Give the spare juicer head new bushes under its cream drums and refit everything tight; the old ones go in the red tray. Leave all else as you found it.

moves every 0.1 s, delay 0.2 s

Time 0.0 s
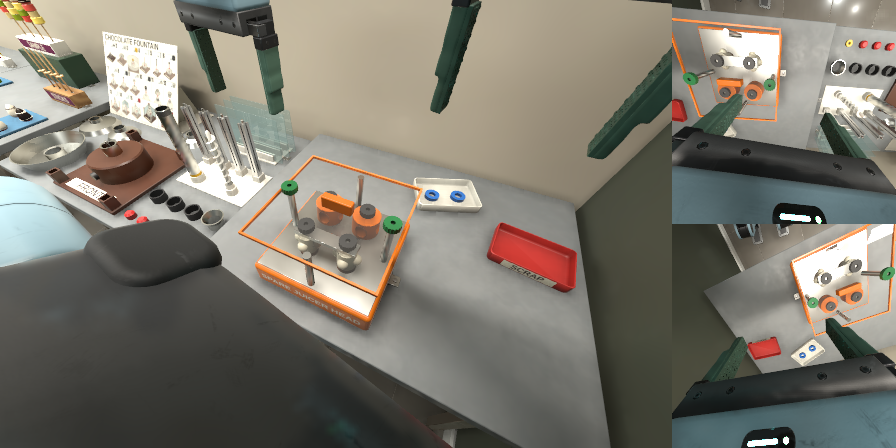C549 R538525300501600501419500559110e584503247 L470537342500600501420500559110e400496314 E536550

hold
B500502499
B499506496
B498511491
B497517486
B497522482
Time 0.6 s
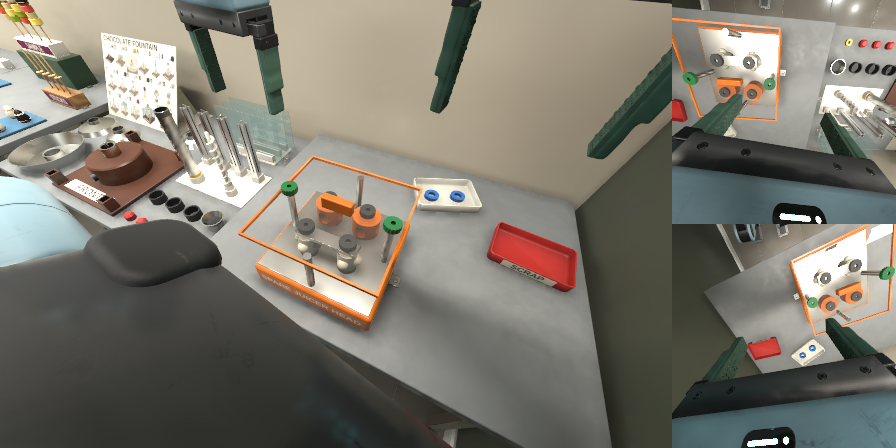C549 R538525300500600501419500559110e584503247 L470536342500600501420499559110e400496313 E536550

B496527479
B495530476
B495533473
B495535471
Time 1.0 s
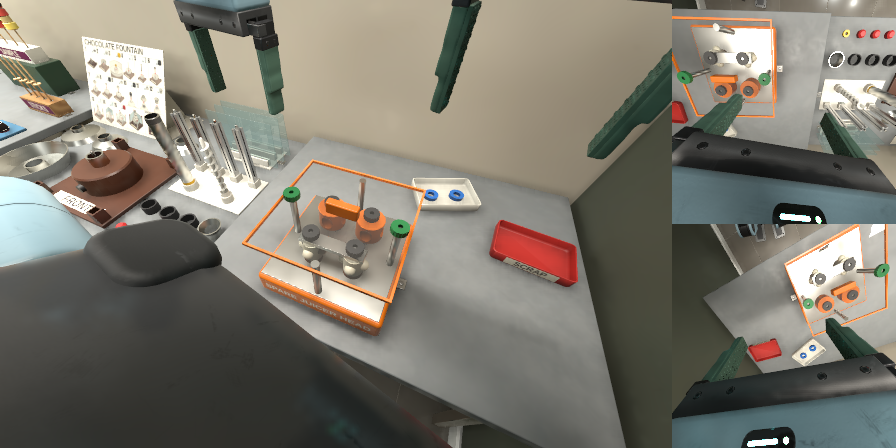C549 R538525300500600501419500559110e585503247 L470536342500600501420499559110e400496312 E536550

B495536471
B495537471
B495536471
B495535472
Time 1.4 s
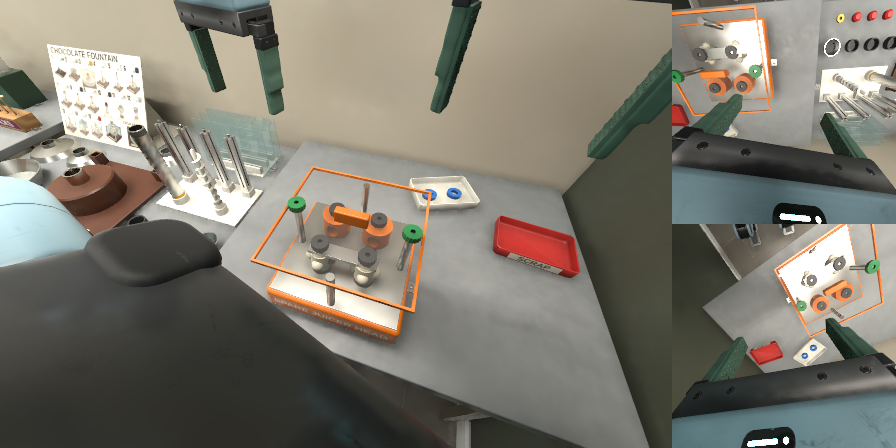C549 R538525300500600501419500559110e585503247 L470537342500600501420500559110e401496312 E536550

B495532474
B495529477
B496524480
B497520484
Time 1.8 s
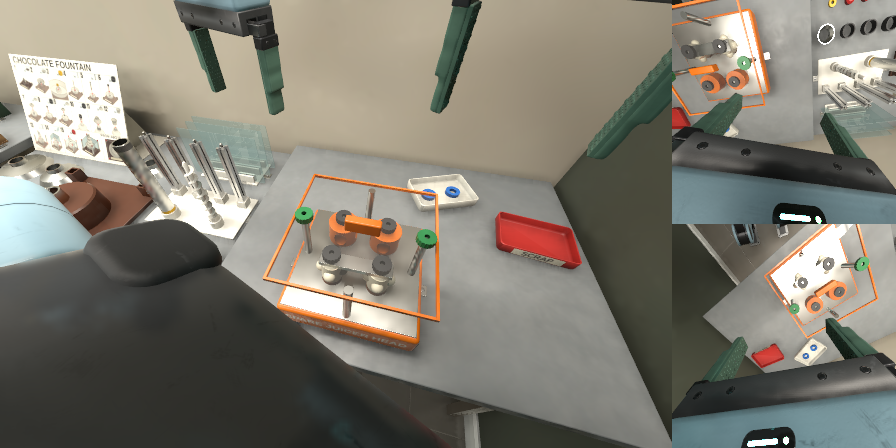C549 R538525300501600501419500559110e585503247 L470537342500600501420500559110e401496312 E536550

B498515488
B498510492
hold
hold
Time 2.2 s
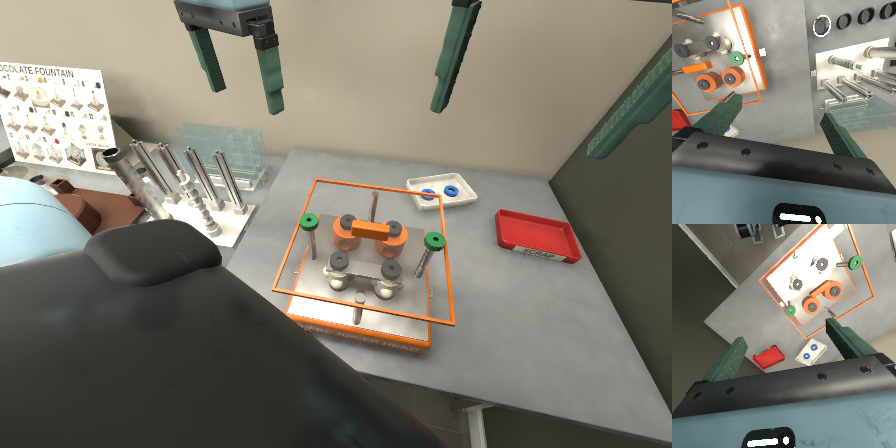C549 R538525300501600501419500559110e584503246 L470537342500600501420500559110e400496313 E536550

hold
hold
hold
hold
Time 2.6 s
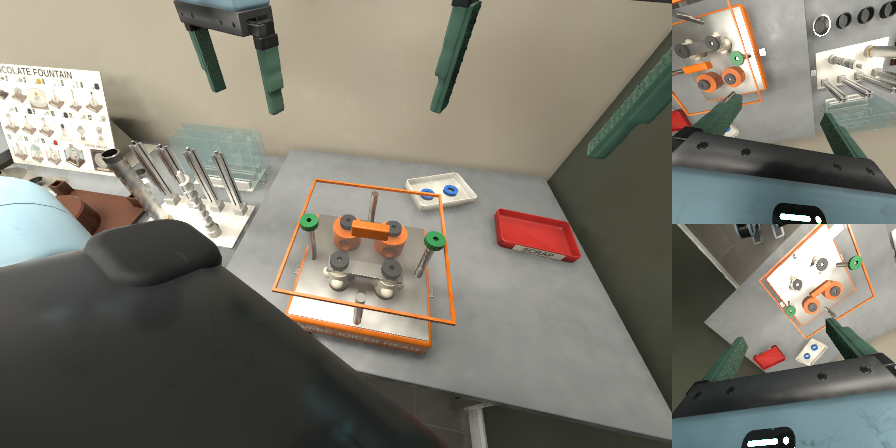C549 R538525300500600501419500559110e583503247 L470536342500600501420500559110e400496314 E536550

hold
hold
R500503501500507500460e501495496
R500506502500516500460e501488492 L500500500500501500460
R501510502500530500460e501483488 L501502499500507500460
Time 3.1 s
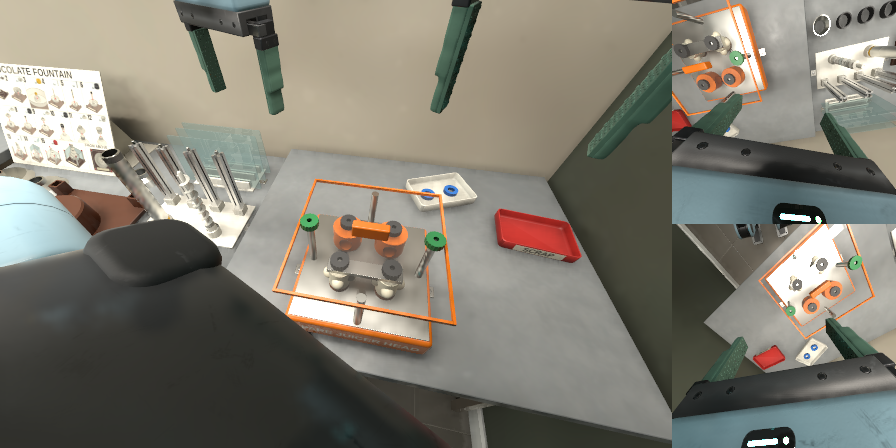C549 R538525300500600501419500559110e584503247 L470537342500600501420500559110e400496314 E536550

R501515503500543500460e501487490 L503505497500515500460
R501519504500552500466e501494495 L505509494500527500460
R501520505500556500500e501497497 L508513492500539500472
R501519505500555500500e501497497 L509515491500546500500
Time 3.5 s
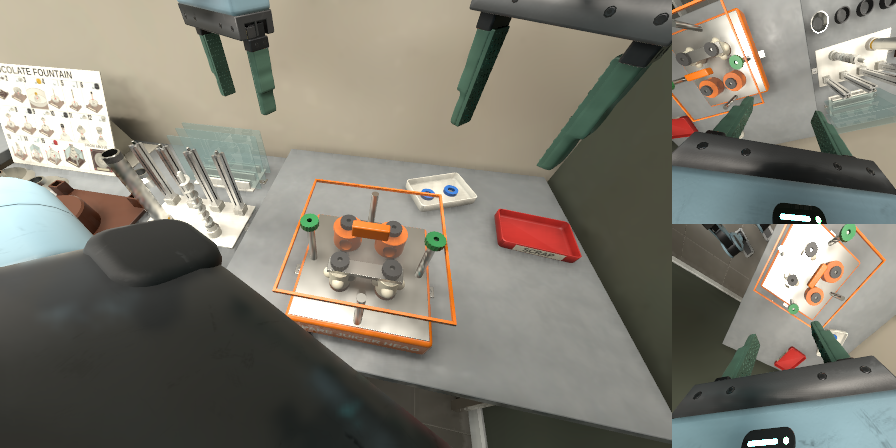C549 R538529301501600501450500587066e584497243 L471538341500600501426499568074e400497315 E536550

R501519505500553500500e501501500 L509515491500548500500
R501519505500553500500 L509516490500550500500
R501521505500556500500 L510517489499553500500
R501520505501557500500 L510517489499555500500
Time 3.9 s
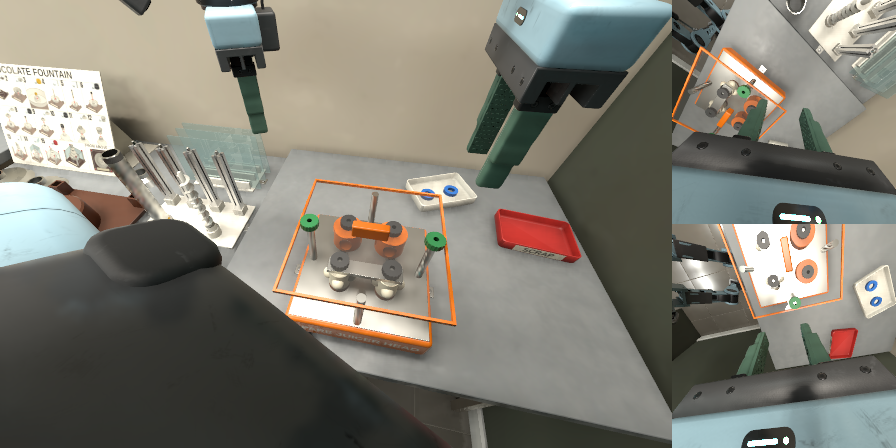C549 R539538303501600500528500596046e584496242 L474543337500600501481499598046e401500318 E536550

R501520504501558500500 L510517489500556500500
R501520504500558500500e495493498 L510517489500556500500
R501521505500558500500e492492499 L510517489500555499500
R501520505500558500500e492494500 L510518490499555499500
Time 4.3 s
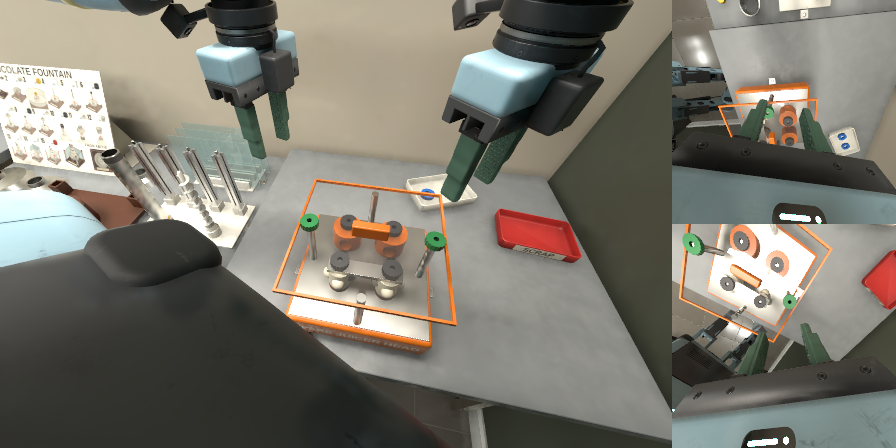C549 R539547305500600501590499543046e584496242 L479551333500600501558500581046e403503321 E536550

R501521505500558500500e492495501 L510518489499556500500
R501521505500559500500e490494501 L511517489500556500500
R502520505500558500500e489494502 L510517489500555499500
R502520504500558500500e487494503 L510518489499555499500
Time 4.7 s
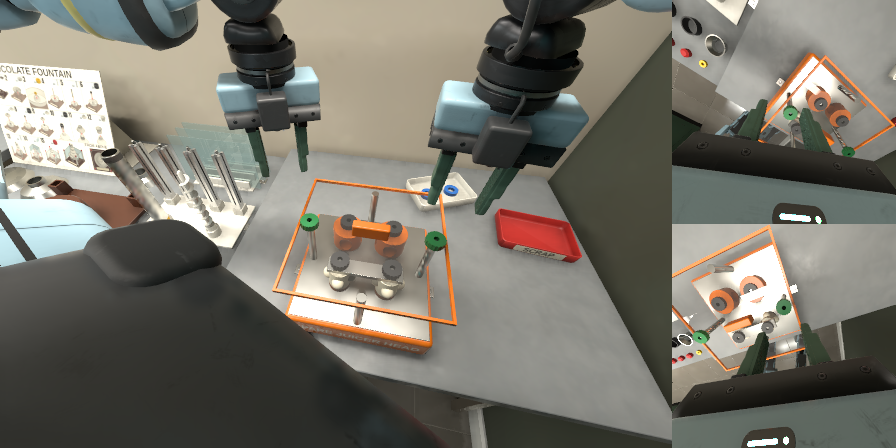C549 R540556307500600500591500459046e580493242 L483558328500600500599500512046e407506324 E536550

R501520505500558500500 L510517489500556499500
R501520505500555500500e493503506 L510516490500552499500
R501518504500550500500e504513508 L508514491500546500500
R501514503499538500500e507514507 L507511493499535500500
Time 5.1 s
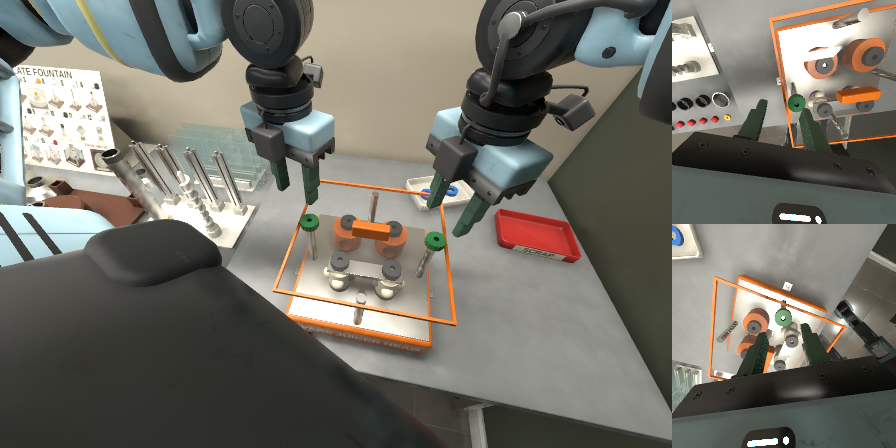C549 R540565309500600500528500404046e575491243 L488566323500600500576500436046e411509328 E536550

R501509502499525500500e502507504 L504507496499523500500
R500503501500513500500 L501503498500512499500
L500501499
hold
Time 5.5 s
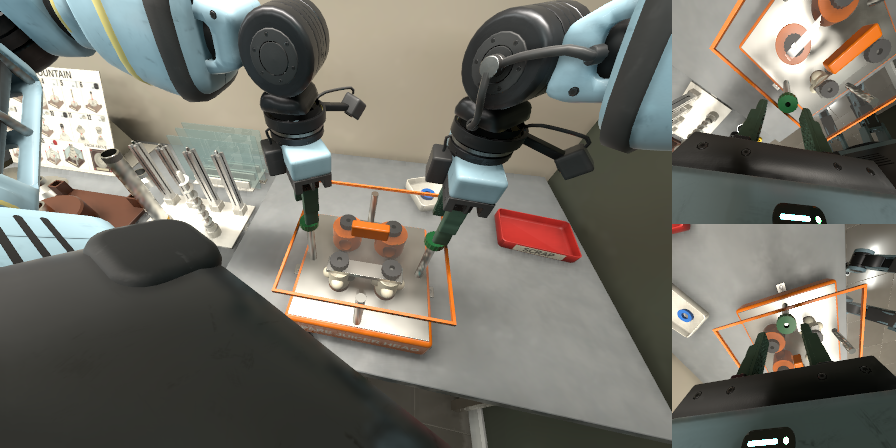C549 R541571310500600500472500404046e576495245 L490571320499600500533500406046e414510330 E536550

R500501500
hold
hold
E496500
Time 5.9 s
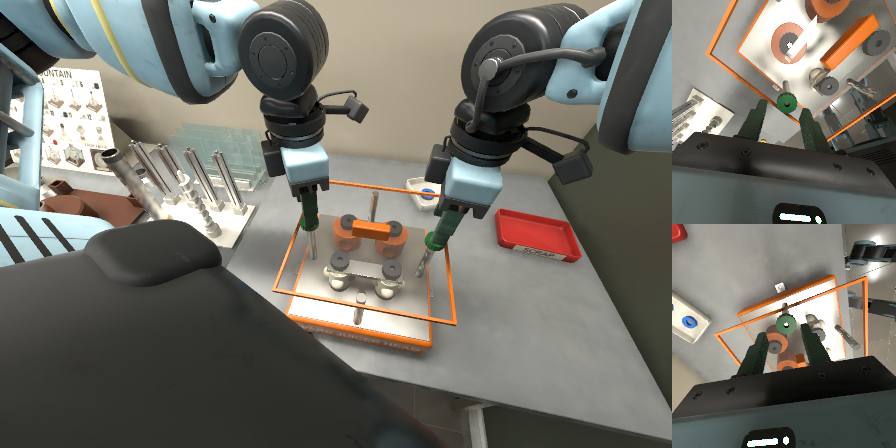C549 R541571311500600500468500405046e576494245 L491571320500600500529500404046e414510330 E536550

E477499
E446498
E413497
E388496
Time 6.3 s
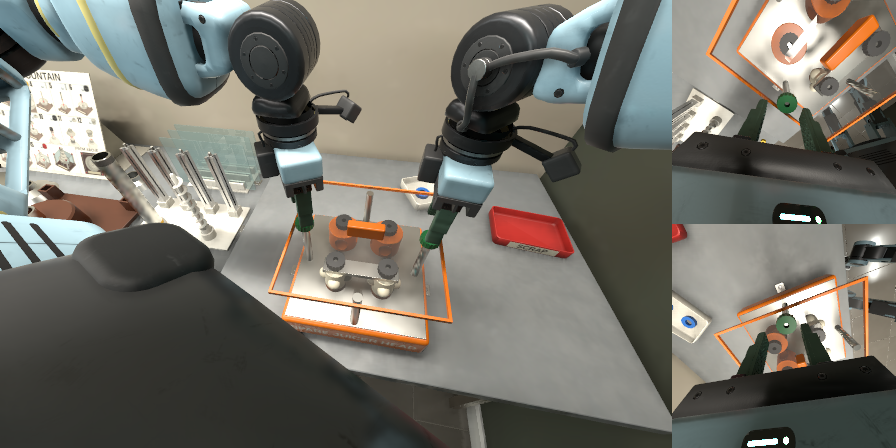C549 R537571312500600500472500404046e575495249 L486571320500600500534500406046e410510326 E533549

E380496
E390496
E417497
hold
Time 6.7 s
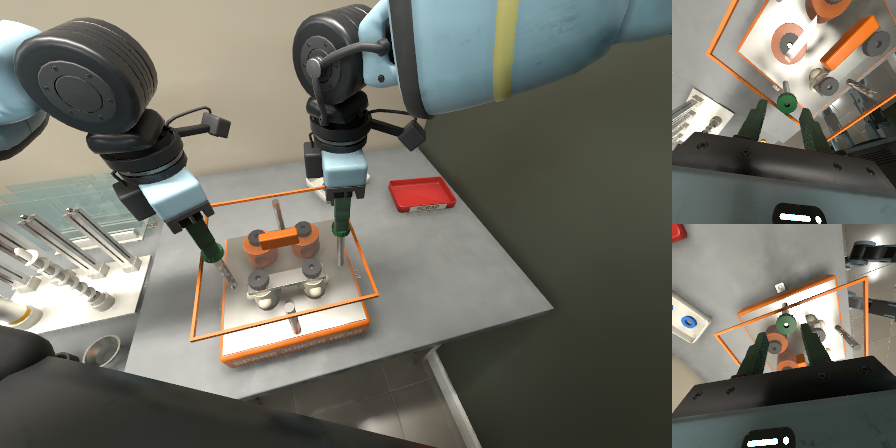C548 R498571319500600500518500402046e560495279 L449571304500600500572500430046e377511275 E507549

hold
hold
hold
hold
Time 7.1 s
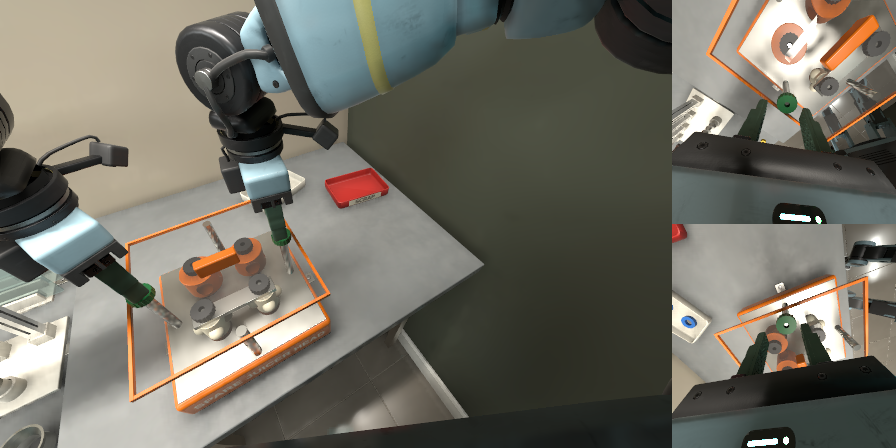C548 R478571316500600500539500408046e548495291 L434571290500600500585500448046e371511247 E494548

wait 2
R501503500500505500500
R502507499500510500500 L500502500500501500500
R502511499500514500500 L502507499500505500500
R501514499500514500500 L503512498500509500500
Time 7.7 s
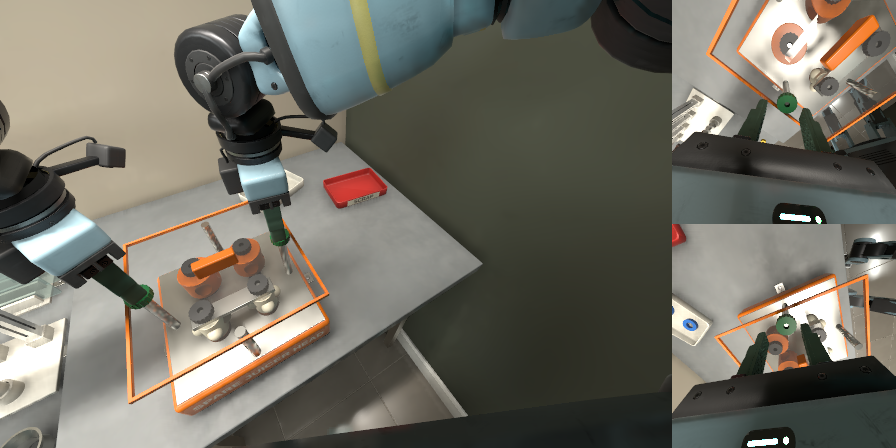C548 R478572316500600500535500406046e548495291 L434571290500600500586500448046e371511246 E494548

R501513499500509500500 L503514499500508500500
R501510499 L502513499500505500500
R500507500 L501510499
R500505500500500500472 L500506500500500500472
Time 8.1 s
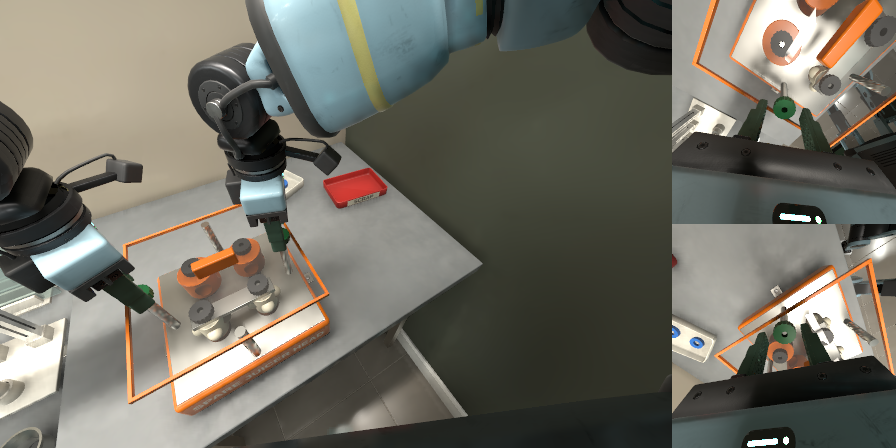C548 R479577315500600500519500402046e547495291 L435576289500600500580500440046e371512248 E494548

L499503500
hold
L500500500
hold
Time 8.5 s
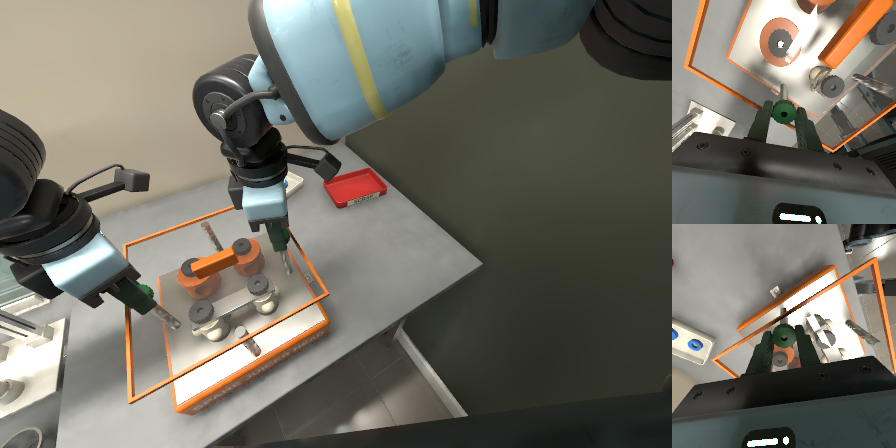C548 R479579315500600500519500402028e546496291 L435579289500600500579500439028e371513248 E494548

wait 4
R500500501500498500500 L500500500500498500500
R500500501500495500500 L500500500500495500500e500503501
R500500501500489500500 L500500500500489500500
R500500501500484500500 L500500500499484500500
R500500501500481500500 L500500500499482500500
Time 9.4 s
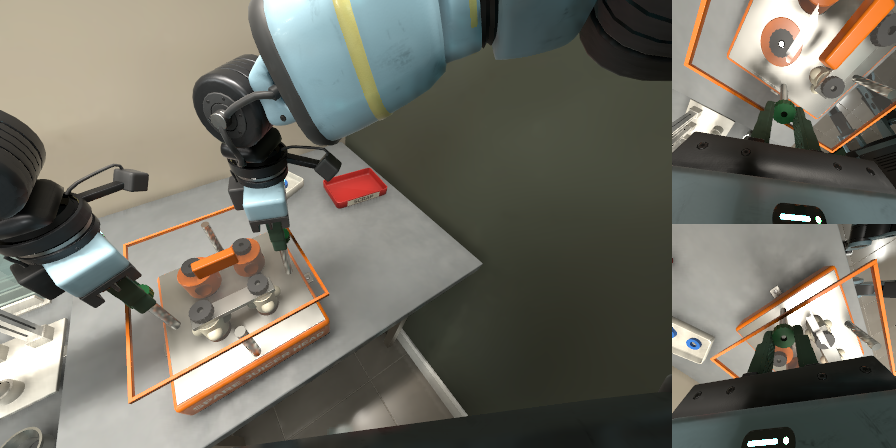C548 R479579315500600500522500402027e547496292 L435579289500600500581500442027e371514248 E494548

R500500501500478500500 L500500500499478500500
R500500501500465500500 L500500500499465501500
R500500501500451500500 L500500500499451501500e501495500
R500500501500444501500 L500500500499444501500
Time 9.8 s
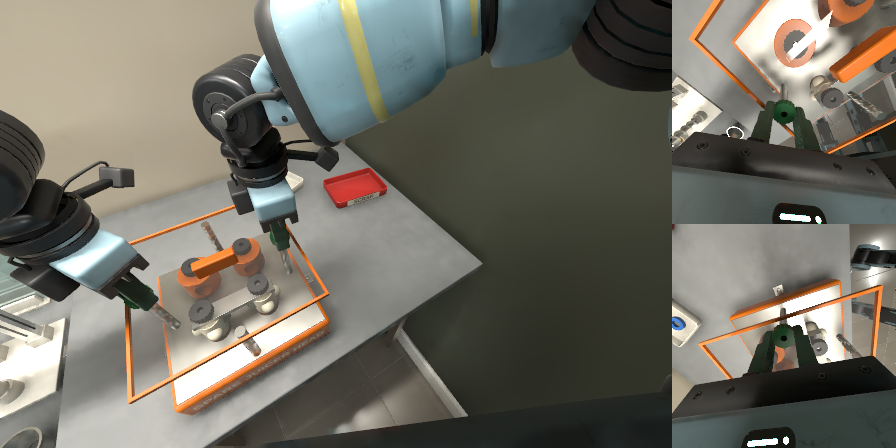C548 R479579315500600500547500412027e548498293 L435579289500600500594500465027e371513248 E494548

R500500502500442501500 L500500500499443501500
R499500502500442501500 L499500500499443501500
R499500502500442501500 L499500500499443501500e503494500
R499500502500442501500 L499500500499442501500
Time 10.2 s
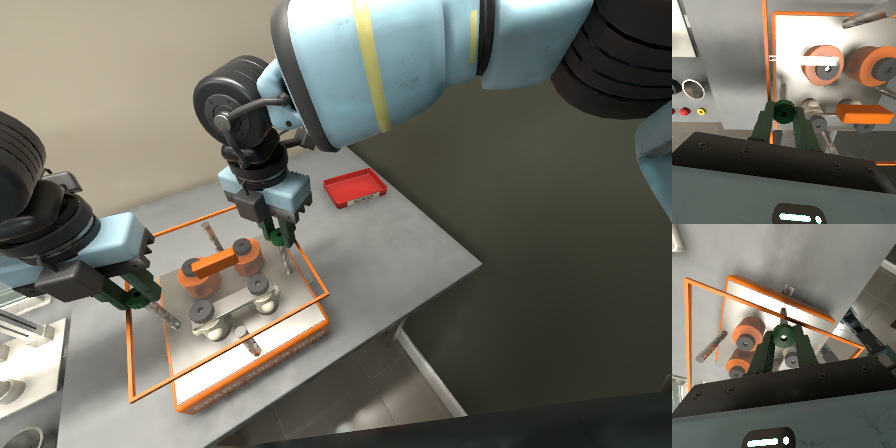C548 R479579315500600500595500470027e551504297 L435579290500600501591499541027e372510248 E494548

R499500502500442501500e505510505 L499500500498442501500
R499500502500442501500 L499500500498442501500
R499500501499442501500 L499500499498443500500
R499500501499442501500 L499500499498443500500e504492499
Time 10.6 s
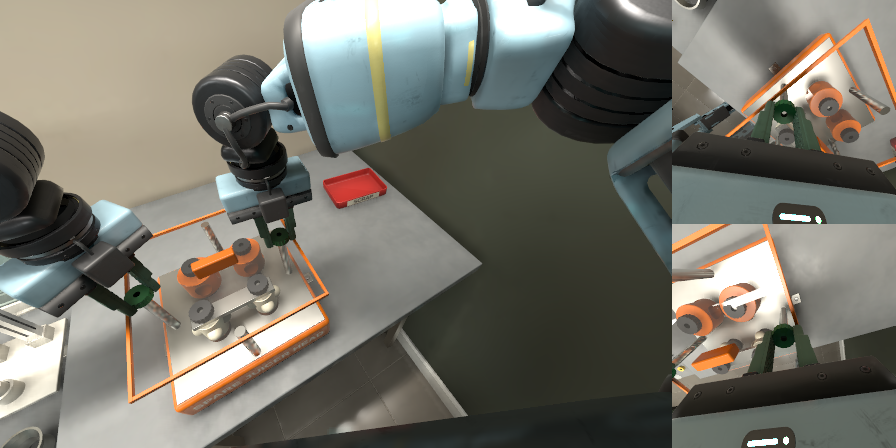C548 R479579315501600500591499542027e552510300 L435579290500600501540499592027e373507247 E494548

R498500501499443501500 L499500499498443501500
R498500501499443501500 L499500499498442500500
R498500501498441501500e503511504 L499499499498442500500e505491499
R498500500498441501500 L499499499498442500500
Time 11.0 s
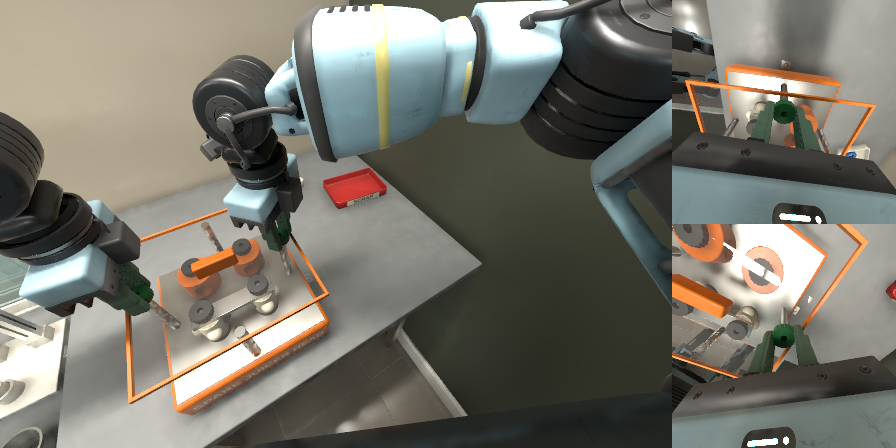C548 R479579315501600501519499598027e554515302 L435579290500600501449499586027e375503247 E494548

R499500500499442501500 L499499499498443500500
R499500500499442501500 L500499499498443500500
R499500500499443500500e500508502 L500499499499443500500e507489498
R499500500499443500500 L500499499499442500500
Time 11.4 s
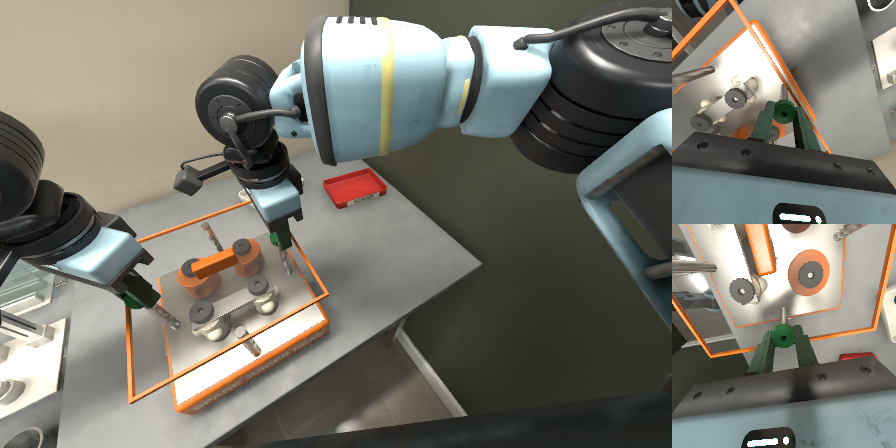C548 R479579315500600501438499578027e555519304 L435579290500600501402499517027e377498246 E494548

R499500500499442500500 L500499499499442500500
R499500500499442500500 L500499499499442500500
R499500500499443500500e501506501 L500499499499443500500
R500500500499442501500 L500499499499443500500
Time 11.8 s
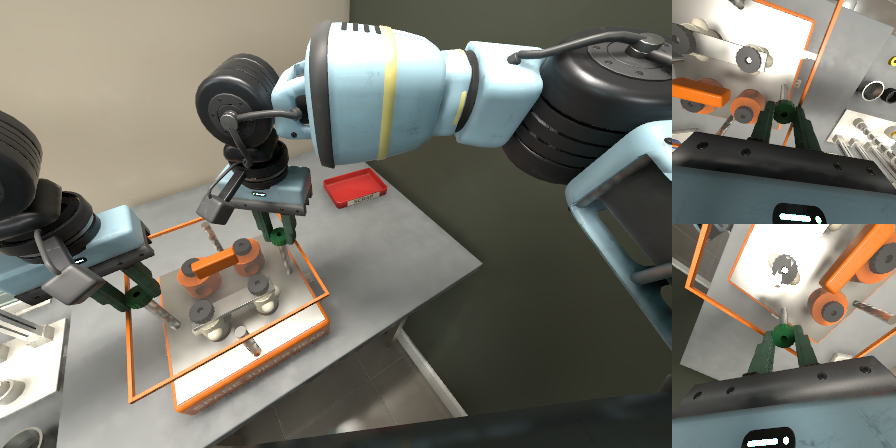C548 R479579315500600501400500505027e555523304 L435579290500600501422500437027e381492245 E494548

R500500500499446501500 L500499500499447500500
R500500500499467500500 L500499500499466500500
R500500500499488500500
hold
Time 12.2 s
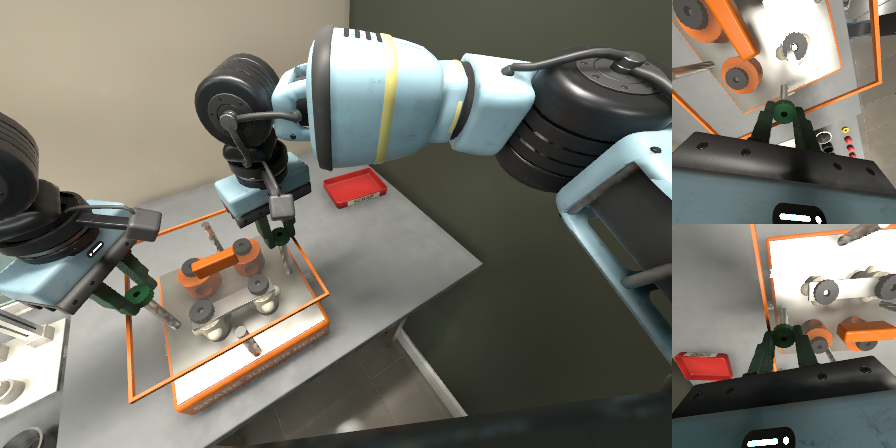C548 R479579315500600501429501430027e555526305 L435579290500600501493501400027e387485244 E494548

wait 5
L500498501
hold
hold
L500500500500500500500
hold
hold
hold
R500500500499502501514 L500499500500502500514
R501500500499507501500 L501499500499507500500e490511502
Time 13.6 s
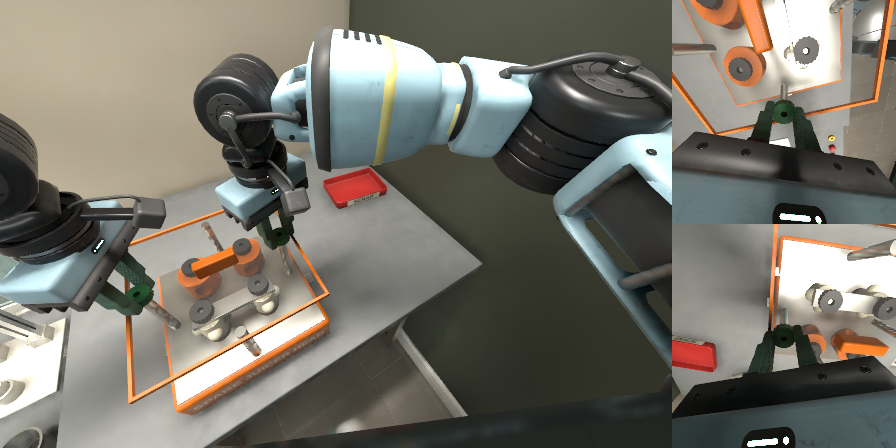C548 R479579315500600501437501423027e555526305 L435579289500600501504501400027e388484243 E494548

R501500500499526500500 L501499500499526500500e476529506
R500500499500546499500 L500500500500546499500
R499500499500556499500 L499500500500556499500
R501501499500559500500 L501500500500560500500e489517504
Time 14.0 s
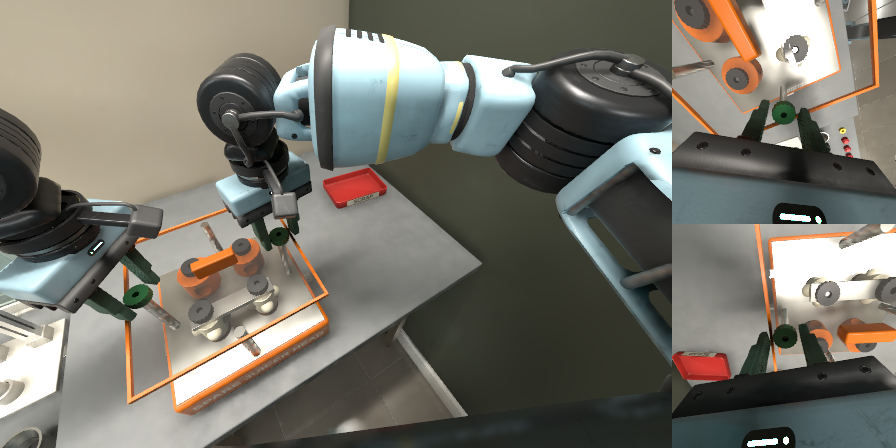C548 R479579315500600500418500442041e555526305 L435578289500600500477500403041e383490244 E494548

R501500500500561500500 L501500500500561500500
R500500500500561500500e500491498 L500500500500560499500
R499500499500561499500 L500500499500560499500
R499500499500560500500 L500500499500560500500
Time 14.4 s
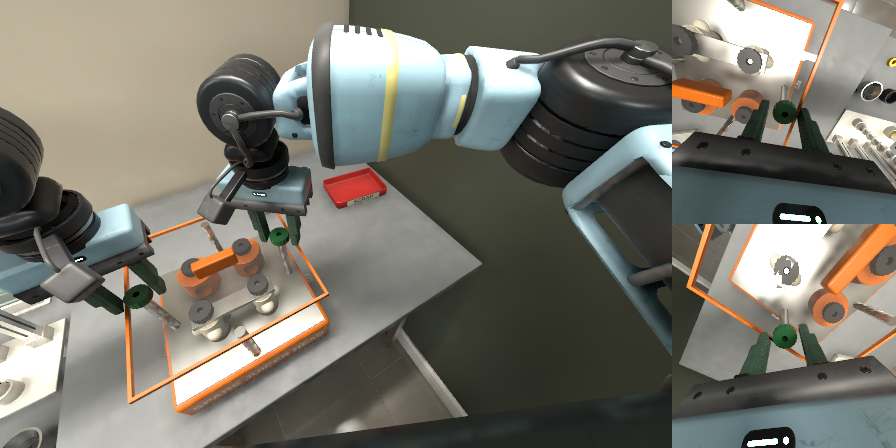C548 R479579315500600500403500526041e555523305 L435578289500600500410500456041e377498246 E494548

R500500499500558500500 L500500499500558500500
R501499500500554500500e500489497 L500500500500555499500
R499500500500555499500 L500500500500555499500
R499500500500558499500 L500501500500558499500
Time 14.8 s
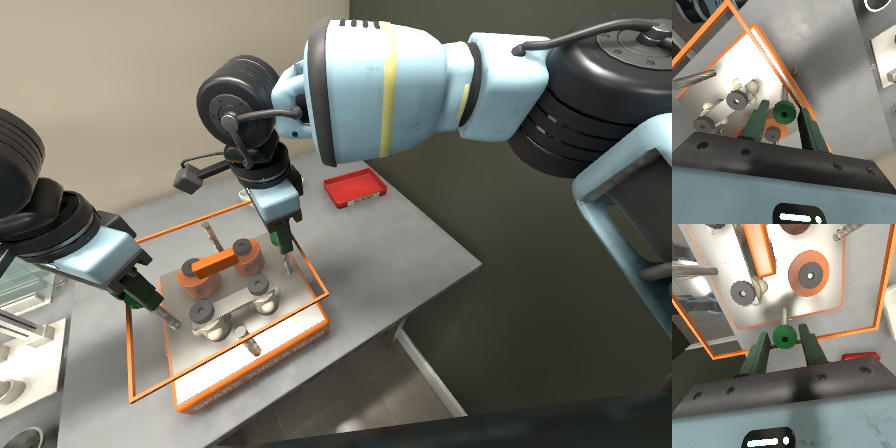C548 R479579315500600500457500590041e555520304 L435578289500600500408500539041e375502246 E494548

R499500500501559500500 L500500500501559500500
R500500500501560500500e498486495 L500500500501560500500
R500500500500561499500 L500500500500561500500
R499499501500561499500 L499500500500561499500
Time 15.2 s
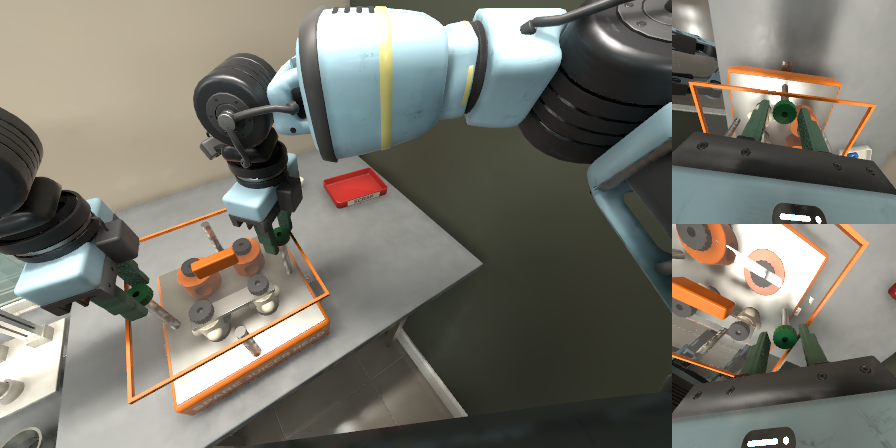C548 R479579315500600500540500592041e555515302 L435578289500600500469500595041e374506247 E494548

R499500501500561500500 L499500500500561499500
R500500500500561500500 L500500500500561499500e496510502
R501500500500560500500 L500500500500560500500
R500499501500560500500 L500500501501560499500
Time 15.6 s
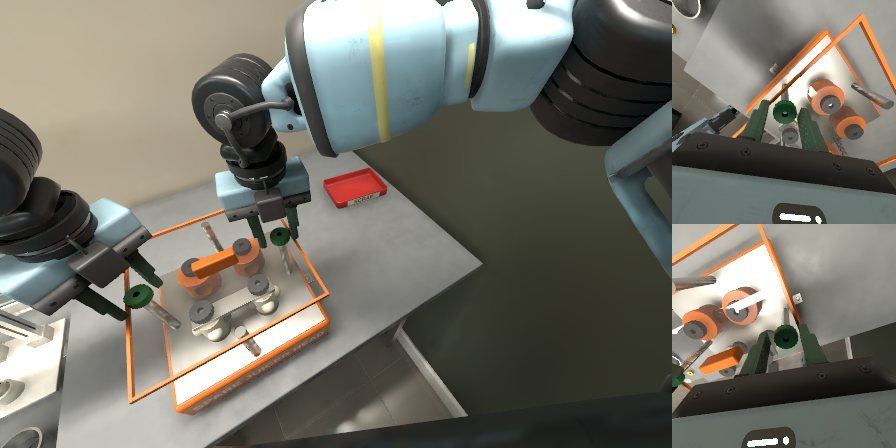C548 R479579315500600500597500525041e553510300 L435578289500600500556500583041e372509247 E494548

R500500501500561499500e493485491 L500501500501561499500
R500500500500560499500 L500501500500560499500
R500500500500560500500 L500500500500560500500e498509503
R500499501500560500477 L500499501500560500477
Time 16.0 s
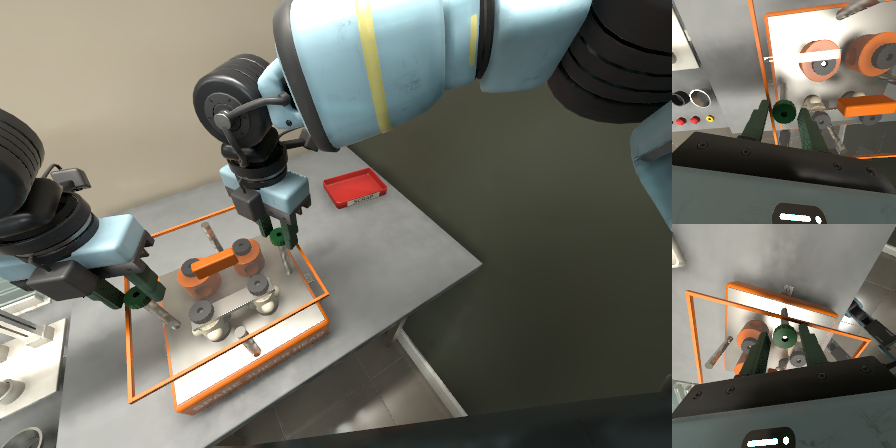C548 R479579315500600500580500440041e551504297 L435578289500600500600500508041e371512248 E494548

R500500501500544500500 L500500500500544499500e498510502
R500500500 L500500500
R499499501500487500500 L500501500500487500500
R499499501500459500500 L500501500500459500500
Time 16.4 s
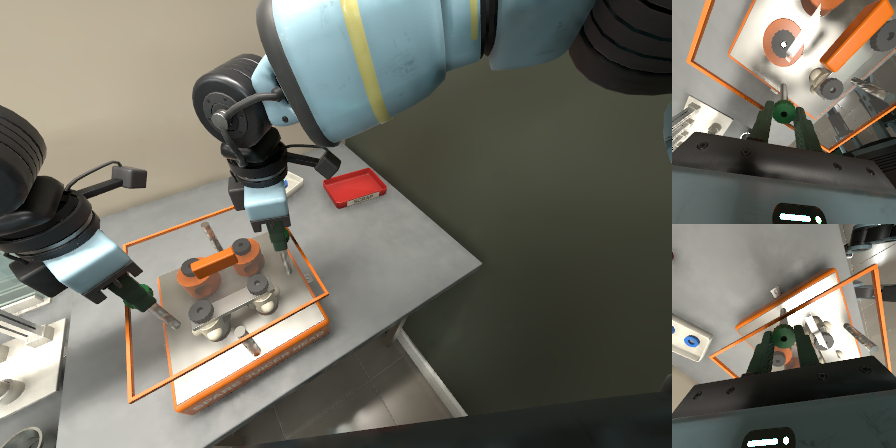C548 R479579315500600500524500403029e548499293 L435578290500600500582500443029e370516249 E494548

R499500501500443501500 L500501499500444500500e501496498
R499500501500439501500 L500501499500440501500
R499500501500438501500e506513508 L500500499499439501500
R498500500500438501500 L500500499499439501500
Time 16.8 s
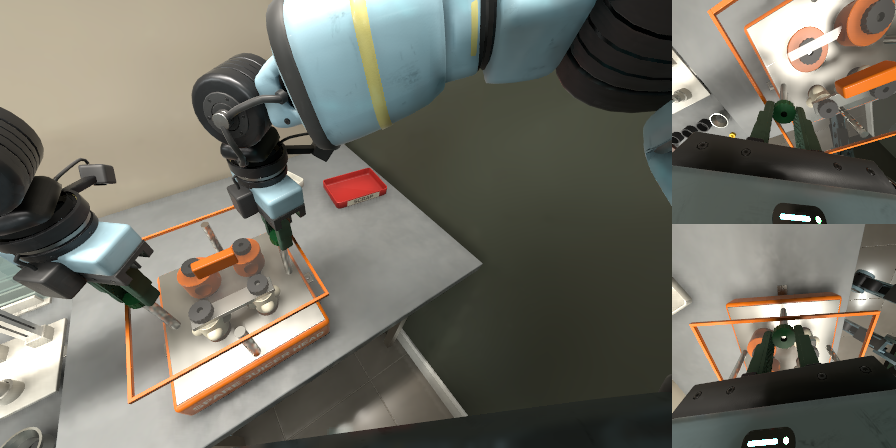C548 R479579315500600500572500431029e550502296 L435578290500600500600500498028e370515248 E494548

R498500500500438501500 L500500499499440501500e502495500
R498500500500439501500 L500500499499440501500
R498500500499438501500 L500500499499440501500
R499500500499438501500 L501500499499440501500e502492500
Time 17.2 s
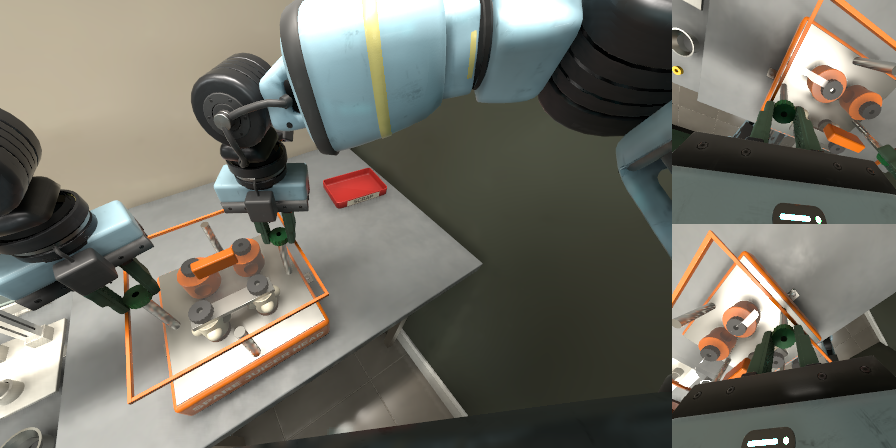C548 R479579315501600500599499514029e552507299 L435578289500600501564499577028e371512248 E494548

R499500499499438501500 L501500499499439500500
R499500499499438501500 L501500499499439500500
R499500499499438501500e503511504 L501500499499439500500
R499500499498437501500 L501500499499439500500
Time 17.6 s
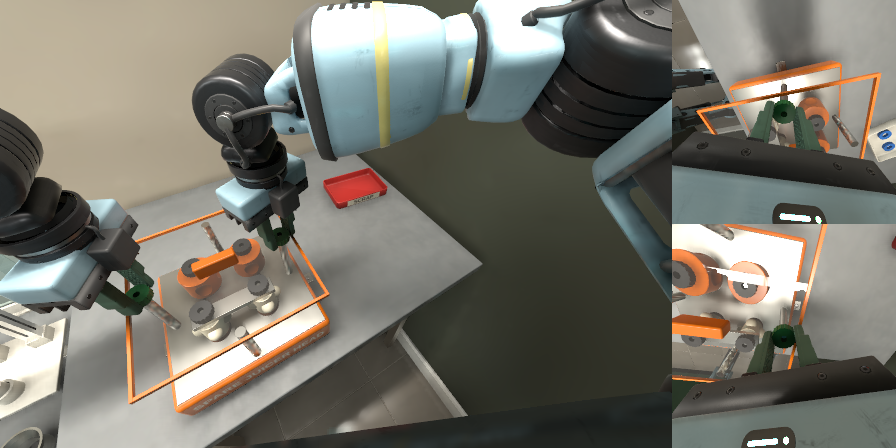C548 R479579315501600501552499585029e554513301 L435578289500600501481499598028e372509247 E494548

R499500499498438501500 L501500499499440500500e504493500
R500500499498438501500 L501500500499439500500
R500500499498439501500 L501500500499439500500
R500500499498438501500e500510503 L501500500500439500500
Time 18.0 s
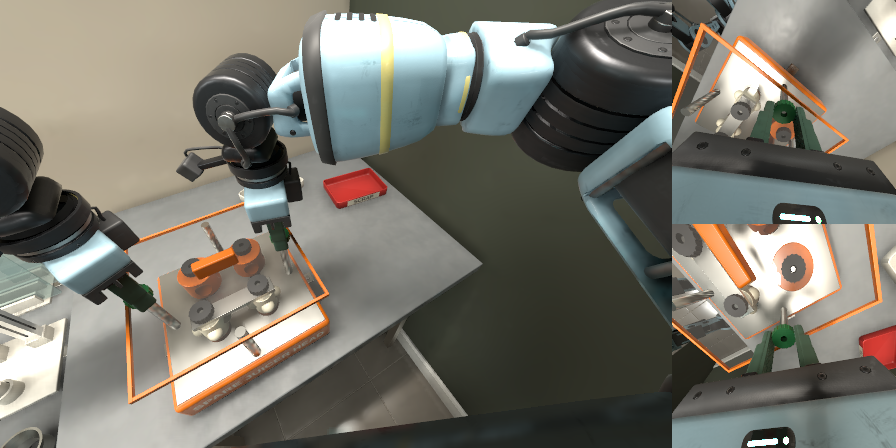C548 R479579315500600501465499594029e555518303 L435578289499600500411499546028e374505247 E494548

R500500499499438500500 L501500500500440500500e505490498
R500500499499439500500 L501500500500440500500
R500500499499439500500 L500500500500440501500
R501500500499438500500 L500500500499440501500e508488499
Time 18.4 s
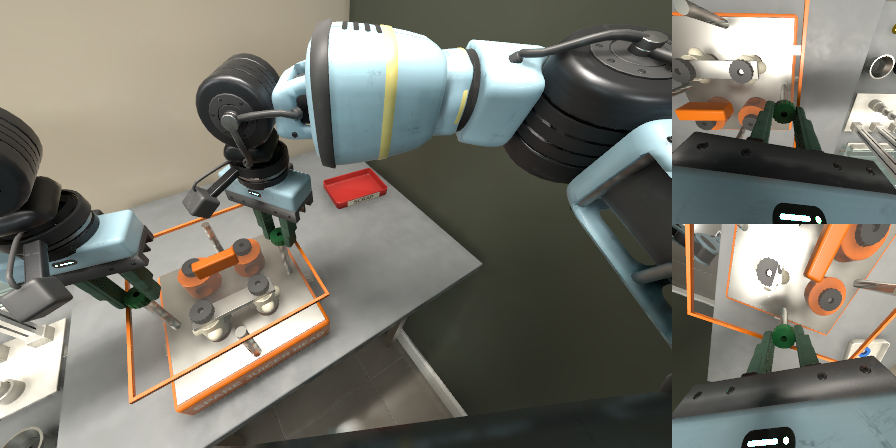C548 R479579315500600501405500531029e556522304 L435578289500600500409500459028e376500246 E494548

R501500500499439500500 L500500501499439501500
R500500500499439500500e500504501 L500500501499439501500
R501500500499455500500 L500500501500455501500
R501500500499478500500 L500500500500479500500
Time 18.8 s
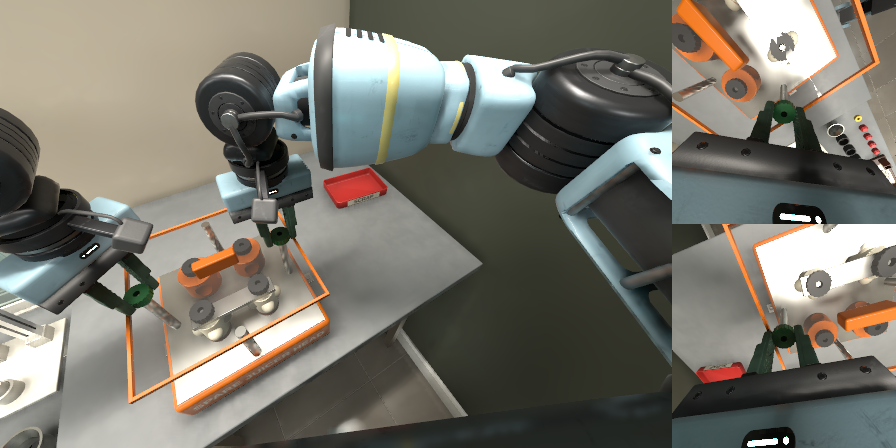C548 R479579315500600501416500445029e556526305 L436578290500600500475500403028e380495245 E494548

hold
hold
hold
hold
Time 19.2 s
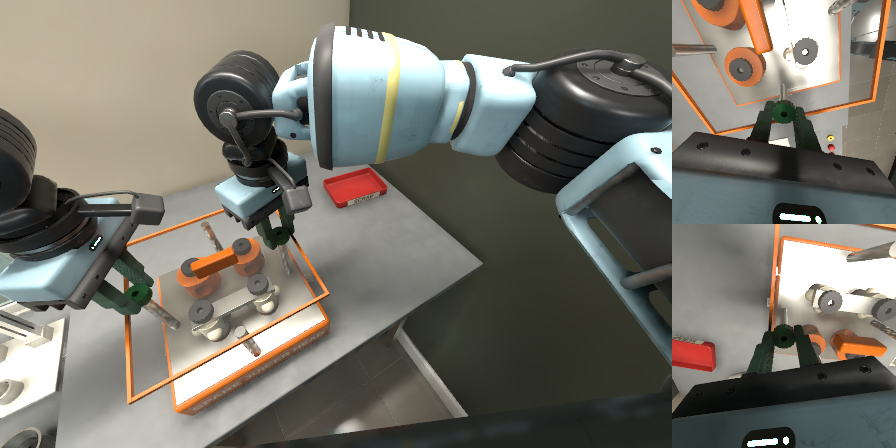C548 R479578315500600501437501422029e556526305 L435577289500600500504500400028e382491244 E494548

hold
L500501500
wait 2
R501500500499503500512 L500501500500502500513
R501500500499508500500 L500501500500507500500
R501500500499528500500 L500501500500527500500
R500500500500549500500 L500500500500548500500
R500500500500559500500 L500500500500559500500
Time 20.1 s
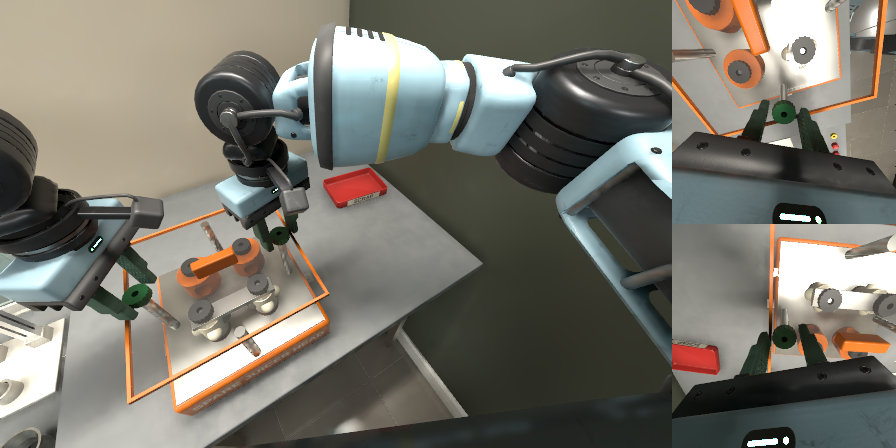C548 R479578315500600500430500428041e556526305 L435578289500600500495500400041e381492244 E494548

R500500500500560499500 L500500500500561499500
R500500500500561499500 L501500500500561499500e490516503
R499500499500561500500 L500500500500560500500
R500500499501560500500e501488497 L500500499500560500500
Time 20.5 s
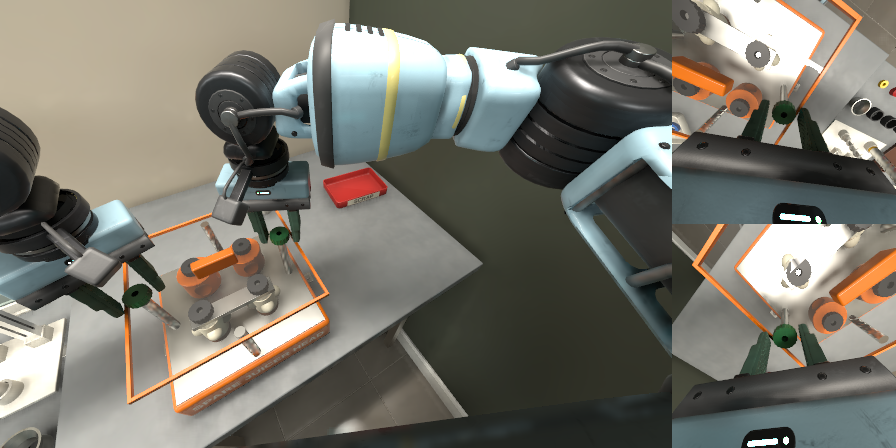C548 R479578315500600500400500506041e556524305 L435578289500600500421500439041e378497245 E494548

R501500499500561499500 L500500499500561499500
R499499499500561500500 L500500499500561499500
R498499500500561500500 L500500500500561499500
R499501500500561500500 L500501500500561500500
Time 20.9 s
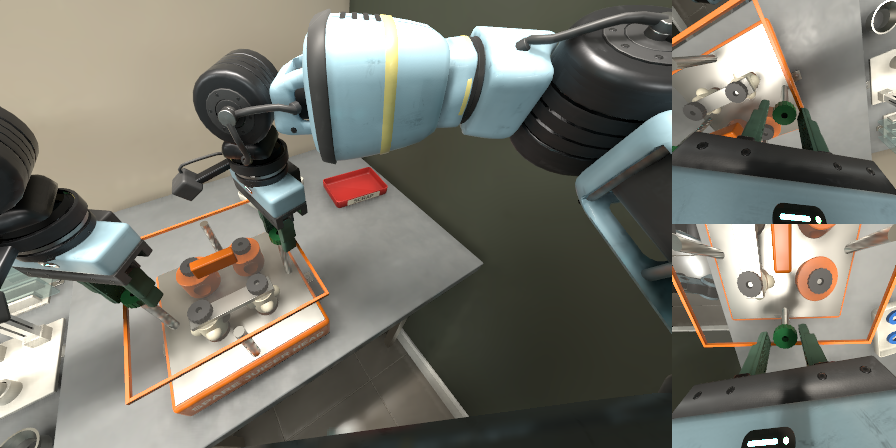C548 R479578315500600500442500582041e555519304 L435577289500600500403500522041e375502246 E494548

R500500500500560499500e498488496 L500500500501560500500e495510503
R500500500500560499500 L500500500501560499500
R499500501501561500500 L499500500500561499500
R499501501501561500500 L499501500500561500500
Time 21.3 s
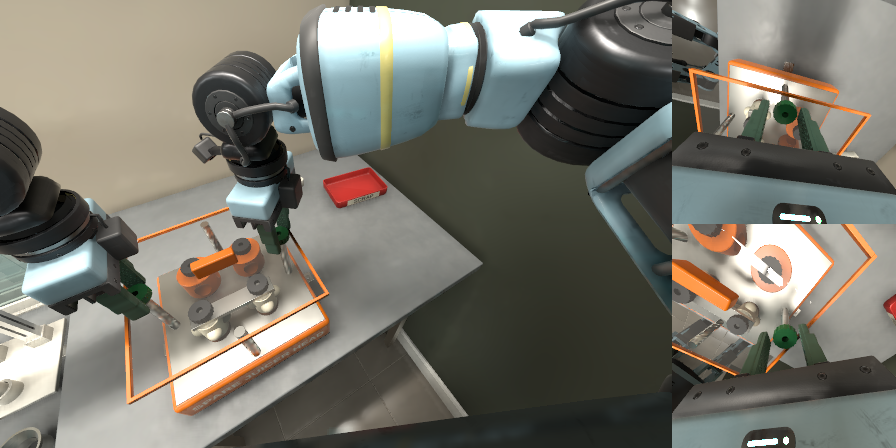C548 R479578315500600500527500596041e554516303 L435578289500600500457500590041e373507247 E494548

R500499500500560500500e496486494 L500500500500560500500e496509502
R500499500500560500500 L500500500500561499500
R500499501500561499500 L500500500500561499500
R500500500500561499500 L500500500501561499500
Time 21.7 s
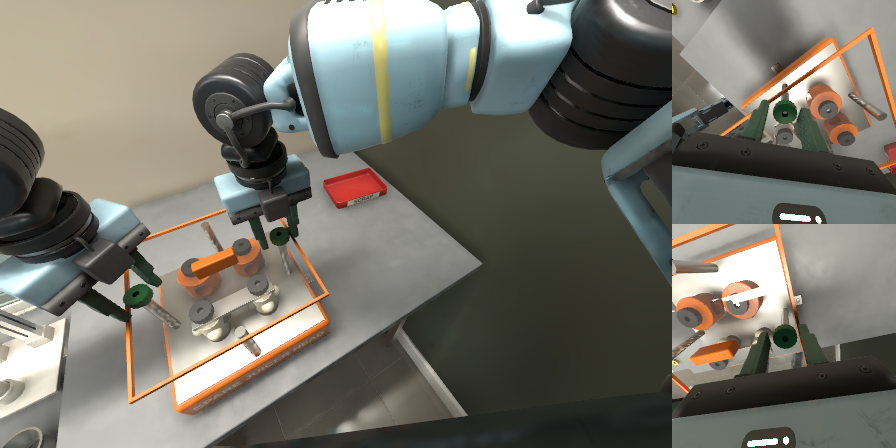C548 R479579315500600500592500539041e553511301 L435578289500600500543500590041e372511248 E494548

R500500501500560500500 L500500501501560499500e498508501
R500500500500561500500 L500500501500560500500
R500500500500561500500e493483490 L500500500500561500500
R500500500500560500500 L500500500501560499500
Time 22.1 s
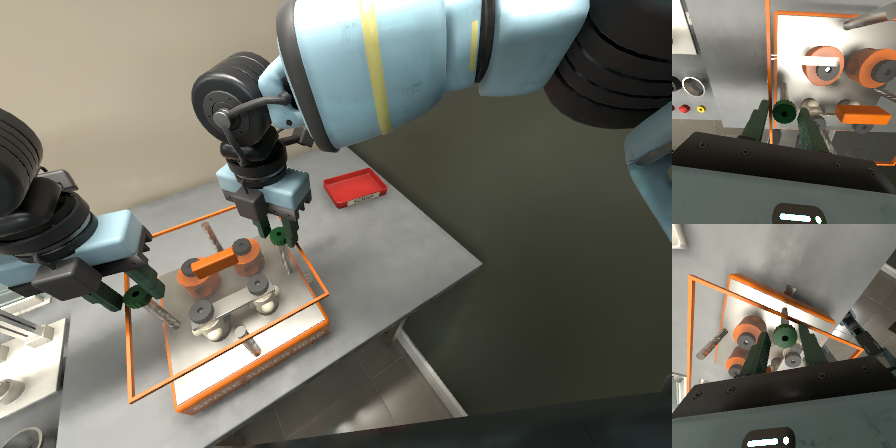C548 R479579315500600500587500451041e552506298 L435578289500600500598500522041e371513248 E494548

R500499501500556500478 L500500500500556499477e497508501
R500500500500534499500 L500500500500534500500
R500500500500506500500 L500500500500506500500
R500500501500474500500 L500500500500475500500
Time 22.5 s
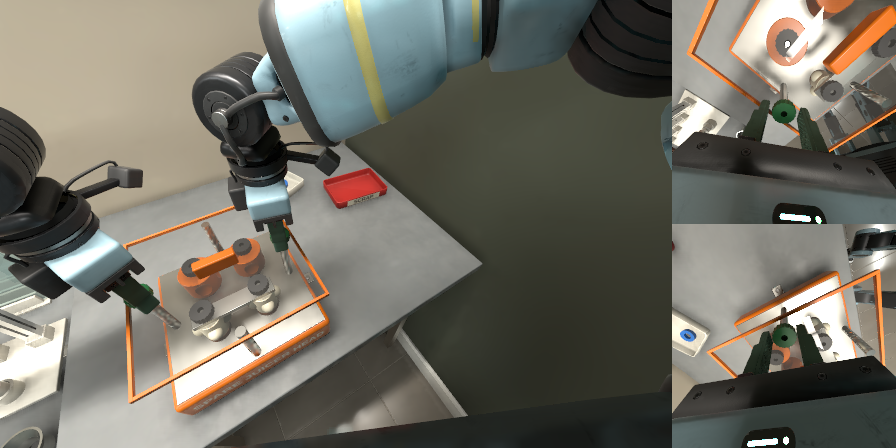C548 R479579315500600500524500403030e549499294 L435578289500600500582500443032e370516249 E494548

R500500501500451500500 L500500500500452500500
R500500501500441501500 L500500500500441500500e501495498
R499500501500439501500 L500500500500439501500
R499500501500439501500 L500500500499439501500
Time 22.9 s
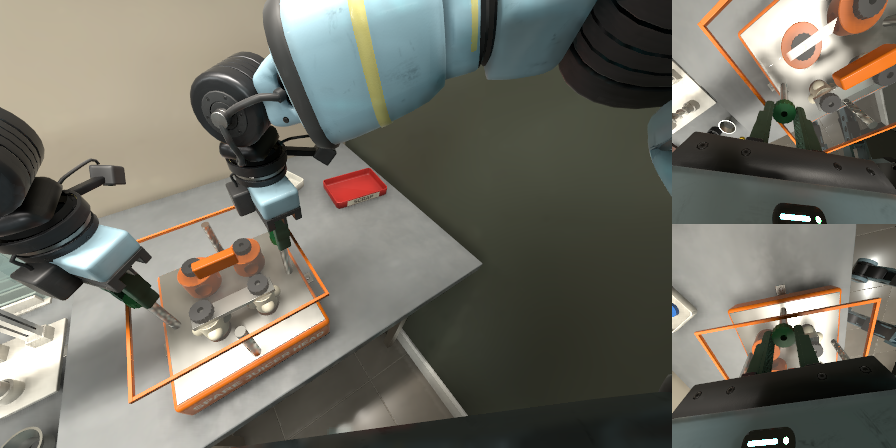C548 R479579315500600500563500422029e549501295 L435578289500600500599500484029e370515249 E494548

R499500501500439501500 L500500500499439501500e502495500
R499500501500439501500e504512506 L500500499499440501500
R499500501500438501500 L500500499499439501500
R498500501499439501500 L500500499499440501500
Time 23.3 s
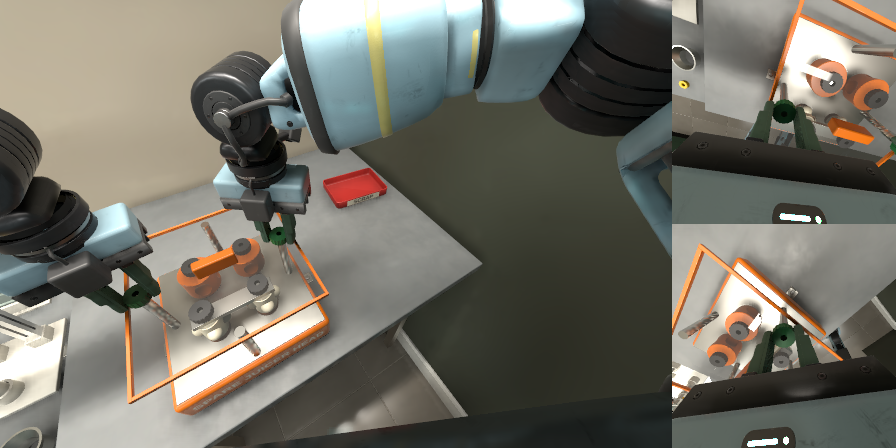C548 R479578315500600500600500501029e552507299 L435578289500600500574499568029e371512248 E494548

R498500500499439501500 L500500499499440501500e503492500
R498500500500439501500 L500500499498440501500
R498500500500439501500 L500500499498439500500
R498500500499438502500 L500500499498439500500
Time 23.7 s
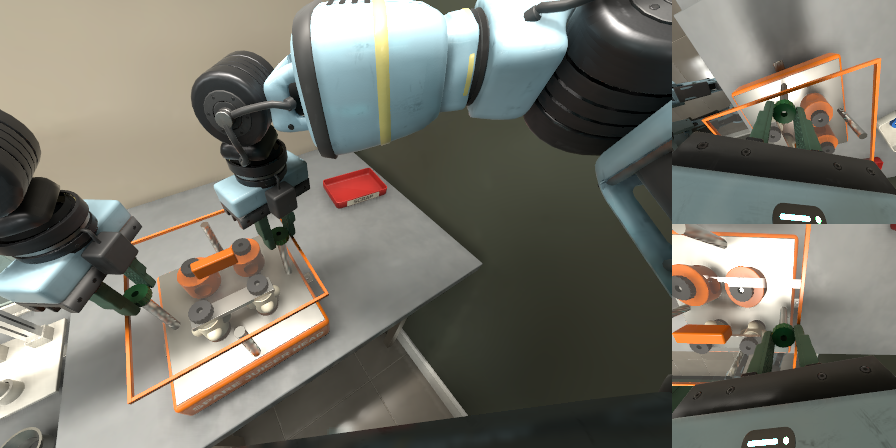C548 R479579315501600500562499578029e554513301 L435578289500600501494499600029e372510247 E494548

R498501499499438501500e503510503 L500500499499439500500e504493500
R499501499499439501500 L500500499499440500500
R499501499499439501500 L500500499499439500500
R499501499498439501500 L500500499499439500500
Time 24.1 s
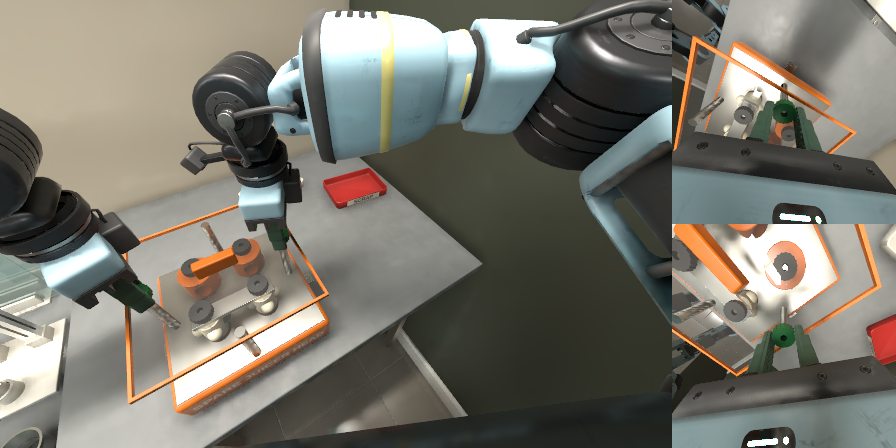C548 R479579315501600501477499597029e555518303 L435578290500600501418499557029e373506247 E494548

R499501498498438500500 L500500499499439500500e505491499
R500501498499438500500 L501500499499439500500
R500501499499439500500e499508502 L501500499499440500500
R500501499499439500500 L501500499499440500500
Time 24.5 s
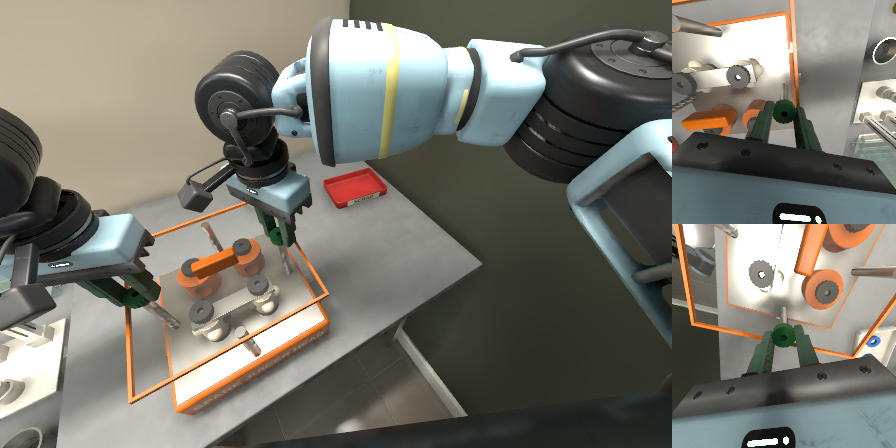C548 R479578315500600501410499543029e556522304 L435578290499600501404500471029e376501246 E494548

R500501499499439500500 L501500499499440500500
R500501499499441500500 L500500500499441500500e508488498
R501501499499444500500 L500500500499444500500
R501501499499463500500 L500500500499463500500
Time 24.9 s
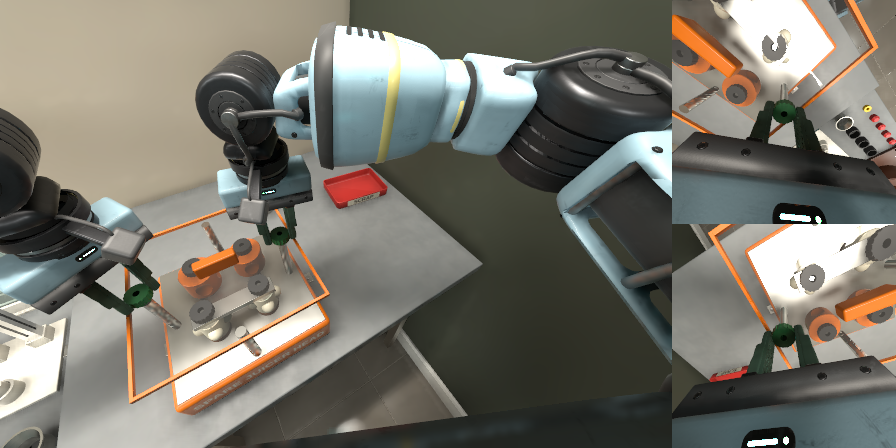C548 R479578316500600501410500457029e556525305 L435578290499600501461500408029e379495245 E494548

R501501499499485500500 L501500500499486500500
hold
hold
R501501500499502499512e501496499 L501500500499502500512
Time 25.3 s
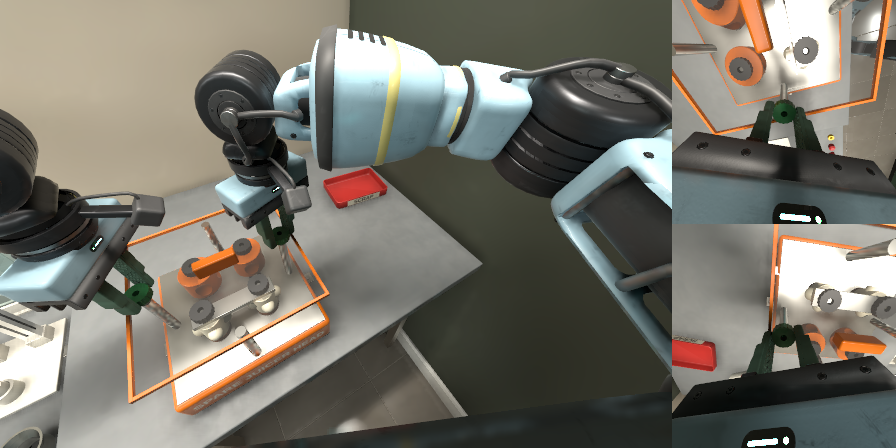C548 R479578316499600501437500422029e556527305 L435578290500600500504500400029e382492244 E494548

R501501500499508499500 L501500500499508500500
R501501500499528500500 L501500500499528499500
R501500499500549500500 L501500500500549499500
R501499499500558500500 L501500500500559499500
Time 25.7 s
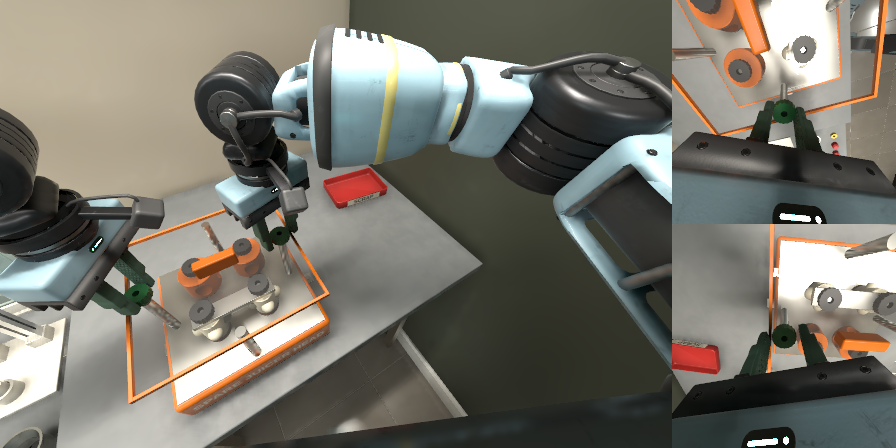C548 R479579316500600500433500425041e555526305 L435578290499600500500500400029e381492244 E494548

R500499499500560500500 L501500500500561500500e490517504
R500500500500561499500 L500500500500561500500
R500500500500561499500e498491498 L500500499499561500500
R499500499500561500500 L500500499500561499500
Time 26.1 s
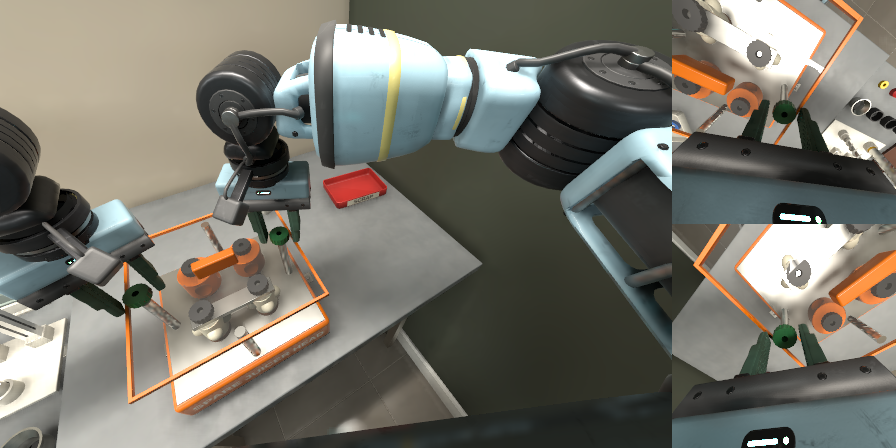C548 R479578315500600500400500506041e556524305 L435578290500600501422500438041e377498245 E494548

R500500499500560500500 L501500500500560499500e494513502
R500501499500561500500e500489497 L500501499500561500500
R499499500500561499500 L500500500500561500500
R499498500500561499500 L500500500500561499500
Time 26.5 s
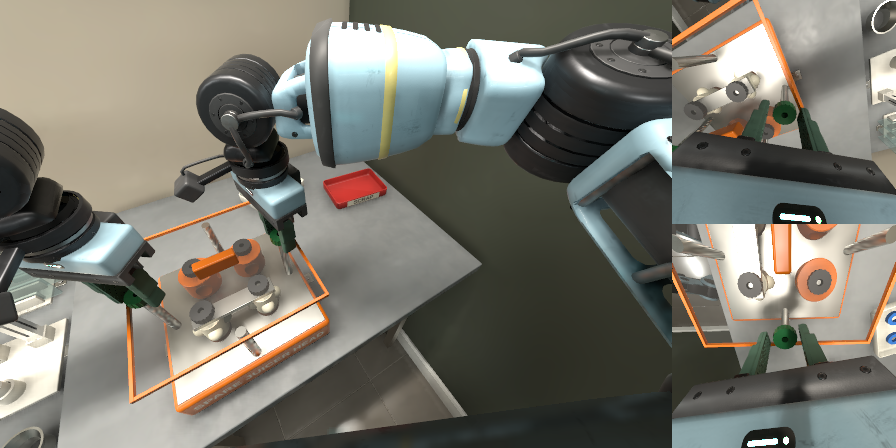C548 R479579315500600500442500581041e556521304 L436578289500600500403500522041e375503247 E494548

R500501500500560499500 L500501500500560499500
R500500501501561500500 L499500500501561499500e496512501
R499500501501560500500 L499500500501560500500
R499500500500561500500e497487495 L499500500500561500500
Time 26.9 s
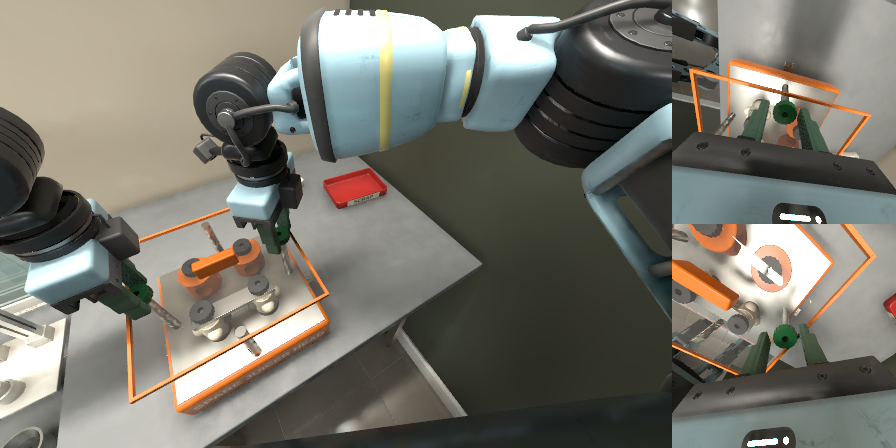C548 R479579315500600500528500596041e555517303 L435578289500600500457500590041e373507247 E494548

R499500500500561500500 L500500500500561500500
R500500501500561499500 L500500500500561499500e497510502
R500500500500561499500 L500500500500561499500
R500499500500561500500 L500500500500561499500
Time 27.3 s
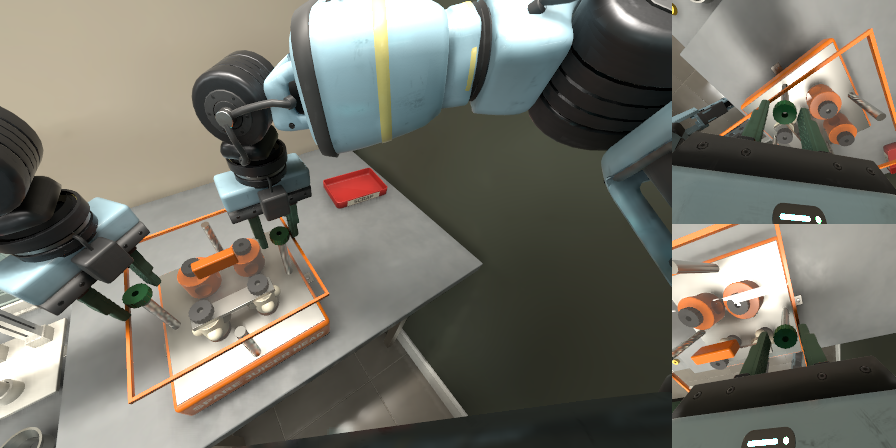C548 R479578315500600500592500538041e554511301 L435578289500600500544500590041e372510248 E494548

R500500500500561500500 L500500500501561499500
R501500501500560499500e493484491 L500500500501560499500e498508501
R500500501500560499500 L500500501500560500500
R500499501500560500500 L500500501500561500500
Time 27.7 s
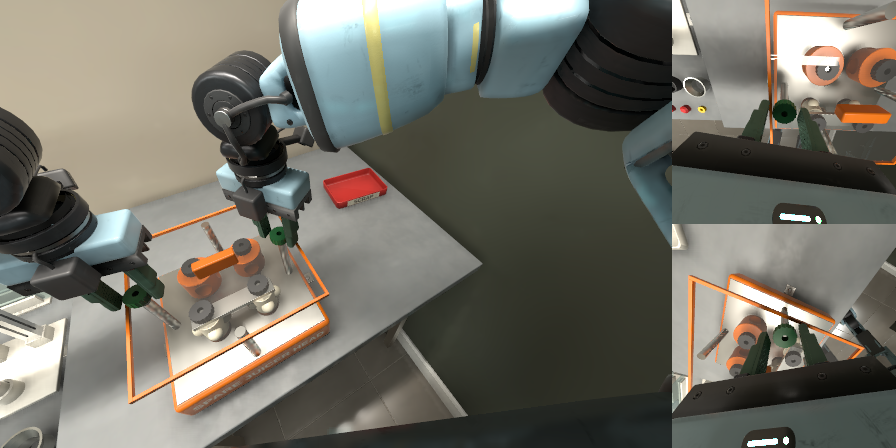C548 R479579315500600500587500451041e552506298 L435578289500600500598500522041e371513248 E494548

R500500500500556500477 L500500500500556499478e498507501
R501500500500534500500 L500500500500534499500
R500500500500505500500 L500501500500505500500
R500500501500475500500 L500500500500475500500
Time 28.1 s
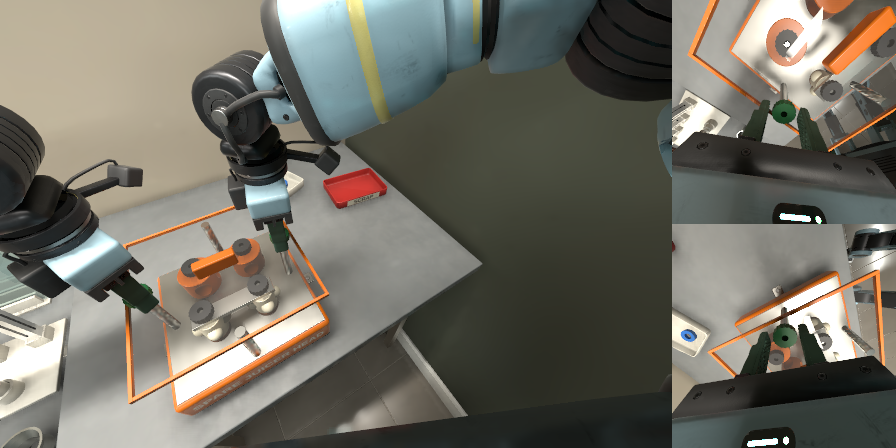C548 R479579315500600500524500403032e549500294 L435578289500600500582500443032e370516249 E494548

R500500501500452500500 L500500500500452500500
R499500501500441500500 L500500500500441501500e501495499
R499500501500439501500 L500500500500439501500
R499500501500438501500 L500500500499439501500
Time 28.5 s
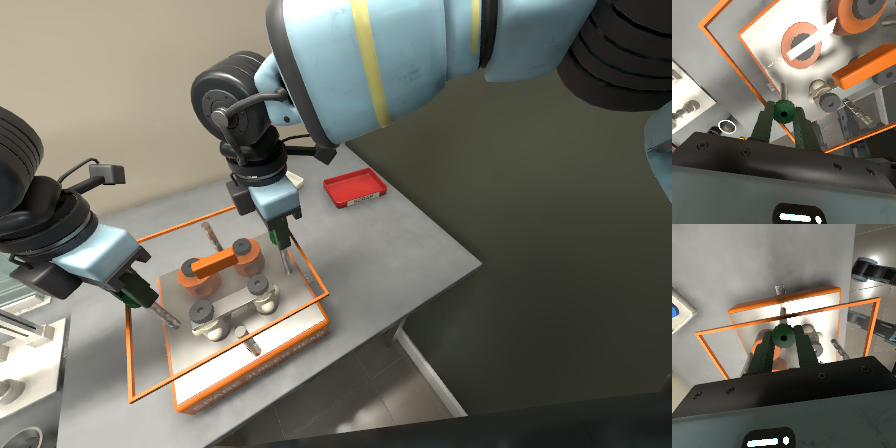C548 R479579315500600500563500422028e550502296 L435578289500600500599500484027e370515249 E494548

R499500501500439501500 L500500500499440501500e503493500
R499500501500438501500 L500500499499439501500
R499500501500438501500e503511505 L500500499499438501500
R498500500500439501500 L500500499498439501500
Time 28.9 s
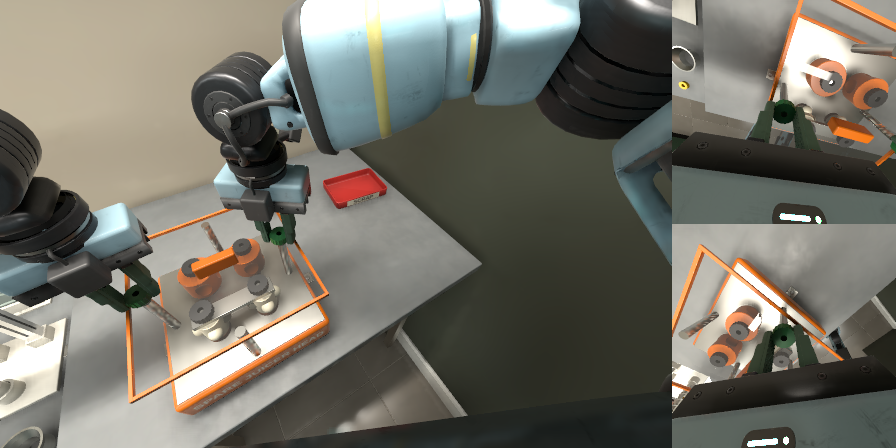C548 R479579315501600500600499500028e552508299 L435578290501600501574499567027e370513248 E494548

R498500500500439501500 L500500499498440501500e504492501
R498500500499438501500 L500500499498439501500
R498500500499439501500 L500500499498440501500e504492501
R499500499499438502500 L500500499498439500500
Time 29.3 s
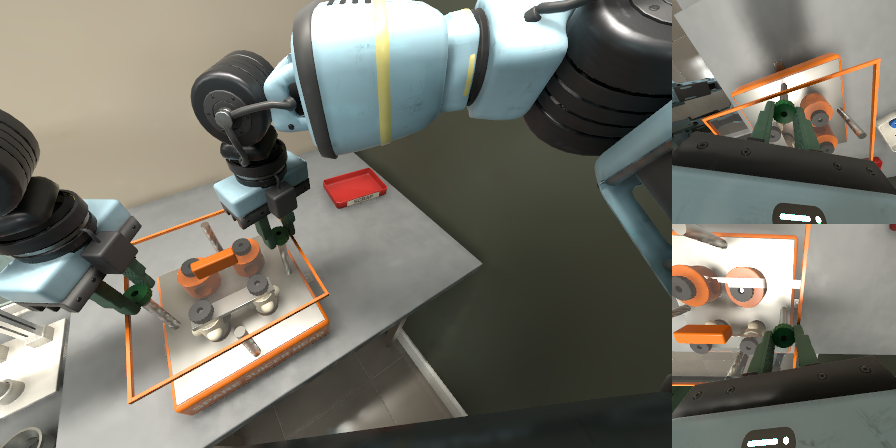C548 R479578315501600501562499578028e554513301 L435578289500600501494499600027e372510247 E494548

R499500499499438502500 L500500499498439500500
R499500499499438501500e502509503 L500500499498439500500e504492500
R499500499499438501500 L500500499499439500500
R499500499499439501500 L500500499499439500500
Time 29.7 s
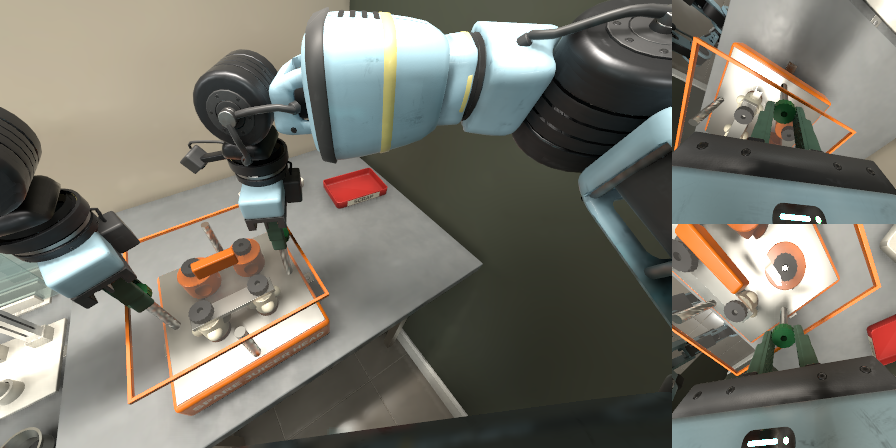C548 R479578315500600501478499597028e555518303 L435578290499600501418499558027e374505247 E494548

R500500499499440500500 L501500499499440500500
R500500499499439500500 L501500499499439500500e505490498
R500500499499439500500e500508502 L500500499499440500500
R500500499499438500500 L500500500499439500500
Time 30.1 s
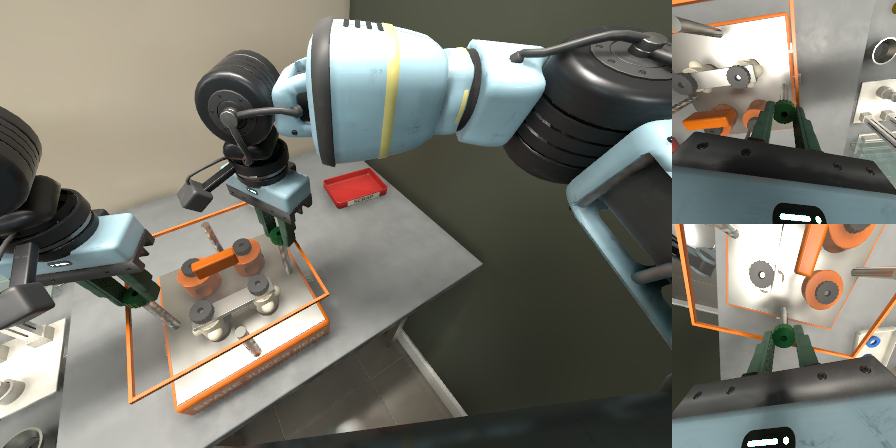C548 R479578315500600501410500543028e556522304 L435578290499600501404500472027e376501246 E494548

R500500499499439500500 L500500500499439500500e508488498
R501500499499440500500e500504501 L500500500499440500500
R501500500499444500500 L500499500499444500500
R501500500500464500500 L500500500499463500500
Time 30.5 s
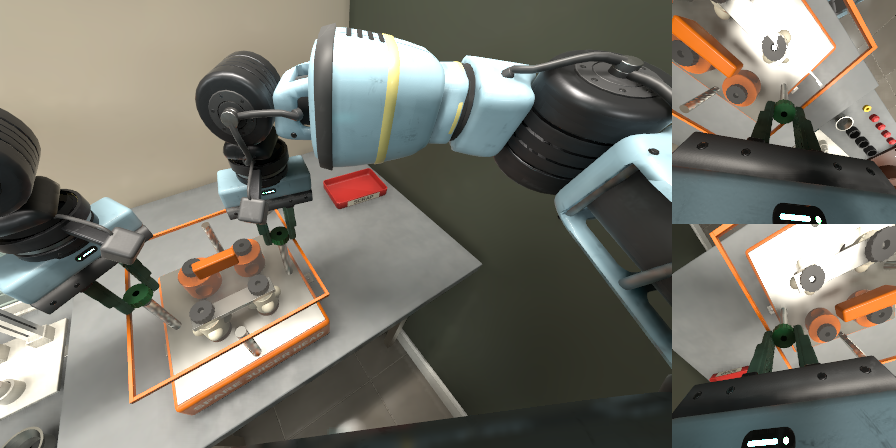C548 R479578315500600500410500456028e556526305 L435578290500600501462500408027e379496245 E494548

R500500501500486500500
R500500500500497500500
L500500500499500500500
hold
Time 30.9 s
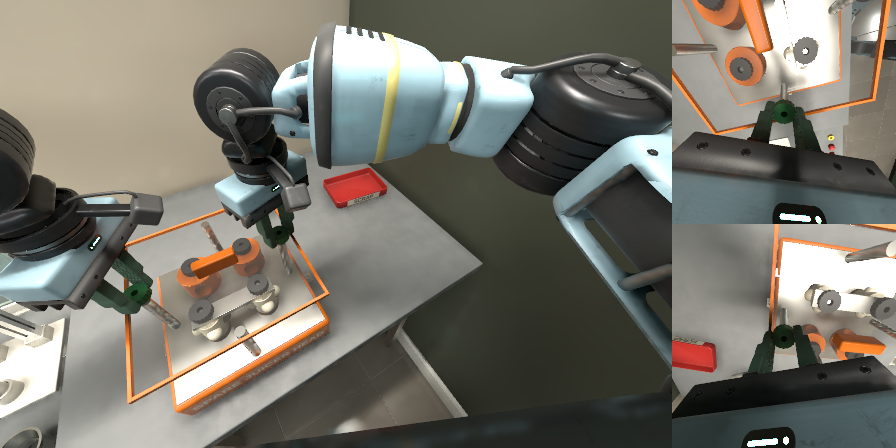C548 R479578315500600500437500422027e555526305 L435577289500600501504501400027e381492244 E494548

R501500501500501500514 L500500500499500500514
R500500501500502500500 L500500501499502500500
R500500500500506500500 L500500500499506500500
R500500499500525500500 L501500500500525500500
R501500499500547500500 L501500499500546499500
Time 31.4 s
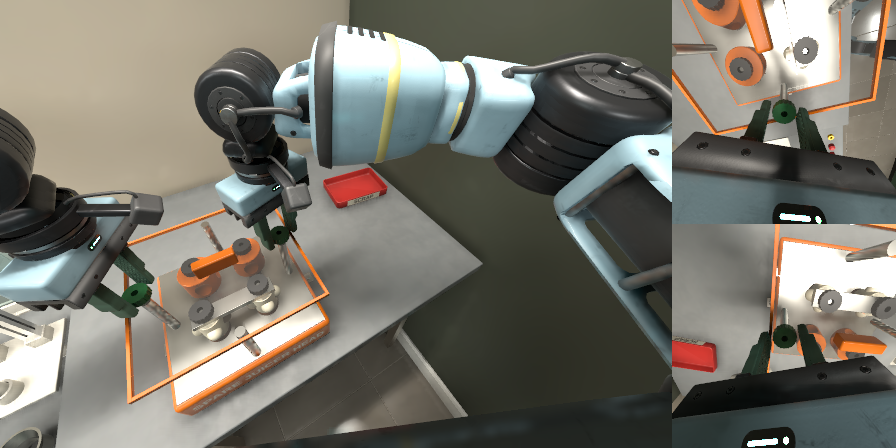C548 R479578315500600500436500423041e556526305 L435577290500600500503500400041e381492244 E494548

R500500500500558500500 L500500499500558499500
R500500500500560499500 L500500500500560500500
R500500500500560499500e499491498 L500500500500560500500e491515504
R500500500500560500500 L500500500500560499500
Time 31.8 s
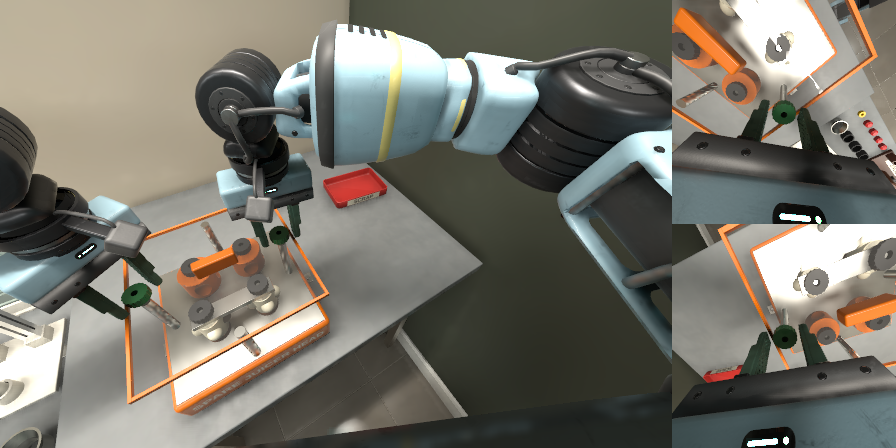C548 R479578315500600500404500471041e556525305 L435577289500600500448500414041e378496245 E494548

R499500499501560500500 L500500500500560499500
R500500499500560499500 L500500500501560500500
R500500499500560500500e500489497 L500500499500560500500
R499500500500560500500 L500500499500560500500
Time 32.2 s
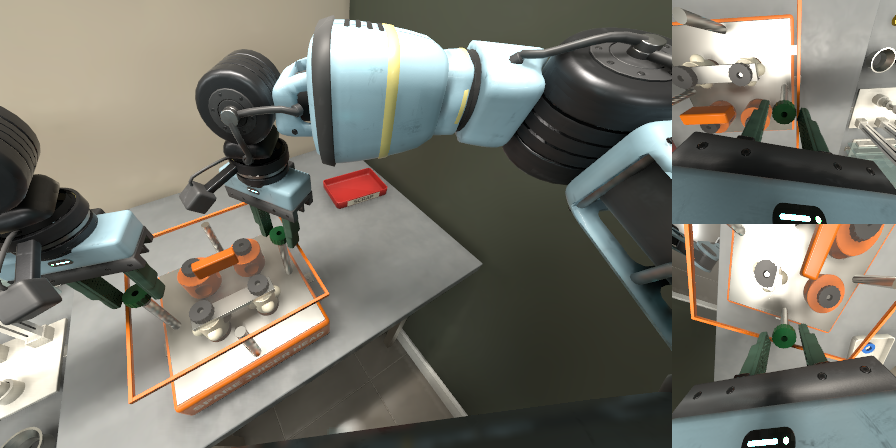C548 R479578315500600500417500556041e556522304 L435577289500600500401500487041e375502246 E494548

R499500500500561499500 L500500500500561499500
R499499500500561499500 L500500500500561499500e494511502
R500500500500560500500 L500501500500560500500
R500500501501559500500 L500501500500560499500
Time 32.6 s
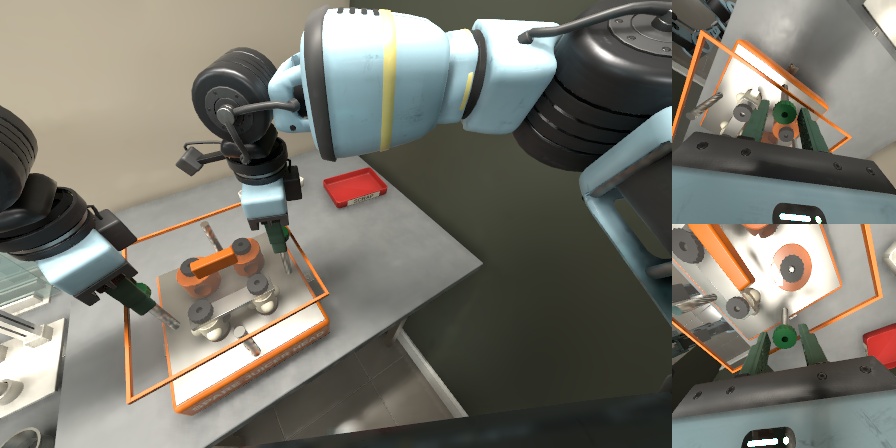C548 R479578315500600500491500600041e555517303 L435577289500600500427500569041e374505246 E494548

R500500500500560499500 L500500500500560499500
R499499500500561499500 L499499500501560499500e497510501
R500500501500560500500e497485494 L499500500501560500500
R500500501501560500500 L500501500500560500500
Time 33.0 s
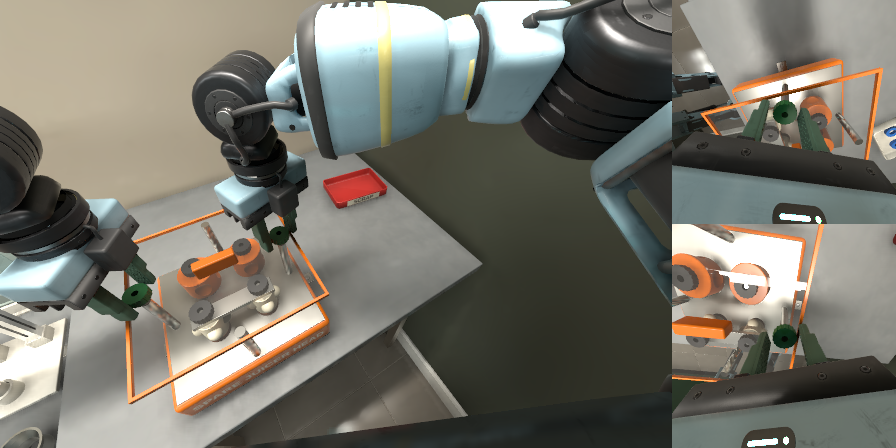C548 R479578315500600500572500570041e554514302 L435577289500600499507501600041e372509247 E494548

R500500500500560499500 L501500500500560499500
R500500500500560499500 L500500500500561499500e497508501
R500500501500560500500 L499500500501560499500
R500500500500561500500 L500500501501560499500
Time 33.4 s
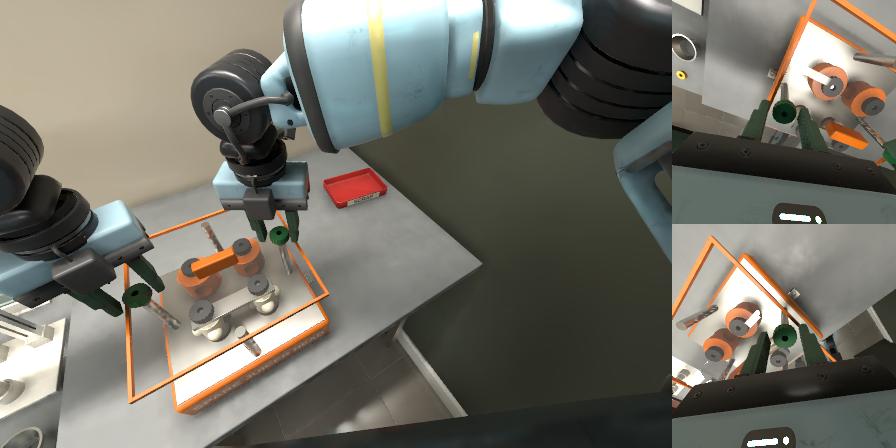C548 R479578315500600500600500499041e552508299 L435577289500600500575500566041e371513248 E494548

R500500500500560499500 L500500501500560500500e499505502
R500499500500556499477 L500500500500557500477
R500499500500536500500 L500500500500536500500
R500500500500509500500 L500500500500509500500
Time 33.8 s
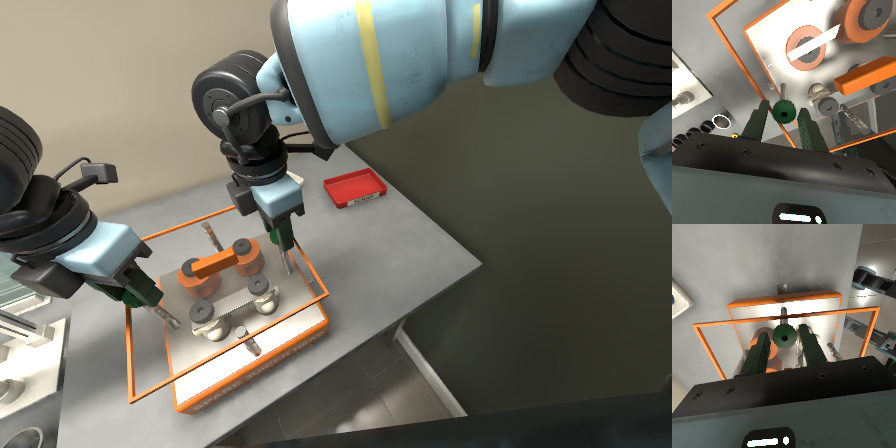C548 R479578315500600500553500415041e550502296 L435577290500600500596500472041e370515249 E494548

R499500501500478500500 L500500500500478500500
R499500501500453501500 L500500500500453500500e500498499
R499500501500441501500 L500500500500442500500
R499500500500439501500 L500500500500440501500
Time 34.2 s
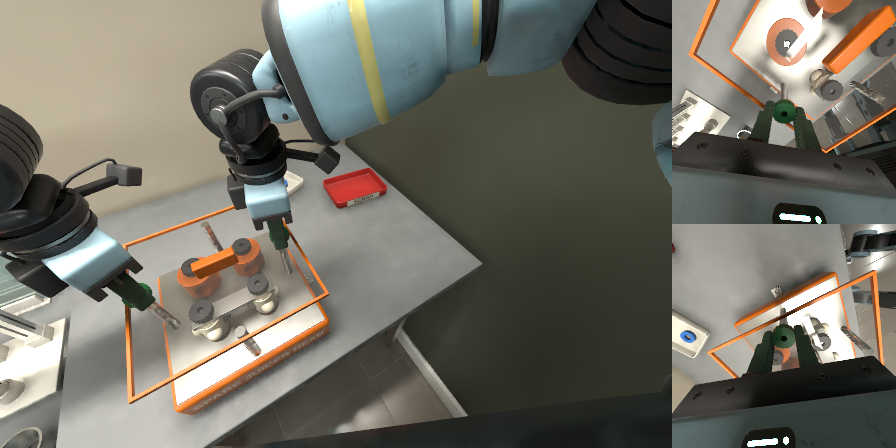C548 R479578315500600500537500407028e549501295 L435577289500600500589500455028e370515249 E494548

R499500500500439501500e505513507 L500500500499440501500e502494499
R499500500500439501500 L500500500499440501500
R499500500500439501500 L500500500499440501500
R499500500499439501500 L500500500499440501500e502494500
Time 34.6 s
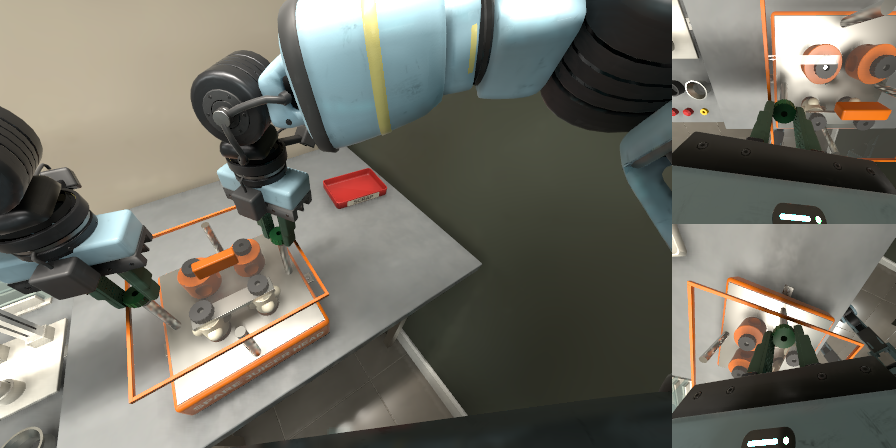C548 R479578315501600500595499468028e552507299 L435577289500600500592500539028e370513248 E494548

R499500500499439501500 L500500499499440501500
R499500500499439501500 L500500499499440501500
R499500499499439502500e504511504 L500500499499440501500e504492500
R499500499499438502500 L500500499499439501500
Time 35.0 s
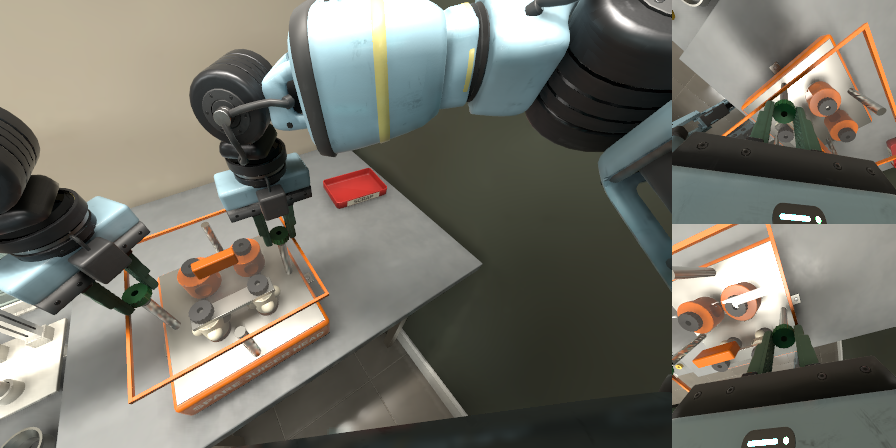C548 R479578315501600500584499554028e554512301 L435577289500600501527499596028e371511247 E494548

R499500499499439501500 L500500499499440500500
R500500499499440501500 L500500499499440500500e503492499
R500500499499440501500 L500500499499440500500
R500500499499440500500 L500500499499440500500
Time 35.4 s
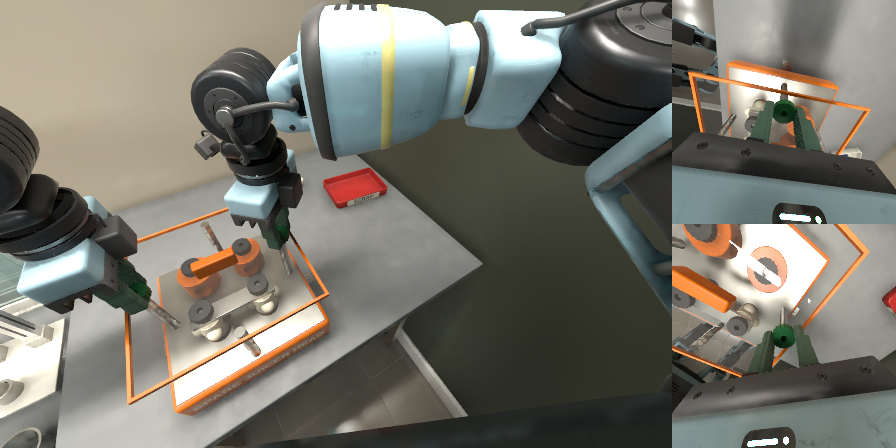C548 R479578315500600501511499599028e555517303 L435577289500600501442499582028e373506247 E494548

R500500499499440500500 L500500499499440500500
R500500499499439500500e500507502 L500500499499440500500e505491499
R500499499499440500500 L500499499499440500500
R500499500499440500500 L500499500499439500500
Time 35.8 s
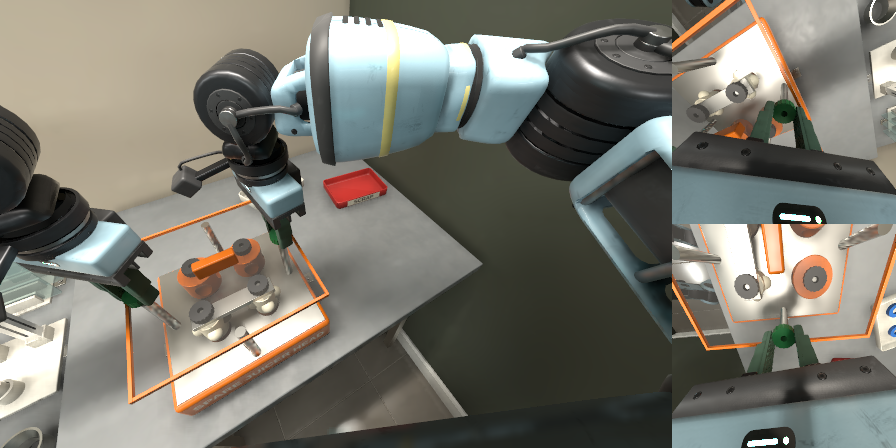C548 R479578315500600501430499571028e556522304 L435577290500600501400500506028e375502246 E494548

R501499500499440500500 L500498500499440500500e508488498
R501498500500439500500 L500498500500440501500
R500499500500439500500 L500498500500439501500e508487497
R500498500500443500500 L500498500500442501500
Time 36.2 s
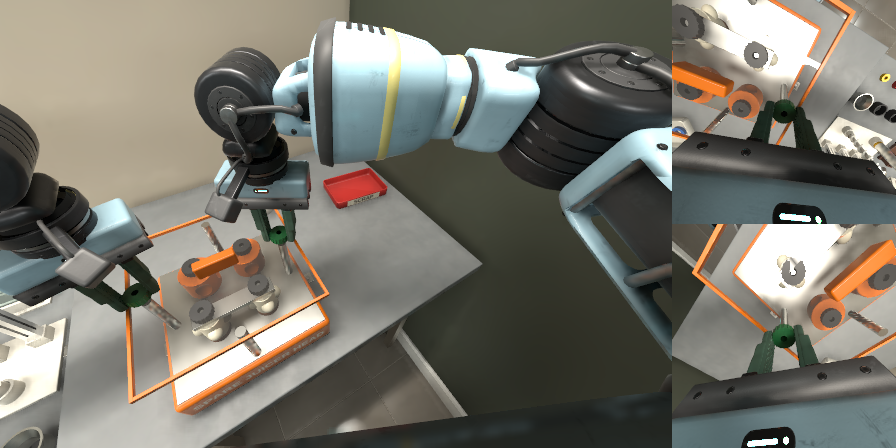C548 R479578315500600500400500490028e556525305 L435577290500600499432500427028e378497245 E494548

R500499501500463500500 L500499500500463500500
R500500500500485500500 L500499500500486500500
L500500500
R500500500
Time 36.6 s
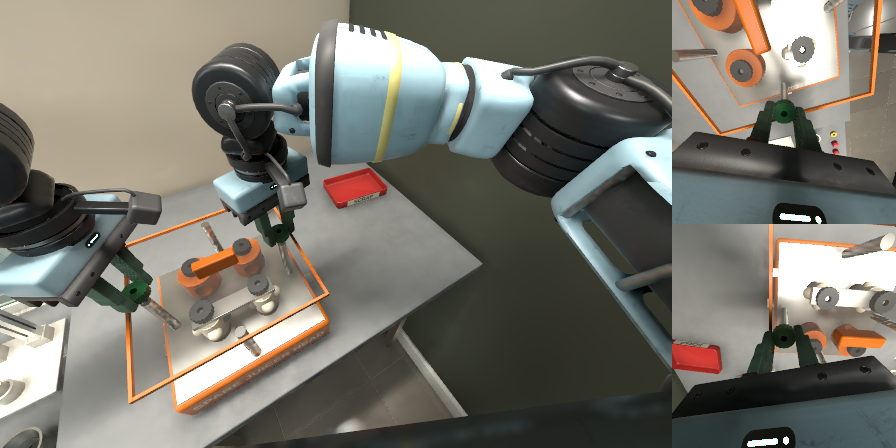C548 R479577315500600500435500424028e555527305 L435576290500600500502500400028e381492244 E494548

R500499501 L500499500
R501493501 L499494499
R504488503500502500500 L495489498500503500500
R516492515500508500500e514493501 L481493491500515500500
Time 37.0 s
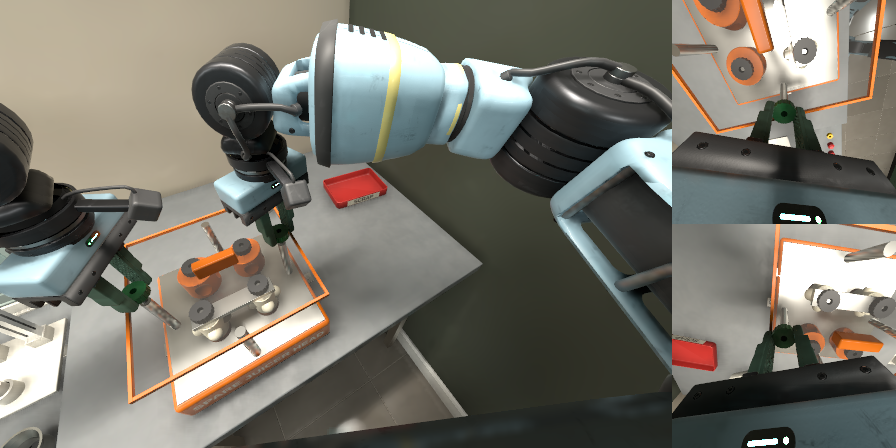C548 R479577315500600500437500423027e555527305 L435576289500600500504500400028e381492244 E494548

R530502528500515500500e525497503 L465503483500528500500
R538515536500519500500 L455517478500534499500
R538526536500519500500 L454530478500535500500
R528540527500515500500 L463543482500529501500
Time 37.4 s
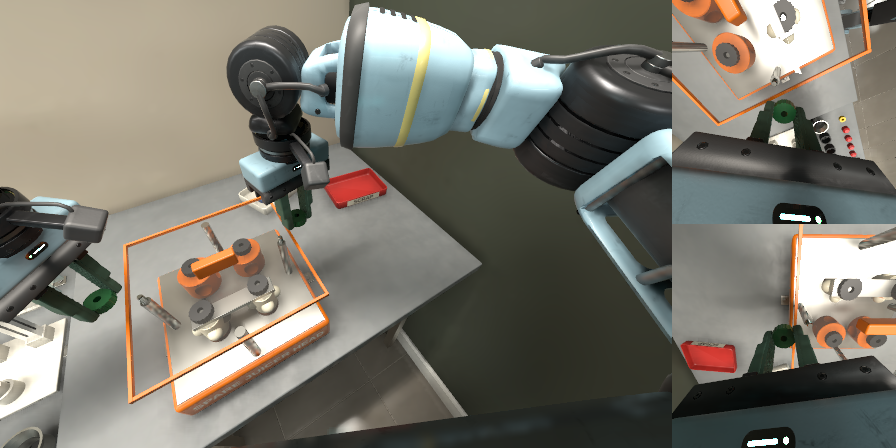C548 R488575324500600500426500433027e561525306 L425575285500600500476500403028e373497236 E494548

R518554517500509500500 L474554487500521501500e482546485
R509562508500504499500 L485560492500512501500
R503561503 L492560495500506500500
R500552500501500500500 L496550497500503500500
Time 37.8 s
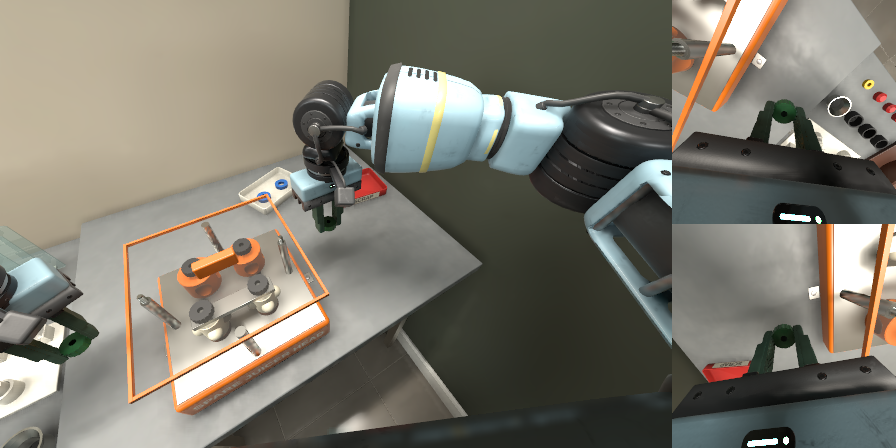C548 R499594334500600500414500448027e571534307 L411594278500600500442500418028e361519223 E494548

R500539499 L499537499
R501526499 L500524499
R500516500 L500516499
R500510500 L500510500
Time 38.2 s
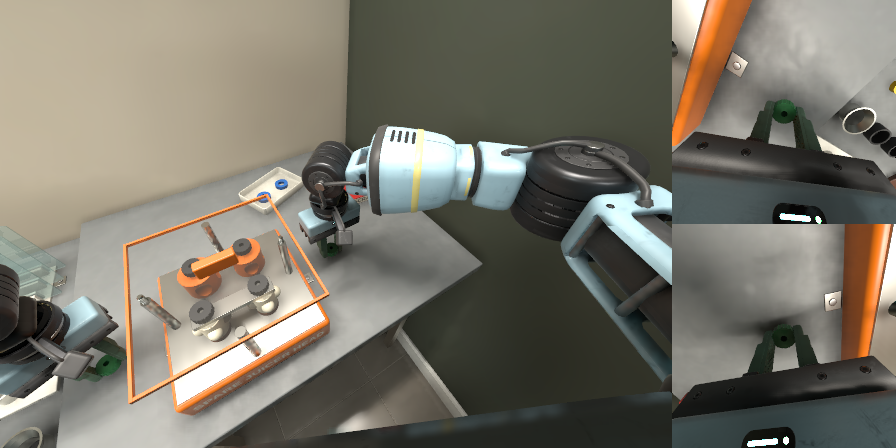C548 R499614334500600500414500449027e570546307 L409614277500600500439500421028e361523229 E494548

R500506500 L500506501
R500503500 L500502500
hold
hold
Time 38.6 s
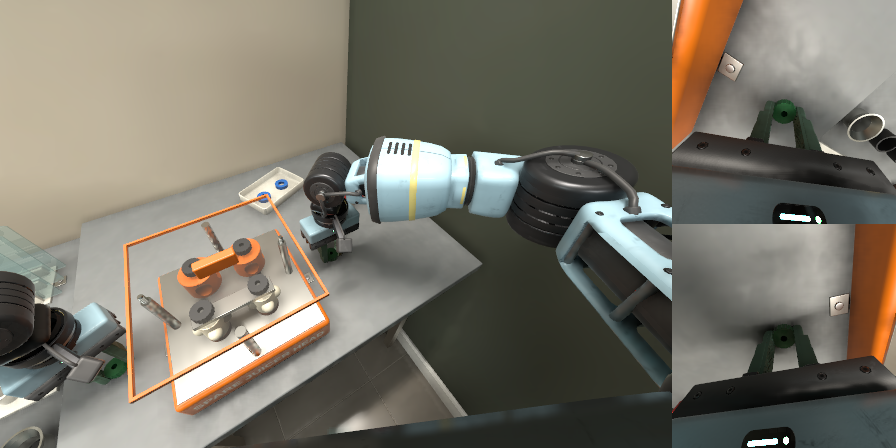C548 R499618334500600501414500449027e570549307 L409618278500600500439500421028e361524232 E494548

R500500500
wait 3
R500500501500500500519
hold
hold
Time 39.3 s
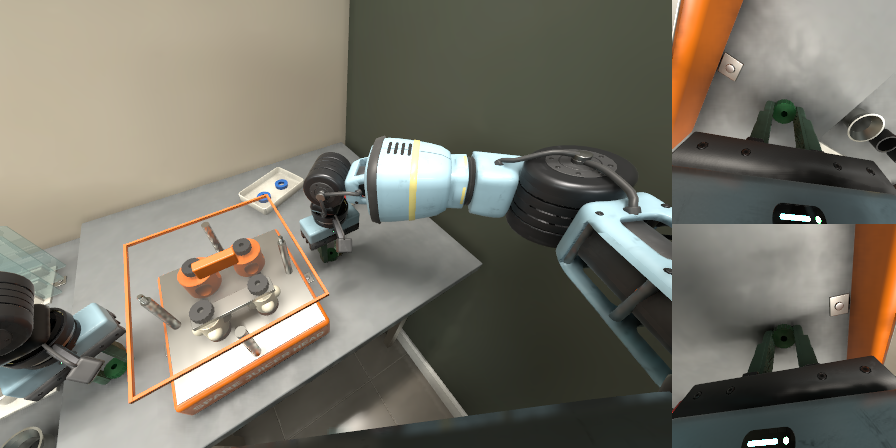C548 R499618334500600500414500449027e570549307 L409618277500600500439500421028e361524231 E494548

hold
R500498500
R500491499
R500482500500505500500
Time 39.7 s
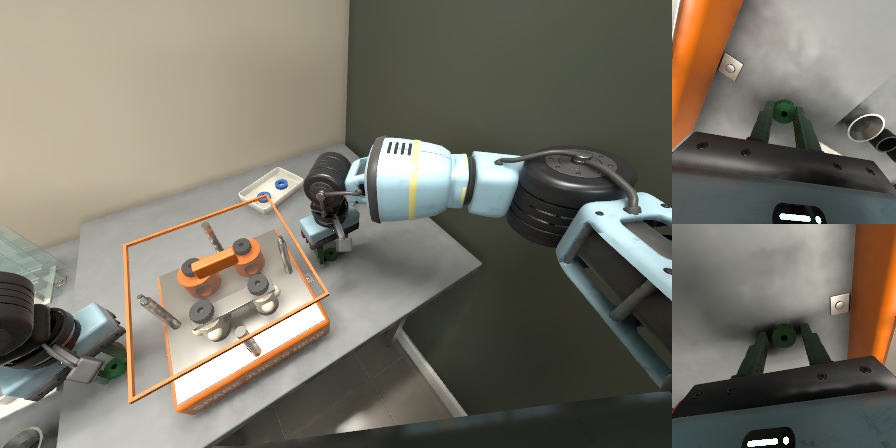C548 R499618334500600500414500449046e570549307 L409618277500600500439500421028e361524231 E494548

R501472503500519500500
R502467506500535500500 L500502500500500500518
R502469507500547500500
R502474507499554500500
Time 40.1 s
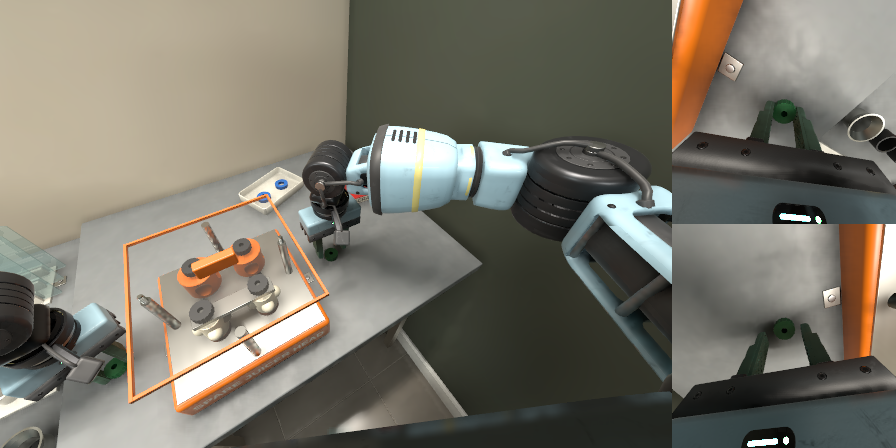C548 R499611335500600500409500459046e571545307 L409618277500600500439500421028e361524231 E494548

R503477508500558499500
R503480508500559499500e498487500 L500497500
R503482508500558500500e499487500 L500490500
R503483508500557500500e501488499 L500480500
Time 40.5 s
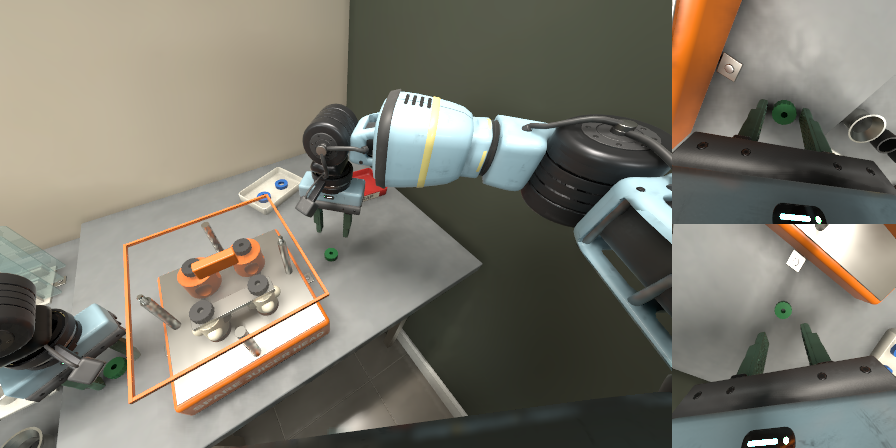C548 R500599338500600500406500534046e571539307 L409618277500600500439500421046e361524232 E494548

R503483508500558499500 L500465501
R503483508500558499500 L501452501
R503483508501558499500 L503442502500503500500
R503484508501558500500 L507438504499508500494
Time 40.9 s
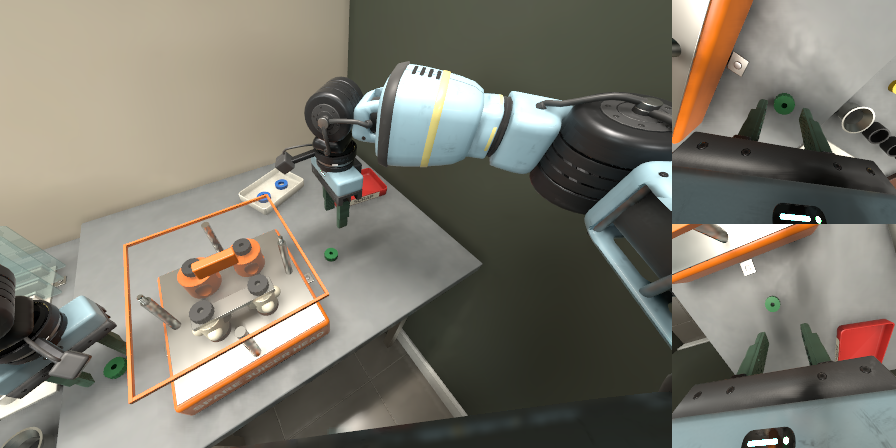C548 R502591341500600500465500594046e571534307 L409609278500600500439500421046e360523227 E494548

R503484508500559500500 L516438509499519500500
R504484508500559500500 L526446515500531500500e517459519
R503484508500558499500 L537460520500543500500e524459533
R503484508500558499500 L544475524500552500500
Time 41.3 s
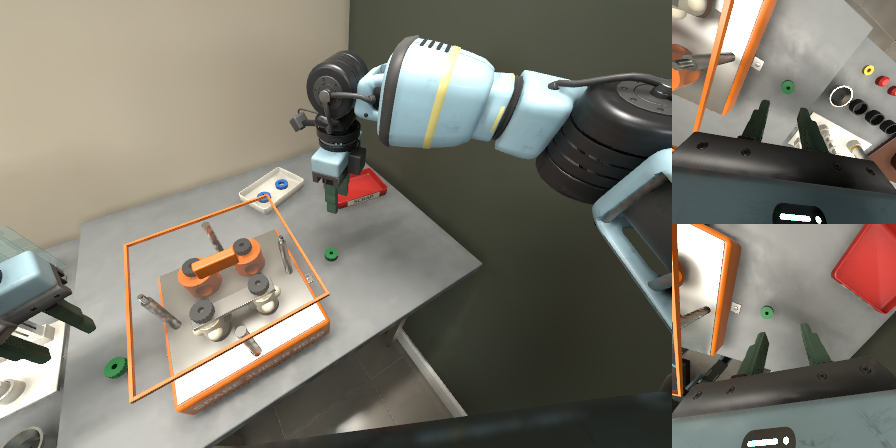C548 R503584345500600500549500587046e570530306 L413584279500600500429500430040e362515223 E494548

R503484508500558499500e497487498 L547486525500555499500
R503483508500558500500e497485497 L549492526500556499500
R503483508501558500500 L548496525500556499500
R503485507500557499500 L546498524500555499500
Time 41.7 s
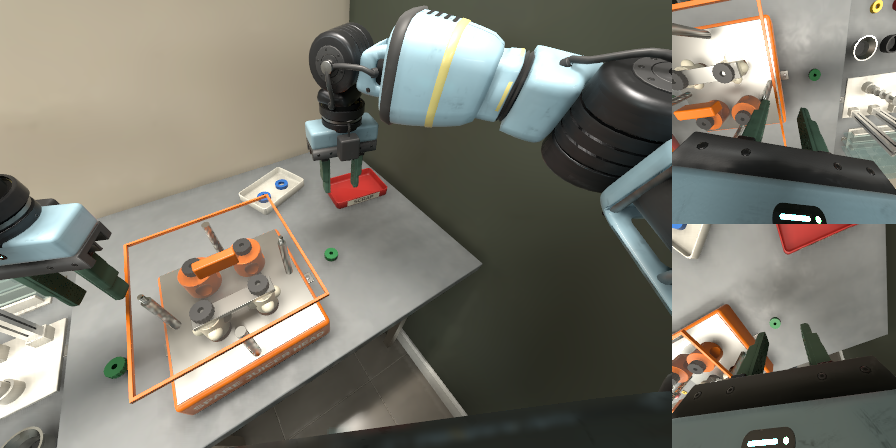C548 R504577348500600500598500519046e569526306 L430571288499600500400499495040e374499240 E494548

R503484507500553499500 L542498523500550499500e526507540
R502487506500545499500 L536498519500543499500e519516536
R501492505500532500500 L525499513501530499500
R500494503500519500500 L514499508501517499500
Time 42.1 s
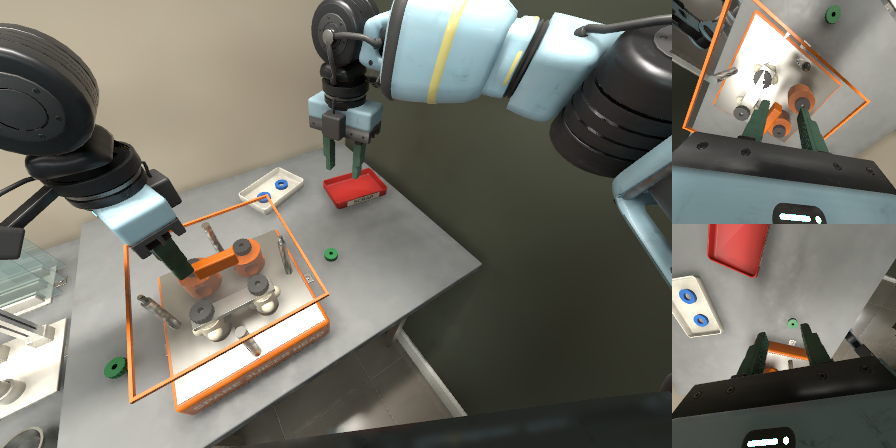C548 R506570351500600500581500441046e567520305 L450569298499600499426500567040e387496258 E494548

R501498500500508500500 L506500503500507500500
L501500501500502500500
hold
hold
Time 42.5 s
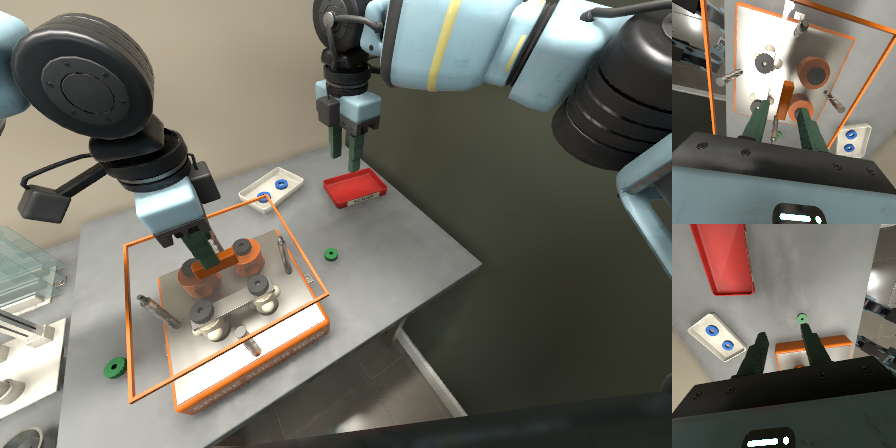C548 R506567352500600500558500418046e566519304 L458569302500600500450500586040e392499265 E494548

hold
L500506500e498505502
L500512500500499500500e496511505
L499516500e495516507
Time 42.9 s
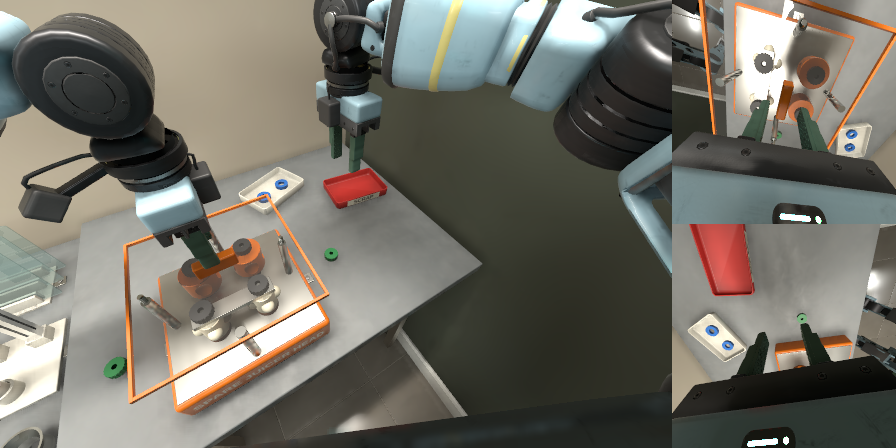C548 R506567352500600500558500418046e566518304 L457569302500600500450500587040e392499265 E494548

L499517500e496514506
L500515500
L500511500
L500507500
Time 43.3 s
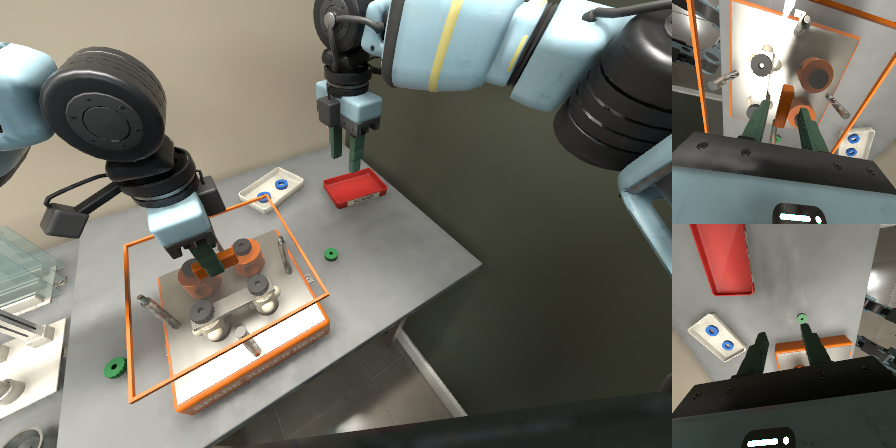C548 R506567352500600500558500418046e566519304 L457575302500600500449500586040e390505268 E494548

L500504500500500500468
L500502500
hold
hold
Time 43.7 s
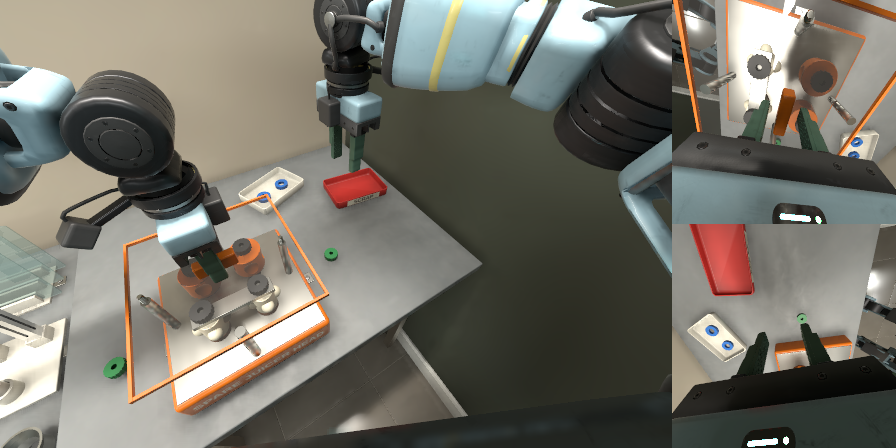C548 R506567352500600500558500418046e566518304 L457578302500600500449500586034e390506269 E494548

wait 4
L500499500
L500493500
L499485501
L494480504
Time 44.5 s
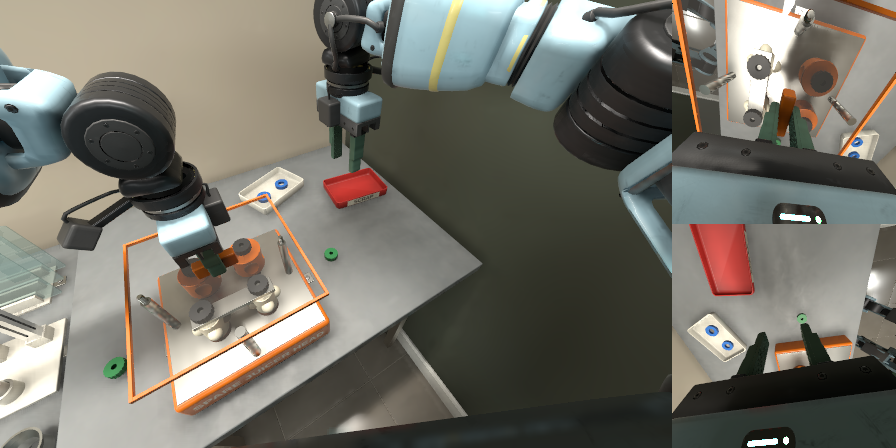C548 R506567352500600500558500418046e566518304 L457578302500600500449500586016e391506268 E494548

R500500500 L485480510
L469486521
R499500499 L454495530
R495499494 L445502535e480517490
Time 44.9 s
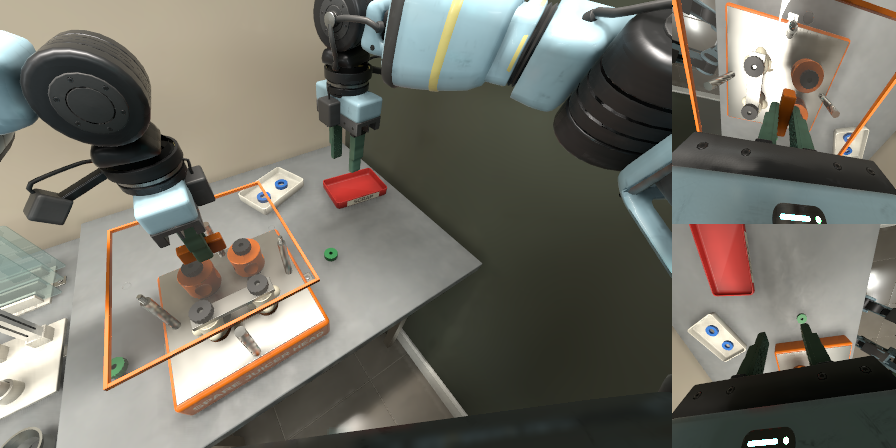C548 R506567352500600500558500418046e566519304 L453571305500600500449500586016e389504266 E494548

R491497487 L444504536e484517493
R484495475 L443504537e489514496
R477494464500501500500 L443503537e494512500
R470494455 L443503537e498512504
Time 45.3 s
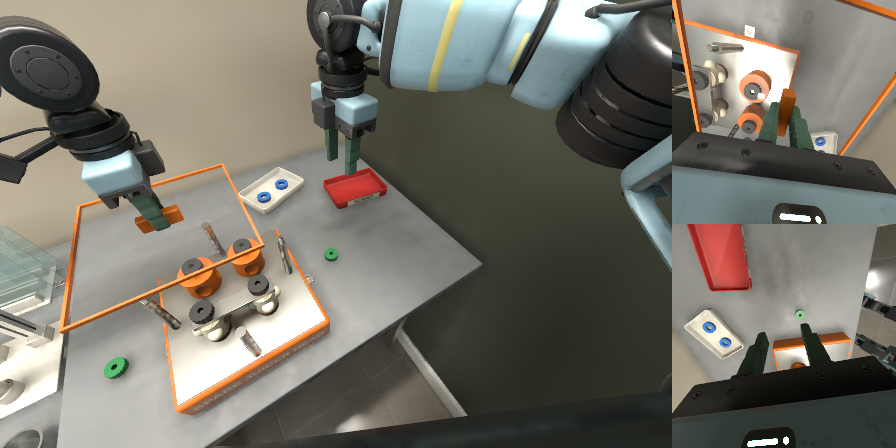C548 R504567348500600500558500418046e567518304 L430572320500600499449501586016e382510262 E494548

R467497450 L443505537
R467504448500501500500 L445511536
R468511449 L450519533501500501500
R469520451499501500500 L463537525
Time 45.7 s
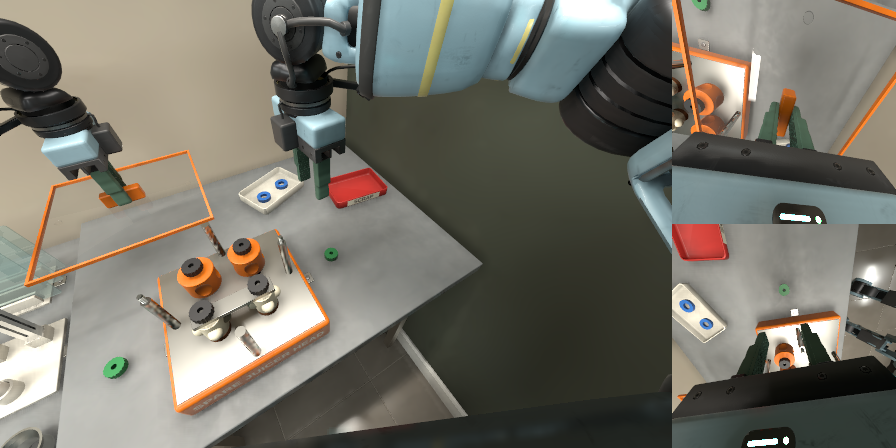C548 R491565329500600501557501418046e564514303 L405573336501600499449501586016e380515263 E494548

R470525454 L477554516
R473526458e475504498 L489565507
R478522465 L497564502
R485516475500501500500 L501554500
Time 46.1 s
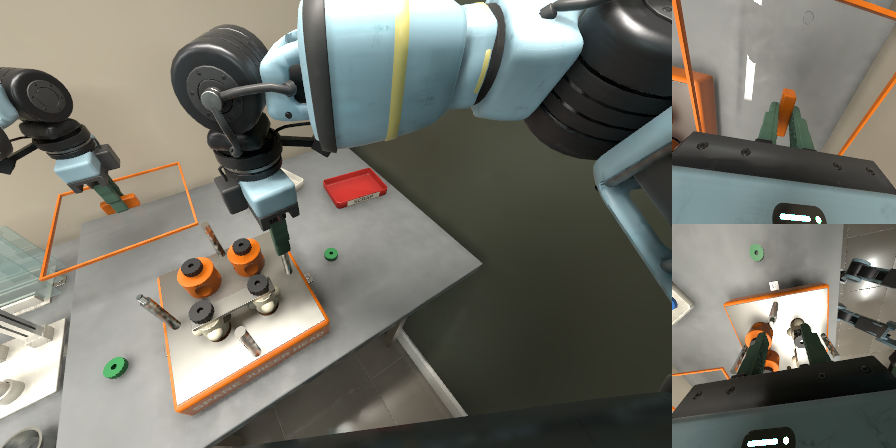C548 R477574308500600500556500417046e556514302 L391591346500600499449501586016e383524269 E494548

R491510486 L502541500
R496504494 L502528500
R499501498 L501518500
L500510500
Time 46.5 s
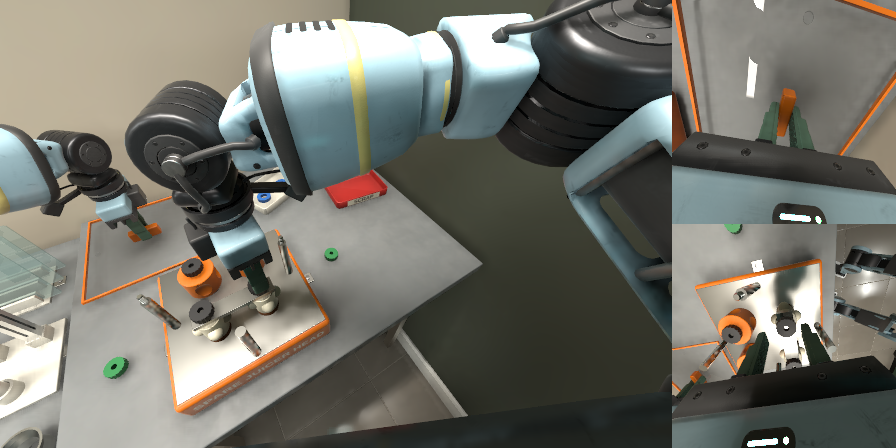C548 R471580299500600500555500416046e548515301 L391613346500600500449500586016e384535272 E494548

L501505499
L500504499
hold
hold
R500507501
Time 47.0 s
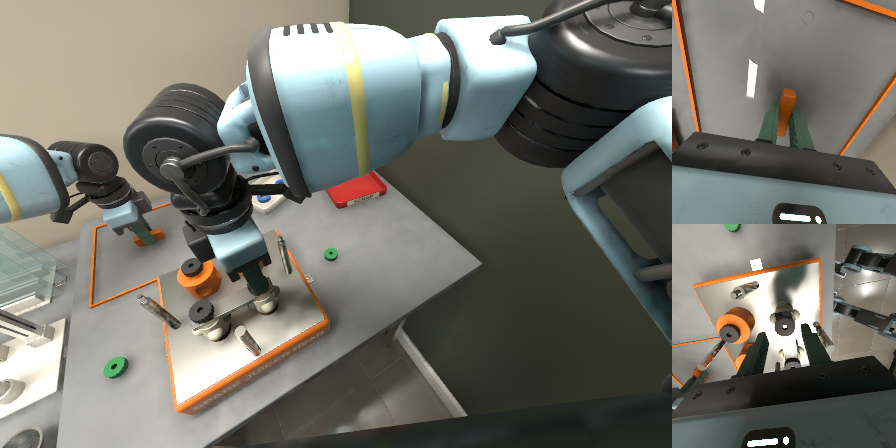C548 R471580299500600500555500417046e548516301 L391616346500600500449500586016e384537273 E494548

R500514500
R500516500
R499513500
R499509501
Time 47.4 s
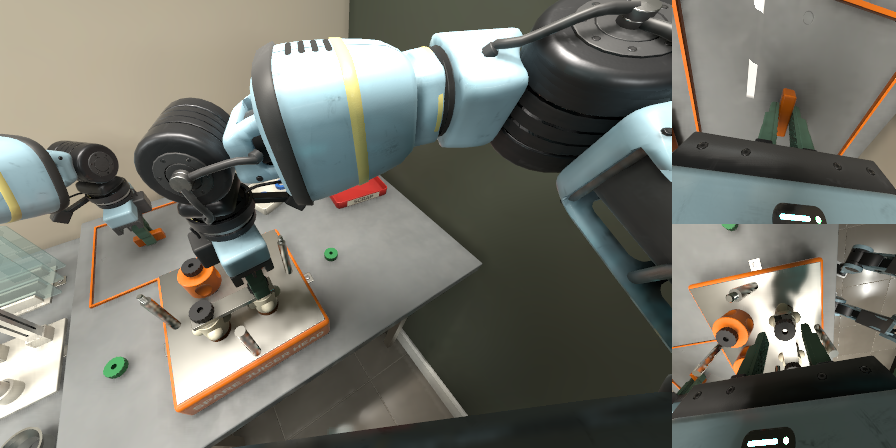C548 R471584298500600500555500417046e547517302 L391616346500600500449500586016e384537273 E494548

R500506501500500500472
R500503501
hold
hold
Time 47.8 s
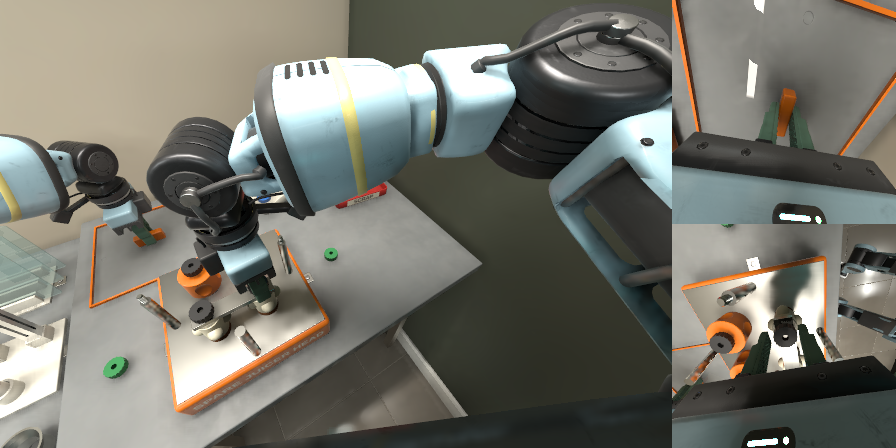C548 R471588298500600500555500417032e547519302 L391616346500600500449500586016e384537273 E494548

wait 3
R498500502500499500500
R498500502500496500500
R498500502500489500500
R498500502500484501500
R498500502500482501500
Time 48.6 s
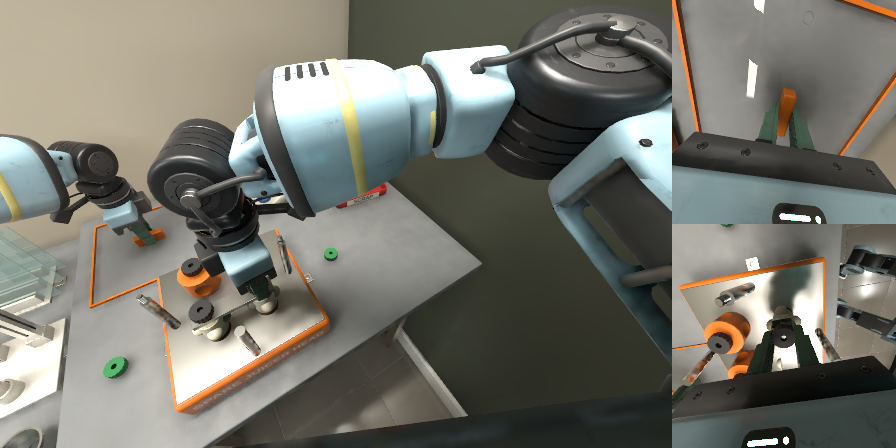C548 R471588298500600500557500418029e547519302 L391616346500600500449500586016e384537274 E494548

R498500501500478501500 L500505499500500500525
R498500501500464501500
R498500501500450501500
R498500501500444501500
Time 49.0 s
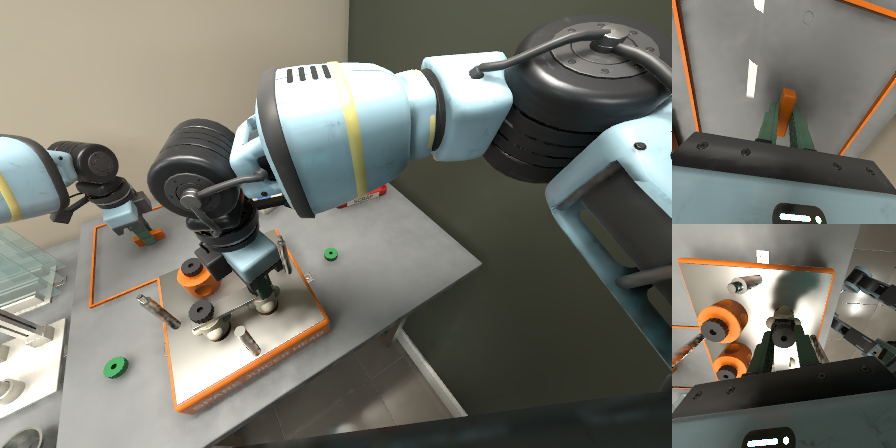C548 R471588298500600500573500432029e547521303 L391616346500600500449500586016e384537274 E494548

R498500501500442501500 L500499500
R498500501500441501500 L500492501
R498500501500441501500e501505502 L500484500
R498500500499442501500 L501475495500504500500
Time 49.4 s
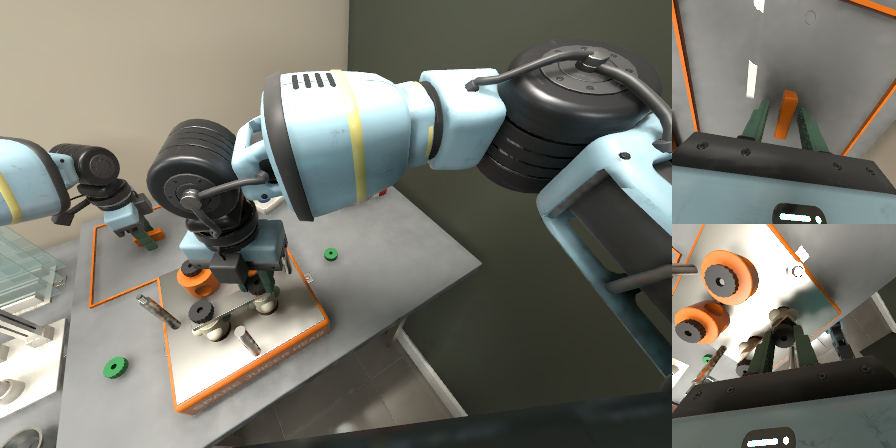C548 R471587298500600500600500507027e548525304 L391617346500600500449500586041e384538273 E494548

R498500500499442501500 L501469487499510500506
R498500500499443501500 L503467471499523500500
R498500500499443501500 L505469454500535500500
R499500500499443501500 L506470444500542499500e465488449
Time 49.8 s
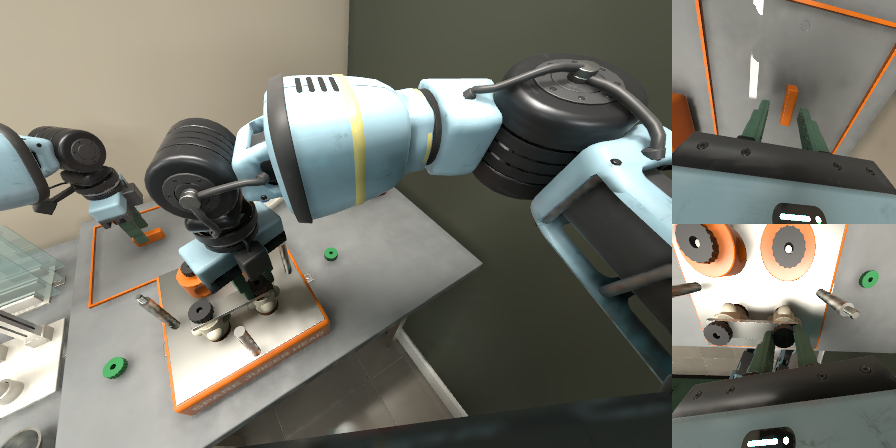C548 R472587298501600500561499580027e548527304 L391607343500600500455500589046e381532270 E494548

R499500500499442501500 L506471441499545499500e469494448
R499500500498442501500 L506471441499547499500e473499447
R499500500498443501500 L507472440499547499500
R499500500498442501500 L507471440499547499500
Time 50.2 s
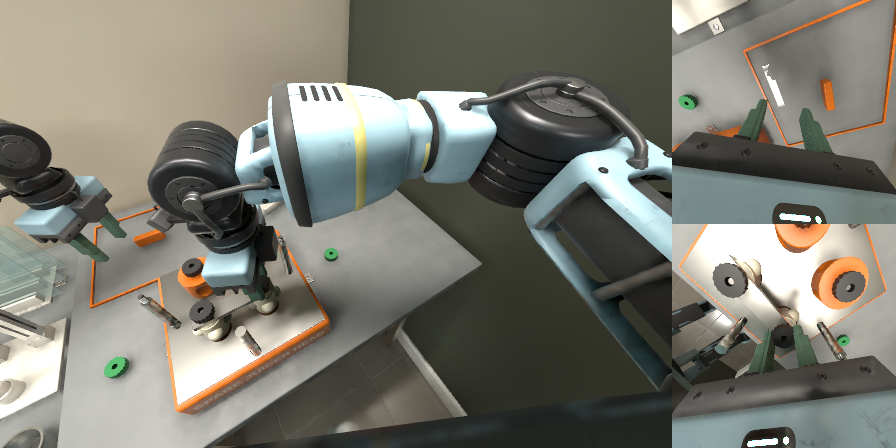C548 R472588298501600501481499598027e548530305 L394594322500600501511499599047e368526250 E494548

R499500500499442500500 L507471440499546500500
R500500500499442500500 L507470439499547500500
R500500500499443500500 L507471440499546499500
R500500500499442500500e499501500 L506473444499543499500
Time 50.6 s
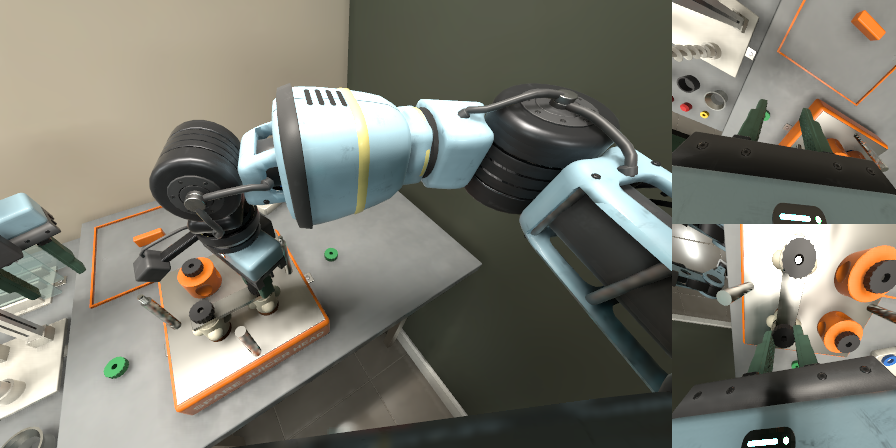C548 R472588298500600501414499551027e548532305 L396582296500600501572500569047e359529228 E494548

R500500501499443500500 L505476451499538499500
R500500501499442500500 L504482464499529500500
R500500501499442500500 L502489478499518500500
R500500501499442500500 L501495490498509500500
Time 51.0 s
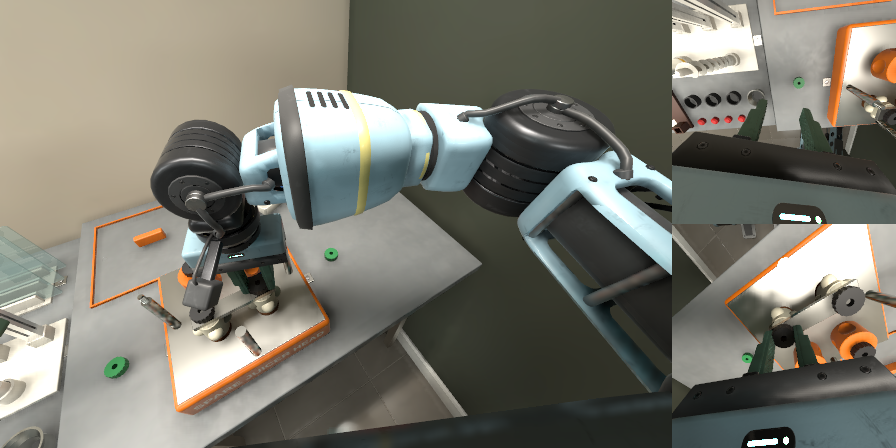C548 R472588298499600501405500470027e549534305 L399570272500600501599500514047e357538211 E494548

R500500501499445500500
R500500501499464500500
hold
hold
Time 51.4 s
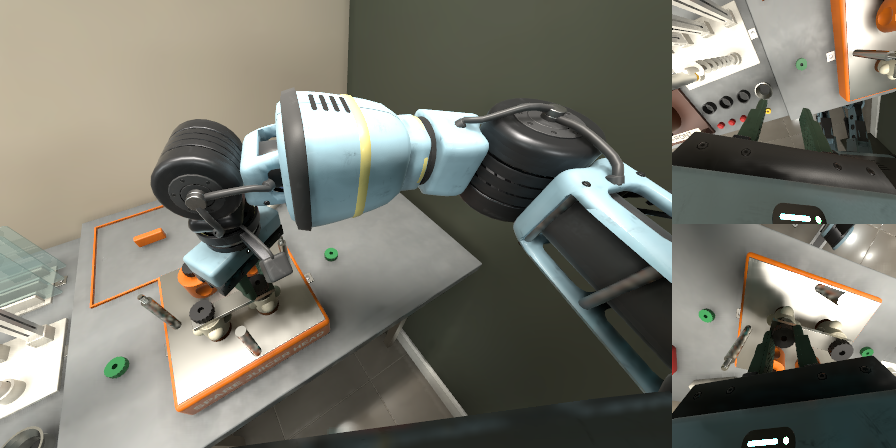C548 R471588298499600501459500409027e549536305 L399567266499600500600501497047e357540208 E494548

R500500501499500499500
hold
hold
R500500500500500500500 L500500500
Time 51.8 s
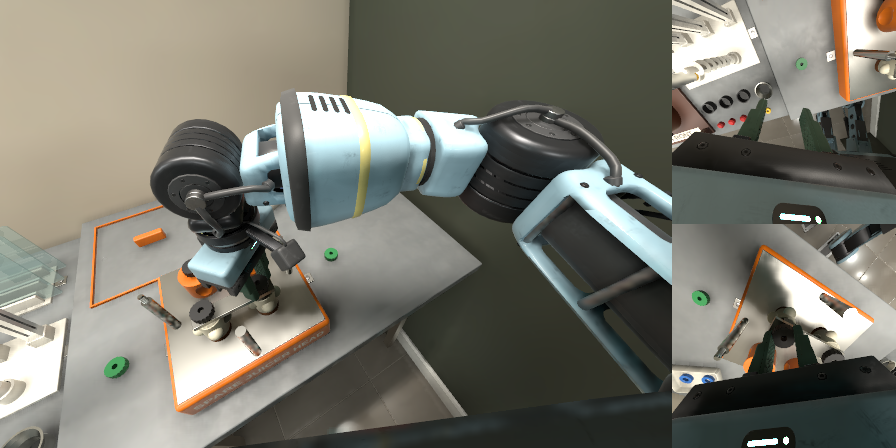C548 R471587298500600500471500404027e548536305 L399568266500600500600500497047e357540208 E494548

hold
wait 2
R500500501500503500514
R500500501500508500500
R500500501500527500500
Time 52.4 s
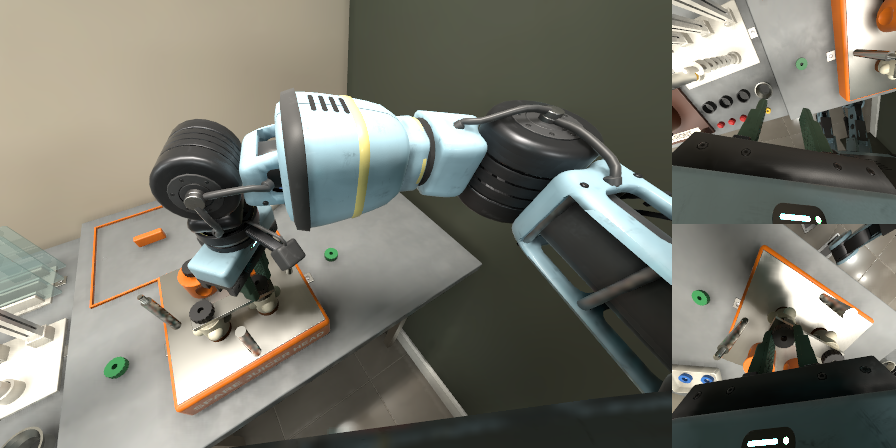C548 R471587298500600500471500404027e548536305 L399568266500600500600500497047e357540208 E494548

R500500500500546500500
R500500500500556499500
R501500500500558499500
R500501499500558500500
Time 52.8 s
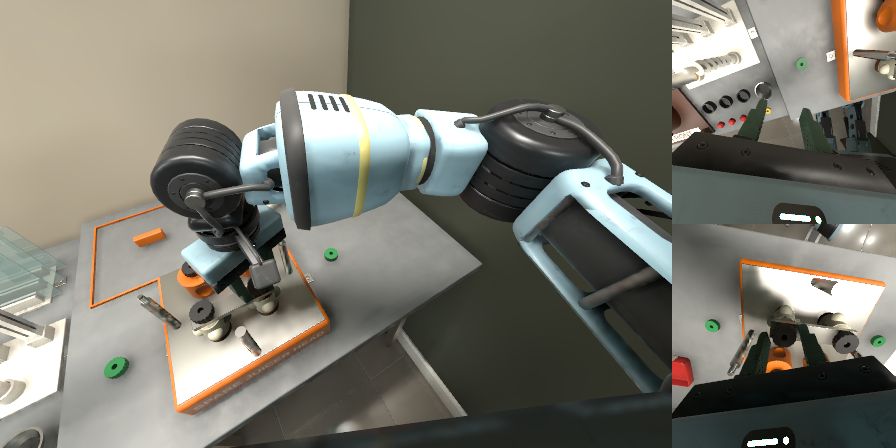C548 R471587299500600500430500428041e549536305 L399568266500600500600500497047e357540208 E494548

R500501499500557500500
R500500500500557500500
R500500500500557500500e499492499
R500500499500558500500
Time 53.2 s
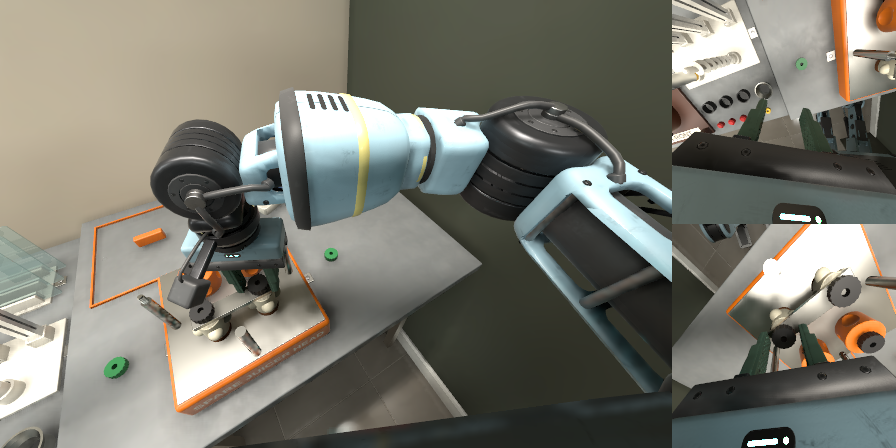C548 R472588298500600500400500506041e548535305 L399568266500600500600500497047e357540208 E494548

R500499499500559499500
R500501499500558499500
R499500500501558500500
R499500500501558500500
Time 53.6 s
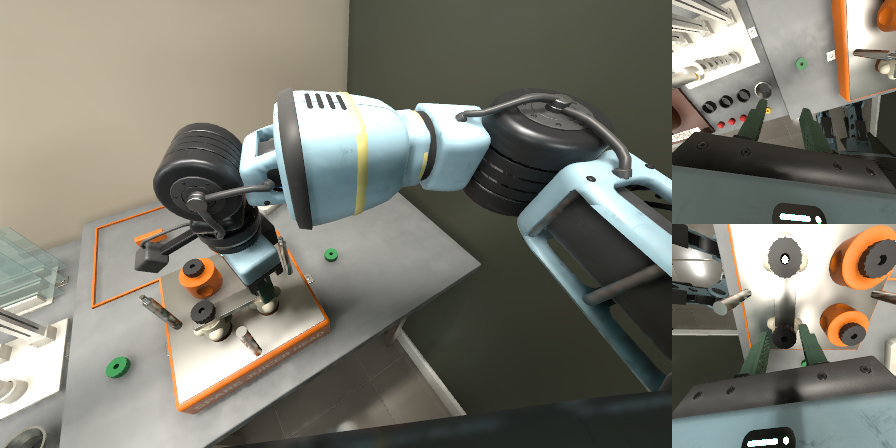C548 R472588298500600500439500579041e548533305 L399569267500600499600500497047e357540208 E494548

R499499500500560500500
R499500500500560500500
R500500500500560499500
R500500500500560499500e500492499
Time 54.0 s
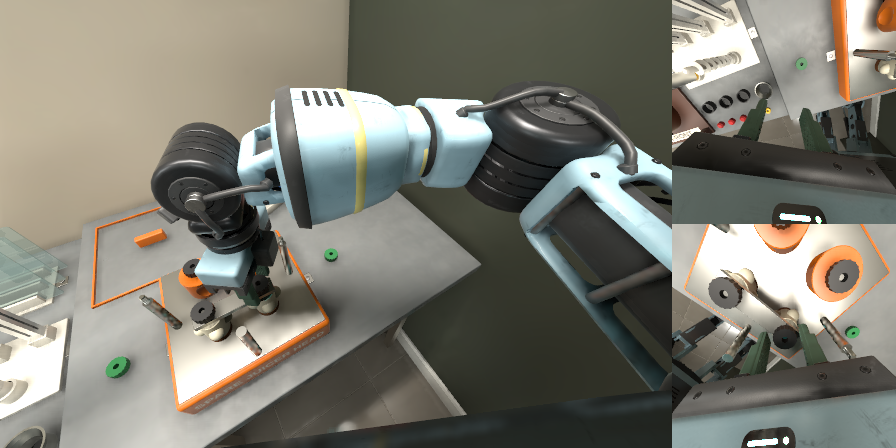C548 R471588298500600500521500598041e548532305 L399568267500600500600500497047e357540208 E494548

R499500501500561500500
R499500501500561500500
R500499501500561499500
R500500500500561499500
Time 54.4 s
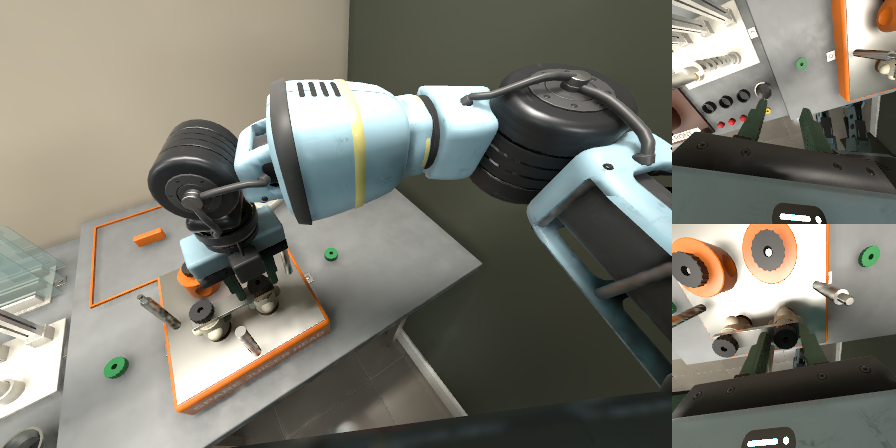C548 R471587298500600500589500545041e548528304 L399567266500600500600500497047e357540208 E494548

R500500500501561499500
R500500500501560499500e499488497
R500500501500560500500
R500499501500548500477
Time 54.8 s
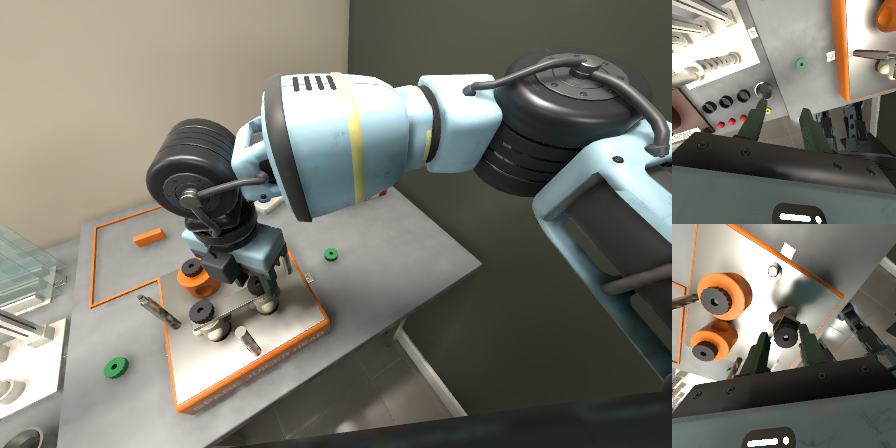C548 R471588298500600500591500458041e548525304 L399567266500600500600500497047e357540208 E494548

R501500501500523500500
R500500500500493500500
R498500502500464501500
R498500501500446501500
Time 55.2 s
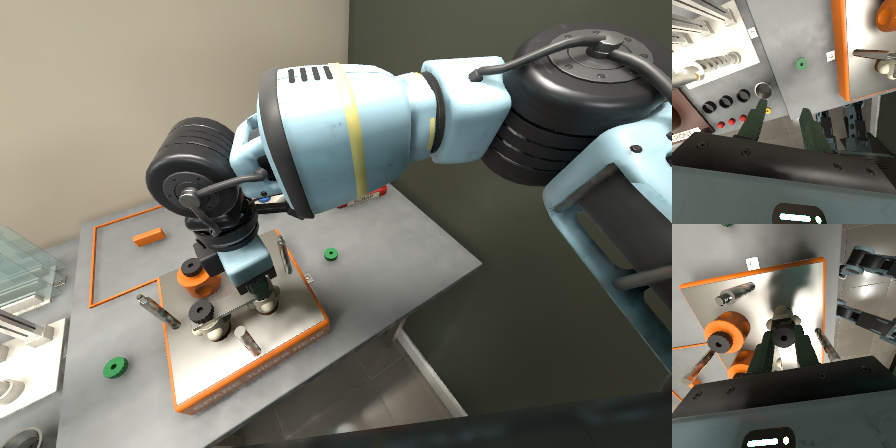C548 R471587298500600500558500418028e547522303 L399567266500600500600500497047e357540208 E494548

R498500501500439501500
R498500501500438501500
R498500501500438501500
R498500501500439501500
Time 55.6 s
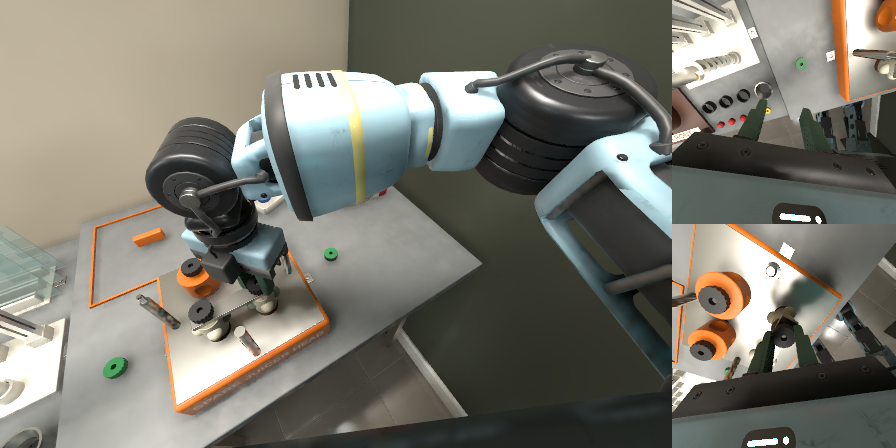C548 R471587298501600500598499481028e548525304 L399567266500600500600500497047e357540208 E494548

R498500500500437501500e500506501
R498500500499438501500
R498500499499437501500
R499500499499438501500
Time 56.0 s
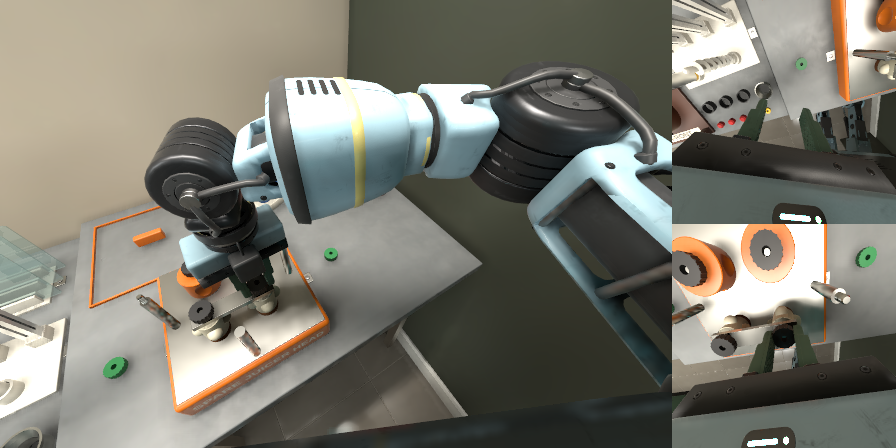C548 R471587298501600501576499565027e548528304 L399567266500600500600500497047e357540208 E494548

R499500499499438501500
R499500499498438501500
R499500499498440501500e502505501
R500500500498441501500
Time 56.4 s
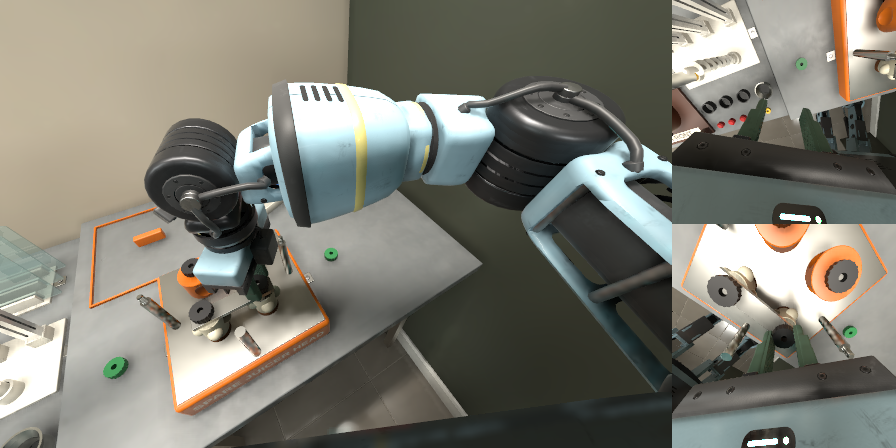C548 R472587298501600501497499600027e548531305 L399567266500600500600500497047e357540208 E494548

R500500500499442500500
R500500500499442500500
R500500500499442500500
R500500500499443500500
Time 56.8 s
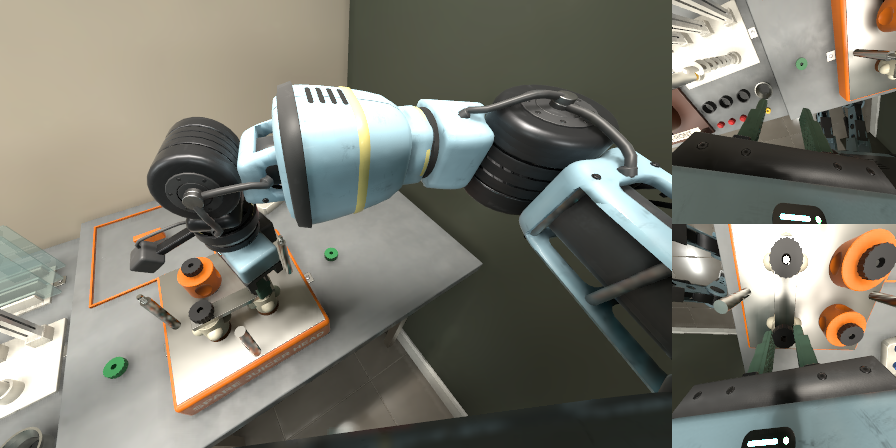C548 R472587298500600501422499562027e549532305 L399567266500600500600500497047e357540208 E494548

R500500501499442500500e500501500
R500500501499442500500
R500500501500442500500
R500500501500442500500
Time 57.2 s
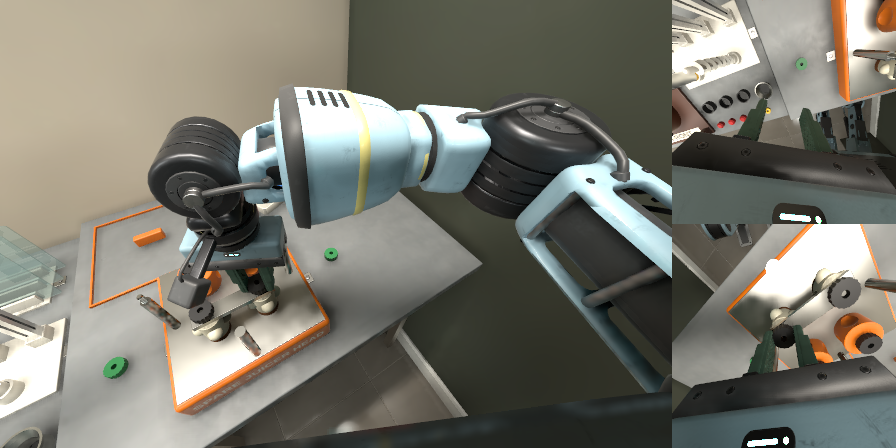C548 R472587298500600500402500482027e549534305 L399567266500600500600500497047e357540208 E494548

R499501501499443500500
R499501502499443500500
R499501502499462501500
R499501502499484501500
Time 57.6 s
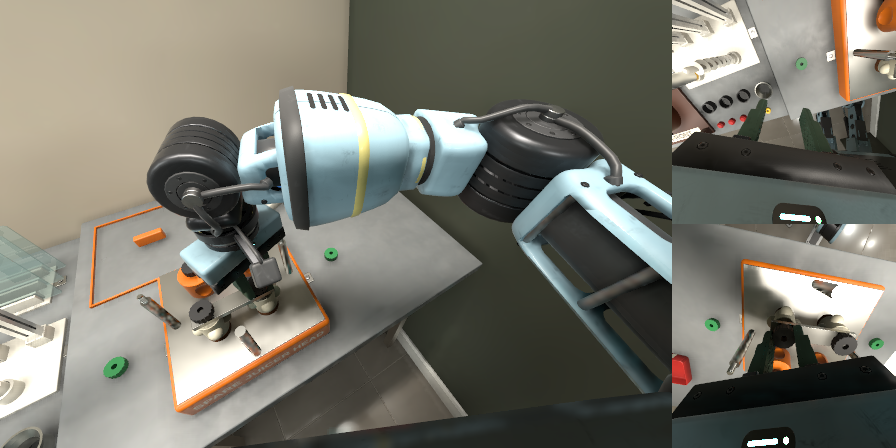C548 R472587298500600500449501414027e548536305 L399567266500600500600500497047e357540208 E494548

hold
hold
R500500501500500500500
hold
hold
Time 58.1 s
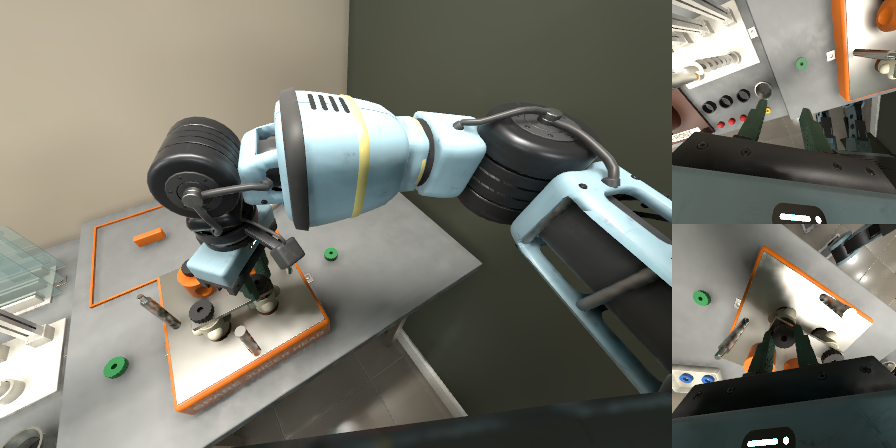C548 R472587298500600500471501404027e548536305 L399567266500600500600500497047e357540208 E494548

hold
R500500500500500500500
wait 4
R500500501500503500514
R499501501499509500500
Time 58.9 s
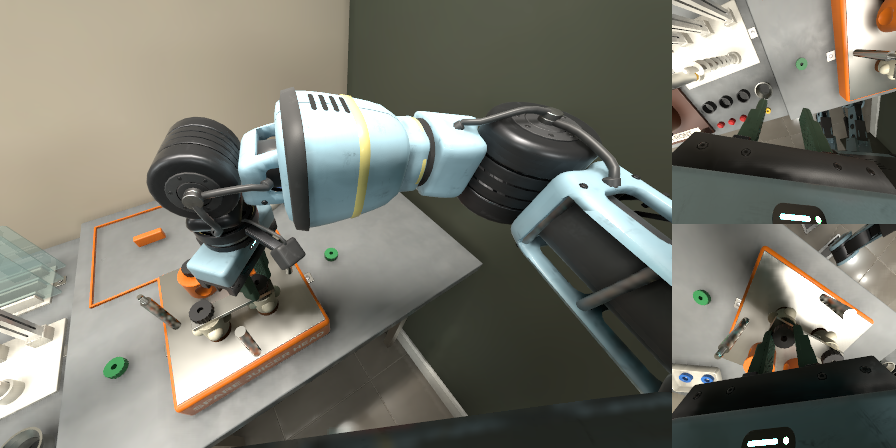C548 R472587298500600501472501404027e548536305 L399567266500600500600500497047e357540208 E494548

R500501501499527500500
R500500500500546500500
R501500499501556500500
R500500499501558500500
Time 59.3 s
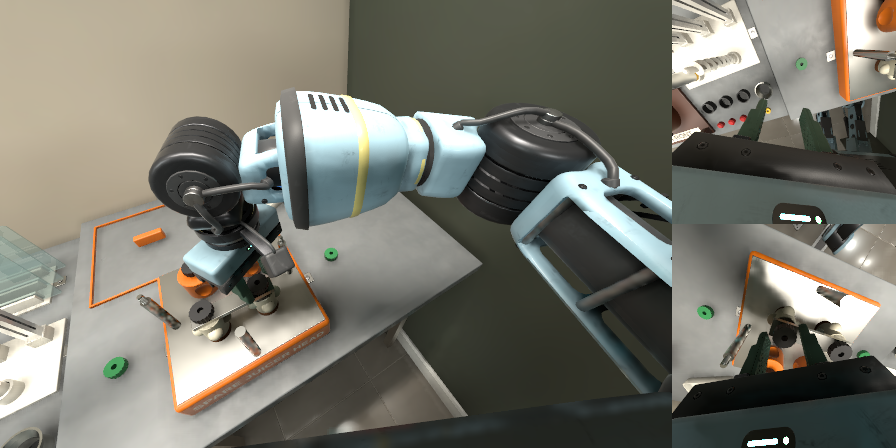C548 R472587298500600500446500416041e548536305 L399567266500600500600500497047e357540208 E494548

R500500500500557500500
R500500499500558500500
R500500499500558499500
R500500499500558499500
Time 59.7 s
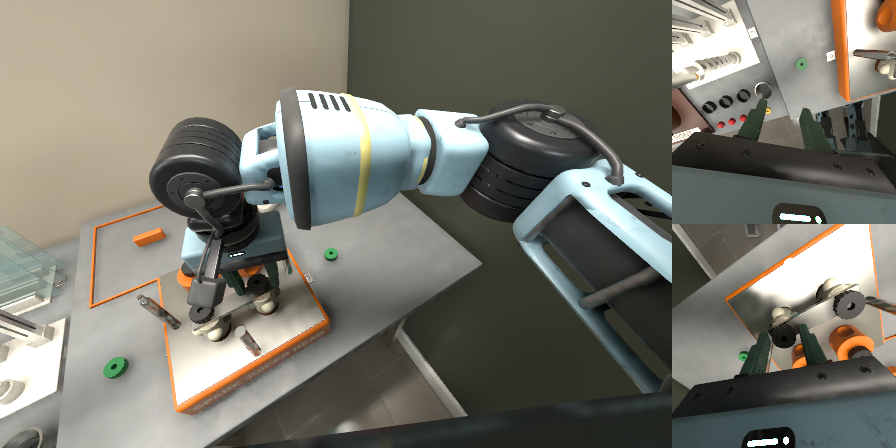C548 R472587298500600500401500484041e549536305 L399567266500600500600500497047e357540208 E494548

R500500500500557500500e502495500
R500500500500558500500
R500500500500558500500
R499500499501557500500
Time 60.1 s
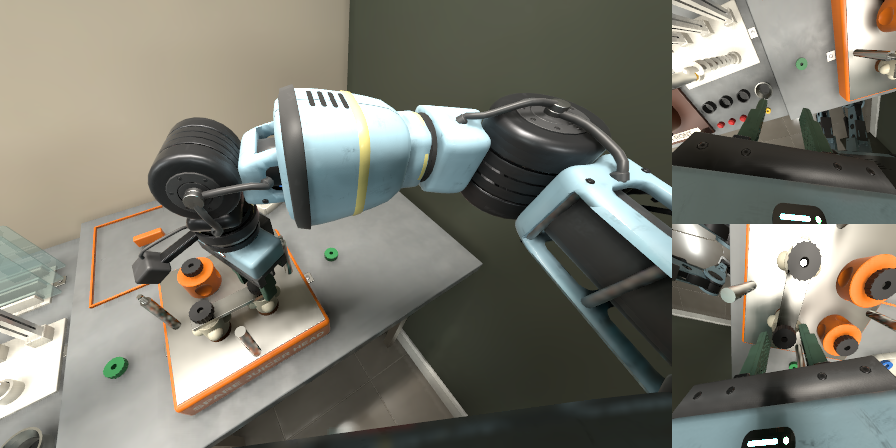C548 R472587298500600500423500564041e549534305 L399567266500600500600500497047e357539208 E494548

R499500500501558499500
R499500500500559499500
R500500500500561500500e499492499
R500500500500560500500
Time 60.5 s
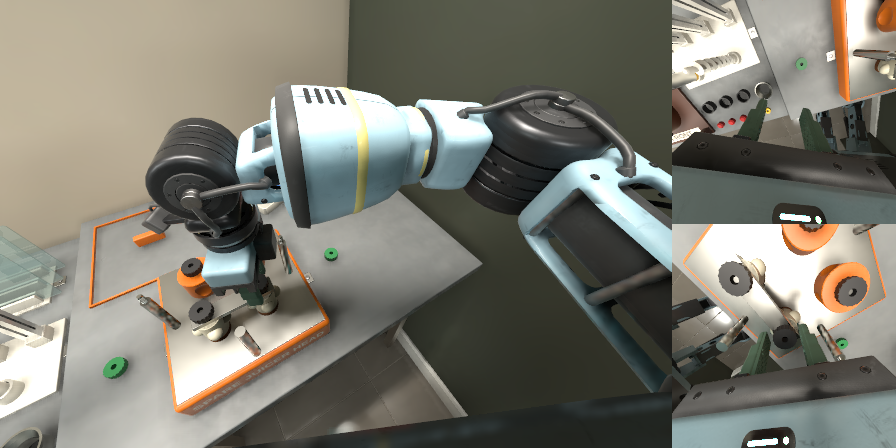C548 R471587298500600500487500599041e548532305 L399567266500600500600500497047e357540208 E494548

R500499500500560500500
R500500501500560499500
R499500501501561499500
R499500500501561500500
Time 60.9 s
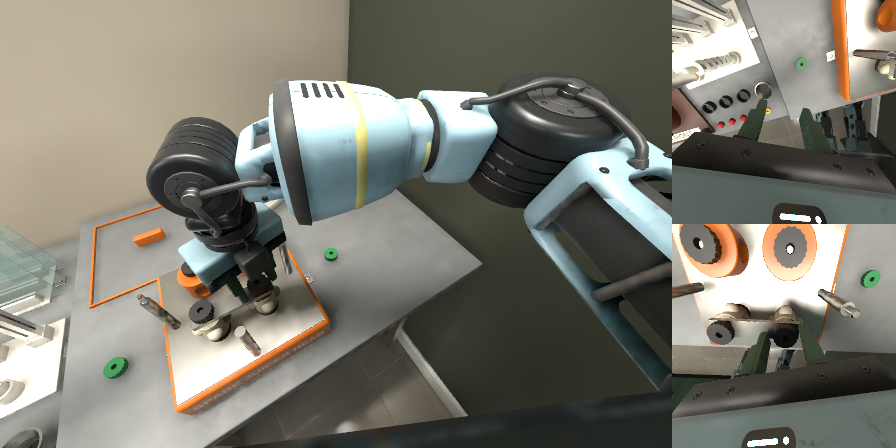C548 R471587298500600500577500564041e548530305 L399567266500600500600500497047e357540208 E494548

R500500500500561500500
R501500501500561500500
R500500501500561499500
R500500500500560499500
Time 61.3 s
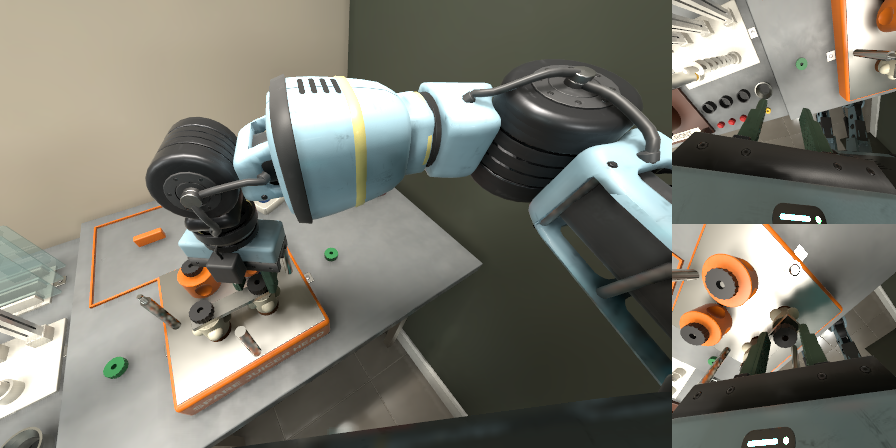C548 R471587298500600500598500479041e548527304 L399567266500600500600500497047e357540208 E494548

R500500500500549500477e501490498
hold
R500499500500493500500
R499499501500464500500
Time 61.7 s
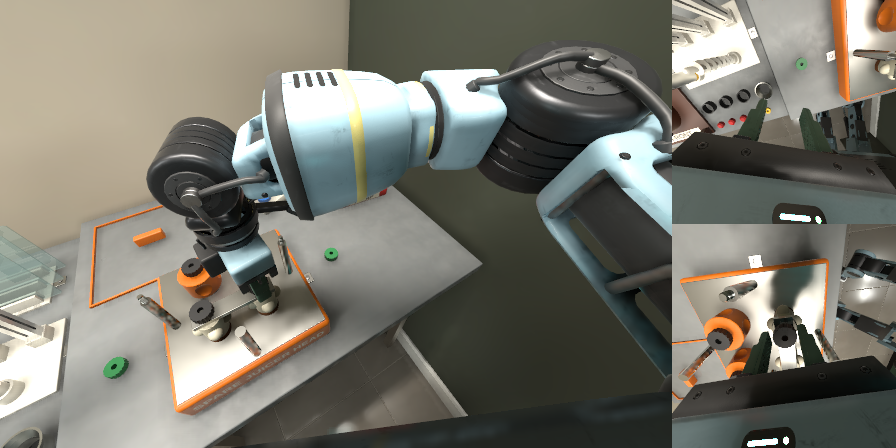C548 R471587298500600500557500418030e548524303 L399567266500600500600500497047e357540208 E494548

R499499501500446501500
R499499501500439501500
R499499500500438501500
R498499500500438501500
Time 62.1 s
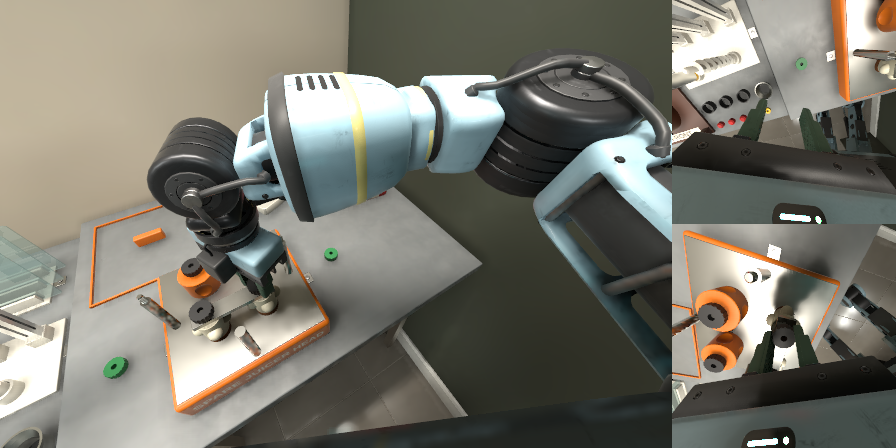C548 R471587298500600500591500459028e548526304 L399567266500600500600500497047e357540208 E494548

R498499500500439501500
R498499500500439501500
R498499500499438501500
R499499499499437501500
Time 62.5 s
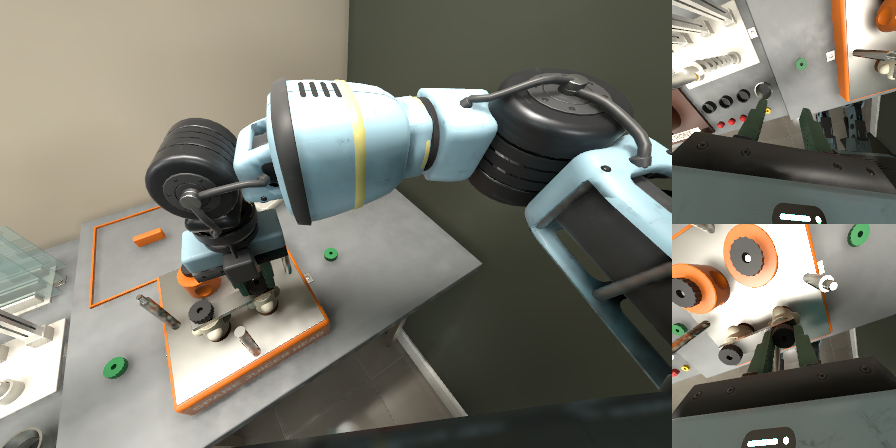C548 R471587298501600500589499545028e548529304 L399567266500600500600500497047e357540208 E494548

R499499499499438501500
R499499499499438501500e502504501
R499499499499439501500
R499500499499440501500
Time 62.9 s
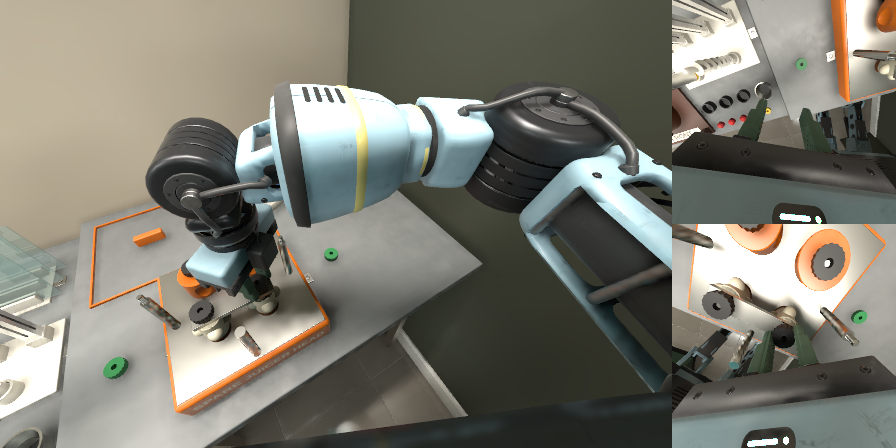C548 R472587298501600501520499598028e548532305 L399567266500600500600500497047e357539208 E494548

R500500499499440501500
R500500499499441501500
R500500499499442500500e501502500
R500500499499443500500
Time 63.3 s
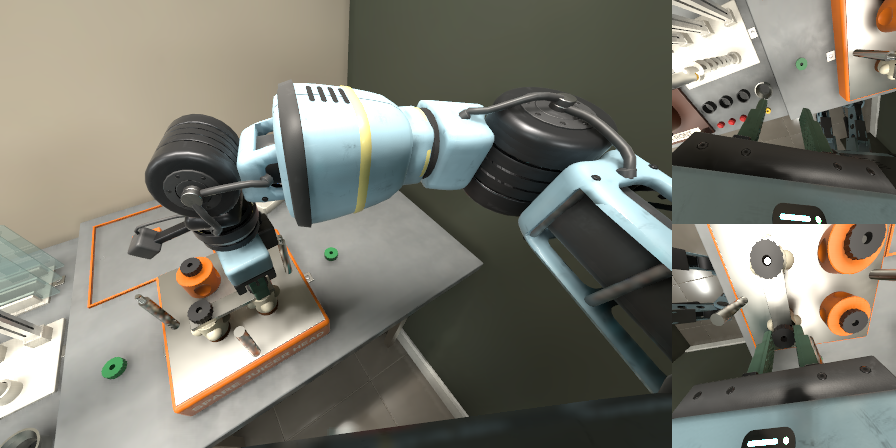C548 R472586298500600500437499577028e549533305 L399566266500600500600500497047e357539208 E494548

R500500500500442500500
R500500500500442500500
R500500500499442500500
R500500501499442500500
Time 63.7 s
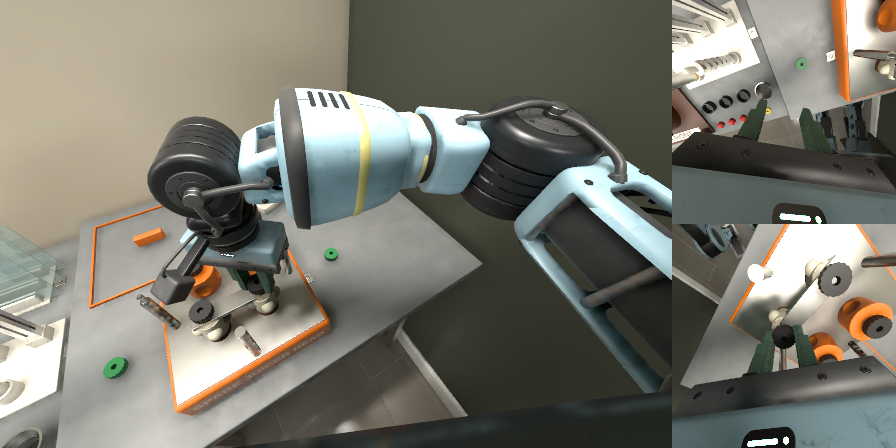C548 R472587298500600500400500504027e549535305 L399567266500600500600500497047e357540208 E494548

R500500501500442501500
R500500501499443501500
R500500501499445500500
R500500501499461500500
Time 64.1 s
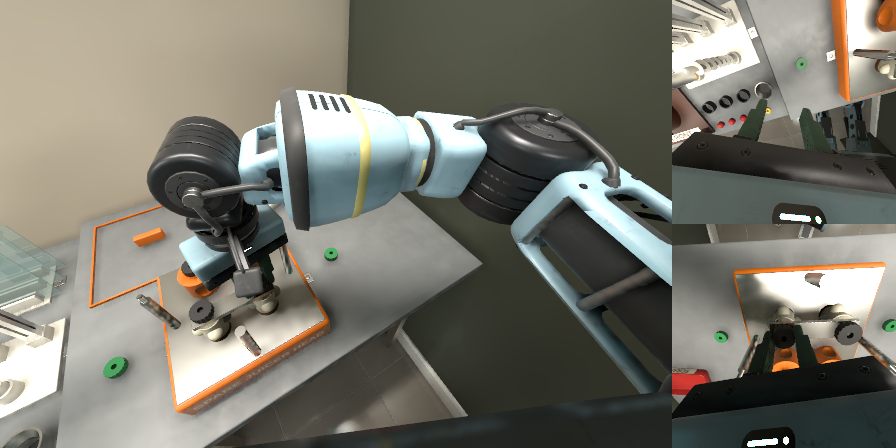C548 R472587298500600501432500427027e548536305 L399567266500600500600500497047e357540208 E494548

R500500501499484500500
hold
hold
R500500501499502500514
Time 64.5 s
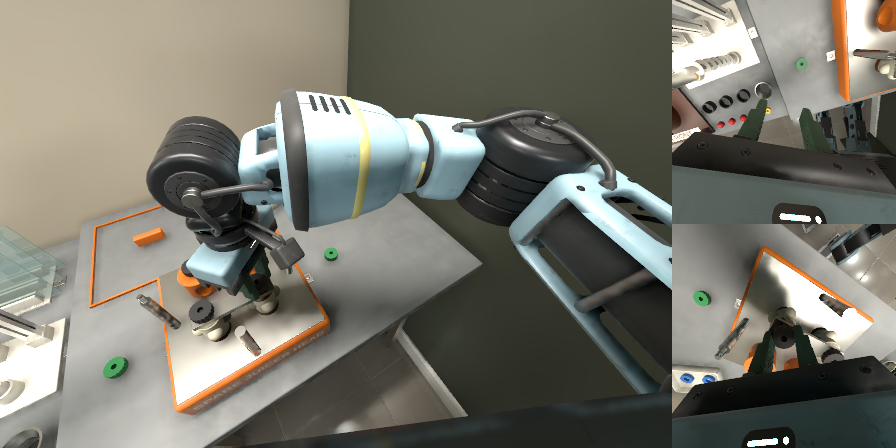C548 R472587298500600501471501404027e548537305 L399567266500600500600500497047e357540208 E494548

R500500501499508500500
R500500500500527500500e502495500
R500500499500546500500
R500499499500556500500
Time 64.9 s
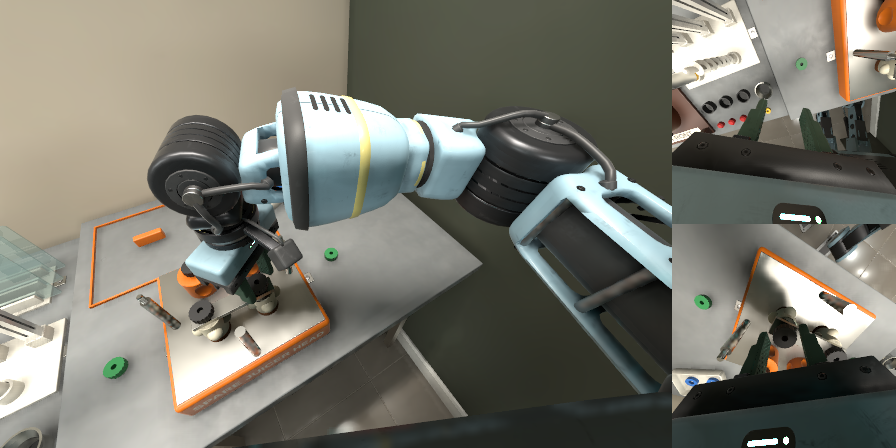C548 R472587298500600500462500407041e548537305 L399567266500600500600500497047e357540208 E494548

R500500500500558500500
R500500500500558500500
R500500500500558500500
R500500499500557499500
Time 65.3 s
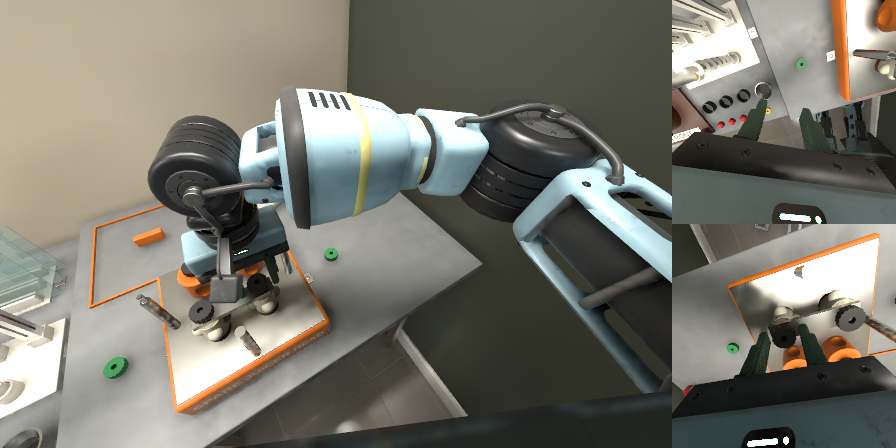C548 R472587298500600500407500464041e549536305 L399567266500600500600500497047e357540208 E494548

R500500499500558499500
R500500499500558500500
R500500500500558500500
R500500500500557499500e499492499
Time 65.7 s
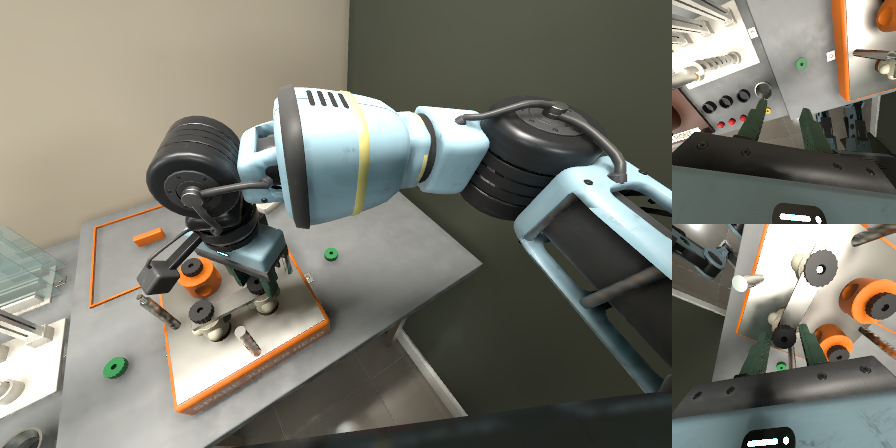C548 R472587298500600500412500547041e548535305 L399567266500600500600500497047e357540208 E494548

R500500500501557499500
R499500500501559500500
R499500500500559500500
R500500500500560500500
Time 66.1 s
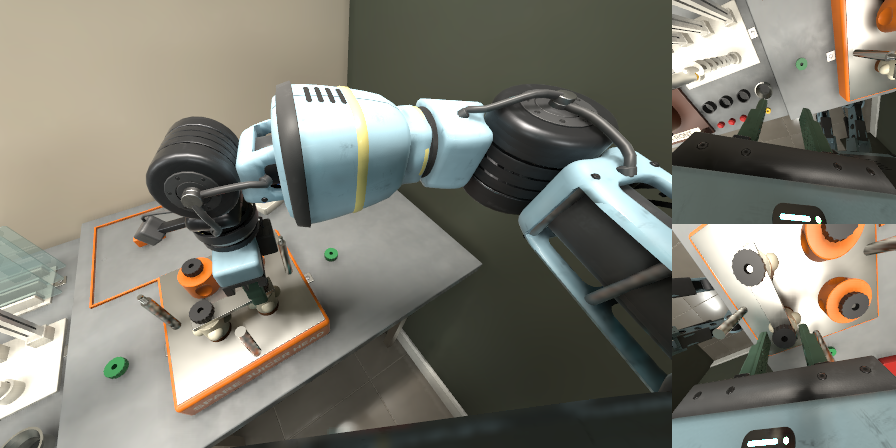C548 R472587298500600500477500597041e548532305 L399567266500600500600500497047e357540208 E494548

R500500500500561500500
R499500500500561499500
R499499500500560499500
R499500500501560499500
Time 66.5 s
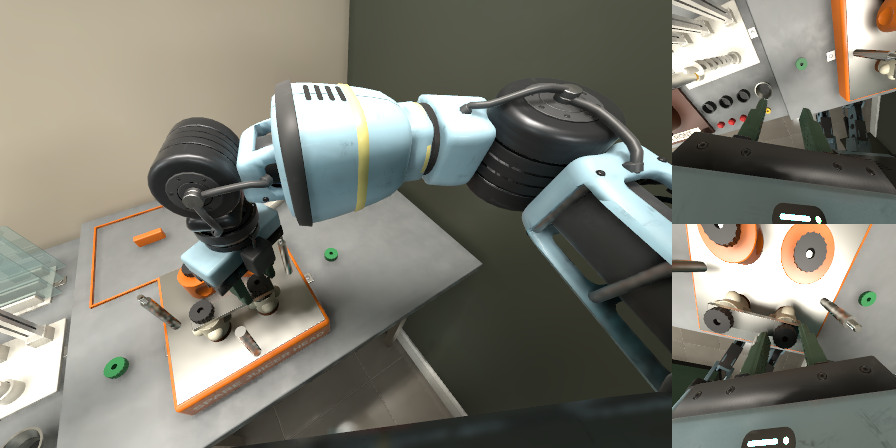C548 R471587298500600500561500579041e549531305 L399567266500600500600500497047e357540208 E494548

R500500501501560500500
R500500501500561500500e501492499
R500500501500561500500
R500500500500560499500
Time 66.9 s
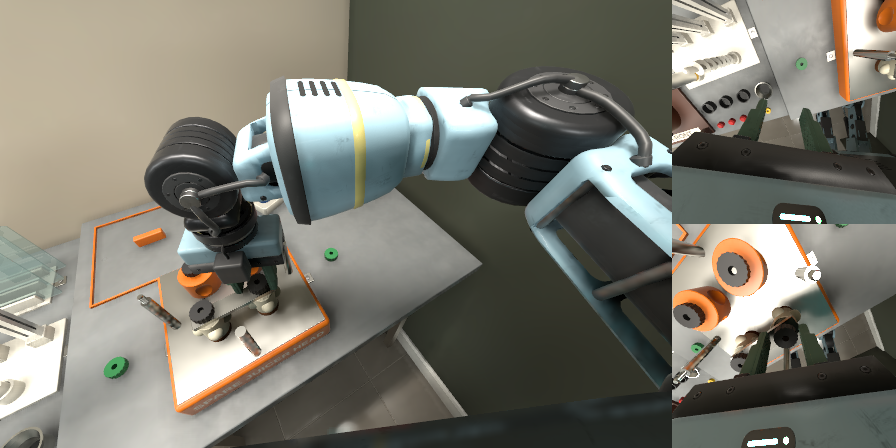C548 R471587298500600500600500502041e548529304 L399567266500600500600500497047e357540208 E494548

R500500500500560499500
R500499500500548500477
R501500500500524500500
R501500500500493500500
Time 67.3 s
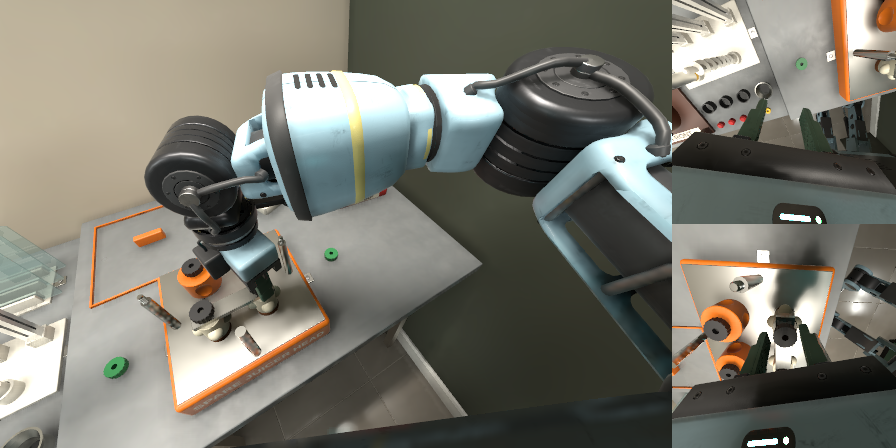C548 R471587298500600500565500424040e548525304 L399567266500600500600500497047e357540208 E494548

R499500501500464500500
R499500501500446501500
R499500501500439501500
R499500501500439501500e500505501
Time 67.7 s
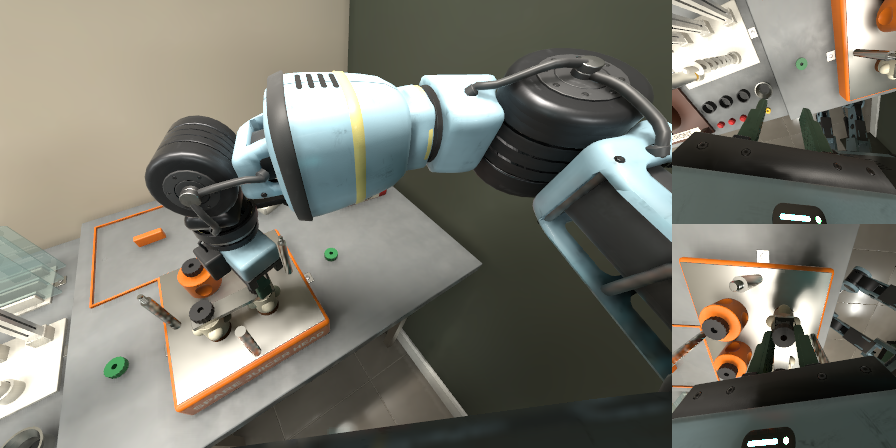C548 R471587298500600500581500441028e548526304 L399567266500600500600500497047e357540208 E494548

R499500501500438501500
R498500500500439501500
R498500500500439501500
R498500500499439501500
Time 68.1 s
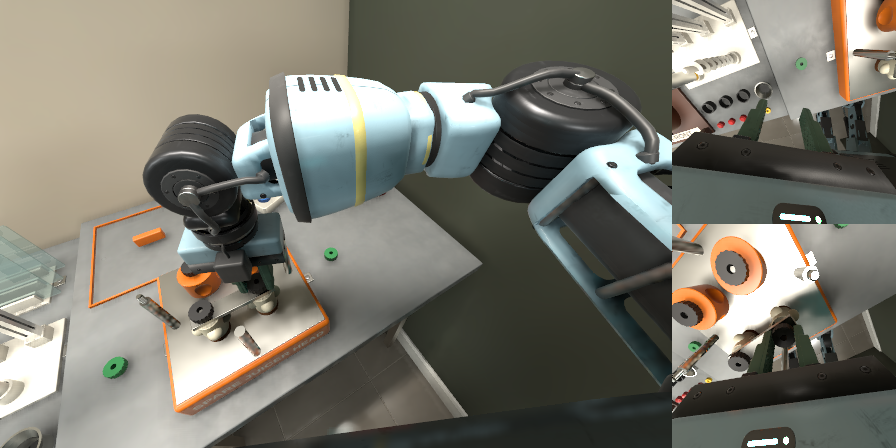C548 R472586298501600500597499526028e548528304 L399567266500600500600500497047e357539208 E494548

R498500500499437501500
R498500499499438501500
R498500499499439501500
R499500499499439501500e503504501
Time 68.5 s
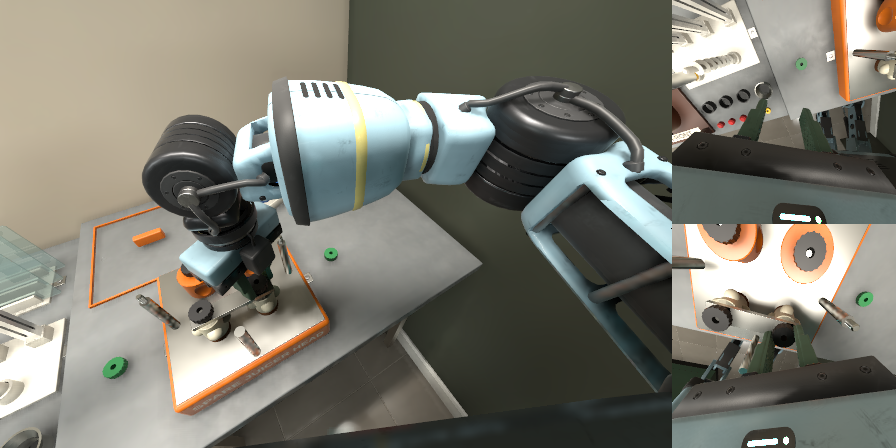C548 R472586298501600501540499591028e548531305 L399567266500600500600500497047e357539208 E494548

R499500499498440501500
R499500499498440501500
R499500499499441501500
R500500499499442500500
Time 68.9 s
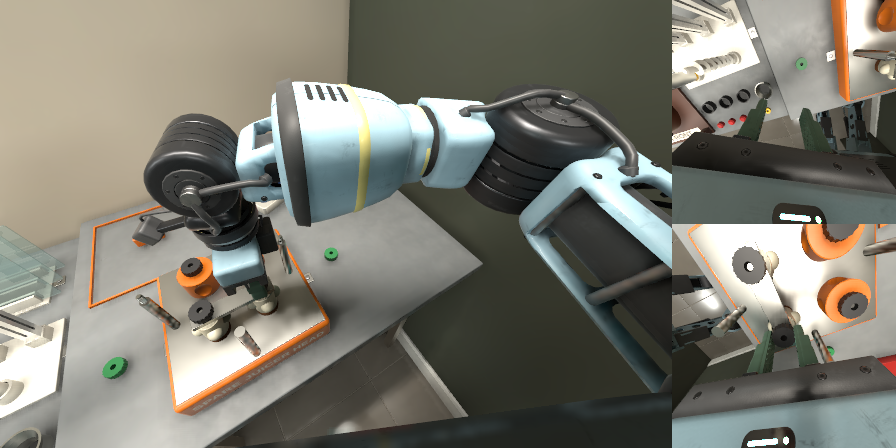C548 R472586298500600501455499589028e548532305 L399567266500600500600500497047e357539208 E494548

R500500499499441500500
R500500499499441500500e500501500
R500500499499442500500
R500500499499443500500
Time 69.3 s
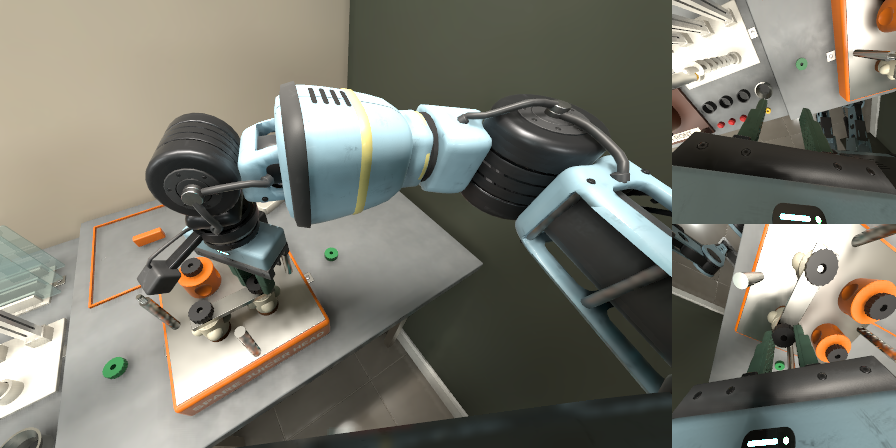C548 R472586298500600501403500524028e549534305 L399567266500600500600500497047e357539208 E494548

R500500500499442500500
R500500500499442500500
R500500500499442500500
R500500500499444501500
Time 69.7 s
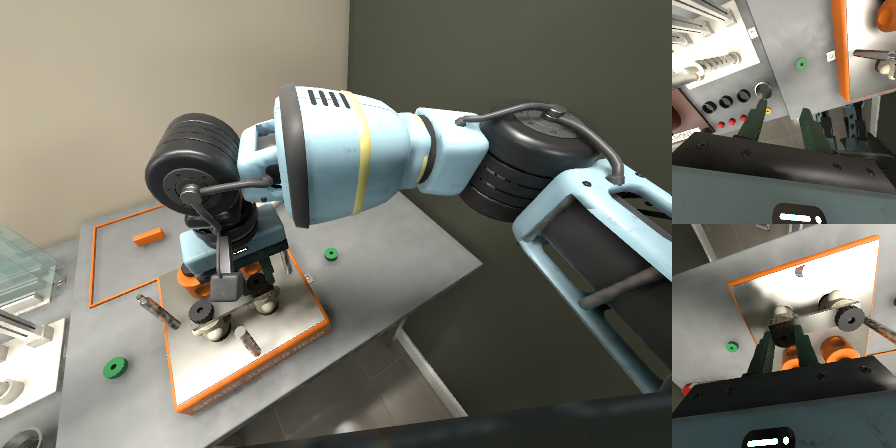C548 R472586298500600500418500443028e548535305 L399567266500600500600500497047e357539208 E494548

R500501500499462501500
R500501500499484500500
hold
hold
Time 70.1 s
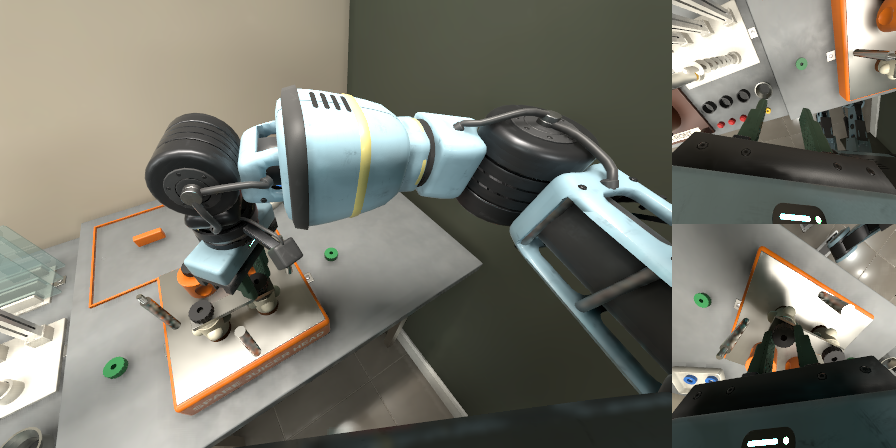C548 R471586298500600500470500405028e548537305 L399567266500600500600500497047e357539208 E494548

R501501501500502500513
R501501501500508500500
R500500500500527500500
R500500499500546500500e501496500
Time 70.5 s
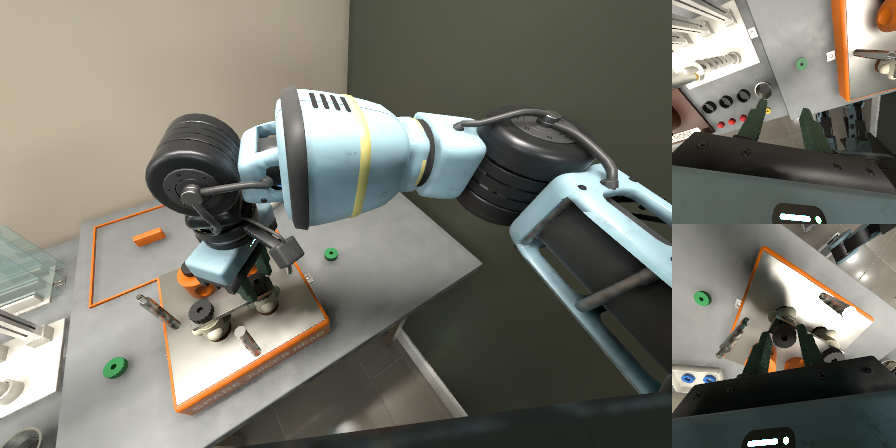C548 R472586298500600501469501405041e548537305 L399567266500600500600500497047e357539208 E494548

R500500499500555500500
R501499500500557500500
R500499500500557500500
R500500500500557500500
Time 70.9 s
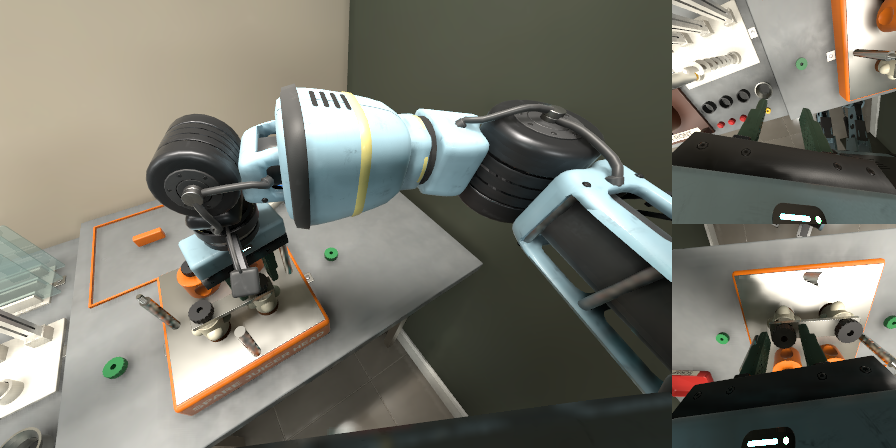C548 R472586298500600500417500445041e549536305 L399567266500600500600500497047e357539208 E494548

R500500499500558500500
R500500499500559499500
R500500500500560499500e498494499
R499500500500561500500
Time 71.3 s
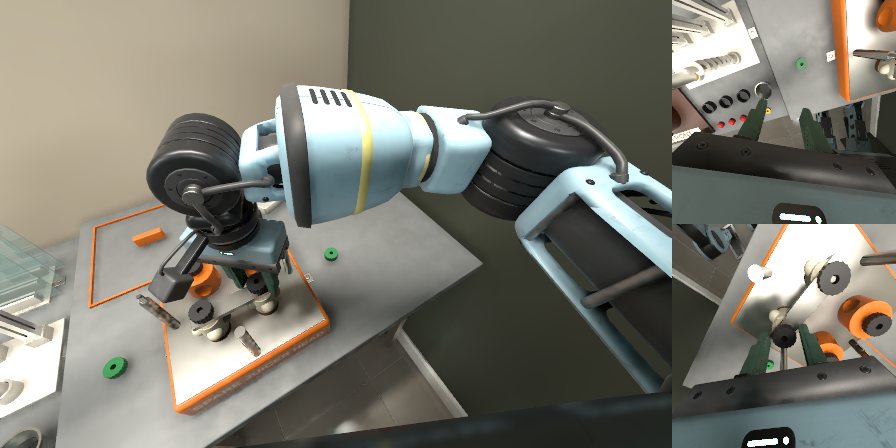C548 R472586298500600500403500526041e549535305 L399567266500600500600500497047e357539208 E494548

R499500500500561500500
R500501499500561500500
R500500500501560500500
R500499500501559499500
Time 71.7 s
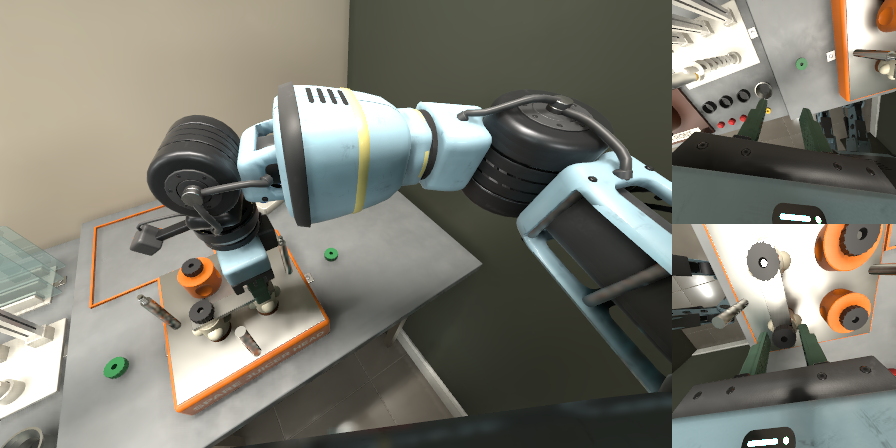C548 R471587298500600500461500592041e548533305 L399567266500600500600500497047e357540208 E494548

R499499500500561499500e500493499
R499500500500560500500
R500500500500561500500
R500500500500560500500
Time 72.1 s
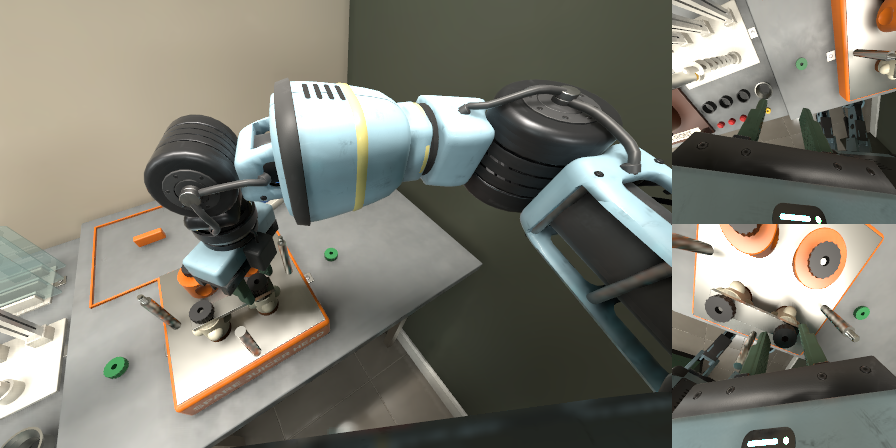C548 R471586298500600500546500589041e548531305 L399567266500600500600500497047e357540208 E494548

R500500501500561499500
R500500501500560499500
R500500500500560499500e498489498
R500500500501560500500
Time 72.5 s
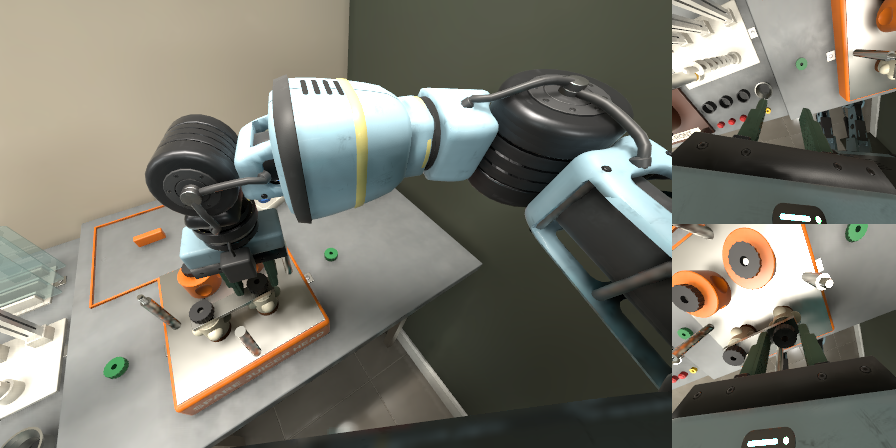C548 R471586298500600500598500519041e548529304 L399567266500600500600500497047e357540208 E494548

R500500501501560500500
R500500501500560500477
R500500500500542500500
R500500500500514500500
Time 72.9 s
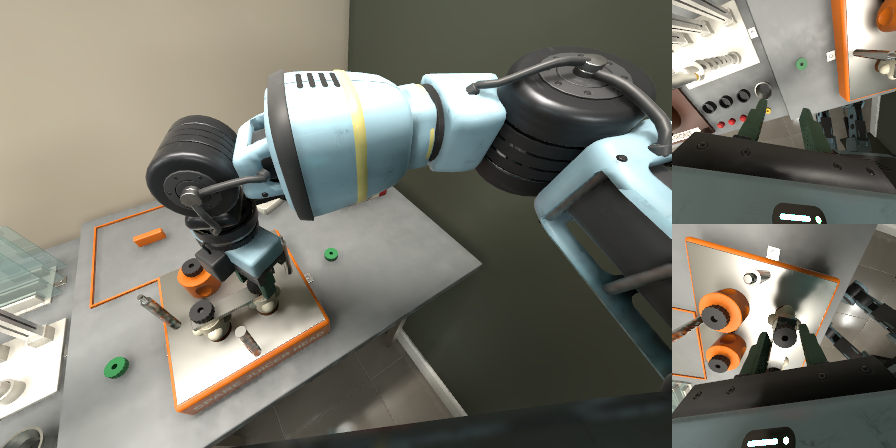C548 R471587298500600500577500436040e548525304 L399568266500600500600500497047e357540208 E494548

R499500501500483500500
R499500500500457500500
R499500500500443500500
R498500500500439501500
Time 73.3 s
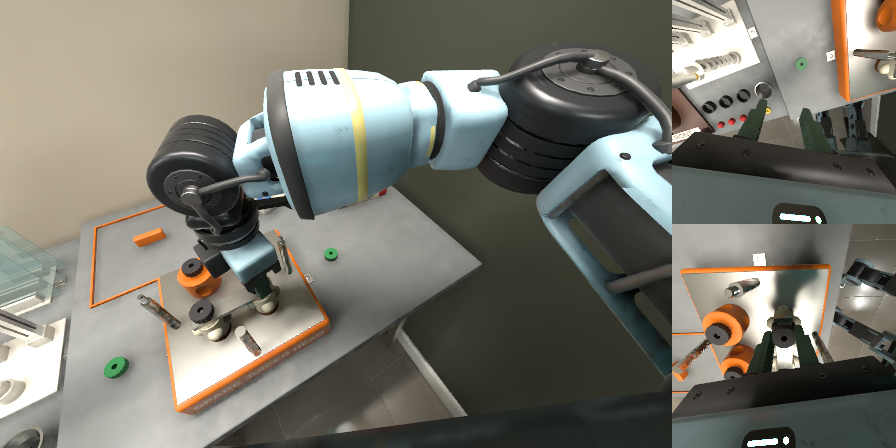C548 R472587298500600500573500431029e548525304 L399567266500600500600500497047e357540208 E494548

R498500500499439501500
R499500500499439501500
R499500499499439501500
R499500499500439501500
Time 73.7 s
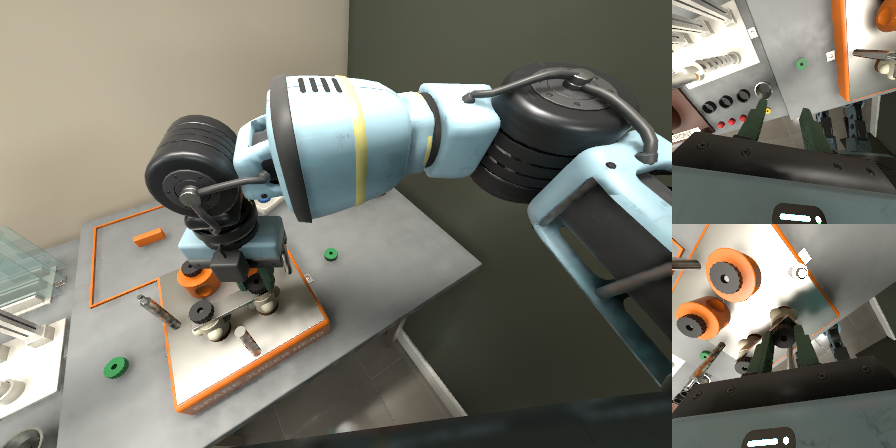C548 R471587298500600500599500513029e548528304 L399567266500600500600500497047e357540208 E494548

R499500499499439501500
R499500499499439501500
R499500499499439501500
R500500499499439501500e502504501
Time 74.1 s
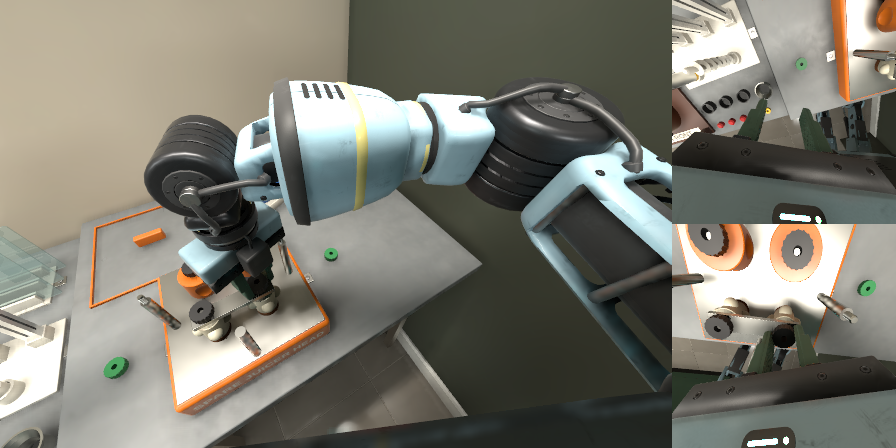C548 R472586298501600501552499585029e548531305 L399567266500600500600500497047e357540208 E494548

R500500499499439501500
R500500499499439500500
R500500499498440500500
R500500499498440500500
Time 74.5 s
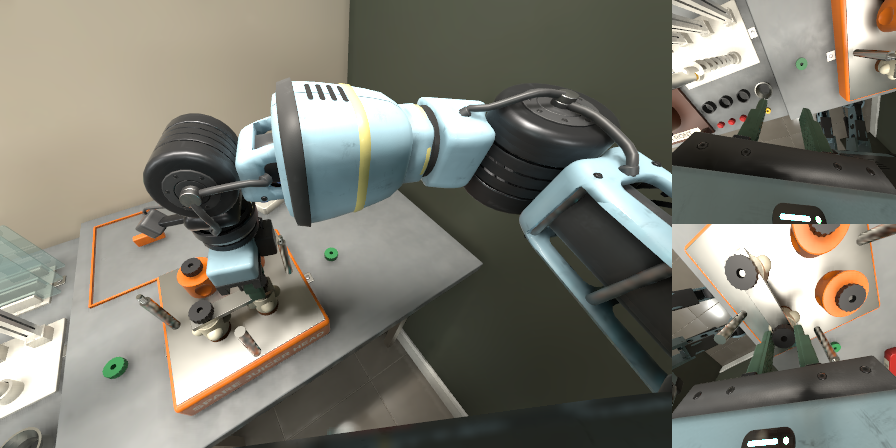C548 R472586298500600501477499597029e548532305 L399567266500600500600500497047e357539208 E494548

R500500500499440500500
R501500500499439500500
R500500500499441500500e500500500
R500499500499442500500
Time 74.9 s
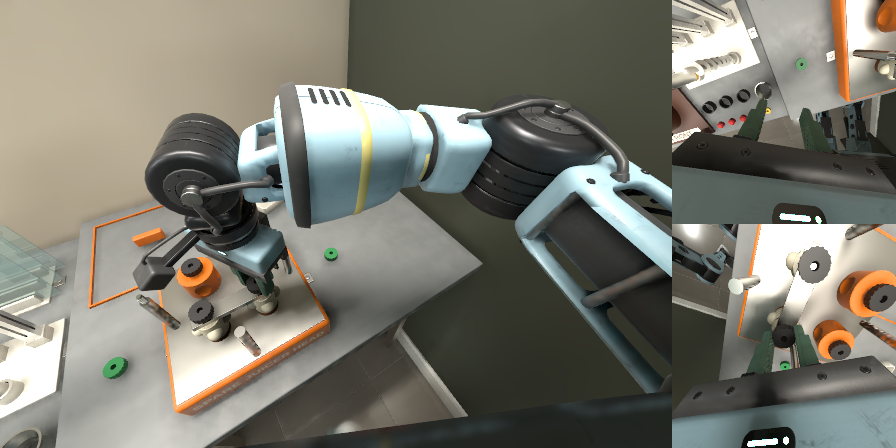C548 R472586298499600501406499533029e549534305 L399567266500600500600500497047e357539208 E494548

R500499500499442500500
R500498501499442500500
R500498501500442500500
R500498501500441500500
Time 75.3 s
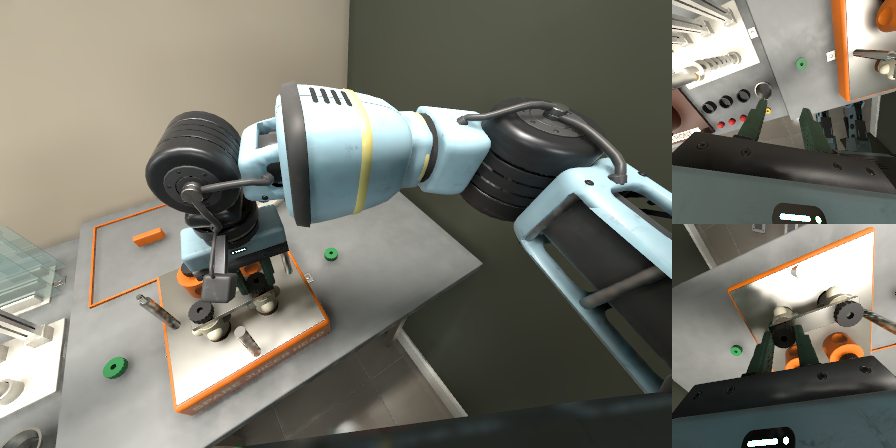C548 R472586298500600500413500450029e549535305 L399567266500600500600500497047e357539208 E494548

R500499500500454500500
R500500500500477500500
hold
hold
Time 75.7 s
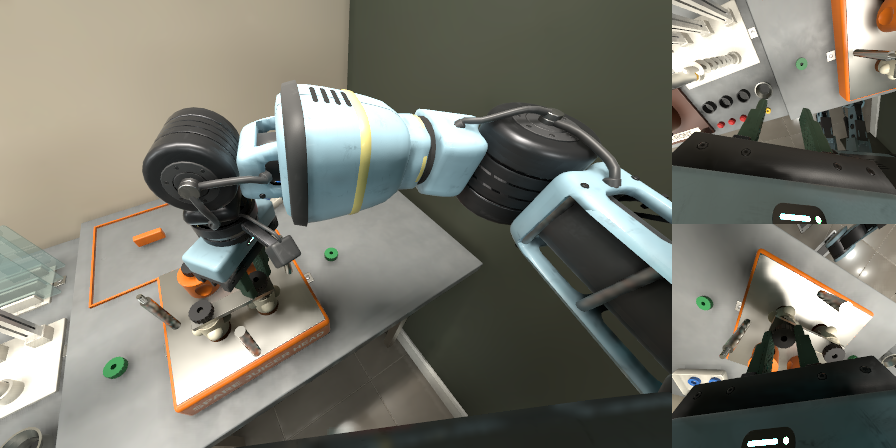C548 R472585298500600500469500405029e548536305 L399567266500600500600500497047e357539208 E494548

R500492501
R501483503500501500500
R507471511500505500500
R514464521500510500500
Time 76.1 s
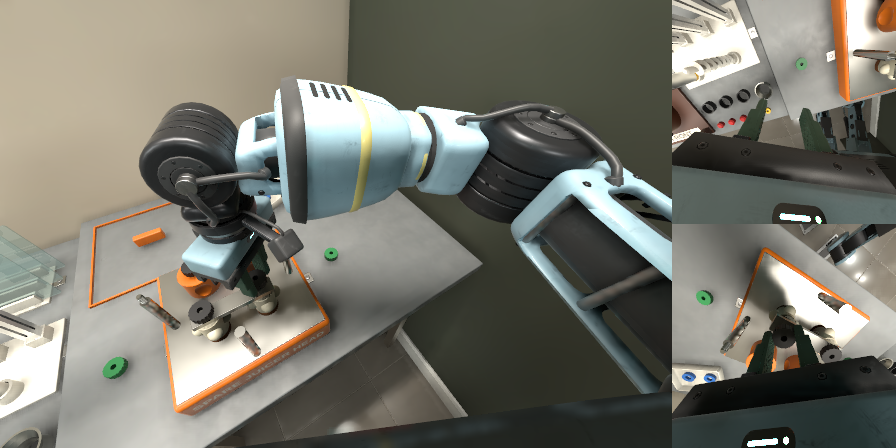C548 R472583298500600500470500404029e548536305 L399567266500600500600500497047e357539208 E494548

R521468533500517500500
R527482542500521500500 L502500501
R529507545500522500500 L508499503500503500500
R527530543500521500500 L517497507500508500500
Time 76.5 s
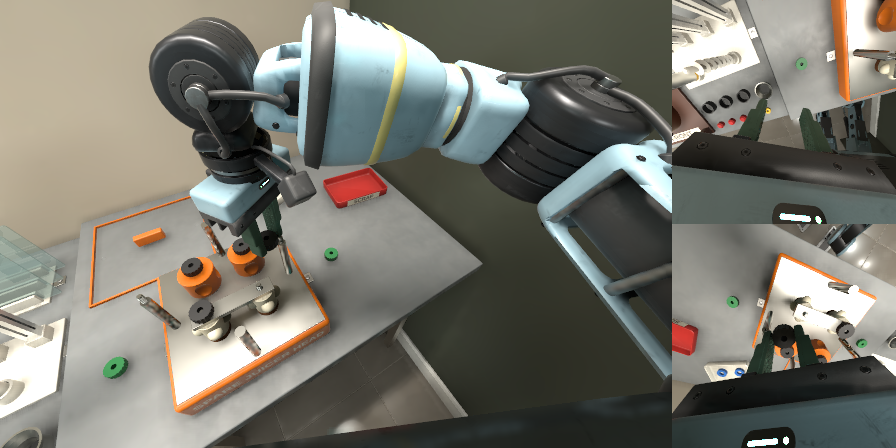C548 R478570309500600500453500412029e553529305 L399567266500600500600500497047e357539208 E494548

R525544540500520499500 L533494514500516500500
R524547538501519500500e518521502 L547493520500522499500
R524548538501518500500 L557497524500526499500
R525548537501518500500 L562504525500528499500e522456560
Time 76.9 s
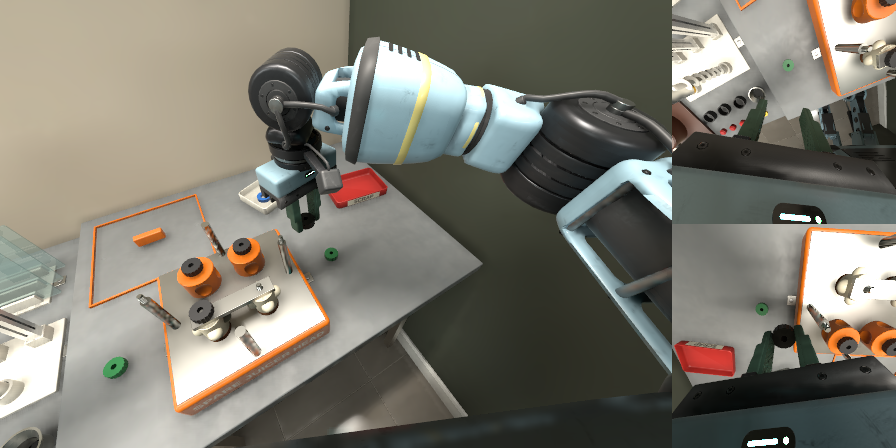C548 R490583327500600499429500430029e563535307 L410565270499600500598501480047e357532215 E494548

R523548535501518500500 L562515525500529499500e529465563
R521546533501517500500 L558523524501528499500e533477562
R516540525500512500500 L553527522501525499500e535487558
R510532516500508500500 L546527518501521499500e533496550
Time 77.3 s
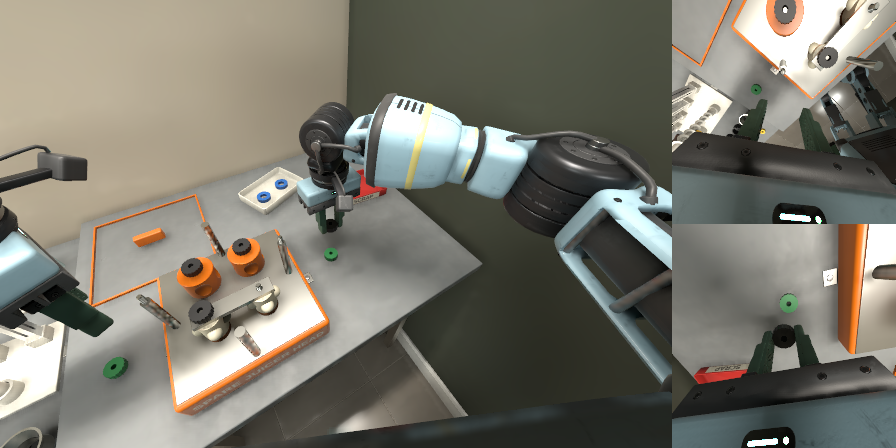C548 R500603343500600500412500452029e568545307 L435569281499600499582500443047e367514240 E494548

R504523507 L533521513500515499500
R500514502501501500500 L519512508500509499500
R500509499 L508506504501504499500
R499506499
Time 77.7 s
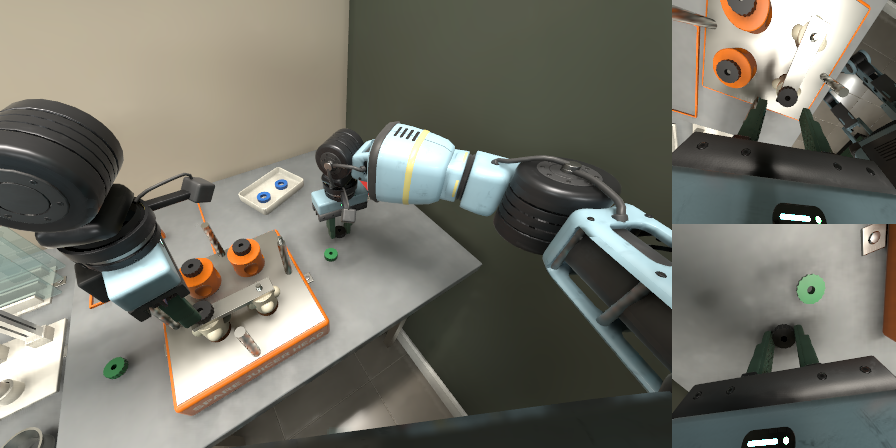C548 R504616349500600500408500461029e567552306 L452579287499600499563500423047e380510261 E494548

R500503500 L501500500
hold
hold
hold
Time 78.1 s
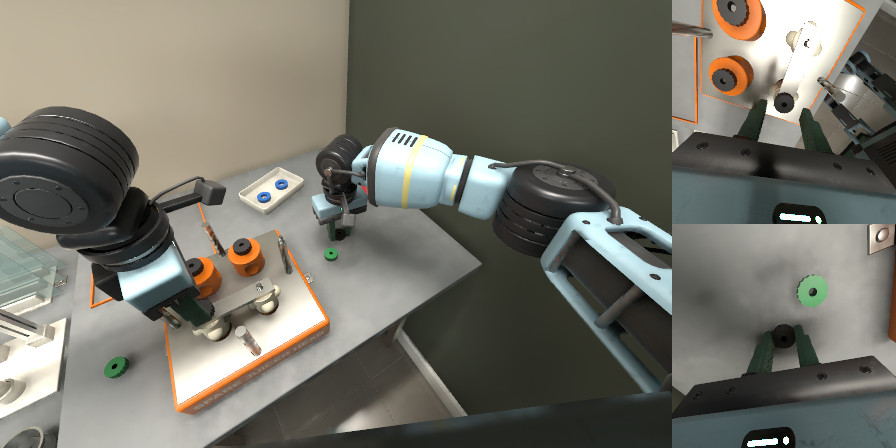C548 R504618349500600500408500461029e567553306 L454580288500600500562500421047e382511263 E494548

L499507500500501500500
L499513500
L500515499500501500500
L500513499
L500510500
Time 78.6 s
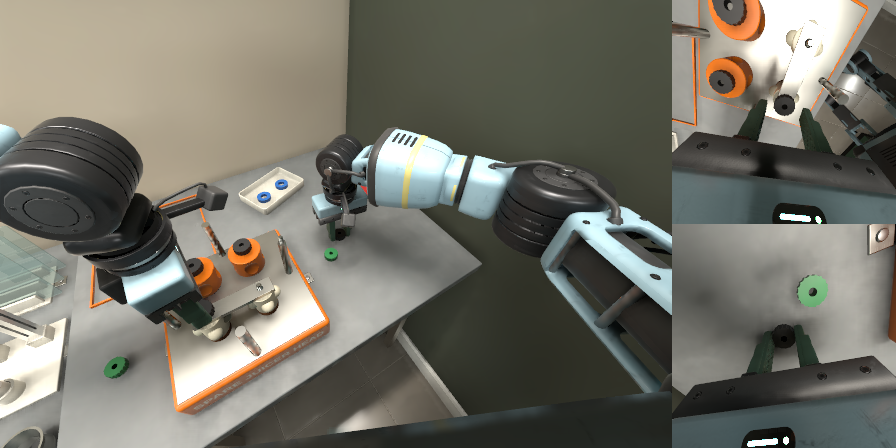C548 R504618349500600500408500461029e567553306 L454583288500600500561500421047e382512264 E494548

L500506501500500500472
L500503501
hold
hold
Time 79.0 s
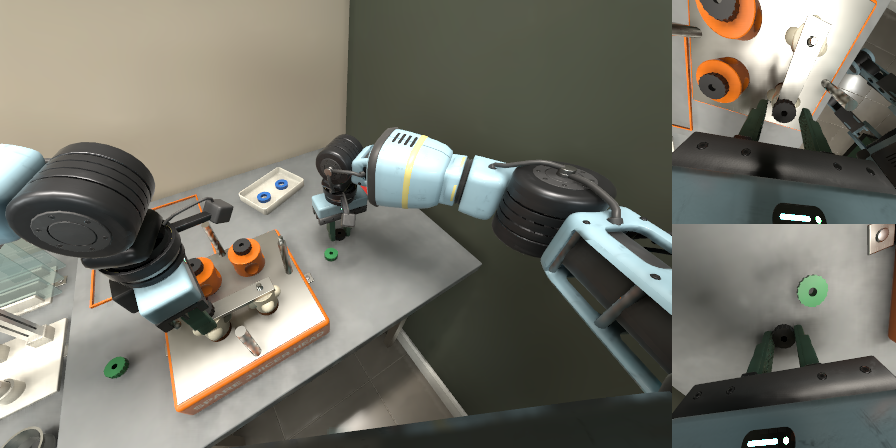C548 R504618349500600500408500461029e567553306 L454587288500600500561500420038e382514265 E494548

R500502500500500500517
hold
hold
hold
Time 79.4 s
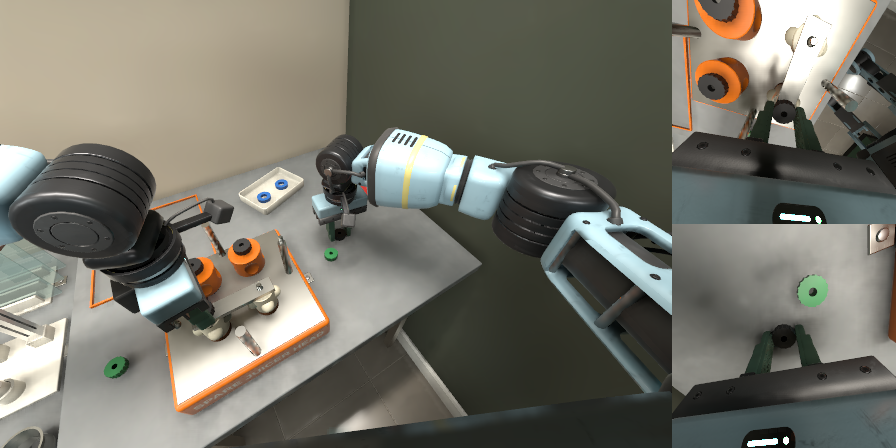C548 R504618349500600500408500461039e567554306 L454587288500600500561500420029e382514265 E494548

hold
L500501500500498500500
R500498500 L500501500500495500500
R500492500 L500501500500489500500
R500483500500502500500 L500501500500484500500
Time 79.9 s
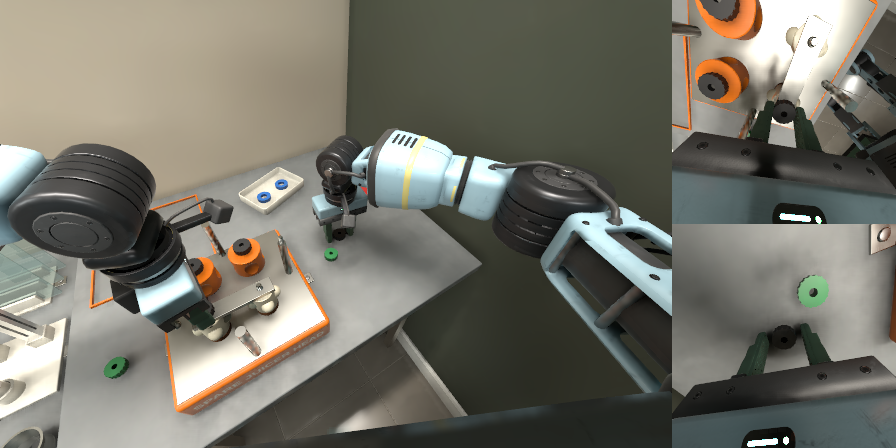C548 R504618349500600500408500461046e568554306 L454587288500600500562500421029e382514265 E494548

R500470501500511500500 L499501500500481500500
R501458503500523500500 L499501500500478501500e500500500
R502449504500538500500 L499501500499465501500
R502444504499550499500 L499500500499450501500
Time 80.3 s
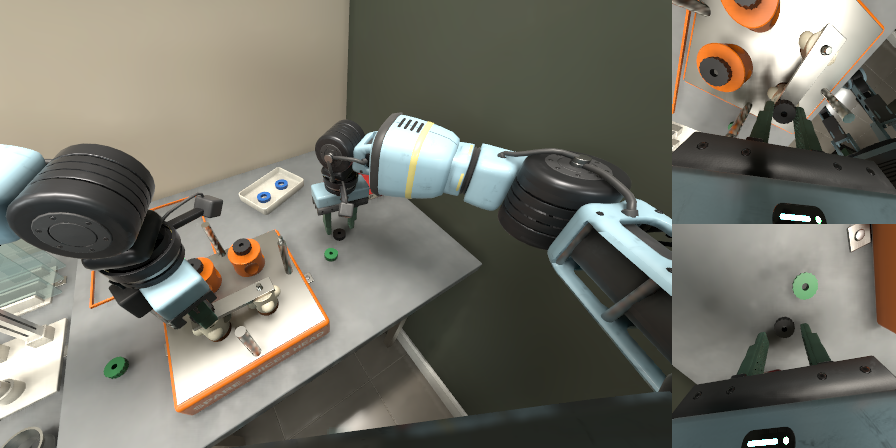C548 R504609349500600501404500472046e568550307 L454587288500600500578500438029e383512265 E494548

R503441505500554499500 L499500500500443501500e503492499
R503444504500554499500 L499500500500442501500
R502450504500550500500 L499500500500443501500
R502457504500544500500 L499500500500442501500e503491498
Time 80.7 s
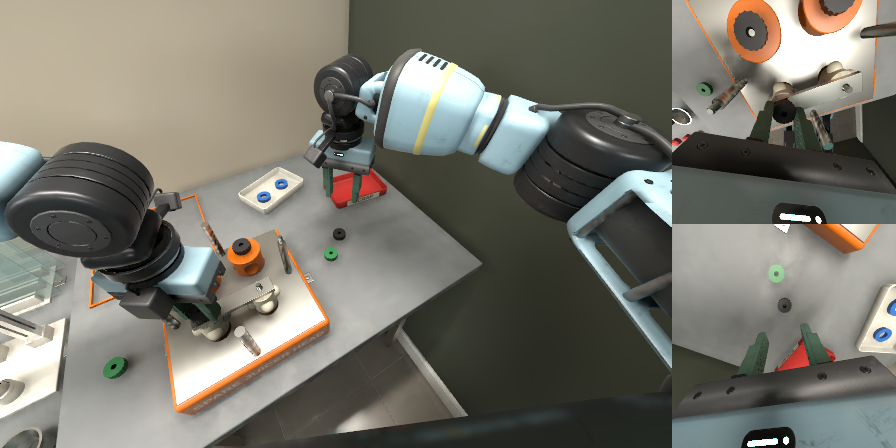C548 R505584351500600501409500541046e569538307 L454587288500600500600500504029e383510264 E494548

R501469503500531500500 L499500499499442501500
R501482501500518500500 L499500499499443501500
R500492500500509500500 L500500499499442501500e506490499
L500500499499442501500
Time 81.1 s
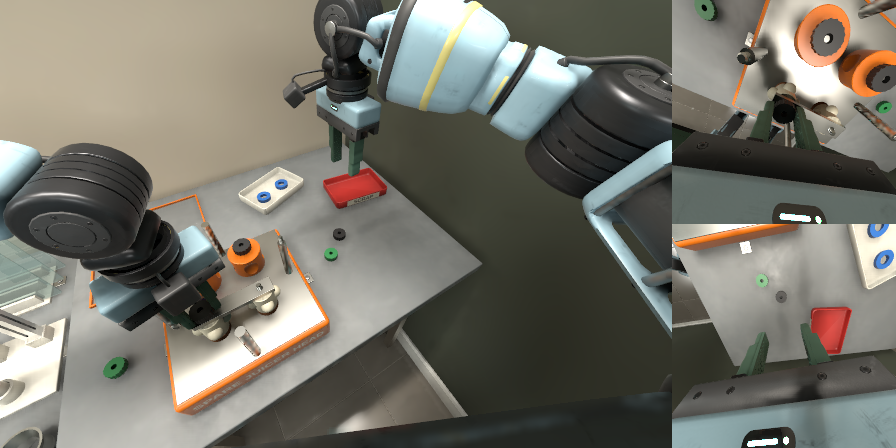C548 R506568352500600500445500584046e567529306 L454587288501600500563499578028e385507263 E494548

L500500499499443501500
L500500499498442501500e507489500
L500500499498442501500
R500500500 L500500499498443501500
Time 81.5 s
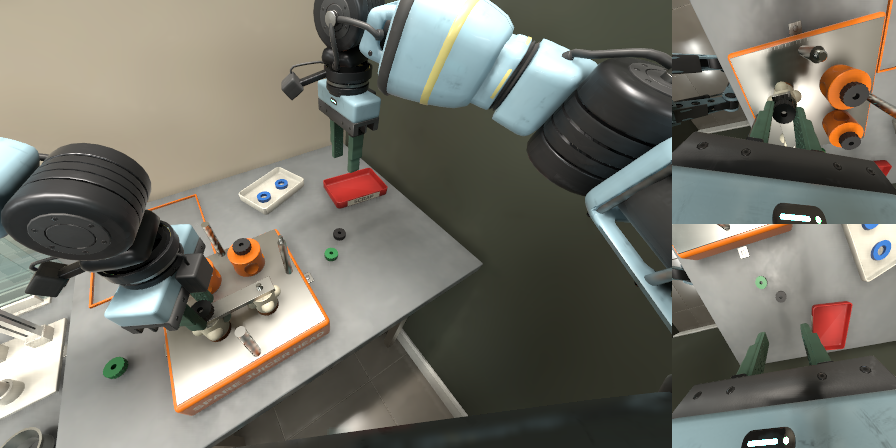C548 R506567352500600500449500586046e567528306 L454587288500600501483499598028e387502262 E494548

L500500500499443500500
L500500500499443500500e507490497
L500500500499443500500
L500500500499443500500
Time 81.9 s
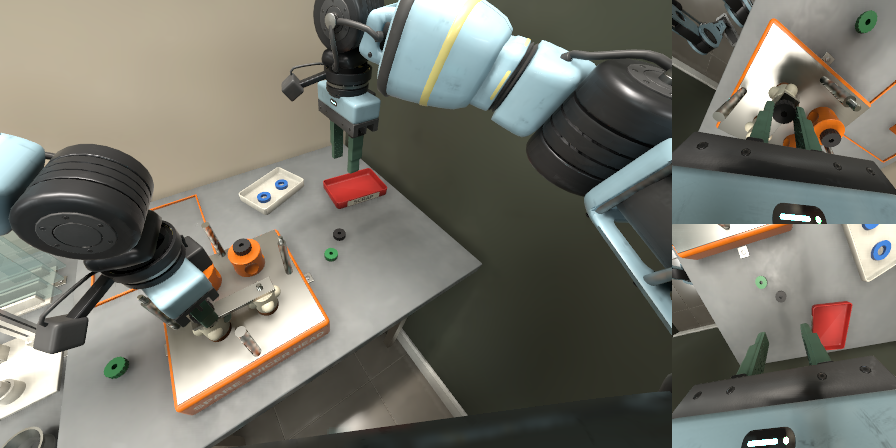C548 R506567352500600500449500586046e566528306 L454587288500600501414499552028e391496262 E494548

L500500500499442500500e505492498
L500500500500443500500e501499500
L500500501500442501500e500501501
L500500501499443501500e500500501
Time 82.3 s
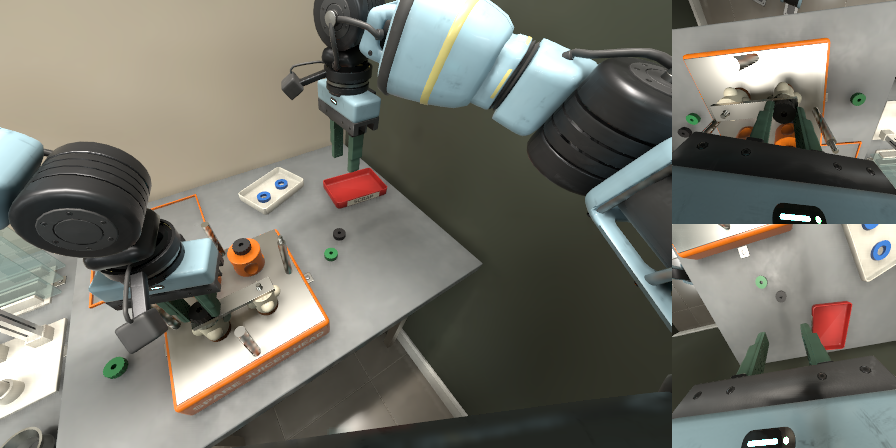C548 R506567352500600500449500586046e566528306 L454587288500600500405500470028e394492260 E494548

L500500501499442501500e501500501
L500500501500447501500e501499500
L500500501500467501500
L500500501500488501500
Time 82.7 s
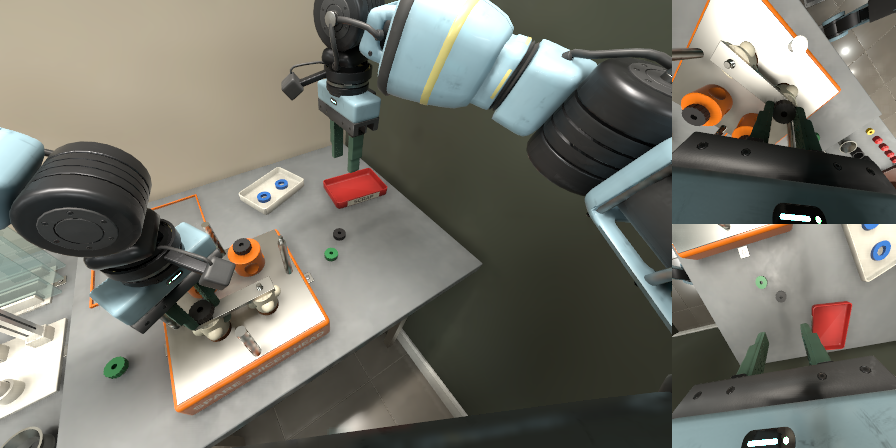C548 R506567352500600500449500586046e567528306 L454587288500600500459500409028e394492261 E494548

hold
L500500501500500500500
hold
L500500501500501500513
L500500501500502500500e496505502
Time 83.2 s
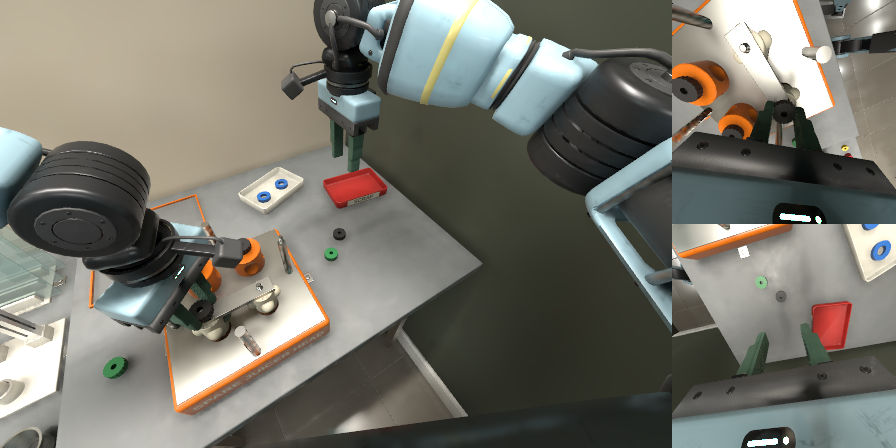C548 R506567352500600500449500586046e567528306 L454586288500600500479500402028e394491260 E494548

L500500500500508500500e490512503
L500500499500528500500e479533508
L500501499500549500500e476541509
L499501500500558499500
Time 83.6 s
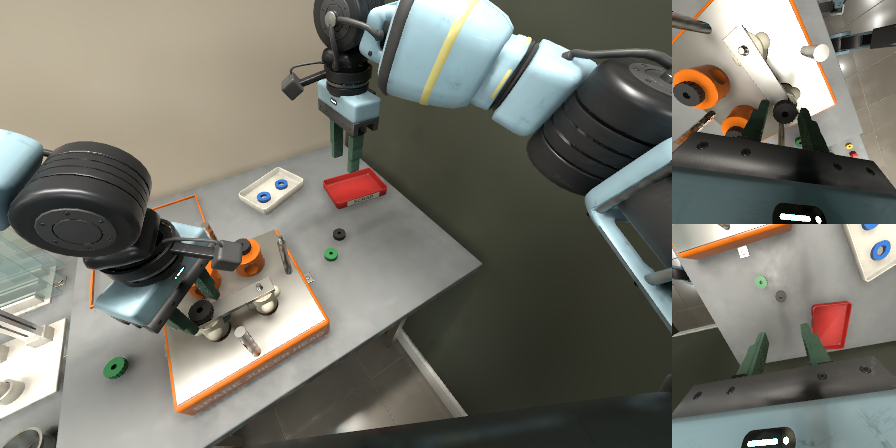C548 R506567352500600500449500586046e566528306 L454587288500600500469500405041e392494261 E494548

L500500500500560499500e493515503
L501499500500561500500
L500500500500560500500e496510503
L500501500500561499500
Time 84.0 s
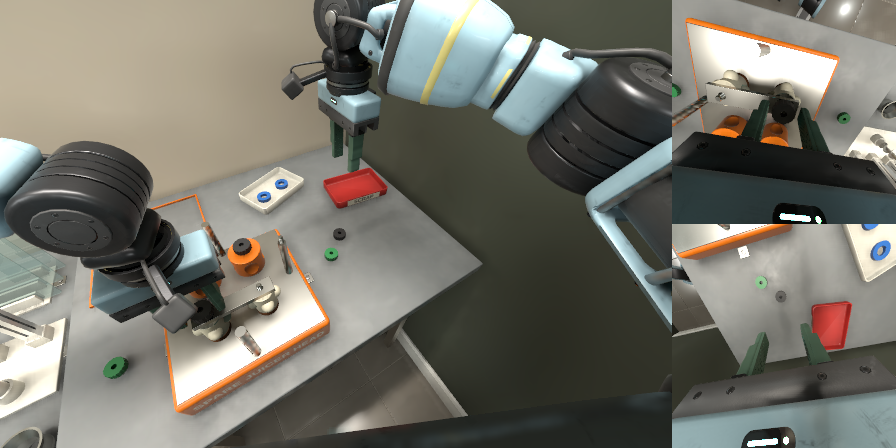C548 R506567352500600500449499586046e567528306 L454587288500600500408500461041e385506263 E494548

L500501499500561499500e496510501
L500500499501561499500
L500500499500561500500e497509502
L500499500500561500500
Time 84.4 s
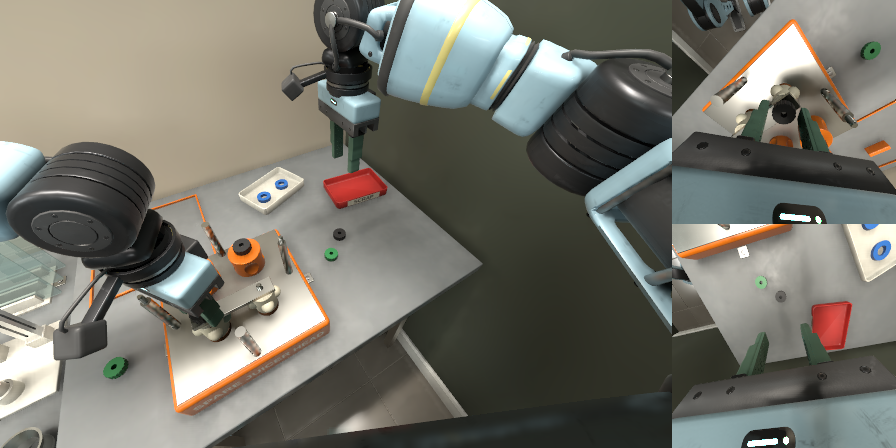C548 R506567352500600500449500586046e567527306 L454587287500600500412500547041e384510264 E494548

L499500500500560499500
L500500501500560499500e496509501
L500500500501561499500
L500501500501561499500
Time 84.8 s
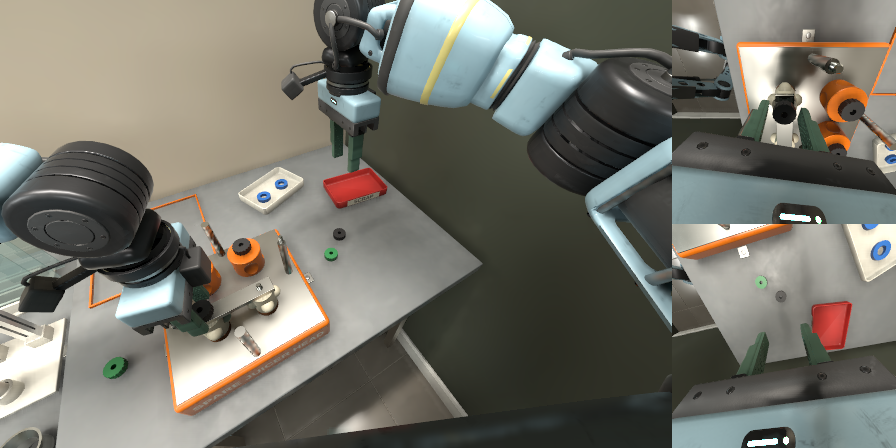C548 R506567352500600500449500586046e567528306 L454586287500600500482500598041e382513264 E494548

L500500500500561500500e498507502
L500500500500560500500
L499500501500560499500e498509501
L499500500500561499500
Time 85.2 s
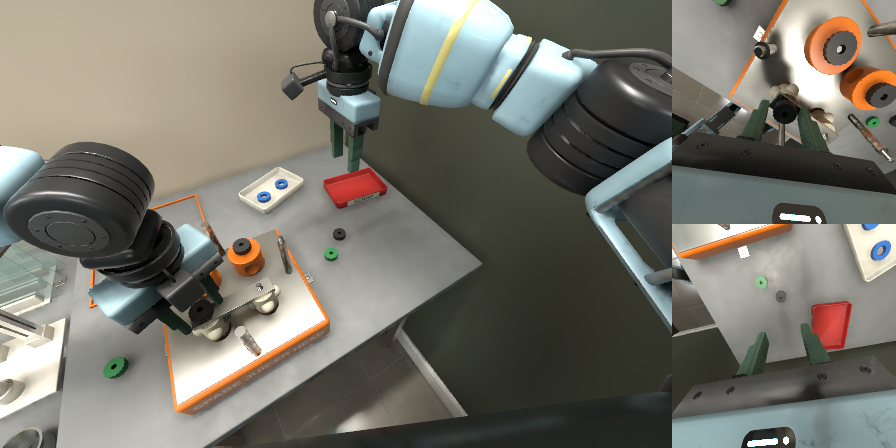C548 R506567352500600500449500586046e567528306 L454587288500600500566500575041e381517265 E494548

L500500500501560499500
L501500500501561499500e499506501
L500500500500561500500
L500500501500561500500e499507502
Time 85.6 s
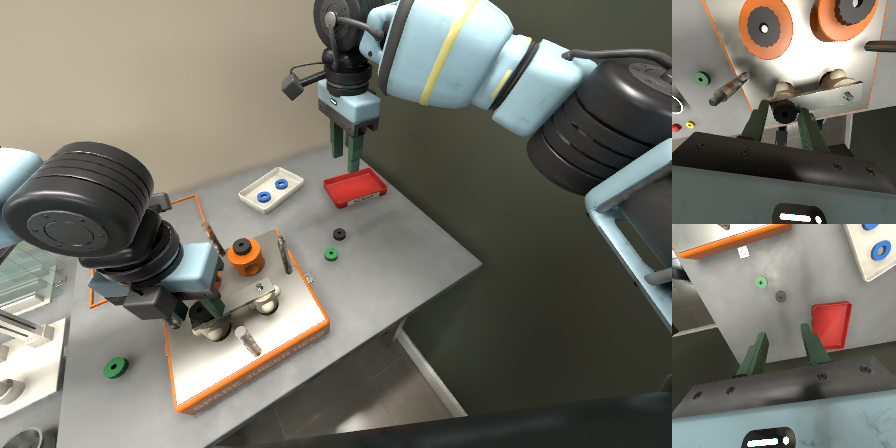C548 R506567352500600500449500586046e567528306 L454587288500600500600500496041e381519265 E494548

L500500501500556499477
L500501500500534499500
L500500500500506500500
L500500501500474501500e501499501
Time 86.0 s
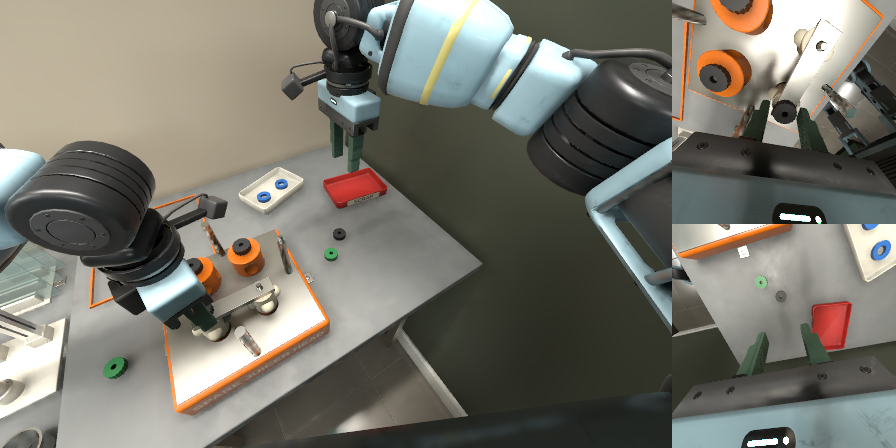C548 R506567352500600500449500586046e567528306 L453586288500600500565500424032e380522266 E494548

L500500500500451501500
L500500500500441501500e500495499
L499500500500440501500
L499500500500439501500e501494499
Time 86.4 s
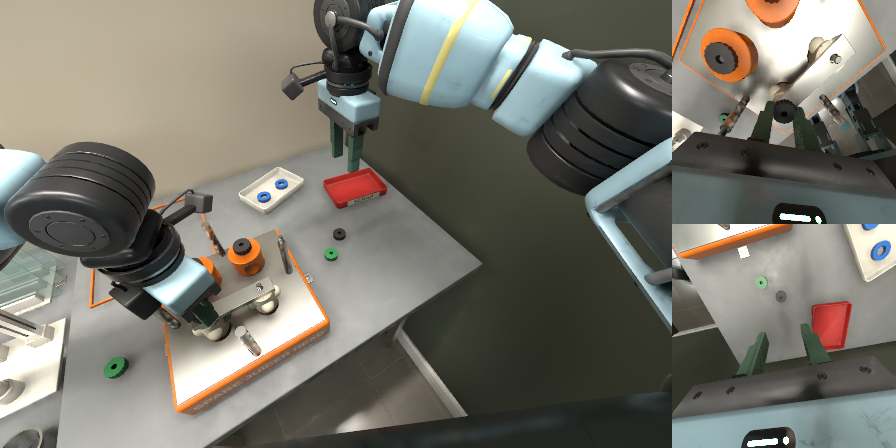C548 R506567352500600500449500586046e567528306 L454587288500600500591500459027e380521266 E494548

L499500500499440501500
L499500500499439501500e503494500
L499500500499440502500
L499500500499439502500e503494501
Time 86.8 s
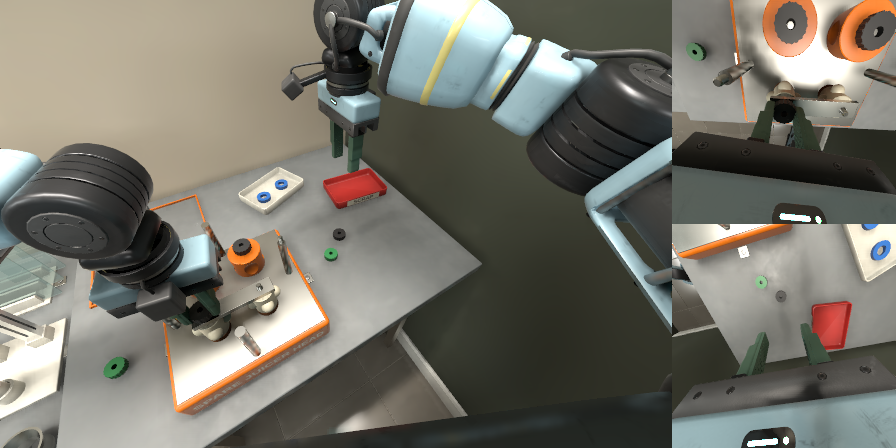C548 R506567352500600500449500586046e566528306 L454587288501600501589499546027e381519265 E494548

L499500500499439501500
L499500499498440501500
L499500499498439501500e504492500
L499500499498439501500
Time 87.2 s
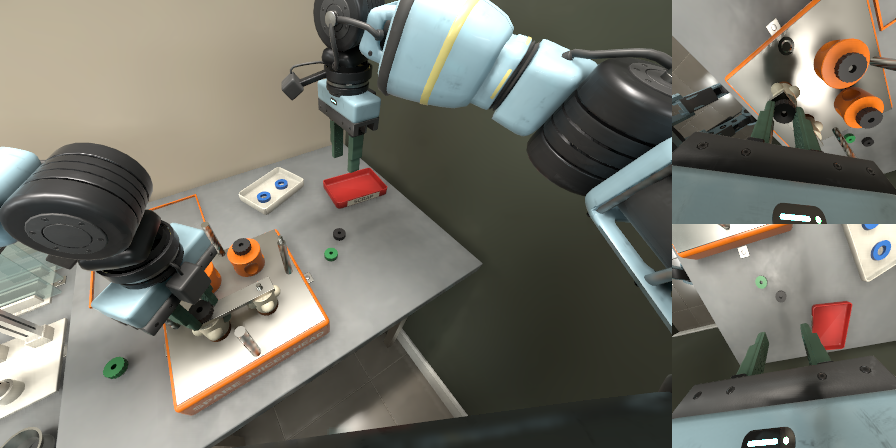C548 R506567352500600500449500586046e566528306 L454586288501600501531499595027e381516265 E494548

L499500499498440501500e503493500
L499500499498439501500
L499500499498439501500e503493500
L500500499498439500500
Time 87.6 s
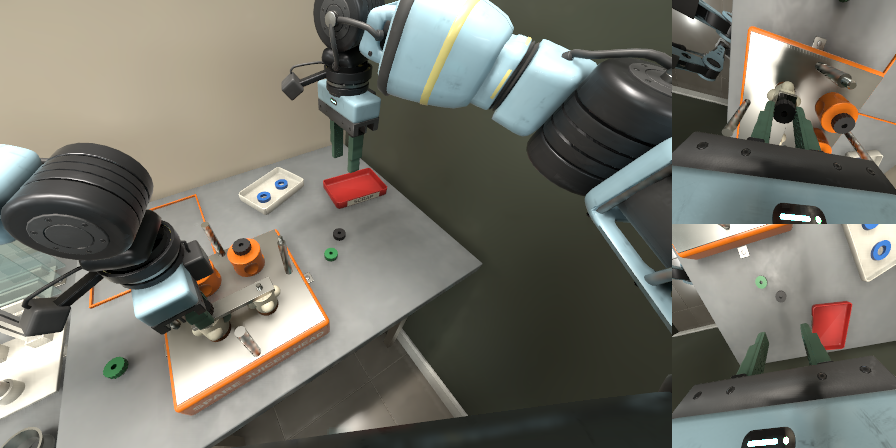C548 R506567352500600500449500586046e566528306 L454586288500600502436499577027e383512264 E494548

L500500499498439500500
L500500499498439500500e504492499
L500500499499439500500
L500500499499439500500e503492498
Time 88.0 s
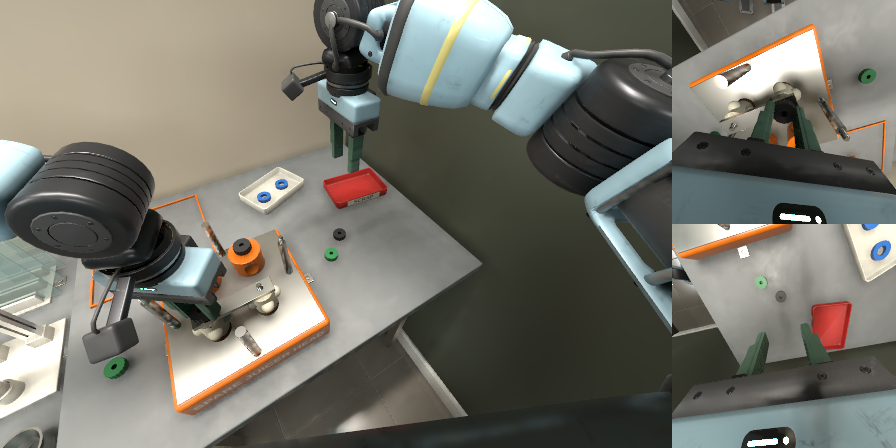C548 R506567352500600500449500586046e567528306 L454586288500600501400500498027e385508264 E494548

L500500500499439500500
L500500500499439500500e504491498
L500500500499444500500
L500500500499464500500
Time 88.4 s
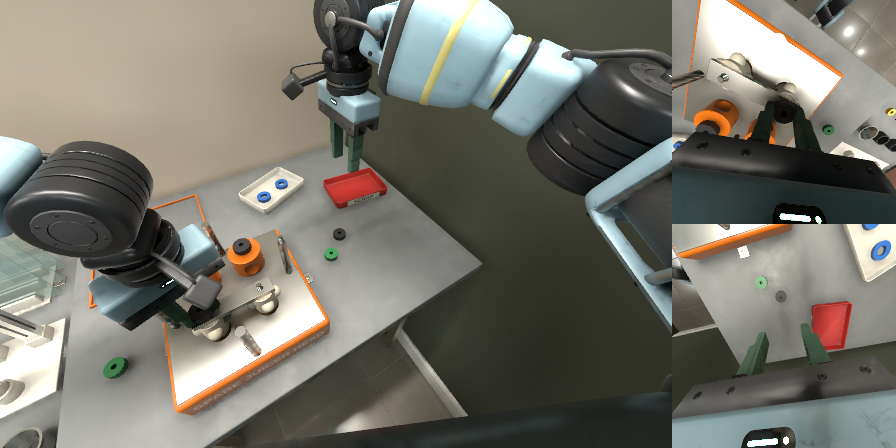C548 R506567352500600500449500586046e567528306 L454586288500600501439500420027e386504263 E494548

hold
hold
hold
L500500500499502500514
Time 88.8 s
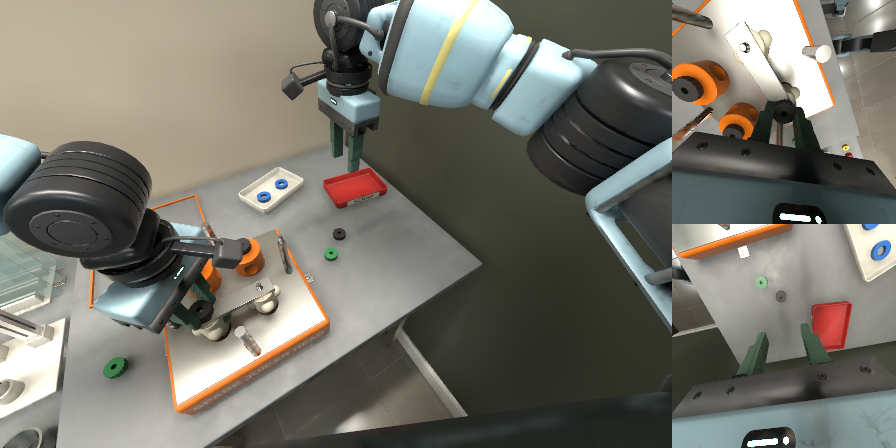C548 R506567352500600500449500586046e567528306 L454586288500600501478501402027e388501262 E494548

L500500500499507500500
L500500500499528500500e496508502
L501500500500549499500
L500500500500558499500
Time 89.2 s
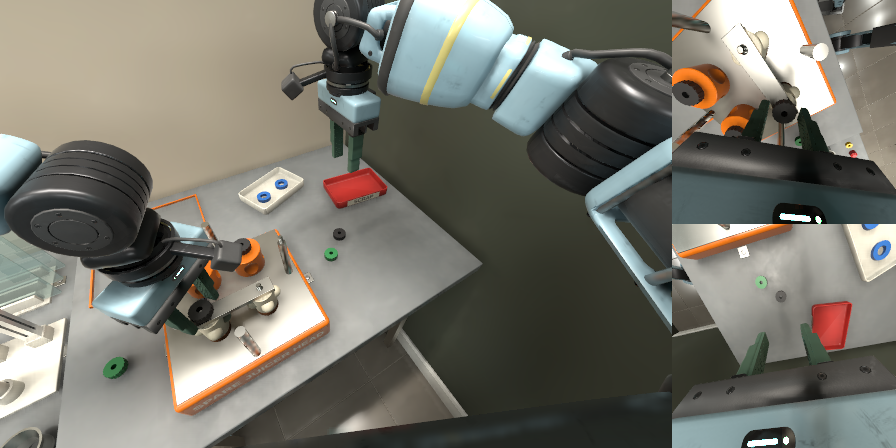C548 R506567352500600500449500586046e566528306 L454586288500600500469500405041e388501262 E494548

L500500500500560499500e495510502
L500500499500561500500
L500500499500561500500e496511503
L500500500500561499500
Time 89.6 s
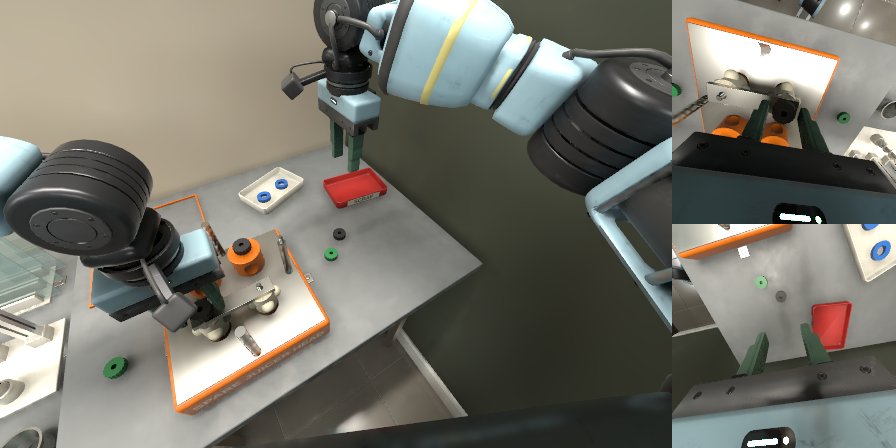C548 R506567352500600500449499586046e567528306 L454586288500600500408500461041e385506263 E494548

L500500500500560499500e496511502
L500500500501561500500
L500501499500561500500e497509502
L500500500500560499500
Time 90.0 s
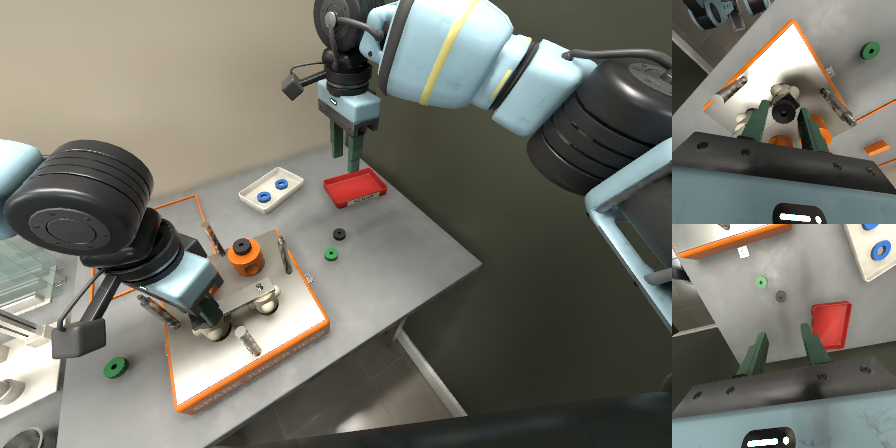C548 R506567352500600500449500586046e567528306 L454586288500600500412500548041e383510264 E494548

L500500500500560499500
L500500500500561499500e496508501
L500500500500560500500
L499500500501560500500e497508501
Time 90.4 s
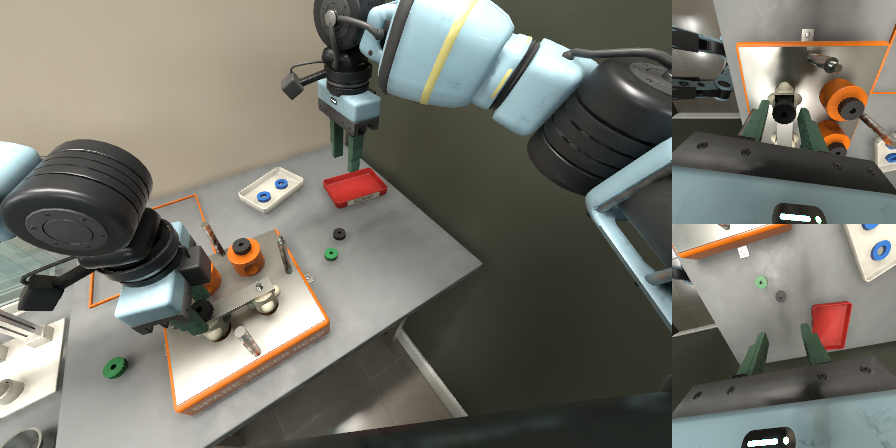C548 R506567352500600500449500586046e567528306 L454586287500600500482500598041e382513264 E494548

L500500500501560499500
L500500500500561499500e498508501
L499500501500560500500
L500500501500561499500e498508501
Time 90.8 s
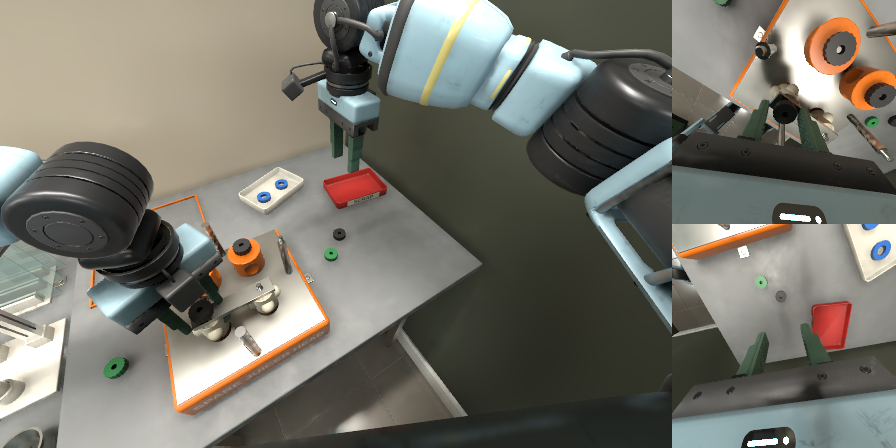C548 R506567352500600500449500586046e567528306 L454586288500600500565500576041e381517265 E494548

L500500500500561499500
L500501500500561499500e498507501
L500500500501560499500
L500500500501560499500e500507501
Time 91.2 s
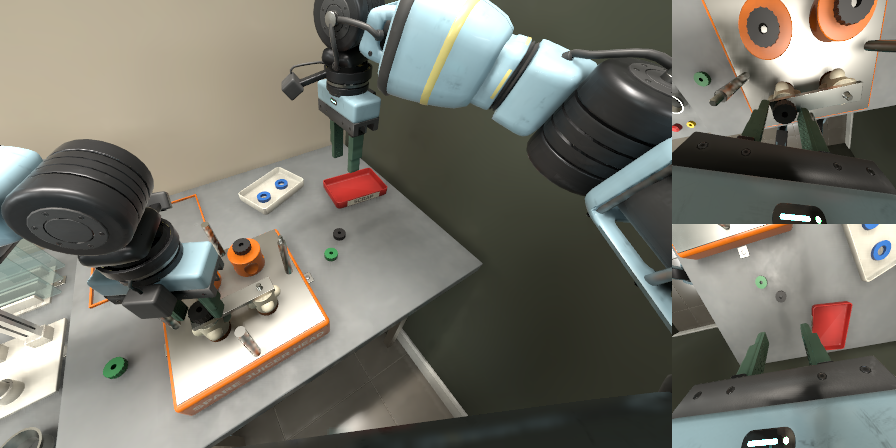C548 R506567352500600500449500586046e567528306 L453586288500600500600500495041e381519266 E494548

L500500500500556500477
L500500500500534500500
L501499500500506500500
L500500501500475500500e500500500
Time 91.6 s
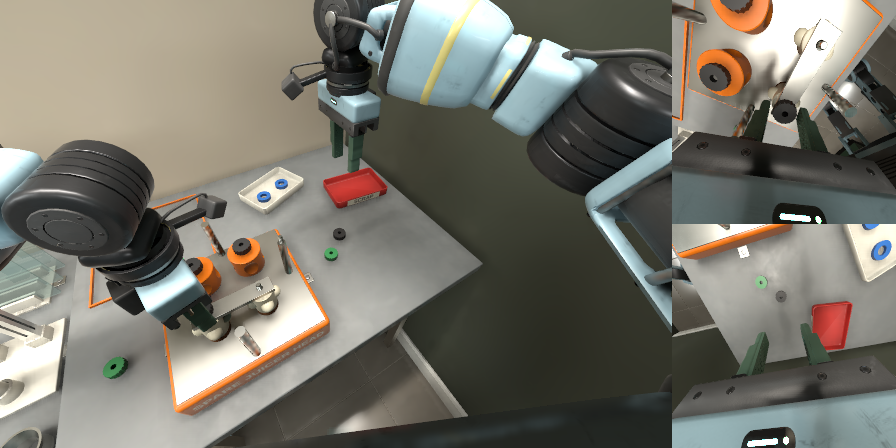C548 R506567352500600500449500586046e567528306 L453586288500600500565500424031e380522266 E494548

L500500500500452500500
L499500500500440501500e501495499
L499500500500439501500
L499500500500439501500e501495499
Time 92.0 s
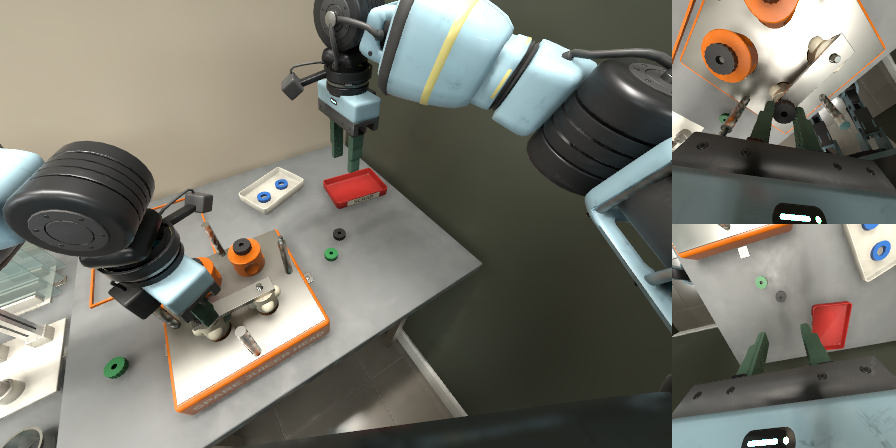C548 R506567352500600500449500586046e567528306 L454586288500600500591500458028e380521266 E494548

L499500500500439501500
L499500500499439501500e503494500
L499500500499439501500
L499500500499439501500e503494500
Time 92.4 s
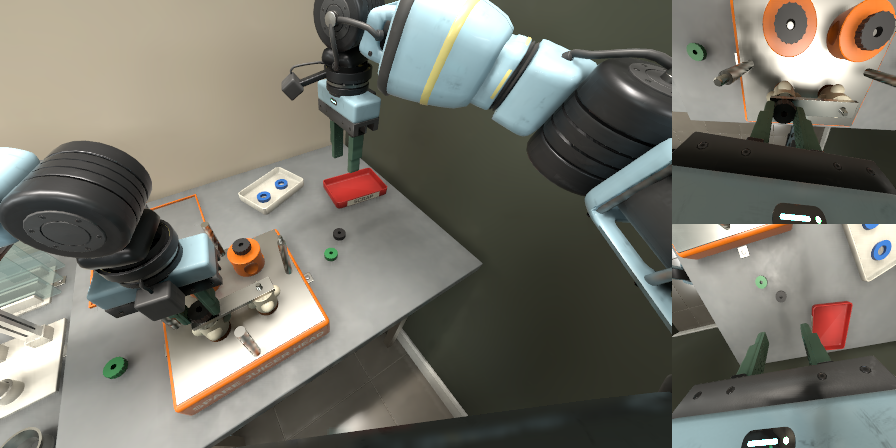C548 R506567352500600500449500586046e566528306 L454586288501600501589499545028e381519265 E494548

L499500500499439502500
L499500499499439501500e504493500
L499500499499439501500
L499500499499439501500e502493499
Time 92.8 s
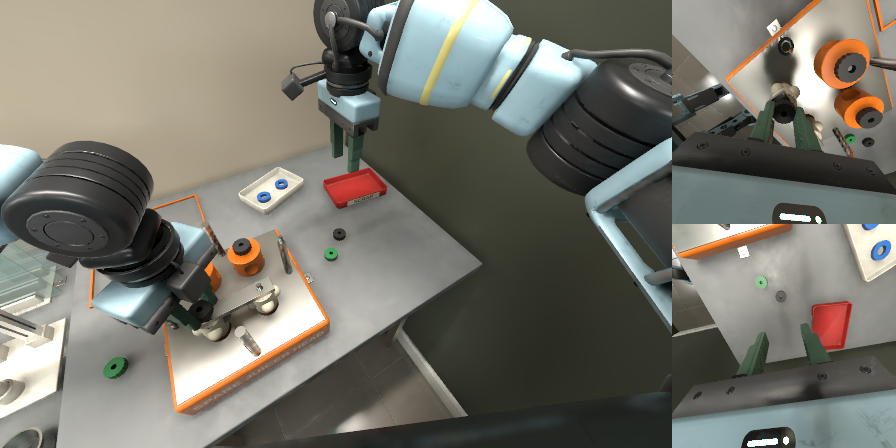C548 R506567352500600500449500586046e566528306 L454586288500600500520499598028e382516265 E494548

R500500500 L500500499499440501500
L500500500499440500500e503493499
L500500500499440500500
L500500500499439501500e503491499
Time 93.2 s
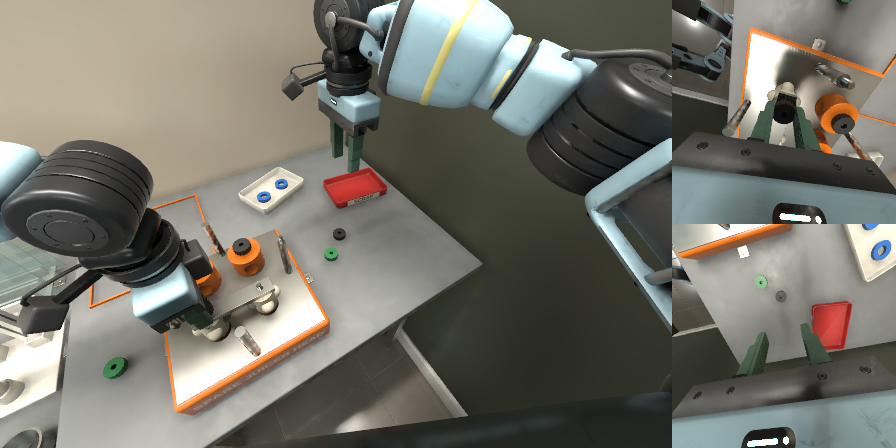C548 R506567352500600500449500586046e567528306 L454586288500600501436500577027e383512264 E494548

L500500500499439501500
L500500500499439501500e503492499
L500500500499439501500
L500500501499439501500e504491499
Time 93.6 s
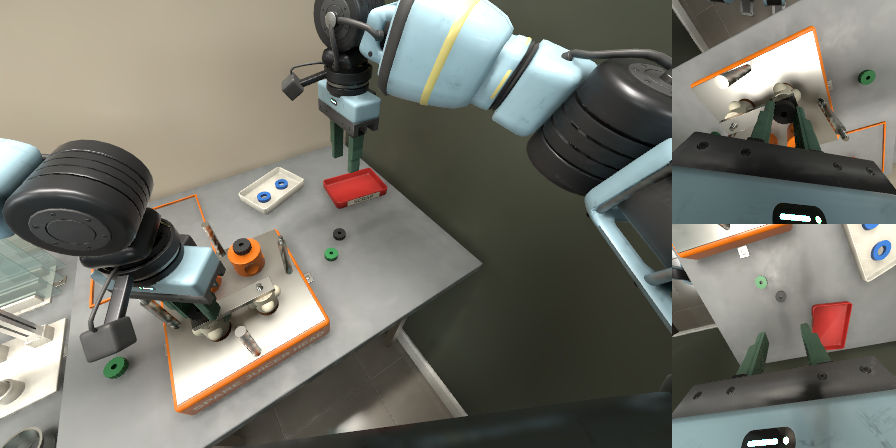C548 R506567352500600500449500586046e567528306 L454586288500600500400500498027e384508264 E494548

L500499501499440501500
L499499501499439501500e507490499
L499499501499443501500
L499500501499465501500
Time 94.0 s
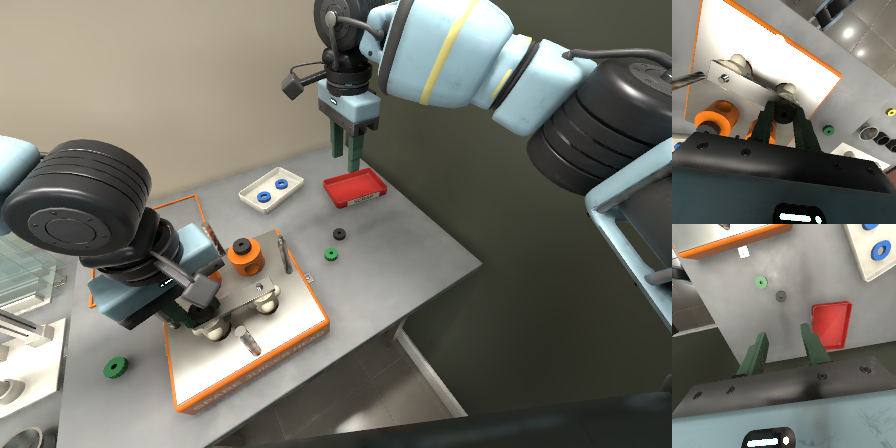C548 R506567352500600500449500586046e567528306 L454586288501600500439501420027e386504263 E494548

L499500501499487501500
hold
hold
L500500500500500500500
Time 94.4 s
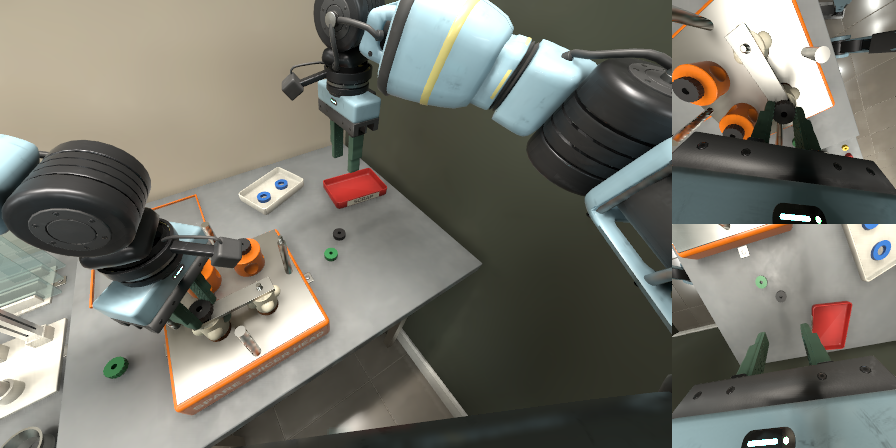C548 R506567352500600500449500586046e566528306 L454586288500600500478501402027e387501262 E494548

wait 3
L499500501500502500514
L499500501499508501500
L500500500499528500500
L501500500500549500500
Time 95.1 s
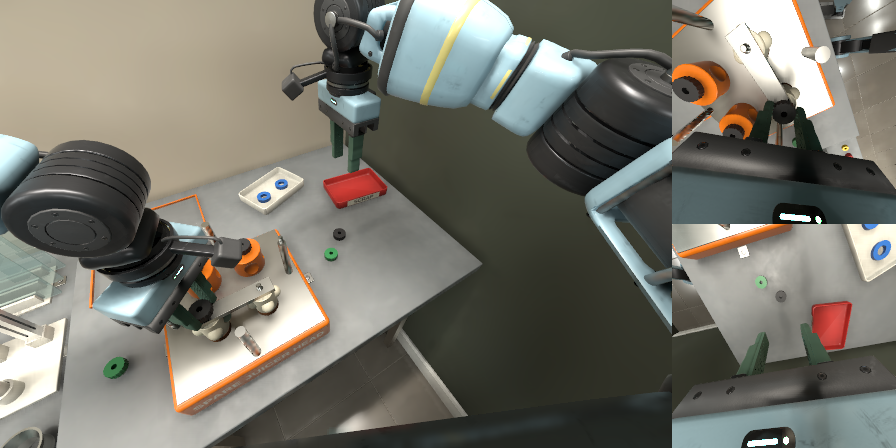C548 R506567352500600500449500586046e566528306 L454586288500600501477501403037e387501262 E494548

L500500499501559499500e494512502
L500500499500560499500
L500500500500560499500e495512502
L500500500500561500500
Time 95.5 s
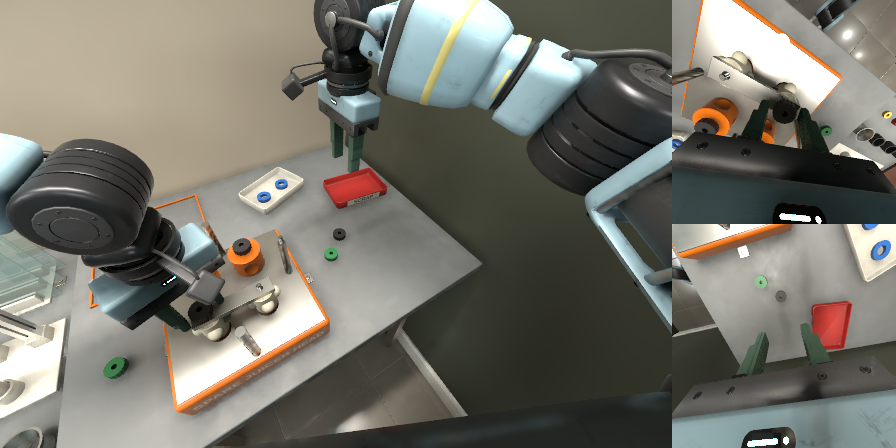C548 R506567352500600500449500586046e566528306 L454586288500600500426500433041e386504263 E494548

L500500500500561500500e495510502
L500500500500560499500
L500500500500561499500e495509501
L500500499501560499500
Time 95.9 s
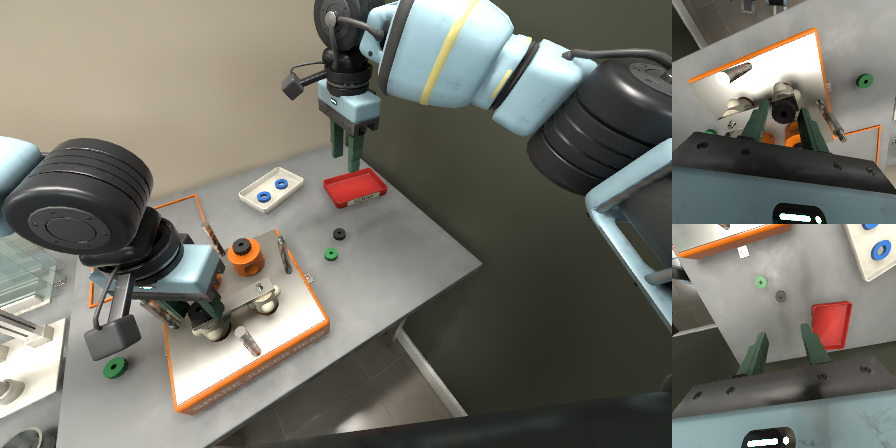C548 R506567352500600500449500586046e567528306 L454586288500600500401500516041e384508264 E494548

L500500499501560499500e497509501
L499500500500560500500
L500500500500561500500e499509503
L500501500500561500500
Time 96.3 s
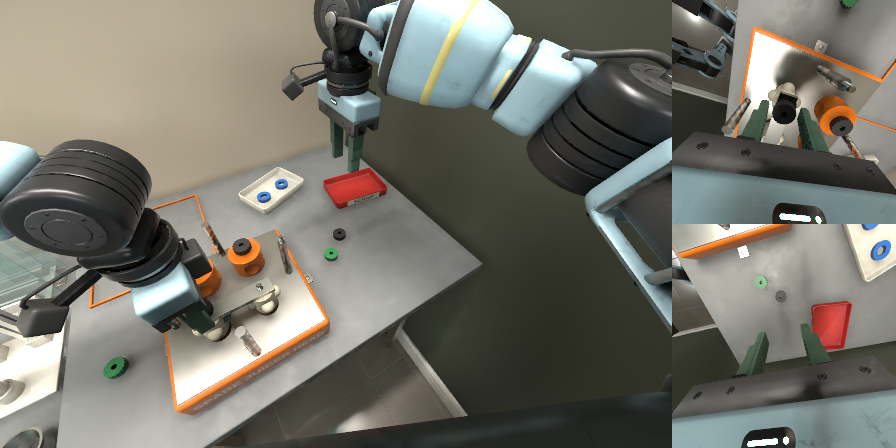C548 R506567352500600500449500586046e567528306 L454586288500600500450500587041e382512264 E494548

L500500500500561499500e497509501
L500500500500560499500
L499500500500560499500e498508501
L500500501501561499500
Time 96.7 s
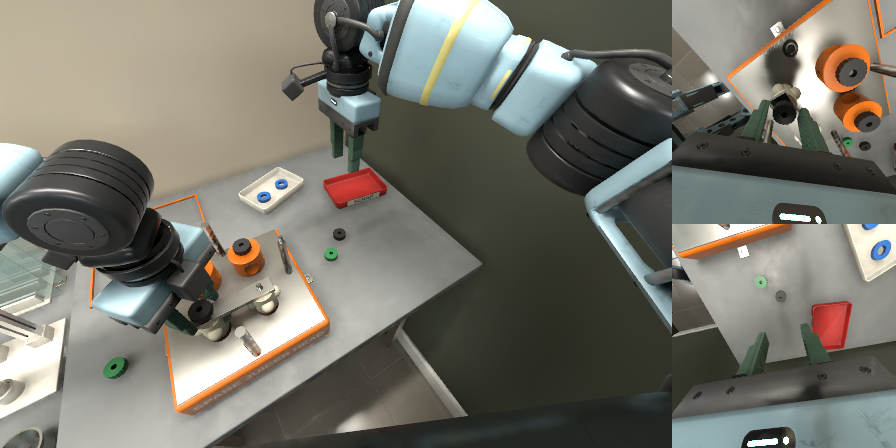C548 R506567352500600500449500586046e567528306 L454586288500600500537500593041e382516265 E494548

L500500501501561499500e499507501
L500500500500560500500
L500500500500560499500e499507501
L500500500500560499500
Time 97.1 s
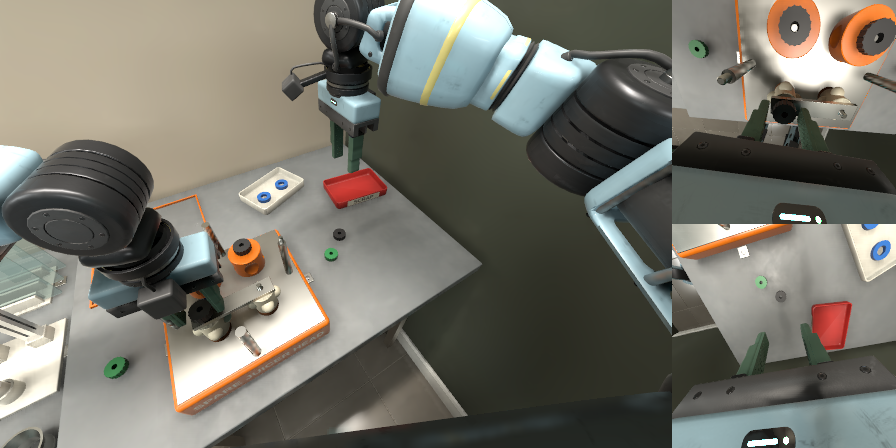C548 R506567352500600500449500586046e567528306 L453586288500600500596500529041e381519265 E494548

L500500500500560499500e498508501
L500500500500557499477
L500501500500533500500
L500500500501506500500
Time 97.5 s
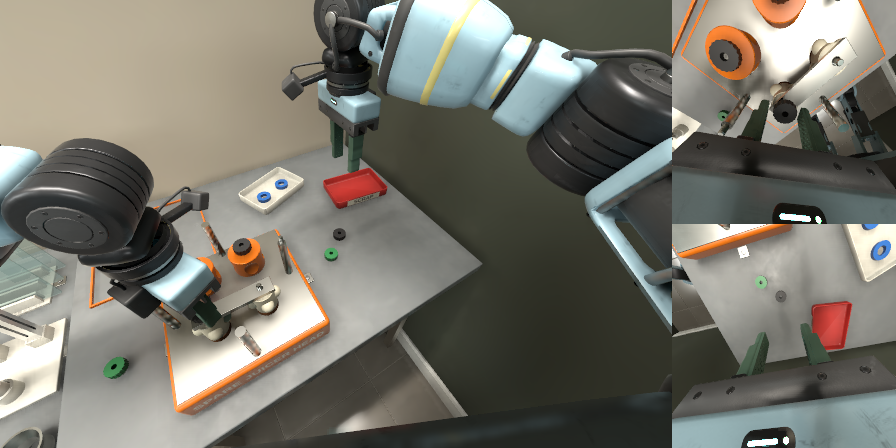C548 R506567352500600500449500586046e567528306 L453586288500600500582500443041e380521266 E494548

L499500501500475500500
L499500501500451501500e499497499
L499500500500440501500
L499500500500438501500e501495499
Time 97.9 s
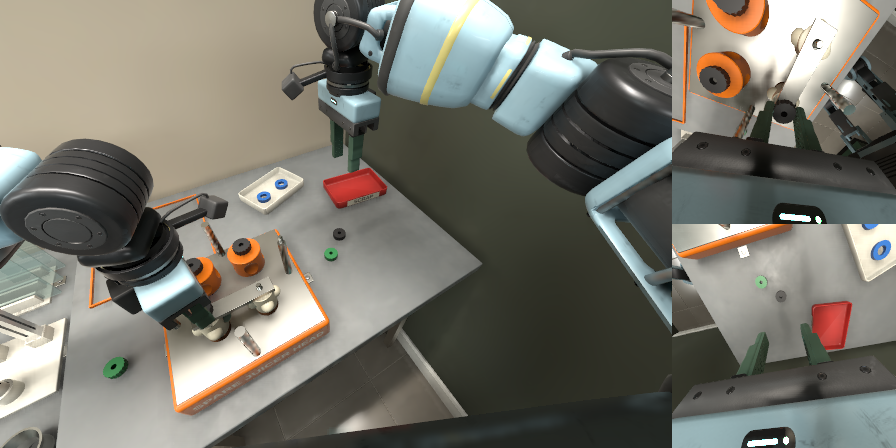C548 R506567352500600500449500586046e566528306 L454586288500600500573500432028e380521266 E494548

L499500500500438501500
L499500500500439501500e501494499
L499500500499438502500
L499500500499438502500e503493501
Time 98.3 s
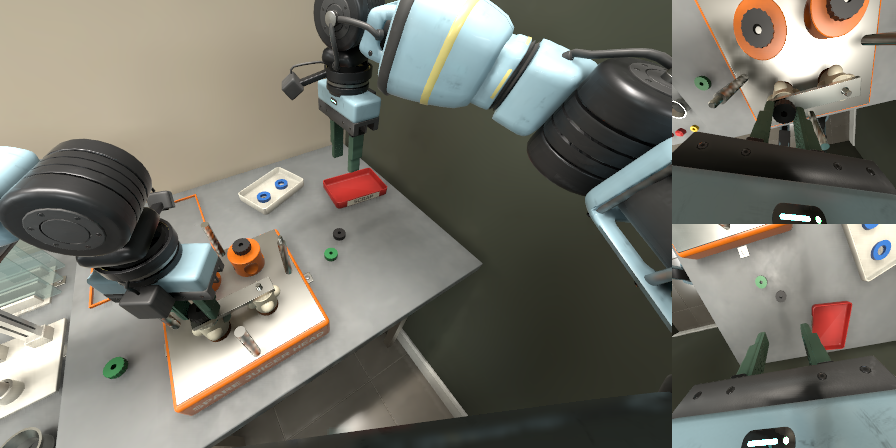C548 R506567352500600500449500586046e566528306 L454586288501600500599499513028e380519265 E494548

L499500500499438501500
L499500500499439501500
L499500500499439501500e504493500
L499500500499438501500
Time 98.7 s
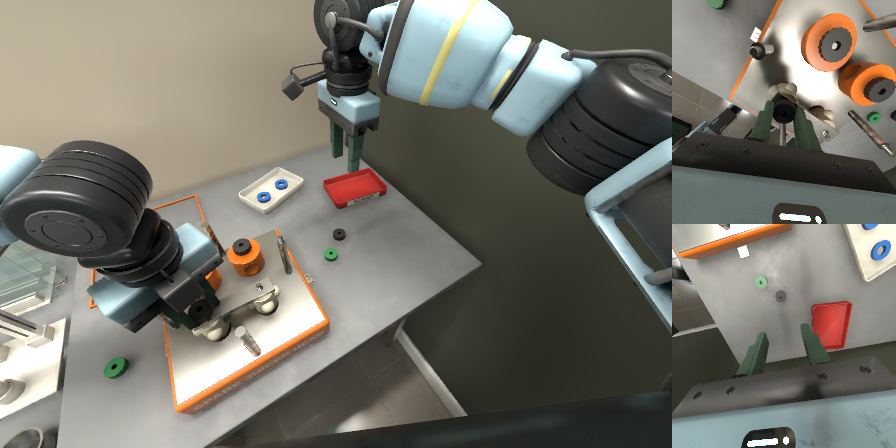C548 R506567352500600500449500586046e566528306 L454586288501600501551499586028e381517265 E494548

L499500499498439501500e503494500
L499500499498439501500
L499500500499440501500
L500500500499439500500e503492499
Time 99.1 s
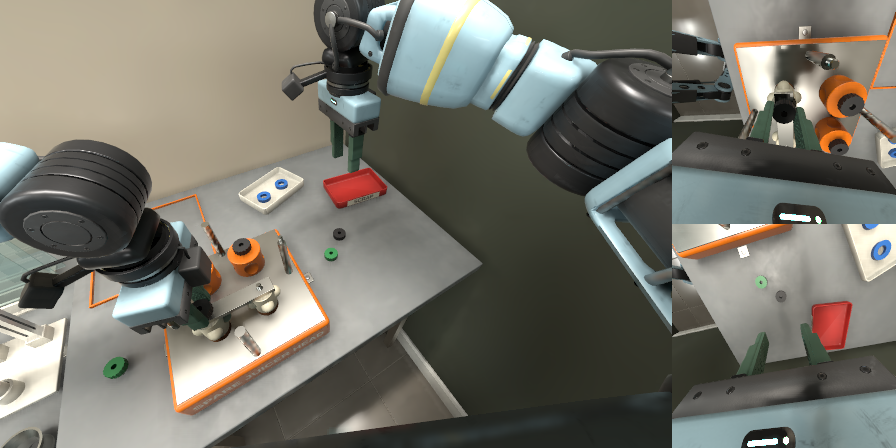C548 R506567352500600500449500586046e566528306 L454586288500600501464499593028e382513264 E494548

L500500500499439500500
L500500500499440500500e504493499
L500500500499440500500
L500500500499439501500e503490498
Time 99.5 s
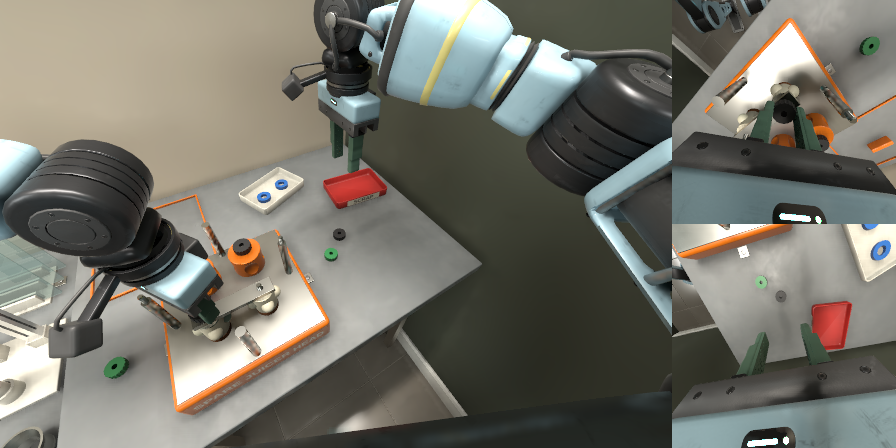C548 R506567352500600500449500586046e567528306 L454586288500600501405500530028e384509264 E494548

L500500500499440501500
L500500500500439501500e505491499
L500500501500439501500
L499500501499443501500
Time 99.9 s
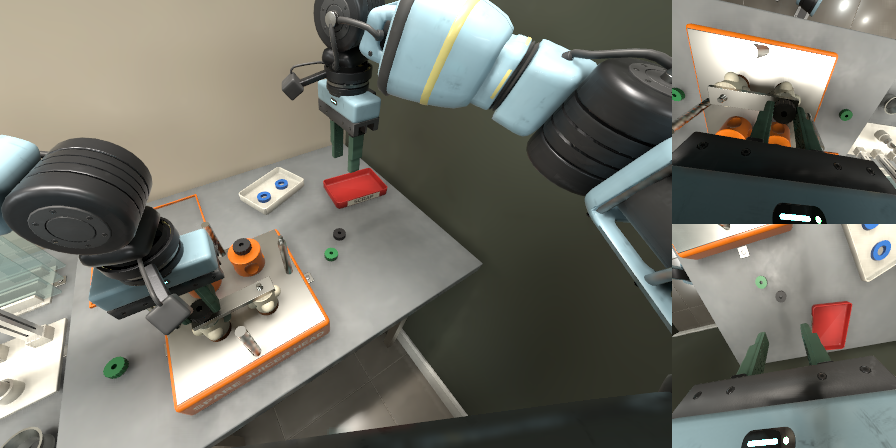C548 R506567352500600500449500586046e567528306 L454586288500600500416500445028e386505263 E494548

L500500501499465501500
L500500501499486500500
hold
L500500501500500500500
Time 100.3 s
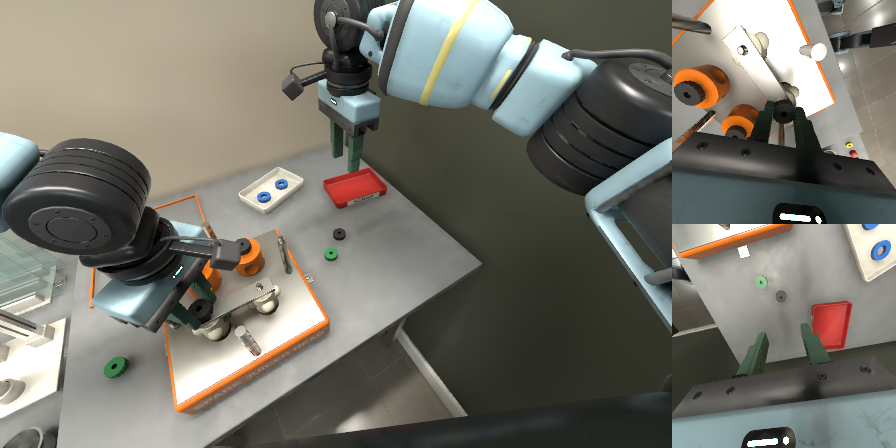C548 R506567352500600500449500586046e566528306 L454586288500600500476500403028e388501262 E494548

hold
hold
L500500501500503500513
L500500501500508500500
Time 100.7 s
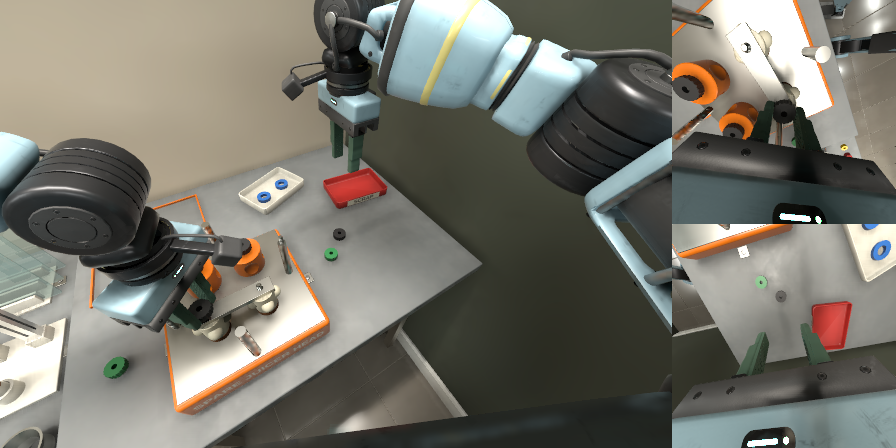C548 R506567352500600500449500586046e567528306 L454586288500600500479500402028e388501262 E494548

L500500500500528500500e496508502
L500500500500549500500
L500500499500558499500
L500500500500559499500e494512502
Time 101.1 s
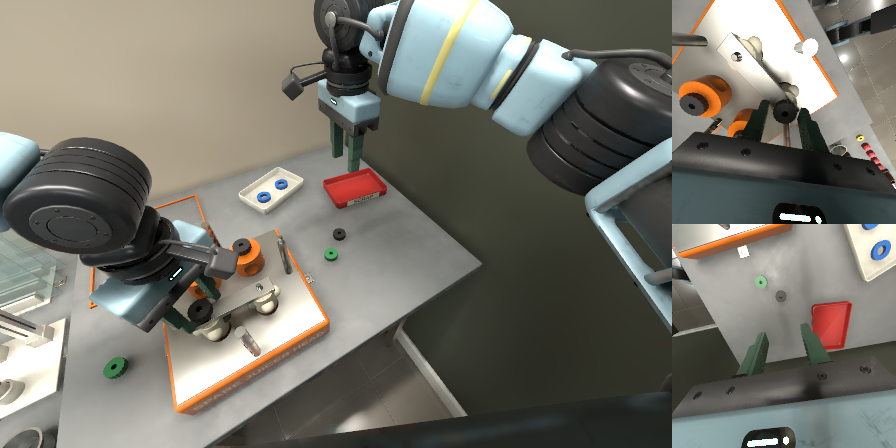C548 R506567352500600500449500586046e566528306 L454586288500600500452500412041e387502262 E494548

L500500500500560500500
L500500500500560500500e496511503
L500500499500561499500
L500500499500560499500
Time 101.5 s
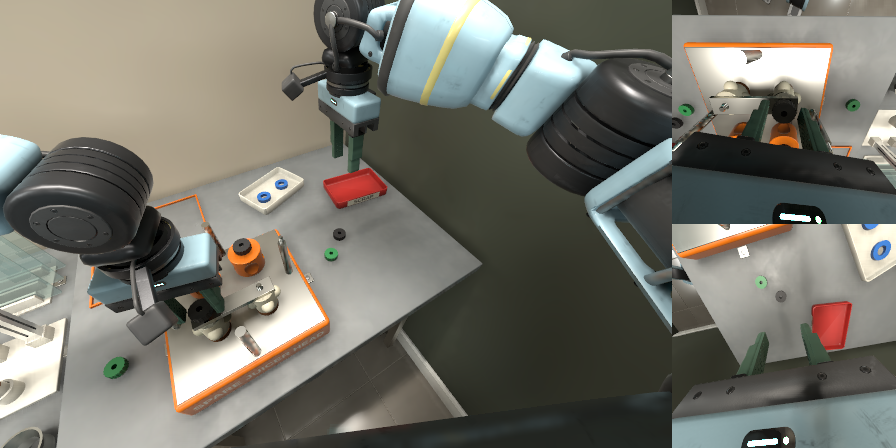C548 R506567352500600500449500586046e567528306 L454586288500600500402500482041e385506263 E494548

L500500500501560499500e496509501
L500500500501560500500
L500500500500560500500e497511503
L500500500500560500500
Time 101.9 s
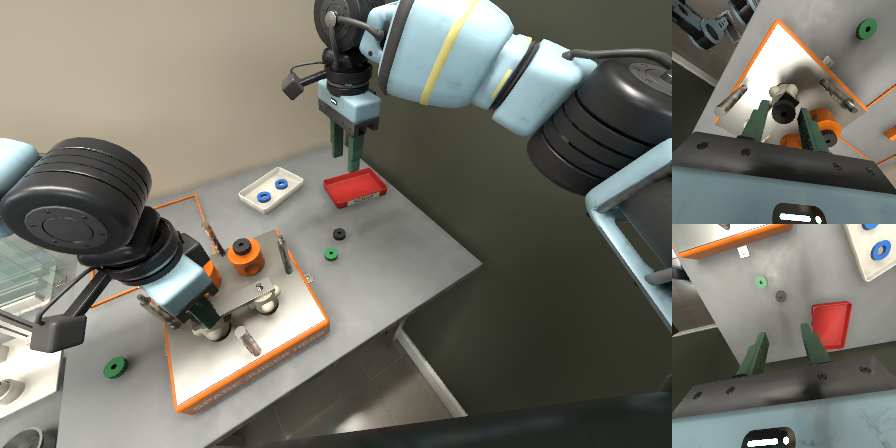C548 R506567352500600500449500586046e566528306 L454586288500600500424500565041e383510264 E494548

L499501500500559499500
L499500500500560499500e497507500
L500500500500560499500
L500500500500560499500e498507501
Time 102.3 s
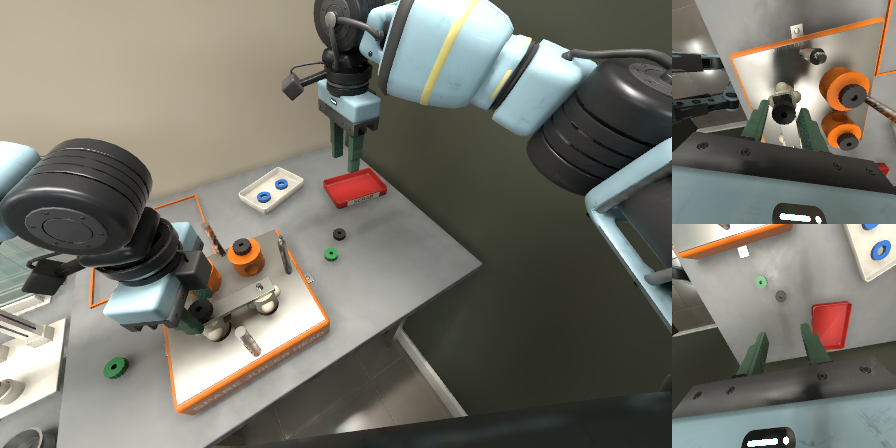C548 R506567352500600500449500586046e567528306 L453586288500600500502500600041e382514265 E494548

L500500500501560500500
L500500500501560500500e498509502
L500500500500560499500
L499500501500560499500
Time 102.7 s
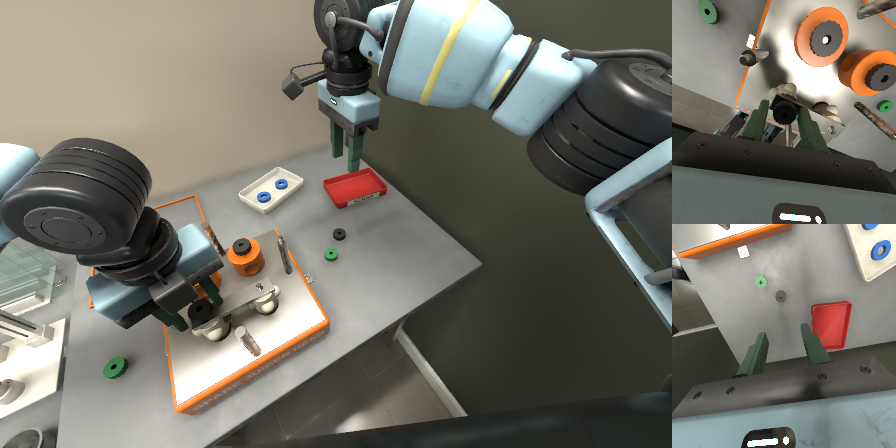C548 R506567352500600500449500586046e567528306 L453586288500600500579500561041e381517265 E494548

L500500501500560499500e499506501
L501500500500561500500
L500500500500560500500e499507502
L500500500501556499477
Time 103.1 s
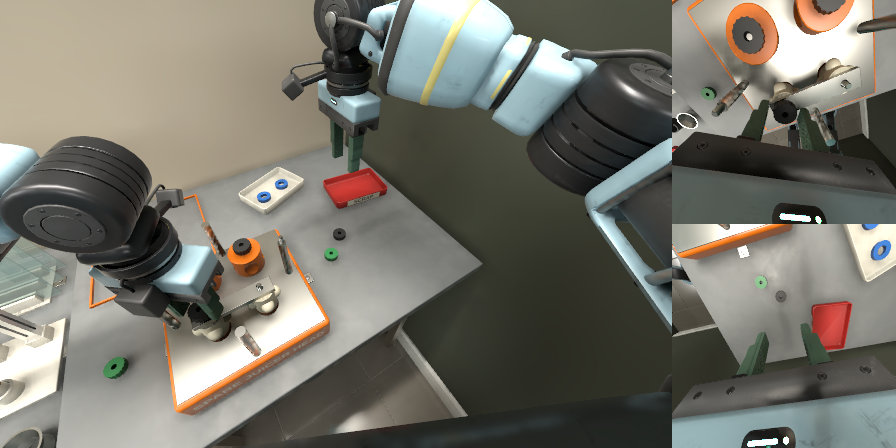C548 R506567352500600500449500586046e567528306 L453586288500600499597500477041e380519265 E494548

L500501500500533499500
L500500500500506500500
L499500501500475500500e499500499
L499500501500452501500
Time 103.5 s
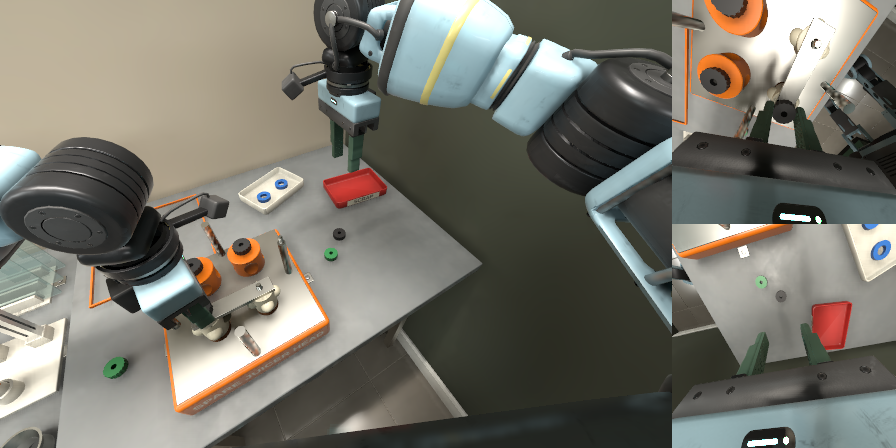C548 R506567352500600500449500586046e566528306 L454586288500600500566500425029e380522266 E494548

L499500500500441501500e501494499
L499500500500438501500
L499500500499438501500e501494499
L499500500499439501500
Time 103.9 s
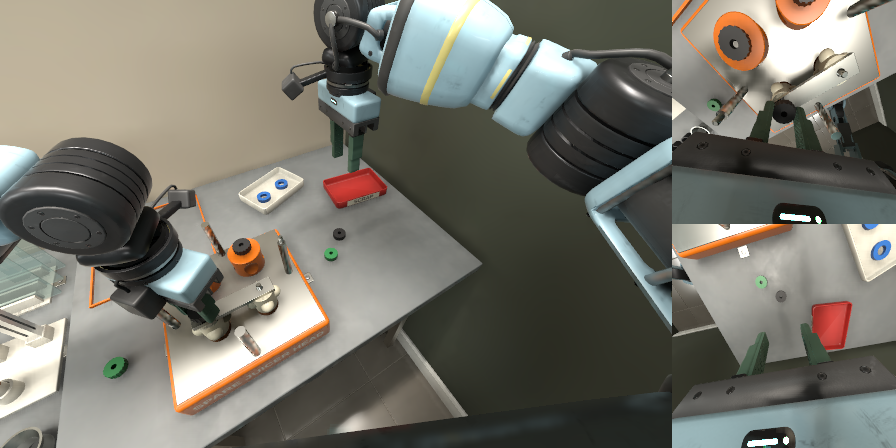C548 R506567352500600500449500586046e566528306 L454586288500600500599500483029e380520266 E494548

L499500500499439501500e503494500
L499500500499439502500
L499500500499439502500e504493501
L499500500499439501500
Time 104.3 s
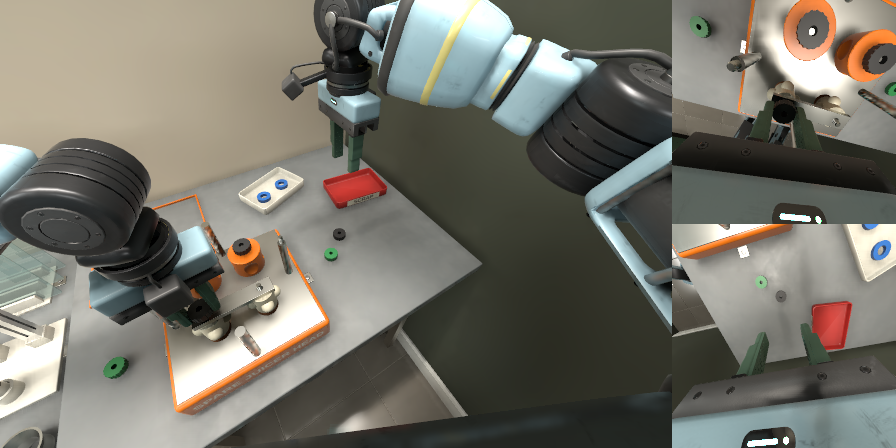C548 R506567352500600500449500586046e566528306 L454586288501600501575499566029e381518265 E494548

L499500500499440501500e504493500
L499500500498440501500
L499500500498439501500e503493500
L499500500498439501500
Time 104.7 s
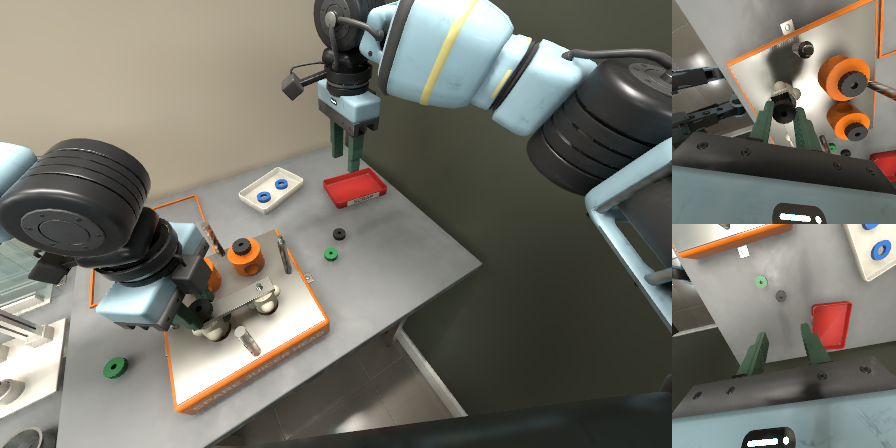C548 R506567352500600500449500586046e566528306 L454586288501600501496499600029e381515265 E494548

L500500500499440501500e504492500
L500500500499439501500
L500500500499440500500e503492499
L500499500499440500500
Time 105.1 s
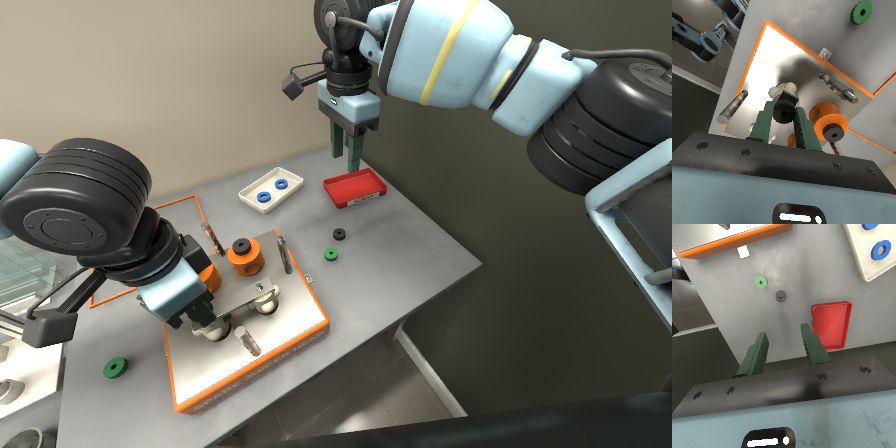C548 R506567352500600500449500586046e567528306 L454585288500600501419499559029e383511264 E494548

L500499500499440500500e504491498
L500498500499440500500
L500498501499440501500e504490498
L500497501499440501500
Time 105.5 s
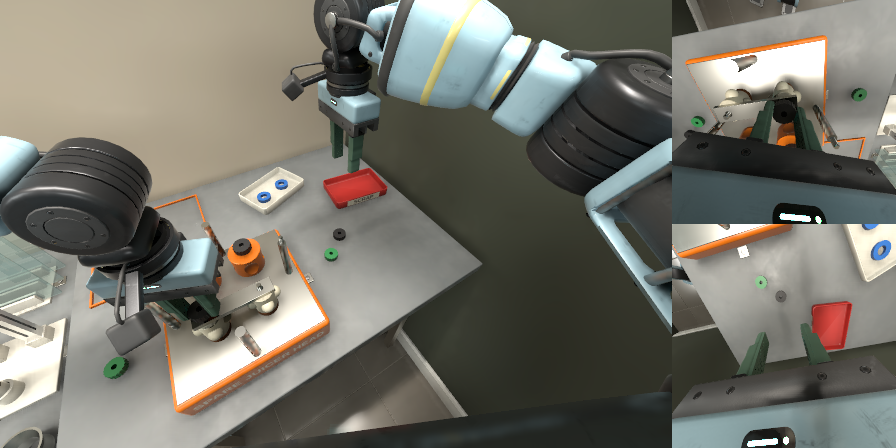C548 R506567352500600500449500586046e567528306 L454585288500600500403500475029e385507263 E494548

L500496501500439501500e505488497
L499498501500444501500e505489497
L499499500500465500500
L500500500500487500500
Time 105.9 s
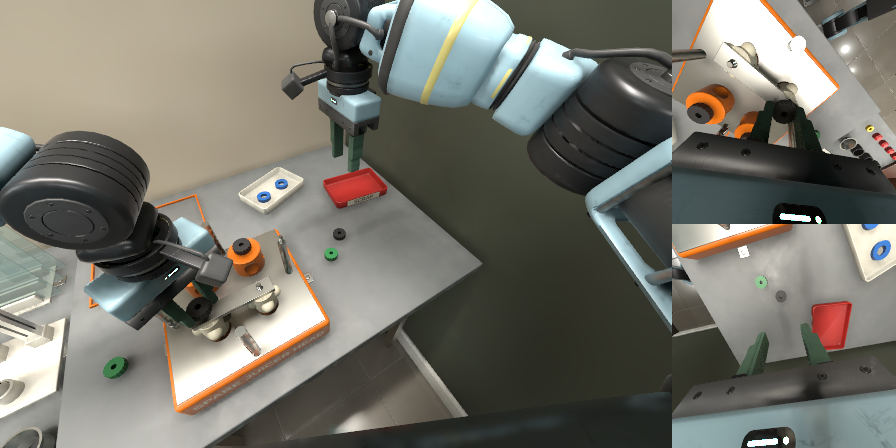C548 R506567352500600500449500586046e566528306 L454584288500600500459500409029e387502262 E494548

hold
hold
L500492501
L498483501
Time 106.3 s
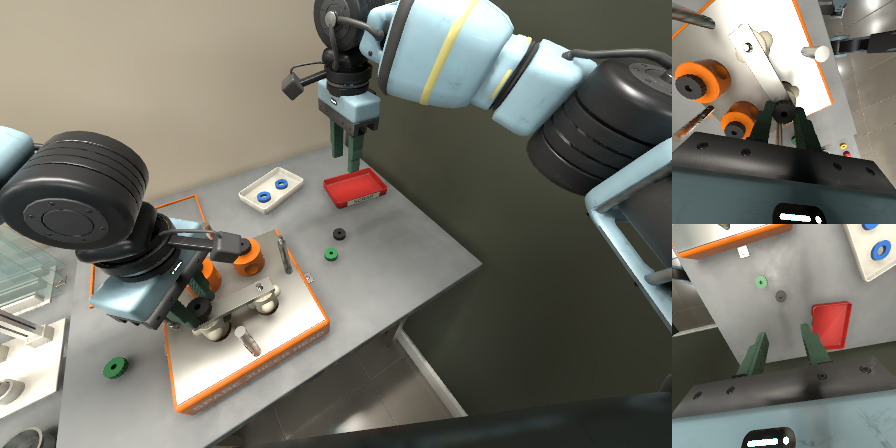C548 R506567352500600500449500586046e567528306 L454585288500600500479500402029e388500262 E494548

L491471500
R499500499 L481465499
R495500494 L463474498e469509466
R490501486 L447490498e461523461
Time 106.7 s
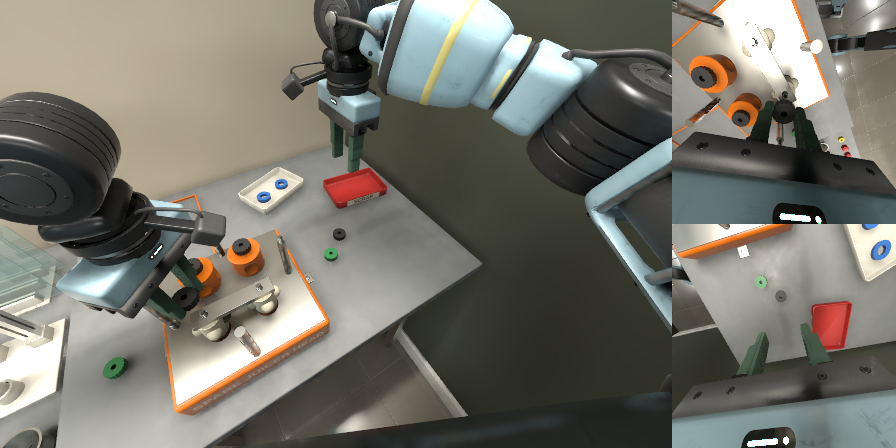C548 R506567352500600500449500586046e566528306 L451575288500600500478500402029e386498258 E494548

R481503473 L440508497e461533461
R473504461 L442522497
R468505452 L447535497
R466505449499500499500 L453543497
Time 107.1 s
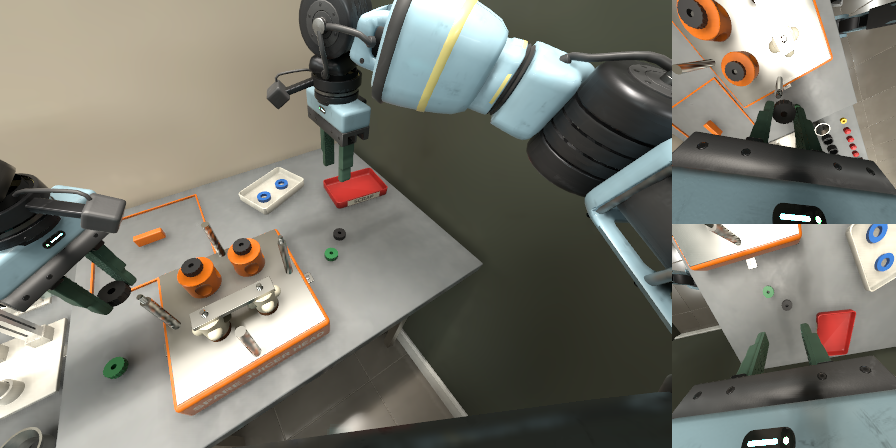C548 R500568344500600501449499586046e567528306 L429573287501600500478500402029e371506242 E494548

R464506447 L457549497
R464508447 L460552498
R465514448 L464552498
R466519450 L467550498
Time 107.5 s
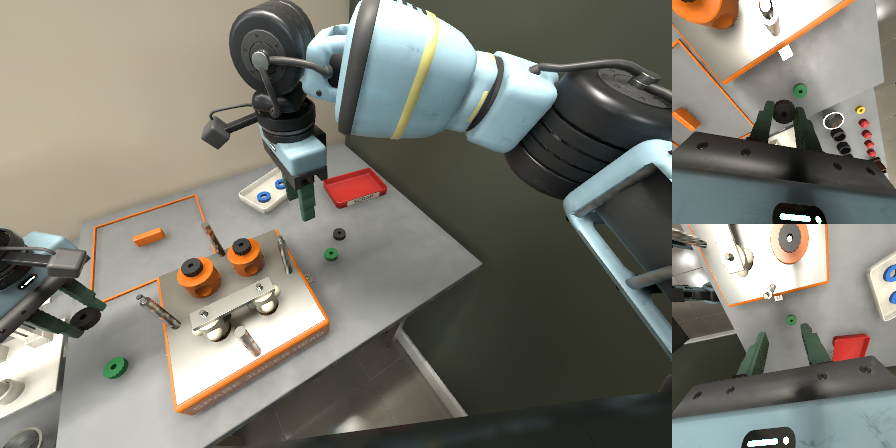C548 R485570322501600500449500586046e561529306 L409592286500600499479499402029e361522230 E494548

R470522455 L475542498
R475522462 L484533499
R483518474 L493522499
R490512485 L498515500e499507502
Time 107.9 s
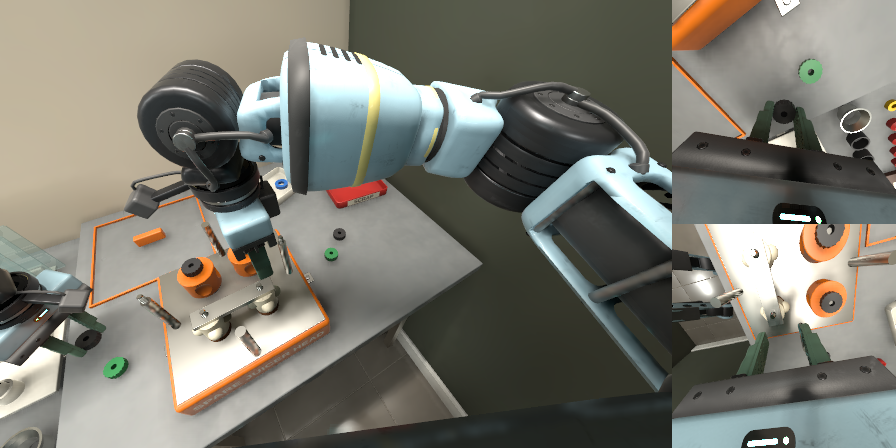C548 R472578301501600500449500586046e550532305 L397611286500600499479499402029e359532224 E494548

R496505494 L500509501e500503502
L500506500
L501502500
hold
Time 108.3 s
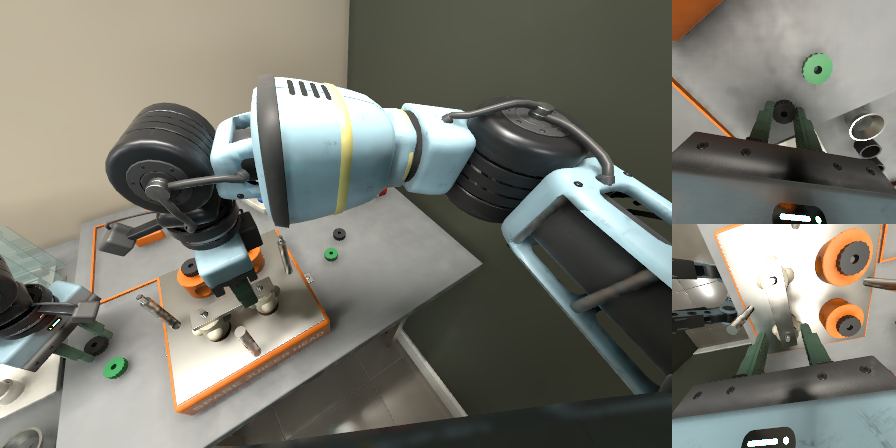C548 R468583295500600500449500586046e544534304 L396617286500600499478499402029e358534225 E494548

hold
hold
R500507501
R500514501500499500500
R500516501
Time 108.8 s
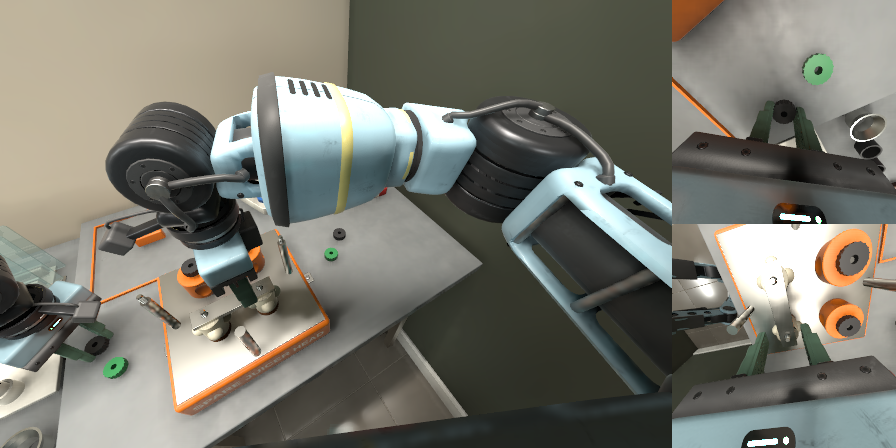C548 R468583296500600500449500586046e544534304 L396617286500600500479500402029e358533226 E494548

R500513501
R500510500
R500507500500500500470
hold
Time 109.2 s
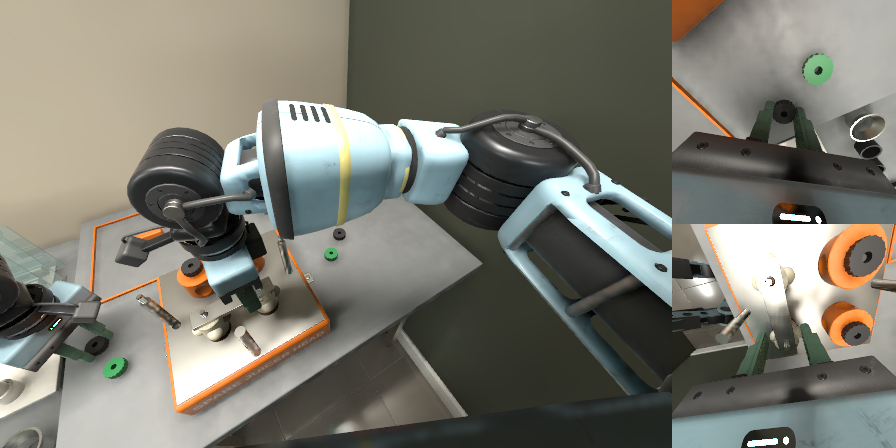C548 R468589296500600500448501586046e544538304 L396617286500600500479500402029e358533225 E494548

hold
hold
L500501500500501500517
hold
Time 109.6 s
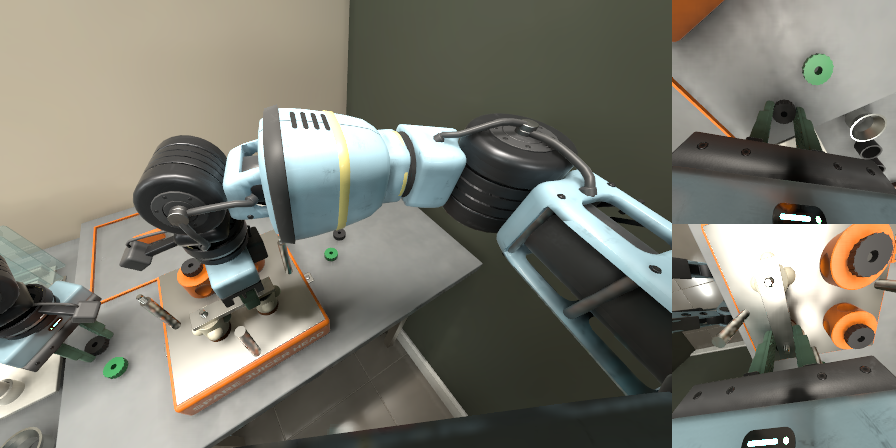C548 R468590296500600500448501586025e544539304 L396617286500600500479500402029e358533225 E494548

L500501500500500500500
hold
R500499500
R500493500
R500485500 L500499500
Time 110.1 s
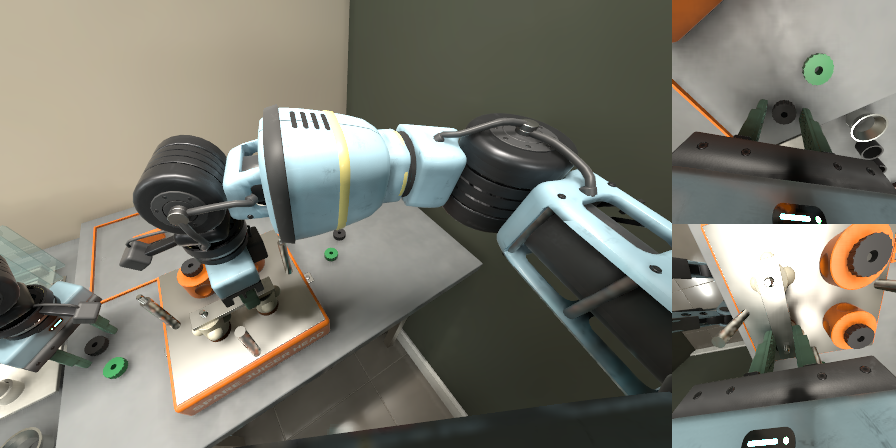C548 R468590296500600500448501586025e544539304 L396618286500600500478500402046e358533226 E494548

R500479501 L500492500
R503475503 L502483500500500500510
R512470515 L509470500
R523467528 L518458501
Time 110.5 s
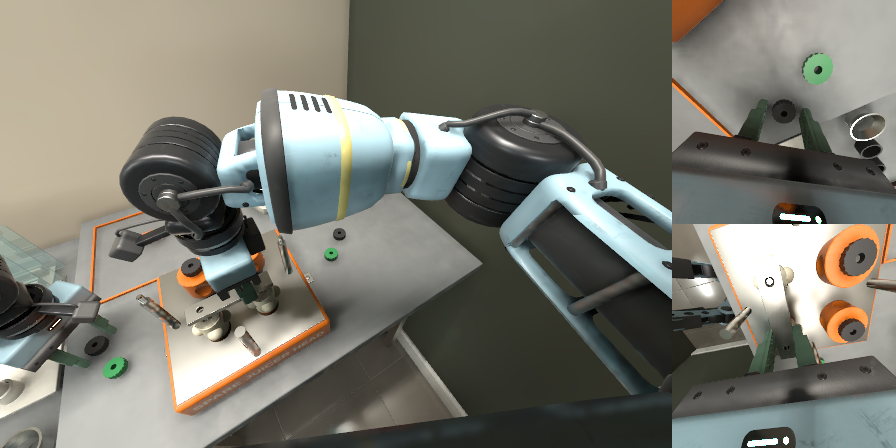C548 R468585296500600500448500586025e544536304 L396616286500600500478500402046e358533225 E494548

R532471540 L529450503500501500500
R538478546 L537448503
R540482550 L540448503e510469521
R540487549 L541450502e514467523
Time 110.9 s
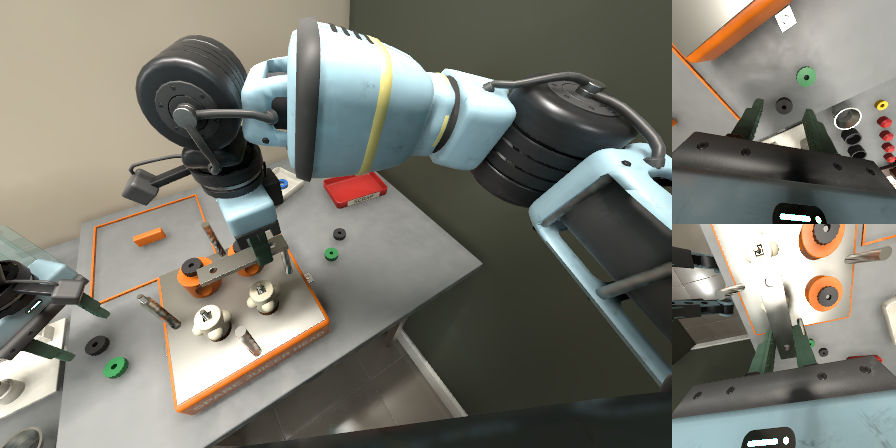C548 R476572307500600500448500586025e553530305 L403600286500600500478500403056e359528225 E494548

R540497550 L547456502500501499500e521462529
R540510549 L554465503e526461534
R538525546 L560480504499501500500
R535538542 L563496504499502500500
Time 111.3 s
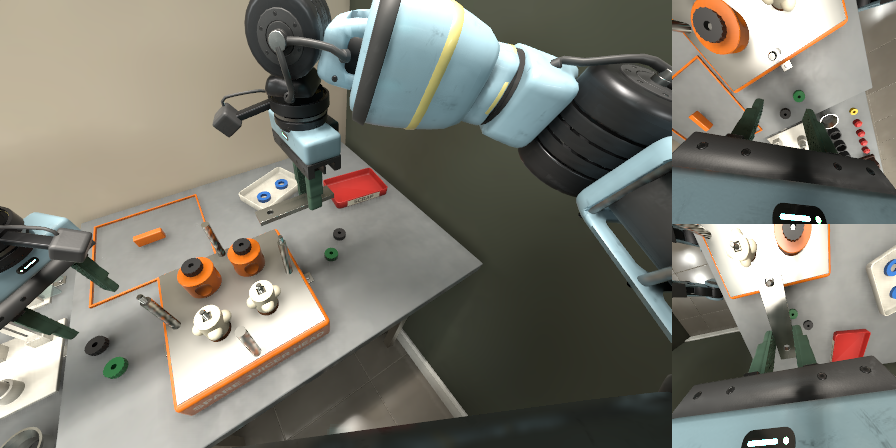C548 R494567328500600499448501586025e566528306 L421579287499600500477500403056e365514235 E494548

R531543538 L557511503
R529545536 L545522502e532493539
R528546535 L526523501e520503527
R529547535 L510519501
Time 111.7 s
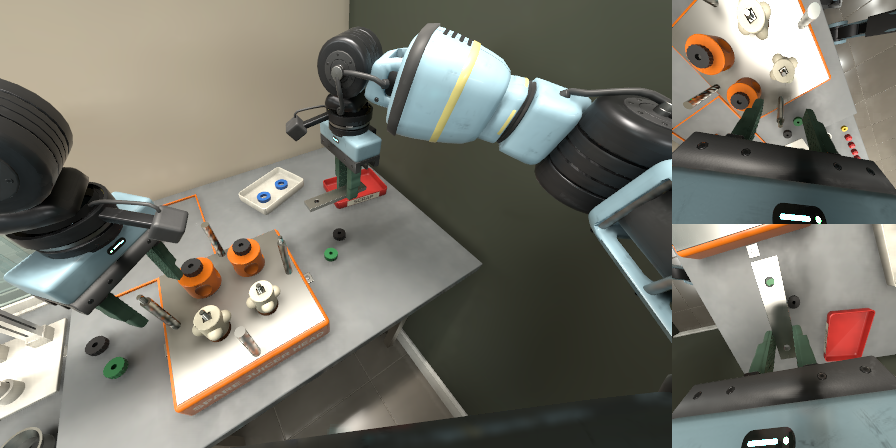C548 R509581346501600499448501586025e574536306 L447576288499600500475499403056e382499254 E494548

R528548534 L502510501
R524547530 L500504500
R516543520
R509536511
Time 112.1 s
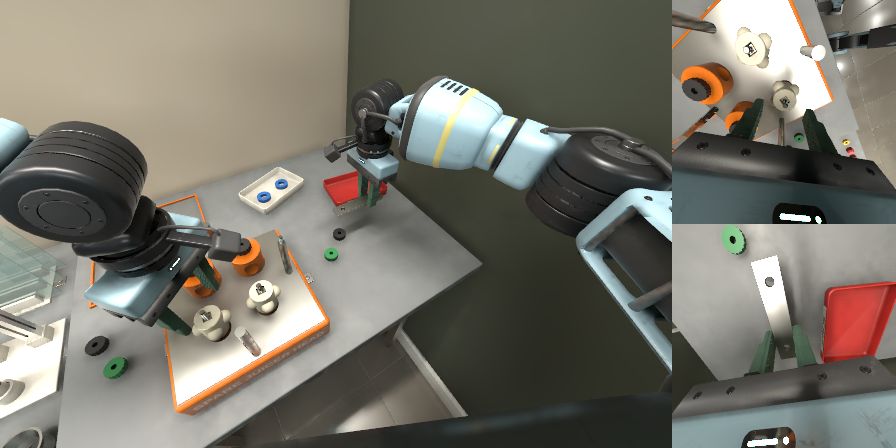C548 R522601361501600499448501586025e575546306 L454583288499600500475500403056e388500262 E494548

R503525505
R500516501
R499510499
R499506499
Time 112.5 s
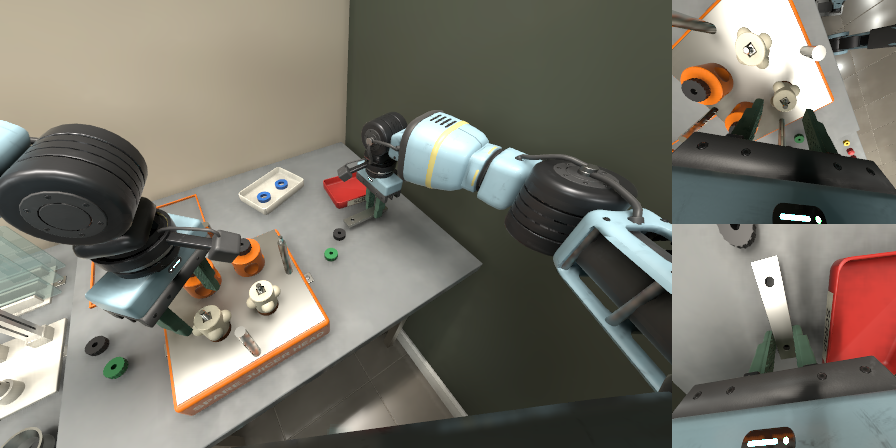C548 R527616368501600500448501586025e572553306 L454583288500600500475500403056e387500262 E494548

R499503500
hold
hold
L500506500
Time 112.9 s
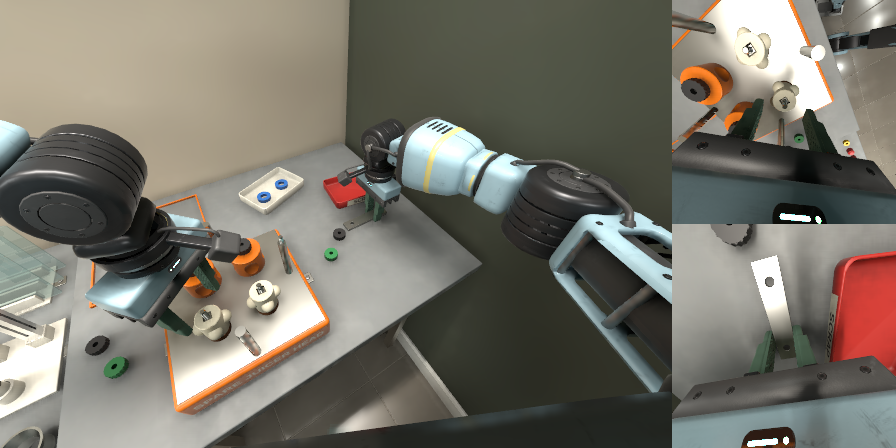C548 R527619368501600500448500586025e571555306 L454583288500600500475500403056e387500262 E494548

L499512500
L499517500
L499518500e497515508
L499516500e495517507
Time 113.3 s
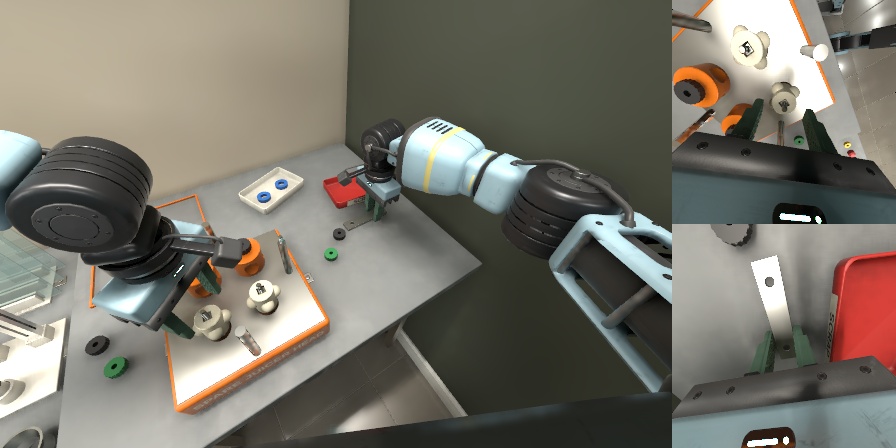C548 R527619368501600500448500586025e571555306 L454587288500600500475500403056e388501263 E494548

L499512501e496514505
L500507501
L501504501500500500471
hold
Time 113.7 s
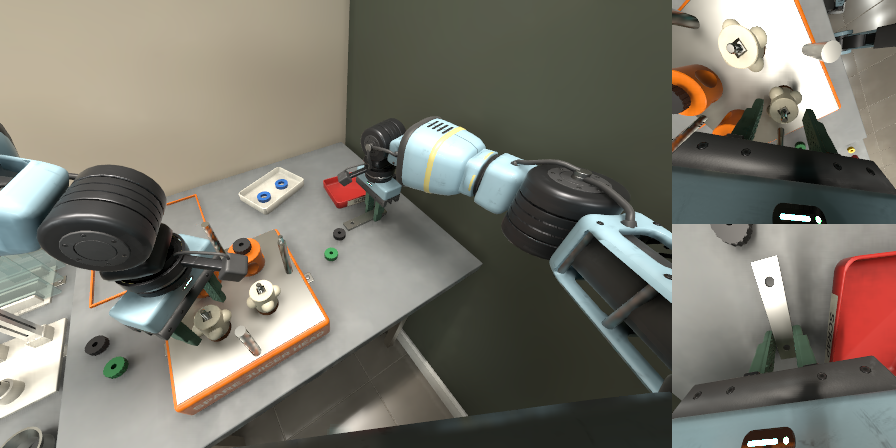C548 R527619368501600500448500586025e571554306 L453592288500600500475500403056e387507266 E494548

hold
hold
R499503500500501500521
hold
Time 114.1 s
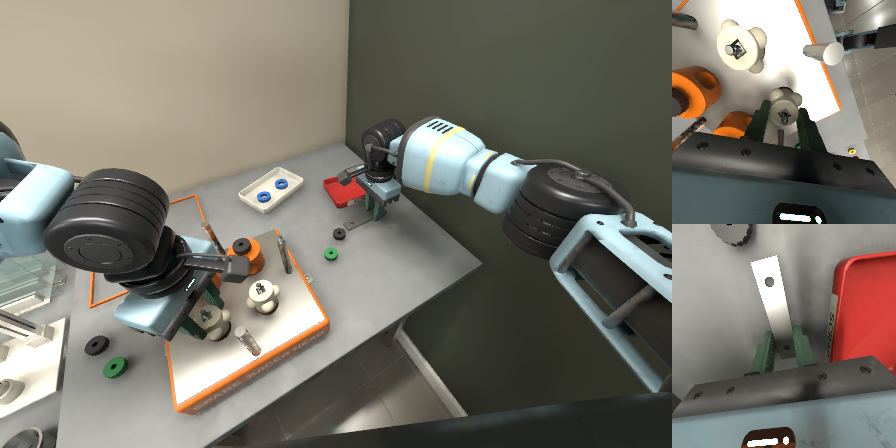C548 R527619368501600500448500586025e571554306 L454593288500600500475500403037e387507266 E494548

hold
hold
L499499501
L499493501
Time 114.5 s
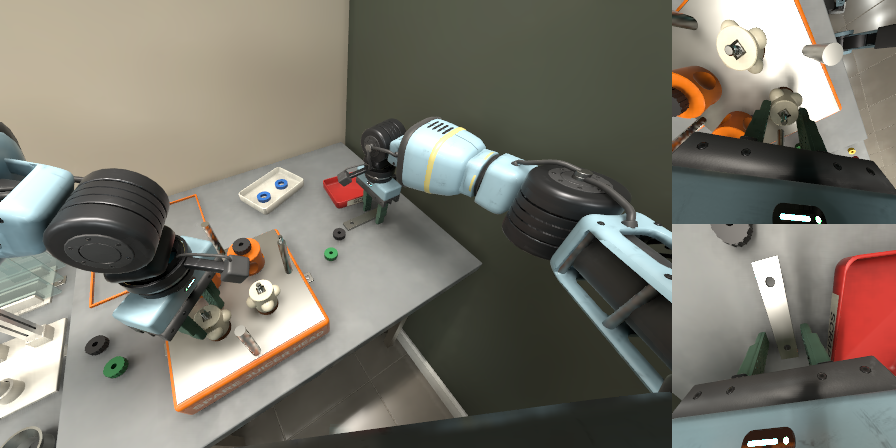C548 R527619368501600500449500586045e572554306 L454593288500600500475500403037e387507266 E494548

R499502501 L500487501
R499496501 L500482501
R498486500500499500511 L500479501
R492471493500497500500 L500477501
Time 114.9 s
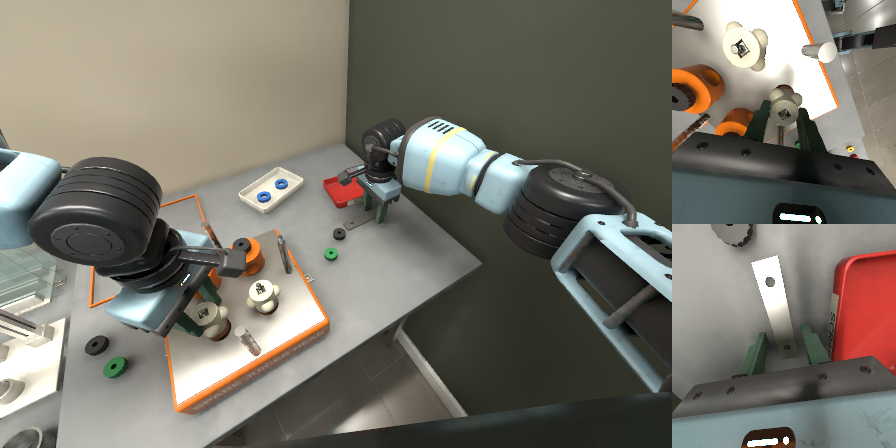C548 R527619367501600500449500586046e572554306 L453589288500600500475500403037e386506265 E494548

R486461483500495500500 L500477501501500500500
R477459471500491500500 L500477501e497494492
R471464462499488500500e506480501 L498477500
R467467458499486500500 L490472502500498500500
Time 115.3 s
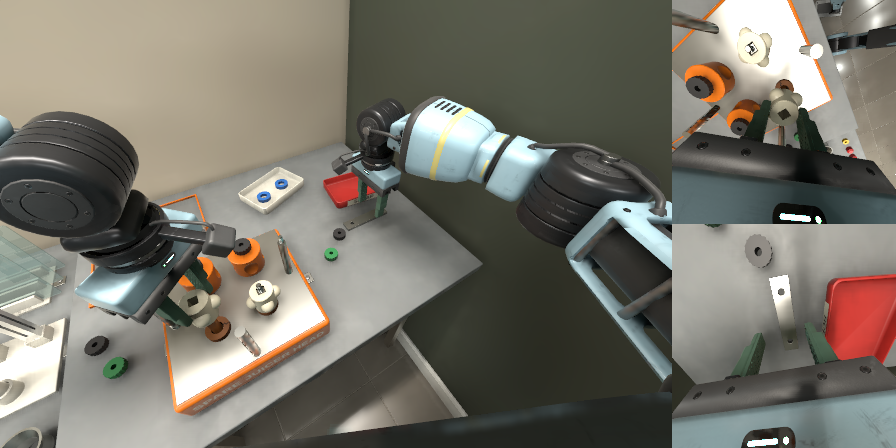C548 R522606362500600500444500583056e574549306 L454580288500600500475500403037e386502261 E494548

R465468456499485500500 L479469505500495500500
R464469456499486500500 L462473508500491500500
R464469456499486500500 L447481510500488500500e470515467
R465469456499486500500 L439494511500487501500e469523468
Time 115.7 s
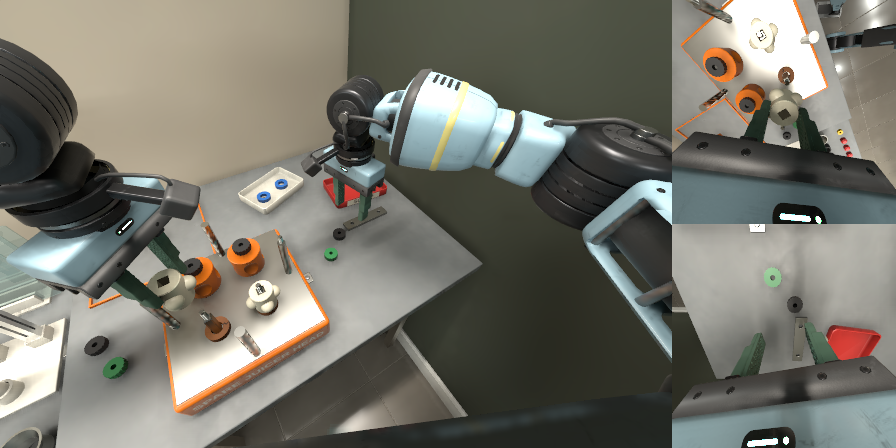C548 R508592344501600500428500569056e575541307 L447568289500600500479500402037e382500254 E494548

R465469456500485500500 L437506512500486501500e473526470
R464473455500485501500 L442520511500487501500e478529476
R463478454499485501500 L450533509500489501500
R462488452499485500500 L465548506500492501500
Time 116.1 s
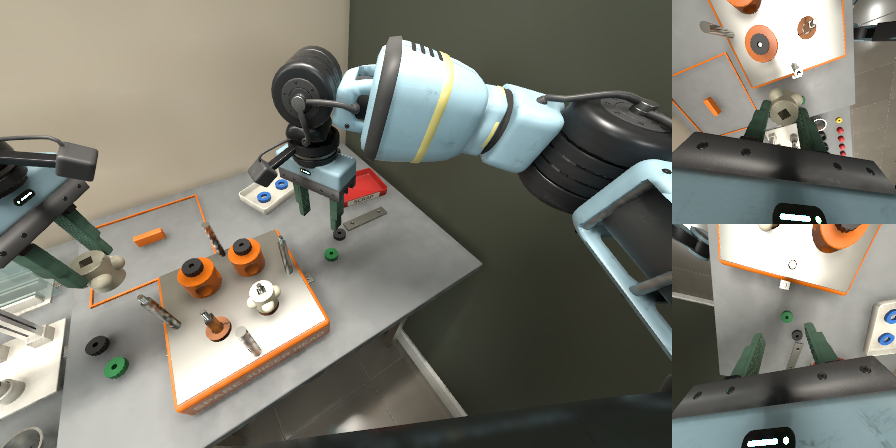C548 R493578325501600501415500552056e568535307 L422566294501600500499500400037e369508240 E494548

R462499452499484500500 L480559503500496501500
R469513460500487500500 L492563501
R477523469500490500500 L498561500
R487523482499494500500 L501550499e499515509
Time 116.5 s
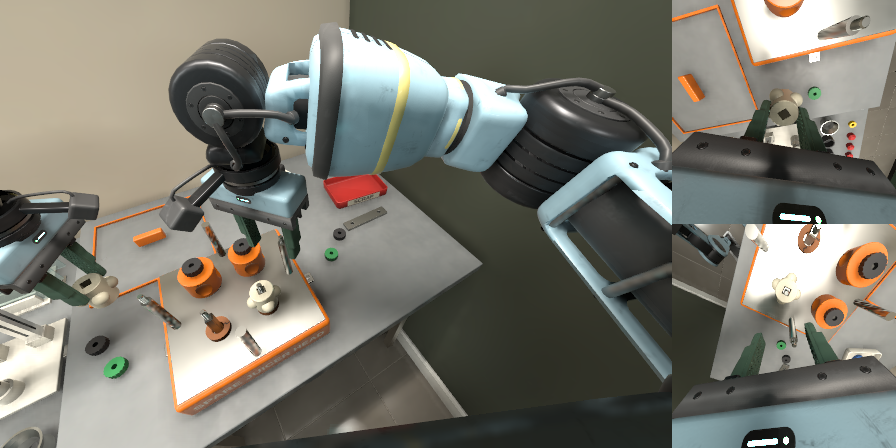C548 R477575305501600500405500531056e555531306 L409588297500600500509500400037e364519236 E494548

R494518492 L501538499
R499510499 L500525500
L500516500
L501509500
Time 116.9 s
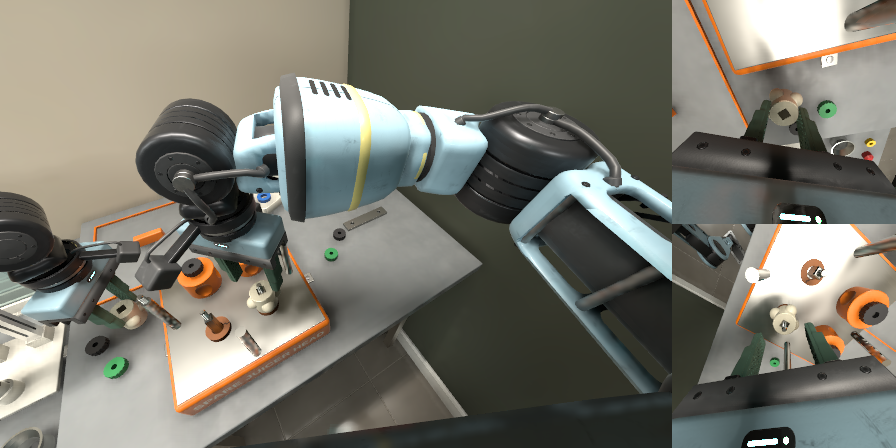C548 R472583298501600500403501525056e548536305 L409606297500600500509500400037e364525240 E494548

L500505500
L500503500
L500503500500499500500
hold
hold
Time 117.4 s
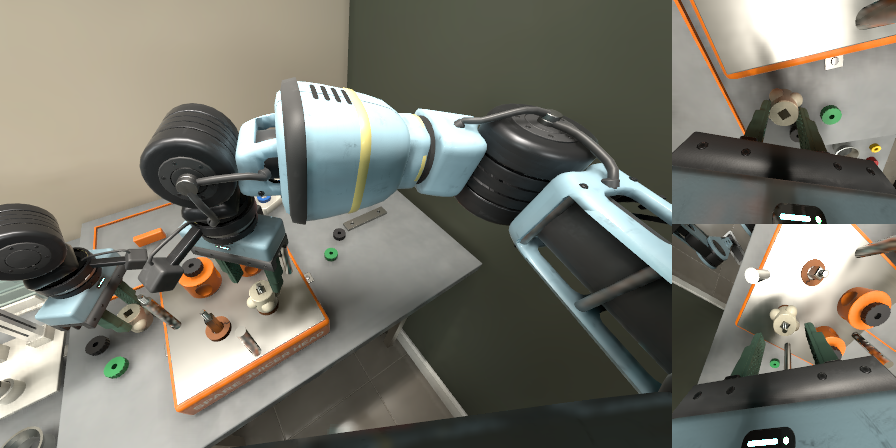C548 R472584298501600499403501525056e548537305 L409611297500600500509500400037e364526242 E494548

L500500500
hold
hold
hold
R499505500 L500501500500500500519
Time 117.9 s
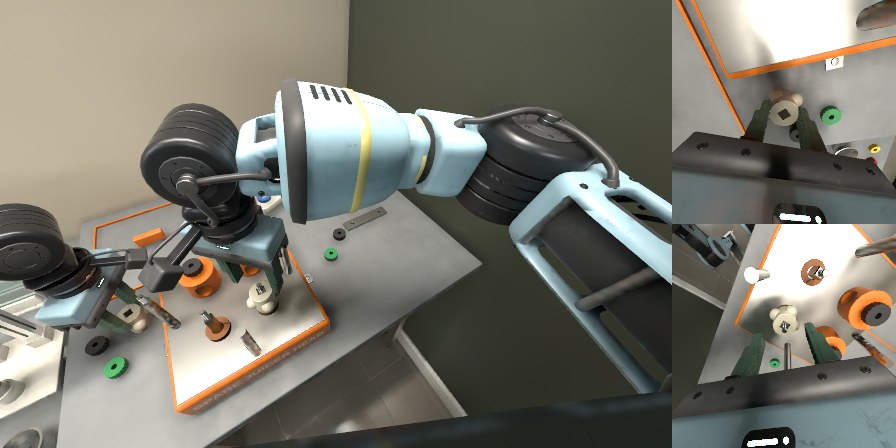C548 R472584298501600499403501525056e548537305 L409611297500600500509500400037e364526242 E494548

R499512500 L500503500
R500517500500499500500
R500518500 L500499500
R500515500 L500492500
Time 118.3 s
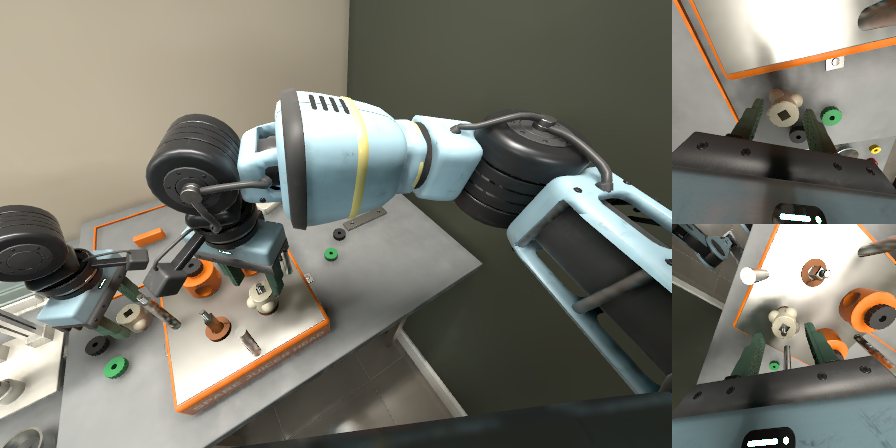C548 R472587298501600499403501525056e548538305 L409611297500600500509500400056e364526242 E494548

R500511499 L500484499
R500507500 L498472493
R500505500500500500471 L496463484
L492456473
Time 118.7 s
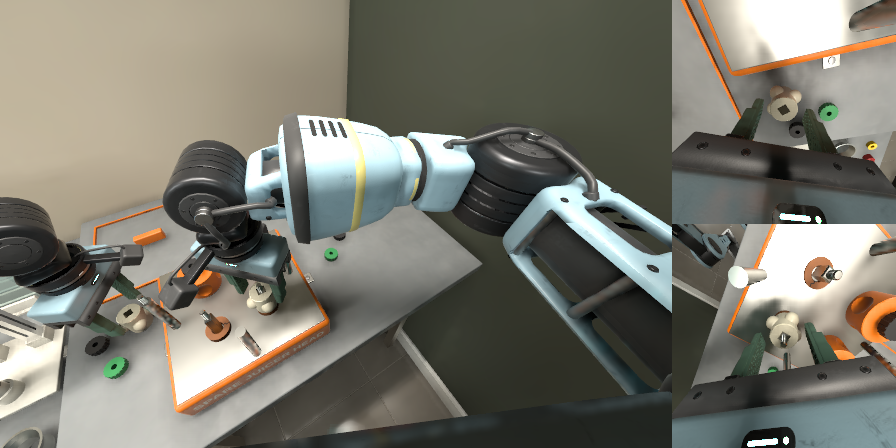C548 R472593298501600499403501524056e548541305 L408607296500600500509500400056e364526241 E494548

L489453465
L488451460
R500499500 L488452460
R500493500 L489457463499500500500
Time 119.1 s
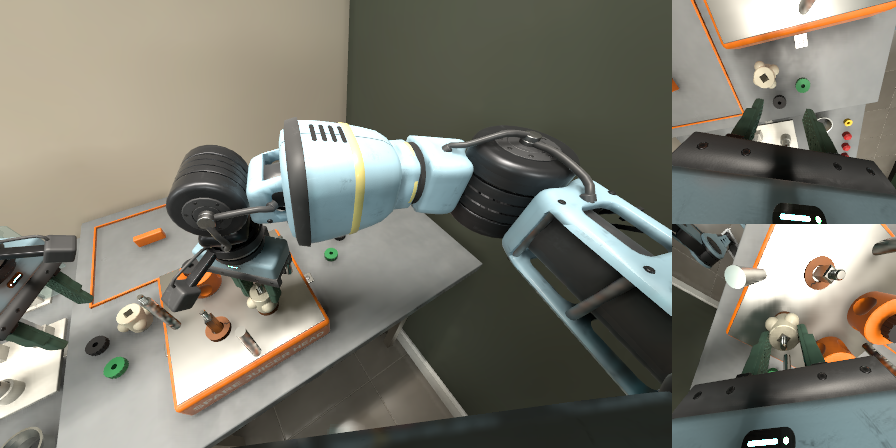C548 R472594298501600499403501524037e548542305 L405588284500600501509501400056e359527225 E494548

R500486500 L490463468
R499481500 L493473476
R500478500 L496483485
R500477500 L498493494
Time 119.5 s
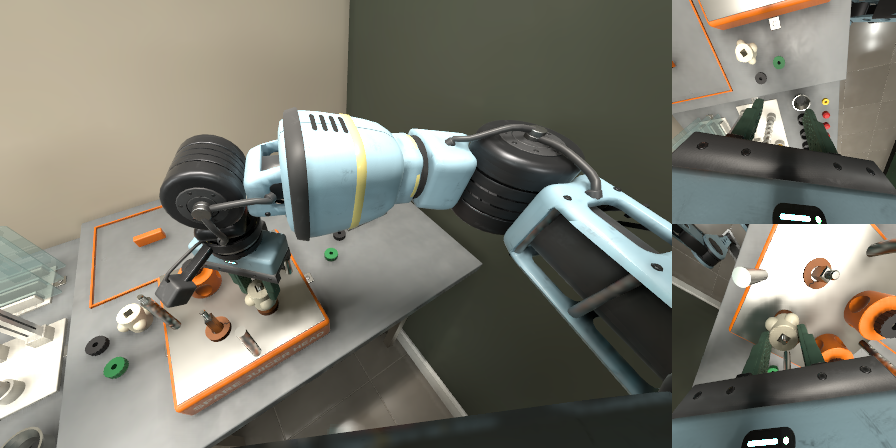C548 R472590298501600499403501524037e548541305 L400570269500600501510501400056e357538210 E494548

R500477501 L499498499
R500478500
R500477502
R503472510
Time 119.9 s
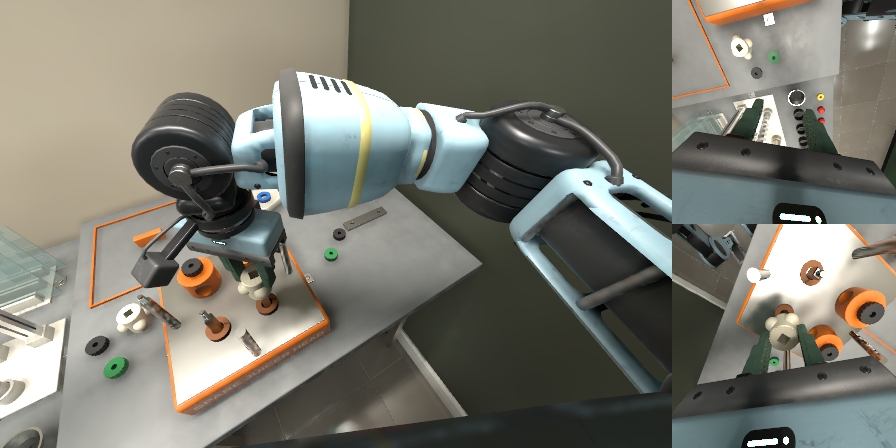C548 R472581298501600499403501524037e548536305 L399567267500600500510500400056e357540208 E494548

R506468521
R512473538e511477499
R516482552e514481500
R519496559e513493501
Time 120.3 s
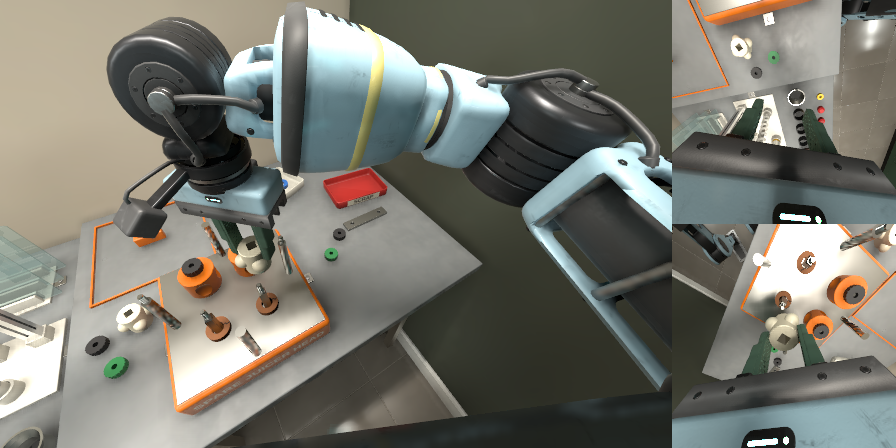C548 R473569304501600499403501524037e548529305 L399567267500600500510500400056e357540209 E494548

R519510559
R518523557
R516533551501500501500
R513547539
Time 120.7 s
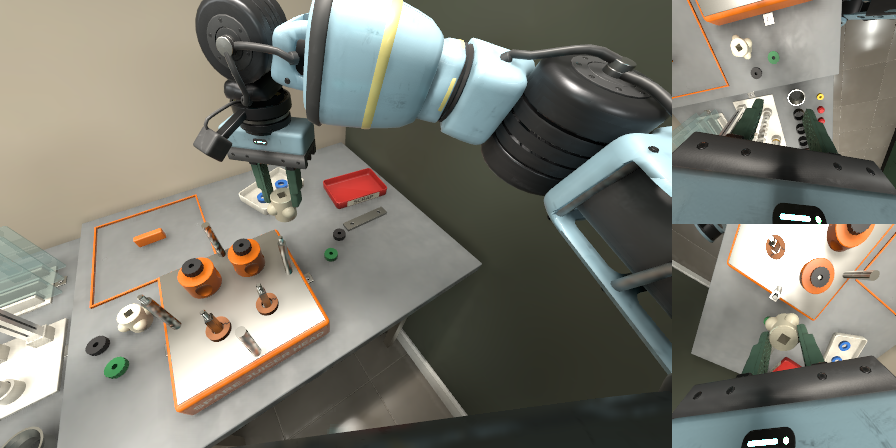C548 R481569329501600499403501524037e553526305 L399568267500600500510500400056e357540209 E494548

R509556528
R505560516
R502559507
R500550502
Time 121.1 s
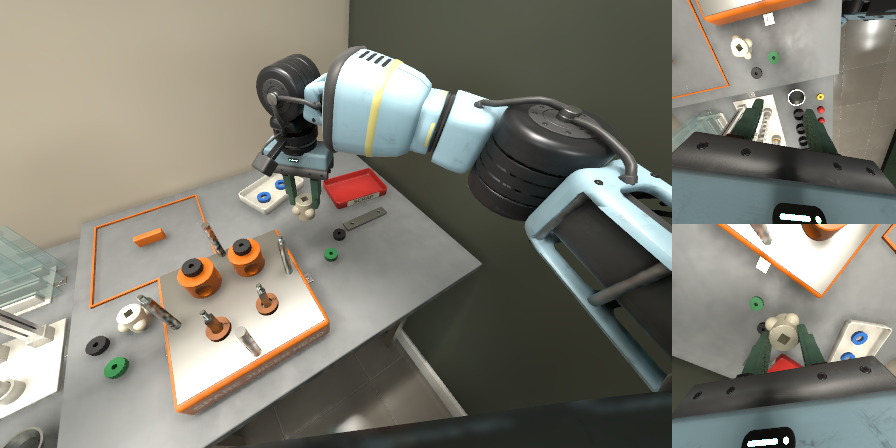C548 R486589345500600499403500524037e553536306 L399568267500600500510500400056e357540209 E494548

R500538500
R500525499
R500516499
R500509499
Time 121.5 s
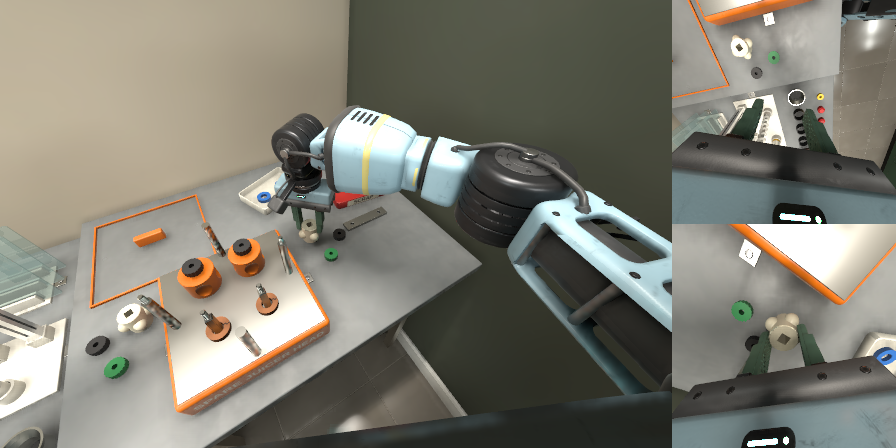C548 R487609346500600500403500524037e552547306 L399568267500600500510500400056e357540209 E494548

R500505500
hold
hold
hold
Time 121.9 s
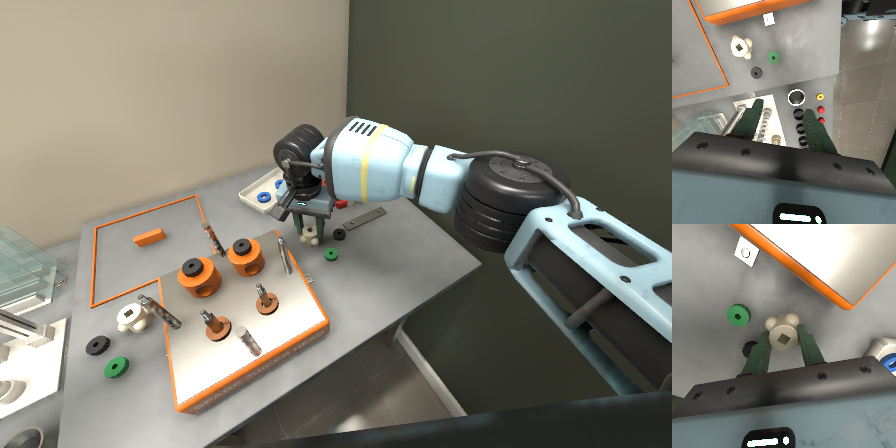C548 R487612346500600500403500524037e552550306 L399568267500600500510500400056e357540209 E494548

R500500500
L500500500
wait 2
R500500501500500500519
hold
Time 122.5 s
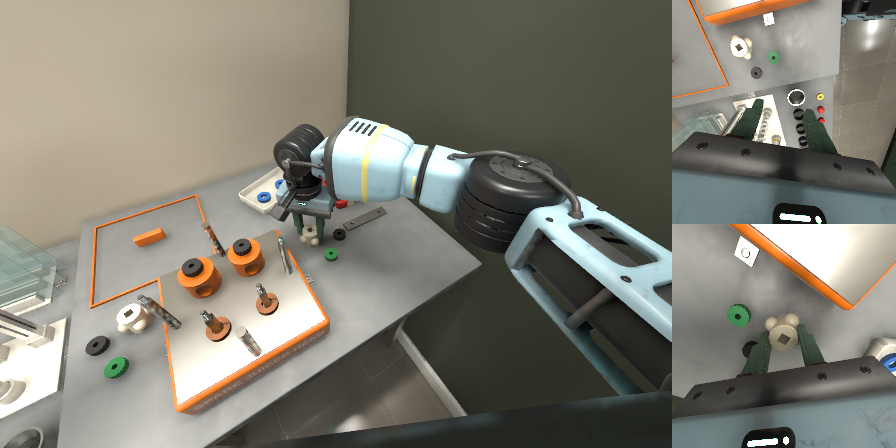C548 R487612346500600500403500524037e552550306 L399568267500600500510500400056e357540209 E494548

hold
hold
R500498499
R500493499
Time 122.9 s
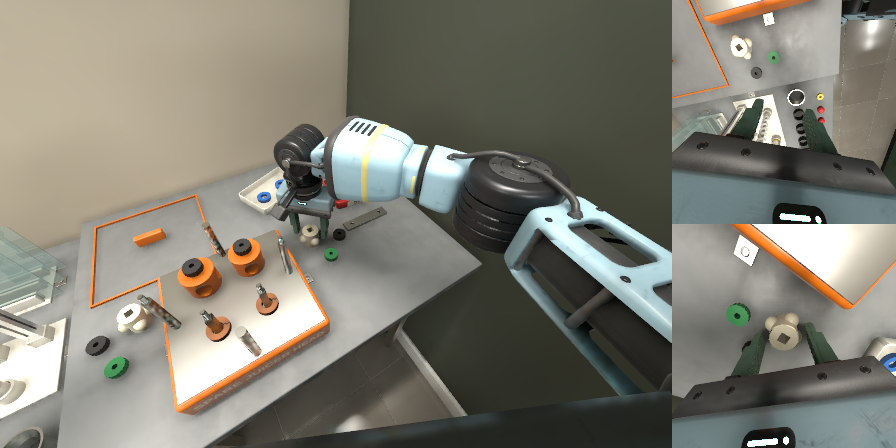C548 R487612346500600500403500524056e552550306 L399568267500600500510500400056e357540209 E494548

R499484498
R496472491
R494463481
R490457471
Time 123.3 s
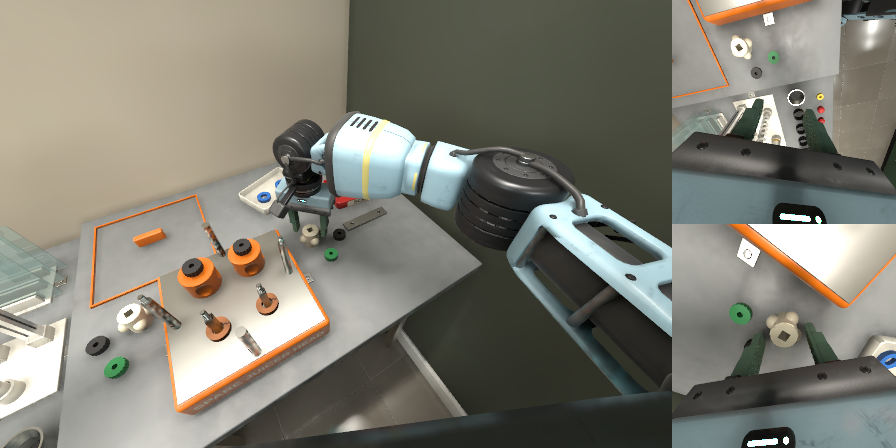C548 R487608346500600500403500524056e553548306 L399568267500600500510500400056e357540209 E494548

R488456462
R486459456
R485467452
R482476446
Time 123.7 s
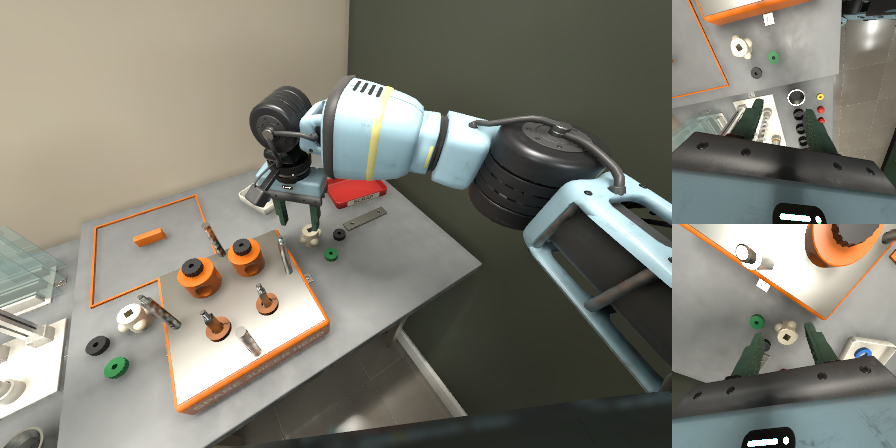C548 R483591334500600500403500524056e555539306 L399568267500600500510500400056e357540209 E494548

R482487446
R484496450
R487501460
R492503473
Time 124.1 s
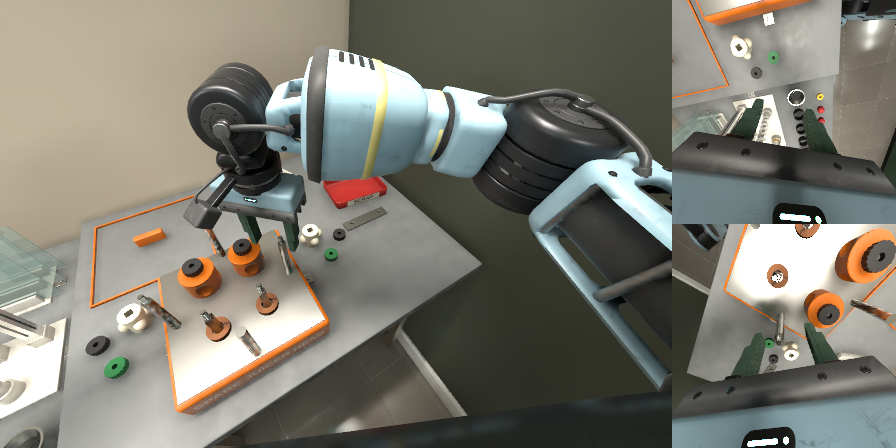C548 R476580312500600500403500524056e552533306 L399568267500600500510500400056e357540209 E494548

R495503484
R498501494500501500500
hold
R500500500
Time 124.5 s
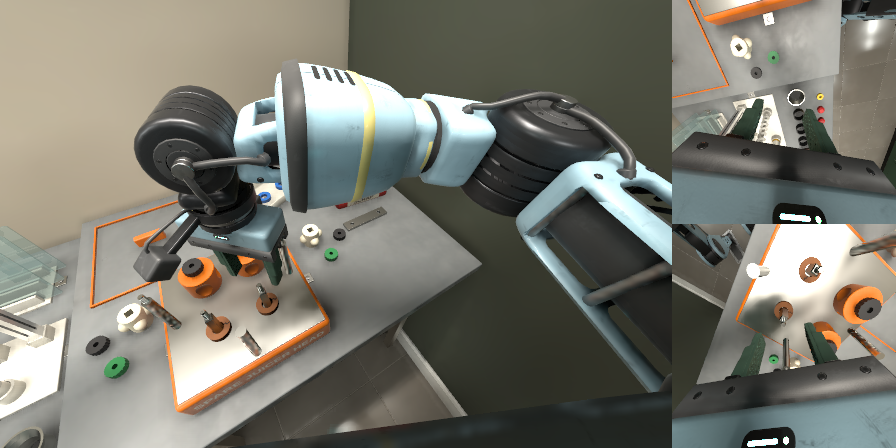C548 R472581299500600500403500524056e548533305 L399568267500600500510500400056e357540209 E494548

hold
R500503500
R500508501
R500515501
R500523500
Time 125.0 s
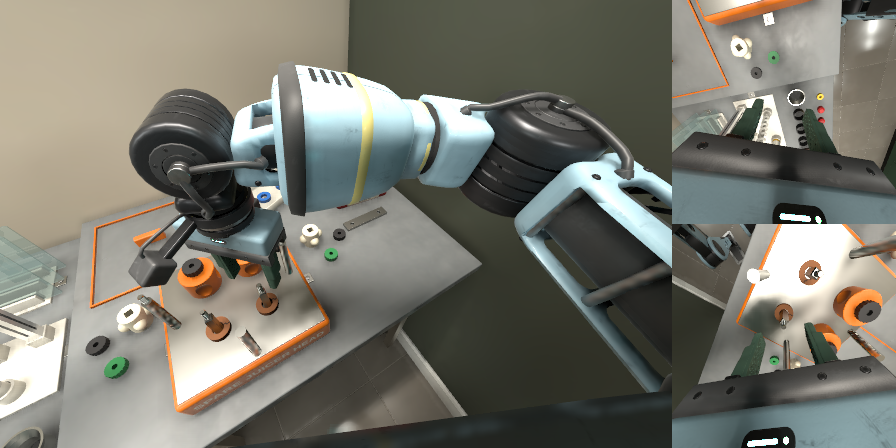C548 R471581298500600500403500525056e548534305 L399568267500600500510500400056e357540209 E494548

R500527500
R500528500
R500526500
R501525499
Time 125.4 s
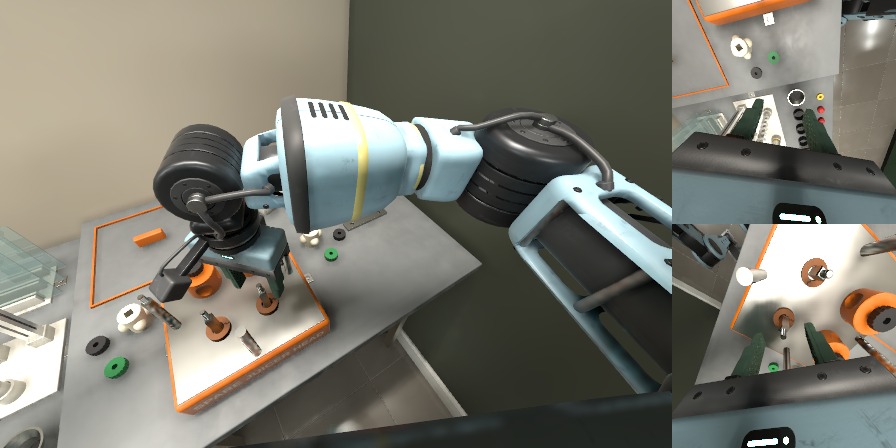C548 R472590299500600500403500525056e548538305 L399568267500600500510500400056e357540209 E494548

R500521500
R500516500
R500510500
R500506500
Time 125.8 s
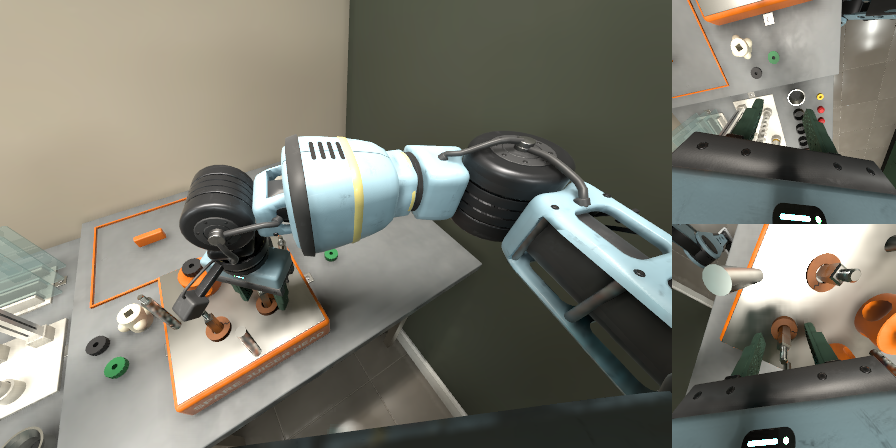C548 R472601298500600500403500525056e548544305 L399568267500600500510500400056e357540209 E494548

R500504500500500500471
R500502500
hold
hold
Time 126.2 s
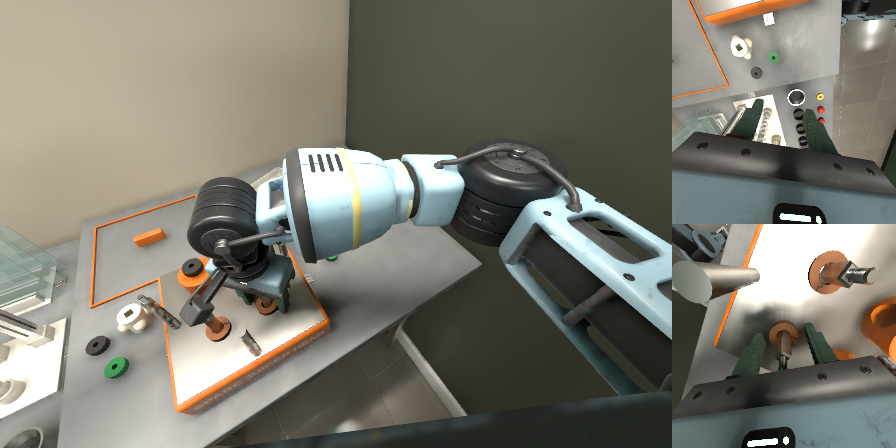C548 R472604298500600500403500525049e548546305 L399568267500600500510500400056e357540209 E494548

hold
hold
R500497500
R500491500
R500484500
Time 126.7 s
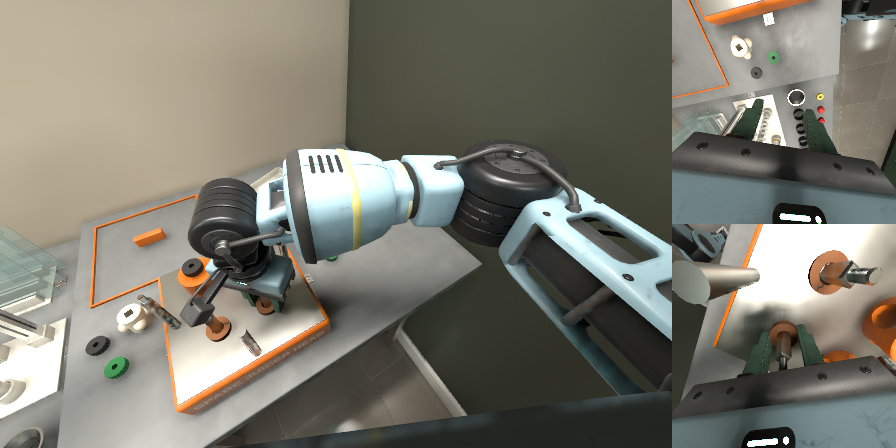C548 R472604298500600500403500525036e548546305 L399568267500600500510500400056e357540209 E494548

R500480500
R500478500
R500477500
R500477500
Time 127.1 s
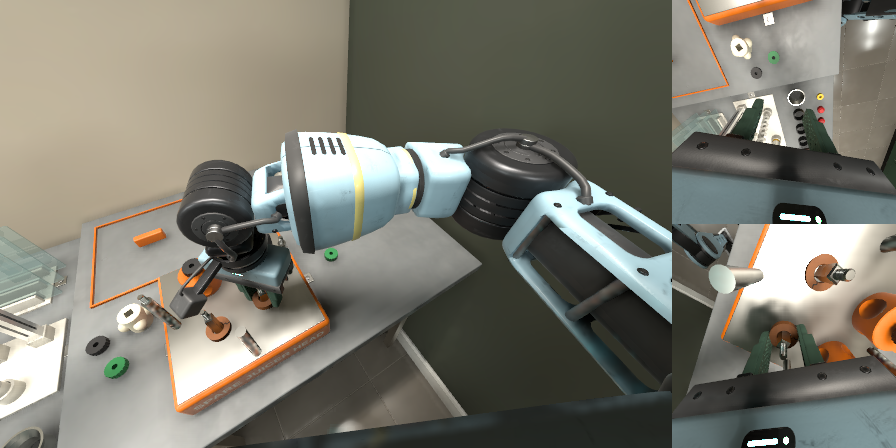C548 R472597298500600500403500525036e548543305 L399568267500600500510500400056e357540209 E494548

R500477500
R502477501
R508477504
R521479508e521487503
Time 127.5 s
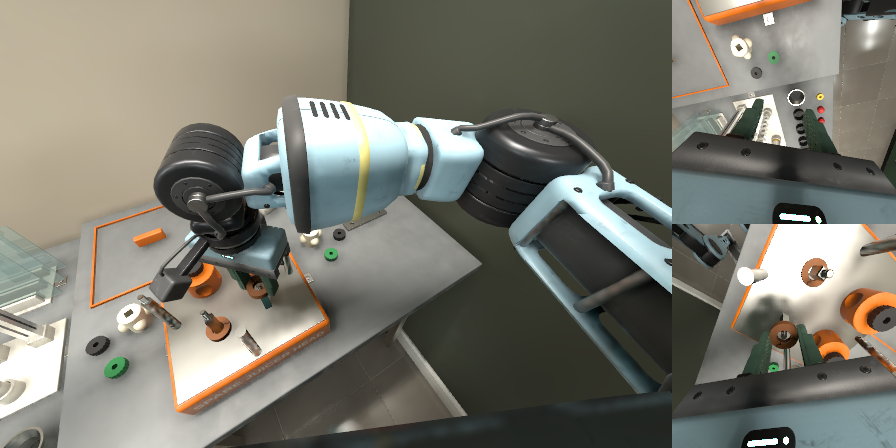C548 R472587298500600500403500525036e548538305 L399568267500600500510500400056e357540209 E494548

R539481514e537487504
R551484519499500499500
R552488519
R545493516
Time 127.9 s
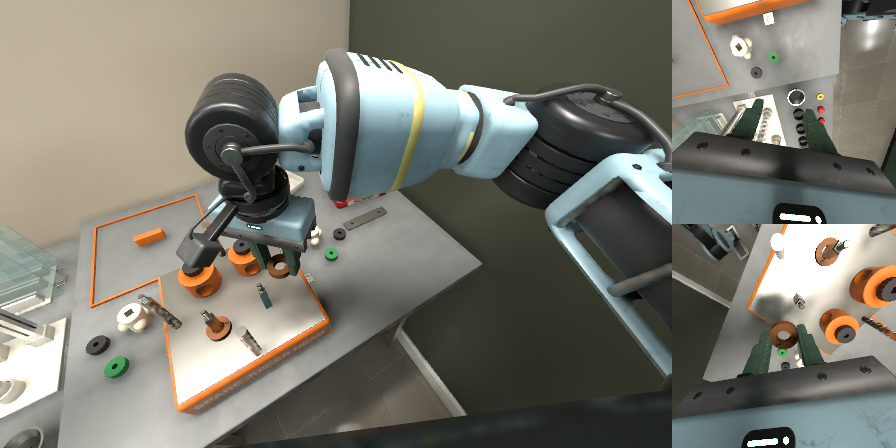C548 R484579303500600500403500525036e558533306 L399568267500600500510500400056e357541209 E494548

R530494511
R517496506
hold
R501499501
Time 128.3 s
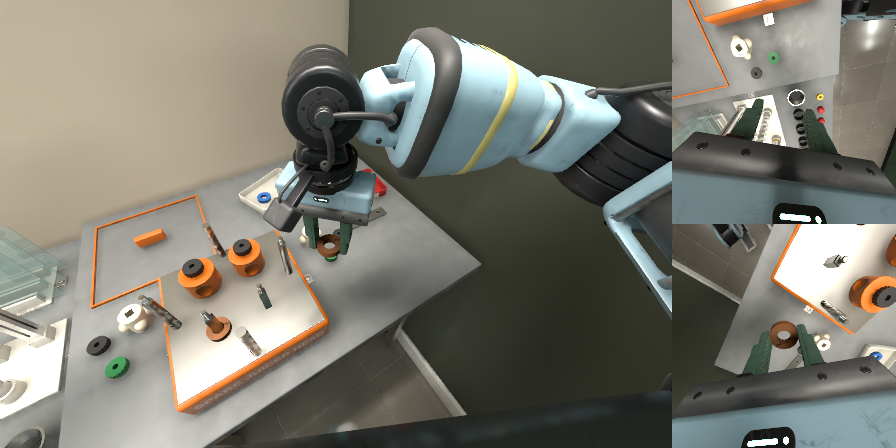C548 R500576309501600499403501525036e575532306 L399568267500600500510500400056e357541209 E494548

R500500500
hold
B500501502
B501503511
B501507525
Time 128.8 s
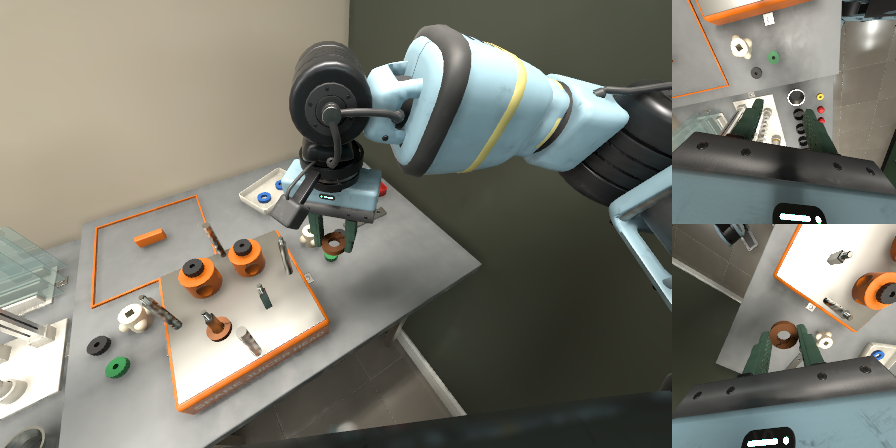C548 R501575309501600500403501525036e577532306 L399568267500600500510500400056e357540209 E494548

B502511539
B503514552
B503517562
B503519569
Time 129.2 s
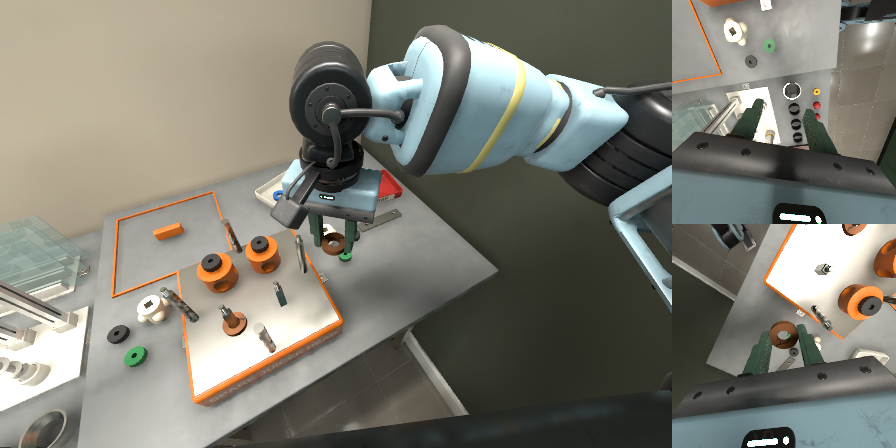C548 R501575309501600499403501525036e577532306 L399568267499600500510500400056e356540208 E494548

B503520573
B504520573
B504520571
B503518565
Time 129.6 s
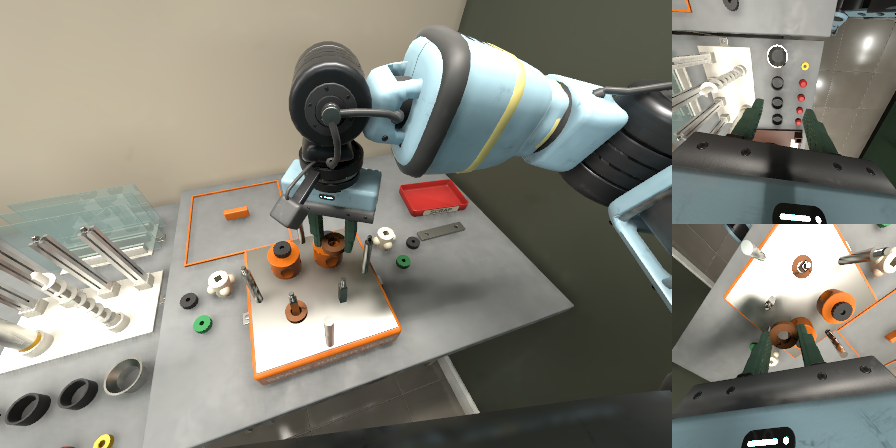C548 R501575309501600499403501525036e577532306 L399568267500600500510500400056e357541208 E494548

B502516556
B502512544
B502508531
R501500501500500501500 B501504517
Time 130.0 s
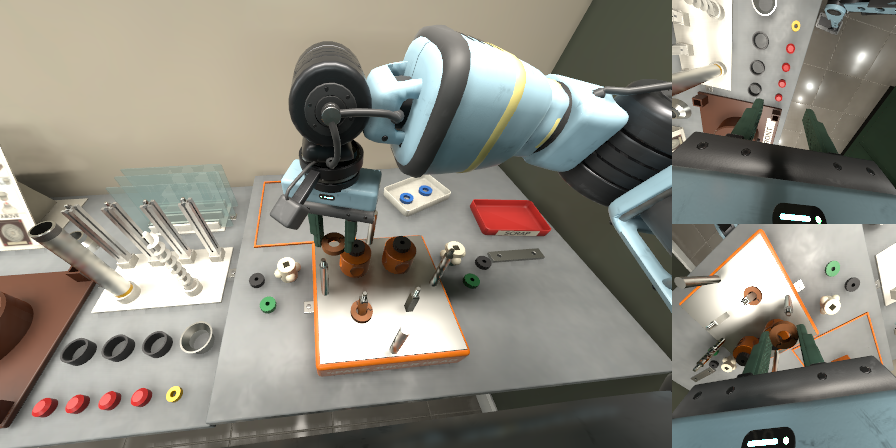C548 R501575309501600499403501525036e574532307 L399568267500600500510500400056e356541206 E494548

hold
R501500500
hold
hold
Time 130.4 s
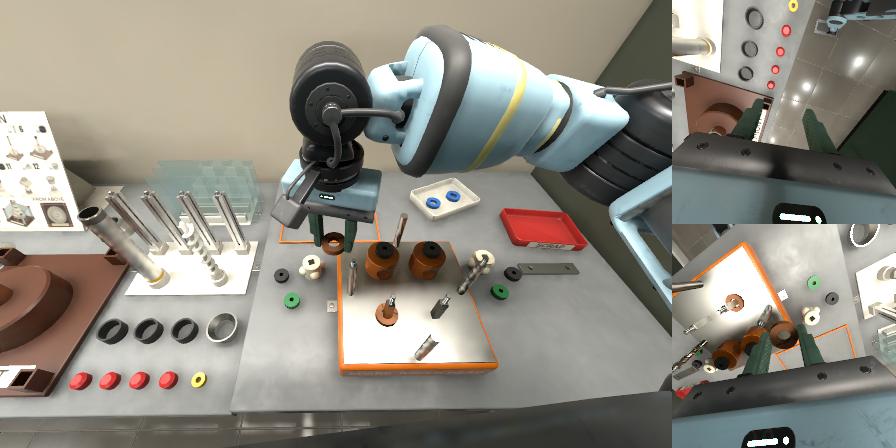C548 R501575309501600499403501525036e577532306 L399568267500600500510500400056e357541209 E494548

hold
R508497503500501500500
R518493506500502500500
R533486511500504500500
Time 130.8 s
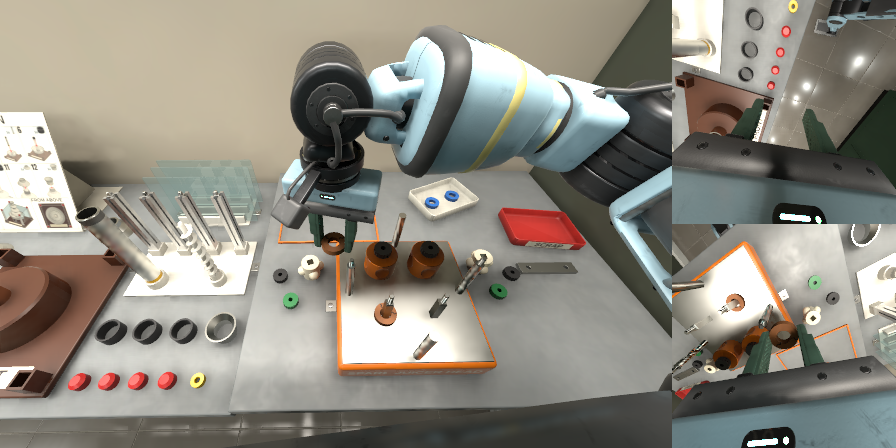C548 R501575309500600499403500525036e577532306 L399568267500600500510500400056e357540209 E494548

R547482516500506500500
R557484520500507500500
R562489522500508499500e550492480
R564500522500508499500e551491475
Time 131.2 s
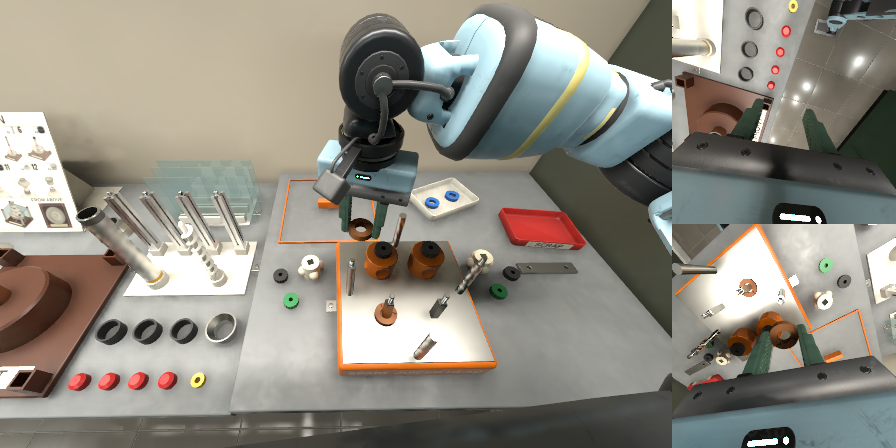C548 R511571313500600500404500529036e589531303 L399568267500600500510500400056e357541209 E494548

R564511522500508500500e547502474
R562522521500508500500e543512474
R560529520500508500500
R559531521500507499500
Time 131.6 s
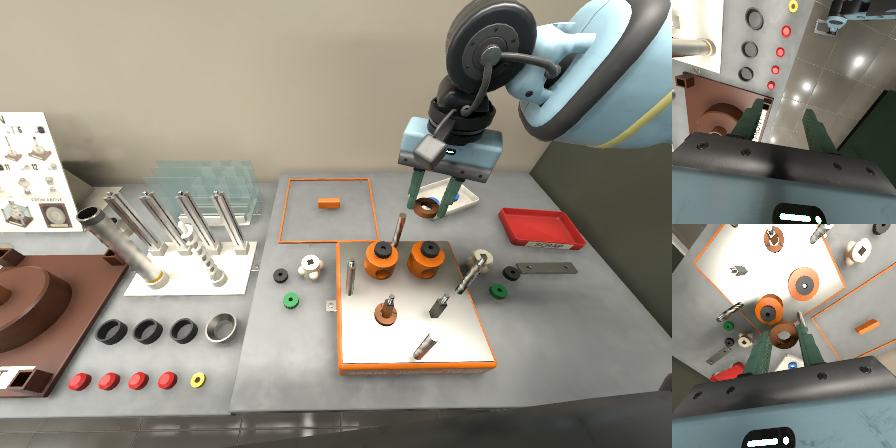C548 R541570323500600500409500541036e611529293 L399568267500600500510500400056e357541209 E494548

R558531520500507499500
R558531520500507500500
R559531520501508500500
R559531520501508500500
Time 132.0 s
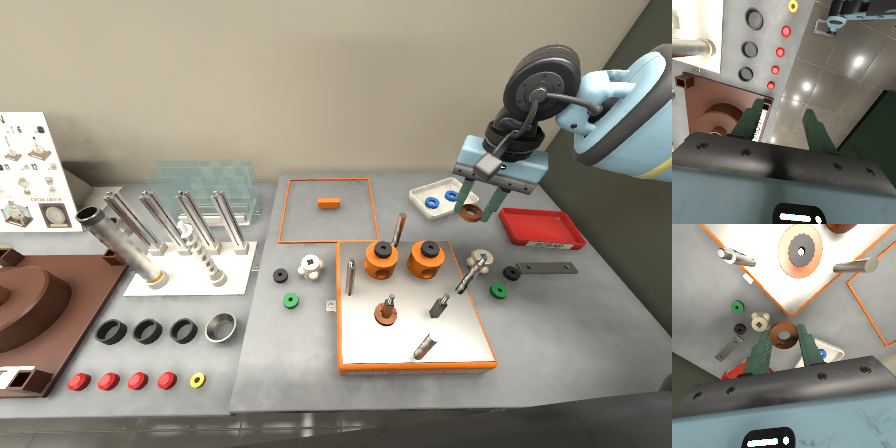C548 R567582332500600499414501551036e625537283 L399568267500600500510500400056e357540209 E494548

R559531520501507499500
R559531520500507499500
R557530520500507500500
R554528519501507500500
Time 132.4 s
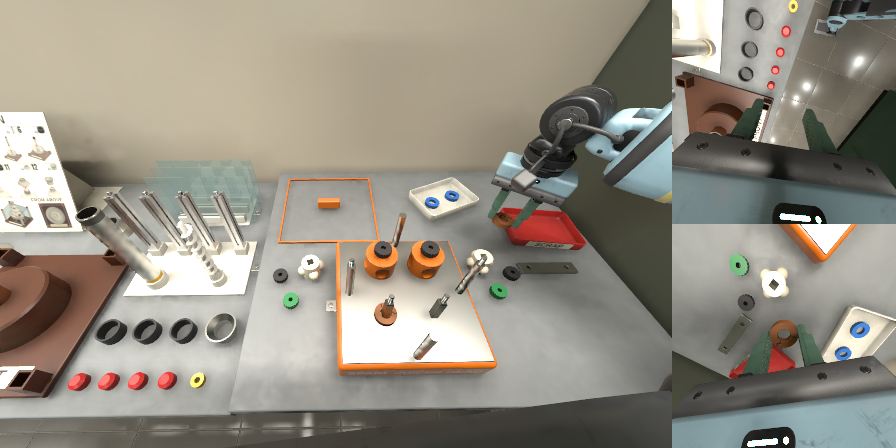C548 R592596341500600500420500560036e632542275 L399568267500600500510500400056e357540209 E494548

R547525517501506499500
R533517512501505499500
R520510508
R508504504
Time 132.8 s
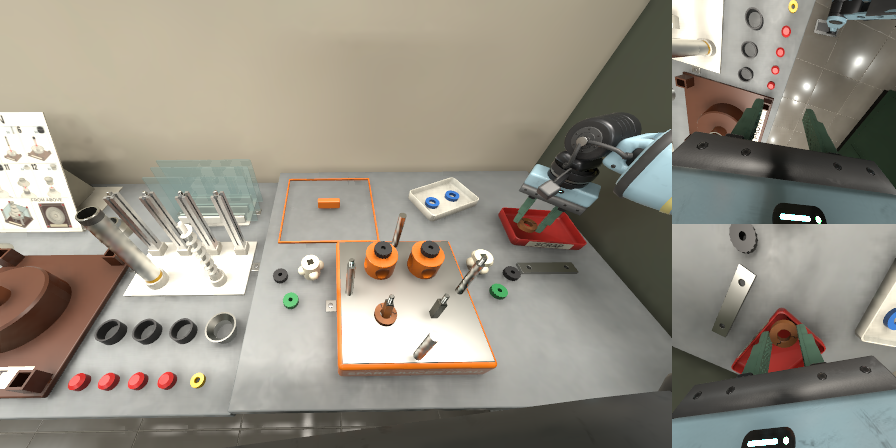C548 R615608348500600500427500568036e632546274 L399568267500600500510500400056e357540209 E494548

R501501501500500500500
hold
hold
R497504502
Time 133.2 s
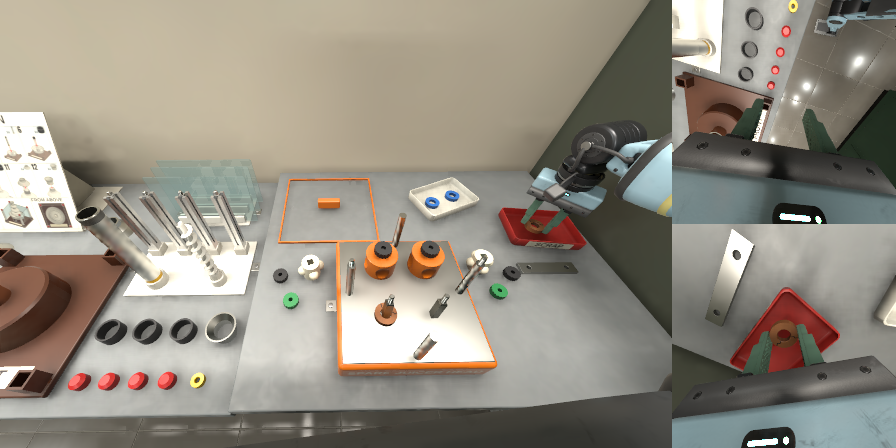C548 R621611350500600500428500570036e632548274 L399568267500600500510500400056e357540209 E494548

R496510504500501500500
R497514503
R499515501e498502502
R500514500
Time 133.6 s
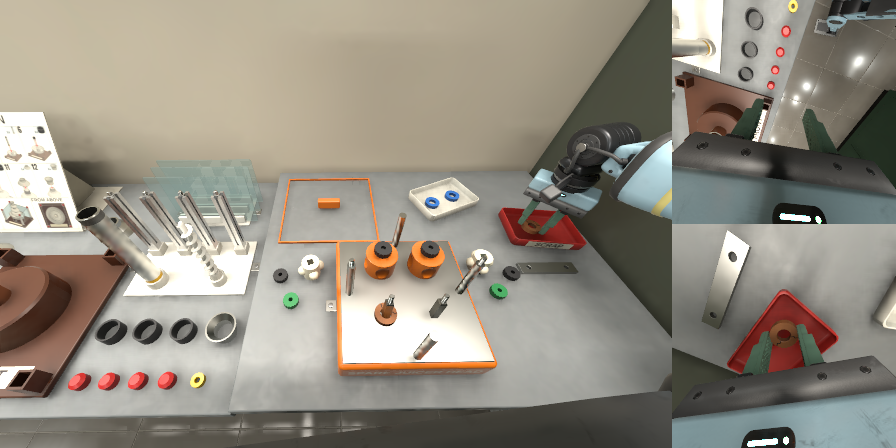C548 R620612351500600500429500570036e631548275 L399568267500600500510500400056e357540209 E494548

R500509500
R500507500
R500505500
hold
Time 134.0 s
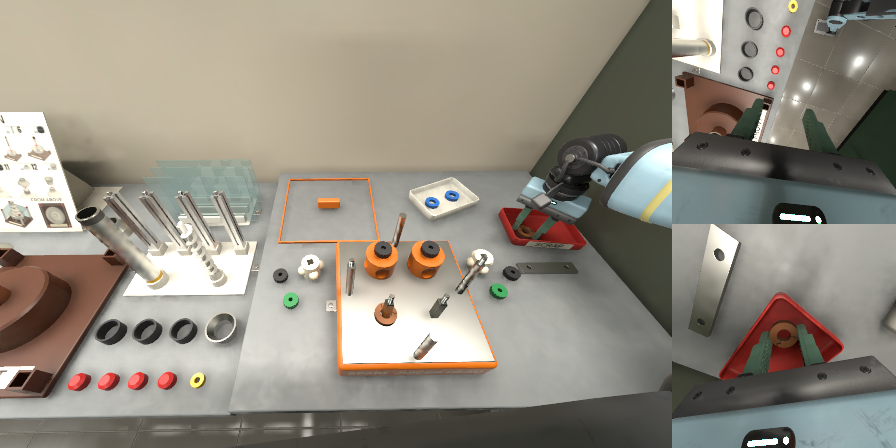C548 R620618351500600500429500570036e630549276 L399568267500600500510500400056e357540209 E494548

hold
R500501501500500500500
hold
hold
R500501500
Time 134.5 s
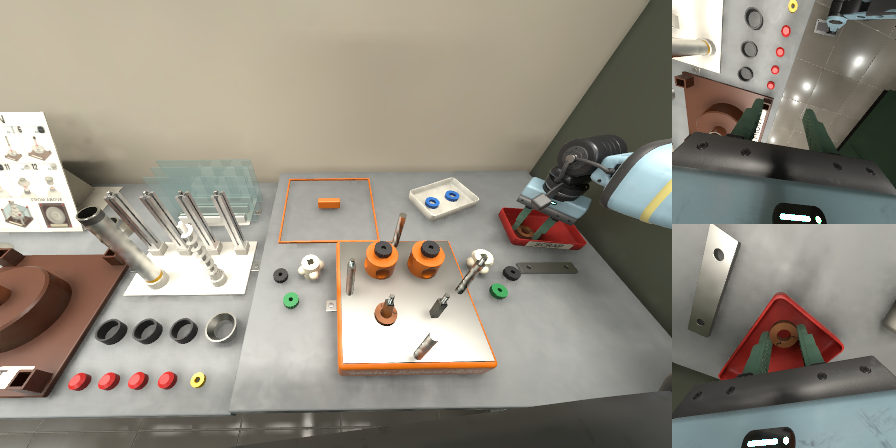C548 R620618352500600500429500570036e630550276 L399568267500600500510500400056e357540209 E494548

R500500500
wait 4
R500500500500500500512
hold
hold
hold
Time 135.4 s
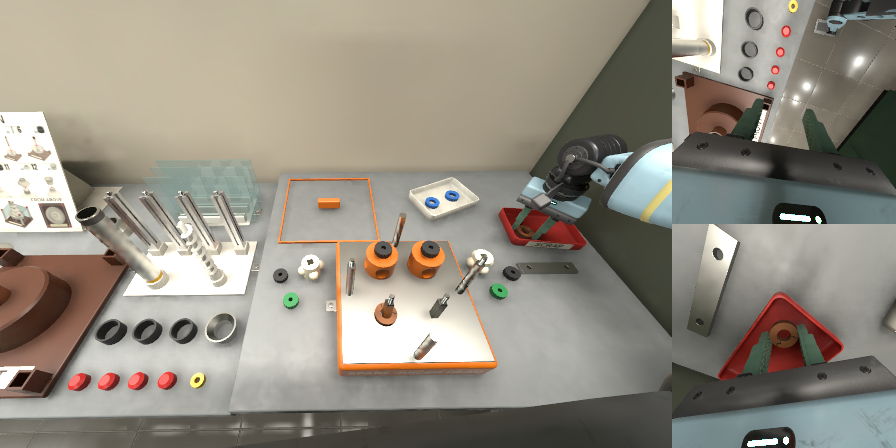C548 R620618352500600500429500570044e630550276 L399568267500600500510500400056e357540209 E494548

R500497500
R500493499
R498484500500499500500
R494474503
R481473511500496500508
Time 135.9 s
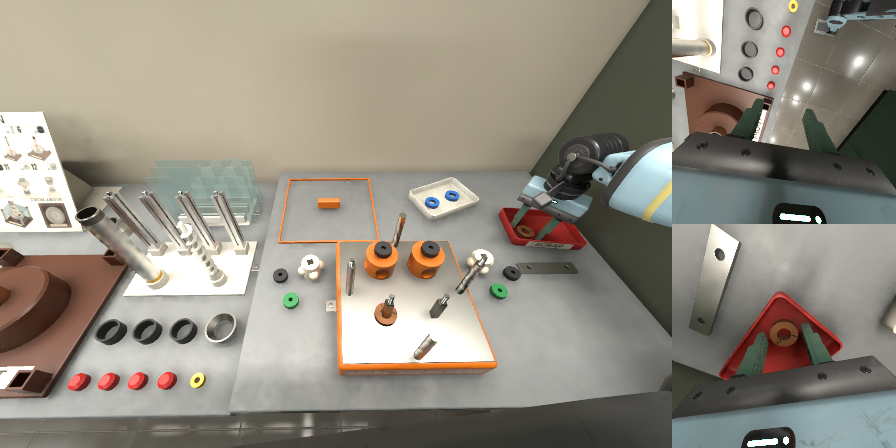C548 R620616352500600500429500570048e630549276 L399568267500600500510500400056e357540209 E494548

R463483520499492500500
R450494527499490500500
R445502531500489500500
R444506531500489500500
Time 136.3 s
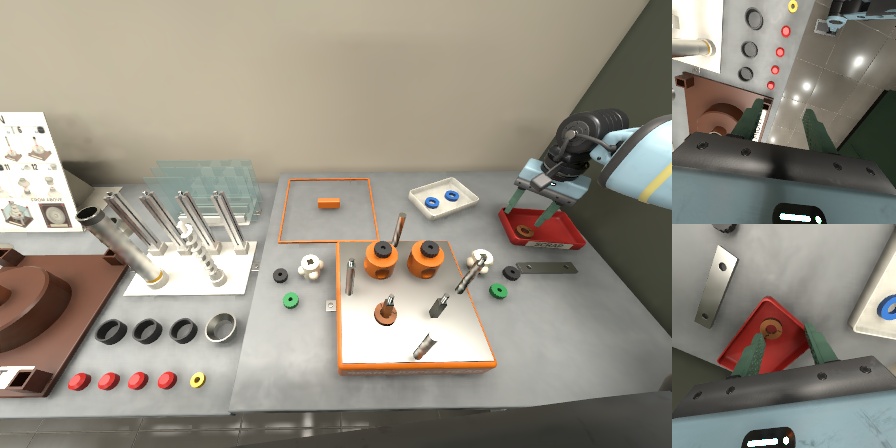C548 R612607356500600500425500566056e627546281 L399568267500600500510500400056e357540209 E494548

R444508530500489500500
R448507528501489500500
R453506526501490500500
R464504520500493500500
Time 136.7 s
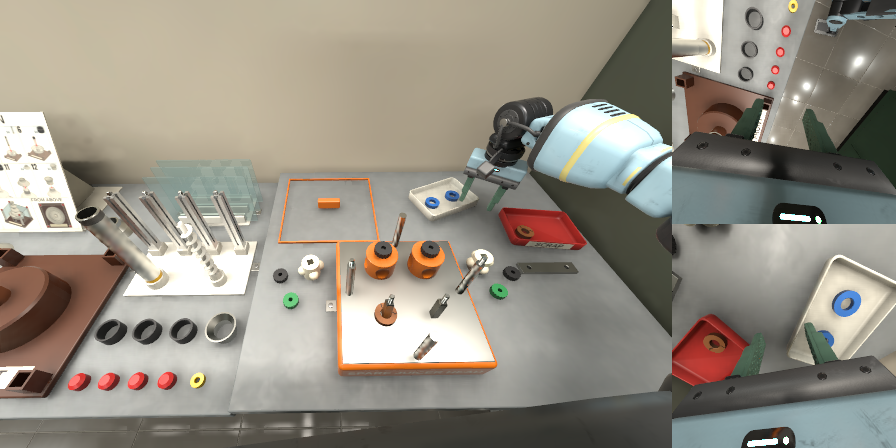C548 R588608369500600499415500553056e608548295 L399568267500600500510500400056e357540209 E494548

R476503513500495500500
R489501506
R496501502
hold
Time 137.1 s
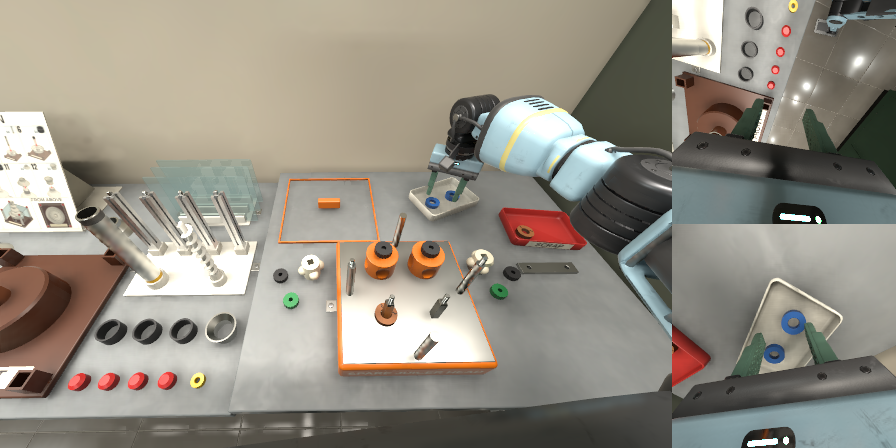C548 R572610378500600499409500542056e590549303 L399568267500600500510500400056e357540209 E494548

hold
hold
R499502501500505500500
R497505501500510500500
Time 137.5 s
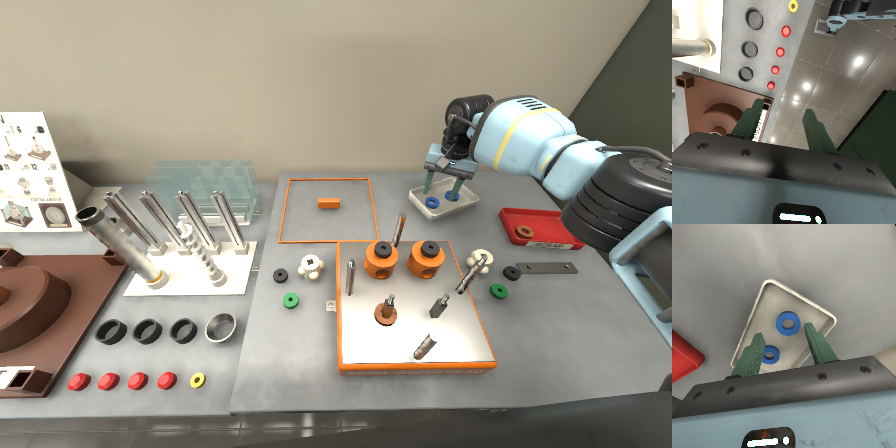C548 R571611378500600500409500542056e589550304 L399568267500600500510500400056e357540209 E494548

R495510500500511500500
R496513500500510500500
R497513500500506500500
R499510500
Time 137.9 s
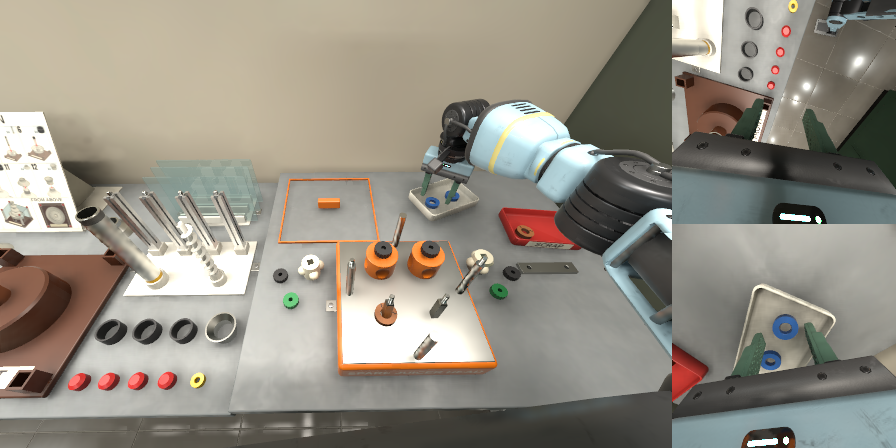C548 R569614378500600500415500553056e587551304 L399568267500600500510500400056e357540209 E494548

R500507500
R500505501500500500471
hold
R500501500
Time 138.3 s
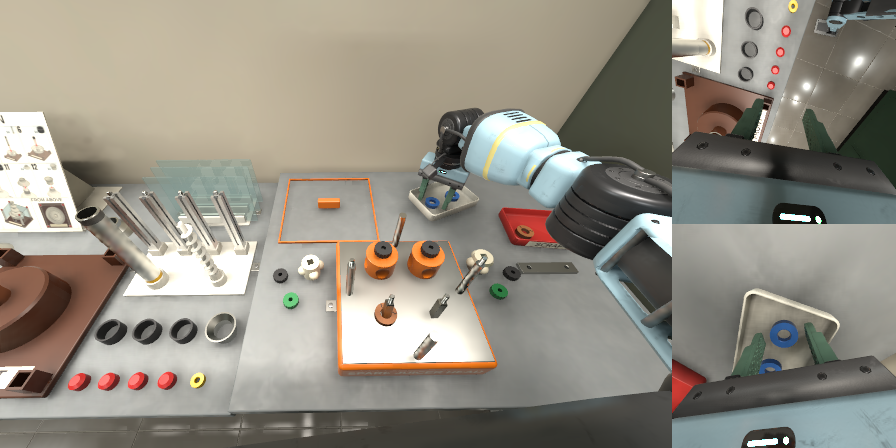C548 R569618378500600500417500556055e586553304 L399568267500600500510500400056e357540209 E494548

hold
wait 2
R500499500
R500492500
R500484499
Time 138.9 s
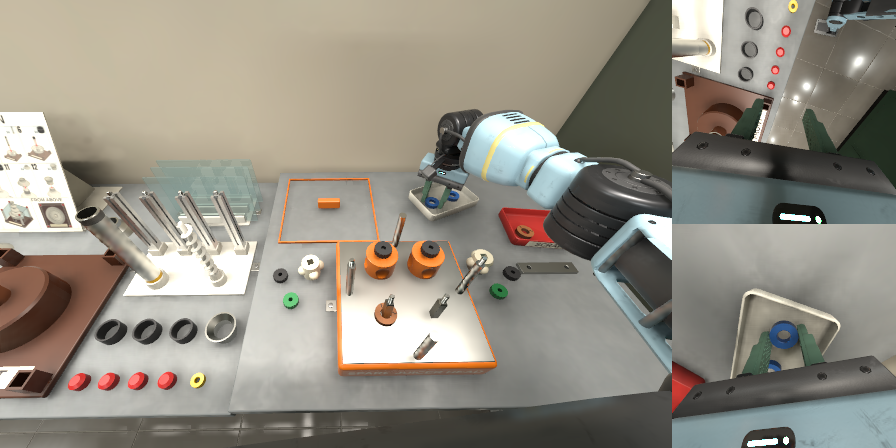C548 R569618379500600500417500556037e585553304 L399568267500600500510500400056e357540209 E494548

R499475496
R497471490500501500500
R494470480500502500500
R492474469500502500500e538485487
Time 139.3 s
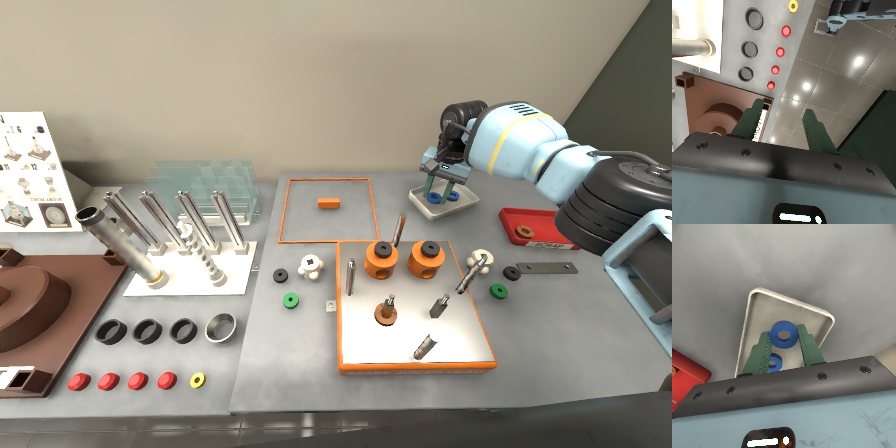C548 R569612378500600500417500556037e588550303 L399568267500600500510500400056e357540209 E494548

R490475461500502500500
R488474454499503500500
R485471449499503500500
R484470446499503500500
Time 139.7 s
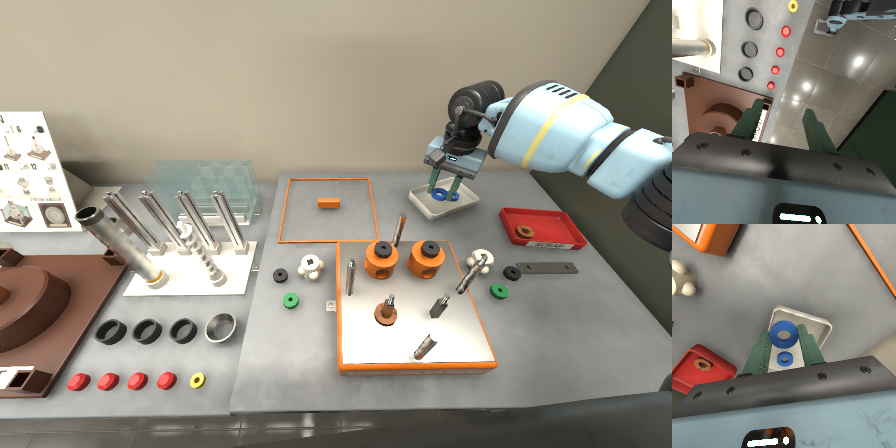C548 R565600366500600501419500559037e603544298 L399568267500600500510500400056e357540209 E494548

R484470445499504500500
R485469445499504501500
R485472445499503500500
R484475444499503500500e511487490
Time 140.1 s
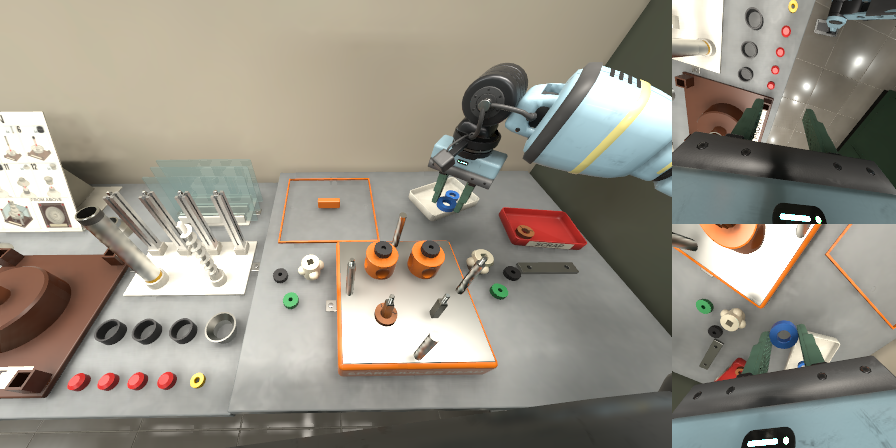C548 R559587343501600501422500563037e615539291 L399568267500600500510500400056e357540209 E494548

R483481443499504500500e508487492
R483492441499504500500
R483505441499504500500
R485515448499503501500
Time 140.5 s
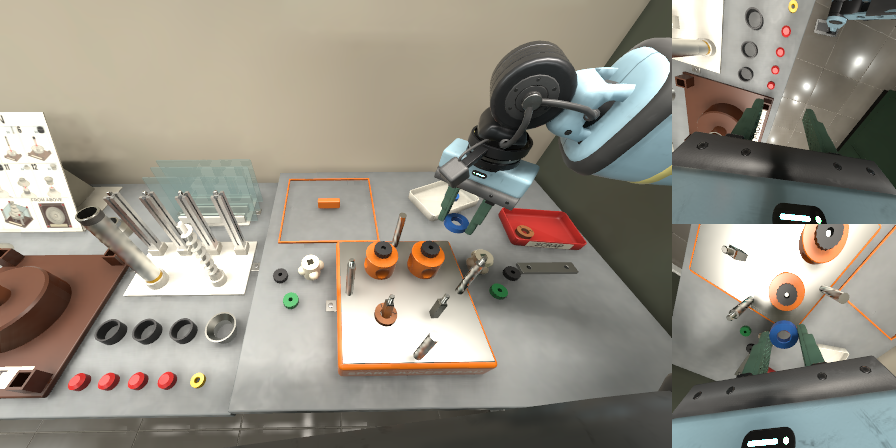C548 R553578322500600501425500566037e621534286 L399568267500600500510500400056e357540209 E494548

R488518459499503501500
R492515472
R494509484499501500500
R497504493
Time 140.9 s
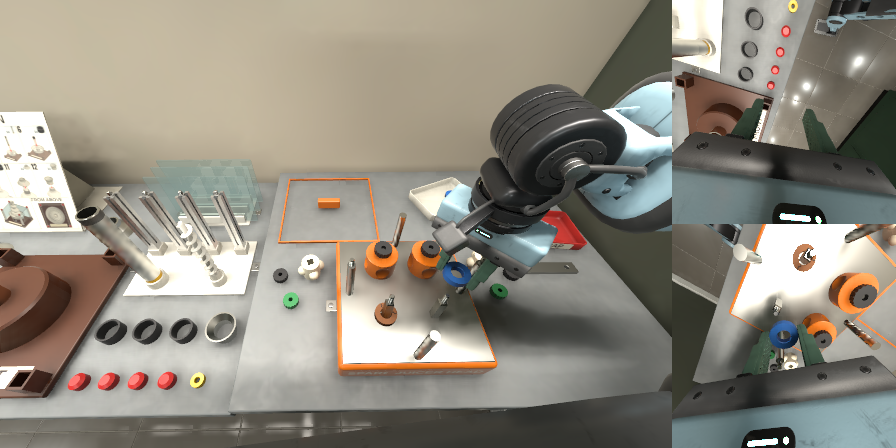C548 R546582297500600501429499570037e622536285 L399568267500600500510500400056e357540209 E494548

hold
R500500500
hold
R500501501
R499505502
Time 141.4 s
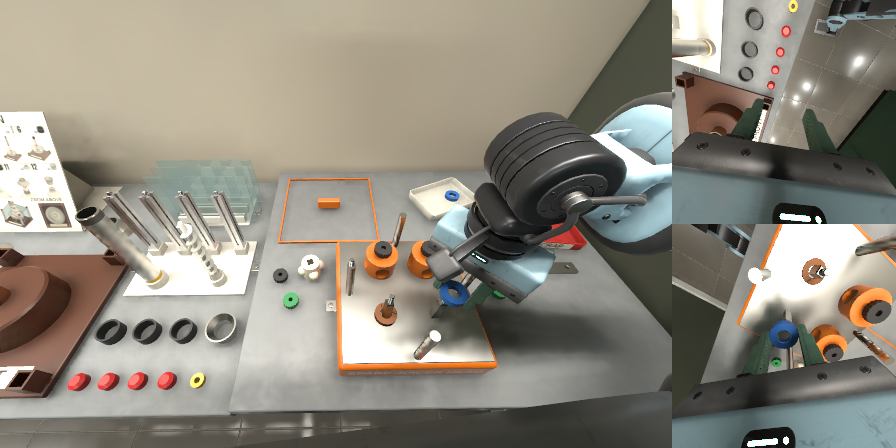C548 R545584293500600500429500571037e621537286 L399568267500600500510500400056e357540209 E494548

R498510503e497503502
R498516502e499503501
R499518501e500507500
R500516500
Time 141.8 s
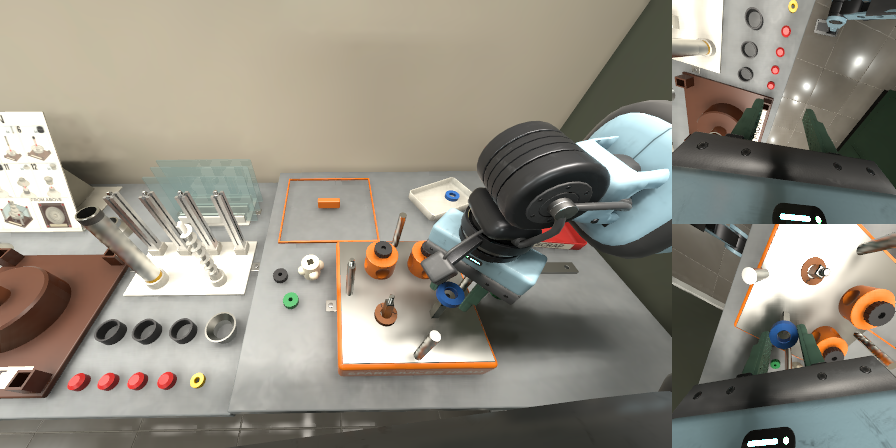C548 R544587294500600500429500571037e621537286 L399568267500600500510500400056e357540209 E494548

R500512500
hold
R500501500
hold
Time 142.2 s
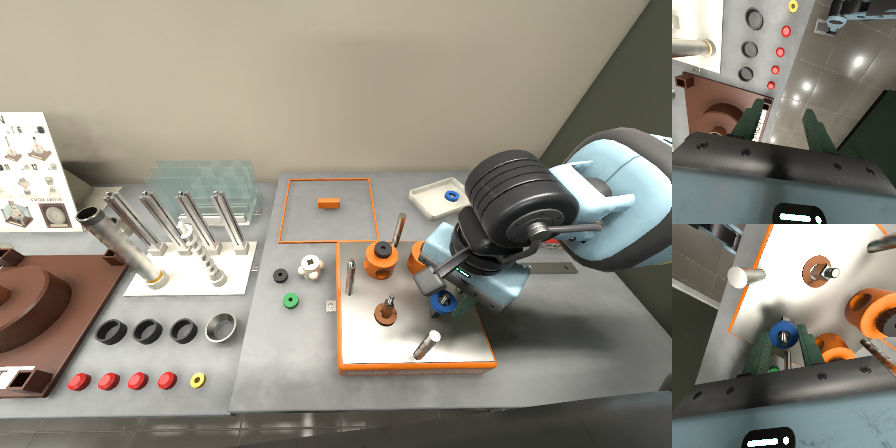C548 R544593294500600500429500571037e621541286 L399568267500600500510500400056e357540209 E494548

hold
R500507500
R500514500
R500519500
R500519500
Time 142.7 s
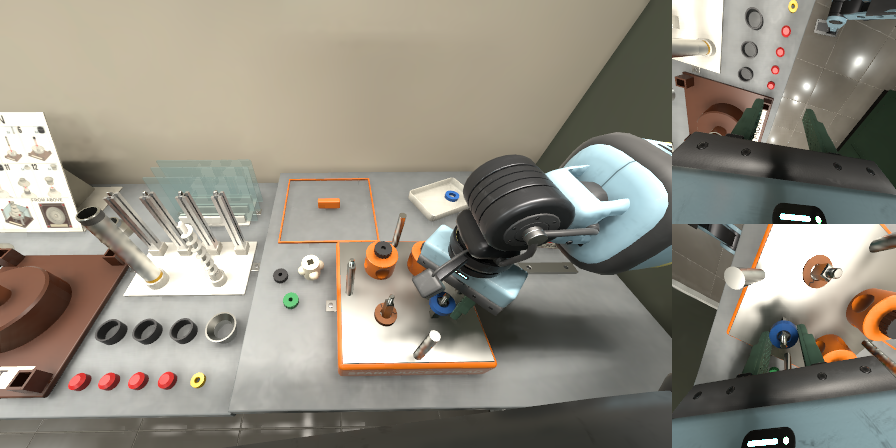C548 R544595294500600500429500571037e621542286 L399568267500600500510500400056e357540209 E494548

R500517500
R500514500
R500511499
R500507500
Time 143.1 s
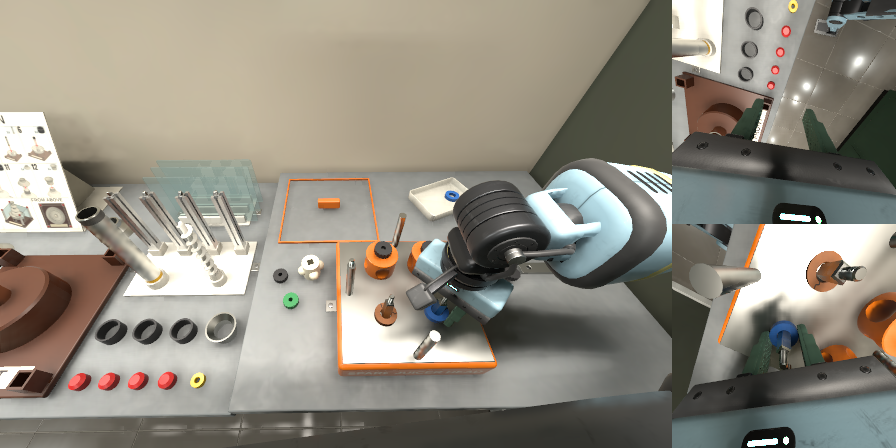C548 R544603294500600500429500571037e621546286 L399568267500600500510500400056e357540209 E494548

hold
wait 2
R500500501
hold
R500500500
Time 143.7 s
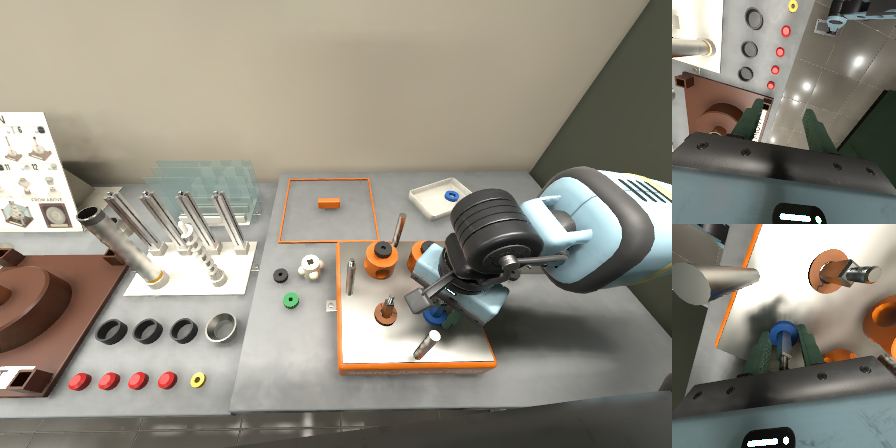C548 R544605294500600500429500571037e621547286 L399568267500600500510500400056e357540209 E494548

hold
R500500500500500500519
hold
hold
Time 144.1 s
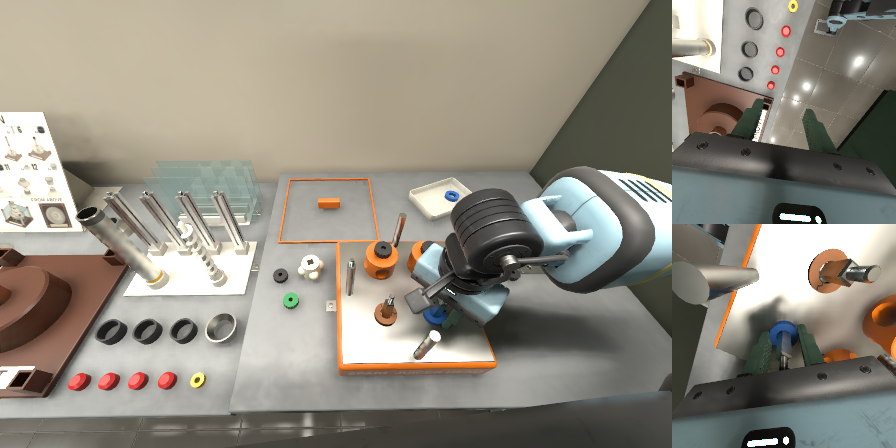C548 R544605294500600500429500571038e621547286 L399568267500600500510500400056e357540209 E494548

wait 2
R500496500
R500489500
R500479500
R500471500
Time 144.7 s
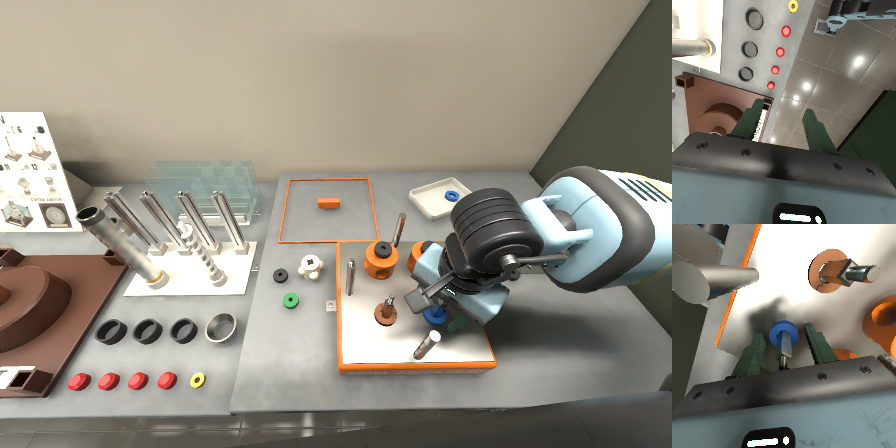C548 R544604294500600500429500571056e621547286 L399568267500600500510500400056e357540209 E494548

R500468500
R499467500500498500500
R493471500500485500500
R484476500499467500500e483486513
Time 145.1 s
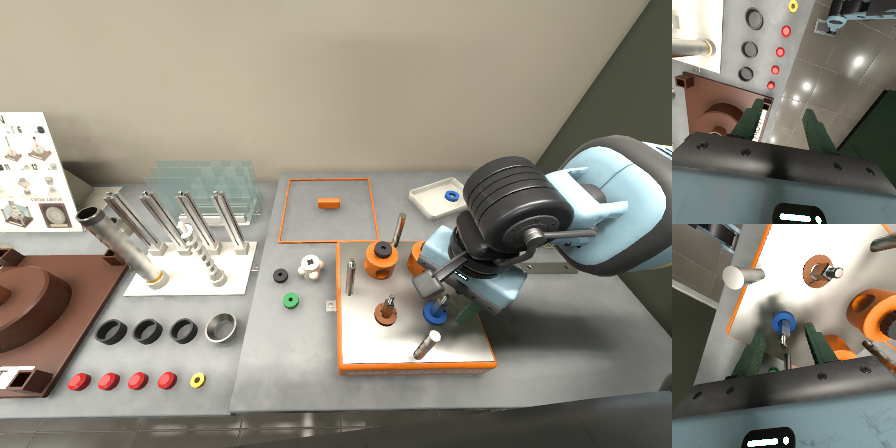C548 R544593294500600500429500571056e621542286 L399568267500600500510500400056e357540209 E494548

R478483500499454500500e479489516
R475488500500448500500e474494518
R475492500500446500500e475498517
R475495500499445501500e474500515
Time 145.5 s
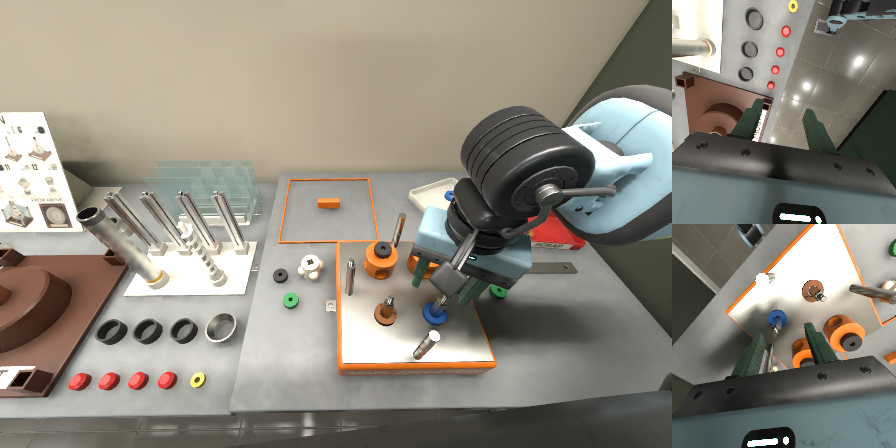C548 R538583294500600500406500535056e615537291 L399568267500600500510500400056e357541209 E494548

R476498501499449501500
R479503500500455500500
R484504500500466500500
R490503500500478501500
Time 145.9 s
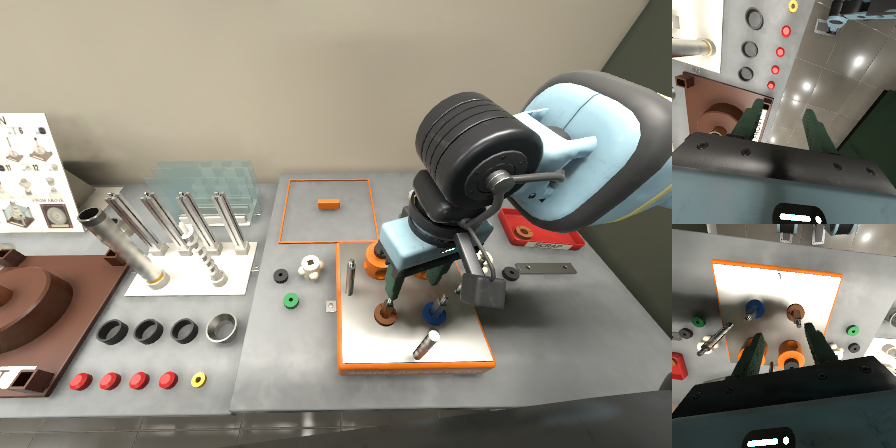C548 R528581294500600500409500459056e604537298 L399569267500600500510500400056e357541209 E494548

R495502500500489501500
R498501500500496500500
R500501500
hold
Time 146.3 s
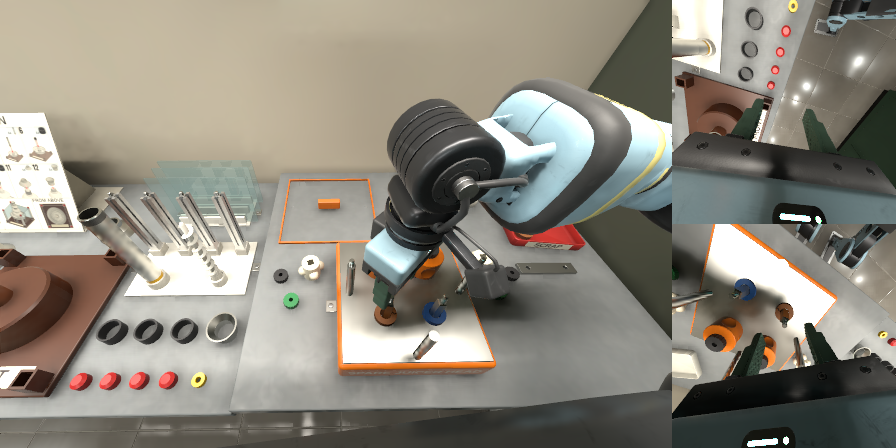C548 R523582294500600500430500429056e599539300 L399569267500600500510500400056e357541209 E494548

hold
hold
R500506500
R500513500
R500521500
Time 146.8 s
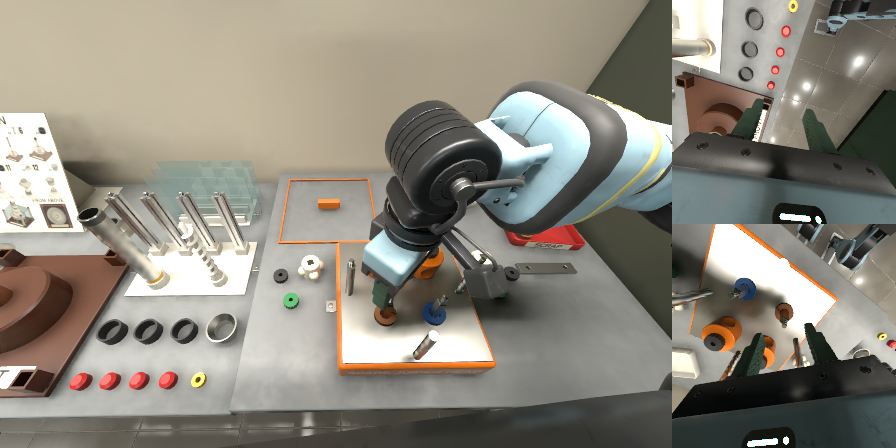C548 R523582294500600500430500429056e599539300 L399569267500600500510500400056e357541209 E494548

R500526500
R501529500
R501528500e502512499
R500526500
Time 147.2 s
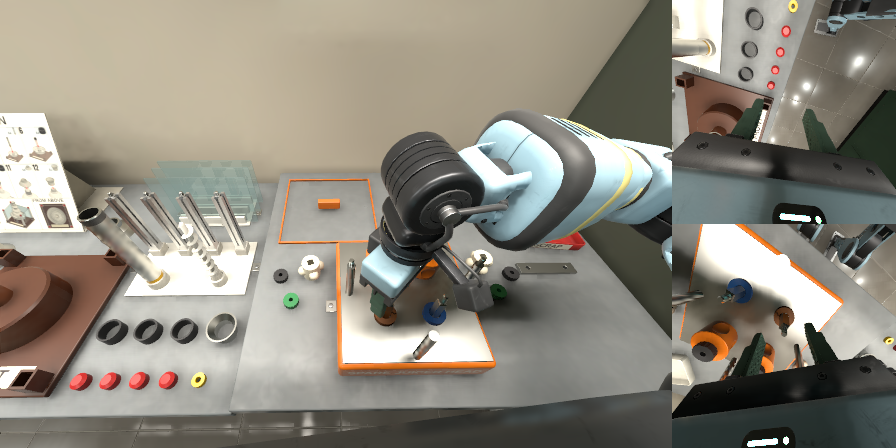C548 R523590294500600500430500429056e599544300 L399569267500600500510500400056e357541209 E494548

R500522500
R500517500
R500512500
R500507500
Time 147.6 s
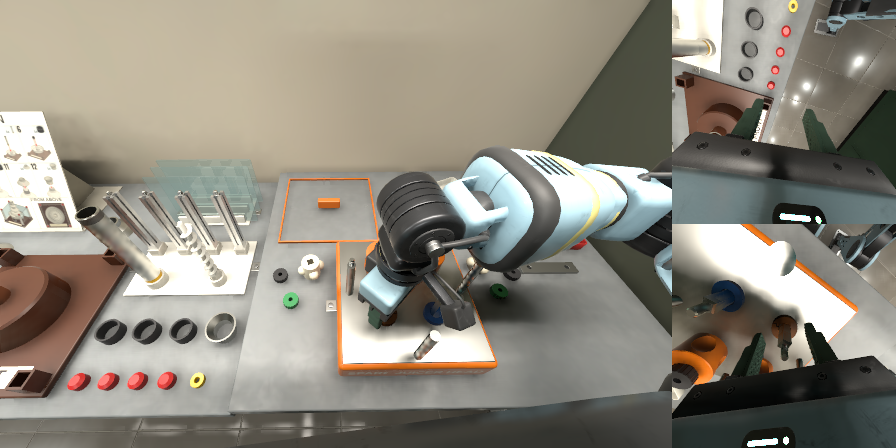C548 R523600294500600500430500428056e600548300 L399568267500600500510500400056e357540209 E494548

R500505500500500500471
hold
hold
hold
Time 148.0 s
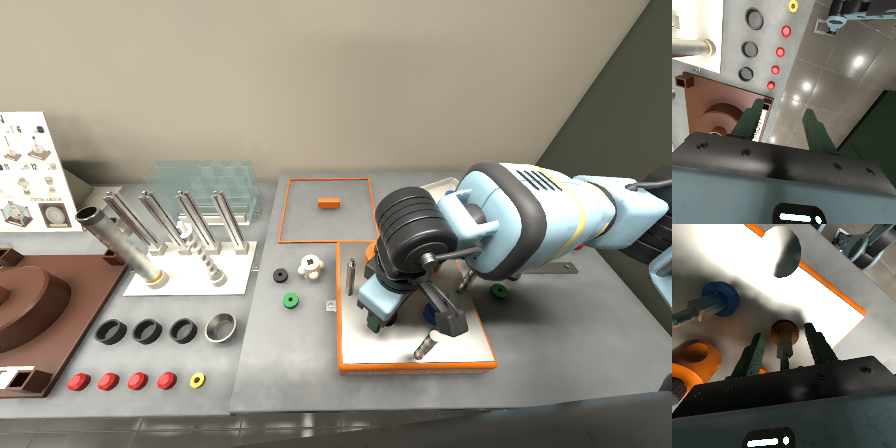C548 R523604294500600500430500429055e600551299 L399568267500600500510500400056e357540209 E494548

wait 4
R501499501
R500493501
R500485501
R501479501
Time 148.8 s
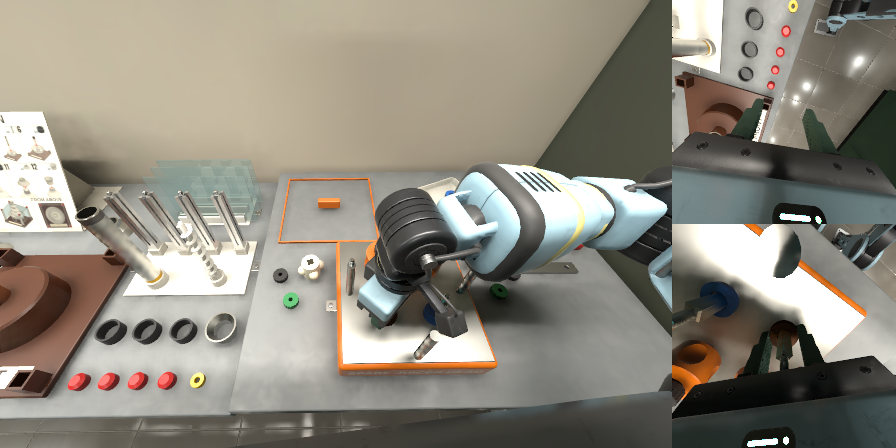C548 R523605294500600499430500428036e600551299 L399568267500600500510500400056e357540209 E494548

R501477500
R501476501
R500476501
R500476501
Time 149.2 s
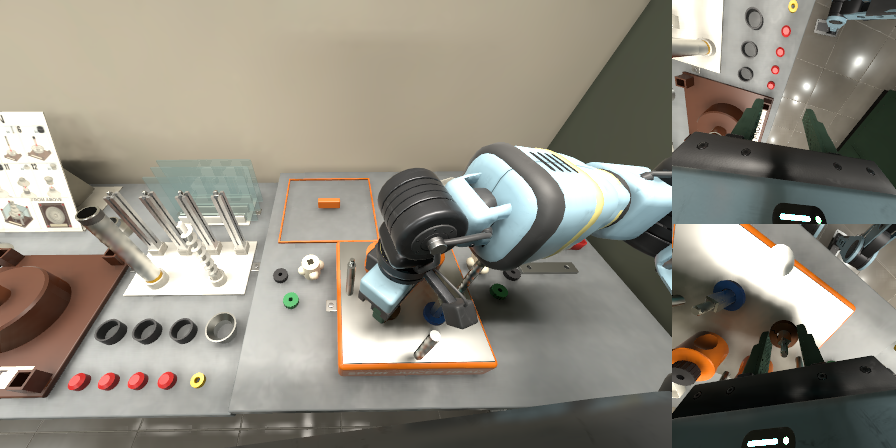C548 R523597294500600500430500429036e600547300 L399568267500600500510500400056e357540209 E494548

R501475501
R505473502500502500500
R512471506500505500500e512481494
R530475516500512500500
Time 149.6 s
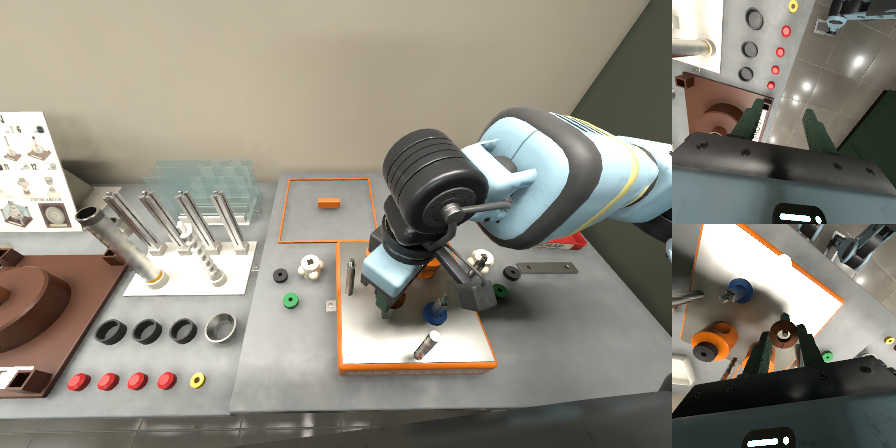C548 R523587294500600500430500429036e599541300 L399568267500600500510500400056e357540209 E494548

R547481524500519500500
R558488529500524500500
R560493530500525500500
R561495530500525499500e540499465
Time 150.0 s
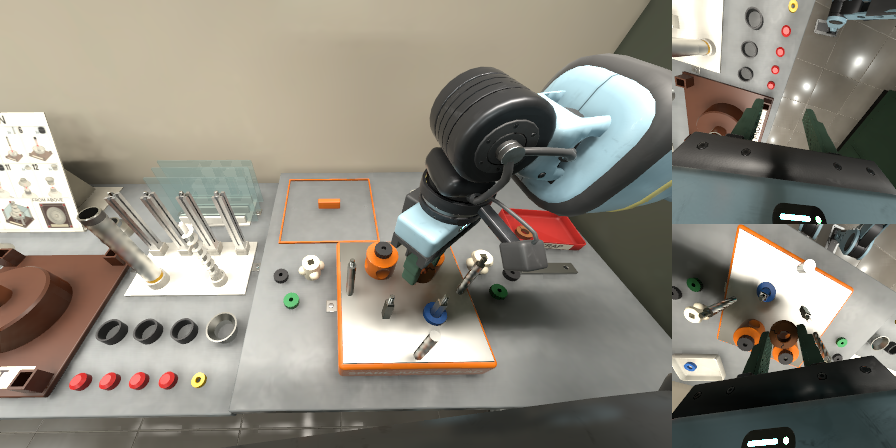C548 R535577301500600500419500442036e611536294 L399568267500600500510500400056e357541209 E494548

R560496530500524499500
R560499531500524499500
R560505530500524499500
R559513530501524499500
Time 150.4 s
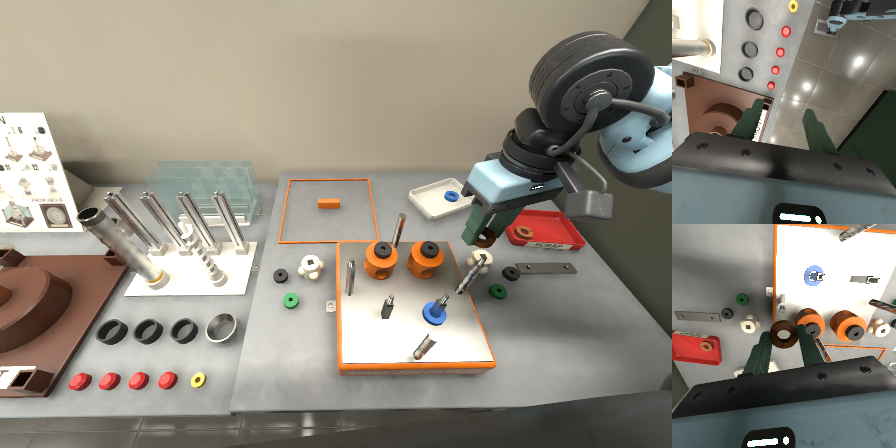C548 R561574314500600500403500475036e628537279 L399568267500600500510500400056e357541209 E494548

R557521529501523499500
R553529527501522499500
R552535527501522499500
R551537527500521500500e504505494
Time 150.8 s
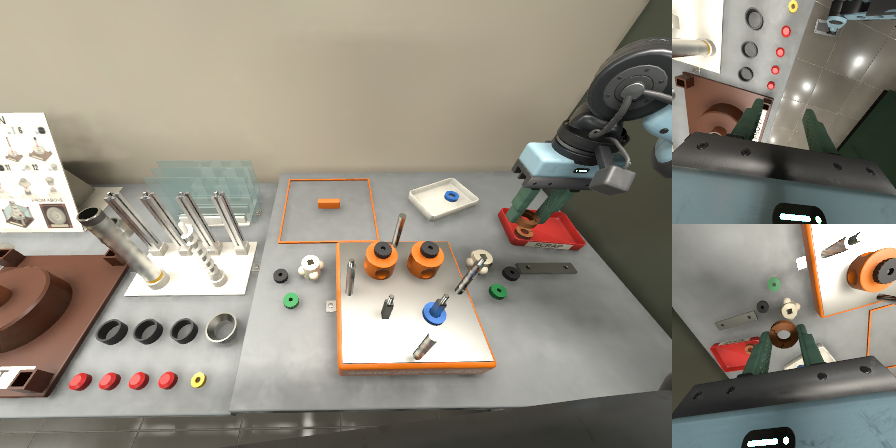C548 R586579326500600499401500510036e636540269 L399568267500600500510500400056e357541209 E494548

R551537526500520500500e501506498
R551536527501521499500e498510502
R549536526501521499500e495509507
R545535525501519499500
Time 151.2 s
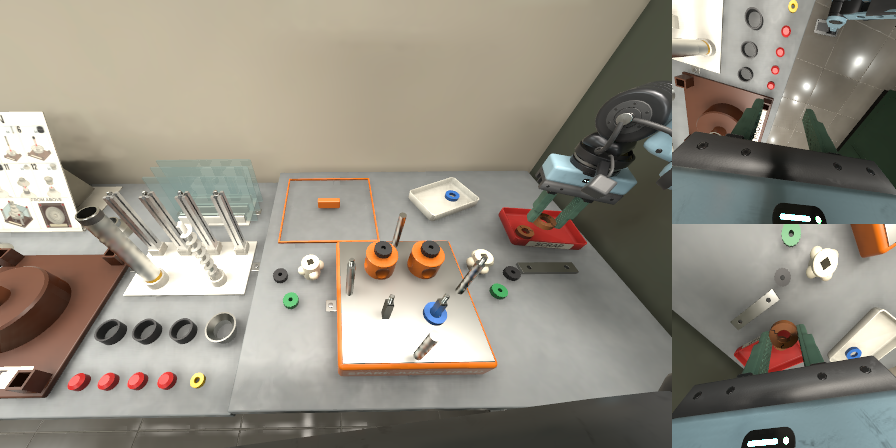C548 R609593337499600499409500541036e638543266 L399568267500600500510500400056e357540209 E494548

R540530522501516499500
R528521516501512499500
R516513510501507499500
R506506506
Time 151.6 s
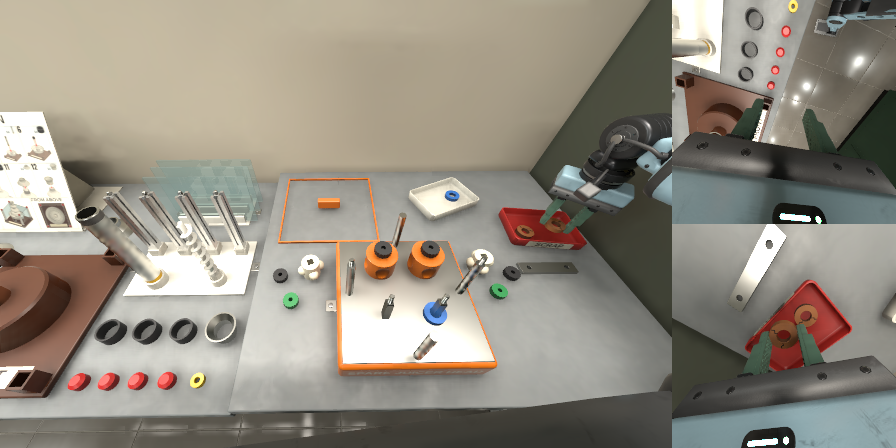C548 R629607347500600499424500565036e635547270 L399568267500600500510500400056e357540209 E494548

R500503502500501500500
R499501501
hold
hold
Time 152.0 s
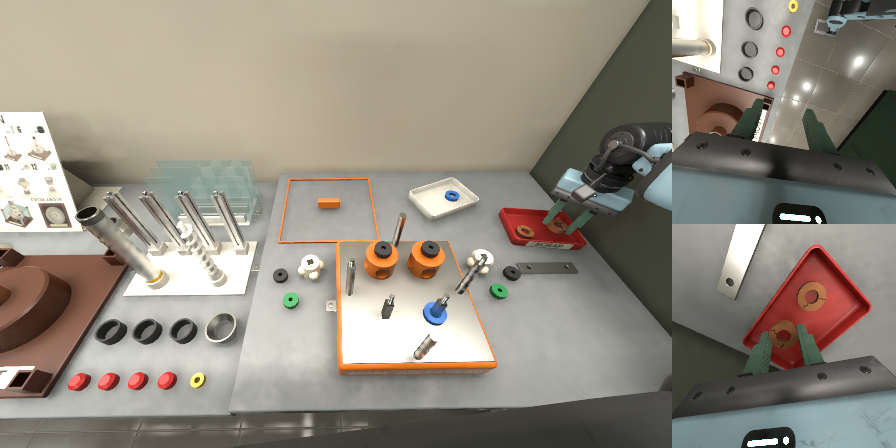C548 R634611350500600500429500570036e633548273 L399568267500600500510500400056e357540209 E494548

R504502500
R509506500
R509513500
R505517500
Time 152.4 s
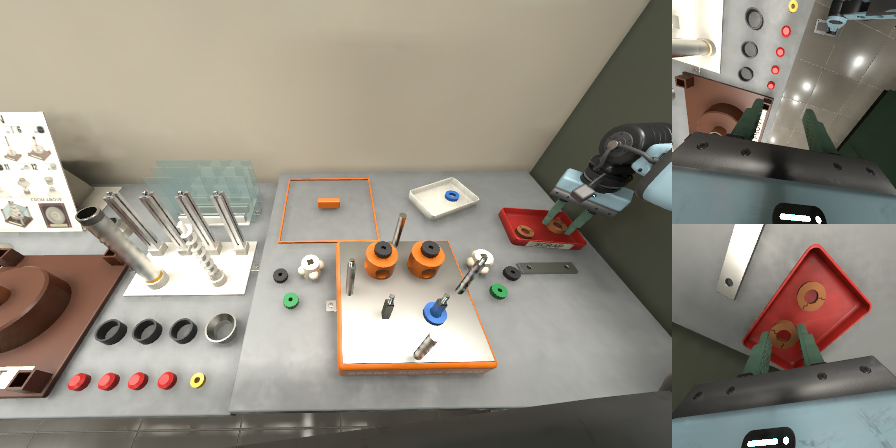C548 R635611350500600500429500570036e633548273 L399568267500600500510500400056e357540209 E494548

R502515500
R500510500
R500506501
R500505500
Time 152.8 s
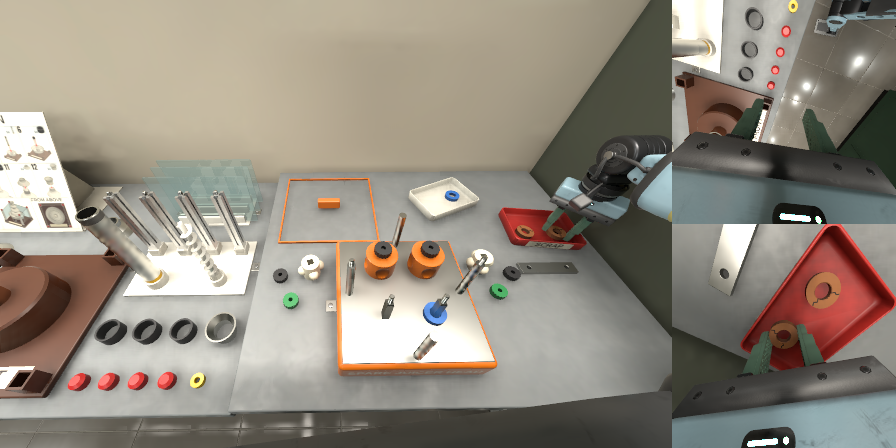C548 R637617350500600500429500570036e632551274 L399568267500600500510500400056e357540209 E494548

hold
hold
R500500500
hold
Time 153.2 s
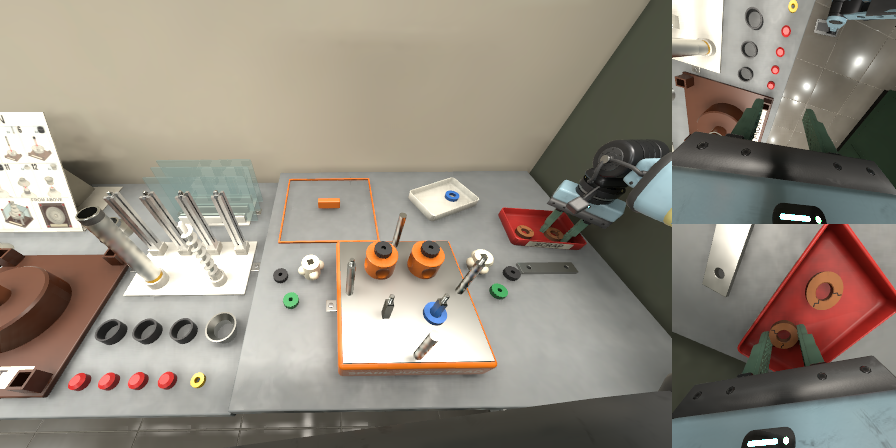C548 R637619350500600500429500570036e632551274 L399568267500600500510500400056e357540209 E494548

hold
hold
R500500500500500500512
hold
hold
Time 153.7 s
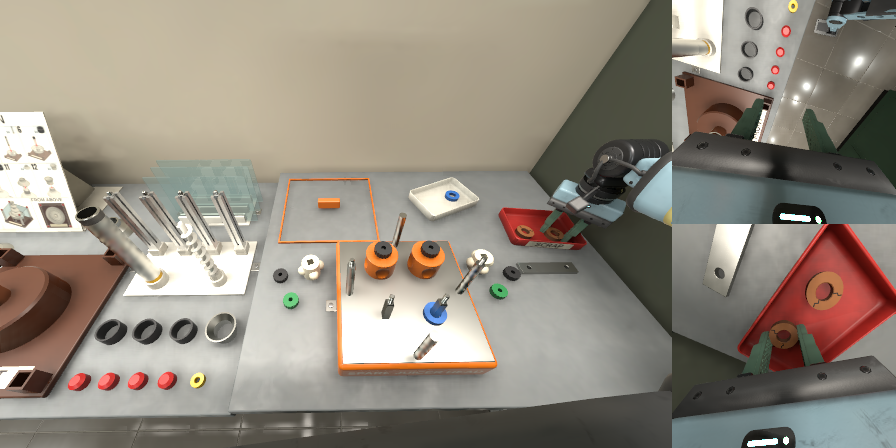C548 R637618350500600500429500570036e632551274 L399568267500600500510500400056e357540209 E494548

hold
R500498500
R500492500
R497483501500500500508
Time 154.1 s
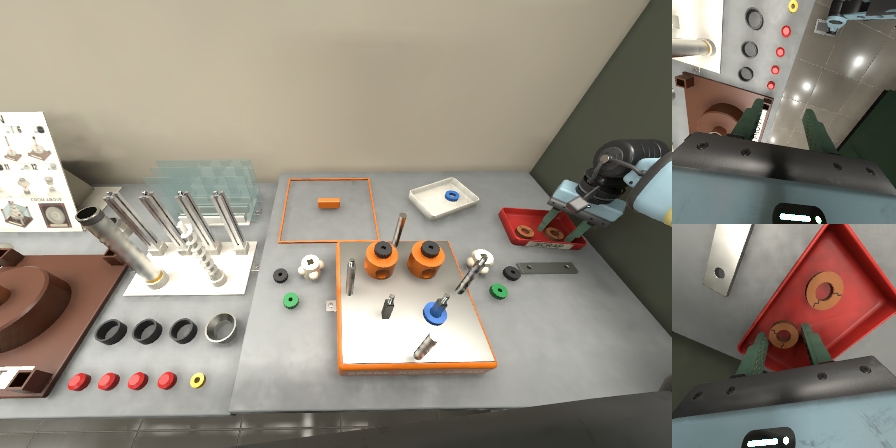C548 R637618350500600500429500570048e632551274 L399568267500600500510500400056e357540209 E494548

R488474503
R475470507
R458471512
R445473515
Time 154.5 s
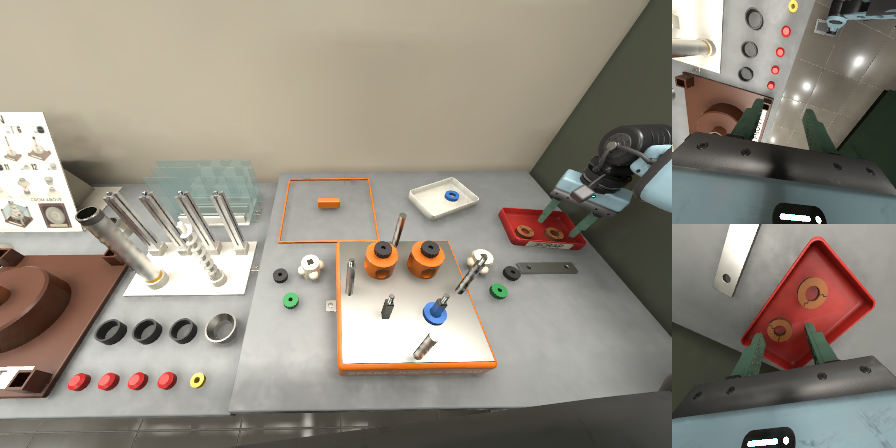C548 R634610351500600500429500570056e632549274 L399568267500600500510500400056e357540209 E494548

R441476516
R440477516
R439477517
R440477517
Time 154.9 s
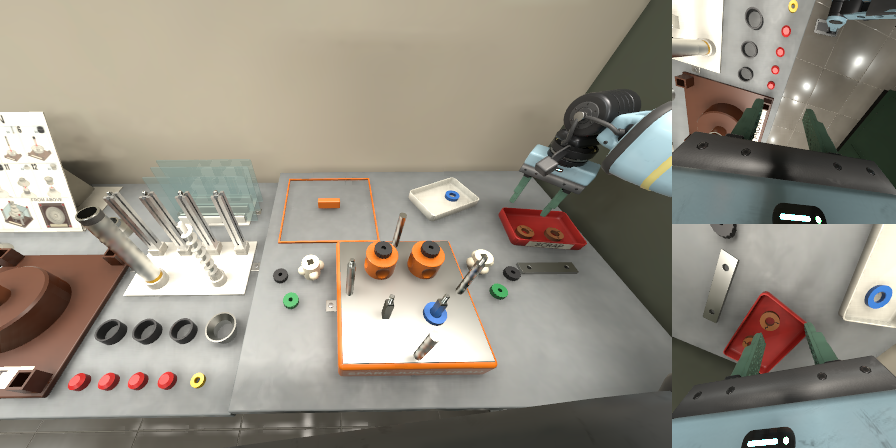C548 R611599357500600500429500570056e627546280 L399568267500600500510500400056e357540209 E494548

R440477517e467488526
R441477516
R441477516
R443478516
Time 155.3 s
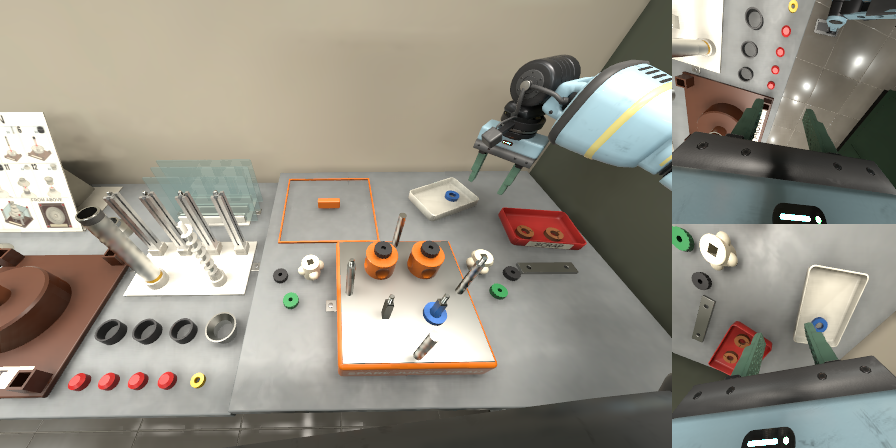C548 R585589364500600500429500570056e615542291 L399568267500600500510500400056e357540209 E494548

R447479515
R456483512
R470488508
R484494504
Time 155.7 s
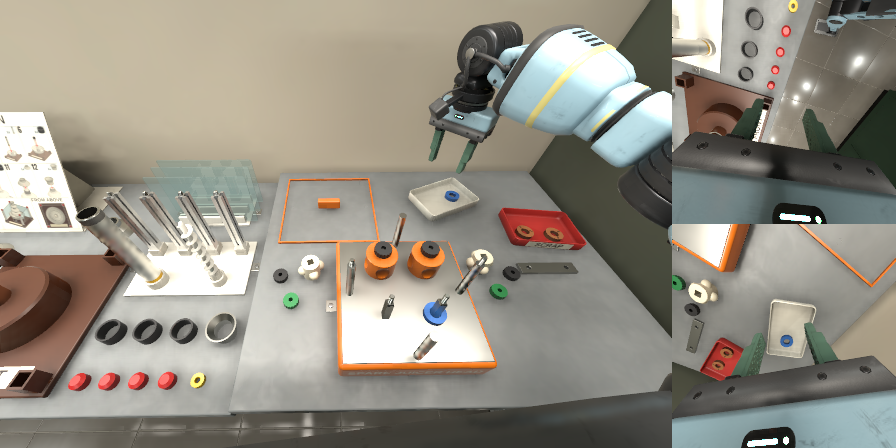C548 R561580371500600500429500570056e597537301 L399568267500600500510500400056e357540209 E494548

R494498502
hold
hold
hold
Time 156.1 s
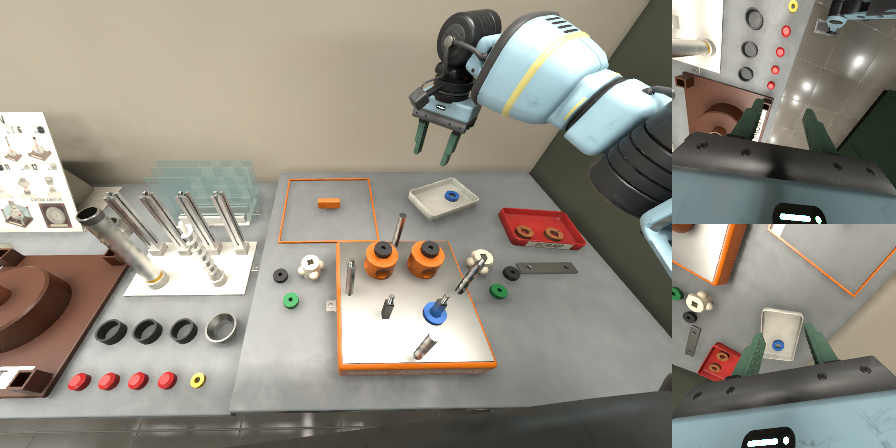C548 R555577372500600500429500570056e588535304 L399568267500600500510500400056e357540209 E494548

B504496497
B513489491
B523480484
B529474478
B531472477
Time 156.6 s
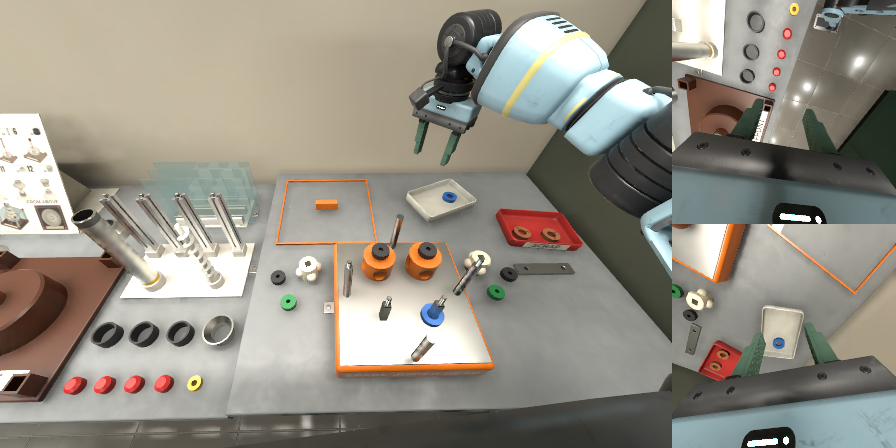C547 R555577373500600500429500570056e590535305 L400568267500600500510500400056e358541211 E494548

B529474479
B522480484
B513489490
hold
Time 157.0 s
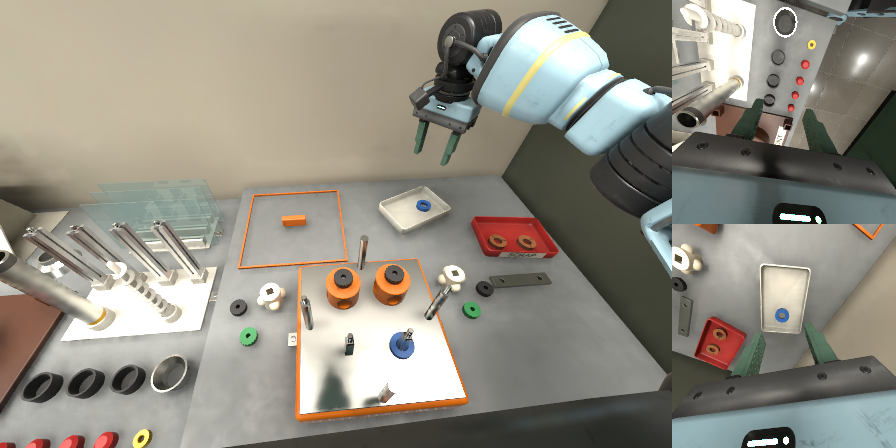C548 R555578372500600500429500570056e588535303 L399568267499600500510500400056e356540208 E494548

hold
hold
R501500500
hold
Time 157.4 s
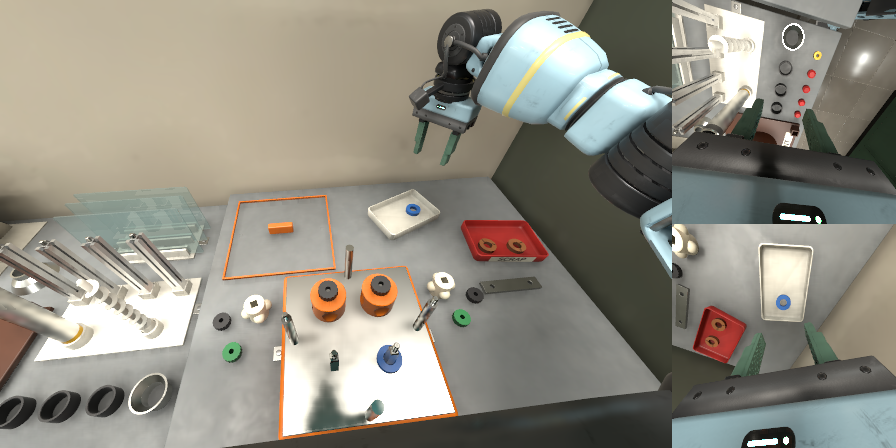C548 R555577373500600500429500570056e588535304 L399568267500600500510500400056e357540209 E494548

hold
hold
hold
hold
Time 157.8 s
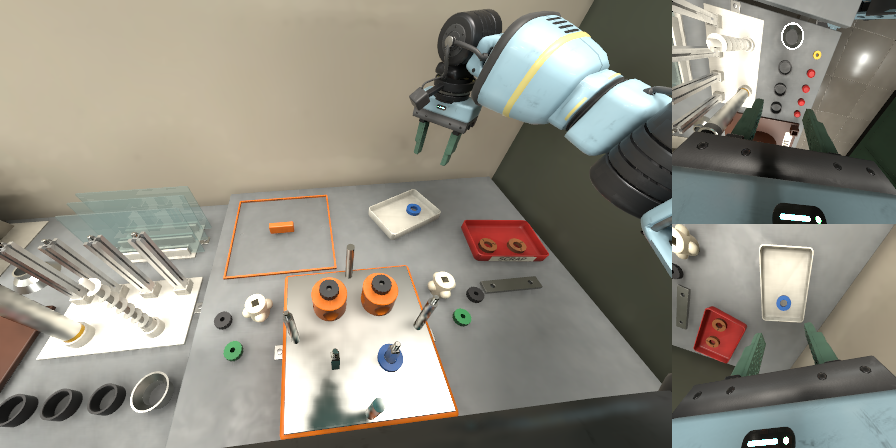C548 R555577372500600500429500570056e588535304 L399568267500600500510500400056e357540208 E494548

R500506500500498500500
R500513500500496500500
R500525500500493500500
R499536500500490500500
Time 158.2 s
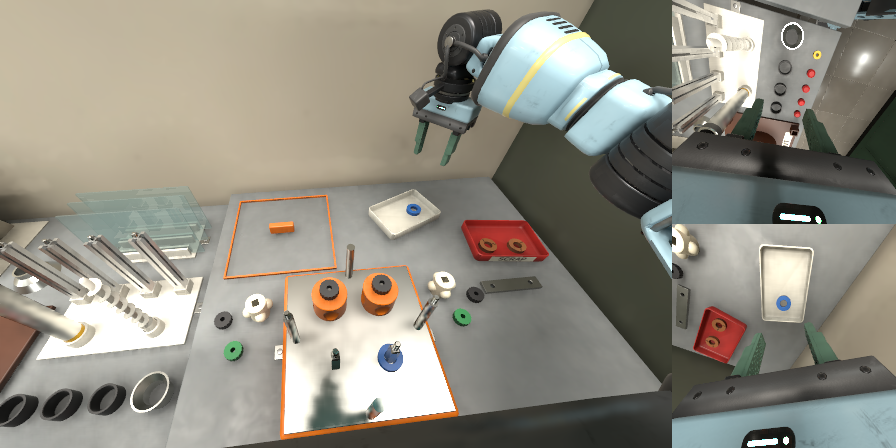C548 R555578372500600500428500569056e588536304 L399568267500600500510500400056e357540209 E494548

R499546500500487500500
R499551501500485500500
R500546501500486500500
R499538500500488500500
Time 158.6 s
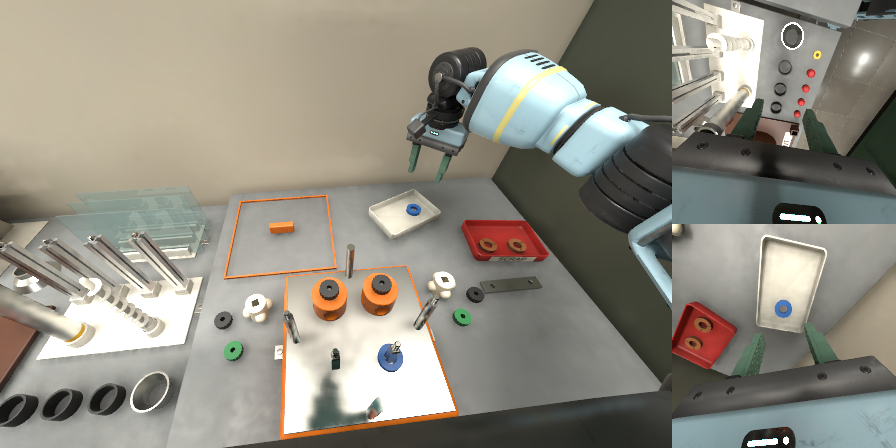C548 R555593373500600500419500558056e589543304 L399568267500600500510500400056e357540209 E494548

R499526500500492500500
R500516500500495500500
R500507500
hold
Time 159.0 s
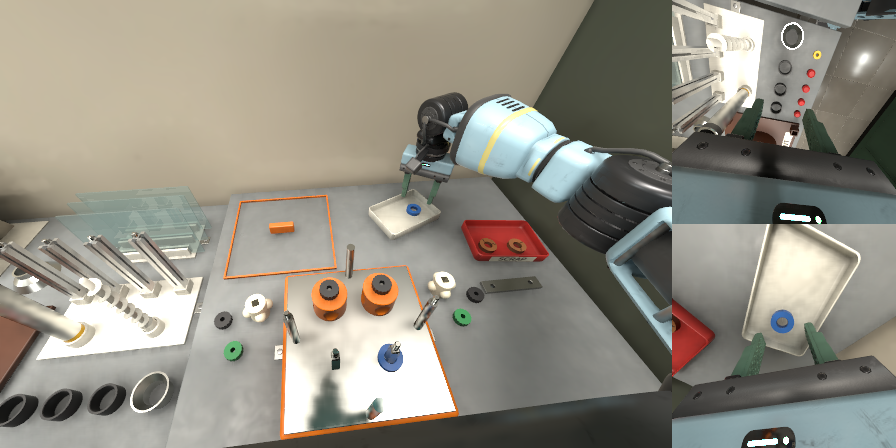C548 R554609373500600500410501543056e588551304 L399568267500600500510500400056e357540209 E494548

hold
hold
R501502499500505500500
R501504498500510500500
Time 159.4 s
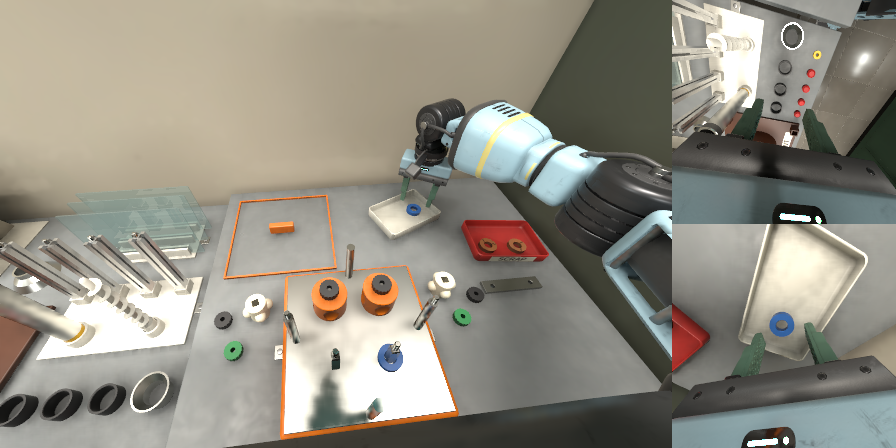C548 R554611373500600500409500542056e588551304 L399568267500600500510500400056e357540209 E494548

R501509497500512500500
R500513497500511500500
R500514498500507500500
R500511500
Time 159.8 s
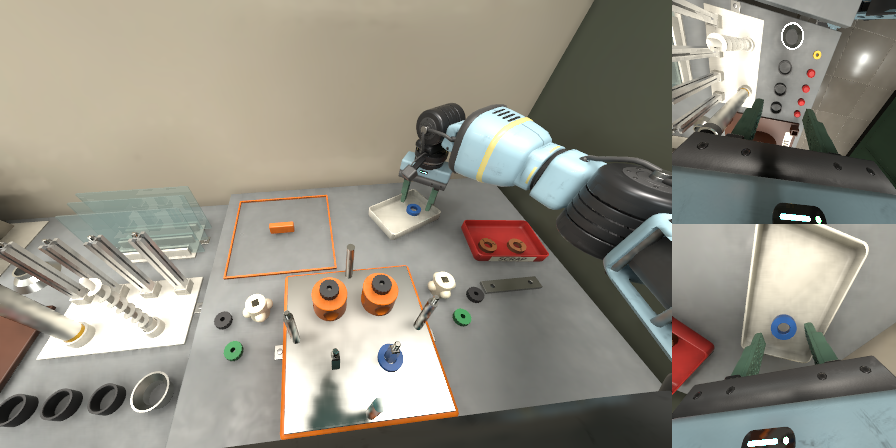C548 R555614372500600500416500554056e589552303 L399568267500600500510500400056e357540209 E494548

R500507500
R500505500500500500471
hold
hold
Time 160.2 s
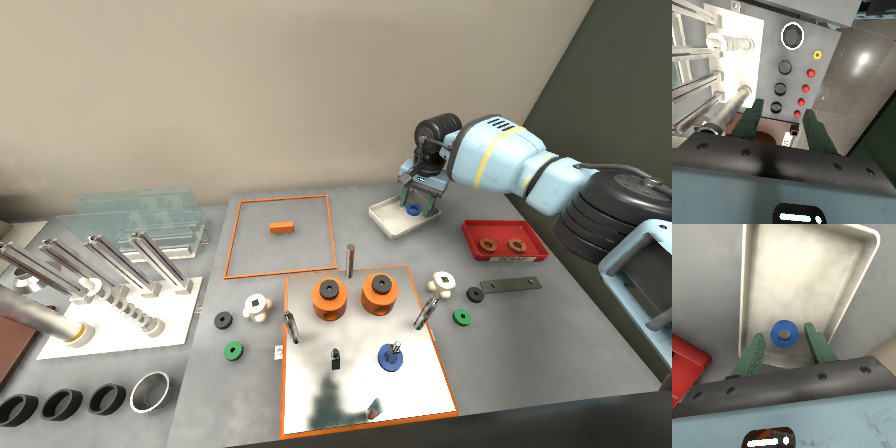C548 R555618372500600500418500557056e588555303 L399568267500600500510500400056e357540209 E494548

hold
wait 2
R500498500
R500492500
R499484499500499500500
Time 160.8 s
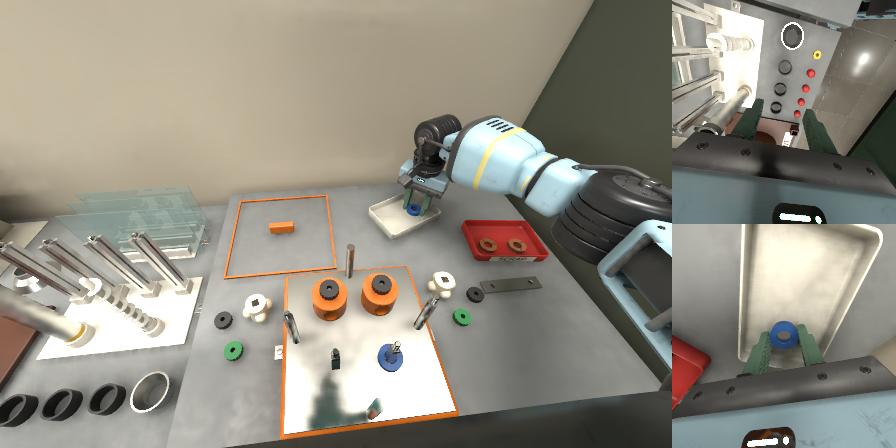C548 R555618372500600500418500557037e588555303 L399568267500600500510500400056e357540209 E494548

R496475495500497500500
R493471487500494500500
R485471472500488501500
R477475458500482501500
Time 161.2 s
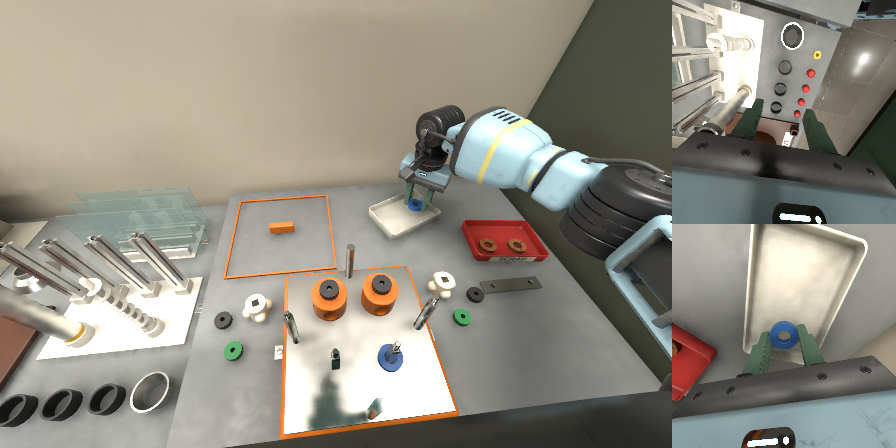C548 R554612371500600500417500555037e590552303 L399568267500600500510500400056e357540209 E494548

R473476451500478500500
R471477447499476500500
R470478445499476500500
R470479446499476500500
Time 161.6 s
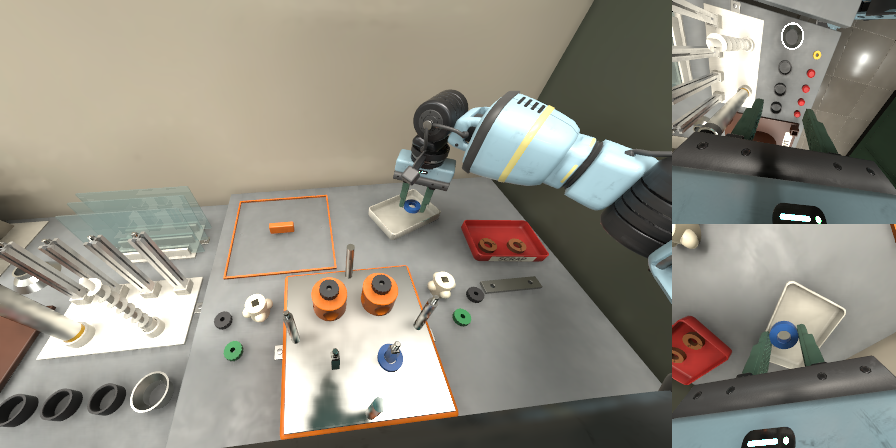C548 R546601355500600501406500534037e600548300 L399568267500600500510500400056e357540209 E494548

R469478445499476500500
R470478445499476500500e495489503
R470478446499476500500e490488505
R469479445499475500500e482489508
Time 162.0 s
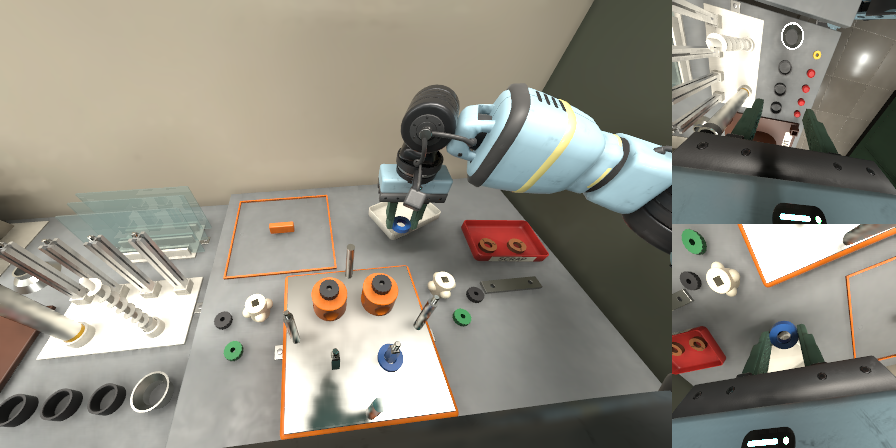C548 R533591332500600501400500499037e602545299 L399568267500600500510500400056e357540209 E494548

R468482445499475500500e479490509
R468487444499475500500
R468492443499475501500
R469500444499475500500
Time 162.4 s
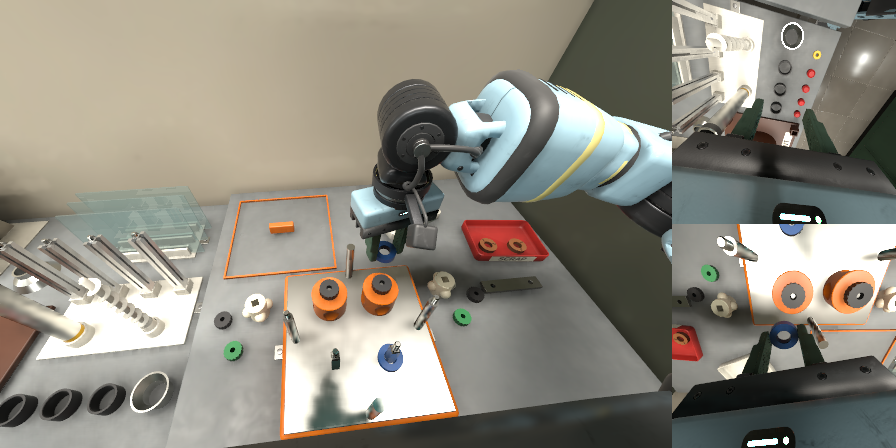C548 R520583308500600501407501464037e596540302 L399568267500600500510500400056e357540209 E494548

R471505448499477500500
R474508454499480500500
R482508467499486501500
R489505480499491501500
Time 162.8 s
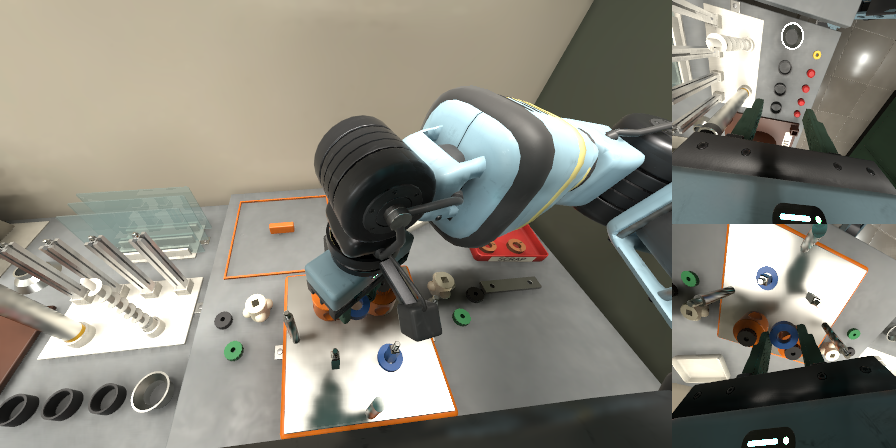C548 R507582285501600501426501433037e580540306 L399568267500600500510500400056e357541209 E494548

R495502491499495500500
R498501498
R499500500500500500500
R500500500
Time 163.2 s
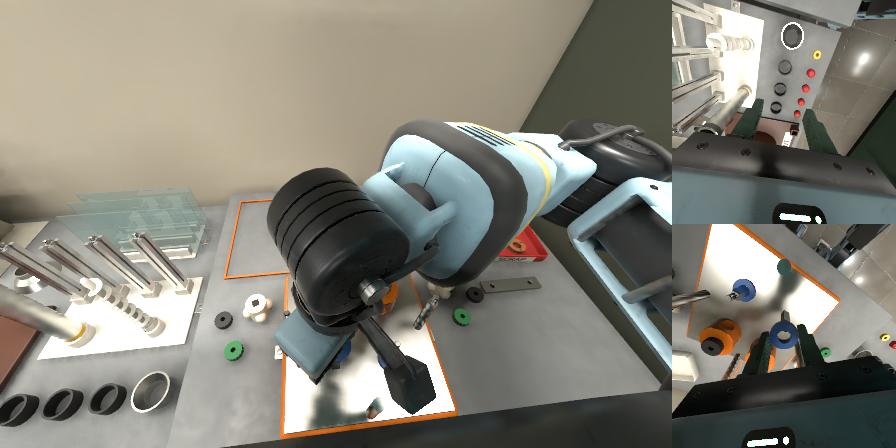C548 R502584275500600500437500422037e571541307 L399568267500600500510500400056e357541209 E494548

hold
R500505500
R500510499
R500515499e501505500
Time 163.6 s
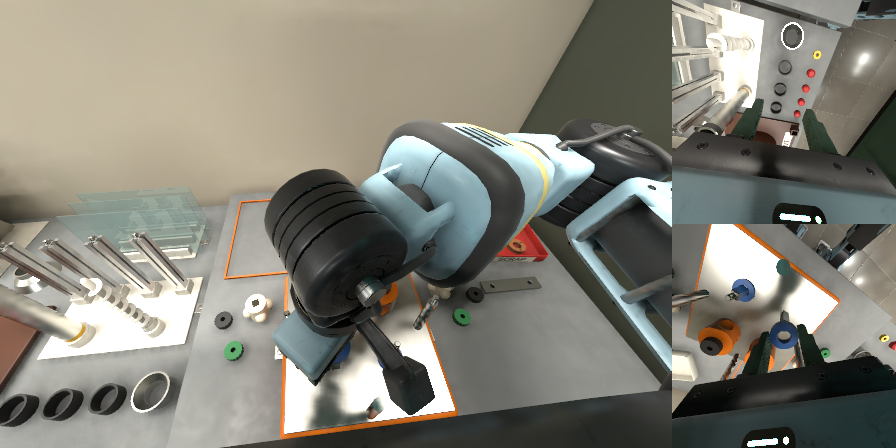C548 R502585275500600500437500422037e571541307 L399568267500600500510500400056e357541209 E494548

R500517500
R500516500
R500512500
R500507500
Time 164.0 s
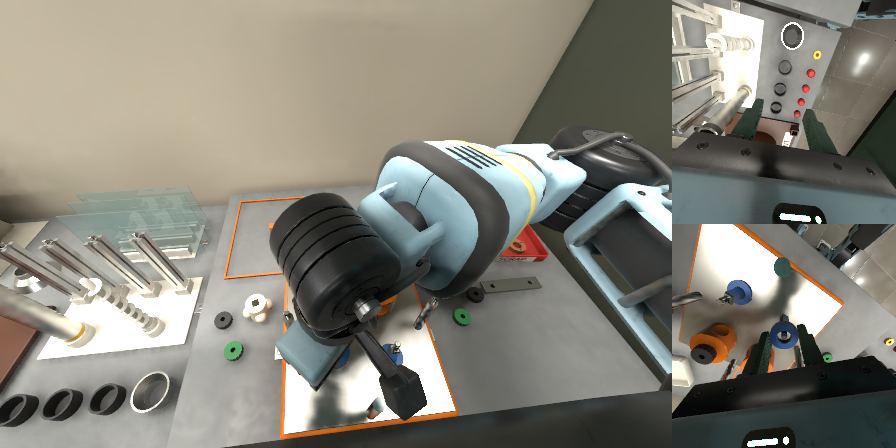C548 R502590275500600500437500422037e571544307 L399568267500600500510500400056e357541209 E494548

hold
hold
hold
R500506500
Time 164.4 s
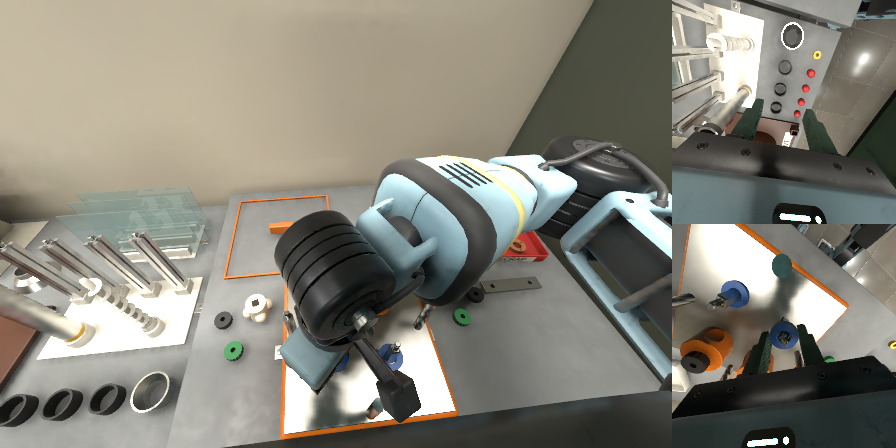C548 R502594275500600500437500422037e571546307 L399568267500600500510500400056e357541209 E494548

R500514500
R500519500
R500520500
R500517500
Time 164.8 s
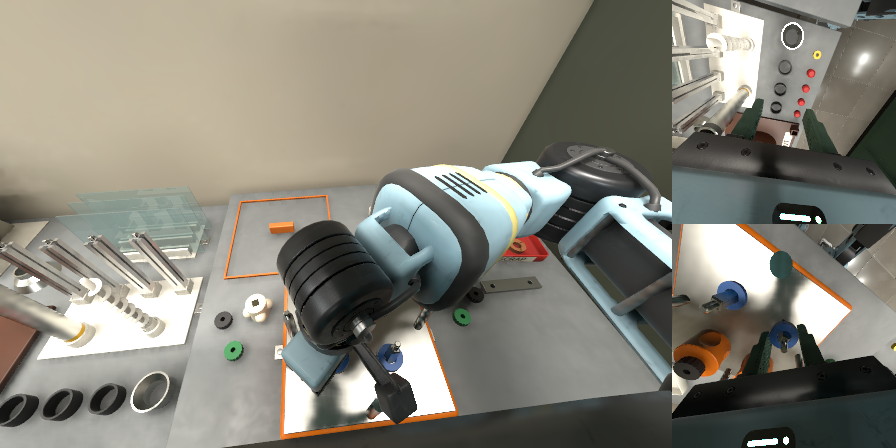C548 R502597275500600500437500422037e571548307 L399568267500600500510500400056e357541209 E494548

R500514500
R500510500
R500506500
R500503500
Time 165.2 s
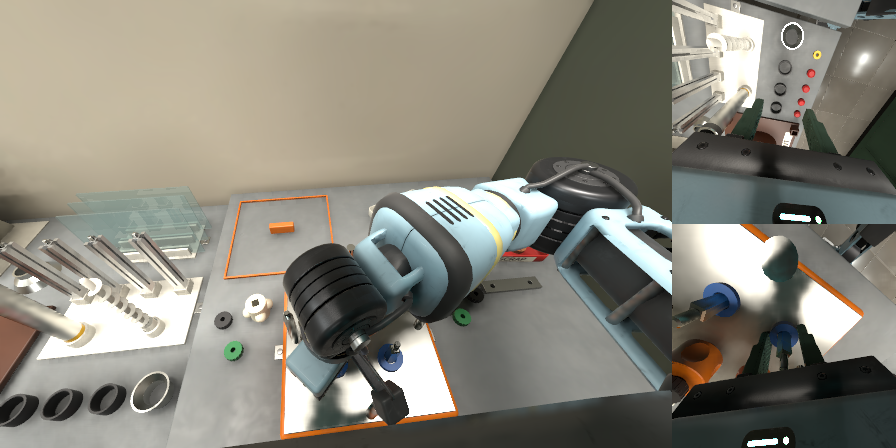C548 R501604275500600500437500422037e572552306 L399568267500600500510500400056e357541209 E494548

hold
hold
R500500500500500500500
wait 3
R500500500500500500519
hold
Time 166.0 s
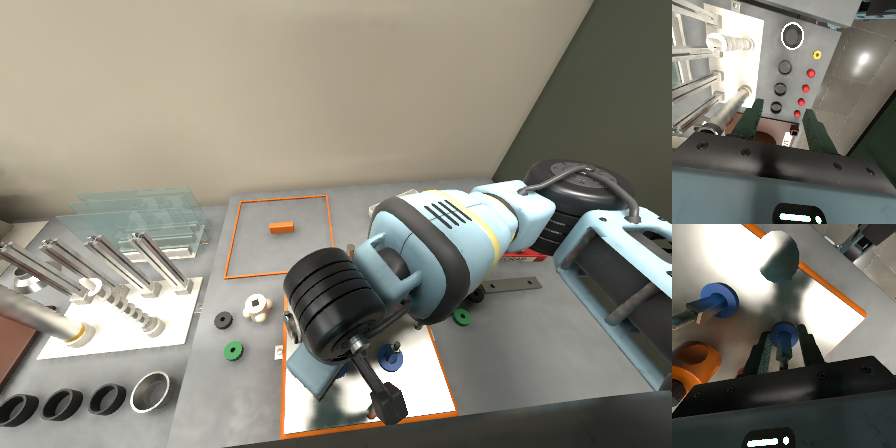C548 R501605275500600500437500422037e572553306 L399568267500600500510500400056e357541209 E494548

hold
hold
R500497500
R500490500
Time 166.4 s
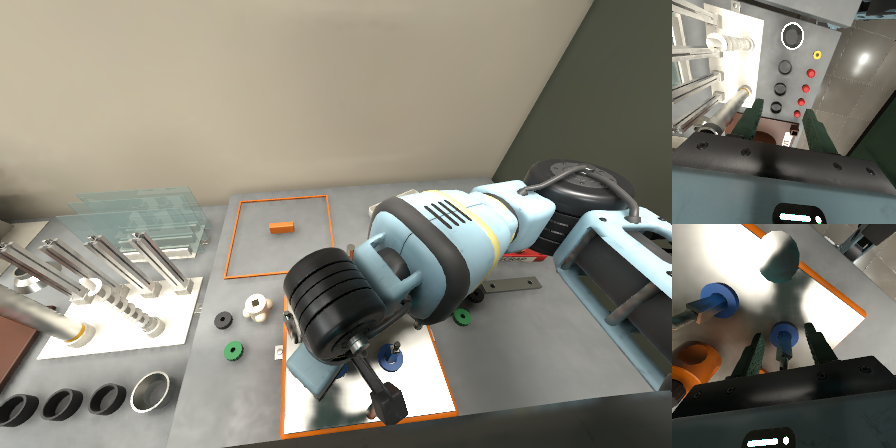C548 R501605275500600500437500422056e572553306 L399568267500600500510500400056e357541209 E494548

R500481500
R500472500
R499466501
R499465504
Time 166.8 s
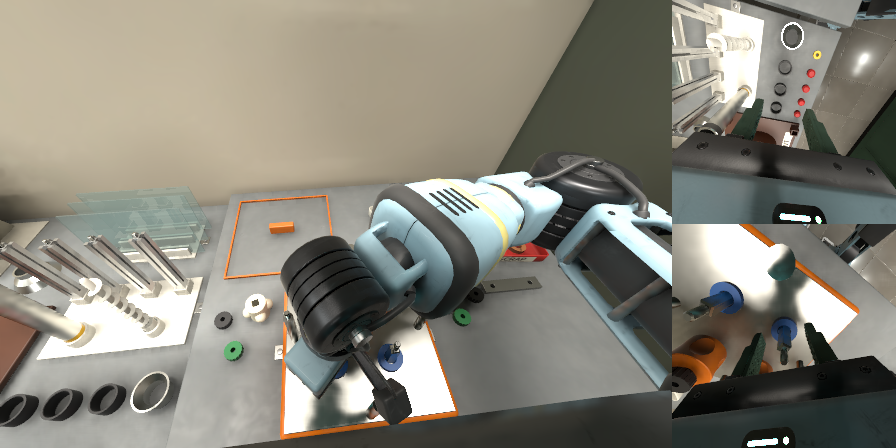C548 R502599275500600500437500422056e572550306 L399568267500600500510500400056e357541209 E494548

R497467514500502500500
R492470534500505500500
R488473552499507500500
R486477562499507500500e500481499
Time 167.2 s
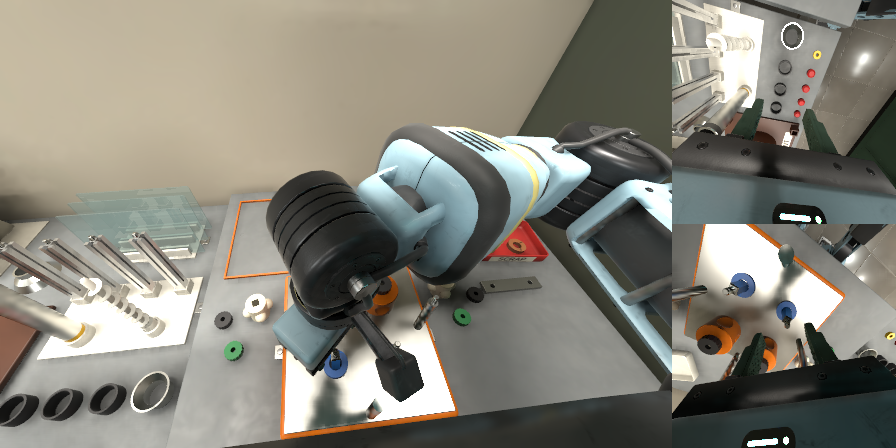C548 R501585279500600500436500424056e571542307 L399568267500600500510500400056e357541209 E494548

R486482564500508500500e497475499
R485488566501508500500e490480499
R485494567501508500500e482492500
R485500568501509500500e475497500
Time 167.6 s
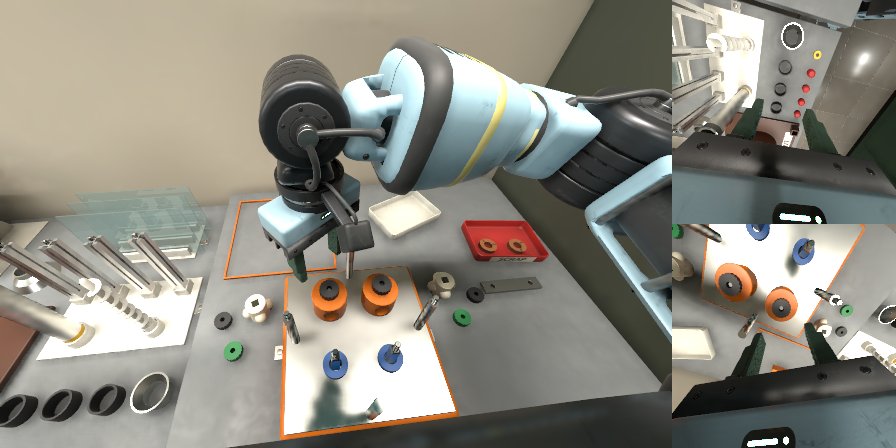C548 R495575305500600499427499432056e571533307 L399568267500600500510500400056e357540208 E494548

R486508566501509500500
R486508561501507500500
R488509551501506500500
R492507535502505500500
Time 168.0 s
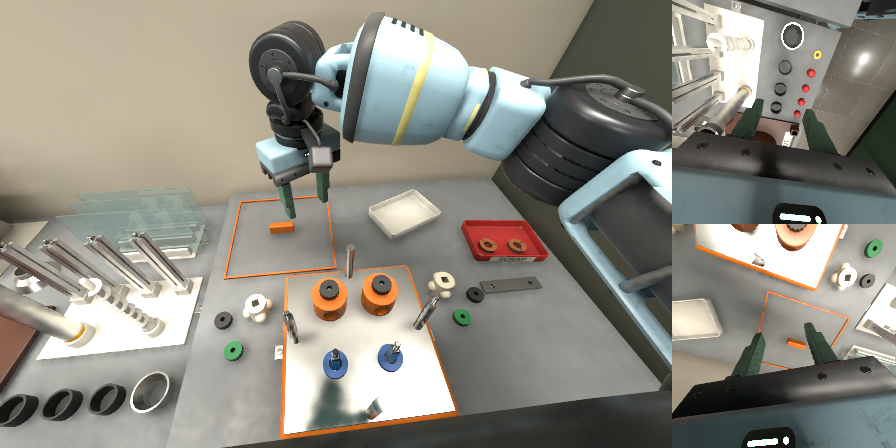C548 R489575333500600499419499441056e562532307 L399568267500600500510500400056e357540209 E494548

R495505520
hold
hold
hold
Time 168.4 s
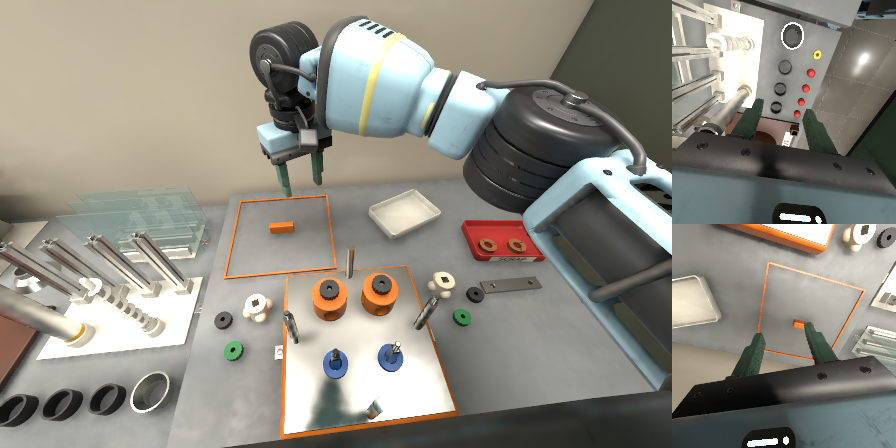C548 R486577346500600499416500445056e550533305 L399568267500600500510500400056e357540209 E494548

B499500498
B495498488
B488495472
B480493456
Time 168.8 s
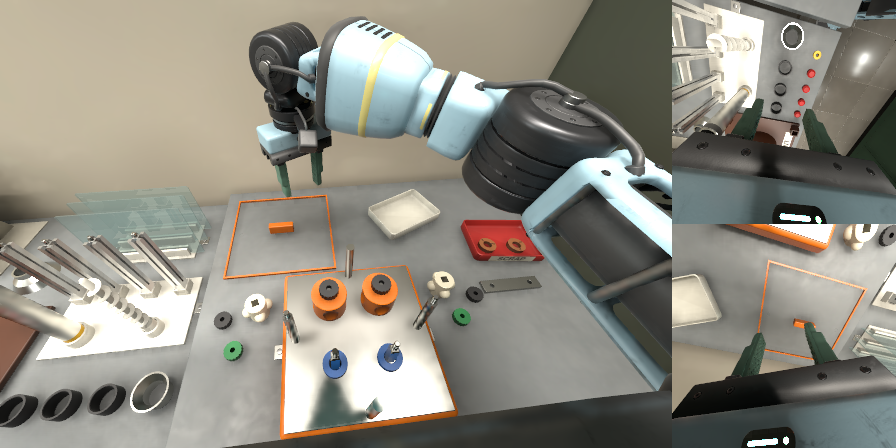C548 R486578346500600500416500445056e550533305 L399568267500600500510500400056e357540208 E494548

B473491443
R501499499 B469490434
B468489430
B469489430
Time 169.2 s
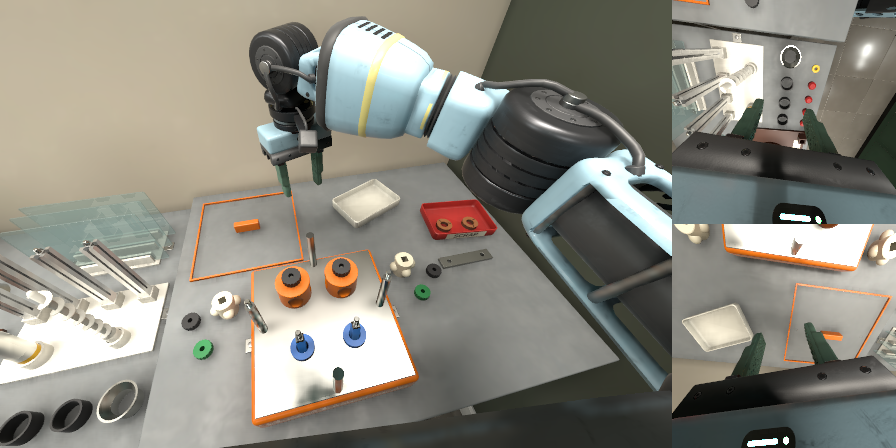C548 R486578346500600500416500445056e547533308 L399568267500600500510500400056e356540206 E494548

B470490434
B474491442
B480493455
B486495469
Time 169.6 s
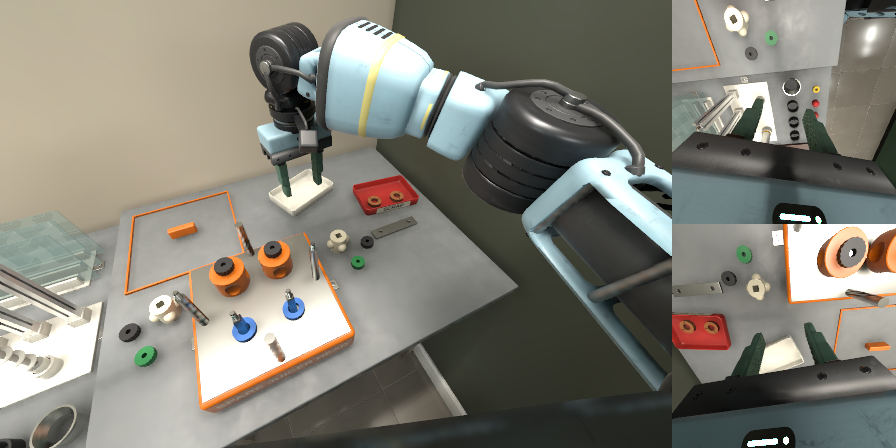C548 R485578347500600500416500445056e547533308 L399568267499600500510500400056e356540207 E494548

B493498486
hold
hold
hold
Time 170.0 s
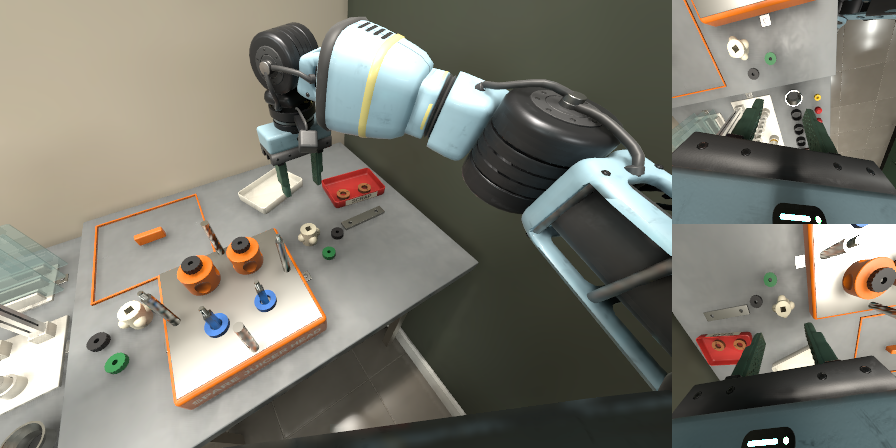C548 R485578347500600500416500445056e550533306 L399568267499600500510500400056e357540209 E494548

hold
hold
hold
hold
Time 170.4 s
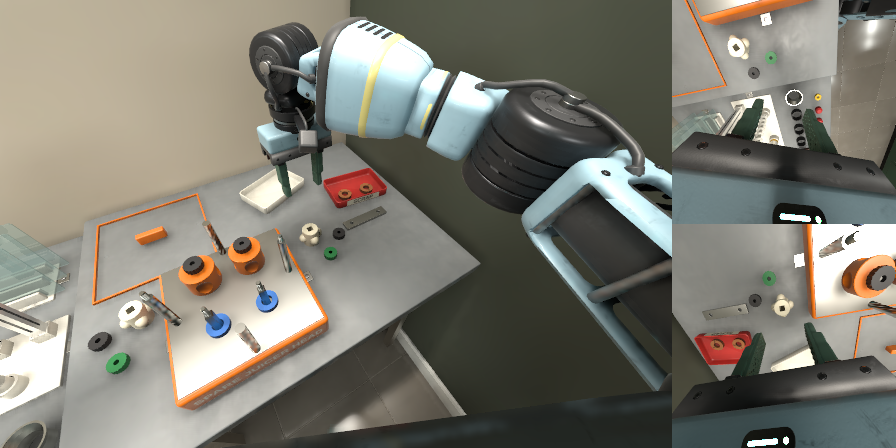C548 R486578347500600500416500445056e550533305 L399568267500600500510500400056e357541209 E494548

R500507500500506500500 L501506506
R500515500500515500500 L503514513
R500528500500527500500 L506527524
R500539500500537500500 L509537533
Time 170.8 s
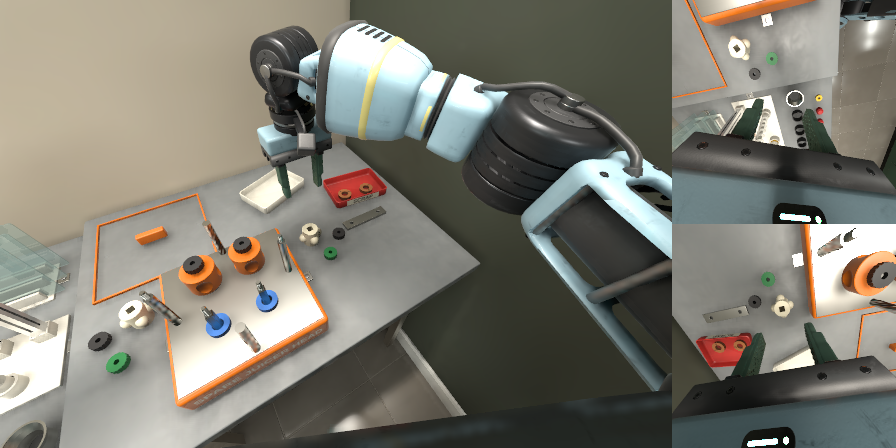C548 R486580347500600500413500451056e550533306 L400570269500600500510500400056e357540209 E494548

R501544501500541499500 L510544540
R501540501500540500500 L510546543
R500529500500530500500 L510545541e512477548
R500518500500518500500 L509540537
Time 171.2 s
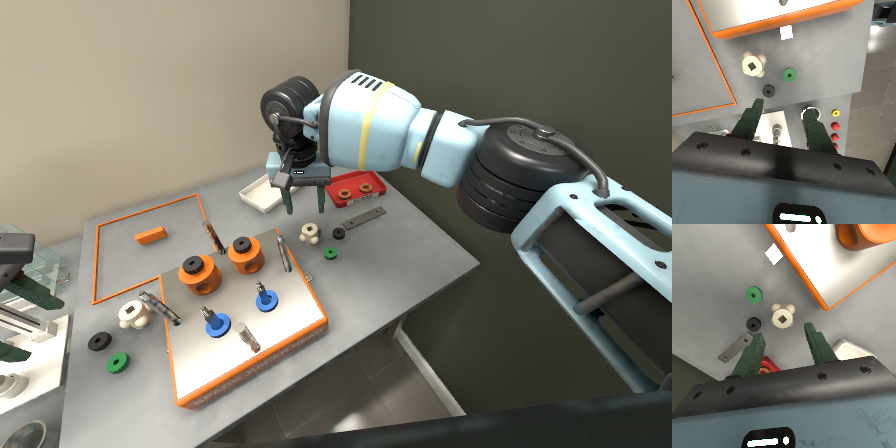C548 R486596347500600500400500502056e551541306 L404586283500600499509499400056e358529219 E494548

R500508500500508500500 L507528527
L504517516
L502508507
hold
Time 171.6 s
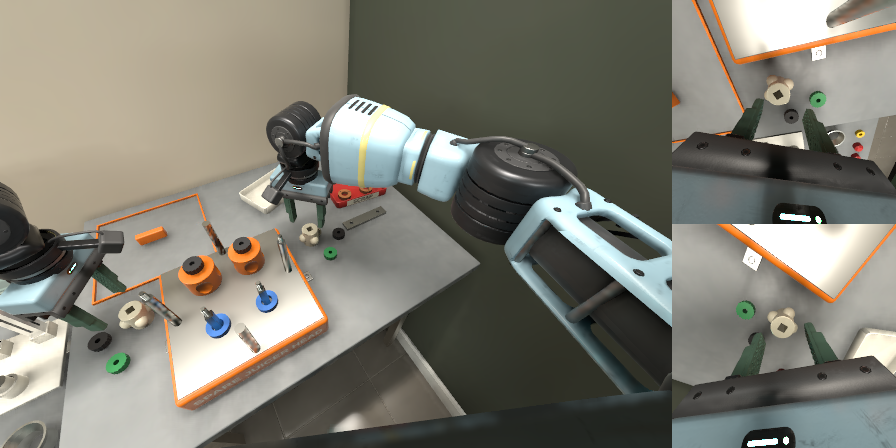C548 R486603347500600500403500526056e551546306 L407601297500600499509499400056e363522237 E494548

L500500501
hold
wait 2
R501505500 L500505501
R502511501 L501511501
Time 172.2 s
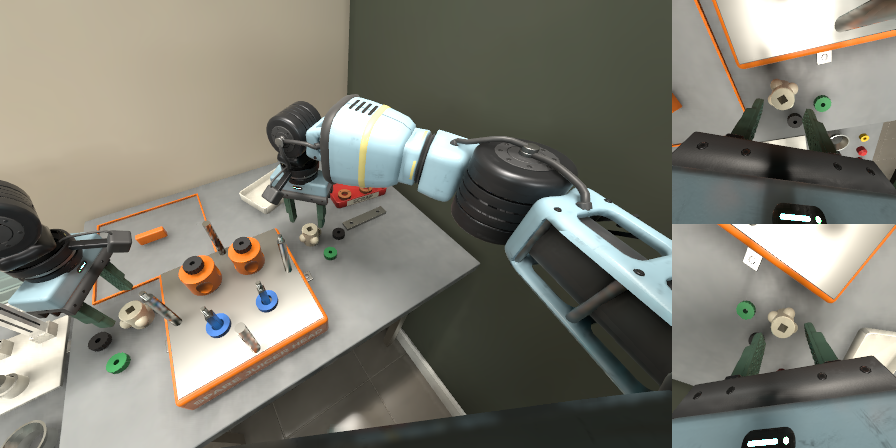C548 R486603347500600500403500526056e551546306 L407602298500600500509500400056e364522240 E494548

R502517501500501500500 L501516502
R502518502 L502518502
R501516501 L501515501
R500511500 L500510500
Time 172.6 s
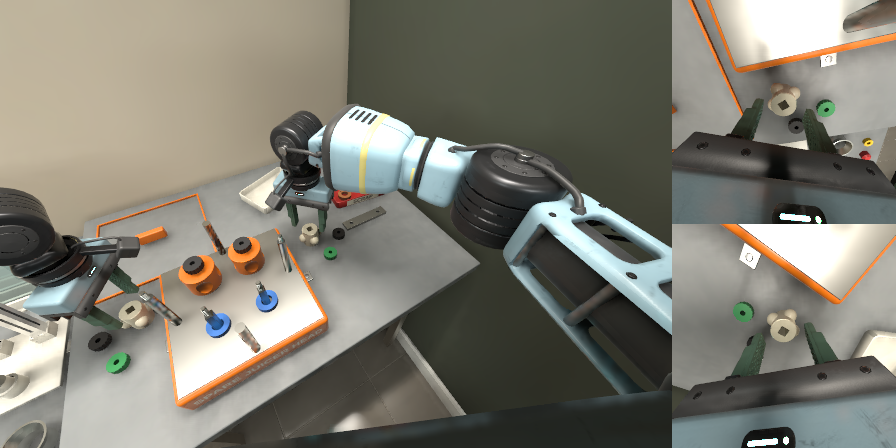C548 R486608347500600500404500527056e551548306 L408607299500600500510500400056e365523242 E494548

R500507499 L500507500
R500504500500500500471 L500505500500500500471
R500502500
R500501500
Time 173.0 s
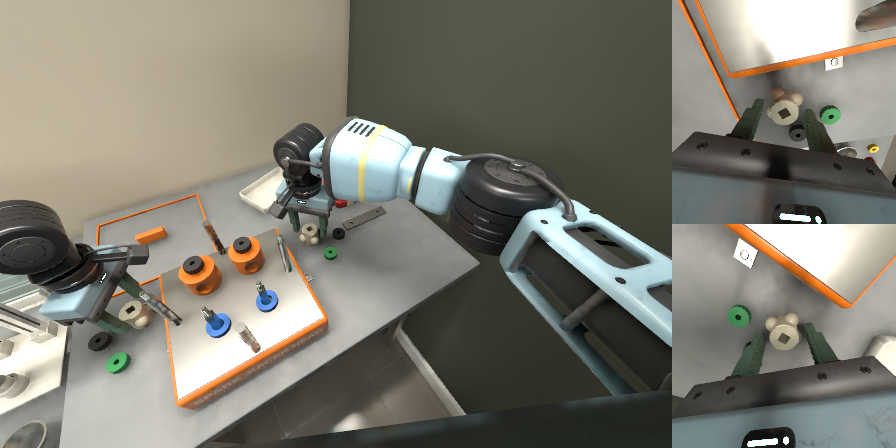C548 R486612347500600500404500527055e551551305 L408611299500600500509500400056e365524244 E494548

hold
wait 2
R500499500 L500498500
R500492500 L500491499
R500481500 L499482496500501500500
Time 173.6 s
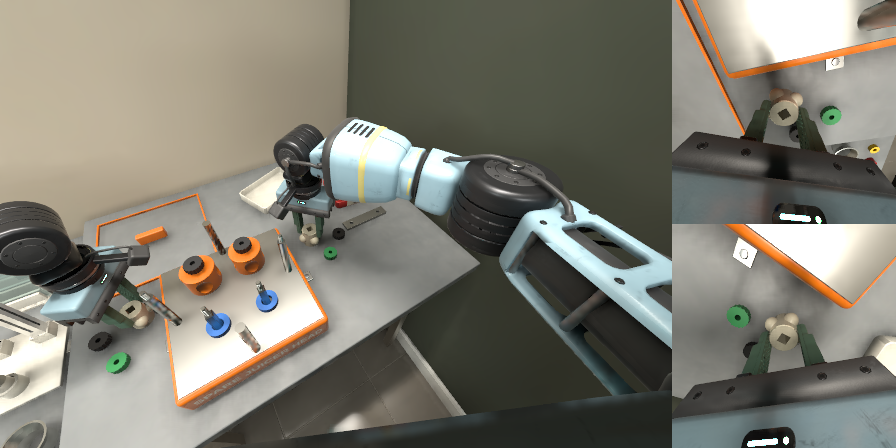C548 R487612347500600500404500527037e551551305 L408612299500600500509500400037e365524244 E494548

R500464500 L495470484500505500500
R500449499 L491461469500510500500
R498439494 L487457456500514500500e481523440
R495436487 L485457450500516500500e484540436
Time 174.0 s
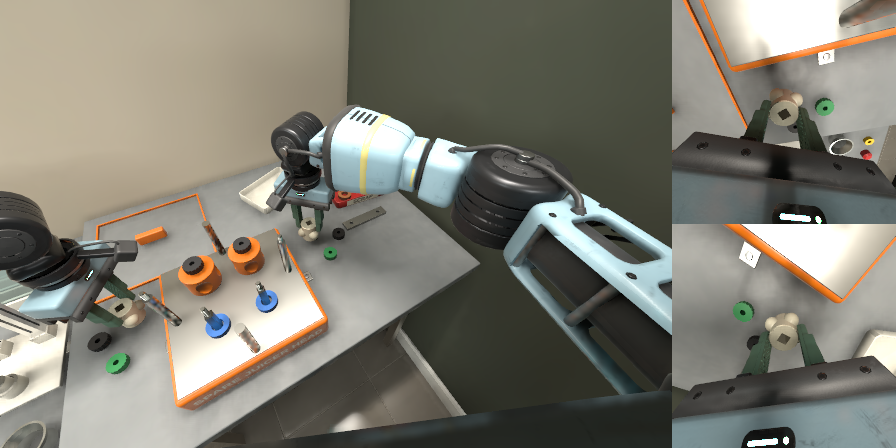C548 R486604347500600500404500527037e552547306 L407604296500600500506500400037e363523238 E494548

R491441474 L485461452499516500500
R487449462500499500500 L487466457499514500500
R484463451 L491476469499510500500
R481474444 L495485481499506500500
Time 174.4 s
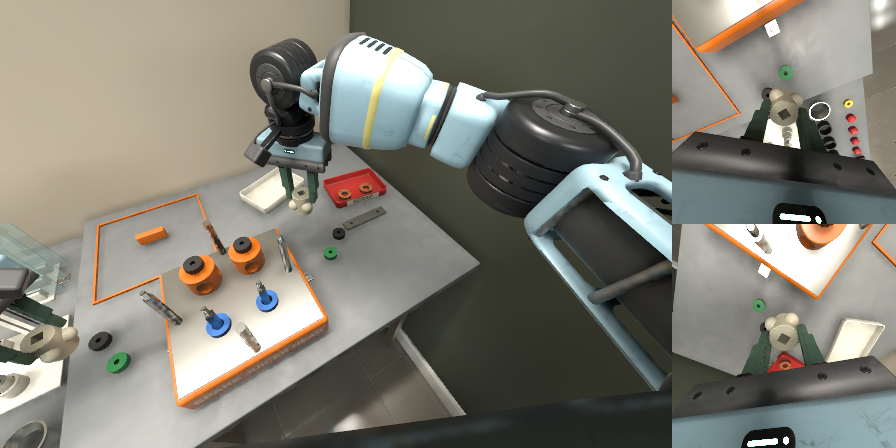C548 R485578341500600500404500527037e553533306 L401586277500600501485501401037e357537213 E494548

R480488439 L497493492499503500500
R480501438 L499498497
R482516445499499500500
R486525458
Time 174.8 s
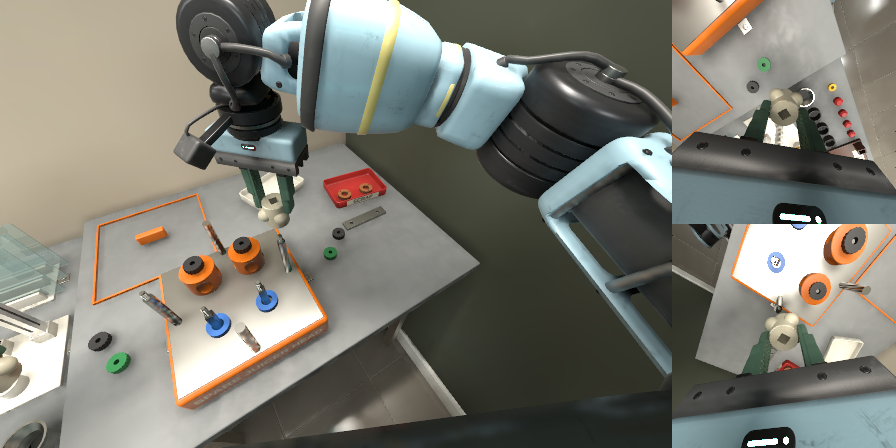C548 R477567318500600501403500526037e552527305 L398579267500600500474500403037e357547206 E494548

R491525474
R497519489 L500499501
R499510497500500500500
R500504500
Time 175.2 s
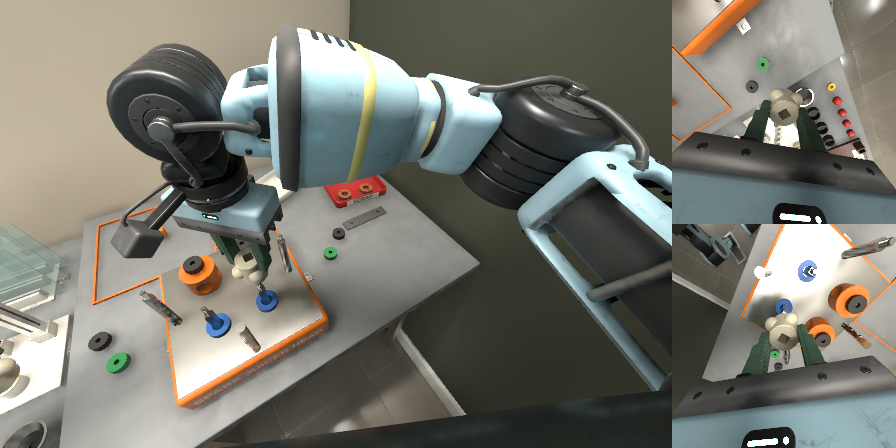C548 R471575300500600500403500525037e547531305 L398579267500600500474500403037e357547205 E494548

hold
hold
R501504502500501500500
R501509504500502500500
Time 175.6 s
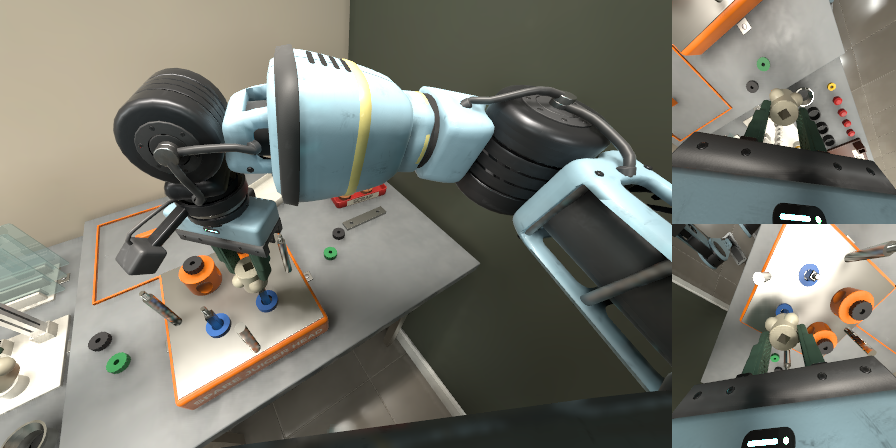C548 R471578299500600500403500525037e547532305 L398579267500600500474500403037e357547206 E494548

R500514503500502500500
R500517501
R500516499
R500511500
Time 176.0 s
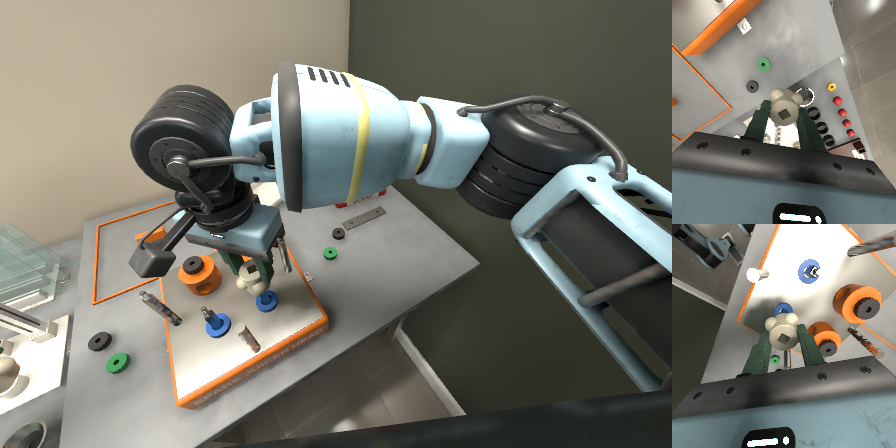C548 R471582300500600500404500527037e548534305 L398579267500600500474500403037e357547205 E494548

R500506500
hold
hold
hold
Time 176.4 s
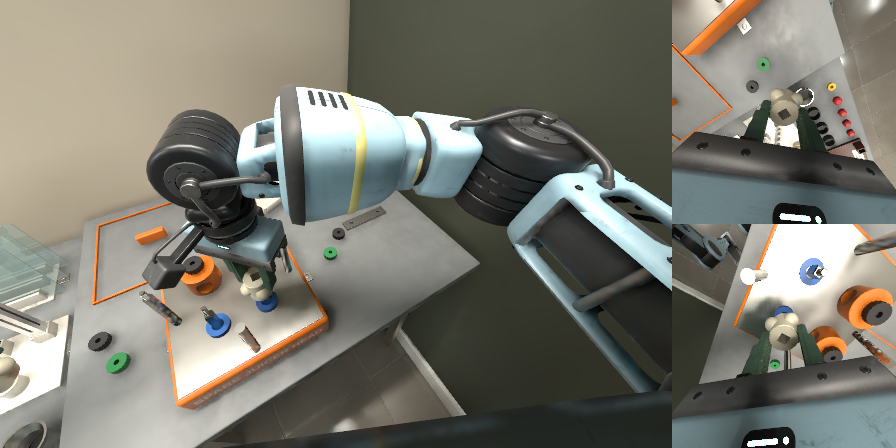C548 R471586300500600500404500527037e548537305 L398579267500600500474500403037e357547206 E494548

R500505500
R500511500
R500515500
R500515500
R500513500
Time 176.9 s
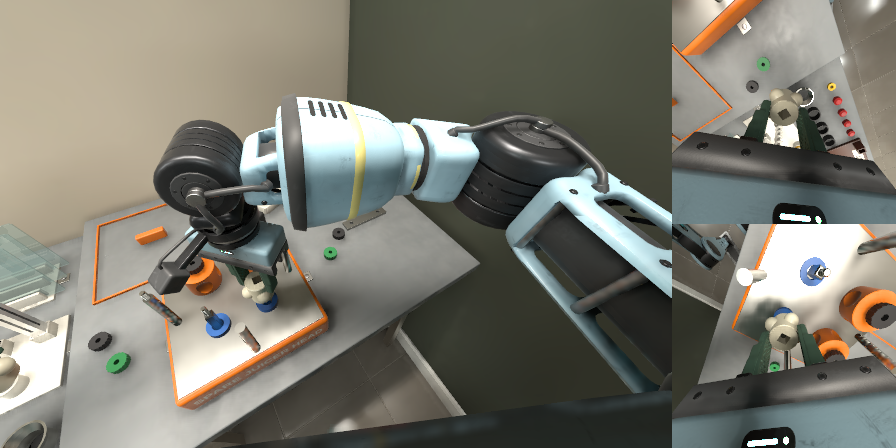C548 R471589300500600500404500527037e548538305 L398579267500600500474500403037e357547206 E494548

R500511500
R500507500
R500505500
hold
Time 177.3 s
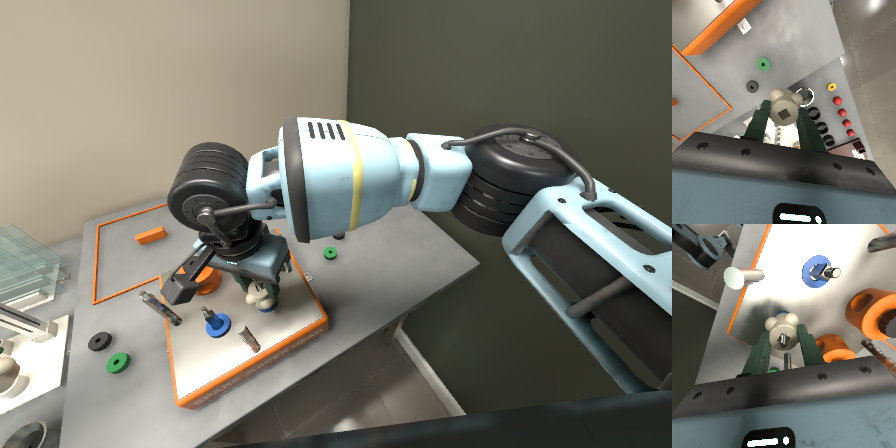C548 R471595300500600500404500527037e548542305 L398579267500600500474500403037e357547206 E494548

hold
R500500500
hold
L500500500
hold
R500500500500500500519
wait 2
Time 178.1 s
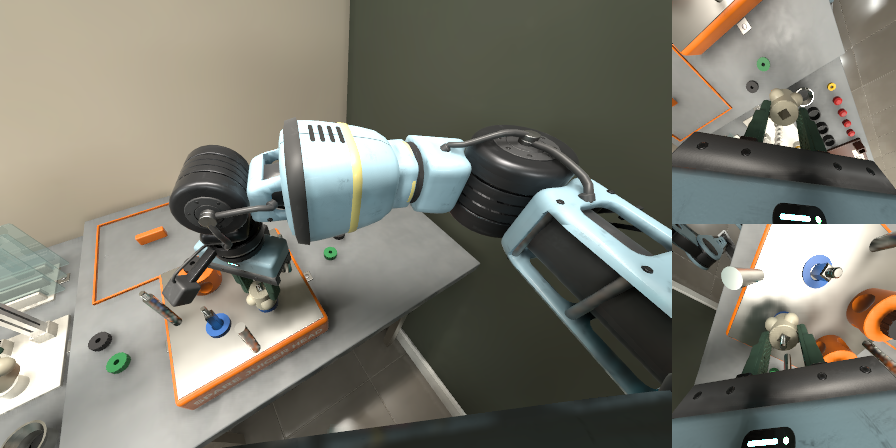C548 R471595300500600500404500527037e548542305 L398579267500600500474500403037e357547206 E494548

hold
R500497500
R500491500
R500481500
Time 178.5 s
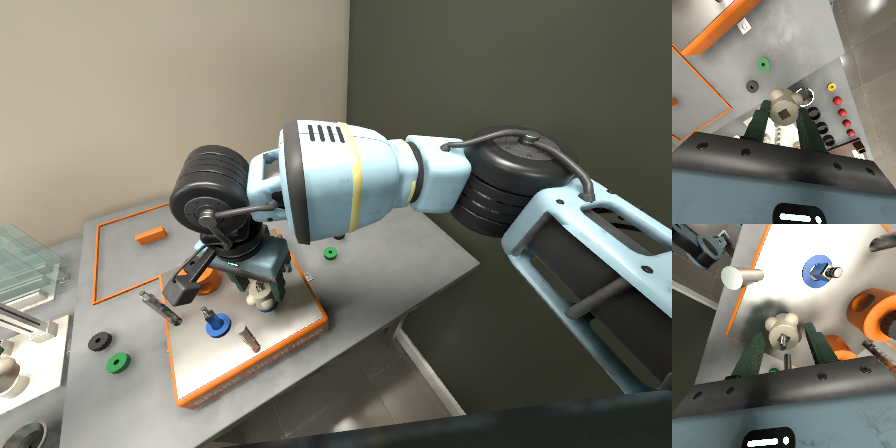C548 R471595300500600500404500527056e548542305 L398579267500600500474500403037e357547206 E494548

R501469501
R505460507500502500490 L502499501
R516459520500507500500 L508497503
R527468534500511500500 L518493507
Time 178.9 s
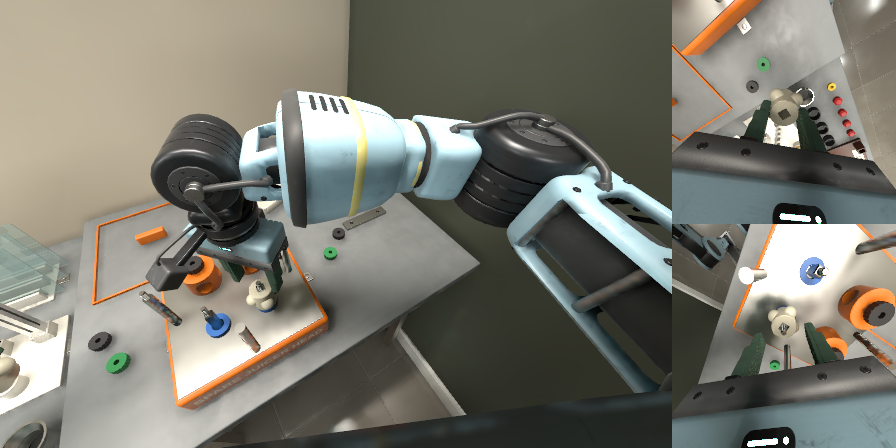C548 R471585300500600500404500527056e548538305 L398579267500600500474500403037e357547206 E494548

R536487545500514500500 L531488513
R540506550500515500500 L542484518
R540521551500516500500 L550481521
R538528547500515500500 L554480522e524434550
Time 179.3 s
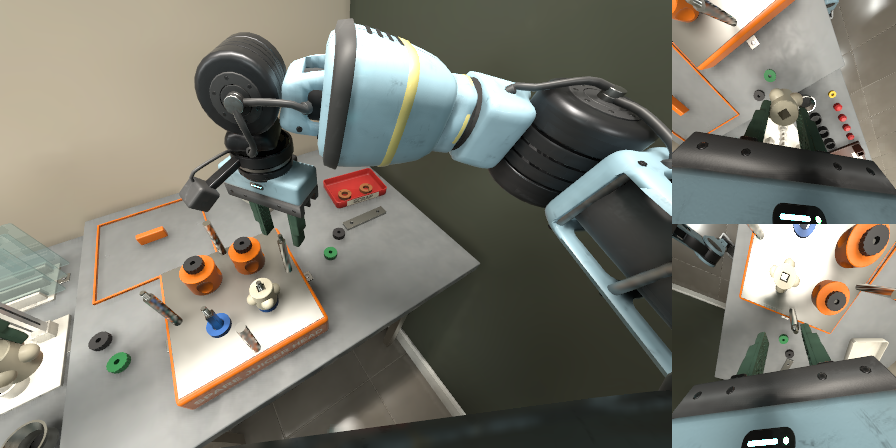C548 R484575316500600500410500544046e558532306 L408575271500600500474500403037e357536212 E494548

R537533545500514499500 L555481523e532442551
R536535545500514499500 L557485523e538450551
R535536544500514500500 L557492524e542461550
R535535545501514500500 L553503522e542472547
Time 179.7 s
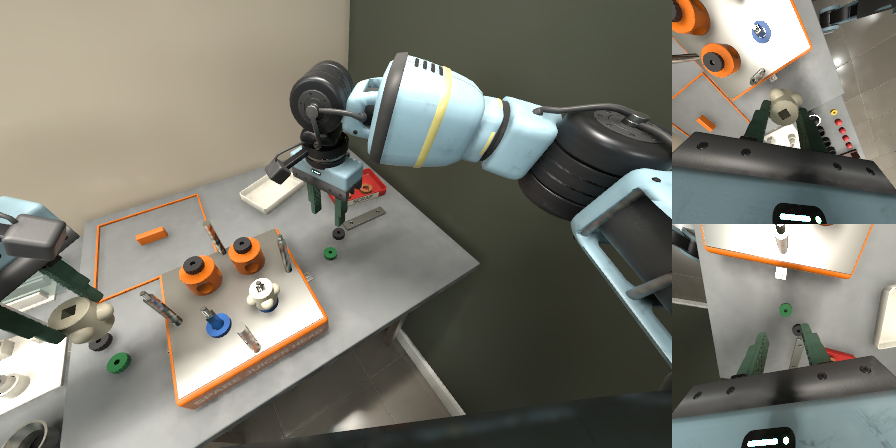C548 R500587336500600499422501562046e570538307 L431568280499600500474500403037e367508233 E494548

R537536546501515500500 L542518517e537486541
R534533543501514500500 L528526511e524498531
R532531540501513500500 L514523505e513504520
R525525533501510500500 L504515502e504505509
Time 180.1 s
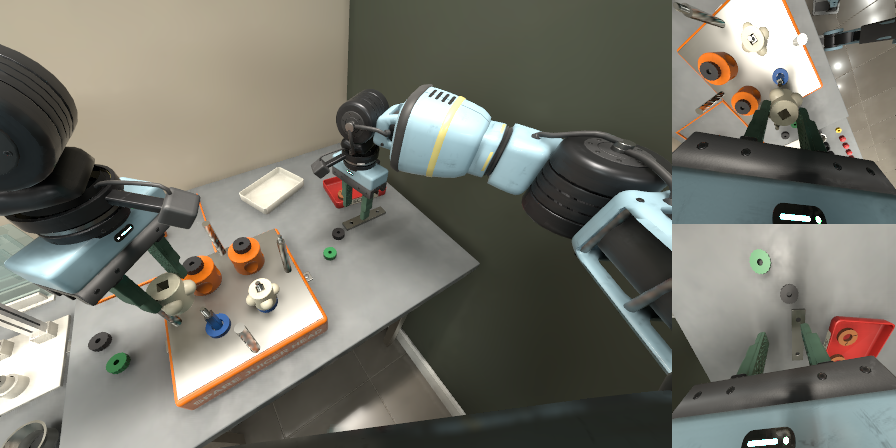C548 R515602356500600499437500578046e574545307 L451571288500600500474500403037e384495252 E494548

R517518522500507500500 L500507500500500500500
R508509513501504500500
R504503506
hold
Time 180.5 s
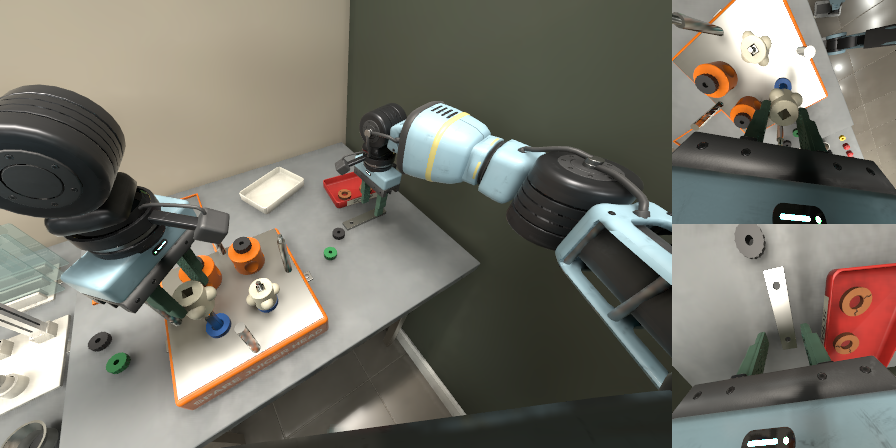C548 R525612368500600499448500586046e572550306 L453577289500600500474500403037e387496258 E494548

hold
R499500500
hold
hold
R499500500
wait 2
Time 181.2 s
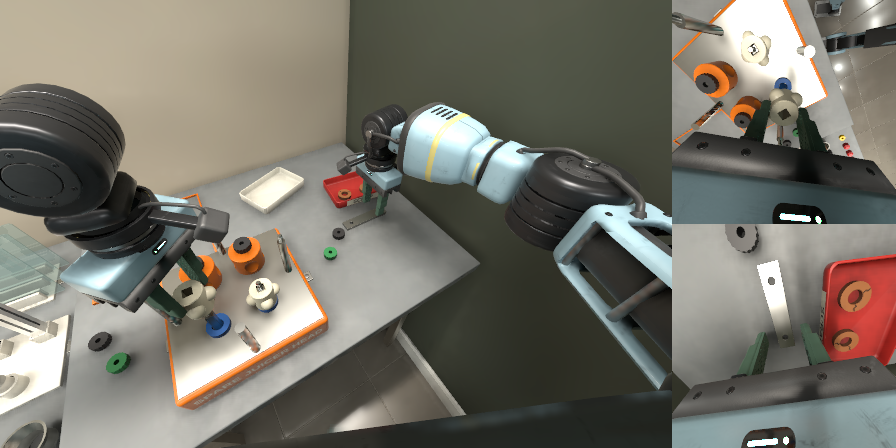C548 R526612369500600500449500586046e571551306 L453577289500600500474500403037e387496258 E494548

hold
R500507499500501500500 L499505501
R500513499 L499510501
R501516499499501500500 L499515500500499500500
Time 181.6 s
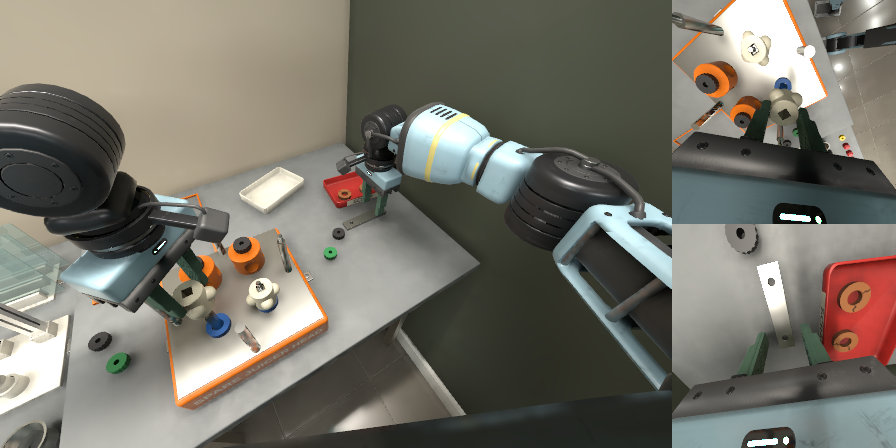C548 R526613369500600500449499586046e571551307 L453577289500600500474500403037e387496258 E494548

R501513500 L500517500e498512508
R500510499 L500515500e496516509
R500506500501500500470 L500511500e496513507
L500506500e498507503
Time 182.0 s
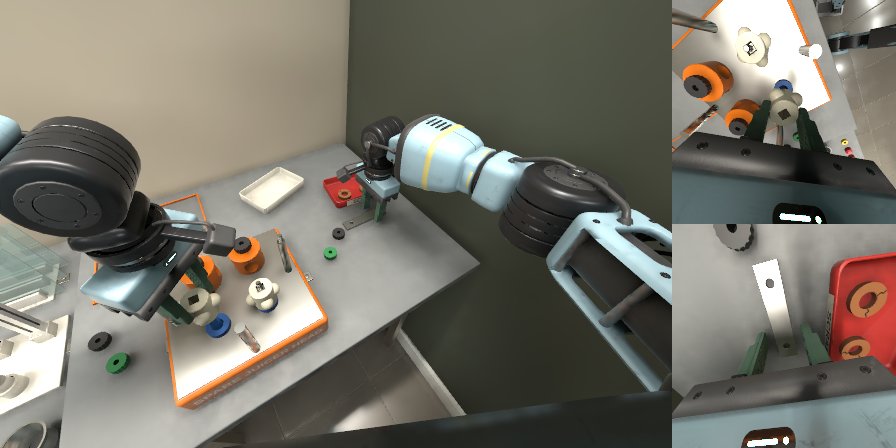C548 R526619369500600499450500587046e570554306 L453583289500600500475500403037e387499260 E494548

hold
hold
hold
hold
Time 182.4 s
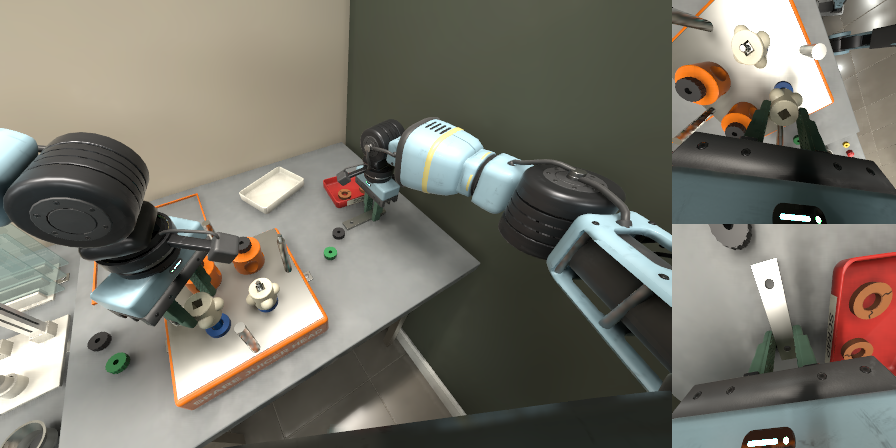C548 R526619369500600500450500587025e570554306 L453585289500600500475500403037e386503262 E494548

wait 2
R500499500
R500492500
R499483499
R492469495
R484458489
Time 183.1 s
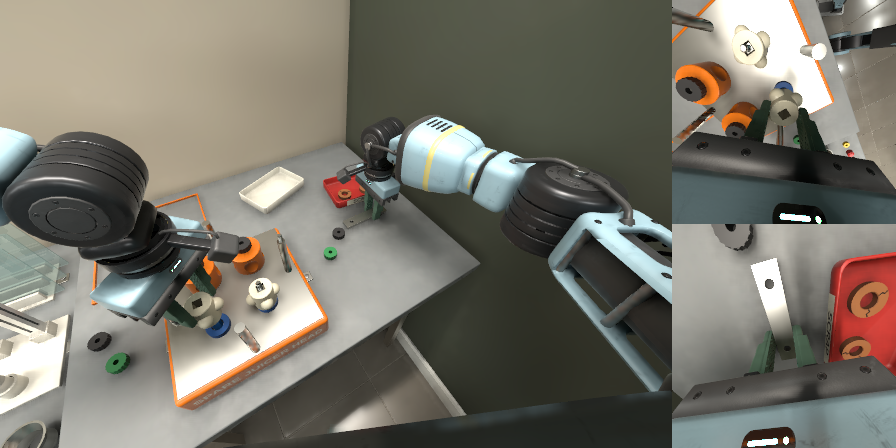C548 R526617368500600500450500587025e571554306 L453585289500600500475500403037e386503262 E494548

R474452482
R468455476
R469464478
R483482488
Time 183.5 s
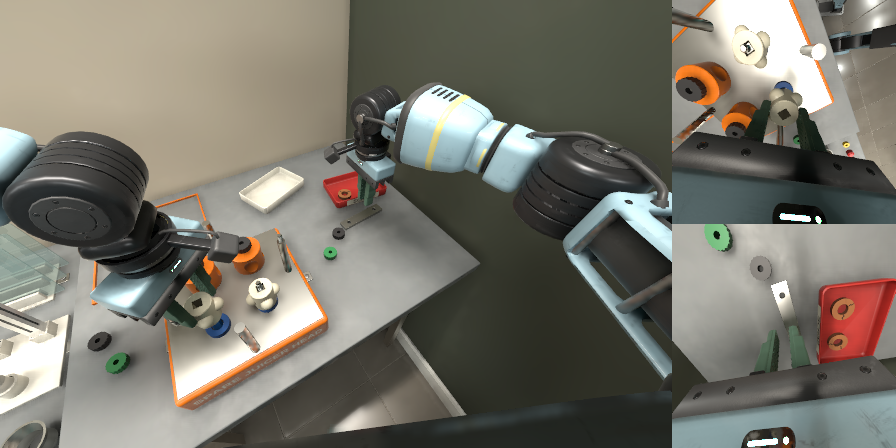C548 R518600363500600501450499587016e572546307 L453585289500600500475500403037e386503262 E494548

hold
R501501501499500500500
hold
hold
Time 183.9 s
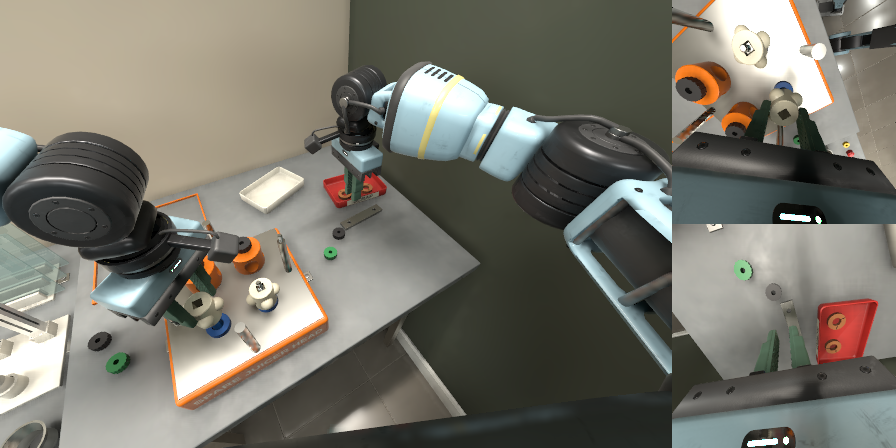C548 R512593358500600500450500587016e570541307 L453585289500600500475500403037e386503262 E494548

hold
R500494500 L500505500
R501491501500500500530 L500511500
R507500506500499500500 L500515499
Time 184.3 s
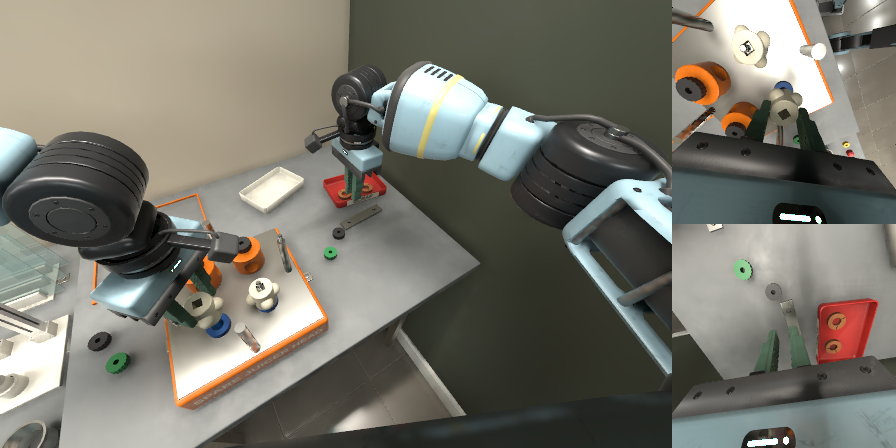C548 R512593358500600500450500587016e569541307 L453585289500600500475500403037e386503262 E494548

R513515512500498500500 L500516500
R519530517500497500500 L500514500e499510506
R521539519500497500500 L500510500e497512505
R519538517500497500500 L500507499e497511504
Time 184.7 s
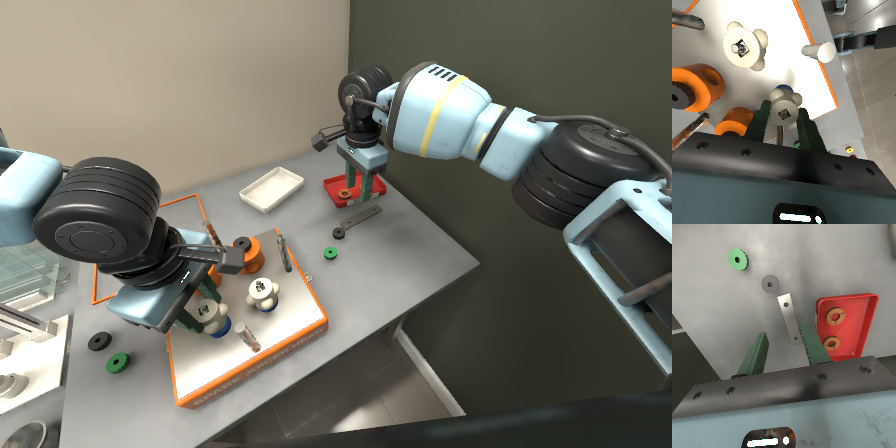C548 R515595362500600500448500585046e570542307 L453592289500600500475500403037e387505264 E494548

R515532514501497500500 L500505499e498509503
R511523510 Le497506501
R507515506500499500500
hold
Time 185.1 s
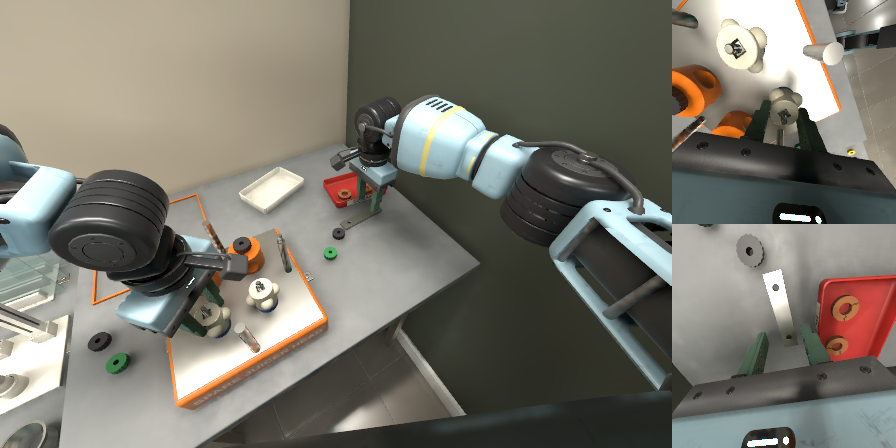C548 R523610369500600500444500583046e569549307 L453594289500600500475500403037e386509266 E494548

R500501501
hold
hold
R500500500 L500500500
hold
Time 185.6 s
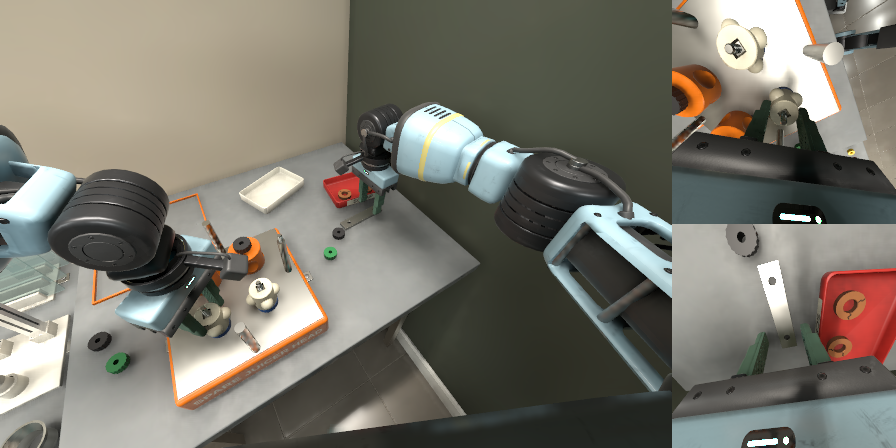C548 R524612370500600500444500583046e568551307 L453594289500600500475500403037e386510266 E494548

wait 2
R500507500 L500501500500500500519
R500513500 L500502500
R500515500500499500500
R500512500 L500499500
R500510500 L500491500
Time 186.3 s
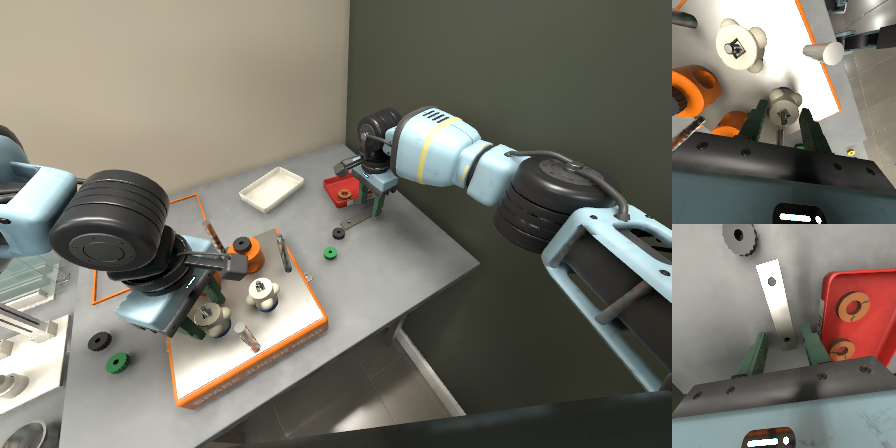C548 R524615370500600500444500583046e567552306 L453595289500600500475500403053e386510266 E494548

R500506500500500500470 L499481500
L497469500
R500501500 L491460500500500500490e488488479
R500500500 L472460499e476496467
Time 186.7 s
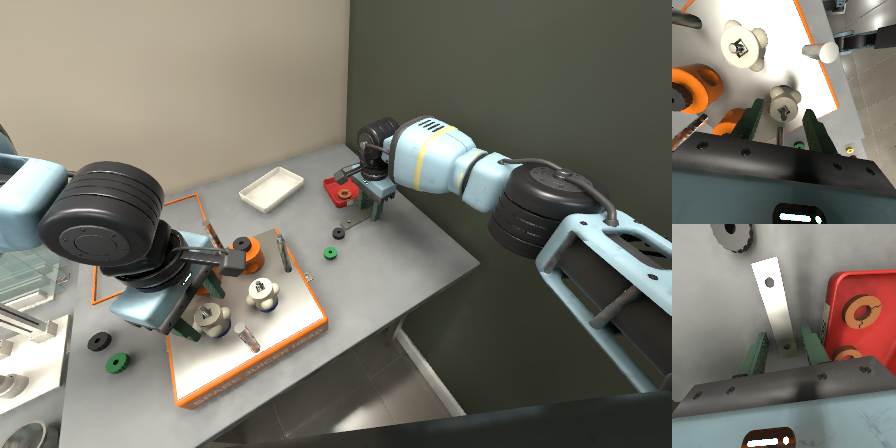C548 R524619370500600500443500582038e566554306 L453591289500600500475500403056e385508265 E494548

R500499500 L452468499e465508456
R499493500 L440488498500499500500e461521452
R498483499 L436508498e464532454
R495468495 L439527498e470538460
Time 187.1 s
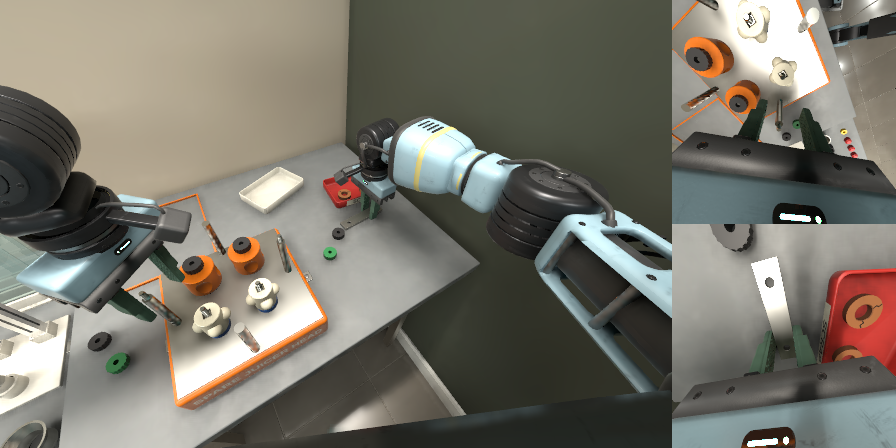C548 R524620370500600500443500582025e566555306 L441575289500600500475500403046e375506251 E494548

R490458487500501500500 L446541498
R483452478 L452551497500499501500
R477453470 L456556497
R473453465499501500500 L460554498
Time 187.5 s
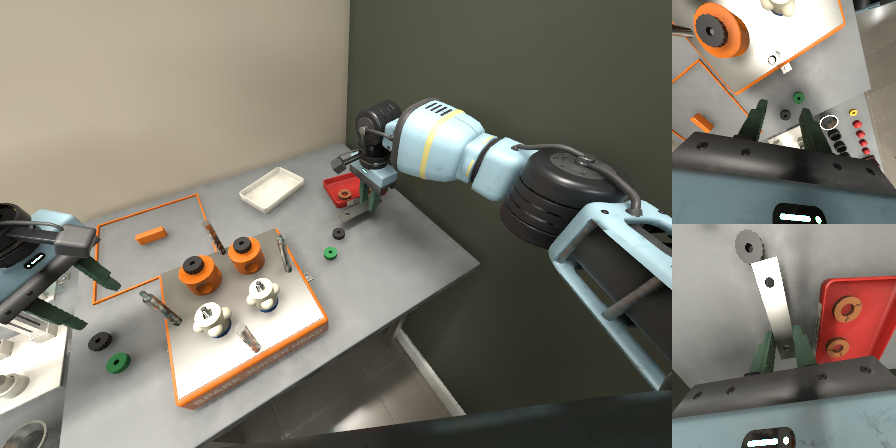C548 R522607367500600501444499583025e570549307 L416584289501600500476500403046e362521233 E494548

R471454464 L466547498
R471456464499501500500 L476533499
R471456464 L485520499
R470460462500501500500 L493509500
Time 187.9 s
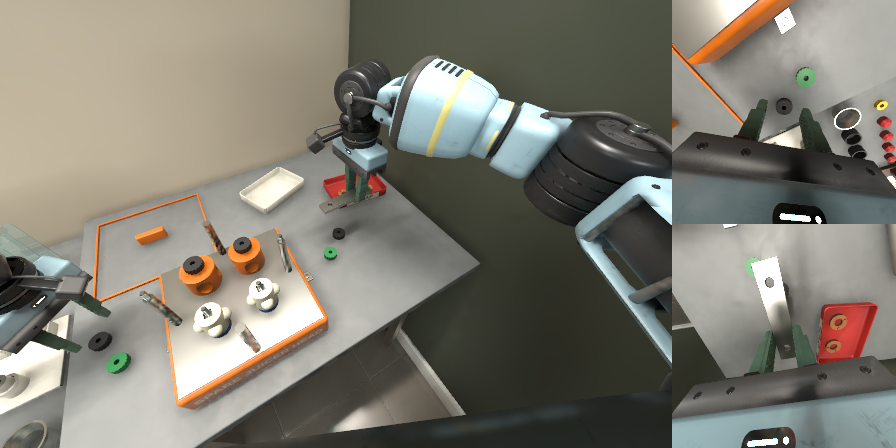C548 R511588353500600500445500583025e573539307 L399606288500600500477500403046e358533225 E494548

R468465459500501500500 L498503500500499500500
R465476455499502500500
R462488453
R461502451500501500500 L500500500
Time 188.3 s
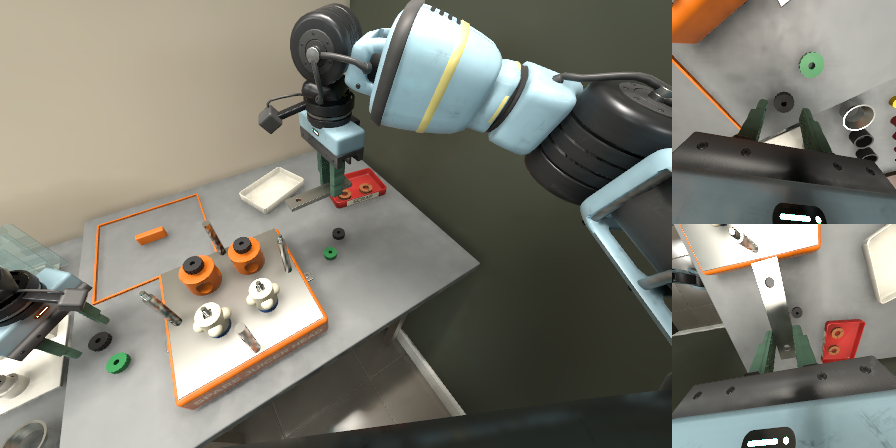C548 R498571337500600501446499584025e568531307 L395611288500600500477500403046e358534224 E494548

R462511451500501500500
R462517451500501500500
R463519453500501500500
R469524460500501500500
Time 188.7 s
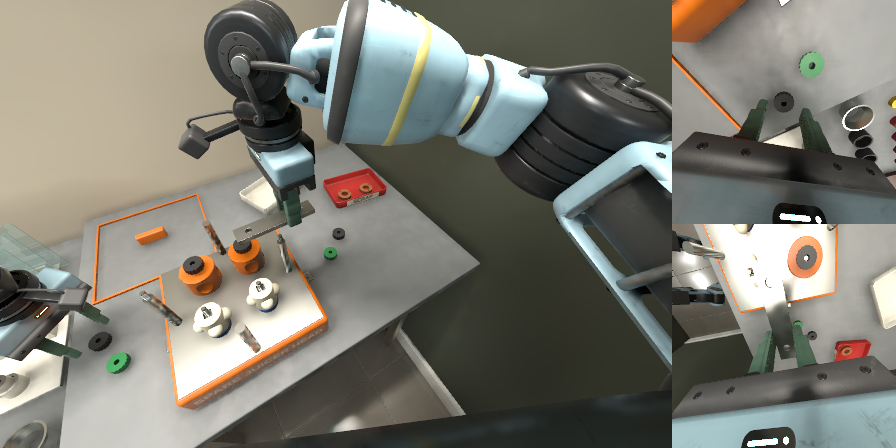C548 R482570316500600500448500585025e557530306 L395611288500600500477500403046e358534224 E494548

R476528469
R486524483499501501500
R495517493
R499508499
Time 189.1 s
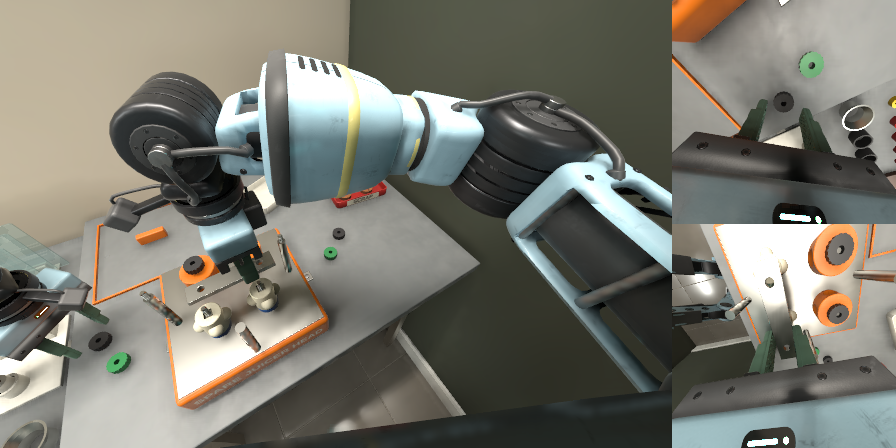C548 R468580299501600501449500586025e545534304 L395611288500600500478500403046e358534224 E494548

R500503500
hold
hold
hold
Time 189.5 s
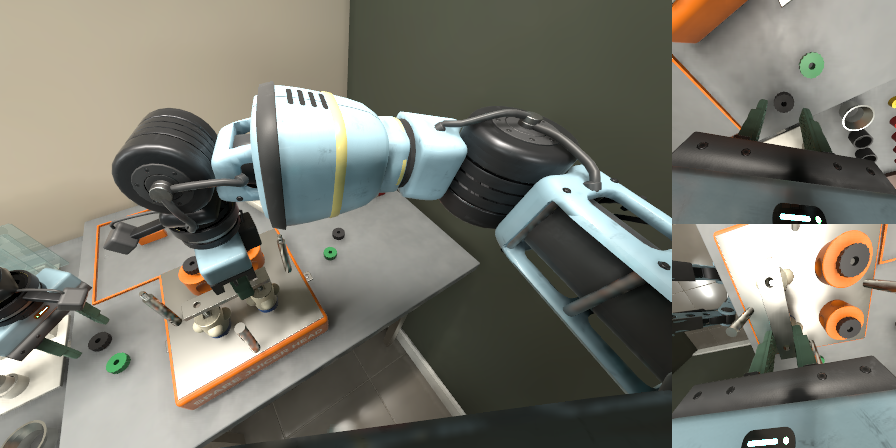C548 R467585297500600500450500586025e543537304 L395611288500600500478500403046e358534224 E494548

hold
hold
R501499500
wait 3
R501501501
hold
R501503501
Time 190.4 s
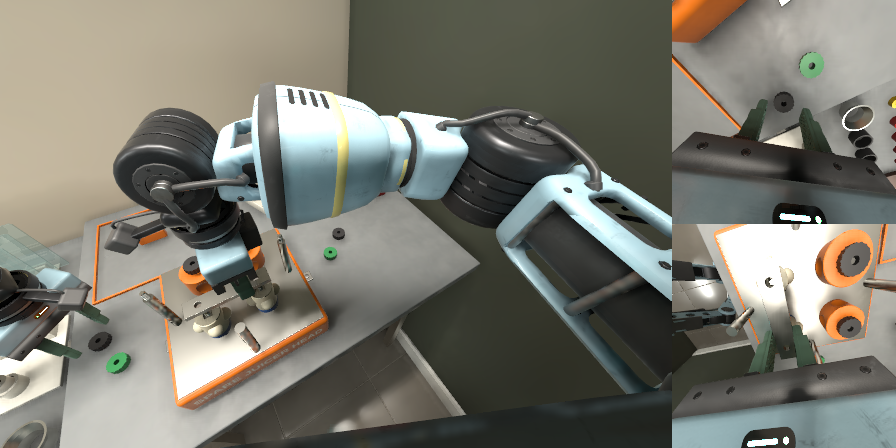C548 R467585297500600500450500586025e544537304 L395611288500600500478500403046e358534224 E494548

R501504501
R500505500
R500505500
R500506500
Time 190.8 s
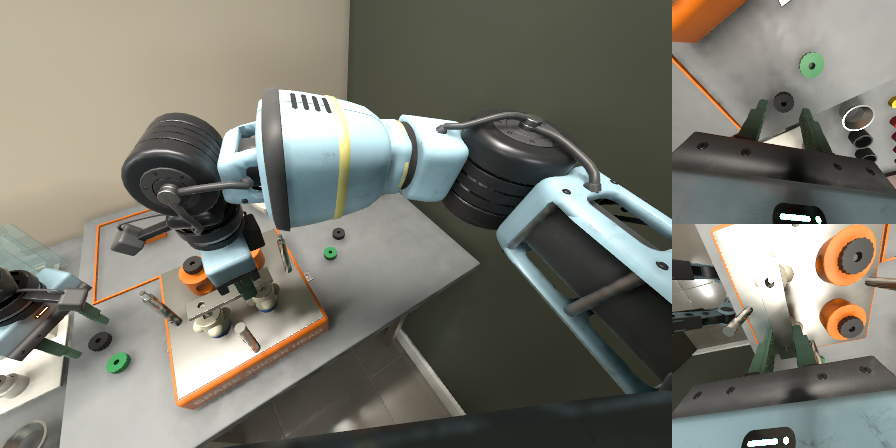C548 R467586298500600500450500586025e544537304 L395611288500600500478500403046e358534224 E494548

R500506500
R500506500
R500506500
R500506500
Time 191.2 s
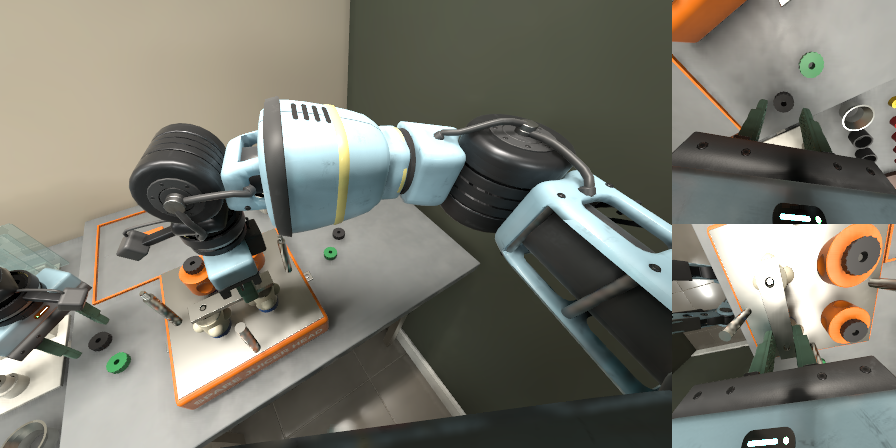C548 R467589298500600500450500586025e544539304 L395611288500600500478500403046e358534224 E494548

R501506500
R501505500
R500505500
R500504500
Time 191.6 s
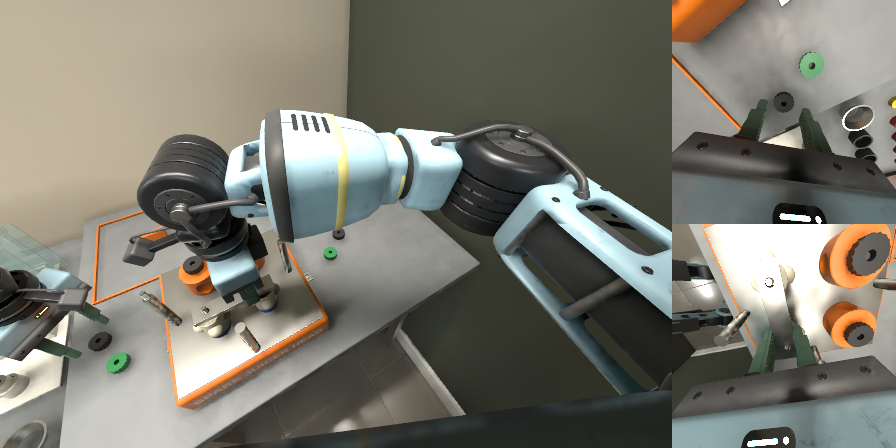C548 R467591297500600500449500586025e544540304 L395611288500600500478500403046e358534224 E494548

R500500500
hold
hold
hold
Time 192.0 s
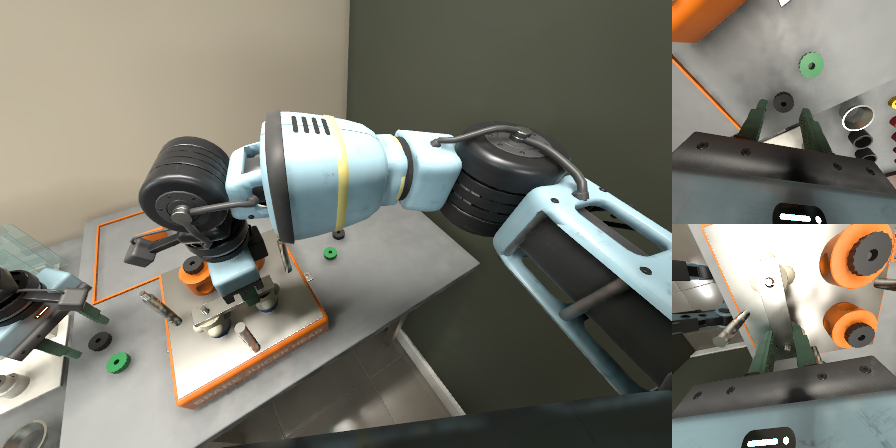C548 R467591297500600500449500586025e544540304 L395611288500600500478500403046e358534224 E494548

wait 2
R500500500500500499521 L500507500
L500513500
L500515500
R500499501 L500513501
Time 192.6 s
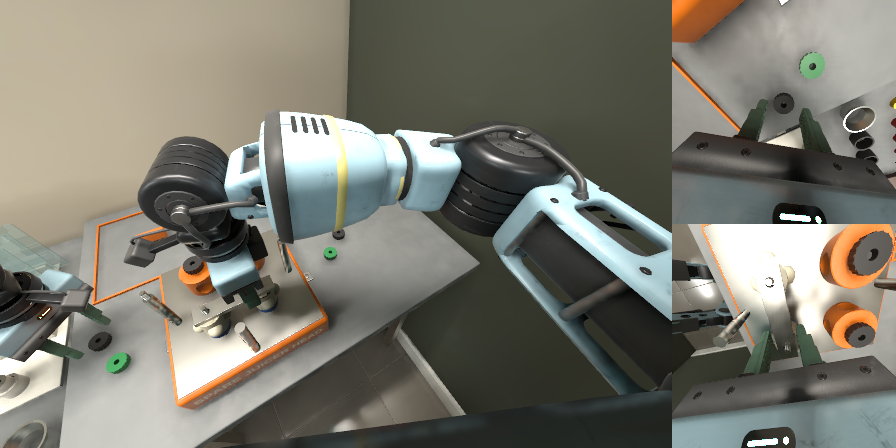C548 R467591297500600500450500586041e544540304 L395613288500600500478500403046e358534224 E494548

R501492501 L500509501
R502483502500498501500 L500506500500501500472
R509473513500490501500
R517467526500480500500 L500501500500500500500
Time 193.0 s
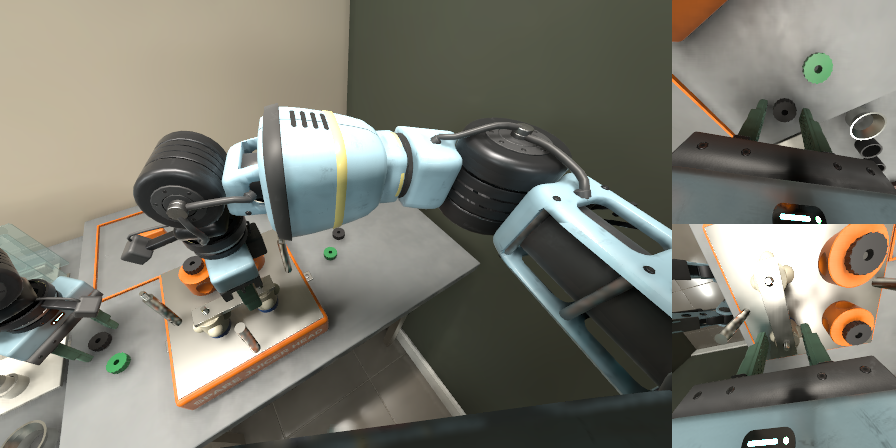C548 R467589298500600500449500586046e544540304 L395618288500600500477500403046e358534226 E494548

R526472539500470500500
R531482546500464500500 L500499500
R534497550500461500500 L501493500
R534509550500461500500 L502484500
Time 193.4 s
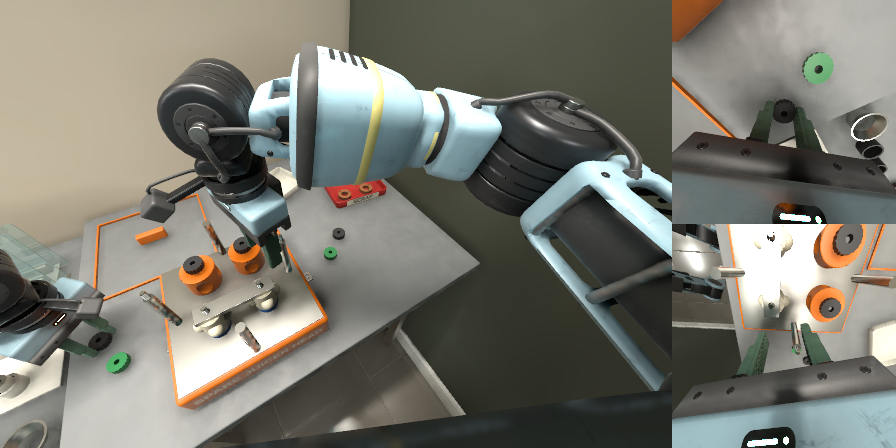C548 R476577310500600500424500564046e551534306 L395619288500600500477500403029e359535227 E494548

R532526546500464500500 L510471500
R529538542500467500500 L520458501500499500500
R526547538500469500500 L531449502
R524550536500471500500 L537446502500499500500
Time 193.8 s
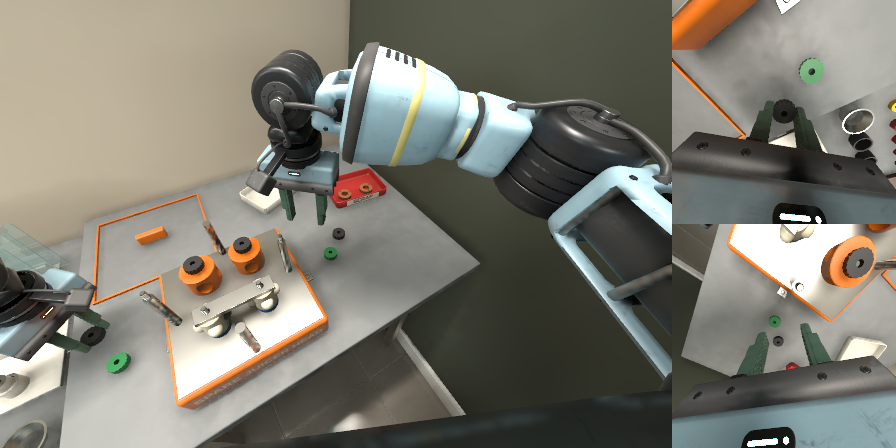C548 R490583331500600500401500516046e562537307 L398609288500600500477500403029e358534225 E494548

R522548532500474500500 L540446502499498500500e510473522
R520543528500477500500 L543447502e513468524
R514532521501483500500 L548453502499498499500e519463529
R509520514501489501500 L554461502500497500500e525460533
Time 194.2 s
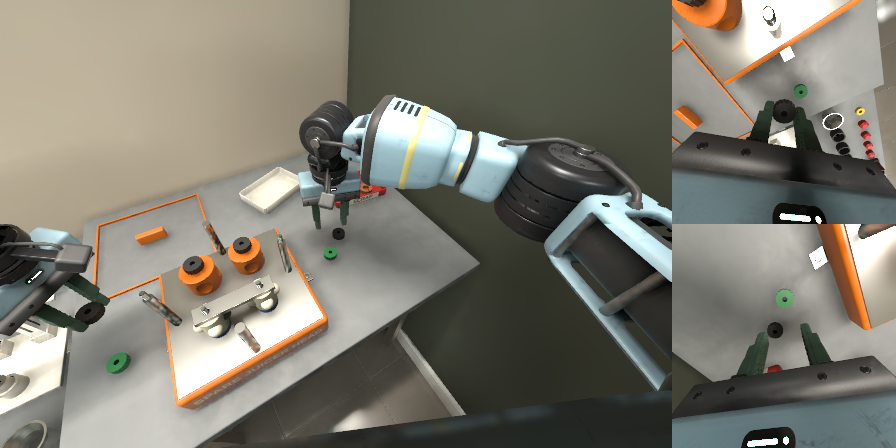C548 R500604346500600499403500475046e566547307 L414586289500600500480500402029e361524231 E494548

R504509506 L560474502500497500500
R502504502500498500500 L564487502500498499500
L555508502500498499500
L540527502e529496537
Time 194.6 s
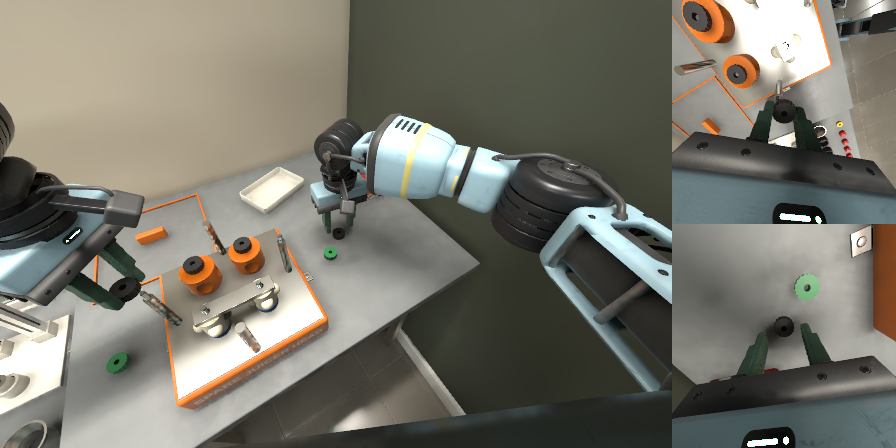C548 R504612351500600500408500462046e567552307 L438572289499600500483500401029e372507245 E494548

L523532501500499499500
L509525500
L501513500
hold
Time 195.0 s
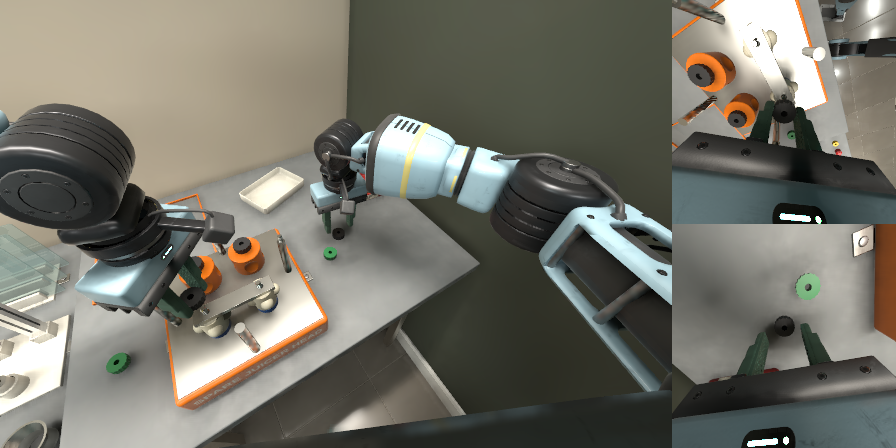C548 R504612351500600500408500461046e567552306 L453581289500600500485500401029e385502260 E494548

L500501501
hold
hold
hold
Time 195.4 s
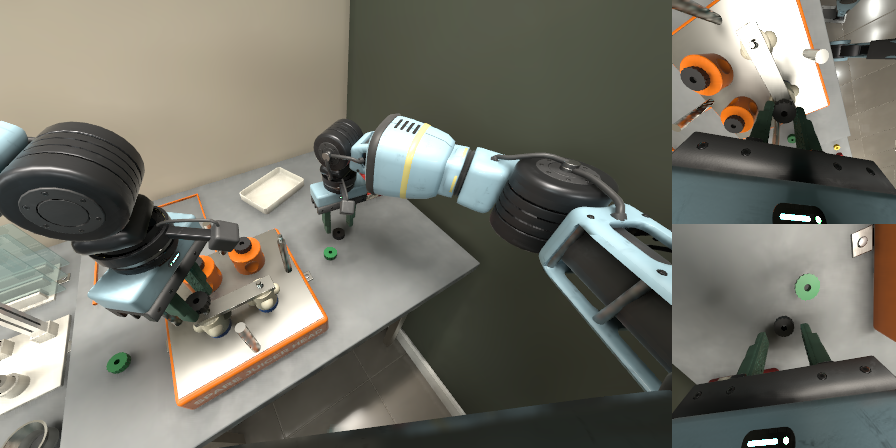C548 R503612351500600500408500461046e567552307 L453583290500600500485500401029e386503262 E494548

R500506500 L499503500
R500513500 L499507500
R500516499 L499508500
R500513499 L500506500
R500509500 L500505500
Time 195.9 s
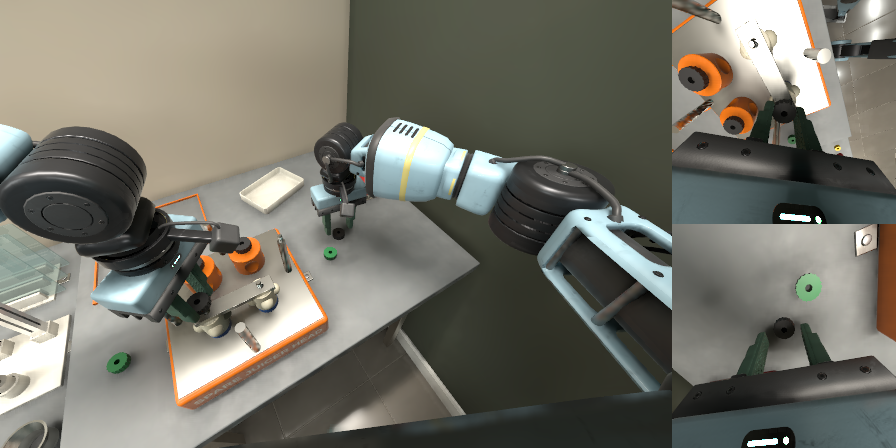C548 R504614351500600500408500462046e566553306 L453585290500600500485500401029e386504262 E494548

R500506500500500500472 L500505500500504500500
R500503500 L500502500500523500500
L500501500500544500500e495510502
L500501500500555500500
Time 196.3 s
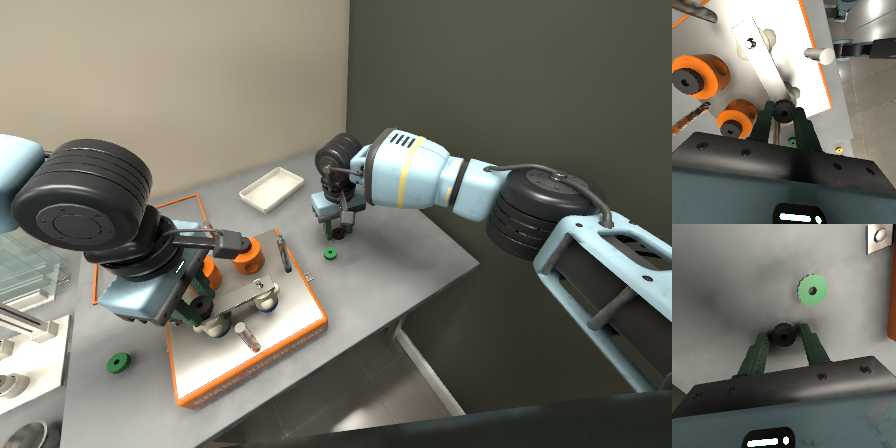C548 R503618351500600500408500461038e566555306 L453587290500600500483500401029e386504263 E494548

R500499500 L501501500500557499500
R500492500 L501502500500557499500e496510502
R500481501500501500500 L501502500500556499500
R501463503500503500500 L501502499500557499500e496510502
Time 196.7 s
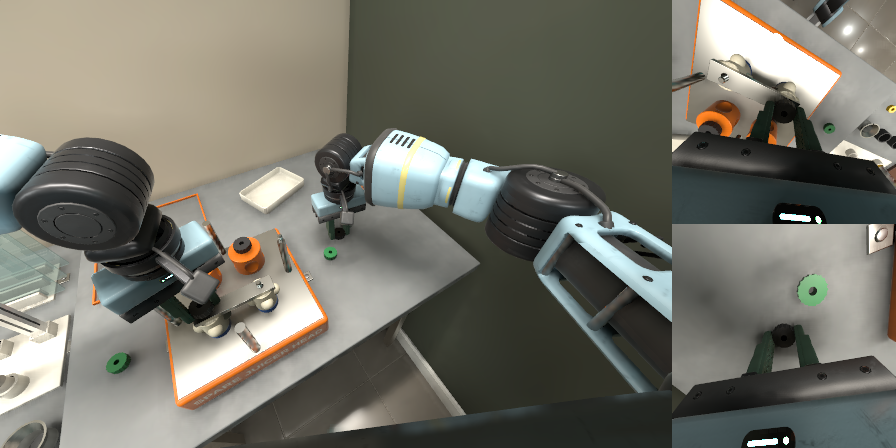C548 R504618351500600500408500461029e566555306 L453587290500600500422500438029e385507264 E494548

R503448505500506500500 L501502499500557499500
R504442506500508500500 L501502499500557499500e495509501
R505446506500508500500 L501502499500557498500
R504459505500506500500 L500502498500557498500e494510499
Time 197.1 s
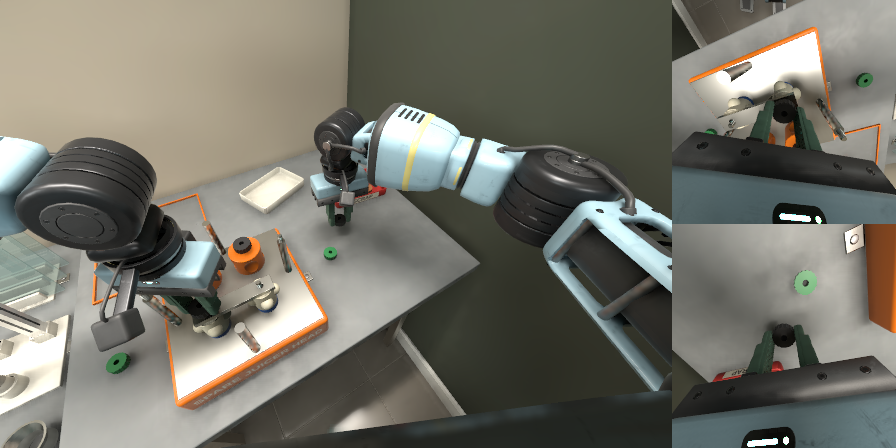C548 R504604352500600500406500466029e567548307 L453587290499600500401499515029e384511265 E494548

R502476503 L500502498500557499500
R500489502500501500500 L500502498499558499500e496510501
L500502498499557499500
L500502498500557499500e498509501
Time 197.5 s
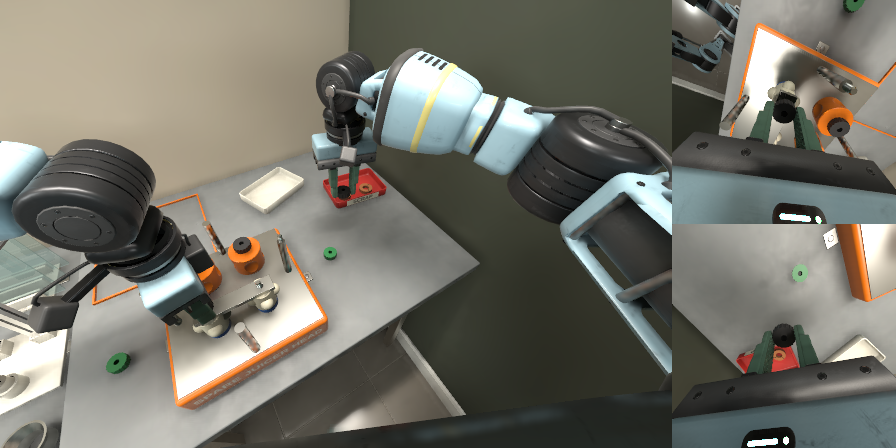C548 R506586354500600500403500474029e567539307 L453587290500600501445499583029e382514265 E494548

L499502498500557499500
R500500500 L499502498500557500500e496508500
L499502498500557500500
L499502499500557500500e496507500
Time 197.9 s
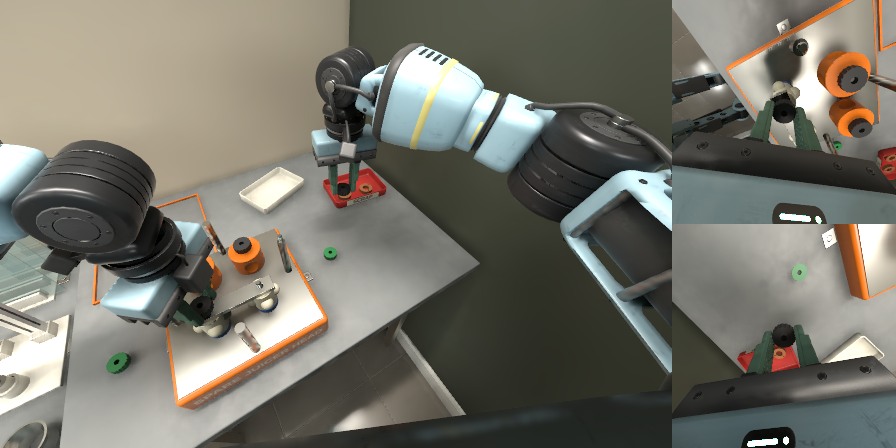C548 R506586354500600500403500474029e567539307 L453587289500600501525499597029e381517265 E494548

L499502499500557500500
L498502499500557499500e497507499
L498502499500557499500
L499502499500557499500e497509500
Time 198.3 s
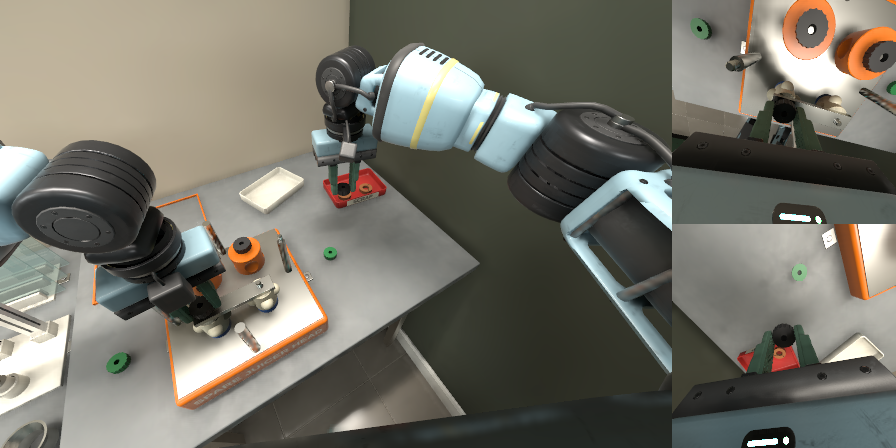C548 R506585354500600500403500474029e567539307 L453587289500600500588500547029e381519266 E494548

L499502500500556499500
L499502500500557499500e497508500
L499502500500553499500
L499502500500535499500
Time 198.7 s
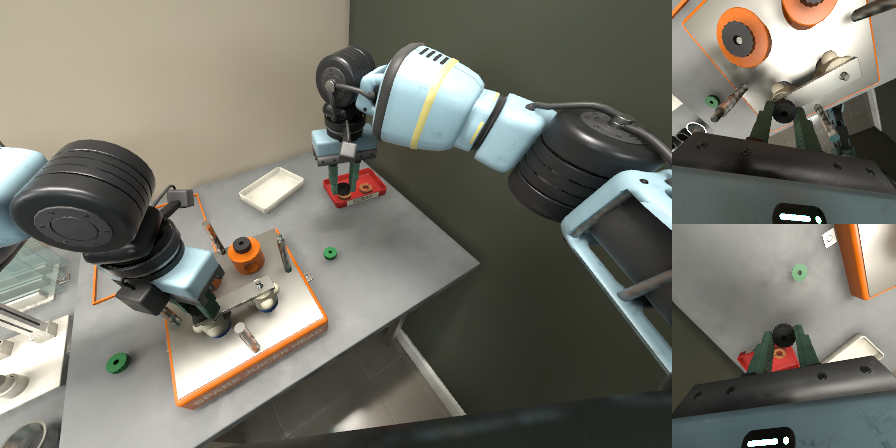C548 R506585354500600500403500474029e567538307 L453587289500600500594500466029e380521266 E494548

hold
hold
hold
L500500500500500500500
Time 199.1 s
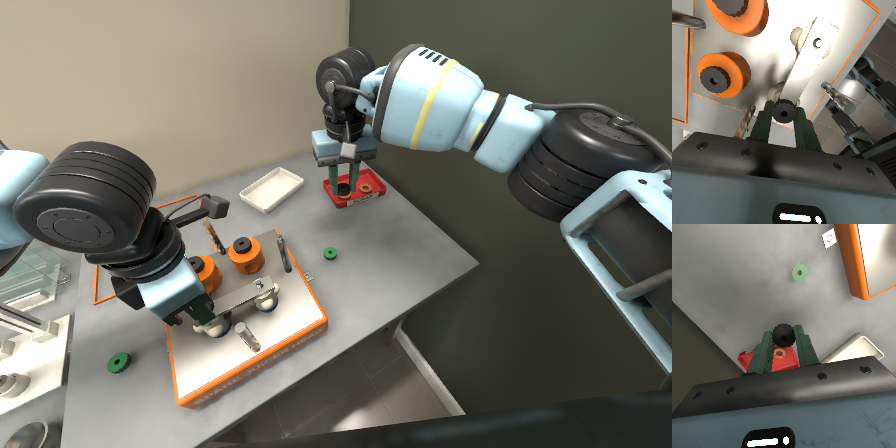C548 R506586354500600500403500474029e567539307 L453587290500600501566501425029e380523266 E494548

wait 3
L499501500500498500512
L499501500499493499500
L500501500499474499500
L500501500500454500500e502497500
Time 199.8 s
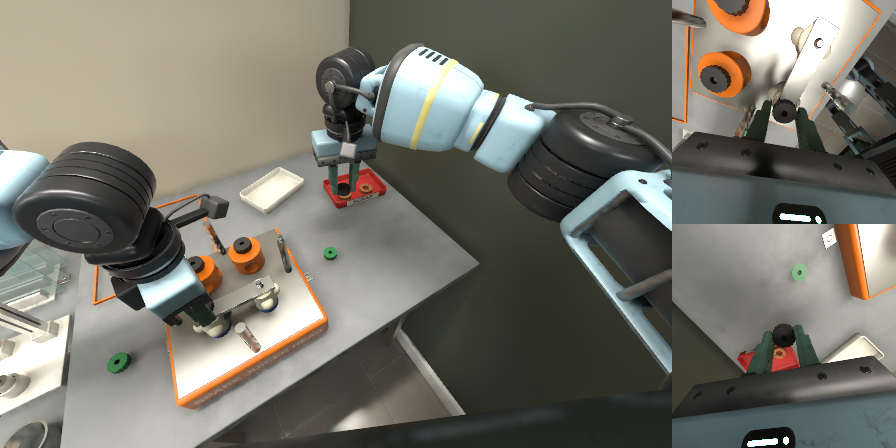C548 R506586354500600500403500474029e567539307 L453588290500600501567501426040e380523266 E494548

L500500499500445501500
L500500499500443501500e502495500
L501500500500442501500
L501500500499442500500e501497500
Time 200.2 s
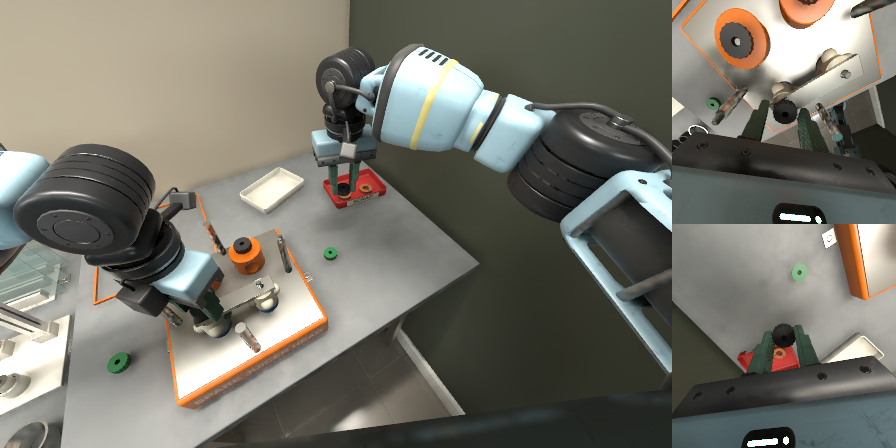C548 R506586354500600500403500474029e567539307 L453588289500600500599500483041e380522266 E494548

L501499500499442500500
L500500500500440501500e501496500
L500500500500440501500
L500500500499440500500
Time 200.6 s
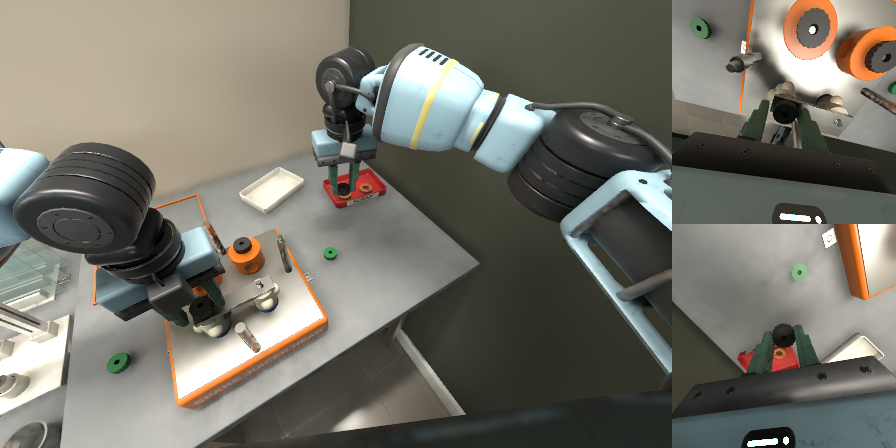C548 R506586354500600500403500474029e567539307 L453588289500600500577500564041e381519266 E494548

L500500500499440500500e502494499
L501500500500439501500
L501500501500439501500e501494500
L500500501500439500500
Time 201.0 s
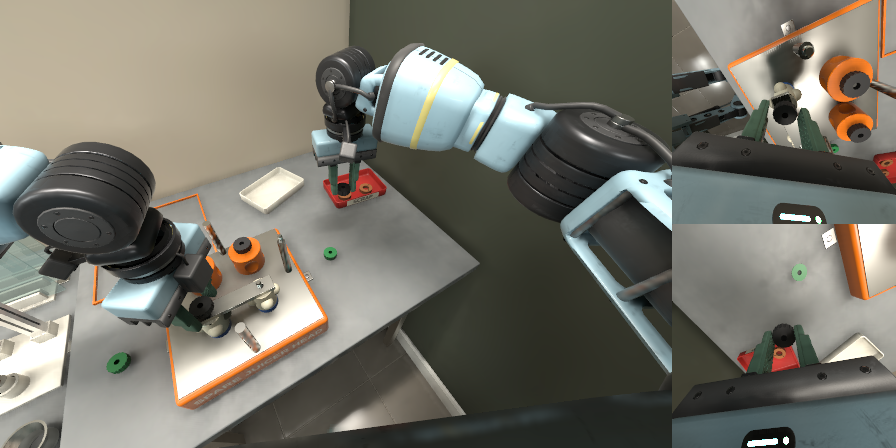C548 R506586354500600500403500474029e567539307 L453588289500600500498500600041e381516265 E494548

L500501500499439500500e501495499
L500500500499440501500
L500499501500440501500e504493500
L499500501500439500500
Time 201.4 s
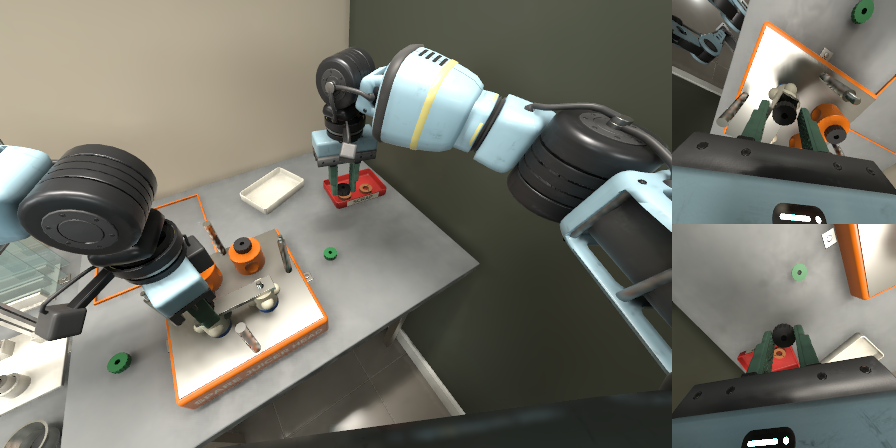C548 R506586354500600500403500474029e567539307 L453588289500600500421500561041e382514265 E494548

L499500500500439500500e501494498
L499500500499440500500
L500500500499439500500
L500500500500439501500e504492499
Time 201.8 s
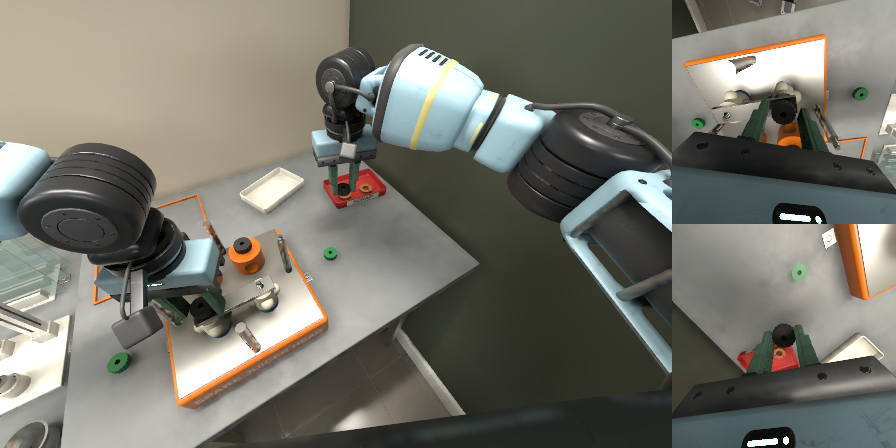C548 R506586354500600500403500474029e567539307 L453588290500600500403500477041e383511265 E494548

L500500500500440501500
L499500500500440500477
L499499500500458500500
L500500500500485500500
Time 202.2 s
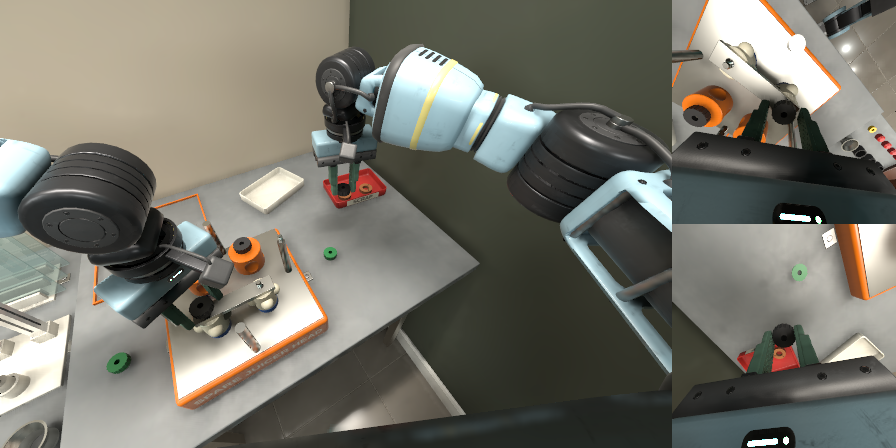C548 R506586354500600500403500474029e567539307 L453588290500600500457500410041e385507264 E494548

L501500500500517500500e498506502
L501500500500543500500
L501500500500557499500
L501500500500561499500e496511502
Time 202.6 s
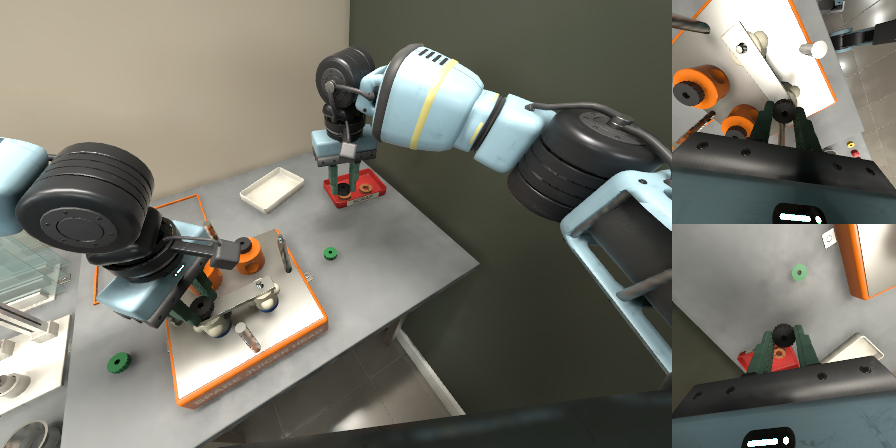C548 R506586354500600500403500474029e567539307 L453588290500600500463500407028e386505263 E494548

L501500499500561500500
L501500499500561499500e496511502
L501500498500561499500
L501500498500561499500e497510502
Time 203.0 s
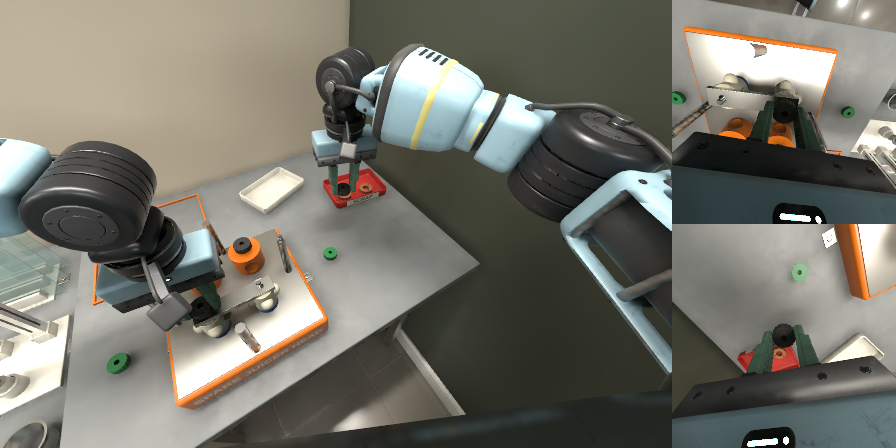C548 R506586354500600500403500474029e567539307 L453588290500600500409500459028e384509264 E494548

L501500498500561499500
L500500497500560499500e496508500
L500500497500561499500
L499500497500560499500e496511500
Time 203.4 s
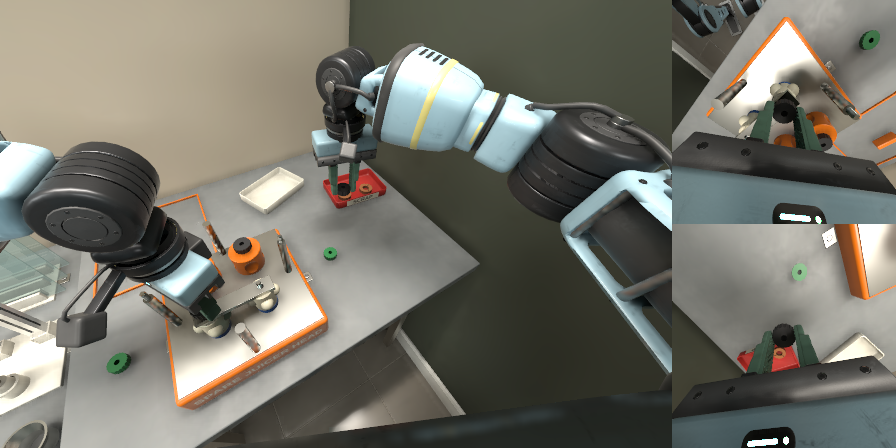C548 R506586354500600500403500474029e567539307 L453588290499600500417499556028e383512265 E494548

L499500497500561499500
L498500498499560499500
L498500498499561500500e496508500
L498500498500560500500
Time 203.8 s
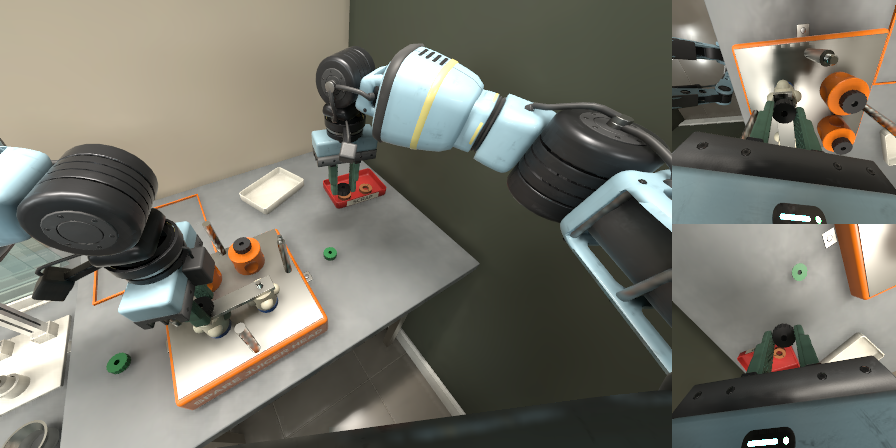C548 R506586354500600500403500474029e567539307 L453588290500600501492499600028e382516265 E494548

L498501499500560500500
L498501499500559500500e497507500
L498501499500558500500
L498501500500558500500e497506500
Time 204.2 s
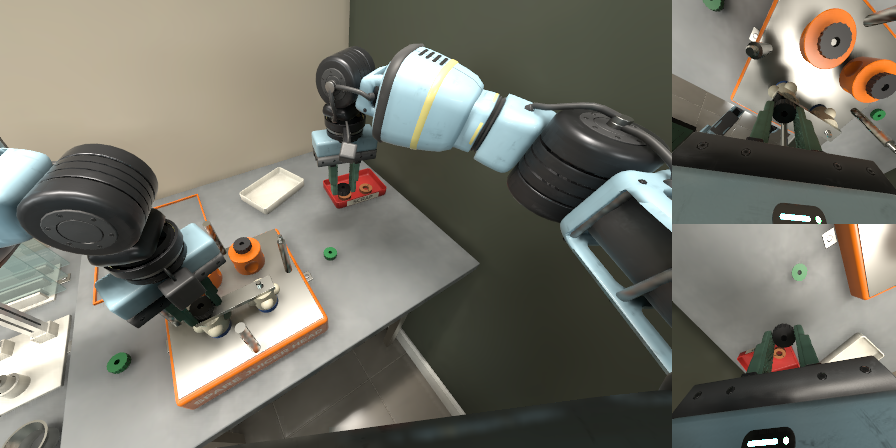C548 R506586354500600500403500474029e567539307 L453588289500600500572500569028e381518266 E494548

L498501500501558499500
L498501500501558499500e497508499
L498501501500558499500
L499501501500557499500e498506500
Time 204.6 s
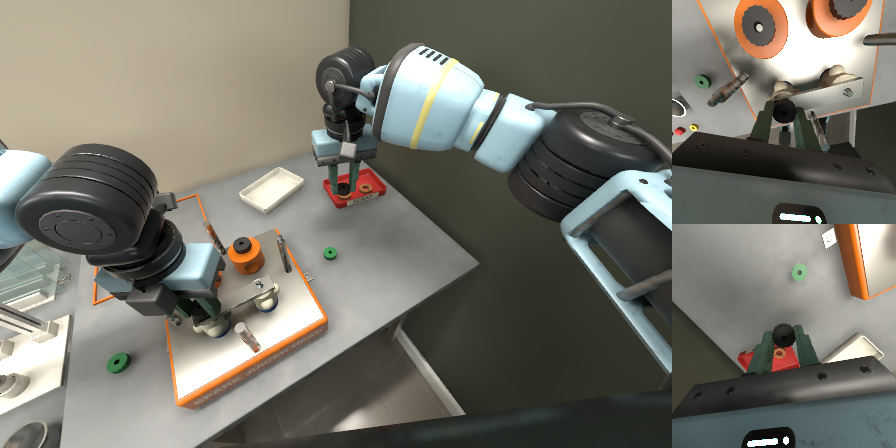C548 R506586354500600500403500474029e567539307 L453588289500600500600500491028e380520266 E494548

L499501501500549499500
L500500501500527499500
hold
L500500500500501499500
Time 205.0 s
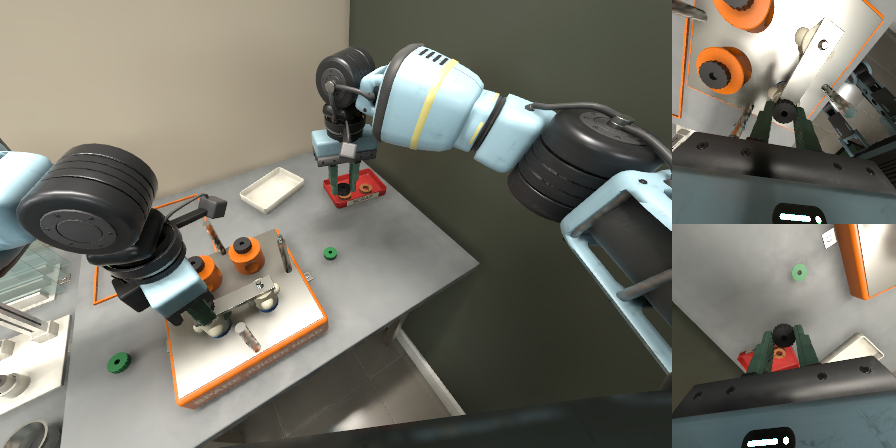C548 R506586354500600500403500474029e567539307 L453588289499600500567501426028e380522266 E494548

hold
L500500500500499499513
L500500500500497499500
L500500500500488499500e499502499
L500500500499467500500
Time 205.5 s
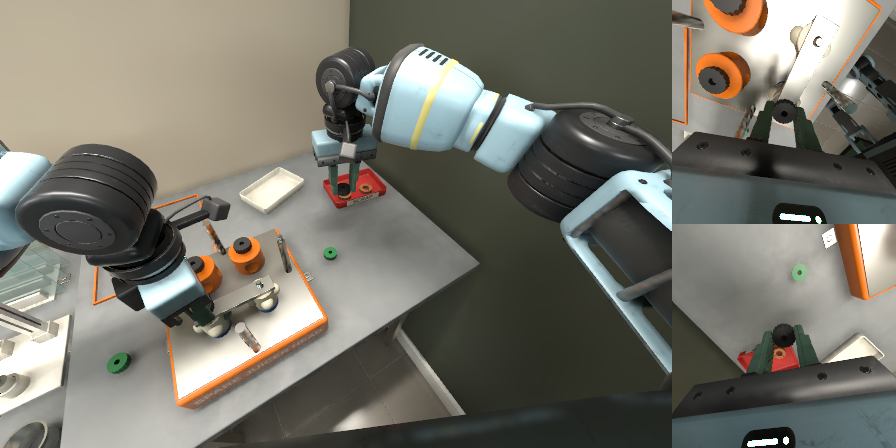C548 R506586354500600500403500474029e567539307 L453588289500600500565501424031e380522266 E494548

L500501500499450500500e501498500
L500500500500443501500
L500500499500443501500e501497500
L501500499500443500500
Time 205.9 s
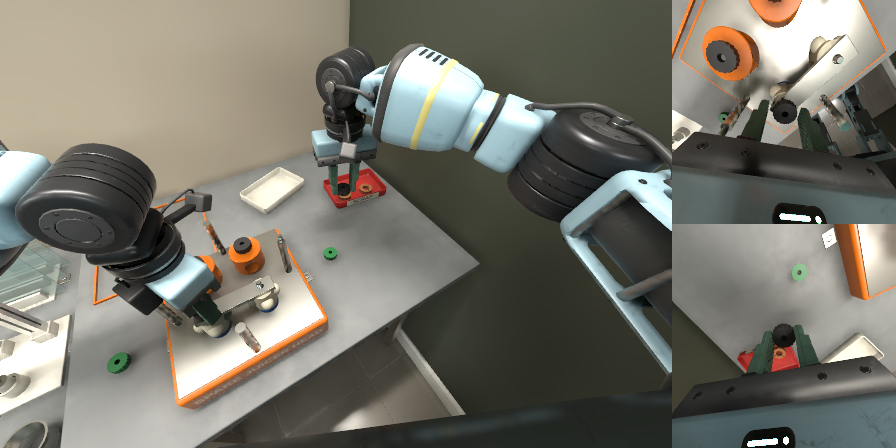C548 R506586354500600500403500474029e567539307 L453588290500600500591500459041e380522266 E494548

L501500500500442500500
L500499500499441501500e502494500
L500500500499440501500
L501500500500440500500e500496499
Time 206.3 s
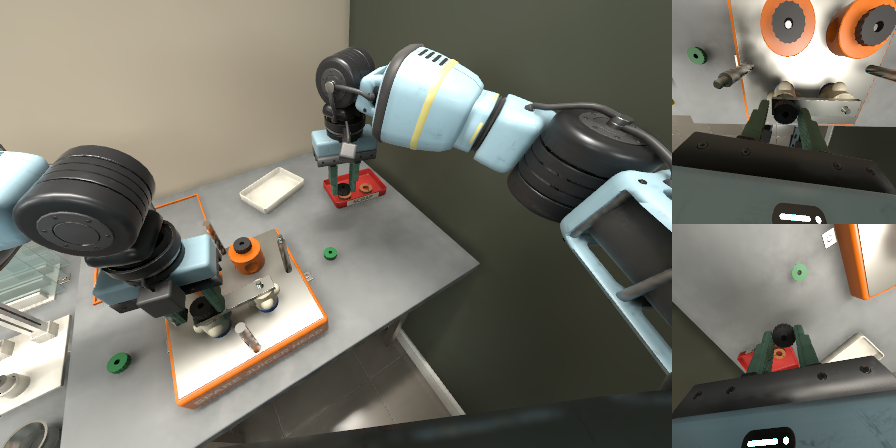C548 R506586354500600500403500474029e567539307 L453588289500600501591499541041e380519266 E494548

L501500500500439500500
L500500500499439501500e502494500
L500500501499440501500
L500500501500440500500e502495499
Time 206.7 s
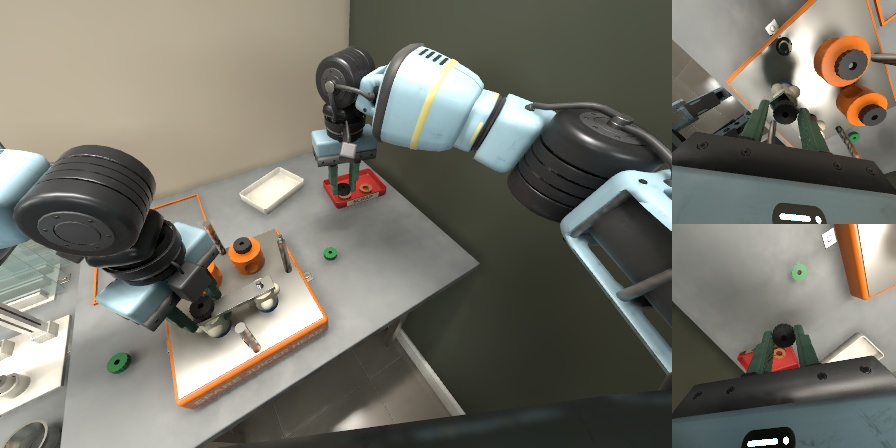C548 R506586354500600500403500474029e567539307 L453588289501600501535499593041e381517265 E494548

L500500501500439500500
L500500500499439501500e502494500
L500500500499439501500
L500500501500439501500e502493499
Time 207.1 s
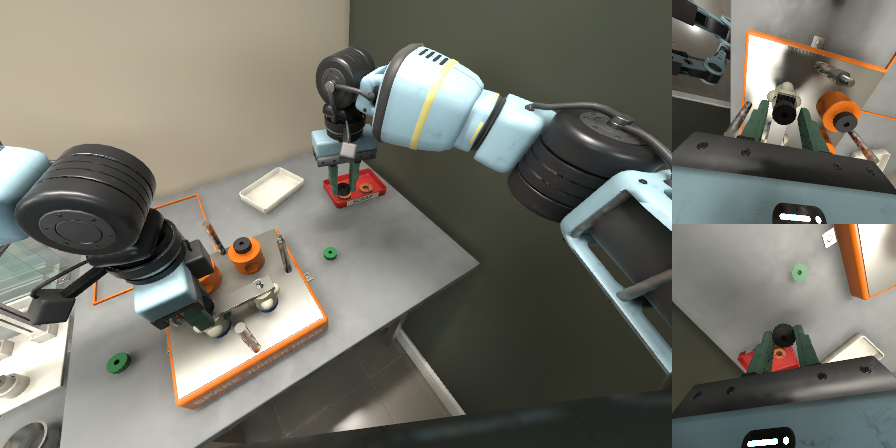C548 R506586354500600500403500474029e567539307 L453588289500600500440500580041e382514265 E494548

L500500500500439500500
L500500500500440500500e501493498
L499500500500439500500
L499500501499439500500e504493499
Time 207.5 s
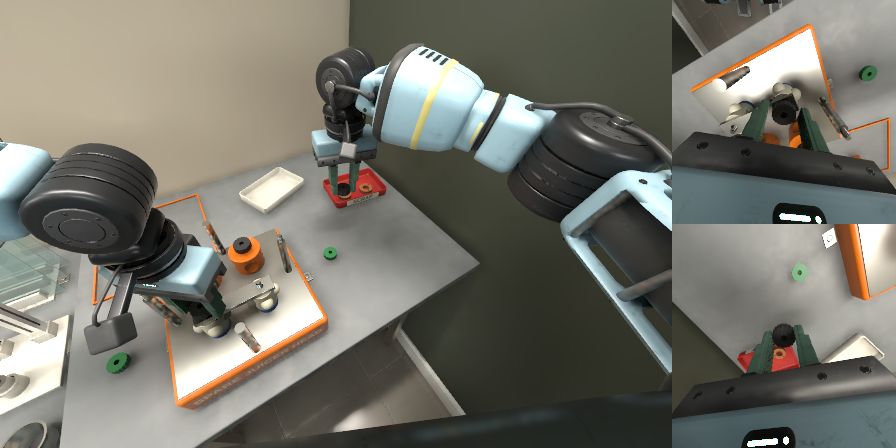C548 R506586354500600500403500474029e567539307 L453588290500600500400500503041e383511265 E494548

L500500500499439500500
L500500500500440501500e504492499
L499499500500444501477
L499500500500466500500
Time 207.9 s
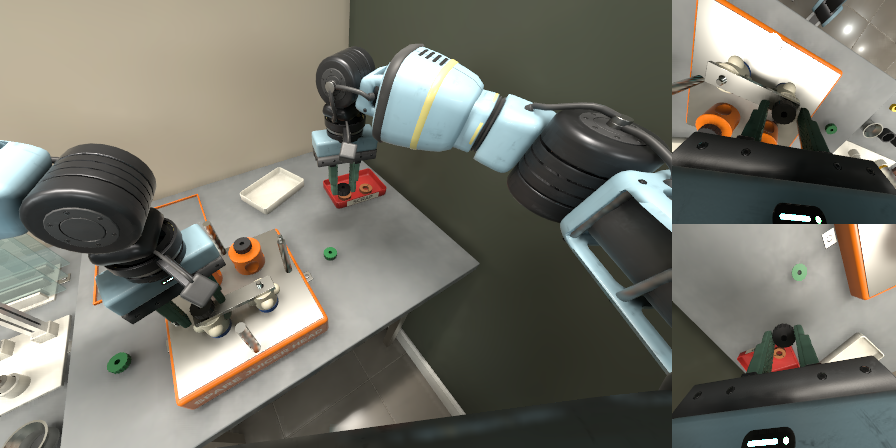C548 R506586354500600500403500474029e567539307 L453588290501600500435500424041e385508264 E494548

L500500500500494500500
L501501500500525500500
L501501500500549500500e496510503
L501501500500559499500
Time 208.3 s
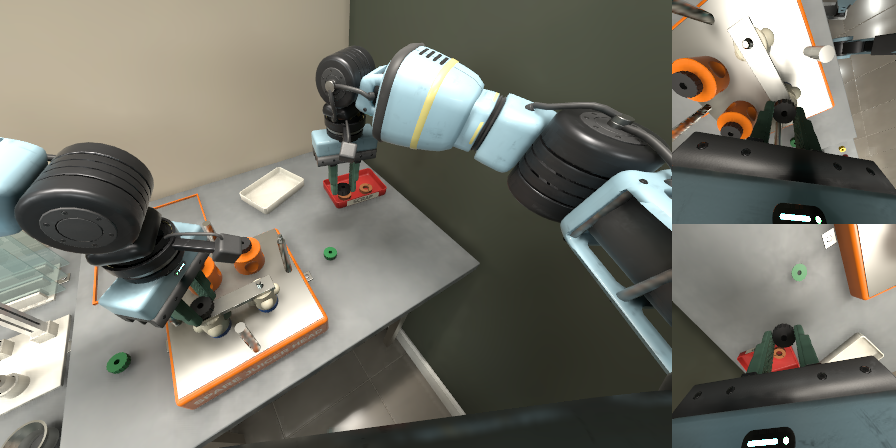C548 R506585354500600500403500474029e567539307 L453588290500600500480500402027e386505263 E494548

L501501499500561499500
L501501499500561499500e496510502
L501501499500562499500
L501501498500561499500e495510501
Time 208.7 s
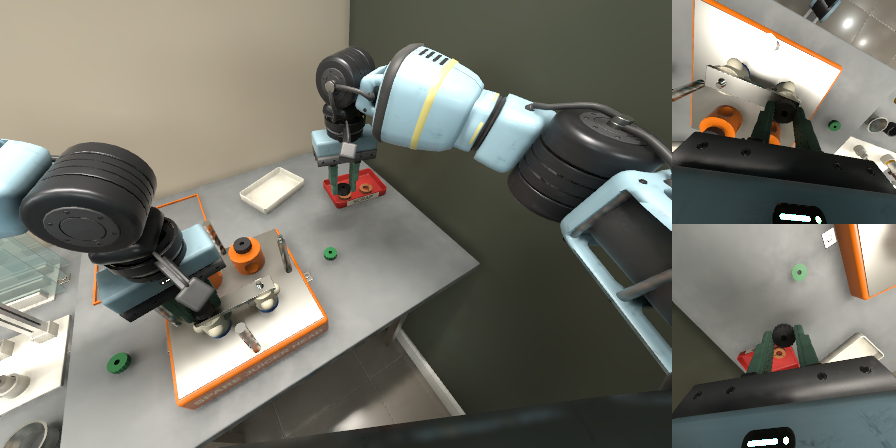C548 R506586354500600500403500474029e567539307 L453588290500600500417500445027e384508264 E494548

L501501498500561499500
L500501498500562499500e495510500
L500501497500561498500
L500501497500561498500e495510499
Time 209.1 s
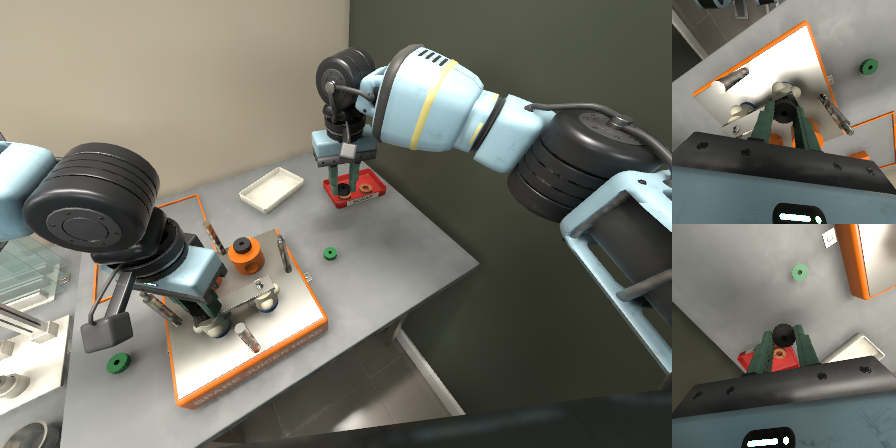C548 R506586354500600500403500474029e567539307 L453588290499600500405499531027e383512265 E494548

L499501497499561499500
L499501497499561499500e496509500
L498501498499562499500
L498501498499562499500e496509500
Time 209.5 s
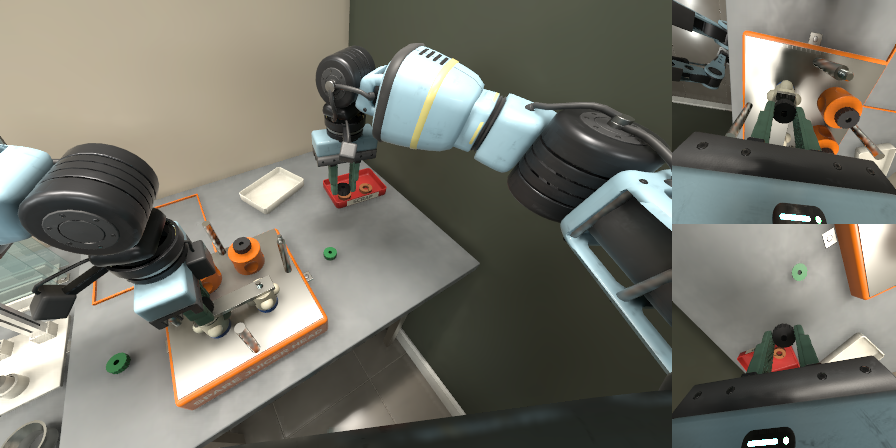C548 R506586354500600500403500474029e567539307 L453588290500600501465499594027e382515265 E494548

L498501498500561499500
L498501499500560499500e496508499
L498501499500559500500
L498501499500559500500e497507500
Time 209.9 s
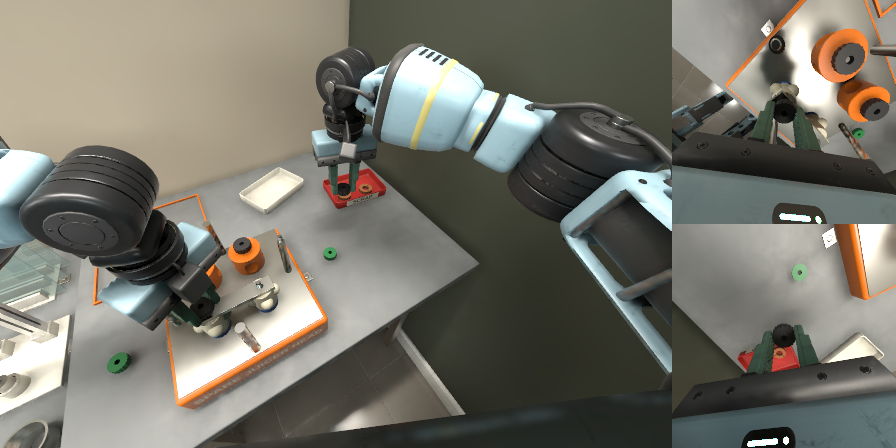C548 R506586354500600500403500474029e567539307 L453588289500600501551499586027e381518266 E494548

L498501500500558499500
L498501500500558499500e496508499
L498501500500558499500
L498501501500558499500e496508499
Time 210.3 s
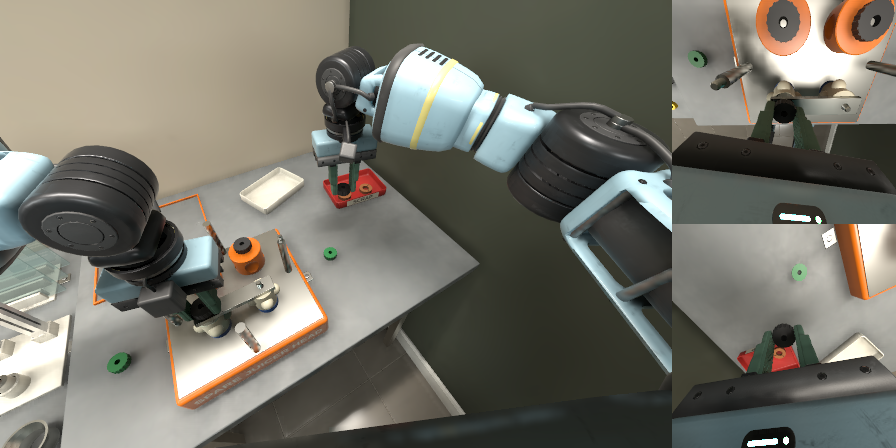C548 R506586354500600500403500474029e567539307 L453588289500600500598500517027e381520266 E494548

L499501501500558499500
L499501501500543499500
L500501501500521499500
L500501500
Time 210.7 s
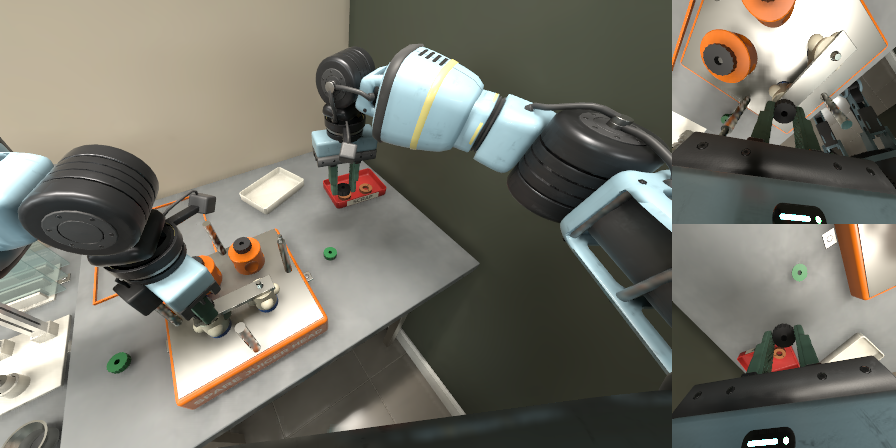C548 R506586354500600500403500474029e567539307 L453588289499600500578501437027e380523266 E494548

hold
L500501500500500499514
L500501500500498499500
L500501500500496499500
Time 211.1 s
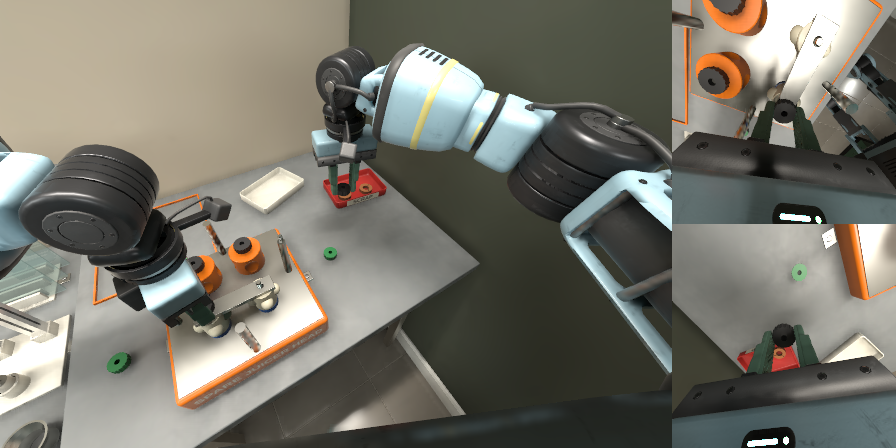C548 R506586354500600500403500474029e567539307 L453588289499600500565501424027e380522266 E494548

L500500500500482499500e497502498
L500500500500461500500
L500500500500447500500e500497499
L500499500500443500500
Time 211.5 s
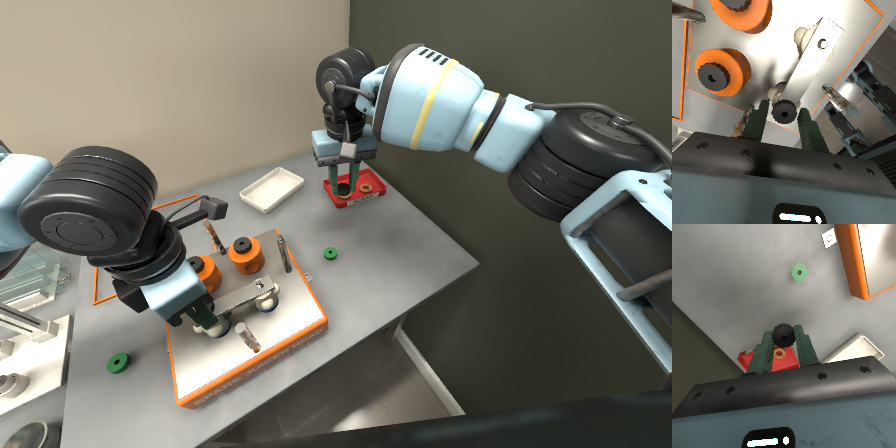C548 R506586354500600500403500474029e567539307 L453588289500600500574500432041e380523266 E494548

L500500499499443500500e502497500
L501500499499442501500
L501500500500442501500e502496501
L501500501500443501500
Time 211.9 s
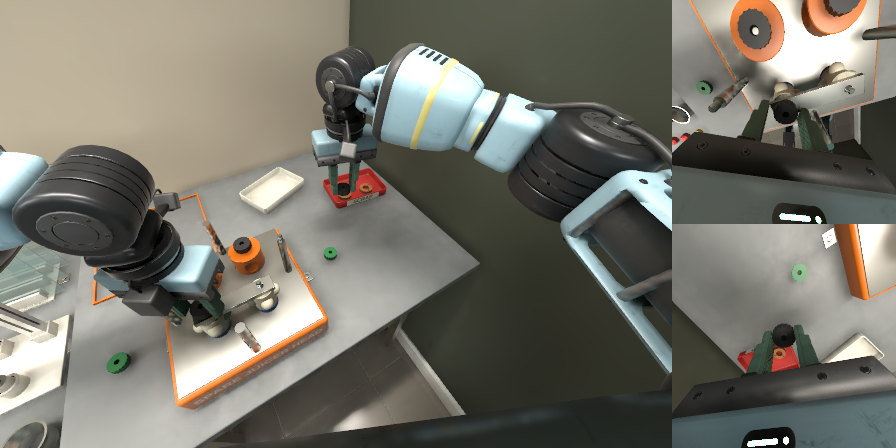C548 R506586354500600500403500474029e567539307 L453588289500600500600500507041e380521266 E494548

L500500500500443500500
L500500500500441500500e501495499
L500500500499440500500
L500500501499439500500e503495500
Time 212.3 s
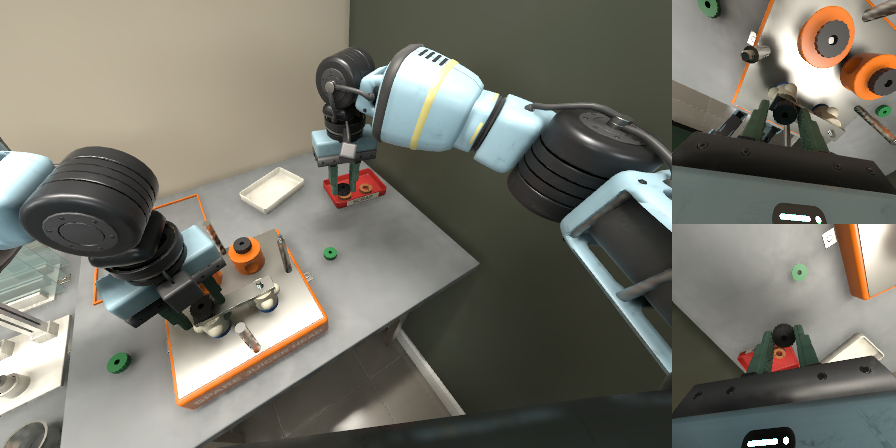C548 R506586354500600500403500474029e567539307 L453588289500600501560500580041e381518266 E494548

L500500501499439501500
L500500500499439501500e502495500
L500499500500440501500
L500500500500440500500e503494499
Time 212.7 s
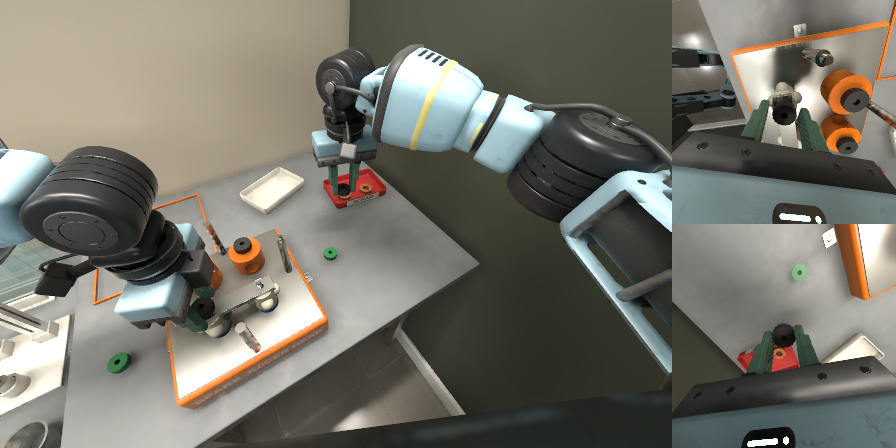C548 R506586354500600500403500474029e567539307 L453589289500600500476500597041e382516265 E494548

L500500500500440500500
L500500501500439500500e502494499
L500500501499440501500
L500500500499439500500e503494499
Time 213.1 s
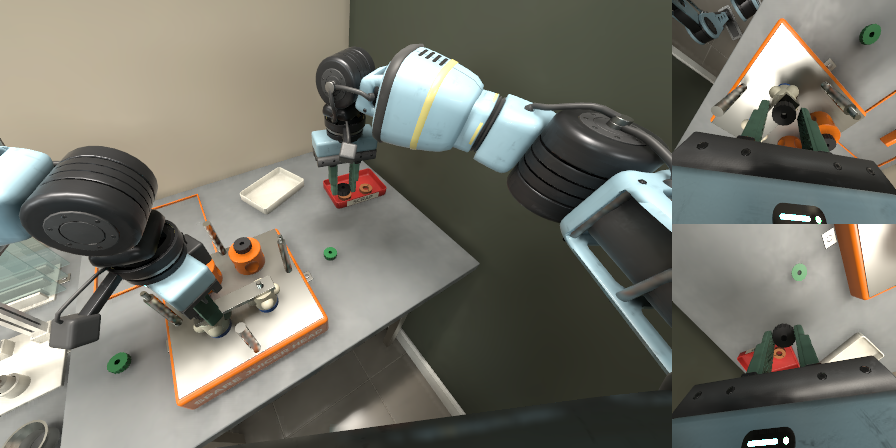C548 R506586354500600500403500474029e567539307 L453588290500600500409500542041e383513265 E494548

L499500500500439500500
L499500500500439500500e503493498
L500499500499439501500
L500500500499439501500e504493500
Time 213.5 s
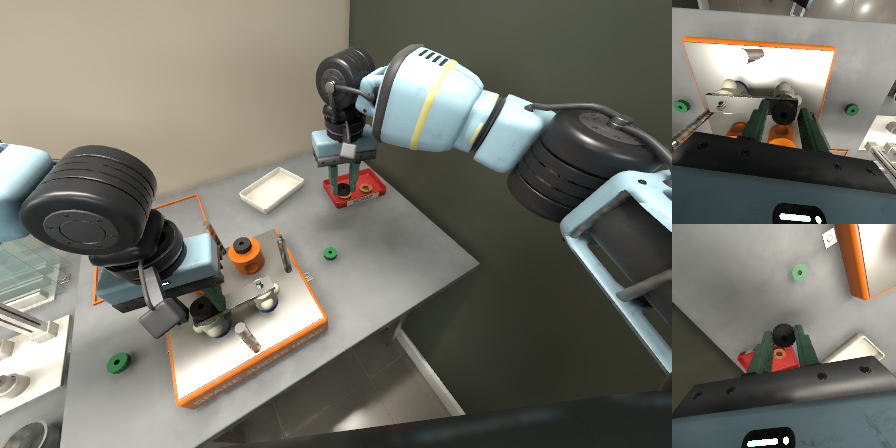C548 R506586354500600500403500474029e567539307 L453588290500600500410500456041e384510264 E494548

L500500500500447500477
L499500500500471500500
L499500500500501500500
L500500500500531500500
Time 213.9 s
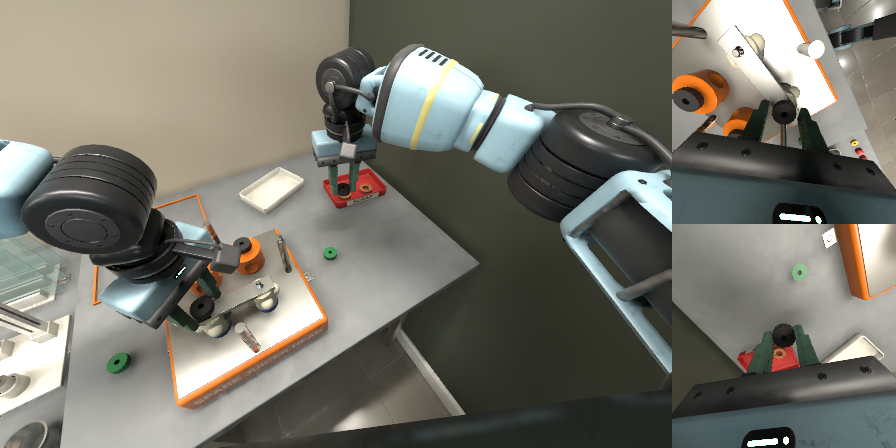C548 R506586354500600500403500474029e567539307 L453588290500600500475500403040e385506264 E494548

L500500500500551500500e496509502
L501500500501559499500
L501500499501561499500
L501500499500561499500e495509501
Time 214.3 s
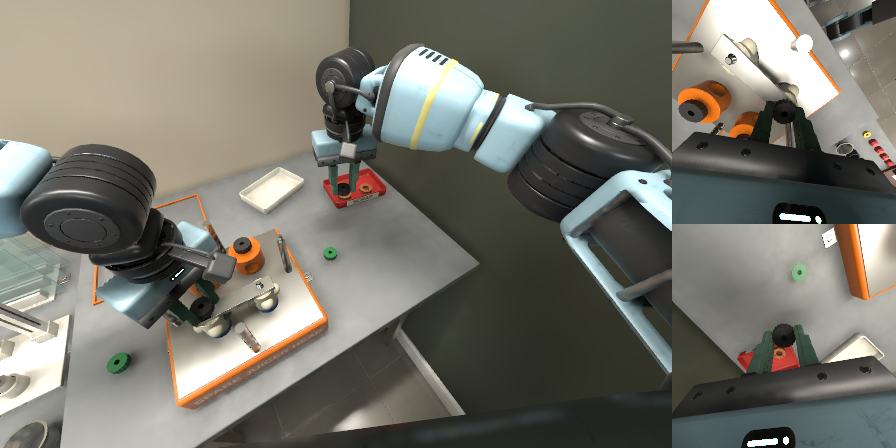C548 R506586354500600500403500474029e567539307 L453588290500600500445500417027e385508264 E494548

L501500499500561499500
L501500498500560499500e495510501
L500500498500561499500
L500500498500560499500
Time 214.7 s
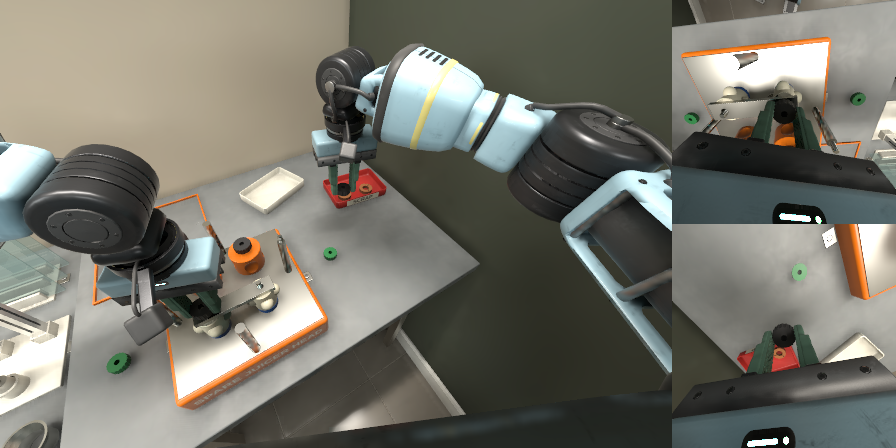C548 R506586354500600500403500474029e567539307 L453588290499600500400499491027e384511265 E494548

L500500498500560499500e494509499
L500500497500561499500
L499500497499561499500e496510500
L499500497499560499500
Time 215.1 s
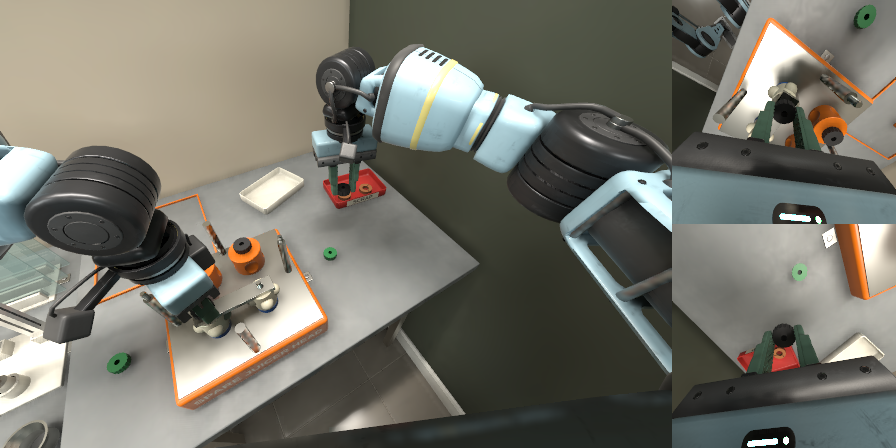C548 R506586354500600500403500474029e567539307 L453588290499600501431499572027e383514266 E494548

L498500498500561499500
L498500498500561499500e497507499
L498500498500561500500
L498500498500559500500e497507500
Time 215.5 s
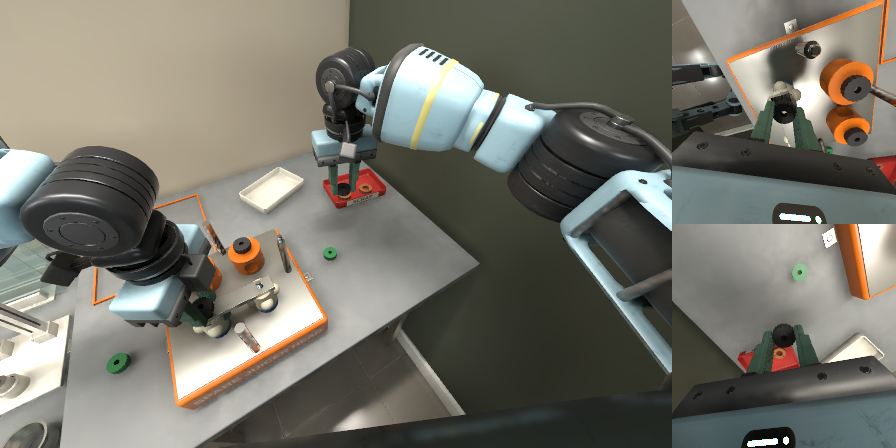C548 R506586354500600500403500474029e567539307 L453588289500600501514499599027e381517266 E494548

L498500499500558499500
L498501499500558499500e496508499
L498501499500557499500
L498501500500558499500e497506499
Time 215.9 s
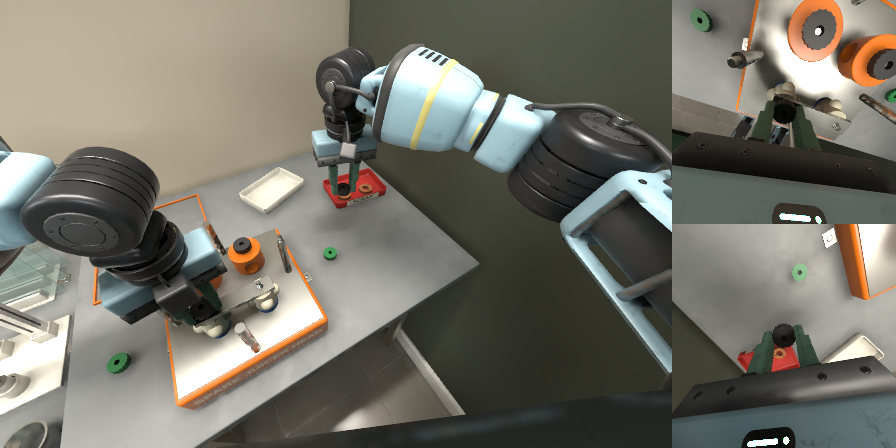C548 R506586354500600500403500474029e567539307 L453588289500600500585500552027e381520266 E494548

L498501500500557499500
L498501500500558499500e497507499
L499501500500556498500
L499501500500538499500
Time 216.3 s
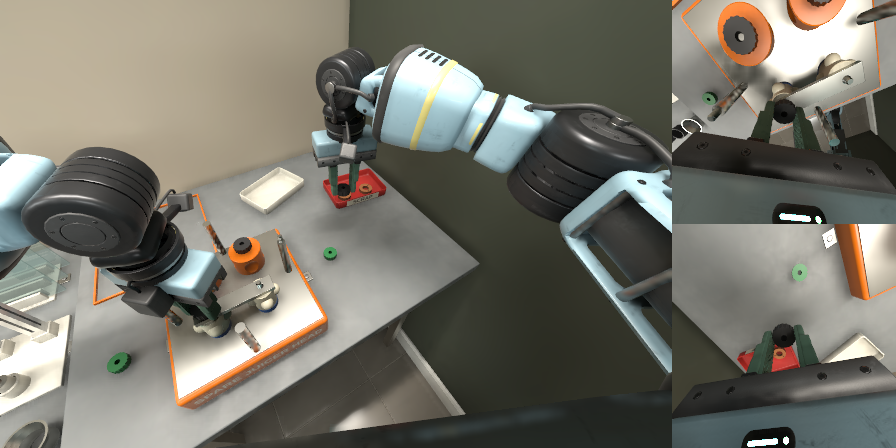C548 R506586354500600500403500474029e567539307 L453589289499600500596501471027e380522266 E494548

L499500500500516499500
hold
hold
L499500500499498500514
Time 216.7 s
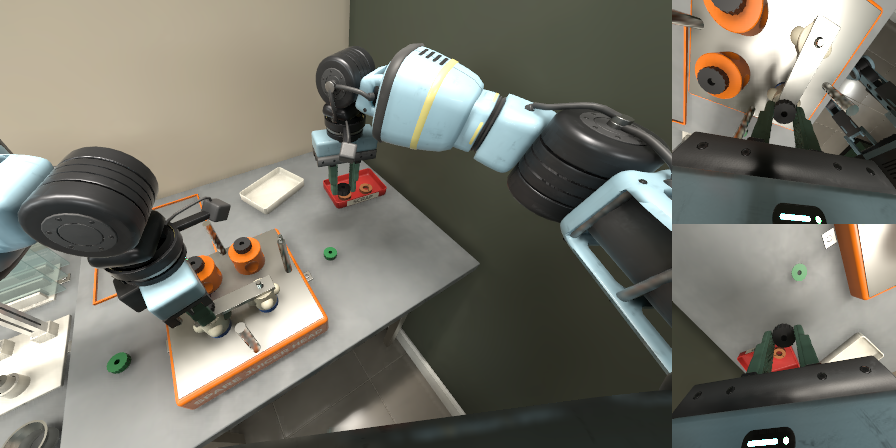C548 R506586354500600500403500474029e567539307 L453588289500600501565501424027e380523266 E494548

L500500500499492500500
L500500500500473499500e499502499
L500500500500454500500
L500500499499444500500e500497499
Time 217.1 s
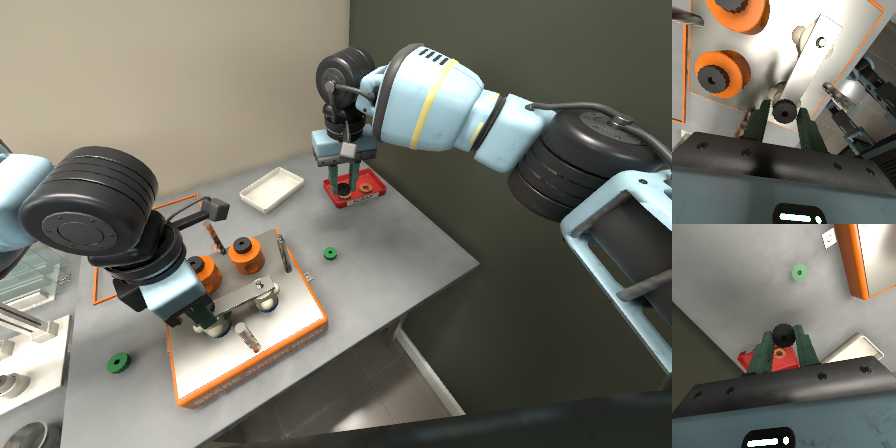C548 R506586354500600500403500474029e567539307 L452588289500600500569500427041e380522266 E494548

L501500499500442500500
L501501499500442501500e500496500
L500500500499443501500
L500500500499443500500e501495499
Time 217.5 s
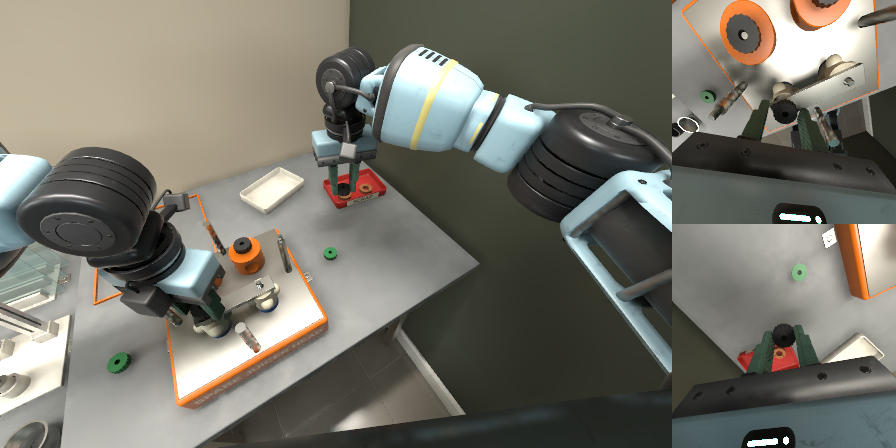C548 R506586354500600500403500474029e567539307 L453589289501600500600499494041e380521266 E494548

L501500500500442501500
L501500500500442501500e502497501
L501499501500441500500
L500500500499440500500
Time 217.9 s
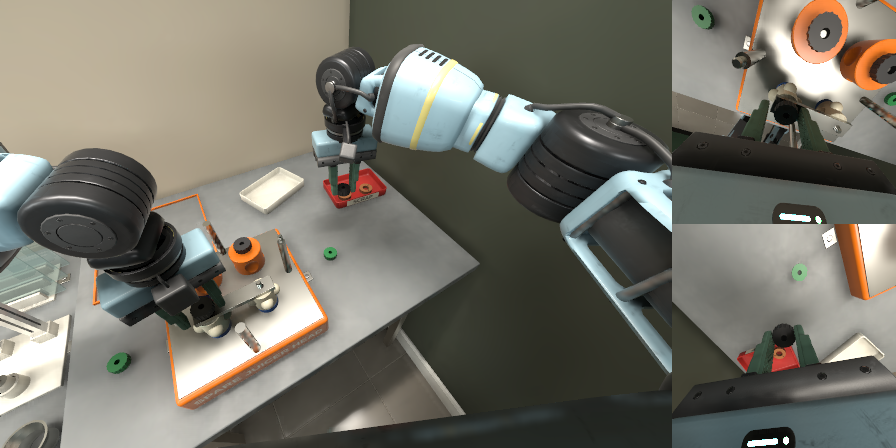C548 R506586354500600500403500474029e567539307 L453589289500600500570500571041e381519266 E494548

L500500500499439501500e502493500
L500500501500439501500
L500500501500440500500e501496499
L500500500500440500500
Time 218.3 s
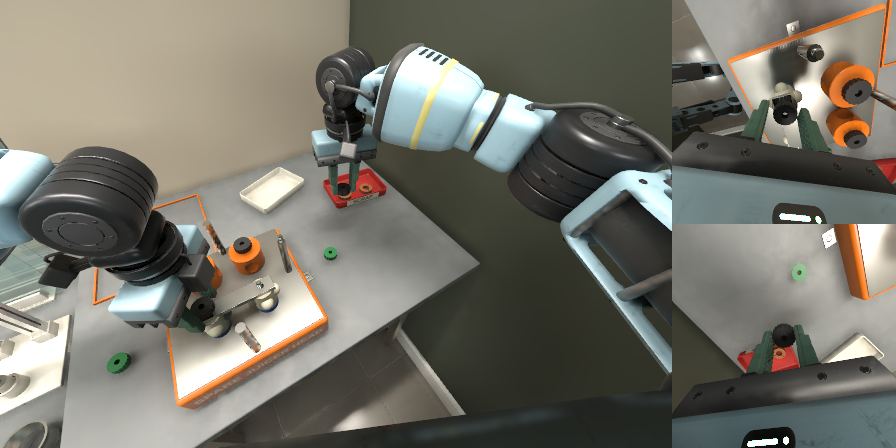C548 R506586354500600500403500474029e567539307 L453588289500600500489500599041e382517266 E494548

L500500500499439500500e502494499
L500500501499439500500
L500500501499439501500e501493499
L500500500500440501500
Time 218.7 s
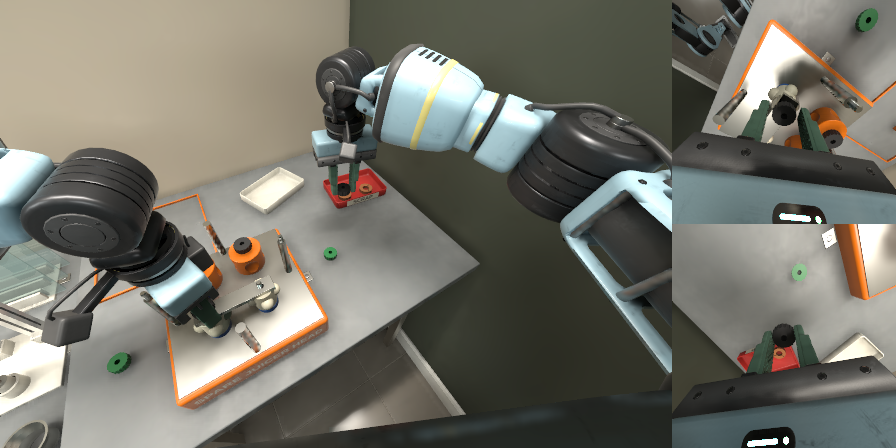C548 R506586354500600500403500474029e567539307 L453589289500600500416500554041e382514265 E494548

L499500500500440501500e502494499
L499500500500440500500
L499500500500440500500
L500500500499440500500e502492498
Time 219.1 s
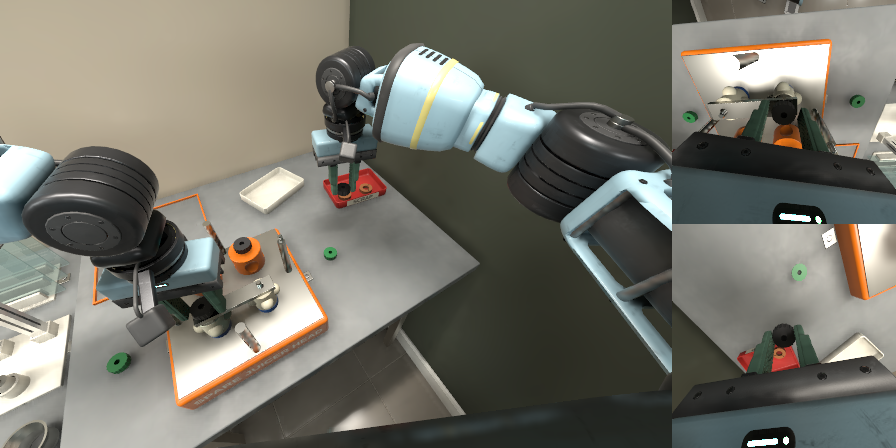C548 R506586354500600500403500474029e567539307 L453589290500600500405500467041e384511265 E494548

L500500500499439500477
L500500500500456500500
hold
L500500500500513500500e498505501
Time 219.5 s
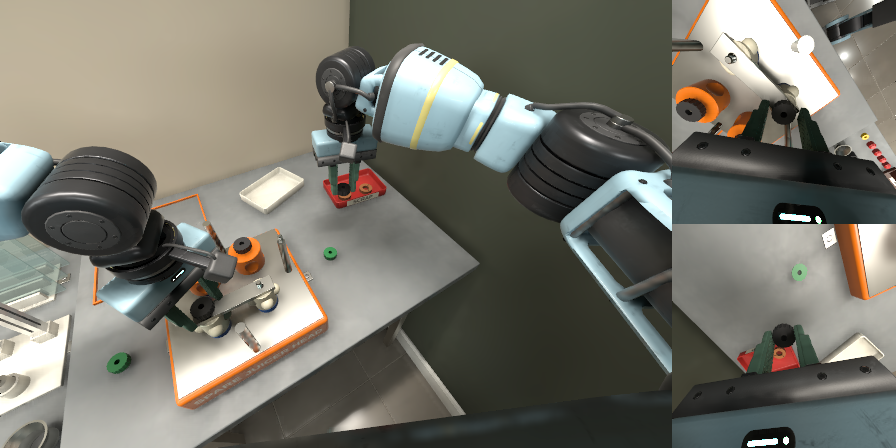C548 R506586354500600500403500474029e567539307 L453589290501600500466500406040e385507264 E494548

L500500500500539500500
L501500500500553500500e495509502
L501500500500558500500
L501500499501558499500
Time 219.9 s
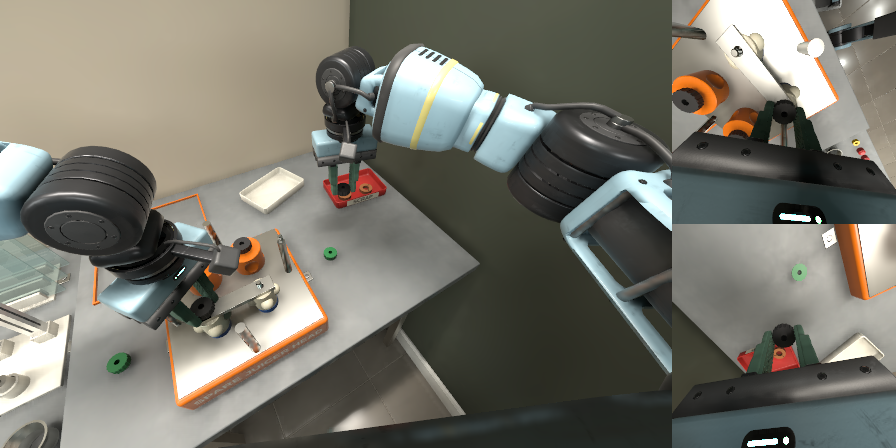C548 R506586354500600500403500474029e567539307 L453589290500600500457500410028e385508264 E494548

L501500499501558499500e496510501
L501500498500558499500
L501500498500558499500
L500500498500559499500e496508500
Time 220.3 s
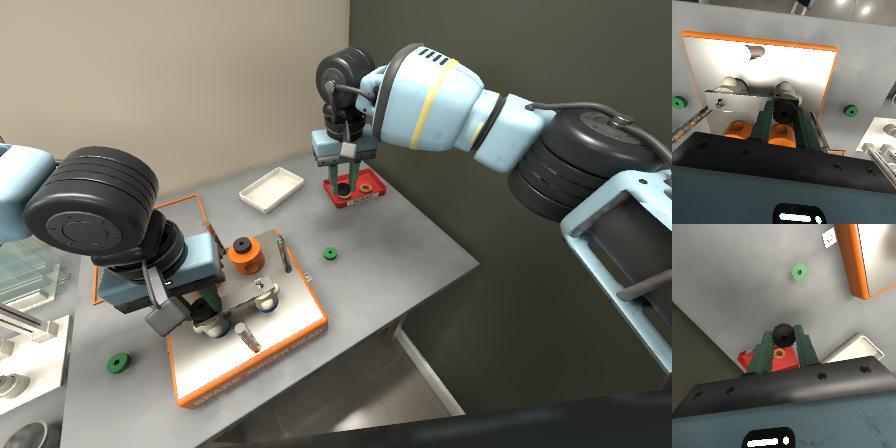C548 R506586354500600500403500474029e567539307 L453589290500600501404500473028e384511265 E494548

L500500498500558499500
L500500497500557499500e497508500
L500500497499557500500
L499500497499558500500e498508501
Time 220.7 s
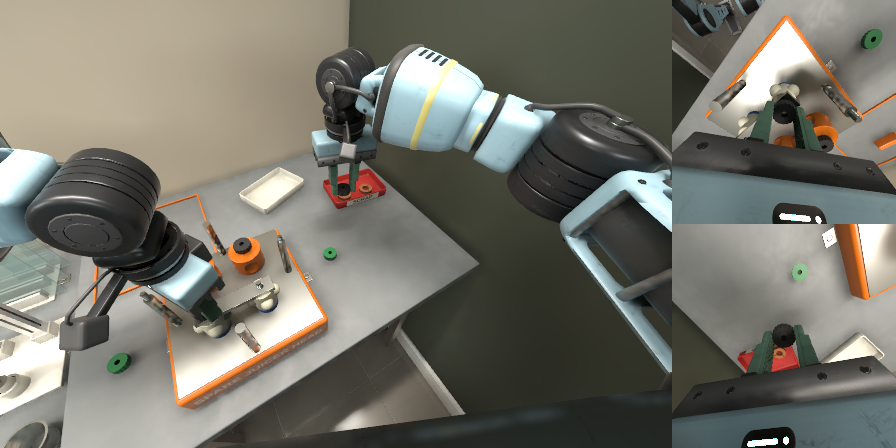C548 R506586354500600500403500474029e567539307 L453589290500600501417499555028e383514265 E494548

L499500497500558500500
L498500497500558500500e497508500
L498500498500557500500
L498500498500558500500e498506500
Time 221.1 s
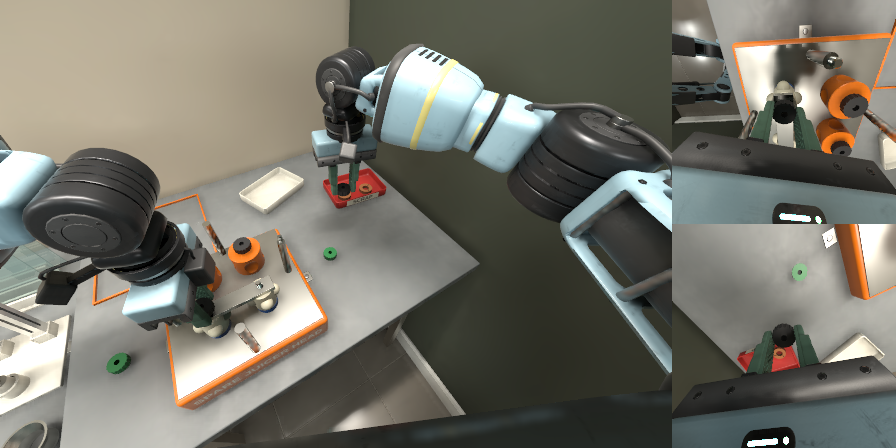C548 R506586354500600500403500474029e567539307 L453589290500600501487499599028e382517266 E494548

L498500498500558500500
L498500499500558499500e497507499
L498500499500558499500
L498500499500558499500e497506499
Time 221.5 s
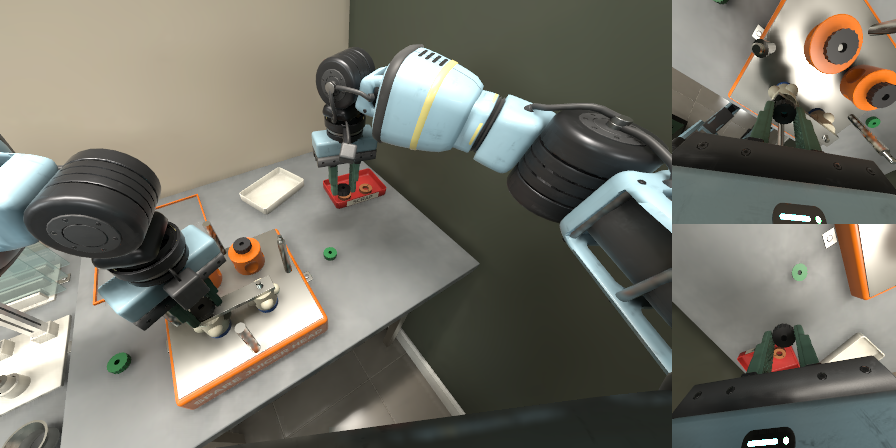C548 R506586354500600500403500474029e567539307 L453589289500600500566500575028e381519266 E494548

L498500499501559499500
L498500500501550499500e496506498
L500500500500498500500
hold
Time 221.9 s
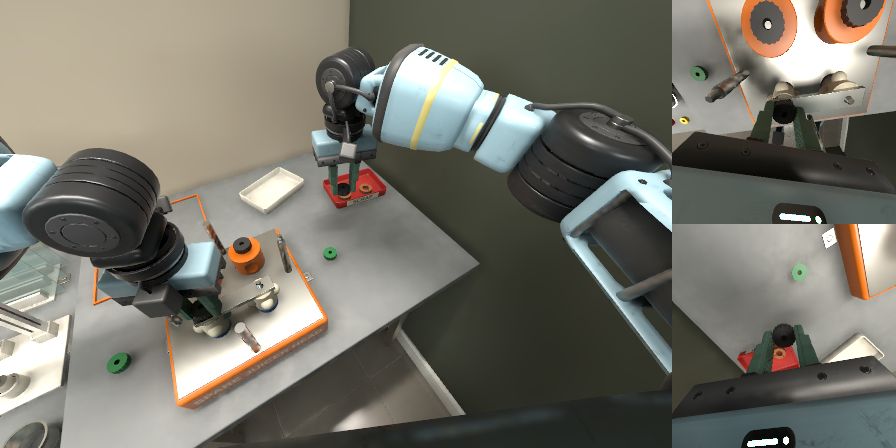C548 R506586354500600500403500474029e567539307 L453589289500600500600500502029e380521266 E494548

hold
hold
hold
L500500500500499500518
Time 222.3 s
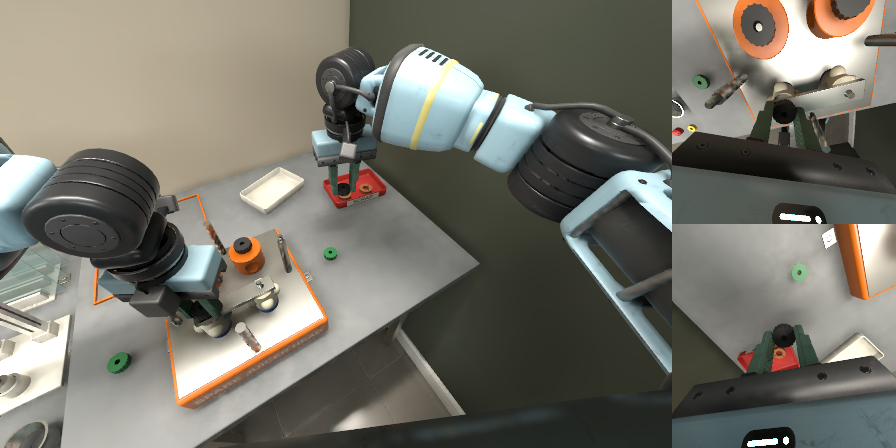C548 R506586354500600500403500474029e567539307 L453589289500600500600500503028e380521266 E494548

hold
hold
hold
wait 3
L499494500
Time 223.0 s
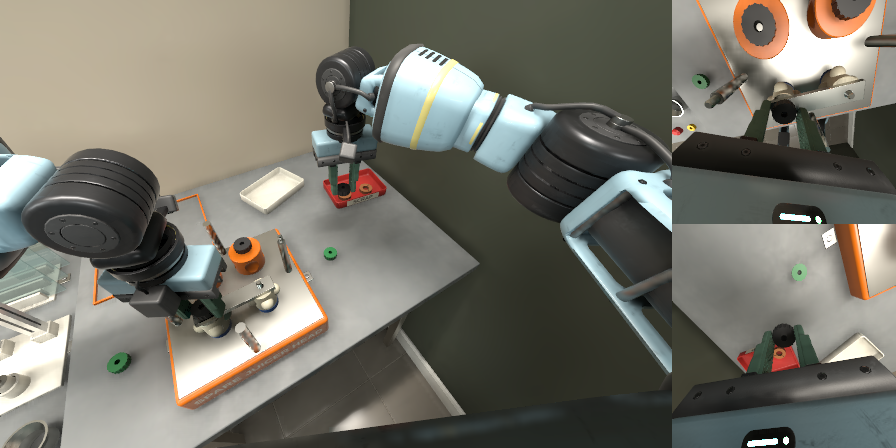C548 R506586354500600500403500474029e567539307 L453589289500600500600500504044e380521266 E494548

L499486500500499500494
L492478508500492500500
L481473519500482500500
R497498496500498500500 L467476531500470500500e488497483
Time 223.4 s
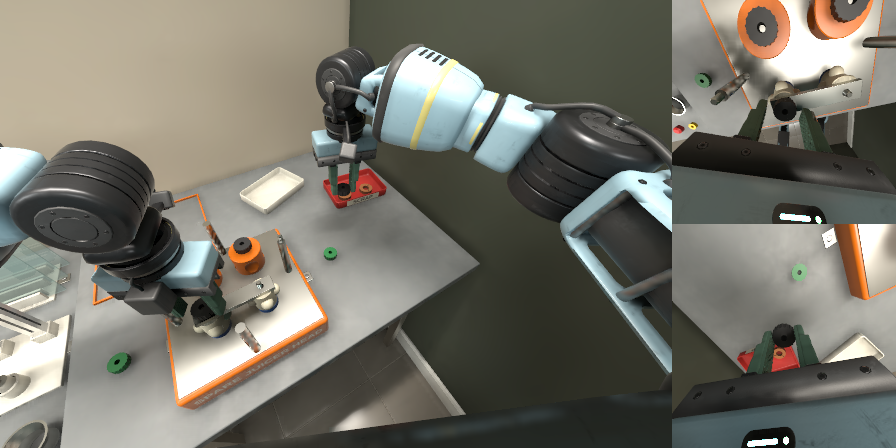C548 R506586354500600500403500474029e567539307 L453586289500600500600500504041e380519265 E494548

R493494489500494500500 L457485539500460500500e487503484
R485487478500487500500 L453499542499456501500e489507489
R478480466500481500500 L452512543500456501500
R472476456500476500500 L454524541500458501500
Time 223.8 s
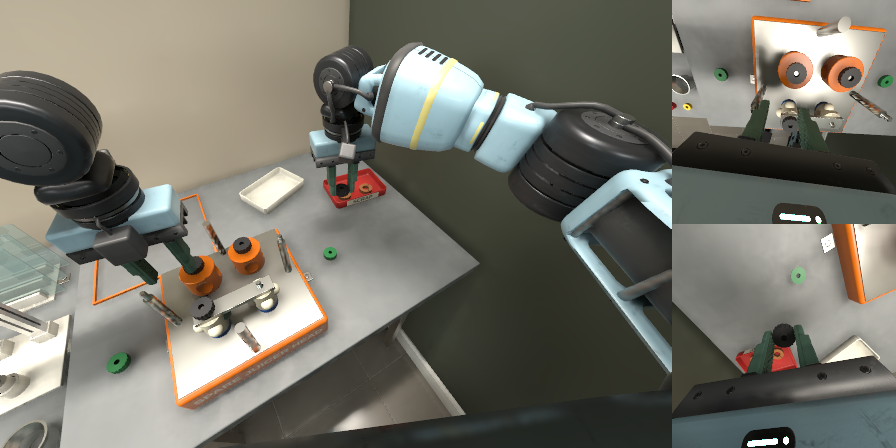C548 R504585352500600500404500471029e567538307 L440577301501600500590499544040e375518259 E494548

R469474451499473500500 L455530540500459501500
R467475449499472500500 L457533539500460501500
R466477448499471500500 L457534540501460501500e504518512
R467490448500471500500 L457533539501460501500
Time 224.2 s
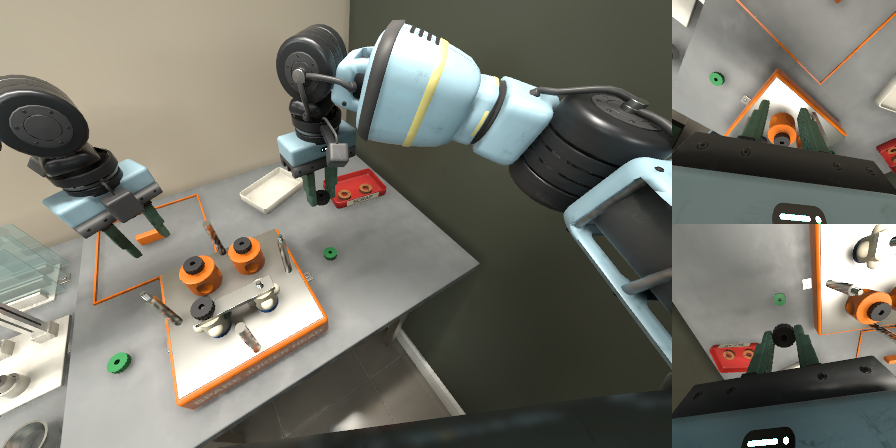C548 R493575335500600501419500441029e565534307 L421584319501600499546500589040e374522258 E494548

R467507448500471500500 L457533539500460501500
R471523454499475500500 L460531537500463501500
R477533464499480500500 L464529534501466502500
R484531476499486501500 L473522526501474502500
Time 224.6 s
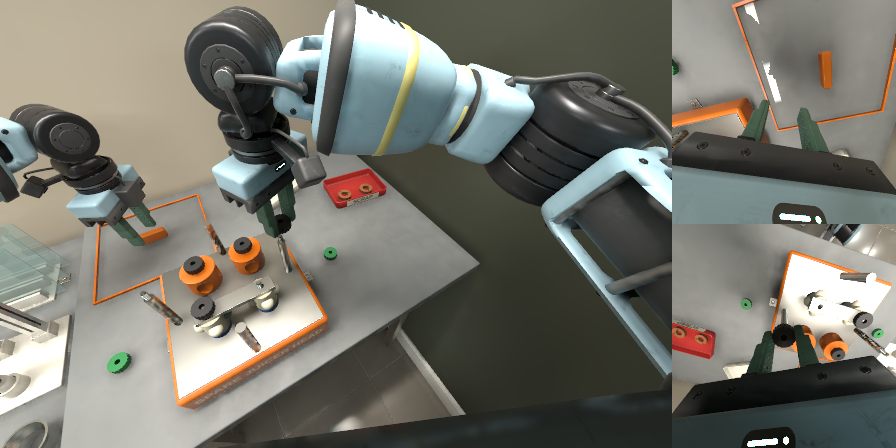C548 R479571312500600501452501412029e555532306 L402598336501600499488501599040e377529265 E494548

R490521485500492501500 L484514517501484501500
R496510493500496500500 L492507509501492500500
hold
R500501500500500500500
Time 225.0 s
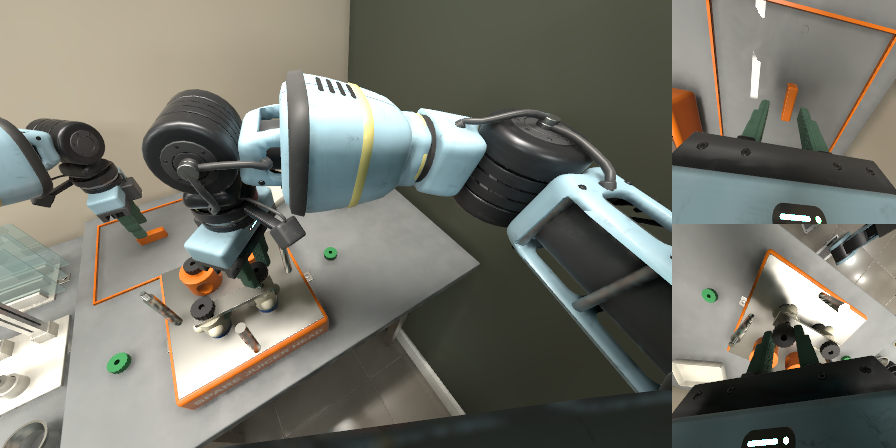C548 R471583300500600500472500404029e548538305 L390607347500600499451501587040e383535272 E494548

L501500500500500501500
hold
hold
R499503500
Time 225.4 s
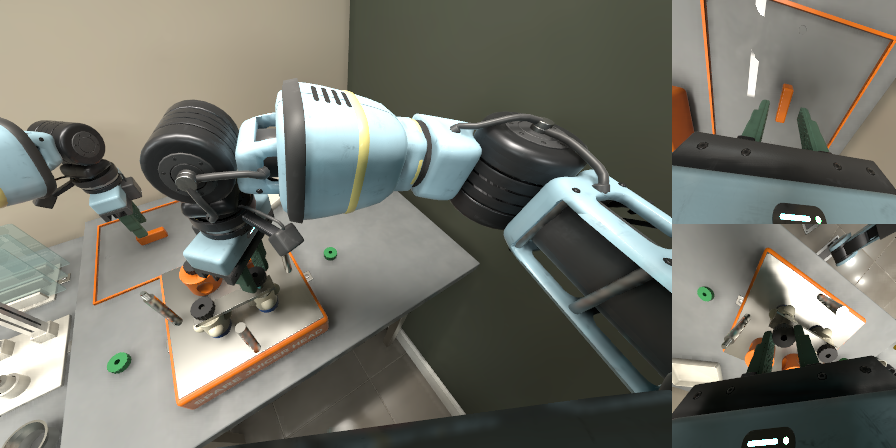C548 R471584300500600500474500403029e548539305 L390608348500600500449500586040e384535273 E494548

R499507500
R499508500
R499507500
R499505500
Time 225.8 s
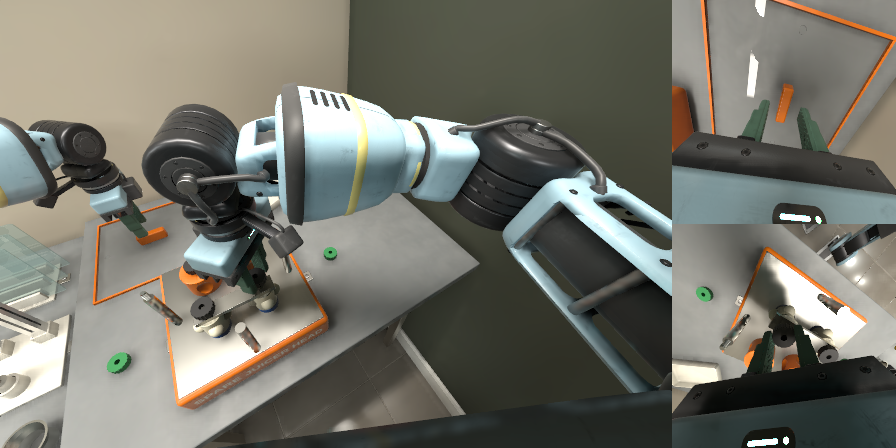C548 R471585300500600500474500403029e547539305 L390608348500600500449500586040e384535273 E494548

R500503500500504500500
R499503500500523500500
R500503500500544500500
R500503500500554500500
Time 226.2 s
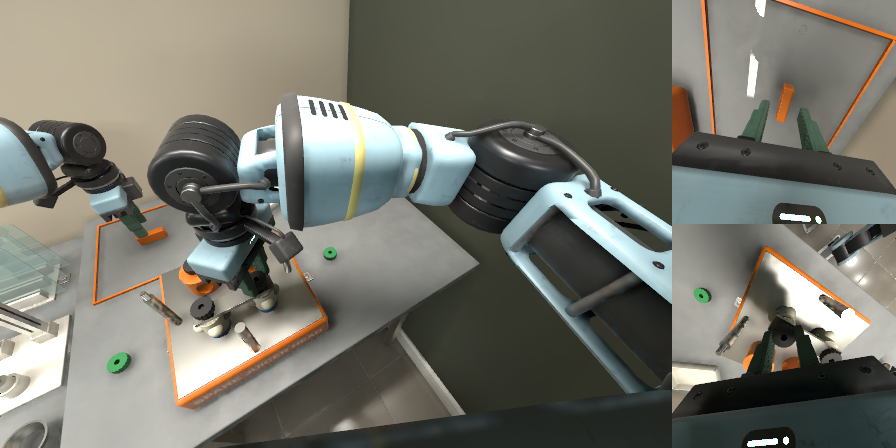C548 R471587300500600500472500404029e547540305 L390608348500600500449500586040e384535273 E494548

R500503500500557500500
R500503500500557500500
R501503500500556500500
R501503500500557499500
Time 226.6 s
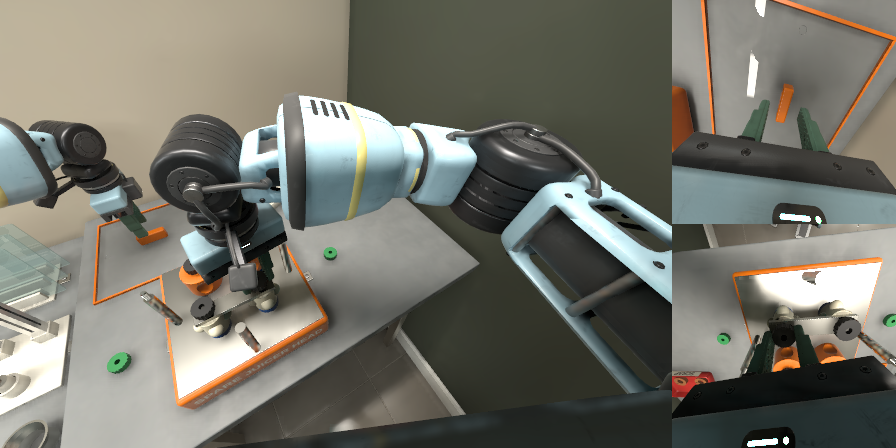C548 R471587300500600500415500447029e548540305 L390608348500600500449500586040e384535273 E494548

R501503500500558499500
R501503499500557499500
R501503499500556499500
R501503499500557499500
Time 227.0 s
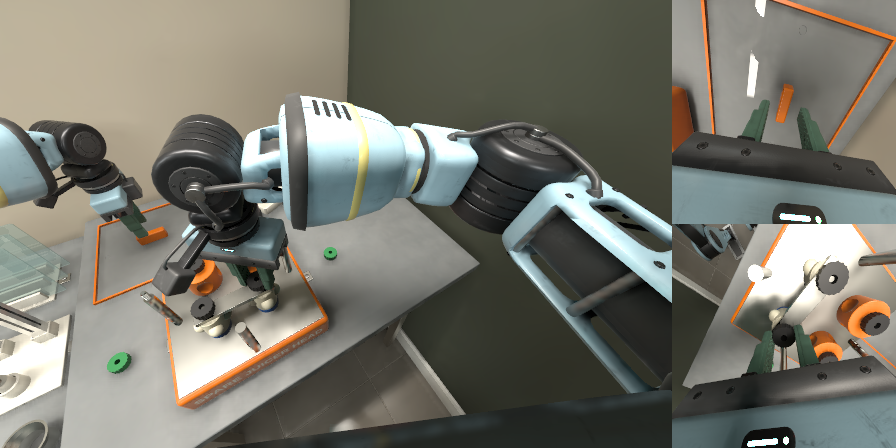C548 R471587300499600500404499527029e548541306 L390608348500600500449500586040e384535273 E494548

R501503498500557499500
R501503498500558499500e499497500
R501503498499557499500
R500503498499557499500 L500500500
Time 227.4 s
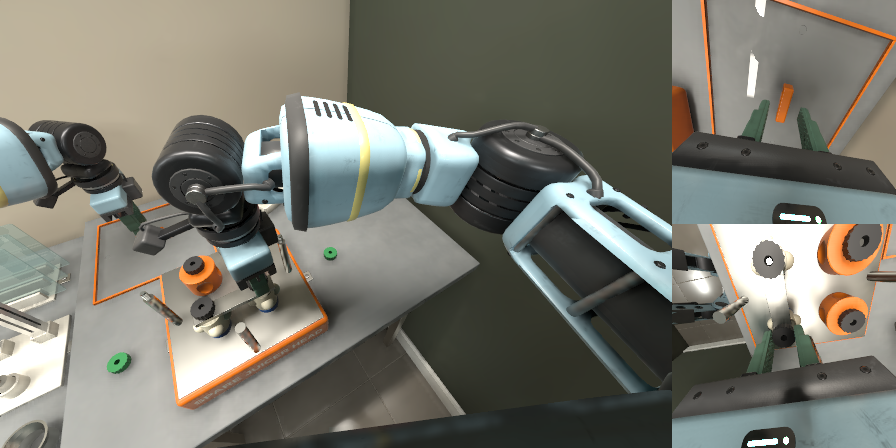C548 R471587300499600501454499589029e548541305 L390608348500600500449500586040e384535273 E494548

R500503498499557499500
R500503498499557499500
R500503498499556499500
R499503498499557499500
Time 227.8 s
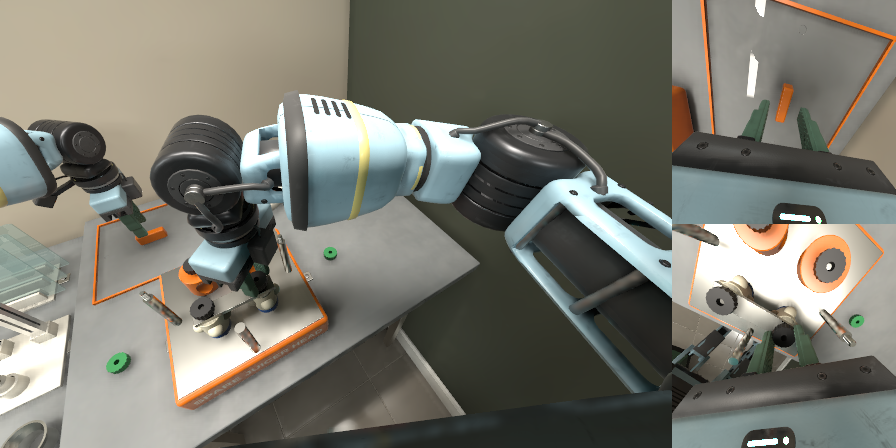C548 R471587300499600501536499593029e548539305 L390608348500600500449500586040e384535273 E494548

R499503498499557499500
R499503498499557500500
R499503498499557500500
R499503499499557500500
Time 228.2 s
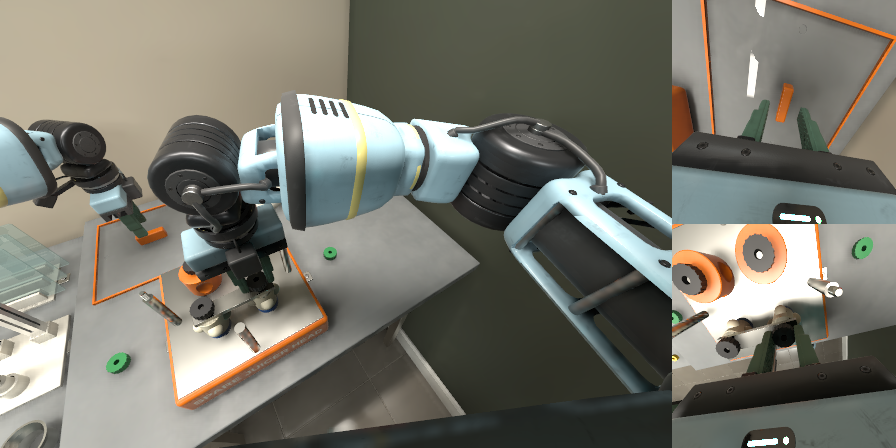C548 R471587300500600501593500537029e547539305 L390608348500600500449500586040e384535273 E494548

R498503499499557500500
R498503499499557500500
R498503499500553500500
R498503499500534500500
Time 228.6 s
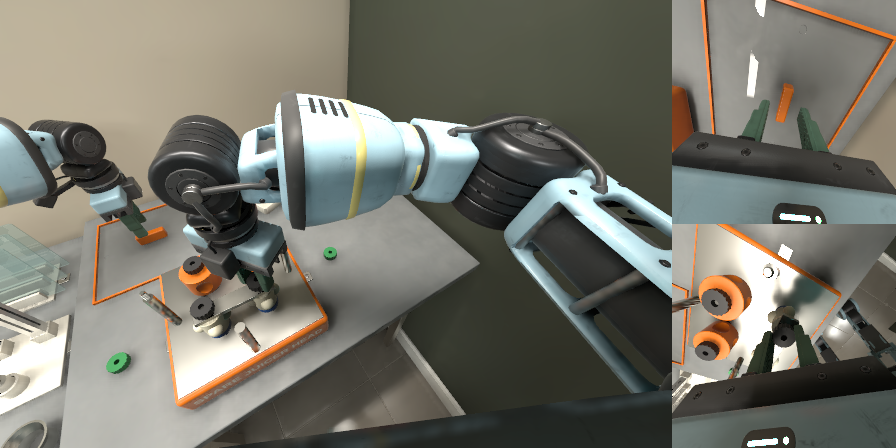C548 R471587300500600501590500456029e547539305 L390608348500600500449500586040e384535273 E494548

R498503499499513500500
hold
hold
R499500500500500500500
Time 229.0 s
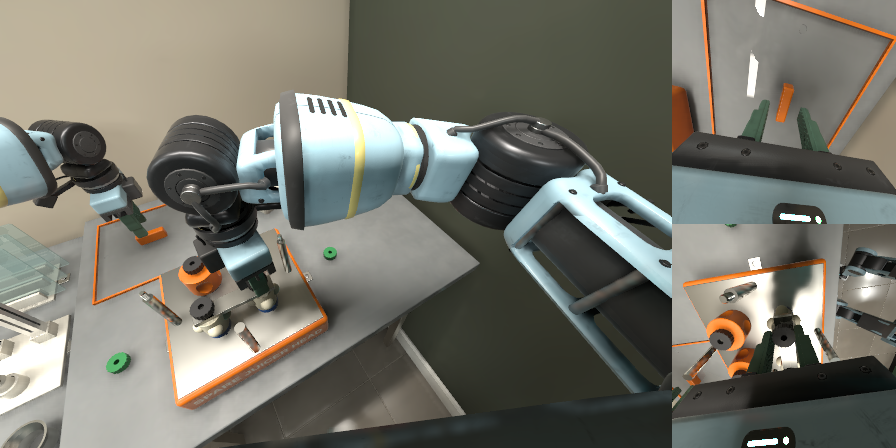C548 R471587300500600501557500418029e547539305 L390608348500600500449500586040e384535273 E494548

hold
hold
hold
R500500500
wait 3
R499501500500498500512
R499503499499492500500
R499503499499472500500
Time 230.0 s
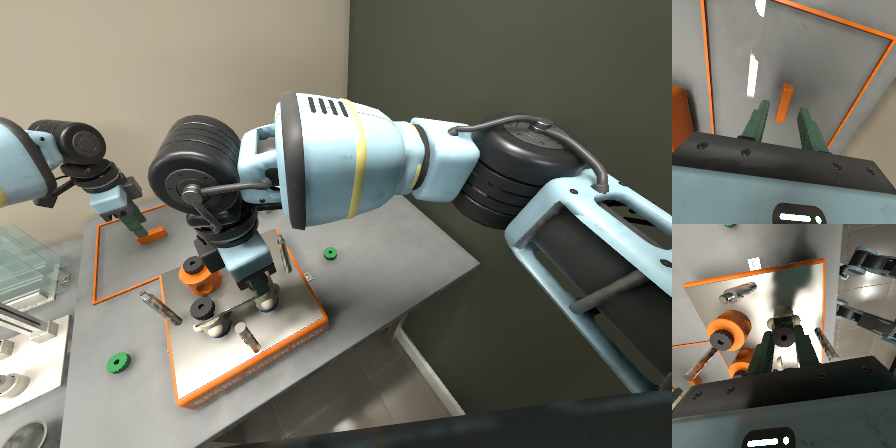C548 R471587300500600501557501418029e548539305 L390608348500600500449500586040e384535273 E494548

R500501499500452501500
R500500499500442501500
R501500500500441500500
R500500500500441500500
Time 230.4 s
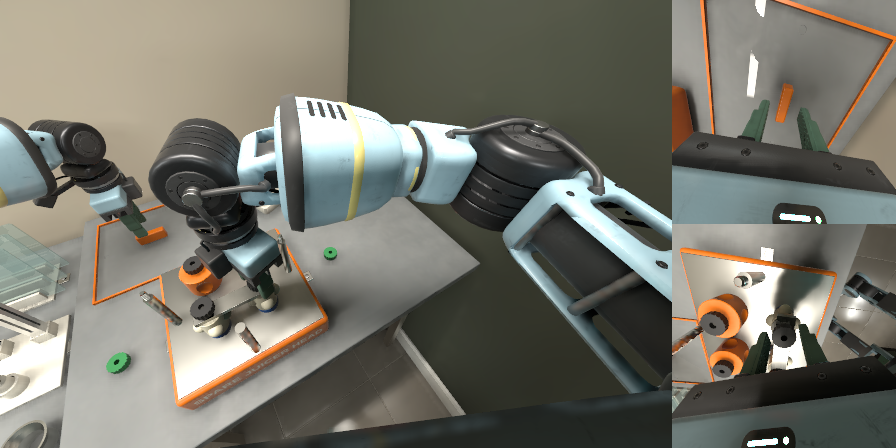C548 R471588299500600500584500446041e548539305 L390608348500600500449500586040e384535273 E494548

R500500499500441500500
R501500499500441500500
R501500500500443501500
R501500501499443501500
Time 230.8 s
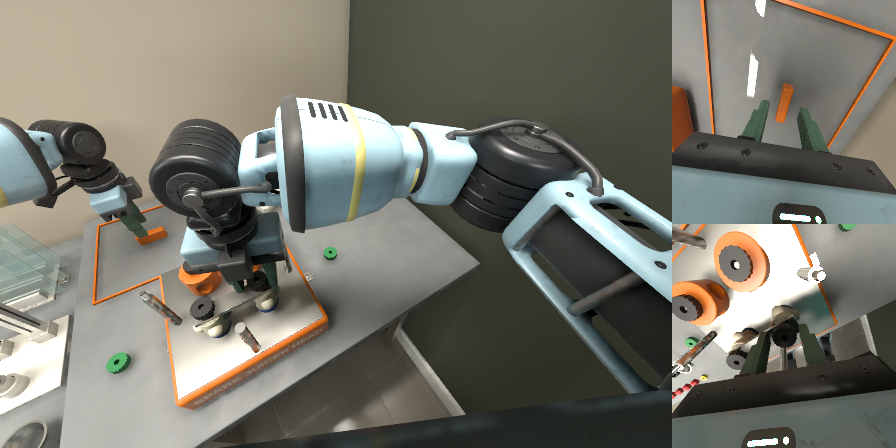C548 R471588299500600500595500530041e547540305 L390608348500600500449500586040e384535273 E494548

R501500501500442500500
R501500500500442500500
R501500500500442500500
R501500501500443500500
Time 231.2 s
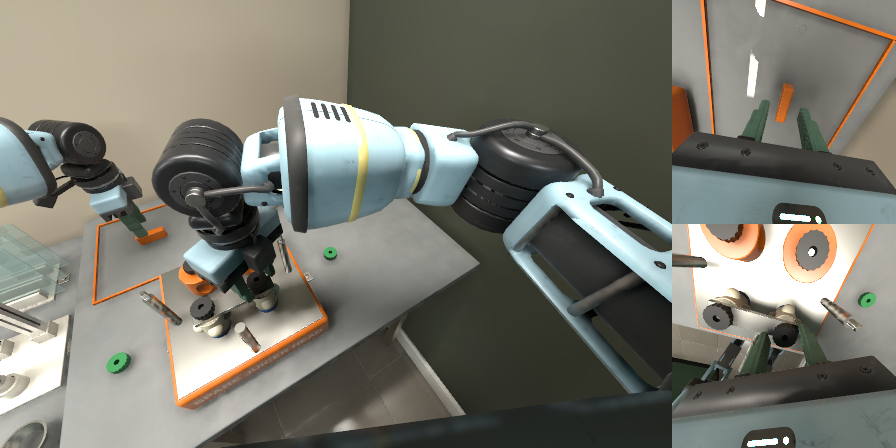C548 R471588299500600500540500591041e548540305 L390608348500600500449500586040e384535273 E494548

R500500501500442500500
R500500501499442500500
R500500501499443500500
R500500501500443501500
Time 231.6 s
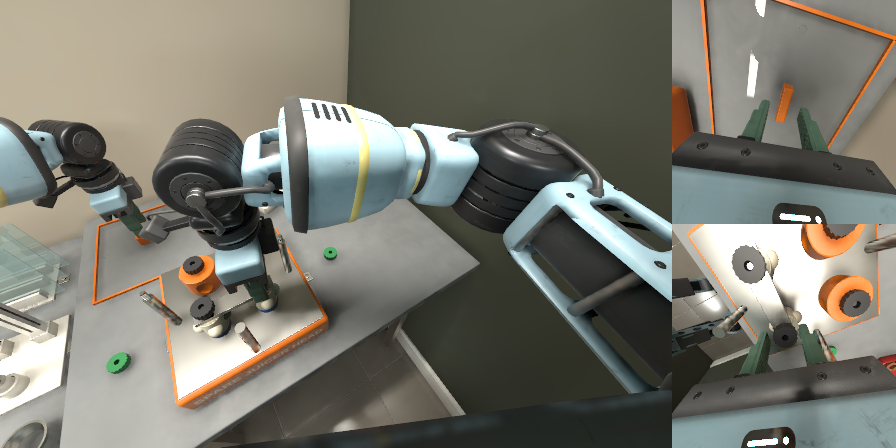C548 R471588300500600501458499591041e548540305 L390608348500600500449500586040e384535273 E494548

R500500500500442501500
R500500500500443500500
R499500500500442500500
R499500501499443500500
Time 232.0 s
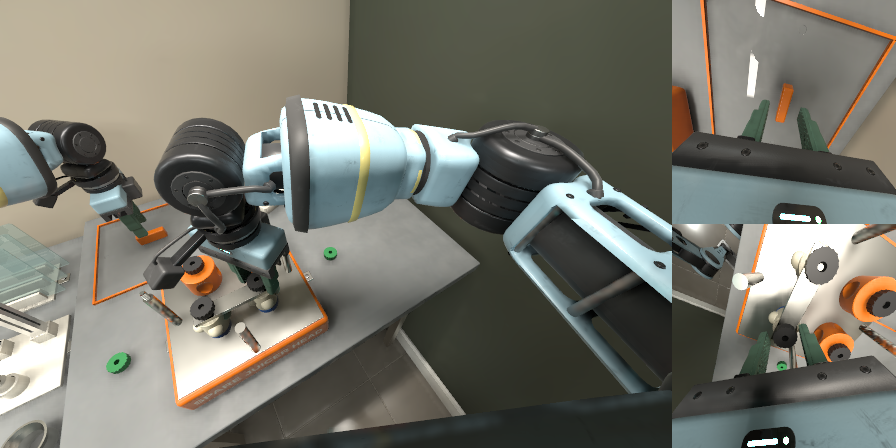C548 R471588300500600501404499528041e548541305 L390608348500600500449500586040e384535273 E494548

R499500501499442500500
R499500500500442500500
R499500499500442501500
R499500499500446500477
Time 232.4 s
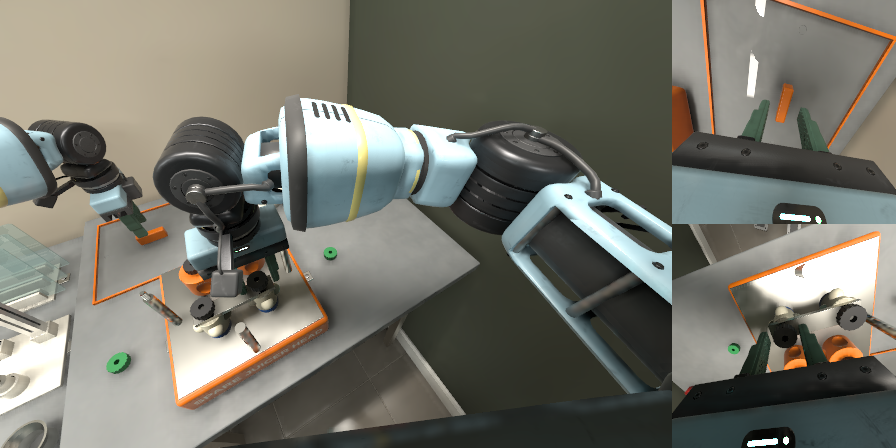C548 R471588300500600500416500446041e548541305 L390608348500600500449500586040e384535273 E494548

R500500500500468500500
R500500500500494500500
R500500501500524500500
R501500501500546500500
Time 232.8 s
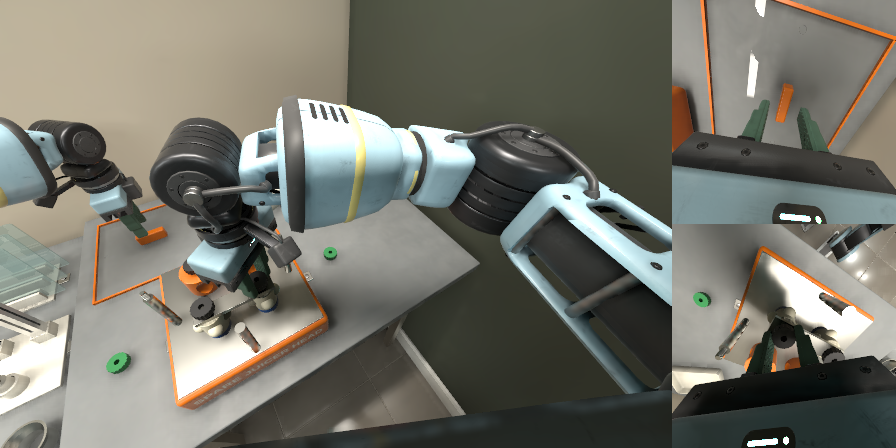C548 R471588300500600500471500404029e547541305 L390608348500600500449500586040e384535273 E494548

R501500501500556500500
R501500500500558500500
R502500500500559500500
R502500500500558499500
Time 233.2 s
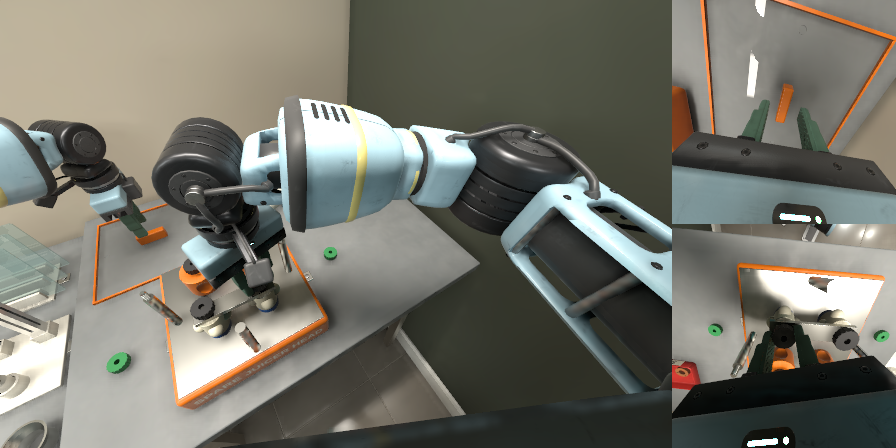C548 R471588300500600500425500433028e548541305 L390608348500600500449500586040e384535273 E494548

R502500500500558499500
R502500499500557499500
R502500499500558499500e500496500
R502500499500557499500
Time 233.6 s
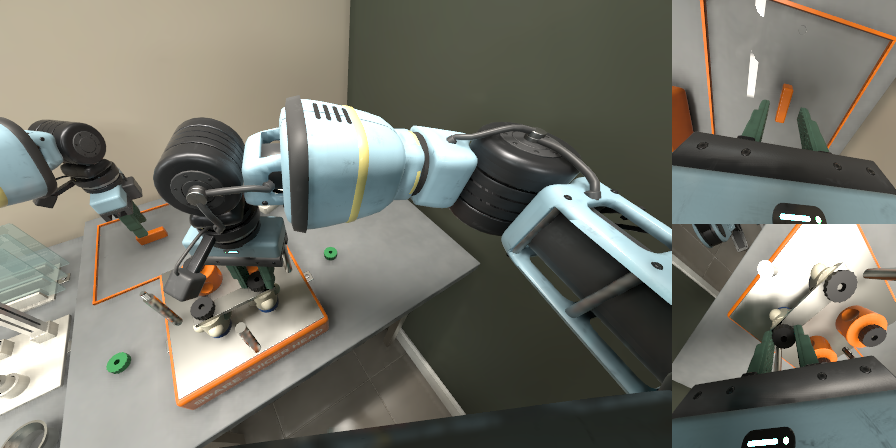C548 R471588300499600500401499513028e548541305 L390608348500600500449500586040e384535273 E494548

R502500498500557499500
R502500498500558499500
R502500498499558499500
R501500498499557499500
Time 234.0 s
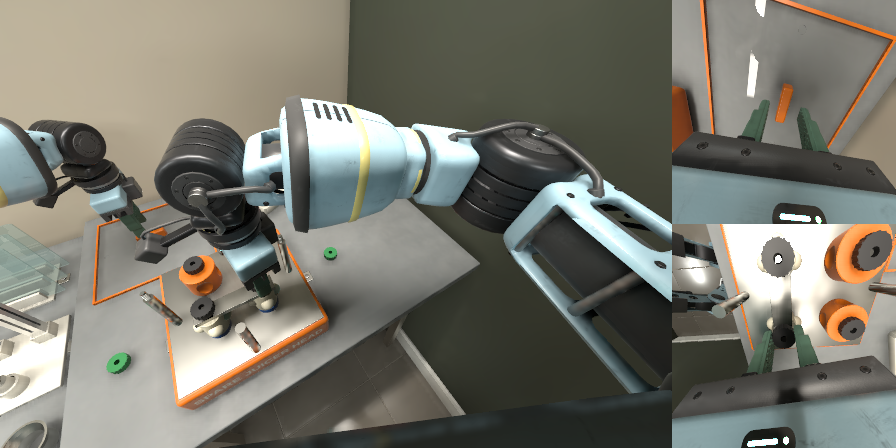C548 R471588300499600501445499583028e548540305 L390608348500600500449500586040e384535273 E494548

R501500498499557499500
R501500498499558499500
R500500498499558499500
R500500498499558499500
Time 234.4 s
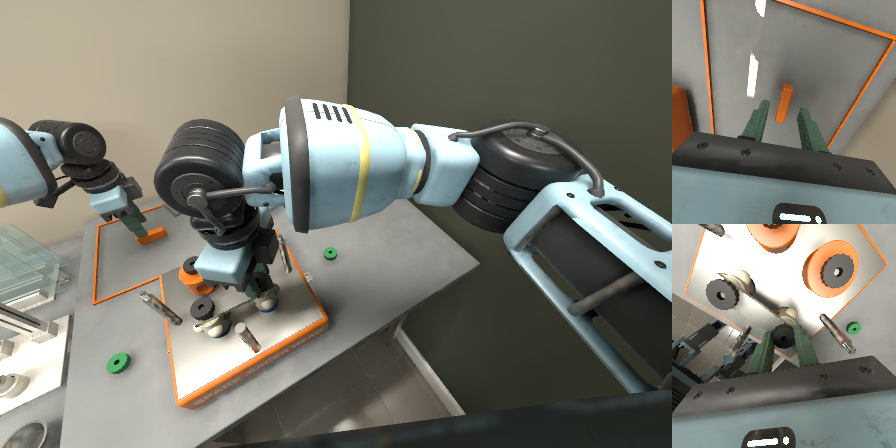C548 R471588300499600501526499596028e548540305 L390608348500600500449500586040e384535273 E494548

R500500498499558499500
R500500498499558500500
R499500498500558500500
R499500499500558499500
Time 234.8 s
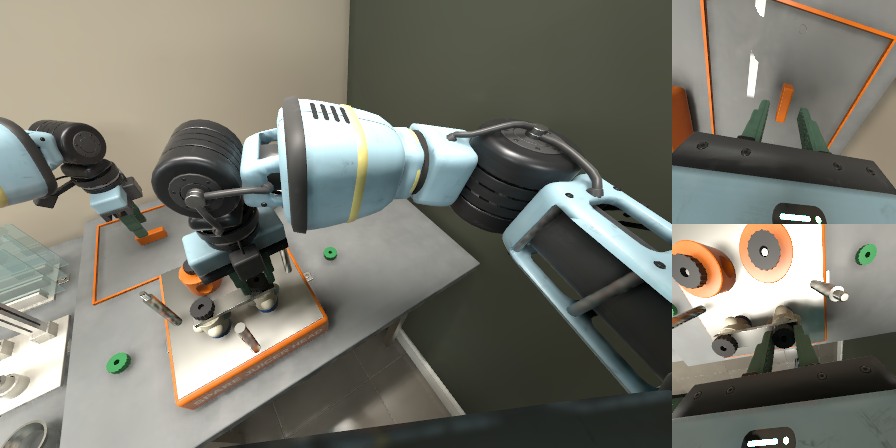C548 R471588300500600501590500543028e548540305 L390608348500600500449500586040e384535273 E494548

R499500499499560500500
R499500499500561500500
R499500500500556499500
R499500500500535500500
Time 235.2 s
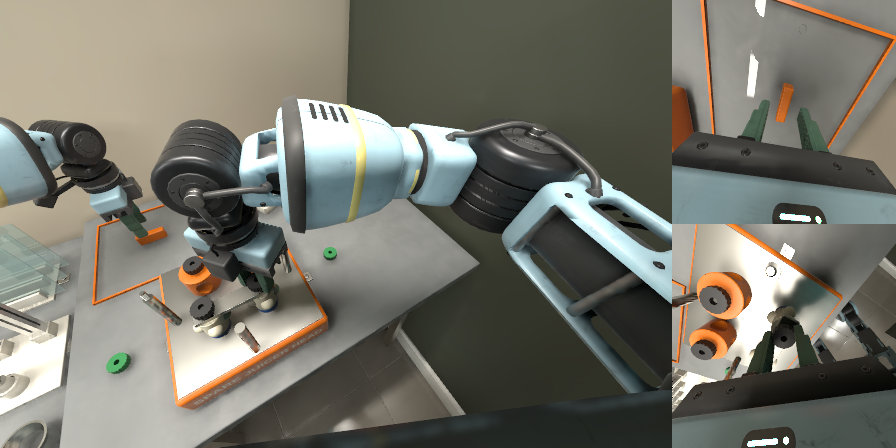C548 R471588300499600501591501459028e548540305 L390608348500600500449500586040e384535273 E494548

R499500500500513500500
hold
hold
R499500500499498500513
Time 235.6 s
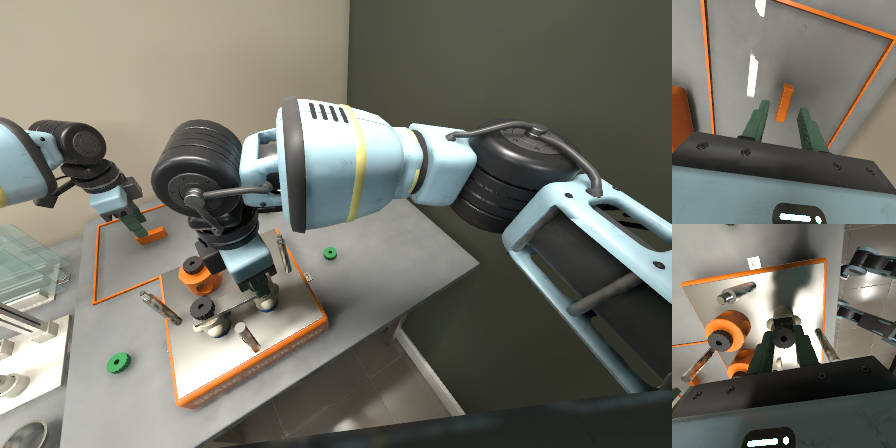C548 R471588300500600501557501418028e547540305 L390608348500600500449500586040e384535273 E494548

R499500500499492500500
R499500499500472500500
R500500499500451500500
R501500499500441500500
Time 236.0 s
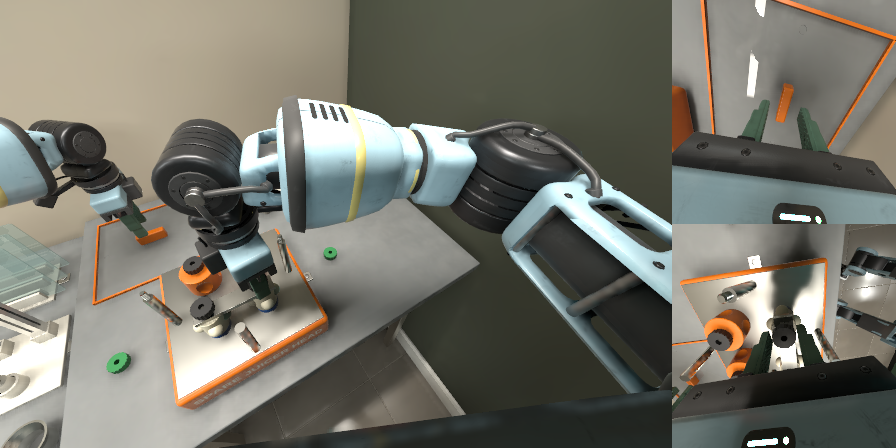C548 R471588300499600500560500420041e548540305 L390608348500600500449500586040e384535273 E494548

R501500499500440500500
R501500499500441500500
R501500500500441500500
R501500500499442500500
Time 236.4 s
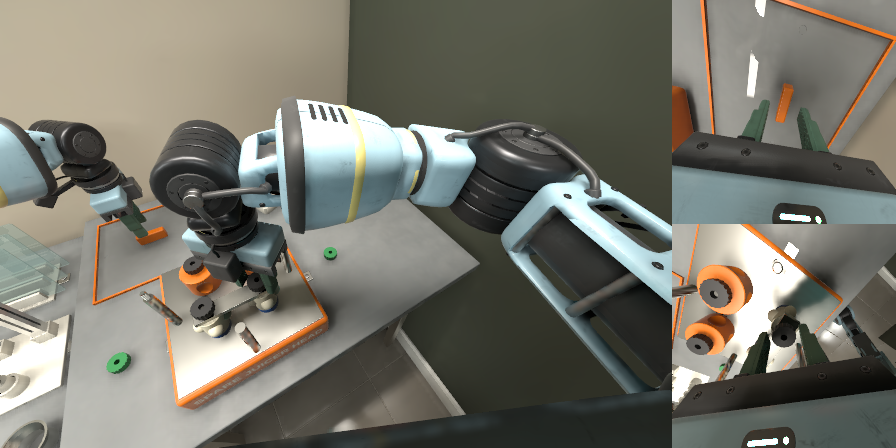C548 R471588299500600500599500486041e547540305 L390608348500600500449500586040e384535273 E494548

R501500500499442501500
R500501500500443501500
R500501500500442501500
R501500500500442500500
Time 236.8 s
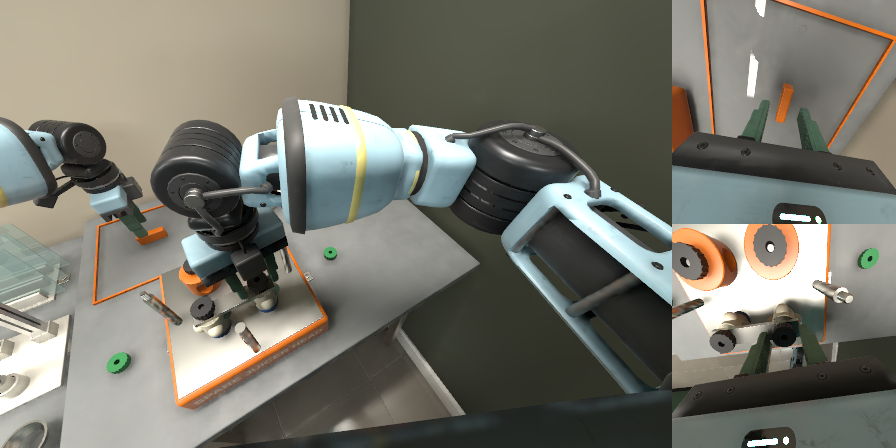C548 R471588299500600500575500566041e548541305 L390608348500600500449500586040e384535273 E494548

R501500501500442500500
R501500501500442500500
R500500501500442500500
R500500501500442500500
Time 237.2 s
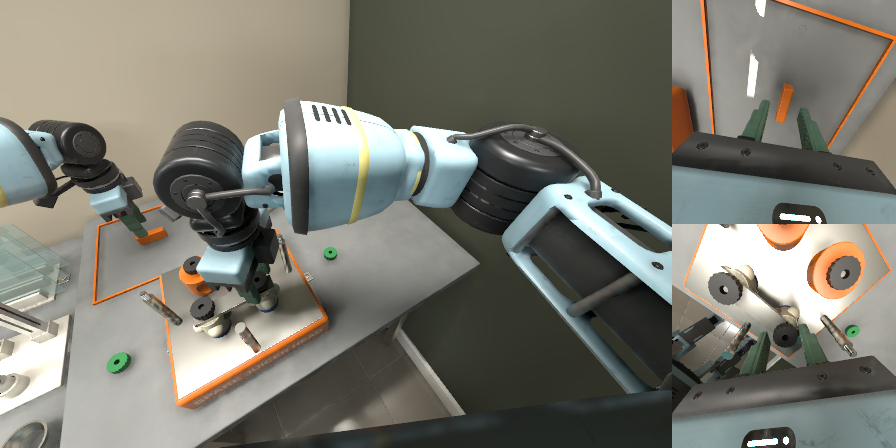C548 R471588299500600500499500600041e548541305 L390608348500600500449500586040e384535273 E494548

R500500501499442500500
R500500500499443500500
R500500500499442501500
R499500500500443501500
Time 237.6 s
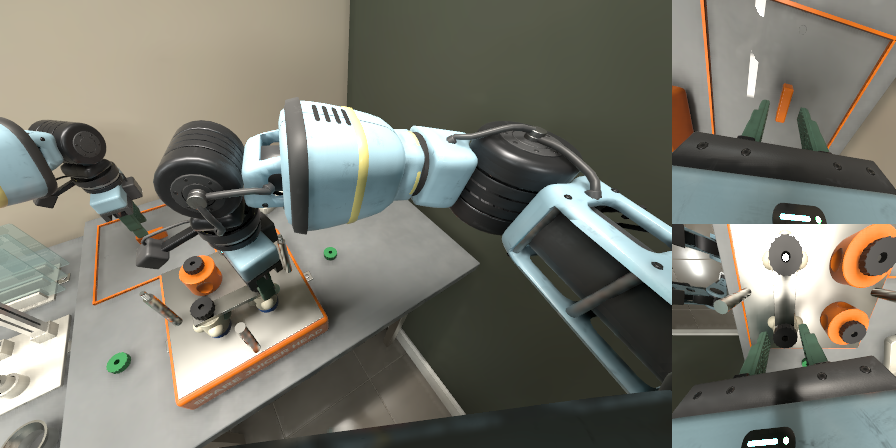C548 R471588300500600500424500565041e548541305 L390608348500600500449500586040e384535273 E494548

R499500501500443500500
R499500501500442500500
R500500500500442500500
R500500500500442501500
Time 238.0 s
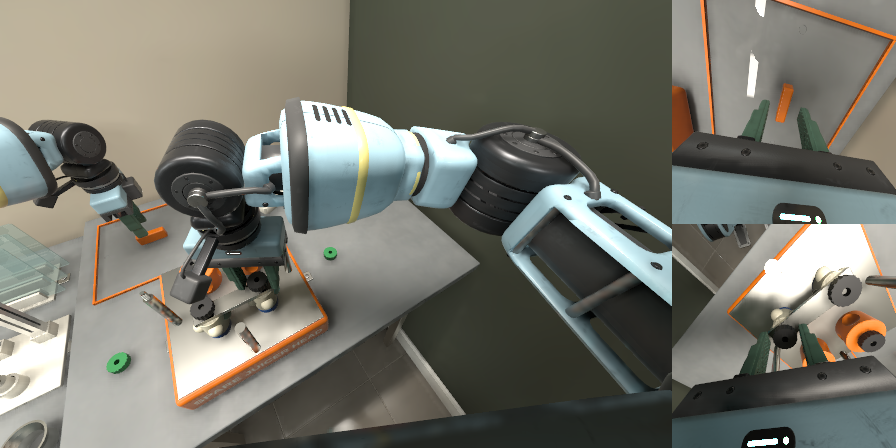C548 R471588300500600500401500486041e548541305 L390608348500600500449500586040e384535273 E494548

R499500500500442500500
R499500500500447500477
R499500500500468500500
R500500500500495500500
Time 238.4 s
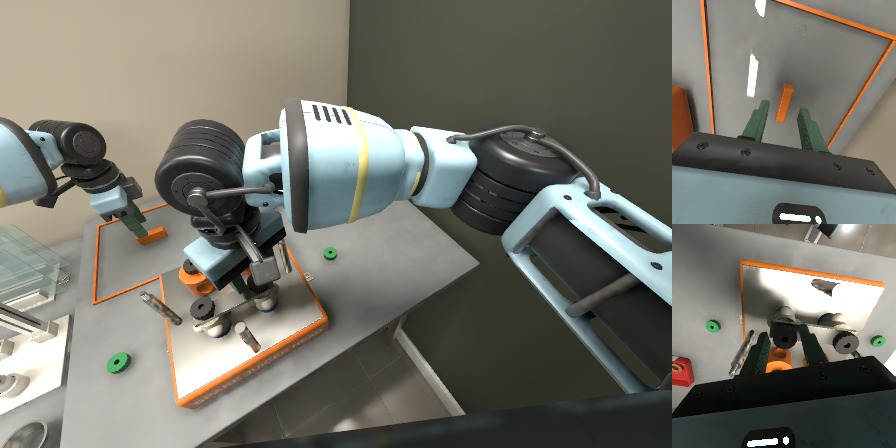C548 R471588300500600501446500416041e548541305 L390608348500600500449500586040e384535273 E494548

R501500501500525500500
R501500501500546500500
R501500500500556499500
R501500500500558499500
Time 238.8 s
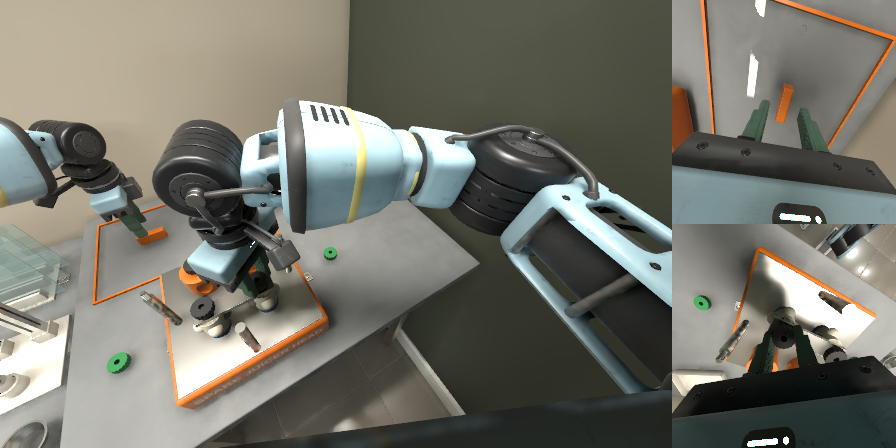C548 R471588300500600500457500410027e548541305 L390608348500600500449500586040e384535273 E494548

R502500500500558500500
R502500500500557499500
R502500500500558499500e500496500
R502500499500558499500
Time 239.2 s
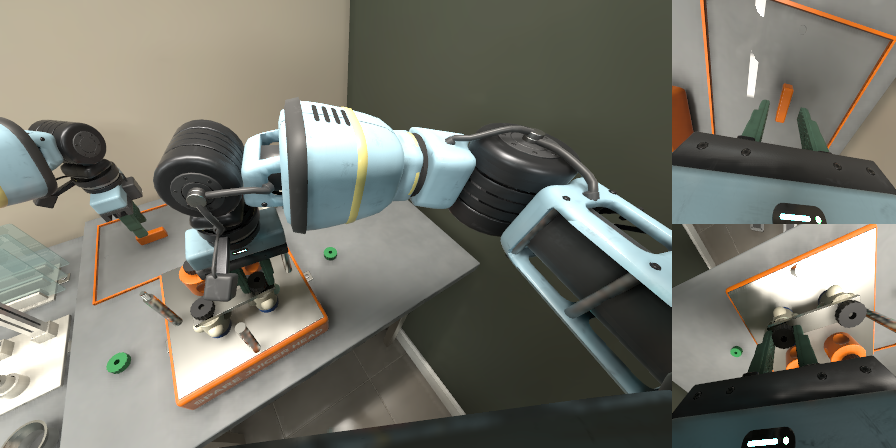C548 R471588300499600500404499471027e548541305 L390608348500600500449500586040e384535273 E494548

R502500499500558499500
R502500499500558499500
R502500498500558499500
R502500498500557499500
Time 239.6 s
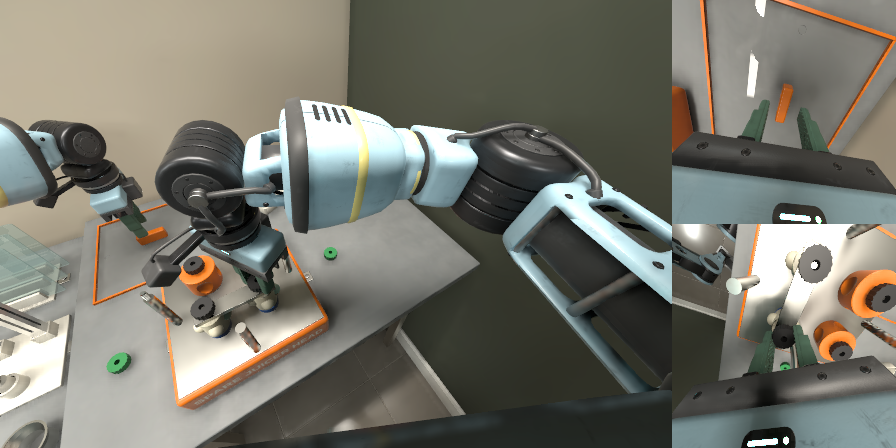C548 R471589300499600501415499553027e548541305 L390608348500600500449500586040e384535273 E494548

R501500498499558499500
R501500498499558499500
R501500498499558499500
R501500498499558499500
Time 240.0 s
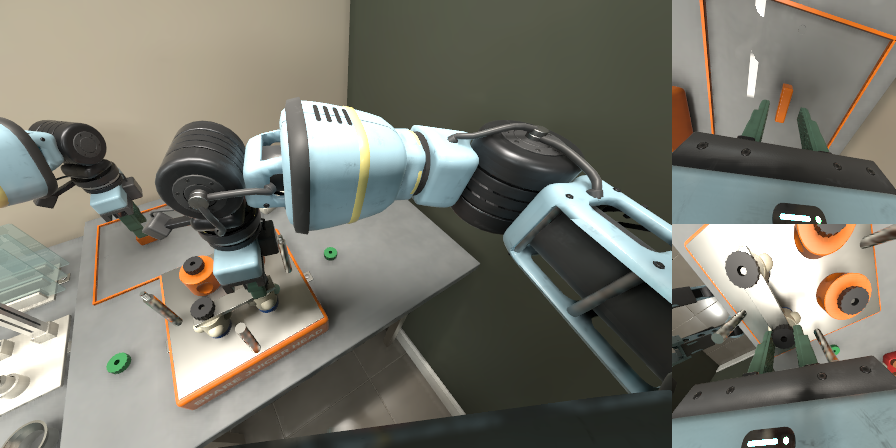C548 R471589300499600501484499599027e548541305 L390608348500600500449500586040e384535273 E494548

R500500498499557499500
R500500498499557499500
R500500498499558499500
R500500498499558499500
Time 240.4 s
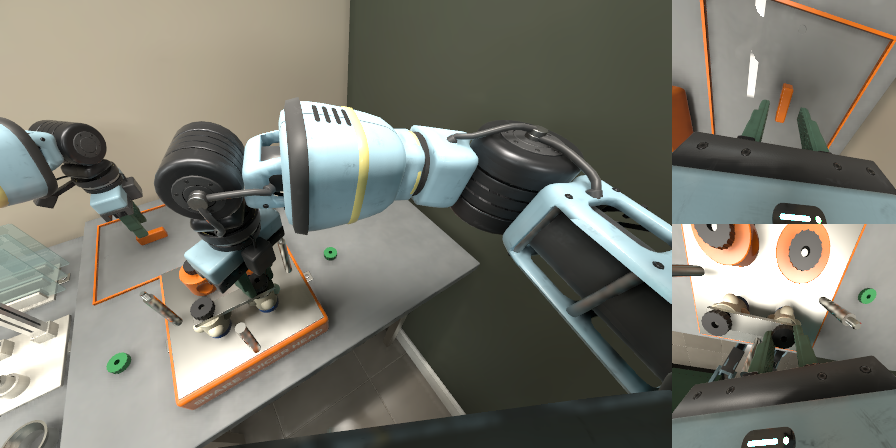C548 R471589300499600501564500577027e548541305 L390608348500600500449500586040e384535273 E494548

R499500498499558500500
R499500499499559500500
R499500499499559500500
R499500499499560500500
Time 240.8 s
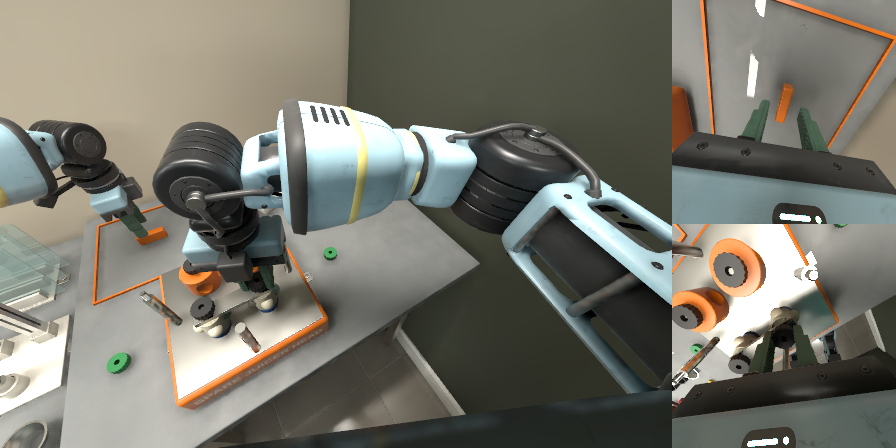C548 R471589300500600501600500501027e548541305 L390608348500600500449500586040e384535273 E494548

R499500500499557500500
R499500500499536500500
hold
hold
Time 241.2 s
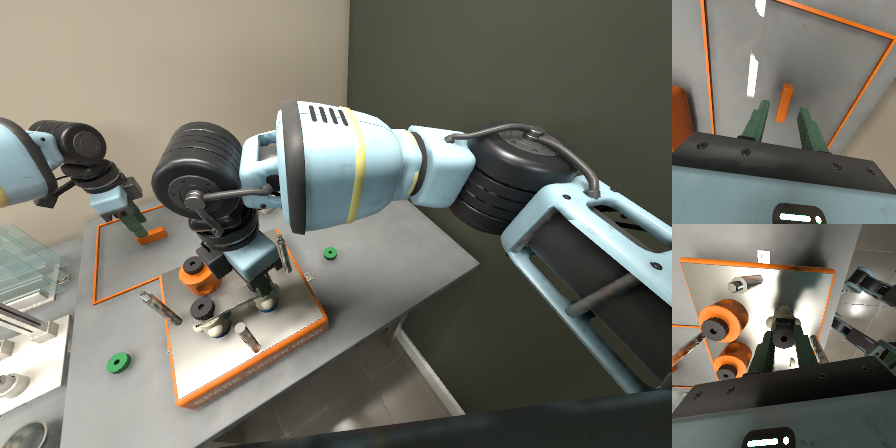C548 R471589300500600501566501425027e547541305 L390608348500600500449500586040e384535273 E494548

hold
R499500500499498500514
R499500500499492500500
R500500499500472500500
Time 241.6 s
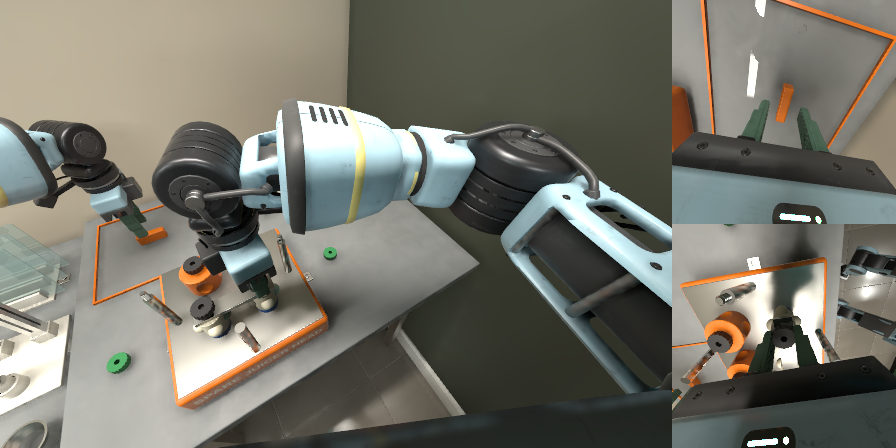C548 R471589300500600501557501418027e547541305 L390608348500600500449500586040e384535273 E494548

R501500499500452500500
R501500499500442500500
R500500500499440500500
R500500500499440500500
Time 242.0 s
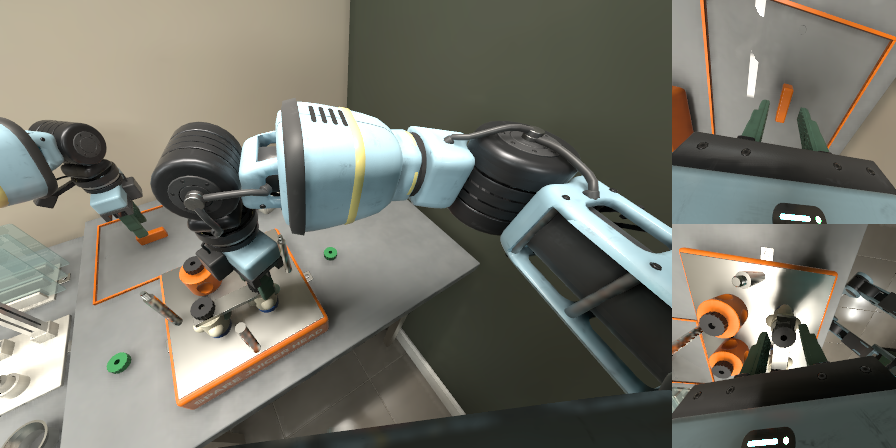C548 R471589300500600501584500446041e547541305 L390608348500600500449500586040e384535273 E494548

R501500499500442501500
R501500499500443501500
R501500500500442500500
R501500500500442500500
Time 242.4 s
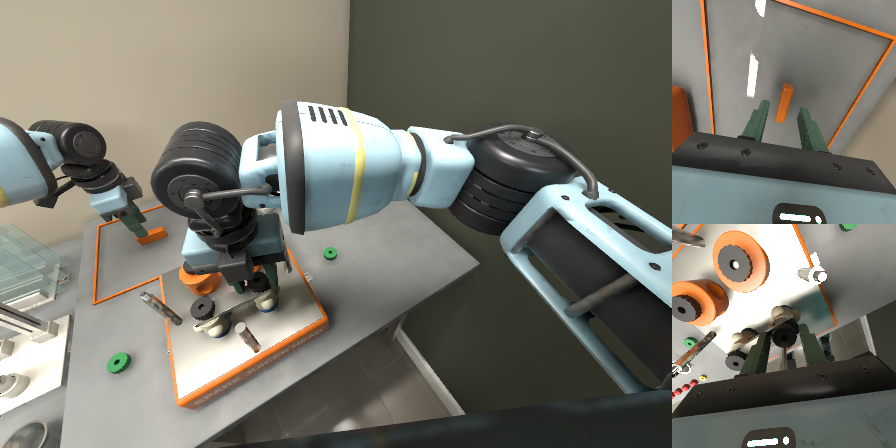C548 R471589299500600500596500530041e548541305 L390608348500600500449500586040e384535273 E494548

R501500500500443500500
R500500500500443501500
R500500501499442500500
R501500501499442500500
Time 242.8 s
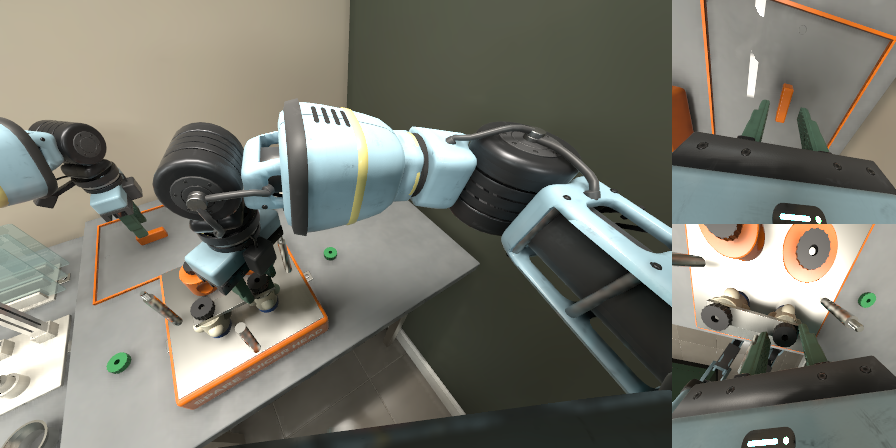C548 R471589299500600501541500591041e548541305 L390608348500600500449500586040e384535273 E494548

R501500501500442500500
R500500501500442501500
R500500501500443501500
R500500501500442500500
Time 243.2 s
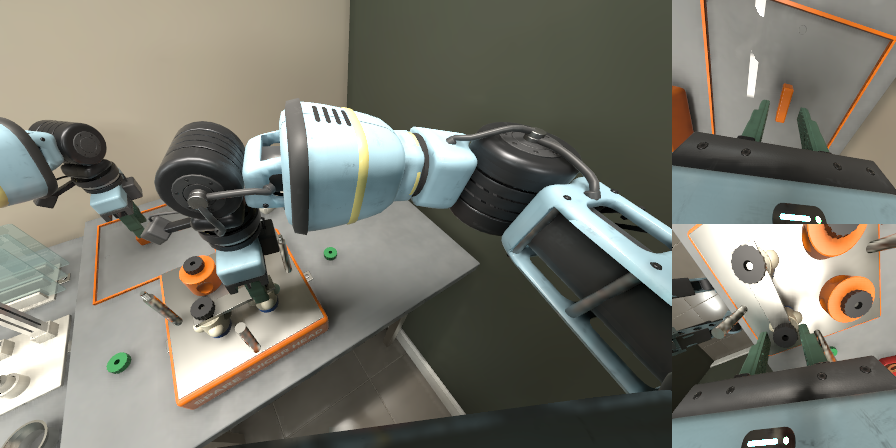C548 R471589300500600500457500590041e548541305 L390608348500600500449500586040e384535273 E494548

R500500500500442500500
R499500500499443500500
R499500501499443500500
R499500501500442500500
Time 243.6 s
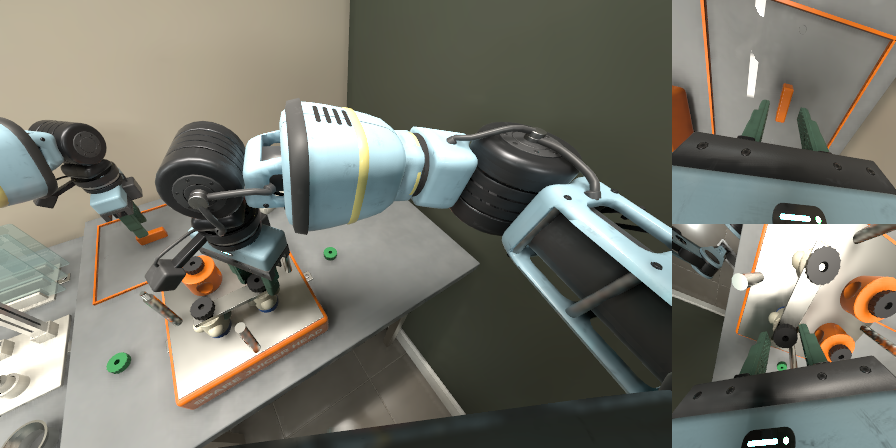C548 R471589300500600501404500528041e548541305 L390608348500600500449500586040e384535273 E494548

R500500500500442501500
R500500500500442501500
R499500500500443500500
R499500500500447500477
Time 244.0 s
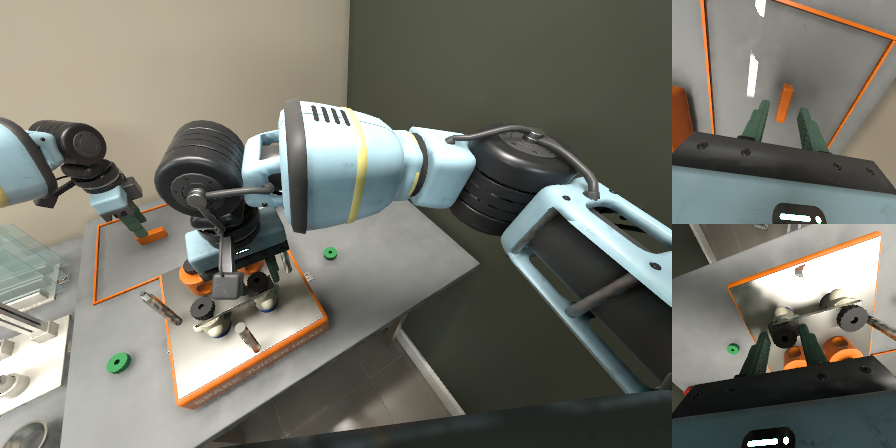C548 R471589300500600500416500446041e548541305 L390608348500600500449500586040e384535273 E494548

R499500500500467500500
R500500500500494500500
R501500500500524500500
R501500500500546499500
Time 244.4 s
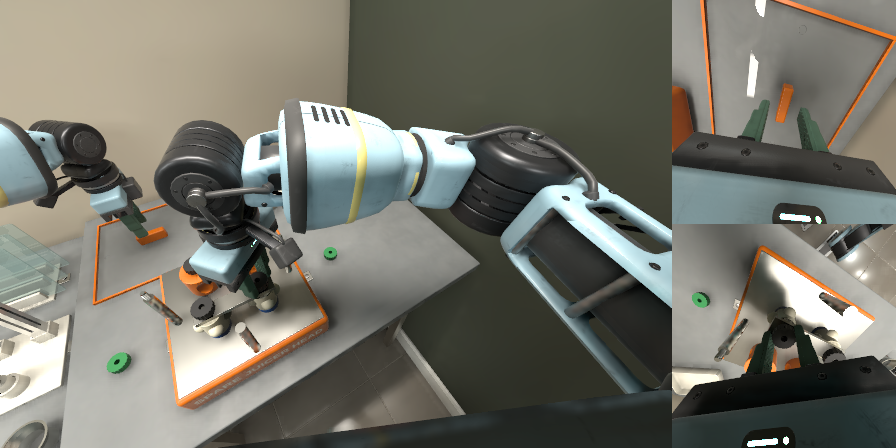C548 R471589300500600500471500404028e548541305 L390608348500600500449500586040e384535273 E494548

R501500500500556499500
R502500500500559499500
R502500500501559499500
R502500500501558499500
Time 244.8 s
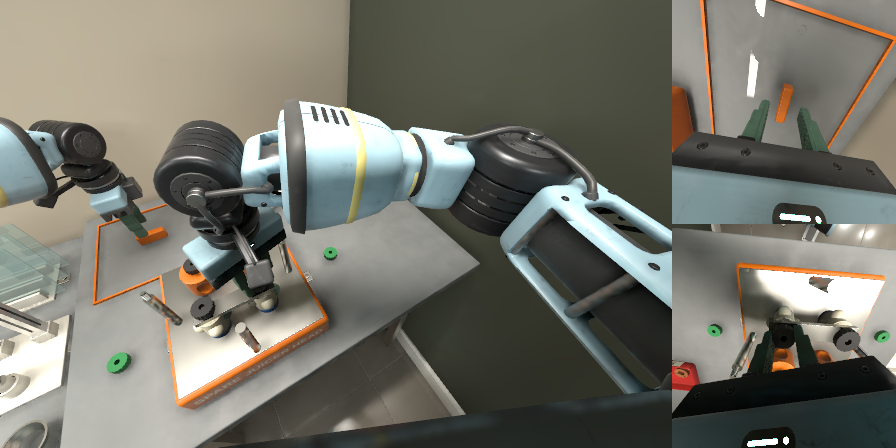C548 R471589300500600500425500434028e548542305 L390608348500600500449500586040e384535273 E494548

R502500499500557499500e500496500
R502500499500558499500
R502500499500558499500
R502500498500558499500
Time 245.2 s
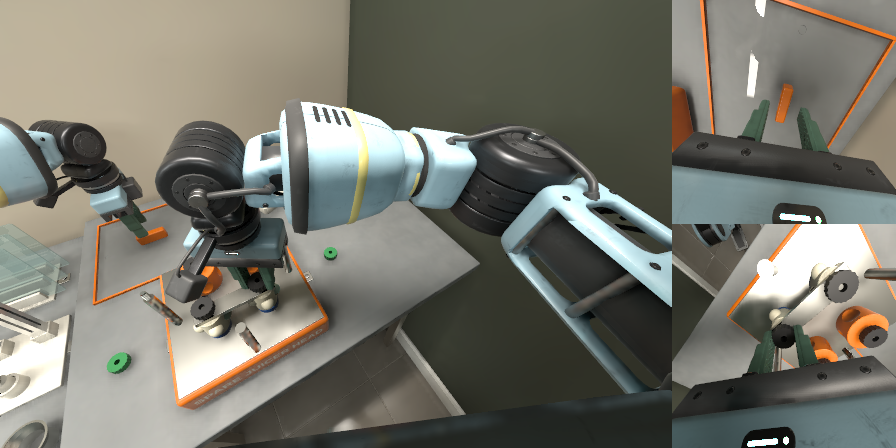C548 R471589300499600500401499513028e548541305 L390608348500600500449500586040e384535273 E494548

R502500498500558499500
R502500498500558499500
R501500498499557499500
R501500498499558499500
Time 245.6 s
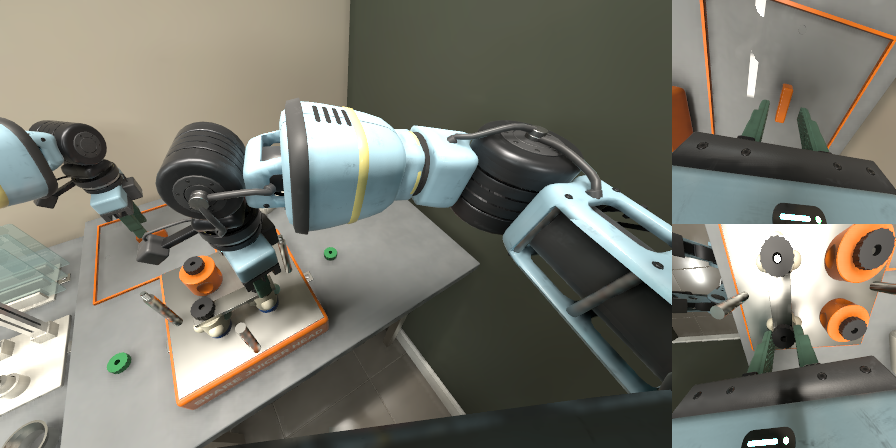C548 R471589300499600501445499584028e548541305 L390608348500600500449500586040e384535273 E494548

R501500498500558499500
R500500498500558499500
R500500498500557500500
R500500498500557500500
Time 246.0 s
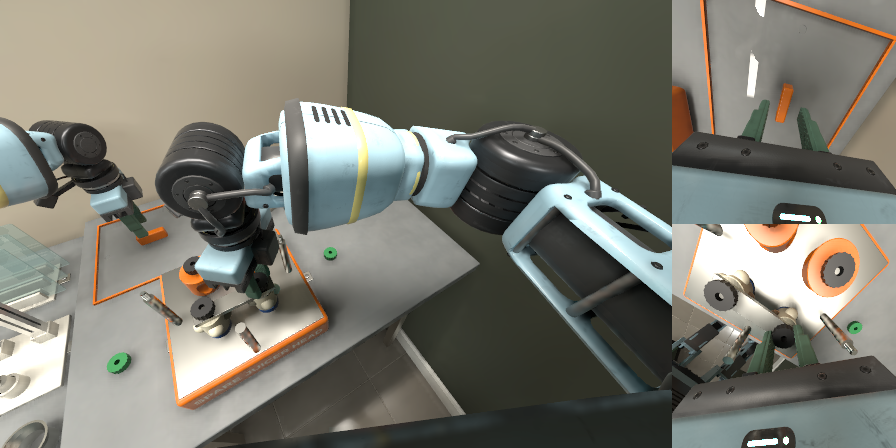C548 R471589300500600501527500596028e548541305 L390608348500600500449500586040e384535273 E494548

R500500498500558499500
R499500498499557499500
R499500499500558500500
R499500499500558500500
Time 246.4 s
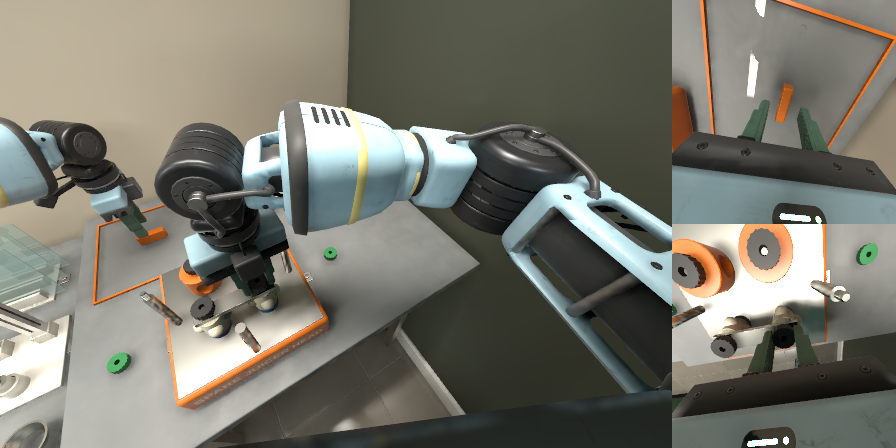C548 R471589300500600501590500543028e548541305 L390608348500600500449500586040e384535273 E494548

R499500499500559499500
R499500500500561500500
R499500500500557500500
R500500500500536500500
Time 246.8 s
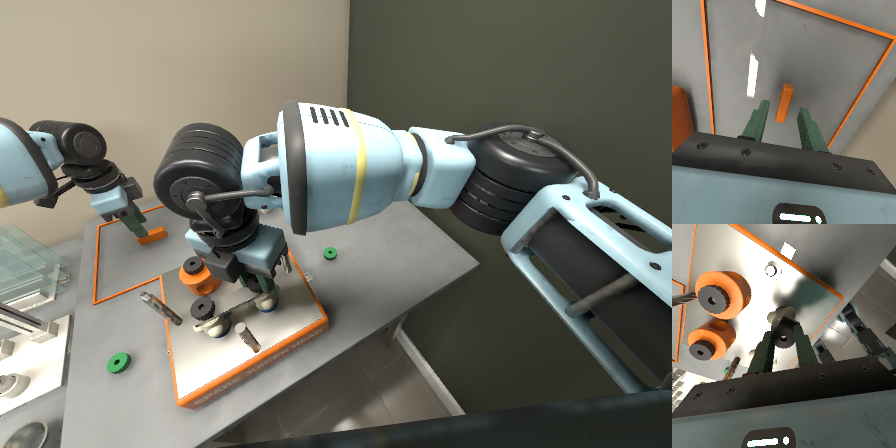C548 R471589300500600501591501459028e547541305 L390608348500600500449500586040e384535273 E494548

hold
R500500500
hold
R500500500500500500514
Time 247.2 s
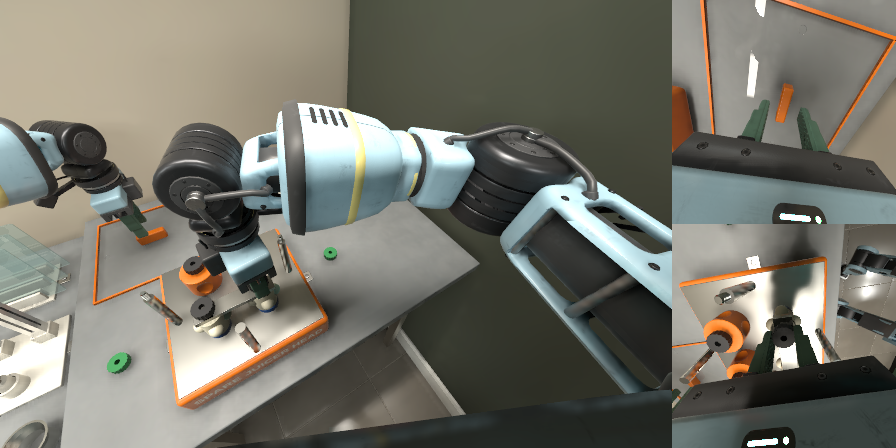C548 R471589300500600501557501418027e547541305 L390608348500600500449500586040e384535273 E494548

R500500500500498500500
R500500500500492500500
R500500500500472500500
R500500499500452500500
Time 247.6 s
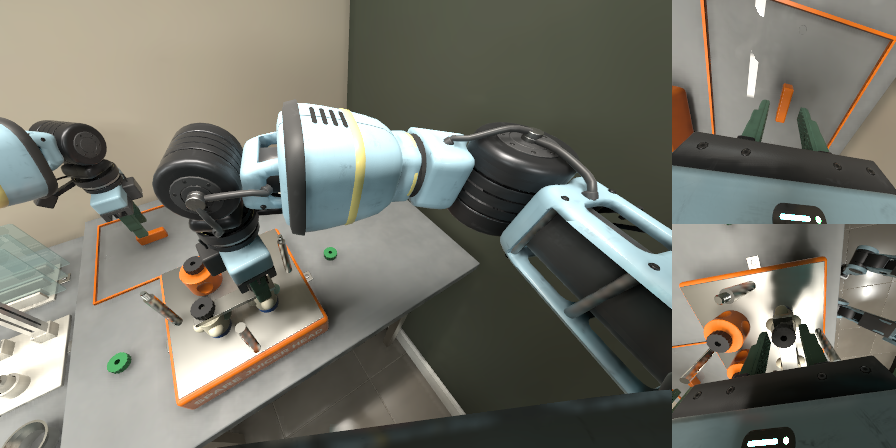C548 R471589300500600501557501418041e547541305 L390608348500600500449500586040e384535273 E494548

R500500499500442500500
R501500499499439500500
R501500500499441500500
R501500500500441501500
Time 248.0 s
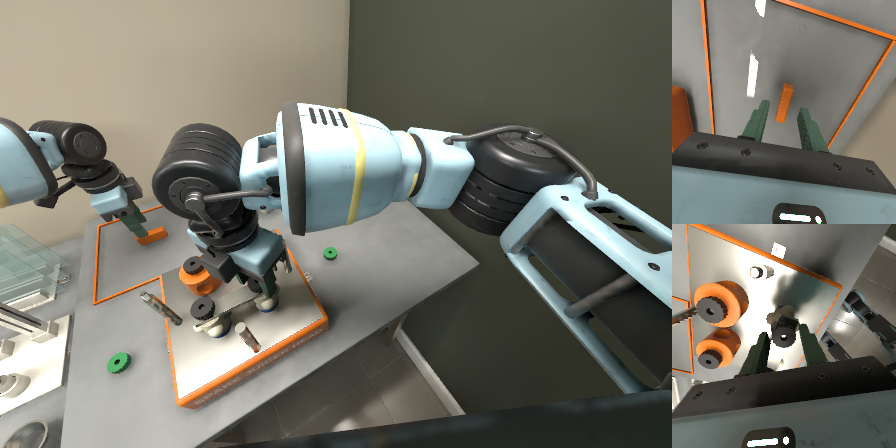C548 R471589299500600501594500465041e547541305 L390608348500600500449500586040e384535273 E494548

R500500500500442501500
R501500500500442500500
R501500500500442500500
R501500500500443500500
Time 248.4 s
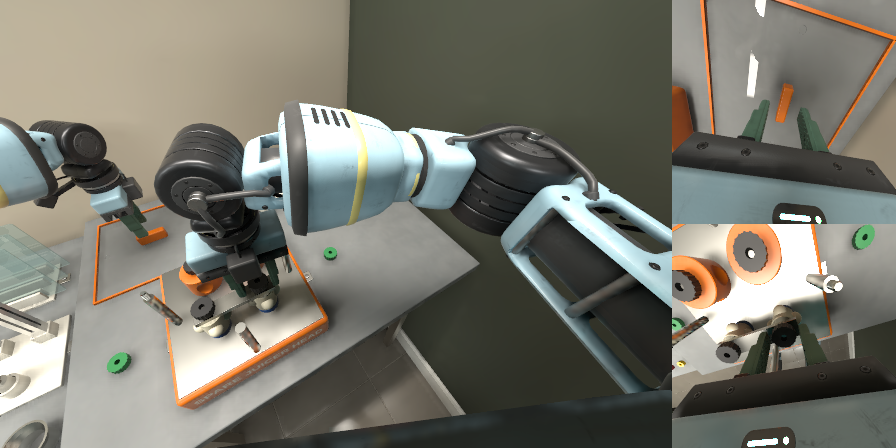C548 R471589299500600500587500549041e548541305 L390608348500600500449500586040e384535273 E494548

R500500500500443501500
R500500500500442501500
R501500501500443500500
R501500501500442500500
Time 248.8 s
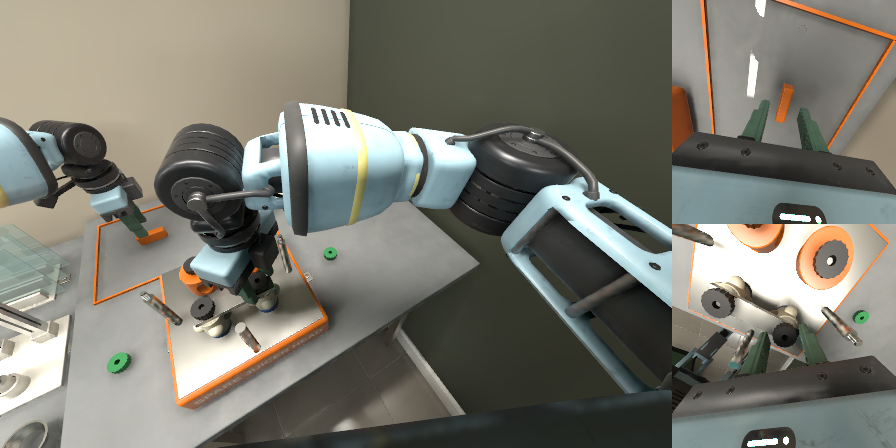C548 R471589299500600501520500598041e548541305 L390608348500600500449500586040e384535273 E494548

R500500501499442500500
R500500501499443500500
R500500501500442500500
R500500500500442501500
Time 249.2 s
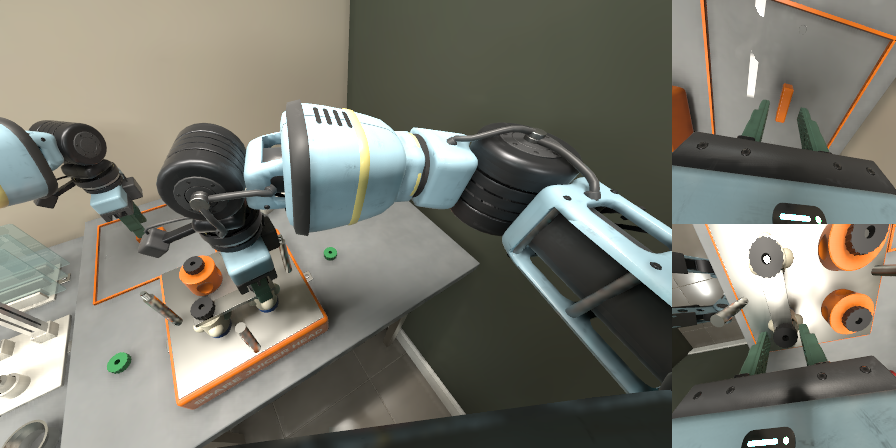C548 R471589300500600500440500580041e548541305 L390608348500600500449500586040e384535273 E494548

R500500500500442500500
R499501501500443500500
R499500501500442500500
R499500500499442500500
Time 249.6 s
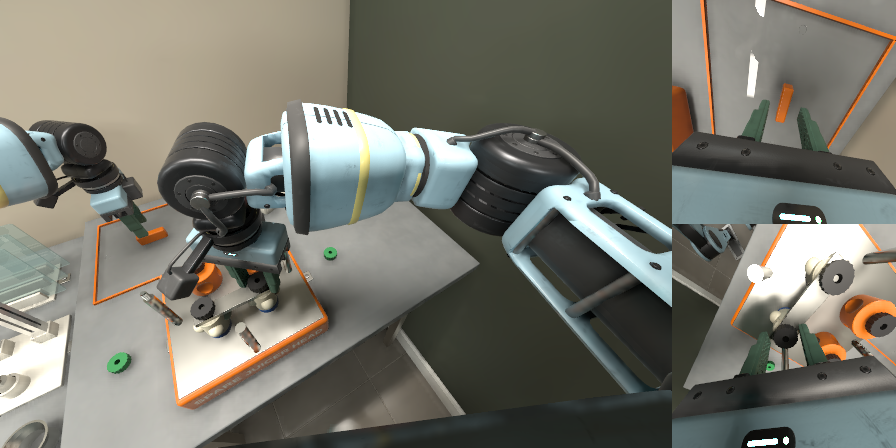C548 R471589300500600500400500507041e548542305 L390608348500600500449500586040e384535273 E494548

R499500500500443500500
R499500500500442501500
R499500500500446501477
R500500500500468500500
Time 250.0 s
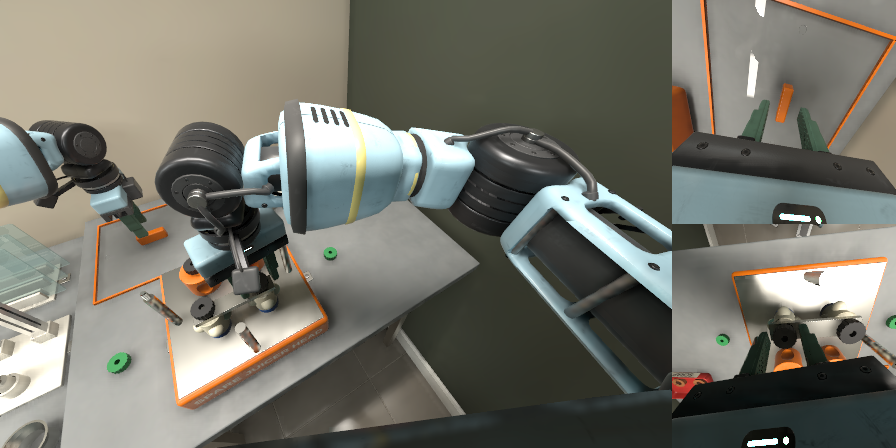C548 R471589300500600500429500430041e548541305 L390608348500600500449500586040e384535273 E494548

R500500500500494499500
R501500500500524499500
R501500500500546500500
R502500500500556500500
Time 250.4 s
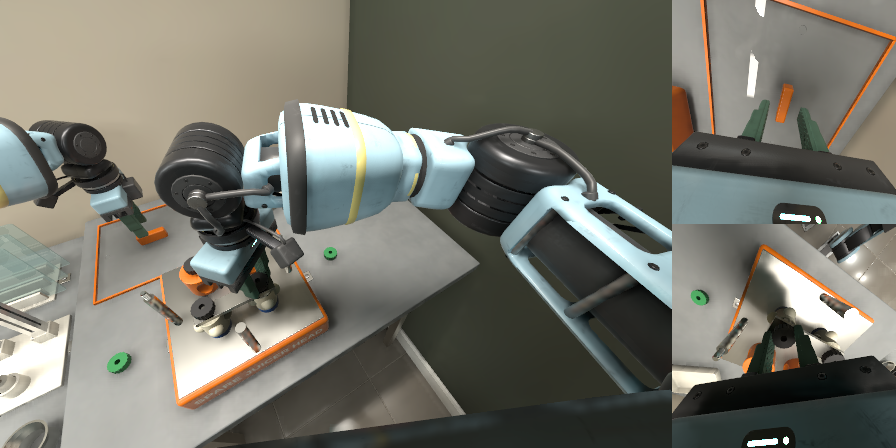C548 R471589300500600500469500405028e548542305 L390608348500600500449500586040e384535273 E494548

R502500500500559499500
R502500500500559499500
R502500500500559499500
R502500499500558499500
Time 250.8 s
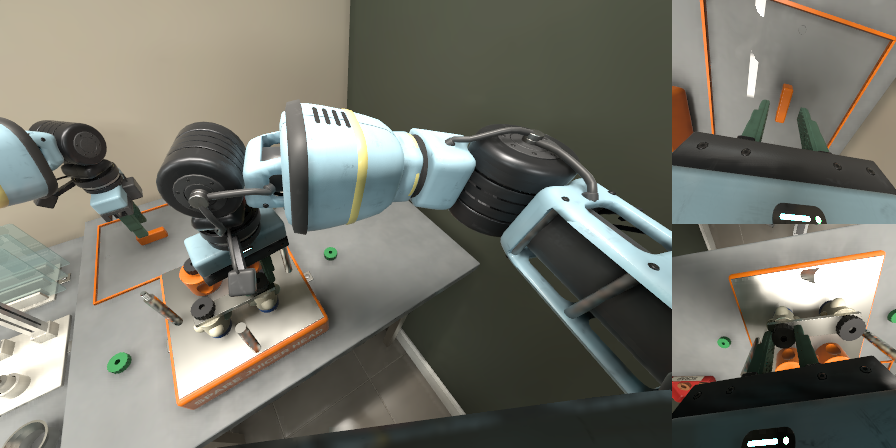C548 R471589300499600500413499451028e548542305 L390608348500600500449500586040e384535273 E494548

R502500499500558499500e499496500
R502500499500558499500
R502500498500558498500
R501500498499558498500
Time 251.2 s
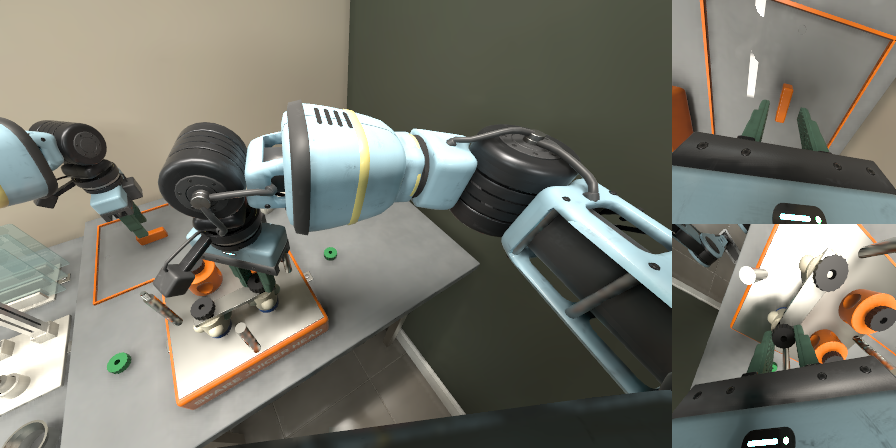C548 R471589300499600500406499534028e549541305 L390608348500600500449500586040e384535273 E494548

R501500498499559499500
R501500498499558499500
R501500498499558499500
R500500498500558500500
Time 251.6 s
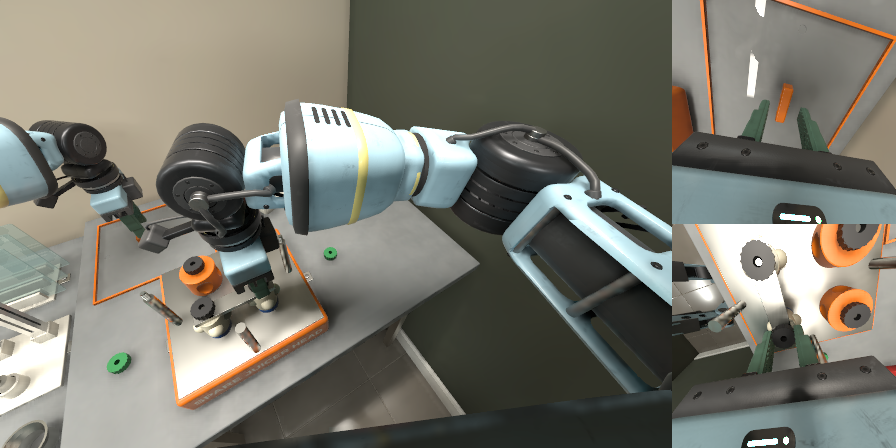C548 R471589300499600501464499593028e548541305 L390608348500600500449500586040e384535273 E494548

R500500498500558500500
R500500498500558500500
R499500498500558500500
R499501499499559499500
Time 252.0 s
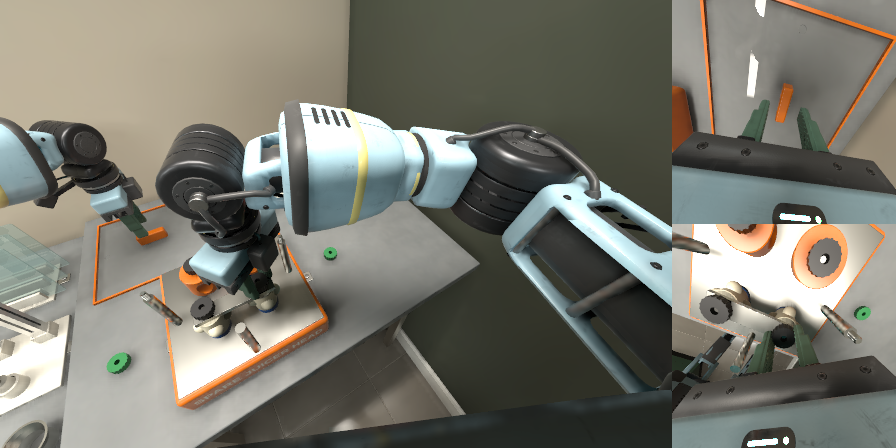C548 R471589300500600501546500589028e548541305 L390608348500600500449500586040e384535273 E494548

R499501499499557500500
R499501499500544500500
R500500500500480500500
hold
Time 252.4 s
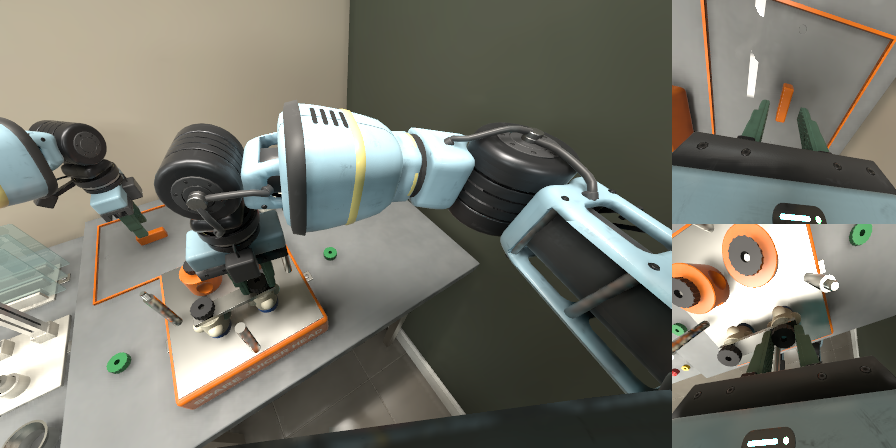C548 R471589300500600500597500526030e548541305 L390608348500600500449500586040e384535273 E494548

hold
hold
hold
R499500500500499500518 L502506501
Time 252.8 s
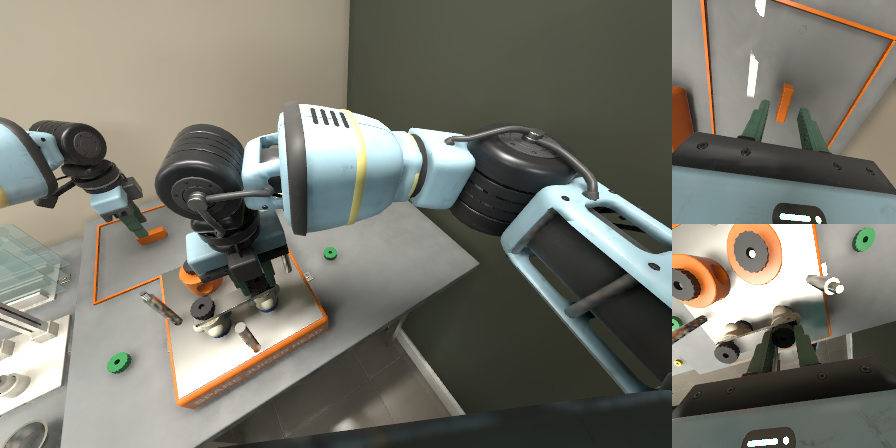C548 R471589300500600500591500542028e548541305 L390608348500600500449500586040e384535273 E494548

L503512503500501500500
L503517503
R500498501 L502518502500501500500
R501492500 L501515500
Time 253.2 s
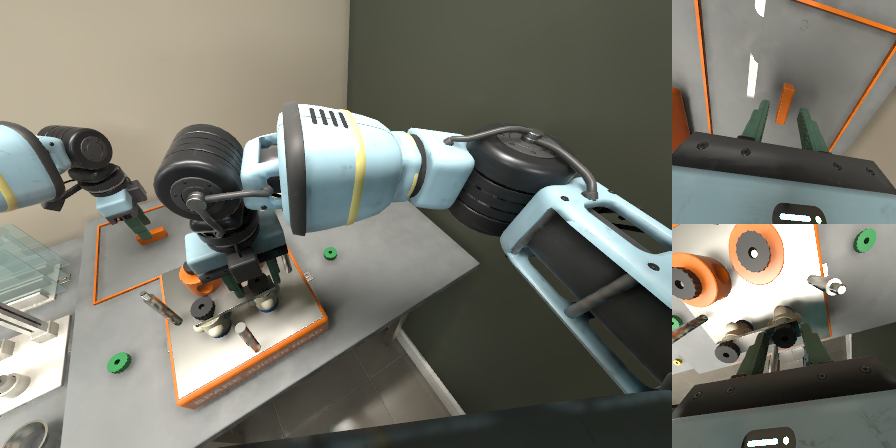C548 R471589300500600500591500542046e548541305 L390611348500600500449500586040e385537274 E494548

R501484501500498500500 L500510500
R504473506500490500500 L500507500
R508466513500479500500 L500505500500500500467
R513472521500467500500
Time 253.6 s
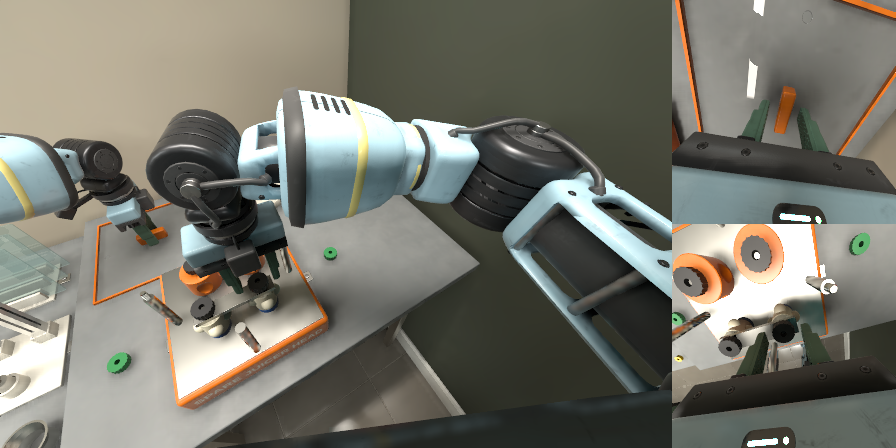C548 R471585300500600500589500545046e548540305 L391617349500600500450500587040e386540275 E494548

R517484527500458500500
R518493530499453501500
R518498530499452501500
R519501530500451500500 L500497500
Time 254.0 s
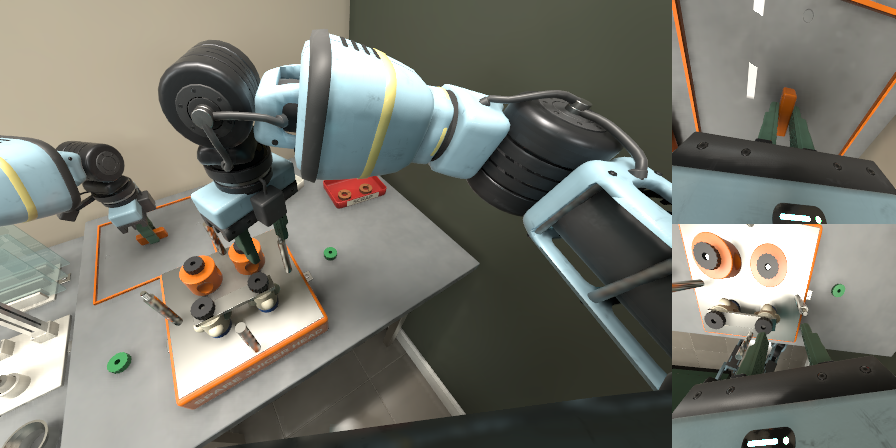C548 R477574310500600500555500583046e552534306 L391618349500600500450500587016e386541275 E494548

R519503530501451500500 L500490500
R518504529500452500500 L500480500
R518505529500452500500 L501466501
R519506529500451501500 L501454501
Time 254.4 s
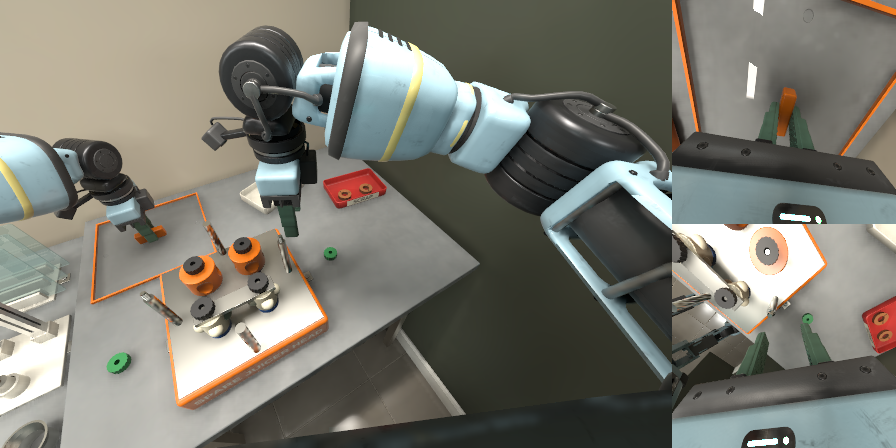C548 R484574321500600500496500600046e559535307 L391616348500600500450500587016e386540275 E494548

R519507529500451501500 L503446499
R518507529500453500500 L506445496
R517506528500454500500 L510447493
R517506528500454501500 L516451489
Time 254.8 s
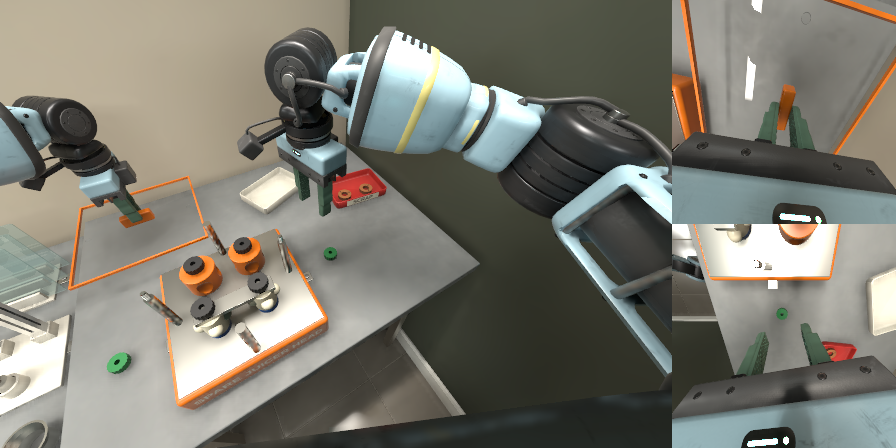C548 R493577335500600500425500566046e563537307 L392596348500600500450500587016e385531273 E494548

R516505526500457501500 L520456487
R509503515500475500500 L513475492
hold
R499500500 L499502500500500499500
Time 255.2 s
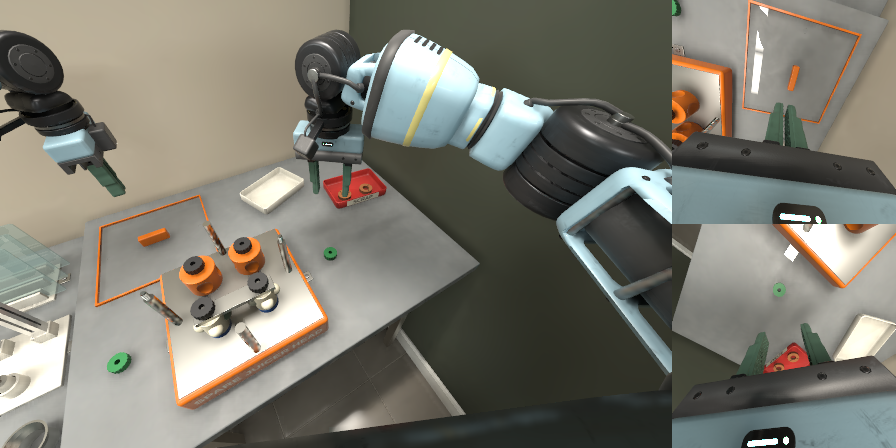C548 R500580346500600500401500511046e565538307 L398576344499600500450499587005e383520268 E494548

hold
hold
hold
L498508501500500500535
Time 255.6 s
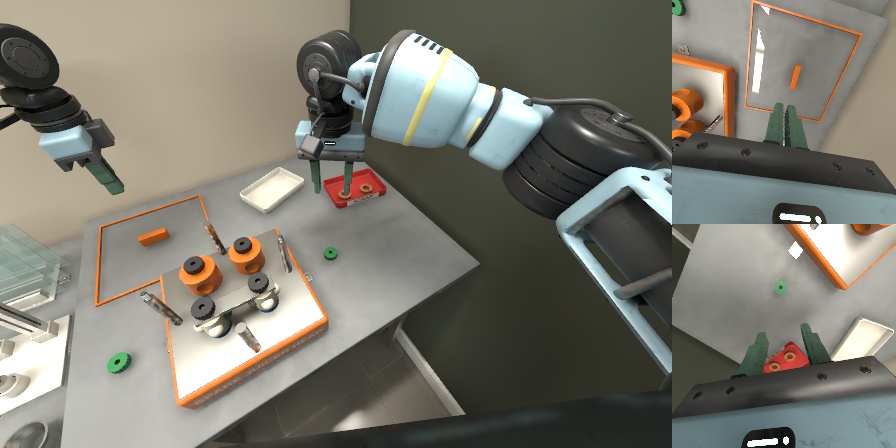C548 R500580347500600500400500508046e565538307 L399575343500600500450500587005e383519268 E494548

L496520502
L493537504
L491550506
L491557507
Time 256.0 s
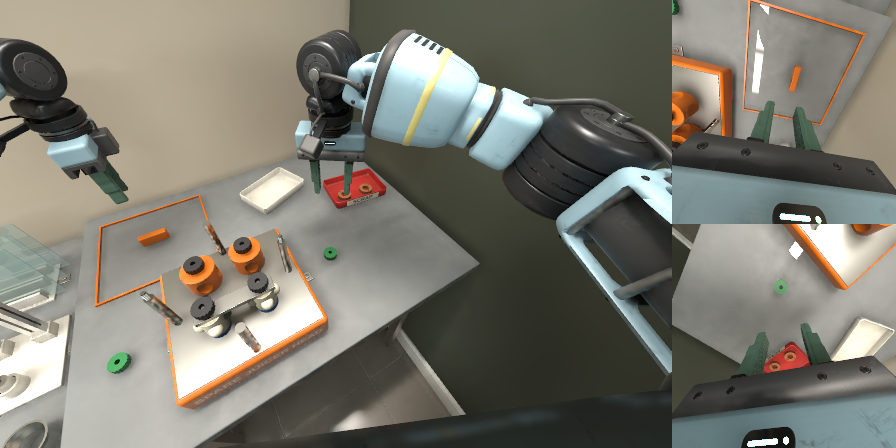C548 R500580347500600500400500508046e565538307 L398581344500600500450500587035e383521268 E494548

L491554507
L494538505
L496523502
L498510501
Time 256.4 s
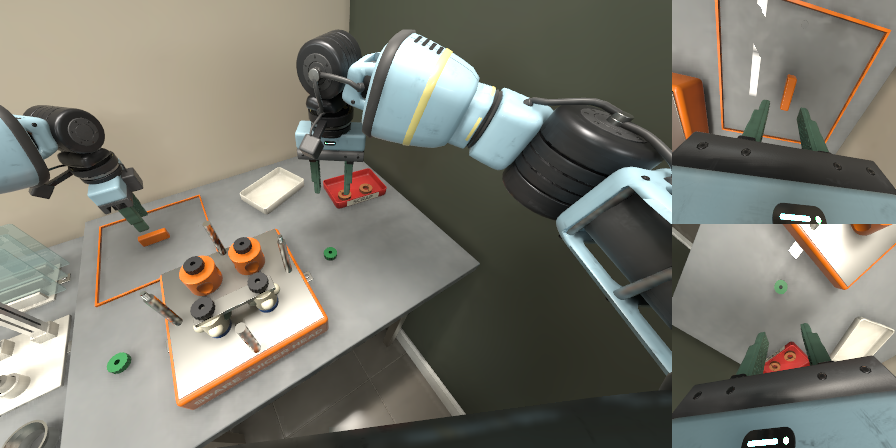C548 R500580346500600500400500508046e565538307 L394604347500600500450500587040e384531272 E494548

hold
L500499500500501500500
hold
L500500500
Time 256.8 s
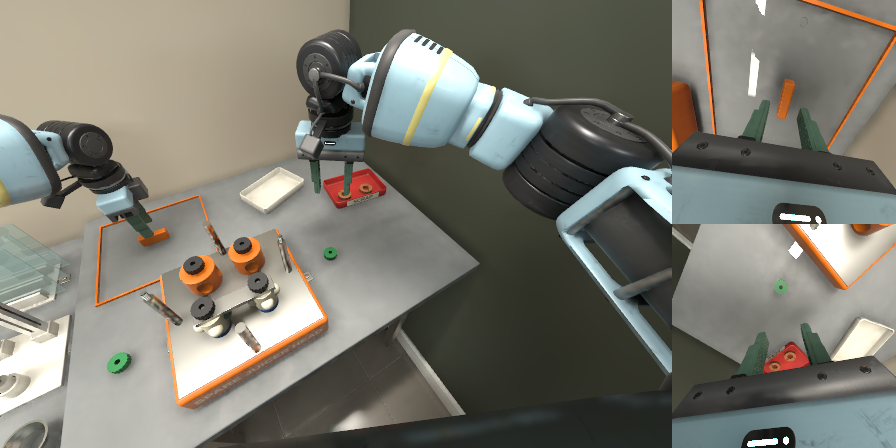C548 R500580346500600500400500508046e565538307 L393608348500600500450500587040e385534273 E494548

hold
L499506500
L499511500
L499516500
L500518500500501500500
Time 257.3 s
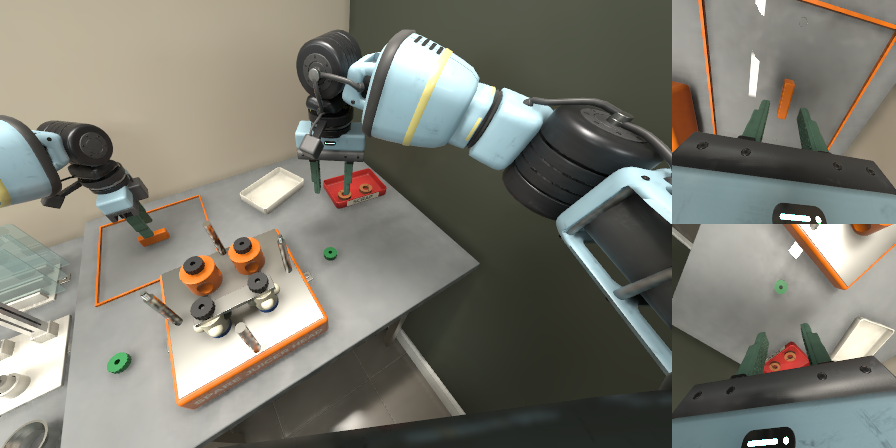C548 R500580346500600500400500508046e565538307 L393609348500600500451500587040e385534273 E494548

L500515500
L500510500
L500507500
L500505500500500500468
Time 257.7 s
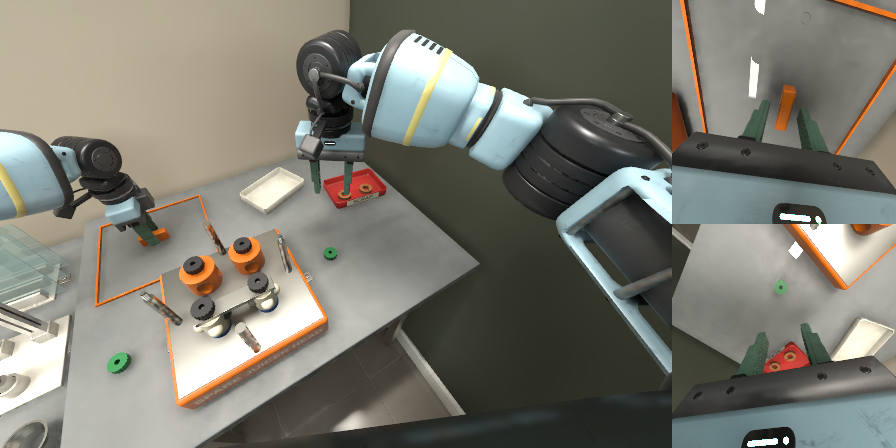C548 R500580346500600500400500508046e565538307 L393615347500600500451500587040e385538274 E494548

hold
hold
L500500500
hold
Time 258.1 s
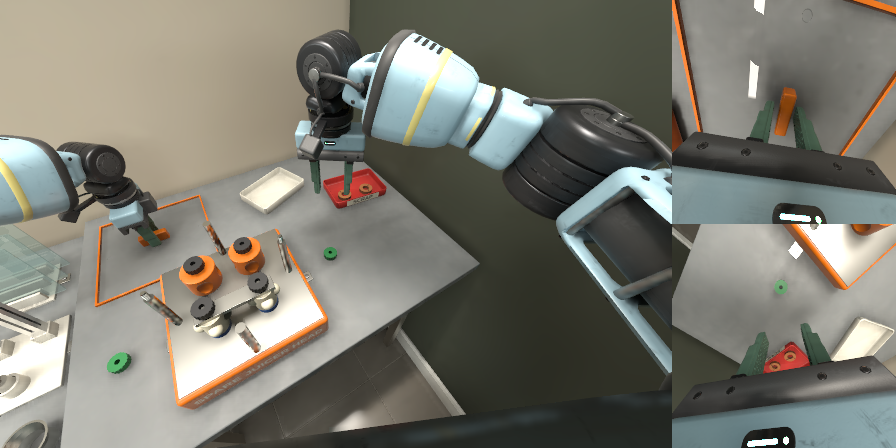C548 R500580346500600500400500508046e565538307 L393618348500600500452500587021e386539275 E494548

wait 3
L500499500
L500492500
L500481500
L500464501
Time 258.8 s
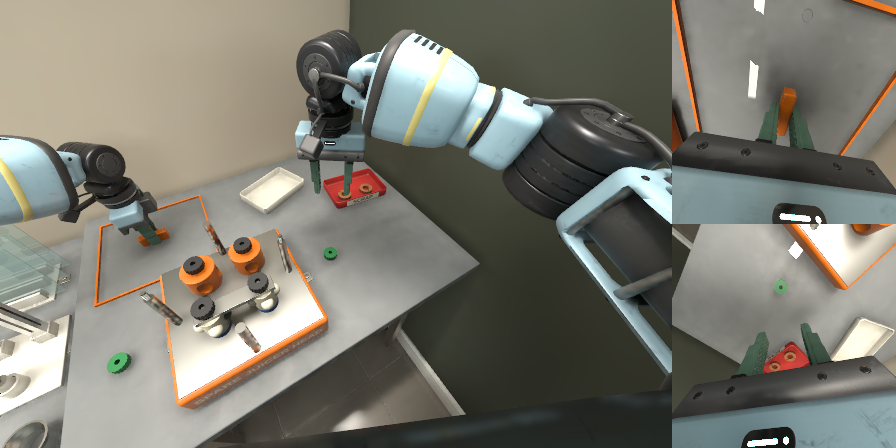C548 R500580346500600500400500508046e565538307 L393617347500600500451500587016e386539275 E494548

L501449500
L504438499
L508436496e496474491
L516437490e495473487
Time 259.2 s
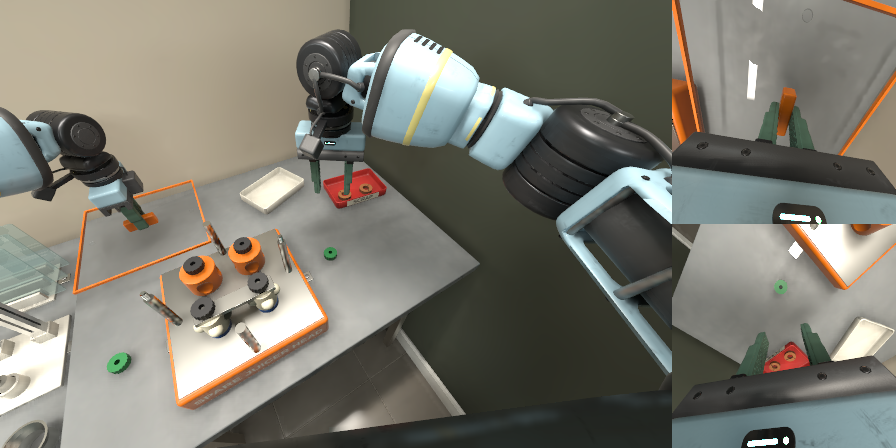C548 R500580346500600500400500508046e565538307 L393601347500600500452500588016e384532273 E494548

L524441484
L535451478
L544462472
L550478467
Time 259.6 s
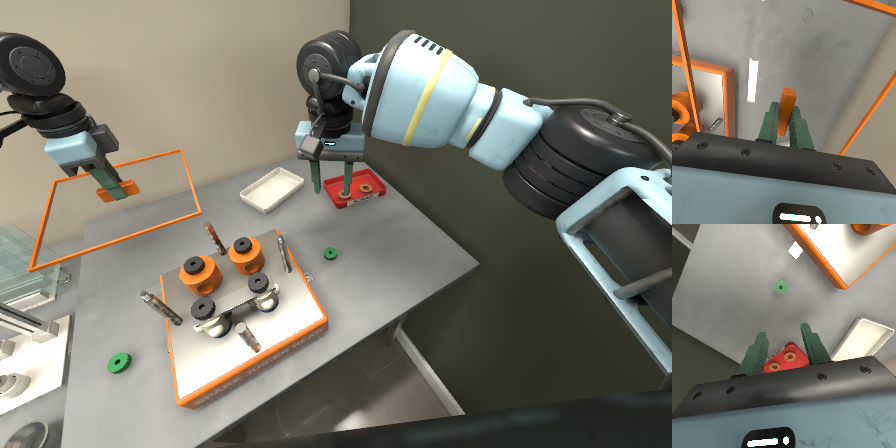C548 R500580347500600500400500508046e565538307 L401575342500600500451500587016e383520268 E494548

L554491464
L555502463499499499500
L556508463e503495500
L556511463e507496505
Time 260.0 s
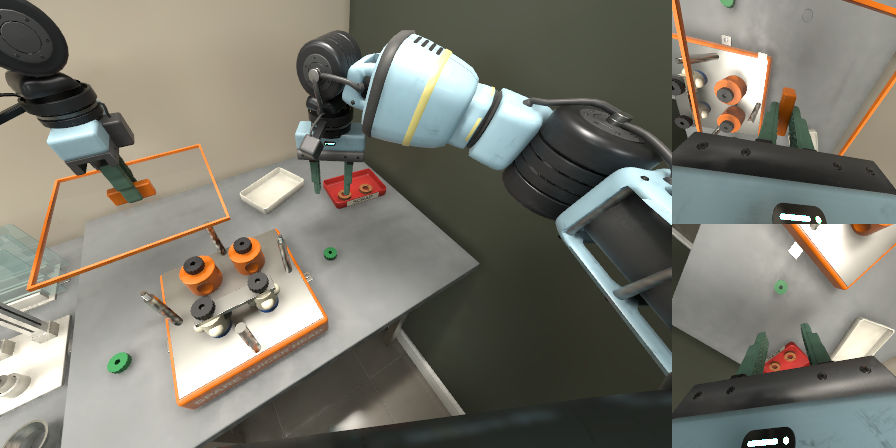C548 R500580347500600500400500508046e565538307 L422567328499600500451499587016e381511263 E494548

L556512463e511494509
L551510466
L545509470
L533508478
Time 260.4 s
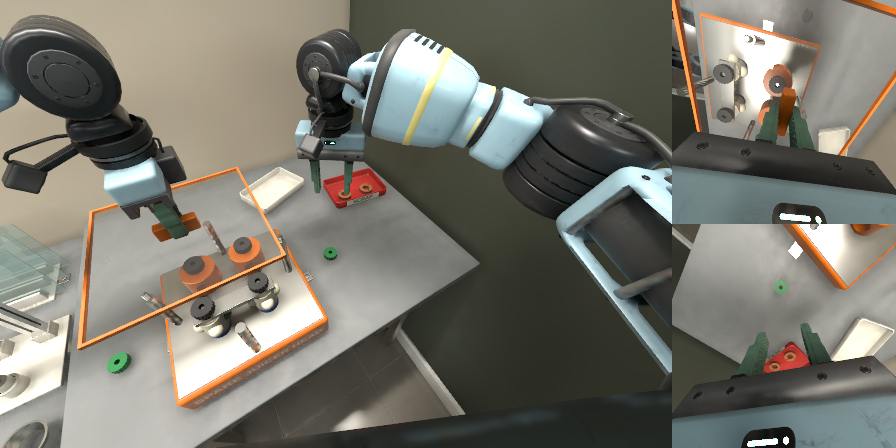C548 R500580347500600500400500508046e565538307 L445571312499600500451499587016e384509264 E494548

L520504487
L509502494
L503500498
R500500500
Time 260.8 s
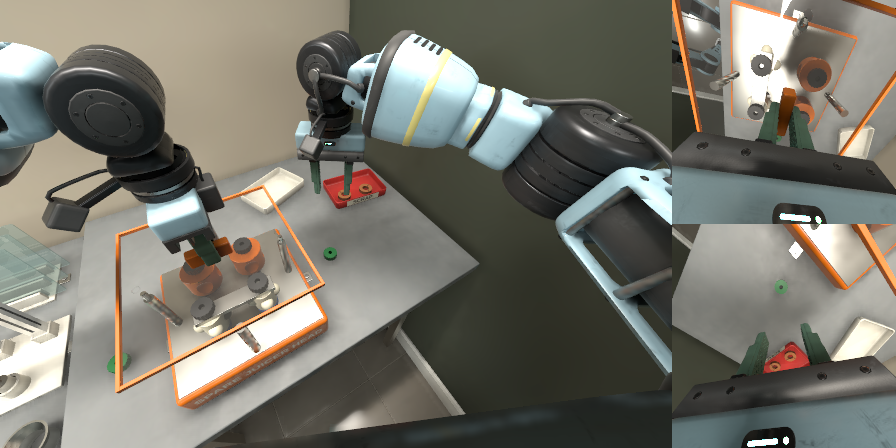C548 R500580347500600500400500508046e565538307 L457574304500600500451500587016e390506268 E494548

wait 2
L500500501
L500501502
L500503501
L500504500
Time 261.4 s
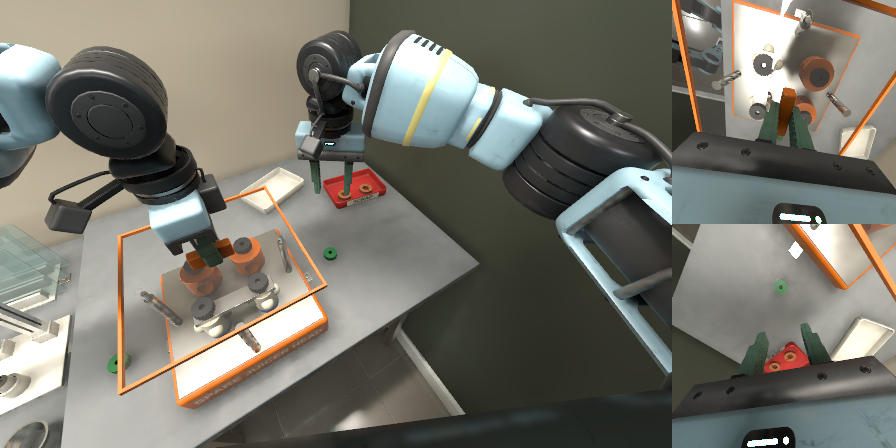C548 R500580347500600500400500508046e565538307 L457574304500600500451500587016e390506268 E494548

L500504500
L500504500
L500504500
L500504500
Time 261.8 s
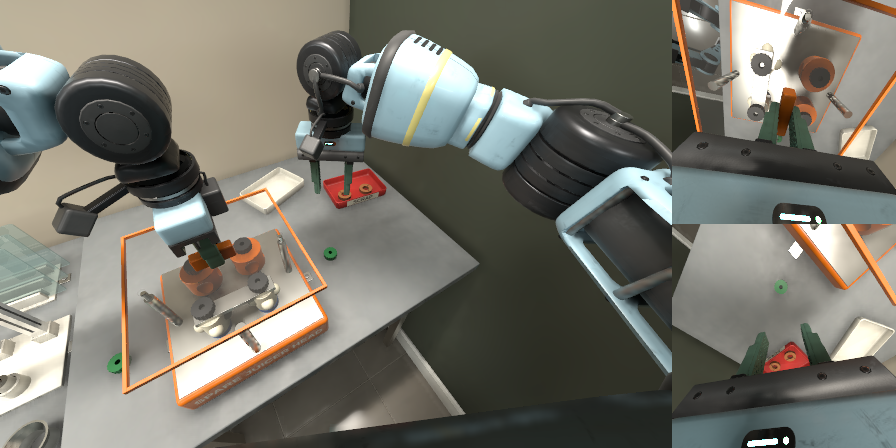C548 R500580347500600500400500508046e565538307 L457576304500600500451500587016e390506269 E494548

L500504500
L500504499
L500504499
L500504500
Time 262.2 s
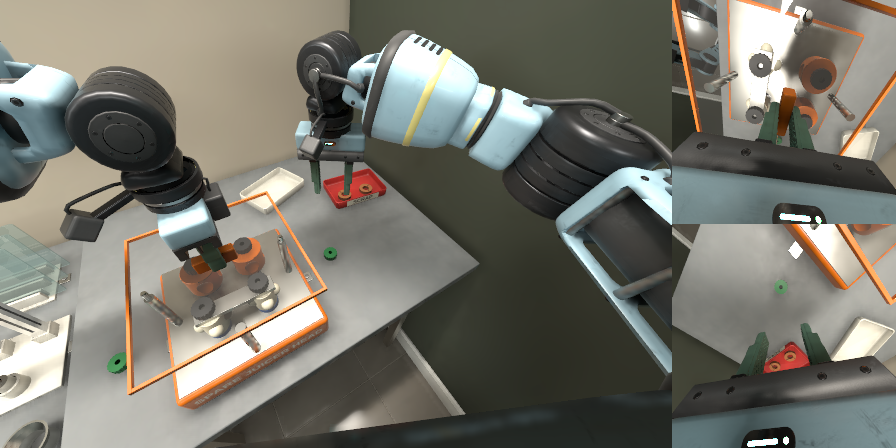C548 R500580347500600500400500508046e565538307 L457578304500600500451500587016e390507269 E494548

L500504500
L500504500
hold
L500499500500500500500
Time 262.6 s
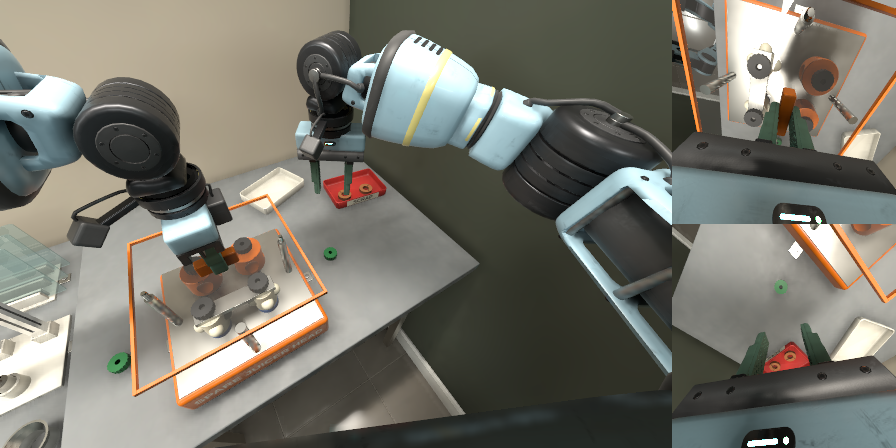C548 R500580347500600500400500508046e565538307 L457580304500600500451499587016e391508270 E494548

hold
hold
hold
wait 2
L500500500500500500525
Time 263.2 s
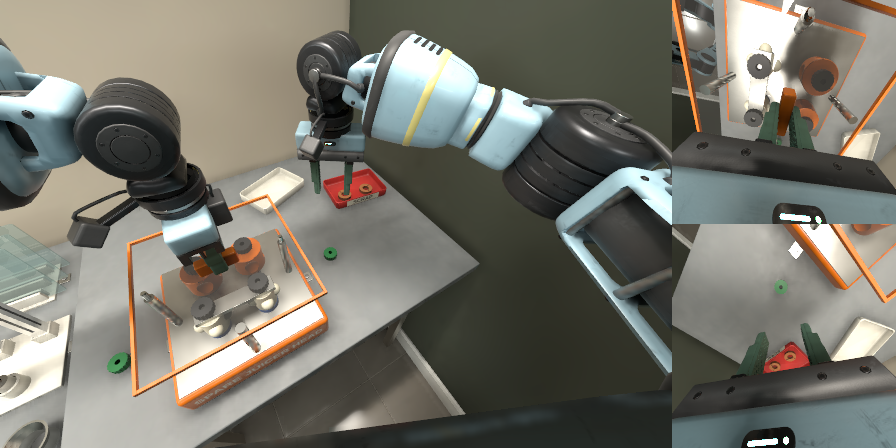C548 R500580347500600500400500508046e565538307 L457580304500600500451499587016e391507270 E494548

hold
hold
hold
R500503499500499500500
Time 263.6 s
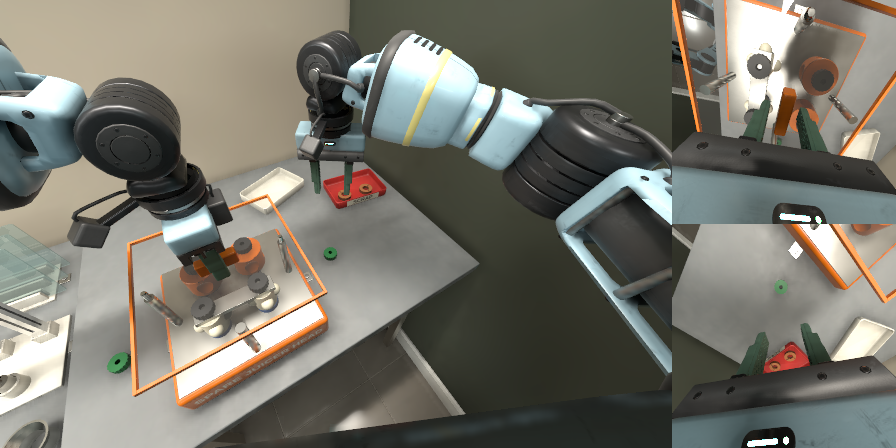C548 R500580347500600500400500508046e565538307 L457580304500600501451499587041e391507270 E494548

R500508497500496500500
R499517494500491500500 L500497500
R499528491500485500500 L500489500
R498538488500479500500 L497482498500495500506
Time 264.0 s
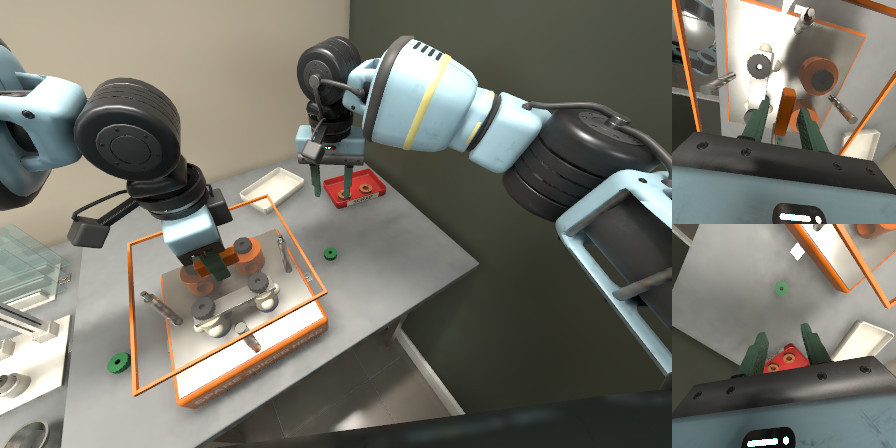C548 R500582346500600500400500504046e566539307 L457580304500600500451499587041e391507270 E494548

R498546485500475500500 L489478494500487500500
R498547484500474500500 L478481488499475500500
R498541485500477501500 L464490482499459500500e472498468
R498532489500482501500 L455498477500448500500e465505460
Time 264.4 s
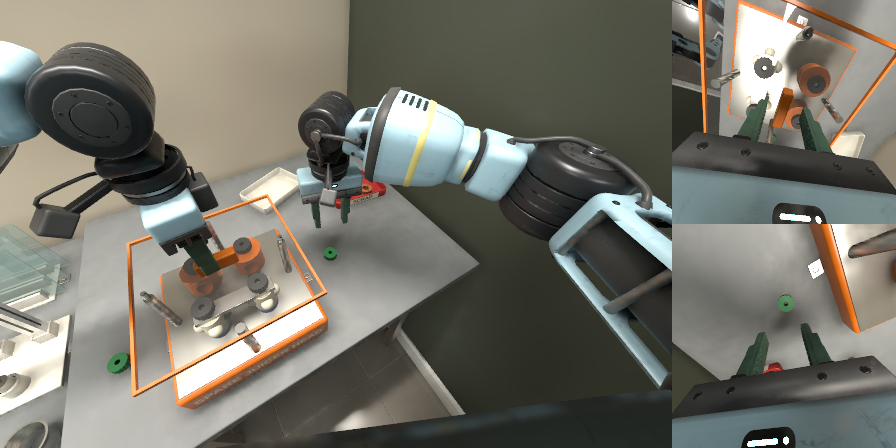C548 R499600340500600500404500472046e568547307 L454572303500600501440499580047e389504266 E494548

R498521493500489500500 L452502475500445500500
R499512496500494500500 L453506474499444500500
L453510475499444501500
L453518476499445501500e470530455
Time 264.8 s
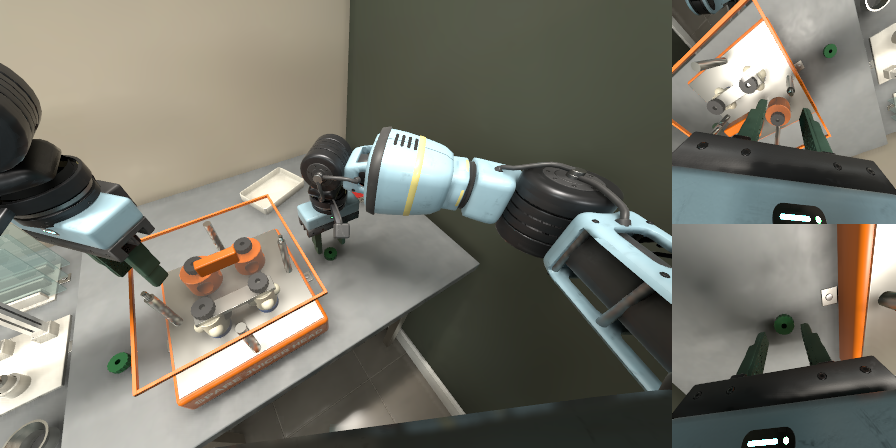C548 R498612336500600500413500451046e570554306 L435572293501600501401501517047e375505250 E494548

L455530477499448501500e473542459
L461543480499455501500e479544465
L472554485500467501500
L484557490500480501500
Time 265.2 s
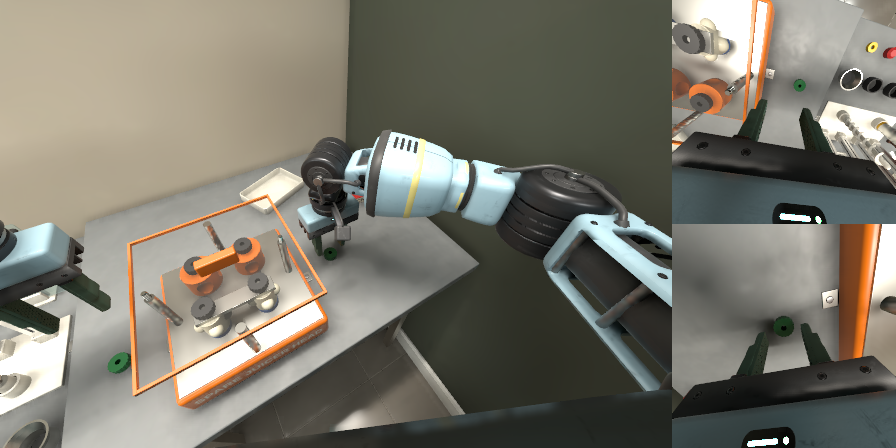C548 R498612336500600500414500450046e570555306 L415582283500600500419500442047e362518231 E494548

L491555494500489501500
L496544497500495500500
L498530499
L500516500
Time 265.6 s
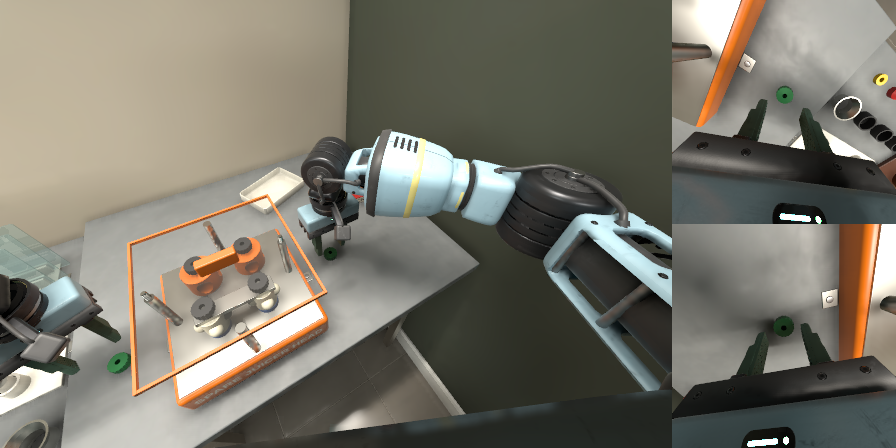C548 R498612336500600500413500450046e570555306 L409605279500600500438500422047e358530224 E494548

L501506500
hold
L500500500
hold
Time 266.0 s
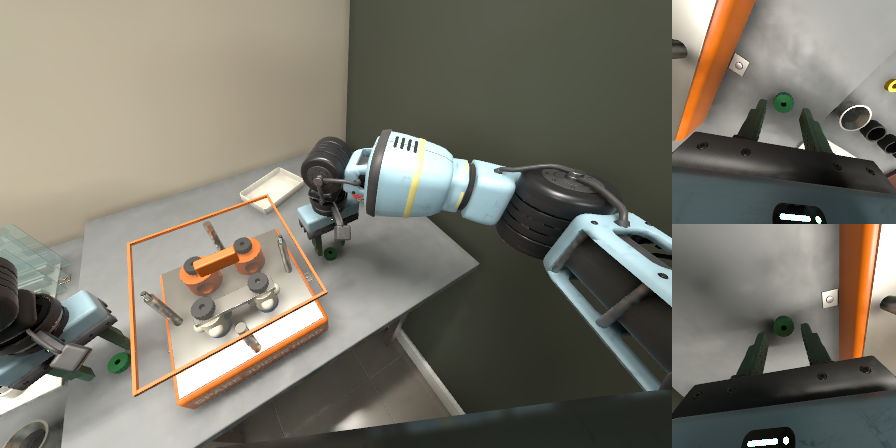C548 R498612336500600500413500450046e570555306 L409612279500600500438500421047e359531226 E494548

R500503500 L500503501
R500510499 L500509501
R500515499 L499514501
R501515500 L499514500
R501511501 L500511500
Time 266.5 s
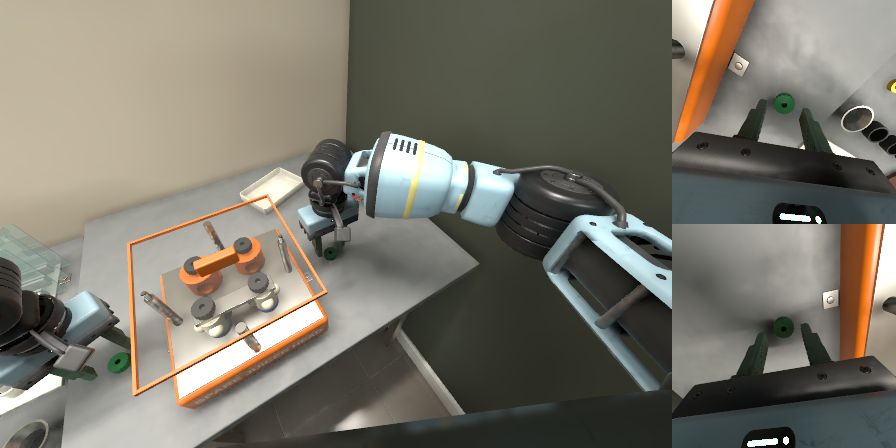C548 R498614336500600500413500450046e570556306 L409613280500600500438500422047e359531227 E494548

R500508500 L500508499
R499505499500499500472 L500505500500499500472
hold
R500500500
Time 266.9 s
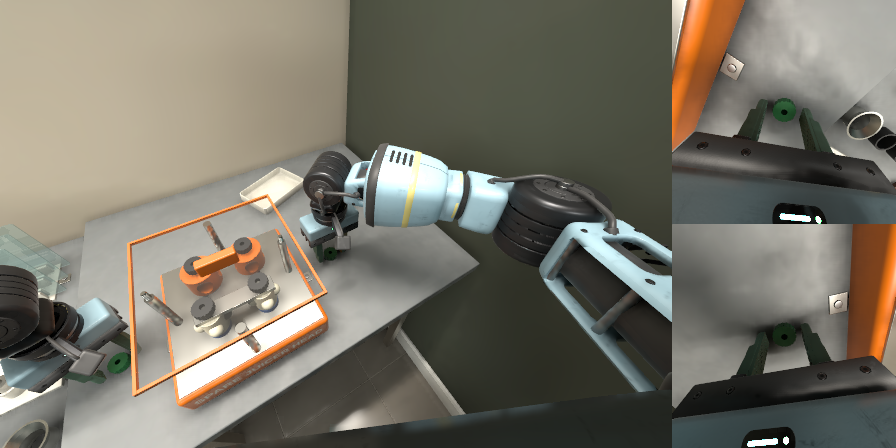C548 R498619336500600500413500450046e569558305 L408618280500600500438500422047e359531230 E494548

hold
hold
hold
hold
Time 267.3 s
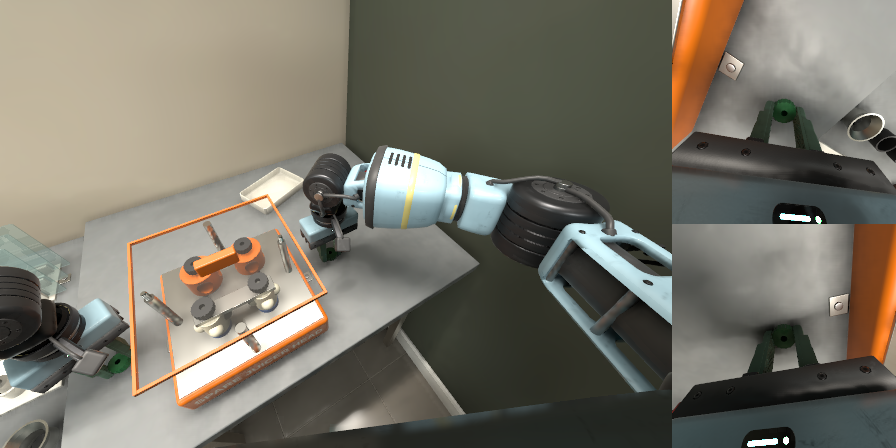C548 R498620336500600500414500449027e569558305 L408619280500600500439500421028e359531230 E494548

hold
R500496500 L500497500
R500488500 L500490500
R500475500 L500479500
R500458500 L500465500
R498444499500499500500 L501453501500499501500e498497486
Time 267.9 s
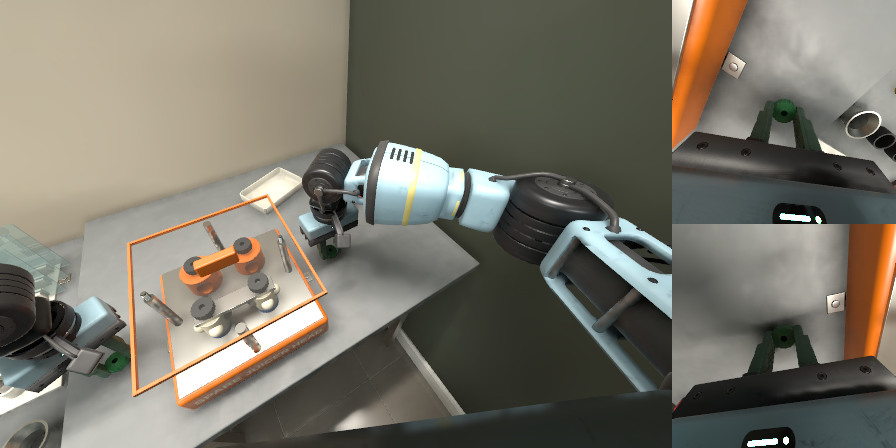C548 R498616336500600500414500449027e570557306 L408616280500600500439500421028e359531229 E494548

R495437495500496500500 L505445503500497500500e501492493
R487438488500490499500 L511443506499491500500e503481503
R477444479500481499500 L519444510499484500500
R469458471500474500500 L528452514500476500500
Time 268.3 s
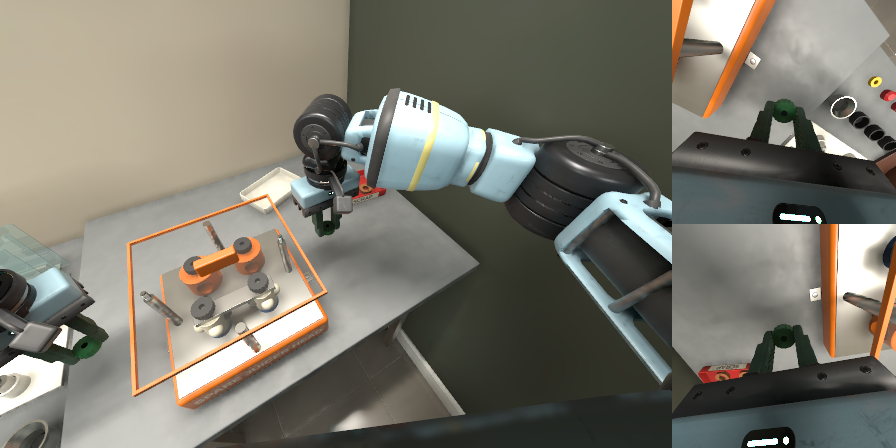C548 R497592334499600500416500446027e570546307 L410595280500600500442501419028e359529223 E494548

R465472466500471500500 L538459519500467500500
R467486469499474500500 L543469520500464500500
R477497479499482500500 L541483519500465500500
R487502488500490501500 L532497516500472500500e524478529
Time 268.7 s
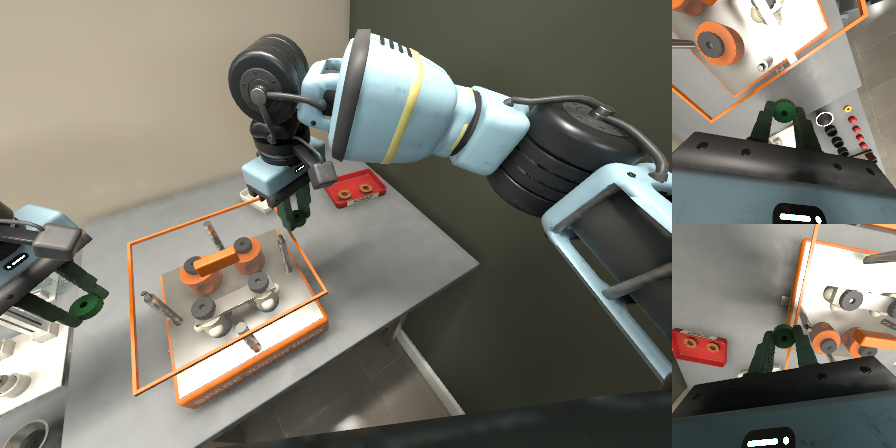C548 R483576321500600501443501418027e560536307 L423575287500600500478500402028e365512234 E494548

R495502495500496501500 L518507509500485500500
L506510503500495499500
hold
hold
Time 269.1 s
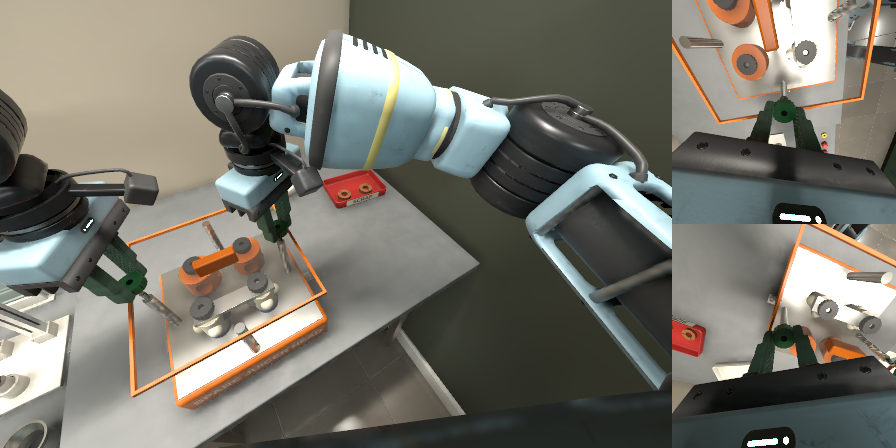C548 R478576317500600500454500411027e554536306 L435574291499600500510500401028e375501246 E494548

hold
hold
R500504500 L498504500
R499507500 L497508499
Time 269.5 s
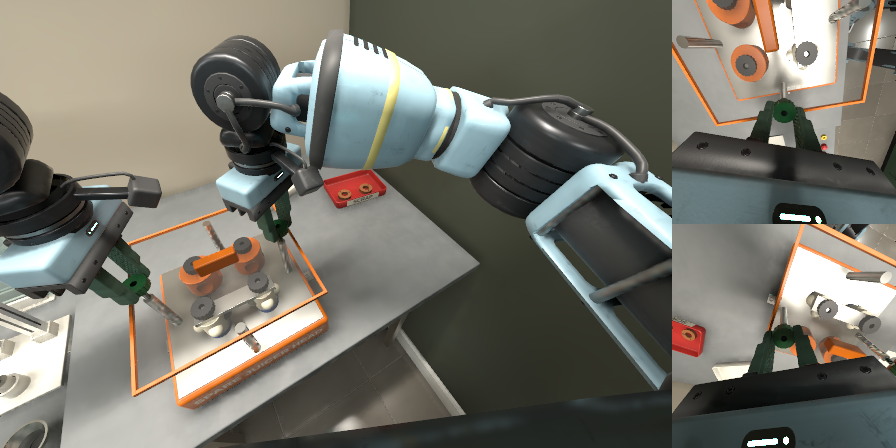C548 R479576317500600500454500411027e554536306 L435575292500600500511500401028e375502246 E494548

R499508501 L498509499
R499506501 L499507500
R500505500 L499506500
R500504500500503500500 L499505500500503500500
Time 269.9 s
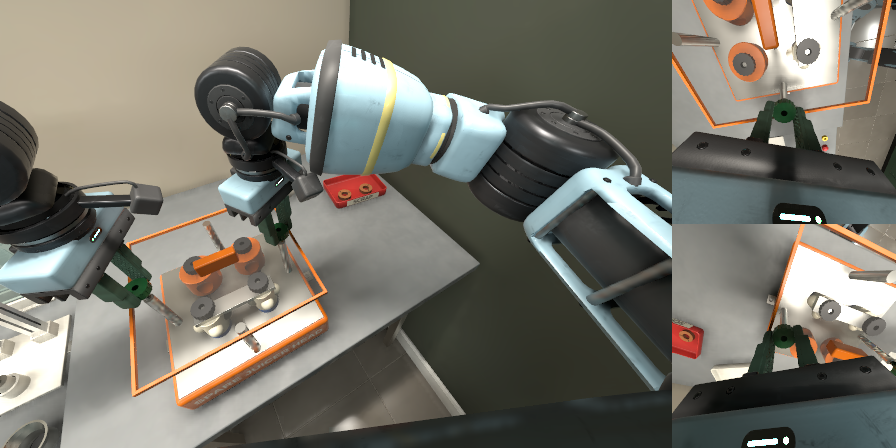C548 R478578317500600500454500411027e554537306 L434577291500600500511500401028e375502246 E494548

R501502500500523500500 L500503500500522500500
R501501499500544499500 L500503500500544500500
R501501499500554499500 L501503500500554500500e496511504
R501501499500556499500 L501503500500556500500
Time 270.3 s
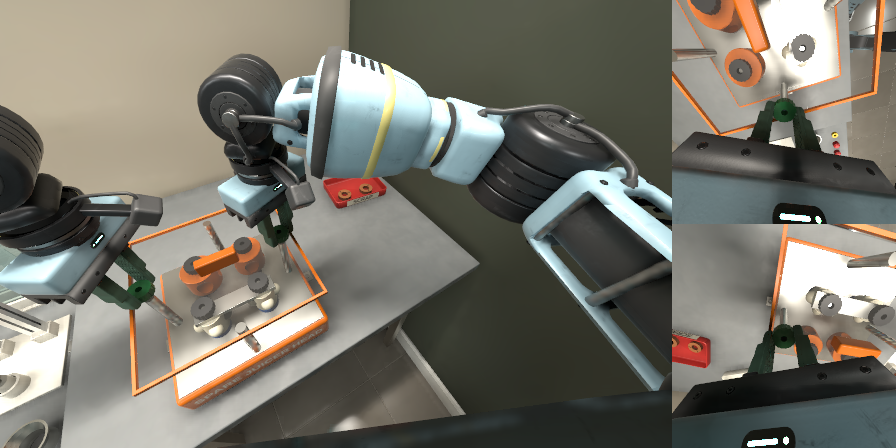C548 R478579317500600500435500424027e554538306 L434579292500600500489500401027e375503247 E494548

R501501499500557499500 L501503500500557500500
R501501499500557499500 L501503499500557500500
R501501498500556499500 L501503499500557499500e496511502
R501501498500556499500 L501503498500557499500
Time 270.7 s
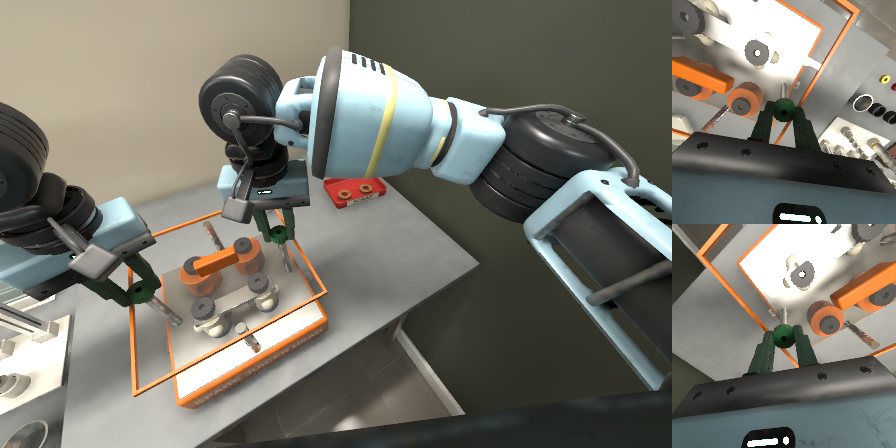C548 R478580317499600500400499497027e554538306 L434579292500600500419500441027e373507248 E494548

R501501498500556499500 L501503498500557499500
R500501498500556498500 L501503498500557499500e497509502
R500501498499557498500 L500503497500557499500
R500501498499557499500 L500503497500557499500
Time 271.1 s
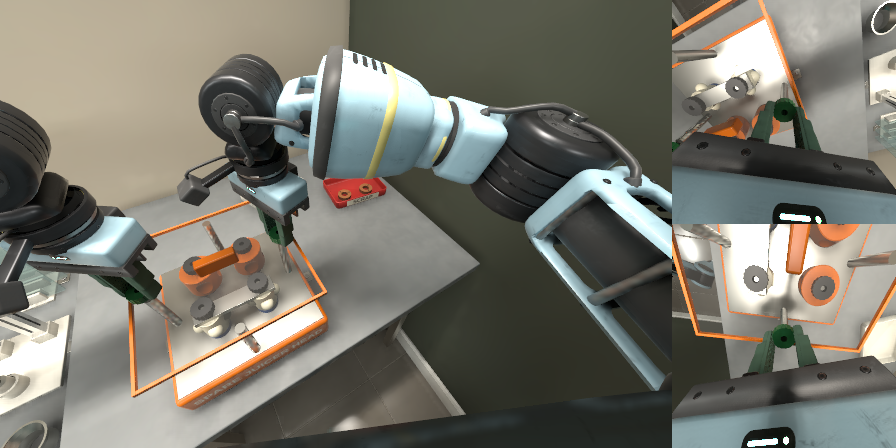C548 R478579317499600501429499571027e554537306 L435579292499600500402499520027e372509249 E494548

R500501498499557499500 L500503497500557499500e497510501
R500501498499556499500 L499503497499557499500
R499501498499557499500 L499503497499557499500
R499501498499556499500 L498503497499556500500e497509501
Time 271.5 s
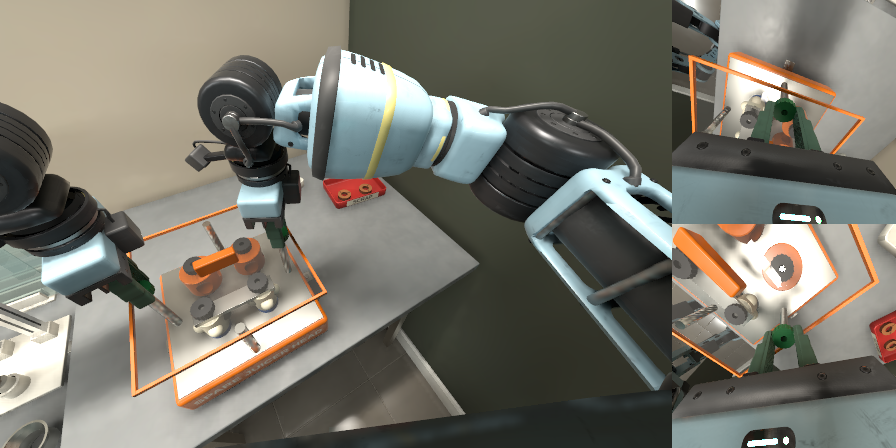C548 R478580317499600501506499600027e554537306 L435579292500600501449499586027e371513249 E494548

R499501498499556499500 L498503497499557500500
R499501499499556499500 L498503498499557499500
R499501499499557500500 L498503498499557499500
R499501499499557500500 L497503498500557500500e498507500
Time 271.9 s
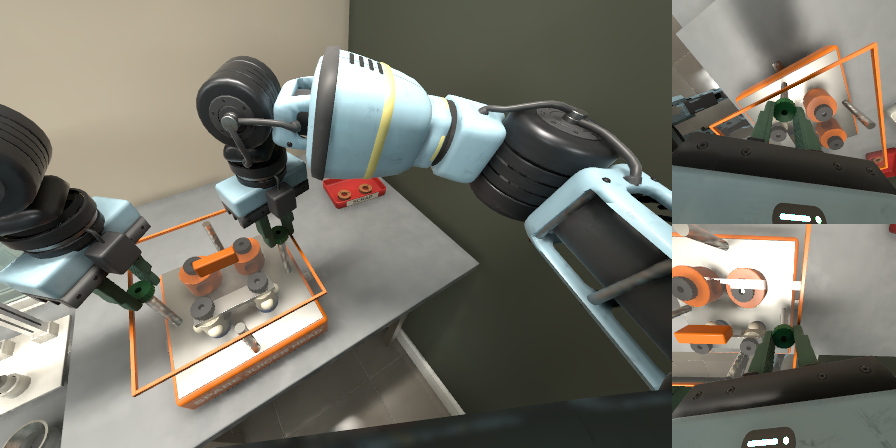C548 R478580317500600501577500563027e554537306 L435579291500600501529499596027e370516250 E494548

R499501499499556500500 L497503499500557500500
R499501500499556500500 L497503499500557500500e497509500
R499501500499557500500 L497503500500557500500
R499501500499556500500 L498503500500557500500
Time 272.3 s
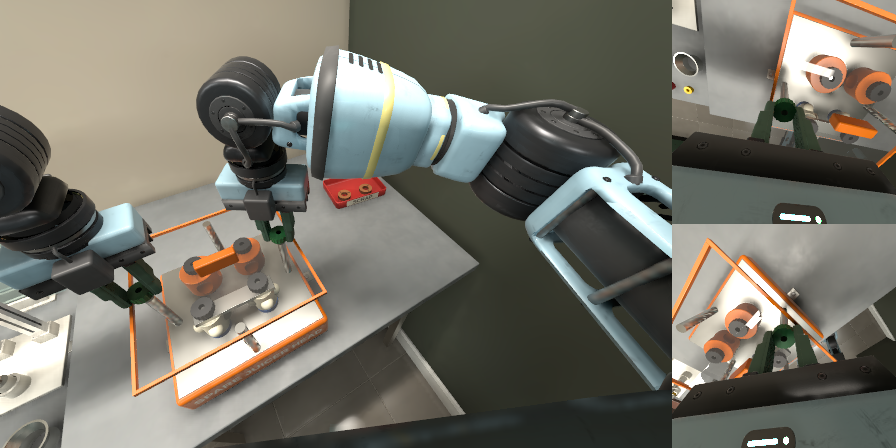C548 R478580317500600501599500485027e554536306 L435579291500600500590500543027e370517250 E494548

R500501500499556500500 L498503500500557499500e498507500
R500501500500552500500 L498503500500553499500
R500501500500534500500 L499503500500534499500
R500501500499513500500 L499503500500513499500
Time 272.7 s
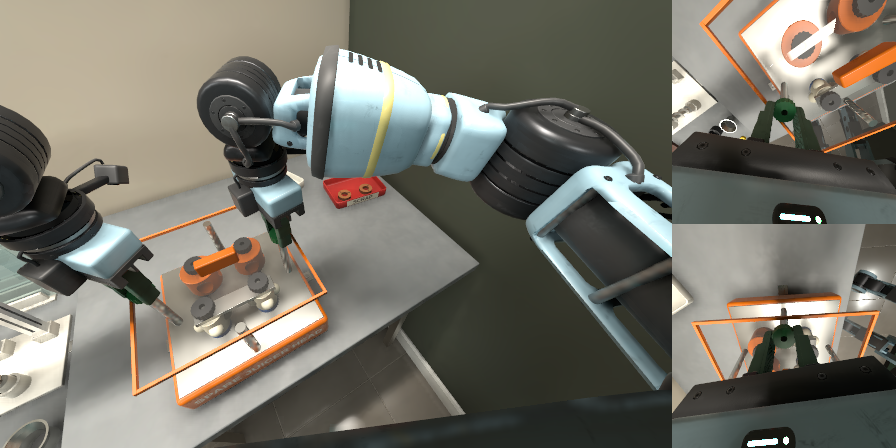C548 R478580317500600501556501417027e554536306 L434579291500600500593500463027e369520250 E494548

hold
hold
L500500500500500500500
hold
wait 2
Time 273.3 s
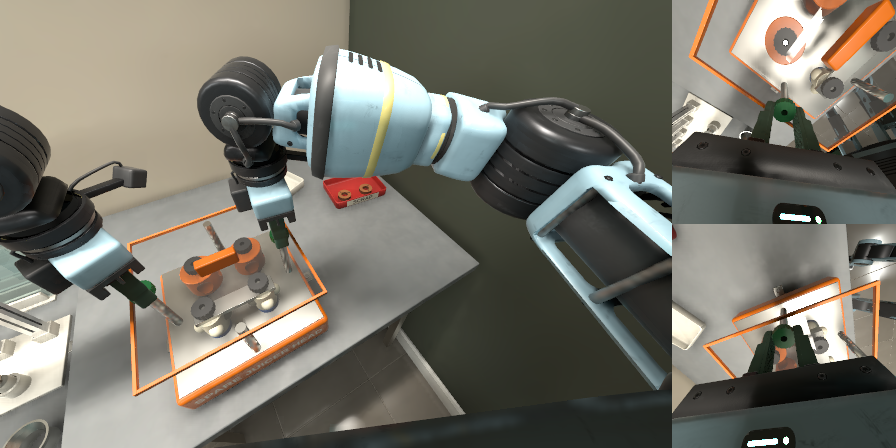C548 R478580317500600500538501408027e554536306 L434579291500600500583501445027e369520250 E494548

R500501500500498500514 L500501500500498500514
R500501500500492500500 L499503500500493500500
R500500500499473500500 L500502500500474500500
R500500500499454500500 L501500500500454500500
R499500499500444500500 L501500500500444500500e501497500
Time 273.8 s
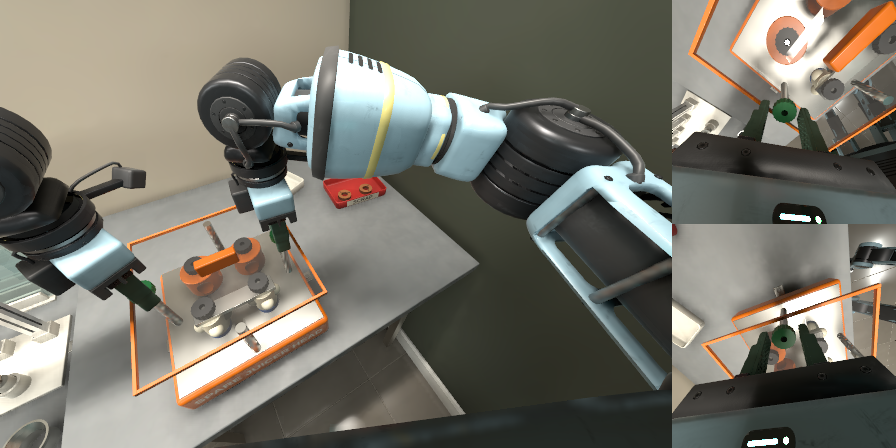C548 R478580317500600501543501410041e554536306 L434580291500600500586501449041e369520250 E494548

R499500500500443501500 L501500500499442500500
R499500500500442501500 L500501499499442500500
R500500500500442500500 L500500500500443501500e501495499
R501499499500442500500 L501500500500442501500
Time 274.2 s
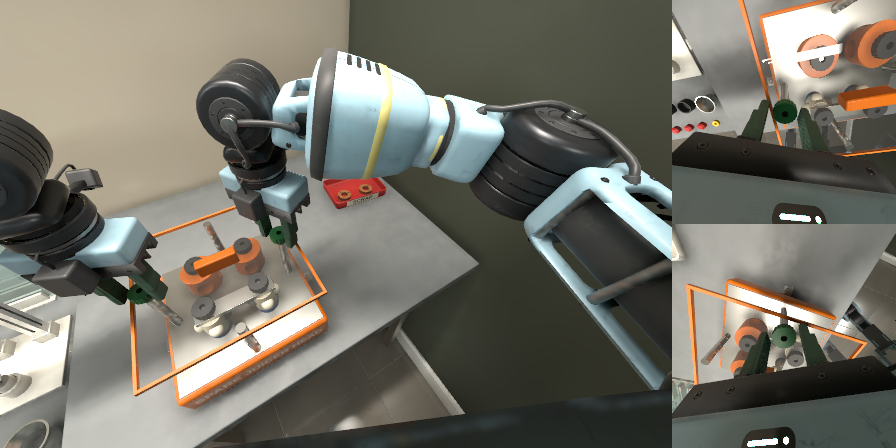C548 R478580317500600500593500463041e554537306 L434580291500600500598500521041e369519250 E494548

R500499499500442500500 L501500500500442501500e502496501
R500500500499443501500 L501500501500443500500
R500501500499443500500 L500500501500443500500
R501500500500442500500 L500500501499442500500e502495500
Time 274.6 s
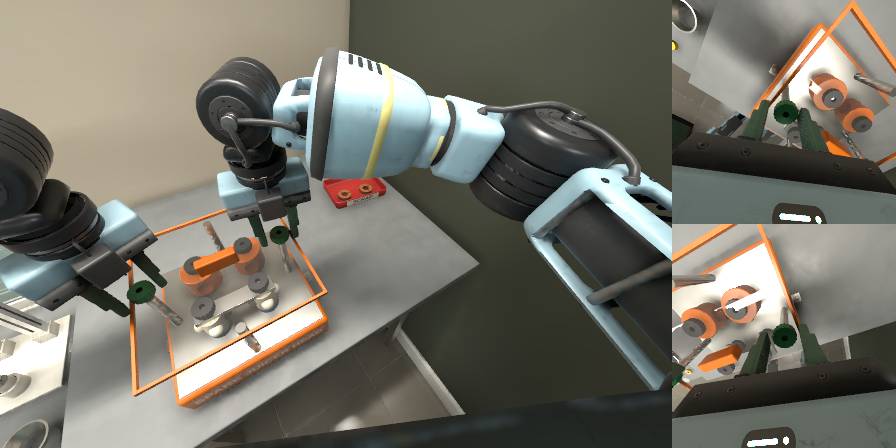C548 R478580317500600501589500546041e554537306 L435580291500600500548500588041e370516250 E494548

R501500499500442501500 L500500501499442501500
R501500500500442501500 L500500501499442501500
R501500500500442500500 L500500501500442500500e502495499
R500500500500442500500 L500500500500442500500
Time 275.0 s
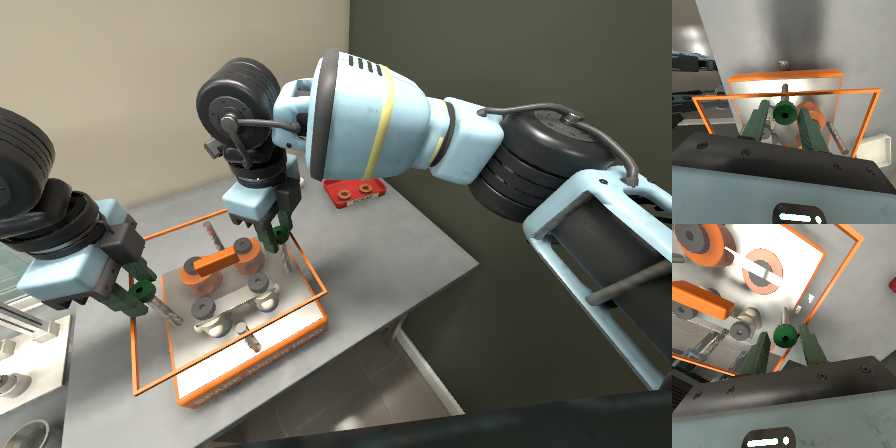C548 R478580317500600500524500597041e554537307 L435580291500600500466500594041e371514250 E494548

R499500500499443500500 L499500500500442500500e502496499
R500500501499443501500 L499500501500442501500
R501501501500442501500 L499500501500442501500
R501501501500442501500 L500500500500442500500e503494499
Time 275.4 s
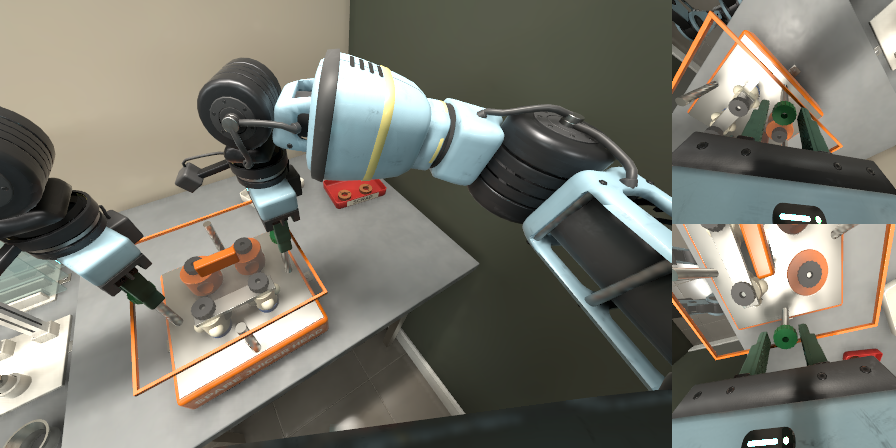C548 R478580317500600500443500582041e554538307 L435580292500600500407500536041e372511249 E494548

R500500500500442500500 L500500500500443500500
R500500500500442500500 L499500500499443500500
R500500500500443500500 L499499500499443500500e502493498
R500500500500443500500 L499500499500442500500
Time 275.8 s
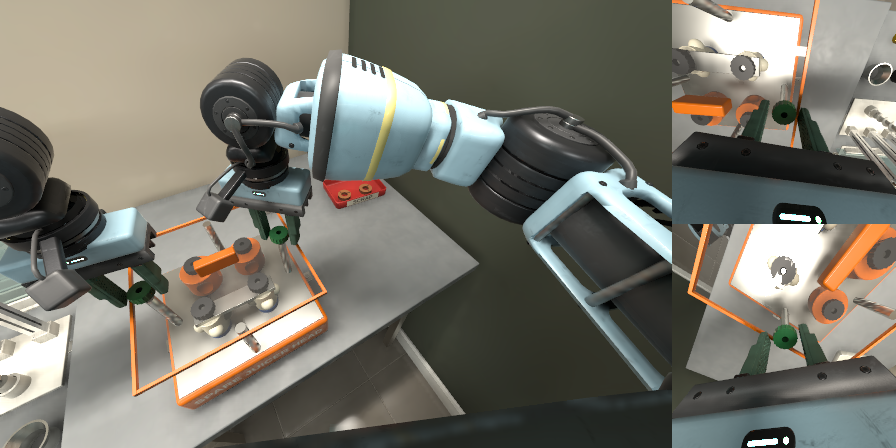C548 R479580317500600500401500511041e554538307 L434580292500600500412500453041e373508248 E494548

R499500500500442500500 L499500499500442501500
R499500500499443500477 L499500499500444501477e504492498
R500500501499463500500 L500500500500464500500
R500500501500490500500 L500500500500489500500
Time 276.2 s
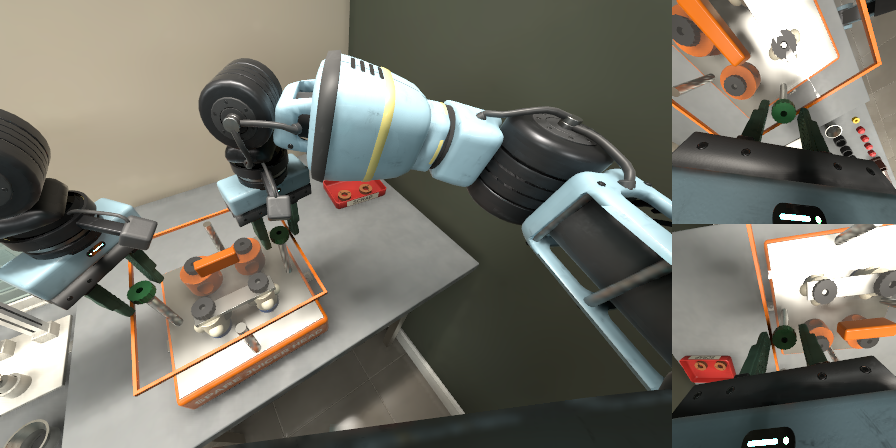C548 R478580317500600501427500432041e554538307 L434580292500600500477500403041e375504247 E494548

R500500500500519500500 L500500500500519500500
R500500500500543500500 L500500500500543500500
R500500500501555500500 L500500500500555500500e495510502
R500500500501558500500 L501500500500558499500
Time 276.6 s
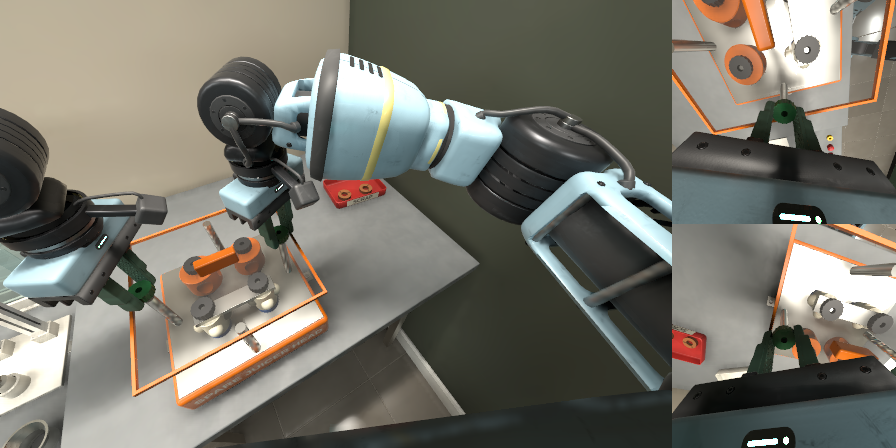C548 R478580317500600500442500418028e554538306 L434580292500600500498500400028e375503247 E494548

R500500500500558499500 L501500500500558499500
R501500500500558499500 L501500499500558499500
R501500500501558499500 L501500499500557499500e496511502
R501500500500558499500 L501500499500558500500
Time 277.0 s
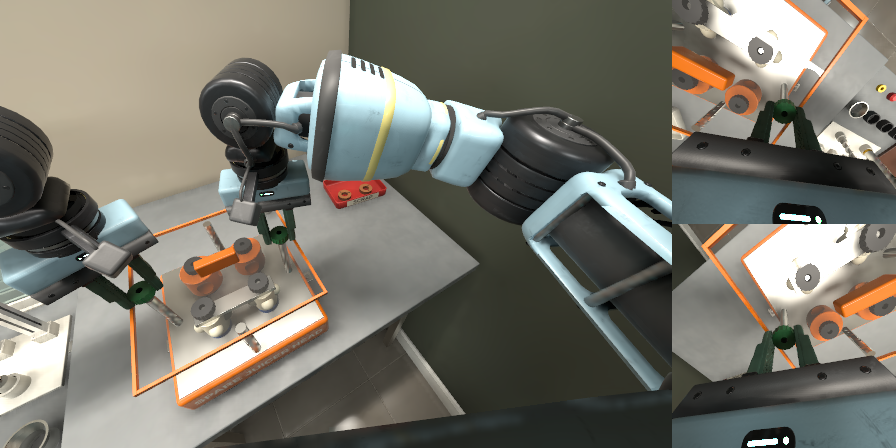C548 R478580317500600500401500488028e554538306 L434580292500600500424500435027e373507248 E494548

R501500499500557499500 L501500499500557499500
R501500499500557499500 L501500498500557499500
R501500499500558499500 L500500498500558499500e496509500
R501500499500557499500 L500500498500558499500
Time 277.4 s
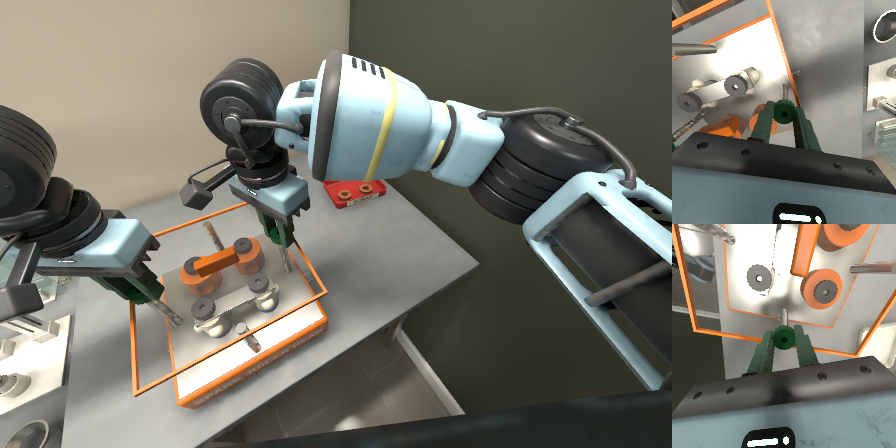C548 R478580317499600500425499566028e554538306 L435580292500600500401500513027e372510249 E494548

R501500499499557498500 L500500498500558499500
R501500498499558498500 L500500498500558499500e497508500
R501500498500558499500 L500500498500558499500
R500500498500558499500 L499500498500558499500
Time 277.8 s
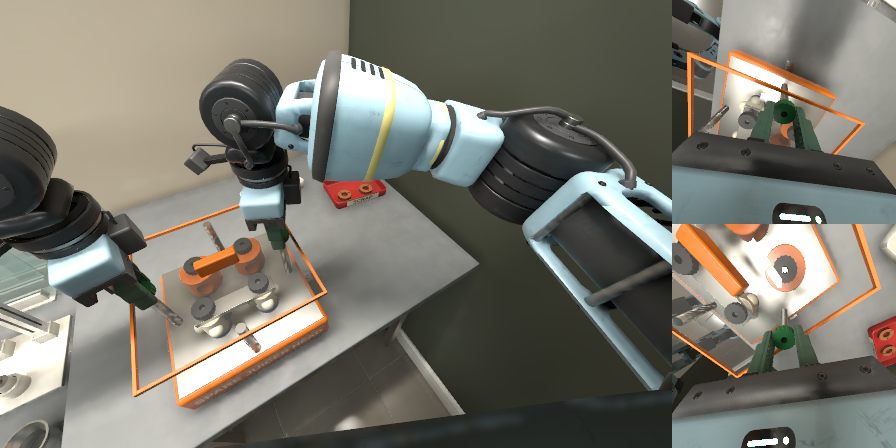C548 R478580317499600501501499600028e554538306 L435580292500600500445500584027e371513249 E494548

R500500498500558499500 L499500498500557500500e497507500
R500500498500557499500 L499500498500557500500
R500500498500557499500 L499500498500558499500
R500500498500558499500 L498500498500558499500e497507499
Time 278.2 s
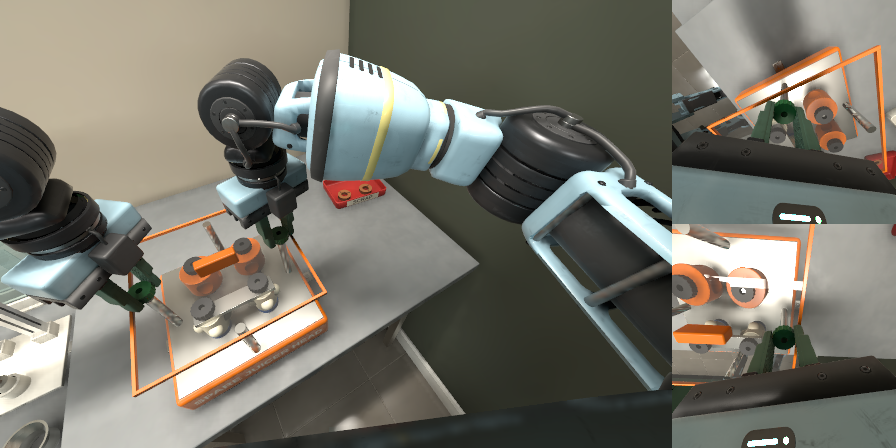C548 R478580317499600501576500565028e554538306 L435580291500600500527500596027e370516250 E494548

R500500498500558499500 L498500498500558499500
R499500499499558499500 L498500499500558499500
R499500499499558499500 L498500499500558499500e497507499
R499500499500557499500 L498500499500558499500
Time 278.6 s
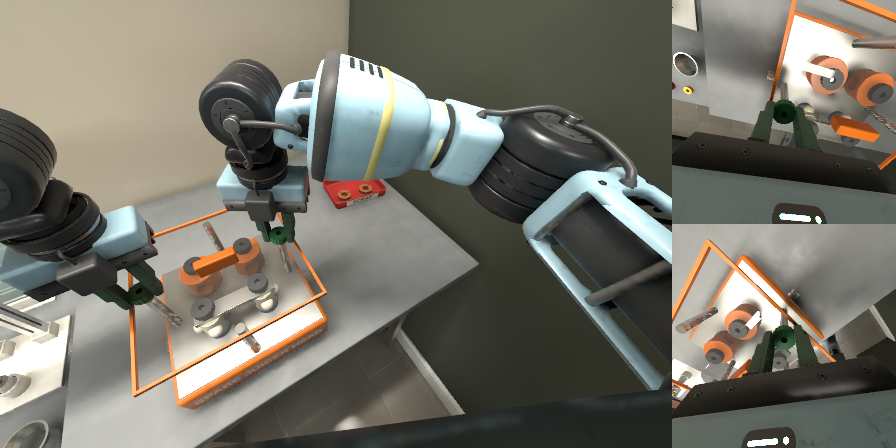C548 R478581317499600501599501486028e554538306 L434580291499600500590501543027e370518250 E494548

R499500499500557499500e499495500 L498500499500557498500
R499500499500543499500 L499500500500543498500
R499500499500520500500 L499500499500520499500
hold
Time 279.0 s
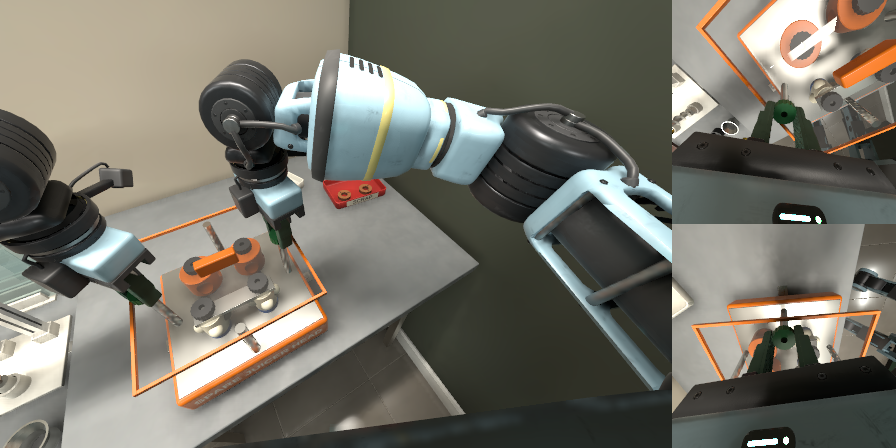C548 R478580317500600501554501416028e554537306 L434580291499600500592501460027e369520250 E494548

R499500500499500500500
hold
hold
L499500500500500500500
hold
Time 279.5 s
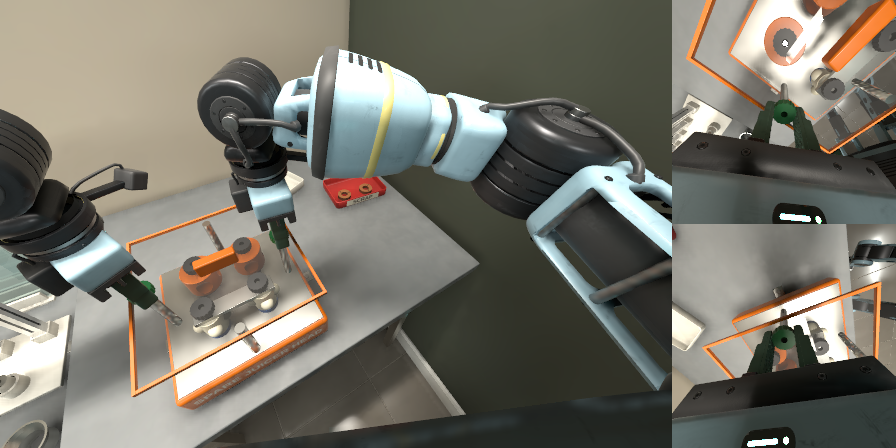C548 R478580317500600500538500408028e554536306 L434580291500600501583501444027e369520250 E494548

hold
hold
hold
L500500500500500500500
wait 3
R499500500500498500513 L499500500500497500514
R499500500500492500500 L499500499499491500500
R499500500499473500500 L499500499499473500500
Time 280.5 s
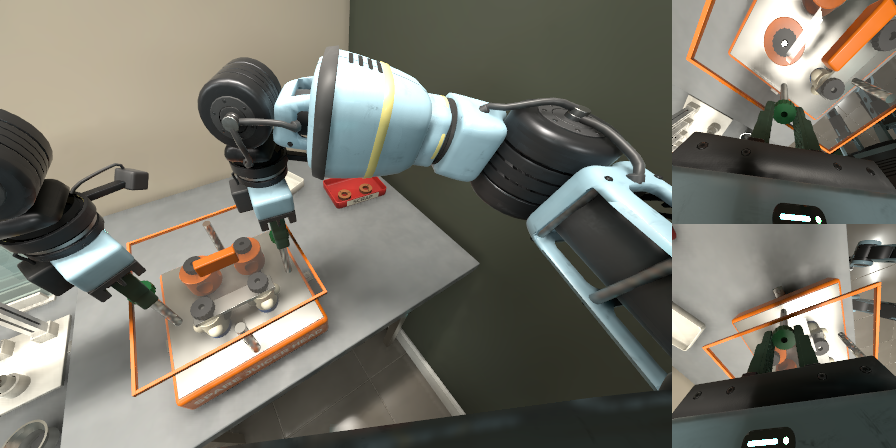C548 R478580317500600501538500408028e554536306 L434580291500600501583501444027e369520250 E494548

R499500499499454501500 L501500500500454500500
R499500499499444501500 L501500500500444500500e501498500
R500500500500442501500 L501500500500442500500
R500500500500442500500 L500501500499443501500
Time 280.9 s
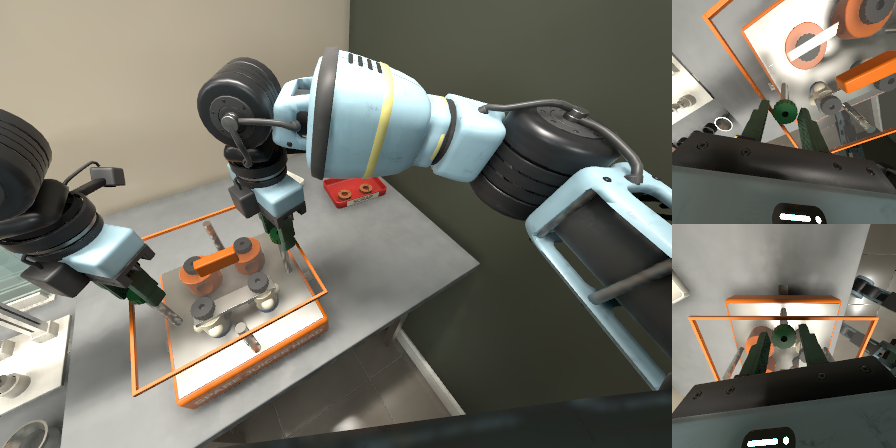C548 R478580317500600500576500436041e554536306 L434580291500600500599500489041e369519250 E494548

R500500500500443500500 L501500500499443501500e502494501
R500500499500443500500 L501499500500442500500
R500500499500443501500 L501500500500443500500
R500500499500443501500 L500500500500443501500e502494500
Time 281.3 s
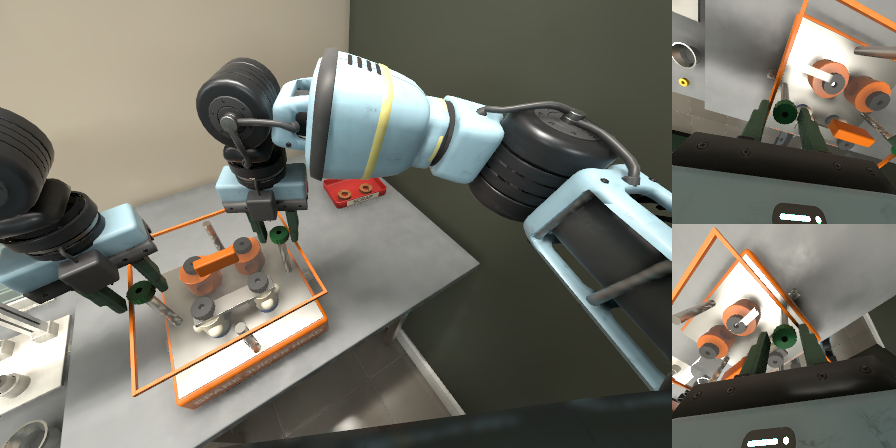C548 R478580317500600500599500515041e554537306 L435580291500600500573500568041e370517250 E494548

R501500500500442500500 L500500501499443501500
R501500500500442500500 L500500501499442500500e502496500
R500500500499442500500 L500500501500442500500
R500500500499443500500 L500500501500442501500
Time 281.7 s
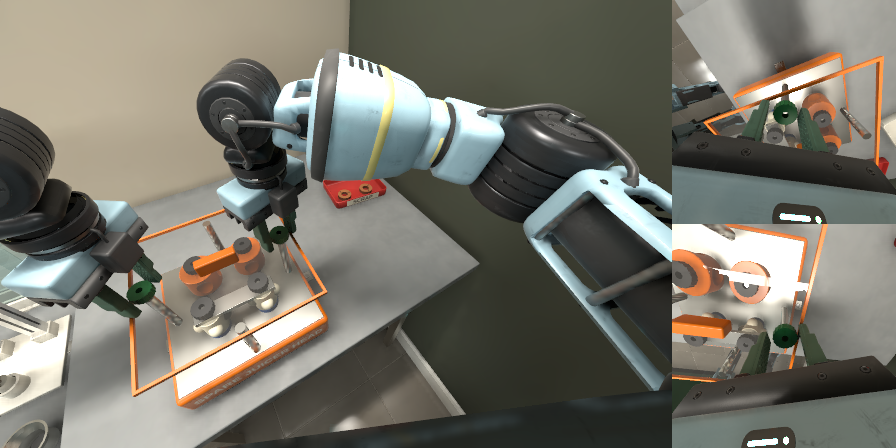C548 R478580316500600500553500585041e554537306 L435580291500600500497500600041e371514249 E494548

R500499500500442501500 L500500501500442501500e502494500
R501500500500443501500 L500500501500443500500
R501500501500442501500 L500500500500443500500
R500500501500442500500 L499500500499442500500e502494499
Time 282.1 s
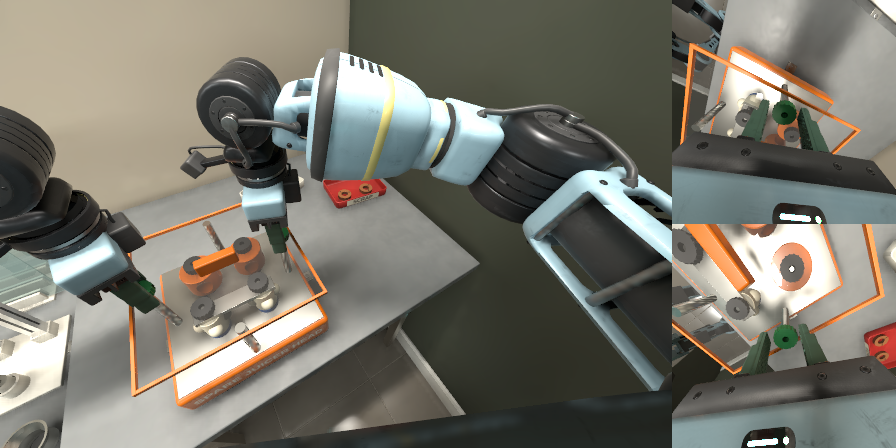C548 R478580316500600500471500596041e554538306 L435580292500600500423500564041e372512249 E494548

R500500500500442500500 L499500500499442500500
R500501500499443500500 L499500501500443500500e502494498
R500501500499443500500 L500500500500443501500
R500500501500442501500 L499500499499442501500e503493499
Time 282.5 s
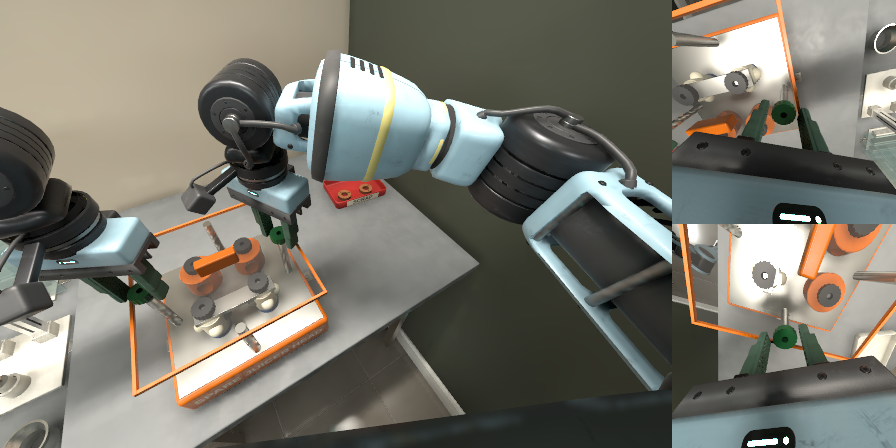C548 R478580317500600500409500541041e554538306 L434580292500600500401500484041e373509249 E494548

R500499501500442501500 L499499500500442500500
R500500500500442500500 L499500500500442500500
R499500500500442500500 L500500499500442501500e504492499
R500500500500444500477 L500500500500444501477
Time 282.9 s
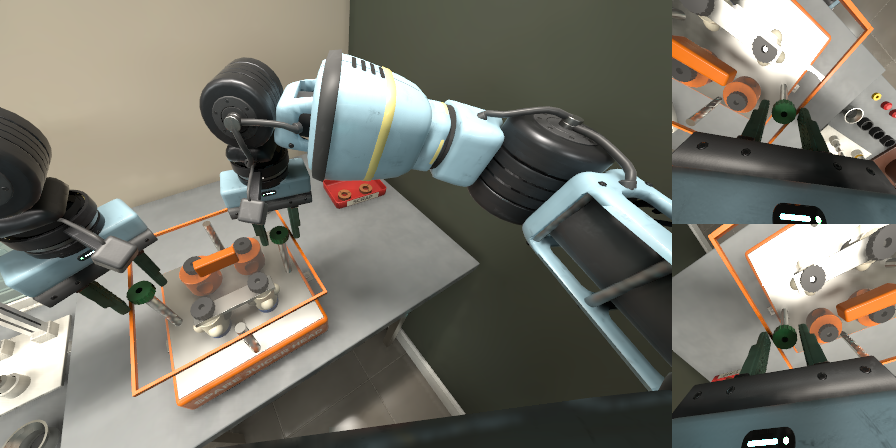C548 R479580317500600500409500459041e554538306 L434580292500600500448500415041e374506248 E494548

R500500500500463500500 L500500500500463500500
R500500500500489500500 L500499500500489500500
R500500500500519500500 L500500500500519500500
R500500500500543500500 L500500501500543499500
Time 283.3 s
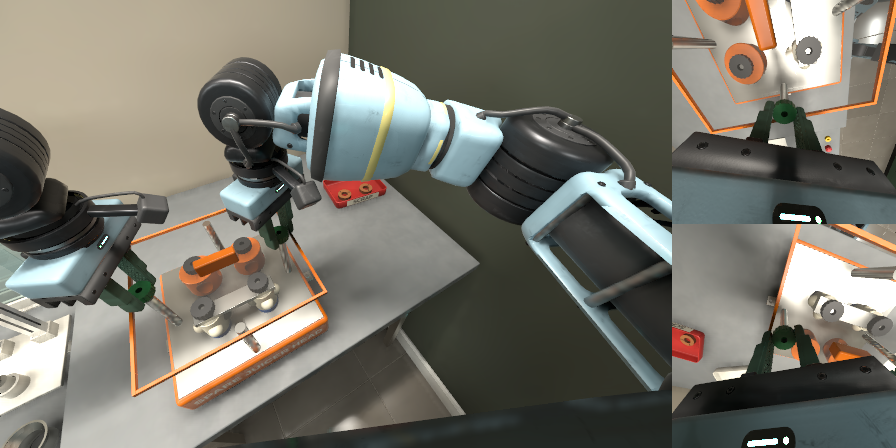C548 R478580317500600501452501412029e554538306 L434580291500600500509500400028e375502247 E494548

R500500500500555500500 L501500501500555499500e495511502
R500500500500557500500 L501500500500557499500
R500500500500558500500 L501500500500558499500
R501500500500558499500 L501500500501558499500e497509502
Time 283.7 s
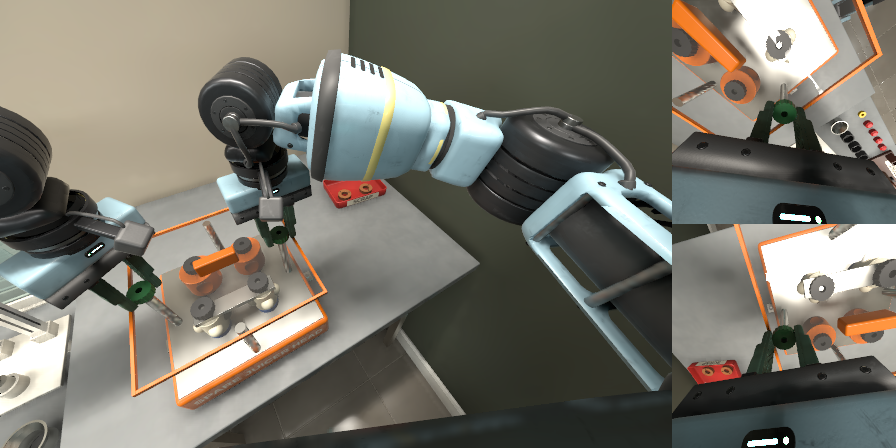C548 R478580317500600500410500457029e554538306 L434580292500600500449500414028e375505248 E494548

R501500500500558499500 L501500499501558499500
R501500500500558499500 L501500499500557499500e496509501
R501500499500558499500 L501500499500557499500
R501500499500557499500 L501500498500557499500
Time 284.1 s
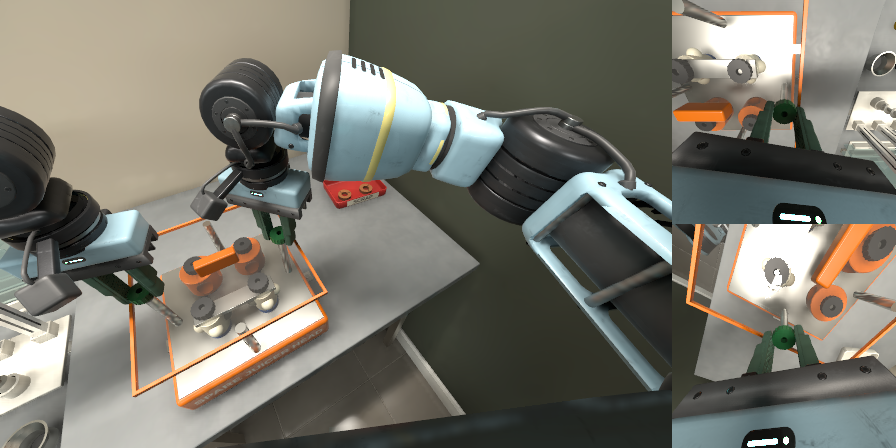C548 R478580317499600500408499540029e554538306 L434580292500600501402500482028e373508249 E494548

R501500499500557499500 L501500498500558499500e497509501
R501500499500558499500 L501500498500558499500
R501500499499557498500 L500500498499558499500
R501500499499557499500 L500500498499557500500e497507501
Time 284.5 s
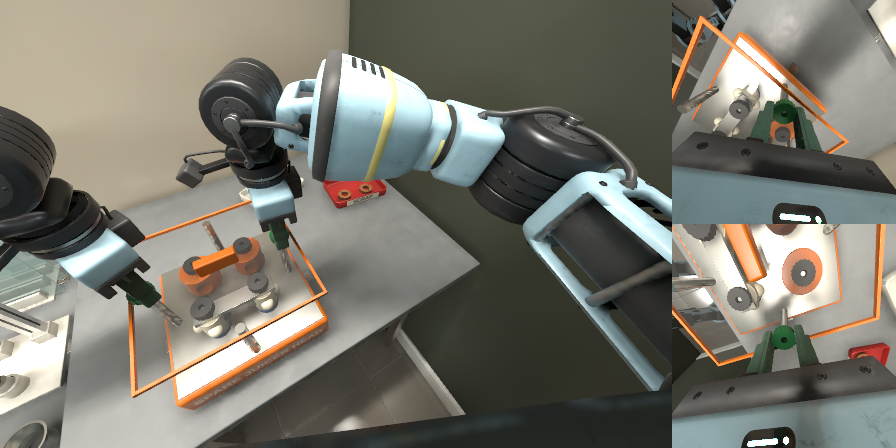C548 R478580317499600501470499595029e554538306 L435580292500600501422499562028e372511249 E494548

R500500498499558499500 L500500498500557500500
R500500498499558499500 L499500498500558499500
R500500498499557499500 L499500498500558500500e497507500
R500500498499558499500 L499500498500558500500
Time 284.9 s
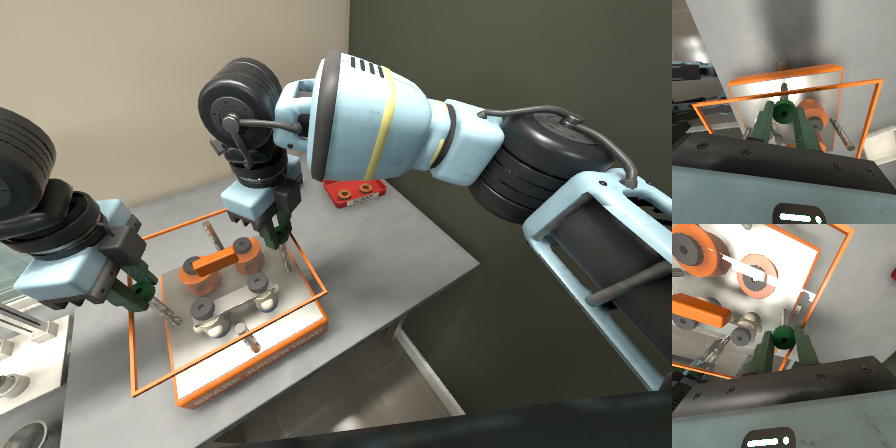C548 R478580317499600501552500585029e554538306 L435580291500600501495499600028e371514249 E494548

R500500498499558499500 L499500498500558500500
R500500499500558499500 L498500499500558500500e498506500
R499500499500557499500 L498500499500558499500
R499500499500557499500 L498500499500558499500
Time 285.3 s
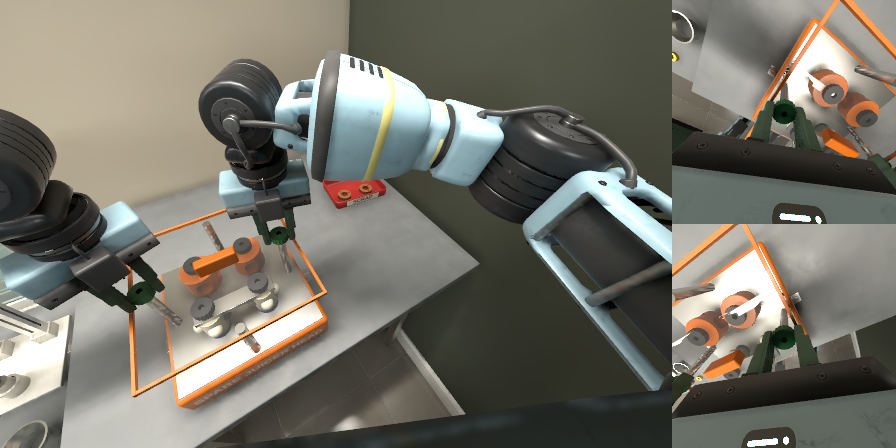C548 R478581317499600501599500517029e554538306 L435580291500600500572500569028e370516250 E494548

R499500499500558499500e499496500 L498500500500558499500e497507500
R499500499499558499500 L499500500500558499500
R499500499499558499500 L499500500500557499500
R499500499499543499500 L499500500500542499500
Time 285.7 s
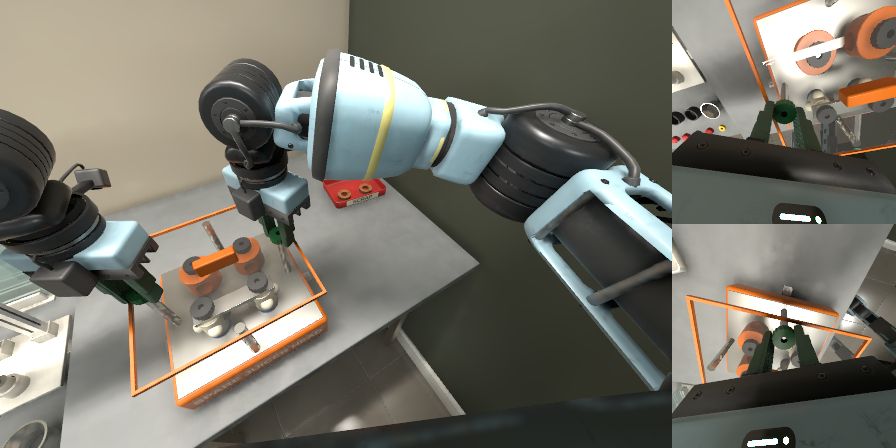C548 R478581317499600501577501437029e554537306 L434580291499600500600501490028e369519250 E494548

R499500500499519499500 L499500500500520499500
hold
hold
R499500500500500500512 L500500500500499499513
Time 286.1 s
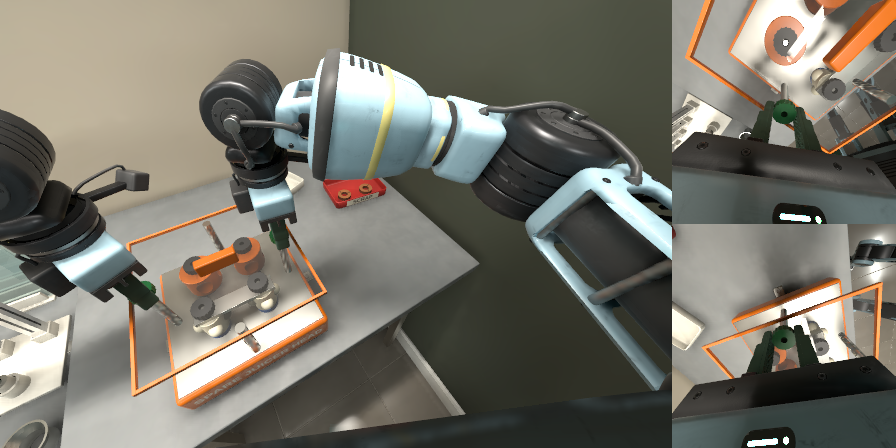C548 R478581317500600501538501408029e554537306 L434580291499600500583501444028e369520250 E494548

R499500500500498500500 L500500500500498499500
R499500500499492499500 L500500500499493500500e498503500
R500500499499473500500 L500500500499473500500
R500500499500454500500 L501500499500453500500
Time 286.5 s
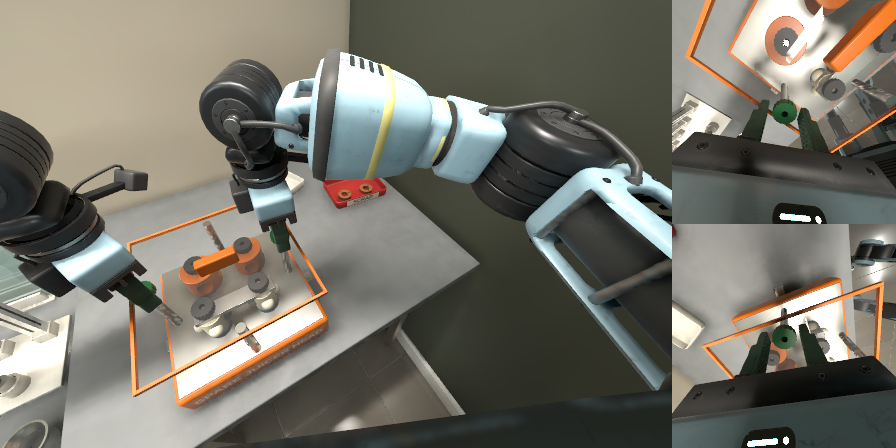C548 R478581317500600501540501408041e554537306 L434580291500600501584500446041e369520250 E494548

R500500500500445500500 L501499499500445500500e501496499
R500500499500442500500 L501500499500443501500
R500500500499442500500 L500501500499442501500
R500500500499443501500 L501500501500443500500e502496500
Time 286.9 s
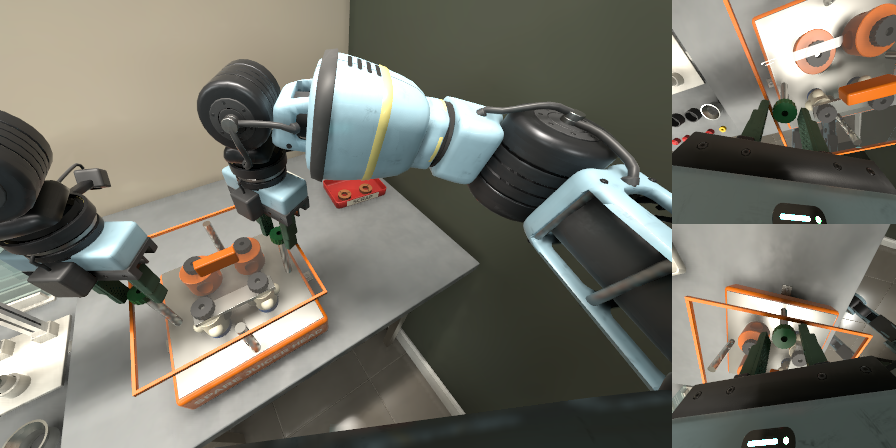C548 R478581317500600500588500453041e554537307 L434580291500600500599500511041e369519250 E494548

R500500500500442501500 L501499501500442500500
R500500499500442501500 L501500500500442500500
R500499499500442500500 L500500500499442501500e501495500
R500500500500442500500 L500500501499442501500
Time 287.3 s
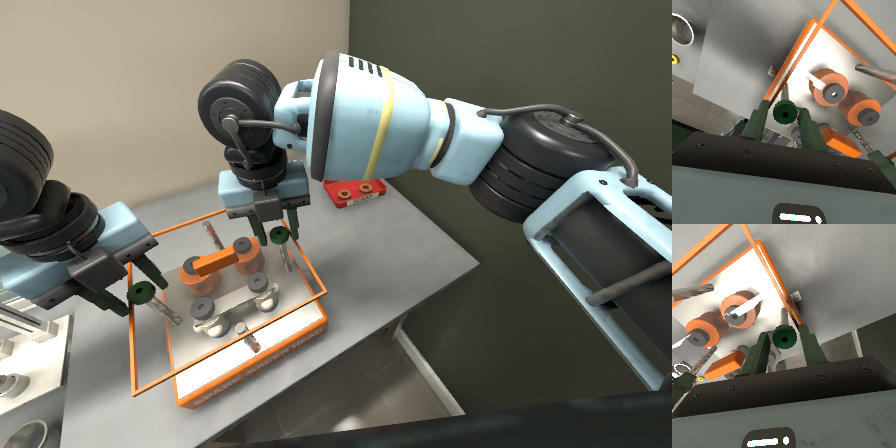C548 R478580317500600500593500536041e554538306 L435580291500600500557500582041e370517249 E494548

R500501500500442500500 L500500501500442501500
R501501500500443501500 L500500501500443500500e502495499
R501500500500442501500 L500500500500442500500
R501500500500442500500 L500500501499442500500e502496500
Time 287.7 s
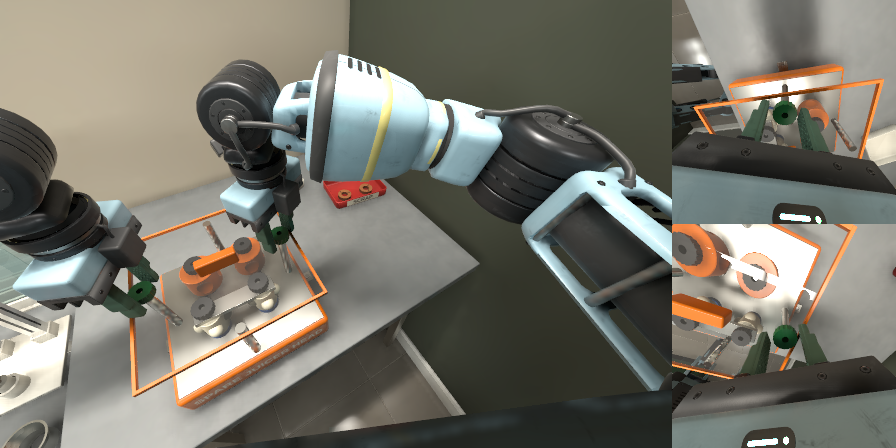C548 R478581317500600500544500590041e554538306 L435580291500600500486500599041e371514249 E494548

R500500500500443500500 L500499501500443501500
R500500500499443500500 L499500501500443501500
R500499500499443500500 L500500500500443500500e502495499
R500500500500443501500 L500500500500443500500
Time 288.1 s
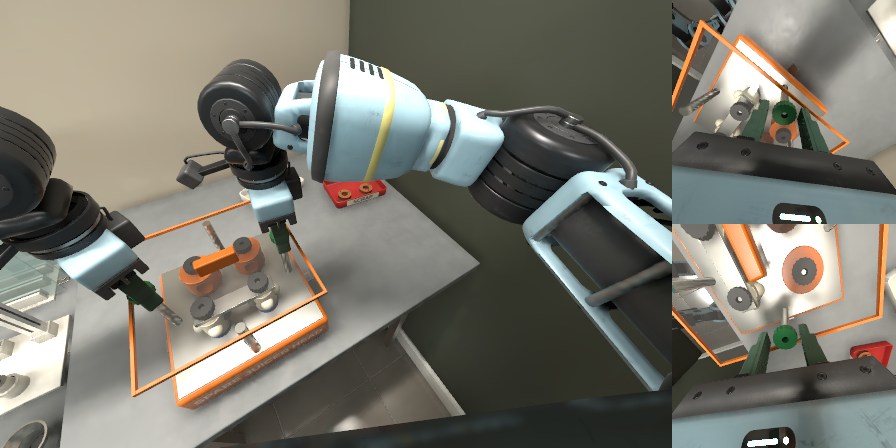C548 R478580317500600501452500588041e554538306 L435580292500600500411499546041e372511249 E494548

R500500501500442501500 L499500500500442500500
R501500501500443500500 L499500500500443500500e502494498
R500500500500442500500 L499500500499442500500
R500500500499442500500 L499500500499442500500
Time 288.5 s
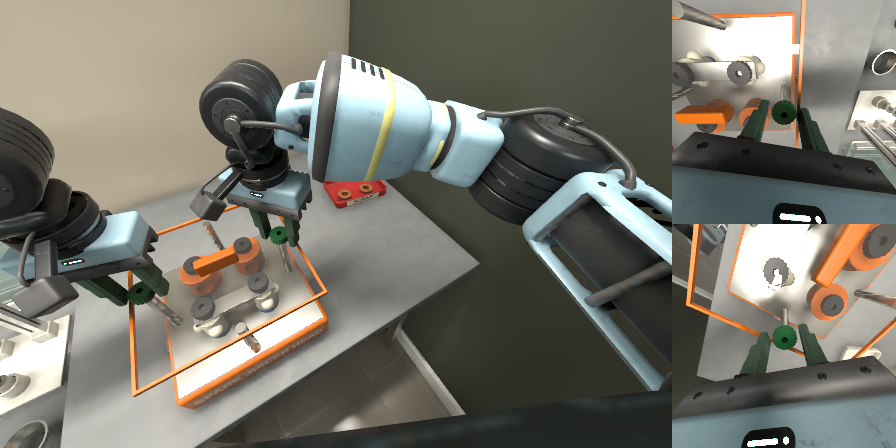C548 R479580317500600500402500522041e554538306 L434580292500600501407500463041e373508248 E494548

R500500500499442500500 L499500500500442501500e503492498
R500500501500443501500 L500500499500443501500
R499500501500444501477 L500500499500445500477
R500500500500463500500 L500499500500463500500
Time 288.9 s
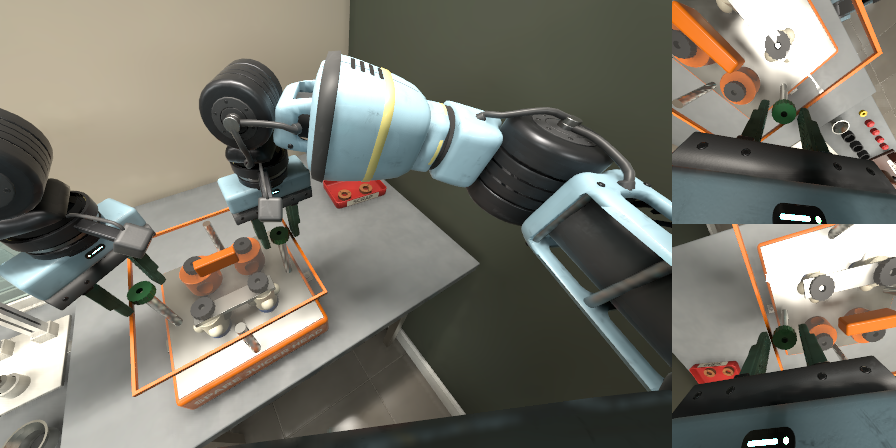C548 R479580317500600500420500440041e554538306 L434580292500600500467500406041e374505248 E494548

R500500500500489500500 L500500500500488500500
R500500500500519500500 L500500500500519500500e497506501
R500500500500543499500 L500500500500543500500
R501500500500555499500 L500500500500555500500
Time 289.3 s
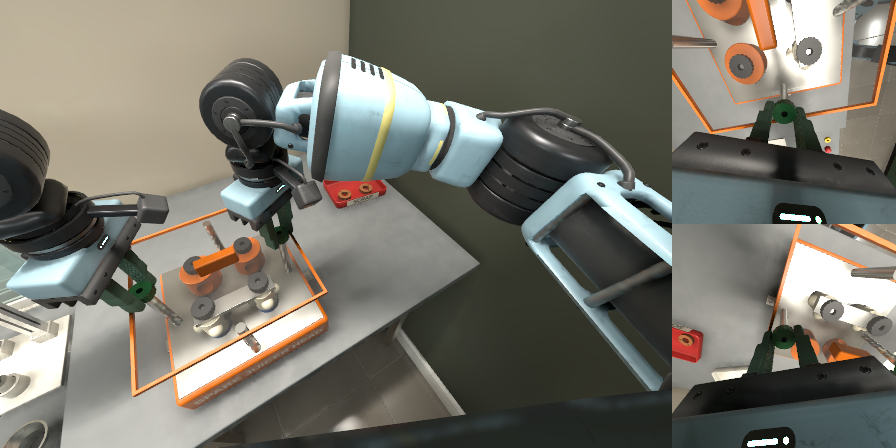C548 R478580317500600500448500415028e554539306 L434580291500600500505500400029e376502247 E494548

R501500500501558499500 L501500500500558499500e496511503
R501500500501558499500 L501500500500558499500
R501500499501557499500 L501500500500557499500
R501500499500557499500 L501500499500557499500e496509501
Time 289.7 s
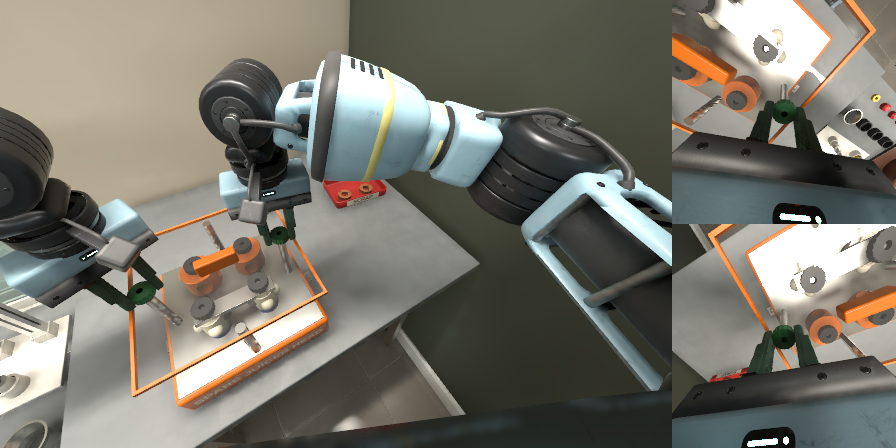C548 R478581317500600500403500478028e554539306 L434580292500600500432500427029e374506248 E494548

R501500499500557499500 L501500499500557499500
R501500499500558499500 L501500499500558499500
R501500499500558499500 L501500498500559499500e496509500
R500500499500558499500 L501500498500558498500
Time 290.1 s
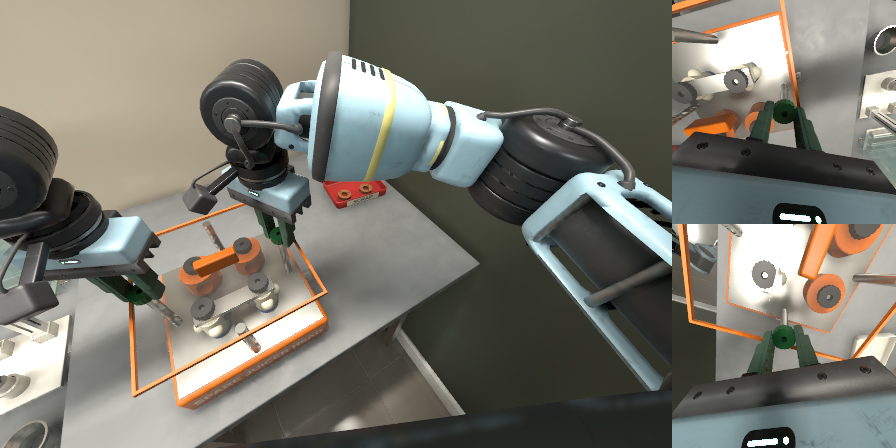C548 R478581317499600500418499558028e554539306 L435580292499600500400499502029e373509249 E494548

R500500499500558499500 L501500498500557498500
R500500499500557499500 L500500498500557499500e497508500
R500500498499557499500 L500500498499558499500
R500500498499557499500 L500500498499558499500
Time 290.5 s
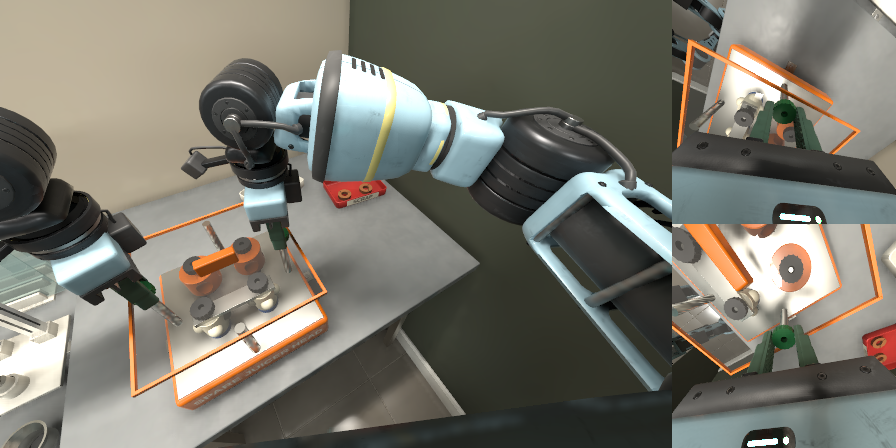C548 R478580317499600501491499600028e554538306 L435580292500600501437499577029e372512249 E494548

R500500499499558499500 L500500498500558499500e497508500
R499500499499558499500 L499500498500557499500
R499500499500558499500 L499500498500558500500
R499500499500558500500 L499500498500558500500e498505500
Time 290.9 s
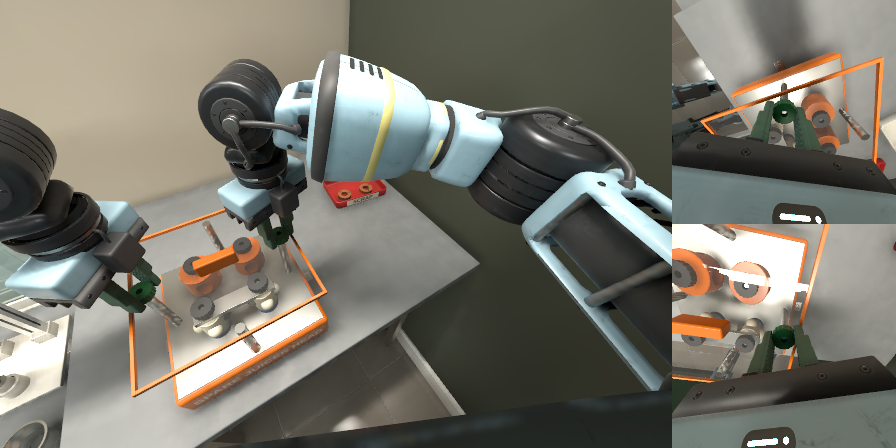C548 R478581317500600500569500573028e554538306 L435580291500600501517499599029e371515249 E494548

R499500499500557500500 L499500498500557500500
R499500499500558500500 L499500499500558499500e498507500
R499500500500558499500e499496500 L499500499500558499500
R499500500500558499500 L498500499500558499500
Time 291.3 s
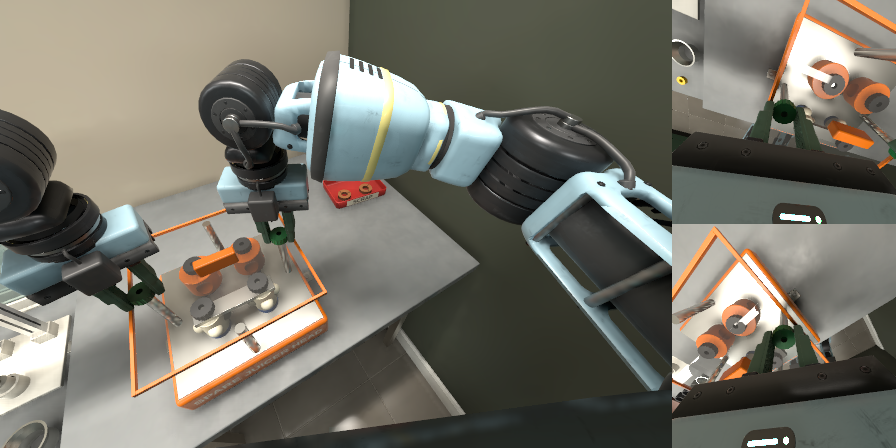C548 R478581317500600500600500496028e554538306 L435580291500600500585500553029e370517250 E494548

R499500500501557499500 L499500500500558499500
R499500500501557499500 L499500500500558499500e499506501
R499500500500544500500 L499500500500543499500
R500500500500520500500 L499500500500519499500
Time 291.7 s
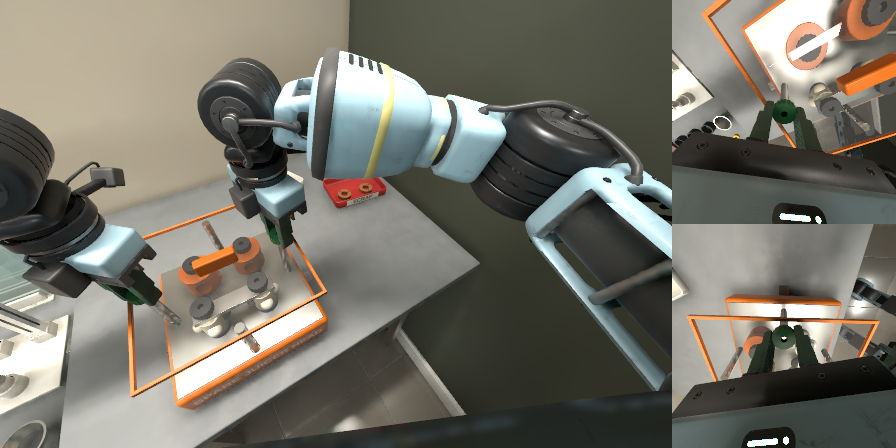C548 R478580317500600501563500422028e554537306 L434580291499600500595501470029e370519250 E494548

hold
hold
L500500500500500500500
hold
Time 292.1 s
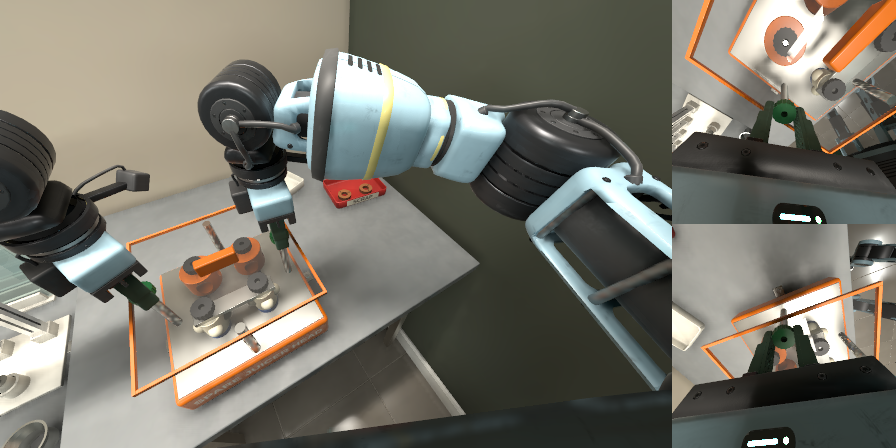C548 R478581317500600501538501408027e554536306 L434580291499600500583501444029e369520250 E494548

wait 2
R500500500500498500514 L500500500500498499512
R500500500499493500500 L500500500500492499500
R500500500499474500500 L500500499500473500500
R499500500500454500500 L500500499499454500500
R499500500500444501500 L501500499499445500500e501497500
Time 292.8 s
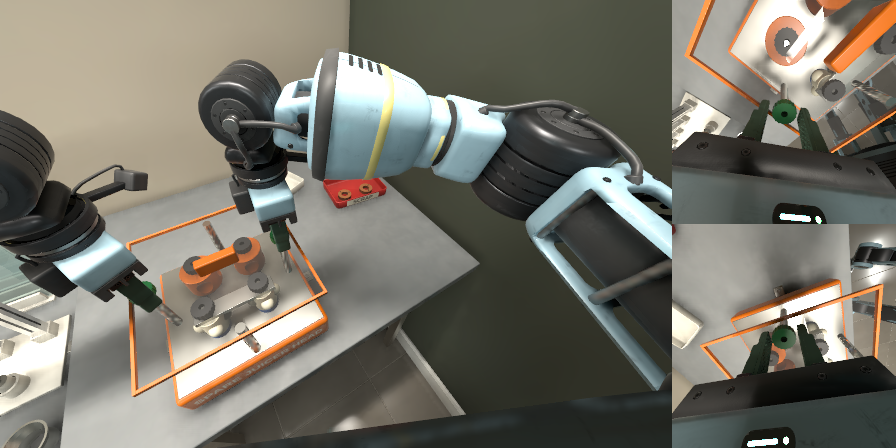C548 R478581317500600500543500410041e554537306 L434580291500600500586500449041e369520250 E494548

R500500499500443501500 L501500500500443500500
R500500500500442500500 L501501500500442501500
R500500500500442500500 L501500500500442501500e502496501
R500500500500443501500 L500500500499442500500
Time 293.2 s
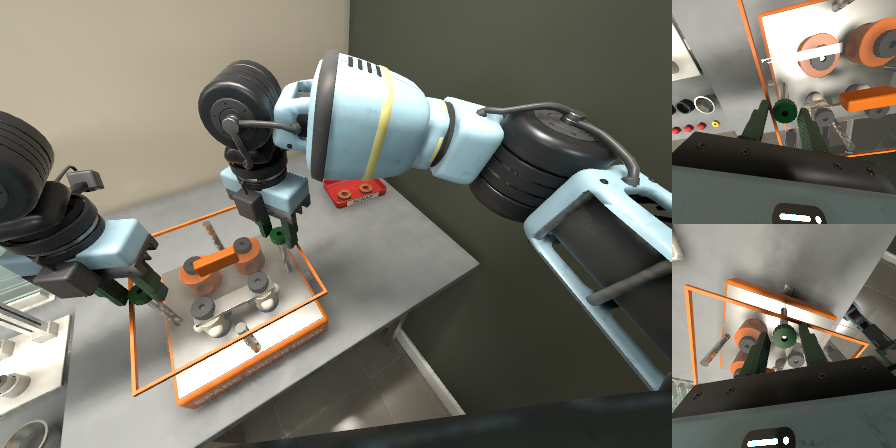C548 R478581317500600500593500463041e554537306 L434580291500600500598500521041e369519250 E494548

R500500499500443501500 L500500500499442500500
R500500499500442500500 L501500501500442501500e502493500
R501500500500442500500 L501500501500443501500
R501500500500442500500 L500500501500443500500e502496500
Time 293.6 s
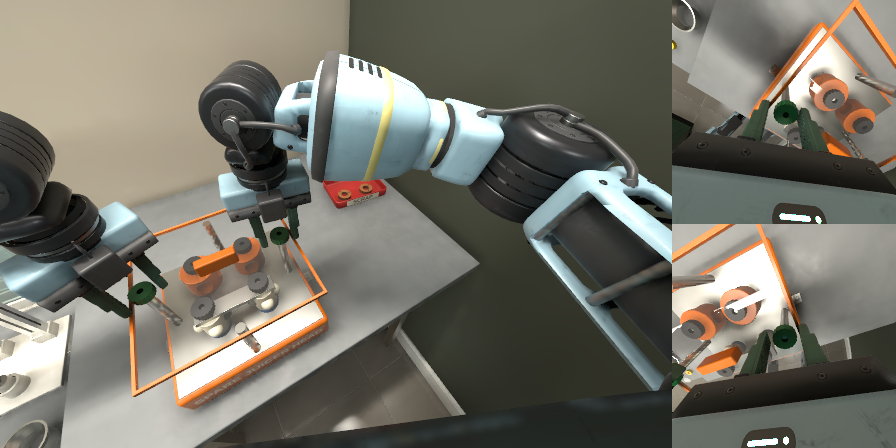C548 R478581317500600500589500546041e554538306 L435581291500600500548500588041e370516249 E494548

R500500500500443501500 L500499501500442500500
R500500500499442500500 L500500501499442500500
R501500500499442500500 L500500501499442501500e502496501
R501500500500442501500 L500500501500442501500
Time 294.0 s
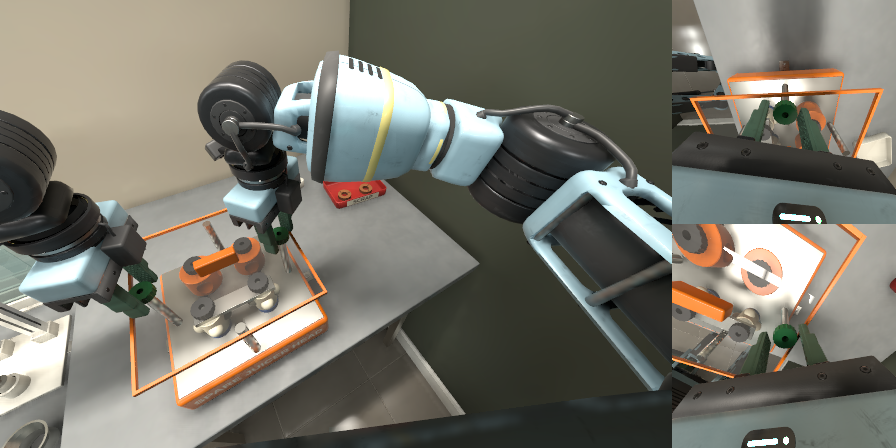C548 R478581317500600501524500597041e554538306 L435580291500600501466500594041e371514249 E494548

R500500500500443501500 L499500500500443500500
R500500500500443500500 L499500500500443500500
R500500500500442500500 L499500500499442500500e502494499
R500501501500442500500 L499500500499442500500
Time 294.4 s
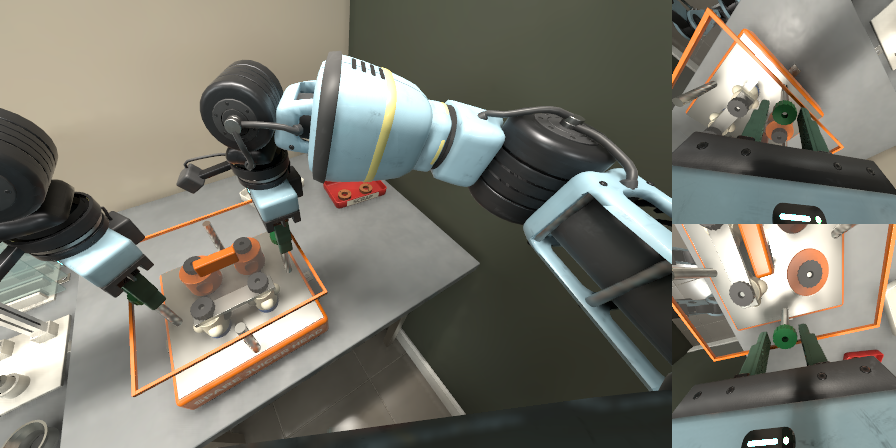C548 R478581317500600500443500582041e554538306 L435580292500600500407500536041e372511249 E494548

R500500501499442500500 L499500500500442501500
R500500500499442500500 L499500500500442501500e503494499
R500500500500442501500 L500499500500442500500
R500500501500443501500 L500500500500443500500
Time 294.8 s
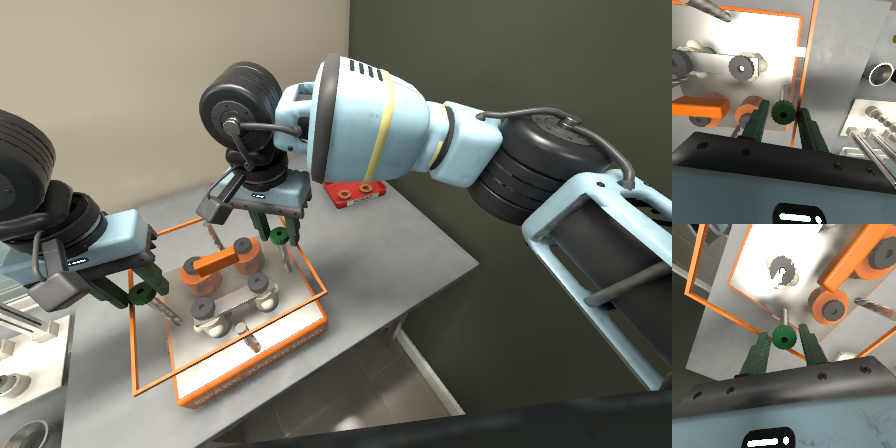C548 R478581317500600500401500511041e554538306 L434581292500600500412500453041e373508248 E494548

R500500501500443500500 L500500500500443501500e504491499
R500500500500444500477 L500500499500444500477
R500500500500462500500 L499500499500463500500
R500500500500489500500 L499500500500489500500
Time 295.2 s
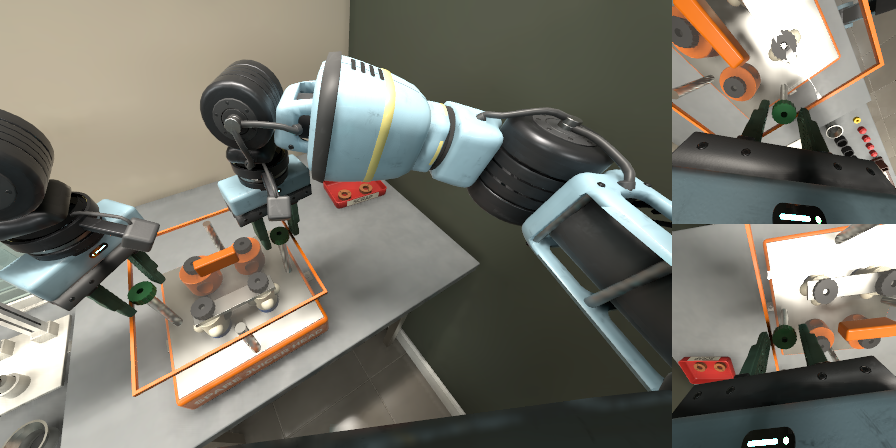C548 R478581317500600500426500433041e554538306 L434580292500600500477500403041e375504248 E494548

R500500500500519500500 L500500500500519500500
R500500500500543500500 L501500501500543500500
R501500500500555500500 L501500501500555500500e496510503
R501500500500558499500 L501500500500558499500
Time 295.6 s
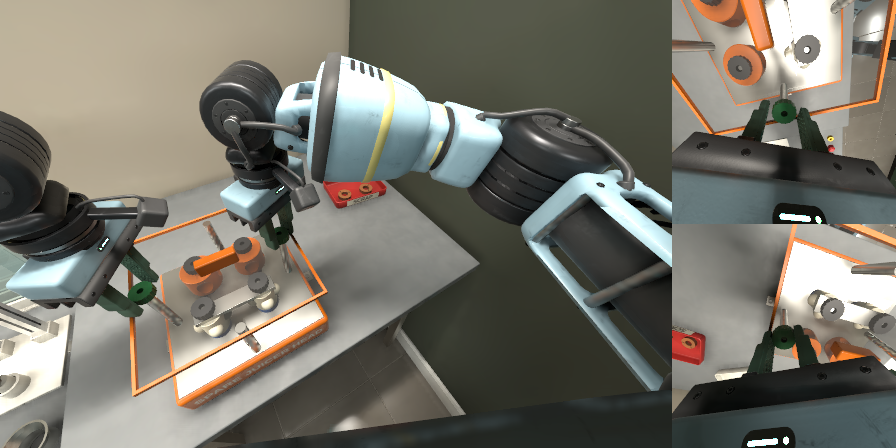C548 R478581317500600500442500419028e554539306 L434580291500600500497500400034e375503247 E494548

R501500499500557499500 L502500499500557499500
R501500499500558499500 L502500499500558500500e497509503
R501500499500558499500 L502500499500559500500
R501500499500558499500 L502500498500559499500
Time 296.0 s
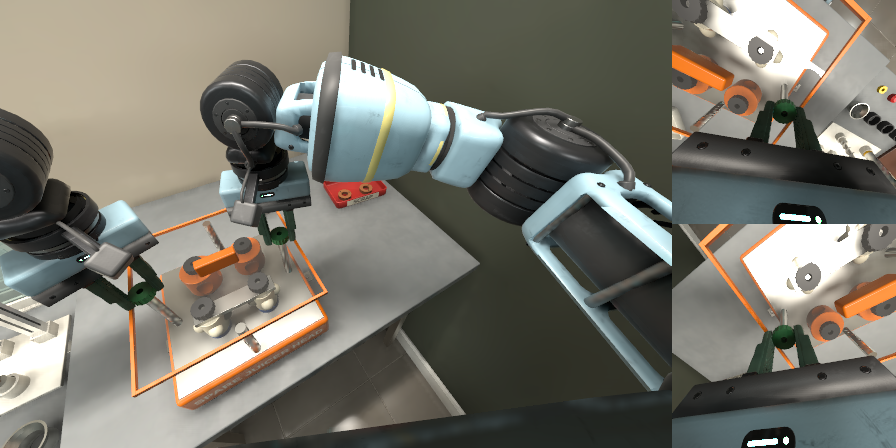C548 R478581317499600500401499487028e554539306 L434580292500600500425500434028e374507248 E494548

R501500499500558499500 L501500498500558499500e497509501
R501500499500558499500 L501500498500558499500
R500500499500557498500 L501500497500558499500
R500500498499558499500 L501501497500559499500e497507500
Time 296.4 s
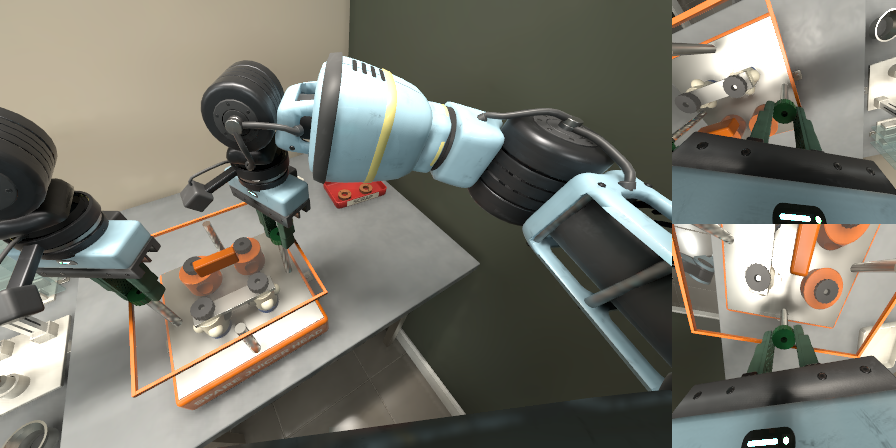C548 R478581317499600500426499567028e555539306 L435580292500600500401500514028e372510249 E494548

R500500498500557499500 L500501497500558499500
R500500498500557499500 L500501497499557500500e497510502
R500500499500558500500 L500501497499558500500
R500500499500558500500 L499501497500559499500
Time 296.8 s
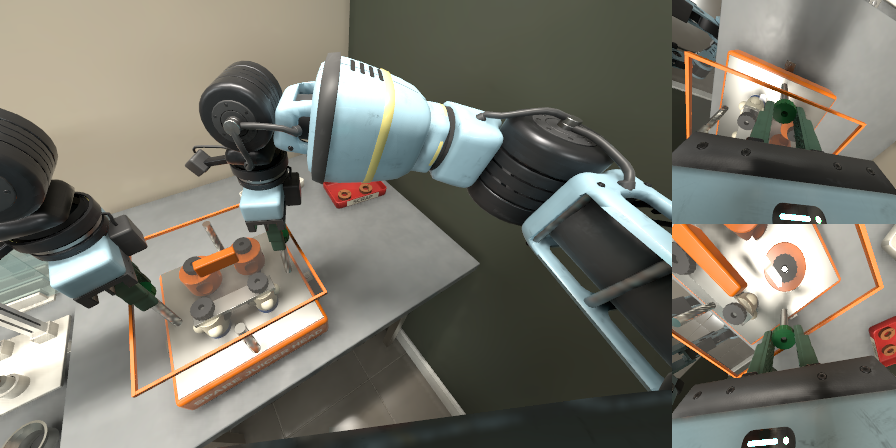C548 R478581317500600501501499600028e554538306 L435580292500600501445499584028e371513249 E494548

R499500499500558499500 L499501497500559499500
R499500499500558499500 L499501498500558500500e498507501
R499500499500558500500 L499501498500558500500
R499500499500558499500 L498501498500558500500
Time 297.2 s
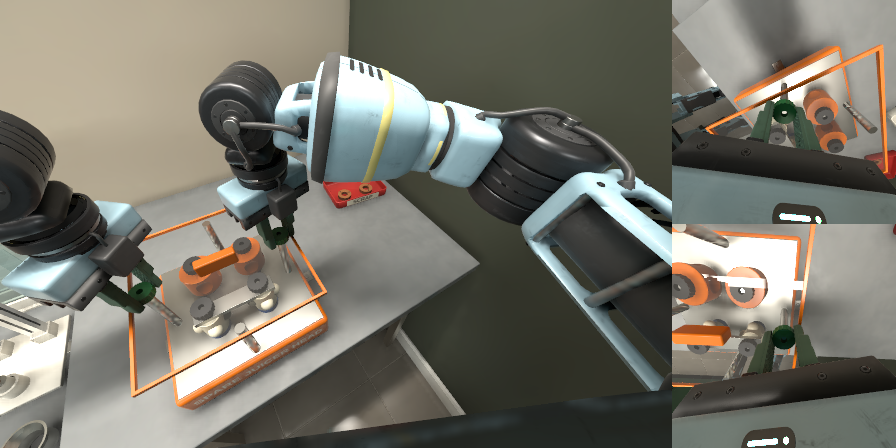C548 R478581317500600500576500565028e554538306 L435580291501600501527499596028e370515249 E494548

R499500499500558499500 L499501498500558500500e497508500
R499500500500558499500e499496500 L498501499500558500500
R499500500500558499500 L498501499500559499500
R500500500500500500500 L500500500500500500500
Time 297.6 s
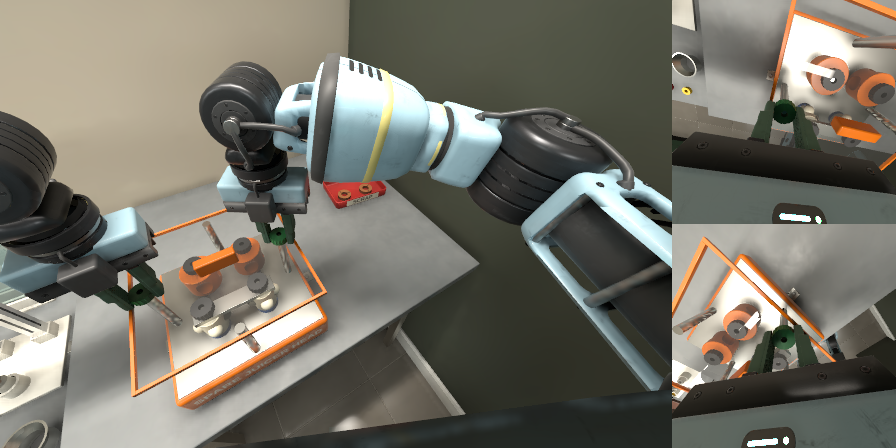C548 R478581317500600500599500486028e554538306 L434581291500600500590500544027e370518250 E494548

L500500499
hold
hold
hold
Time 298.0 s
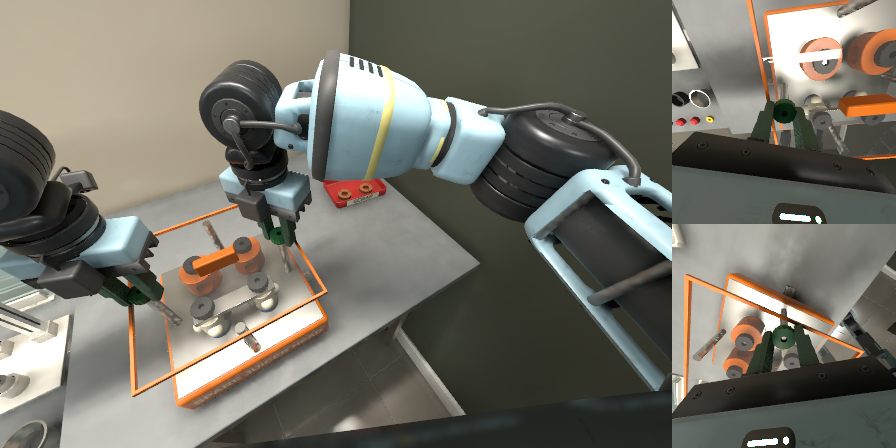C548 R478581317500600500594500465029e554537306 L435580291500600500598500521027e370518250 E494548

R499500500500503500500
R499500500500519500500
R499500500500535499500
R500500500500493500500 L500500500500500500500
hold
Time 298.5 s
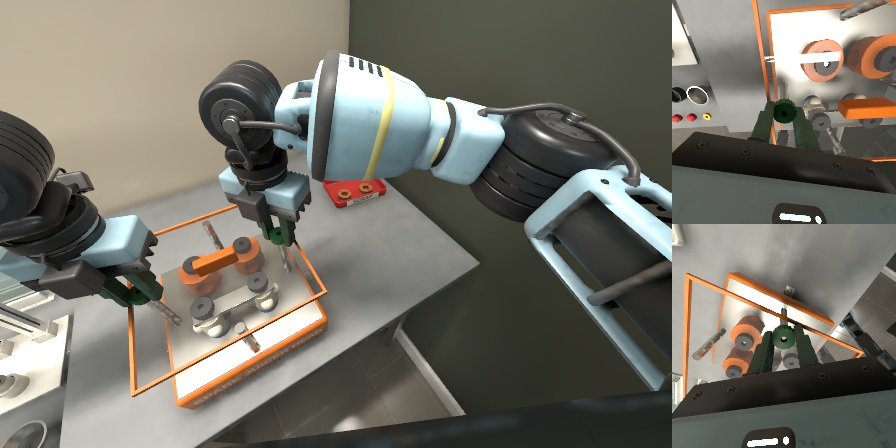C548 R478581317500600500591500458029e554537306 L435580291500600500597500523027e370518250 E494548

hold
hold
hold
R500500500500499500518 L500500500500500500519
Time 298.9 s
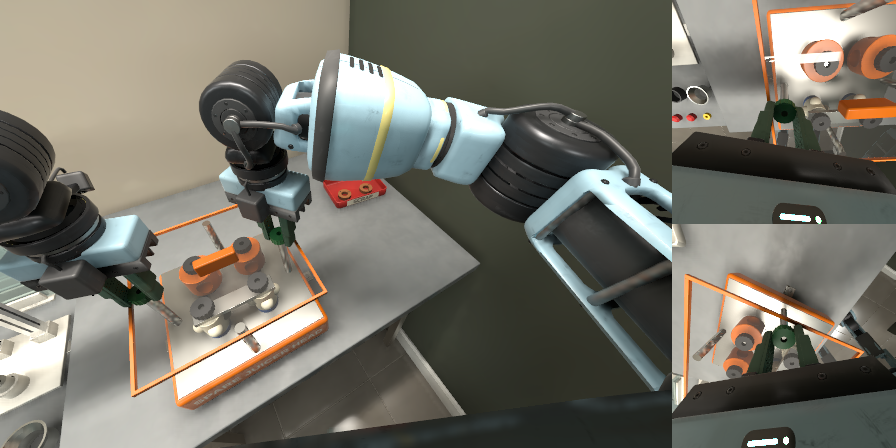C548 R478581317500600500593500463028e554537306 L435580291500600500597500523027e370518250 E494548

hold
hold
hold
R500498500 L500499500
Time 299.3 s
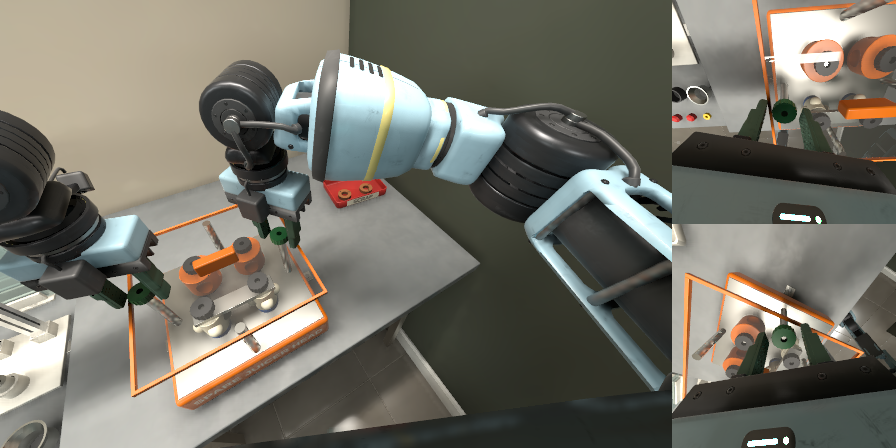C548 R478581317500600500593500464046e554537306 L435580291500600500597500523046e370518250 E494548

R500492500 L500493500
R501486503500500500504 L497486499500500500504
R508485512 L489482493
R517489524 L478483486
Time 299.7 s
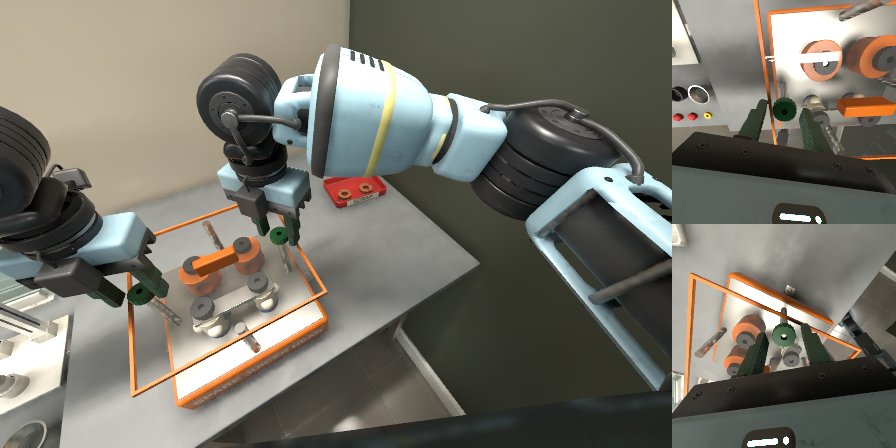C548 R478578317500600500593501464047e554536306 L435578291500600500597500523046e370517249 E494548

R527498536 L465491477
R533506545 L455501471
R536511549 L450509468
R534511547 L452514469
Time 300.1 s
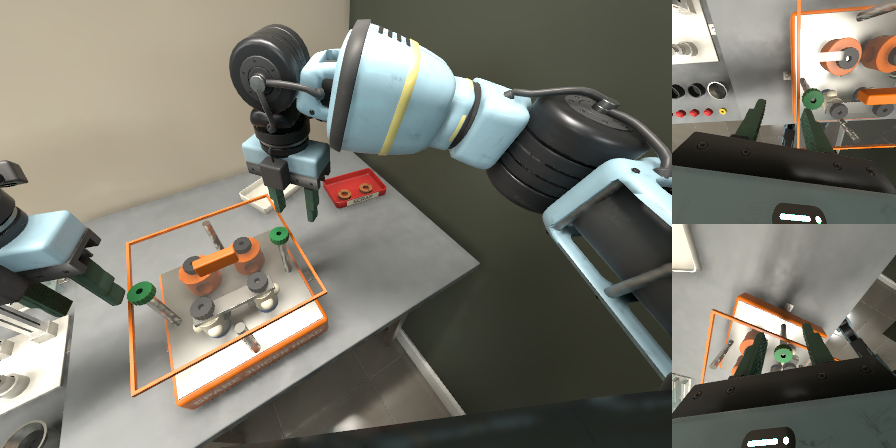C548 R485575326500600500593500464050e558534307 L425573285500600500597500523050e364519238 E494548

R532511544 L458516472
R526509536 L466515478
R518506525 L476511485
R511503515 L486507491
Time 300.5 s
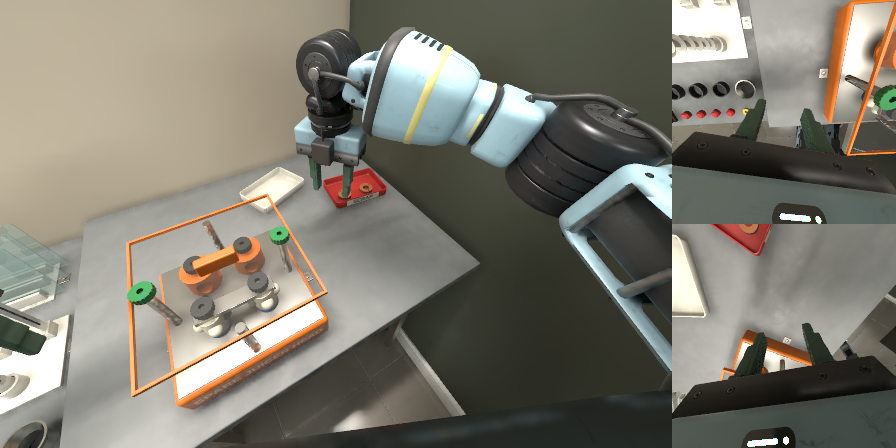C548 R501580348500600500593500464050e565536307 L404579271500600500597500523050e357537214 E494548

R505501507 L494503496
hold
hold
hold
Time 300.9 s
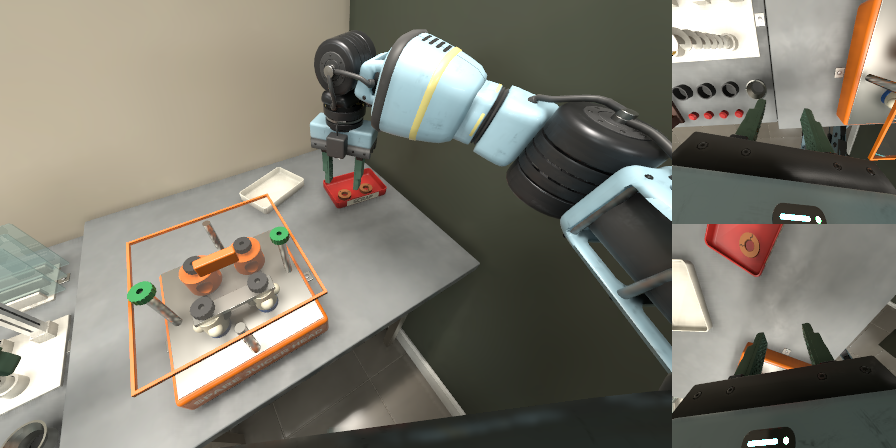C548 R506581354500600500593500464050e566537307 L398581268500600500597500523050e357544205 E494548

hold
hold
hold
hold
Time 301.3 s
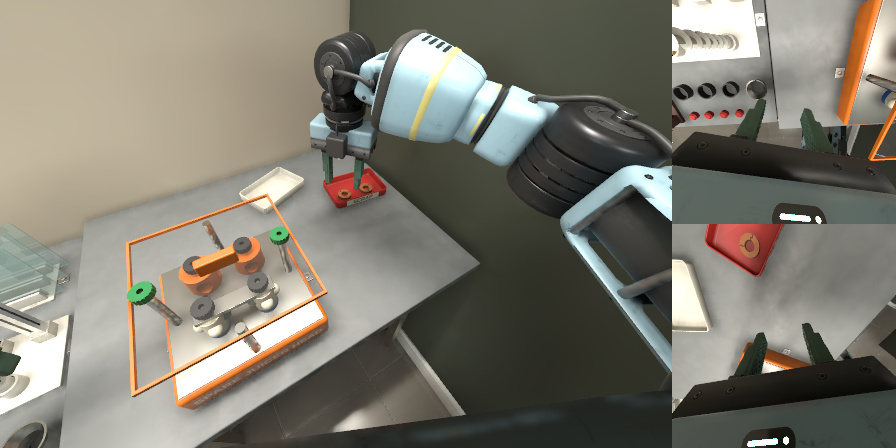C548 R505581354500600500593500464050e566537307 L398581268500600500597500523050e357544205 E494548

hold
hold
hold
hold
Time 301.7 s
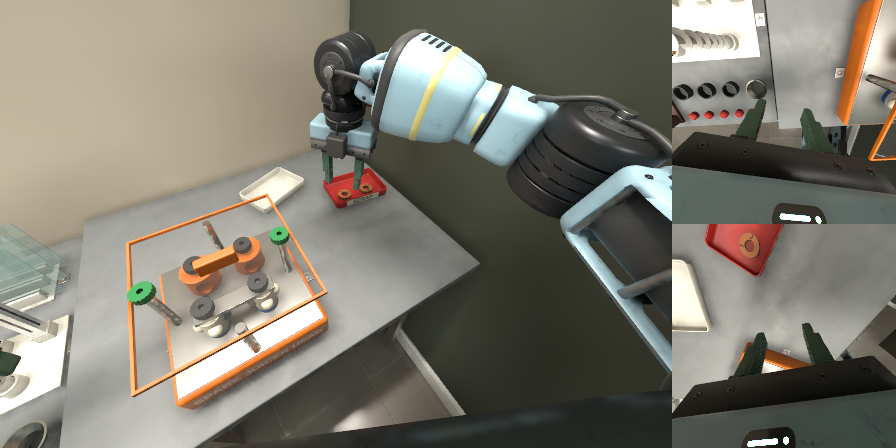C548 R505581354500600500593500464050e566537307 L398581268500600500597500523050e357544205 E494548

done
